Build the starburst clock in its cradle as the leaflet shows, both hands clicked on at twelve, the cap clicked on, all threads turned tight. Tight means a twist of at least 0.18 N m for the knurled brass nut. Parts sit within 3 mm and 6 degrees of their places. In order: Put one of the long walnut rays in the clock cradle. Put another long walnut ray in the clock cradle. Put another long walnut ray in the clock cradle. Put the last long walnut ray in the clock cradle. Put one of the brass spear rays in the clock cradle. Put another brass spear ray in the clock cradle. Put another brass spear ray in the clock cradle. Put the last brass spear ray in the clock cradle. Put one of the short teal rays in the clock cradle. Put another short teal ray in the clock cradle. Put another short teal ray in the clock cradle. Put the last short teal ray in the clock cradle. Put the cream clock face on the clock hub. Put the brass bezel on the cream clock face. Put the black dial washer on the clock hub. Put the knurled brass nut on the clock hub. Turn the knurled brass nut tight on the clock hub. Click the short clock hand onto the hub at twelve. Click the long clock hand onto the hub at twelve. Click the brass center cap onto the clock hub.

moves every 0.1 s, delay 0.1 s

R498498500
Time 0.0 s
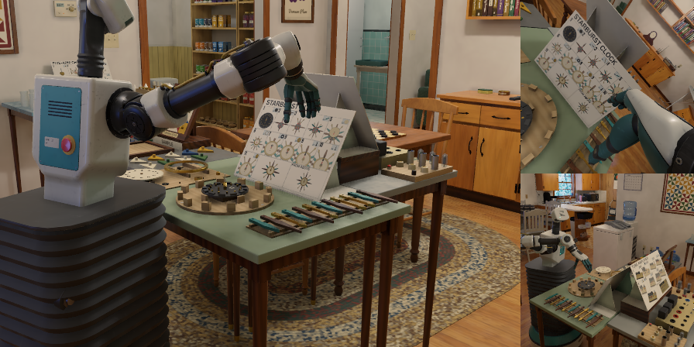C516 R524573653500600500550500586096t515488623i521606624m504606625r487607622l472604602e497530551

R498496500
R498492500e500496499
R499485500e498486499
R498479500e497476499
R498475500500500499500e495467499
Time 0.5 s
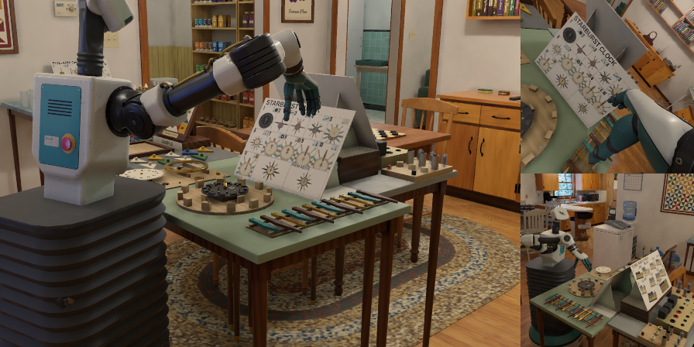C516 R524570653500600500550500586096t515488623i521606624m504606625r487607622l472604602e495523551

R498471500e493460501
R499467500e490455502
R499466501e489455503
R499470501e492462502
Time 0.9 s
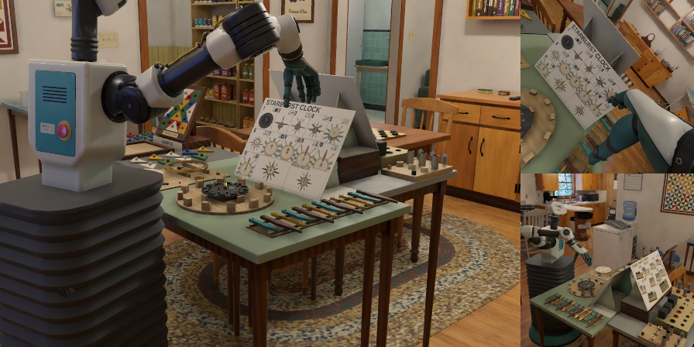C516 R524559652501600500550500586096t515488623i521606624m504606625r487607622l472604602e491505552

R499474501e495468502
R499477501e498473501
R499476501e498472501
R499474501e498471501
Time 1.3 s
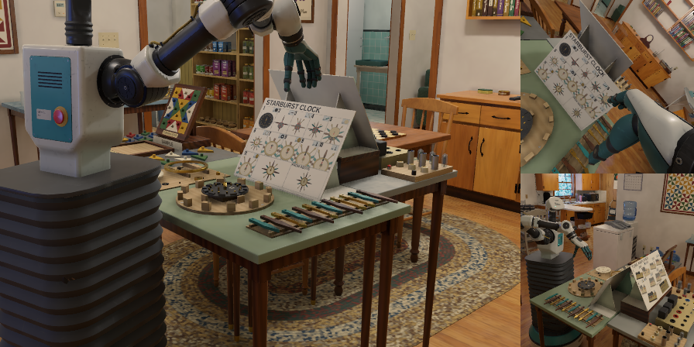C516 R524549652500600500550500586096t515488623i521606624m504606625r487607622l472604602e488491553

R499473501e497470501
R498473501500500500500e497471501
R498476501e499474501
R499476501e499475501
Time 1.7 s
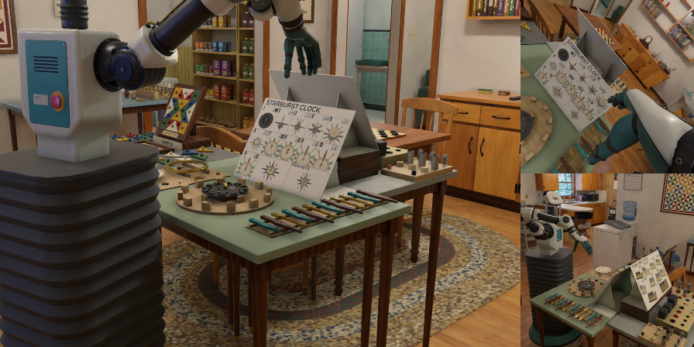C516 R524540652500600500550499586096t515488623i521606624m504606625r487607622l472604602e486479555

R500477501e500477501
R499477501e500476501
R499477501e501477500
R499476501e501476500
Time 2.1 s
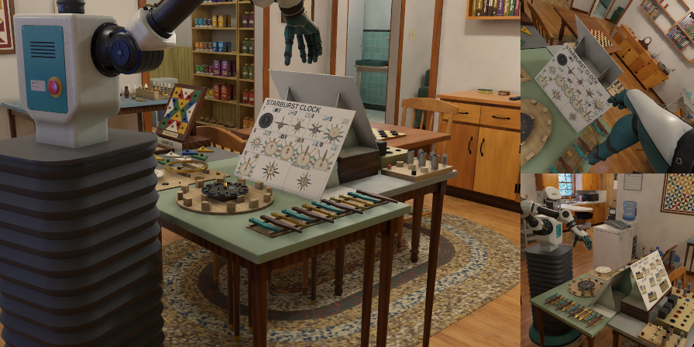C516 R524532652500600500550500587096t515488623i521606624m504606625r487607622l472604602e485468556

R499476501e501476500
R499476501e501476501
R499476501e501477500
R499478501e502479500
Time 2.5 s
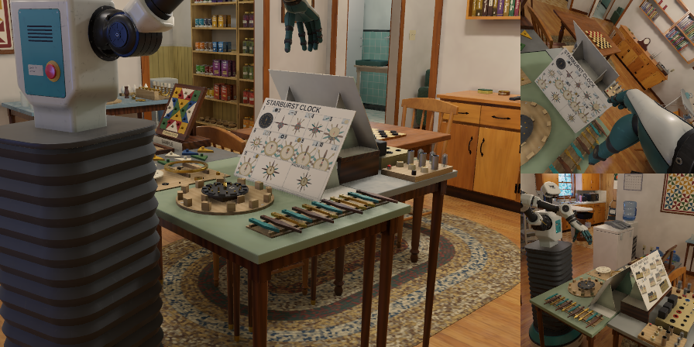C516 R524523653500600500550500586096t515488623i521606624m504606625r487607622l472604602e484458556

R499481501500500500500e504483499
R499486501e507488498
R499491501e506494497
hold
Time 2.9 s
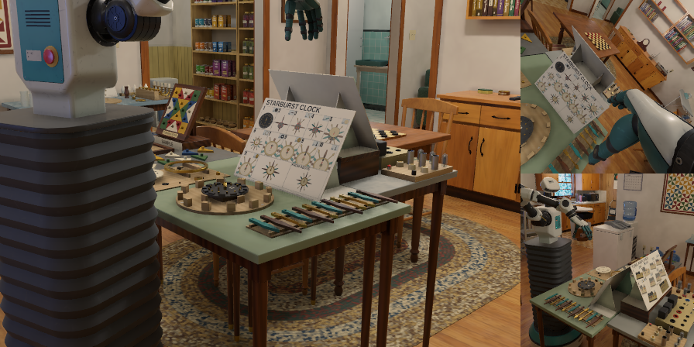C516 R524516653500600500550500586096t515488623i521606624m504606625r487607622l472604602e486452556

hold
R498498500
hold
hold
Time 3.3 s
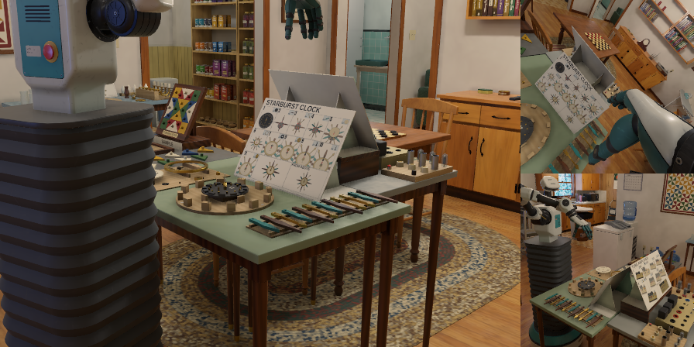C516 R524516653500600500550500586096t515488623i521606624m504606625r487607622l472604602e486452556

hold
B498499505
B494496514
B488492526
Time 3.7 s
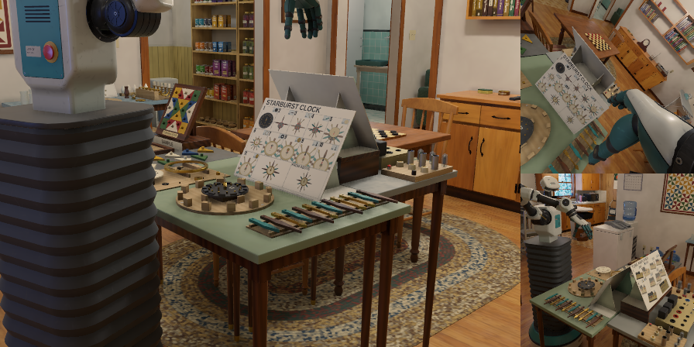C516 R523516654500600500549500587096t515488623i521606624m504606625r487607622l472604602e487452556

B484489536
B480486546
R498498498500500500500 B476484555
B472481563
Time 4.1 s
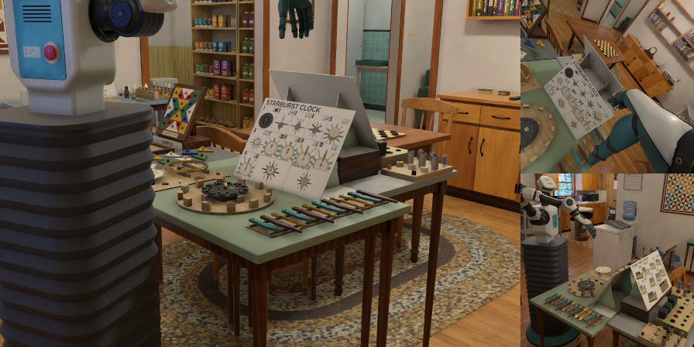C516 R517516661500600500538500593096t515488623i521606624m504606625r487607622l472604602e492453560

R498498501 B469479570
B468477576
B466475579
B464474583
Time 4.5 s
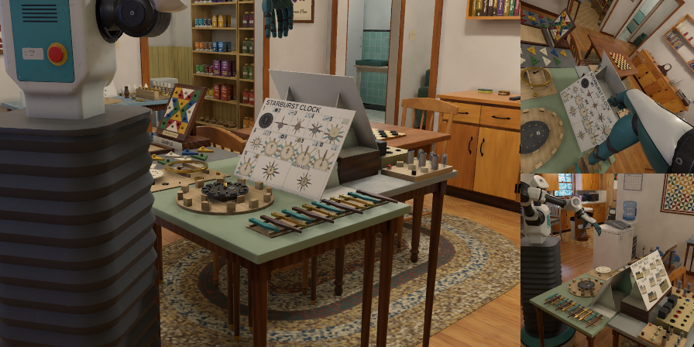C516 R503516672500600500517500598096t515488623i521606624m504606625r487607622l472604602e500452568

B464474584
B464474585
B464473585
B465474582
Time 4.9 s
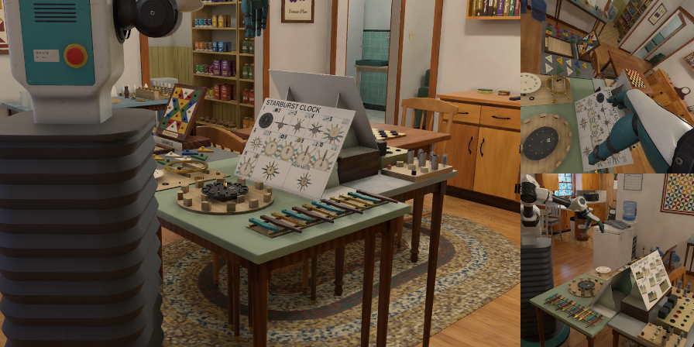C516 R486516680500600500493500600096t515488623i521606624m504606625r487607622l472604602e508452578

B467476577
B470479570
B472480565
B475483557
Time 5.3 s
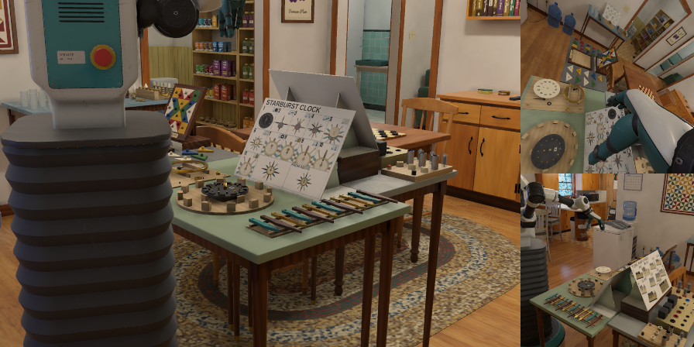C516 R470516683500600500473500596096t515488623i521606624m504606625r487607622l472604602e512451588

B479485549
B484489538
B488492528
B492495518
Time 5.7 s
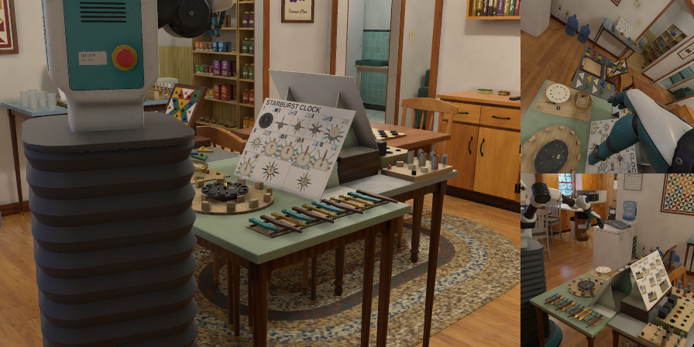C516 R461516684500600500462500592096t515488623i521606624m504606625r487607622l472604602e513451594

hold
hold
hold
hold
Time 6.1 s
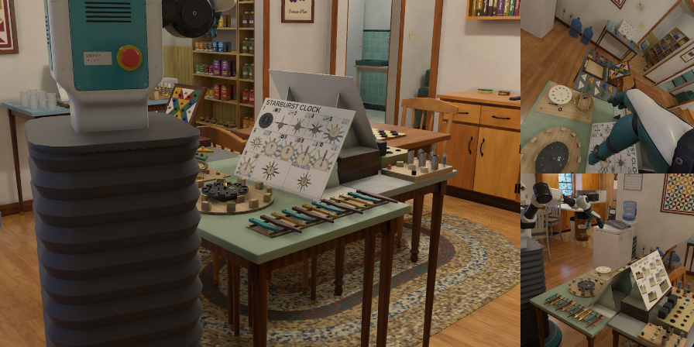C516 R459516684500600500461500592096t515488623i521606624m504606625r487607622l472604602e514451595

hold
hold
hold
hold
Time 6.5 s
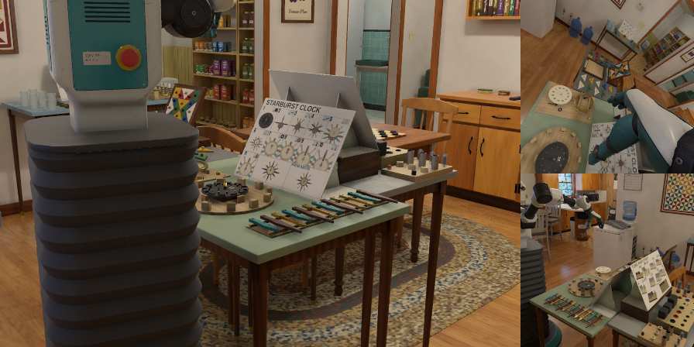C516 R460516684500600500461500592096t515488623i521606624m504606625r487607622l472604602e514452595

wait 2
R499500500
R502502501499502500500
R505505502499503500500
R508508503498505500500
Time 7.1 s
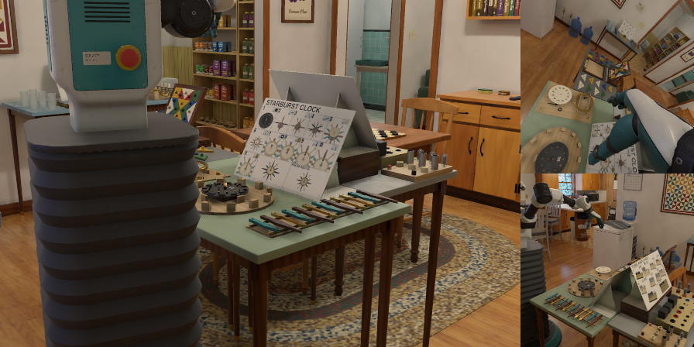C516 R460517684500600499462501592096t515488623i521606624m504606625r487607622l472604602e515453596

R511512504498507501500
R514516506497509501500
R517520507497511501500
R520524507496512500500
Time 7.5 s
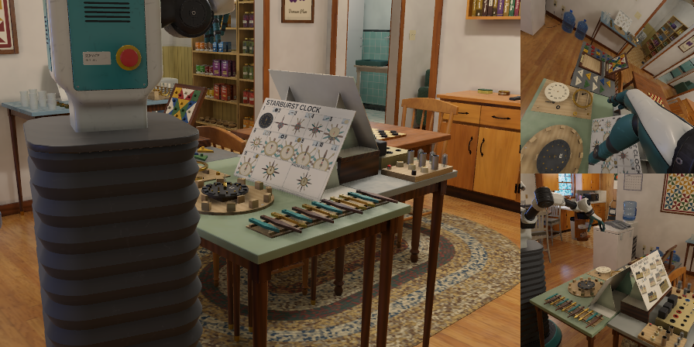C516 R465522686498600496471503596096t515488623i521606624m504606625r487607622l472604602e519461599

R522528507496515500500
R525531508497517501500
R527535507497519501500
R529539506497521501500
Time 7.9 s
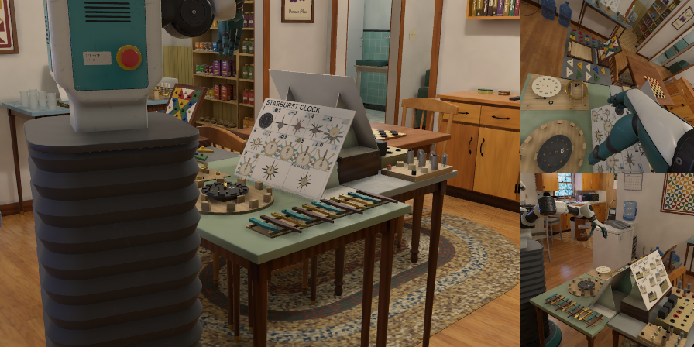C516 R474534689496600492490508599096t515488623i521606624m504606625r487607622l472604602e526477602

R530541504497522500500
R531544502497524500500
R532547499498526499500
R531549496498528499500
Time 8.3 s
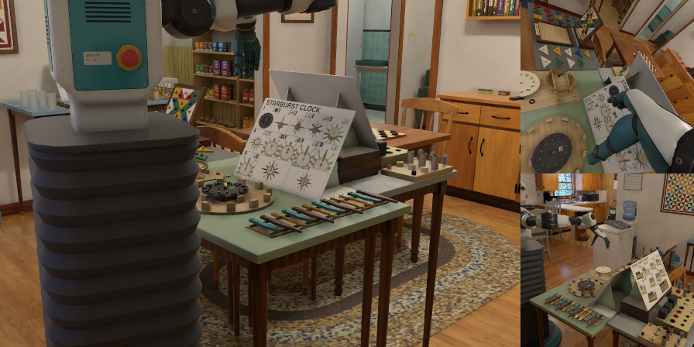C516 R486550691492599490520512597096t515488623i521606624m504606625r487607622l472604602e531498602

R530549493499528499500
R530548489499528498500e500556491
R528549485500529498500e497559487
R526547481500529497500e495553486
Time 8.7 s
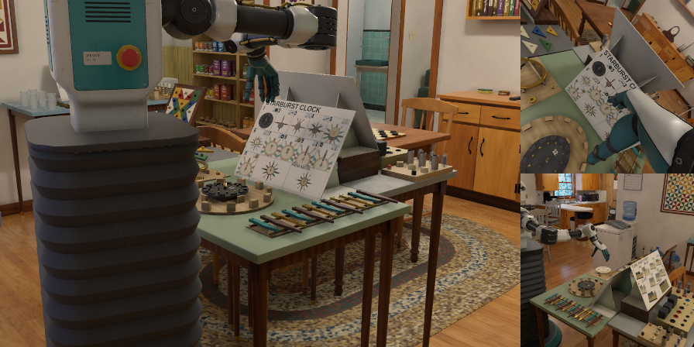C516 R498569688489599492554513583096t515488623i521606624m504606625r487607622l472604602e531519599

R523545478500528497500e492551484
R521543475500527496500
R518539473501525495500
R516536472501524495500
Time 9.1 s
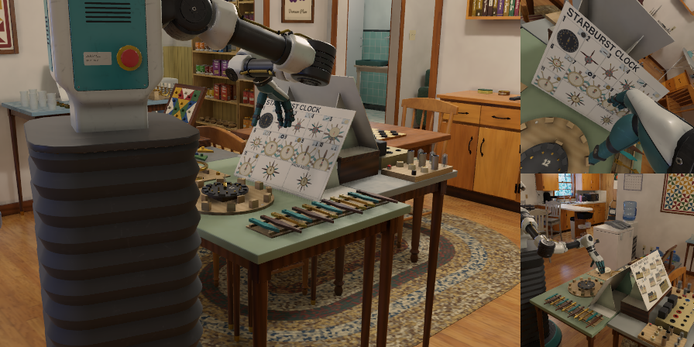C516 R508587680491599496581510558096t515488623i521606624m504606625r487607622l472604602e528538593

R513531473501522495500
R510527474500520496500
R507523476500517496500
R505518479501514496500
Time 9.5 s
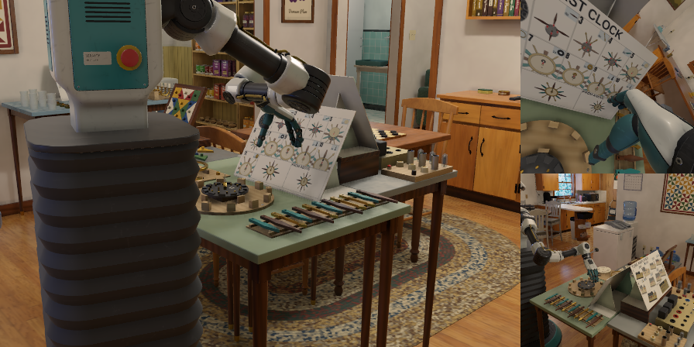C516 R513599670495600499594505533096t515488623i521606624m504606625r487607622l472604602e523550587

R504514483501511496500
R502510487500508497500
R501506492500505498500
R500501496500503499500
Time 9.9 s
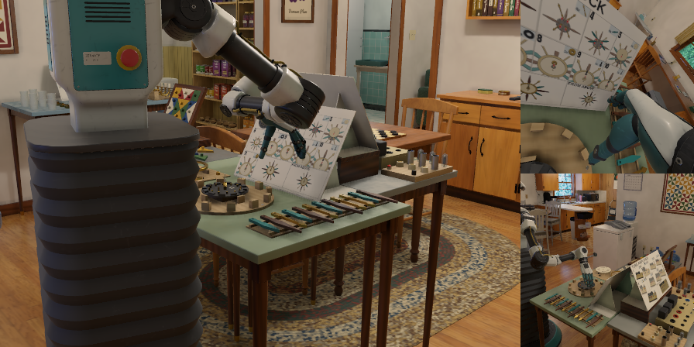C516 R515604664500600500598500519096t515488623i521606624m504606625r487607622l472604602e520555583

hold
R499499500
hold
hold
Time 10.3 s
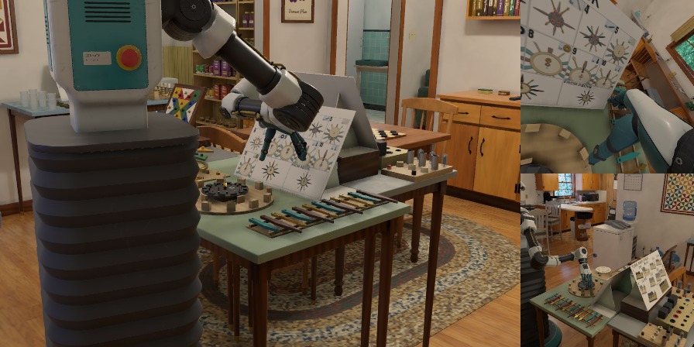C516 R515605663500600500598500517096t515488623i521606624m504606625r487607622l472604602e520556583

hold
Ri499500500m500490500r500497501
Ri497500500m500466493r500476499l501488505
Ri495500500m501445471r501442481l504457504
Ri495500500m502452457r502441455l507438480
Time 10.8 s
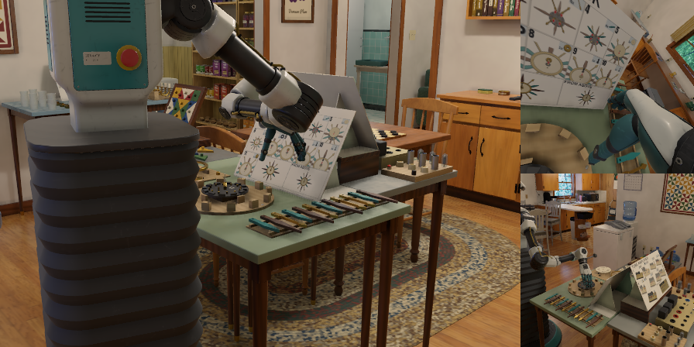C516 R515605663500600500598500518091t515488623i519606624m504581622r487590622l473596606e520556583

Rm502474462r503463450l506451456
Rm501493480r501490469l503479458
Rm500498493r501499490l500498479
Rm500500495r500500498l500500495
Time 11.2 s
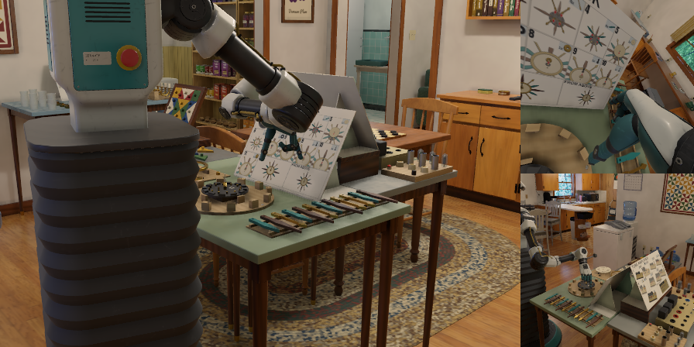C516 R515605663500600500598500518072t515488623i515605624m506544578r490539571l479538565e520556583

Rr500500498l501500498
Rr500501495l500501496
Rr500501496l500501497
R500498501499499501500t500509502i500485502
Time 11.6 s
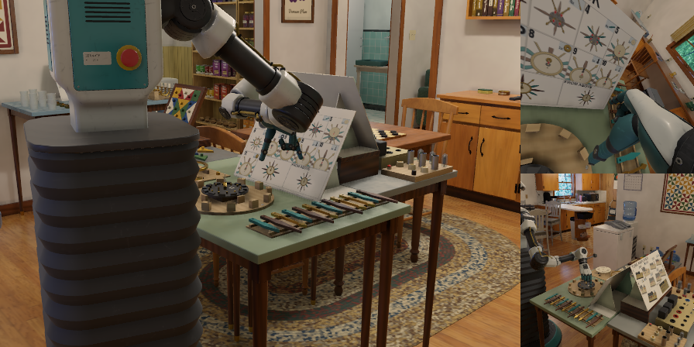C516 R515605663500600500598500518072t515488623i515605624m506544574r490540567l479539560e520556583

R504497504496496501500t500512502i500483502
R512497509494495501500t500513501i500485501
R523497516494497499500t500510500i500489500
R536498517497502496500t500509500i500489500
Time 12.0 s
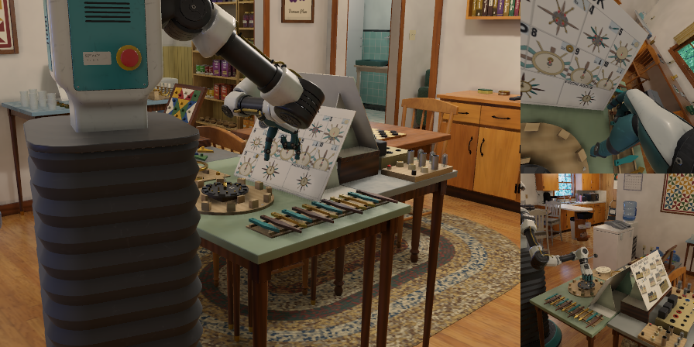C516 R518605665499600495598502522050t515501625i515588626m506544574r490540566l479539560e521553586

R548500507499511494500t500510500i500489500
R557501493499517494500t500510500i500489500
R562503480495518496500t500509500i500488500
R564507475492512500500t500509500i500494500
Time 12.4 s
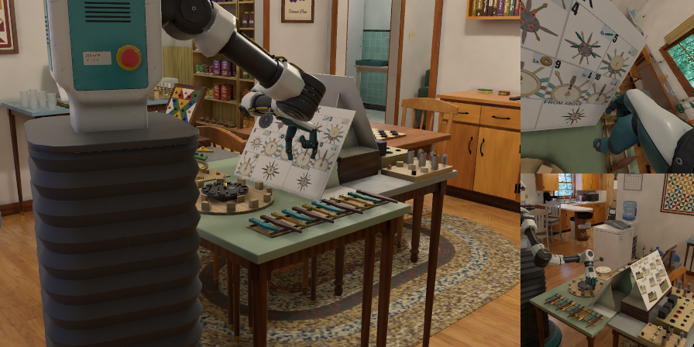C516 R537605667504600491600496507031t515513625i515574626m506544574r490540566l479539560e525546589

R564512476491502502500t500509500i500495500
R564517483494491504500t500510499
R561523494499479503500t500504499i500492499l500500499
R557527503504470503500t500502500i500499500
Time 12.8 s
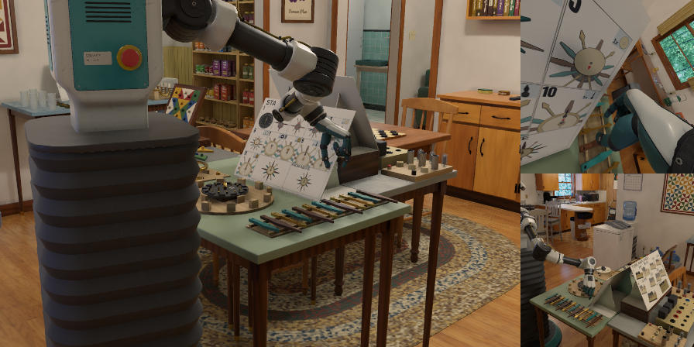C516 R562611659501598481600500508017t515524624i515567626m506544574r490540566l479539560e532533588

R548529511509465503500t500505499i500495498
R539528515511466503500t500503500i500502500l501500500
R529526516511470503500
R520522513509477503500
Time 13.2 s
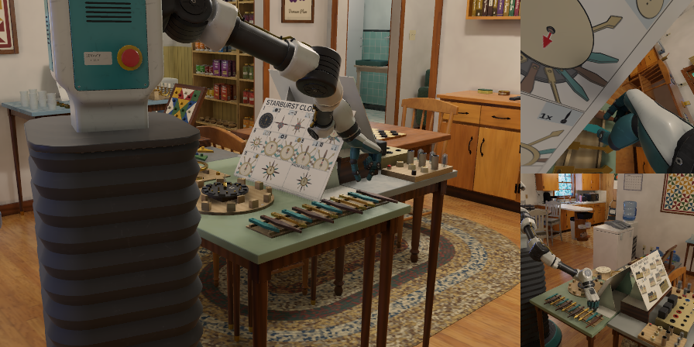C516 R580622663502600492587502548011t515527624i515564625m506544574r490540566l479539559e529541586

R510517509507485502500
R502510505504492501500
hold
hold
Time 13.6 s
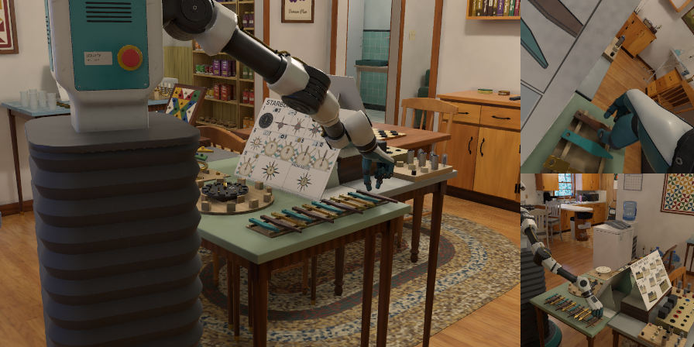C516 R585629667499600499577501564013t515527624i515565625m506544574r490540566l479539559e523547590

hold
hold
R497498499
R497499499
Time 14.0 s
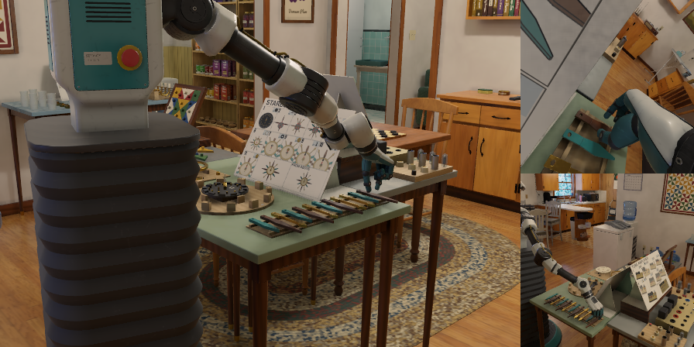C516 R585629667499600500577501564013t515527624i515565625m506544574r490540566l479539559e523548590

R496500498
R495502498
R495506498
R496509498
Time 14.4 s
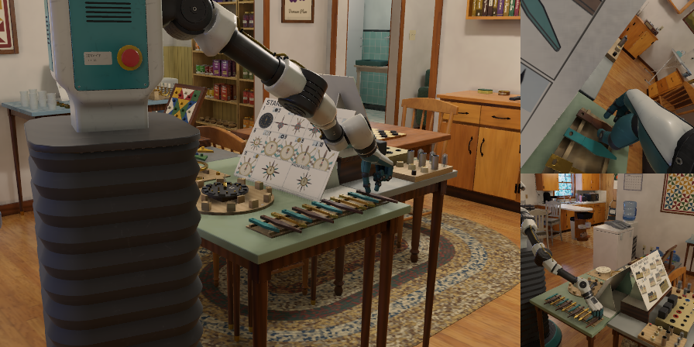C516 R585631667500600500577501564013t515527624i515565625m506544574r490540566l479539559e522549590

R496509498
R497505499
hold
hold
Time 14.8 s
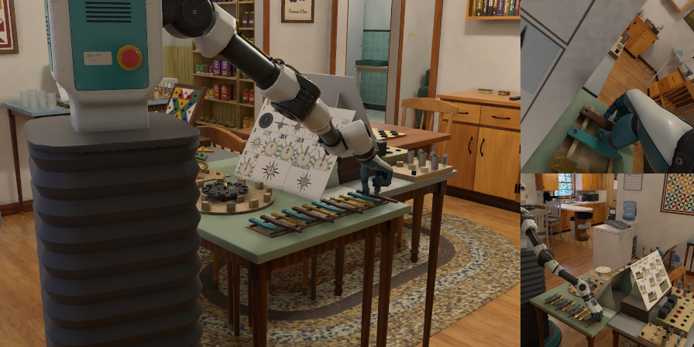C516 R584635667499600500577501564013t515527624i515565625m506544574r490540566l479539559e518552594

hold
hold
R497497498t500503500i500497500
Rt500504500i500495500
Rt500504500
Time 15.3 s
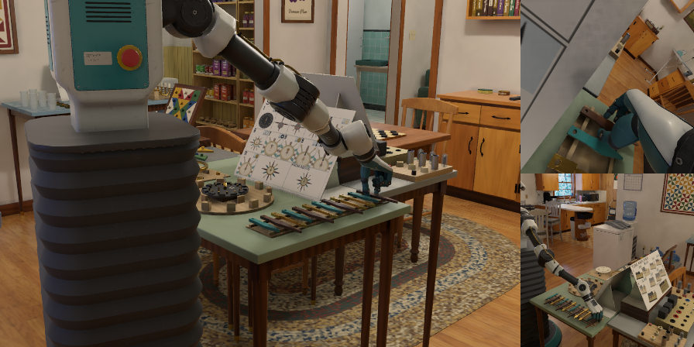C516 R584635667499600500577501564009t515529624i516563625m506544574r490540566l479539559e518552594

Rt499504500i500495500
Rt500502499i500497499
Rt500506498i501493497m500500498r500500498l500500499
Rt501511497i502489496m500500497r500500497l500500497
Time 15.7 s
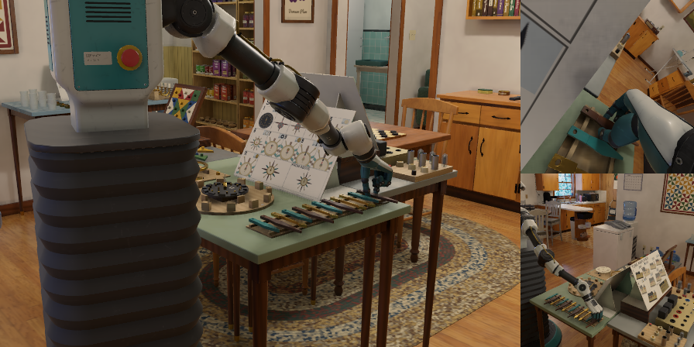C516 R584635667499600500577501564008t515530624i515561625m506544574r490540566l479539559e518552594

R497494498m500500497r500500497
R497491498m500500497r500500497l501501497
R497485498t501511497m500500497r500500497
R497480497500501499500m500500497r500500497l501501498
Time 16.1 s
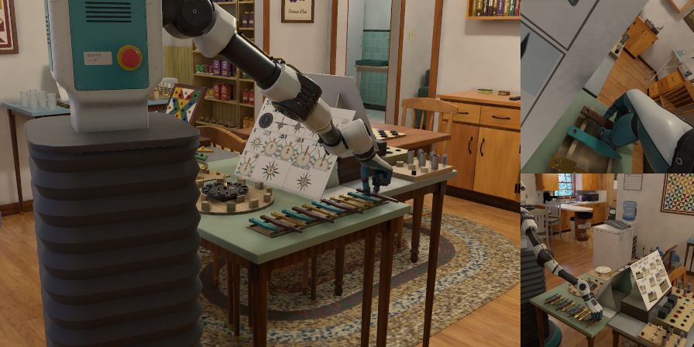C516 R584633667500600500577501564007t515531624i516561625m506544570r490540562l479540555e521550591

R493477493498504498500m500500497r500500497l500500498
R488477487495507496500
R479480479492511494500m500500497r500501497l500500498
R473482472488515493500
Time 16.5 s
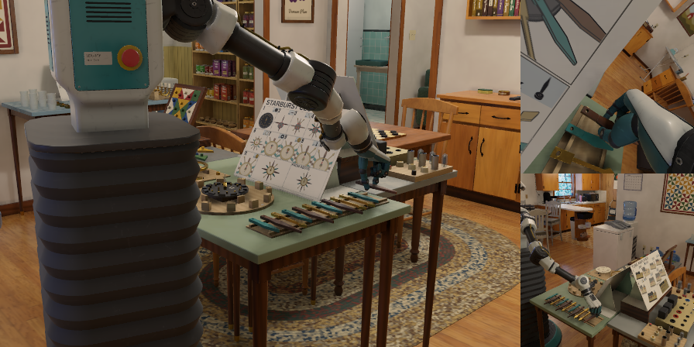C516 R581625662504600494582500557007t515531624i516561625m506544567r490540559l479540553e530540583

R463485466485516491500m500500497l500501498
R455486465482514490500m500500497r500501499
R445489469482505490500
R438490478485495492500
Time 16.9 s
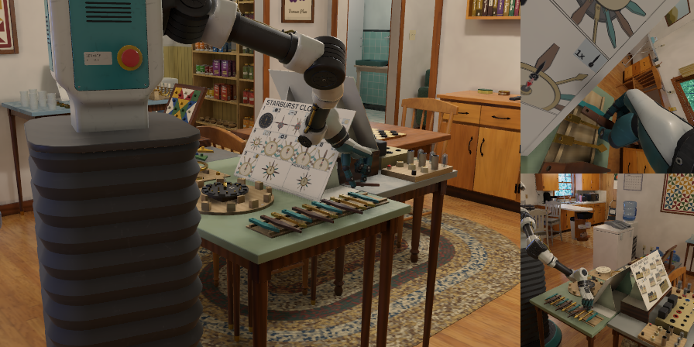C516 R565621650514595473590499543007t515531624i516561625m507544563r490542557l478541551e535530582

R434493492489480495500m500501499r499501499l500501500
R431496505494467497500
R431498519497457499500
R434499527498453499500
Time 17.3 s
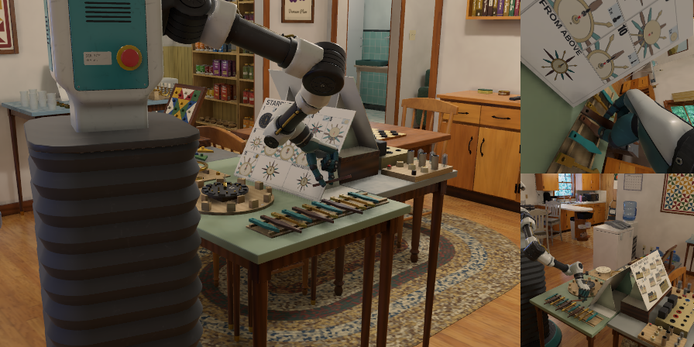C516 R541620650530591473568499573007t515531624i516561625m507545562r490542556l478542551e533537576

R436499534499450500500
R438500537500448502500
R440501539500448506500
R443503540499449509500
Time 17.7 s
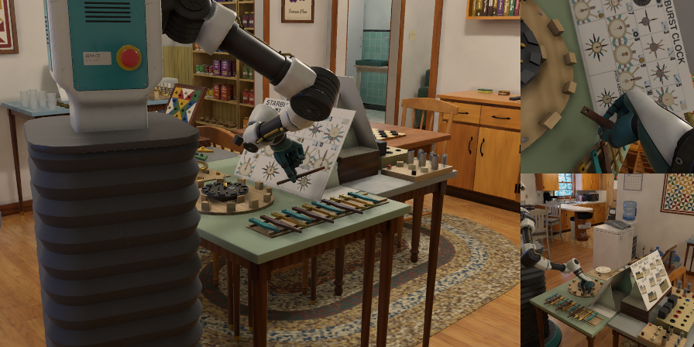C516 R518620664539592495510501600007t515531624i516561625m507545562r490543556l478542551e528548571

R450504537498455511500
R457504532497463512500
R462504527496468513500
R465505524495471514500
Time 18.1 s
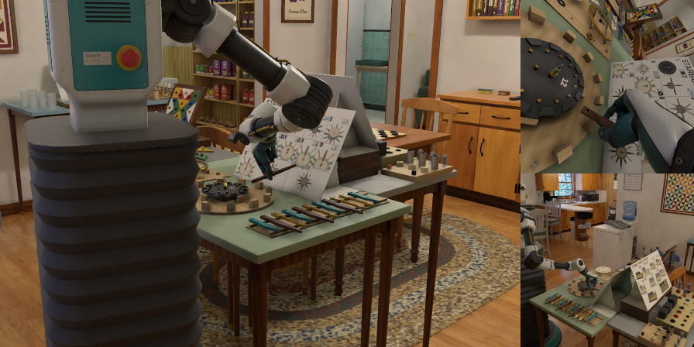C516 R501622676525597508459503591007t515531624i516561625m507545562r490543556l478542551e523553577

R468507521494474514500t502511497
R475507515495482511500
R484506508497490507500
R492503502499496504500
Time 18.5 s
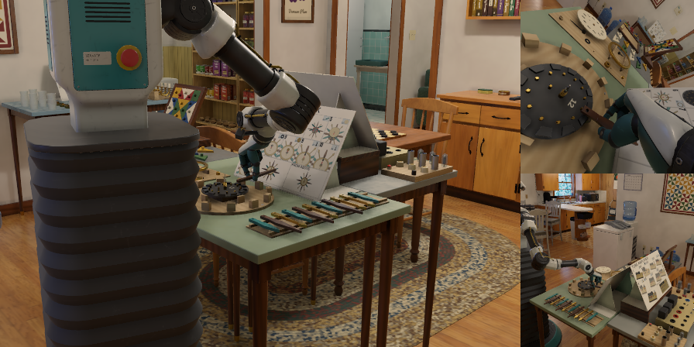C516 R491626682509599506436501577007t516531624i516561625m507545562r490543556l478542551e517558585

hold
hold
hold
hold
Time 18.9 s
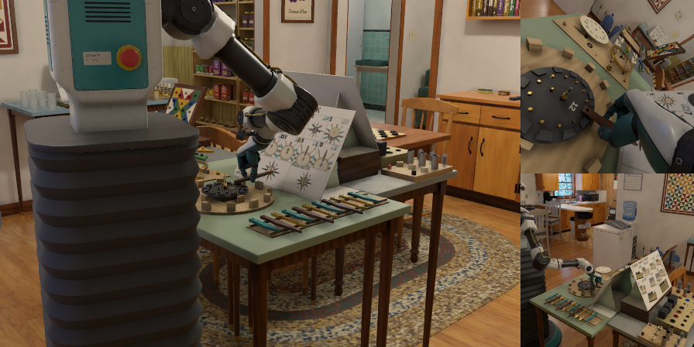C516 R490626682507600506436500576007t516531624i516561625m507545562r490543556l478542551e517558586

hold
hold
R499498499
R498497499
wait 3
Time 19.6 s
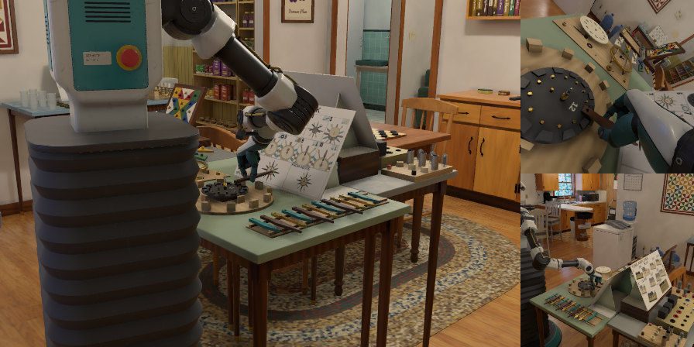C516 R490626682507600506436500576007t516531624i516561625m507545562r490543556l478542551e517558586

R499500500501499499500
R499502499
R499503499501499499500
R499502499
R498501499
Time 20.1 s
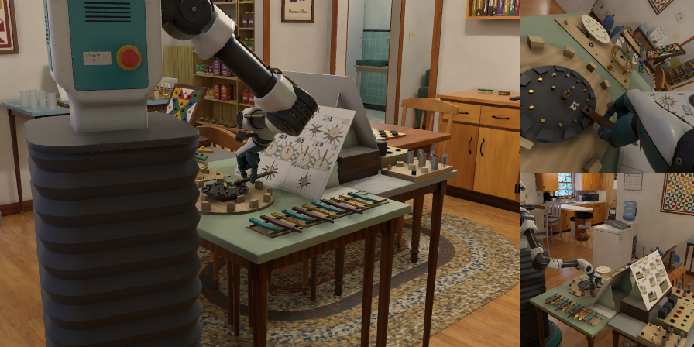C516 R490627682508599507435500576007t516531624i516561625m507545562r490543556l478542551e516559585

R497500499
R498500500
R498500501
R500500501
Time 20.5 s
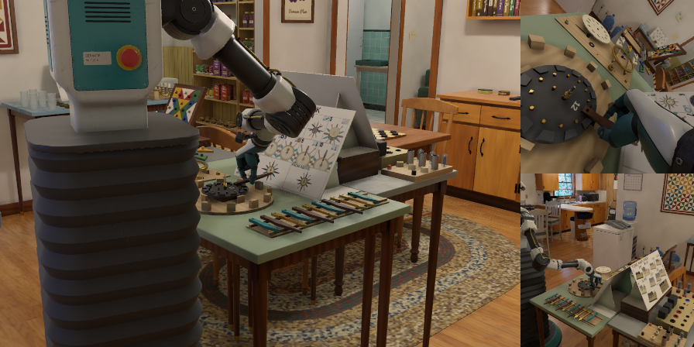C516 R490628682508599507435500576007t516531624i516561625m507545562r490543556l478542551e515560585

R501500500
R501499498
R500499497
R499500498499500500500
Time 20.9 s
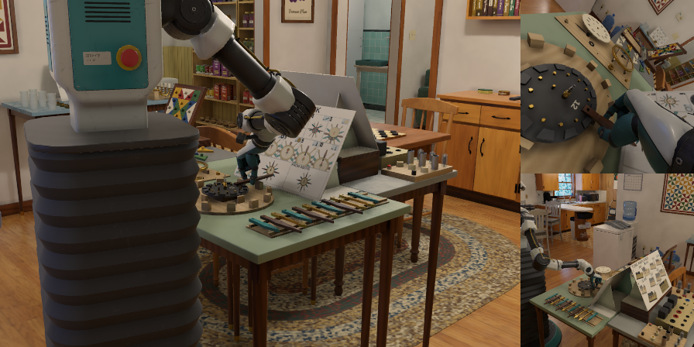C516 R490628682508599507435500576007t516531624i516561625m507545562r490543556l478542551e516559585

R498501500499500501500
R498501501498500502500
R499501501498500503500
hold
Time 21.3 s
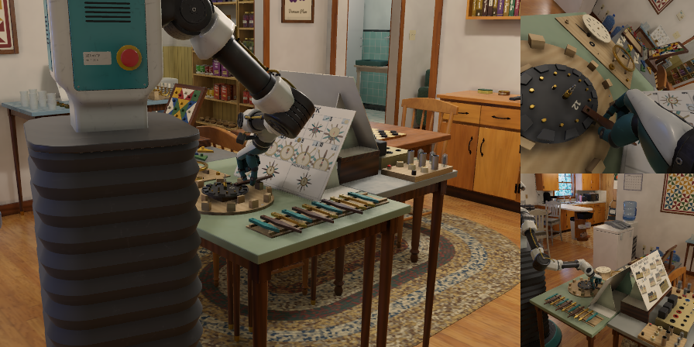C516 R490629682506600504435500576007t516531624i516561625m507545562r490543556l478542551e515560586

hold
hold
Rt501508498i501493498
Rt500503499i500498499
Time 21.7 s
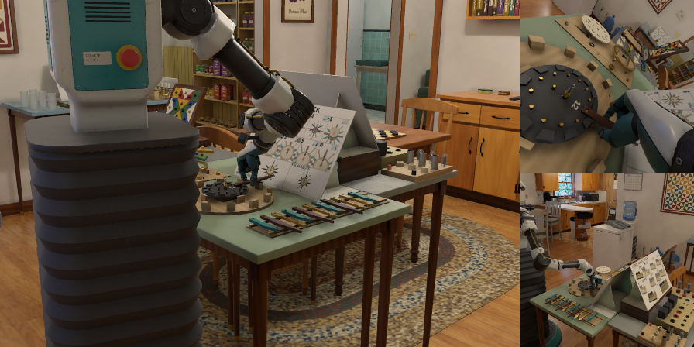C516 R490629682505600504435500576007t516531624i516561625m507545562r490543556l478542551e515560587

Rt500499500i500501500
Rt500497500i500503500
hold
hold
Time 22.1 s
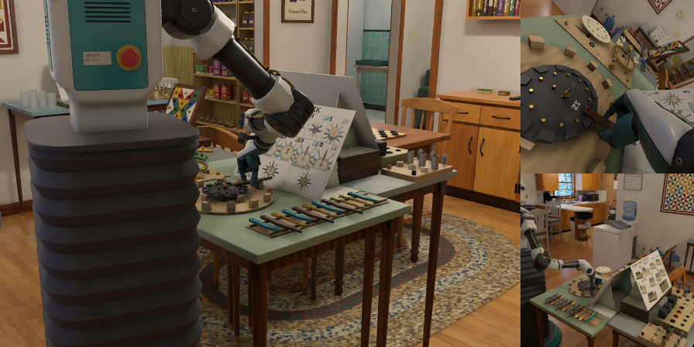C516 R490629682505600504435500576011t515529624i516564625m507545562r490543556l478542551e515560587

Ri500502500m500500502r500498502l500499501
R499495499t500499500m500498507r500499504l501498505
R499491499i499501500m500498508l500499504
R500485498500499500500i499501500m500500505r500499506l501498504
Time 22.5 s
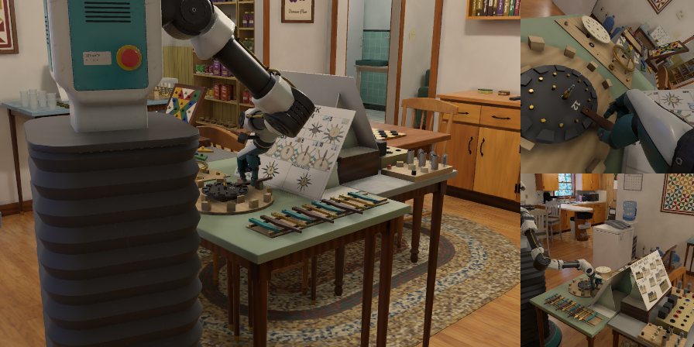C516 R490628682505600504435500576012t515528624i516566625m507543568r490541560l478540555e516559586

R501481496499496500500m500501504l501498503
R506481489499488500500m500500502r500499505l501499503
R510486481499479500500m500500502r500500502
R515492472499470501500m500500502r500500502l500500501
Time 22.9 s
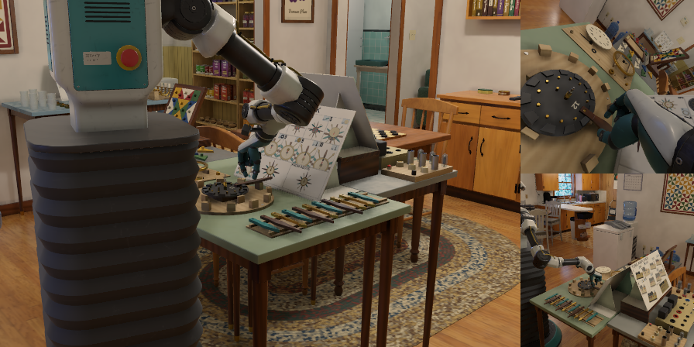C516 R492622679505600504425501566013t515527624i515567625m507544572r490540565l479539558e523549587

R517496468498464501500l500500501
R519497464498460501500m499500502
R520498461498455501500
R522498457498451501500
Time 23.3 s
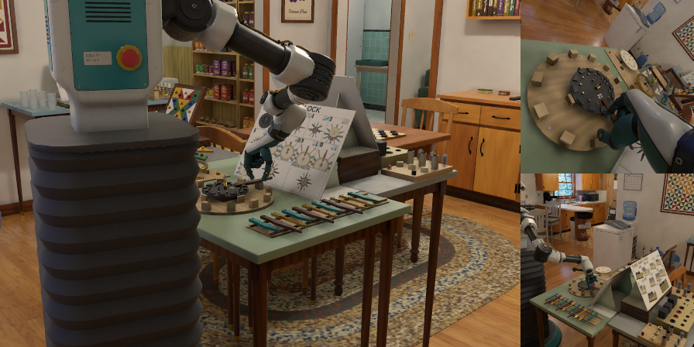C516 R499622666502600504402501522013t515527624i515567625m506544574r490540566l478539559e529537590

R524498454497448501500
R524498453497448500500
R523498456497450500500
R520498462497457500500
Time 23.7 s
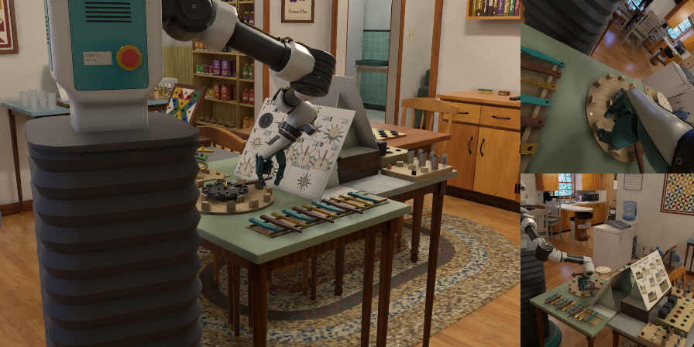C516 R508622649500600502410501457013t515527624i515567625m506544574r490540566l479539559e529537591

R514498473498470499500
R508498482498482499500
R503498491499492499500
R500498497499497500500
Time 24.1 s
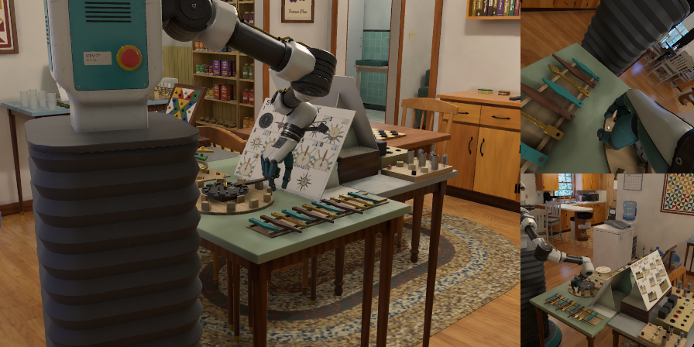C516 R513621641500600500426500433013t515527624i515567625m506544574r490540566l479539559e529537591

hold
hold
hold
B496498498
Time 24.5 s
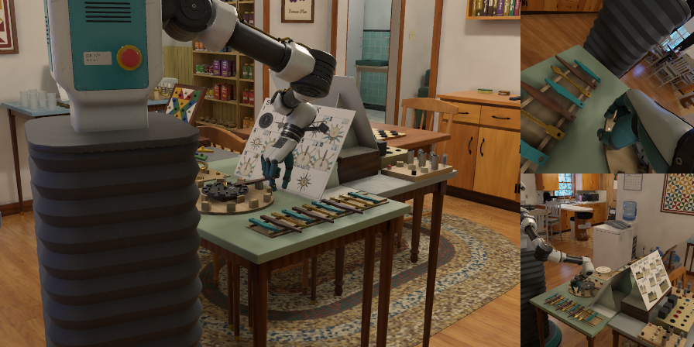C516 R513621642500600500427500432013t515527624i515567625m506544574r490540566l479539559e529537591

B487494495
B477490490
B469487487
B467486486
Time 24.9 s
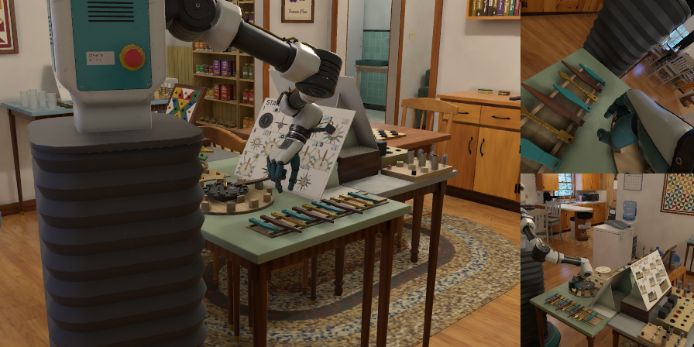C516 R521622634500600499425500434013t515527624i515567625m506544574r490540566l479539559e536537582

B469487487
B476490490
R495498502 B487494494
hold
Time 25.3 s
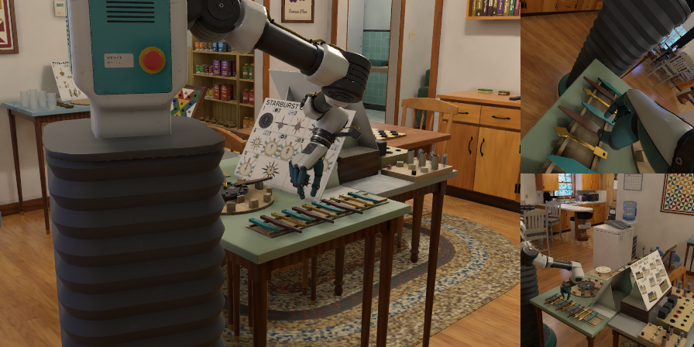C516 R533621621499600500423500436013t515527624i515567625m506544574r490540566l479539559e545537571

hold
hold
hold
hold
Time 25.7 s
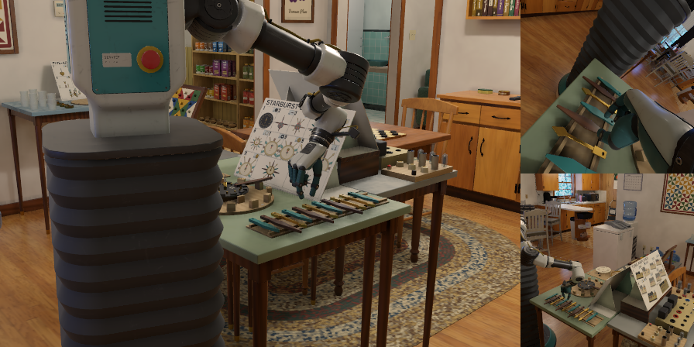C516 R531621623500600500423500436013t515527624i515567625m506544574r490540566l479539559e545537571

hold
hold
hold
R498502500
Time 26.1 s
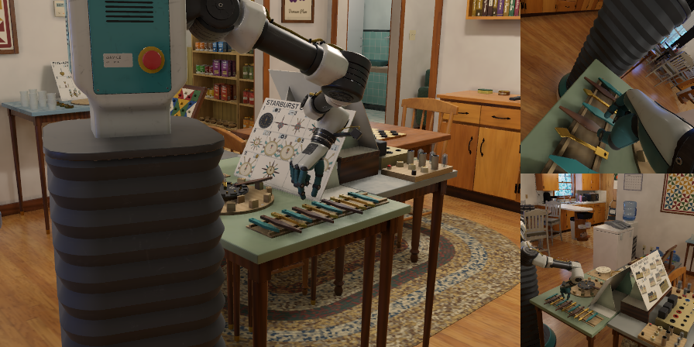C516 R532621622500600500423500436013t515527624i515567625m506544574r490540566l479539559e545537571

R498507500
R498513500
R498515500
R498513500
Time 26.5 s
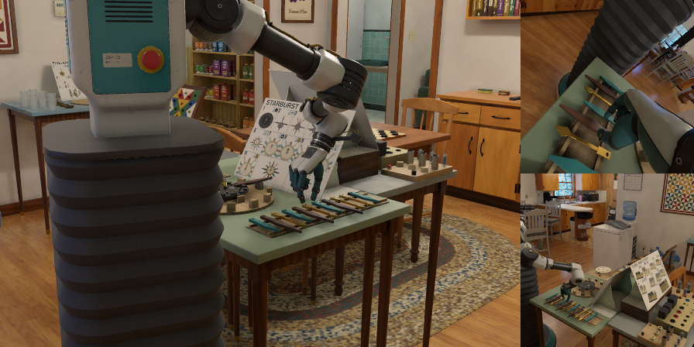C516 R532626623500600500423499436013t515527624i515567625m506544574r490540566l479539559e542543571

R499509500
hold
R499500499
hold
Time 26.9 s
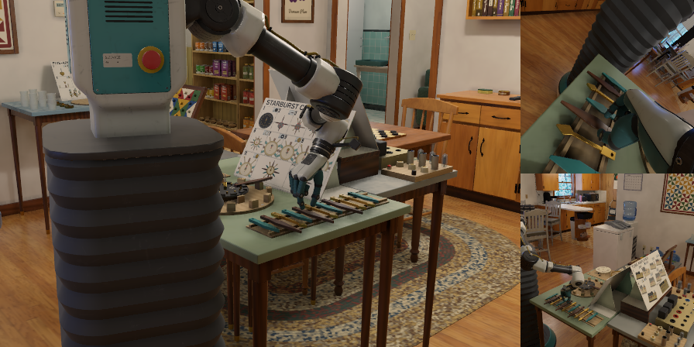C516 R532629623500600500423500436013t515527624i515567625m506544574r490540566l479539559e540546571

hold
hold
R499501500
R499504500
R498508500
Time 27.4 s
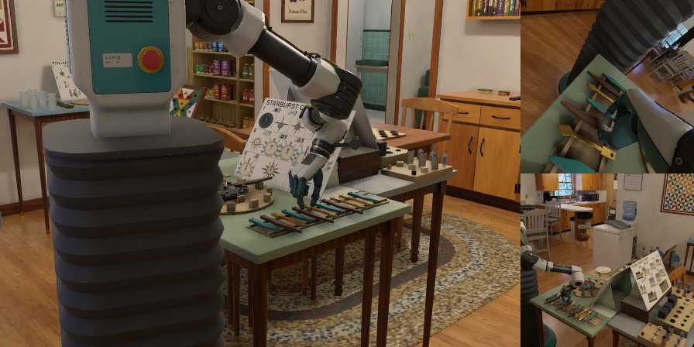C516 R531629623500600500423500436013t515527624i515567625m506544574r490540566l479539559e540548571

R499510500
R498509500
R499507500
R499503500
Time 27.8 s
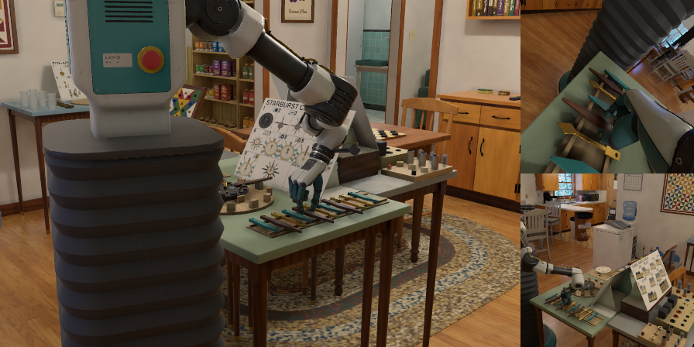C516 R531633623500600500423499436013t515527624i515567625m506544574r490540566l479539559e537552571

hold
hold
Rt499504500i500496500
R499498499
Rt500504500i501495500
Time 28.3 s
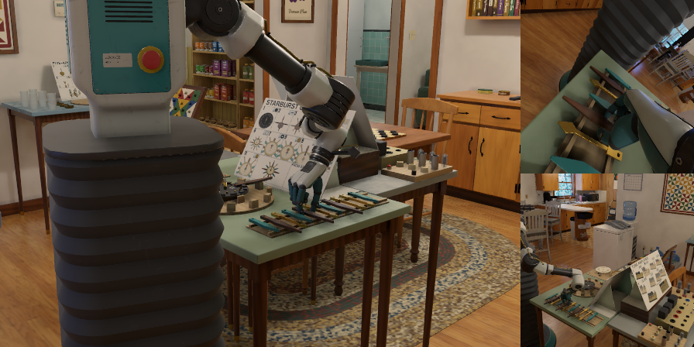C516 R531634623500600500423500436010t515529624i515565625m506544574r490540566l479539559e536552571

Rt500504500i500495500
Rt501500500i500499500
Rt501504499i501495499m500500499r500500499
Rt501509497i501491497m500500497r500500497l501500497
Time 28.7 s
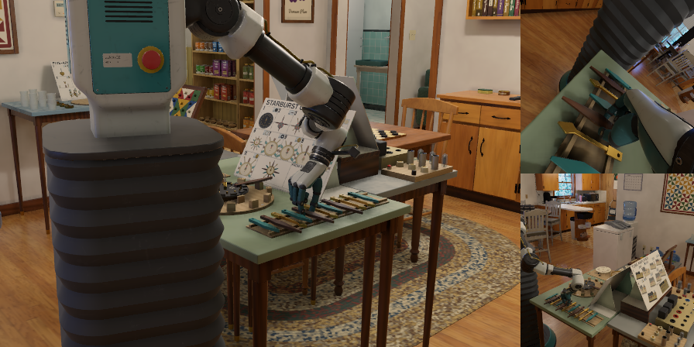C516 R531634623500600500423500436008t515531624i515563626m506544574r490540566l479539559e536552571

Ri501491497
Rt500511497i501489497m500500497r500500497
R499495500m500500497r500500497l501501497
R498491500t501511497m500500497
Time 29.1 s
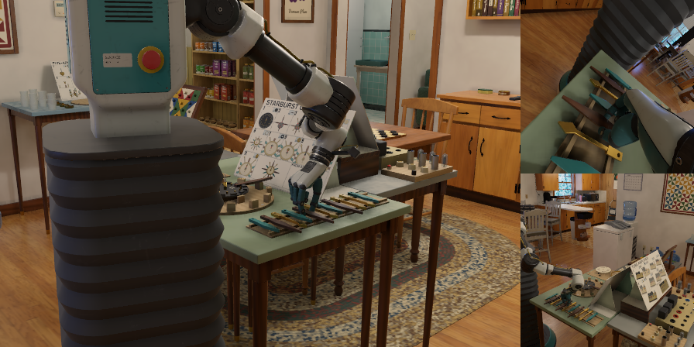C516 R531634623500600500423500436006t515532624i515561625m506544571r490540563l479539556e536552571

R498485500m500500497r500500497
R496480500500502500500i502489496m500500497r500501497l500500498
R488478503500507500500m500500497l500500498
R477479508499513500500t501512497m500500497r500501497
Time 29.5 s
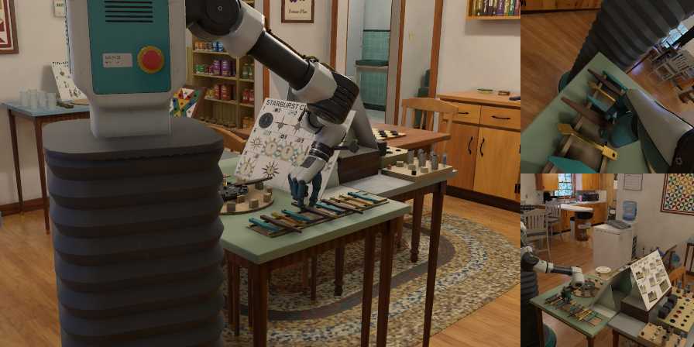C516 R531629623500600500422500437006t515532624i516561625m506544567r490540559l479540553e541546570

R461484514499521499500m500500497l500501499
R448489519498529499500
R437493522498536499500
R431496525498540500500m500501499r500501499l500501499
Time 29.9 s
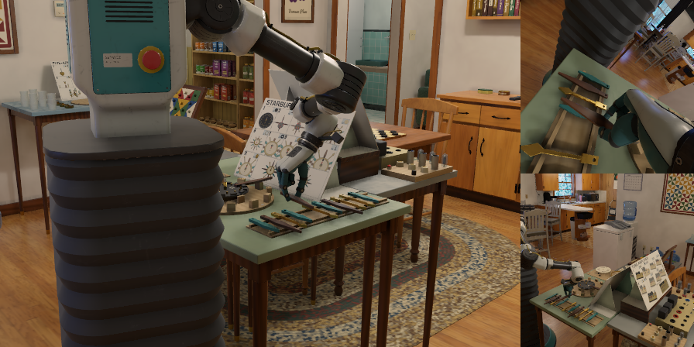C516 R516624629501600498407500463006t515532624i516561625m506544564r490541557l479541552e542544570

R429498526498541500500
R429499526498540501500
R429499526499540501500r499501499
R429499526499541501500
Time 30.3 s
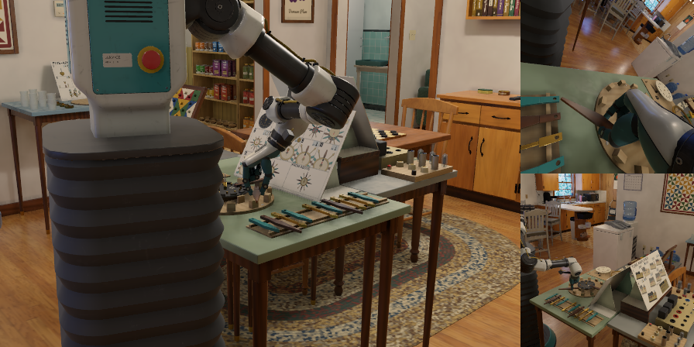C516 R490624638499600494401500514006t515532624i516561625m506545563r490542556l478541551e533558566

R430499526499541501500
R433499525499539501500
R443500522499533501500
R455501517500526501500
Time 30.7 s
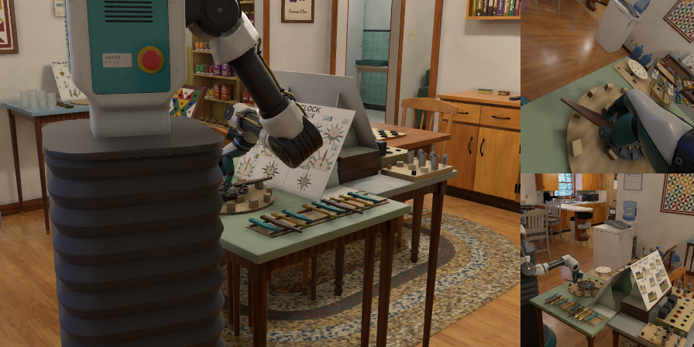C516 R464624648494600493421500561006t515532624i516561625m506545563r490542556l478541551e506579561

R471504511500517500500
R484505505500509499500
hold
hold
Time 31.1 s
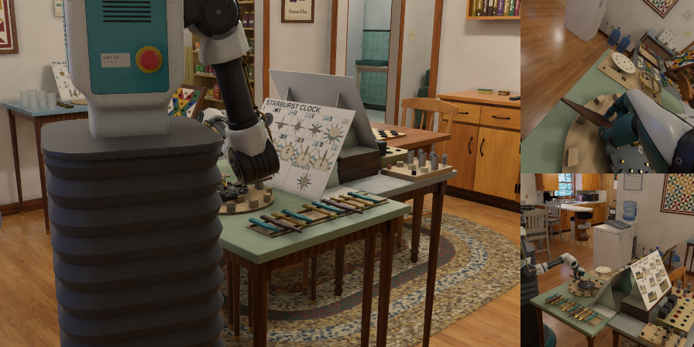C516 R454625652492600494435500576006t515532624i516561625m506545563r490542556l478541551e493583560

R499499500501500500500
hold
hold
hold
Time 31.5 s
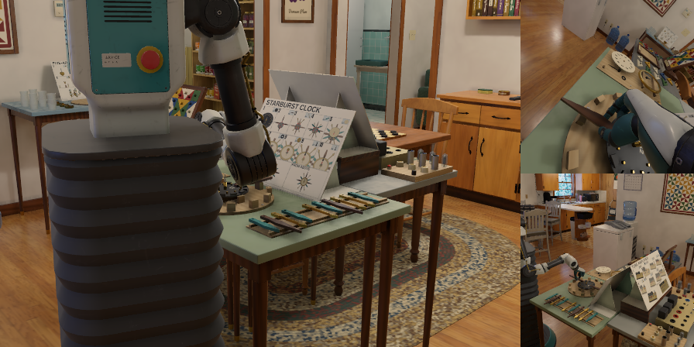C516 R454626652492600494435499576006t515532624i516561625m506545563r490542556l478541551e493583560

R500500499500503499500
R500502500500505499500
R500503499
R500502499
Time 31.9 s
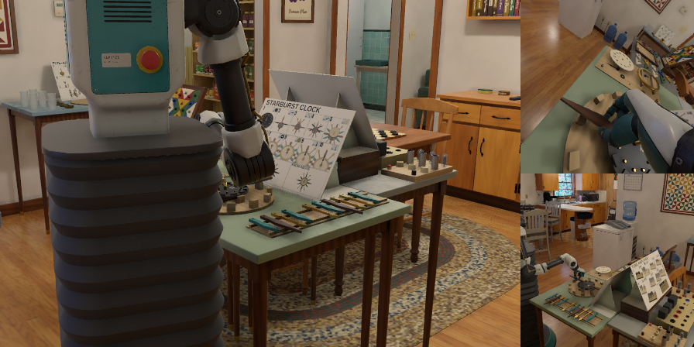C516 R454626652493600495439500579006t515532624i516561625m506545563r490542556l478541551e491584559

R500501500
R500501501
R500500500
R500500498
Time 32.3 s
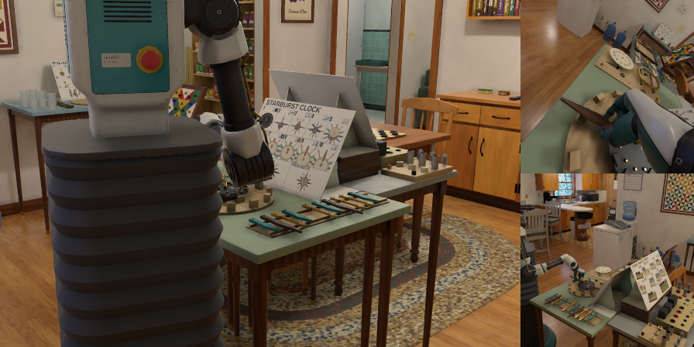C516 R454627652493600495439500579006t515532624i516561625m506545563r490542556l478541551e491584559

R499500498
R498500499
R497500501
hold
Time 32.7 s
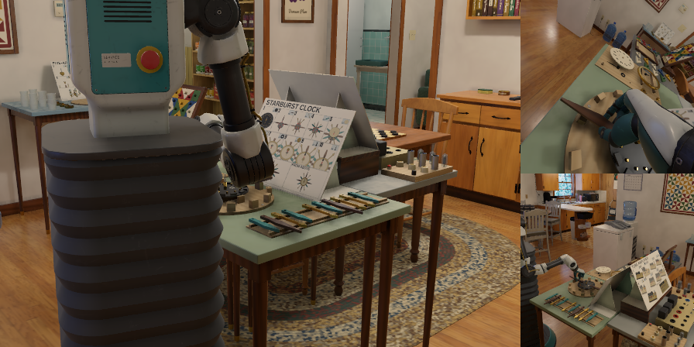C516 R454628652493600495439500579006t515532624i516561625m506545563r490542556l478541551e491584559

R499500501500501499500t502512497r500501500
R500501499501501498500
R500502499502500497500
R499502498
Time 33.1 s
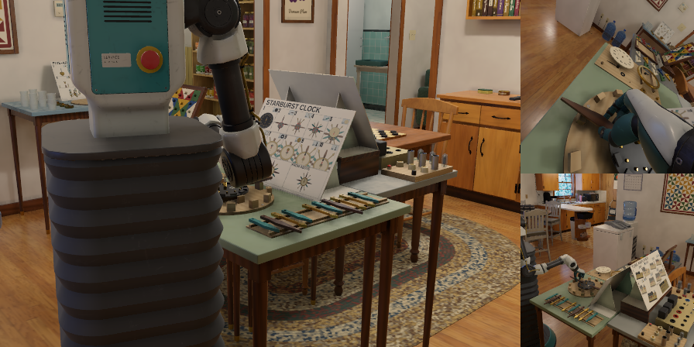C516 R454629652495600496439500580006t515532624i516561625m506545563r490543556l478541551e490584558

R499500499502500498500
R499499499
hold
hold
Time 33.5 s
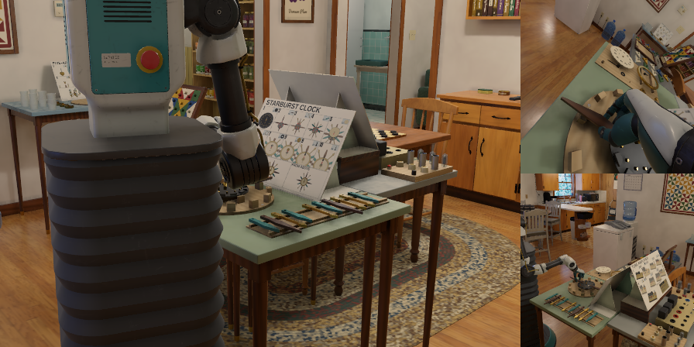C516 R454629652497600497439500580006t515532624i516561625m506545563r490543556l478541551e489585558

Rt501506499i501495499
Rt499500500i500499500
Rt500498500i500502500
Rt500496500i500504500
hold
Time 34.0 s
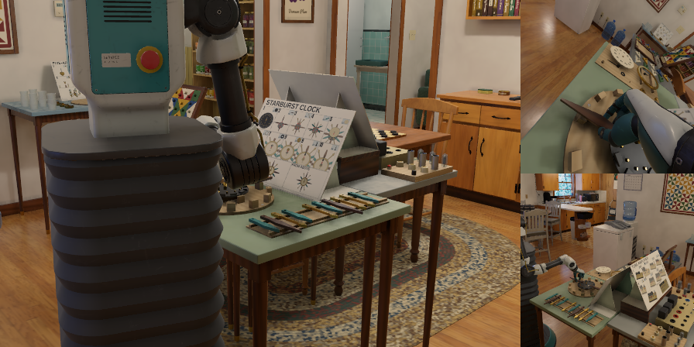C516 R454629652497600497439500580009t515530625i516563626m506545563r490543556l478541551e489585558

Rm500500501r500499501l500500501
Ri499501500m500498504r500498503l500499503
Rm500497505r500499503
R499497500m500500505r500499506l501498505
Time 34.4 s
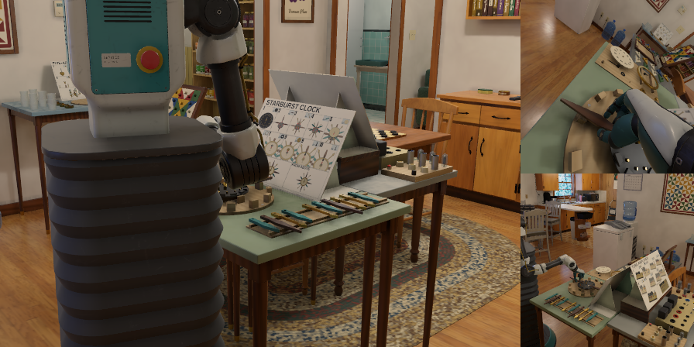C516 R454629652496600497439500580013t515528625i515566626m506544565r490542558l478541553e489585558

R499494500m500500504r500499505l500500504
R500489499500499500500r500500504l500500503
R501483498m500500502r500500502l500500502
R505481495500495500500m500500502r500500502
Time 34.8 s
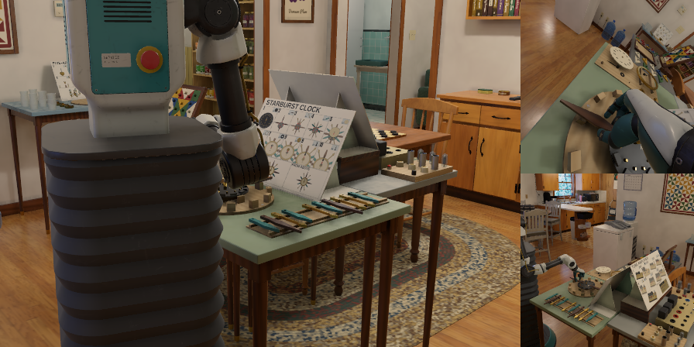C516 R454627652496600497439500579012t515528625i515567626m506543570r490541564l478540557e490584558

R511483489500490500500m500500502l501500501
R522489480500481499500m500500502l501500501
R533494470500471499500m500500502r500499501
R542497462501463500500m500500502
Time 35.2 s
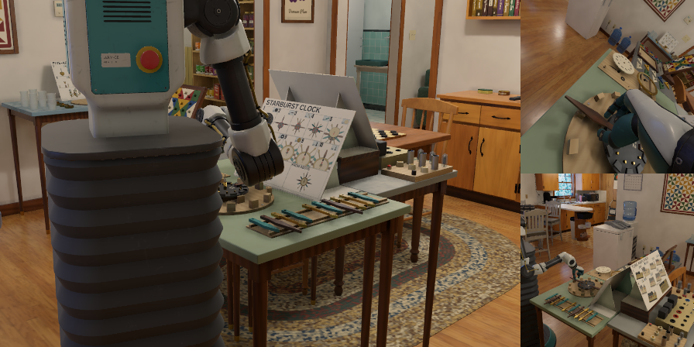C516 R460621647498600497427500568012t515528625i515567626m506543572r490541565l479540559e507579557

R548498457501459500500m500501502l500499501
R551498454501457500500
R550498454500456500500
R550499455500455500500
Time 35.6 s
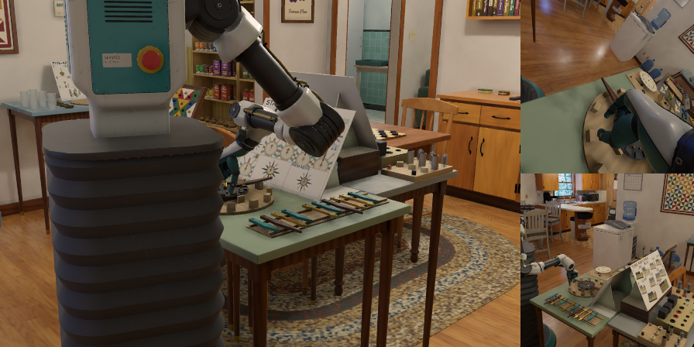C516 R479621630500600498402501521013t515528625i515567626m506544574r490540566l478539560e539553559

R551499455500455501500
R550501457500457501500
R547504459500460501500
R539510466500467500500
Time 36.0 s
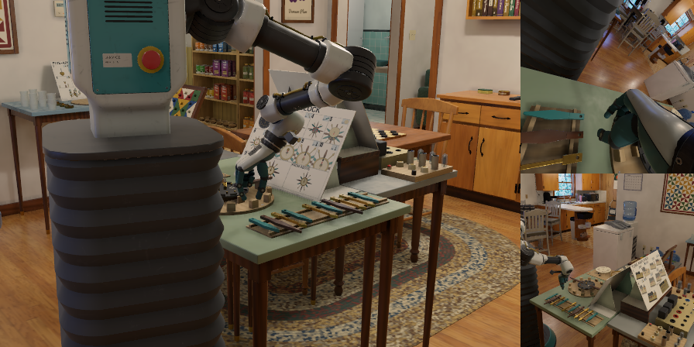C516 R497622614500600500406500465013t515528625i515567626m506544574r490540566l478539560e550528567

R530514474500474500500
R519515482500483500500
R510513490500490500500
R504508496
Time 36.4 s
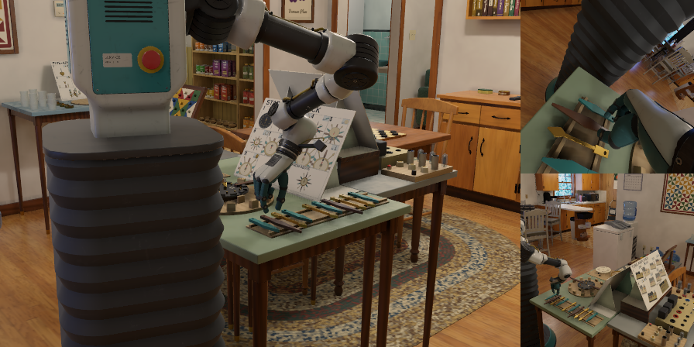C516 R508627605500600500422500438013t515528625i515567626m506544574r490540566l478539560e549532564

hold
hold
hold
R499501500
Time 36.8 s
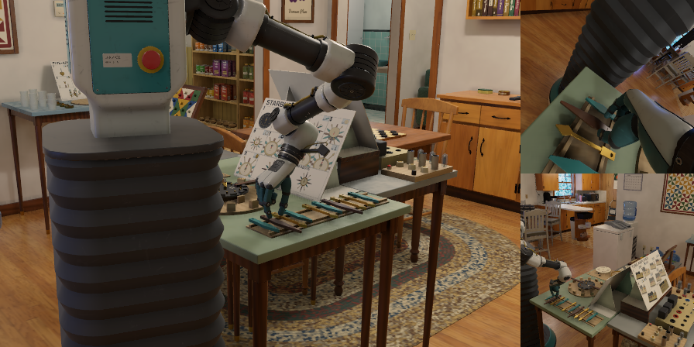C516 R509629604500600500423500436013t515528625i515567626m506544574r490540566l478539560e549534563

R499504500
R499508500
R499510500
R499510500
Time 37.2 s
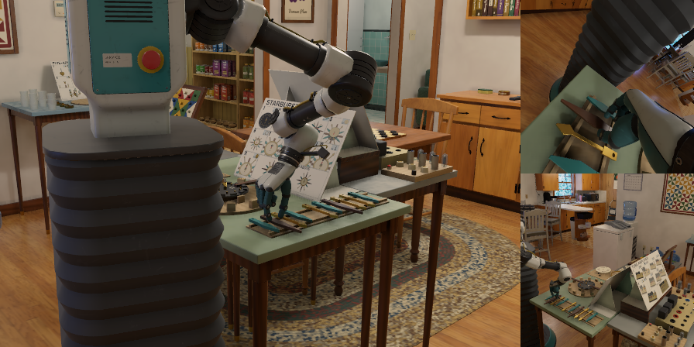C516 R509632604500600500423500436013t515528625i515567626m506544574r490540566l478539560e547540560

R499508500
R499504500
hold
hold
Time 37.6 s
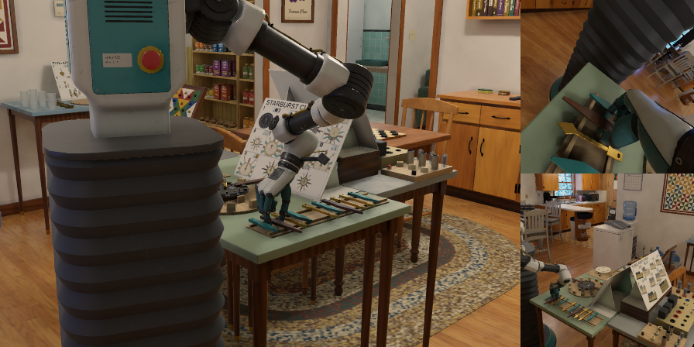C516 R509634604500600500423500436013t515528625i515567626m506544574r490540566l478539560e545544558

hold
Rt500506500i500494500
R499499500
Rt500506500i501493500
Rt500502499i500496499
Rt501507498i501493498m500500499r500501499l501501499
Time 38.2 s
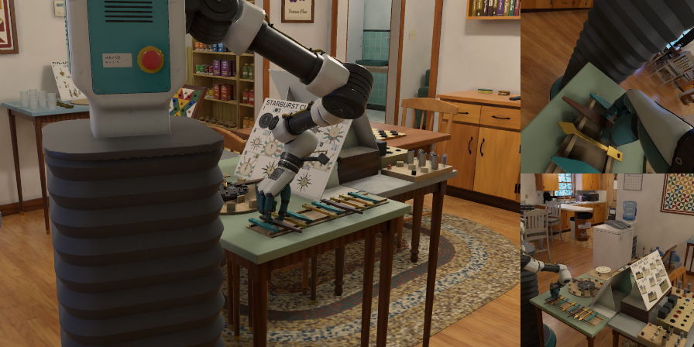C516 R509634604500600500423500436007t515531625i515562626m506544574r490540566l478539560e545544558

Rt501511496i502489496m500500497r500500497l501500497
R499497500t501513496i502488496l501500497
R499494500m500500497r500500497l501500497
R499489501m500500497r500500497l501500497
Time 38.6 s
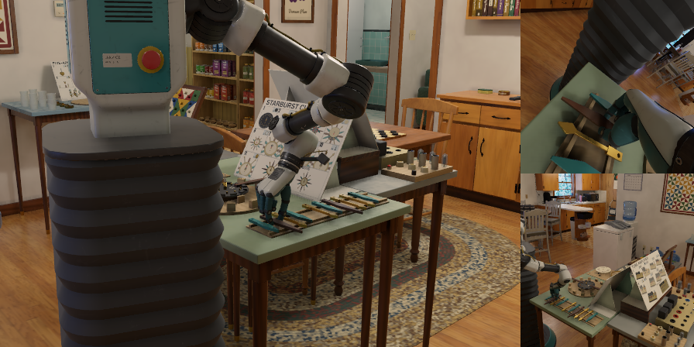C516 R509634604500600500423500436006t515532624i516561626m506544571r490540563l479539557e545543559

R498483502500501500500m500500497r500500497
R495479505500505500500m500500497r500500497l500500498
R490478510500511500500
R482482520499521500500m500500497r500501497l500501498
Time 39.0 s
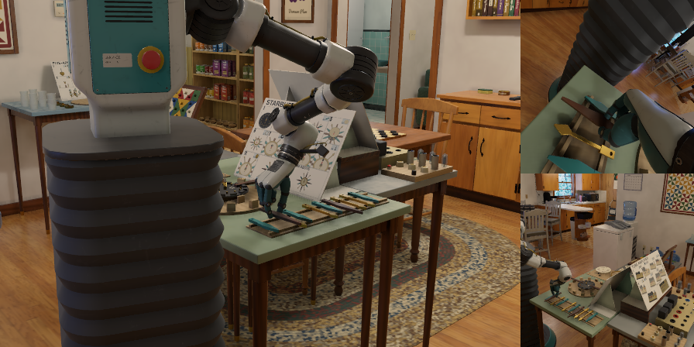C516 R507627606500600500419500441006t515532624i515561626m507544568r490540560l479539554e549532564

R474486530499532500500
R467490538499540500500m500500497l500501498
R463493543500545499500
R462494545500547499500m500500497r500501499l500501499
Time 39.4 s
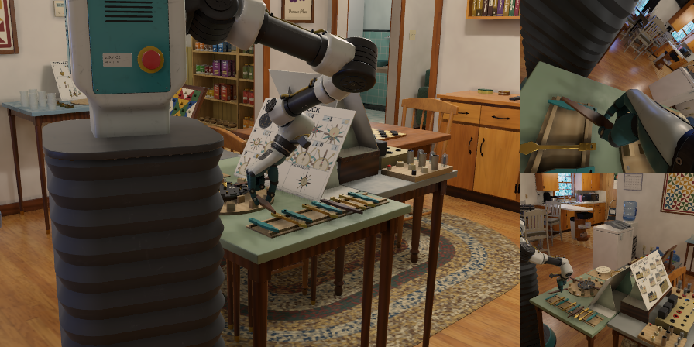C516 R497623619501600499401501485006t515532624i515561626m507544565r490540557l479540552e549533565

R463491546499548500500
R465487547499547500500
R467483549499547500500m500501500r499501499
R468481552500549500500
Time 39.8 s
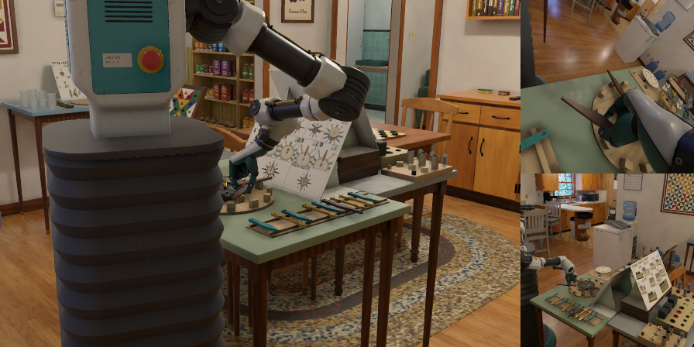C516 R484619636500600496410502544006t515532624i515561626m507545563r490541557l478541551e540551560

R471480556500552501500
R474481559500554501500
R477485559500555501500
R478489559500555500500
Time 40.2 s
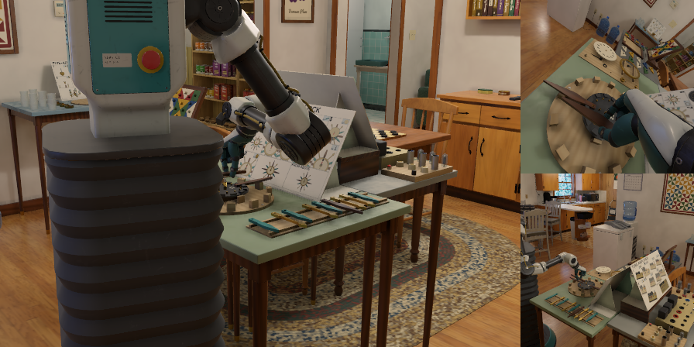C516 R474613658494600497459501591006t515532624i515561626m507545563r490542556l478541551e513575563

R479496556501556500500
R479502553501556500500
R478511544501554500500
R475517535501552500500
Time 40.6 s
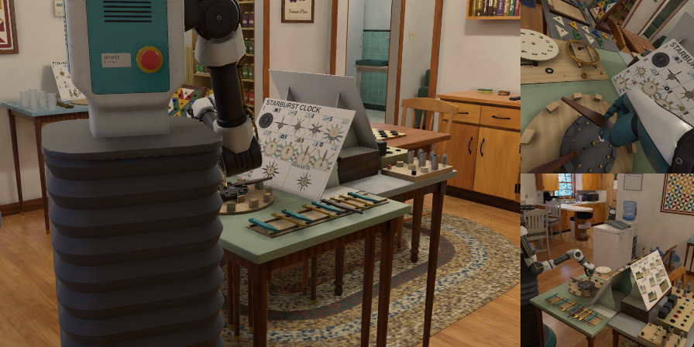C516 R467613678492600502529501596006t515532624i515561626m507545563r490542556l478541551e478581576

R474523523501546499500
R474525513501538499500
R480523504501527499500
R487516500501516500500
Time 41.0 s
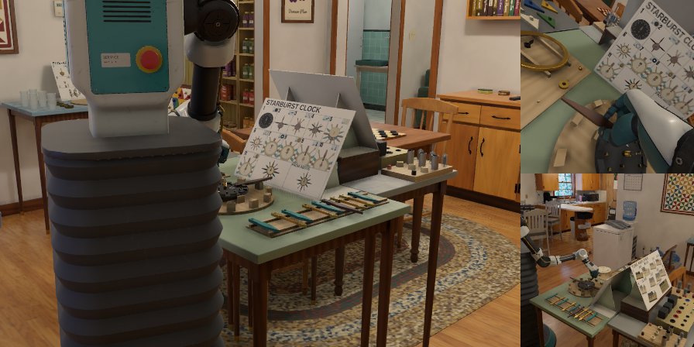C516 R458623685494600506572500569006t515532624i515561626m507545563r490542556l478541551e459576586

R494508498
hold
hold
Rt502512497r500501499l500501500
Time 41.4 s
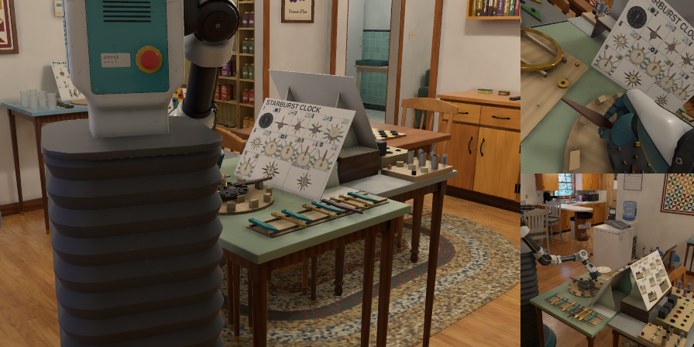C516 R457625685494600507576500565006t515532624i515561626m507545563r490542556l478541551e457575586

hold
hold
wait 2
R500498498
hold
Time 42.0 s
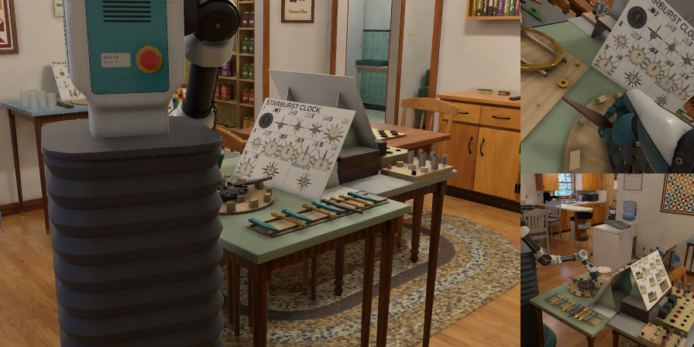C516 R457625685494600507576500565006t516532625i515561626m507545563r490543556l478542551e457575586

hold
hold
R501499498500502499500
R501499497499504498500
R500500497
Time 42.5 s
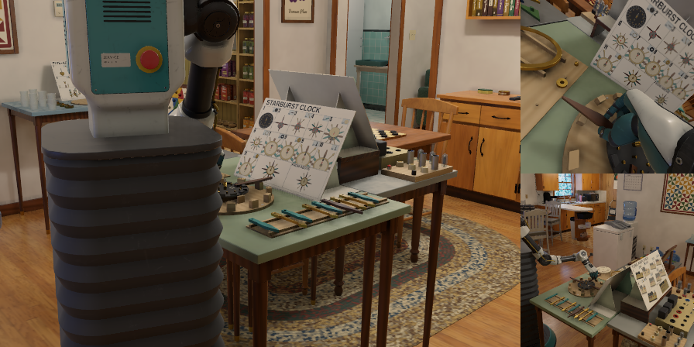C516 R457626685495600507578500563006t516532625i515561626m507545563r490543556l478542551e457575586

R499501498
R500502499
R500501499
R500500499
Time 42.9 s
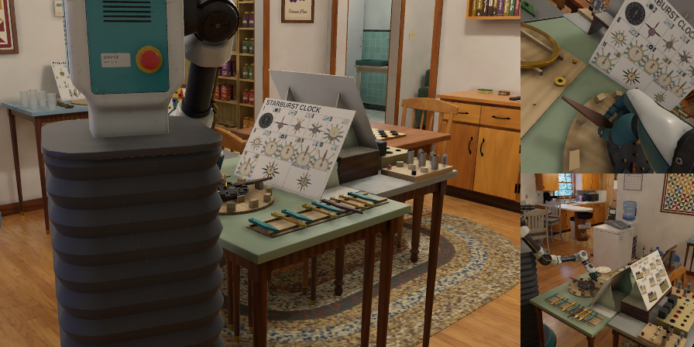C516 R457627684496600506578500562006t516532625i515561626m507545563r490543556l478542551e456575587

R500500498
R499500498
R498499498
R498499500
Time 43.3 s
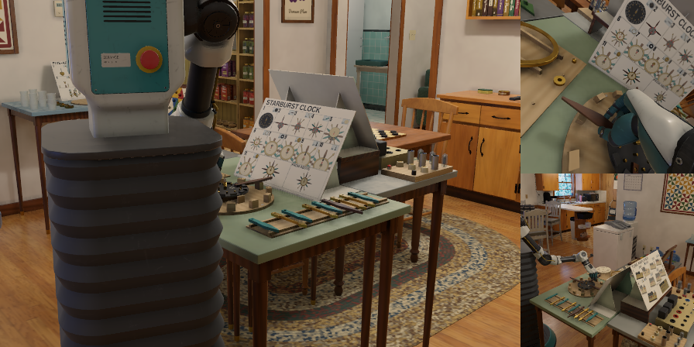C516 R457627684496600506578500562006t516532625i515561626m507545563r490543556l478542551e456575586

R499499501
R501499501
hold
R501500498499500499500
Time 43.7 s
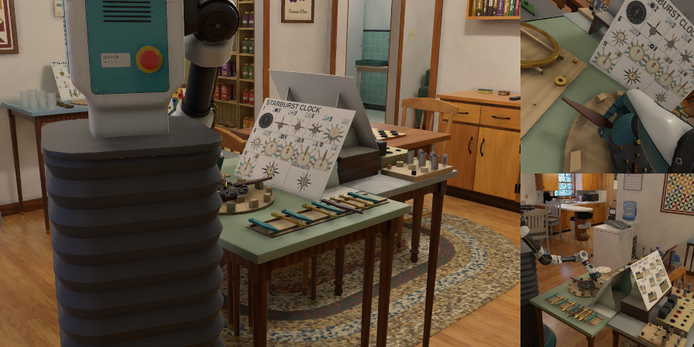C516 R457628685496600506578500562006t516532625i515561626m507545563r490543556l478542551e456574587

R499501497
R498501498498500498500
R498501499497500498500
hold
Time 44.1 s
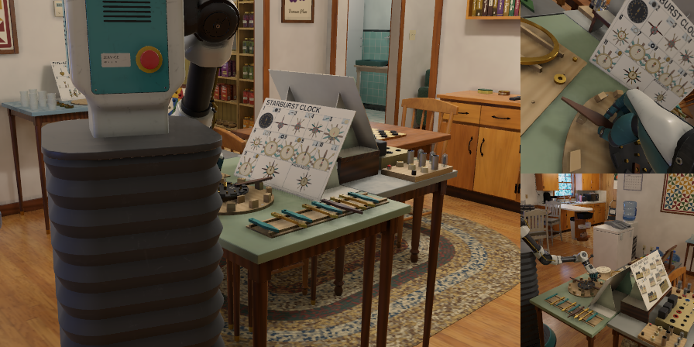C516 R457629684498600504578499562006t516532625i515561626m507545563r490543556l478542551e456574588

hold
hold
Rt500509497i501491497
Rt500503499i500497499
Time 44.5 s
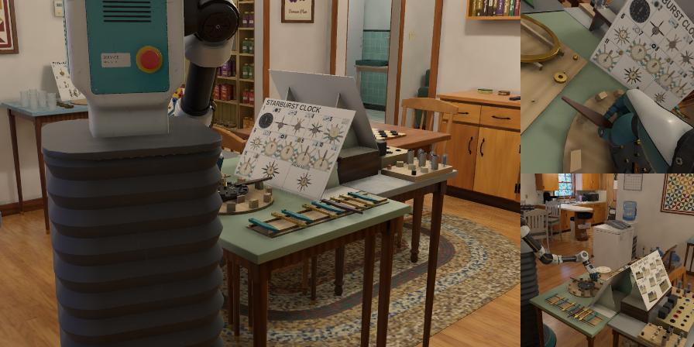C516 R457629684498600503578500562006t516532624i515561626m507545563r490543556l478542551e455573589

Rt500499500i500501500
Rt500497500i500503500
Rt500495500i500504500
hold
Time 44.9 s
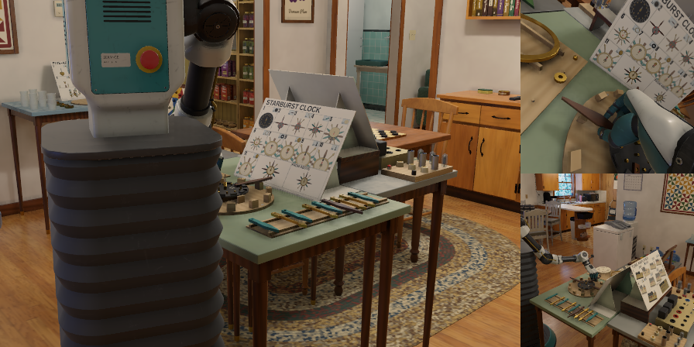C516 R457629684498600503578500562011t515529624i515565626m507545563r490543556l478542551e455573589

Rt500498500m500499503r500499502l500499502
Rr500499503l500499503
Rm500499507r500500505l501498505
R500495499m499500505r500500505l501499503
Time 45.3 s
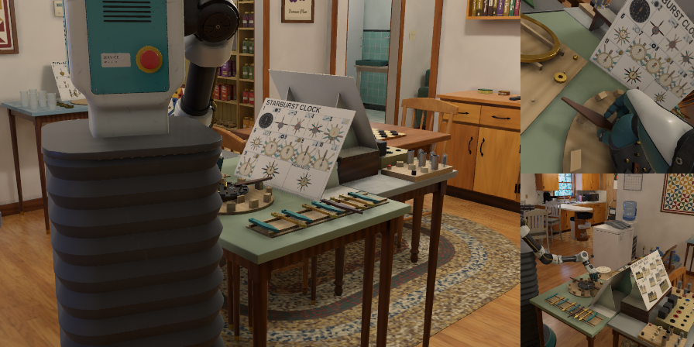C516 R457629684498600503578500562014t515527624i515567626m507544567r490542559l478541554e455573589

R500490499r500499503l501498504
R501484499m500500502r500500502
R504479498m500500502r500500502l501499503
R514481495m500500502r500500502l500500502
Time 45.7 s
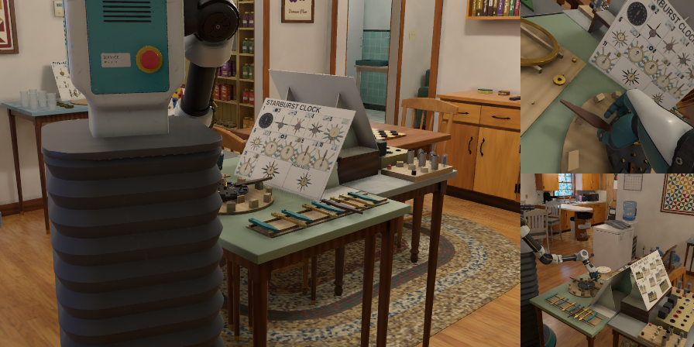C516 R458624684498600503578500562014t515527624i515567626m506544571r490541563l479539558e456574588

R526485492m500500502r500500502
R541493488m500500502
R552496485m500500502r500499501
R562498481499499499500r500499501
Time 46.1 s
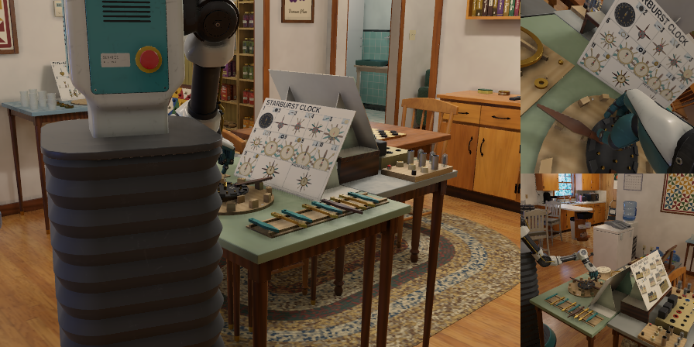C516 R472621681498600503578500562014t515527624i515567626m506544573r490541565l478539559e466578584

R566498479
R568498476
R568498474
R568498472
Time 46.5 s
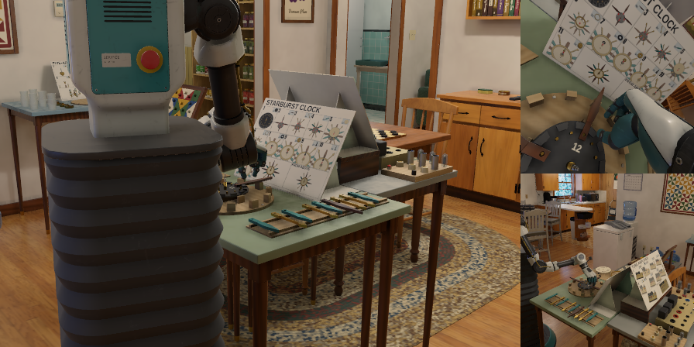C516 R498621672499600502578500563014t515527624i515567626m506544574r490540566l478539559e489580575

R566498471499500499500
R566498469
R565498468
R565498465
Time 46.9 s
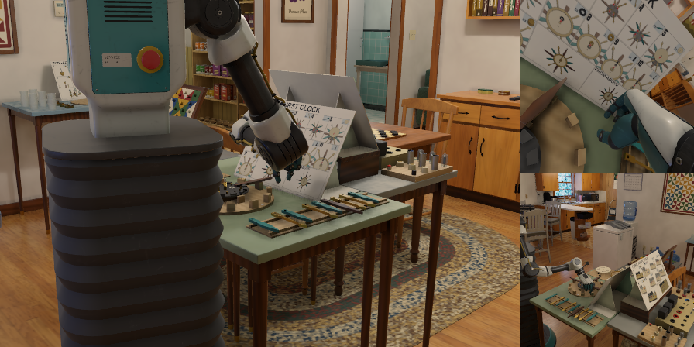C516 R523621661500600501578500563014t515527624i515567626m506544574r490540566l478539559e518572564

R562499464499499500500
R558501465
R550505468
R538511474
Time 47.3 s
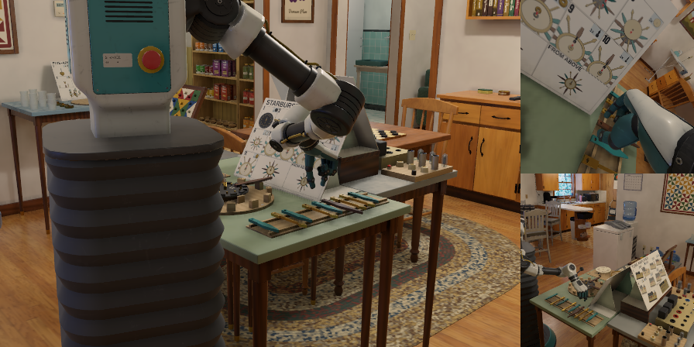C516 R546622648499600501577500564014t515527624i515567626m506544574r490540566l478539559e544546556

R528516480
R517515487
R509511492
hold
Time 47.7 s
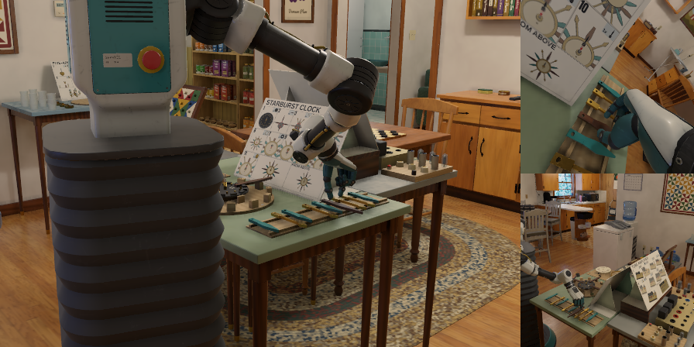C516 R554628642499600500577500564014t515527624i515567626m506544574r490540566l478539559e547542554

hold
R499499500
hold
hold
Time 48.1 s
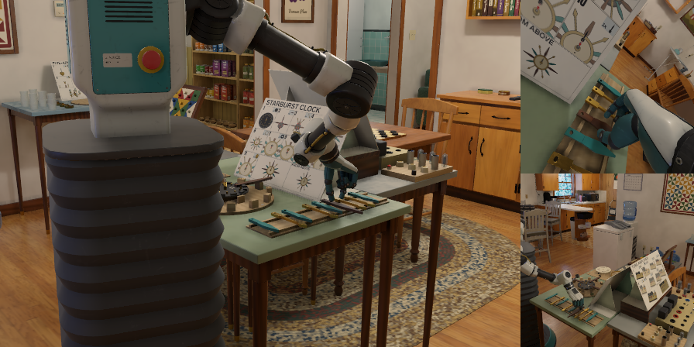C516 R554629641499600500577500564014t515527624i515567626m506544574r490540566l478539559e546543554

R499501501
R499504501
R500508501
R499510500
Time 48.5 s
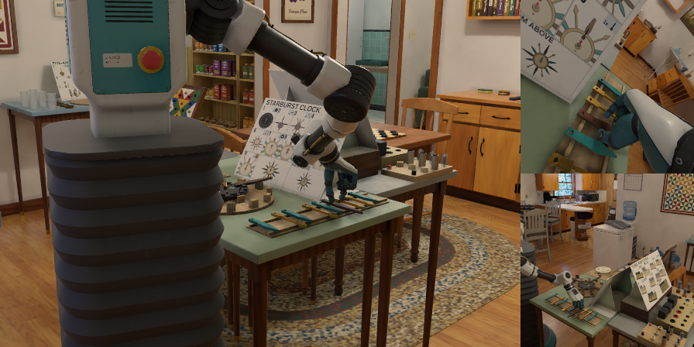C516 R554631642499600500577500564014t515527624i515567626m506544574r490540566l478539559e544546553

R499510500
R498508500
hold
hold
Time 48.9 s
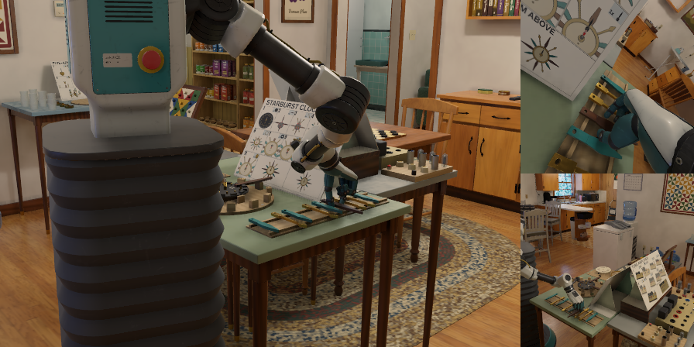C516 R554634642499600500577500564014t515527624i515567626m506544574r490540566l478539559e541551552

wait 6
Rt499505500i500494500
hold
Rt500505500i501493500
Rt500501500i500497500
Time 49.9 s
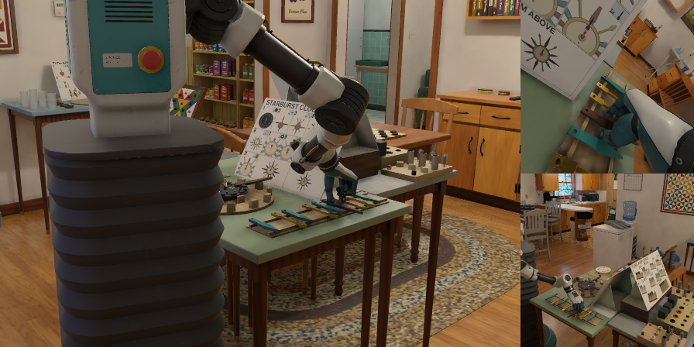C516 R554634642499600500577500564008t515530625i515562626m506544574r490540566l478539559e541551552

Rt501505499i501494498
R499499501t501509497i501490496m500500497r500500497l501501498
Rt501513496i502488496
Rm500500497r500500497l501500497
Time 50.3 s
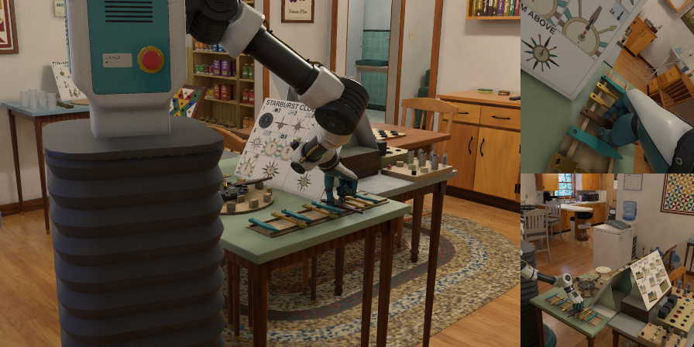C516 R554634642499600500577500564007t515531624i516560625m506544572r490540563l479540558e541552552

R499497500m500500497r500500497l500500498
R499494500m500500497l500500498
R499488500m500500497r500500497l500500498
R498482500
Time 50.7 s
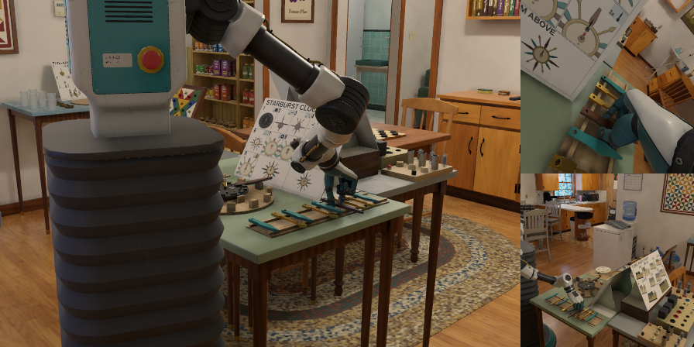C516 R554633642499600500577500564006t515531624i516561626m506544568r490540560l479540555e542550552

R492478500499499499500t502512497m500500497r500501497l501501498
R483477502
R468480503499500499500m500500497r500501498l500501498
R453485505499500499500
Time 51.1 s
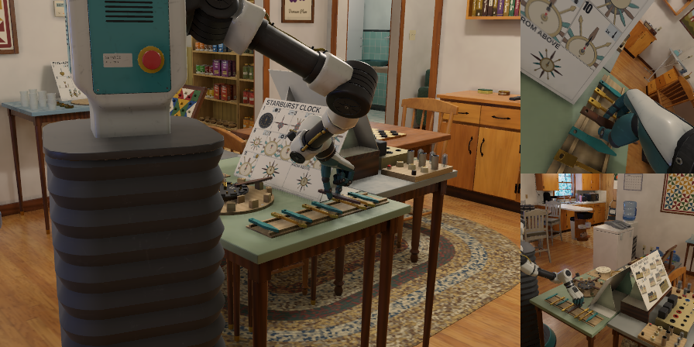C516 R549625642500600500577500564006t515531624i516561626m507544565r490541558l479541553e546542554

R439491506498500499500m500501498r500501498l500501498
R431496507497500498500
R428498508
R425499509498500498500
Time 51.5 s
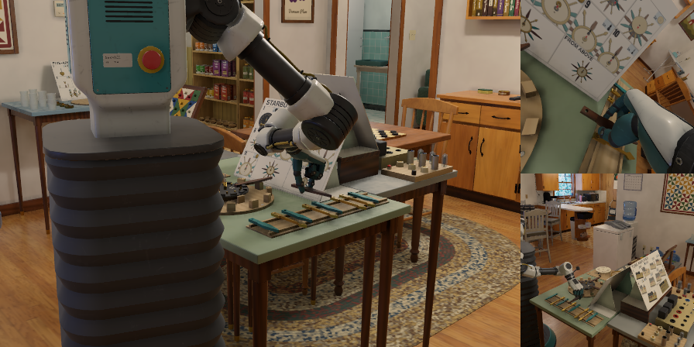C516 R525623645502600497577500564007t515531624i516561626m507545563r490542556l479542551e527567552

R427499508498499498500
R428500508497499498500
R435501506
R446502506498500499500
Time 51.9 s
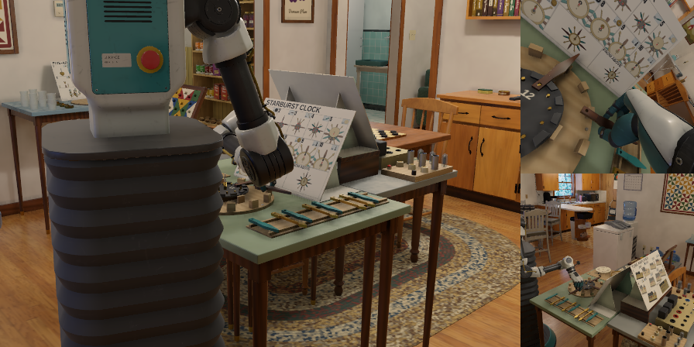C516 R498623648505600494576500565007t515531624i516561626m507545563r490542556l479542551e494584556

R462504503
R478504502
R490504500
hold
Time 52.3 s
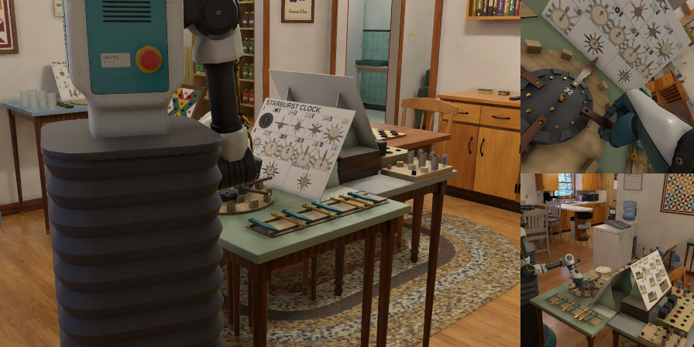C516 R488625649505600493576500565007t515531624i516561626m507545563r490542556l479542551e481586557

hold
hold
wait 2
R499500499500501499500
R498501499500502499500
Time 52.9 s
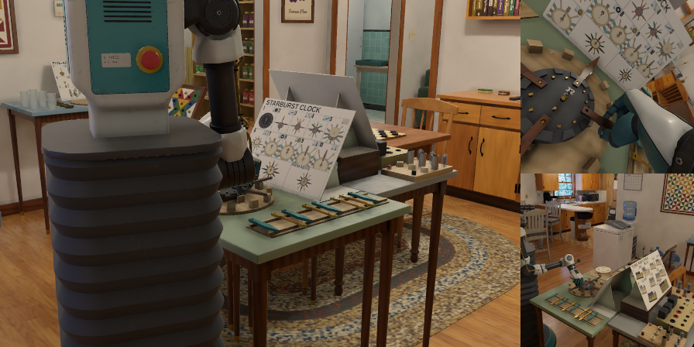C516 R488625649506600493577500564007t515531624i516561626m507545563r490542556l479542551e481586557

R498502499
R499502499
R499502500
R499501501
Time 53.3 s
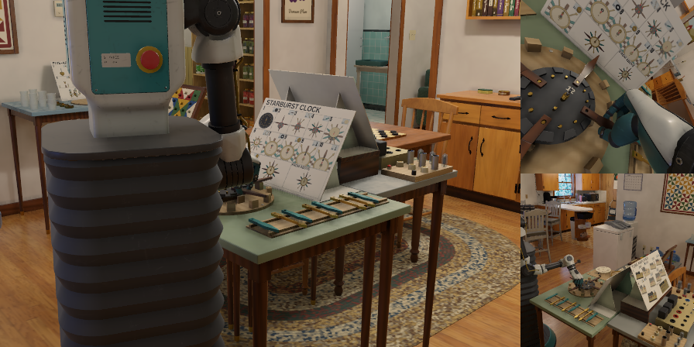C516 R487627648506600493578500563007t515531624i516561626m507545563r490542556l479542551e480586557

hold
R500499500
R500500499
R500500498
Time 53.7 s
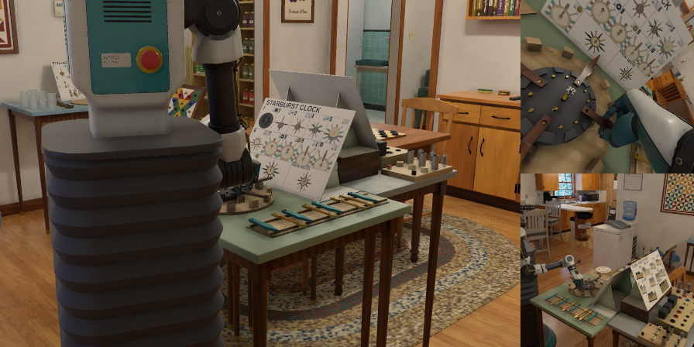C516 R488627649506600493578500563007t515531624i516561626m507545563r490542556l479542551e480586557

R498500498
hold
R498500500501500500500
R499501500502500501500
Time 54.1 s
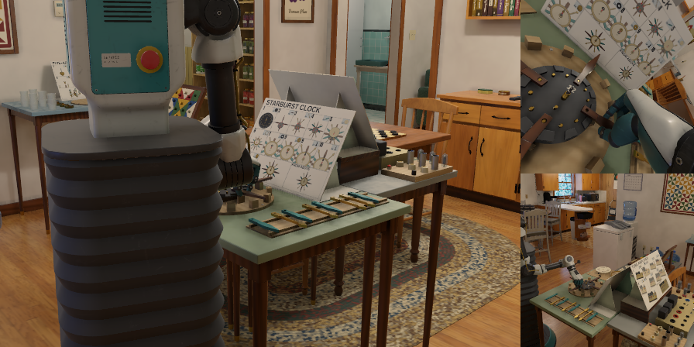C516 R487628648506600493578500563007t515532624i516561626m507545563r490542556l479542551e480586557

R500502499502500502500
R500501499502500502500
R500500499502500501500
hold
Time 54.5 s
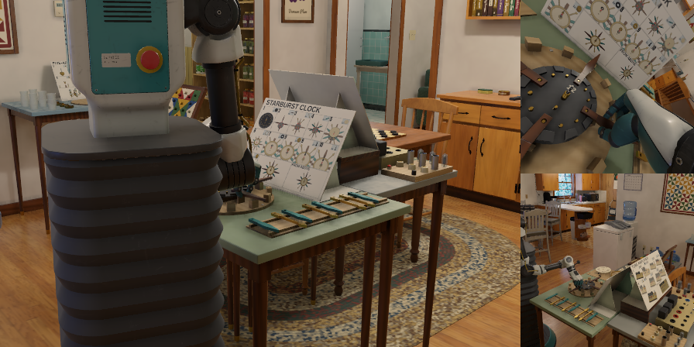C516 R487629648504600496578500563007t515532624i516561626m507545563r490542556l479542551e481586555

hold
R499499500
hold
Rt501506498i501494498
Rt499500500i500499500
Rt500498500i500502500
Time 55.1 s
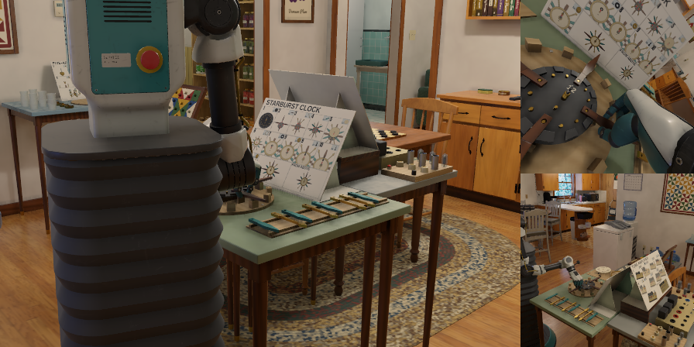C516 R487629648504600497578499563008t515531624i516562626m507545563r490542556l479542551e481586555

Rt500496500i499504500
Ri500504500
Rm500500501r500500501l500500501
Ri500502500m500498504r500500503l500498504
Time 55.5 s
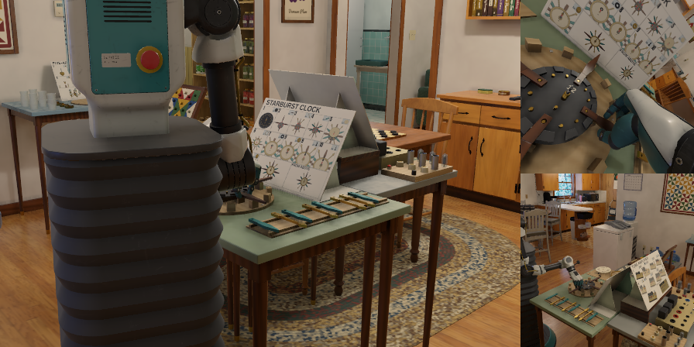C516 R487629648504600497578499563014t515527624i516566626m507545563r490542556l478542551e481586555

Rm500497505r500499503l500499503
R499497500m500500505r500499506l500498505
R499494500m500500504l500500503
R500488500l500500503
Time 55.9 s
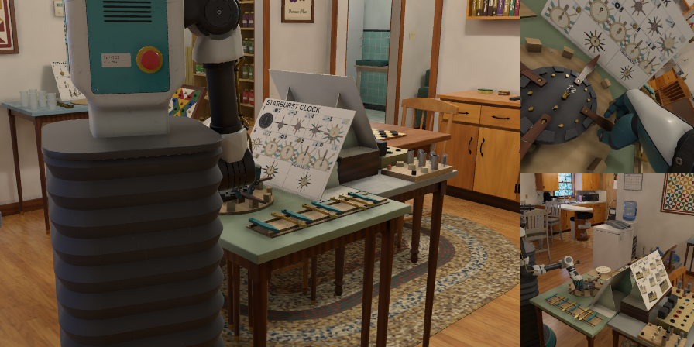C516 R487628648504600497578499563014t515527624i516567626m507544569r491541562l478540556e481586555

R501482499i499499499m500500502r500500502
R507480500m500500502r500500502l500500502
R517483499m500500502
R532488500500500500500m500500502r500499502l501499502
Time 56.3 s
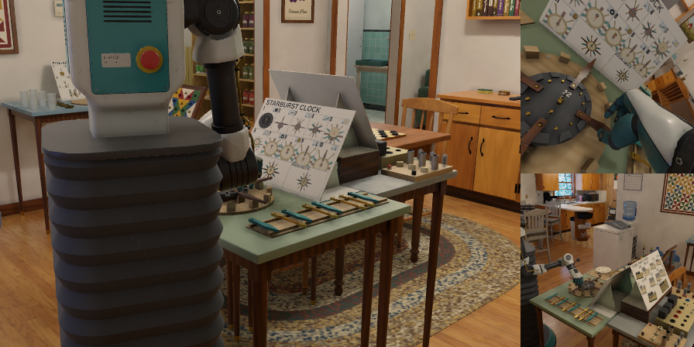C516 R490622648504600497578499563013t515527624i515566625m507543572r490541565l478540559e485586556

R547494499500500501500m499500502l501499501
R559497500501500501500
R566499499501500501500m500501501
R568498499
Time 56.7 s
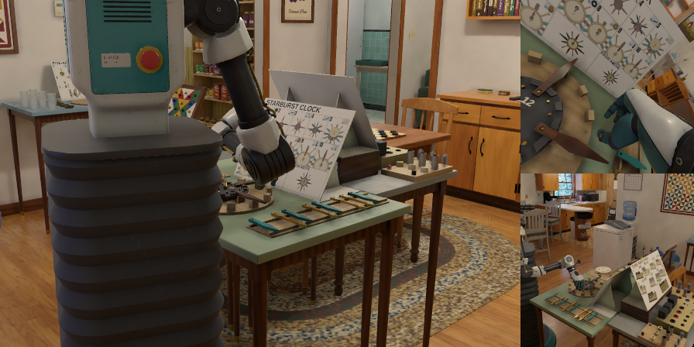C516 R511621648502600497578500563013t515527624i515567625m506543574r491540566l479539560e510578555

R568497499501500501500
R568497499
R567498499501500501500
R566501499
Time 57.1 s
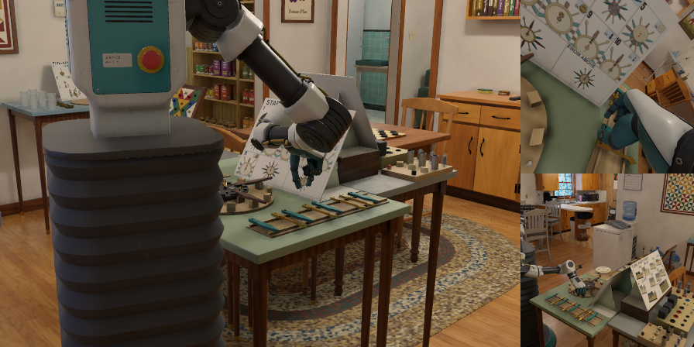C516 R537621648501600498577500563013t515527624i515567625m507544574r491540566l479539560e538555556

R562504500501499501500
R551509500
R539513500501500500500
R525515500
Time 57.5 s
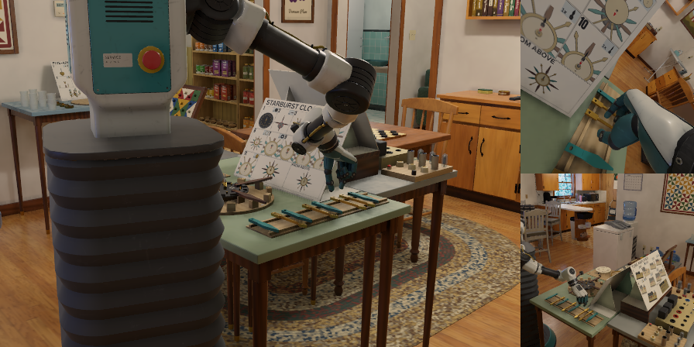C516 R558625648500600499577501564013t515527624i515567625m507544574r491540566l479539560e546542558

R513512500
R505507500
R501503499
hold
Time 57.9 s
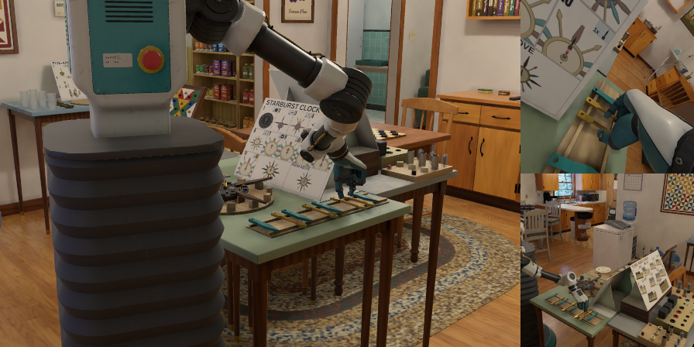C516 R562629648500600500577500564013t515527624i515567625m507544574r491540566l479539560e544547557

hold
R499498500
hold
R498500500
R498504500
R499508500
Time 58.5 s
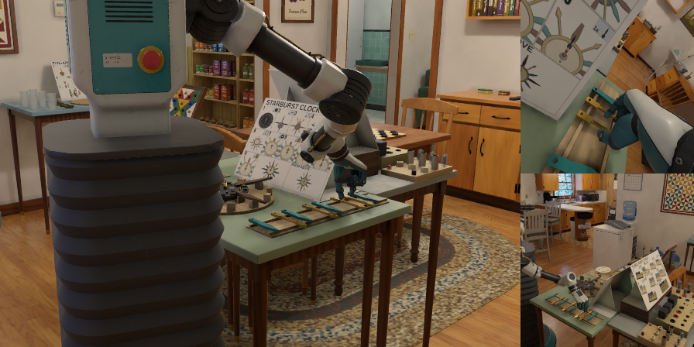C516 R562629648500600500577500564013t515527624i515567625m507544574r491540566l479539560e543548557

R499510501
R498510500
R498508500
hold
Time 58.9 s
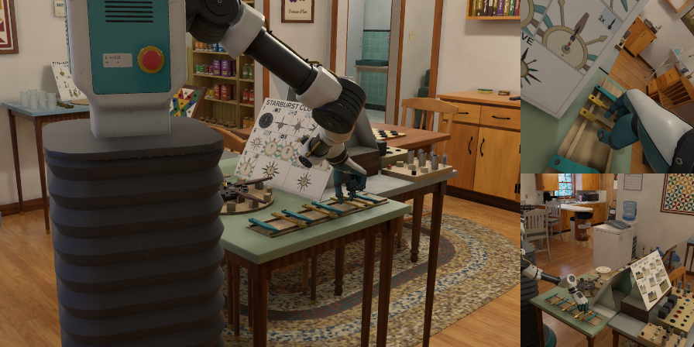C516 R562633648500600500577500563013t515527624i515567625m507544574r491540566l479539560e539553557

hold
hold
Rt500505500i500496500
hold
Rt500505500
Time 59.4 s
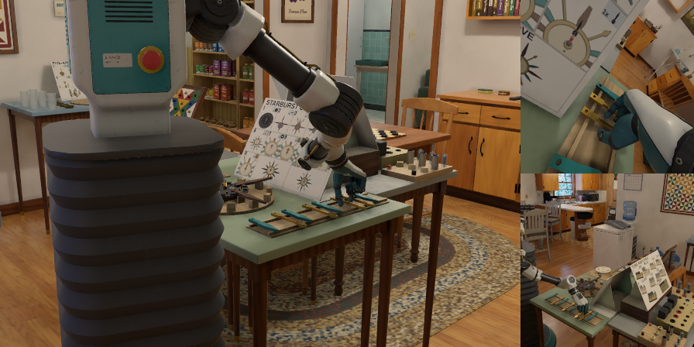C516 R562634648500600500577500563010t515529624i515565625m507544574r491540566l479539560e539554557

Rt500504500i501496500
Rt500504500
Rt500504500i501496500
Rt500504500i500496500
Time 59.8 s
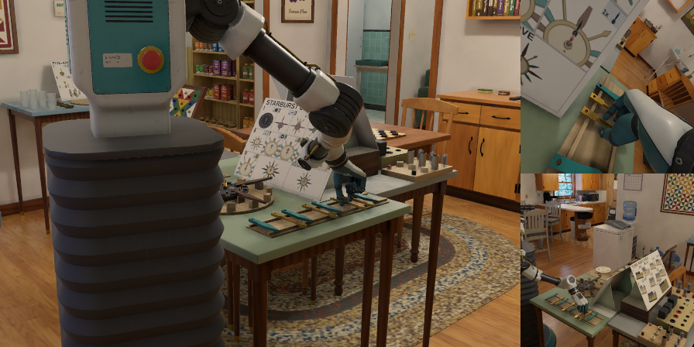C516 R562634648500600500577500563003t515534624i516560625m507544574r491540566l479539560e539554557

Rt500504500i500496500
Rt500504500i500496500
R499499500t499505500i500496500
Rt500502499i500498499
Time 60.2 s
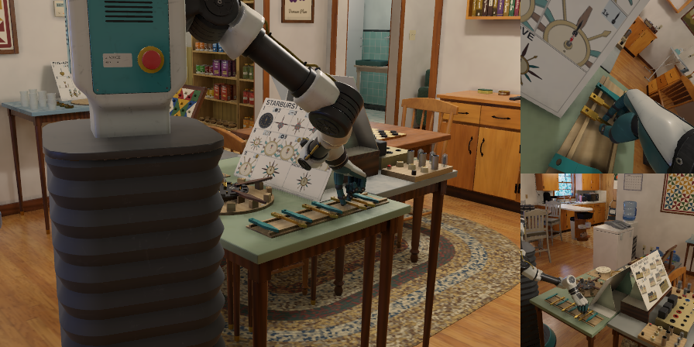C516 R562634648500600500577500564000t515538625i516557626m507544574r491540566l479539560e539554557

Rt501506497i501494497m500500499r499501499l500500499
Rt502510496i502490496m500500497r500500497l500500497
Rt501511496r500500497l501500497
R499497500m500500497r500500497
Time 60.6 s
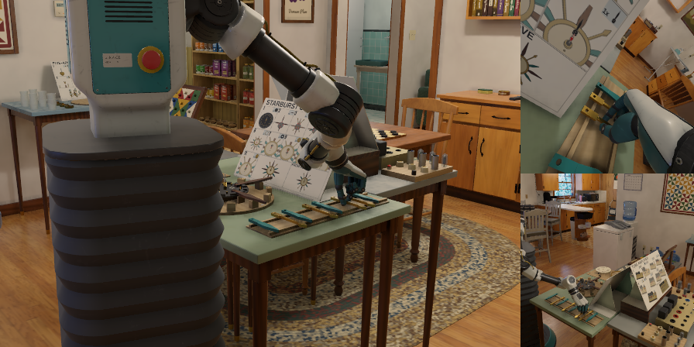C516 R562635648500600500577500563000t516539624i516555625m507544572r490540564l479539558e539554557

R499495500m500500497r500500497l501501497
R499491500m500500497r500500497
R499486500m500500497r500500497l500500498
R498480500500499500500m500500497r500500497l500500498
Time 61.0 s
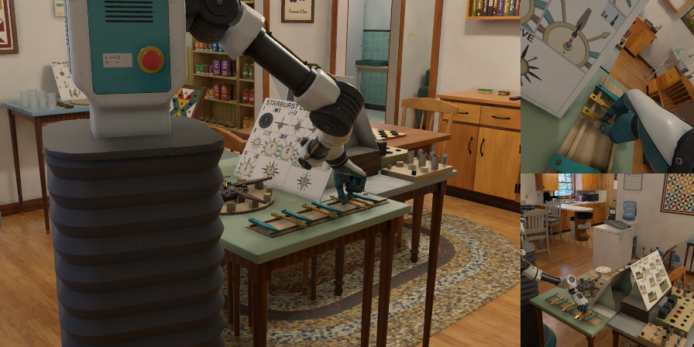C516 R562633648500600500577500564000t515539624i517556625m507544569r490540560l479540555e541551557

R492475501500497500500
R484474501500495500500m500500497r500501498l500501498
R470475503500491499500
R458477505500486498500
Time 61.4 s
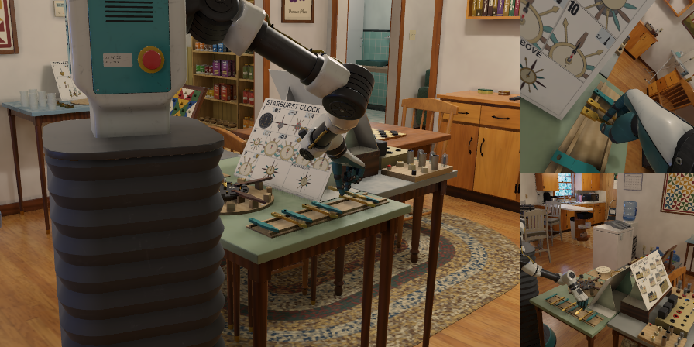C516 R558625648500600500574500567000t515539624i517556625m507544565r491540558l479540552e547540558

R445483508500481498500m500501498r499501499l500501499
R438489510500478498500
R433494514500475498500
R433497518501474497500t502510497r500502499
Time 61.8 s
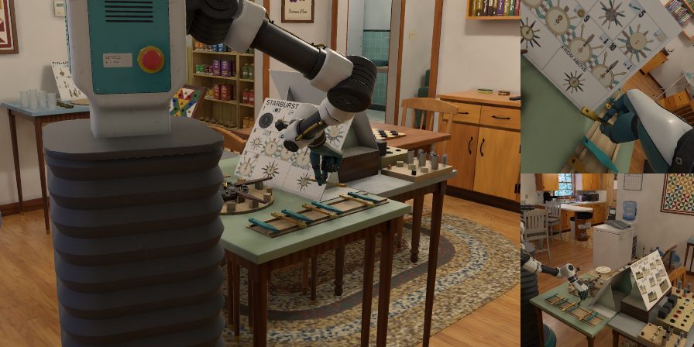C516 R538619652503600501555498583000t515539624i517556625m507545563r490541557l478541551e543547556

R433498522501472497500
R433500526501471497500
R437501529502471497500
R444506529502473497500
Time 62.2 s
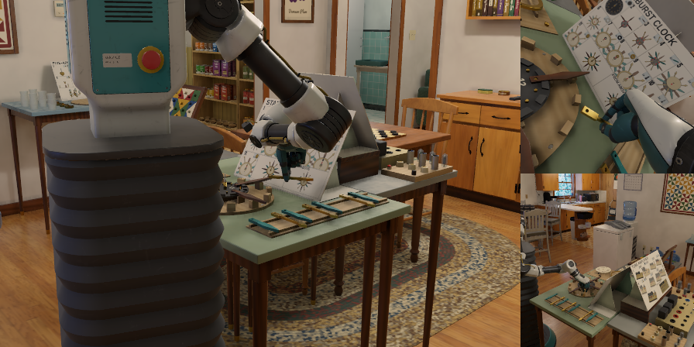C516 R513619660506600503522495597000t516540624i517556625m507545563r490543556l478542551e524569558

R455510525502477498500
R467513520502482499500
R481513512501489499500
R491510506501495500500
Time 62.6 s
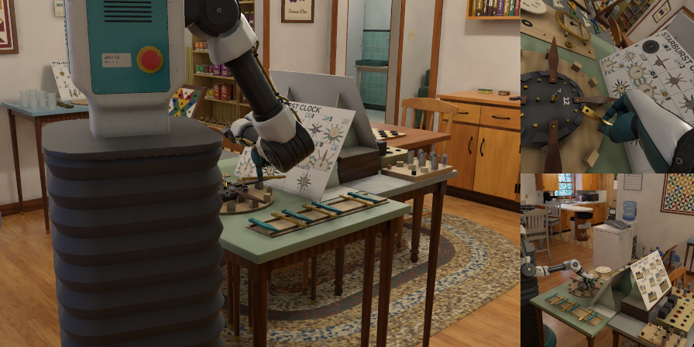C516 R497623670507599507494493600000t516540624i517556625m507545563r490543556l478542551e510576564

R496504502501498500500
hold
hold
hold
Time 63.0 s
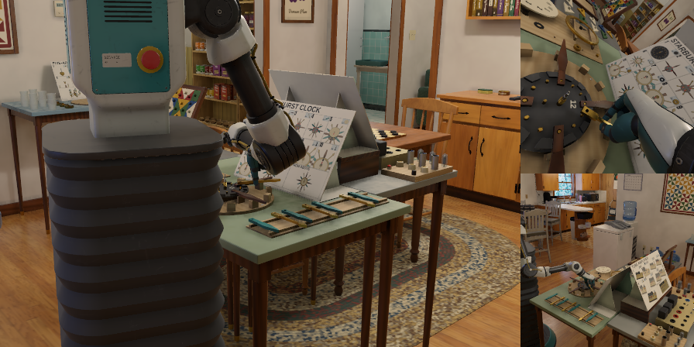C516 R495625671507599509490492599000t516540624i517556625m507545563r490543556l478542551e509577564

R500499499
R500499499500500499500
R499499497500499497500
R499500497500498496500
R499501497
R499502499
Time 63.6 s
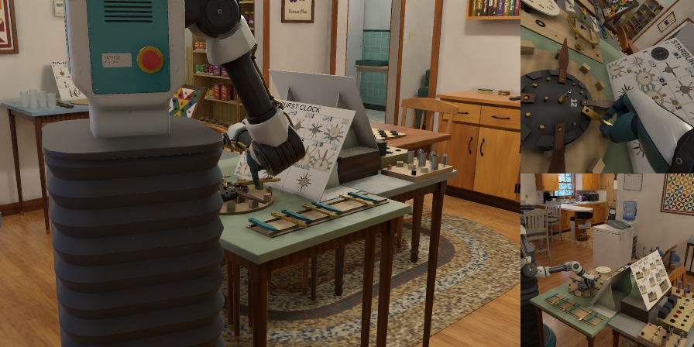C516 R496626670510599509489493599000t516540624i517556625m507545563r490543556l478542551e508577563

R499502500
R499501500
R499501500
hold
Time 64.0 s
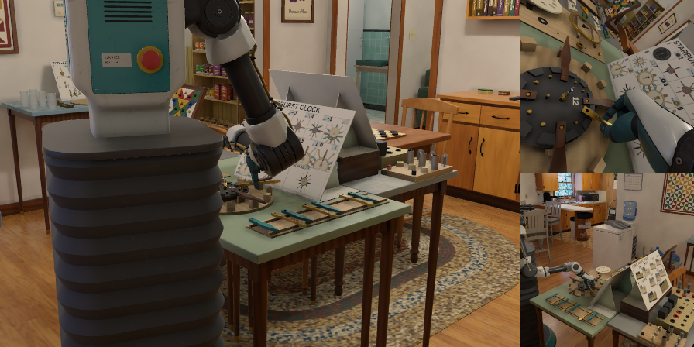C516 R496627670510599509488493599000t516540624i517556625m507545563r490543556l478542551e507578563

R499500500
hold
R500499500
R500499499
R500500498
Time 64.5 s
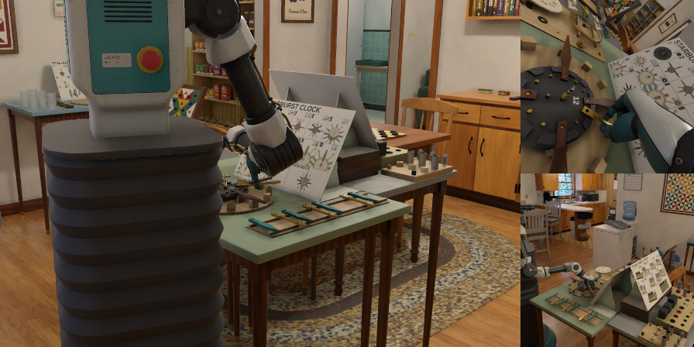C516 R496628670510599509488493599000t516540624i517556625m507545563r490543556l478542551e507578563

R499500498
R499500499499500501500
R499501500499500503500
R500502501499500504500
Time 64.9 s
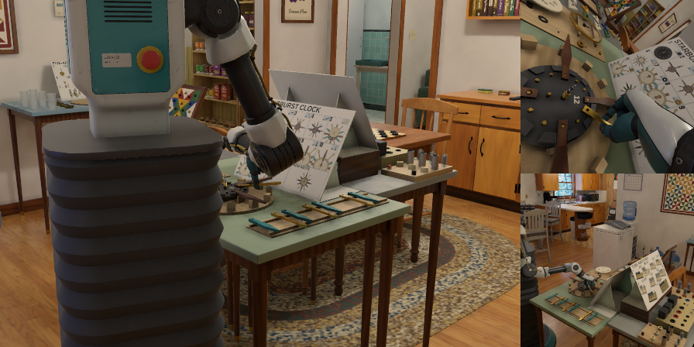C516 R496628670510599508489493599000t516540624i517556625m507545563r490543556l478542551e508578563

hold
hold
hold
Rt502507498i501492497
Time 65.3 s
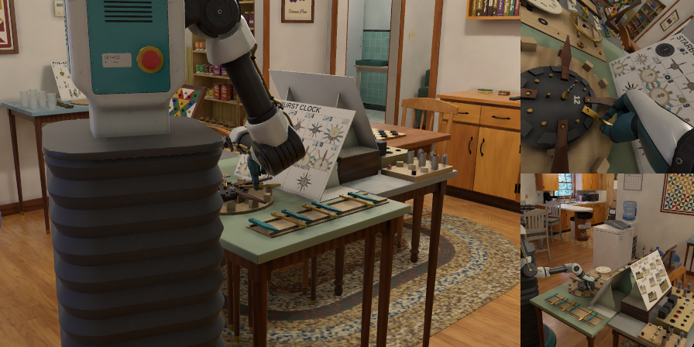C516 R496629670506600507489493599000t516540624i517556625m507545563r490543556l478542551e508577564

Rt500502499i500497499
Rt500499500i500501500
Rt500497500i500504500
Rt500496500i500505500
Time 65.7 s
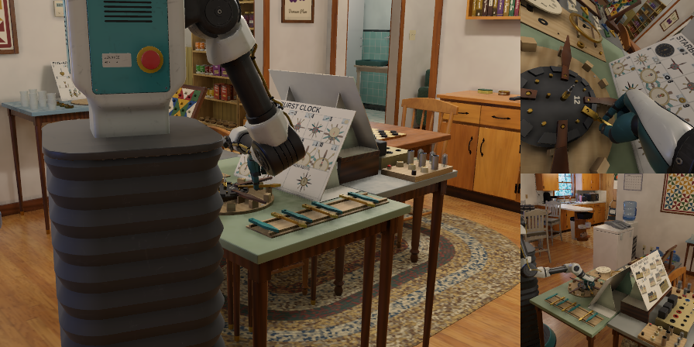C516 R496629670506600507489493599000t516538624i516557625m507545563r490543556l478542551e508577564

hold
Rt500496500m500500502r500499502l500499502
Rt500497500i499501500m500498507r500498506l500499503
Ri499501500m500499504r500499505l501497504
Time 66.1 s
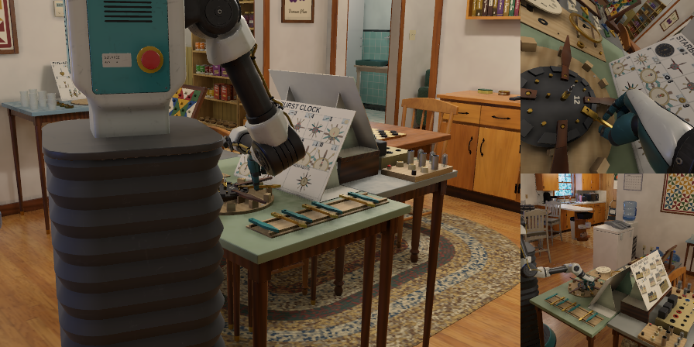C516 R496629670507600507489493599005t515533624i516561625m507545564r490542557l478541552e508577564

R499495499m499499506r500499503l501499505
R499491499t500499500m499500505r500500502
R500484498500501500500m500500505r500500502l500500503
R502480496500503500500r500500502
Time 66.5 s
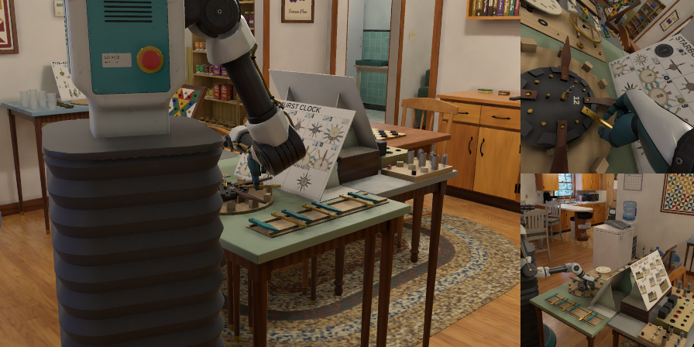C516 R496627670506600508489493599006t515532624i515562625m506543572r490541562l479539557e510577564

R510482487499508501500m500500502r500500502l500500502
R520486479499514501500r500500502
R535492470498521502500
R548496466498527502500r500499501
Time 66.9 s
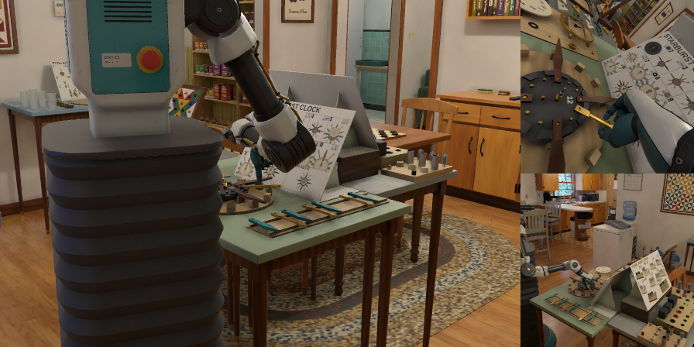C516 R501621665506600506502494600006t515532624i515562625m506543574r490541565l479539560e519572558

R559499469498529502500r500499501
R565499475499529502500
R568498484499528502500
R570499490499526502500
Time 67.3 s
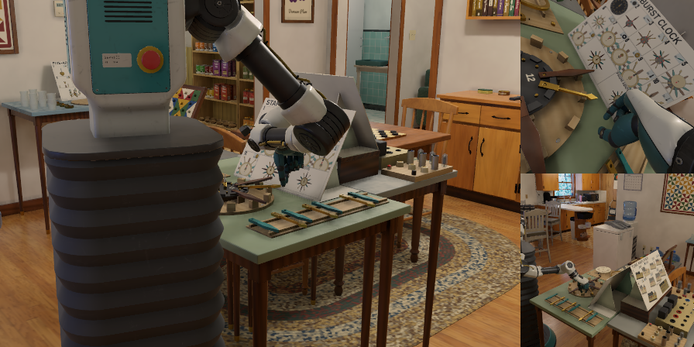C516 R524621653504600502538496593006t515532624i515562625m506543574r490540566l479539560e538555554

R571499497499524502500
R570500501499522502500
R565502504500520502500
R558506504500517501500
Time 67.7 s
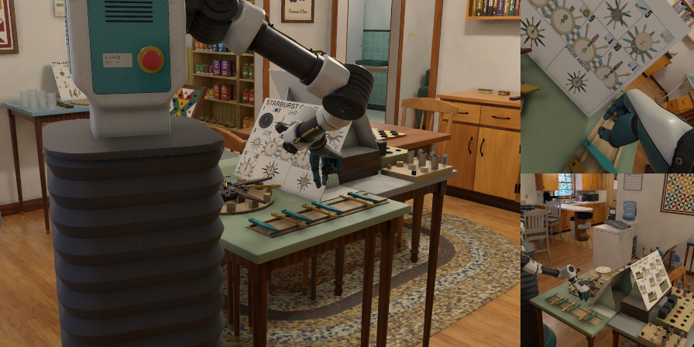C516 R550622652501600500564499577006t515532624i515562625m506543574r490540566l479539560e546542559

R546511504500513501500
R534514504500509500500
R519514502500506500500
R509510501
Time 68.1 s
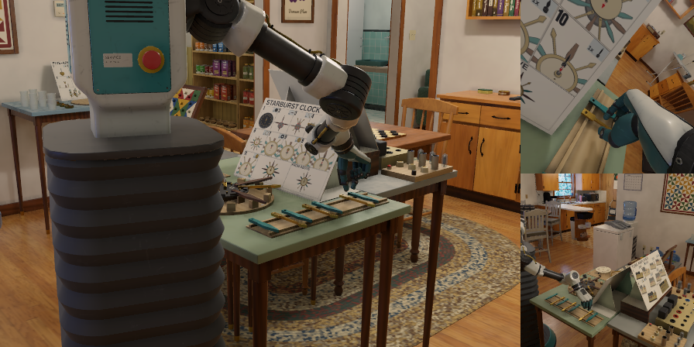C516 R568626654500600500576500565006t515532624i515562625m506543574r490540566l479539560e542548562

R502505500
hold
hold
hold
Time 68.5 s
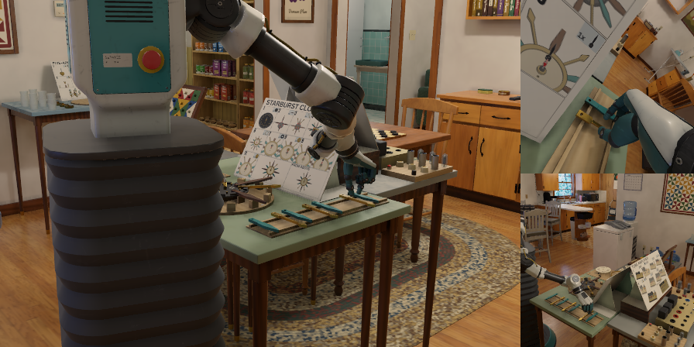C516 R570629654500600500577500564006t515532624i515562625m506543574r490540566l479539560e540551562

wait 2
R498501500
R498504500
R498508500
R498509500
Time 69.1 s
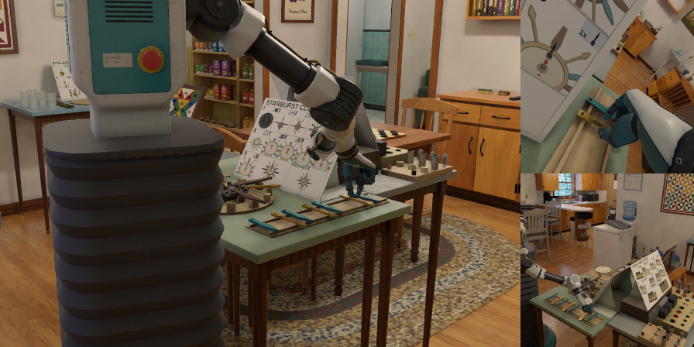C516 R569630654500600500577500564006t515532624i515562625m506543574r490540566l479539560e538553563

R498510500
R498507500
R499504500
hold
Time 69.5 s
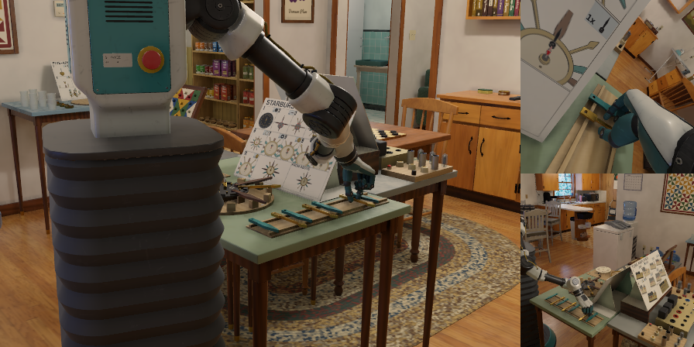C516 R569634654500600500577500564006t515532624i515562625m506543574r490540566l479539560e535556563

hold
hold
Rt499504500i500496500
hold
Rt500504500i501496500
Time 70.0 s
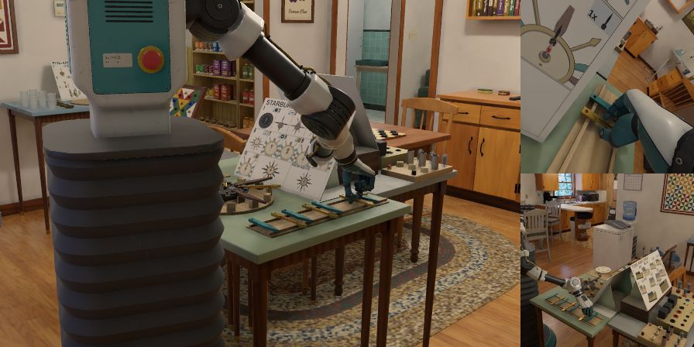C516 R569634654500600500577500564004t515533624i515560625m506543574r490540566l479539560e535557563

Rt500504500i500495500
Rt500504500i500496500
Rt500504500i500495500
Rt500501499i500498499
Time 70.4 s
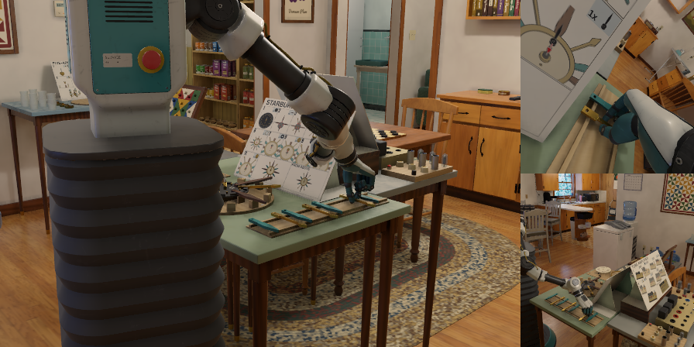C516 R569634654500600500577500564000t515537624i516556626m506543574r490540566l479539560e535556563

Rt501505498i501494498m500500499r500500499l500500499
Rt501509496i502490496m500500497r500500497l501500497
Rt501511496i502490496
Ri502490496m500500497r500500497l501500497
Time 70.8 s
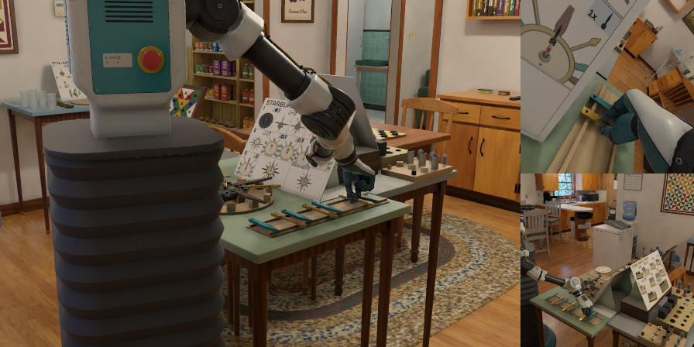C516 R569634654500600500577500564000t515538624i516554625m506543572r490540564l479539558e535557563

R498495499m500500497r500500497l500500498
R498491499m500500497l500500498
R498484499t502510497m500500497r500500497l500500498
R497479498500498500500
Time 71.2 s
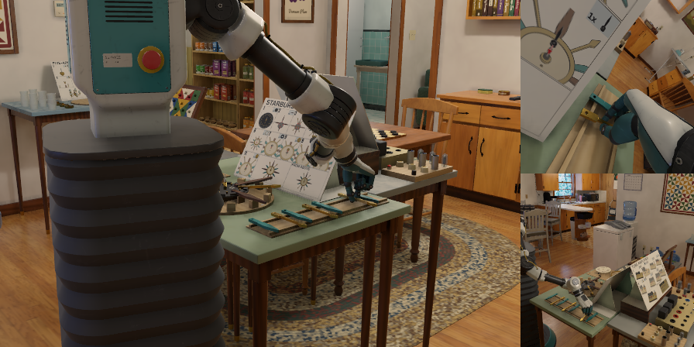C516 R569633654500600500577500564000t515538623i517554625m506543569r490540561l479539555e537554563

R489477494500493499500m500500497r500501497l500501498
R479478490500486499500
R464483485500476499500m500500497l500501498
R450488483500467499500r499501499
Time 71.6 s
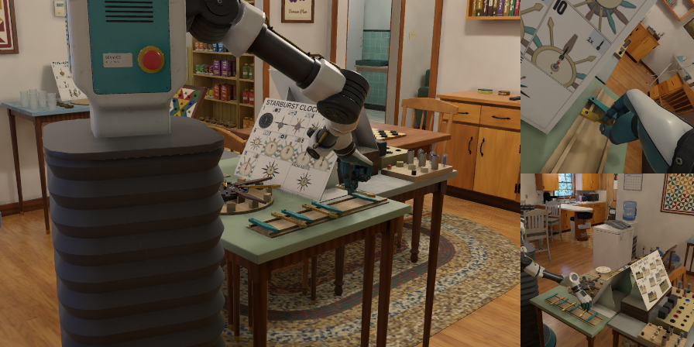C516 R564625652501600501569499573000t515538624i517554625m506544566r491541558l479540553e547540559

R436495484500459499500
R429497489500455499500m500501498r500501499l500501499
R435498498501458499500
R445498505501464499500
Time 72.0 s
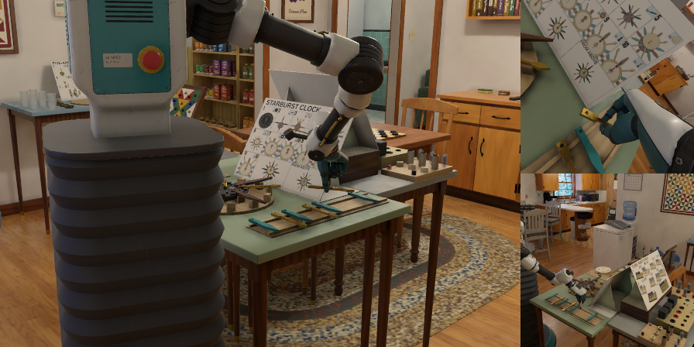C516 R541624647503600502523498597000t515538624i517554625m506544563r490542557l478541551e551530558

R453498510501469499500t502510497r499502499
R457498513501472499500
R460498516501474499500
R462498518501475500500
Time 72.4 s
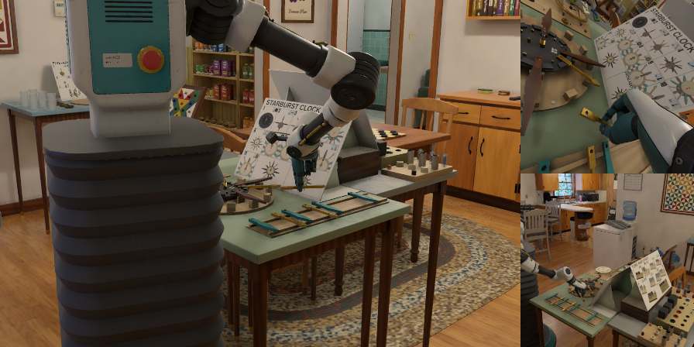C516 R524624651503600504484497599000t515538624i517554625m506545562r490543556l478542551e546543555

R462498520501475499500
R461498524502474499500
R458499529502473499500
R456499535502472500500
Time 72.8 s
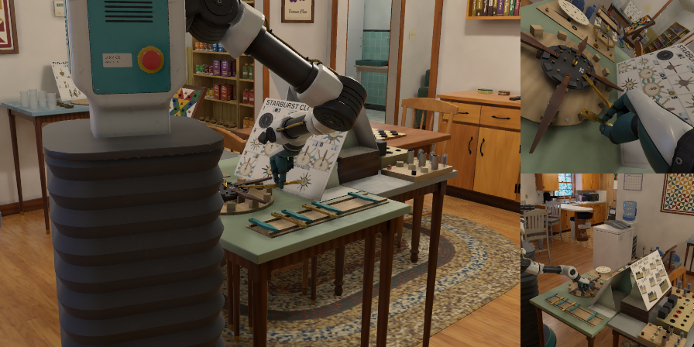C516 R510624659502600507453495588000t515538624i517554625m506545562r490543556l478542551e536556562

R453498541502470500500
R453497545502470500500
R455497546502471500500
R461498542502475500500
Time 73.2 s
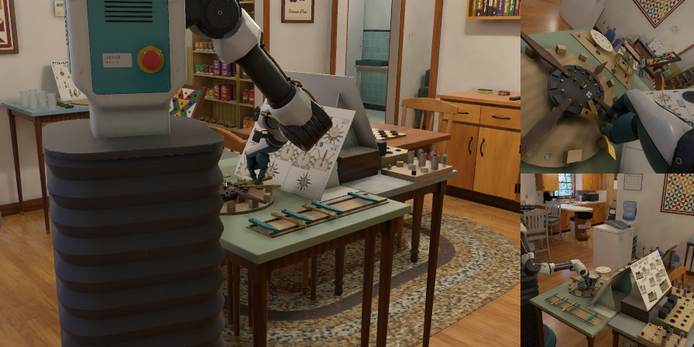C516 R492624675499600509423493564000t515538624i517554625m506545562r490543556l478542551e515567581

R469499535502480500500
R477501526501486500500
R486502515501491499500
R493502507
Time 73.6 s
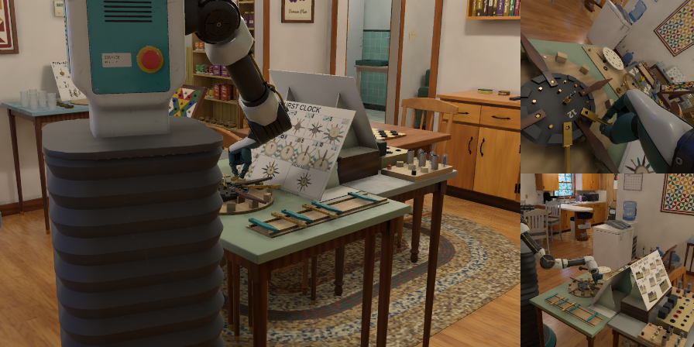C516 R481625688496599509410492543000t515538624i517554625m506545562r490543556l478542551e499564598

Rt503510497
hold
hold
hold
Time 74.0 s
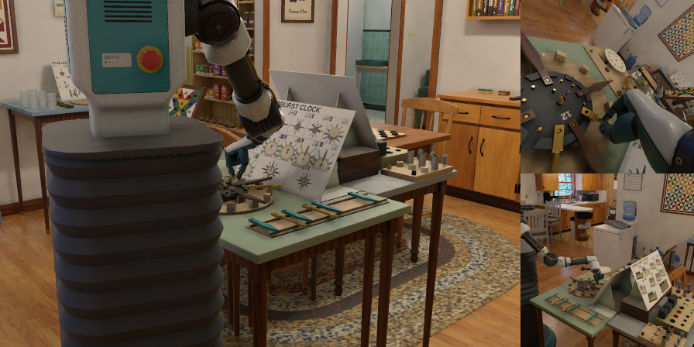C516 R480626689496599510409493541000t516538624i517554625m506545562r490543556l478542551e497563599

R499498499500500500500
hold
R499499498501500500500
R500500498503500498500
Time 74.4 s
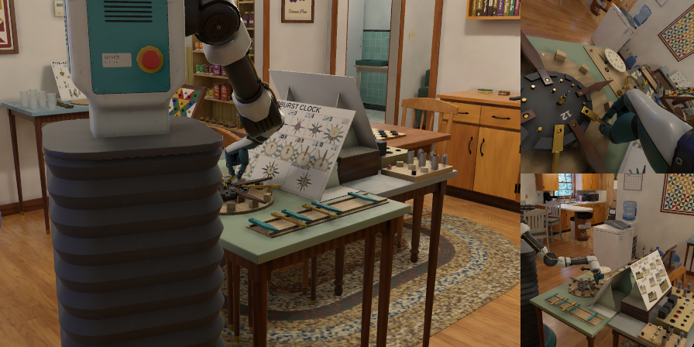C516 R480626689496599510409493541000t516538624i517554625m506545562r490543556l478542551e497563599

R501501497504499497500
R500501498
R500501498
R499501498
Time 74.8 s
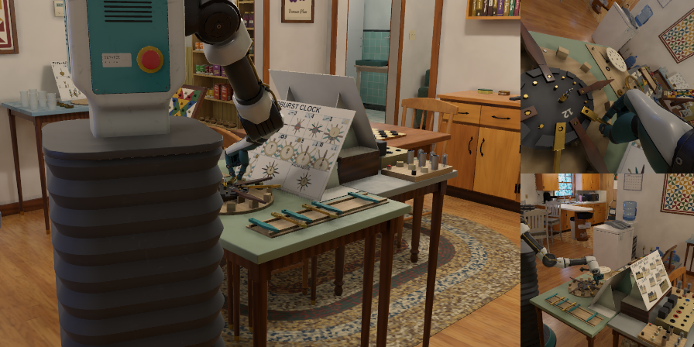C516 R480627689499599513409493540000t516538624i517554625m506545562r490543556l478542551e498565598

hold
R498499499
hold
R500499500
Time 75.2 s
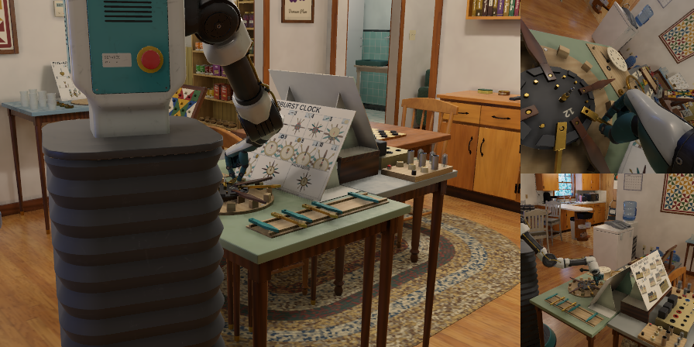C516 R480628689499599513409493540000t516538624i517554625m506545562r490543556l478542551e497565598

hold
R501499498
R501499498
R500500498499500500500
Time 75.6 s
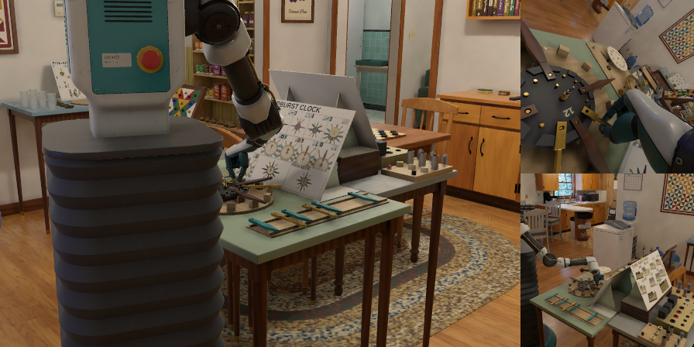C516 R480628689499599513409493540000t516538624i517554625m506545562r490543556l478542551e497564598

R499501499498500501500
R498501499497500501500
R499500500497500501500
hold
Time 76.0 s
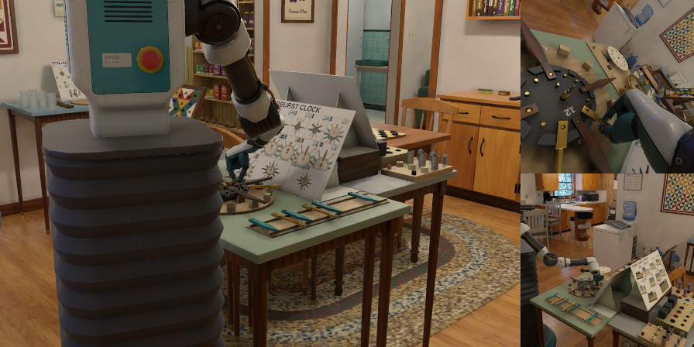C516 R480629689498599511409494540000t516538624i517554625m506545562r490543556l478542551e496563600

R499498499
hold
hold
hold
hold
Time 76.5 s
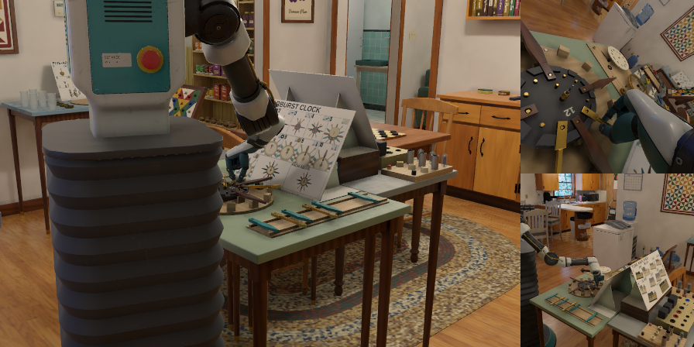C516 R480629689497600509409494540000t516538624i517554625m506545562r490543556l478542551e495562601

R499498497
hold
hold
hold
Rt502509497i501492497
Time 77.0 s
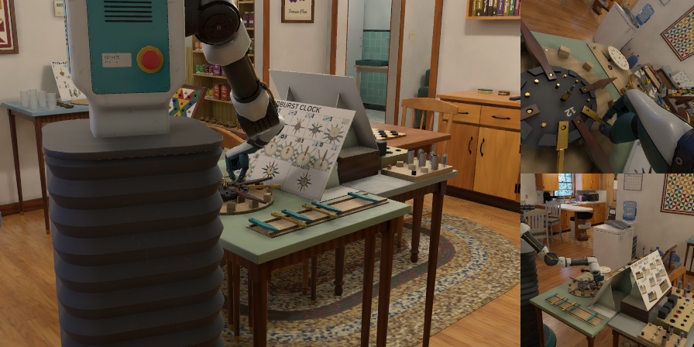C516 R480629689497600509409494540000t516538624i517554625m506545562r490543556l478542551e496563601

Rt500504499i500497499
Rt500499500i500501500
Rt500497500i500503500
Rt501495500i500504500
Rt500494500i499506500m500499504r500498504l501498502
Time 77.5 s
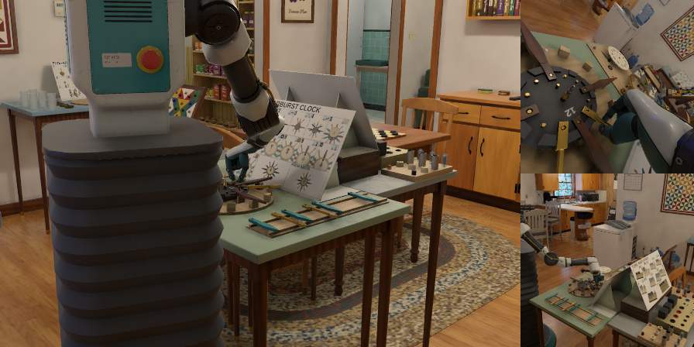C516 R480629689497600509409494540000t516536624i517557625m506545562r490543556l478542551e496563601

Rt500496500r500499503l501498503
Rt499498500m500499508r500498507l501498505
Ri499501500m500500505r500500504l500500504
R500495498m500500503r500500504l500500503
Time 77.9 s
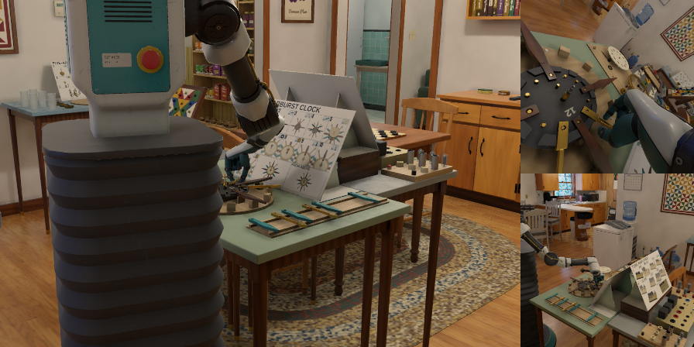C516 R480629689497600509409494540006t516531624i516562625m506543569r490541561l479539555e496563601

R500491498m500500502r500500502l500500502
R501484497m500500502r500500502l500500502
R502479495500499500500m500500502
R510480488499494500500m500500502r500500501l501500501
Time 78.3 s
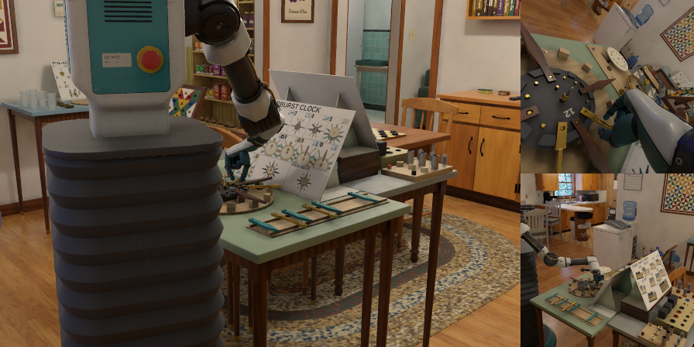C516 R481626688497600510409494540007t515531624i515562625m506543572r490541564l478539558e498563599

R519485479499489500500m500500502r500499501
R532491467499483500500l501500501
R541495457498478499500r500499501
R549497450498474499500
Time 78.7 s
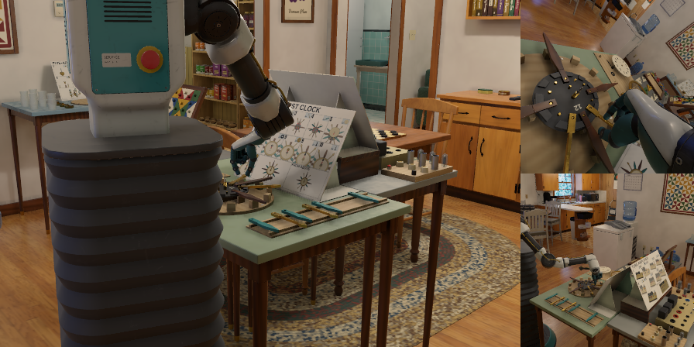C516 R489621680496600508403495525007t515531624i515562625m507543574r490541565l479539559e510562594

R551498448497472499500
R552498446498471499500
R552499445498471498500
R552499445498471498500
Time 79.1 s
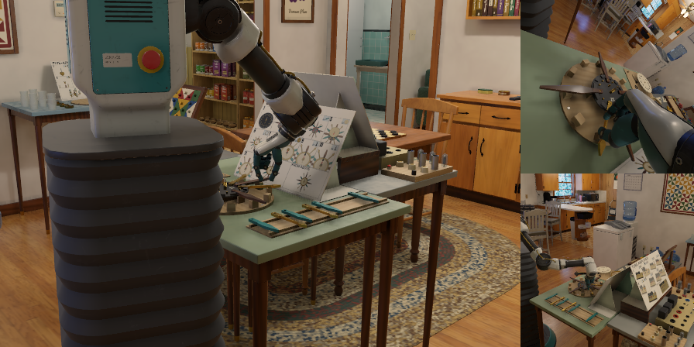C516 R508621660496600504401497489007t515531624i515562625m507543574r490540566l479539560e524556587

R553499445497471498500
R550500448498472498500
R547504450498474498500
R539509458499478498500
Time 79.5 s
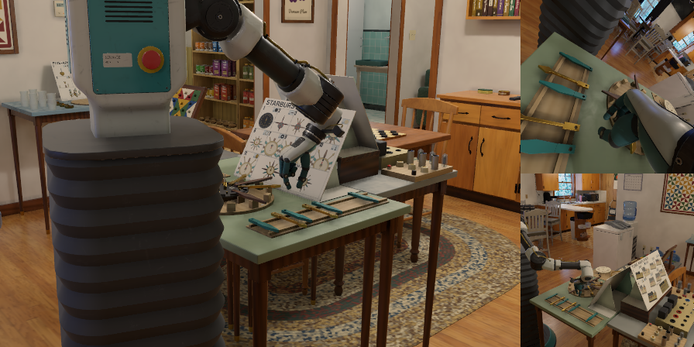C516 R528622640498600501411499454007t515531624i515562625m507543574r490540566l479539560e534549580

R529515468499483498500
R517515480499489499500
R509513488499494499500
R503506495
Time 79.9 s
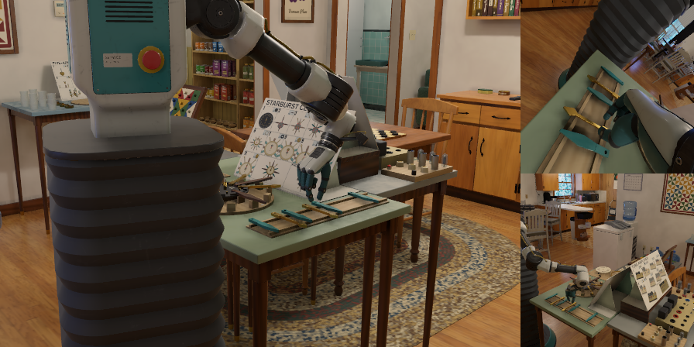C516 R538627629499600500423499437007t515531624i515562625m507543574r490540566l479539560e535550577

hold
hold
hold
hold
hold
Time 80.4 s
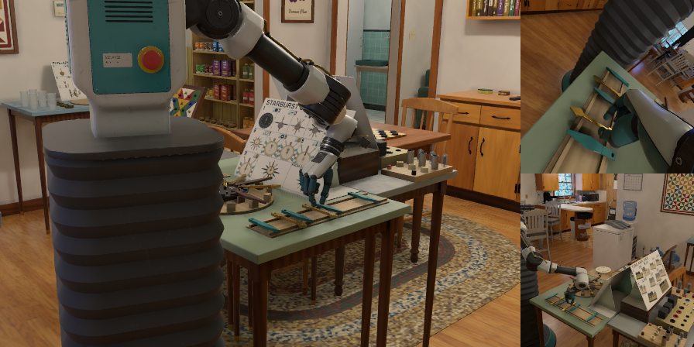C516 R539629629500600500423500436007t515531624i515562625m507543574r490540566l479539560e535551577

R498498501
hold
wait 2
R499500499
R498503499
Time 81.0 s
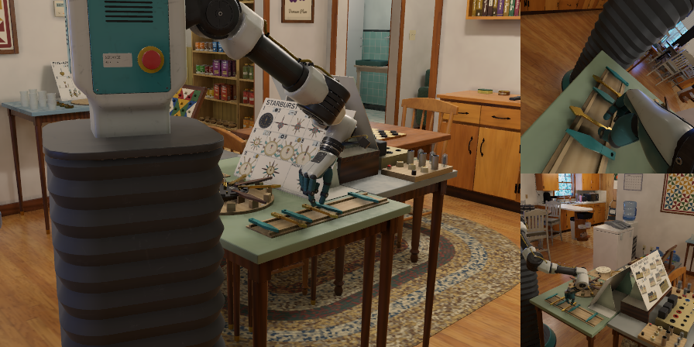C516 R539629629500600500423500436007t515531624i515562625m507543574r490540566l479539560e534551578

R498508499
R498510500
R498510500
R498507500
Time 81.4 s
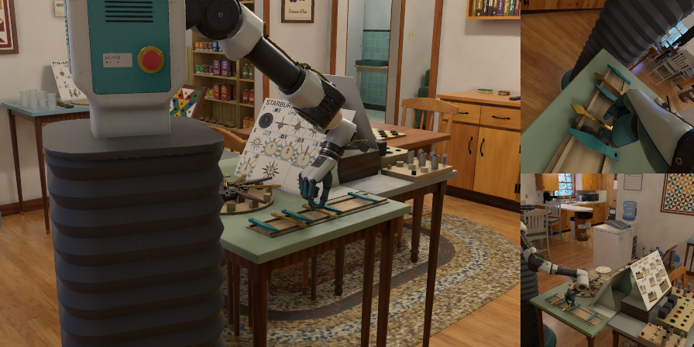C516 R539633629500600500423500436007t515531624i515562625m507543574r490540566l479539560e531554580

hold
R499500498
hold
hold
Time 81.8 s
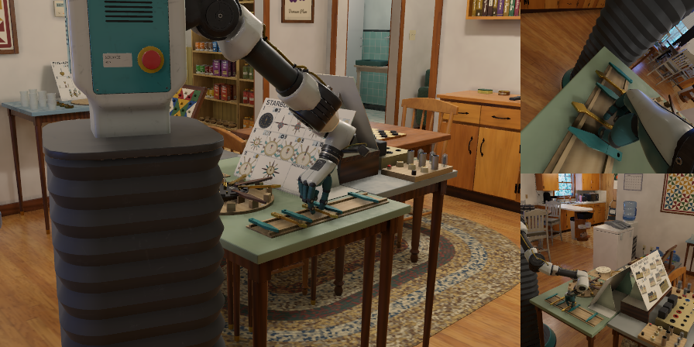C516 R539635629500600500423500436007t515531624i515562625m507543574r490540566l479539560e530555580

hold
Rt500504500i501496500
hold
Rt500504500i500495500
Rt500504500i500495500
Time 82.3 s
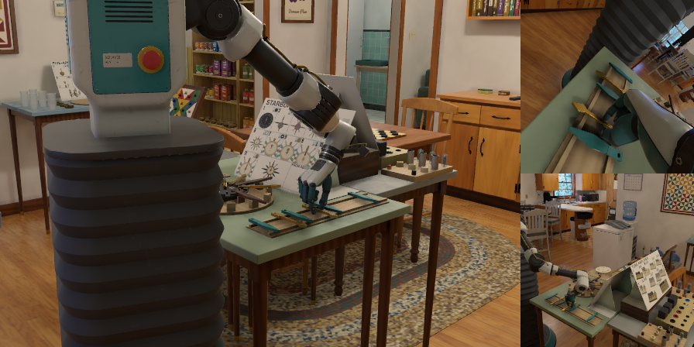C516 R539635629500600500423500436002t515534624i516559625m507543574r490540566l479539560e530555580

Rt500504500i500495500
Rt500504500i501495500
Rt500501499i500498499
Rt500505498i501494497m500500499r500500499l500500499
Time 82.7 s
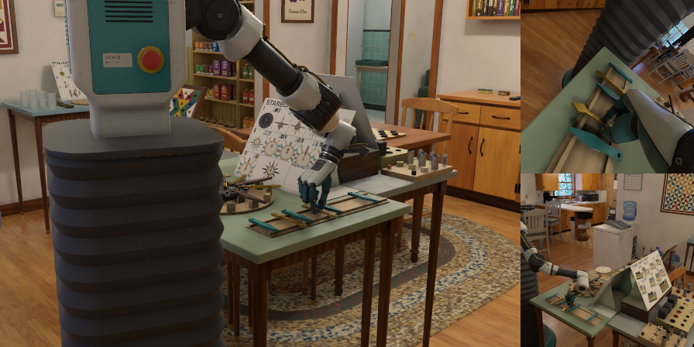C516 R539634629500600500423500436000t515537625i516555626m507543574r490540566l479539560e530555580

Rt501509497i502490496m500500497r500500497l500500497
Rt501511496i502490496
R499496500m500500497r500500497l501500497
R499493499m500500497r500500497l501501498
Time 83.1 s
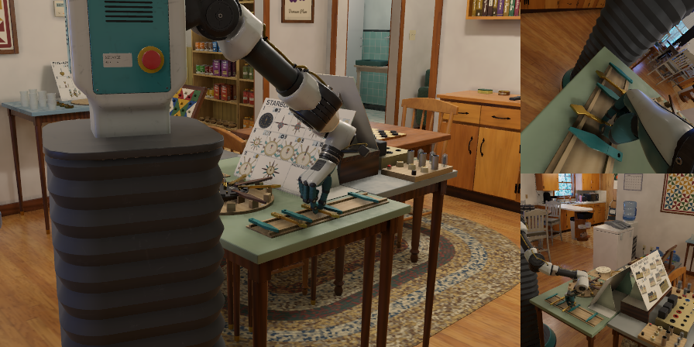C516 R539635629500600500423500436000t515538624i517554625m507543571r490540563l479540557e530555580

R499488499t501510497i501490496m500500497l501501498
R498483499m500500497r500500497l500500498
R493479500500502500500
R486478502500506500500m500500497r500501497l500500498
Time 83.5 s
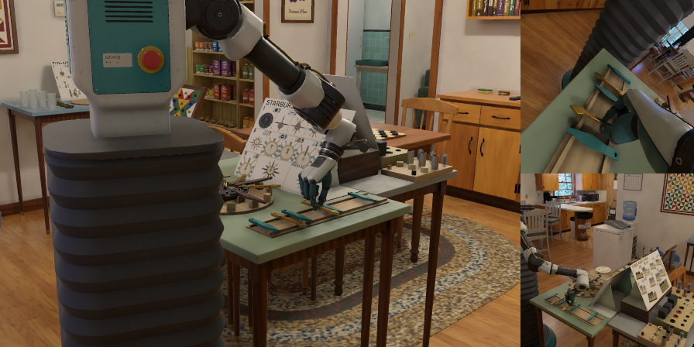C516 R538630629500600500423500436000t515538624i516554625m507543567r490540560l479540554e534551578

R472481504499512500500
R458486508498518501500m500500497r500501498l500501498
R444490511498523501500
R436495513498527501500
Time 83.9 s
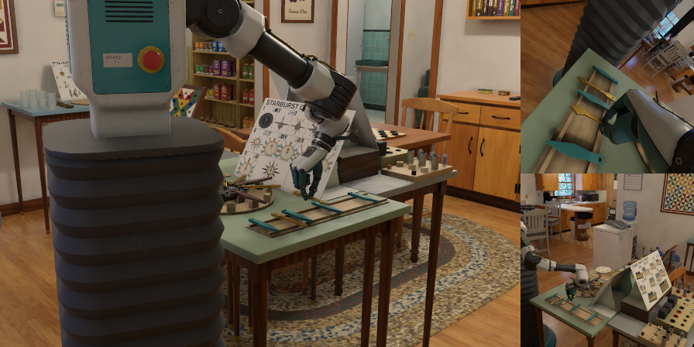C516 R527624632500600498413499450000t515538624i516554625m507544564r490541557l478541552e538548574

R432497513497529501500t502510497m500501499r500501499l500501499
R430498513497531502500
R430499514498531502500
R430499514499531502500m500501499r499502499
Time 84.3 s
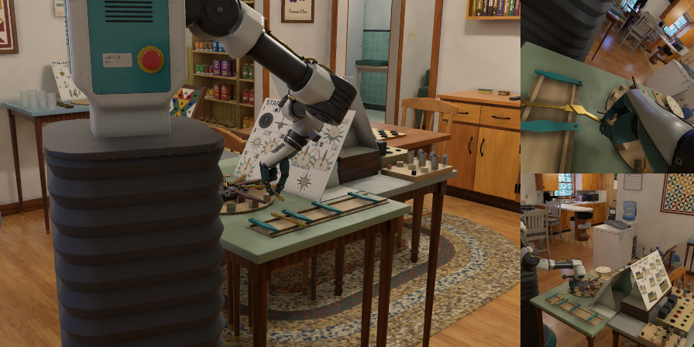C516 R502624636498600495401497486000t515538624i516554625m507544563r490542556l478542551e536553570

R431499514499530502500
R433499513499529502500
R439500512499526502500
R450501510500522502500
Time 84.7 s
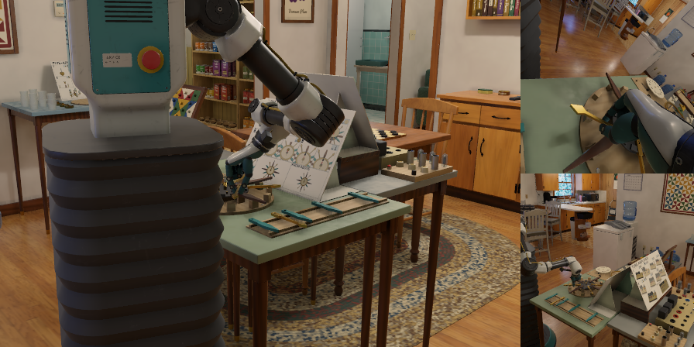C516 R477624642493600494403495524000t515538624i516554625m507545562r489543556l478542551e524567565

R465502508500515501500
R479504504500509501500
R491503502
R497502500
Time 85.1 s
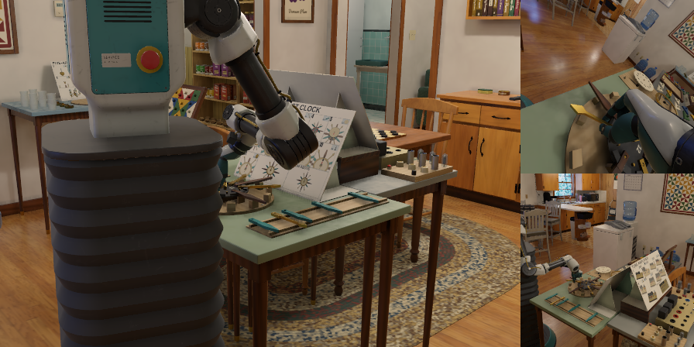C516 R464625644491599495409494542000t515538624i516554625m507545562r489543556l478542551e514574563

hold
hold
hold
R499501500499500500500
R499503501497499501500
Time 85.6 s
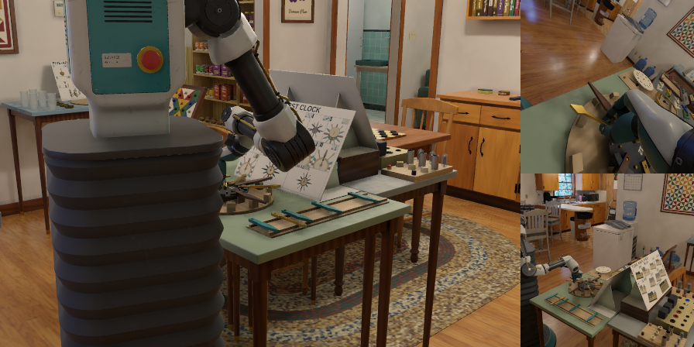C516 R464626644491599495409494542000t515538624i516554625m507545562r489543556l478542551e513575563

R499503501
R499502501
R500501501
hold
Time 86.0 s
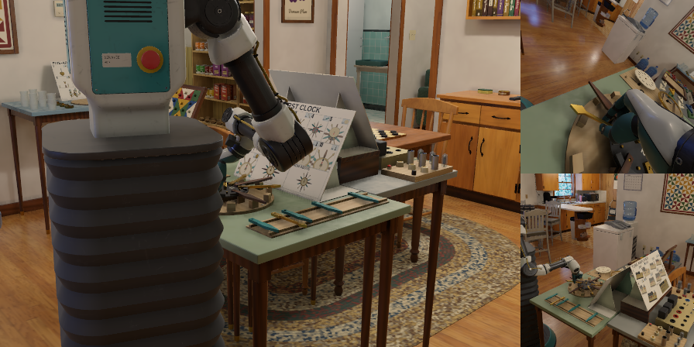C516 R464627645490599492409494541000t515538624i516554625m507545562r489543556l478542551e512575564

R500500500
R500500499
R499500498
R498499498
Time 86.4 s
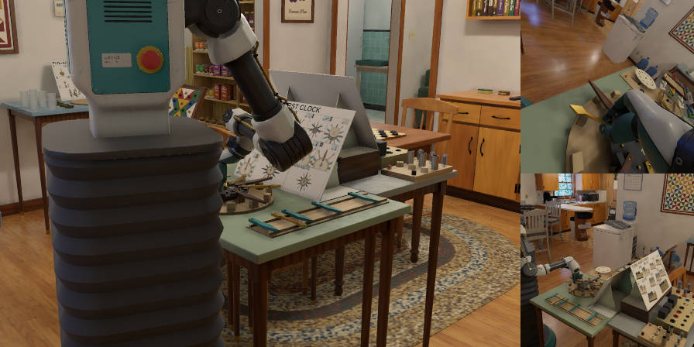C516 R464628645490599492409494541000t515538624i516554625m507545562r489543556l478542551e512575564

R497499500
R497500501
R498501501
R500501499501500499500
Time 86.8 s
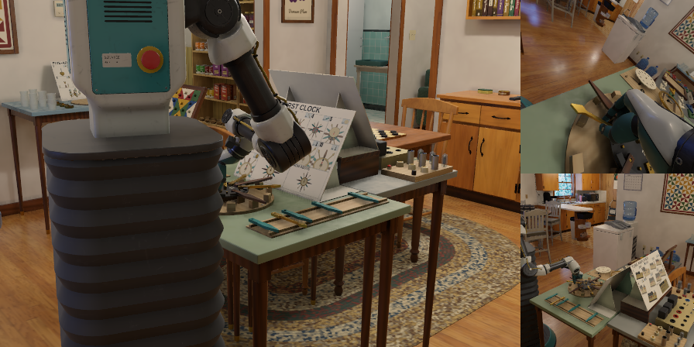C516 R464628645490599492409494541000t516538624i516554625m507545562r489543556l478542551e511575564

R500501499503500499500
R499501498504500499500
hold
R499500499
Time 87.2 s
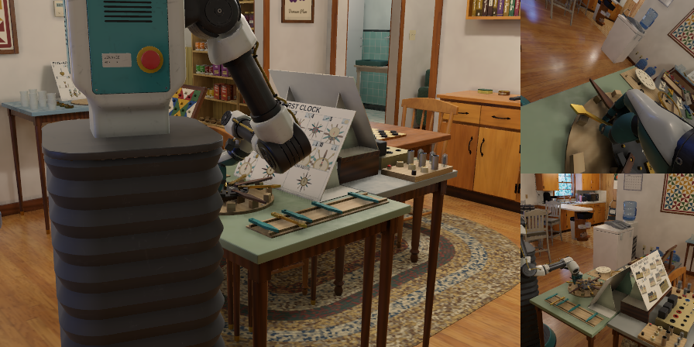C516 R464629645491599496409493541000t515538624i516554625m507545562r489543556l478542551e511576562

hold
hold
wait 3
R500499500
hold
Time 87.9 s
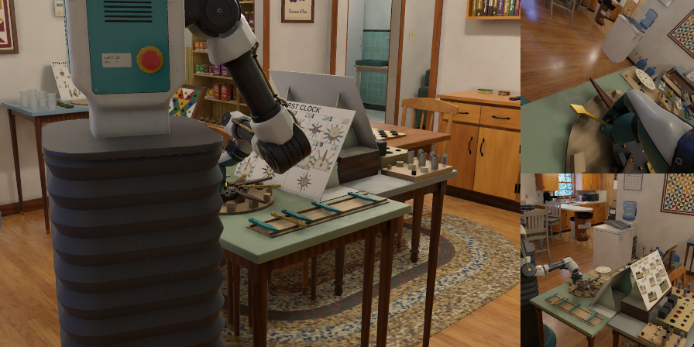C516 R464629645491599496409493541000t515538624i516554625m507545562r489543556l478542551e511576562

hold
hold
Rt501508497i501493498
Rt500503499i500498499
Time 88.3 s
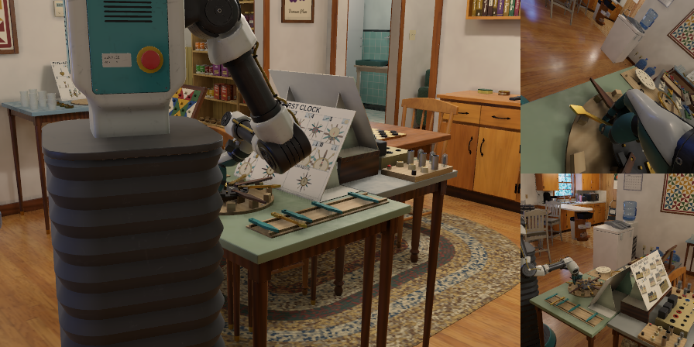C516 R464630645491599496409493541000t515538624i516554625m507545562r489543556l478542551e512576562

Rt500499500i500501500
Rt500496500i500503499
Rt500495500i499504500
hold
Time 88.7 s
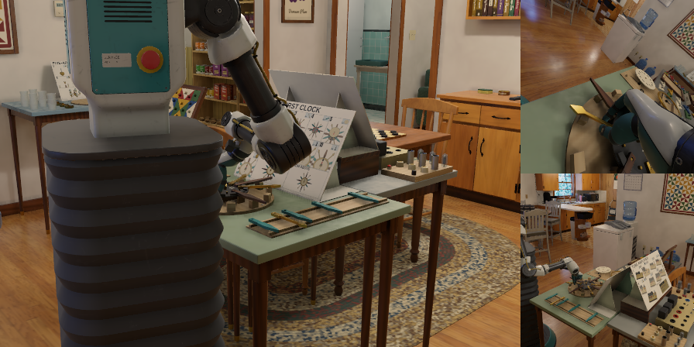C516 R464630645491599496409493541002t515535624i516557625m507545562r489543556l478542551e512576562

Ri499504500m500499503r500498502l500499502
Rt500499500i500503500m500500504r500499504l500499503
Rt500499500m500499508r500498507l501498506
R499496500m499500505l501499504
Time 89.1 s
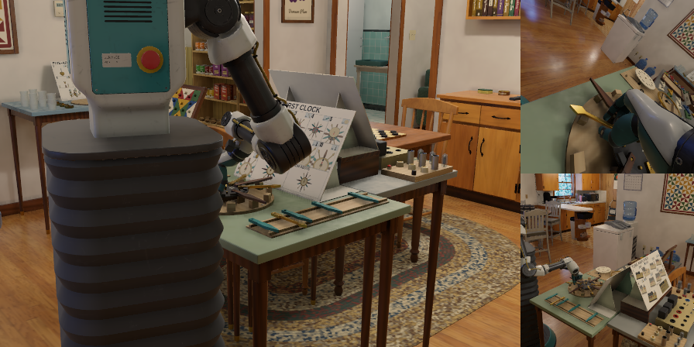C516 R464630645491599496409493541006t515532624i516562625m507545567r490542560l478540554e512576563

R499491500m499501504r500500504l500500503
R500485499m500500502r500500502l500500502
R502481497500498499500m500500502r500500502
R510482492500493499500m500500502
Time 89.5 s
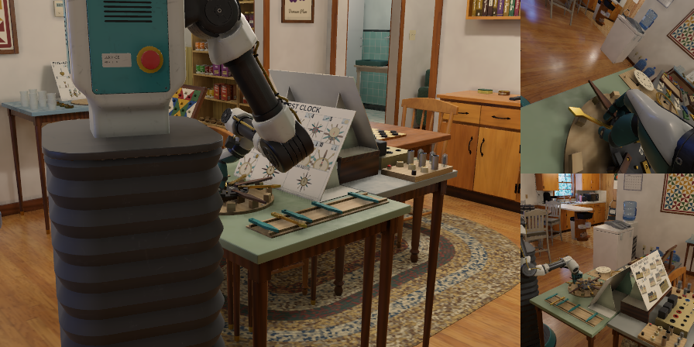C516 R465625645491600496409493541006t515532624i516562625m506544571r490541564l478540558e514574563

R520485486500487499500m500500502r500500501l501500501
R534492477501479499500r500499501
R545495470501472498500m500499501
R552498464502467498500m500499501l500499501
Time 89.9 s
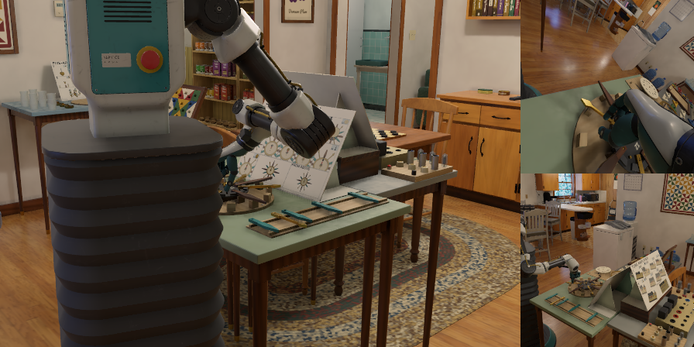C516 R476622637494600496402495517006t515532624i516562625m506544573r490540566l479540559e529563564

R556498462502464498500
R557499461502464498500
R557500461502464498500
R554502463502466499500i499501500
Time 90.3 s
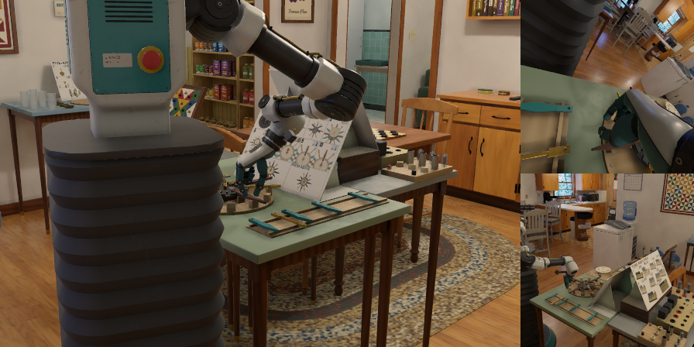C516 R498622623499600498404498472006t515532624i516562625m506544574r490540566l478539560e545541566

R551506466502468499500
R542511472501474499500
R531515479501481499500
R518514487500488500500
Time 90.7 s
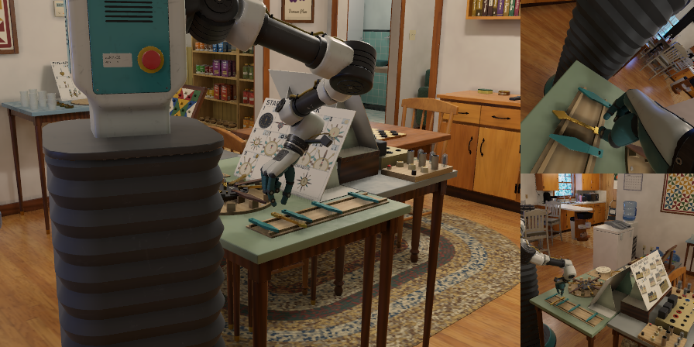C516 R514626612500600500420500440006t515532624i515562625m506544574r490540566l478539560e548533566

R508511493
hold
hold
hold
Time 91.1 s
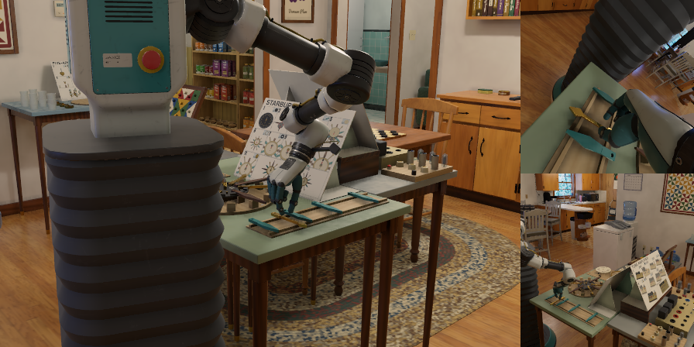C516 R516629610500600500423500436006t515532624i515562625m506544574r490540566l478539560e547537564

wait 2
R499501500
R499504501
R499508501500499500500
R499511500
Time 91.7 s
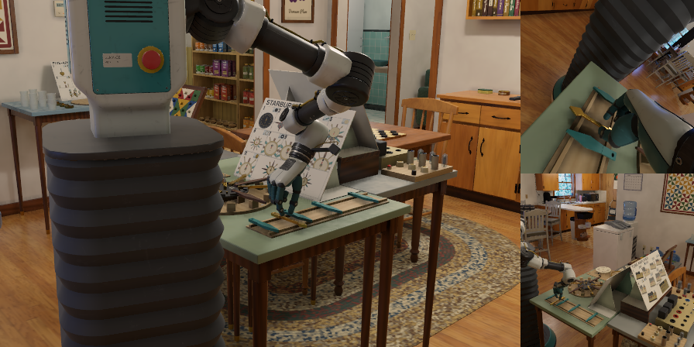C516 R516630610500600500423500436006t515532624i515562625m506544574r490540566l478539560e546540563

R498511500
R498508500
R498503500
hold
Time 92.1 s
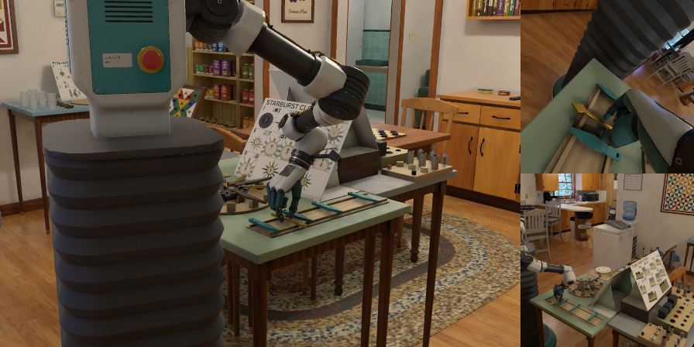C516 R516634610499600500423499436006t515532624i515562625m506544574r490540566l478539560e543546562

hold
R500499500
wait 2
Rt500503500i500496500
hold
Rt500503500i501496500
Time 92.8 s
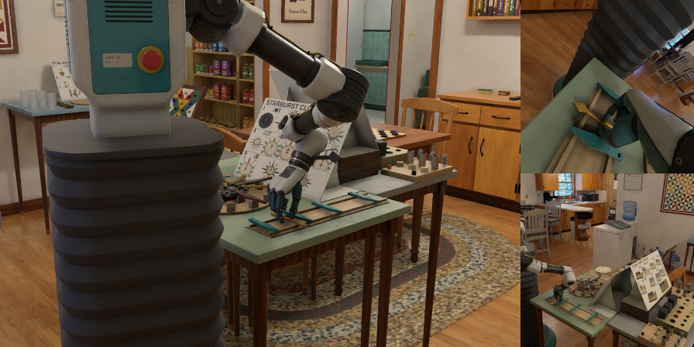C516 R516635610500600500423500436004t515533624i515561625m506543574r490540566l478539560e543546562

Rt500503500i501496500
Rt500503500i501496500
Rt500503500i500496500
Rt500503500i500496500
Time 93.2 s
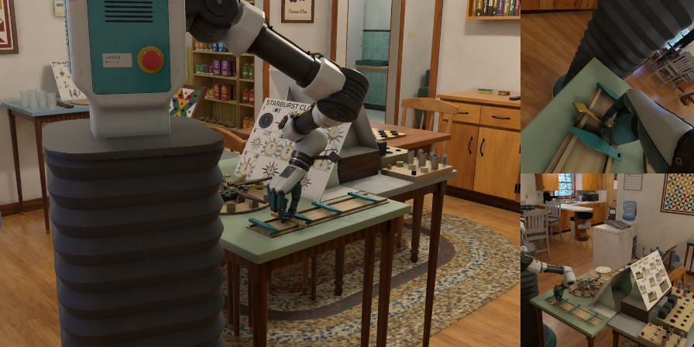C516 R516635610500600500423500436000t515536624i517556625m506543574r490540566l478539560e543546562

Rt500501499i500498499
Rt500505498i501494497m500500499r500500499l501500499
Rt501510497i502490496m500500497r500500497l501500497
R499497500t501510497
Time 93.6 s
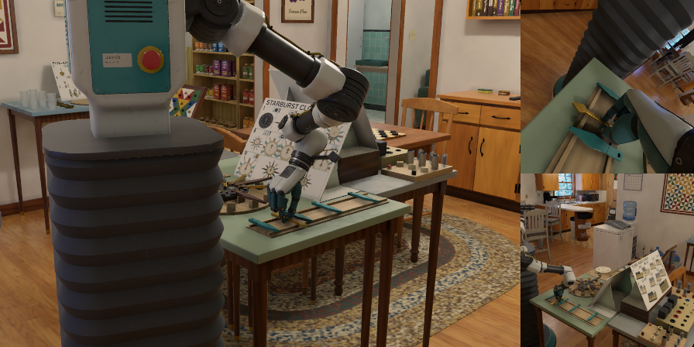C516 R516635610500600500423500436000t515537624i516554625m506544573r490540565l479539559e543546562

R499494500m500500497r500500497l501500497
R498489500t501510497m500500497r500500497l501501497
R498484500500501500500i501490496m500500497
R495480503500504499500m500500497r500501497l500500498
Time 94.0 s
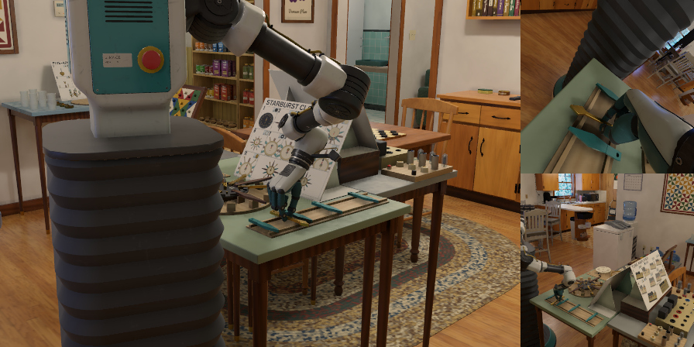C516 R516632610500600500423500436000t515538624i517554625m506544569r490540561l479539555e545542563

R490479507499509500500m500500497r500501497l500500498
R480481515499517500500
R469485523499528500500m500500497r500501498l500501498
R458490532499538500500
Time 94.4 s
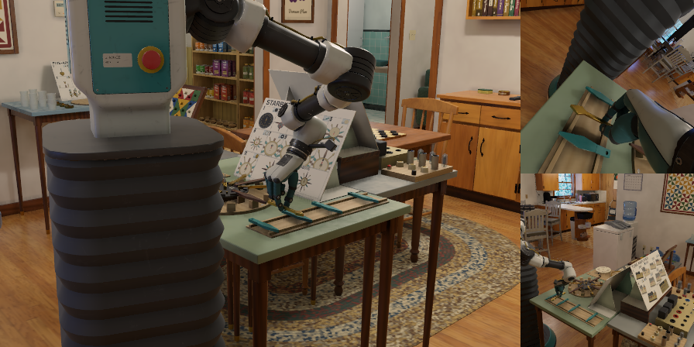C516 R512626614500600499415500448000t515538624i516554625m507544566r490541558l479540553e548534566

R451494537498544501500
R448498539498548502500m500501498r500501499l500501499
R446499540499549502500
R447499539499548502500
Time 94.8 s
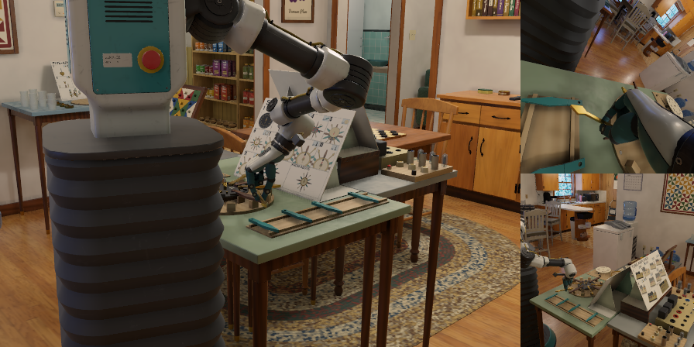C516 R494624628498600496400498503000t515538624i516554625m507545564r490542557l478541551e543546563

R448498539500546502500r500501499
R449499538500546502500
R451499537501545502500
R451499537501545502500
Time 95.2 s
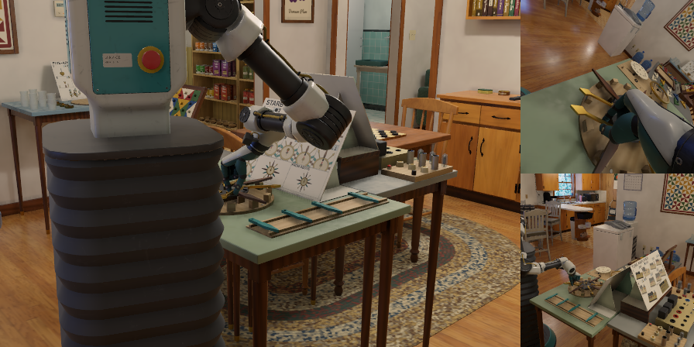C516 R475624642493600497420496559000t515538624i516554625m507545563r490543556l478541551e522570556

R451499537501545501500
R451499536501545501500
R457500530501539500500
R464502525501532500500
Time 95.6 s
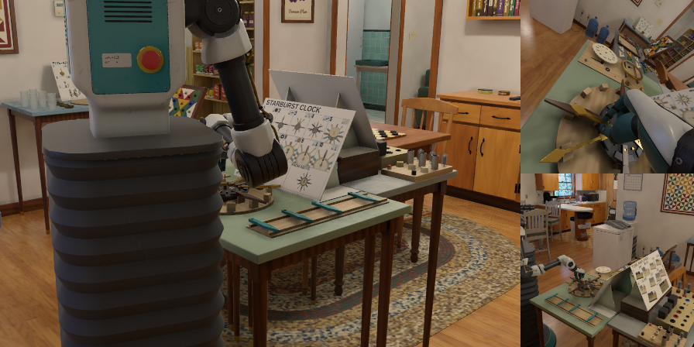C516 R457624656490599503465494594000t515538624i516554625m507545563r490543556l478541551e485586556

R475503516501521500500
R485504509501512500500
R494503503501505499500
hold
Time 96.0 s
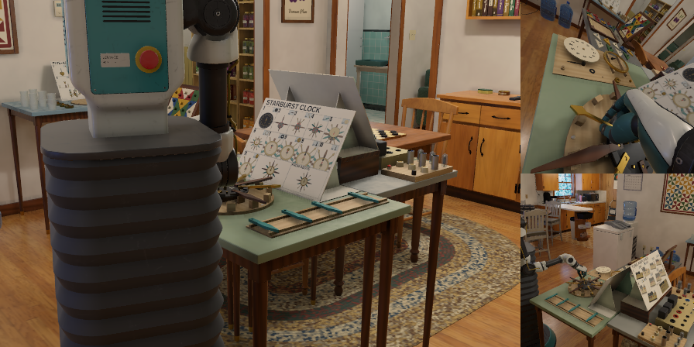C516 R449626662491599506490493599000t515538624i516554625m507545563r490543556l478541551e471586557

hold
R499500500497502500500
R500501501495503500500
R500502501495502500500
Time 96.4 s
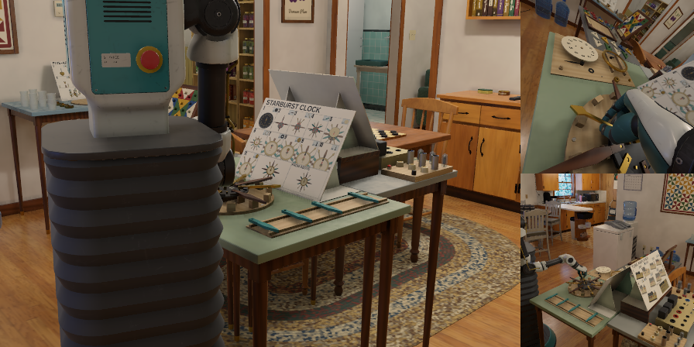C516 R449626662491600504492495600000t515538624i516554625m507545563r490543556l478541551e470586559

R500502500
R500501500
R500500499
hold
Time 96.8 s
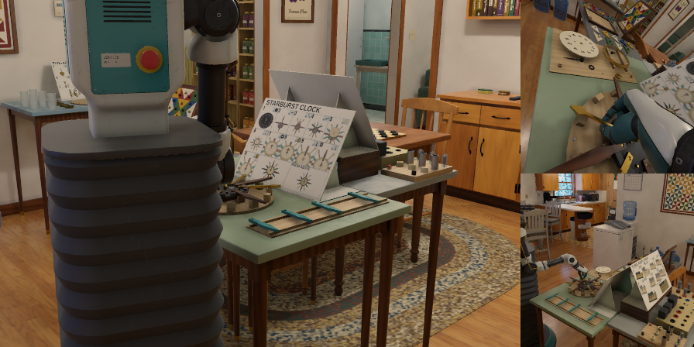C516 R449627663491600501493498600000t515538624i516554625m507545563r490543556l478541551e470586560

R499500498
R498500499
R497500500
R498500501
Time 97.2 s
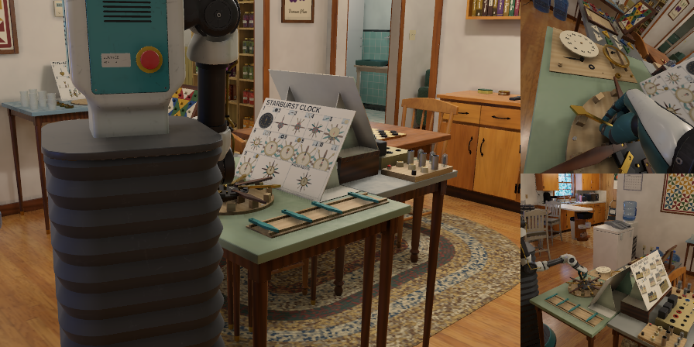C516 R449628663491600501493498600000t515538624i516554625m507545563r490543556l478541551e470586560

hold
R500500500500500499500
R500501499501500498500
R499501499501500497500
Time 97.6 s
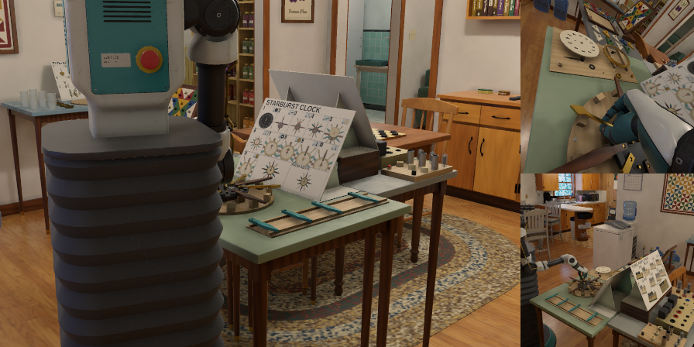C516 R449628663492600501493498600000t515538624i516554625m507545563r490543556l478541551e470586560

R499502498501500496500
hold
R499500499
hold
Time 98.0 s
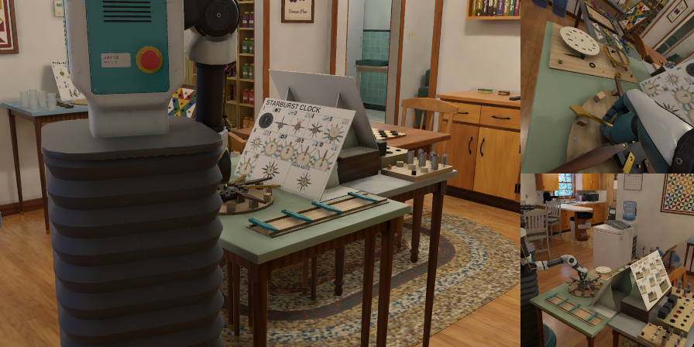C516 R449629663496600502493498600000t515538624i516554625m507545563r490543556l478541551e468586559

hold
Rt501508498i501493498
Rt500503499i500498499
Rt500499500i500501500
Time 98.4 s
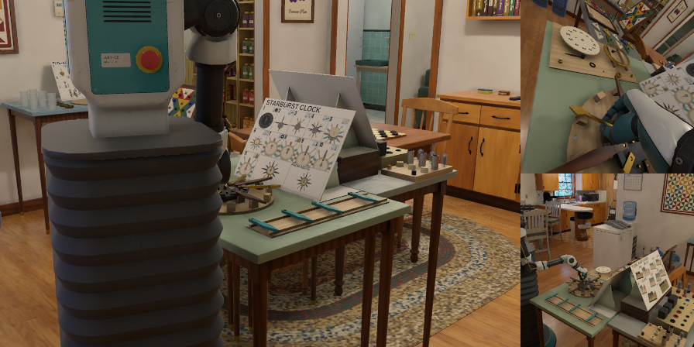C516 R449629663496600502493498600000t515538624i516555625m507545563r490543556l478541551e468586559

Rt500497500i500503500
Rt500495500i499505500
Rt500491500i499509500m500498503r500500503l500500503
Rt500493500m500497505r500499504l500499503
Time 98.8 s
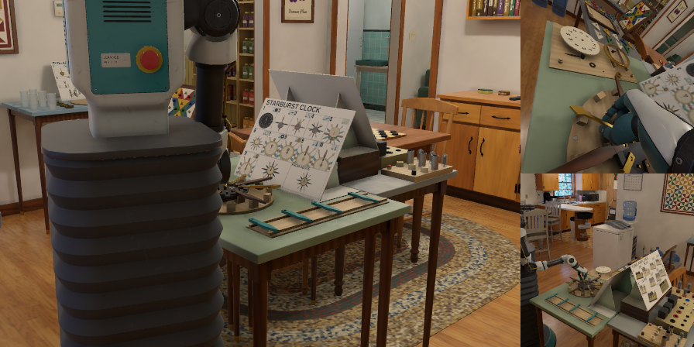C516 R449629663496600502493498600003t515534624i516559625m507545563r490543556l478541551e468586559

Rm500500506r500498507l501498506
Rm500500504r500499504l500499504
Rr499501503
R499498499m500500502r500500502l500500502
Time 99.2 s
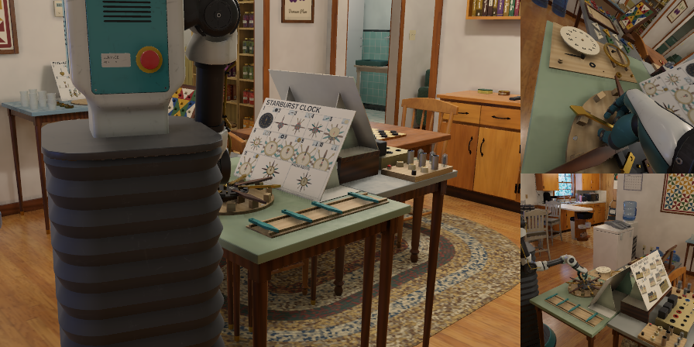C516 R449629663496600502493498600011t515528624i515565625m507543569r490541563l478540557e468586559

R499495499m500500502r500500502
R499490499m500500502
R501484498m500500502r500499501l501500501
R504479496m500500502r500499501
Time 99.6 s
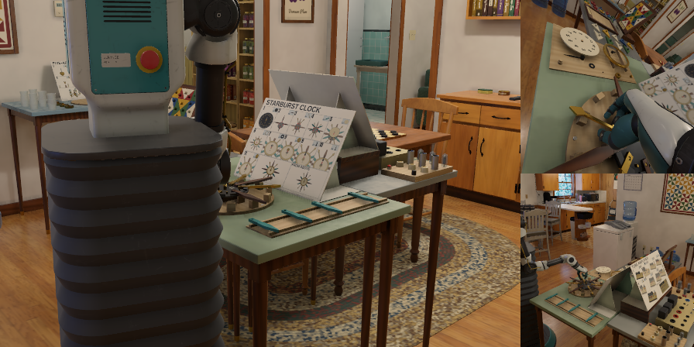C516 R449626663496600502493498600011t515528624i515565625m507543572r490541565l478540559e468586559

R514482489500501500500m499500502
R524487481500503500500m499501502r500500501
R538493469499506500500
R547496460500509499500
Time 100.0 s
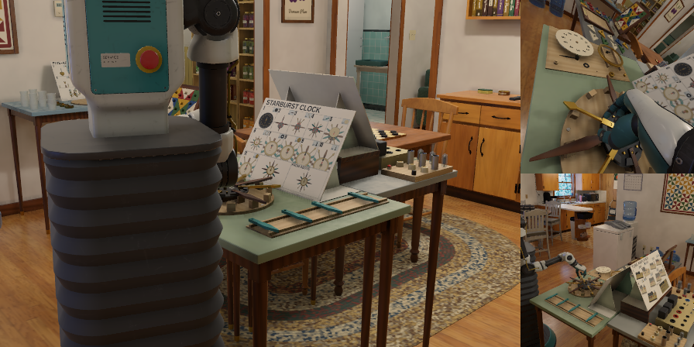C516 R457621656496600502497498600012t515528624i515565625m506543574r490541566l479540559e476587554

R551498452499513499500
R551499448499516499500
R549499445499521499500
R547499443499524499500
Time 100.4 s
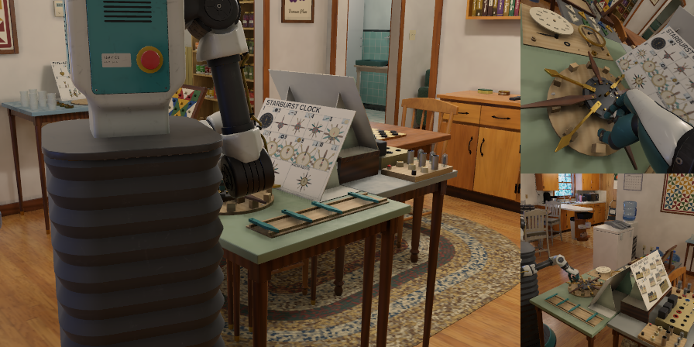C516 R477621637497600502517498599012t515528624i515565625m506544574r490541566l479540559e496583535

R544499440499528499500
R541500438498531498500
R536503440498533498500
R530507444498532499500
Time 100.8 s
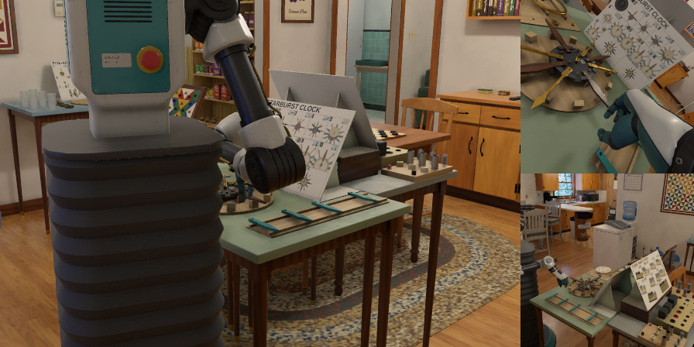C516 R493621614499600502553499585012t515528624i515565625m506544574r490541566l479540559e506574516

R523513453498527499500
R516517465498521499500
R509517478499514499500
R504512489499507499500
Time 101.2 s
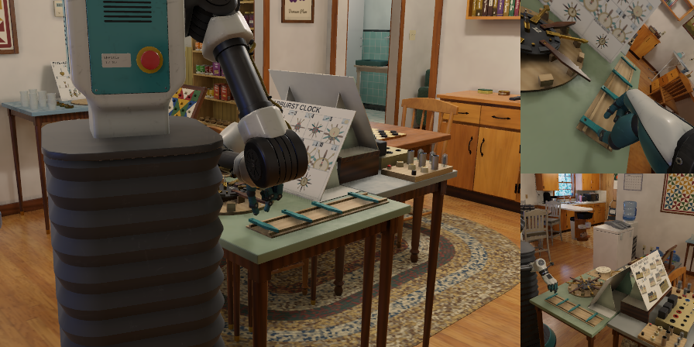C516 R501627599500600501575500566012t515528624i515565625m506544574r490541566l479540559e504569506

R501506497
R500502500
R499500501500500500500
hold
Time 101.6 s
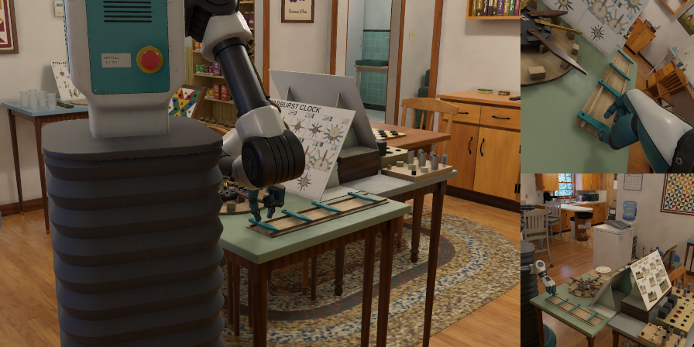C516 R501629598500600500577500564012t515528624i515565625m506544574r490541566l479540559e504569505

hold
R498501500
R498504501500501500500
R498509501
R498511501
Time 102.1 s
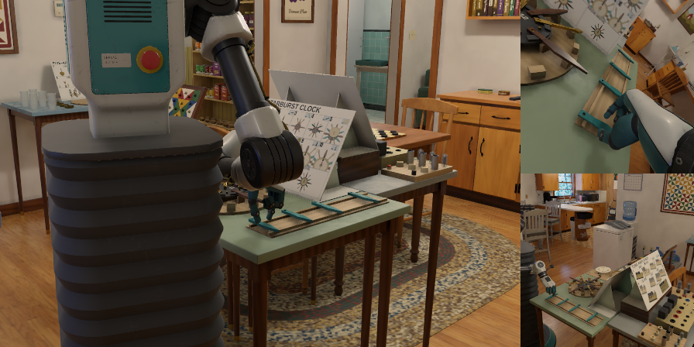C516 R501631598500600500577500564012t515528624i515565625m506544574r490541566l479540559e503570506

R499511500
R499508500
R499505500
hold
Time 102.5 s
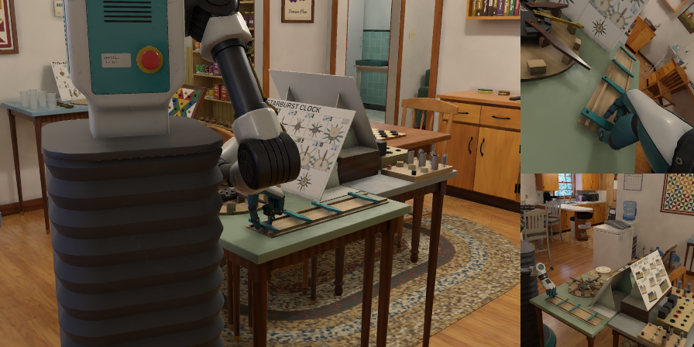C516 R501635598500600500577500564012t515528624i515565625m506544574r490541566l479540559e502570506

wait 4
R499499501
hold
hold
Rt500504500i500496500
hold
Rt500504500i500495500
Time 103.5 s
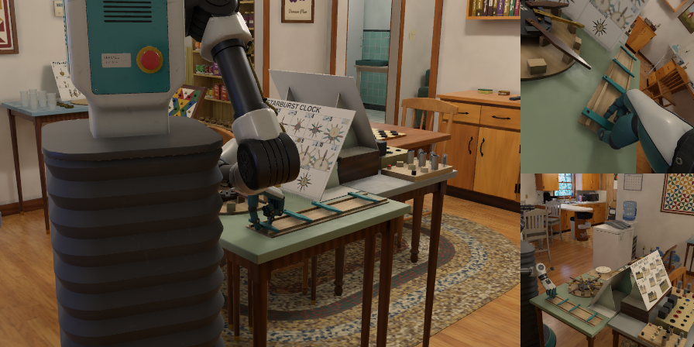C516 R501635598500600500577500564008t515531624i515563625m506544574r490541566l479540559e502571506

Rt500504500i500495500
Rt500501500i500499500
Rt501503499i501496498
Rt501507498i501492497m500500497r500500497l500500498
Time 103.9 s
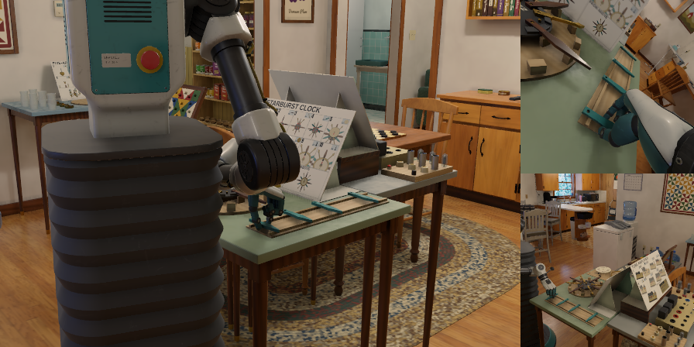C516 R501635598500600500577500564006t515532624i516561625m506544574r490541566l479540559e502571506

Rt501511497i501489497
R498497501m500500497r500500497l501500497
R498494501t501512497i502490497m500500497r500500497
R498488501m500500497r500500497l501500498
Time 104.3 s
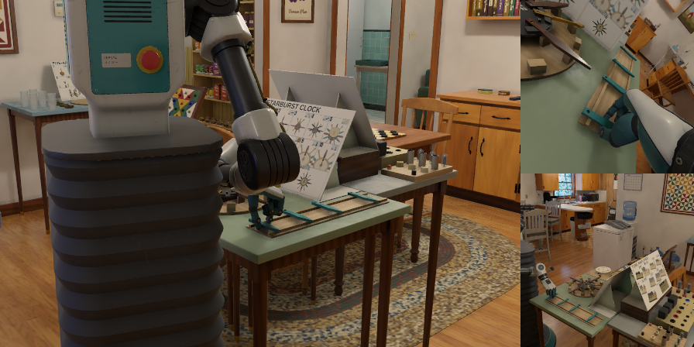C516 R501634599500600500577500564005t515532624i516560625m506544571r490540562l479540556e502571506

R499482502m500500497r500500497l500500498
R498476507500501500500m500500497r500500497l500500498
R497473516499504499500
R493472530499508499500m500500497r500501497l500501498
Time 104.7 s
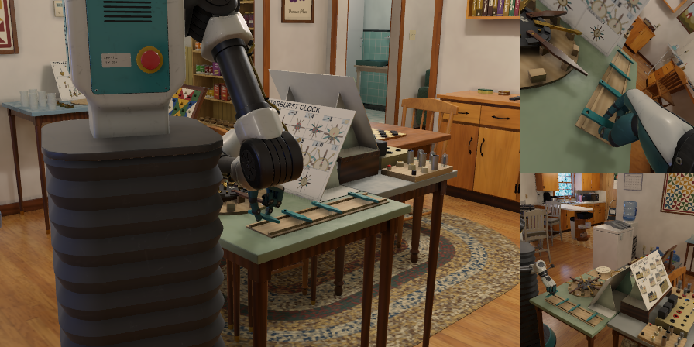C516 R501627601500600500578500562004t515533624i516560625m506544567r490540559l479540554e503571508

R488475546498512498500
R482482557498515498500m500500497l500501498
R475489563498518498500
R468496563497520498500m500501498r499501499l500501499
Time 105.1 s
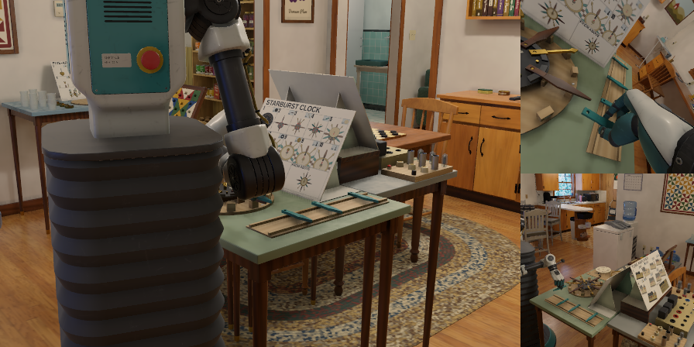C516 R495620620501600498588500547004t515533624i516560625m506544564r491541557l479541552e490584532

R461501559497520498500
R459505552497519498500
R461511541498516498500
R471514528499512499500
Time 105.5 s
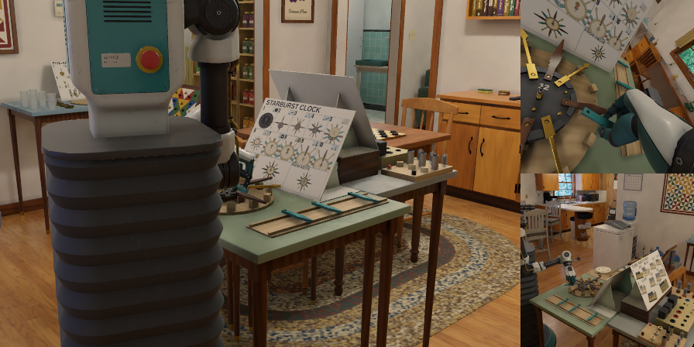C516 R481622640503600493597499523005t515533624i516560625m506545563r490542556l478542551e469586559

R482513514500507500500
R492508506
hold
R499500499500500500500
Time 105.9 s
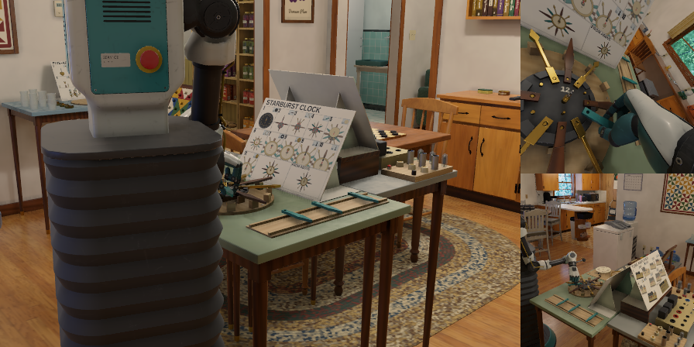C516 R476626644503600493599499517005t515533624i516560625m506545563r490542556l478542551e464584565

hold
R499499499
hold
R499500500500502500500
R498501499500504499500
R498502499500504499500
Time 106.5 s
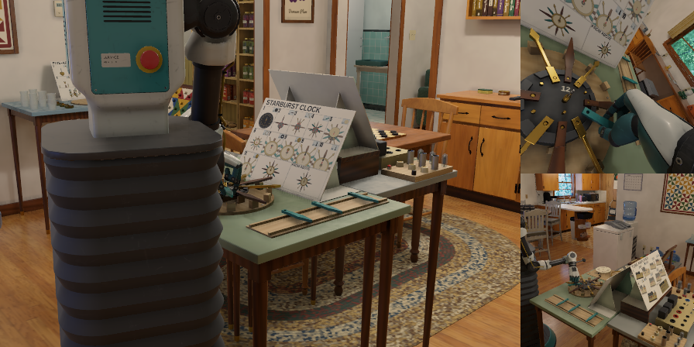C516 R476626644503600492599499516005t515533624i516560625m506545563r490542556l478542551e464584565

R499502499
hold
R500500501t502511497r500501499
R500500500
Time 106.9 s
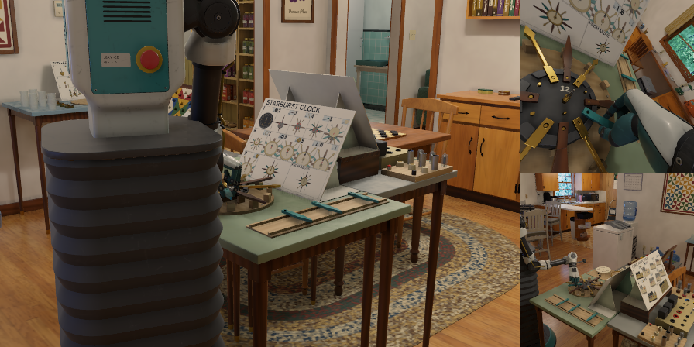C516 R476627644503600492599498513005t515533624i516560625m506545563r490542556l478542551e464584566

hold
R500499498
R499499497
R498500498
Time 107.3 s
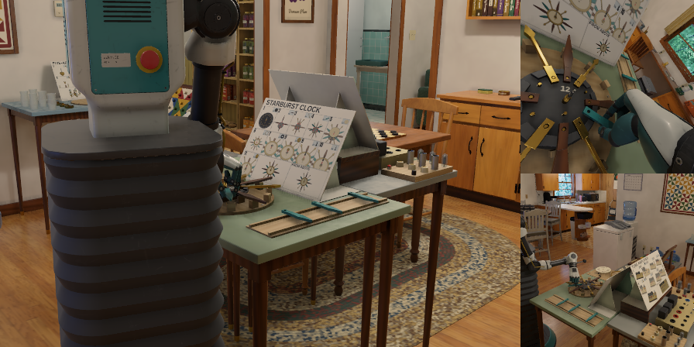C516 R476628644503600492599498513005t515533624i516560625m506545563r490543556l478542551e464584565

R497500499
R498500500501500500500
R499501500502500500500
R500502499503500501500
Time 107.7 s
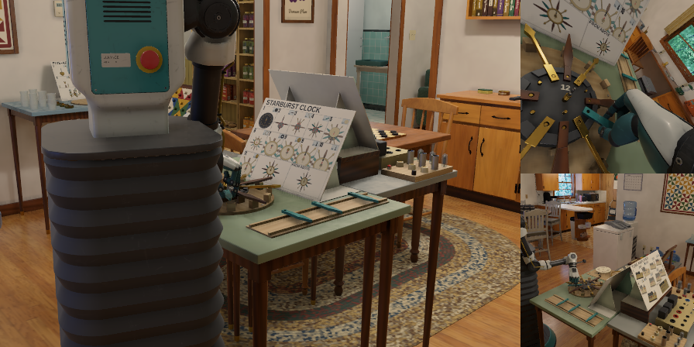C516 R476628644503600493599498513005t515533624i516560625m506545563r490543556l478542551e464584565

R500502499503500501500
hold
R500499499501500500500
hold
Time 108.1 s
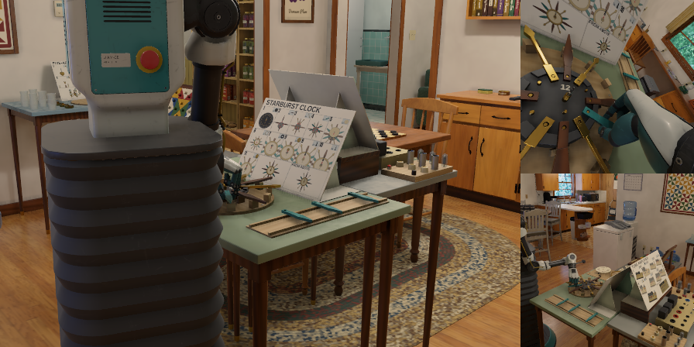C516 R476629644502600496599498513005t515533624i516560625m506545563r490543556l478542551e464585564

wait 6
Rt501506498i500494498
Rt500501500i500499500
Rt500498500i500502500
Rt500496500i500504500
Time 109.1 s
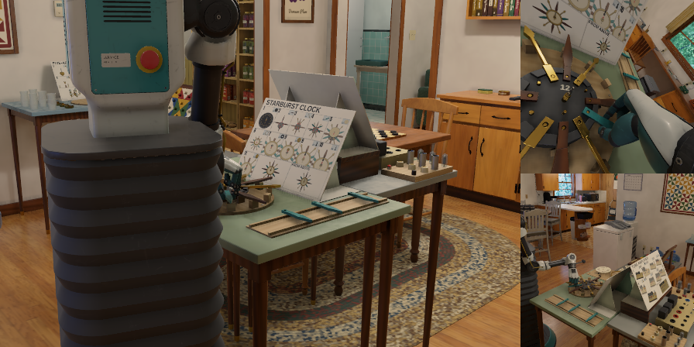C516 R476629644502600496599498513006t515532625i516561626m506545563r490543556l478542551e464585563

hold
Ri500503500m500500501r500500501
Rm500501503r500499502l500500503
Ri499501500m500499506r500498506l500499503
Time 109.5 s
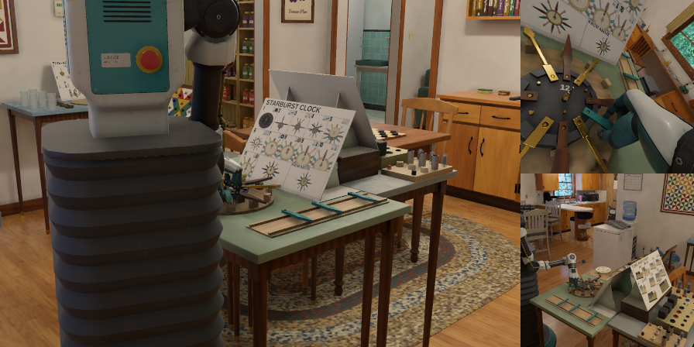C516 R476629644502600496599498513012t515528624i516565626m506545563r490542556l478542551e464585563

R500497499m500498508r500499504l501498506
R500493499r500499506l500499503
R500488499m500500502r500499505
R502482499m500500502l500500502
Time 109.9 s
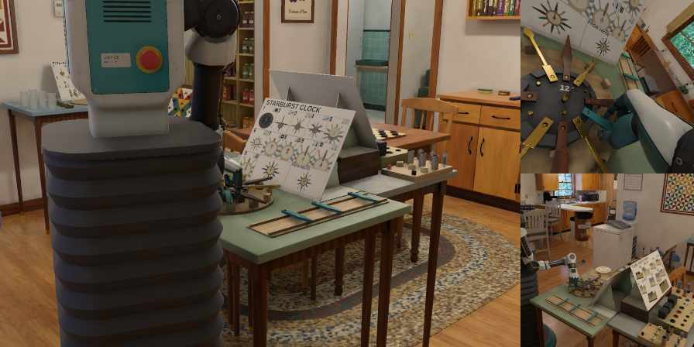C516 R476628644502600496599498513011t515528624i515565626m506543571r490540563l478540556e464585563

R509480498501498500500m500500502r500500502
R522483497501495500500
R539489494500491500500m500500502
R555494493500487500500l501500501
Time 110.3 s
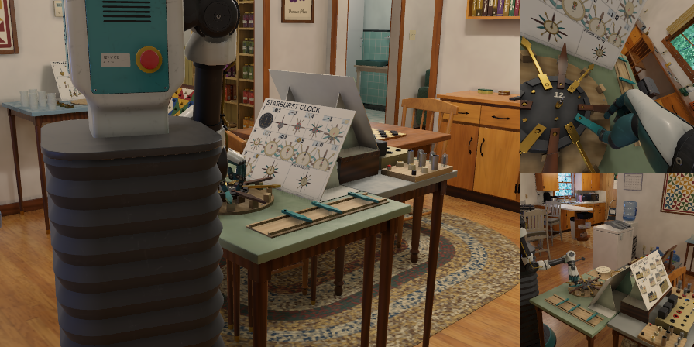C516 R482622643502600497599498517011t515528624i515565626m506543573r490540566l478540558e472586561

R567498491501484500500
R572498491502483501500l500499501
R571498491501483501500l500499501
R566497492501484501500
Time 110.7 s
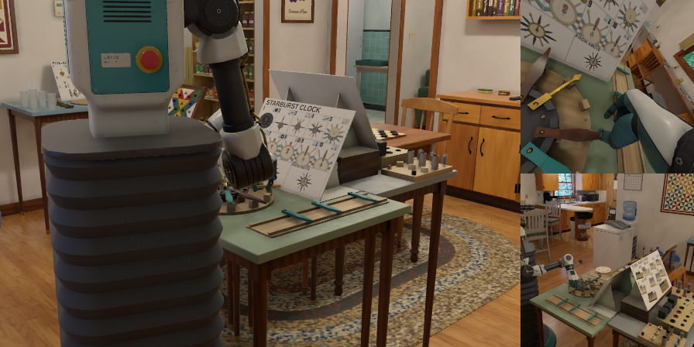C516 R507622640502600499593499536011t515528624i515565626m506543574r490540566l479539559e506580552

R562498492501485500500
R558500493501486501500
R557503494500487501500
R550508495500489501500
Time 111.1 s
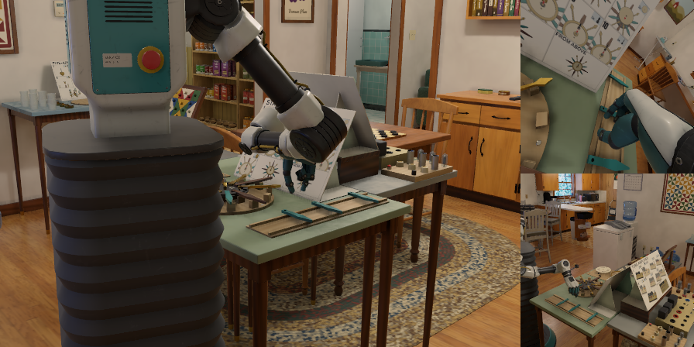C516 R531622637501600500584499554011t515528624i515565626m506543574r490540566l479539560e540553549

R540514496500491500500
R526515498500493500500
R515512499
R505506500501498500500
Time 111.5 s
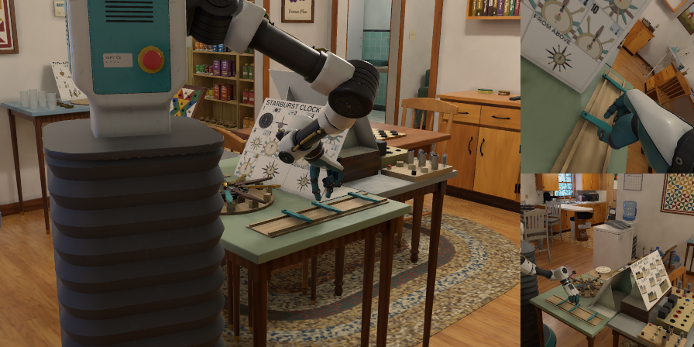C516 R545628636500600499577500563011t515528624i515565626m506543574r490540566l479539560e547542551

hold
R500500500
hold
hold
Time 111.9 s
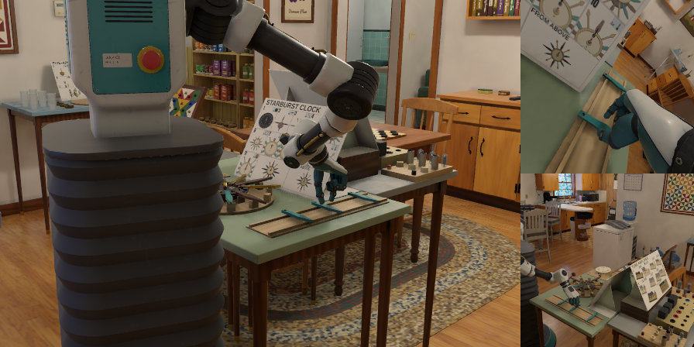C516 R546629636500600500577500564011t515528624i515565626m506543574r490540566l479539560e546543550

hold
hold
R498498501
hold
hold
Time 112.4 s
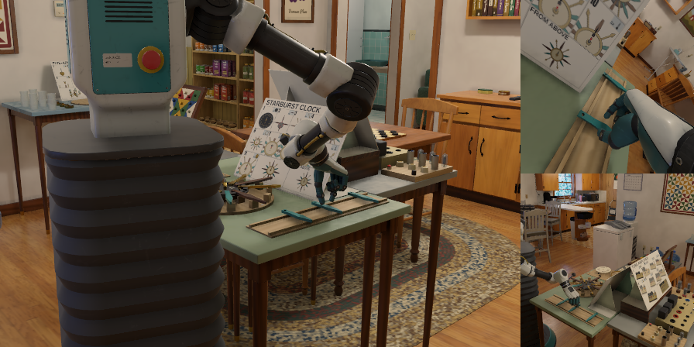C516 R546629636500600500577500564011t515528624i515565626m506543574r490540566l479539560e546543550

hold
R498501500
R498504500
R499508500
R499509501
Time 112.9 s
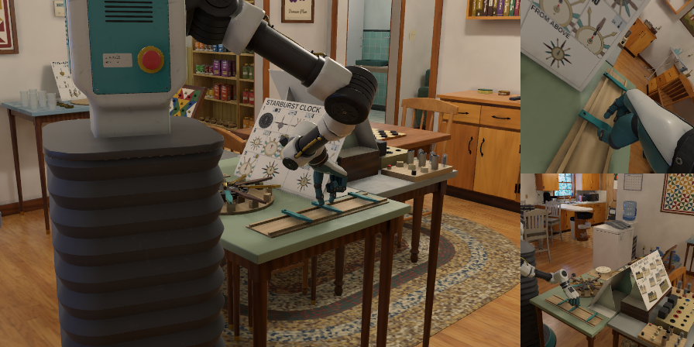C516 R546631636500600500577500564011t515528624i515565626m506543574r490540566l479539560e544547549

R499510501
R498508500
hold
hold
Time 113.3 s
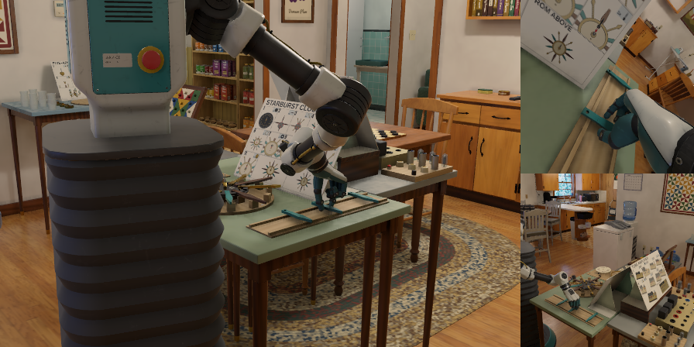C516 R546634636500600500577500564011t515528624i515565626m506543574r490540566l479539560e541552547

hold
Rt500505500i500495500
hold
Rt500505500i501494500
Rt500502500
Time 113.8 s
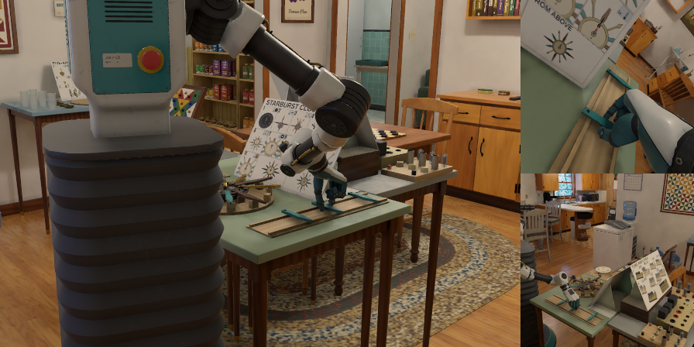C516 R546634636500600500577500564006t515532625i516561626m506543574r490540566l479539560e541552547

Rt500504499i501495499l500500499
Rt500508497i501491497m500500497r500500498l500500498
Rt501512496i502488496r500500497l501500497
R499496501m500500497r500500497
R499491501t501512497m500500497r500500497l501501497
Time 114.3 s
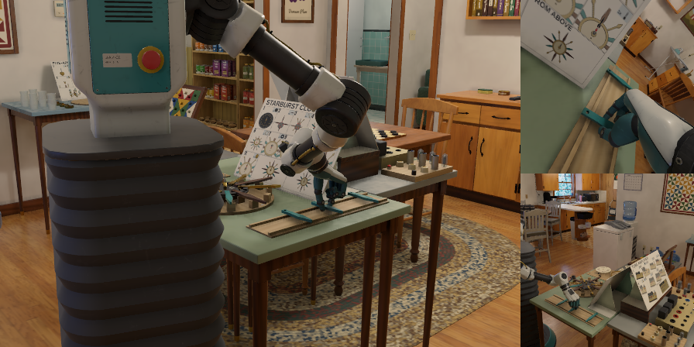C516 R546634636500600500577500564004t515533624i516560626m506543572r490540564l479539557e541552547

R498484501m500500497r500500497
R496479502499499500500i501488496m500500497r500500497l500500498
R487478506499497500500t502512497m500500497r500500497l500500498
R475479511499493499500
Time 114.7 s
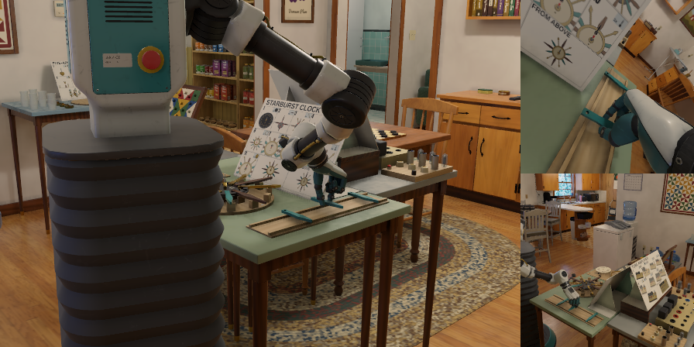C516 R545629636500600500576500565004t515533624i516560626m506544568r490540560l479540554e546543550

R458485518499489498500m500500497r500501497l500501498
R445490523499484498500
R435495528499482498500m500500497l500501498
R432497530499480497500
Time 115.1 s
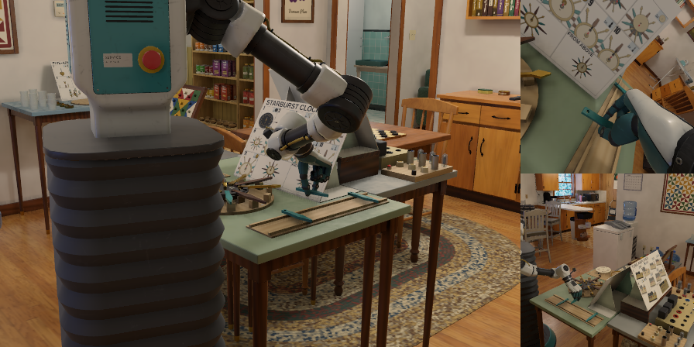C516 R530624643502600499565500576004t515533625i516560626m507544565r490541557l478541552e535559550

R431499530499480497500i502489496m500501498r499501499l500501499
R433500529499481497500
R442501525499483497500
R452502521500486498500r500502499
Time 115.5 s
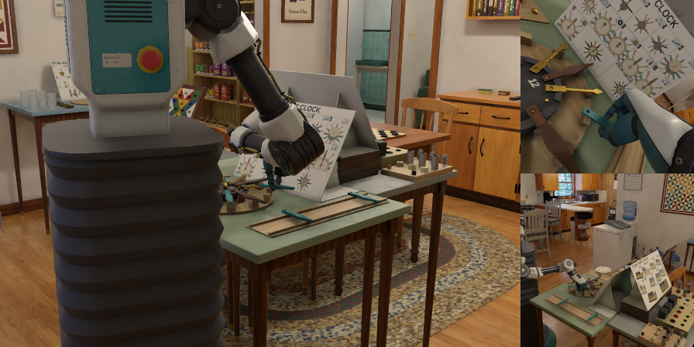C516 R504624654506600498544499590004t516533625i516560625m507545563r490542556l478542551e508579556

R470504512500491499500
R485504506500495500500
R495502501
R498500500
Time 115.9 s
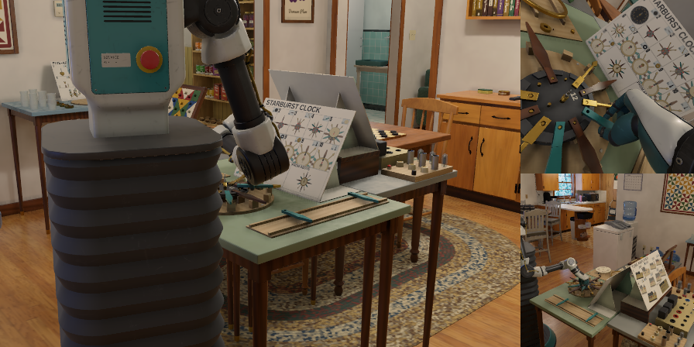C516 R494626659508600498534499594004t516533625i516560625m507545563r490543556l478542551e499582558

hold
hold
hold
hold
R500499499
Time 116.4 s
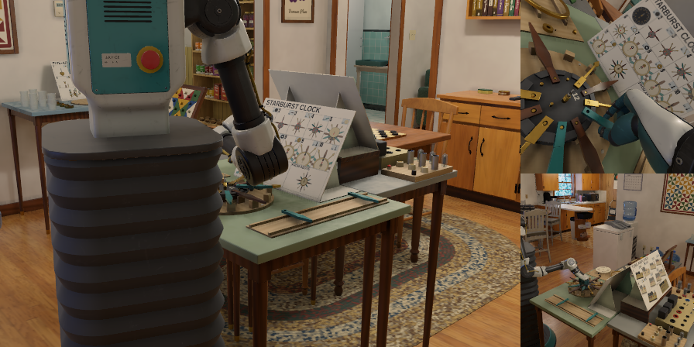C516 R494626659507600499534499594004t516533625i516560625m507545563r490543555l478542551e499582558

hold
hold
hold
R499499499501502499500
R498500499
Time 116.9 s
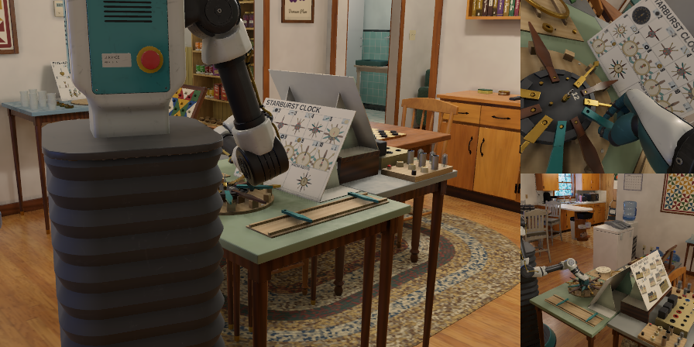C516 R494626659507600499534499594004t516533625i516560625m507545563r490543555l478542551e499582558

R498501499500502499500
R499501499
R499501500
hold
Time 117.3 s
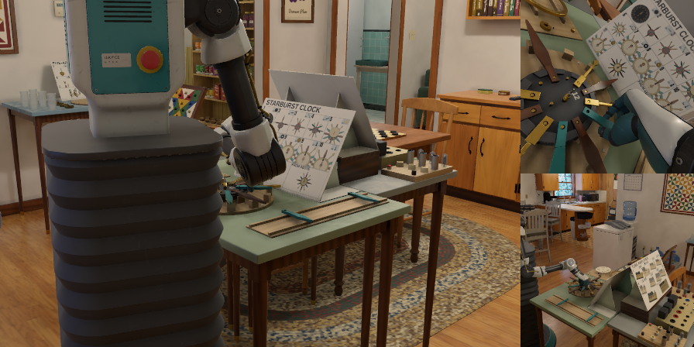C516 R494627659508600499536498593004t516533625i516560625m507545563r490543556l478542551e498583557

R499500501
R500500501
R500500500
R500499498
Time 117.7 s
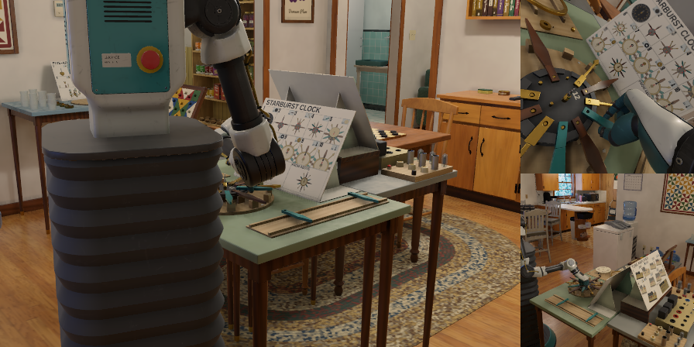C516 R494627659508600499536498593004t516533625i516560625m507545563r490543555l478542551e497583558

R499499497
R498500498
R498501500501500501500
R499501501501500502500
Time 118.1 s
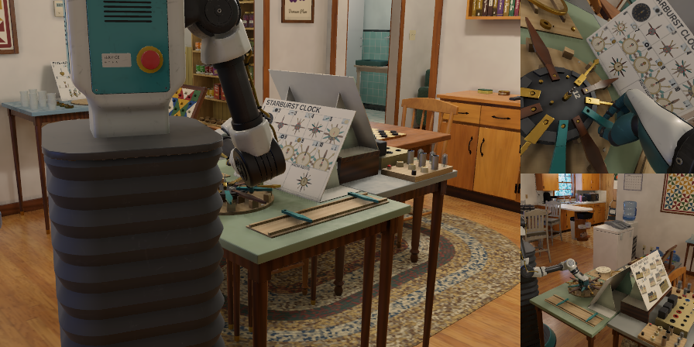C516 R494628658508600499536498593004t516533625i516560625m507545563r490543556l478542551e497583557

R500501500501500503500
R501501500501500503500
R500501499
hold
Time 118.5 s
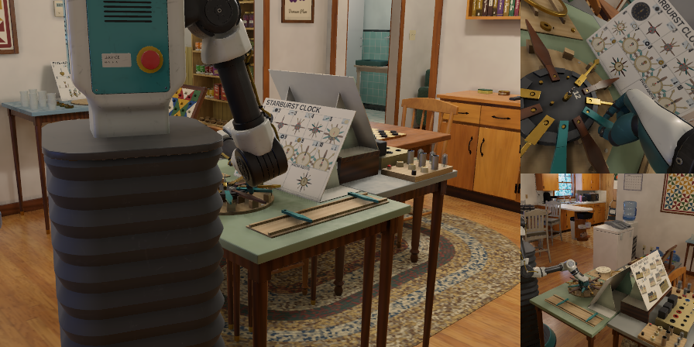C516 R494629659505600500536498593004t516533625i516560625m507545563r490543555l478542551e499582557

hold
hold
Rt501509497i501491497
Rt500503499i500497499
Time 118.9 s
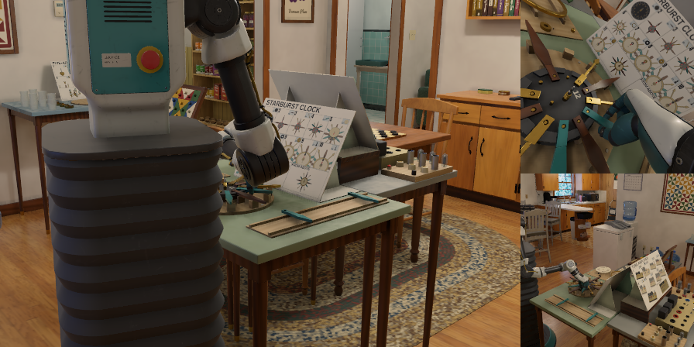C516 R494629659504600500536498593004t516533625i516560625m507545563r490543555l478542551e499582556

Rt500499500i500501500
Rt500497500i500503500
Rt500496500i500504500
hold
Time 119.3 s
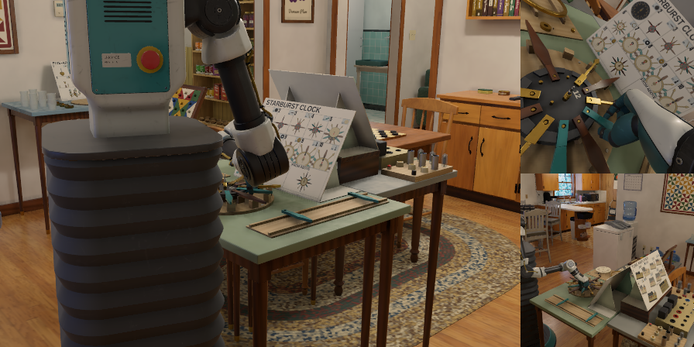C516 R494629659504600500536498593009t516530625i516563625m507545563r490543556l478542551e499582556

Rm500500502r500499502l500499501
Rm500499507r500498506l501498505
R499498500m500500506r500499504l500499504
R499495500m500500503r500497504l501498504
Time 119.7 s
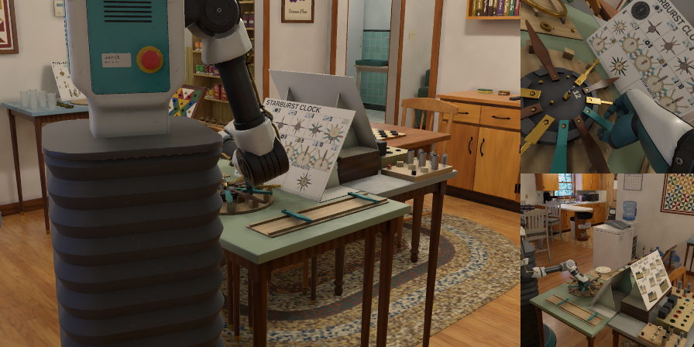C516 R494629659504600500536498593011t515528624i515565626m507544568r490541560l478540555e499582556

R500491500m500499504r500498504l501498503
R501485499l501499503
R503481498500501500500m500499504
R510482495500502500500r500500502l500500501
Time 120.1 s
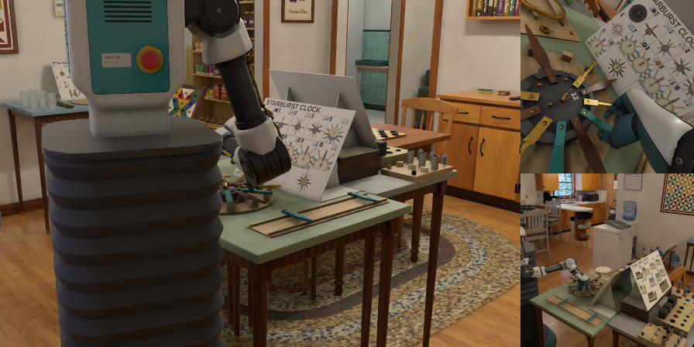C516 R494625658504600500536498593011t515528624i515565626m507543572r490539564l479539558e501581557

R520485492500504500500m499501502l500500501
R535491487500506501500r500501501
R547495484500508501500r500501501l500501501
R558498483500510501500
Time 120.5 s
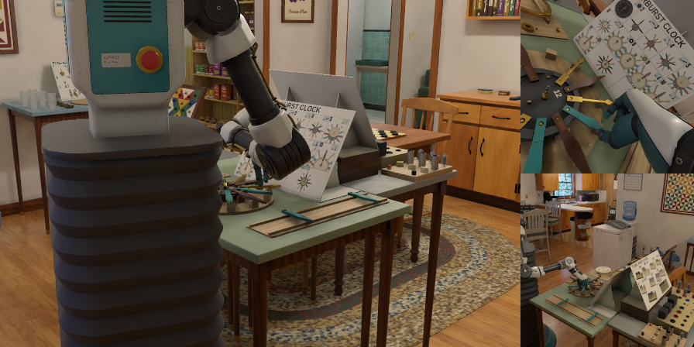C516 R506621654503600500543498590011t515528624i516565626m506543574r490540565l479539559e517574554

R564499485500511501500
R566499489500512501500
R567498494500512501500
R567498500500512501500
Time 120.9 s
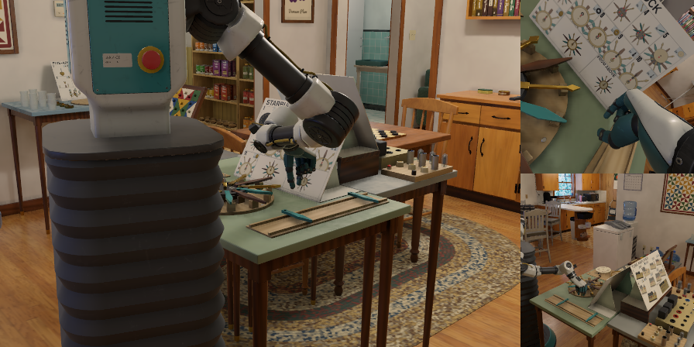C516 R532621649502600500556499583011t515528624i516565626m506543574r490540566l478539560e540552554

R567498506500512501500
R567498512500512500500
R566498517500512500500
R561502519500511500500
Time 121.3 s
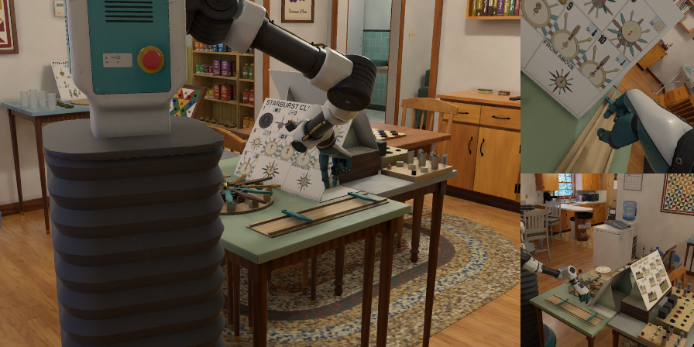C516 R557621653501600500568500573011t515528624i516565626m506543574r490540566l478539560e547540561

R552507519501510500500
R539514516500508500500
R527517513500506500500
R513516508
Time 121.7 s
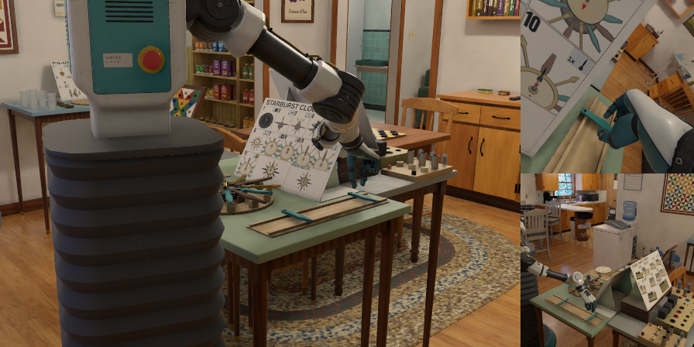C516 R575626660499600500576501565011t515528624i516565626m506543574r490540566l478539560e538551568

R505511504
hold
R498501500
hold
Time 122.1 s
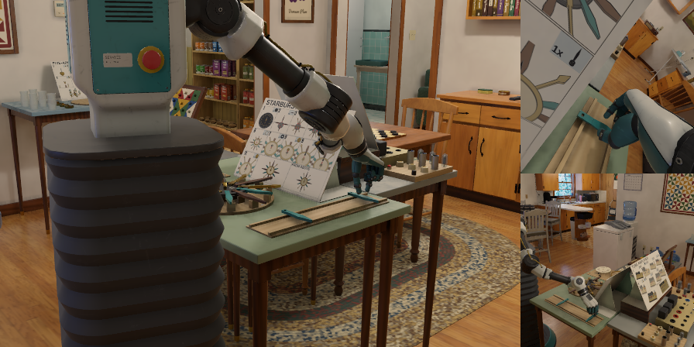C516 R577629661500600500577500564011t515528624i516565626m506543574r490540566l478539560e534555571

hold
hold
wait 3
R498497499
hold
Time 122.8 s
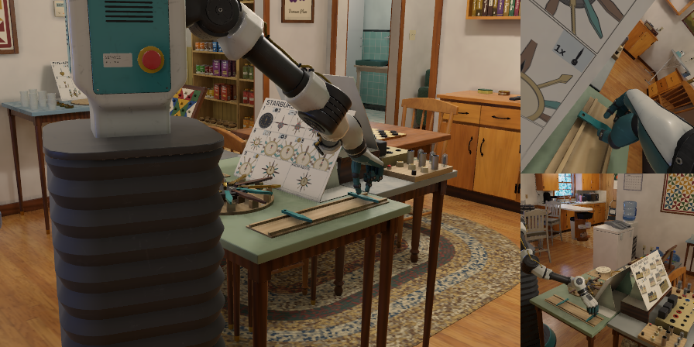C516 R576629661500600500576500564011t515528624i516565626m506543574r490540566l478539560e534555571

hold
hold
R499501499
R499504499
R498508499
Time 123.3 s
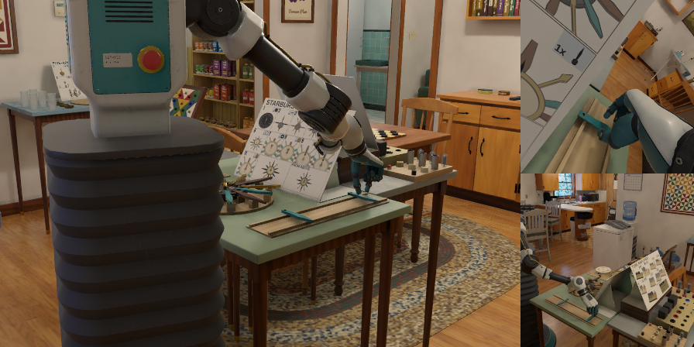C516 R576630661500600500577500564011t515528624i516565626m506543574r490540566l478539560e534555571

R498510500
R499510500
R499508500
hold
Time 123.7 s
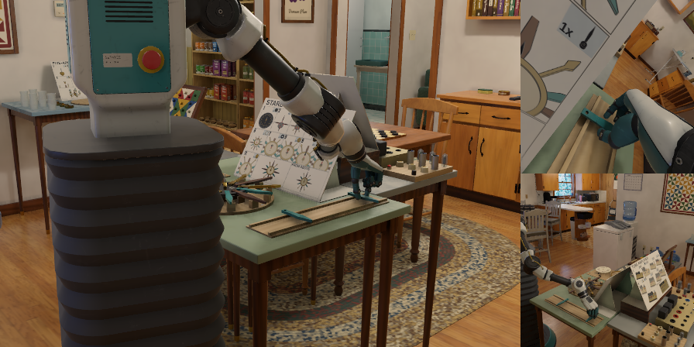C516 R576634661500600500577501564011t515528624i516565626m506543574r490540566l478539560e530558573

R498500499
hold
hold
hold
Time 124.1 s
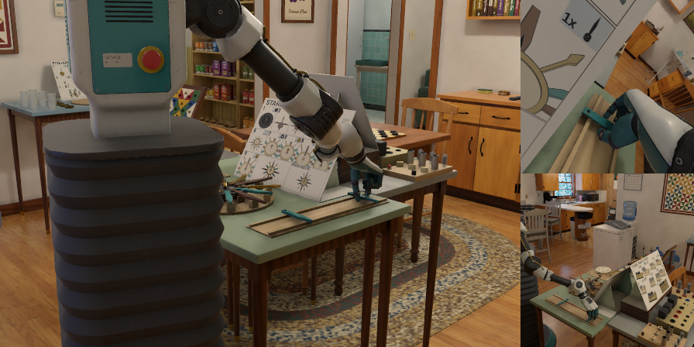C516 R576635661500600500576500564011t515528624i515566626m506543574r490540566l478539560e530559573

Ri499500500
hold
R500498499500501500500
hold
hold
Ri500499500
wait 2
Rt500505500i501494500
hold
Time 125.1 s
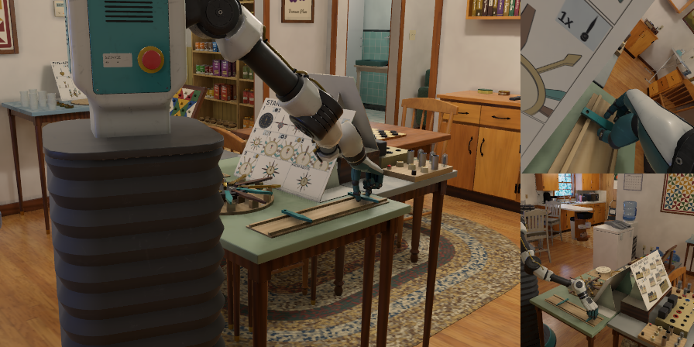C516 R576635661500600500577500564011t515528624i515565626m506543574r490540566l478539560e530559573

Rt500505500i501493500
Rt500501500i500498500
Rt500505499i501494498
Rt500509497i501490496m500500497r500500497l501500497
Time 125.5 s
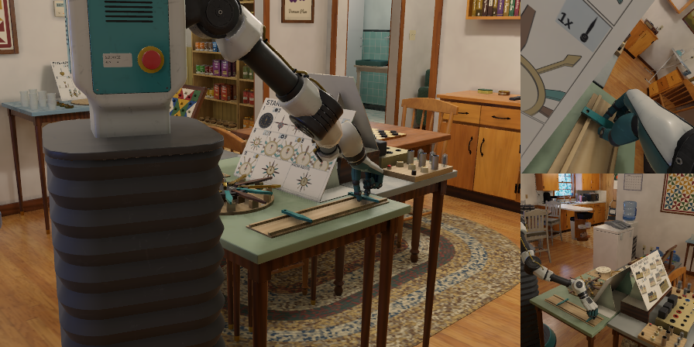C516 R576635661500600500577500564006t516532625i516561626m506544574r490540566l478539560e530559573

Rt501512496i502488496
Rm500500497r500500497
R498496499t501512496i502488496m500500497r500500497l501500498
R498494499m500500497l501500498
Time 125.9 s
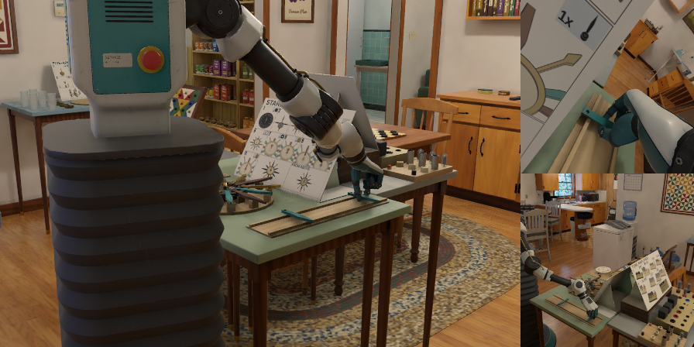C516 R576635661500600500577500564004t515533624i516560626m506544571r490540563l479539557e530559573

R499489499m500500497r500500497l500500498
R499483500m500500497r500500497l500500498
R496477496
R489476491m500500497r500501497l500501498
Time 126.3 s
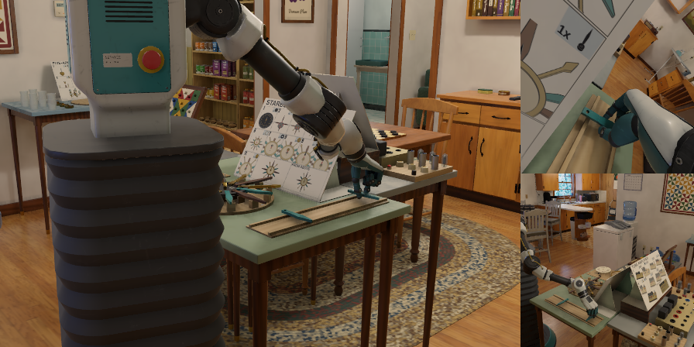C516 R576631661500600500577500564004t515533624i516560626m506544567r490540559l479539554e534555570

R479478481
R467483472m500500497l500501498
R459489465
R455494463m500501498r499501499l500501499
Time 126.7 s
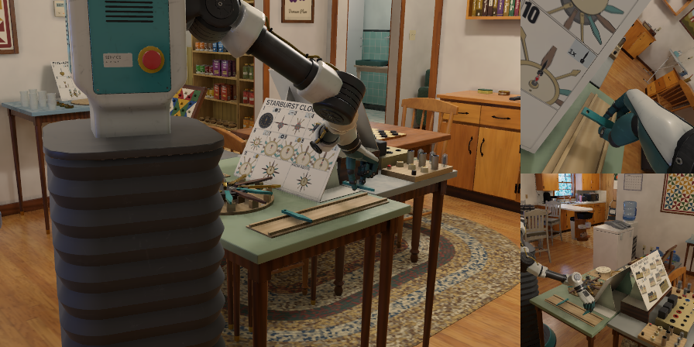C516 R568624653500600500577500564004t515533624i516560626m506544564r490541557l479541552e546542561

R460498467
R470499476
R483499486r500502499
R492498494
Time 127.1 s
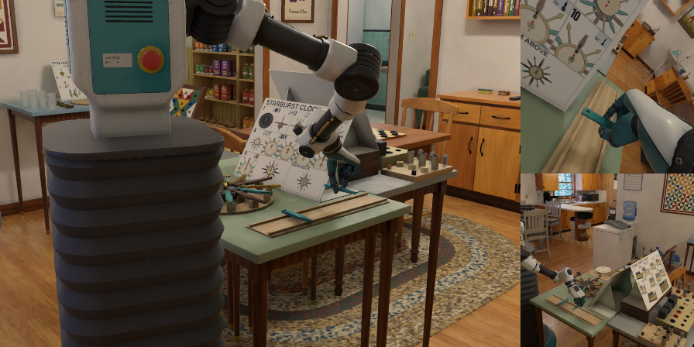C516 R554623642500600501577499564005t515533624i516560626m506545563r490542556l478541551e550532558

hold
hold
hold
R499498500
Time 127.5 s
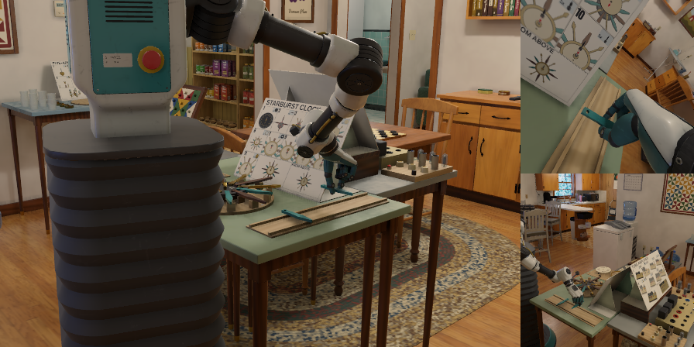C516 R553623641500600500577500564005t515533624i516560626m506545563r490543556l478541551e551531559

hold
B504503497
B512510492
Rt502512497 B522518486
B531525480
B539531475
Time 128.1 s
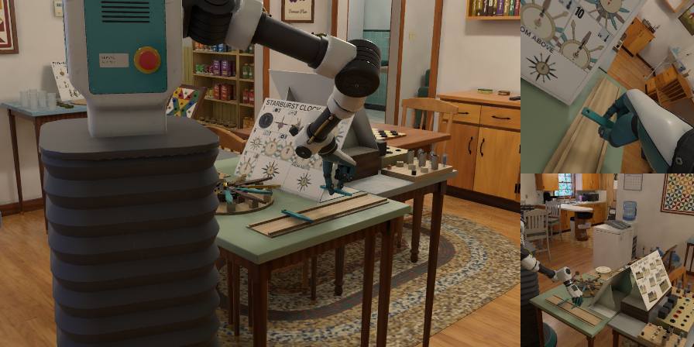C516 R551624641499600500579500562005t516533624i516560626m506545563r490543556l478541551e543531560

B545535471
B550539468
B554541465
B554542465
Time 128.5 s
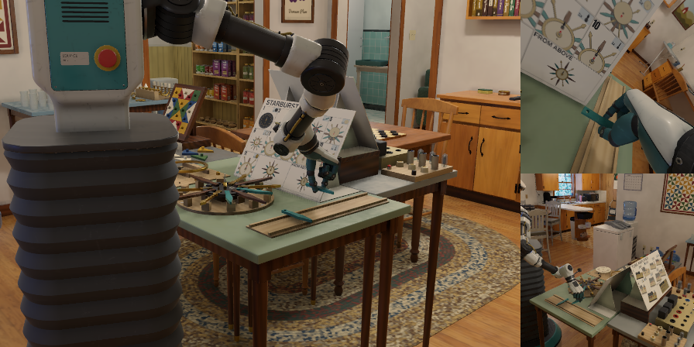C516 R539623644500600500584500555005t516533624i516560626m506545563r490543556l478541551e524531563

B552540466
B549538468
B544534471
B538529476
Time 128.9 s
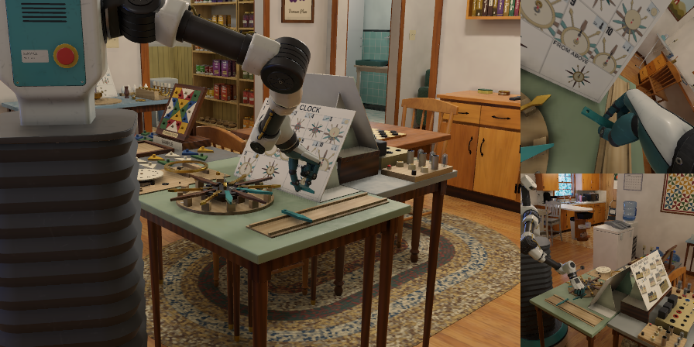C516 R527623648500600500588500547005t516533624i516560626m506545563r490543556l478541551e506531568

B529522481
B520516487
B510508493
hold
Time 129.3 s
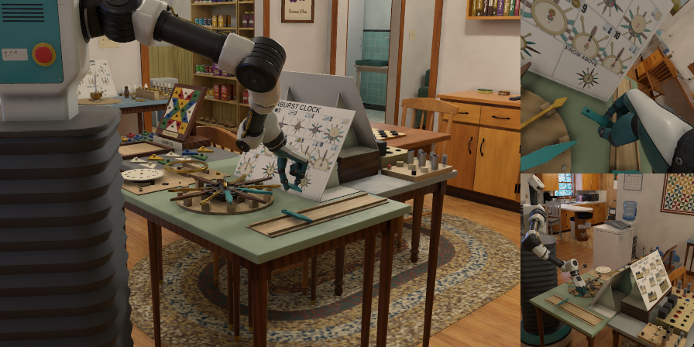C516 R521624651500600500591500542005t516533624i516560626m506545563r490543556l478541551e497531571

hold
hold
hold
hold
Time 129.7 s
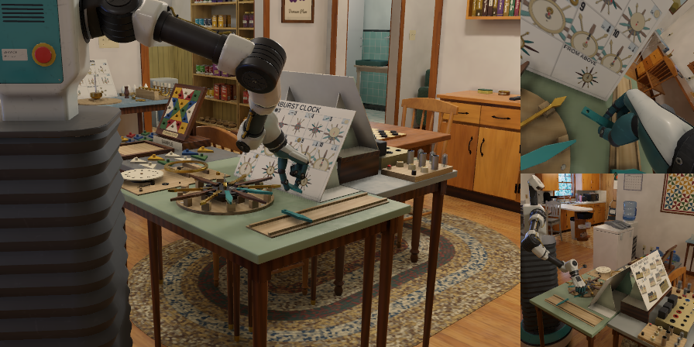C516 R522624650499600500591500542005t516533624i516560626m506545563r490543556l478541551e498531571

hold
hold
hold
R495498503500499500500
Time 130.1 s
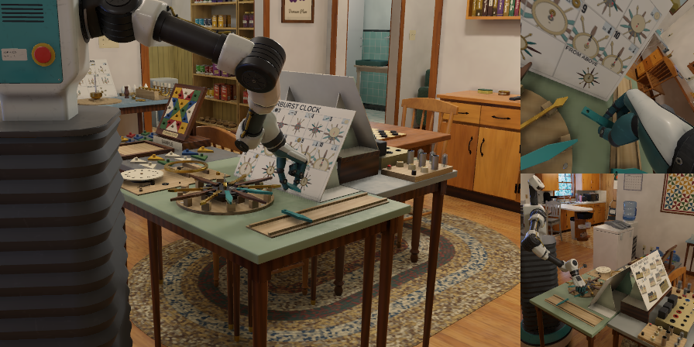C516 R521623651500600500591500542005t516533624i516560626m506545563r490543556l478541551e498531571

R488498507500496500500
R476498516500490500500
R466498524500482499500
R457498531499471499500
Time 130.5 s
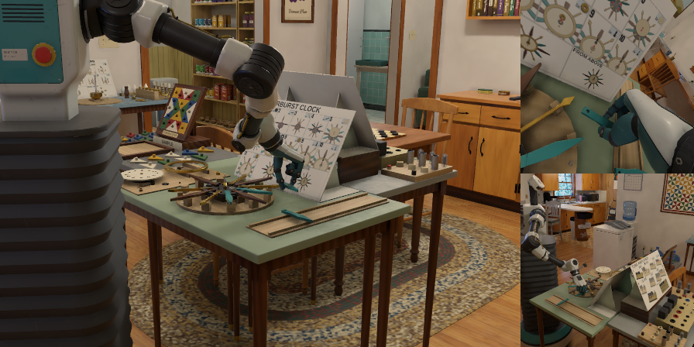C516 R516623654500600500587500549005t516533624i516560626m506545563r490543556l478541551e494540569

R453498533499461499500
R455498532500454499500
R460499528500451499500
R468499523500454499500
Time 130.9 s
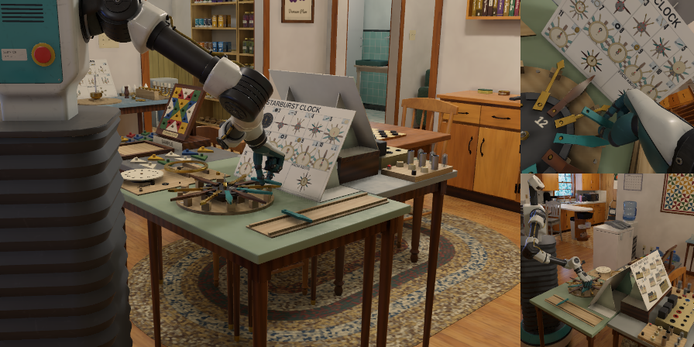C516 R499623666501600499552500586005t516533624i516560626m506545563r490543556l478541551e489549569

R473499519501458499500
R477498516501461499500
R479498515500463499500
R480498514500464499500
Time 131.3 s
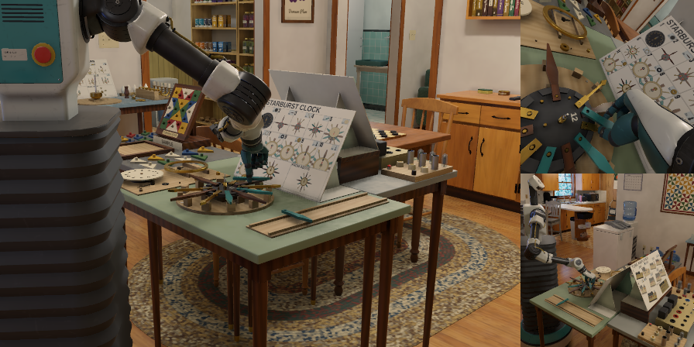C516 R490623673503600500500500600005t516533624i516560626m506545563r490543556l478541551e489550574

R481499513500464499500
R482499512501463499500
R482498512501462499500
R481498512501460500500
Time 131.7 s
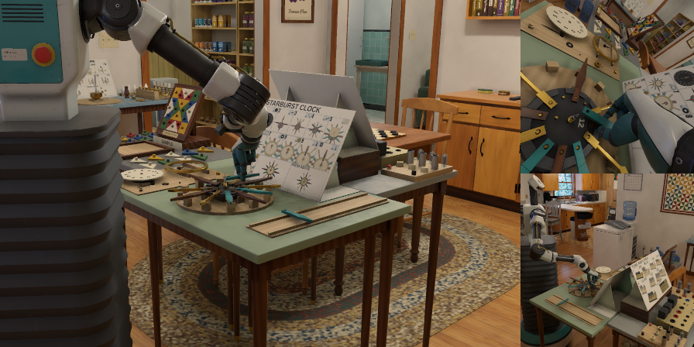C516 R483624679504600502455500589005t516533624i516560626m506545563r490543556l478541551e487552582

R480498513501456500500
R479498514501454500500
R479498514501453499500
R481498513501455499500
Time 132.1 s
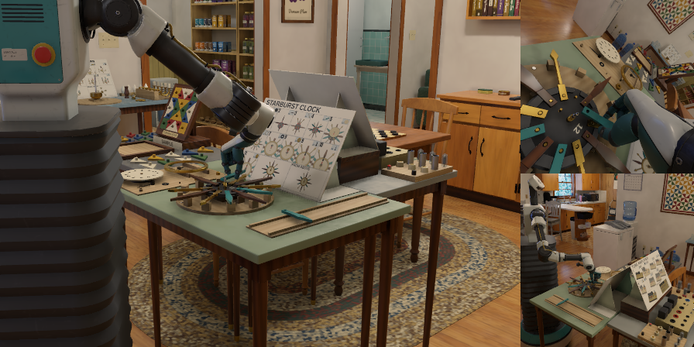C516 R476624684502600506414499550005t516533624i516560626m506545563r490543556l478541551e478560598

R483499511501459499500
R486500509500465500500
R489502506500471500500
R492503504500477500500
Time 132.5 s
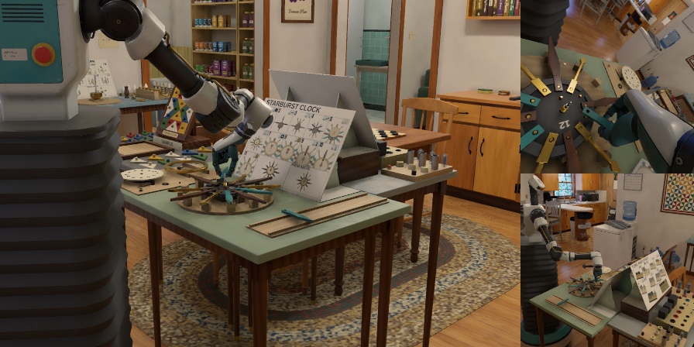C516 R470624688498600508400498501005t516533624i516560626m506545563r490543556l478541551e466562617

R495504502500486499500
R497503501500492499500
hold
hold
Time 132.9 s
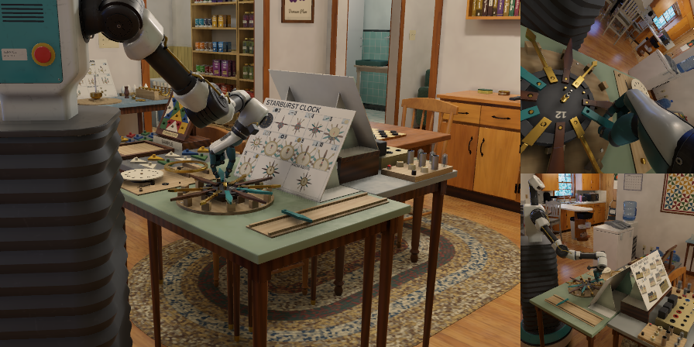C516 R468626690497600507401498483005t516533624i516560626m506545563r490543556l478541551e461561624

R499498498
hold
hold
R500500498502502500500
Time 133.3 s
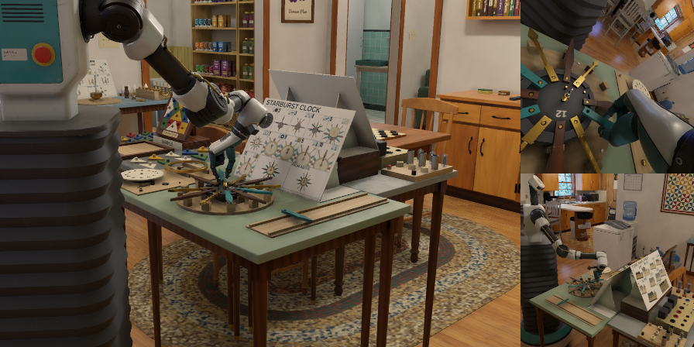C516 R468626690497600507402499483005t516533624i516560626m506545563r490543556l478541551e461561623

R501501498503504501500
R501502498
R499501499
hold
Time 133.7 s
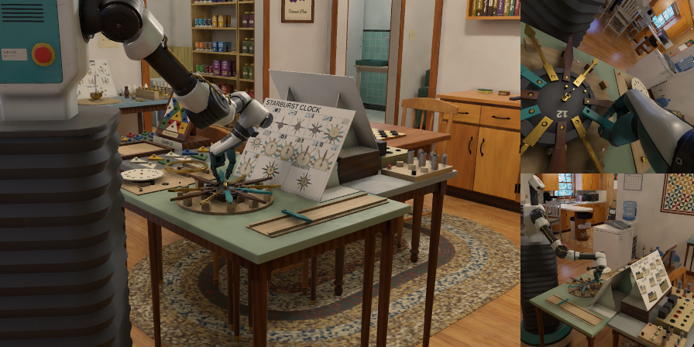C516 R468627689497599510401498486005t516533624i516560626m506545563r490543556l478541551e463561621

R498499498501500500500
R498499498
R498500499
Rt503512496i501489496
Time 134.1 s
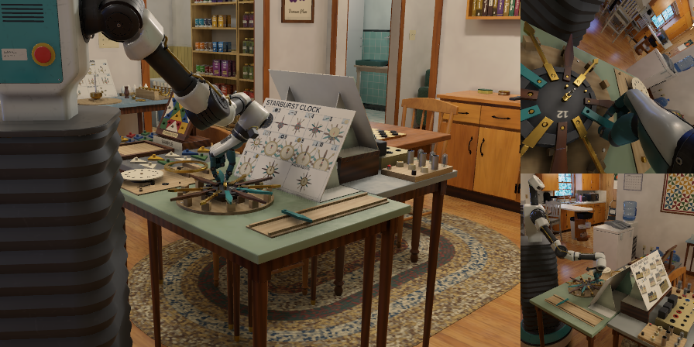C516 R468628689497599511401498486005t516533624i516560626m506545563r490543556l478541551e463562620

R499499501
R501499500
R501499499
R500500498499500500500
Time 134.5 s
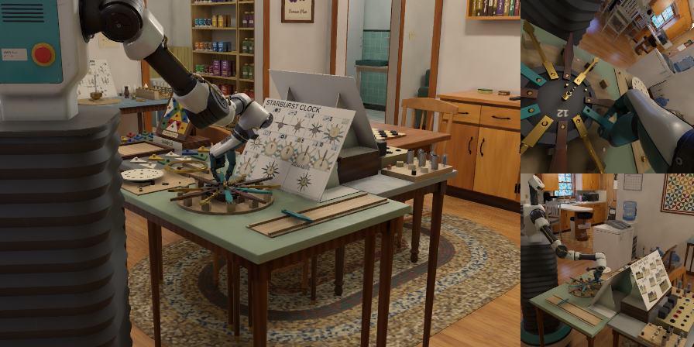C516 R468628690496599511401498486005t517533624i516560625m506545563r490543556l478541551e462561622

R499500498498500500500
R498501499497500499500
R498501500497501499500
hold
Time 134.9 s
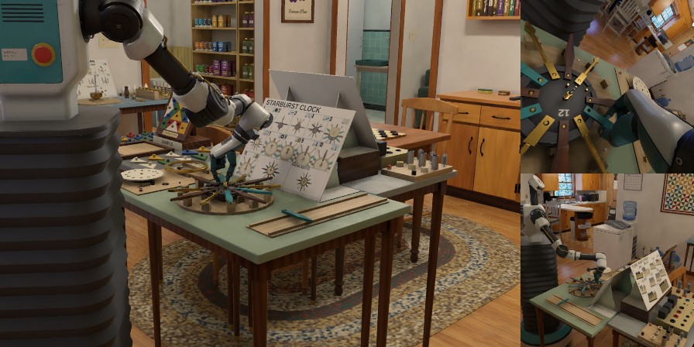C516 R468629690497600508401498486005t517533624i516560625m506545563r490543556l478541551e461561624

R499499499499500500500
Rt501512497i502489497
hold
hold
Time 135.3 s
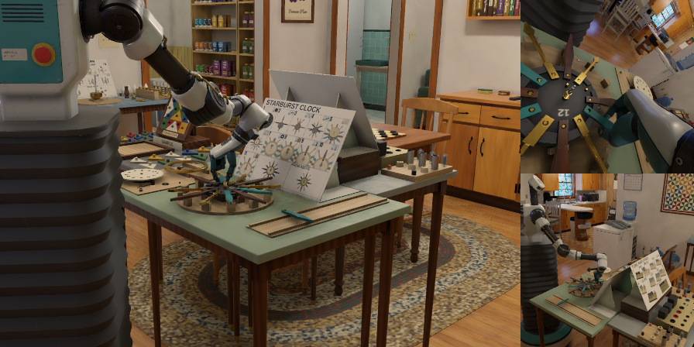C516 R468629690497600506401498486005t516533624i516560626m506545563r490543556l478541551e460560625

hold
Rt501509497i501491497
Rt500503499i500497499
Rt500499500i500501500
Rt500497500i500503500
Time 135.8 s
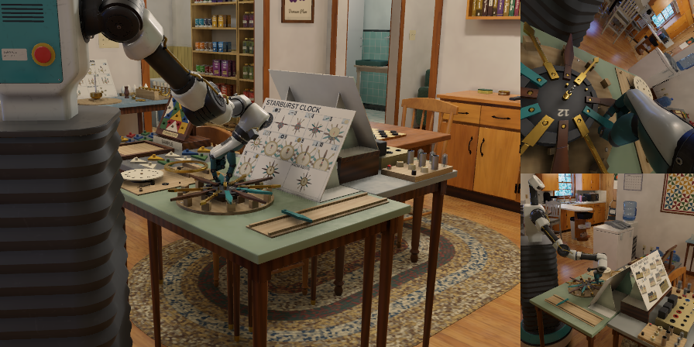C516 R468629690497600506401498486006t516532624i516561626m506545563r490543556l478541551e460560625

Rt500496500i500504500
hold
Ri500503500m500499503r500498502l500499501
Ri499501500m500500504r500499504l500499503
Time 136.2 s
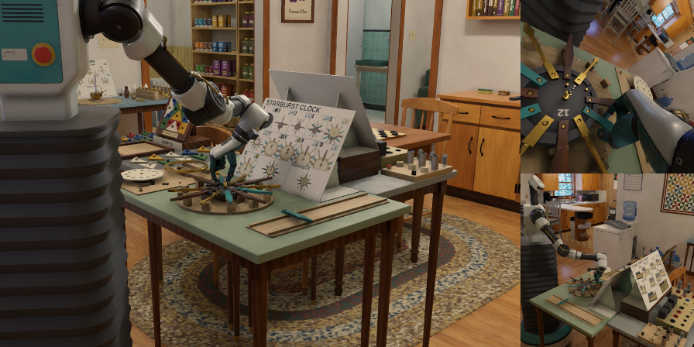C516 R468629690497600506401498486012t516528624i516565626m506545563r490543556l478541551e460560625

R499497498t499500500m500499508r500498507l501497504
R499494498l501499505
R499490498m500501504r500500504
R500483498m500500502r500500502l500500502
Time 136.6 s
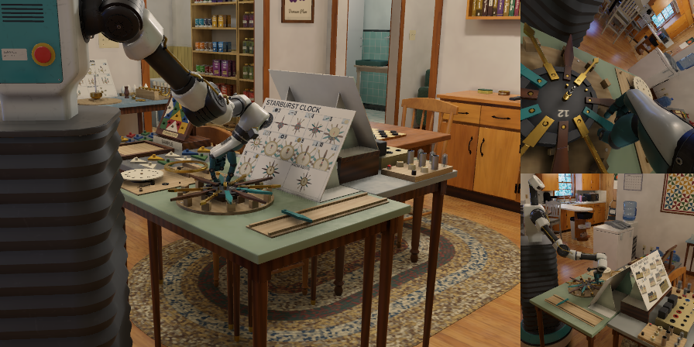C516 R468628690497600506401498486012t515528624i515566626m506544571r490541563l479539557e461560624

R503479496500499500500m500500503r500500502l500500502
R511481489499498499500m500499503
R519486482499495500500m500500502r500500502l500500502
R532492471499493500500m500500501r500499501
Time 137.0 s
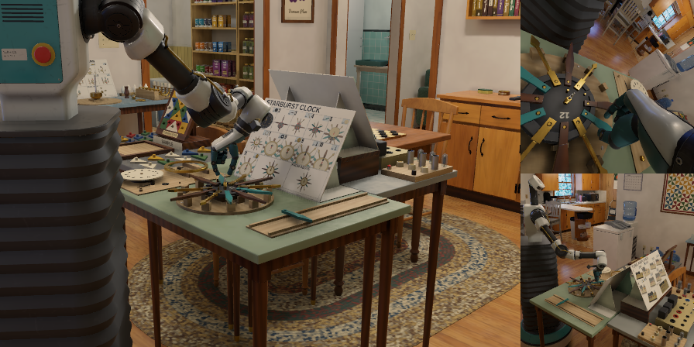C516 R472622686497600505401498484011t515528624i515566626m506543574r490541565l478539559e466560620

R541495462499490500500
R547498454499489499500
R548498449499488499500l501500500
R548498445499487499500
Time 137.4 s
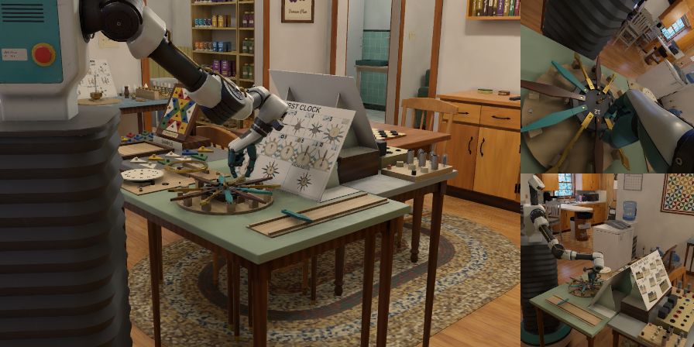C516 R489621671497600504405499470011t515528624i515566626m506543574r490540566l478539559e476556612

R546497443498487499500
R543498442498487499500
R540498441498487499500
R538498439499487499500
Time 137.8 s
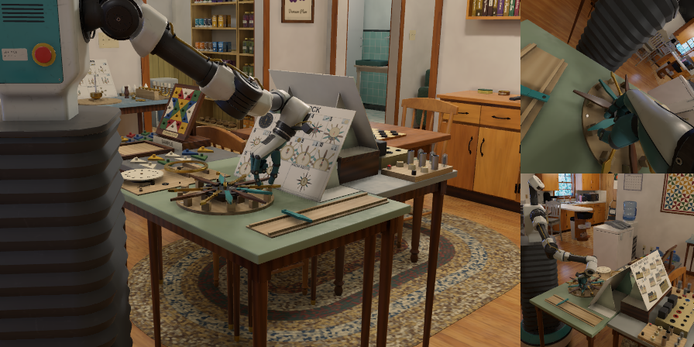C516 R506621649498600502411499454011t515528624i515566626m506543574r490540566l479539559e486549600

R536498438499488498500
R531501440499489498500
R526505445499489499500
R519511456499491500500
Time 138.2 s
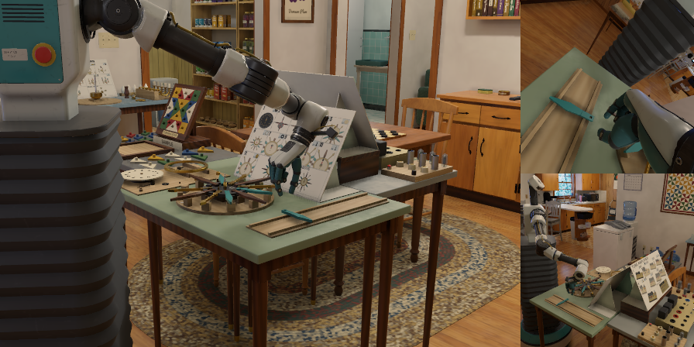C516 R519623626499600501419500441011t515528624i515566626m506543574r490540566l479539559e494539587

R514515467499494499500
R507514480499497499500
R502510489
R499504496500499500500
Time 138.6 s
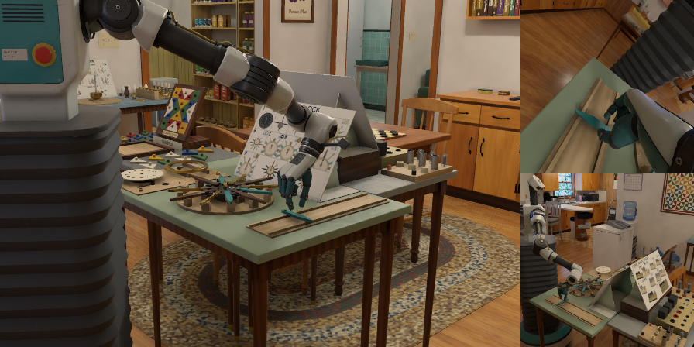C516 R524628617500600500423500436011t515528624i515566626m506543574r490540566l479539559e494541585

hold
R498498500
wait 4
R498497500
hold
R498497500
hold
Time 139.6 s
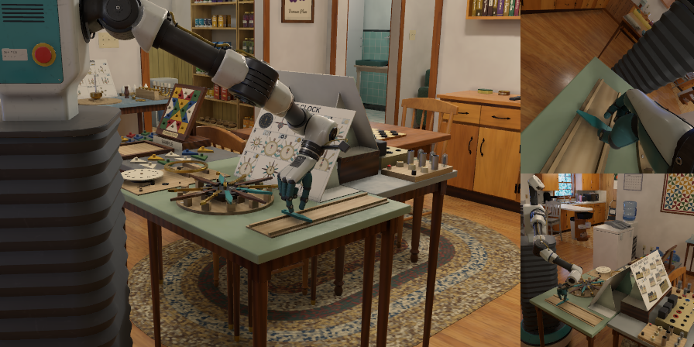C516 R524629617500600500423500436011t515528624i515566626m506543574r490540566l479539559e493542585

hold
R498500500
R497503500
R497507499
R497509499
R498509499
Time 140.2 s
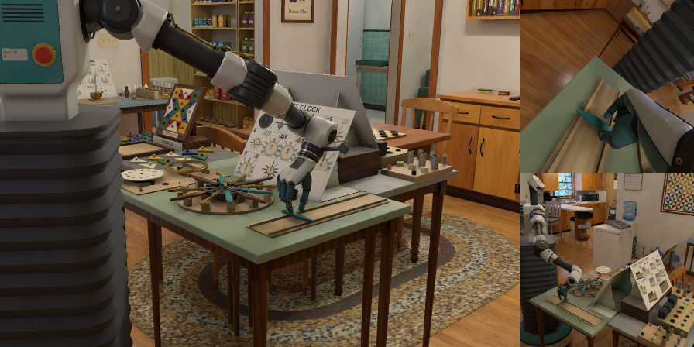C516 R523631617500600500423500436011t515528624i515566626m506543574r490540566l479539559e491545586

R497507500
R498503500
hold
hold
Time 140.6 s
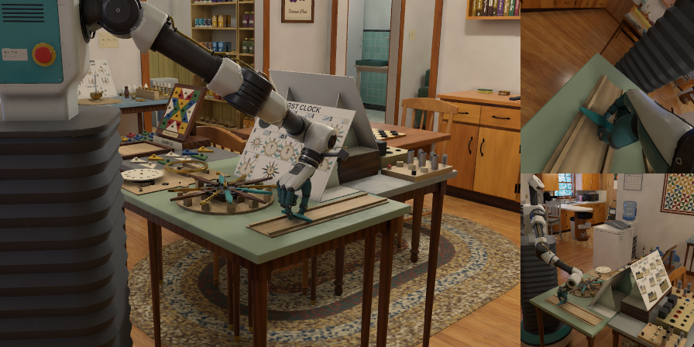C516 R523634617500600500423500436011t515528624i515566626m506543574r490540566l479539559e489548588

hold
Rt500505500i501493500
hold
Rt500505500i501493500
Rt500501500i500497499
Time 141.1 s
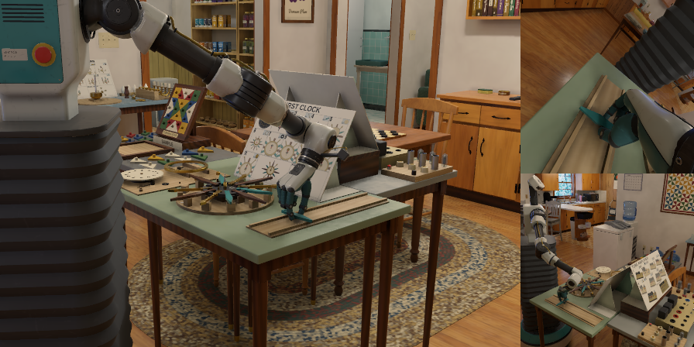C516 R523634617500600500423500436006t515531625i516561626m506543574r490540566l479539559e489548588

Rt501505498i501493497m500500499
Rt501510497i502489496m500500497r500500497l500500498
Rt501513496i502488496
Rm500500497r500500497l501500497
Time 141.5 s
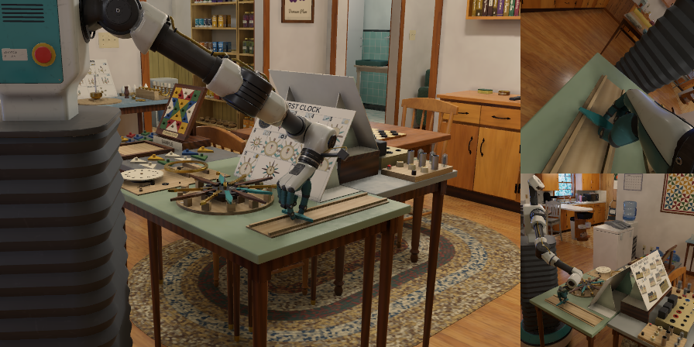C516 R523634617500600500423500436005t515532624i516559625m506544572r490540564l479539558e489548588

R498496500m500500497r500500497
R498493500m500500497l501501498
R498487499m500500497r500500497l500500498
R498481499
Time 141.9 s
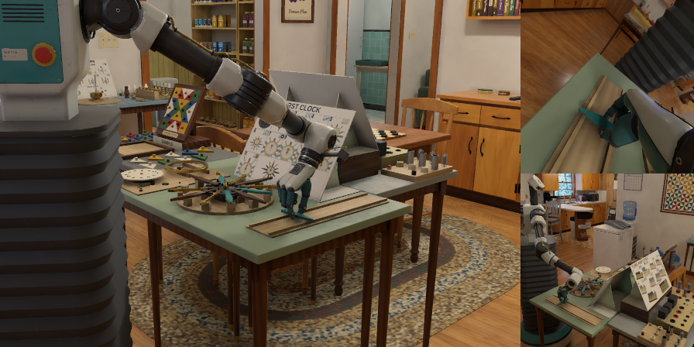C516 R523633617500600500423500436004t515532624i516559625m506544569r490540561l479540555e491546587

R493477502500501499500m500500497r500501497l500500498
R485476508500503499500
R470480515499507499500m500500497r500501498l500501498
R454486522499513499500
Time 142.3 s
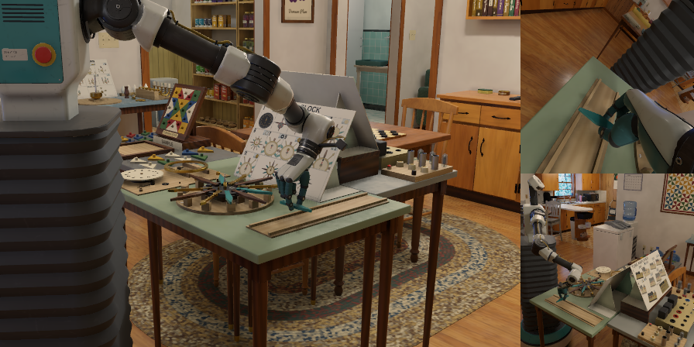C516 R520626619501600500422501438004t515532624i516559625m507544565r490541558l479540553e496535583

R441492528499520499500
R436495530499526499500t502512497m500501498r499501499l500501499
R434497532499531500500
R434498532500535500500
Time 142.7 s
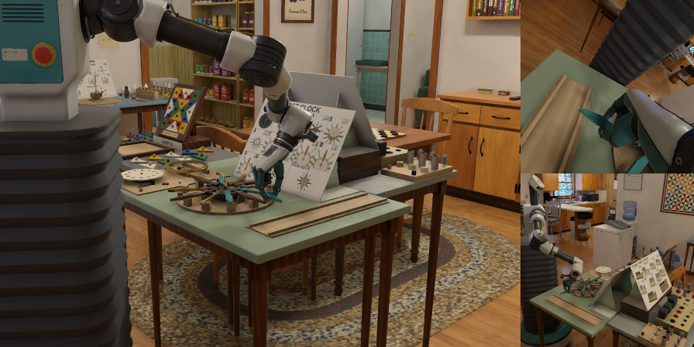C516 R499624629503600498408502461005t515532624i516559625m507545563r490541557l478541552e499528582

R436498534500539501500r500502499l500501499
R439498534500542501500
R444498535500543501500
R453498531500540500500
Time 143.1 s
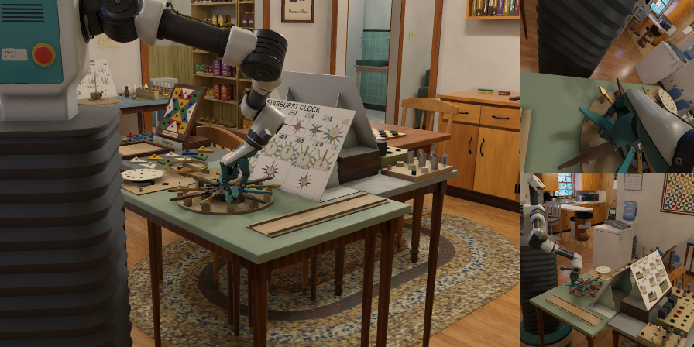C516 R475624641501600495401502511005t515532624i516559625m507545562r490543556l478542551e500526582

R461499528500537500500
R467499527501536501500
R470499527501536501500
R473499527501537501500
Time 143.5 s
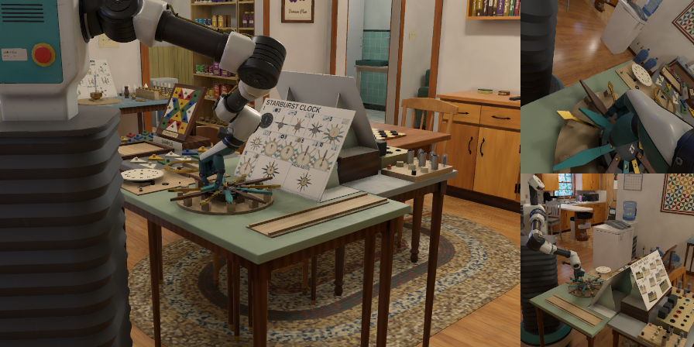C516 R461624652498600494417502556005t515532624i516559625m507545562r490543556l478542551e496535575

R476499527501538500500
R479499527502541500500
R482498528502543500500
R487499529501548500500
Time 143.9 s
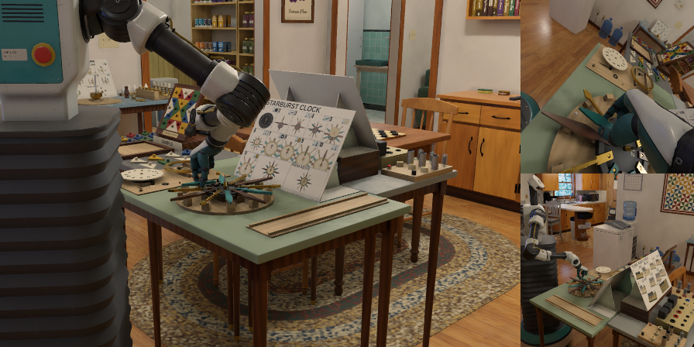C516 R452623661494600497454500589005t515532624i516559625m507545562r490543556l478542551e480559565

R492500530501551500500
R497502527501549499500
R500503522501542499500
R502505515501529499500
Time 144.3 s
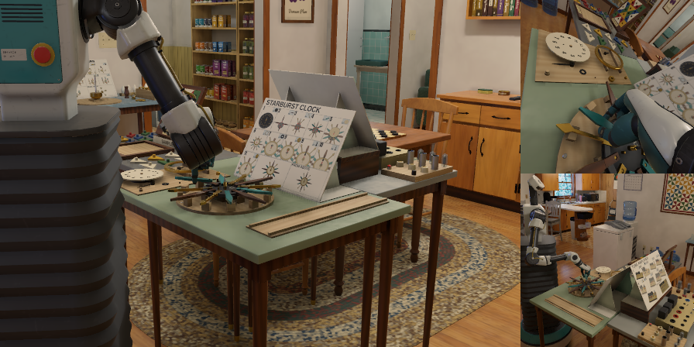C516 R450624671492600502514499599005t515532624i516559625m507545562r490543556l478542551e453579567

R502505508501516499500
R502504503500506499500
R500500501500502499500
hold
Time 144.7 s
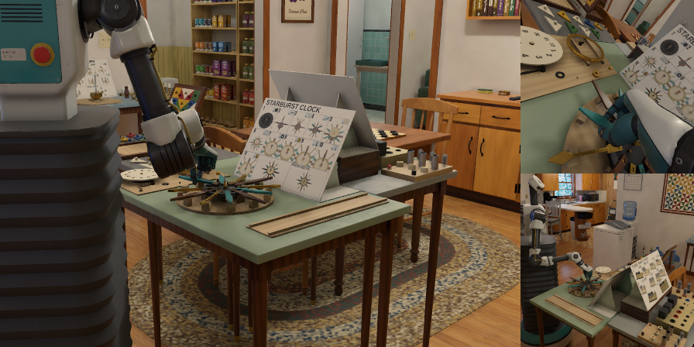C516 R451626674493600504534499594005t515532624i516559625m507545562r490543556l478542551e447582569

hold
hold
R499499501
hold
R500501501
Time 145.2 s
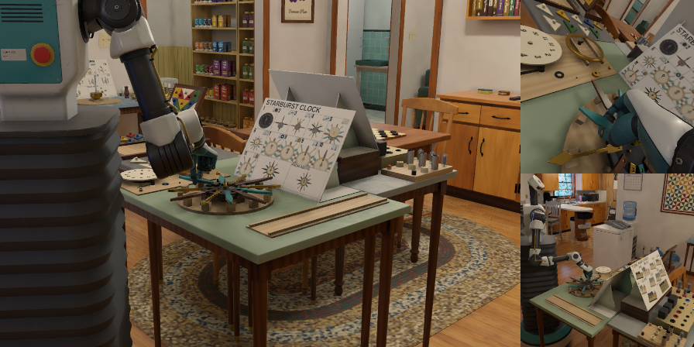C516 R450625674494600504534498594005t515532624i516559625m507545562r490543556l478542551e446582569

R500501501
R500500501
hold
hold
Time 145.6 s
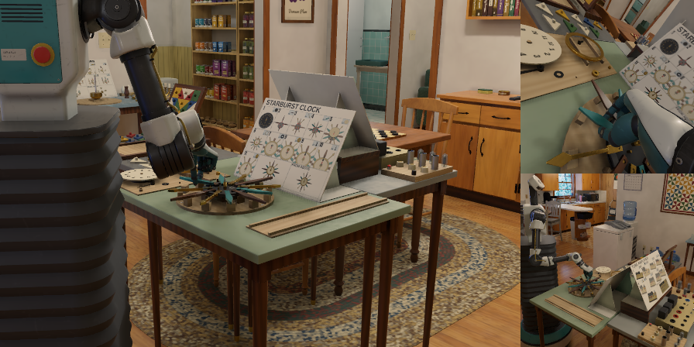C516 R451626675494600504534498594005t515532624i516559625m507545562r490543556l478542551e446582569

R500500500500502500500
R500501501499503500500
R500503501
R499502501
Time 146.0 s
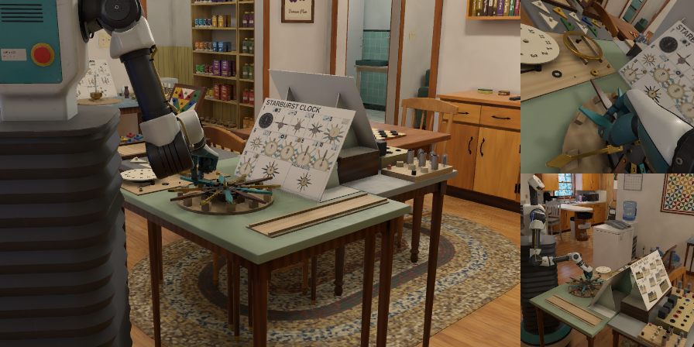C516 R451627675494600503537499593005t515532624i516559625m507545562r490543556l478542551e445582570

R499502500
R500501499
hold
R499500499
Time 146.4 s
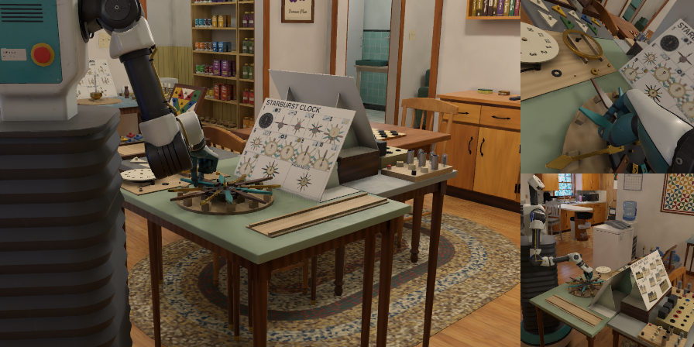C516 R451628675494600503537499593005t516532624i516559625m507545562r490543556l478542551e445582570

R498500500
R497500501
R499500502
R500500502
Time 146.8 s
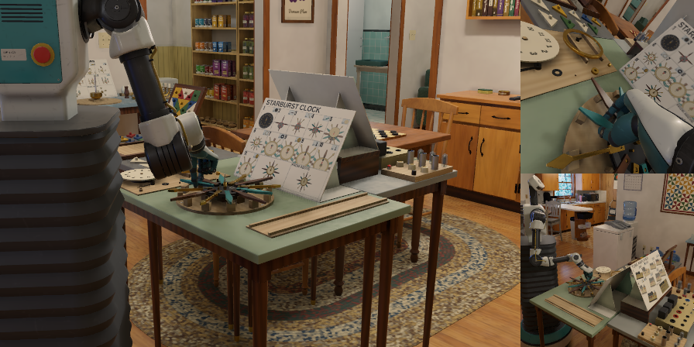C516 R451628675494600503537499593005t515532624i516559625m507545562r490543556l478542551e445582570

R500500501500500499500i501489497
R499500500500500498500
R498501500499500497500
R498502500499500497500
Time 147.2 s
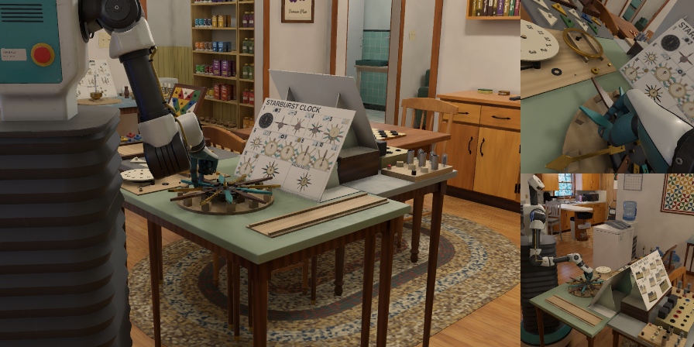C516 R451629675496600503537499593005t516533624i515560626m507545562r490543556l478542551e444583570

R498501500499500498500
hold
hold
hold
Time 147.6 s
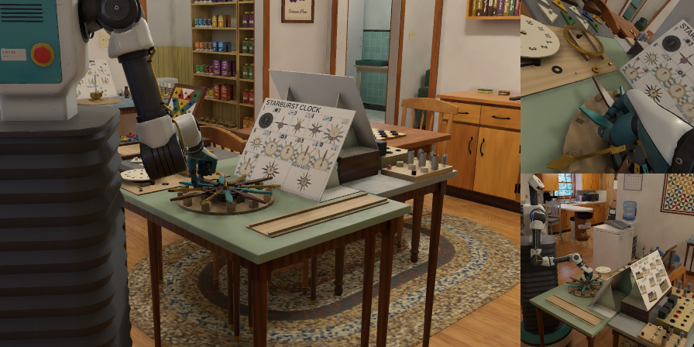C516 R451629675497600502537499593005t516533624i515560626m507545562r490543556l478542551e442583571

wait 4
Rt500506498i501494498
Rt501500500i500499500
Rt500498500i500502500
Rt500496500i499504500
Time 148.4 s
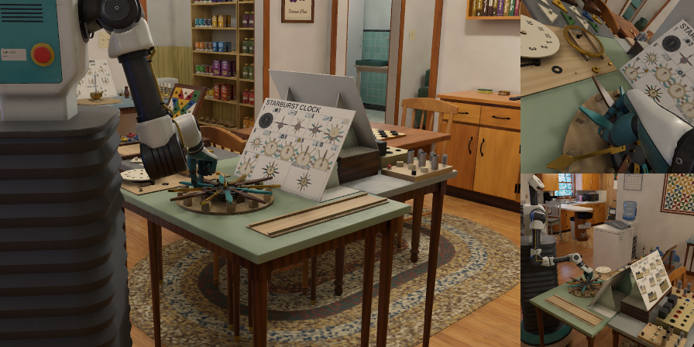C516 R451629675497600502537499593007t516531624i515561626m507545562r490543556l478542551e442583571

Rt500495500i500506499m500500502r500499502l500499501
Rm500499507r500496504l501497503
Rt500499500i500502500m500499505r500499505l500499504
Rt500501500m500499507r500499503l501499503
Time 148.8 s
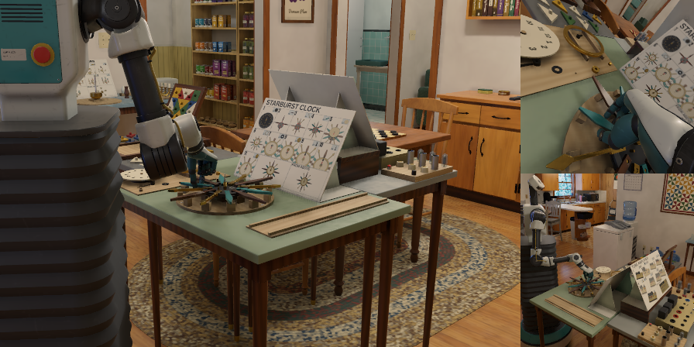C516 R451629675497600502537499593013t515527624i515567626m507544568r490540559l478540553e442583571

R499497500m500500505r500501504l501499505
R499493500i500499500m500500505
R499486500r500501503l500500504
R499478500r500500502
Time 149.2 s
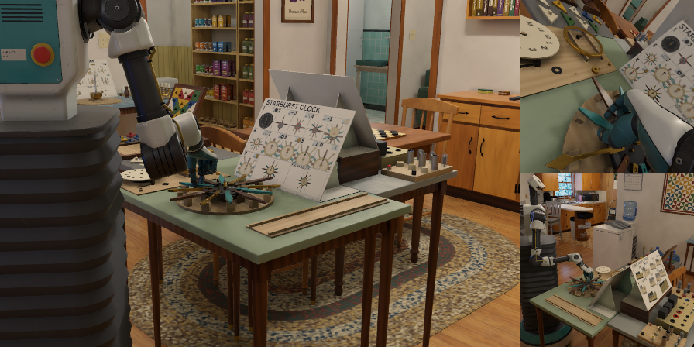C516 R451627675497600502537499593012t516528624i515566626m507543573r490541564l479539558e443583571

R499473500m499500501
R499471500r500499501
R499474500r500499501
R499481500
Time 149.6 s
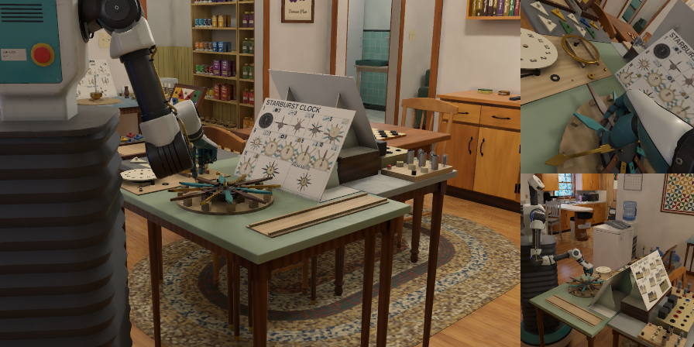C516 R451617675498600502537499593012t516528624i515566626m506543574r490541565l478539560e446582571

R499488500
hold
hold
hold
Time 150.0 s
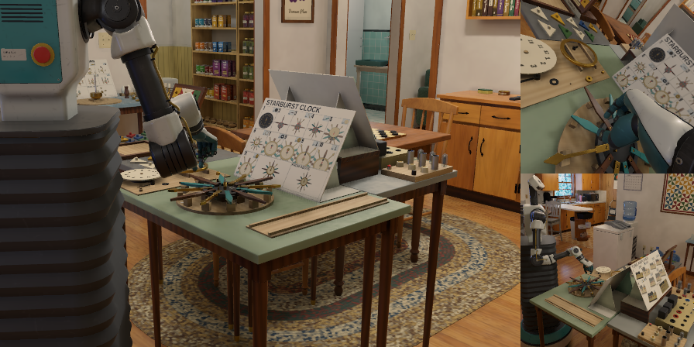C516 R451615674497600502537499593012t516528624i515566626m506543574r490540566l478539560e448582572

hold
Rt499496501i500505501m500500504
Rt499484502i500519502m499505523
Rt499470501i502529501m499528544
Rt500466498i506530498m500552544
Rt501475496i505520496m501551525
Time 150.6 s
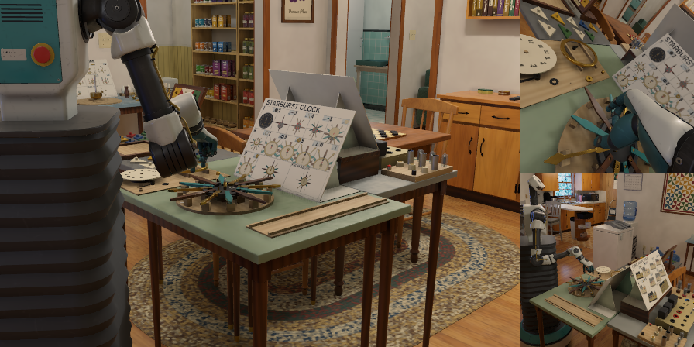C516 R451615674497600502537499593067t515500626i518596627m505569619r490540566l478539560e448582572

Ri503510497m501531508
Ri503506498m501517500
hold
hold
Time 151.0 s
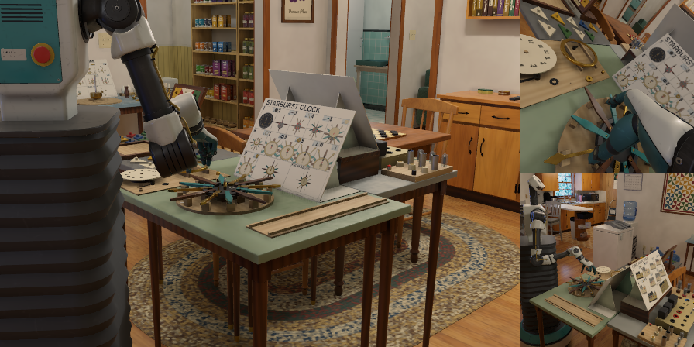C516 R451615674497600502537499593096t515488623i522603625m506604626r490540566l478539560e448582572

Ri501503499
hold
R497499503499502500500t500516501i501491500m500490500
R494499509497506501500t499517501i501489500m500488500
R487499520493514503500t500515501i500489500m500488500
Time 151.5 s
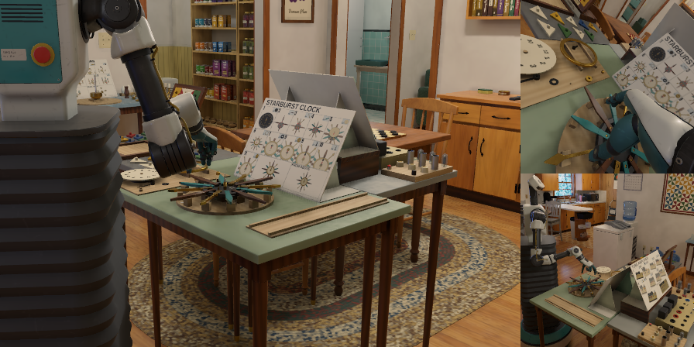C516 R450615675497600501539500592081t515500624i524595626m506597625r490540566l478539560e445583574

R479499534488525506500t500513500i500490500m500488500
R470499547484535510500t500514500i500488500m500488500
R464499556482542514500t500513500i500489500m500488500
R462499560483545518500t500510500i500489500m500488500
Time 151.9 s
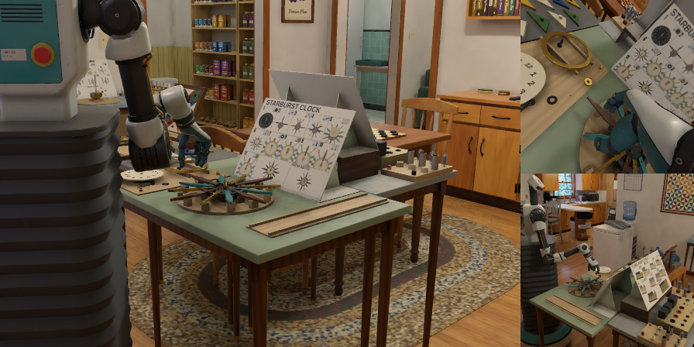C516 R440615690481597487571523567051t515516624i524581626m506583625r490540566l478539560e425583603

R463500558486545520500t500502500i500493500m500489500
R465503555489545522500t500502500i500494500m500495500
R468511549493542521500t500502500i500496500m500496500
R472518541496537519500t500504499i500497499m500498499
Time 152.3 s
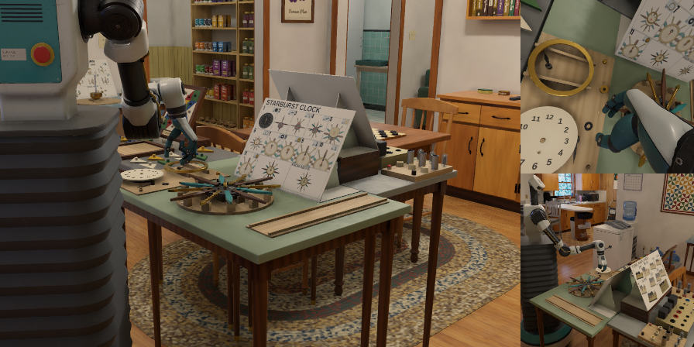C516 R426617713448585493584552514038t515520624i524573626m506573625r490540566l478539560e419568632

R479524529499527514500t499500500i500499500m500498500
R486524518500518509500t500505499i500497499m500497499
R493520508501509505500t500499500i500500501m500500501
R497513502501504502500t500500501m500501500
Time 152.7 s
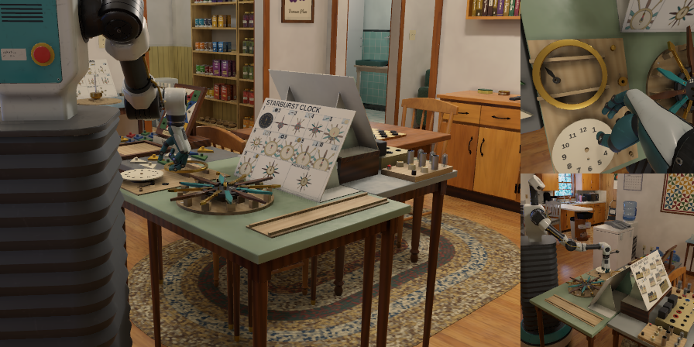C516 R419625722436577507576564490031t515524624i524570625m506570625r490540566l478539560e418560641

Ri500501500
hold
R499499499
Rt500500499
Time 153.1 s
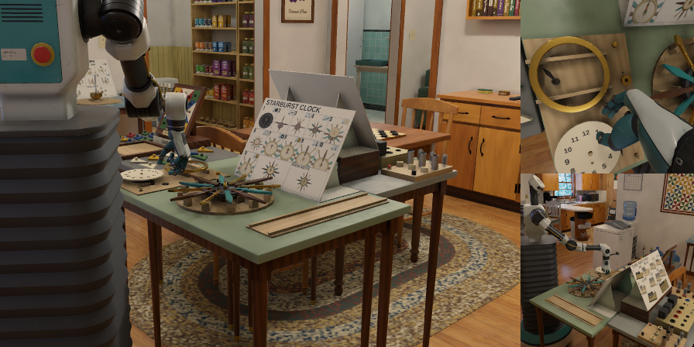C516 R419627722436577508576564490034t515522625i524571625m506572625r490540566l478539560e418560641

hold
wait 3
R499497498
hold
hold
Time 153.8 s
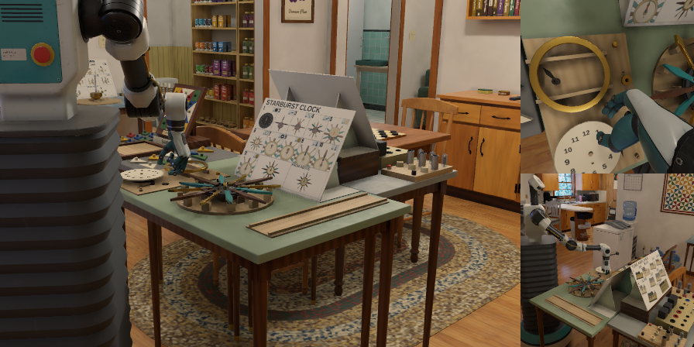C516 R419627722436577508576564490034t515522624i524571625m506572625r490540566l478539560e418560641

hold
R499501498
R497505497
R495509497
R494509497500501500500
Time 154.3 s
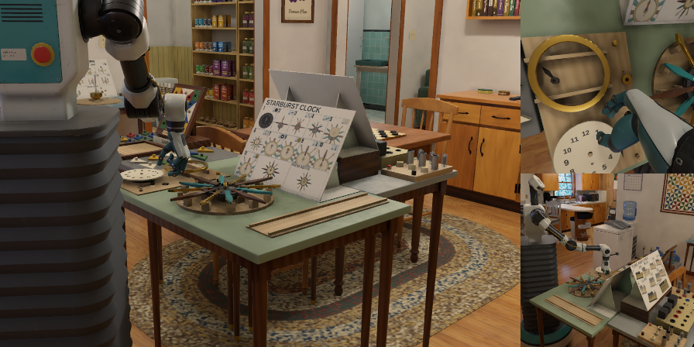C516 R418629722436577508576564490034t515522624i524571625m506572625r490540566l478539560e417560640

R491506498
R488502497
R486500497
R486498497500500501500
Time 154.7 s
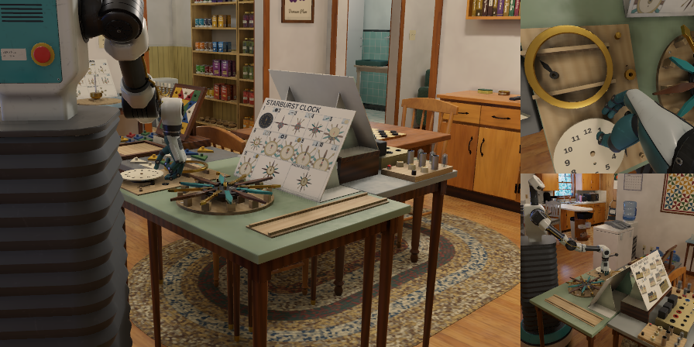C516 R414631721436577509576564490034t515522624i524571625m506571625r490540566l478539560e415561640

R489497498501500507500
R492495498502500513500
R498494497503500519500
R500492497503500522500
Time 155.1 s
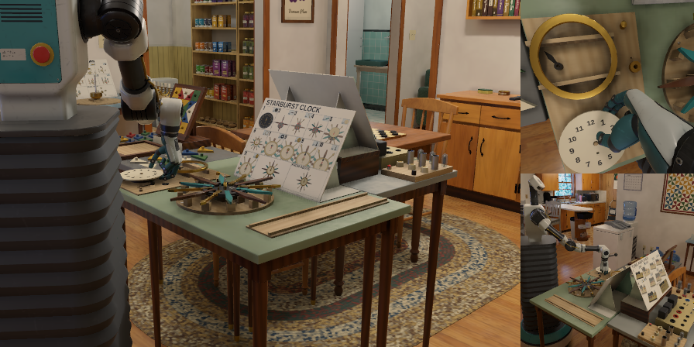C516 R411630721426567510566574491034t515522624i524571625m506572625r490540566l478539560e418563638

R502492498503500521500
R502492499503500518500
hold
R500497499501500505500
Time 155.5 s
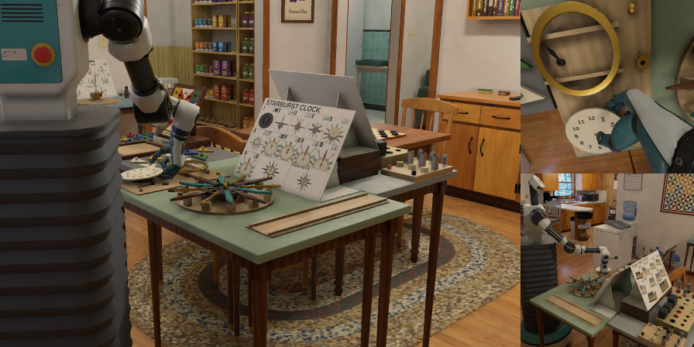C516 R411627720413548512547588493035t515522624i524571625m506572625r490540566l478539560e426564637

hold
hold
hold
Rt500511501
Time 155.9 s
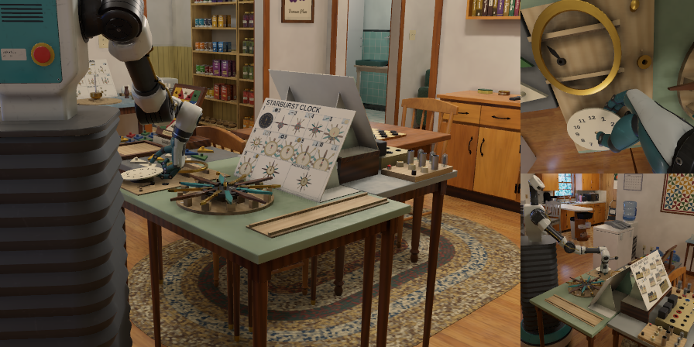C516 R411627721412547512546588494035t515522624i524571625m506572625r490540566l478539560e426563637

Rt501519497
Rt503525493
Rt504526490
Rt504521491
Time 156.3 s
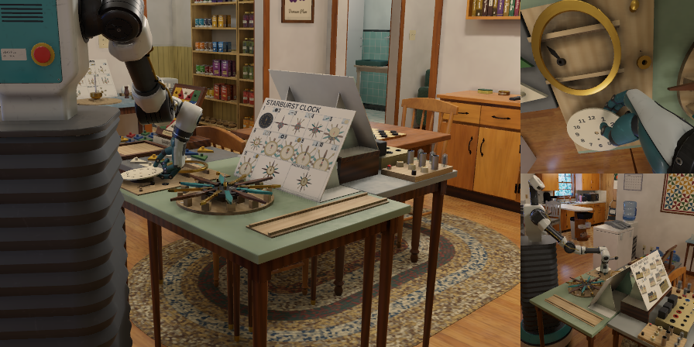C516 R411627721412547512546588494009t517548618i524571625m506572625r490540566l478539560e426563637

Rt503517492
Rt502511494
Rt503513493
Rt503513492
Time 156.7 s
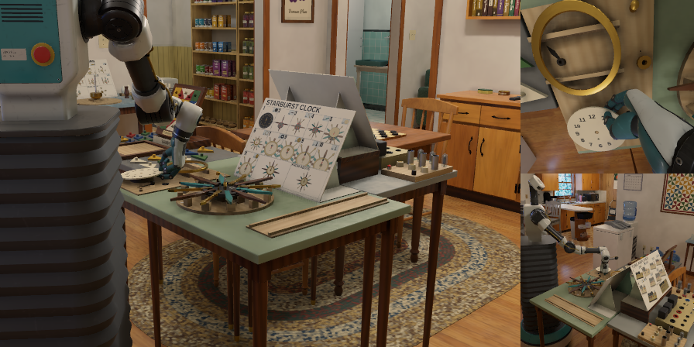C516 R411627721412547512546588494000t520562612i524574625m506574625r490540566l478539560e426563637

Rt502512493
Rt502511494
Rt501509495
Rt500507497
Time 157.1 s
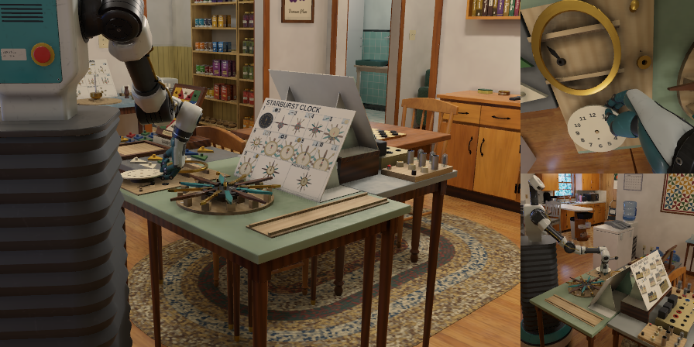C516 R411627720412547512546588494000t521567612i524577626m506576626r490540566l478539560e426563637

hold
hold
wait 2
R499496499
R499492498
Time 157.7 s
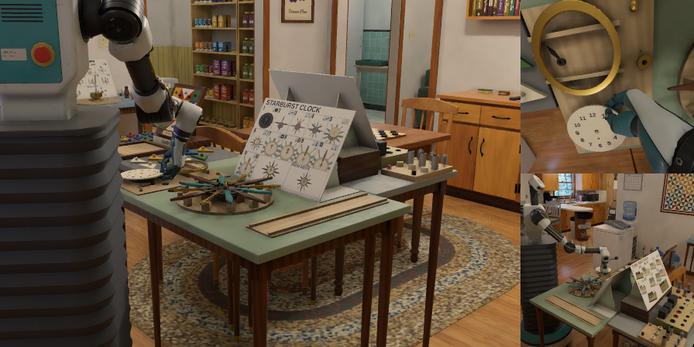C516 R411627721412547512546588494000t521568612i524578626m506577626r490540566l478539560e426563637

R500488498500500501500
R500485498500499503500
R501484499501499505500
R501484499501500508500
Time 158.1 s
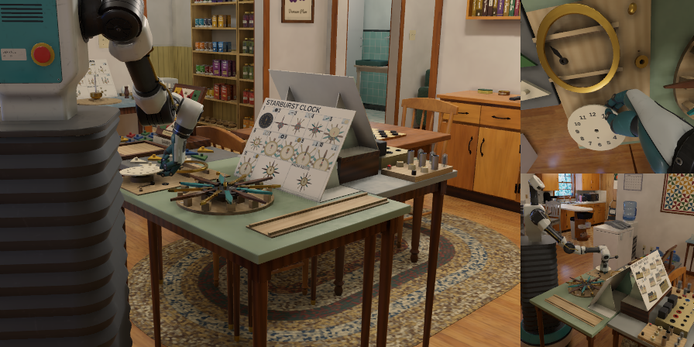C516 R411623720411544512544590494000t521568613i524578626m506577626r490540566l478539560e427564636

R503486498501500508500
R504488496
R507487493
R510484490
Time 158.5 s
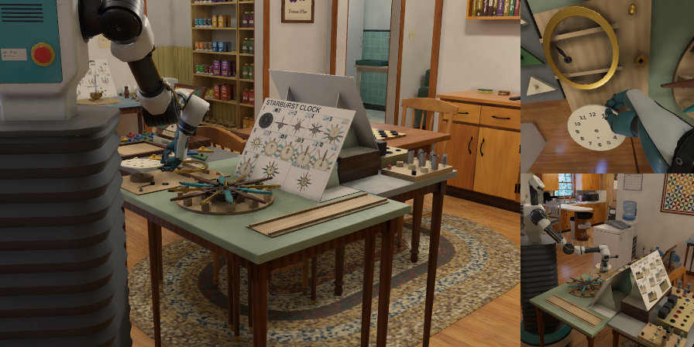C516 R413618719408538512537593495000t521568613i524578626m506577626r490540566l478539560e431565634

R518480486
R524479482
R531482477500500499500
R536486473
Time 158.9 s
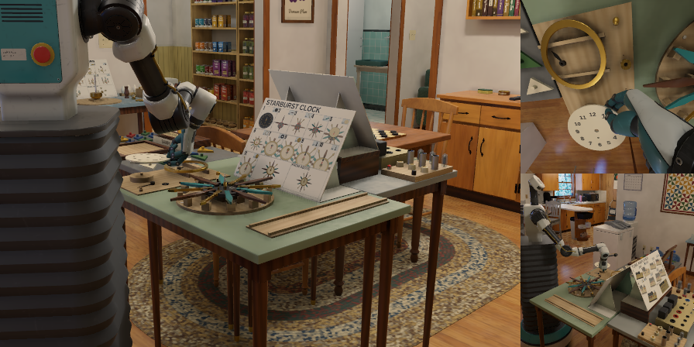C516 R422612713408538512538592495000t521568613i524578626m506577626r490540566l478539560e440569627

R540491470
R542495468
R543497468500500500500
R543498468500500499500
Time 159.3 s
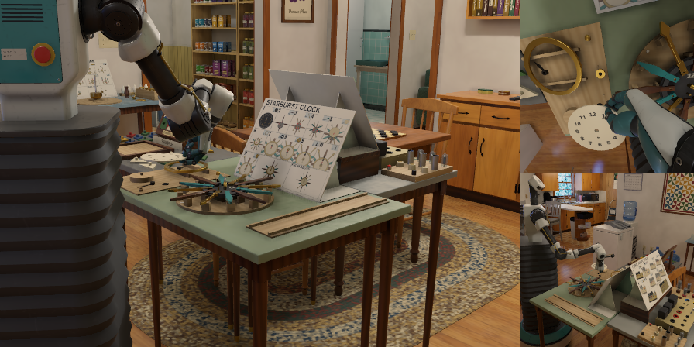C516 R438610702409539513539592495000t521568613i524578626m506577626r490540566l478539560e455569616

R543498468
R543498467
R544498468500499499500
R544498468
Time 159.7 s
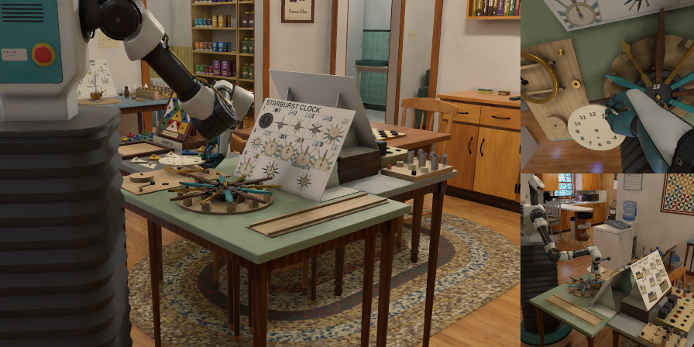C516 R455610690409540512540592495000t521568613i524578626m506577626r490540566l478539560e472563603

R543498469
R543498468
R543498469500500499500
R541498470
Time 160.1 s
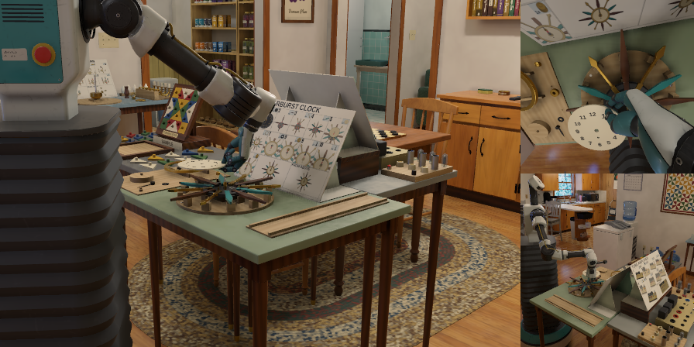C516 R471610678410541512541591495000t521568613i524578626m506577626r490540566l478539560e486551593

R535498474499500499500
R530499477
R521500484
R514501489
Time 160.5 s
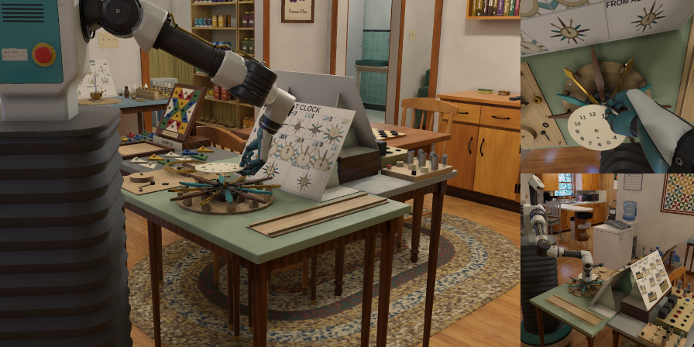C516 R484610669410542512541591494000t521568613i524578626m506577626r490540566l478539560e493541589

R506500494
R502499497500500499500
hold
hold
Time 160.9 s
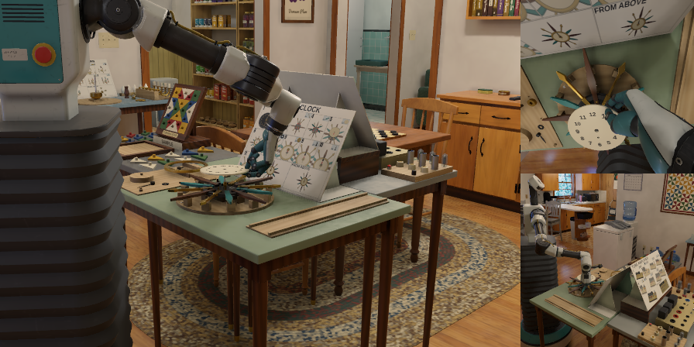C516 R486610668410542512542591494000t521568613i524578626m506577626r490540566l478539560e494539588

hold
hold
R498499500
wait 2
R499498500
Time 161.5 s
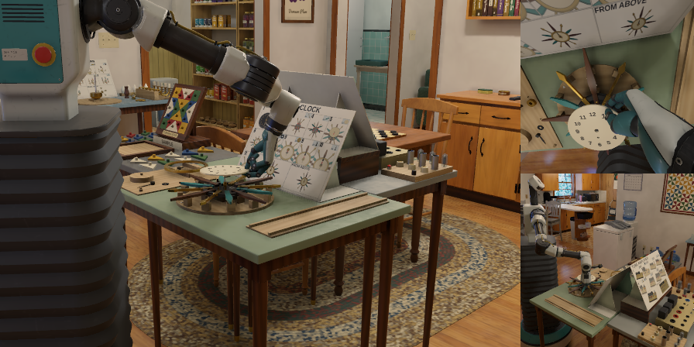C516 R485611668410542512542591494000t521568613i524578626m506577626r490540566l478539560e494540588

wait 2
R499500499502500501500
R499502498504501501500
R499505497504501500500
R499507498503500499500
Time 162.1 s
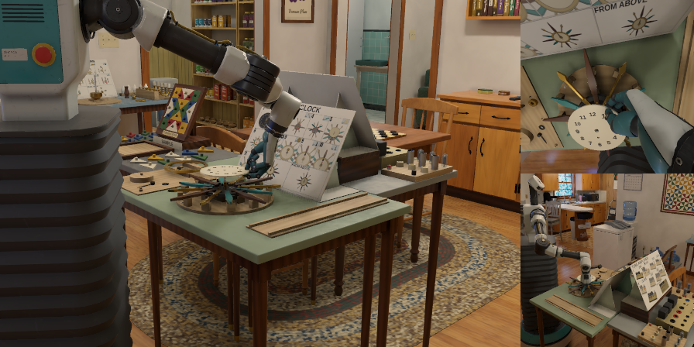C516 R485612668410541514541591497000t521568613i524578626m506577626r490540566l478539560e494539587

R498509499502500498500
R498510500501500497500
R498509499500500497500
R498507500500500497500
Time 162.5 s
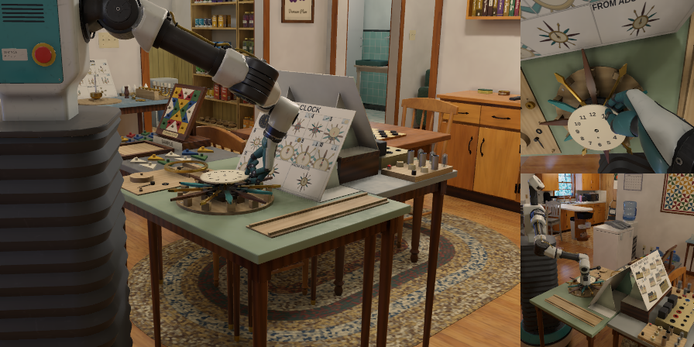C516 R485616667411544514544590499000t521568613i524578626m506577626r490540566l478539560e493542587

R498504500
hold
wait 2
R499499499500500499500
R499500499500500498500
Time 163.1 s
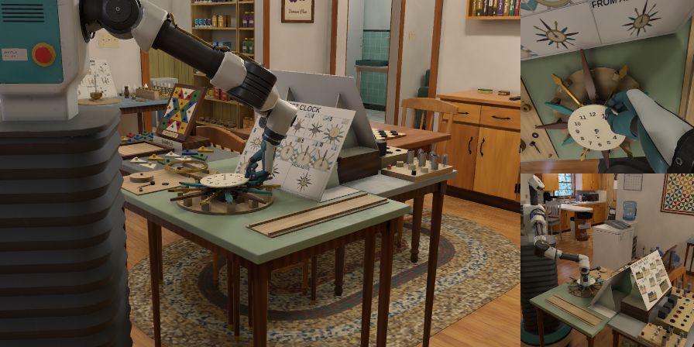C516 R485618668412545515546589499000t521568613i524578626m506577626r490540566l478539560e492544586

R498500499500500497500
hold
R498499500501500497500
R498499500501500497500
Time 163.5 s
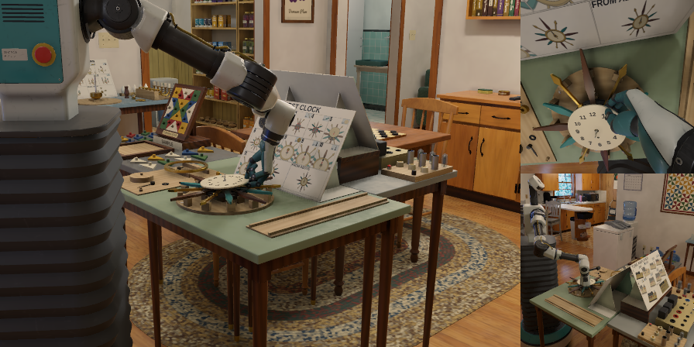C516 R485618667413548515548588499000t521568613i524578626m506577626r490540566l478539560e492543586

R498499500500500497500
R498500499500500497500
hold
hold
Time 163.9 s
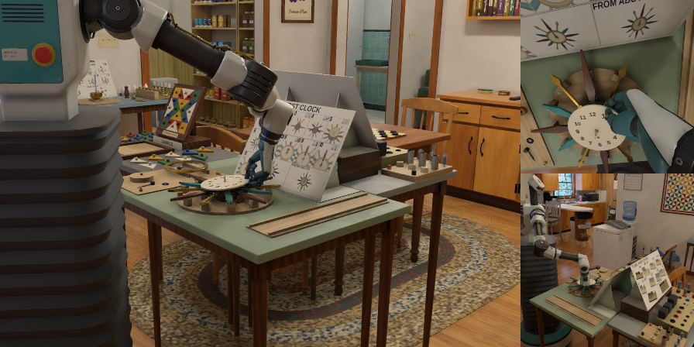C516 R485619667415551515552586499000t521568613i524578626m506577626r490540566l478539560e493543585

hold
Rt498489507i500499500m500499500
Rt500483507i500499500m500499500
Rt503483507i500499500m500500499
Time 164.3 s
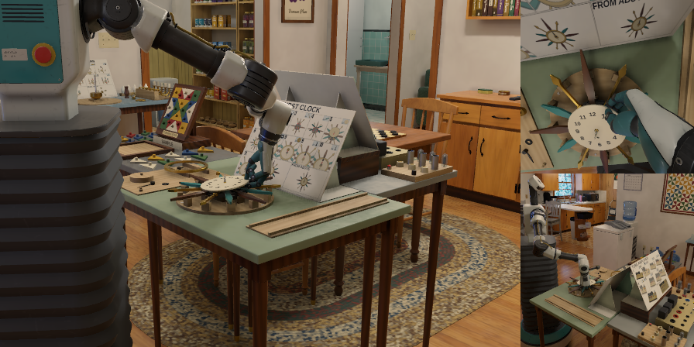C516 R485619667416551515552585500000t520563616i524578626m506577626r490540566l478539560e493543585

Rt503485504i500501500m500501500
Rt498484504
R499498500t495485503
Rt496491502m500499500
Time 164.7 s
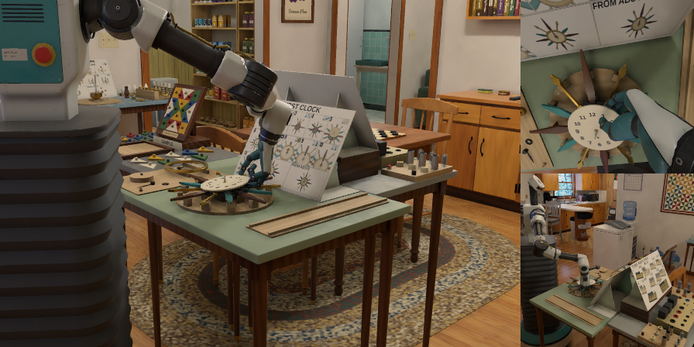C516 R485619667416551515552585500021t521542622i524578626m506578626r490540566l478539560e493543585

Ri500499500m500499500
hold
hold
R499500501498500497500
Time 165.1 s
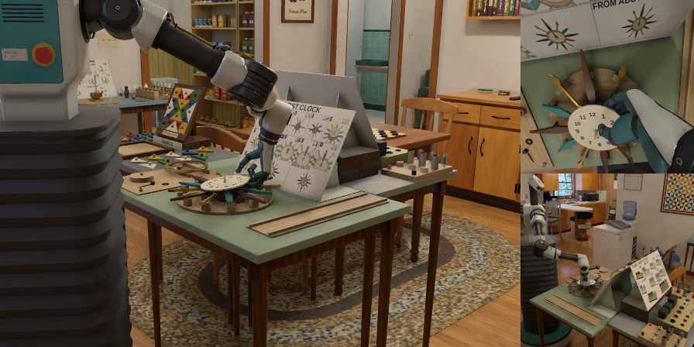C516 R485619667415551515552585500027t518536623i524578626m506577626r490540566l478539560e493543585

R499502502496500494500
R499503502494501492500
R500504502493501490500
R501503502494501486500
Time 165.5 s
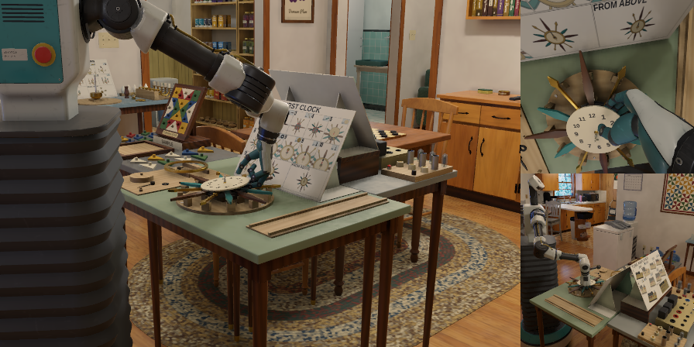C516 R485621668420558513558581495027t518536623i524578626m506577626r490540566l478539560e490548586

R502503502495500483500i500501500
R504501501497500485500
R507500501498500489500
R510495501499500492500
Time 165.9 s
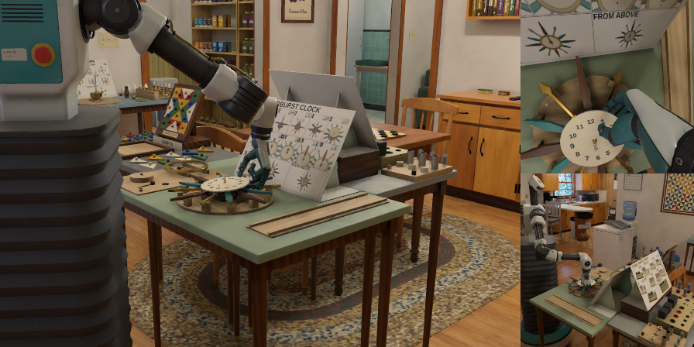C516 R487622668432573509572568490024t518536623i524574625m506576626r490540566l478539560e486553587

R510491501499500494500
R509485501500500495500
R507483501500500496500t498493501
R501486505500496496500t498489501
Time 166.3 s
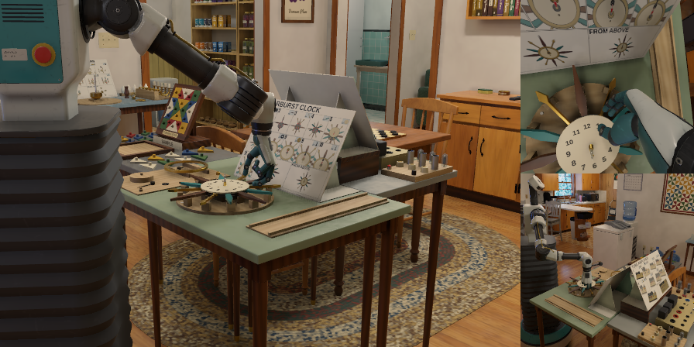C516 R491619669438578508577562490027t518536624i524578626m506577626r490540566l478539560e488550587

R493493510499490496500t498488501
R481498523500480493500t498491500
R471499534501469489500t499494500
R460497546503459485500
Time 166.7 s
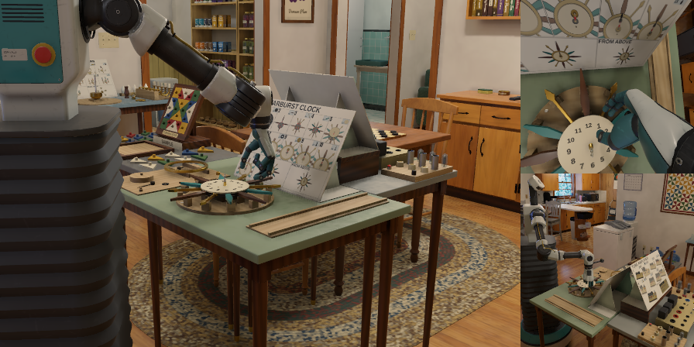C516 R489617674443582498582557503040t516523624i524578626m506577626r490540566l478539560e478561595

R454497552505453482500
R450497555509449482500t500499500
R450498554512448483500
R451498552515448486500
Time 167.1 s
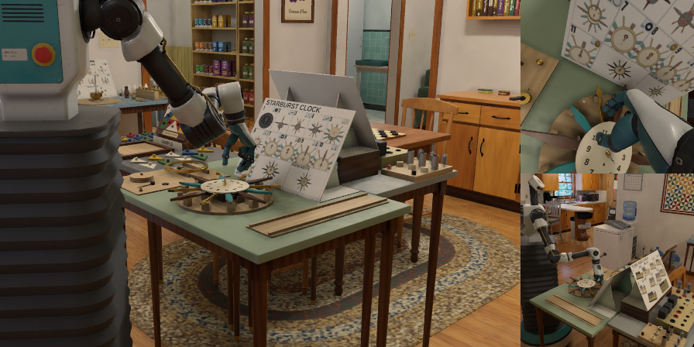C516 R473617693471593478573537557042t515521624i524578626m506577626r490540566l478539560e453573611

R452498551517448488500
R453498550519447491500
R454500549520448494500
R457504547520450498500
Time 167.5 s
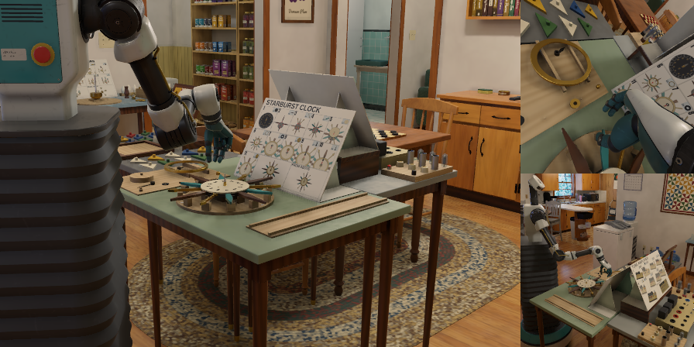C516 R456617713497599488522512597042t515520624i524578626m506577626r490540566l478539560e440575617

R462509543519455501500
R470515534515464503500
R478519525512473504500
R487517515507484503500
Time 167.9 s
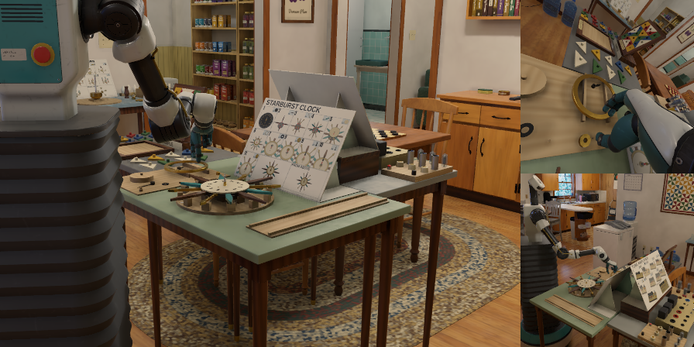C516 R443622729497600508468492594042t515520624i524578626m506577626r490540566l478539560e438570626

R493512507505492502500
hold
R499501499501499500500
hold
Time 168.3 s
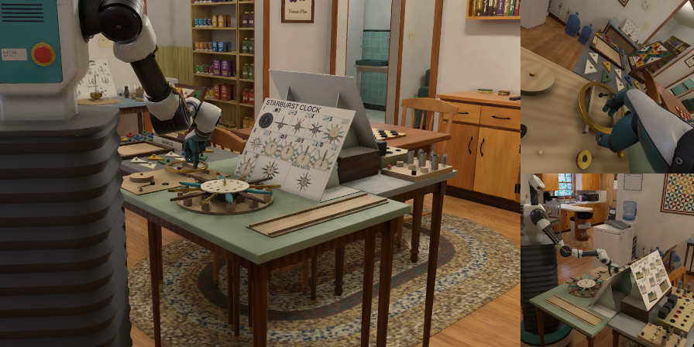C516 R440626732494599513458486590042t515520624i524578626m506577626r490540566l478539560e437568629

R499499499
hold
hold
R499501498t500505500i500493500m500493499
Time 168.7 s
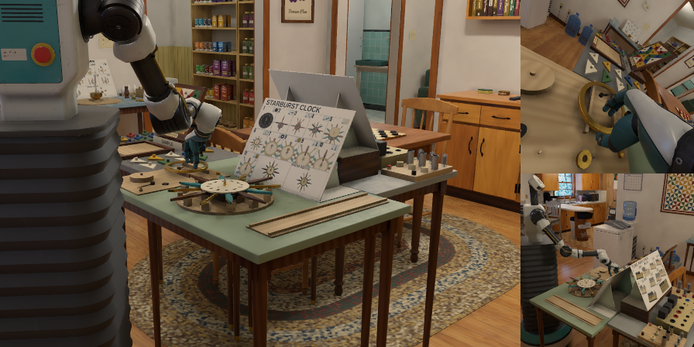C516 R440626732494599513458486590042t515520624i524578626m506577626r490540566l478539560e437568629

R499504497i500488500
R499509496i500493499m500493499
R499510497t499500500m500499500
R499510498t500507499i499496499m500496499r500500499l501500499
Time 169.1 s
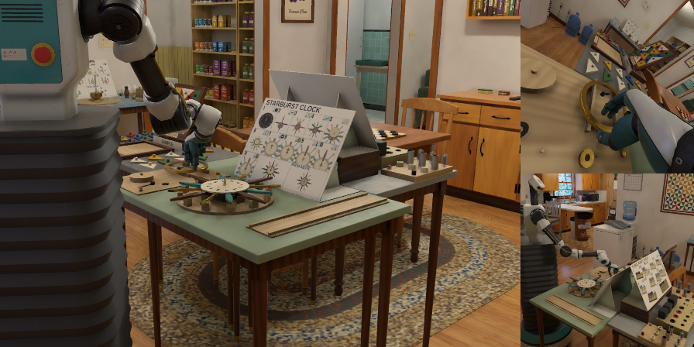C516 R440629732494599512458486590029t515525624i524568625m506569625r490540566l478539560e437568629

R499507499t500502500i500498500m500497500r500500501l501500500
R499504499t501509498i499496500m500495499r500500499l500500499
Rt500499500i500501500m500501500r500500501l500500501
Ri500501500m500501500
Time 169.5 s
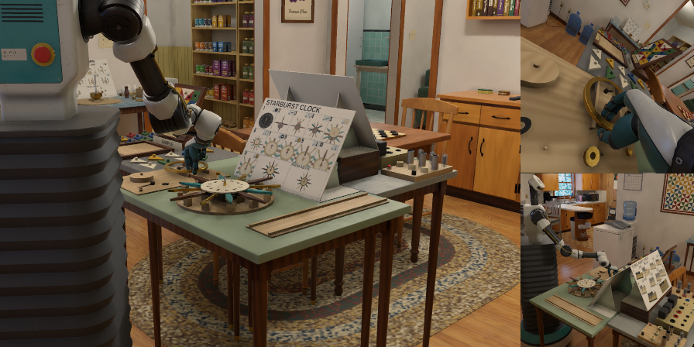C516 R440632732494599513458486590020t516531623i523565625m506565625r490540565l479539559e436568630

Rm500501501
hold
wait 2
R499498498
hold
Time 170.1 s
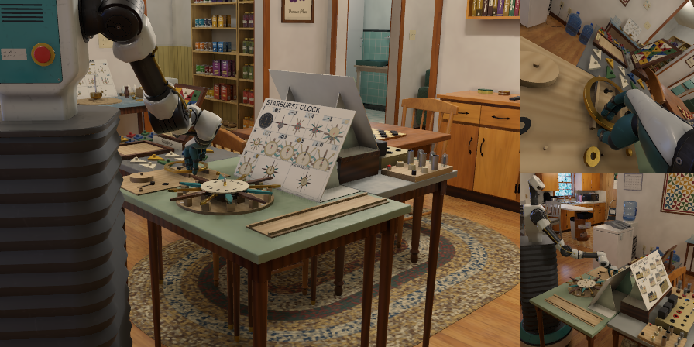C516 R440632732494599513458486590024t515528624i524567625m506567626r490540566l479539560e436568630

hold
R500497499
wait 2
Rt500504500i500496500m500494499
hold
Rt500504500i500496500m500495500
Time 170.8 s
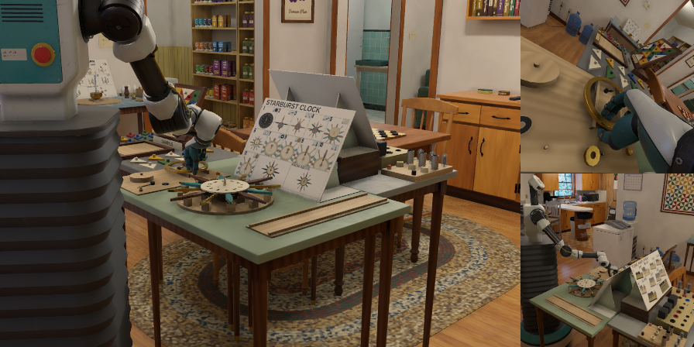C516 R440632731494599513458486590020t515529624i524565625m506563625r490540566l479539560e437568630

Rt500503500i500496500m500496500
Rt500503500i500496500m500496500
Rt500503500i500496500m500495500
Rt500499500i500496500m500501500
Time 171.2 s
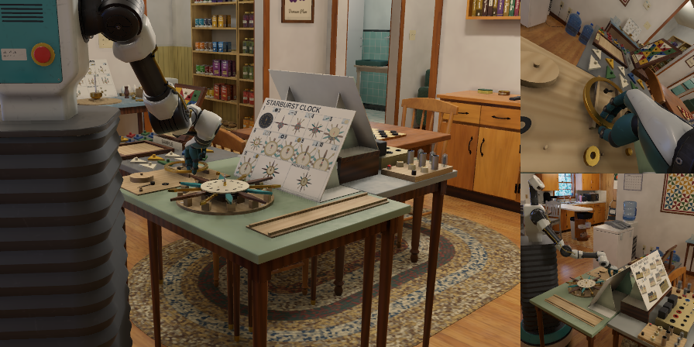C516 R440632731494599513458486590012t515533624i524560625m506559626r490540566l479539560e437568630

Rt499500500i500499500m500499499
Rt501510497i499497498m499495497r500500499l500500499
Rt502520493i498493497m499490496r500500497l500500497
Rt503526490i498489496m499487495l501500497
Rr500500497
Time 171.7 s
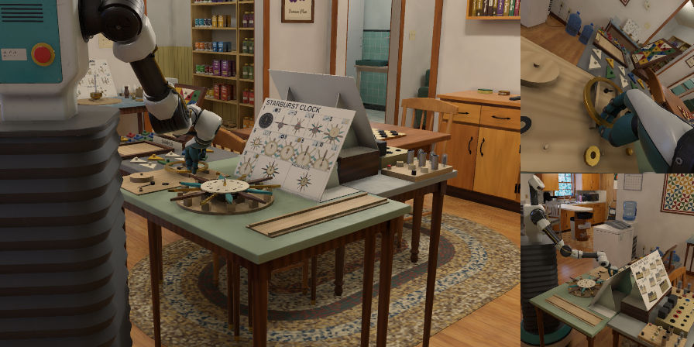C516 R440632731494599513458486590008t515535624i523558625m506558625r490540564l479539557e437568630

Rt502523491m499488494r500500497l501501497
Rr500500497
Rr500500497l500500498
Rr500500497l500500498
hold
R499496499r500501497l500501498
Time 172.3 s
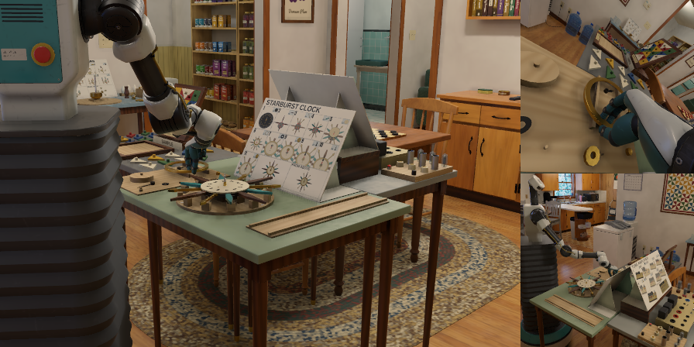C516 R440632731494599513458486590008t515535624i523558625m505558625r490540559l479540554e437568630

R499495499
R499493499
R499492499r499501499l500501499
R499491499
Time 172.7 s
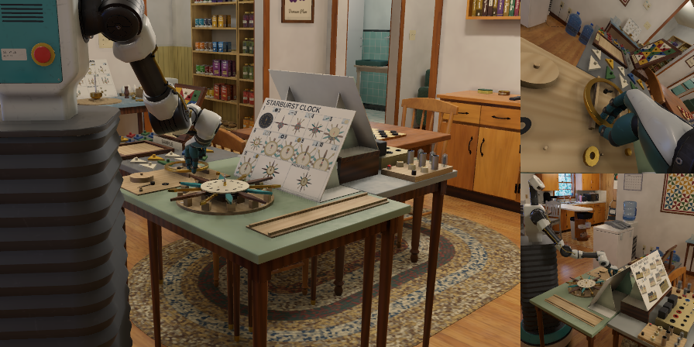C516 R440631731494599513458486590008t515535624i523558625m505558625r490541557l479541552e437568629

R500488496500501500500
R501483493500502500500r500502499l500500499
R503477487500504500500
R504471481500507500500
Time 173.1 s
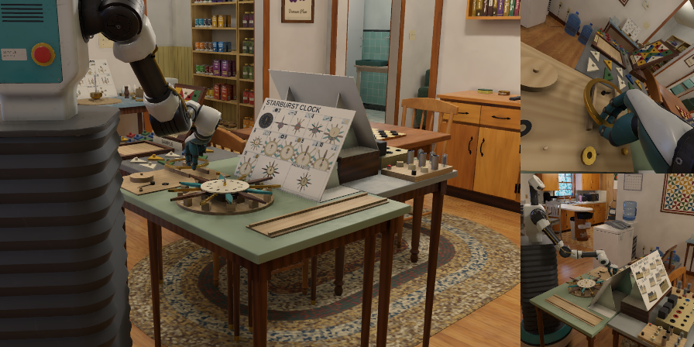C516 R440627730495599512459486590008t515535624i523558625m505558625r490543556l478542551e438571625

R506469471500510500500
R508468463500513500500
R511472454500517500500
R513478447500520500500
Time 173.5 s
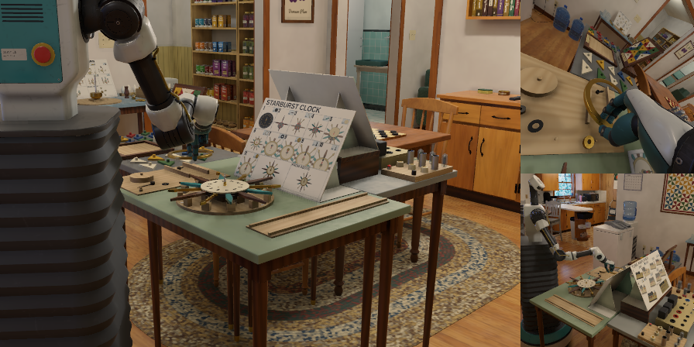C516 R443615719497599513472486595008t515535624i523558625m505558625r490543556l478542551e444578609

R515486441499522501500
R516493439499523501500
R516497438499523500500
R516499438500523500500
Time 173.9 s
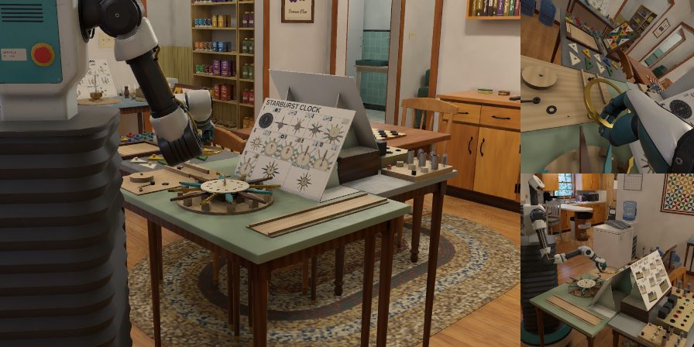C516 R450611697500599513501487599008t515535624i523558625m505558625r490543556l478542551e451581585

R516499438500523500500t501523491m501488494
R516501438499523500500
R516502440499523500500
R516503442499522499500
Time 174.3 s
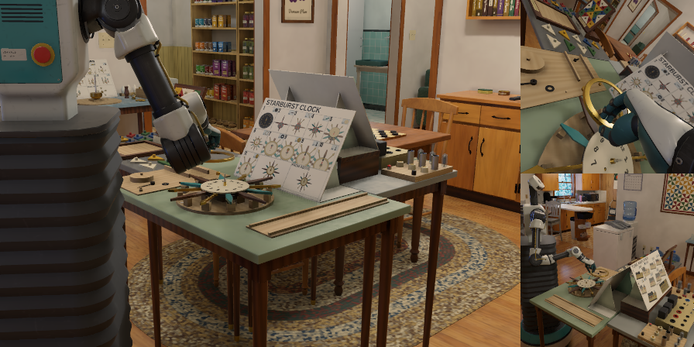C516 R456611673503599513530487594008t515535624i524558625m507558625r490543556l478542551e457576563

R514505448499520499500
R511507458499517500500
R508512470499512500500
R504518483499507500500
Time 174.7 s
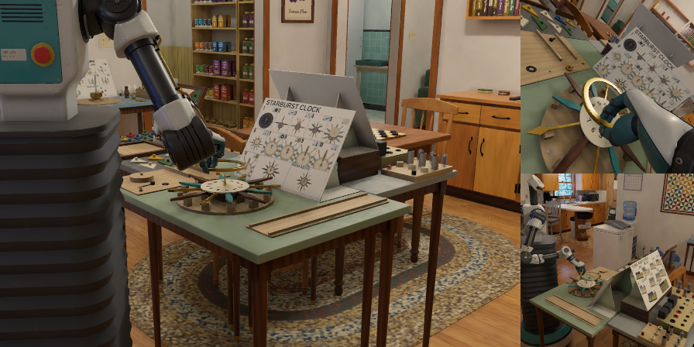C516 R461613655506599511553487584008t515535624i524558625m508558625r490543556l478542551e459570548

R501519492
R500516498
R499509500
R499504501500500499500
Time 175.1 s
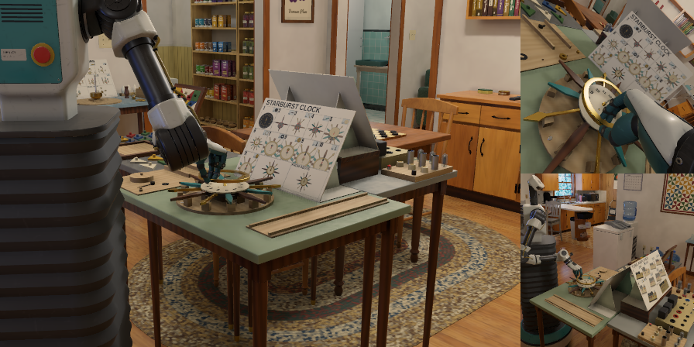C516 R462619651506599510556488582008t515535624i524558625m508558625r490543556l478542551e456571546

hold
hold
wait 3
R499499503t503523491m498487493
hold
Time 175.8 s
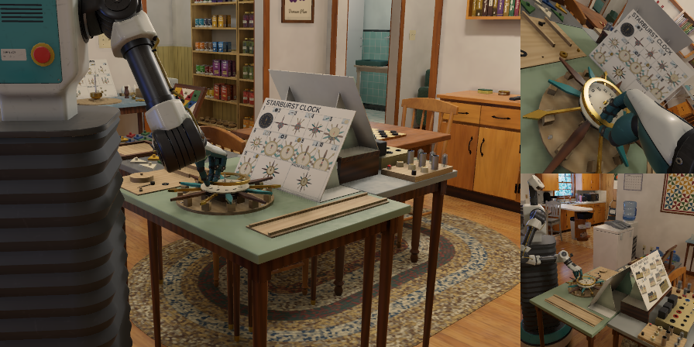C516 R462620651507599510556488582008t515535624i524558625m508558625r490543556l478542551e455572547

hold
hold
R500501502
R501504503499500501500
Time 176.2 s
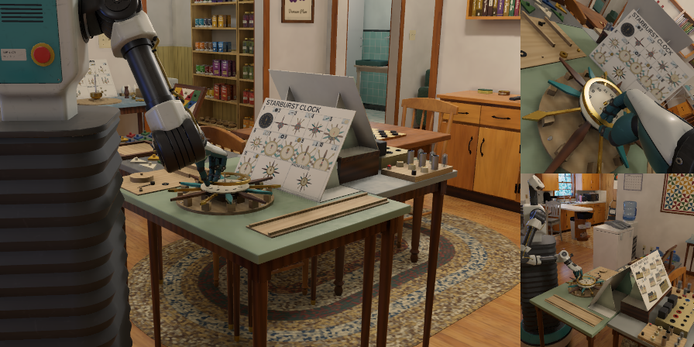C516 R462620652507599510556488582008t515535624i524558625m507558625r490543556l478542551e454572547

R500506503
R499506502
R499505501
R499503500
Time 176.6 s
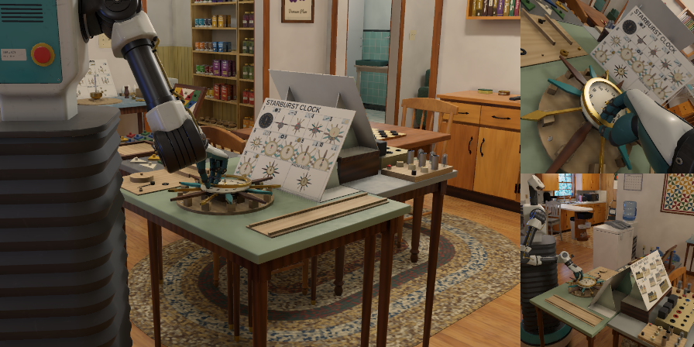C516 R463623652506599509556489582008t515535624i524558625m507558625r490543556l478542551e454573548

R498502500
R498502499501500499500
R498502499
R498503499502501499500
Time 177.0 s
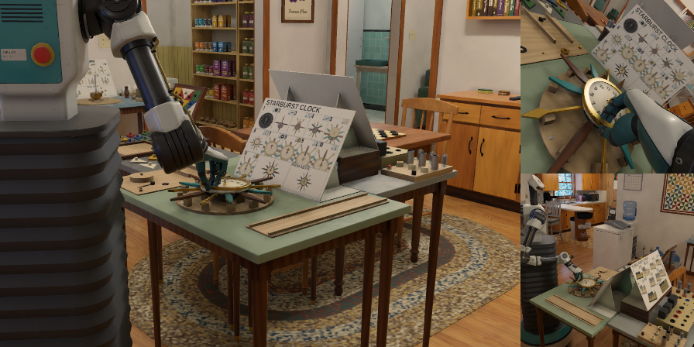C516 R463624652507599510556488582008t515535624i524558625m507558625r490543556l478542551e453573547

R498503500503500498500
R498502500503500498500
R498501500
hold
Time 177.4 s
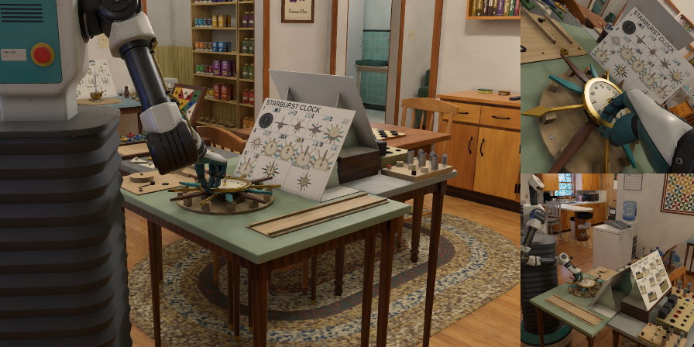C516 R462625652508599513556485581008t515535624i524558625m507558625r490543556l478542551e451573546

hold
hold
Rt501512496i499495498m499493497
Rt500501500i500499500m500500501
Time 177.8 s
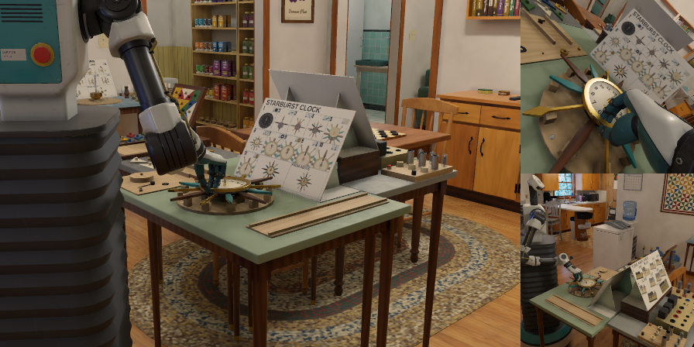C516 R462625652509599513556484581008t515535624i524558625m507558625r490543556l478542551e450573546

Rt500498500i500502500m500502500
Rt500496500i500504500m500504500
Rt500495500i500506500m500507500r500499502l500499501
Rt500495500m500508500r500496504l501498505
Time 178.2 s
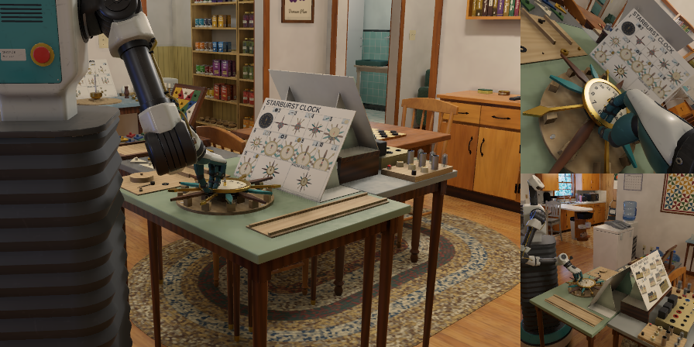C516 R462626652509599513556484581014t515531624i524561625m507560624r490543556l478542551e450573546

Rt500498500i500505500m499507501r500499505l500499504
Rm499505501r500499503l501498504
R499497501i500503500m499500500r500501504l501499504
R499494501i500500501l501499504
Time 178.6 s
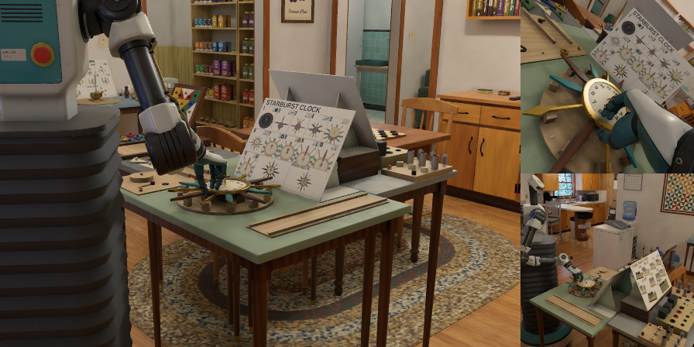C516 R462626652508599513556484581024t515528624i524566625m506567625r490541561l478539556e450573546

R499486501i500499500m500498500r500501503
R499478501r500500502
R499472501i500499500
R499472501r500499501
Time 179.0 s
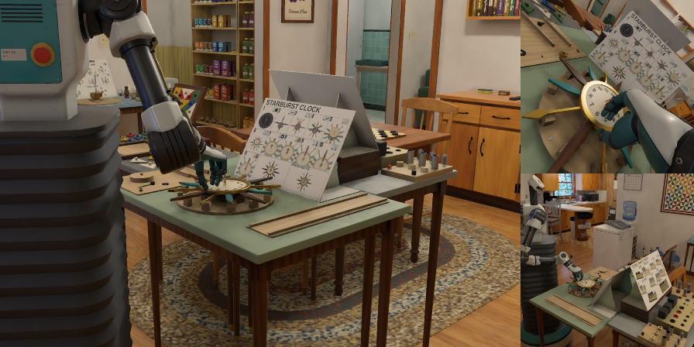C516 R462620652508599513556484581023t515528624i524566625m506566625r490541565l479539559e454571546

R499479501r500499501
hold
R499496501
hold
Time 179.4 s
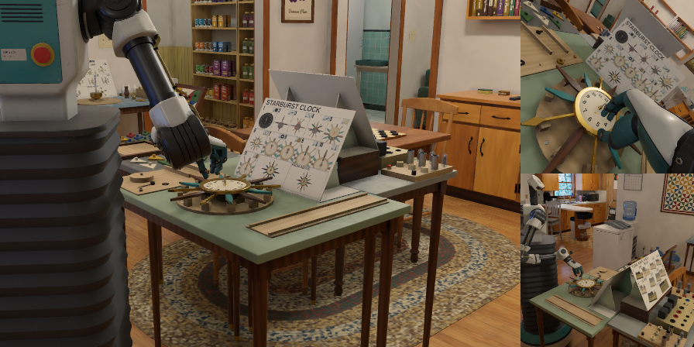C516 R462614652508599513556484581023t515528624i524565626m506566625r490540566l479539559e458570546

hold
Rt500499500i500502500m500499500
Rt499491502i499512502m499493496
Rt499477502i497526502m499479476
Rt500468500i496533499m500478459
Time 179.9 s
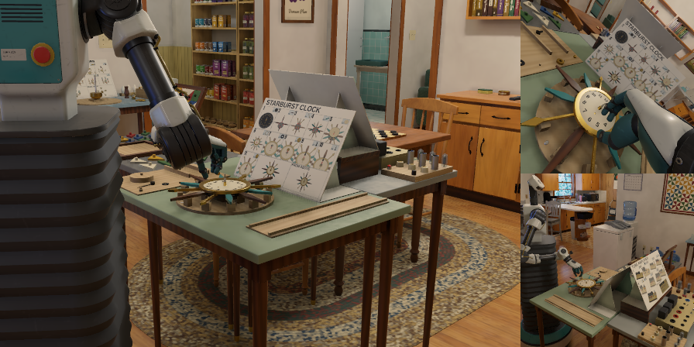C516 R462614652508599513556484581034t514518626i523579628m505555617r490540566l479539559e458570546

Rt501470497i493527496m501488462
Rm501500476
Ri496505498m500501489
Rt500497499m500500495
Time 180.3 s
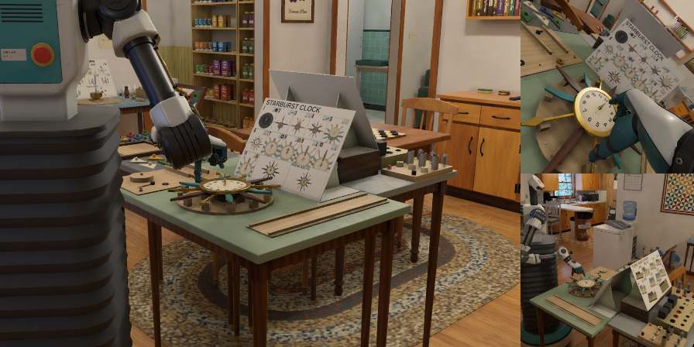C516 R462614652508599513556484581071t515489623i516605624m506544577r490540566l479539559e458570546

hold
R497499504499499500500t500515501i500489501
R493499508499497500500t500516500
R485498519498492501500t500514497i500487499
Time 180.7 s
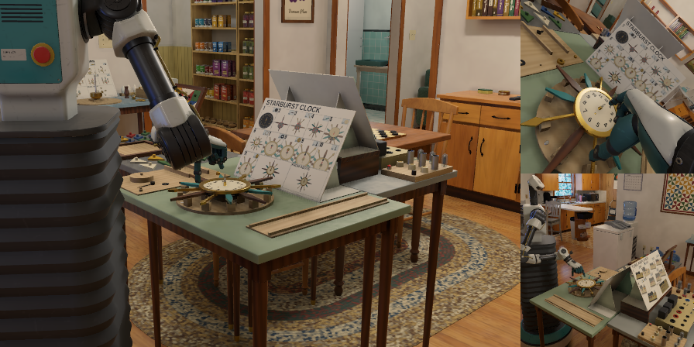C516 R462614653508599513555485582054t515500624i515596625m506543575r490540566l479539559e457571547

R476499531496486502500t500509492i500487489
R467498544495482502500t501512484i501486483
R460499553494480502500i501489485
R456499558495480502500t500511491i501490493
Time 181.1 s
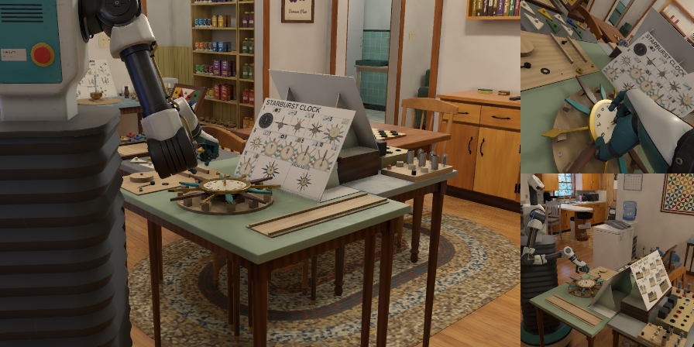C516 R451614667504600508537491592031t517515610i516578609m506543575r490540566l479539559e445581562

R454499559495481502500t499502499i499500501m500500499
R455504558496483501500t500508498i501493498m500500497r500500498l500501499
R457511556496486501500t500501498i500497498m500500499r500500501l500501500
R460521551497490501500t501507497i502490496m500500498r500500499l500500499
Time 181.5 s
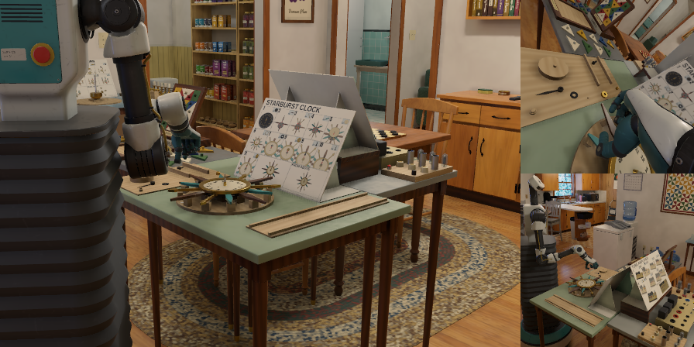C516 R434616689500600502516498599020t516522607i517571607m506543573r490540565l479539559e426586587

R465530545498493500500t500499500i500499500m500500501r500500501l500500501
R471535535500496500500t501505499i501494499m500500499r500500498l500500499
R479534525500498500500t500498501i499504502m500500502r500500501l500500501
R486528516
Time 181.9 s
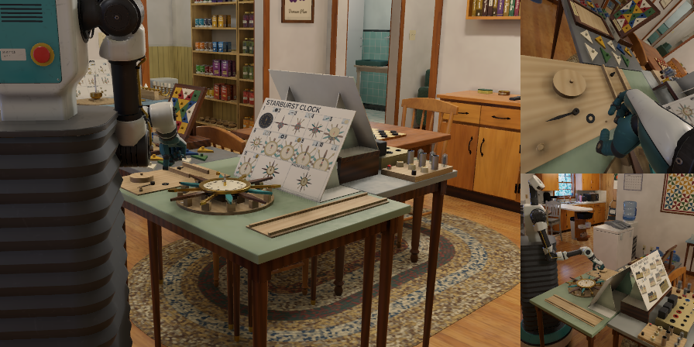C516 R422628704500600499508501600015t517525606i518567606m506543573r490540565l478539558e415584601

R494519508
R497510503t500499500
R499504500501500500500
hold
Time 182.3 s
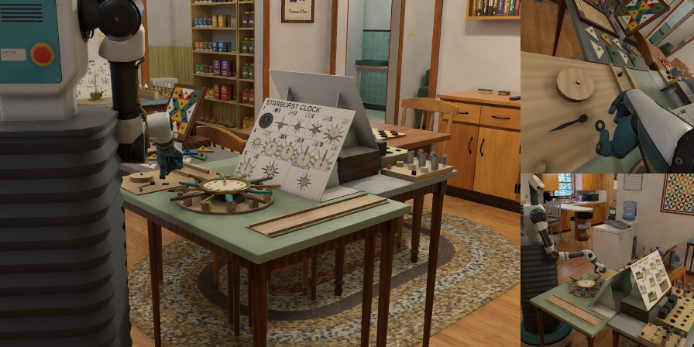C516 R420634706500600500508500600020t516522606i517571608m506543574r490540566l478539559e414583603

hold
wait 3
R500498498
hold
hold
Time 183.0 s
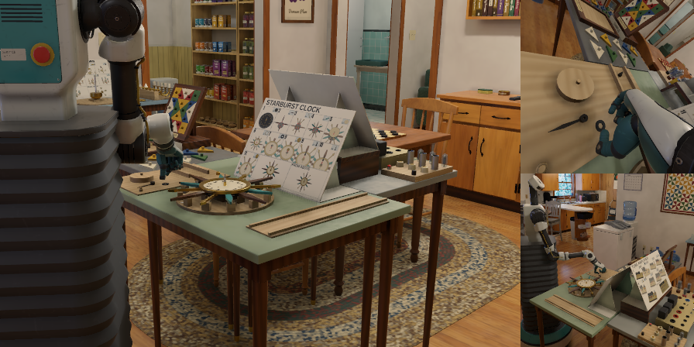C516 R421634706500600500508500600020t517522606i517571608m506543574r490540566l478539559e414584602

hold
R499503498
R499507498
R499511498
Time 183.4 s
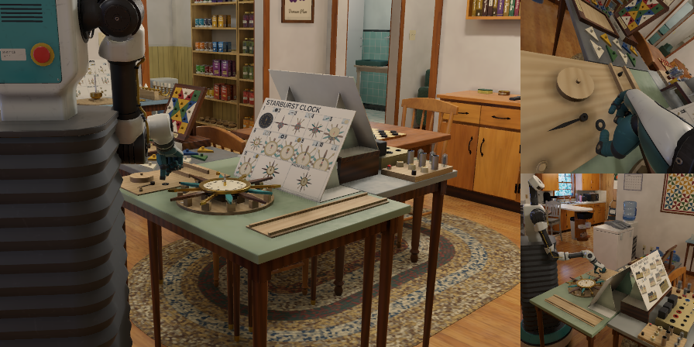C516 R421635706500600500508500600020t517522606i517571608m506543574r490540566l478539559e414584602

R499512499
R499511499
R499509500
hold
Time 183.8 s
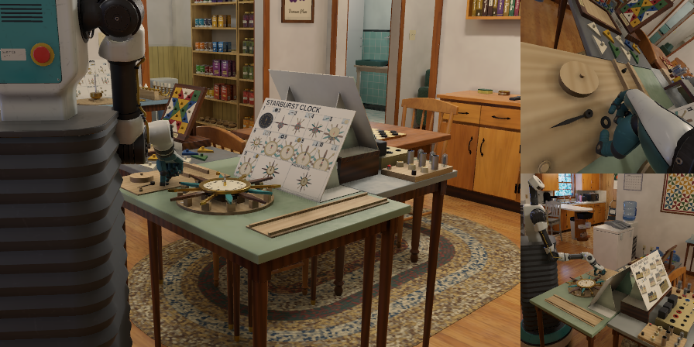C516 R421640706500600500508500600020t517522606i517571607m506543574r490540566l478539559e415584602

R499502499
Ri500502501
hold
hold
Rt501505500i500496501
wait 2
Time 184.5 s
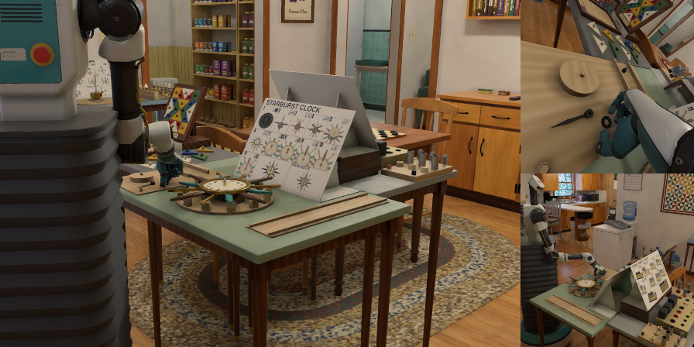C516 R421640706500600501508499600017t517524606i517569607m506543574r490540566l478539559e415584603

Ri500496501
Rt500502501i500496501
Rt499497501i500496501
Ri500496500
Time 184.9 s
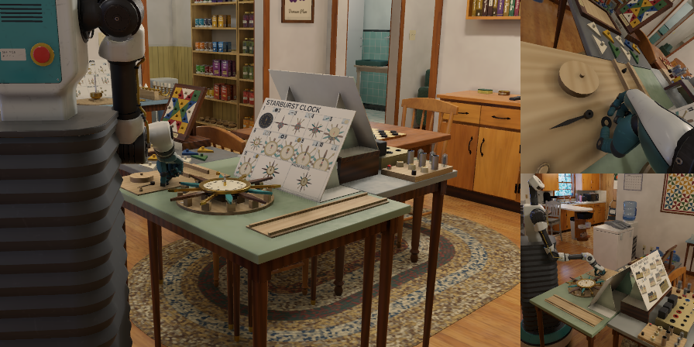C516 R421640706500600501508499600011t517528606i518564607m506543574r490540566l478539559e415584603

Ri501495500
hold
Rt500498500i500496500
Ri500496500
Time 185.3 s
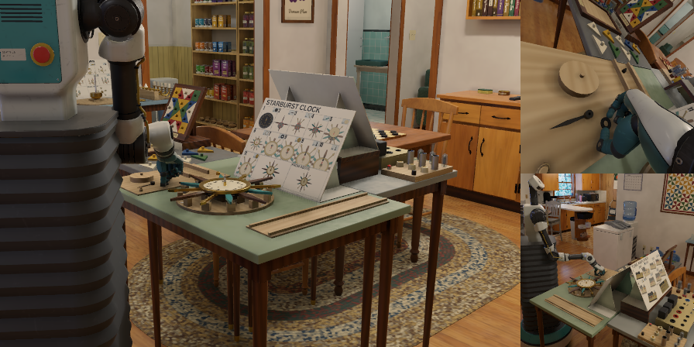C516 R421640706500600500508500600011t517525606i518560607m506543574r490540566l478539559e415584603

Ri500496501
Ri500496501
Ri500496501
Ri500498500
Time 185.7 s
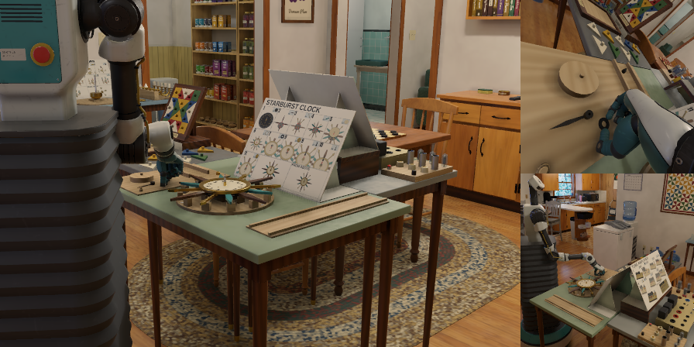C516 R421640706500600501508499600011t517524606i518556608m506543574r490540566l478539559e415584603

Rt500503500i500499499m500500499r500500499
Rt501505499i501497498m500500497r500500497l501500497
Rt500504499
Rm500500497r500500497
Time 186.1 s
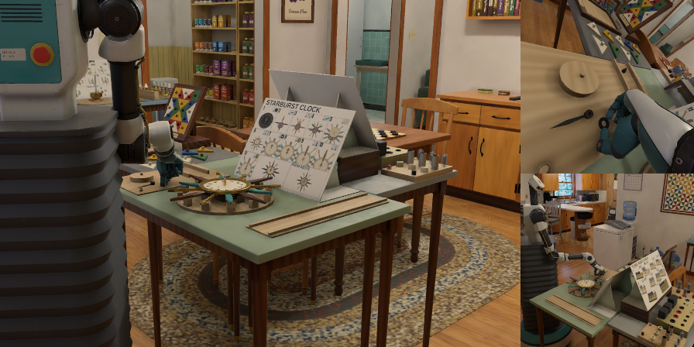C516 R421640706500600501508500600010t517526607i519558608m506543572r490540563l479539557e415584603

R499500499m500500497r500500497l500500498
R499498499m500500497l500500498
R499495499m500500497r500500497l500501498
R500490498
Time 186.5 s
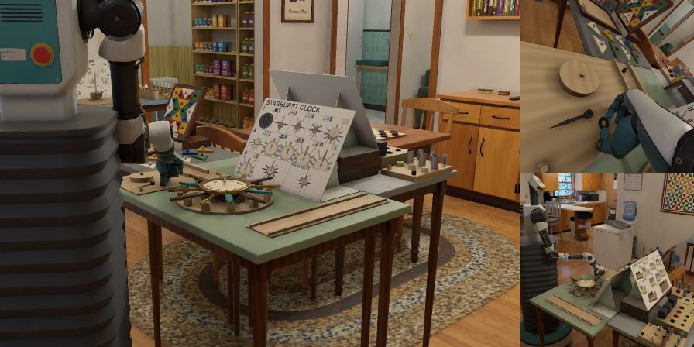C516 R421639706500600500508500600010t517526607i519558608m506543568r490540560l479540555e415584602

R502485497m500500497r500501498l500501498
R508479493
R515471488
R524465482m500501499r499501499l500501499
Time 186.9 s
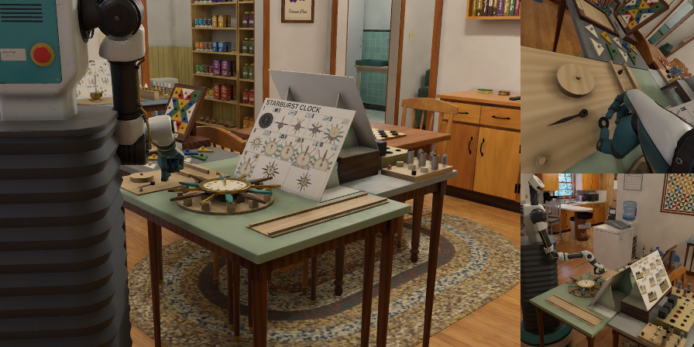C516 R424632703500600500508500600010t517526607i519558608m506543565r490541559l478541553e417584600

R533462475
R541465469
R547471464
R552480460
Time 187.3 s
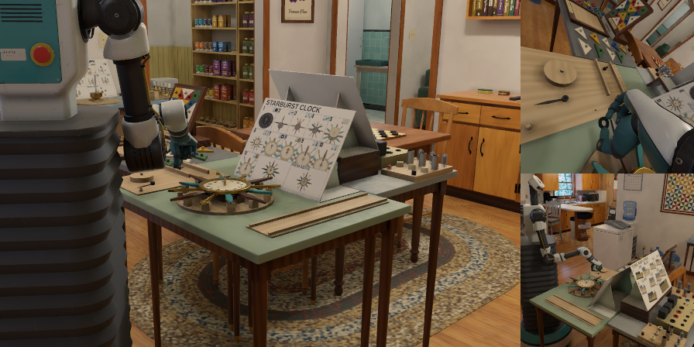C516 R438620693500600500508500600010t517526607i519558608m506544565r490542558l478541552e433585590

R555489459
R554496459
R553499460
R547501464
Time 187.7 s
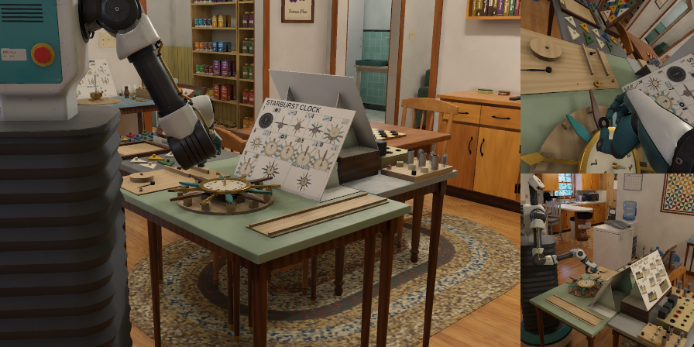C516 R459617677500600500508500600010t517526607i519558608m506544565r490542558l478541552e466572573

R541502469
R529503478
R517503487
R507503495
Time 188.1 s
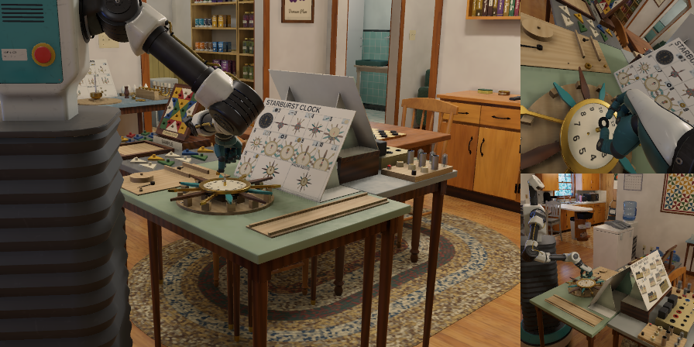C516 R472619667500600500508500600010t517526607i519558608m506544565r490542558l478541552e486552566

R502501498
hold
hold
R499499501
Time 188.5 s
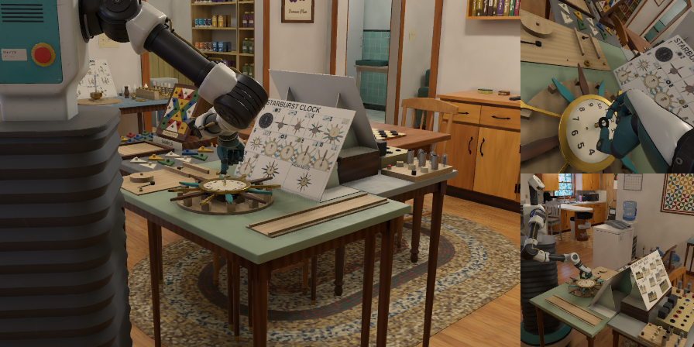C516 R473619667500600500508500600010t517526607i519558608m506544565r490542558l478541552e487551566

hold
hold
R501499503
R503501505501500499500
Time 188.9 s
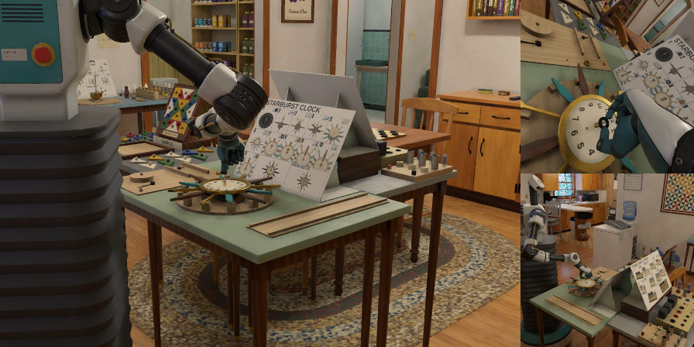C516 R473619667500600500508500600010t517526607i519558608m506544565r490542558l478541552e487551566

R503503504
R500506502
R499507501
R498507501
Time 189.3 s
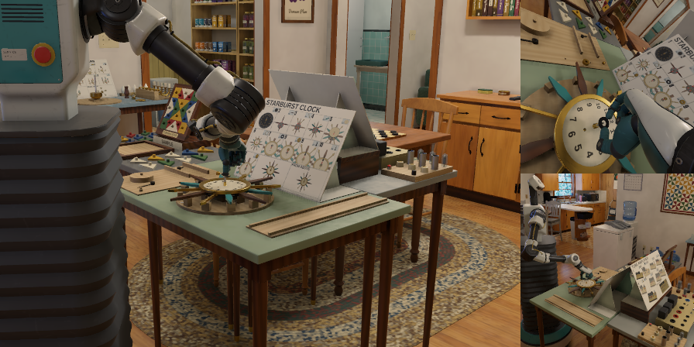C516 R474621668500600501508499600010t517526607i519558608m506544565r490542558l478541552e484555566

R499507500
R499507500
R499507500
R499507501
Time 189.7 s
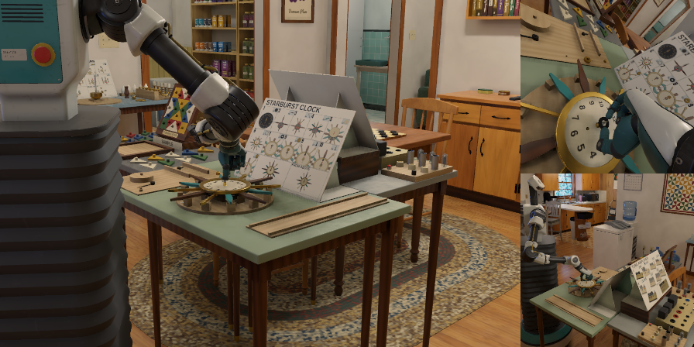C516 R474625668500600501508499600010t517526607i519558608m506544565r490542558l478541552e481558565

R499507501
R499507501
R499507500
R499507500
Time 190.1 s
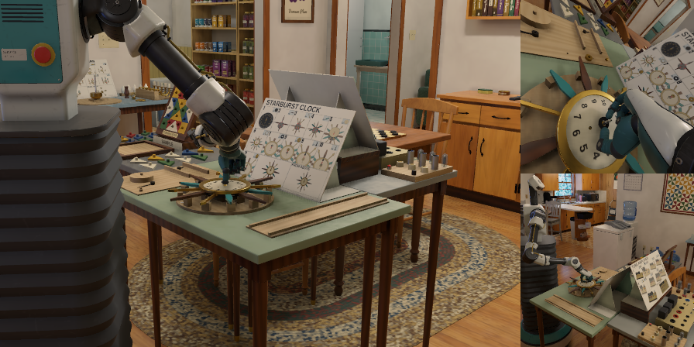C516 R474628668500600501508499600010t517526607i519558608m506544565r490542558l478541552e478561565

R499505500
hold
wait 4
R499499501
R499499502
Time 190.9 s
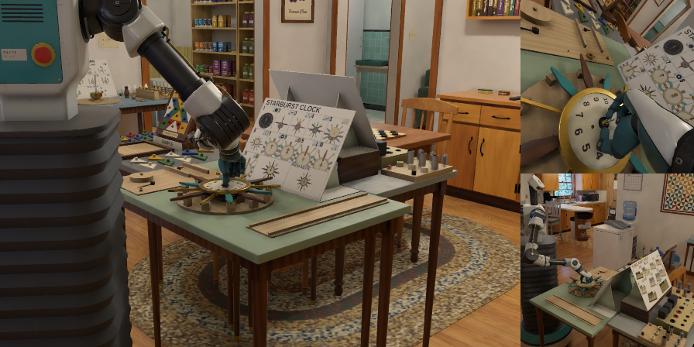C516 R474629668501600501508499600010t517526607i519558608m506544565r490542558l478541552e477562565

hold
hold
Ri500496498
Rt500501499i500498499
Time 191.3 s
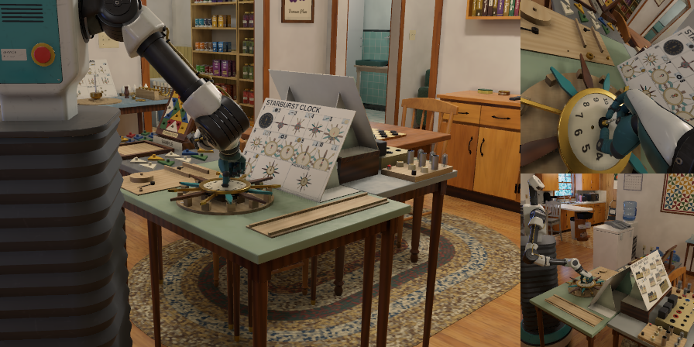C516 R474629668501600501508499600011t517526607i519558608m506544565r490542558l478541552e476563565

Rt500499500i500501500
Rt499497500i500503500
Rt499494500i500506500
Rt498492500i498514500m500499504r500499503l501498502
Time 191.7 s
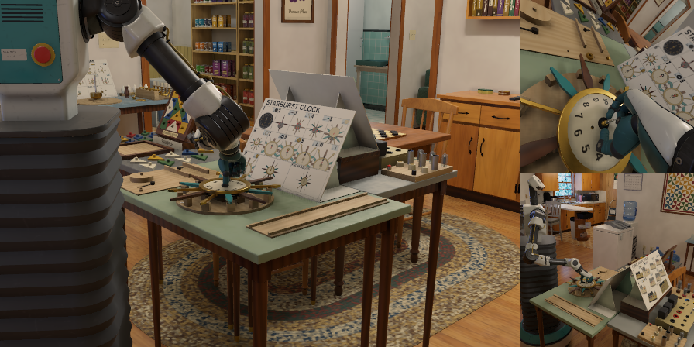C516 R474629668501600501508499600015t516522607i518561608m506544565r490542558l478541552e476563565

Rt500497500m500500506r500499504l500498503
Rt501501499m500500506l500499502
R499498500m500500505r500500502l500500502
R499495500m500500504r500500502
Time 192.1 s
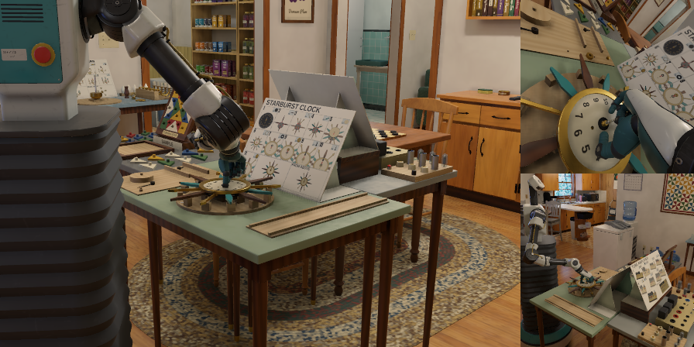C516 R474629668500600501508499600023t517520606i517573608m506544571r490541562l478540555e476563565

R499491500l501500502
R499485501i500500499r500500502
R498480502r500500502l500500502
R492478506r500500502l500500502
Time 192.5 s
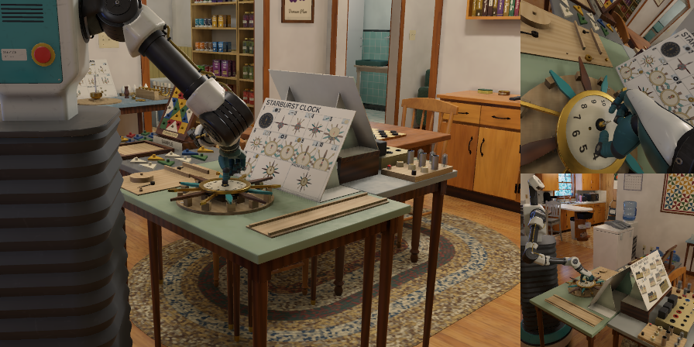C516 R474625668501600501508499600023t517521606i517573607m506544574r490541564l479540557e480559566

R485481512500499500500r500500502
R474488525500498500500
R465494538499497500500
R459497550499496500500l501499501
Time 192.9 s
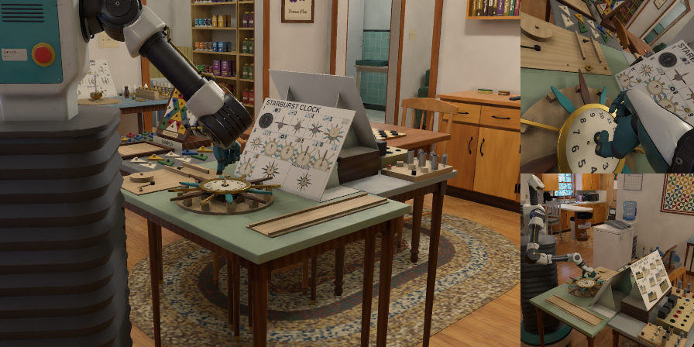C516 R466620676500600501506499600023t517521606i517573607m506544574r490541566l478540559e472568572

R459498558499496500500
R463501563500496500500
R469504565500496500500
R476511561500497500500
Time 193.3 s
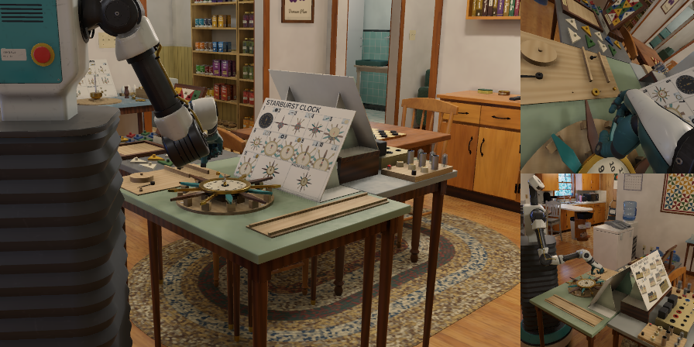C516 R452621699500600500501500600023t517521606i517573607m506544574r490541566l479539560e447580596

R482518556500497500500
R489524544
R494526532501498499500
R498521518
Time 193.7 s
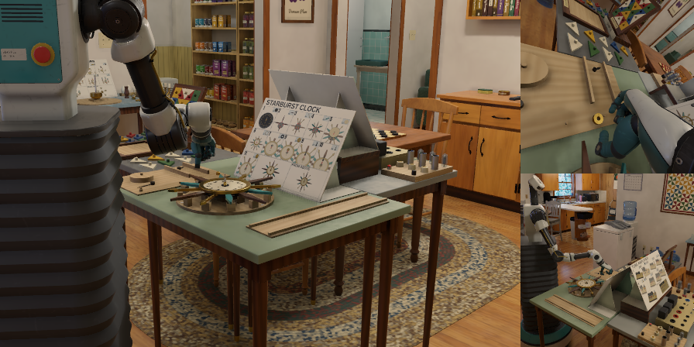C516 R447629718499600499497501600023t517521606i517573607m506544574r490541566l479539560e436577615

R499514509
R501506502
hold
hold
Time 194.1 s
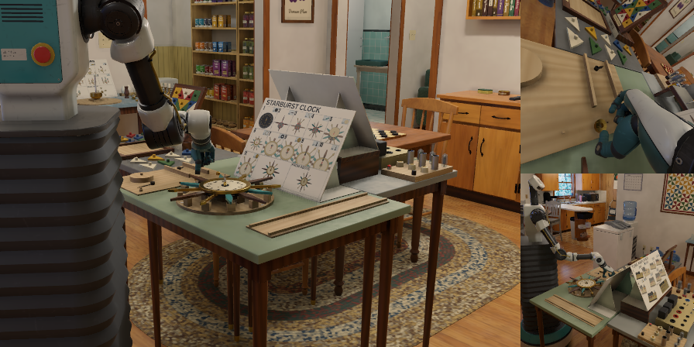C516 R446633720500600500497500600023t517521606i517573607m506544574r490541566l479539560e434576618

hold
hold
hold
R500498498
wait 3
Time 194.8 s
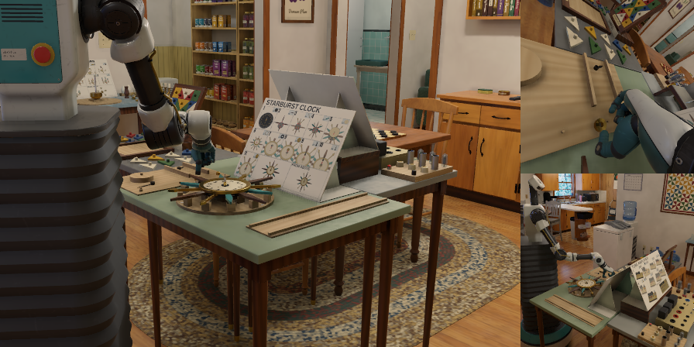C516 R447633720500600500497500600023t517521606i517573607m506544574r490541566l479539560e434576618

R499502498
R499506498
R499511498500499500500
R499512498
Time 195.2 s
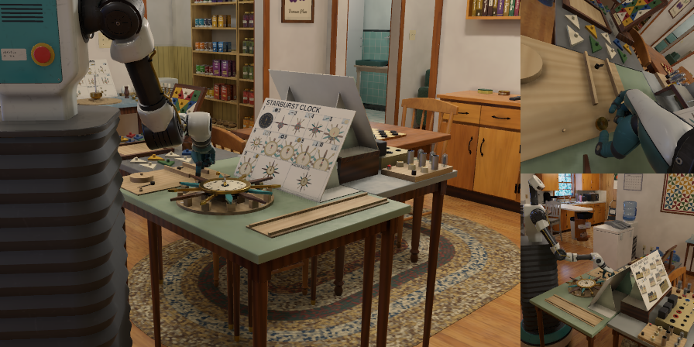C516 R447636720500600500496500600023t517521606i517573607m506544574r490541566l479539560e434576618

R499511498
R499508499
R499504500
hold
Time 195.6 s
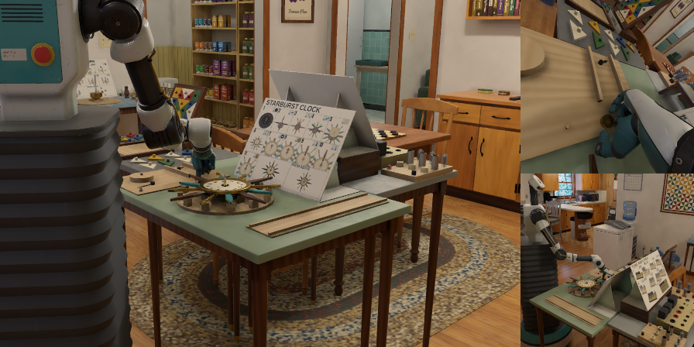C516 R447640720500600500496500600023t517521606i517572607m506544574r490541566l479539560e433576619

Ri500501501
hold
Rt499500500
Rt500505500i500496501
hold
Ri500496500
Rt500502500i500495500
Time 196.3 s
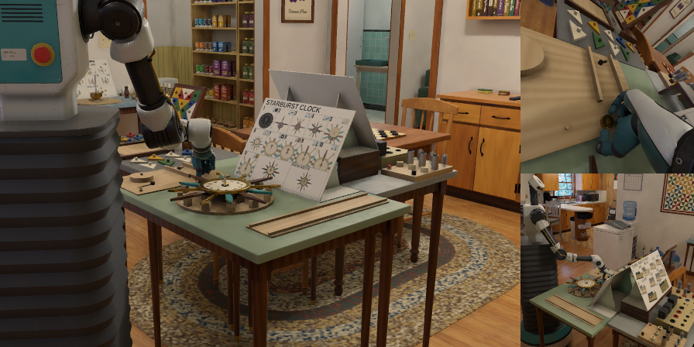C516 R447640720500600500496500600017t517525606i517569607m506544574r490541566l479539560e433576619

Rt500502500
Rt500497501i501496501
Rt500499500i500499500
Rt501504498i501496498m500500498r500500498l500501498
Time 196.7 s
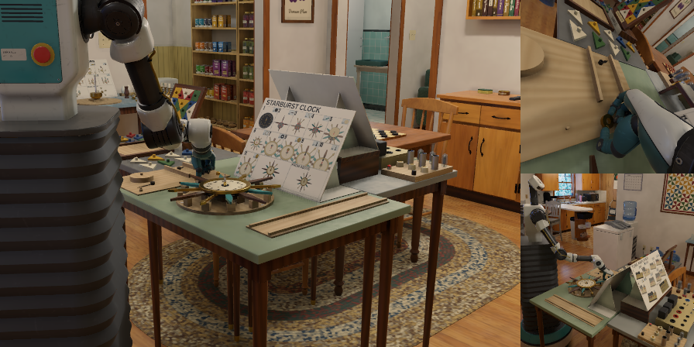C516 R447640720500600500496500600015t517525606i518565607m506544574r490541566l479539560e433576619

Rt501509497i501492497m500500497r500500497l501500497
Rt501510497i502491496m500500497l501500497
R499498499t501510497i502490496m500500497r500500497l501500497
R499496499m500500497r500500497
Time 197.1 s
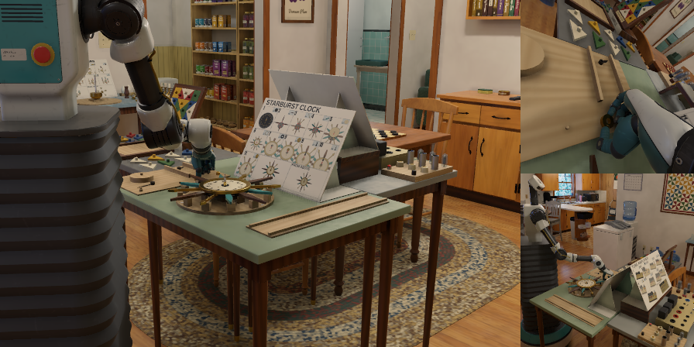C516 R447640720500600500496500600012t517527606i518564607m506544571r490540563l479539557e433576619

R499493499m500500497l500500498
R499489499t500510496m500500497r500500497l500500498
R500484497500499500500t500508497i501490496m500500497l500500498
R501480495500496500500t499504498i500493498m500500497r500501497l500501498
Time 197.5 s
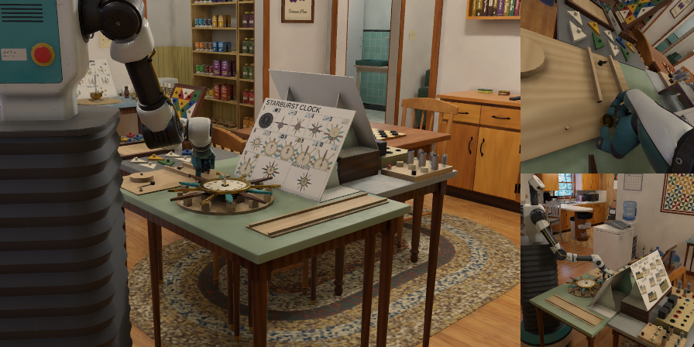C516 R447638719500600500496500600012t518528606i518565607m506544567r490540560l479539554e434576618

R505475489500490500500t499503498i500494498m500500497r500501497l500501498
R509470481500483500500
R515465471500474500500m500501498r500501498l500501499
R518464462500465500500t500505498i501493497
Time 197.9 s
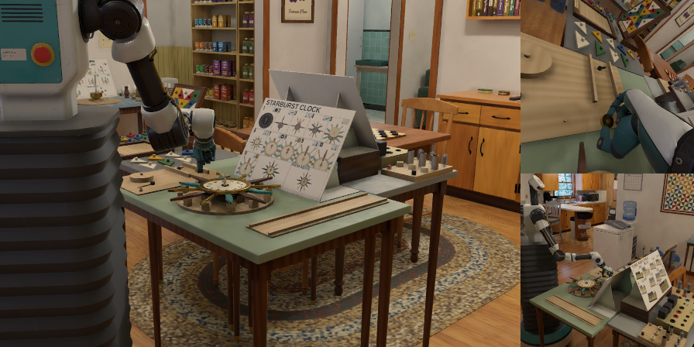C516 R449629715500600500481500598012t517528606i517565608m506544564r490541557l479540552e444577611

R521467454500457500500t500506497i501492496r500502499l500501499
R523475448499452501500t501507497i502491496
R525484445499449501500t500508496i502490495
R526491445499448501500t500509496i502489495
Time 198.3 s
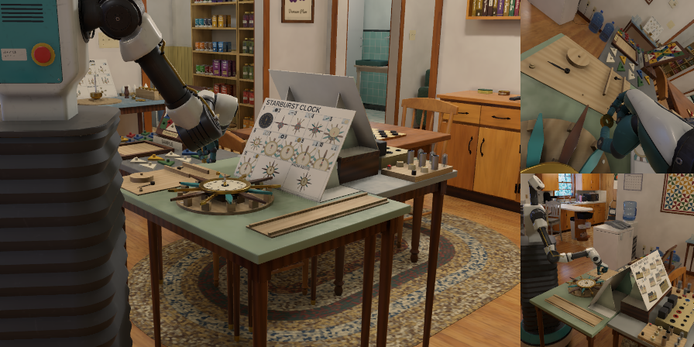C516 R457618697501600500432501573012t518528606i518565608m506545563r490543556l478541551e468568602

R525496445500448501500
R525499446499449501500
R523501451499454501500
R519501460499462501500
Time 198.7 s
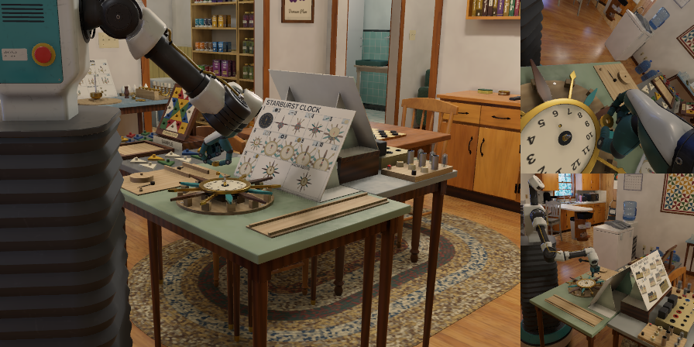C516 R467618677501600501401501515012t517528606i518565608m506545563r490543556l478542551e479559599

R513502471499473501500
R508503483499484500500
R503502492499493500500
Rt500506497i502492496
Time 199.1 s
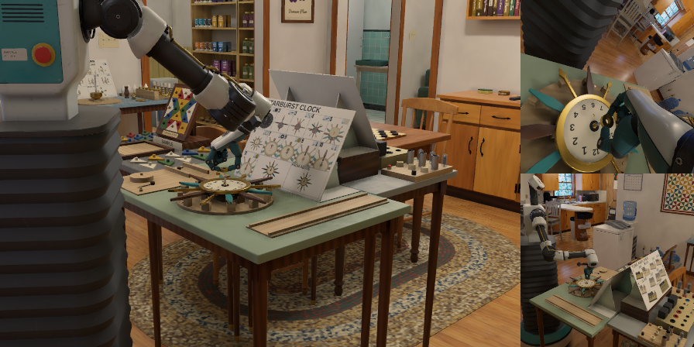C516 R472619667500600501401500483012t517528606i518565608m506545563r490543556l478542551e479558599

Rt500503499i501494498
hold
hold
hold
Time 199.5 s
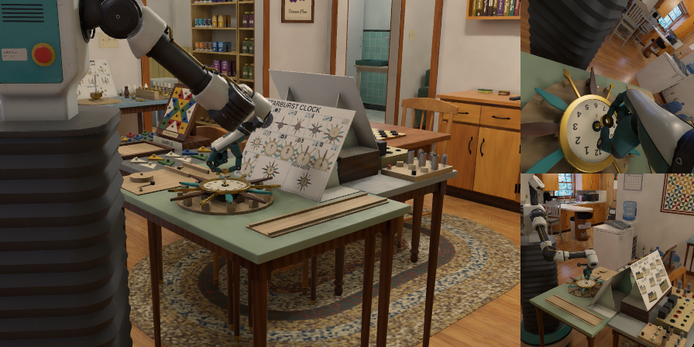C516 R472619667500600500402500482012t517528607i518565608m506545563r490543556l478541551e479558599

hold
R499499500
hold
hold
hold
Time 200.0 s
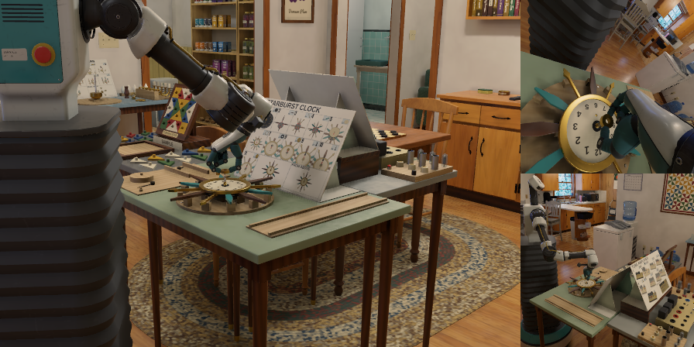C516 R472619667500600500402500482012t517528607i518565608m506545563r490543556l478542551e479558599

R498499501
R497501501499499500500
R497503501
R498505500
R499505500
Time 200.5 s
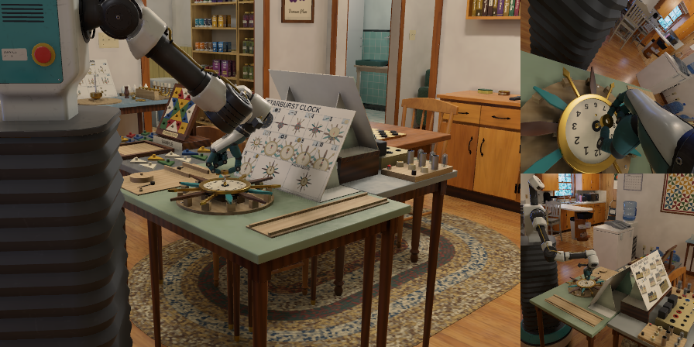C516 R471621668500600499402500482012t517528607i518565608m506545563r490543556l478541551e477560600

R500505500
R499505500
R499506499
R499506499
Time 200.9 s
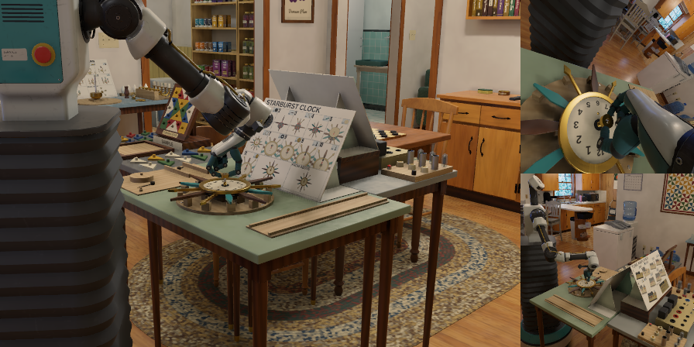C516 R472624668500600499402500482012t517528607i518565608m506545563r490543556l478542551e476561601

R499505499
hold
hold
hold
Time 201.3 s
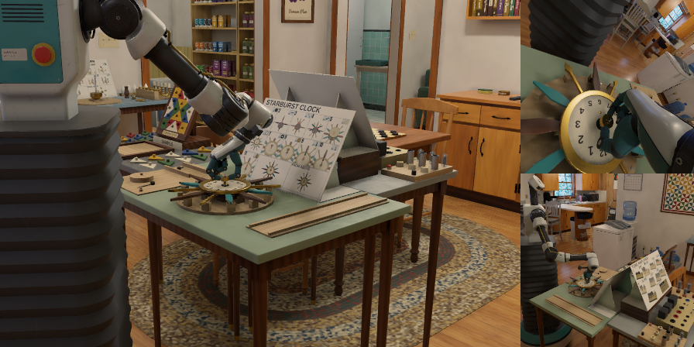C516 R472625668500600499402500482012t517528607i518565608m506545563r490543556l478542551e475562601

R499499499t499503498
R499500499501500500500
R499502499
R499503500
R499504500
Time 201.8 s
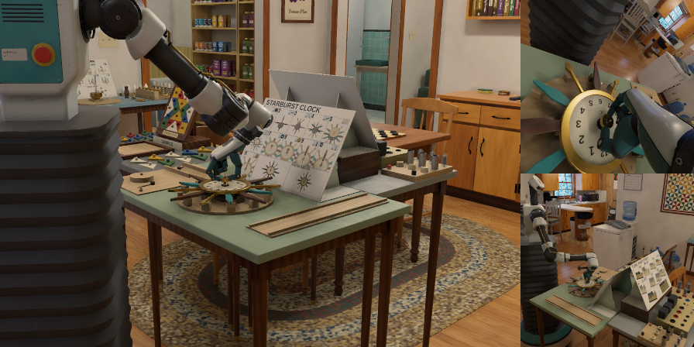C516 R472626667500600500402500482012t517528607i517565608m506545563r490543556l478542551e474562601

R499503500
R499502499
hold
hold
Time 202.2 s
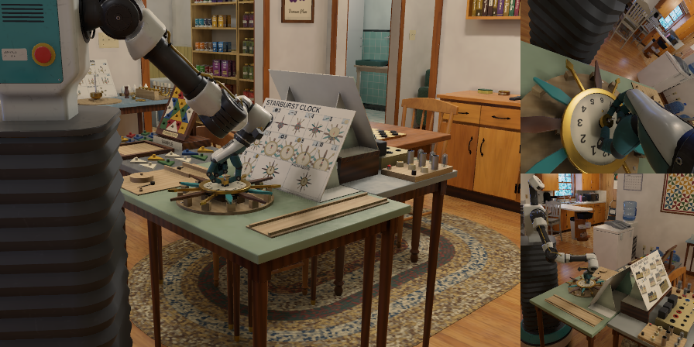C516 R472628668500600500402500482012t517528607i518565608m506545563r490543556l478542551e474563602

R499499499500516500500t499506497i501492496l500500501
R500500499500532500500t500507497i502491496
R500500499500547500500t500508496i502490495
R501499499500554500500t501511496i503487494
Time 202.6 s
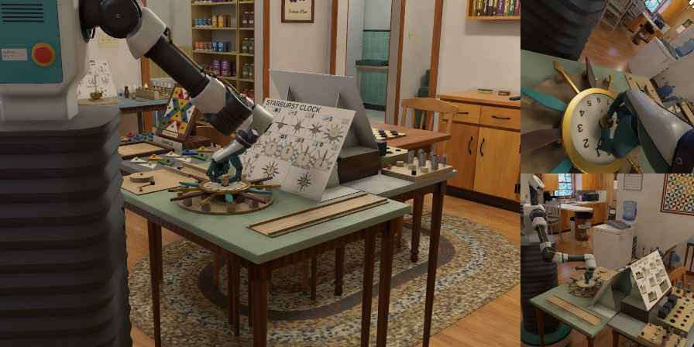C516 R472628668500600500401500515012t516528606i518565607m506545563r490543556l478542551e480559593

R500499498500552500500t501513495i502485493l501500500
R500500498500547500500t502515493i503484491
R500500499501541500500t503517492i503482490
R499500499501539500500
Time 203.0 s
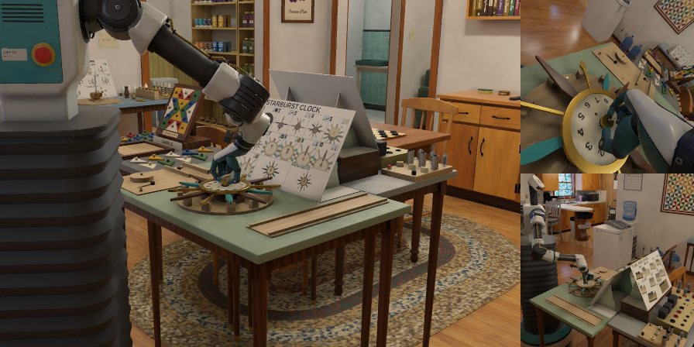C516 R473628667500600499429501570011t514528606i522565608m506545563r490543556l478542551e489550579

R498500498501537500500t504517492
R498499498500536500500t506517492
R498499498500536500500
R498499499500539500500t509516493
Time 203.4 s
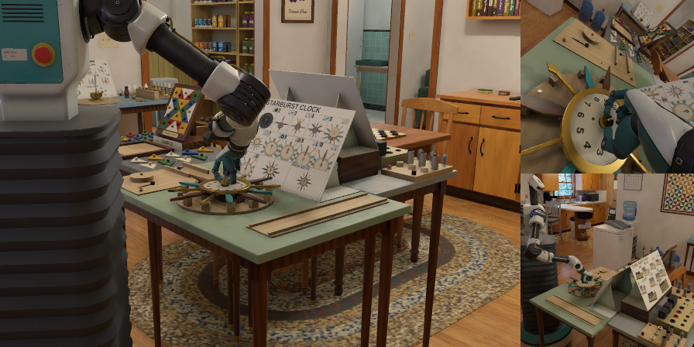C516 R473628667500600499468500595009t511530606i526563608m506545563r490543556l478542551e487552570

R498499499501541500500
R497499499500544499500t510513493i495485491
R497500499500550499500
R498500500500558499500t509512493i496486491
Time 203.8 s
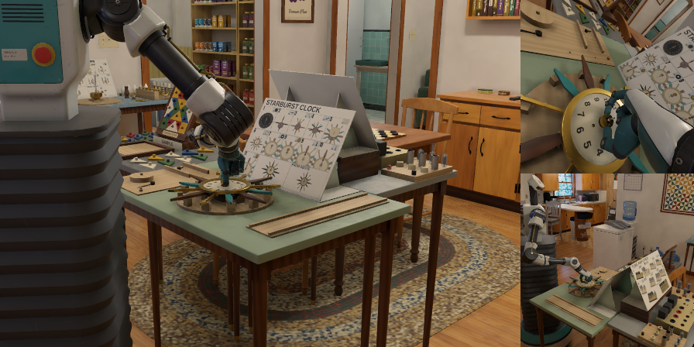C516 R473628666500600500524500597010t515530607i521565608m506545563r490543556l478542551e474565564

R498500500500563500500t507511494i499485492
R498500501500566500500i500485492
R498500501500565499500t503513493i502484491
R497500501499565499500t502515493
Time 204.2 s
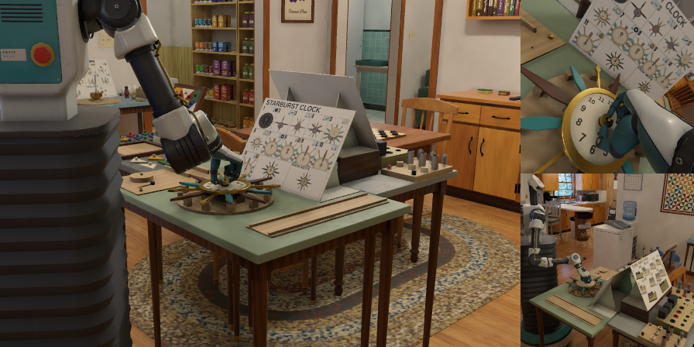C516 R473628666499600501588500548012t520528607i518565608m506545563r490543556l478542551e450581573

R497500501499565500500t501517492i503483491
R497499502499564500500i503482491
R498499502499558500500i504482490
R498499501499548499500t502518491
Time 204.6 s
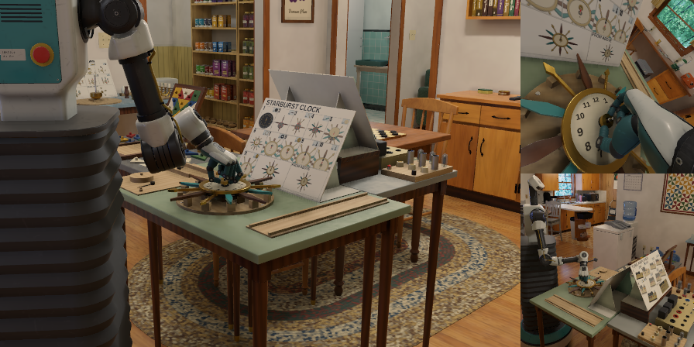C516 R472628666500600501595501469012t519528607i517565607m506545563r490543556l478542551e438584593

R499499501499530500500
R499499501499514500500
hold
R499499500500501500500
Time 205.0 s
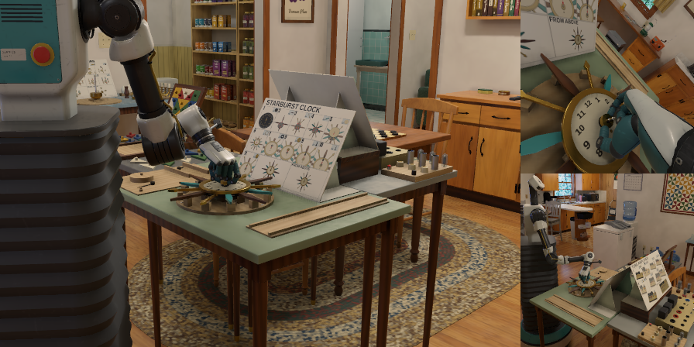C516 R472628666500600500584500445012t519528606i518565607m506545563r490543556l478542551e437582601

hold
hold
R500499501500499500500t501510496i502489495
R500499501500496500500t500501500i500499500
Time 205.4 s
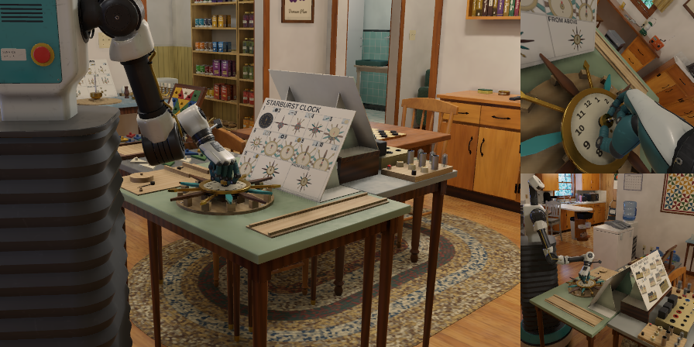C516 R472628666500600500584500445012t519528607i518565608m506545563r490543556l478542551e437582600

R500499501500484500500t500498500i500502500
R500499501500470500500t500496501i500503500
R501500500500454500500
R501499499500445500500t500499500
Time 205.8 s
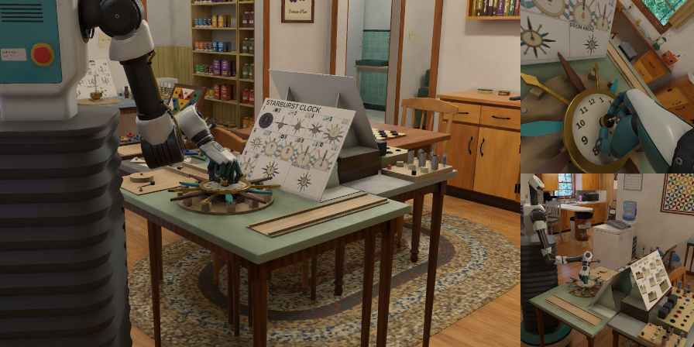C516 R472628666500600500597500476017t519525607i517567608m506545563r490543556l478542551e438584592

R501498499500439500500t499500499i500501500m500499504r500498504l500499501
R500498499501438500500t498501499m500499506r500499503l500498505
R500498500501437500500m500500506r500498507l500499504
R500498501501438500500m500500506
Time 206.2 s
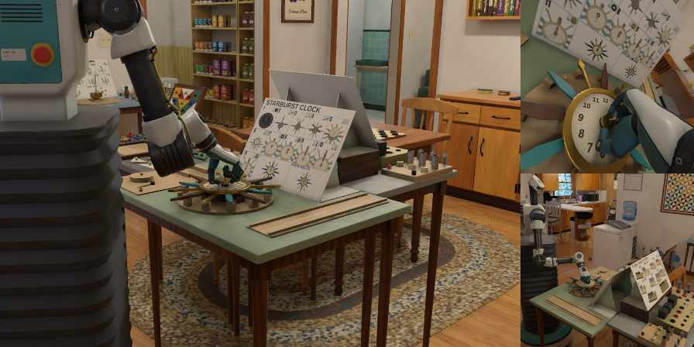C516 R473628666500600499585500553016t518525606i517568608m506544568r490541560l478540555e450581572

R499498502501438500500m500500505r500500504l500500502
R499499502501439500500m500499504r500500502
R499498501501443501500r500500502l500500502
R499498502500449501500m500500501
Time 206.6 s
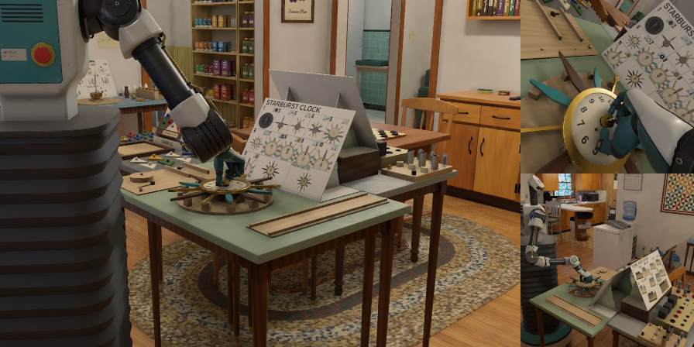C516 R473628666501600500522500598016t517525606i517568608m506543573r490541565l478540557e473565564

R498498502500454501500l500500502
R498498502500459501500r500500501l501499502
R499498501500462501500
R500498501500464501500
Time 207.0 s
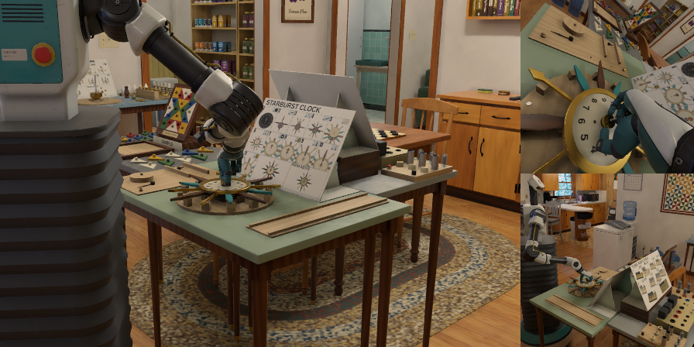C516 R472628667501600500467500594016t517525606i517568608m506544574r490541566l479539559e486552569

R500498501500463500500
R499498501500463500500
R498498501499462501500
R498498502499458501500
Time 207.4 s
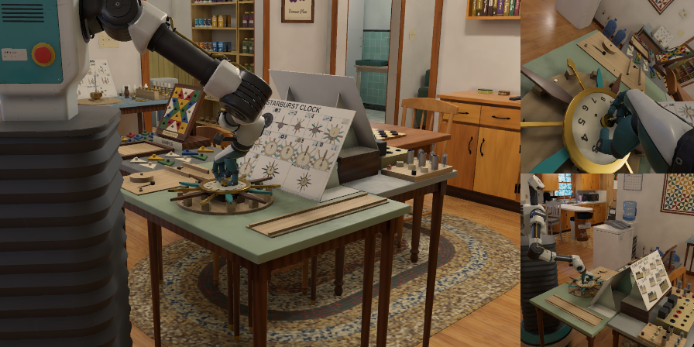C516 R473629667501600500427501568016t517525606i517568608m506544574r490541566l479539560e489550578

R497497501499451501500
R496497501500446501500
R496498500500442501500
R497498500499444500500
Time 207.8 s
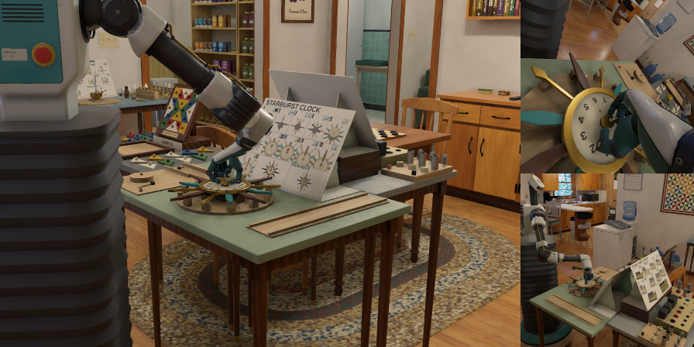C516 R472628667500600501400500507016t517525606i517569608m506544574r490541566l479539560e479560594

R497498499499449499500
R497497499498461499500
R498498499498478499500
hold
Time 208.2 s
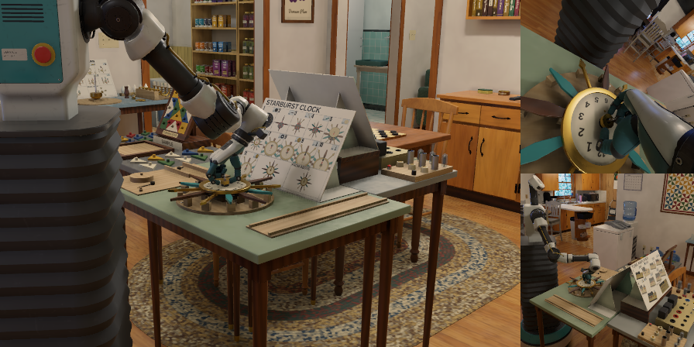C516 R471628668499600501410500456016t517525606i517569608m506544574r490541566l479539560e468565608

hold
R500498498500500500500
hold
R499498499
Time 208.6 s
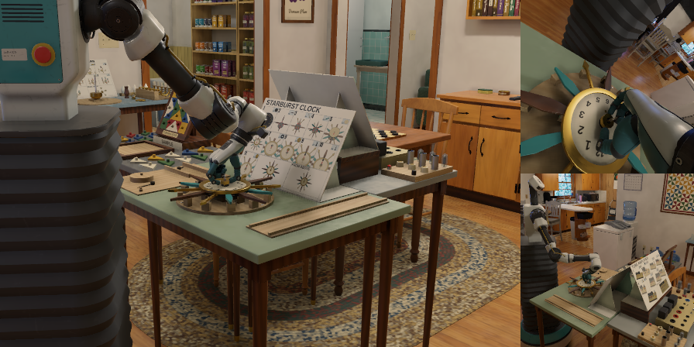C516 R472628667500600500411500455016t517525606i517569608m506544574r490541566l479539560e468565608

Rt500504500i500496500
Rt500505500i500495500
R499498499500501500500i500495500
R499498499500502500500t500501499i500499499
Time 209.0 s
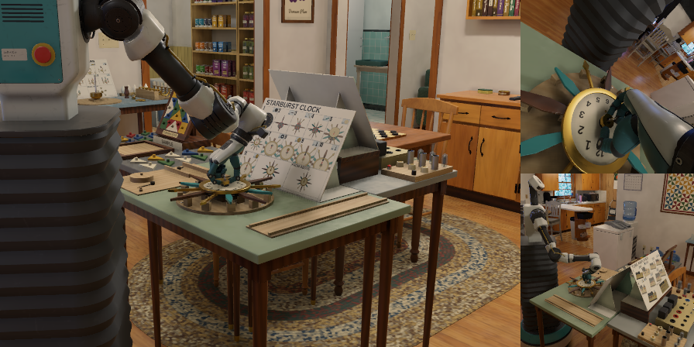C516 R472628667500600500411500455012t517528607i517565608m506544574r490541566l479539560e468565608

R499498499500503500500t501508496i502492496m500500498r500500498l500500498
R499499500500512499500t502515493i503486492m500500497r500500497
R500499500500525499500t502518492i503484491m500500497l501500497
R500499499500540500500m500500497r500500497
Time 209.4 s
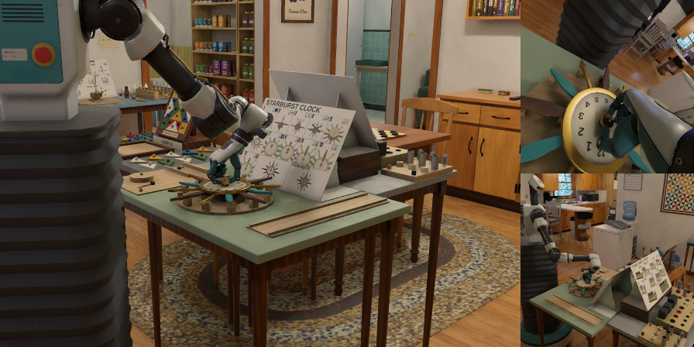C516 R472628668500600500405500469011t519528606i518564607m506544571r491541564l479539557e471564605

R501498499500551500500t501519491i504482491m500500497r499500497l501501497
R501498498500556500500m500500497
R500499498501557500500m500500497r500500497l500500498
R500499498501553500500m500500497l500500498
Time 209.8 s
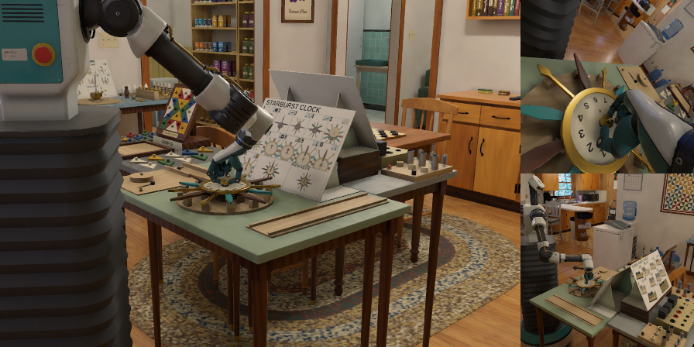C516 R472628668501600499407501536010t519529607i518564608m506544567r490540560l479540554e484556587

R500499498501546500500m500500497r500501497l500500498
R499499499500541500500
R499500499500538500500t501518491i504483490m500501498r500501498l500501498
R499499499500537500500
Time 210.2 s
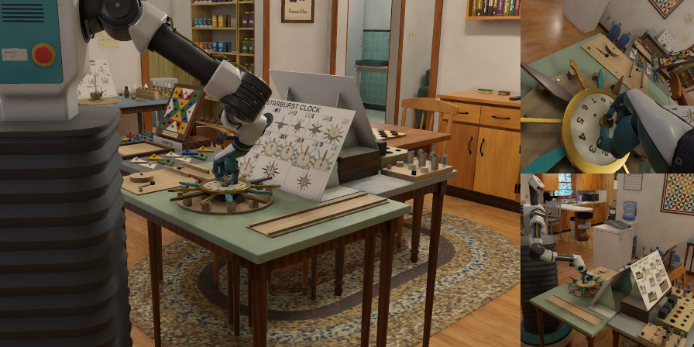C516 R473628667500600499441501581010t518529607i521563608m506544564r490541557l479540552e489549575

R498499499501537500500i500484491m500501498r500501499
R497498499501537500500t503516493i493486492r499501499l500501499
R498498499501539499500t505516493r499501499
R499499500501542499500t504515493i501485492l500501500
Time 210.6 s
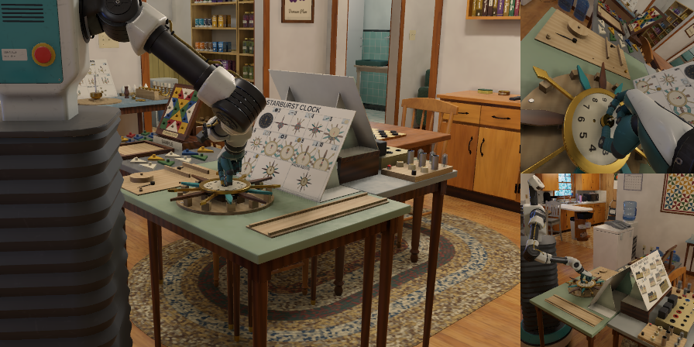C516 R473628666499600499486501599010t516530607i517564608m506545562r490542556l478542551e483556567

R499499500501546499500t504513493i503487493
R499499500501552499500t503512494r500501500
R499499500500558499500t502511495i501488494
R498499500500562499500
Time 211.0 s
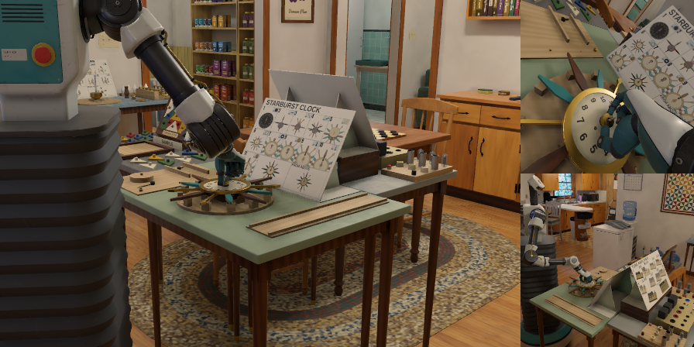C516 R473628666499600500549500587010t518530606i518564608m506545562r490543556l478542551e465571564

R498499500500563499500
R498499500500563499500
R498499500499563499500
R498499500499563500500
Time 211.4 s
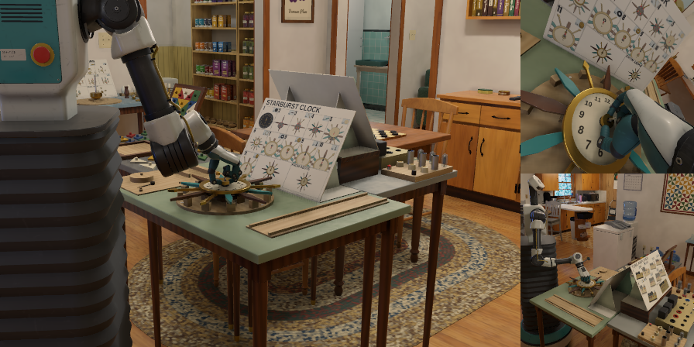C516 R472628666499600501597500523010t518529606i518564608m506545562r490543556l478542551e444583579

R498499500499561500500
R498499500499554499500
R498499500498545499500
R499498500498527500500
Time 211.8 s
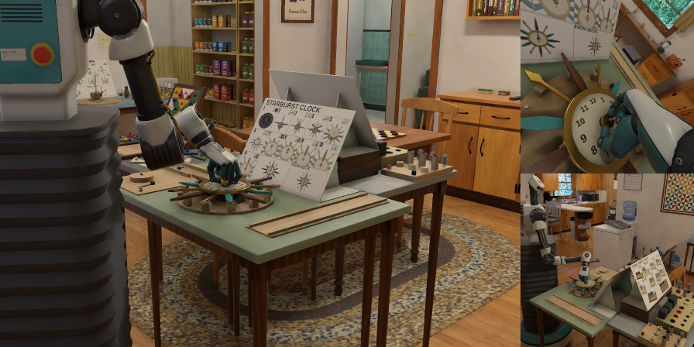C516 R472628666500600501589500454010t518529606i518564608m506545562r490543556l478542551e437583598

R499498500499512500500
Rt502513494
hold
hold
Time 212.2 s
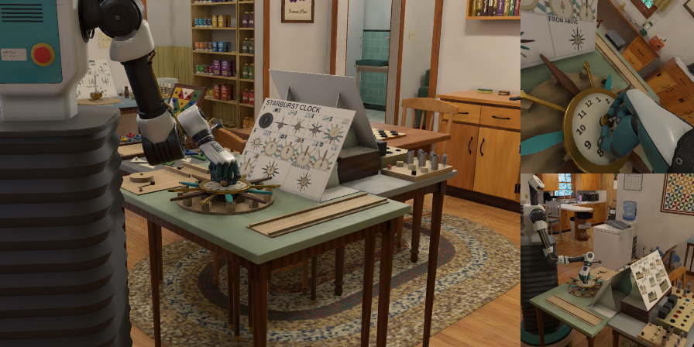C516 R472628666500600500583500445010t518529606i518564608m506545562r490543556l478542551e437582601

Rt501507497i501493497
R499498500500496500500t499500500i500499500
R500498500500484500500t500498500i500502500
R500499499500470500500t500495500i500504500
R500499499500455500500
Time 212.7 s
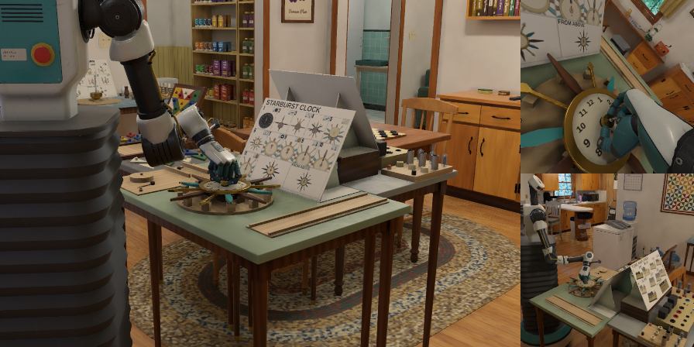C516 R472628666500600500592500461014t518527607i517567608m506545562r490543556l478542551e437583596

R500499499500446500500
R501498499500440500500t499500500m500499504r500498503l501498502
R501499500500439500500m500498507r500499503l500499503
R500499500501439500500m500499508r500498507l501498506
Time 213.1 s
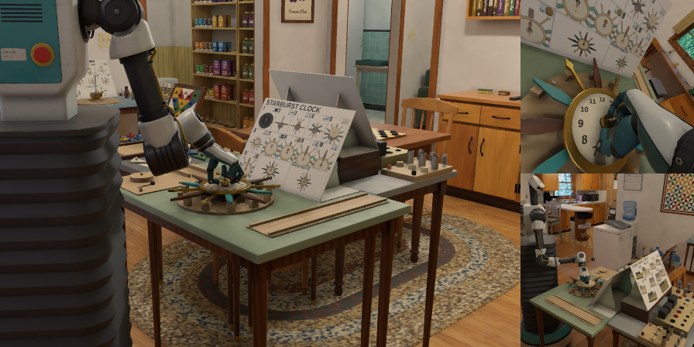C516 R473628666500600499594501534016t517525606i517568608m506544566r490542558l478541553e445583577

R500499501501439500500m500500506r500499505l500499504
R499498501501439500500m500500505r500500503
R499498502501441501500m500500503r500500502l500500502
R498498502500444501500r500500502
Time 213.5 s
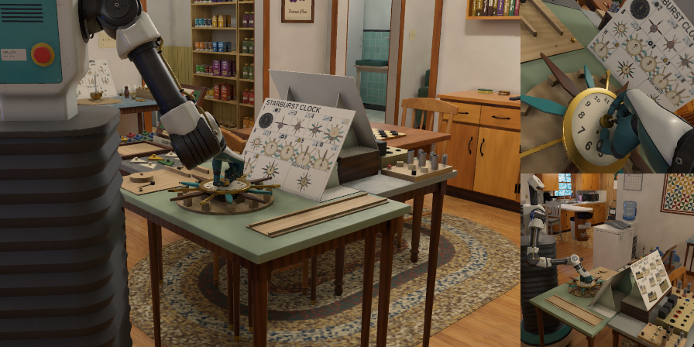C516 R473628666501600499542500591016t517525606i517568608m506543573r490541563l478540557e467571564

R499498502500448501500
R499498502501453501500r500500502l501500501
R499498501501458501500m500500501r500499501
R499499501500462501500
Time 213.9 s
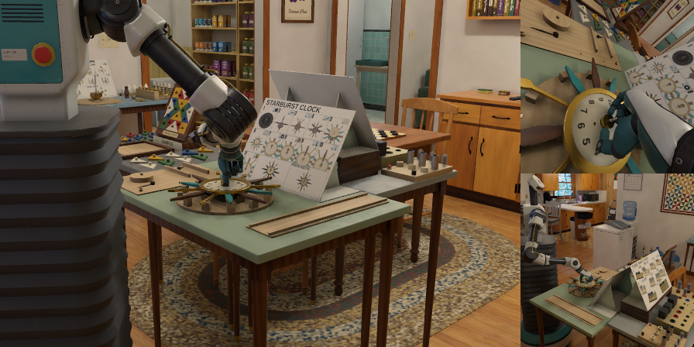C516 R473628667501600500480500598016t517525606i517568608m506543574r490541566l479539559e484555567

R499499501499464501500l500500501
R499498502499464501500
R499498501500464500500
R499498501500463500500
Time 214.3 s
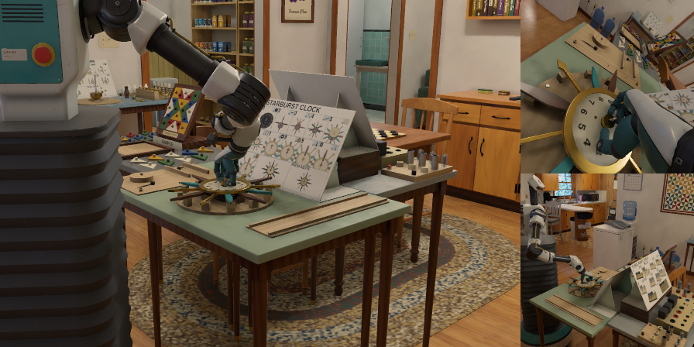C516 R473629667501600500438501578016t517525606i517568608m506543575r490540566l479539560e489550576

R498498501500458501500
R497497502499452501500
R497497501499447501500
R497498500499445500500
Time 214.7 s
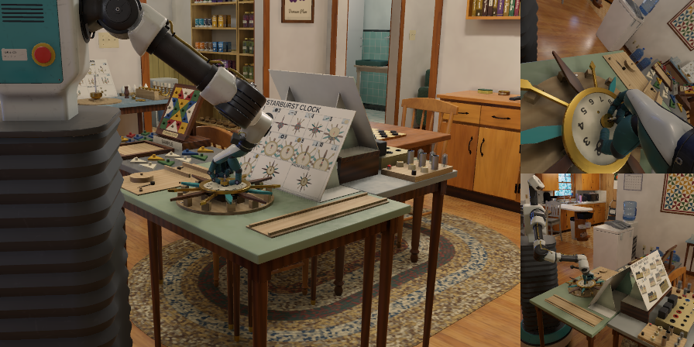C516 R472629667501600501405500530016t517525606i517568608m506543575r490540566l479539560e483557588

R497498500499445500500
R497498500499451500500
R497497499499464500500
R498498499499480500500
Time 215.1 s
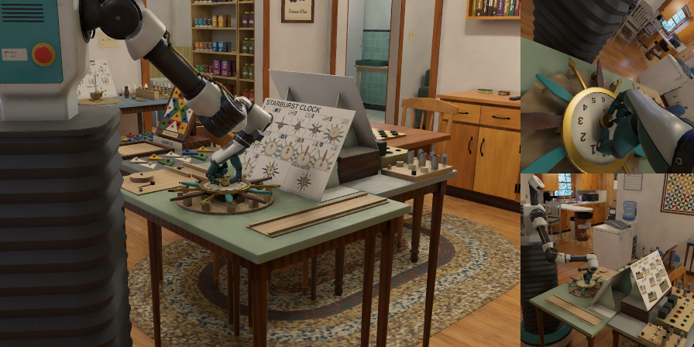C516 R471628668499600501405500468016t517525606i517568608m506543575r490540566l479539560e471564605

hold
hold
hold
Rt500505500i500495500
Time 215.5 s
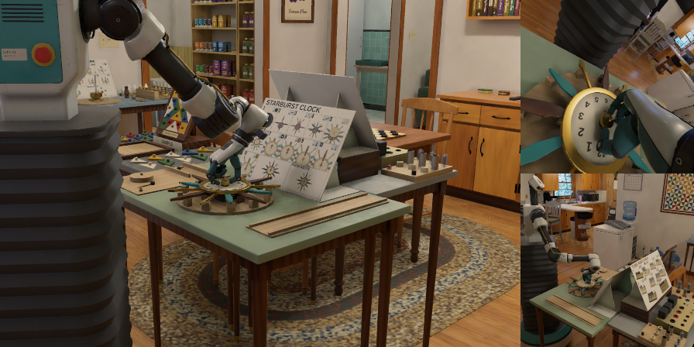C516 R471628667499600500408500462016t517525606i517568608m506543575r490540566l479539560e469565607

R499498499500501499500
R499498499500502499500t501504500i501494500
R499498499500504500500t501503498i501496497m500500499l500500499
R499499499500515500500t501511495i502490494m500500497r500500497l500500498
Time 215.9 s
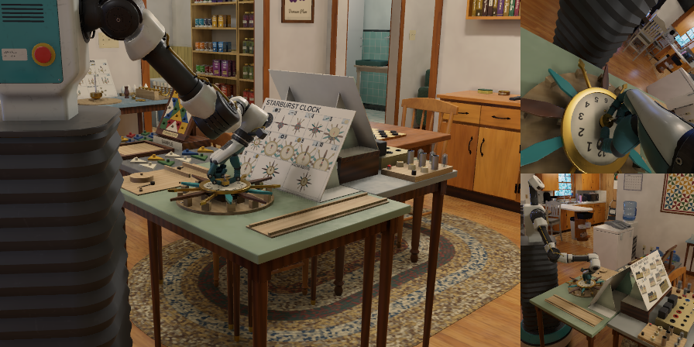C516 R472628668500600500407500464011t517528607i518564608m506543574r490540566l479539560e470565606

R500499499500527500500t502518491i503484490l501500497
R501498499500542500500t502518492m500500497r500500497
R501497499500551500500t503519492i503483492m500500497r500500497l501501498
R500497499500556500500m500500497r500500497l500500498
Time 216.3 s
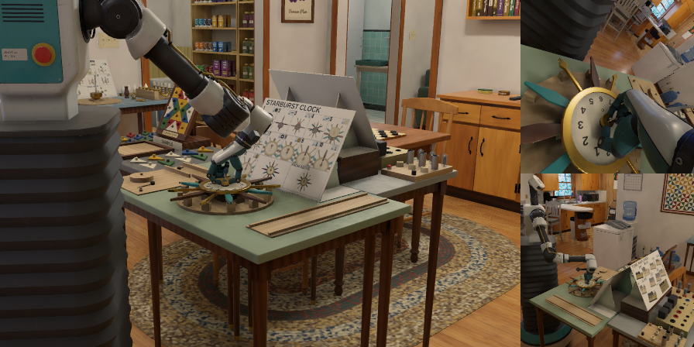C516 R472629668501600500401501510009t517530606i518563607m506543570r490540562l479540556e479560594

R500498498500555500500m500500497r500500497l500500498
R499498498501551500500t503517491i503484491m500500497r500500497l500500498
R499498499501544500500t503516492i502485492m500500497r500501497l500501498
R498499499501539500500t504514493m500500497l500501498
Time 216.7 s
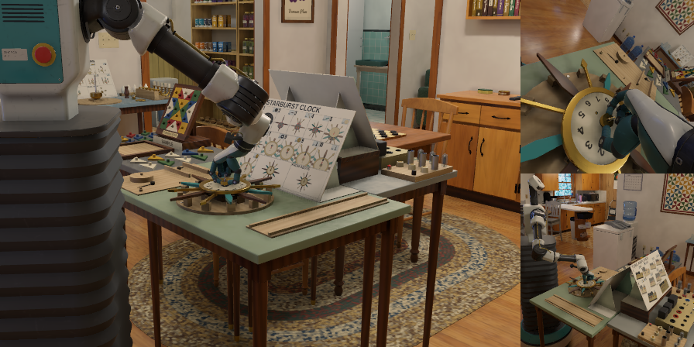C516 R473629667501600499428501569008t515531606i523563608m506544566r490540559l479540554e488550579

R498498499501537500500t505513494i497487493m500500497r500501498l500501498
R498498499501537500500t504513494i502487494m500501498r500501499l500501498
R498498499501536500500i502488494m500501498r500501499
R498498500501537500500t502512494i502488494m500501499r500501499
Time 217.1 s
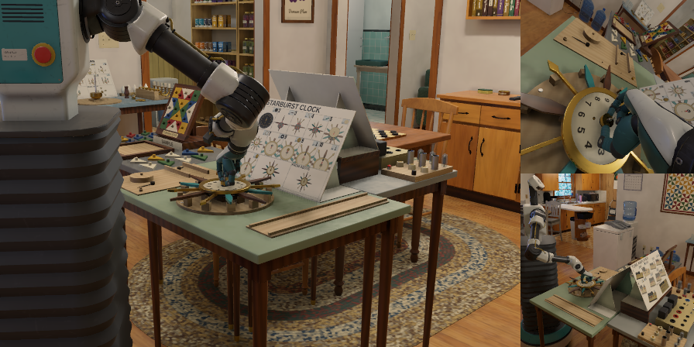C516 R473629667500600499468501595009t517530606i518564608m506544563r490541557l478542551e486553570

R498498500501541499500r499501499
R498498500501545499500t502511495i502489495r499502499
R498498500500550499500
R498498500500556499500
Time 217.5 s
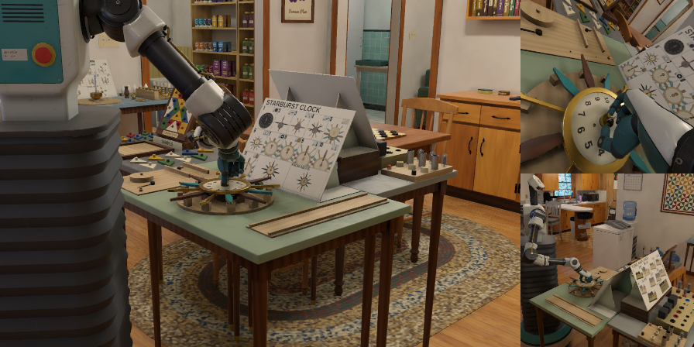C516 R473629666499600500524500597010t517530606i518564608m506545563r490543556l478542551e473565564

R498498500500560499500
R498498500500562499500
R498499501500562499500
R498499501499562499500
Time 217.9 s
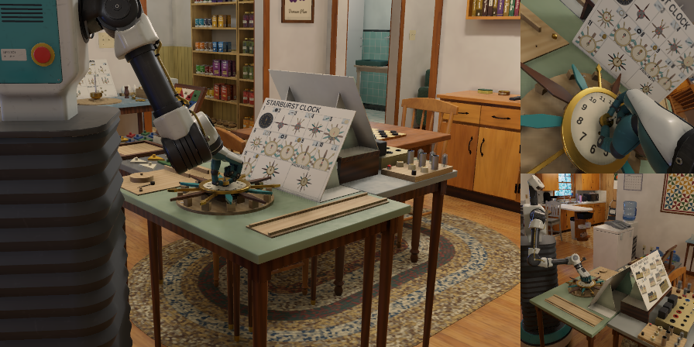C516 R473629666499600501585500552010t518530606i518564608m506545563r490543556l478542551e450581572

R497498501499562500500
R497498501499562500500
R498498501499558500500
R498498501498550500500
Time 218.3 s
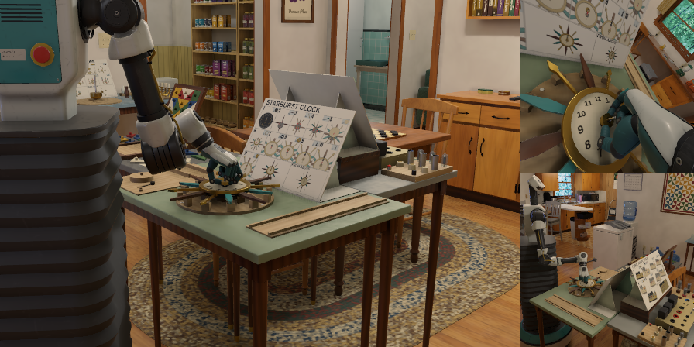C516 R472629666500600501597501475010t517530606i518564608m506545563r490543556l478542551e438584591

R498498501498537500500
R499498501499520500500
R499498500499508500500
hold
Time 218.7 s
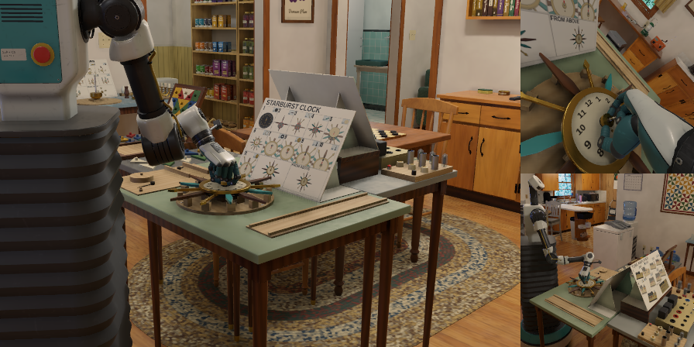C516 R472629666500600500583500445010t517530606i518564608m506545563r490543556l478542551e437582600

hold
R500498501500499500500t501510496i502490496
R500498500500496500500t501504499i501496499
R500498500500483500500t500499500i500501500
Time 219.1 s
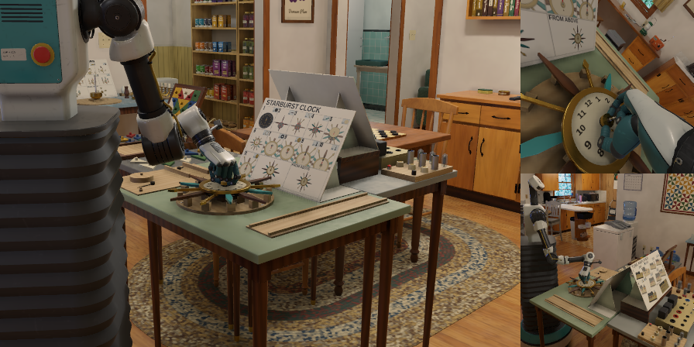C516 R472629666500600500584500446010t517529607i518564608m506545563r490543556l478542551e437582600

R500498500500469500500t500497500i499503500
R501499500500453500500t500496500i500503499
R501499500500444500500i500502499
R501499499500439500500
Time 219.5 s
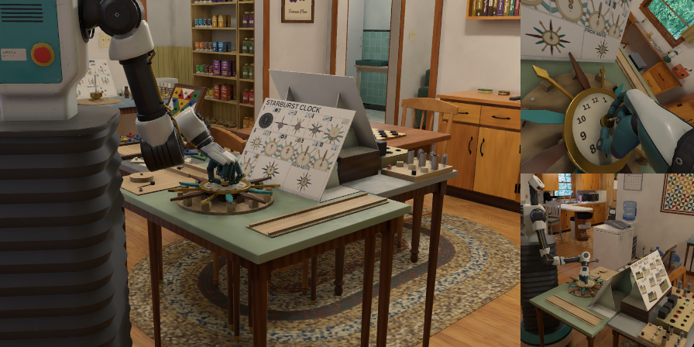C516 R472629666500600499600500496016t517525607i517568608m506545563r490543556l478542551e440584587

R500498499501437500500m500500501r500499501l500500501
R500498500501437500500m500499505r500498504l501498503
R499498501501437500500m500498507r500499503l500499503
R499499502500437500500m500499507r500499506l501498505
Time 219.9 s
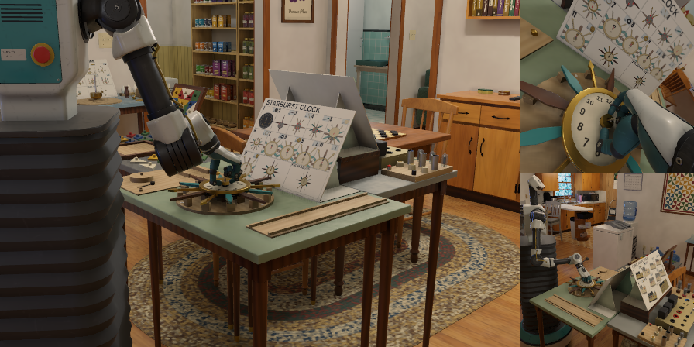C516 R473629666501600499571500570016t517525607i517568608m506543567r490541559l478540553e456578568

R498499501500438501500m500500506
R498498501501444501500r500500504l500500503
R499498501501451501500m500500503r500500502l500500502
R499498502500456501500r500500502
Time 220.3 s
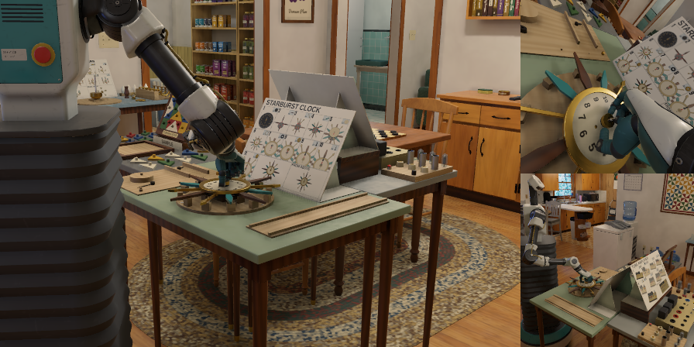C516 R473629666501600500505500600016t517525607i517568608m506543573r490541564l478540558e478561564

R499499502500459501500l501500501
R499499501500463501500l501500501
R499499501500464501500r500499501
R499498501499464500500
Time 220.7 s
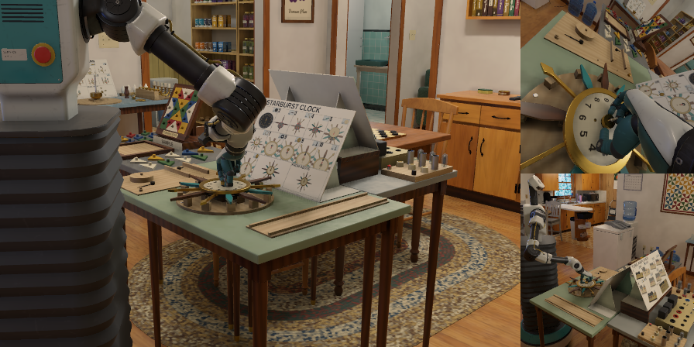C516 R473629667501600500455500590016t517525607i517568608m506543574r490541565l479539559e487551571

R499498502499463501500
R498498501499462501500
R498498501500459501500
R497497501500452501500
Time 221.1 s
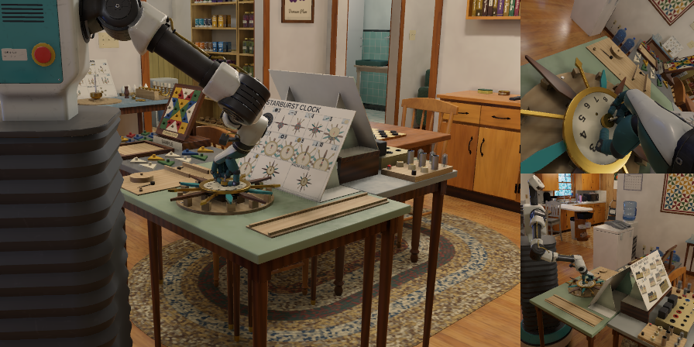C516 R473629667501600500418501557016t517525607i517568608m506543574r490540566l479539559e487552581

R497497501499446501500
R496498500499442500500
R496498500499441500500
R496498499499446500500
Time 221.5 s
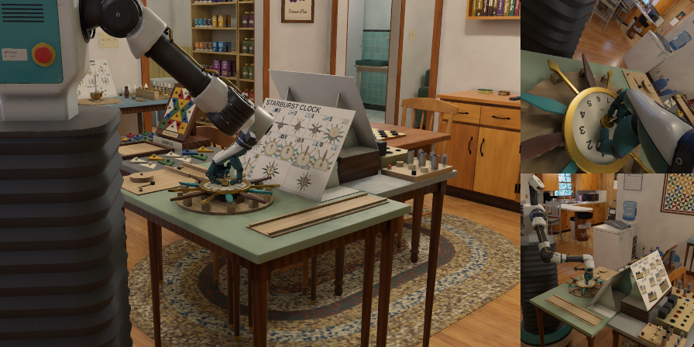C516 R472629667500600502401501488016t517525607i517568608m506543574r490540566l479539559e475562599

R497497499498456500500
R498498498498474499500
hold
R499498498499498499500
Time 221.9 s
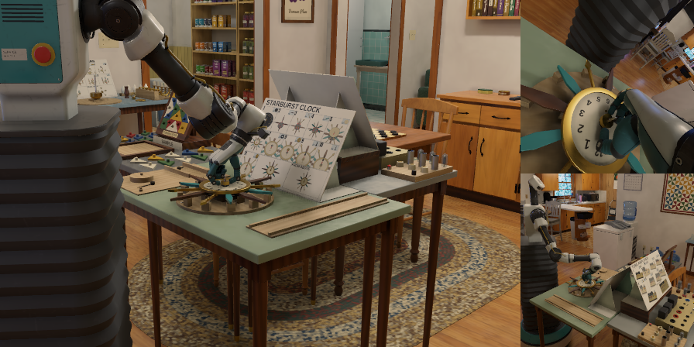C516 R471629667500600500414500450016t517525607i517568608m506543574r490540566l479539559e466566610

hold
R499498499
hold
Rt500506499i500495500
R499498499500501500500
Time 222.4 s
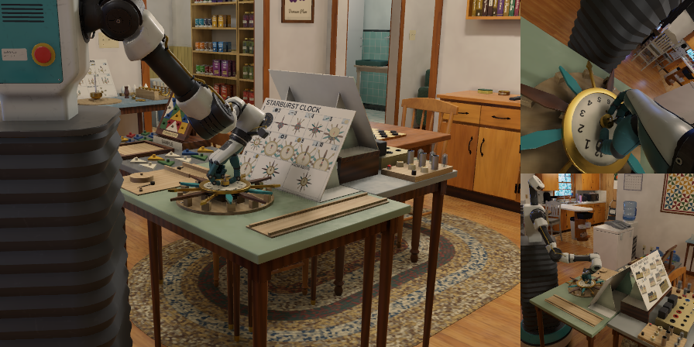C516 R471629667500600500414500449016t517525607i517568608m506543574r490540566l479539559e466566610

Rt500501499i501495500
R499499499500502500500t500503498i501497498
R499499499500505500500t501511496i502490495m500500497r500501498l500500498
R500498499500516500500t502518492i503485491r500500497
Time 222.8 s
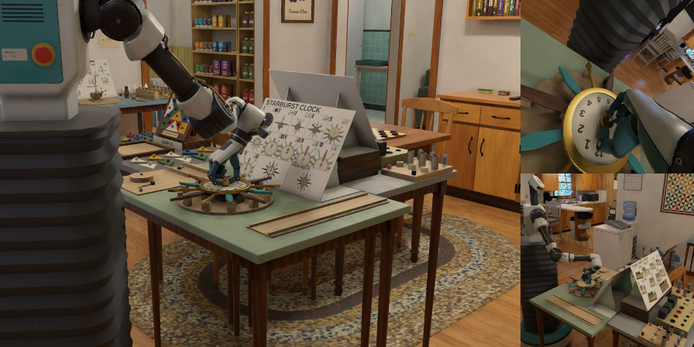C516 R471629667500600500413500451012t517527606i518564607m506543574r490540566l479539559e466566609

R500498499500530500500t502519492i503484491m500500497r500500497l501500497
R501498499500546500500t502520491i503483491m500500497r500500497
R500497499501556500500t503519492m500500497r500500497l501501498
R500497499501560500500m500500497r500500497l500500498
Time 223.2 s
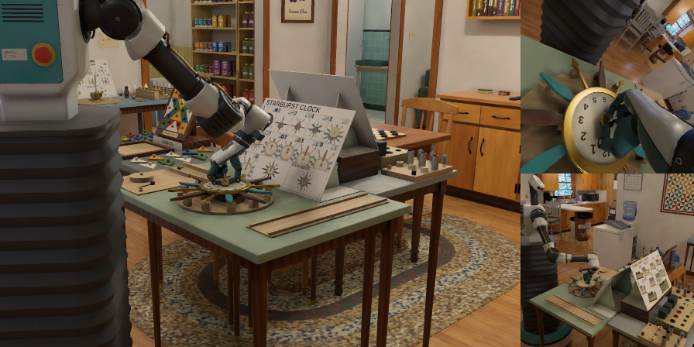C516 R472629667500600499400500492009t516530605i518563607m506543570r490540562l479539556e477561596

R500498499501558500500m500500497r500500497l500500498
R500498499500552500500
R499498499501545500500t504517492i503484492m500500497r500501497l500501498
R499498500501540500500
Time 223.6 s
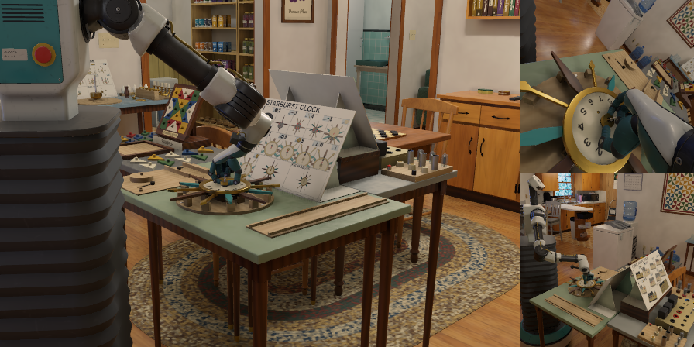C516 R473629667501600499420501560009t516530606i519564607m506543566r490540559l479540554e488551580

R499498500501538500500t504516492i501484492m500501497l500501498
R498498499501537501500t505515493r500501499
R497498499501537500500l500501499
R498498499501537500500t505514493i498486493m500501499r500501499
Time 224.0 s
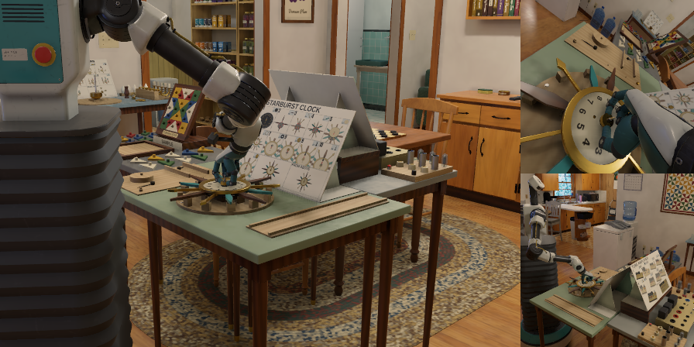C516 R473629667500600499458501591009t516530606i522563607m506544563r490541557l478541551e487552570

R498498500501539499500t505514493r500501499
R498498500501542499500t505513493i500487493r499501499
R498498500501546499500t502512494i502488494
R498498500500553500500
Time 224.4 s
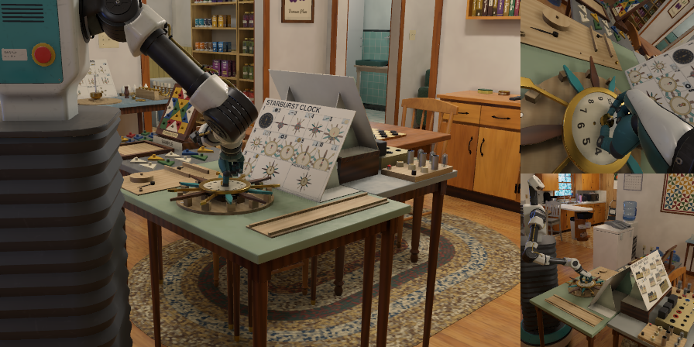C516 R473629666500600500508500600010t519530606i518564608m506545562r490542556l478542551e475563564

R498498500500559499500r500501500
R498498500500564499500
R498498501500564499500
R498498501500564499500
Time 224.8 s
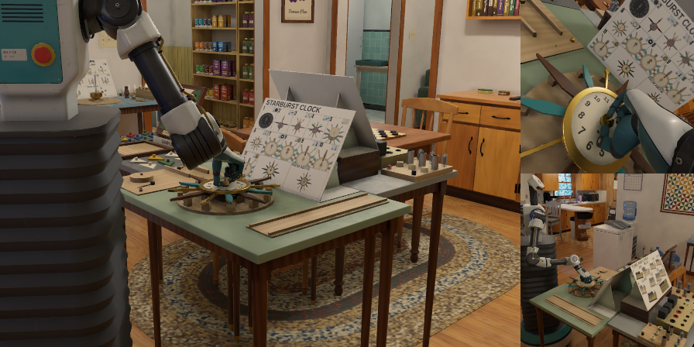C516 R473629666499600500575501566010t519530606i518564608m506545562r490543556l478542551e452580570

R498498501499564499500
R497498501499564499500
R497498501499561500500
R497498501499554500500
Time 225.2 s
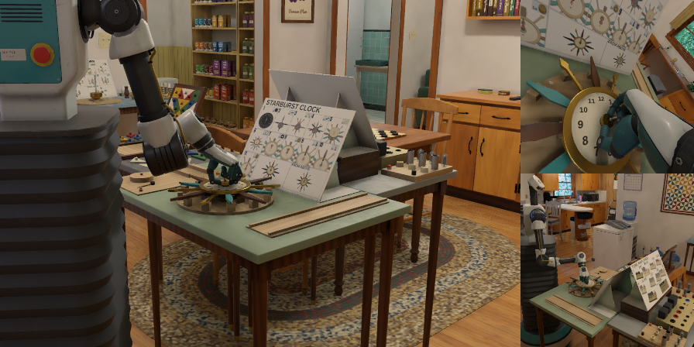C516 R472629666500600501599500490010t519530606i518564607m506545562r490543556l478542551e438584590

R498498501499542500500
R498498500499525499500
Rt502513494i503487493
R499498500
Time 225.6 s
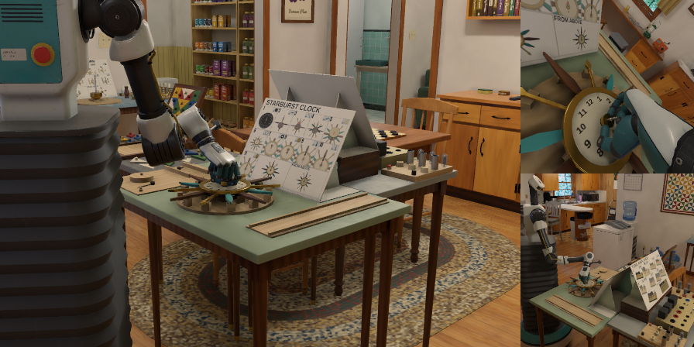C516 R472629666500600500584500445010t519530606i518564607m506545562r490543556l478542551e437582600

Rt501508497i501491496
Rt500505498i500494498
R499498501500499500500t500502499i500497499
R499498500500498500500t500500499i501500500
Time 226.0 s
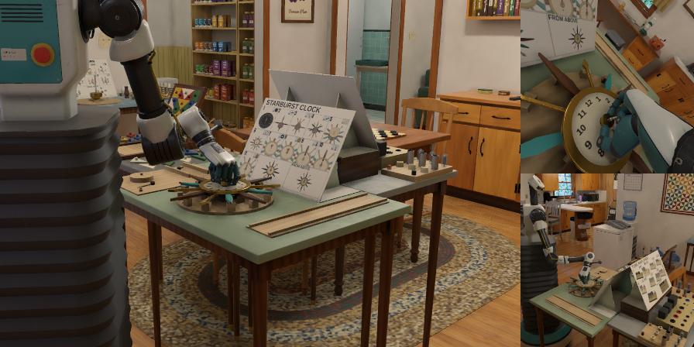C516 R472629666500600500583500445010t518529606i518564608m506545562r490543556l478542551e437582601

R499498500500488500500t500497500i501501500
R500498500500474500500t500496501i500502500
R501499500500457500500i500502499
R501499499500445500500t500499499
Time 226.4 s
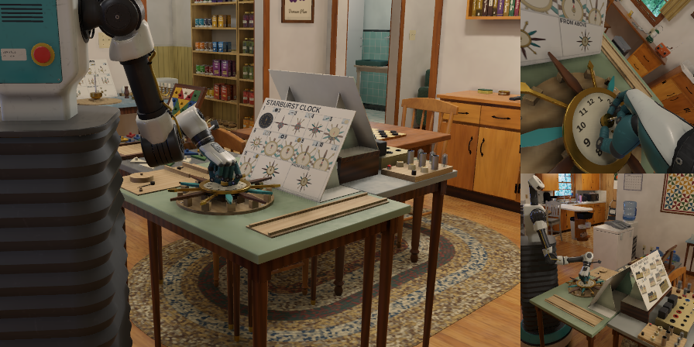C516 R472629666500600500593500464015t518526607i518568608m506545562r490543556l478542551e438584593

R501499499500439500500t500500499m500500501r500499501l500500501
R500498499501437500500t499500499m500499505r500498503l501498503
R500498500501436500500i499500500m500498507r500497504l501497504
R500498500501435500500m500498508r500499506l501497504
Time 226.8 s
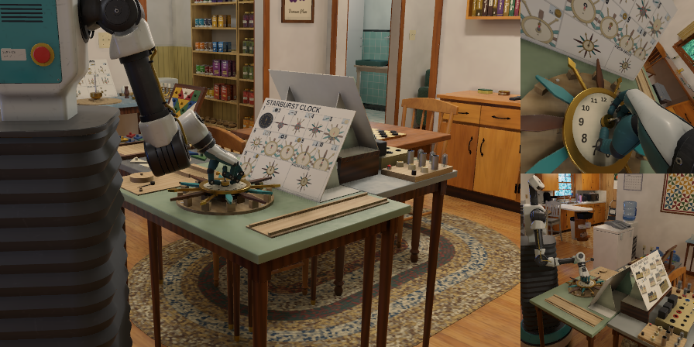C516 R472629666500600499591500541016t518526606i518568607m506544566r490542558l478540553e449581573

R499499501501436500500m500500506l500499505
R499499502500437501500r500500504l500501503
R498498502500442501500m500501502l500501503
R499498502501449501500r500500502
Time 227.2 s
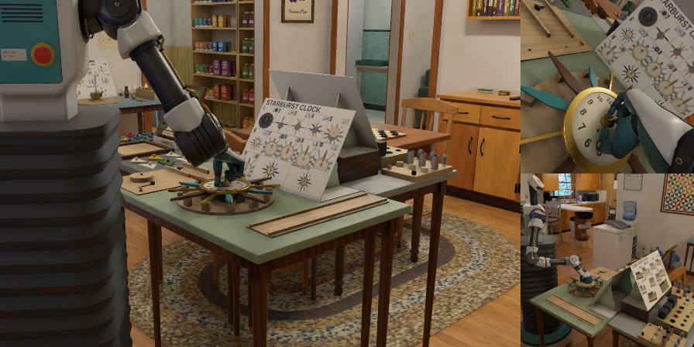C516 R473629666501600499531501595015t518526606i517568607m506544573r490541564l478539558e473566564

R499498501501455501500m500500501r500500502
R499499501500459501500
R499499501499461501500
R499499502500464501500
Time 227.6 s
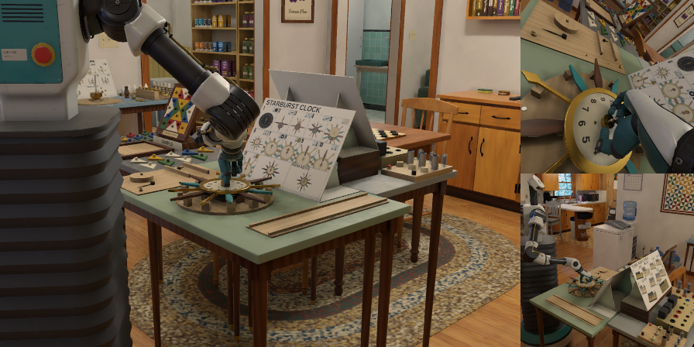C516 R472629667501600500473500596015t518526606i517568607m506544574r490540566l478539559e485554569

R500498501500464500500
R499498501500463500500
R498497501499461501500
R497497501499459501500
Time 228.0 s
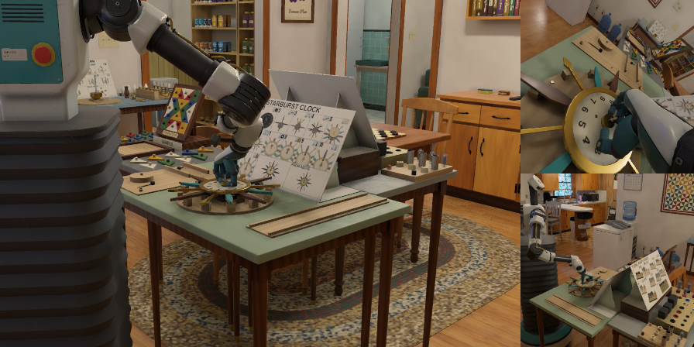C516 R473629667501600500431501573016t518525606i517568607m506544574r490540566l478539559e488551578

R497497501499453501500
R497498501500447501500
R497498501499448501500
R497498500499453500500
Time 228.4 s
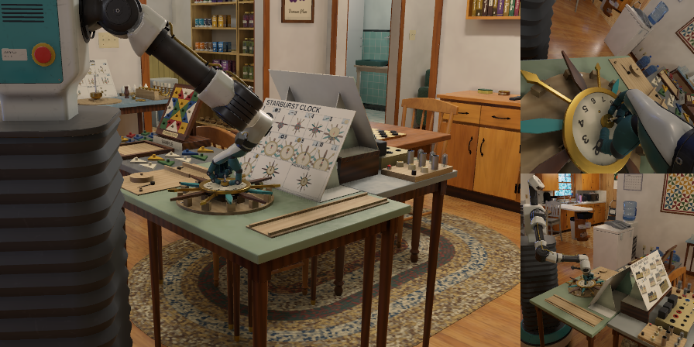C516 R472629667500600501402500519016t518525606i517568607m506544574r490540566l478539559e479560593

R497498499499469500500
R498498499499485500500
hold
hold
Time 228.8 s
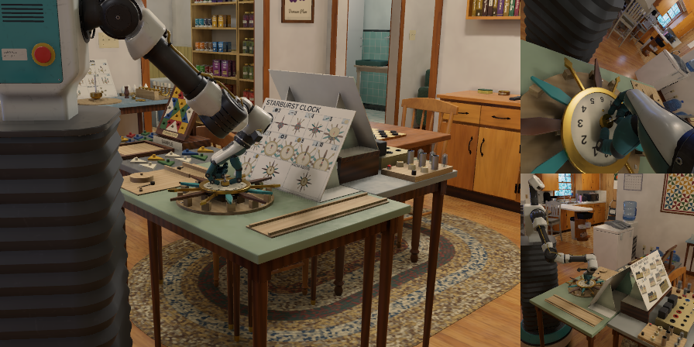C516 R472629668499600501402499483016t518525606i517568607m506544574r490540566l478539559e474563601

Rt499500501
R499498499
Rt500505500i500496500
R499498499500501499500
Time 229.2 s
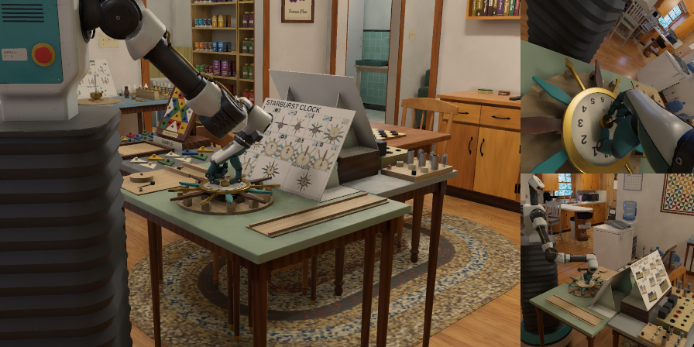C516 R472629667500600500402500483015t517526607i517567607m506544574r490540566l478539559e474563601

R499499499500502500500t500500499i500496501
R499499499500502500500t500501499i500499500
R499499499500507500500t501509496i501493496m500500498r500500498l501500498
R500498500500519499500t502517493i503486492m500500497r500500497
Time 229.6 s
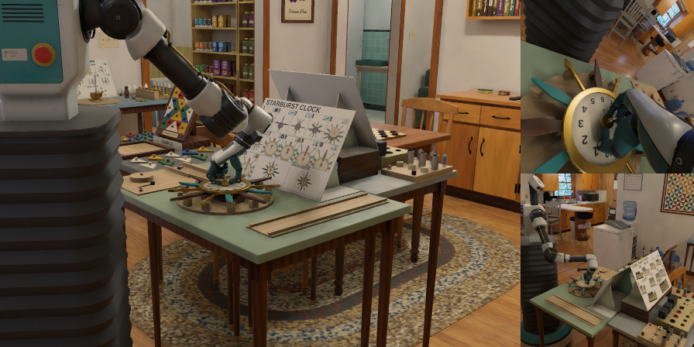C516 R472629667500600500401500487011t517528606i518564607m506544573r490540566l478539559e474563600

R500498500500533500500t502519492i503484491m500500497l501500497
R500498499500546500500m500500497r500500497
R501498499500553500500t502519491i503483491m500500497r500500497l501500498
R500498498500551500500m500500497r500500497l501500498
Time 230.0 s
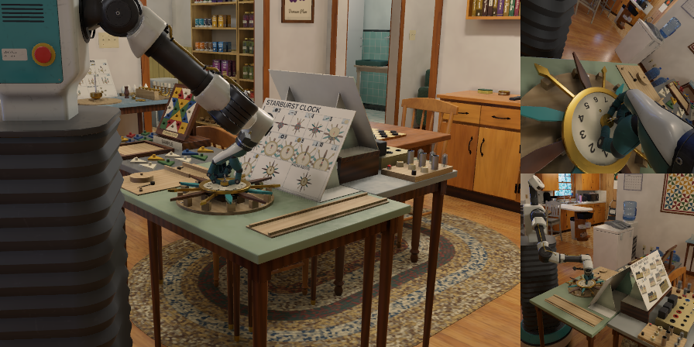C516 R472629667500600499408500538010t517530606i518564607m507544569r490540562l479539556e484556587

R500498499501546500500m500500497r500500497l500500498
R499499498500541500500
R498499498500539499500t503518491m500500497r500501497l500500498
R498499498500538499500
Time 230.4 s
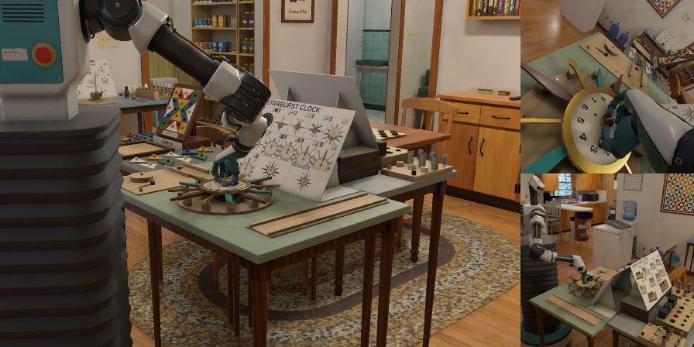C516 R473629667500600499443500582009t516530606i520564607m507544566r490540559l479539554e489550575

R498499499500536500500
R498499499500538500500t504517492m500501498r500501498l500501499
R497499499500540500500
R497499499500542499500
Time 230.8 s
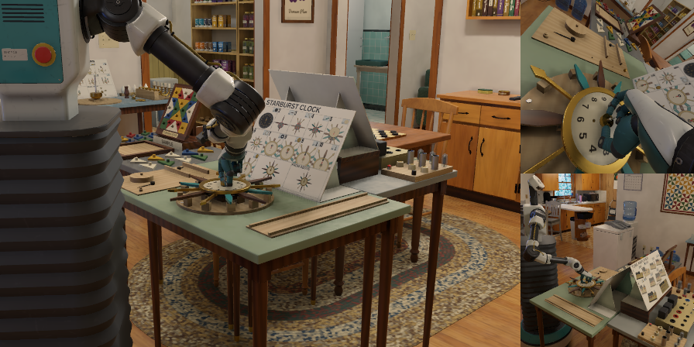C516 R473629667499600500488500599010t516530607i520564607m507545563r490542556l478540552e482557566

R497499499500546499500t504516492i501483491r499502499l500501499
R498499499500554499500
R497499499500561499500l500501499
R497498500499564499500t505516492
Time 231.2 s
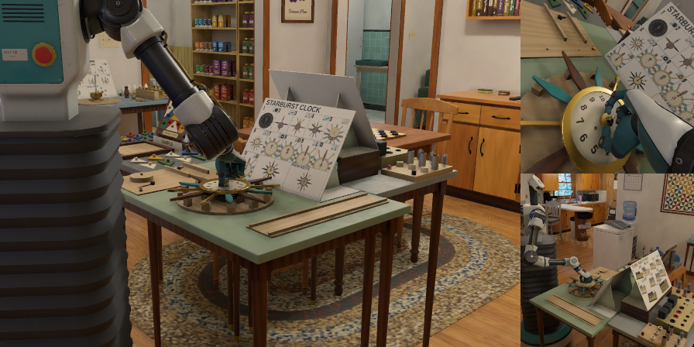C516 R473629666499600500553500585008t516531606i525563607m507545563r490543556l478541551e464573564

R496498501499564499500t506516493
R497498501499564499500t506515493i495485492
R497498502500565499500t506514493
R498499502499566500500t506513494i497486493
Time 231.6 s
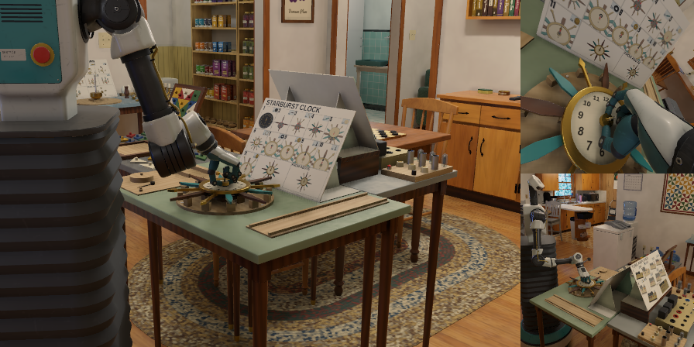C516 R472629666499600501598501518009t519530607i517563608m507545563r490543556l478542551e443584580

R497498501499561500500t503512494i502488494
R498498502499553500500t502512495i502489495
R498498502498539499500t502510496i502490496
R499498501498522499500t502511495i502489495
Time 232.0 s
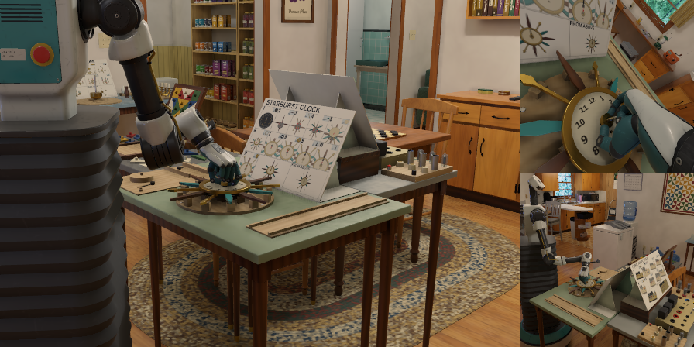C516 R472629666500600501587501451010t519530607i518564608m507545563r490543556l478542551e437583598

Rt502512495
hold
Ri502488494
Rt501510496i502490495
R499498501500499500500t500504499i500496499
R499498501500497500500t500499500i500501500
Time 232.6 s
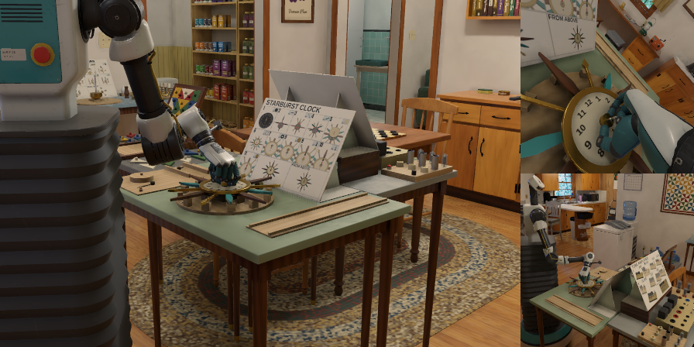C516 R472629666500600500583500445010t519529606i518564608m507545563r490543556l478542551e437582601

R500498501500485500500t500497501i500503500
R500499500500471500500t500496500i500503500
R500499499500456500500
R500499499500446500500
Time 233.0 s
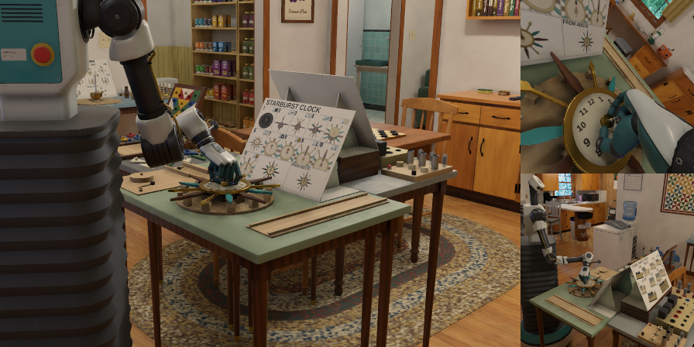C516 R472629666500600500594500467015t519526607i517567608m507545563r490543556l478542551e438584592

R501498499500440500500
R501498500500438500500i499501499m500499504r500499502l500499501
R500498500501437500500t499500499m500500506r500498506l501498505
R500498501501438500500t498500500i500501500m500500506r500499504l501499504
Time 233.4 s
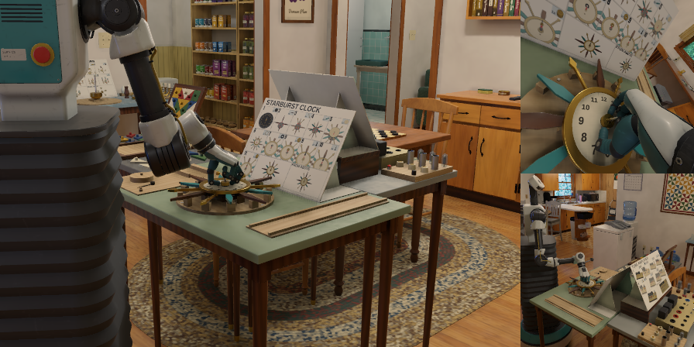C516 R473629666500600499591500542016t519525607i517568608m507544565r490543557l478541551e449581573

R499498501501438500500m500500506r500497504l501498504
R499498502500438500500t499500500m500499505r500498504l501499504
R499499502500443501500l500499504
R499499502500450501500m500500502
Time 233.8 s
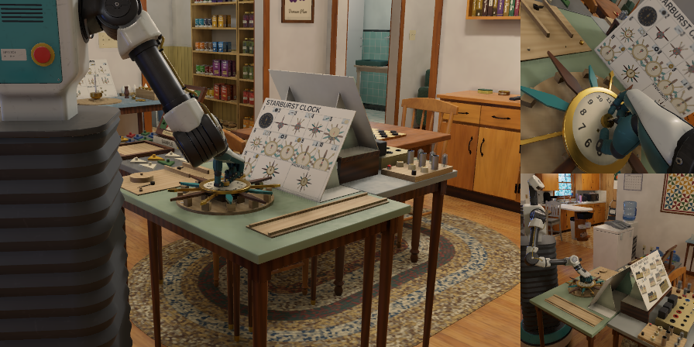C516 R473629666501600499532500595016t517525607i517569608m507544573r490539563l479539557e472566564

R499498502501454501500r500500502
R499498501500458501500
R500498501500462501500
R500499501499464501500r500501501
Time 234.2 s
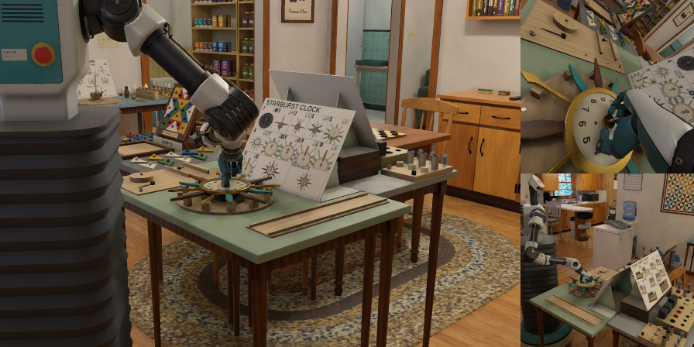C516 R472629667501600500474500597016t517525606i517569608m507544574r490539565l478539559e485554569

R499499501500464500500
R499498502500463500500
R498498501500462501500
R498497501499459501500
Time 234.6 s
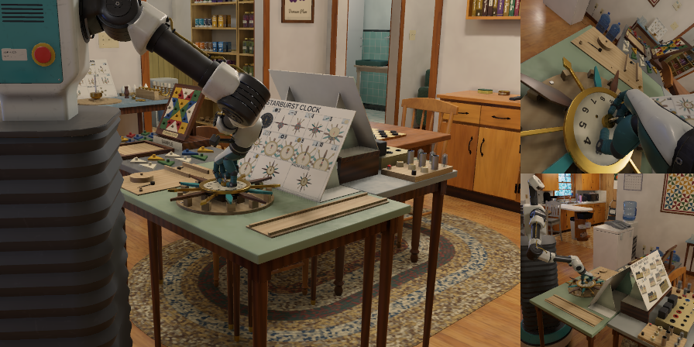C516 R473629667501600500432500574016t517525606i517569608m507544574r490540566l478539559e488551578

R497498501499452501500
R497498501499446500500
R497498501499441500500
R497497500499441500500
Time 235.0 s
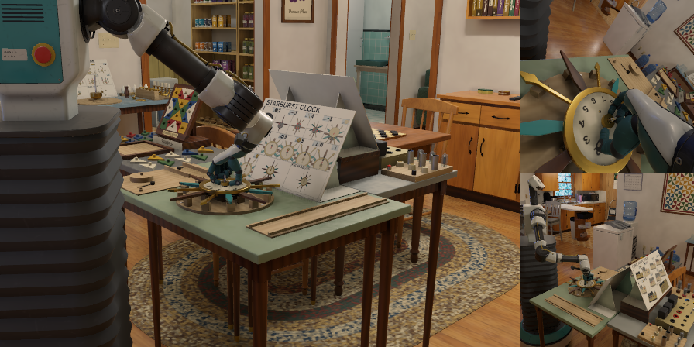C516 R472629667500600501402500520016t517525606i517569608m507544574r490540566l478539559e479560594

R497497500499448500500
R497498499499461500500
R498498499499478499500
R499498498
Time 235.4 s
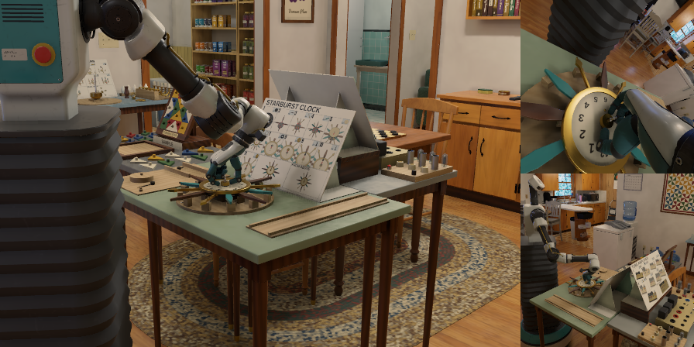C516 R471629668499600501409500459016t517525606i517569608m507544574r490540566l478539559e468565608

hold
R500498498499500500500
R499499499
hold
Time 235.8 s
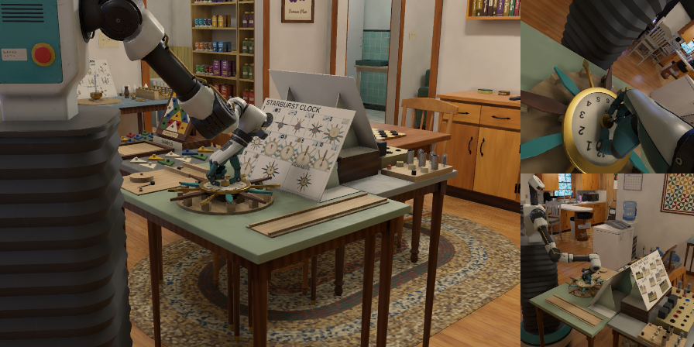C516 R472629667500600500410500456016t517525606i517569608m507544574r490540566l478539559e467565609

hold
R499498500500501499500t500504500i500496500
Rt500505500i500495500
R499498499500502500500t500502500i501495500
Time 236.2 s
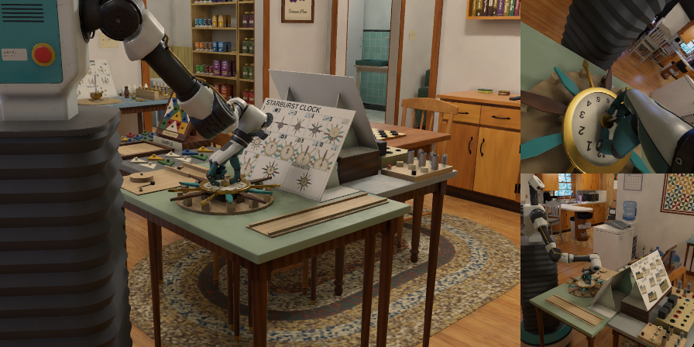C516 R471629667500600500410500456014t517526607i517567608m507544574r490540566l478539559e467565609

R499498499500504500500t500502499i500498499
R499498499500515500500t501508497i502492496m500500498r500500498l501501498
R500499499500528500500t501515494i502487493m500500497r500500497
R501499498500544500500t502518492i503485492m500500497r500500497l501501497
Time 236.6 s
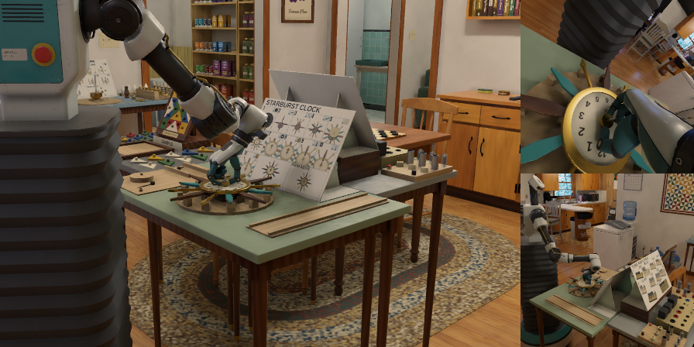C516 R471629668500600500406500467011t517528606i518564607m507544573r490540565l479539558e471564604

R501498498501554500500t503518492i503485492m500500497r500500497
R501497498501558500500t503519492i503483492m500500497r500500497l501500498
R500498497501557500500t504518492i503483491m500500497r500500497l500500498
R499498497500551500500m500500497r500500497l500500498
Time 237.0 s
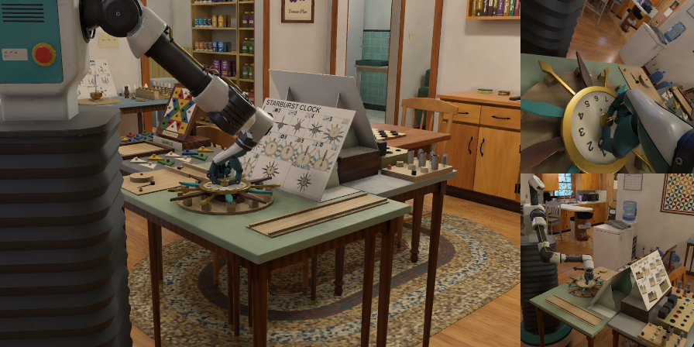C516 R473629668501600500406501534008t515530606i521563607m507544569r490540561l479540555e484556586

R498498497500544501500t505514493i499486493m500500497l500500498
R498498498501540501500t505512495i500488495m500500497r500501497l500501498
R498498498501538500500t505511495i501489495m500500497l500501498
R497498498501537500500r500501498
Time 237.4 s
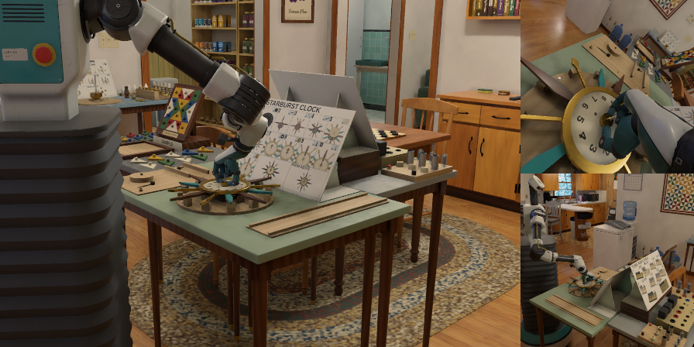C516 R473629667500600499440501580009t516530606i518563608m507544565r490541558l478541552e488550575

R496499498501537500500i502489495m500501498r500501499l500501499
R496498499501537500500t503510495i502490495r500501499
R496498499501541499500r500501499
R496498499500544499500r500501499
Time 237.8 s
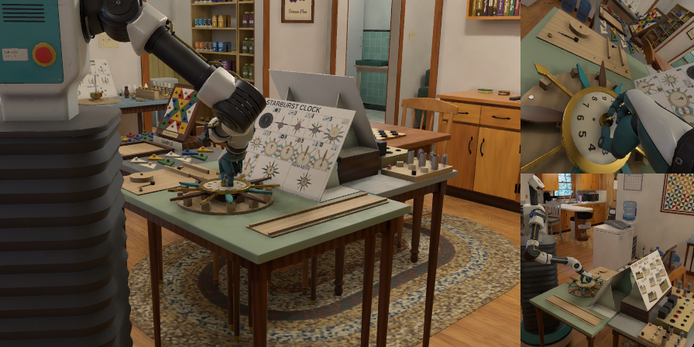C516 R473629667499600499483500599009t517530606i518564608m507545563r490542557l478542551e482557566

R496498500500548499500
R496498500500554499500t503511495i502488495
R497498500501559499500
R497498500501562499500
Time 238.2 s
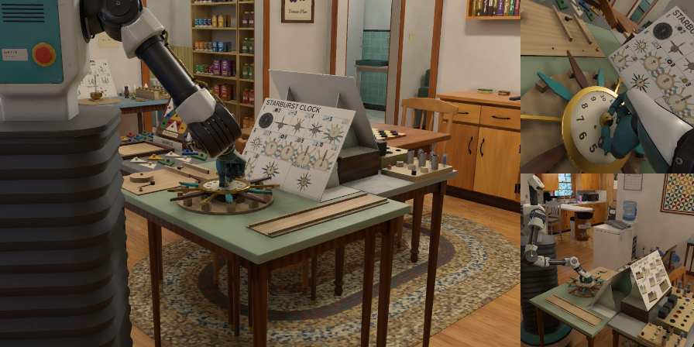C516 R473629666499600499546501589009t517530606i518564608m507545563r490543556l478542551e463573565

R497498501500563499500
R496498502499563499500
R497498503499563499500
R497498503499563499500t503510495i502490495
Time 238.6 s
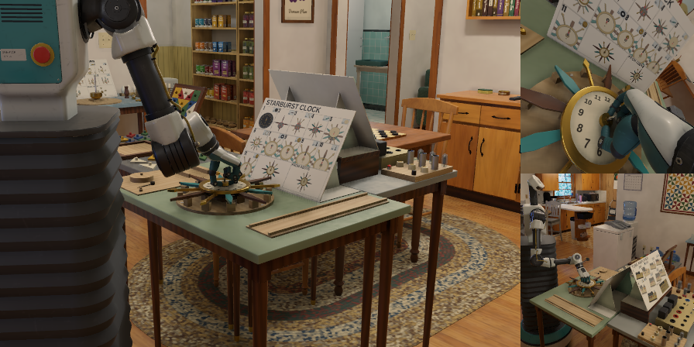C516 R472629665499600500596501528009t517530606i518563608m507545563r490543556l478542551e443584580

R497498503499560499500
R498498503499553500500
R499497503499540500500t503511495i502489495
R500497502499523500500
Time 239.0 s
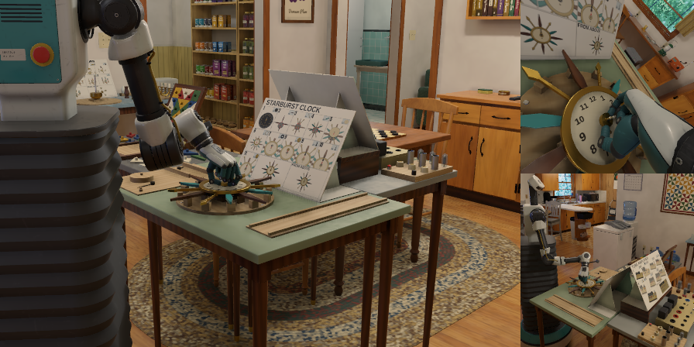C516 R471630665499600500590501456009t517530606i518564607m507545563r490543556l478542551e437583598

Rt503512495i502488495
hold
hold
hold
R501498502500499499500t502507497i501493497
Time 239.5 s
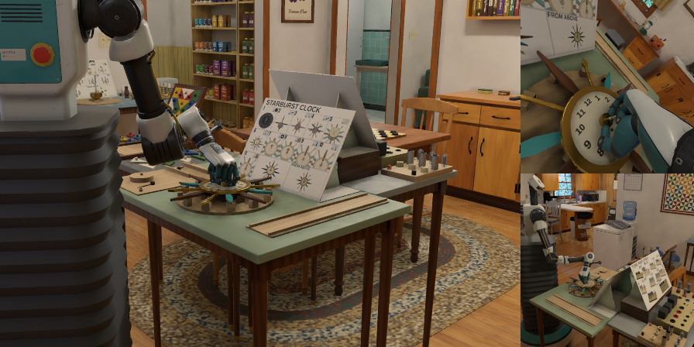C516 R471629665500600500583500445009t517530606i518563608m507545563r490543556l478542551e437582601

R501498502500496499500t500501500i500499500
R501498502501484500500t500498500i500501500
R501498501501470500500t500496501i500503499
R502498501500454500500t500496499i500503499
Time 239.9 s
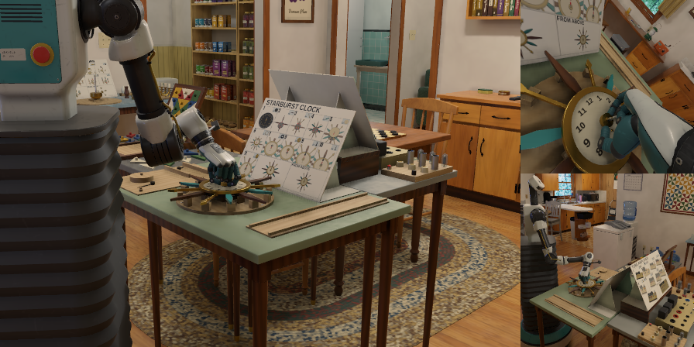C516 R472629666500600500592500460013t517527607i517566608m507545563r490543556l478542551e437583596

R501498500500445500500
R501498500500440500500m500499502r500499502l500499501
R500498499500438500500m500499506r500499504l501498503
R500498500501438499500l501498505
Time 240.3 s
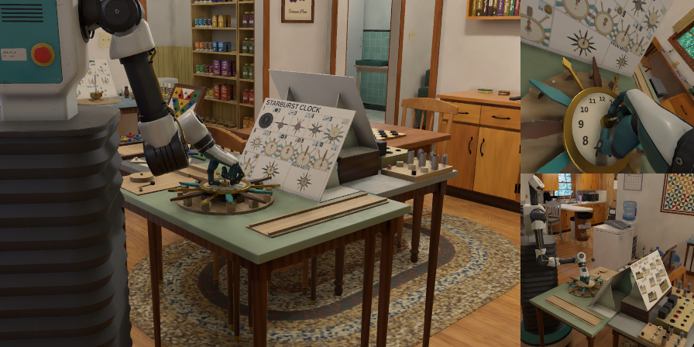C516 R473629666500600499594501533016t517525606i517568607m507544565r490542558l478541552e445583577

R499498501501438500500m500500506r500497504l501499505
R499499501501438500500m500500505r500499505
R499498502500439501500m500500505l500500503
R499498501501447501500r500501503
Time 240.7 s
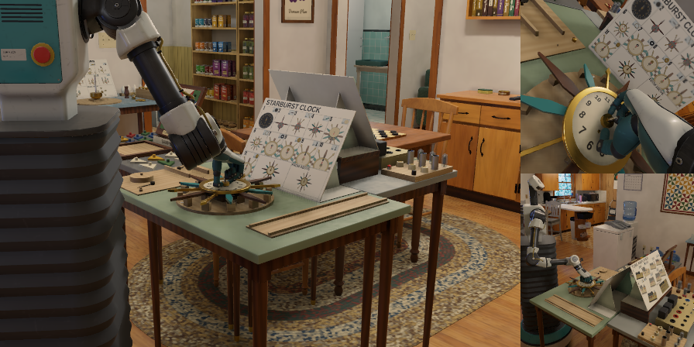C516 R473629666501600499541500591016t517525606i517568607m507544572r490540564l479540558e466571564

R499498502501456501500
R499498501501473500500r500500502l500500501
hold
hold
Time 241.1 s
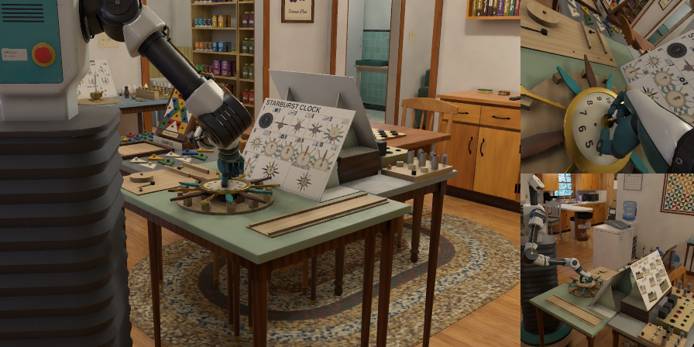C516 R473629667501600500502500600016t517525606i517568607m507544574r490540566l479539559e478561565

hold
hold
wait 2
R499500501
hold
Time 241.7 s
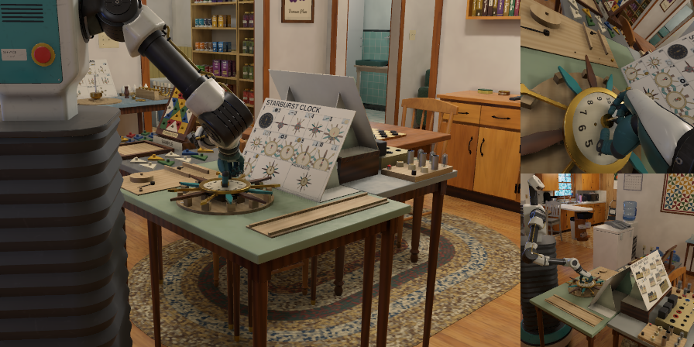C516 R473629667500600500502500600016t517525606i517568607m507544574r490540566l479539559e478561565

R499500501
hold
hold
Rt501505500i501495500
hold
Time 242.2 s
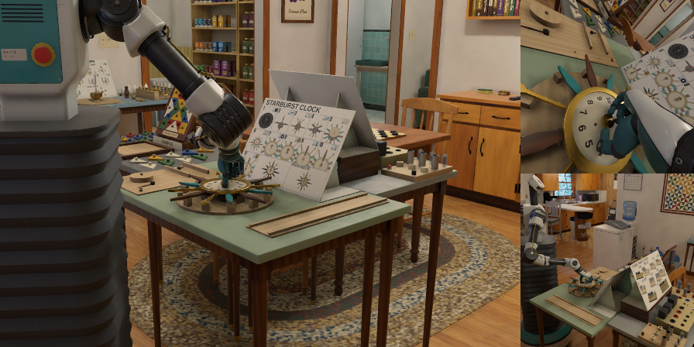C516 R473629667500600500502500600015t517526606i518567607m507544574r490540566l479539559e478561565

Ri500495500
Rt500500499i500497499
Rt500508497i501491496m500500498r500500497l500500498
Rt501515493i503485491m500500497
Rt502518492i504483490m500500497r500500497l501500497
Rt502518492i504482490m500500497r500500497
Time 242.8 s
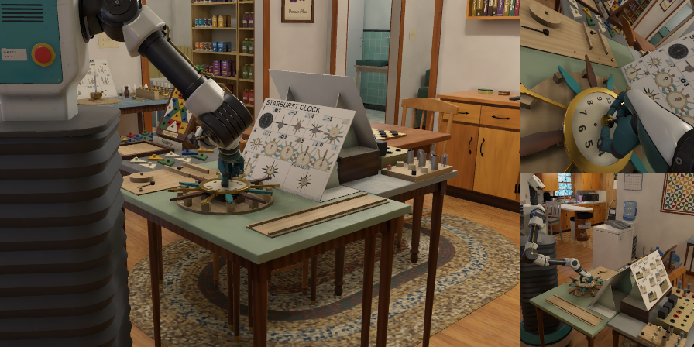C516 R473630667500600500502500600010t517529606i518564607m507544571r491540564l478539558e478561565

R498498500500507500500t502518492m500500497l501501498
R498498500500521500500t504517492i497484491m500500497r500500497l500500498
R499498500500537500500t505516493i503484492m500500497r499500497l500500498
R499498500500550501500m500500497l500500498
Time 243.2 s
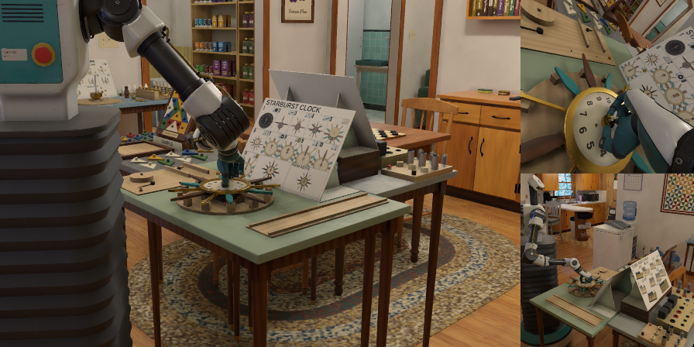C516 R473630667500600500518500598008t515531606i523563607m507544568r491540560l479540555e472566564

R498498500500554500500t505513494i498486493m500500497r500501497l500501498
R498498500500550500500t504510495i502488494m500500497l500501498
R498498500499544500500t505510496i502489495r500501498l500501498
R499499500499541500500m500501498r500501499
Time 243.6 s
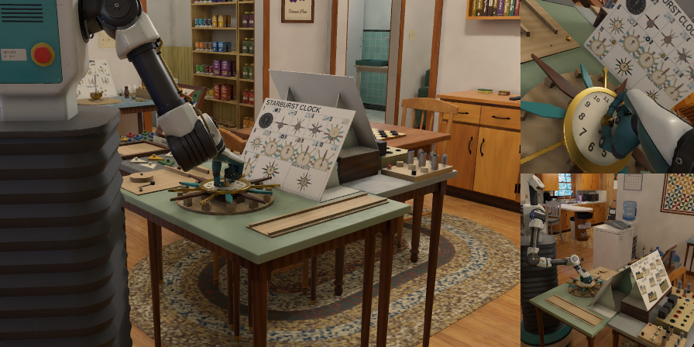C516 R472629666500600501574500568008t515530606i518564608m507544564r490541557l478541552e453579569

R499498500499540500500
R499499500500540500500
R498499501500541500500t505511495i501488494r499501499l500501499
R498499501500542500500
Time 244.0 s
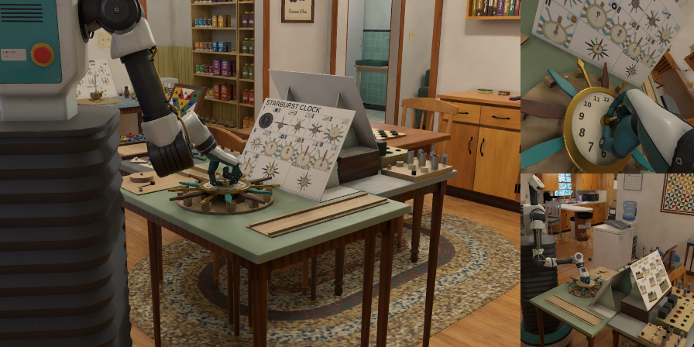C516 R472629666500600501597500523009t514530606i518564608m507545563r490542557l478541551e442584581

R498498501499533500500
R499498501499519500500t507512495i502487494r500501500
hold
hold
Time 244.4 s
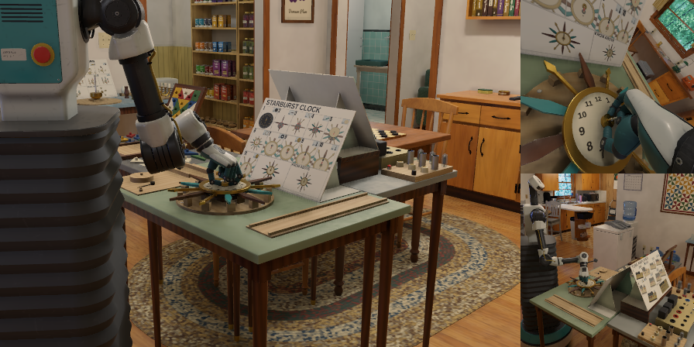C516 R472630666500600500599500487009t513530606i518564608m507545562r490543556l478542551e439584589

hold
R499498500500500500500t504506497i501493497
R499498501500498500500t499500500i500499500
R499497501499488500500t500498500i500502500
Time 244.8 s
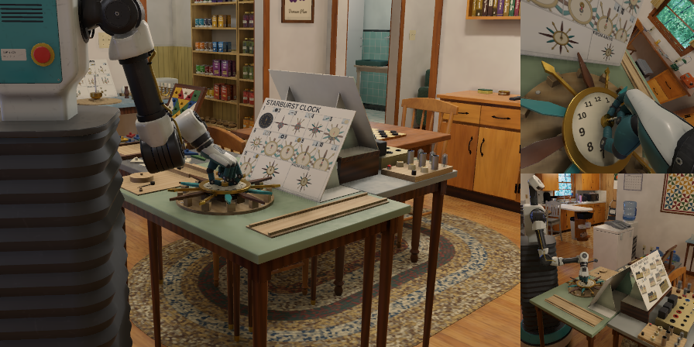C516 R472629666500600501599500488009t513530606i518564608m507545562r490543556l478542550e439584588

R500497500499478500500t500495500i500504500
R500498500500471500500
R500497499500471500500
R499499499500480500500m500500501r500499501l500499501
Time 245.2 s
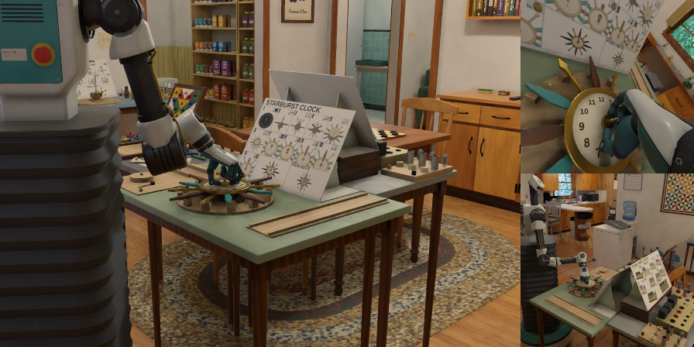C516 R472629666500600500599500516016t513526606i518568608m507545562r490543556l478542550e443584580

Rt502500500m500499505r500498503l500498503
Rt503500501m500499506r500497504l501497504
Rm500500506r500499506l501499504
Rt502500500m500500506
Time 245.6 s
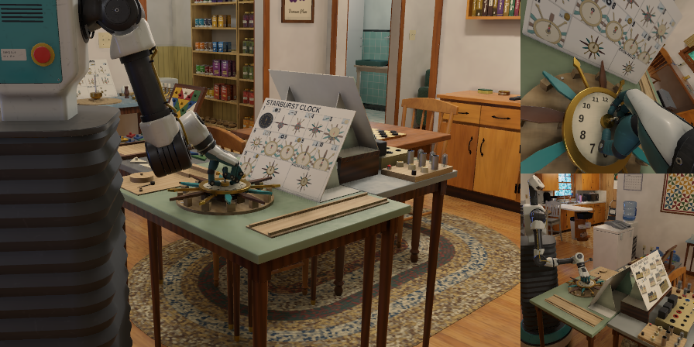C516 R472629666500600500596500529016t515525607i518568608m507544568r490540559l478540554e444583578

Rt502505500i500495500m499500506r500500506l501500505
hold
Ri500495500m500500502
Rt501502498i501497498
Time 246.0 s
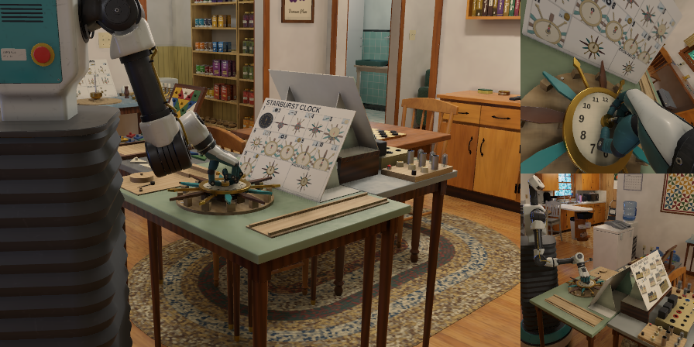C516 R472629666500600500596500528011t517528607i517565609m506544574r490540566l479539559e444583578

Rt501509495i502490494m500500497r500500497l500500498
Rt501516492i503484491
Rt501518492i503483491m500500497r500500497l500500497
Rt502519491i504482490m500500497r500500497
R499498500500506500500m500500497r500500497l501501498
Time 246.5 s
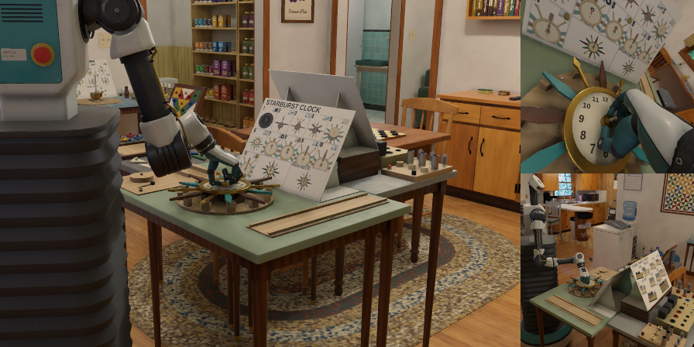C516 R472629666500600500596500528011t517528606i517564608m506544570r490540563l479539556e444583578

R499498500500516500500t502519491m500500497r500500497l501501498
R499498500500525499500m500500497r500500497l501501498
R499498500500529499500
R498498499500525500500i504482490m500500497r500501497l500500498
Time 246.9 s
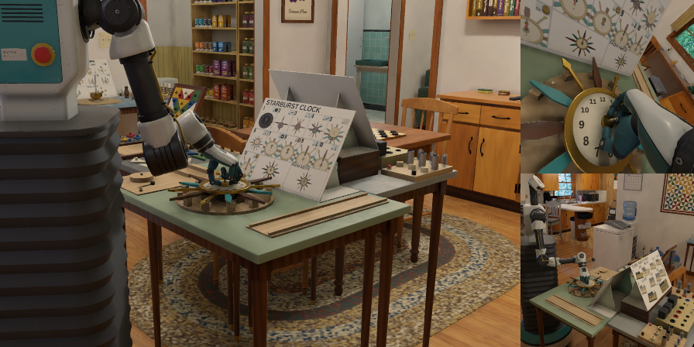C516 R472629667500600500600500502010t512529607i518564608m506544567r490540559l479541554e440584585

R498498498500514500500
Rt508518491m500500497l500500498
hold
Ri503483491m500501498r499501499l500501499
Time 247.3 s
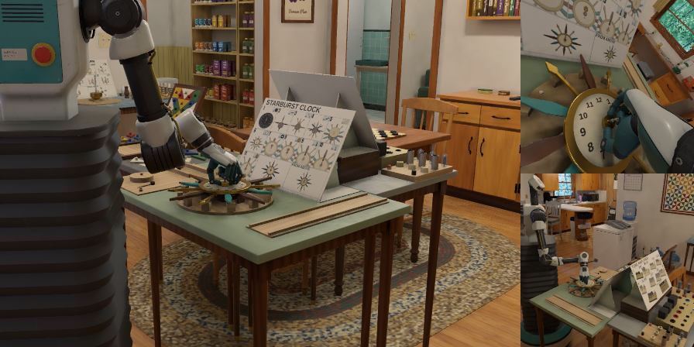C516 R472629667500600500600500490010t512529607i518564608m506544563r490541557l479541552e439584588

hold
Rt507514494i503487494r500501499
Rt502505498i501495498m500500501r501500500
Rt500499500i500501500m500499501l500499500
R499499499t499496501i499503500r500499501
Rt498494500i499505499
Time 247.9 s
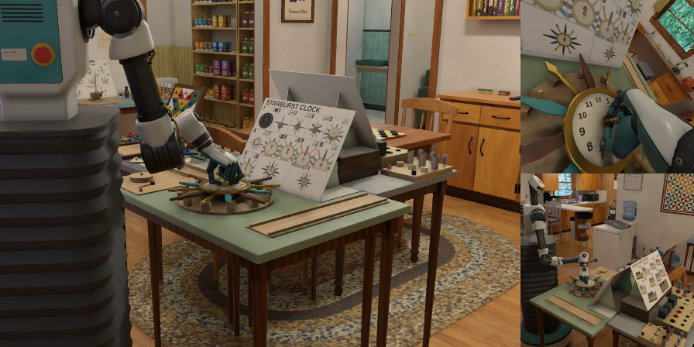C516 R472629666500600500599500490012t513528607i518565608m506544563r491542557l478541551e439584588

Rt501494500i499506500m500499505r499500503l500500503
Rt503498499i499504500m500499507r500499503l501499503
Rt504500499i500501500m500499507r500501505l501499506
R499498500m500501506r500499505
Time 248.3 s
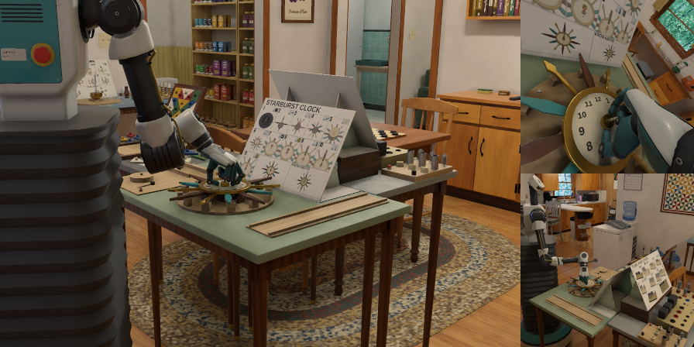C516 R472629666500600500599500490019t514523607i517571608m506543569r490541560l478540554e439584588

R499495500t502500500m500501504
R499491500r500499503l500500502
R499484500r500500502
R498480502
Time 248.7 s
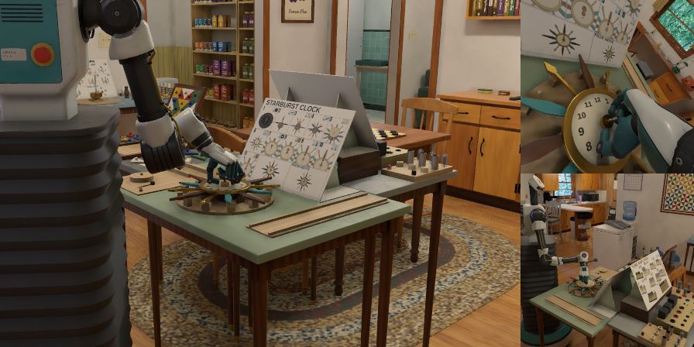C516 R472628666500600500599500490019t516523606i517571608m506544574r490540565l479539558e439584588

R493479509l500500501
R487483518499500499500
R478488532499501498500
R470494544
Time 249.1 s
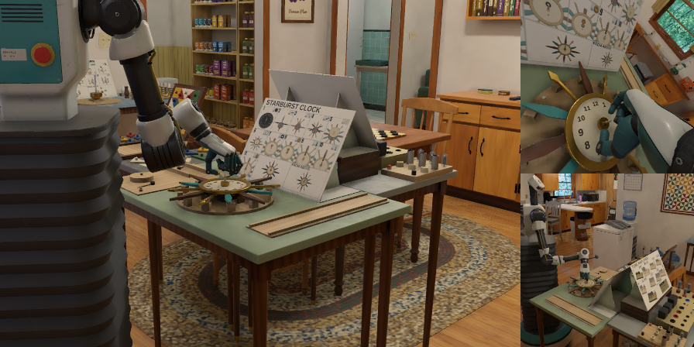C516 R469621670501600500599499490019t517523606i517571608m506544574r490540566l478539560e435584596

R464497553500501498500
R462499556500501497500
R464498553
R468498547500500497500
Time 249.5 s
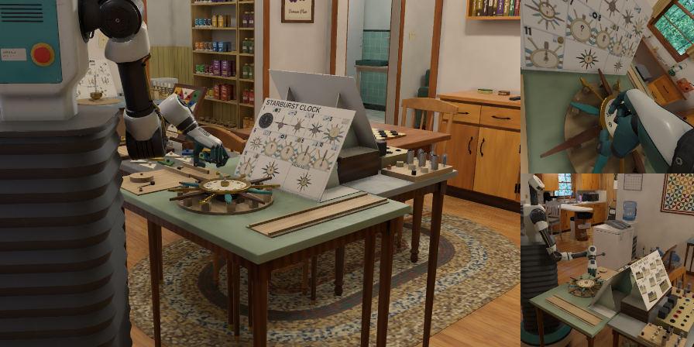C516 R457620690504600499599496488019t517523606i517571608m506544574r490540566l478539560e420578616

R477498534
R485499521
R493499508
hold
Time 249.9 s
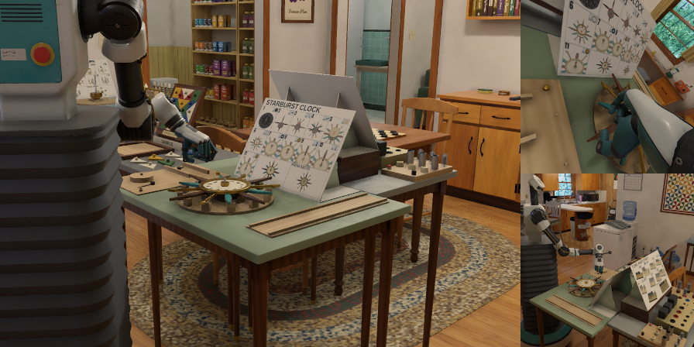C516 R449620703506600498599494488019t517523606i517571608m506544574r490540566l478539560e414573626

R499498499
hold
hold
hold
hold
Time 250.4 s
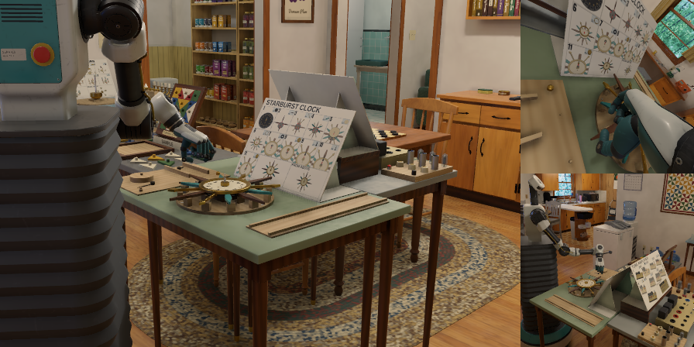C516 R448620703506600499599494488019t517523606i517571608m506544574r490540566l478539560e414573626

R499497497
hold
hold
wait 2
B503503498
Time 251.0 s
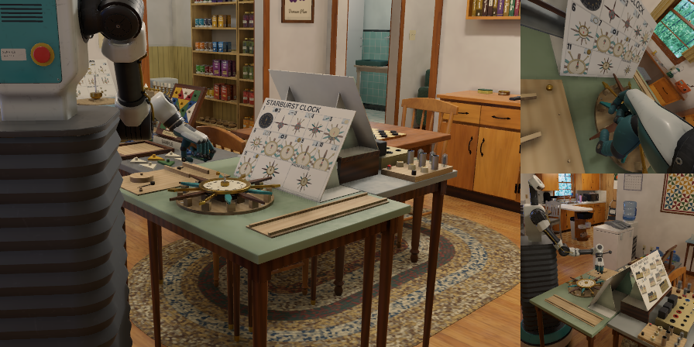C516 R448620703506600499599494488019t517523606i517571608m506544574r490540566l478539560e414573626

B508508494
B514515488
B520521484
R497499502 B525526479
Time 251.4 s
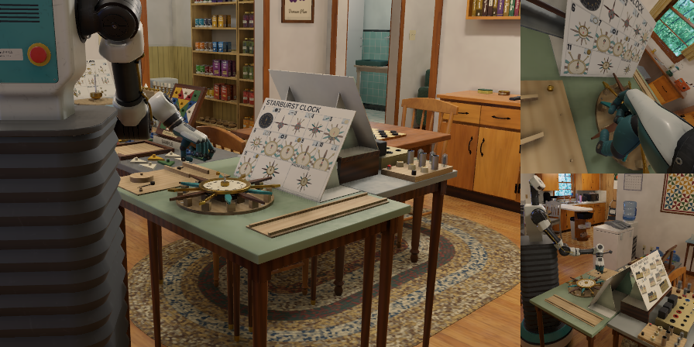C516 R447620704506600499599494485019t517523606i517571608m506544574r490540566l478539560e410573629

B531531475
B536536471
B541541468
B544545465
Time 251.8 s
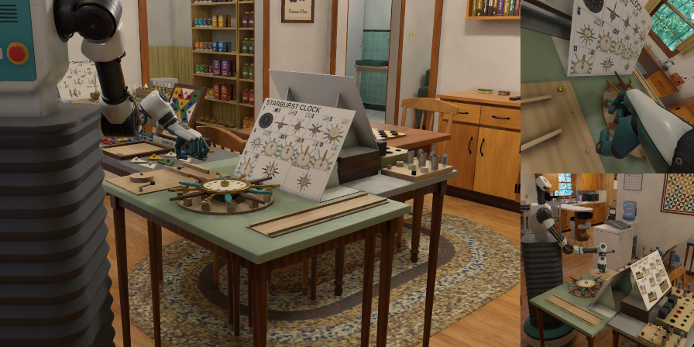C516 R441620712506600499597494478019t517523606i517571608m506544574r490540566l478539560e399573639

B548548462
B550550460
B552551459
B554553457
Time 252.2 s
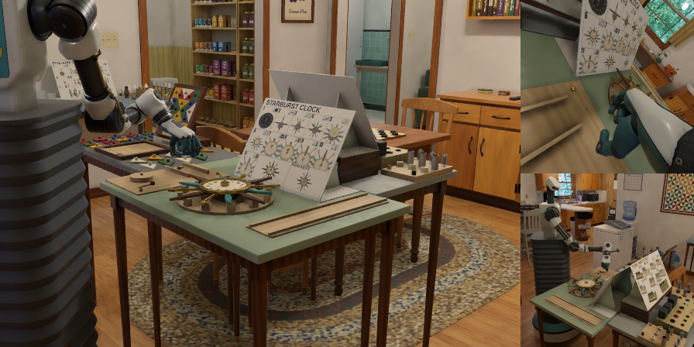C516 R435620722506600498594494467019t517523606i517571608m506544574r490540566l478539560e385573655

B554553457
B554553457
B552551459
B551550459
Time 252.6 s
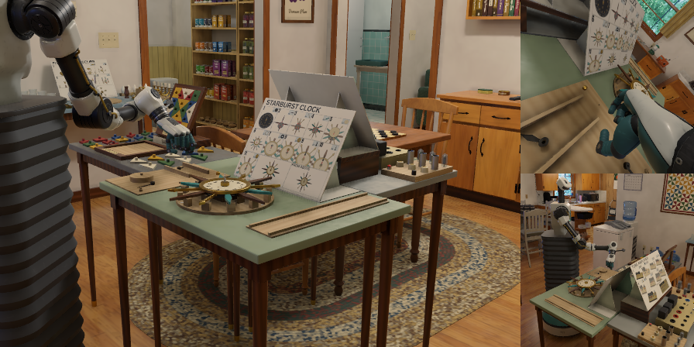C516 R429620734505600497589494456019t517523606i517571608m506544574r490540566l478539560e372573673

B548548461
B545545464
B542542467
B537537470
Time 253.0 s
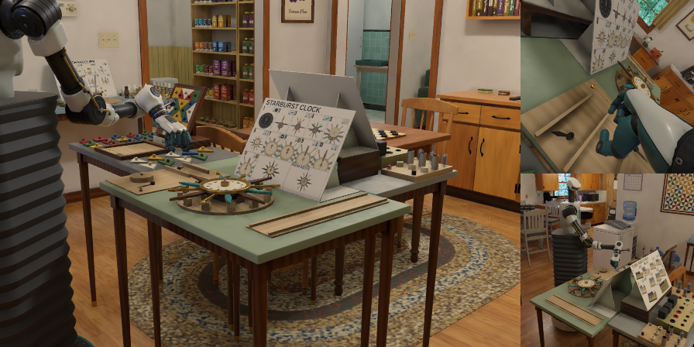C516 R426620745505600496584494446019t517523606i517571608m506544574r490540566l478539560e362573690

B532532474
B527527478
B521522483
B516517487
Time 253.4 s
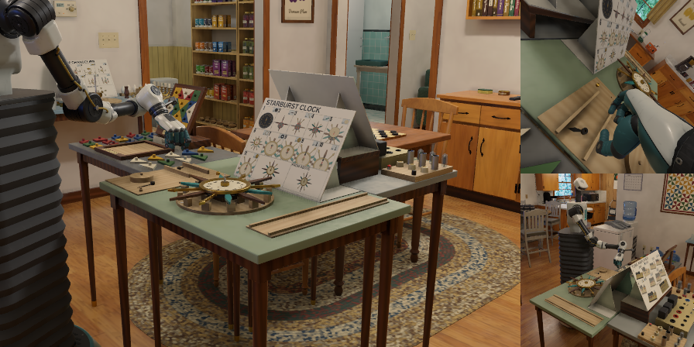C516 R425620752505600496581494441019t517523606i517571608m506544574r490540566l478539560e357573701

B509510492
hold
hold
R500499498 B500500500
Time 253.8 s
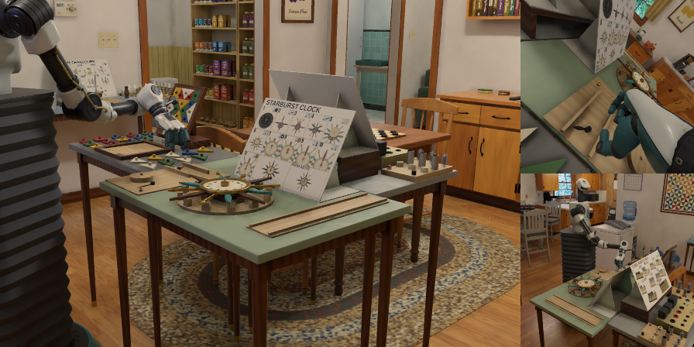C516 R424620753505600496580494440019t517523606i517571608m506544574r490540566l478539560e356573703

R500506501
R499514505
R498524506
R499530504
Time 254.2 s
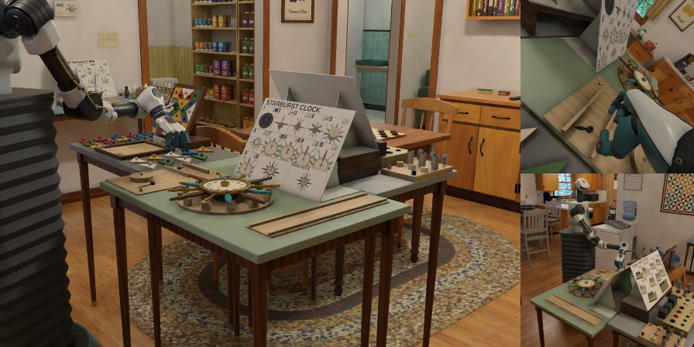C516 R424625754504600496580494440019t517523606i517571608m506544574r490540566l478539560e356572705

R500526502
R500517500
hold
R499501499
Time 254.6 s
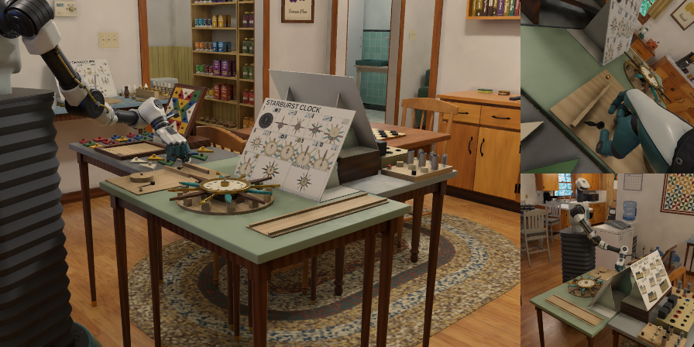C516 R425633755504600496580494440019t517523606i517571608m506544574r490540566l478539560e357571707

hold
hold
R499502499t500502500i500498500
R499506498t501507498i501494498m500500498r500500499l501500498
R498511497t500502499i500498499m500500501r499500500l501500500
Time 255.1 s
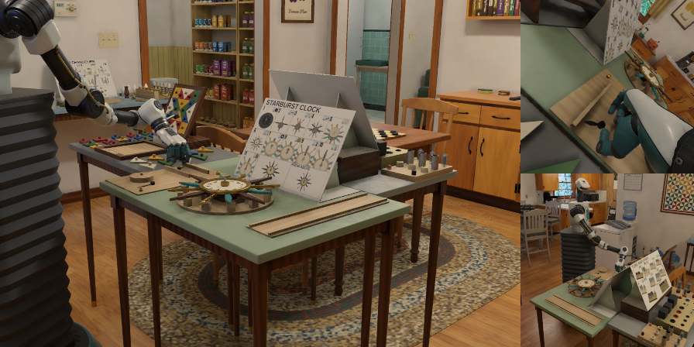C516 R425635754505600496580494440016t517525606i517568607m506544573r490540566l479539559e357571707

R498512498t501507498i501493498m500500498r500500498l500500498
R498512499t500499500i500499500m500500501r500500501l500500501
R499509500t501505499i501494498m500500498r500501498l500500499
Rt500498502i499503502m500500502r500500501l500500501
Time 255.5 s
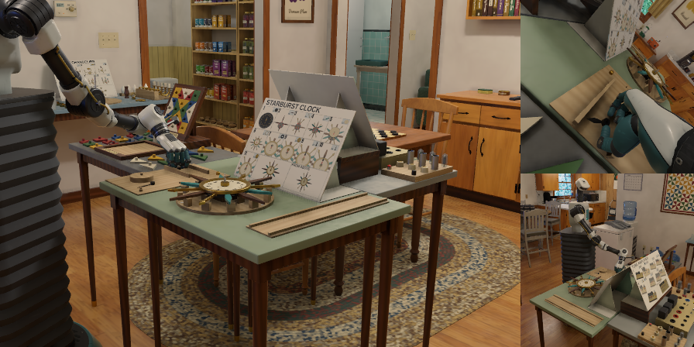C516 R425640754505600496580494440010t517529605i518564606m506544573r490540565l479539559e358570708

Rr500500501
Rt500496502
Rt500496502
R498500499t500495502
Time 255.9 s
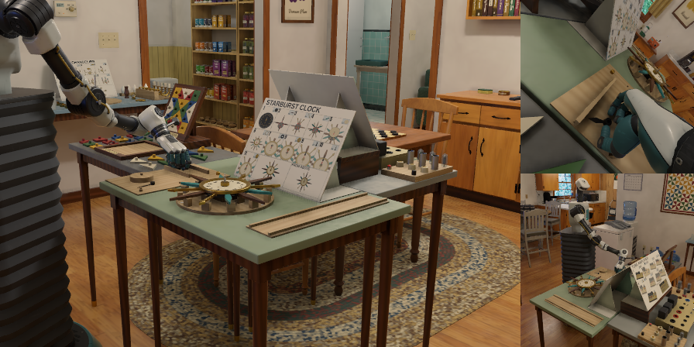C516 R425640754505600496580494440012t517529605i517567608m506544574r490540566l478539559e358569708

Rt500502501i500495500
hold
Ri500495500
Rt500503501i500495500
Ri500495500
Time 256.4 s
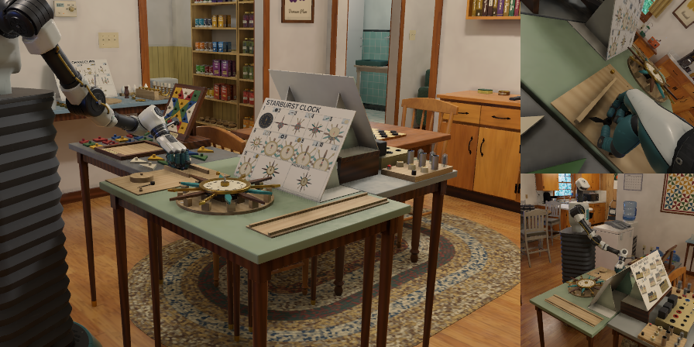C516 R425640754505600497580494440007t517530606i518562608m506544574r490540566l478539559e358570708

Ri501495500
Rt501503500i501495500
Rt501500499i501498498m500500499
Rt501503498i501497497m500500497r500500498l501500498
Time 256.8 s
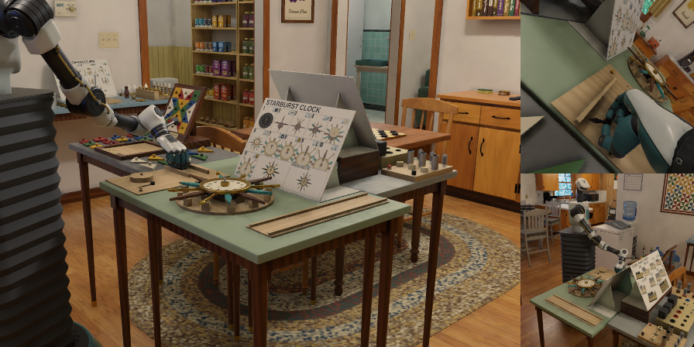C516 R425639754505600497580494440004t517532606i519558609m506544574r490540566l478539559e358570708

Rt501505497i501495496r500500497
R499499499i500495498m500500497l501500497
R499497499t500505499i500493498m500500497r500500497
R499494499i501493497m500500497r500500497l501500498
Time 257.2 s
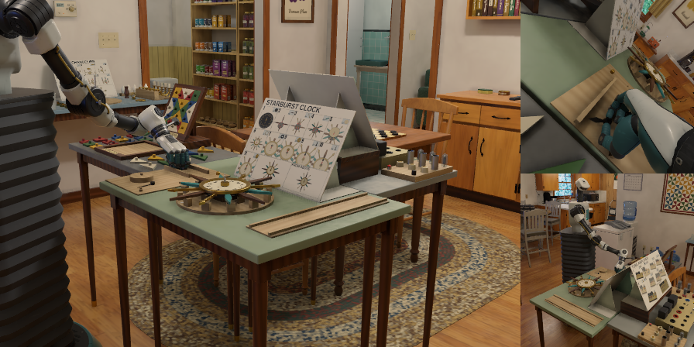C516 R425640754505600496580494440003t518534606i518558608m506544571r490540563l479539557e358570708

R499489499m500500497r500500497l500500498
R499484497
R501480495t500505497m500500497r500501497l500500498
R504476489500501500500
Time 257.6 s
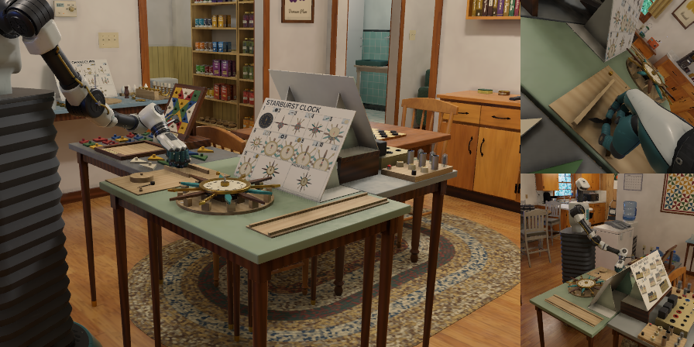C516 R425636754504600496580494440003t518533606i518558608m506544567r490540560l479539554e357571705

R508472483500503500500m500500497r500501498l500501498
R512469475500505500500
R517467467500506500500m500501498r500501498
R521469458500507500500l500501499
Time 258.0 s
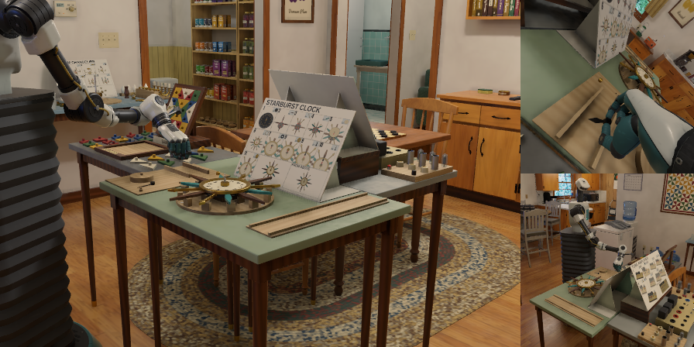C516 R429626747504600496577494436002t517534606i518558608m506544564r490541558l478540552e360575698

R526473450500509500500
R529482444499510500500r499501499l500501499
R531489441499511500500
R531495440499511500500
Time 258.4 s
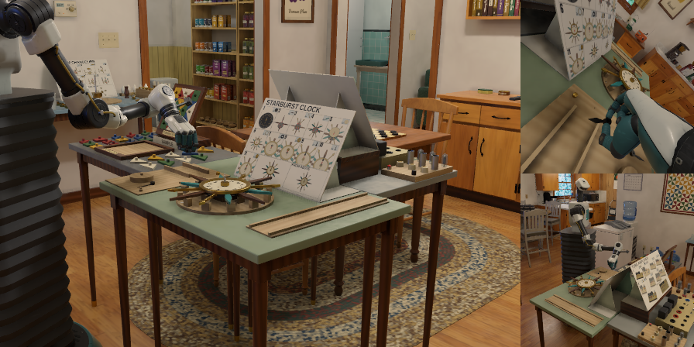C516 R439618727504600496569494428003t517534606i518558608m506545563r490542556l478541551e369577684

R531497439500511500500
R531498439500511500500
R532498439500511500500
R532498439499511500500
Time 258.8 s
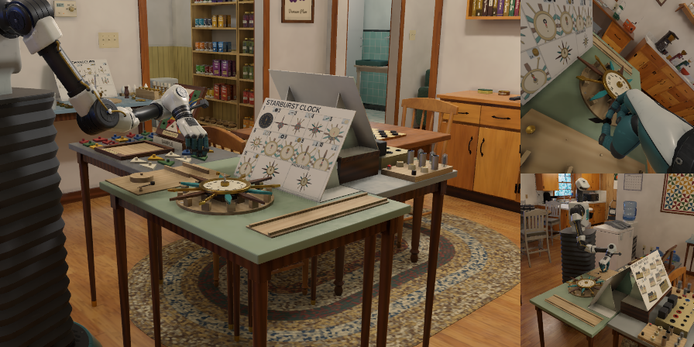C516 R451617704503600496558495419003t517534606i518558608m506545563r490542556l478542551e381574666

R532498439499511500500
R531498440499511500500
R529499443500511500500
R525500450500509500500
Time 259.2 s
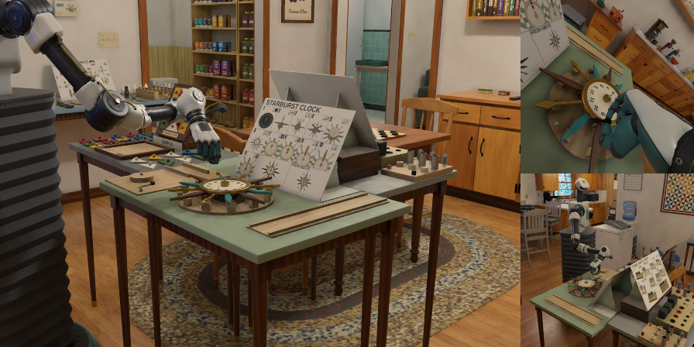C516 R463617681502600495546494411003t517534606i518558608m506545563r490542556l478542551e392566650

R520501460500507500500
R514502473500505500500
R508502484
R503502493500502499500
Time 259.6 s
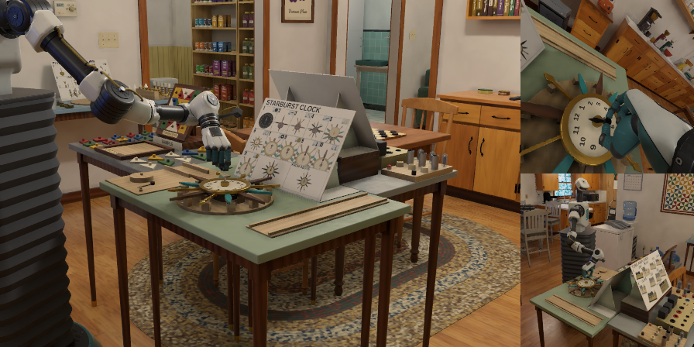C516 R471619667501600495537495407003t517534606i518558608m506545563r490542556l478542551e396560644

hold
hold
hold
hold
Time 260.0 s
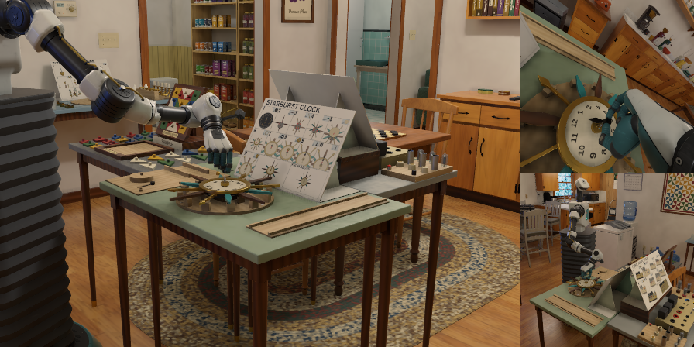C516 R472619666502600495536494407003t517534606i518558608m506545563r490542556l478542551e396561644

hold
R499499501499501500500
R498501501499503500500
R498503501
R499504501500502500500
R499505500
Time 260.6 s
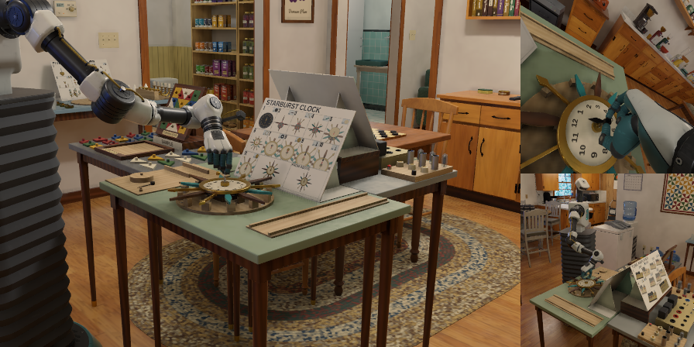C516 R472620666502600494534494406003t517534606i518558608m506545563r490542556l478542551e395562647

R499505500
R499505500
R499505501
R499505500
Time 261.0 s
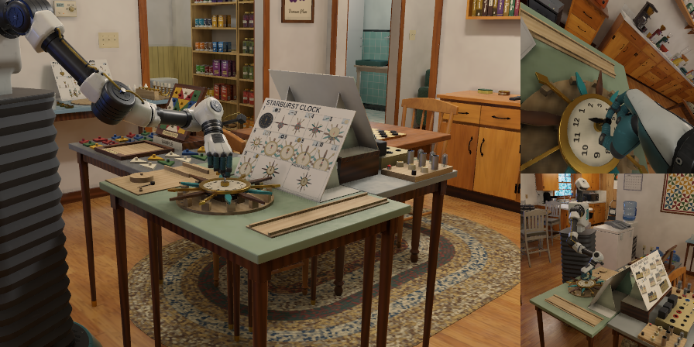C516 R472623666501600494533494406003t517534606i518558608m506545563r490542556l478542551e394563649

R499505500
R499503500
hold
hold
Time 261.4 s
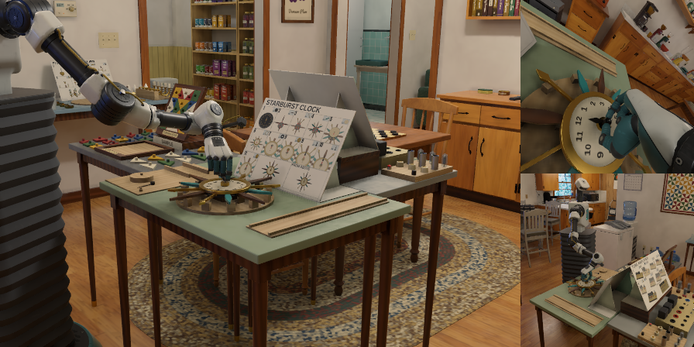C516 R472625666502600494533494406003t517534606i518558608m506545563r490542556l478542551e394564650

hold
R498499500t501509495i502489494r500500501l501500501
Rt502516491i503484489m500500501
R498500500t502517490i504482488
R499499500t502519489i504481487m500500499r500501499l500500499
Rm500500499
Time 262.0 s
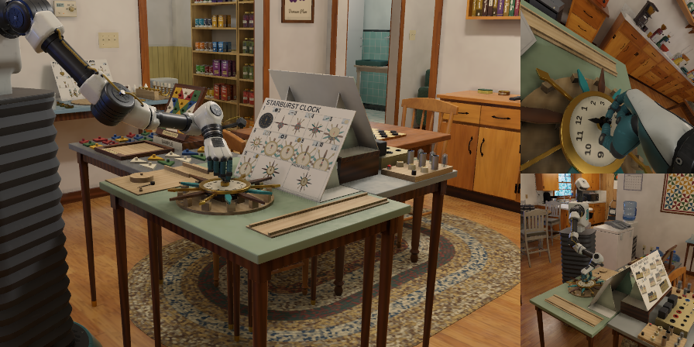C516 R471626666502600494533494406003t517534606i519558608m506545564r490542557l478542552e394564650

hold
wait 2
R499501500
R499505500500501500500
R499508501
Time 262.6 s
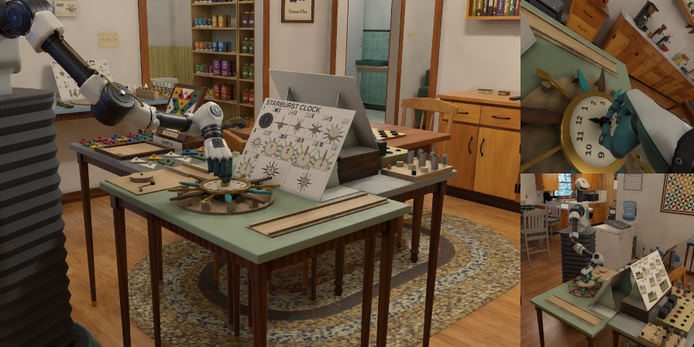C516 R472626666502600494533494406003t517534606i518558608m506545563r490543556l478542551e394564651

R498510500
R498511500
R499509500
R499505500
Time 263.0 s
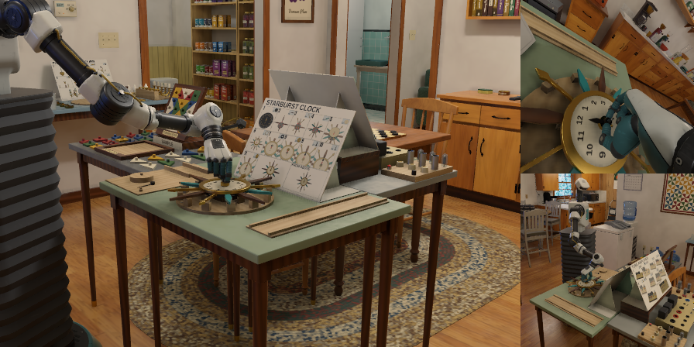C516 R472627666503600494532493406003t517534606i518558608m506545563r490543556l478542551e394564652

R499501500
R499498500
R498496500
hold
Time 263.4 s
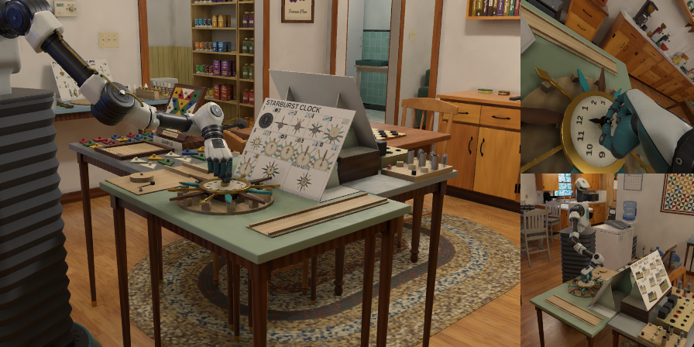C516 R472626666501600494532494406003t517534606i518558608m506545563r490543556l478542551e394564651

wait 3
Rt502515492i503485491
Rt501505497i501494497
Rt500499500i500501500
R499497500t500496501i500503500
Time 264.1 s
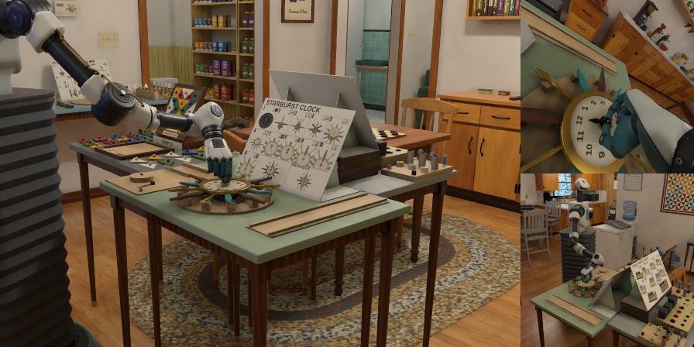C516 R472626666501600494532494406003t517533606i518558609m506545563r490543556l478542551e394564651

R499497500t500494501i500505499
Rt500492501i499510499m500499505r500498504l500499504
Rt500496499i499507499m500498507r500499504l500499503
Rt500499499m500498507r500498507l501498506
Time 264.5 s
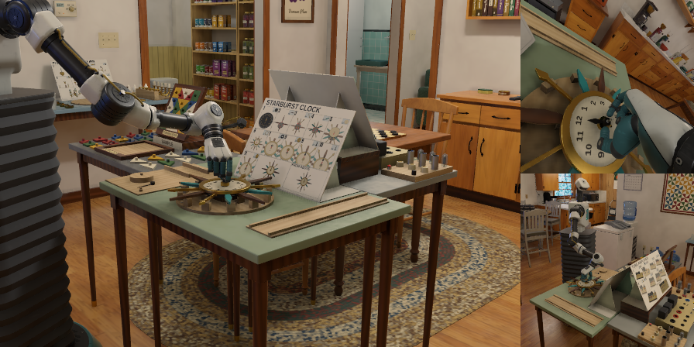C516 R472626666501600494532494406015t517525607i518567608m506543567r490541559l478541554e394564651

R499498500m500500506l501499503
R499494500m500501504r500500503l500500503
R499490501i500499500m500501503r500500502l500500502
R498484502500498500500r500500502l501499502
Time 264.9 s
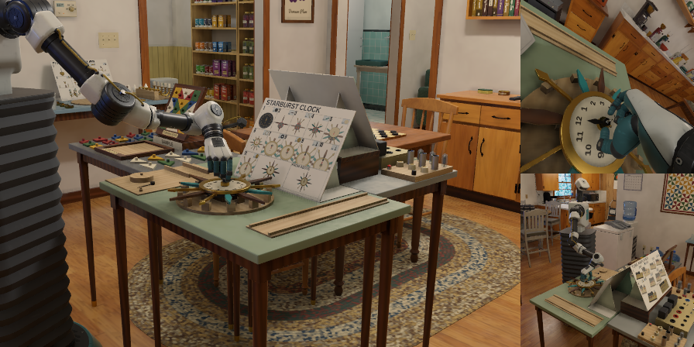C516 R472624666502600494532494406014t517526606i517567607m506543573r490541564l478540558e394563650

R496481505500494500500l501500501
R493481517500484500500r500500502l501500501
R489485531500472500500l500500501
R483492547500459500500
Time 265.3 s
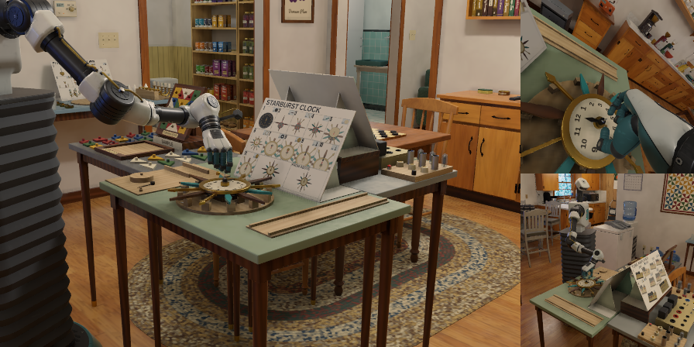C516 R470618672503600494550494413014t517526606i517567607m506544574r490541566l479539559e394562644

R478496556500450500500
R475498559501446500500
R474498559501444500500
R473499555501445500500
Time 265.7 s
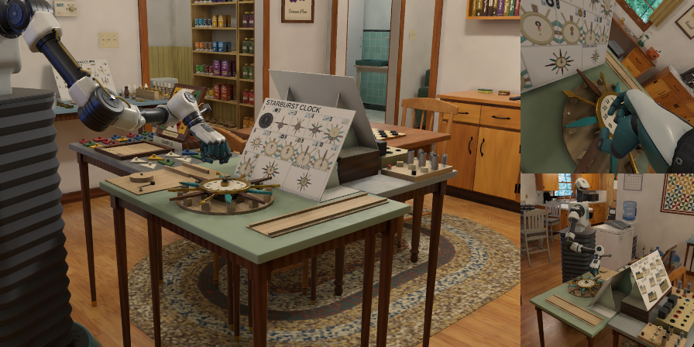C516 R462618693505600497593494464014t517526606i517567607m506544574r490541566l479539560e387567638

R472500552501444500500
R470499548501444500500
R469499543501444500500
R468498538501444500500
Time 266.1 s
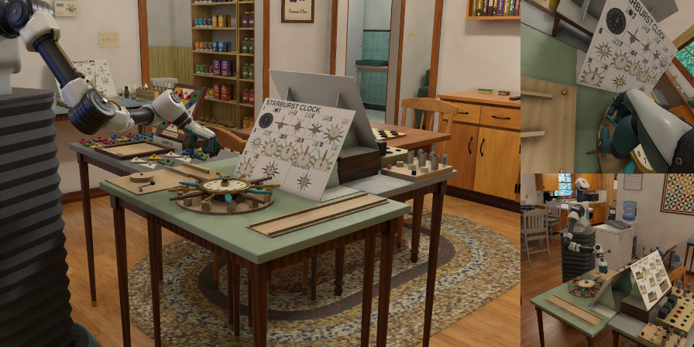C516 R451618712506600501594494535014t517526606i517567607m506544574r490541566l479539560e384566632

R467499533501444500500
R468498527501447500500
R469499520501451500500
R470498513501454500500
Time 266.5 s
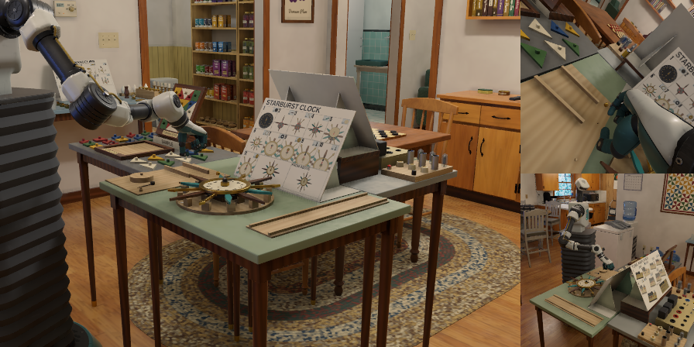C516 R439618722504600505549494587014t517526606i517567607m506544574r490541566l479539560e388561628

R468499507501454501500
R467498501500453501500
R466498494500453501500
R465498488500451501500
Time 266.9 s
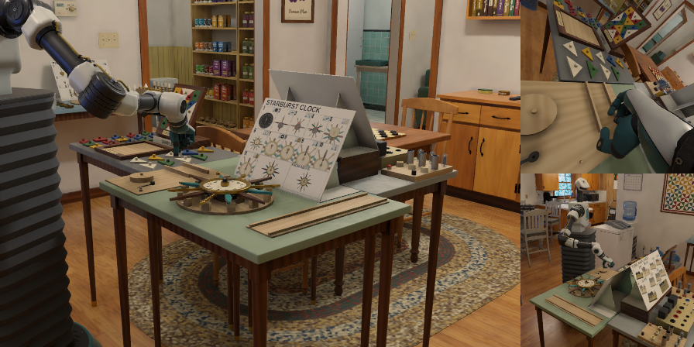C516 R426618723501600506491494599014t517526606i517567607m506544574r490541566l479539560e395553627

R464501478500449501500
R464503471500446501500
R469511466499446502500
R476519467499448502500
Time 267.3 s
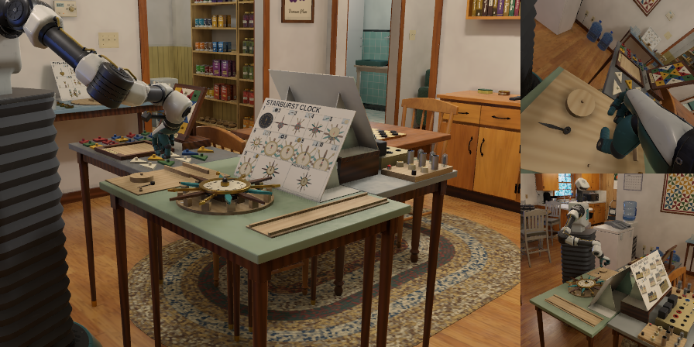C516 R413620713498600505430495571014t517526606i517567607m506544574r490541566l479539560e399549629

R486527475499456502500
R493530483499464501500
R497526492498477501500
R499518496498487501500
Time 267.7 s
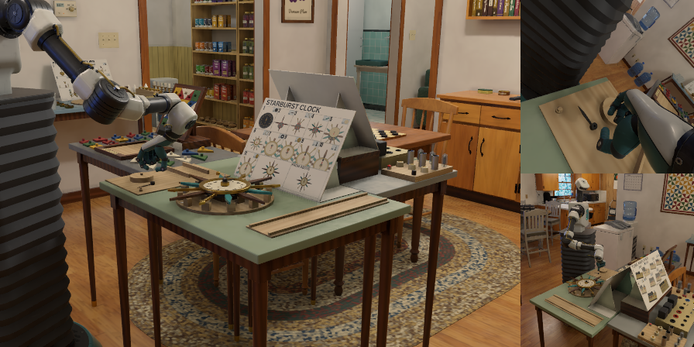C516 R409631706494600503405494531014t517526606i517567607m506544574r490541566l479539560e391563639

R500509499499495500500
hold
R499499500
hold
hold
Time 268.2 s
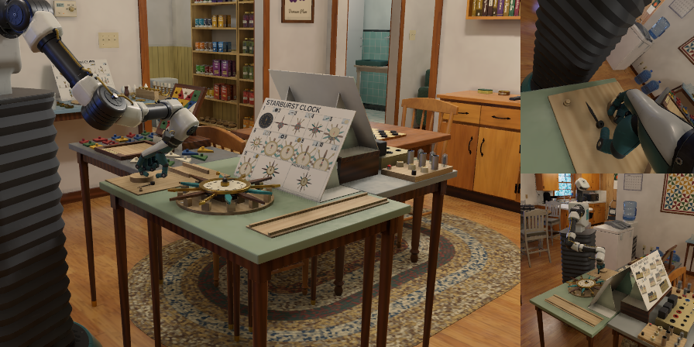C516 R409633705494600502404494526014t517526606i517567607m506544574r490541566l479539560e390565642

R499502500499499500500
R499506500
R498511500500499500500
R498513500
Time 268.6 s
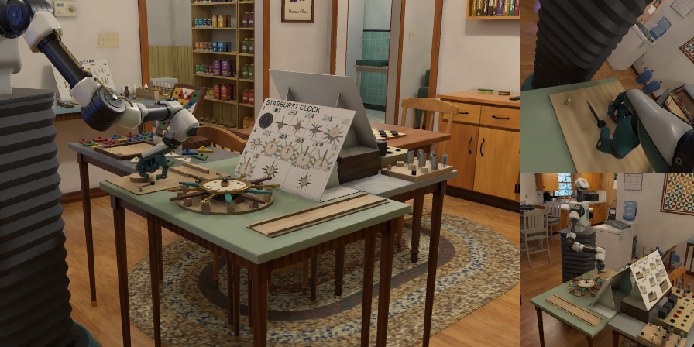C516 R409636705494600501403494525014t517526606i517567607m506544574r490541566l479539560e389567644

R499512500
R499509500
R499504500
R499501500
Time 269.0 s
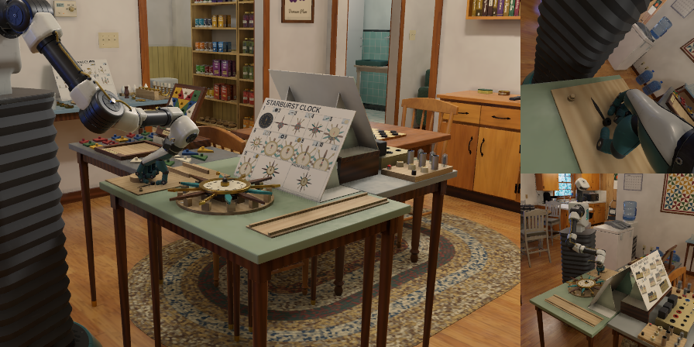C516 R409640705494600502403494525014t517527606i517567607m506544574r490541566l479539560e387569646

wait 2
Rt500504501i500495500
hold
Ri501495500
Rt501503500i501495500
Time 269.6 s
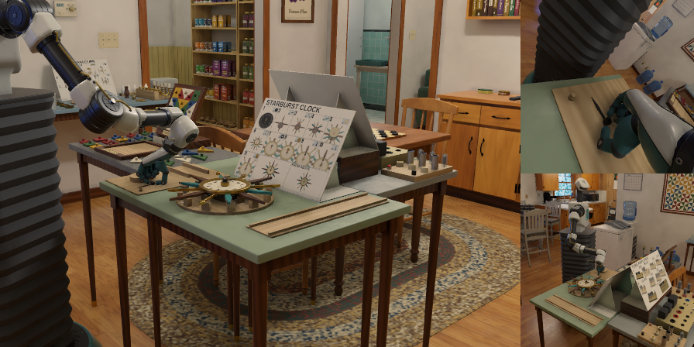C516 R410640705495600502403494525009t517529606i518563608m506544574r490541566l479539560e387569646

Ri501495500
Rt500498500i500495500
Rt501498501i499500500
Rt501501500i500499499r500500499l500500499
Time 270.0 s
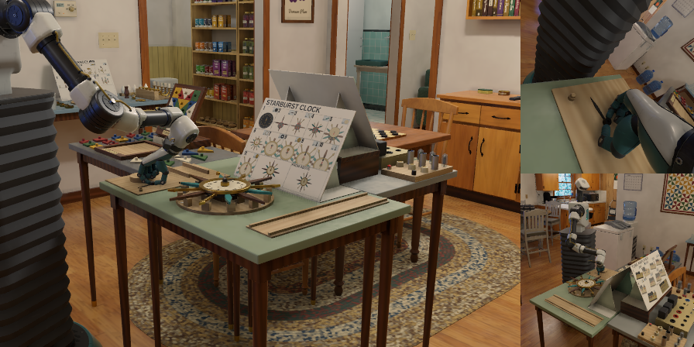C516 R409640705494600502403494525005t517530605i518558608m506543574r490541566l479539560e387569646

Rt501505499i501497498m500500497r500500497l500500498
Rt501506498i501495497l501500497
R499499500m500500497r500500497
R499497501t500505499i501494498m500500497r500500497l501501497
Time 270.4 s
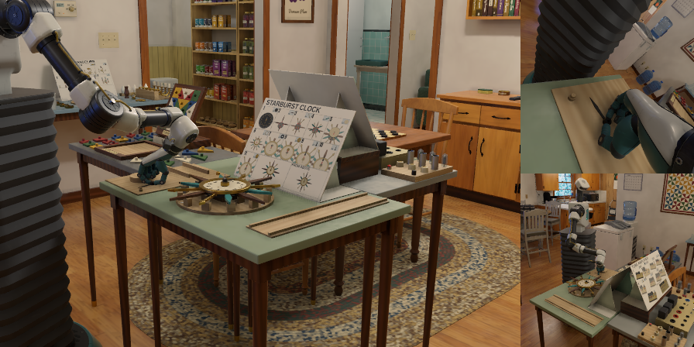C516 R409640705494600502403494525003t518533605i519558607m506544571r490540564l479539557e387569646

R499493501m500500497r500500497
R499488500t500504498i501493497m500500497r500500497l500500498
R500483500500503500500m500500497r500500497l500500498
R501478500500508500500
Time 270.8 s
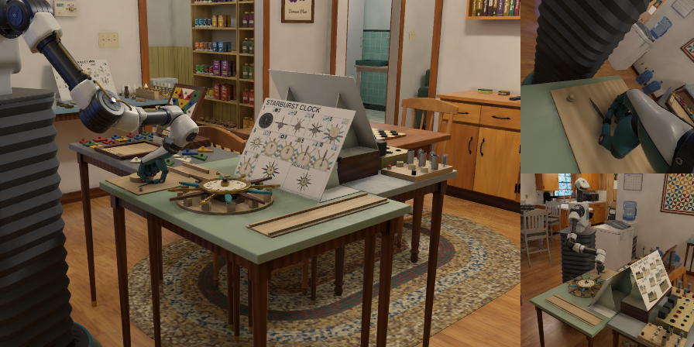C516 R409637705494600502403494525003t517533606i518558608m507544568r490540560l479540554e388567644

R505473503500517500500m500500497r500501497l500501498
R510466506500527500500
R518464512500537500500
R527464519500546500500m500501498r500501499l500501499
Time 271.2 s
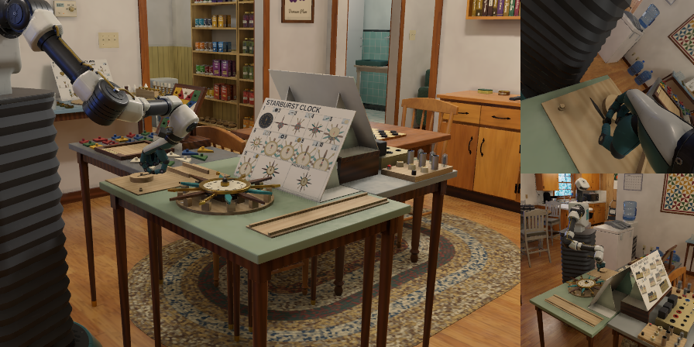C516 R412627707495600503413495549002t518533606i518558608m507544565r490541557l479541552e397554632

R538472524501551500500
R547481526501554500500
R552489522501554500500r499501499
R552494514501551500500
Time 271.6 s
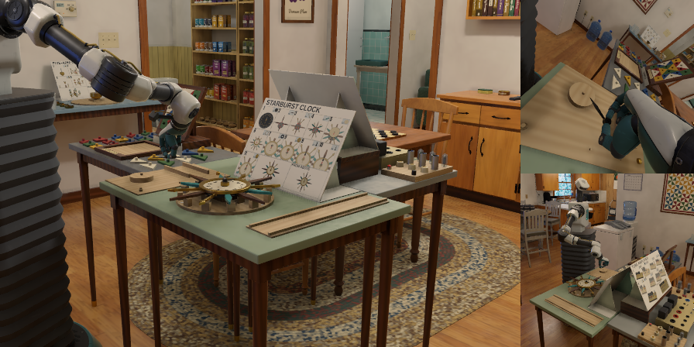C516 R427618715498600505461495592003t518533606i518558608m507545563r490542556l478542551e402543627

R550497505501548499500
R545499495500545499500
R541499489500544499500
R537499482500542499500
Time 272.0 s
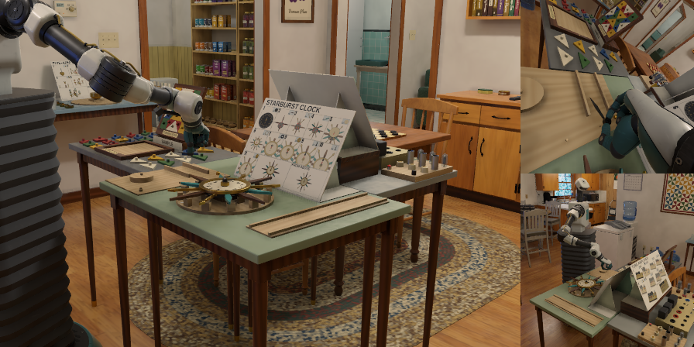C516 R446617716500600505522495597003t518533606i518558608m507545563r490543556l478542551e400545625

R534499478500541498500
R532500474500540498500
R531500469500542499500
R531500462500544499500
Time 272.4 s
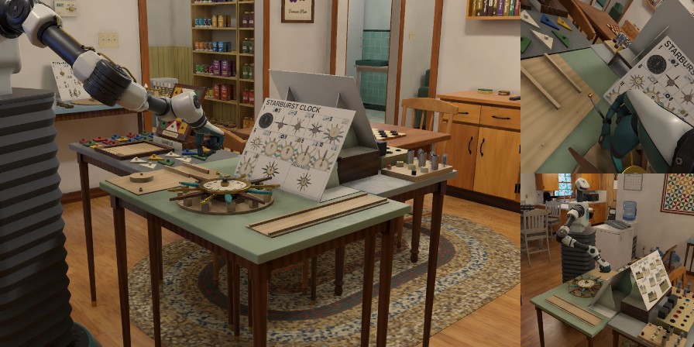C516 R459617708503600505568494573003t518533606i518558608m507545563r490543556l478542551e397547623

R530499455499547499500
R529499447499551499500
R525499441499554499500
R519500438499554499500
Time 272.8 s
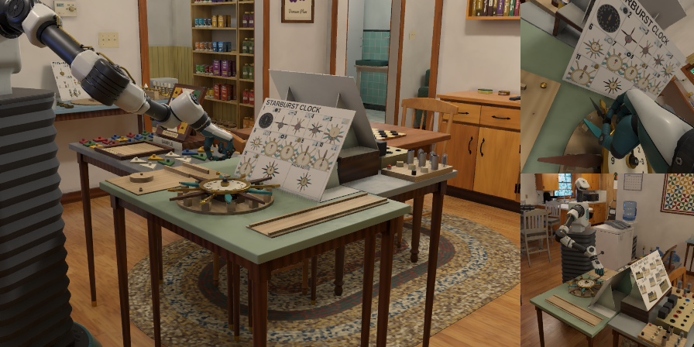C516 R470617690505600502598495520003t518533606i518558608m507545563r490543556l478542551e398545621

R510501441499551499500
R501502449498545500500
R495503462498534500500
R493503478498521501500
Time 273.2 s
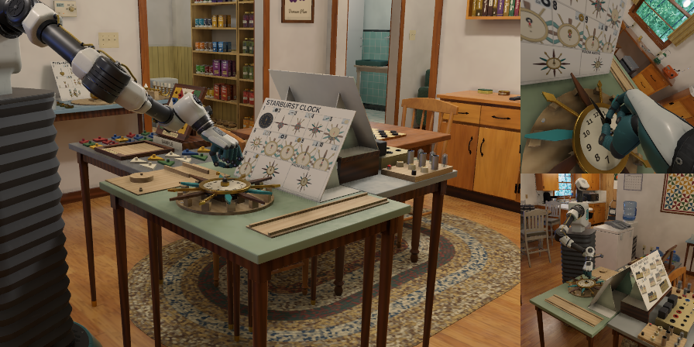C516 R474618670505600498591494459003t518533606i518558608m507545563r490543556l478542551e398544621

R495502489499511500500
R497501496
hold
hold
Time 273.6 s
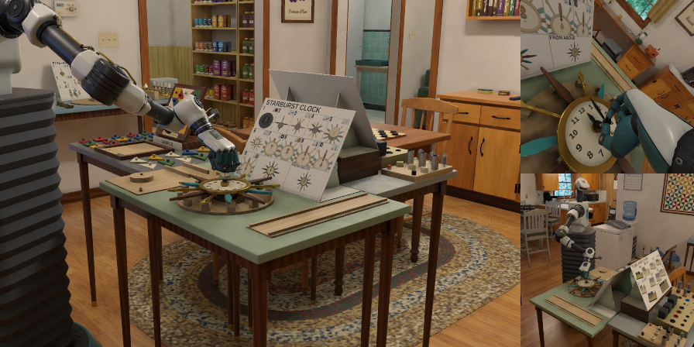C516 R472619666505600497585494447003t518533606i518558608m507545563r490543556l478542551e397546622

R499498501499500500500
hold
hold
hold
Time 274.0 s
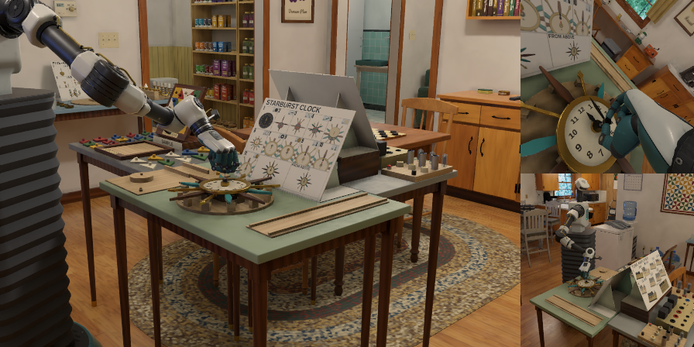C516 R472619666505600496584494447003t518533606i518558608m507545563r490543556l478542551e397546622

hold
hold
R499498501
hold
Rt499505497
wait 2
R500499500501494500500
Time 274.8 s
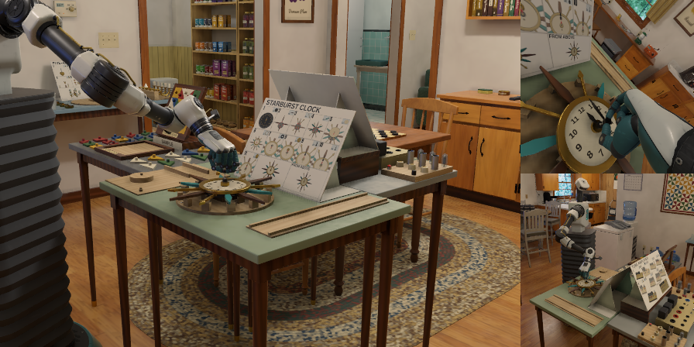C516 R472619666505600496585494447003t517534606i518558608m507545563r490543556l478542551e397547622

R500500500501488500500
R499502499501489500500
R499505500
R499506501
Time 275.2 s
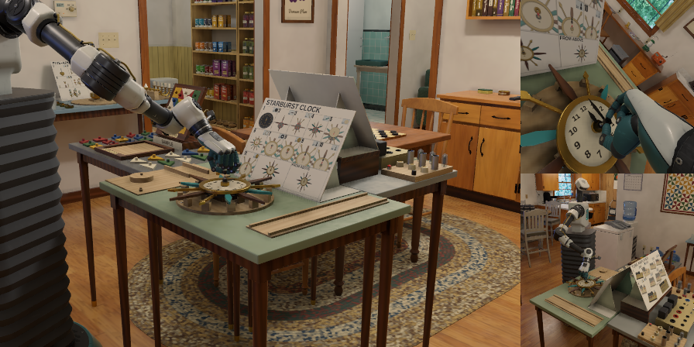C516 R472621665505600498590494457003t516534606i518558608m507545563r490543556l478542551e398542619

R499506501
R499503501
hold
hold
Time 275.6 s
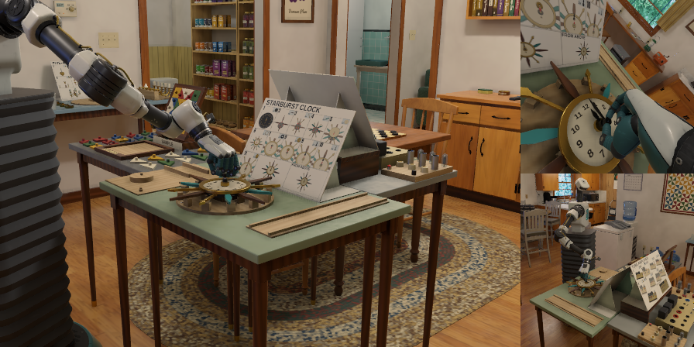C516 R472623666505600498590495457003t516534606i518558608m507545563r490543556l478542551e396546620

hold
hold
hold
R499499501499504499500t501509495i502489494m500500501r500500501
R499500501499507499500t502515491i503484490
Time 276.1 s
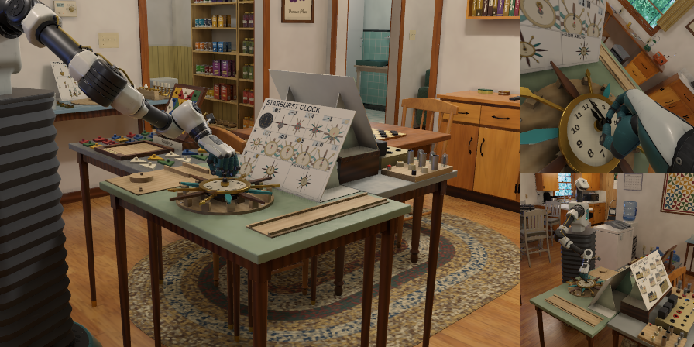C516 R472623666505600498590495457003t516534606i518558608m507545563r490543556l478542551e396547621

Rt503517489i504482488
Rt503519489i504481488m500500499r500501499
R499499501
hold
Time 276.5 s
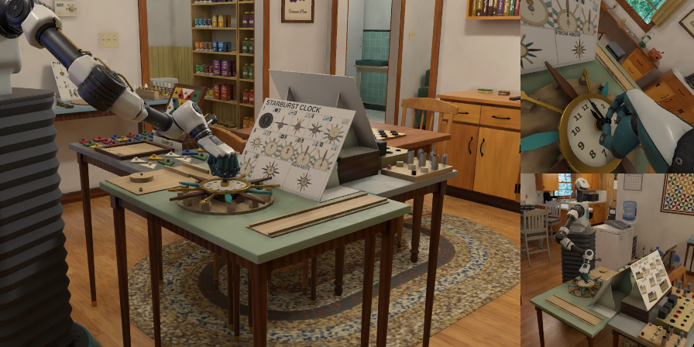C516 R472623666506600497587494451002t516534606i519558608m507545563r490543556l478542551e395550622

hold
R499502500500501500500
R499506500500502500500
R499509500
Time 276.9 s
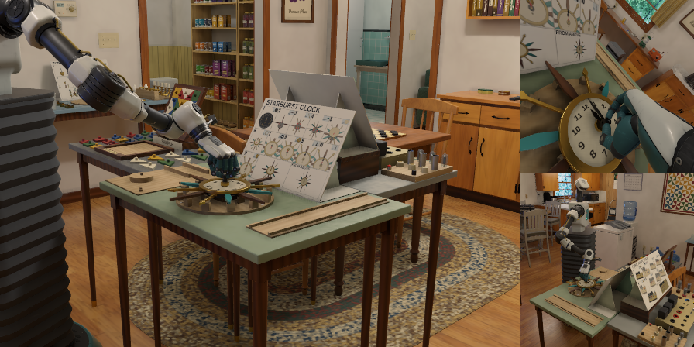C516 R472624666506600497587493451002t516534606i519558609m507545563r490543556l478542551e394551623

R499511500500501501500
R499511500
R499510500
R500505500
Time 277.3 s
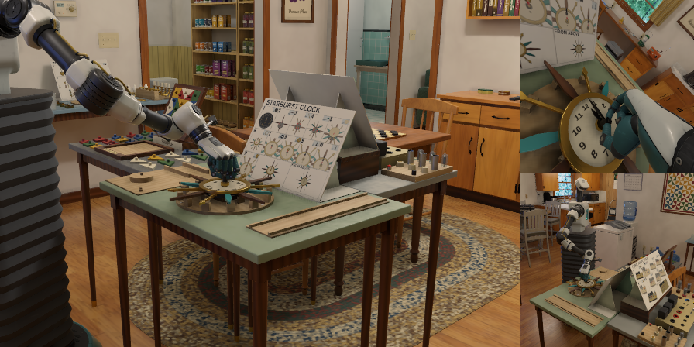C516 R472624666506600497586493450003t516534605i519558608m507545563r490543556l478542551e393553624

R500501500
R499498500
R499497500
R499497500
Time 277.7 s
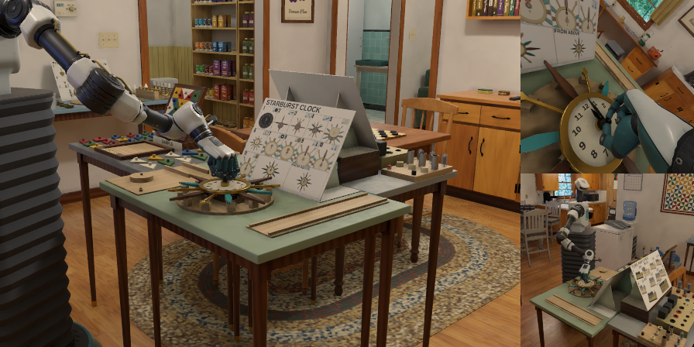C516 R472624666505600497586494450002t516534606i519558608m507545563r490543556l478542551e394551623

R499497501
hold
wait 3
R499497501
hold
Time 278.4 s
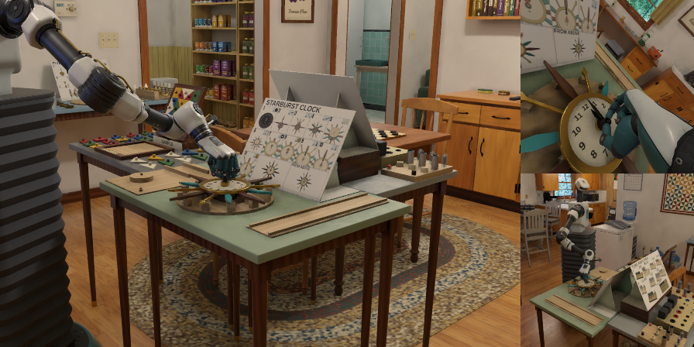C516 R472624666505600497586494450002t516534607i519558609m507545563r490543556l478542551e394551623

hold
Rt502510495i502489494
Rt500500499i500499500
Rt500498500i500502500
R499497500t500495502i500504500
Rt500491501i499510499m500499503r500499502l500499501
Ri499509498m500499506r500500504l500499504
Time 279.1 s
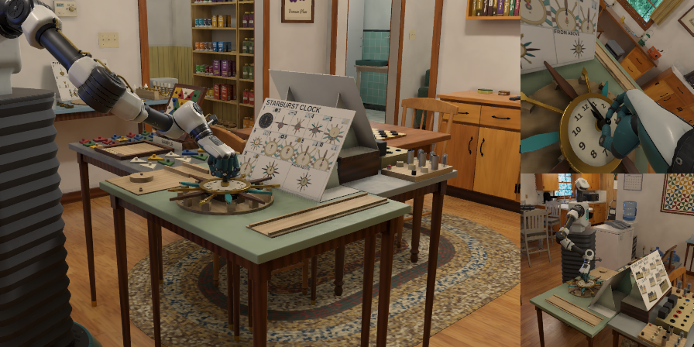C516 R472623666505600497586494450008t516530608i519561609m507545563r490543556l478542551e395550623

Rt501498499i499505499r500499504l500499503
Rm500500506l501499505
R499497501t501502499m500500506r500497504
R499493501i500499500r500498504l501499504
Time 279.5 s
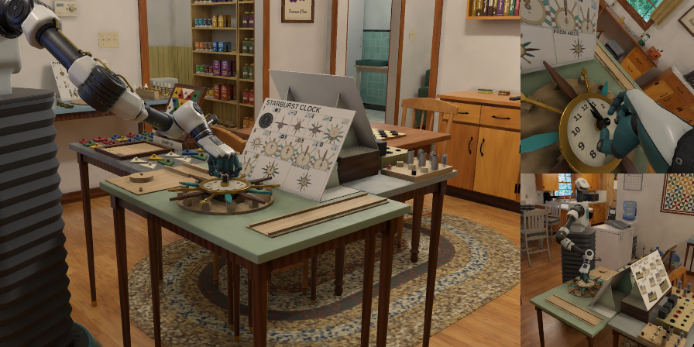C516 R472623666505600497586494450015t517526607i517568608m507544570r490542561l478540556e395550623

R499487502r500499504
R499482503500499500500
R498480509500496500500r500500502l500500501
R496483520500492500500
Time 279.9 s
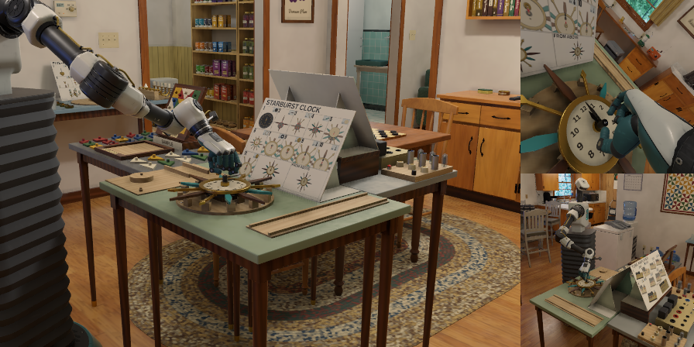C516 R472619666505600497587494450014t517527606i517567608m507544574r490540565l479539559e398543621

R494488535500487500500
R492493550500481500500
R491497562500476500500
R490498569500474500500
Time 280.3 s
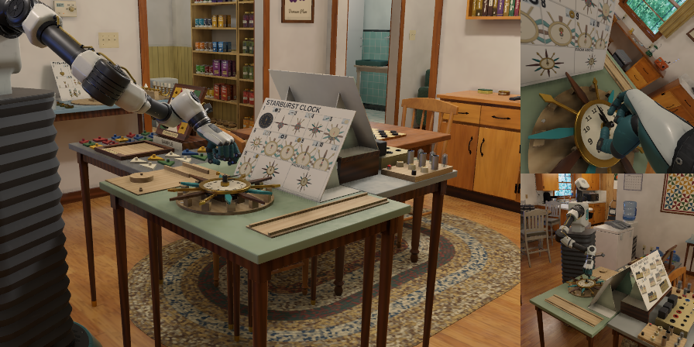C516 R470615680506600498595494468014t517527606i517567608m507544574r490540566l479539560e395553627

R490499570500473500500
R490499571500473499500
R490503569500473499500
R490509569500473499500
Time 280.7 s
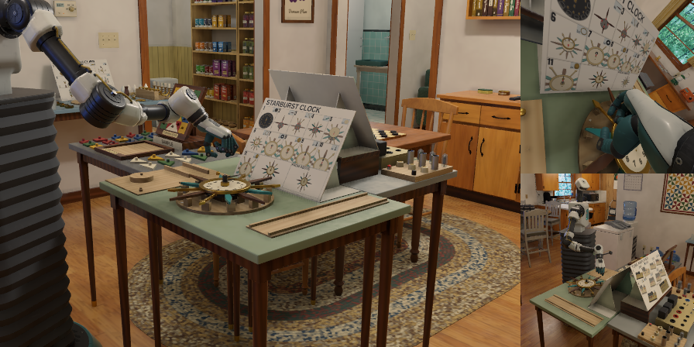C516 R467615707506600500600494502014t517527606i517567608m507544574r490540566l479539560e388568644

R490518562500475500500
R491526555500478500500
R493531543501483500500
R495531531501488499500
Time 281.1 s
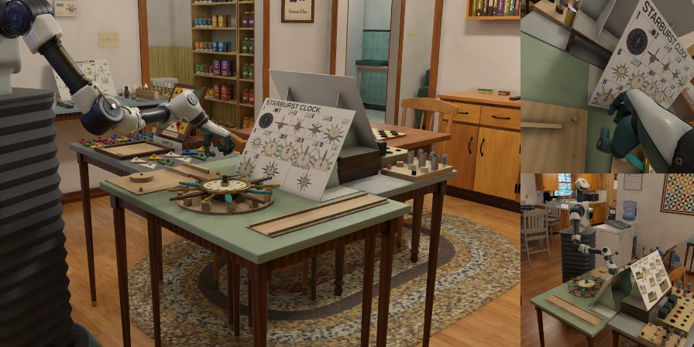C516 R463623730505600501594495533014t517527606i517567608m507544574r490540566l479539560e382574664

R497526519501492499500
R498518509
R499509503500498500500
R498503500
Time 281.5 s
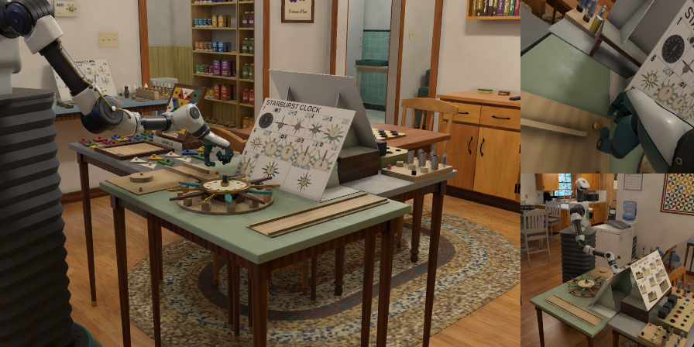C516 R463632738506600502590494542014t517527606i517567608m507544574r490540566l479539560e380574671

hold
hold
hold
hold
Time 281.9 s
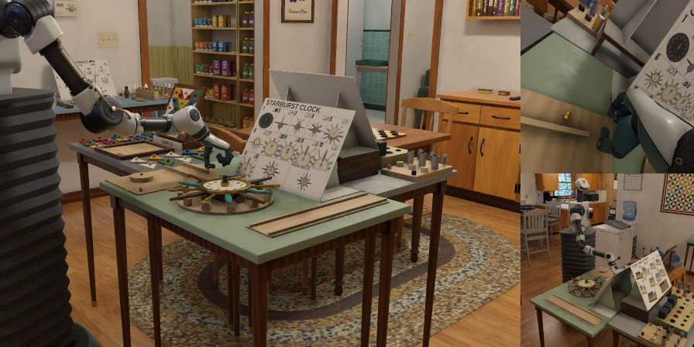C516 R462633738505600502590494543014t517527606i517567608m507544574r490540566l479539560e380575671

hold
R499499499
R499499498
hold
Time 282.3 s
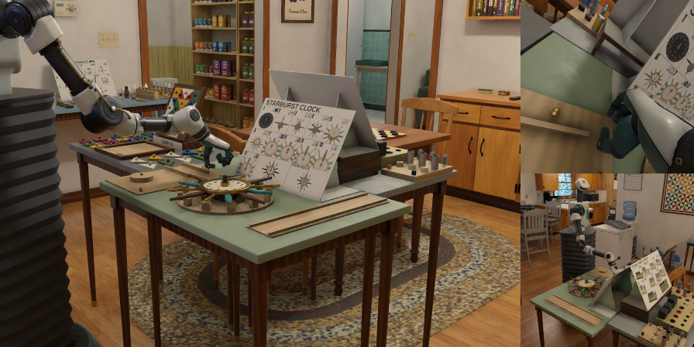C516 R463633737505600502590494543014t517527606i517567608m507544574r490540566l479539560e380575671

hold
hold
R499495500
R499491500
R499485500
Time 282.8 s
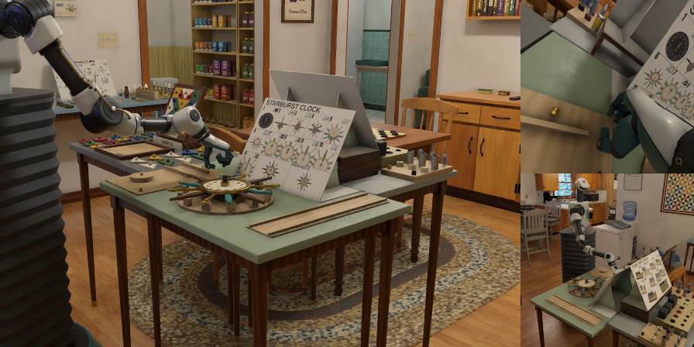C516 R463633737505600502590494543014t517527606i517567608m507544574r490540566l479539560e380574670

R498482499500498500500
R494480496500491500500
R490482492500482500500
R484488486500471500500
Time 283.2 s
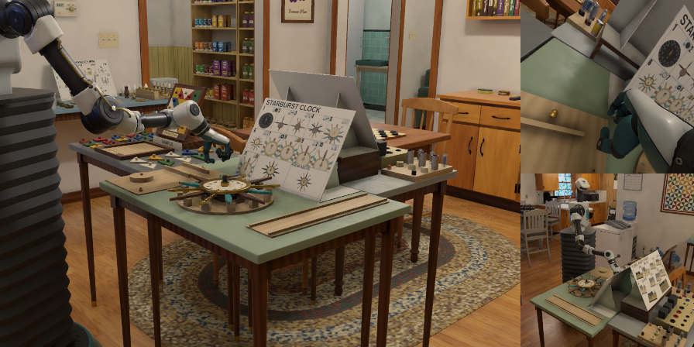C516 R462627736505600503587494549014t517527606i517567608m507544574r490540566l479539560e382574663

R481493482500462500500
R478496481500458500500
R480497483501460500500
R484498488501470501500
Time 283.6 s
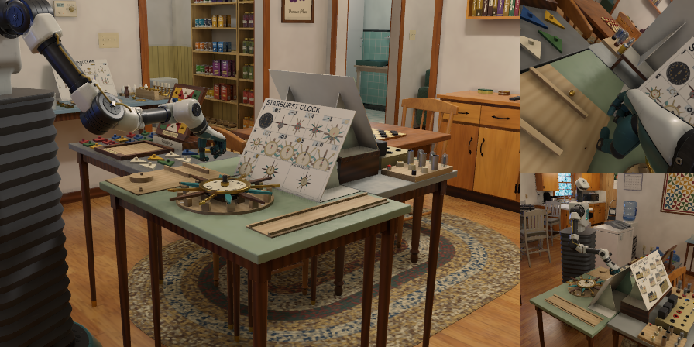C516 R455625730504600504555494583014t517527606i517567608m507544574r490540566l479539560e388568646

R490498492501481501500
R494498497500491501500
R497498499500496500500
hold
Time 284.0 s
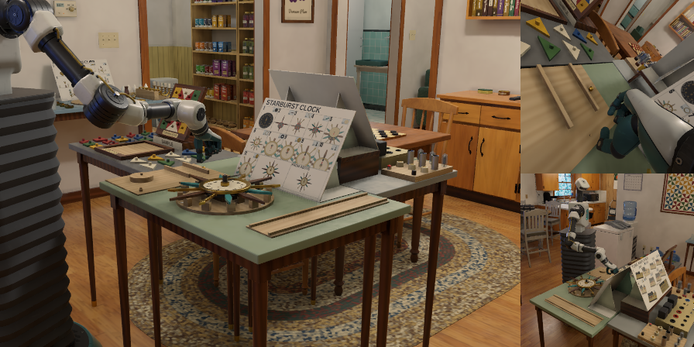C516 R451625727502600505534494594014t517527606i517567608m507544574r490540566l479539560e391564642

hold
hold
B500498505
B498491518
B497481536
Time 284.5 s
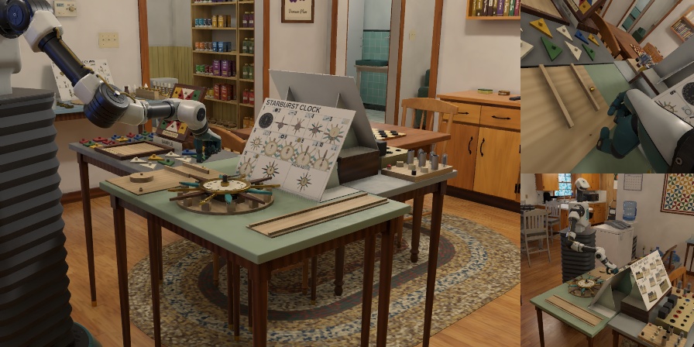C516 R451624729502600506533494594014t517527606i517567608m507544574r490540566l479539560e393564643

B496472552
B496468562
B496467563
B497471557
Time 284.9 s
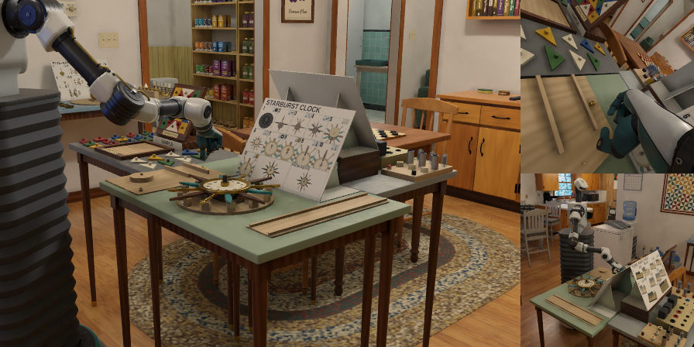C516 R452625745501600506518494598014t517527606i517567608m507544574r490540566l479539560e408564653

B497478543
B498488525
hold
hold
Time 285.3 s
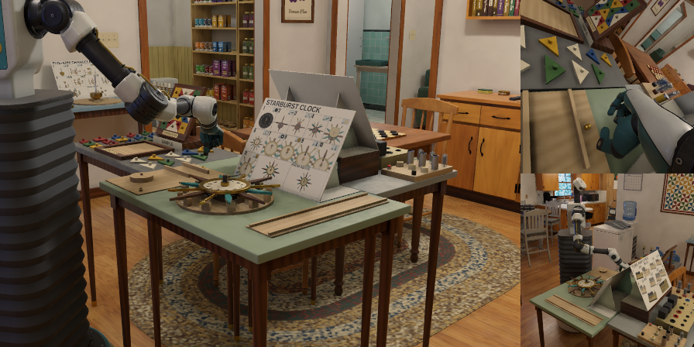C516 R451625757501600506508494600014t517527606i517567608m507544574r490540566l479539560e415564659

hold
hold
hold
hold
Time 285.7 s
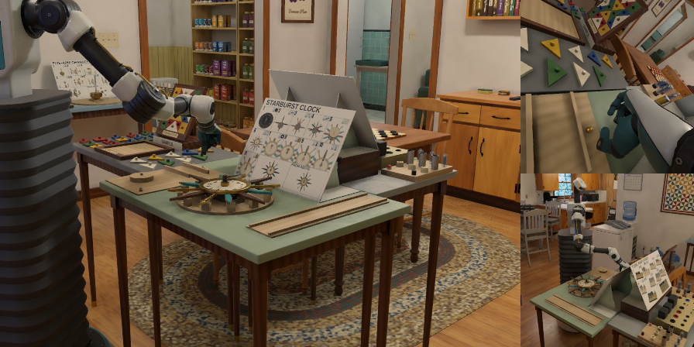C516 R450624757501600506508494599014t517527606i517567608m507544574r490540566l479539560e415564659

hold
hold
hold
hold
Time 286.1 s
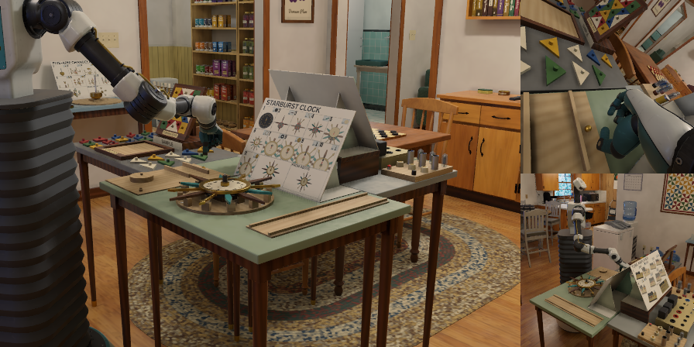C516 R450625757501600506508494599014t517527606i517567608m507544574r490540566l479539560e415564659

R499498500500499500500
R499498500500494500500
R498499499500486500500
R496500499500475500500
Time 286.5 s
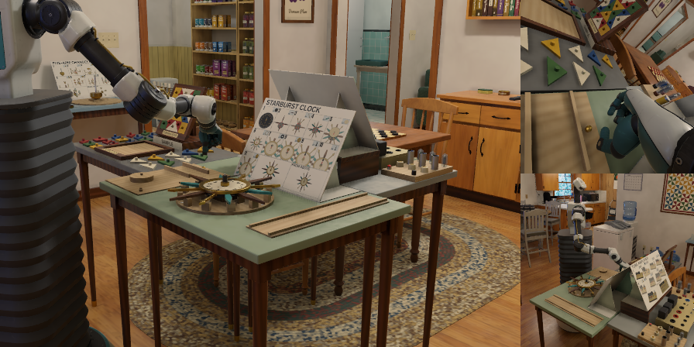C516 R450624757500600506503494600014t517527606i517567608m507544574r490540566l479539560e416563660

R495502498499466500500
R495505499500462500500
R495512499500461500500
R495517499500465501500
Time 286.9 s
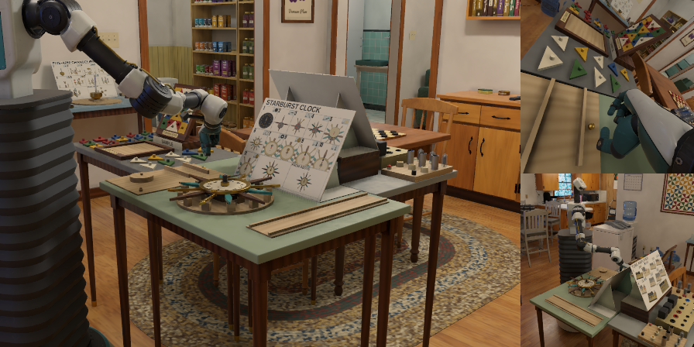C516 R449627756498600505462494592014t517527606i517567608m507544574r490540566l479539560e418561671

R495517500500474501500
R496512500500485500500
R497506499
hold
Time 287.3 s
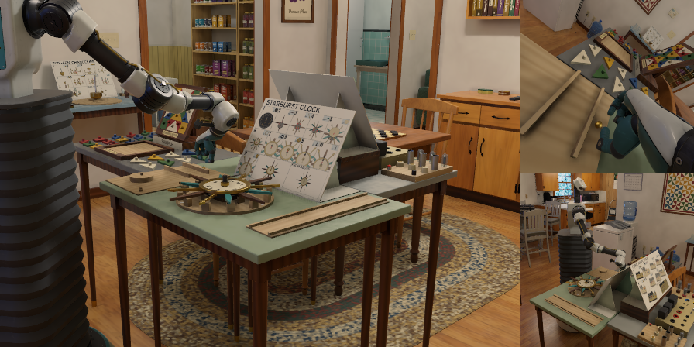C516 R448633757496600505436494576014t517527606i517567608m507544574r490540566l479539560e415560684

hold
hold
R498501499
R498506500
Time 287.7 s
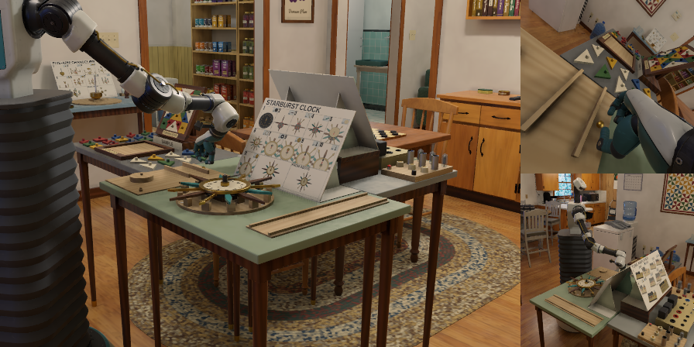C516 R448633756496600504435494576014t517527606i517567608m507544574r490540566l479539560e415560684

R498510500
R499511500
R498511499
R498508499
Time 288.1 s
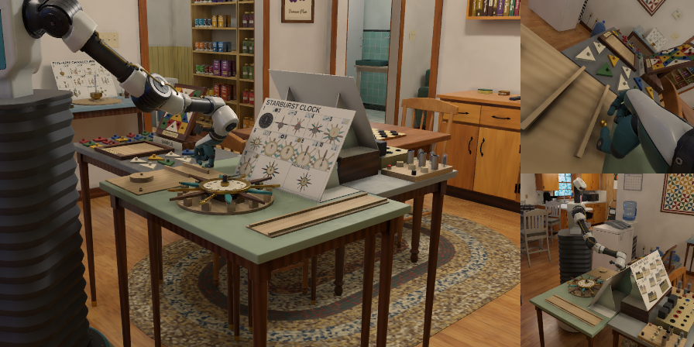C516 R447638757496600504436494576014t517527606i517567608m507544574r490540566l479539560e414560688

R498504499
hold
hold
Rt500500501
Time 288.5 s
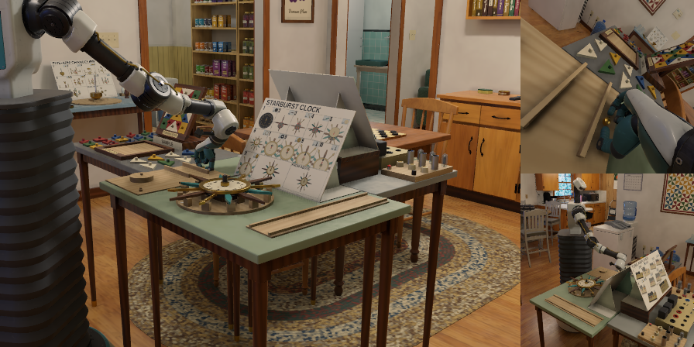C516 R447640756496600504435494576013t517527606i517567608m507544574r490540566l479539560e413559690

hold
Rt500504501i500495500
hold
Rt500504500i501495500
Ri500495500
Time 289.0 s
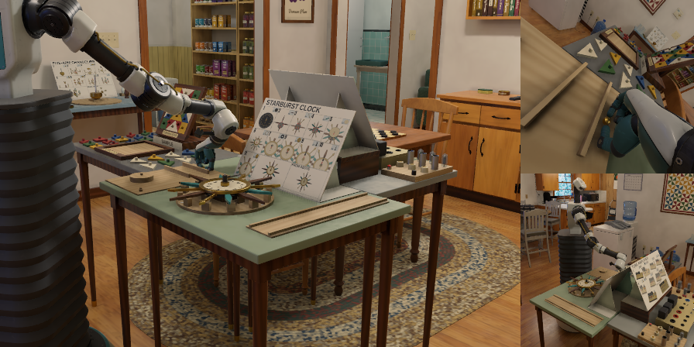C516 R448640756496600504435494576008t517531606i518562608m507544574r490540566l479539560e413559690

Rt500502500i500495500
Rt500498501i500495500
Rt500497501i500497500
Rt500501500i500498499r500500499
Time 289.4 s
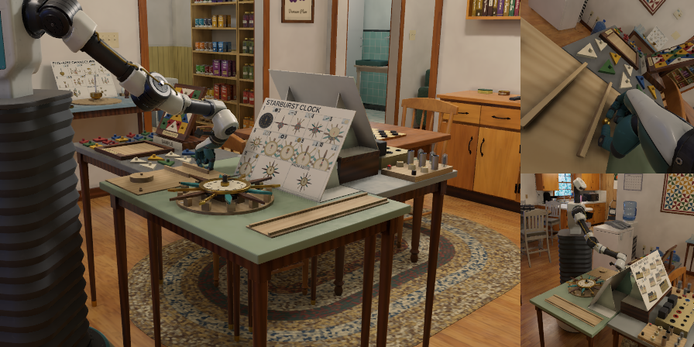C516 R447640757496600504435494576005t517531606i518557608m507544574r490540566l479539560e413559690

Rt501505499i501497498m500500498r500500497l500500498
Rt501507498i501496497m500500497l501500497
R498498499t501505498m500500497r500500497
R498496499t501506498i501494497m500500497r500500497l501501497
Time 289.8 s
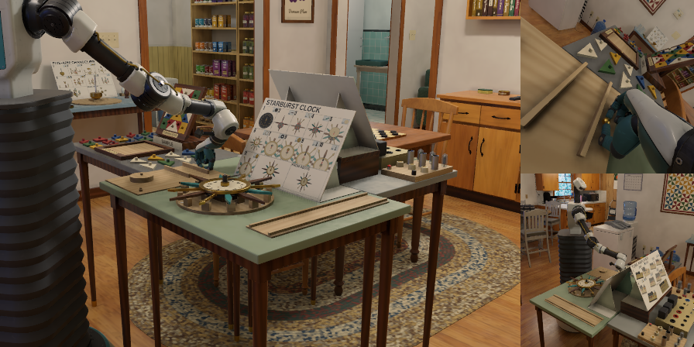C516 R448640756496600504435494576002t518533606i519558607m507544571r490540563l479539557e413559690

R498492499m500500497r500500497
R498488499t500503499i501495498m500500497r500500497l500500498
R499483497500499500500t500501499i500497499m500500497r500501497l500500498
R500479493500498500500m500500497r500501498l500501498
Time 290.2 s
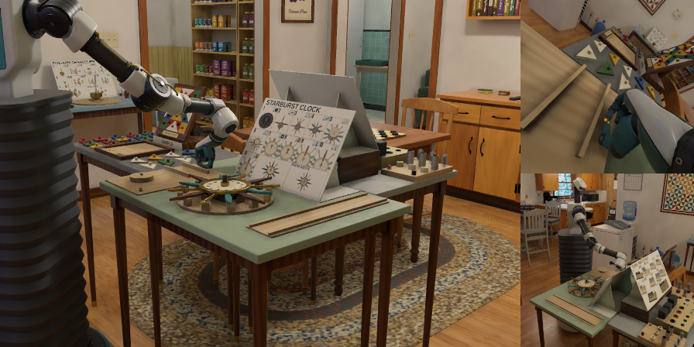C516 R447637756496600504435494576002t518534606i519558608m507544567r490540559l479540554e414560686

R503474486500497500500m500500499r500502499
R504470478500495500500
R508466468500492500500i501496498l500500501
R510465458500490500500t500502499i501495498
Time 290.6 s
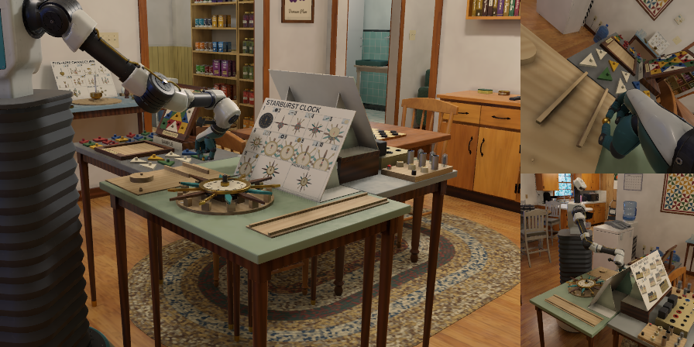C516 R449626749496600504431494572002t518534606i518558608m507544566r490542558l479541553e420557674

R513469448500487501500t500503499m500501499l500500499
R515476441500485501500t500504498i501494497m500501498r500501498
R517485436500484501500l500501498
R518492432500483500500t500505497i501493496m500500498
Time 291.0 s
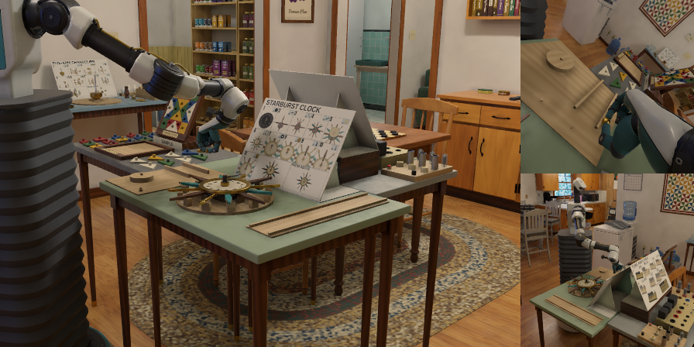C516 R455617728495600503419494558003t518534606i518558608m507545564r490543557l478541552e430544659

R518496431500482501500
R519498430500482501500r499500499
R519498430500482501500l500500499
R519499429500483500500
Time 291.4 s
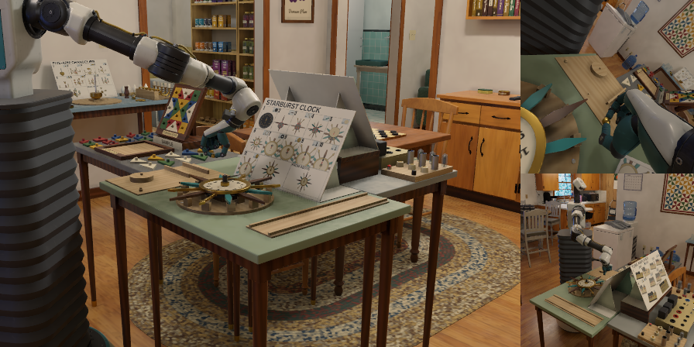C516 R462617702494600503407494537002t518534606i518558608m507545563r490543556l478542551e434533652

R517499431500483500500
R516499434499483500500
R514500440499485500500
R511501451499488500500
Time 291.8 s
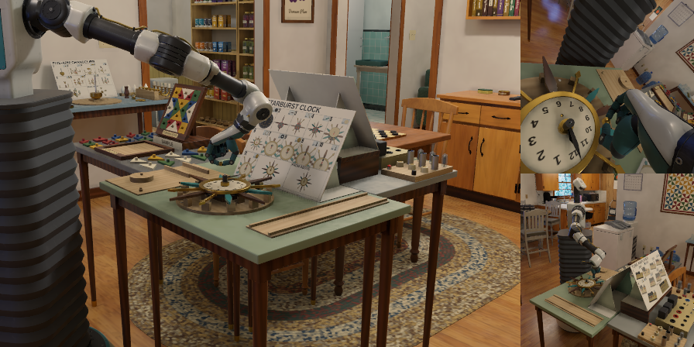C516 R470618677494600502402493517002t518534606i518558608m507545563r490543556l478542551e435530649

R507502465499491500500
R502503480t500504498i501494497
R499501491499497499500t500505498i501493497
R497500497t500503499i501495498
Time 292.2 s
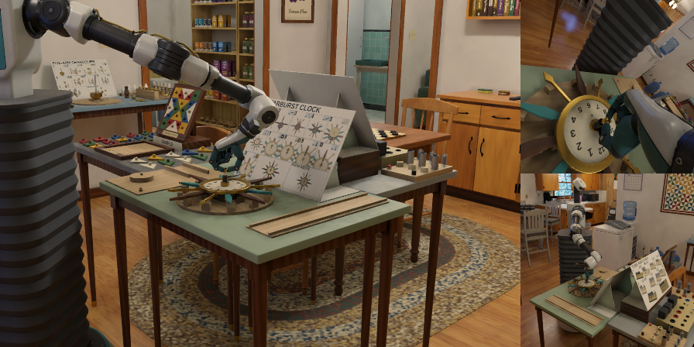C516 R472619667493600501401493509002t517534606i518558608m507545563r490543556l478542551e434533650

Rt500501499i500497498m500500501r500500501l501500501
Ri501497498m500500502r500500502l501499502
Rr500499502
Rm500500502r500499502l501499502
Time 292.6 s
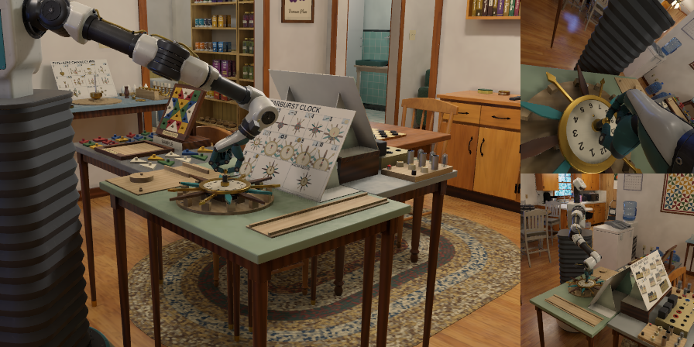C516 R472620667494600500400494508003t517534606i519558608m507544565r490542558l478541552e434533650

hold
R496497501
R495496501
hold
R496496501
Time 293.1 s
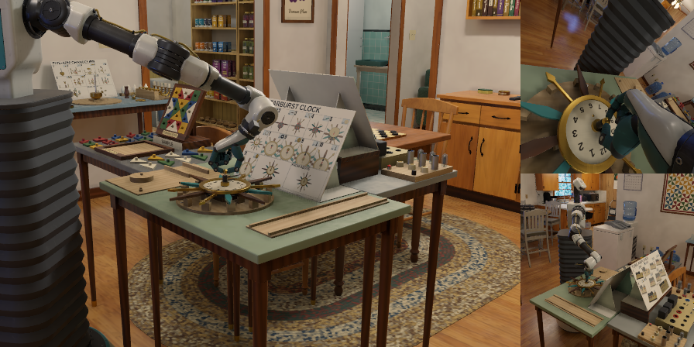C516 R472619667494600500400494508003t517534606i519558608m507544566r490542559l479540554e434532649

hold
hold
R497498501
R497499501500500501500
R496501501
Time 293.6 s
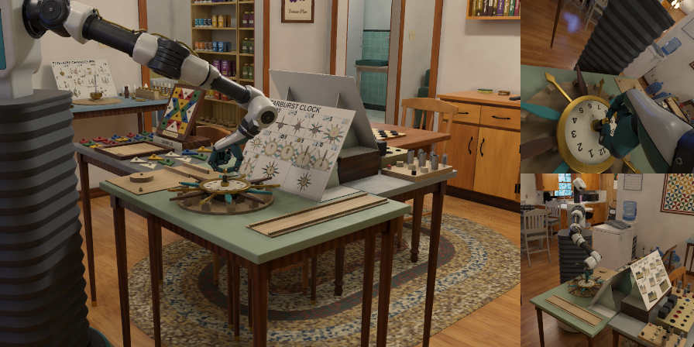C516 R472620668494600500400494508003t517534606i519558608m507544566r490542559l479540554e434533650

R496503502
hold
hold
hold
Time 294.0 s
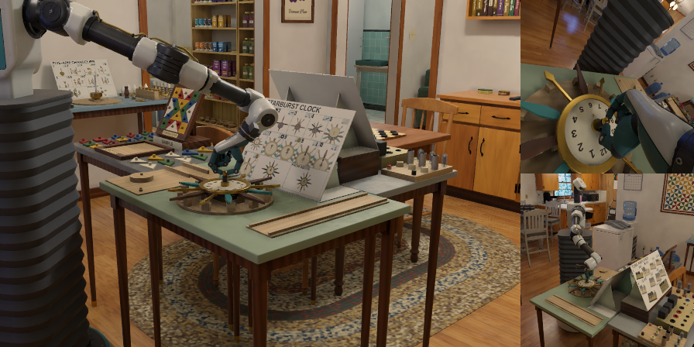C516 R472621668493600500401493508003t518534606i519558608m507544566r490542559l479540554e433536651

R496497500500500499500t500502498i500495498m500499501r500500501
Rt501505497i501493496r500501500
Rt501508496i502491495m500500499r500501499l500501499
Rm500501498r500501498l500501498
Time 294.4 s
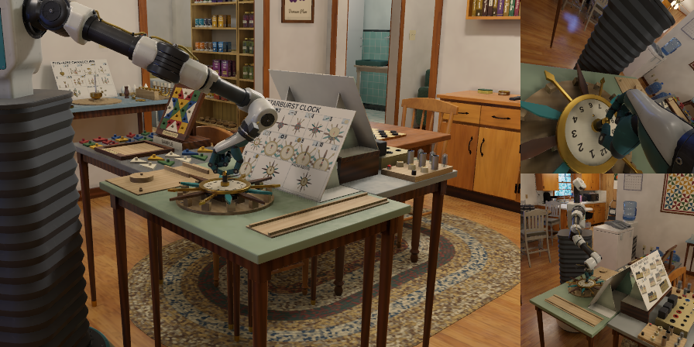C516 R472621668493600500401493508002t518534606i519557608m507544567r490542559l479541553e433535650

Rm500500497r500501497
Rm500501498
R497497500m500501498l500500499
hold
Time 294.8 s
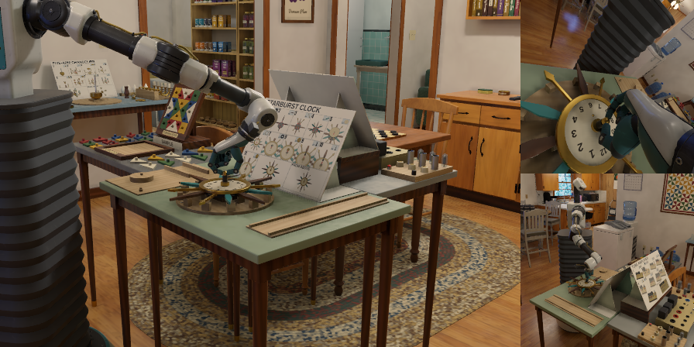C516 R472621668493600500401493508003t518534606i520557608m507545563r490543556l478541552e433535650

hold
hold
R497499501501500499500
R497502501502500499500
R497503500
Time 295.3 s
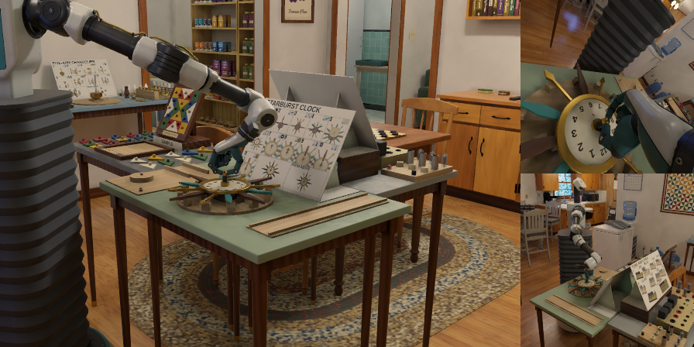C516 R472621668494600501400494508003t518534606i520558608m507545563r490543556l478541551e433535650

R496505500t501509495i501489494
Rt501511494i501487493
R496503501t502513493i502486492
R496501500t502515492i501484491
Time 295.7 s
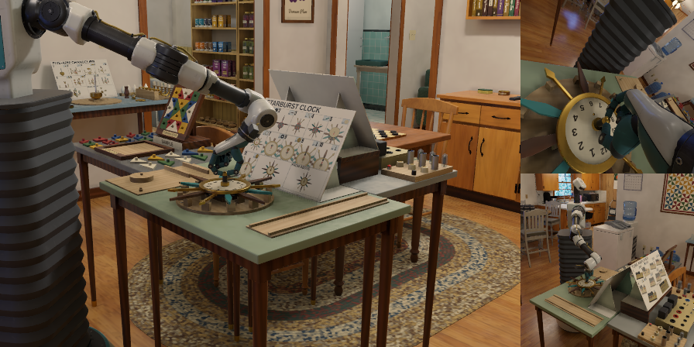C516 R472622668494600502400494508002t518534605i522558607m507545563r490543556l478541551e433536651

R496498500t502516492i500483490
R496495502t504517491
R496493501
hold
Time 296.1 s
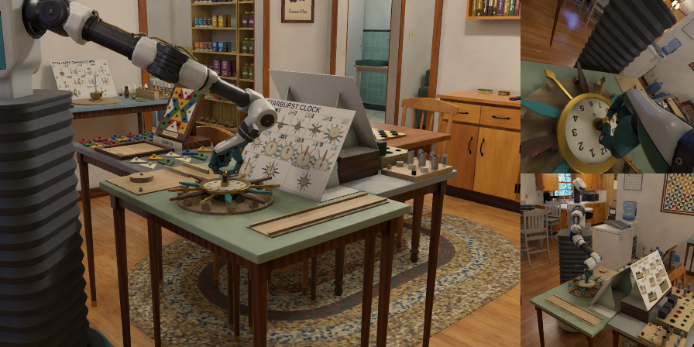C516 R472621668494600502400494508001t518534605i519556607m507545563r490543556l478541551e433534650

Rt502514493i503488494r500500499l500501499
Rt501511494i502490495m500500499
Rt501507496i501493497
hold
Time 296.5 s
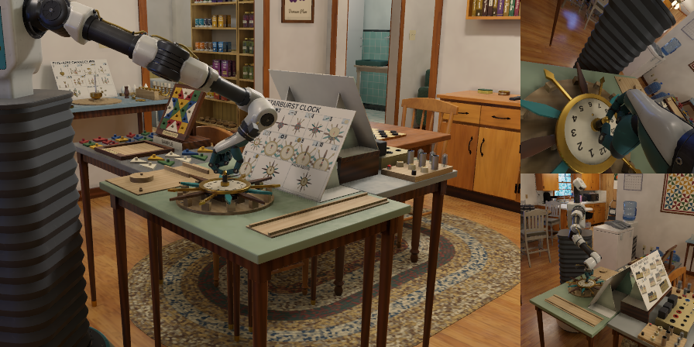C516 R472621668494600502400494508002t518534606i519556608m507545562r490543555l478542550e434534650

Rt501504498i501496498
Rt499500500i500499500m500500501
Rt500498500i500501499
Rt500495501i500503499
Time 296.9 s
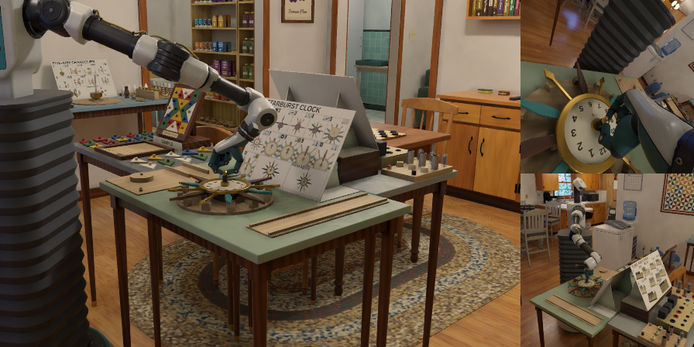C516 R472621668494600502400494508003t518533606i518558609m507545563r490543555l478542550e434534650

Rt500493500i499509499m500499503r500499502l501499502
Rt499492500i499510499m500498507r500499503l500499503
Rt499497500i499506500m500498507r500498507l501498506
Rt500501500i500501500m499500506r500500505l500499503
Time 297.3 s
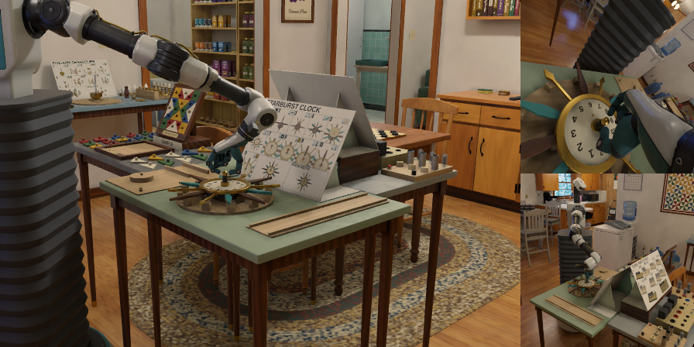C516 R472621668494600502400494508015t517525606i517567607m507543569r490541559l478541554e434534650

R497497500t500502500m499500505r500499503l501498504
R497498498499500500500r500500502l501499503
R497498498498500500500m500500502r500500502l501499503
Rr500500502
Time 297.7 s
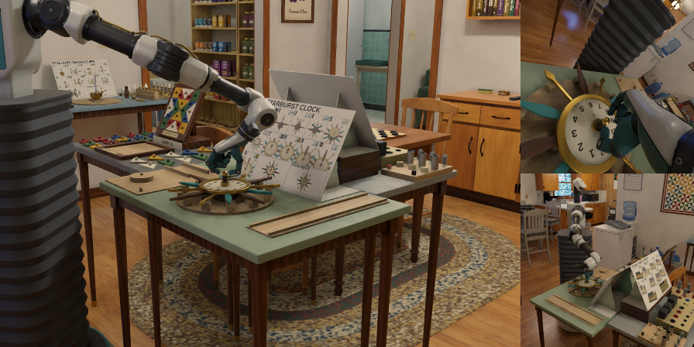C516 R471621668494600501400494508013t517527606i518567608m506543574r490541563l479539558e433534650

Rr500500502l500500502
R497497500l500500501
Rr500499501
Rt500505500i500495500r500499501
hold
Ri500495500
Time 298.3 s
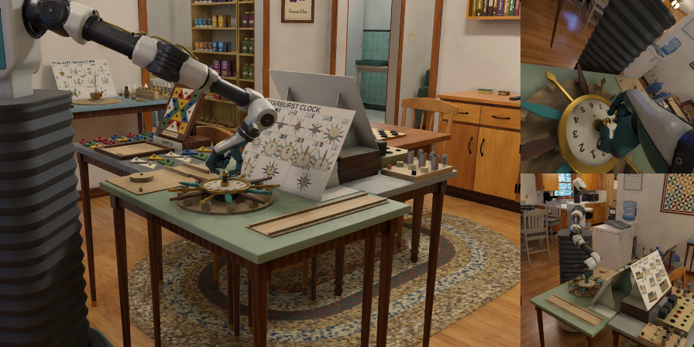C516 R472621667494600500400494508009t517529606i518564608m506543574r490540566l479539559e433534650

Ri501495500
Rt500501500i501495500
Rt500499500i501495500
Ri500499500
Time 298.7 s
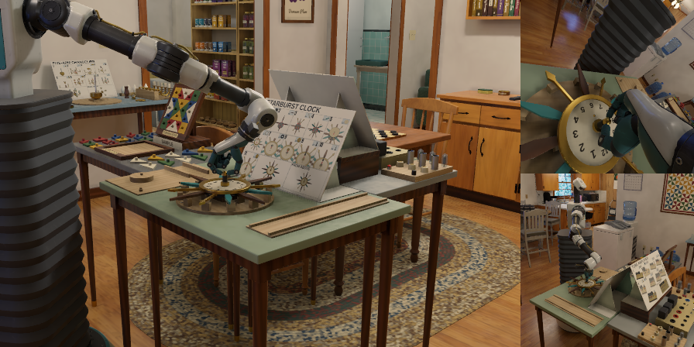C516 R472621667494600500400494508004t517532607i519559608m506543574r490540566l479539559e433534650

Rt501506497i501494497m500500499r500500499l500500499
Rt502514493i502488492m500500497r500500497l501500497
Rt502519490i503484489
Rm500500497r500500497l501501497
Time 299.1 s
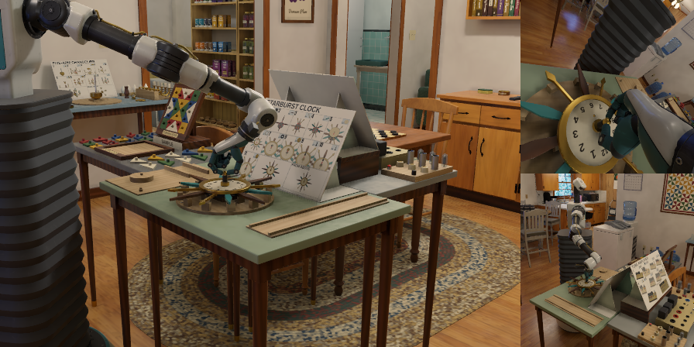C516 R472621667494600500400494508002t518533606i518557607m506543572r490540564l479539558e433534650

Rt503519490i504483489m500500497r500500497l501500497
Rm500500497r500500497l500500498
Rm500500497r500500497l500500498
hold
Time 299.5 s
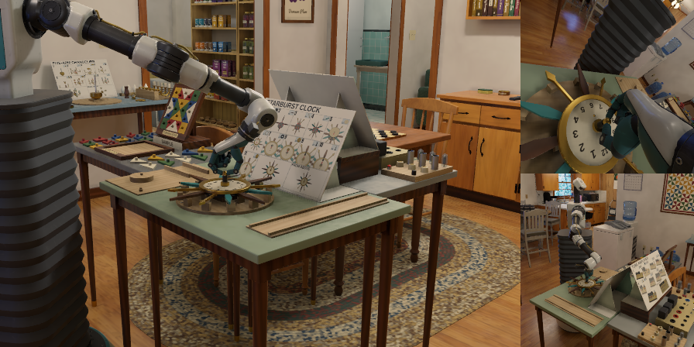C516 R472621667494600500400494508002t517534606i518557608m506543568r490540560l479539554e433534650

Rm500500497r500501497l500501498
Rl501499501
Ri504482488
hold
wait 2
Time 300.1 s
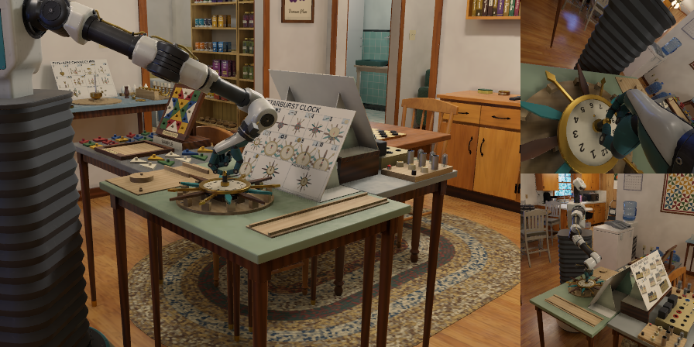C516 R472621667494600500400494508002t517534606i518557608m506543565r491541558l479538554e433534650

hold
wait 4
R497500500
R497502500
R497505500
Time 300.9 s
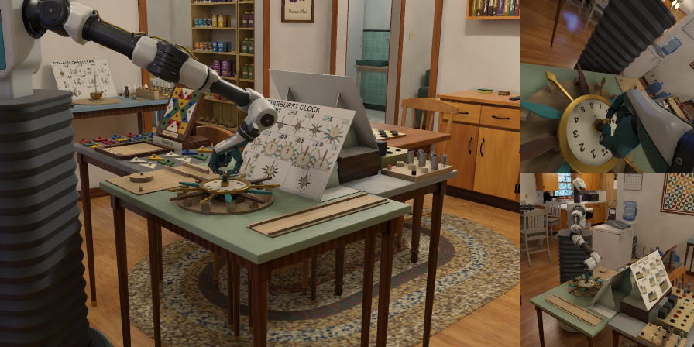C516 R472621667494600500401494508001t517534606i518557608m506543565r491541558l479538554e433535651

R497507500
R497507500
hold
R497502500
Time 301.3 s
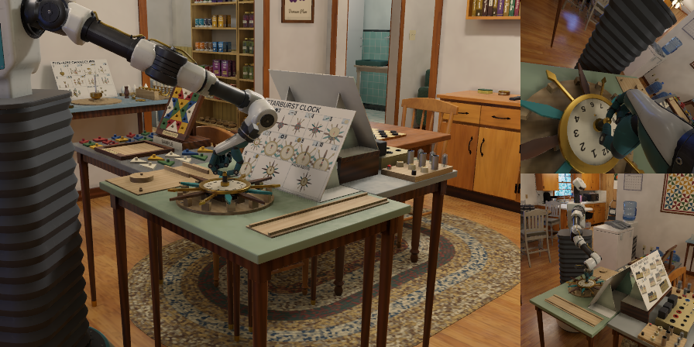C516 R472622667494600500400494508002t517534605i519558607m506543565r491541558l479538554e433538653

R496498500
R496496500
R496494501
R496494501
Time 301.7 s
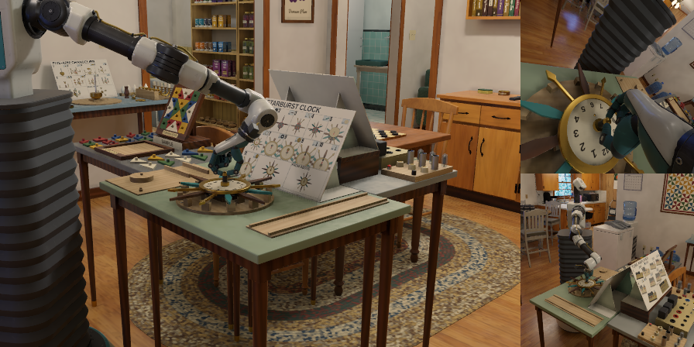C516 R472622667494600500401494508001t517534606i518558608m506543565r491541558l479538554e433535650

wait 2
Rt503514492i503486491
Rt501505498i501495498
Rt500499500i500501500
Rt500496501i500503500
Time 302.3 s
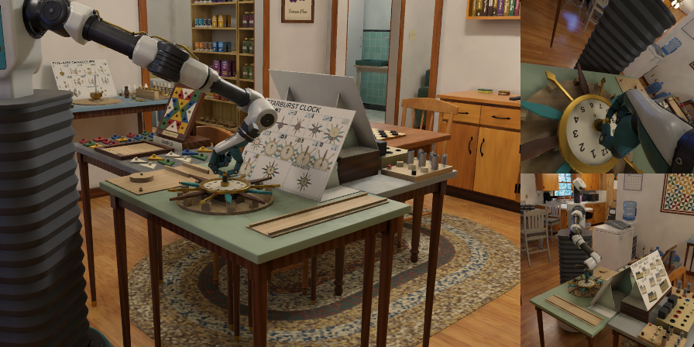C516 R472621667494600501400494508002t517534607i518557609m506543565r491541558l479538554e434534650

Rt500495501i500505500
Rt499488498i498515498m500500504r500500502l500500502
Rt499491499i498512499m500500506r499501504
Rt500495499m500500506r499500505l500501504
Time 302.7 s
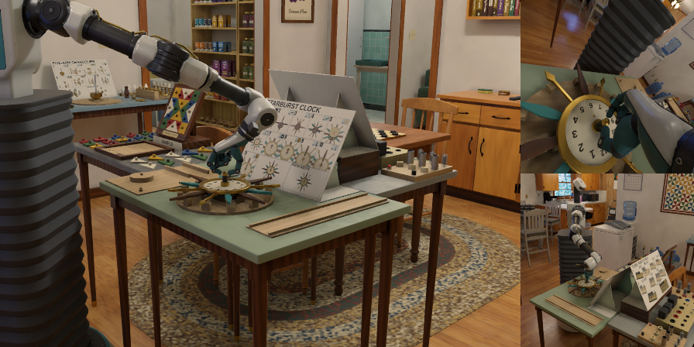C516 R472621668494600500400494508016t516524607i517568608m506543567r491541559l479538555e434534650

Ri500501500m500500505
Rm500500504r500500502l500500503
R497496500r500500502
R497494500r500500502l500500501
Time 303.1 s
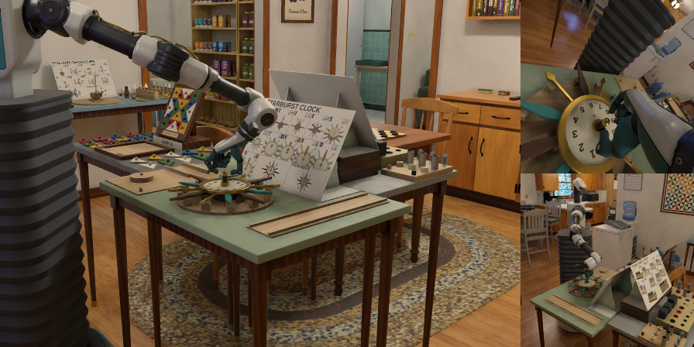C516 R472621668494600500400494508021t517522606i517572607m506543574r490541563l479539559e434534650

R498490500r500500502
R497483500500498500500
R497476500500496500500r500499501
R497469500500488500500
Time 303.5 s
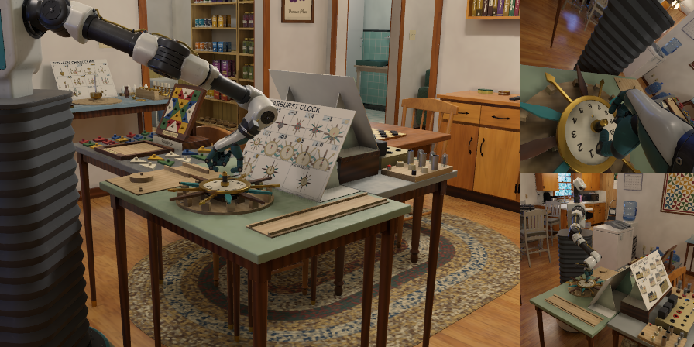C516 R472617667494600500400494506021t517522606i517572607m506543574r490541565l478539560e436527648

R497467500500479500500
R496472501500471500500
R496479501499468500500
R496488501500474500500
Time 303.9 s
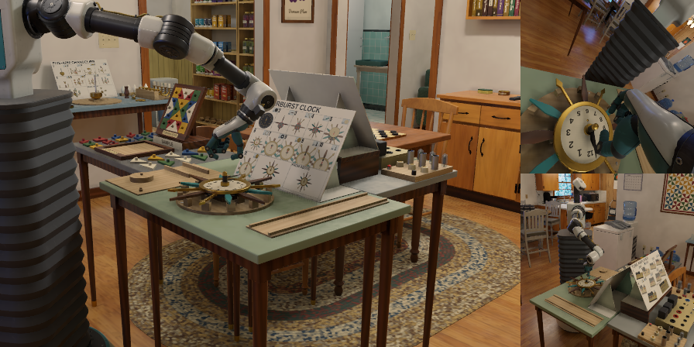C516 R472608667494600499403494478021t517522606i517572607m506543574r490540566l478539560e439513652

R497492500500482500500
R496496499500491500500
hold
hold
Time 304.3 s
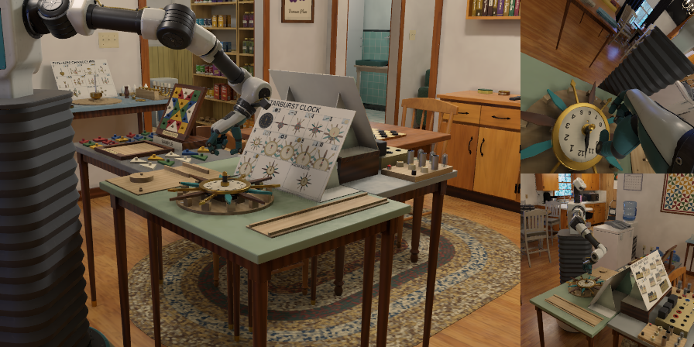C516 R472606668495600497410494457021t517522606i517572607m506543574r490540566l478539560e440510654

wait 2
R497496499
B498502500
B490508500
B479517500
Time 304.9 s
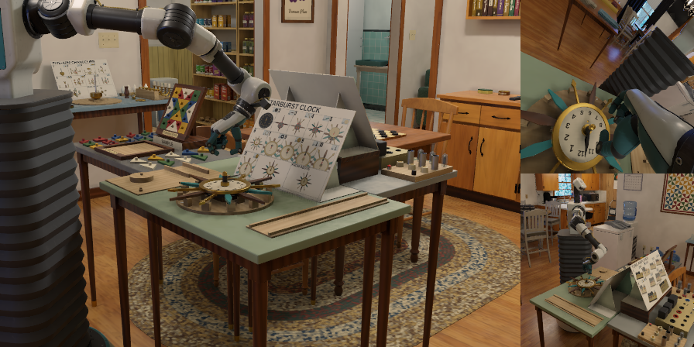C516 R472606668495600497410494457021t517522606i517572607m506543574r490540566l478539560e438510653

B469526500
B462533500
B457537500
R492493495500500500500 B457537501
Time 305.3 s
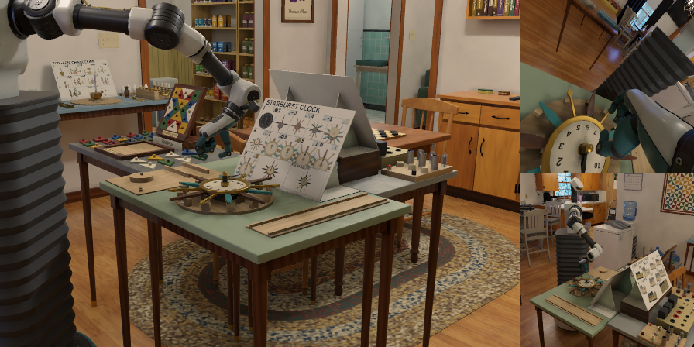C516 R458606657495600497410494457021t517522606i517572607m506543574r490540566l478539560e424510641

R495495498 B459534501
B465530500
R501499502 B474522500
B484514500
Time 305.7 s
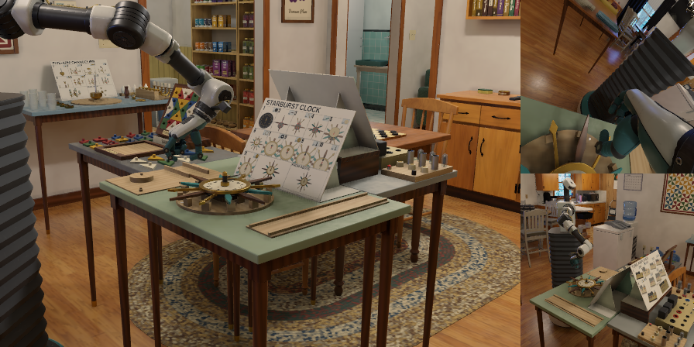C516 R441605642495600497410494457021t517522606i517572607m506543574r490540566l478539560e409511628

hold
hold
hold
hold
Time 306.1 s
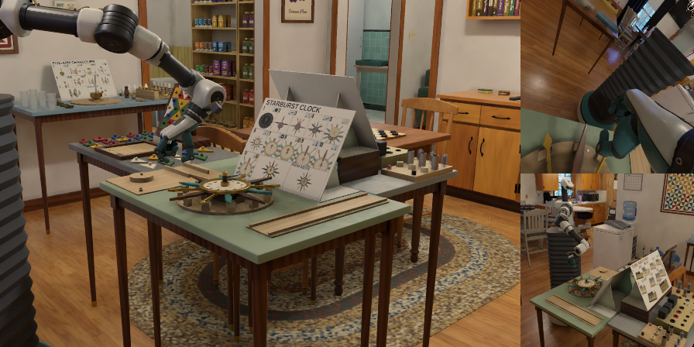C516 R439606641494600497410494457021t517522606i517572607m506543574r490540566l478539560e407512626

hold
hold
hold
hold
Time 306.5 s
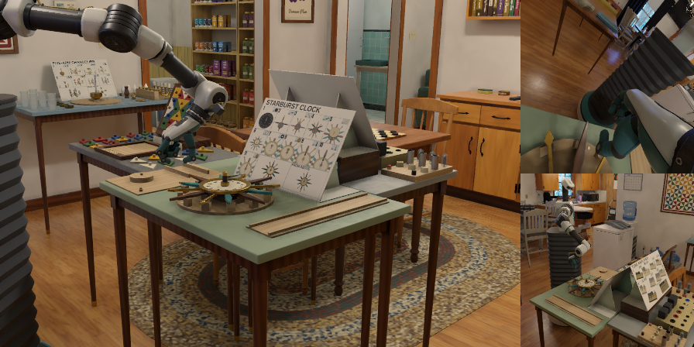C516 R439606641494600497410494457021t517522606i517572607m506543574r490540566l478539560e407511626

hold
hold
hold
hold
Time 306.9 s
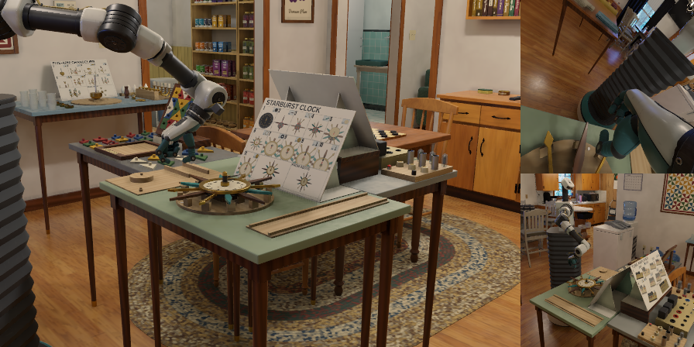C516 R439606641494600497410494457021t517522606i517572607m506543574r490540566l478539560e407512626

hold
hold
hold
hold
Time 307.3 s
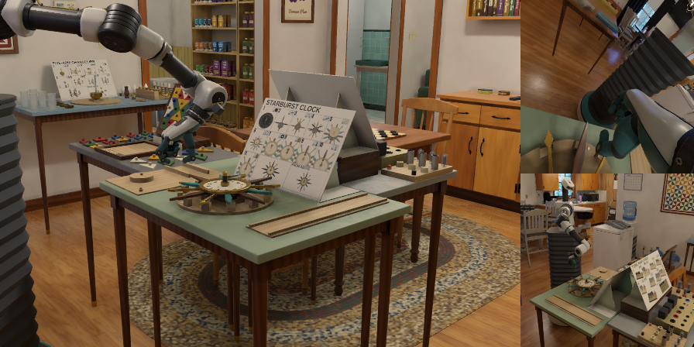C516 R439606641494600497410494457021t517522606i517572607m506543574r490540566l478539560e407512626

hold
hold
hold
hold
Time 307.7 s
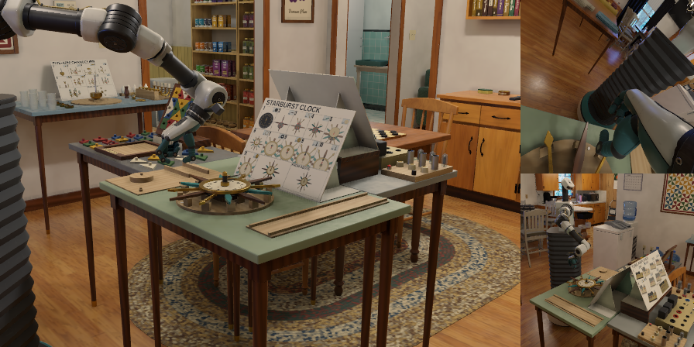C516 R439606641494600497410494457021t517522606i517572607m506543574r490540566l478539560e407512626

done
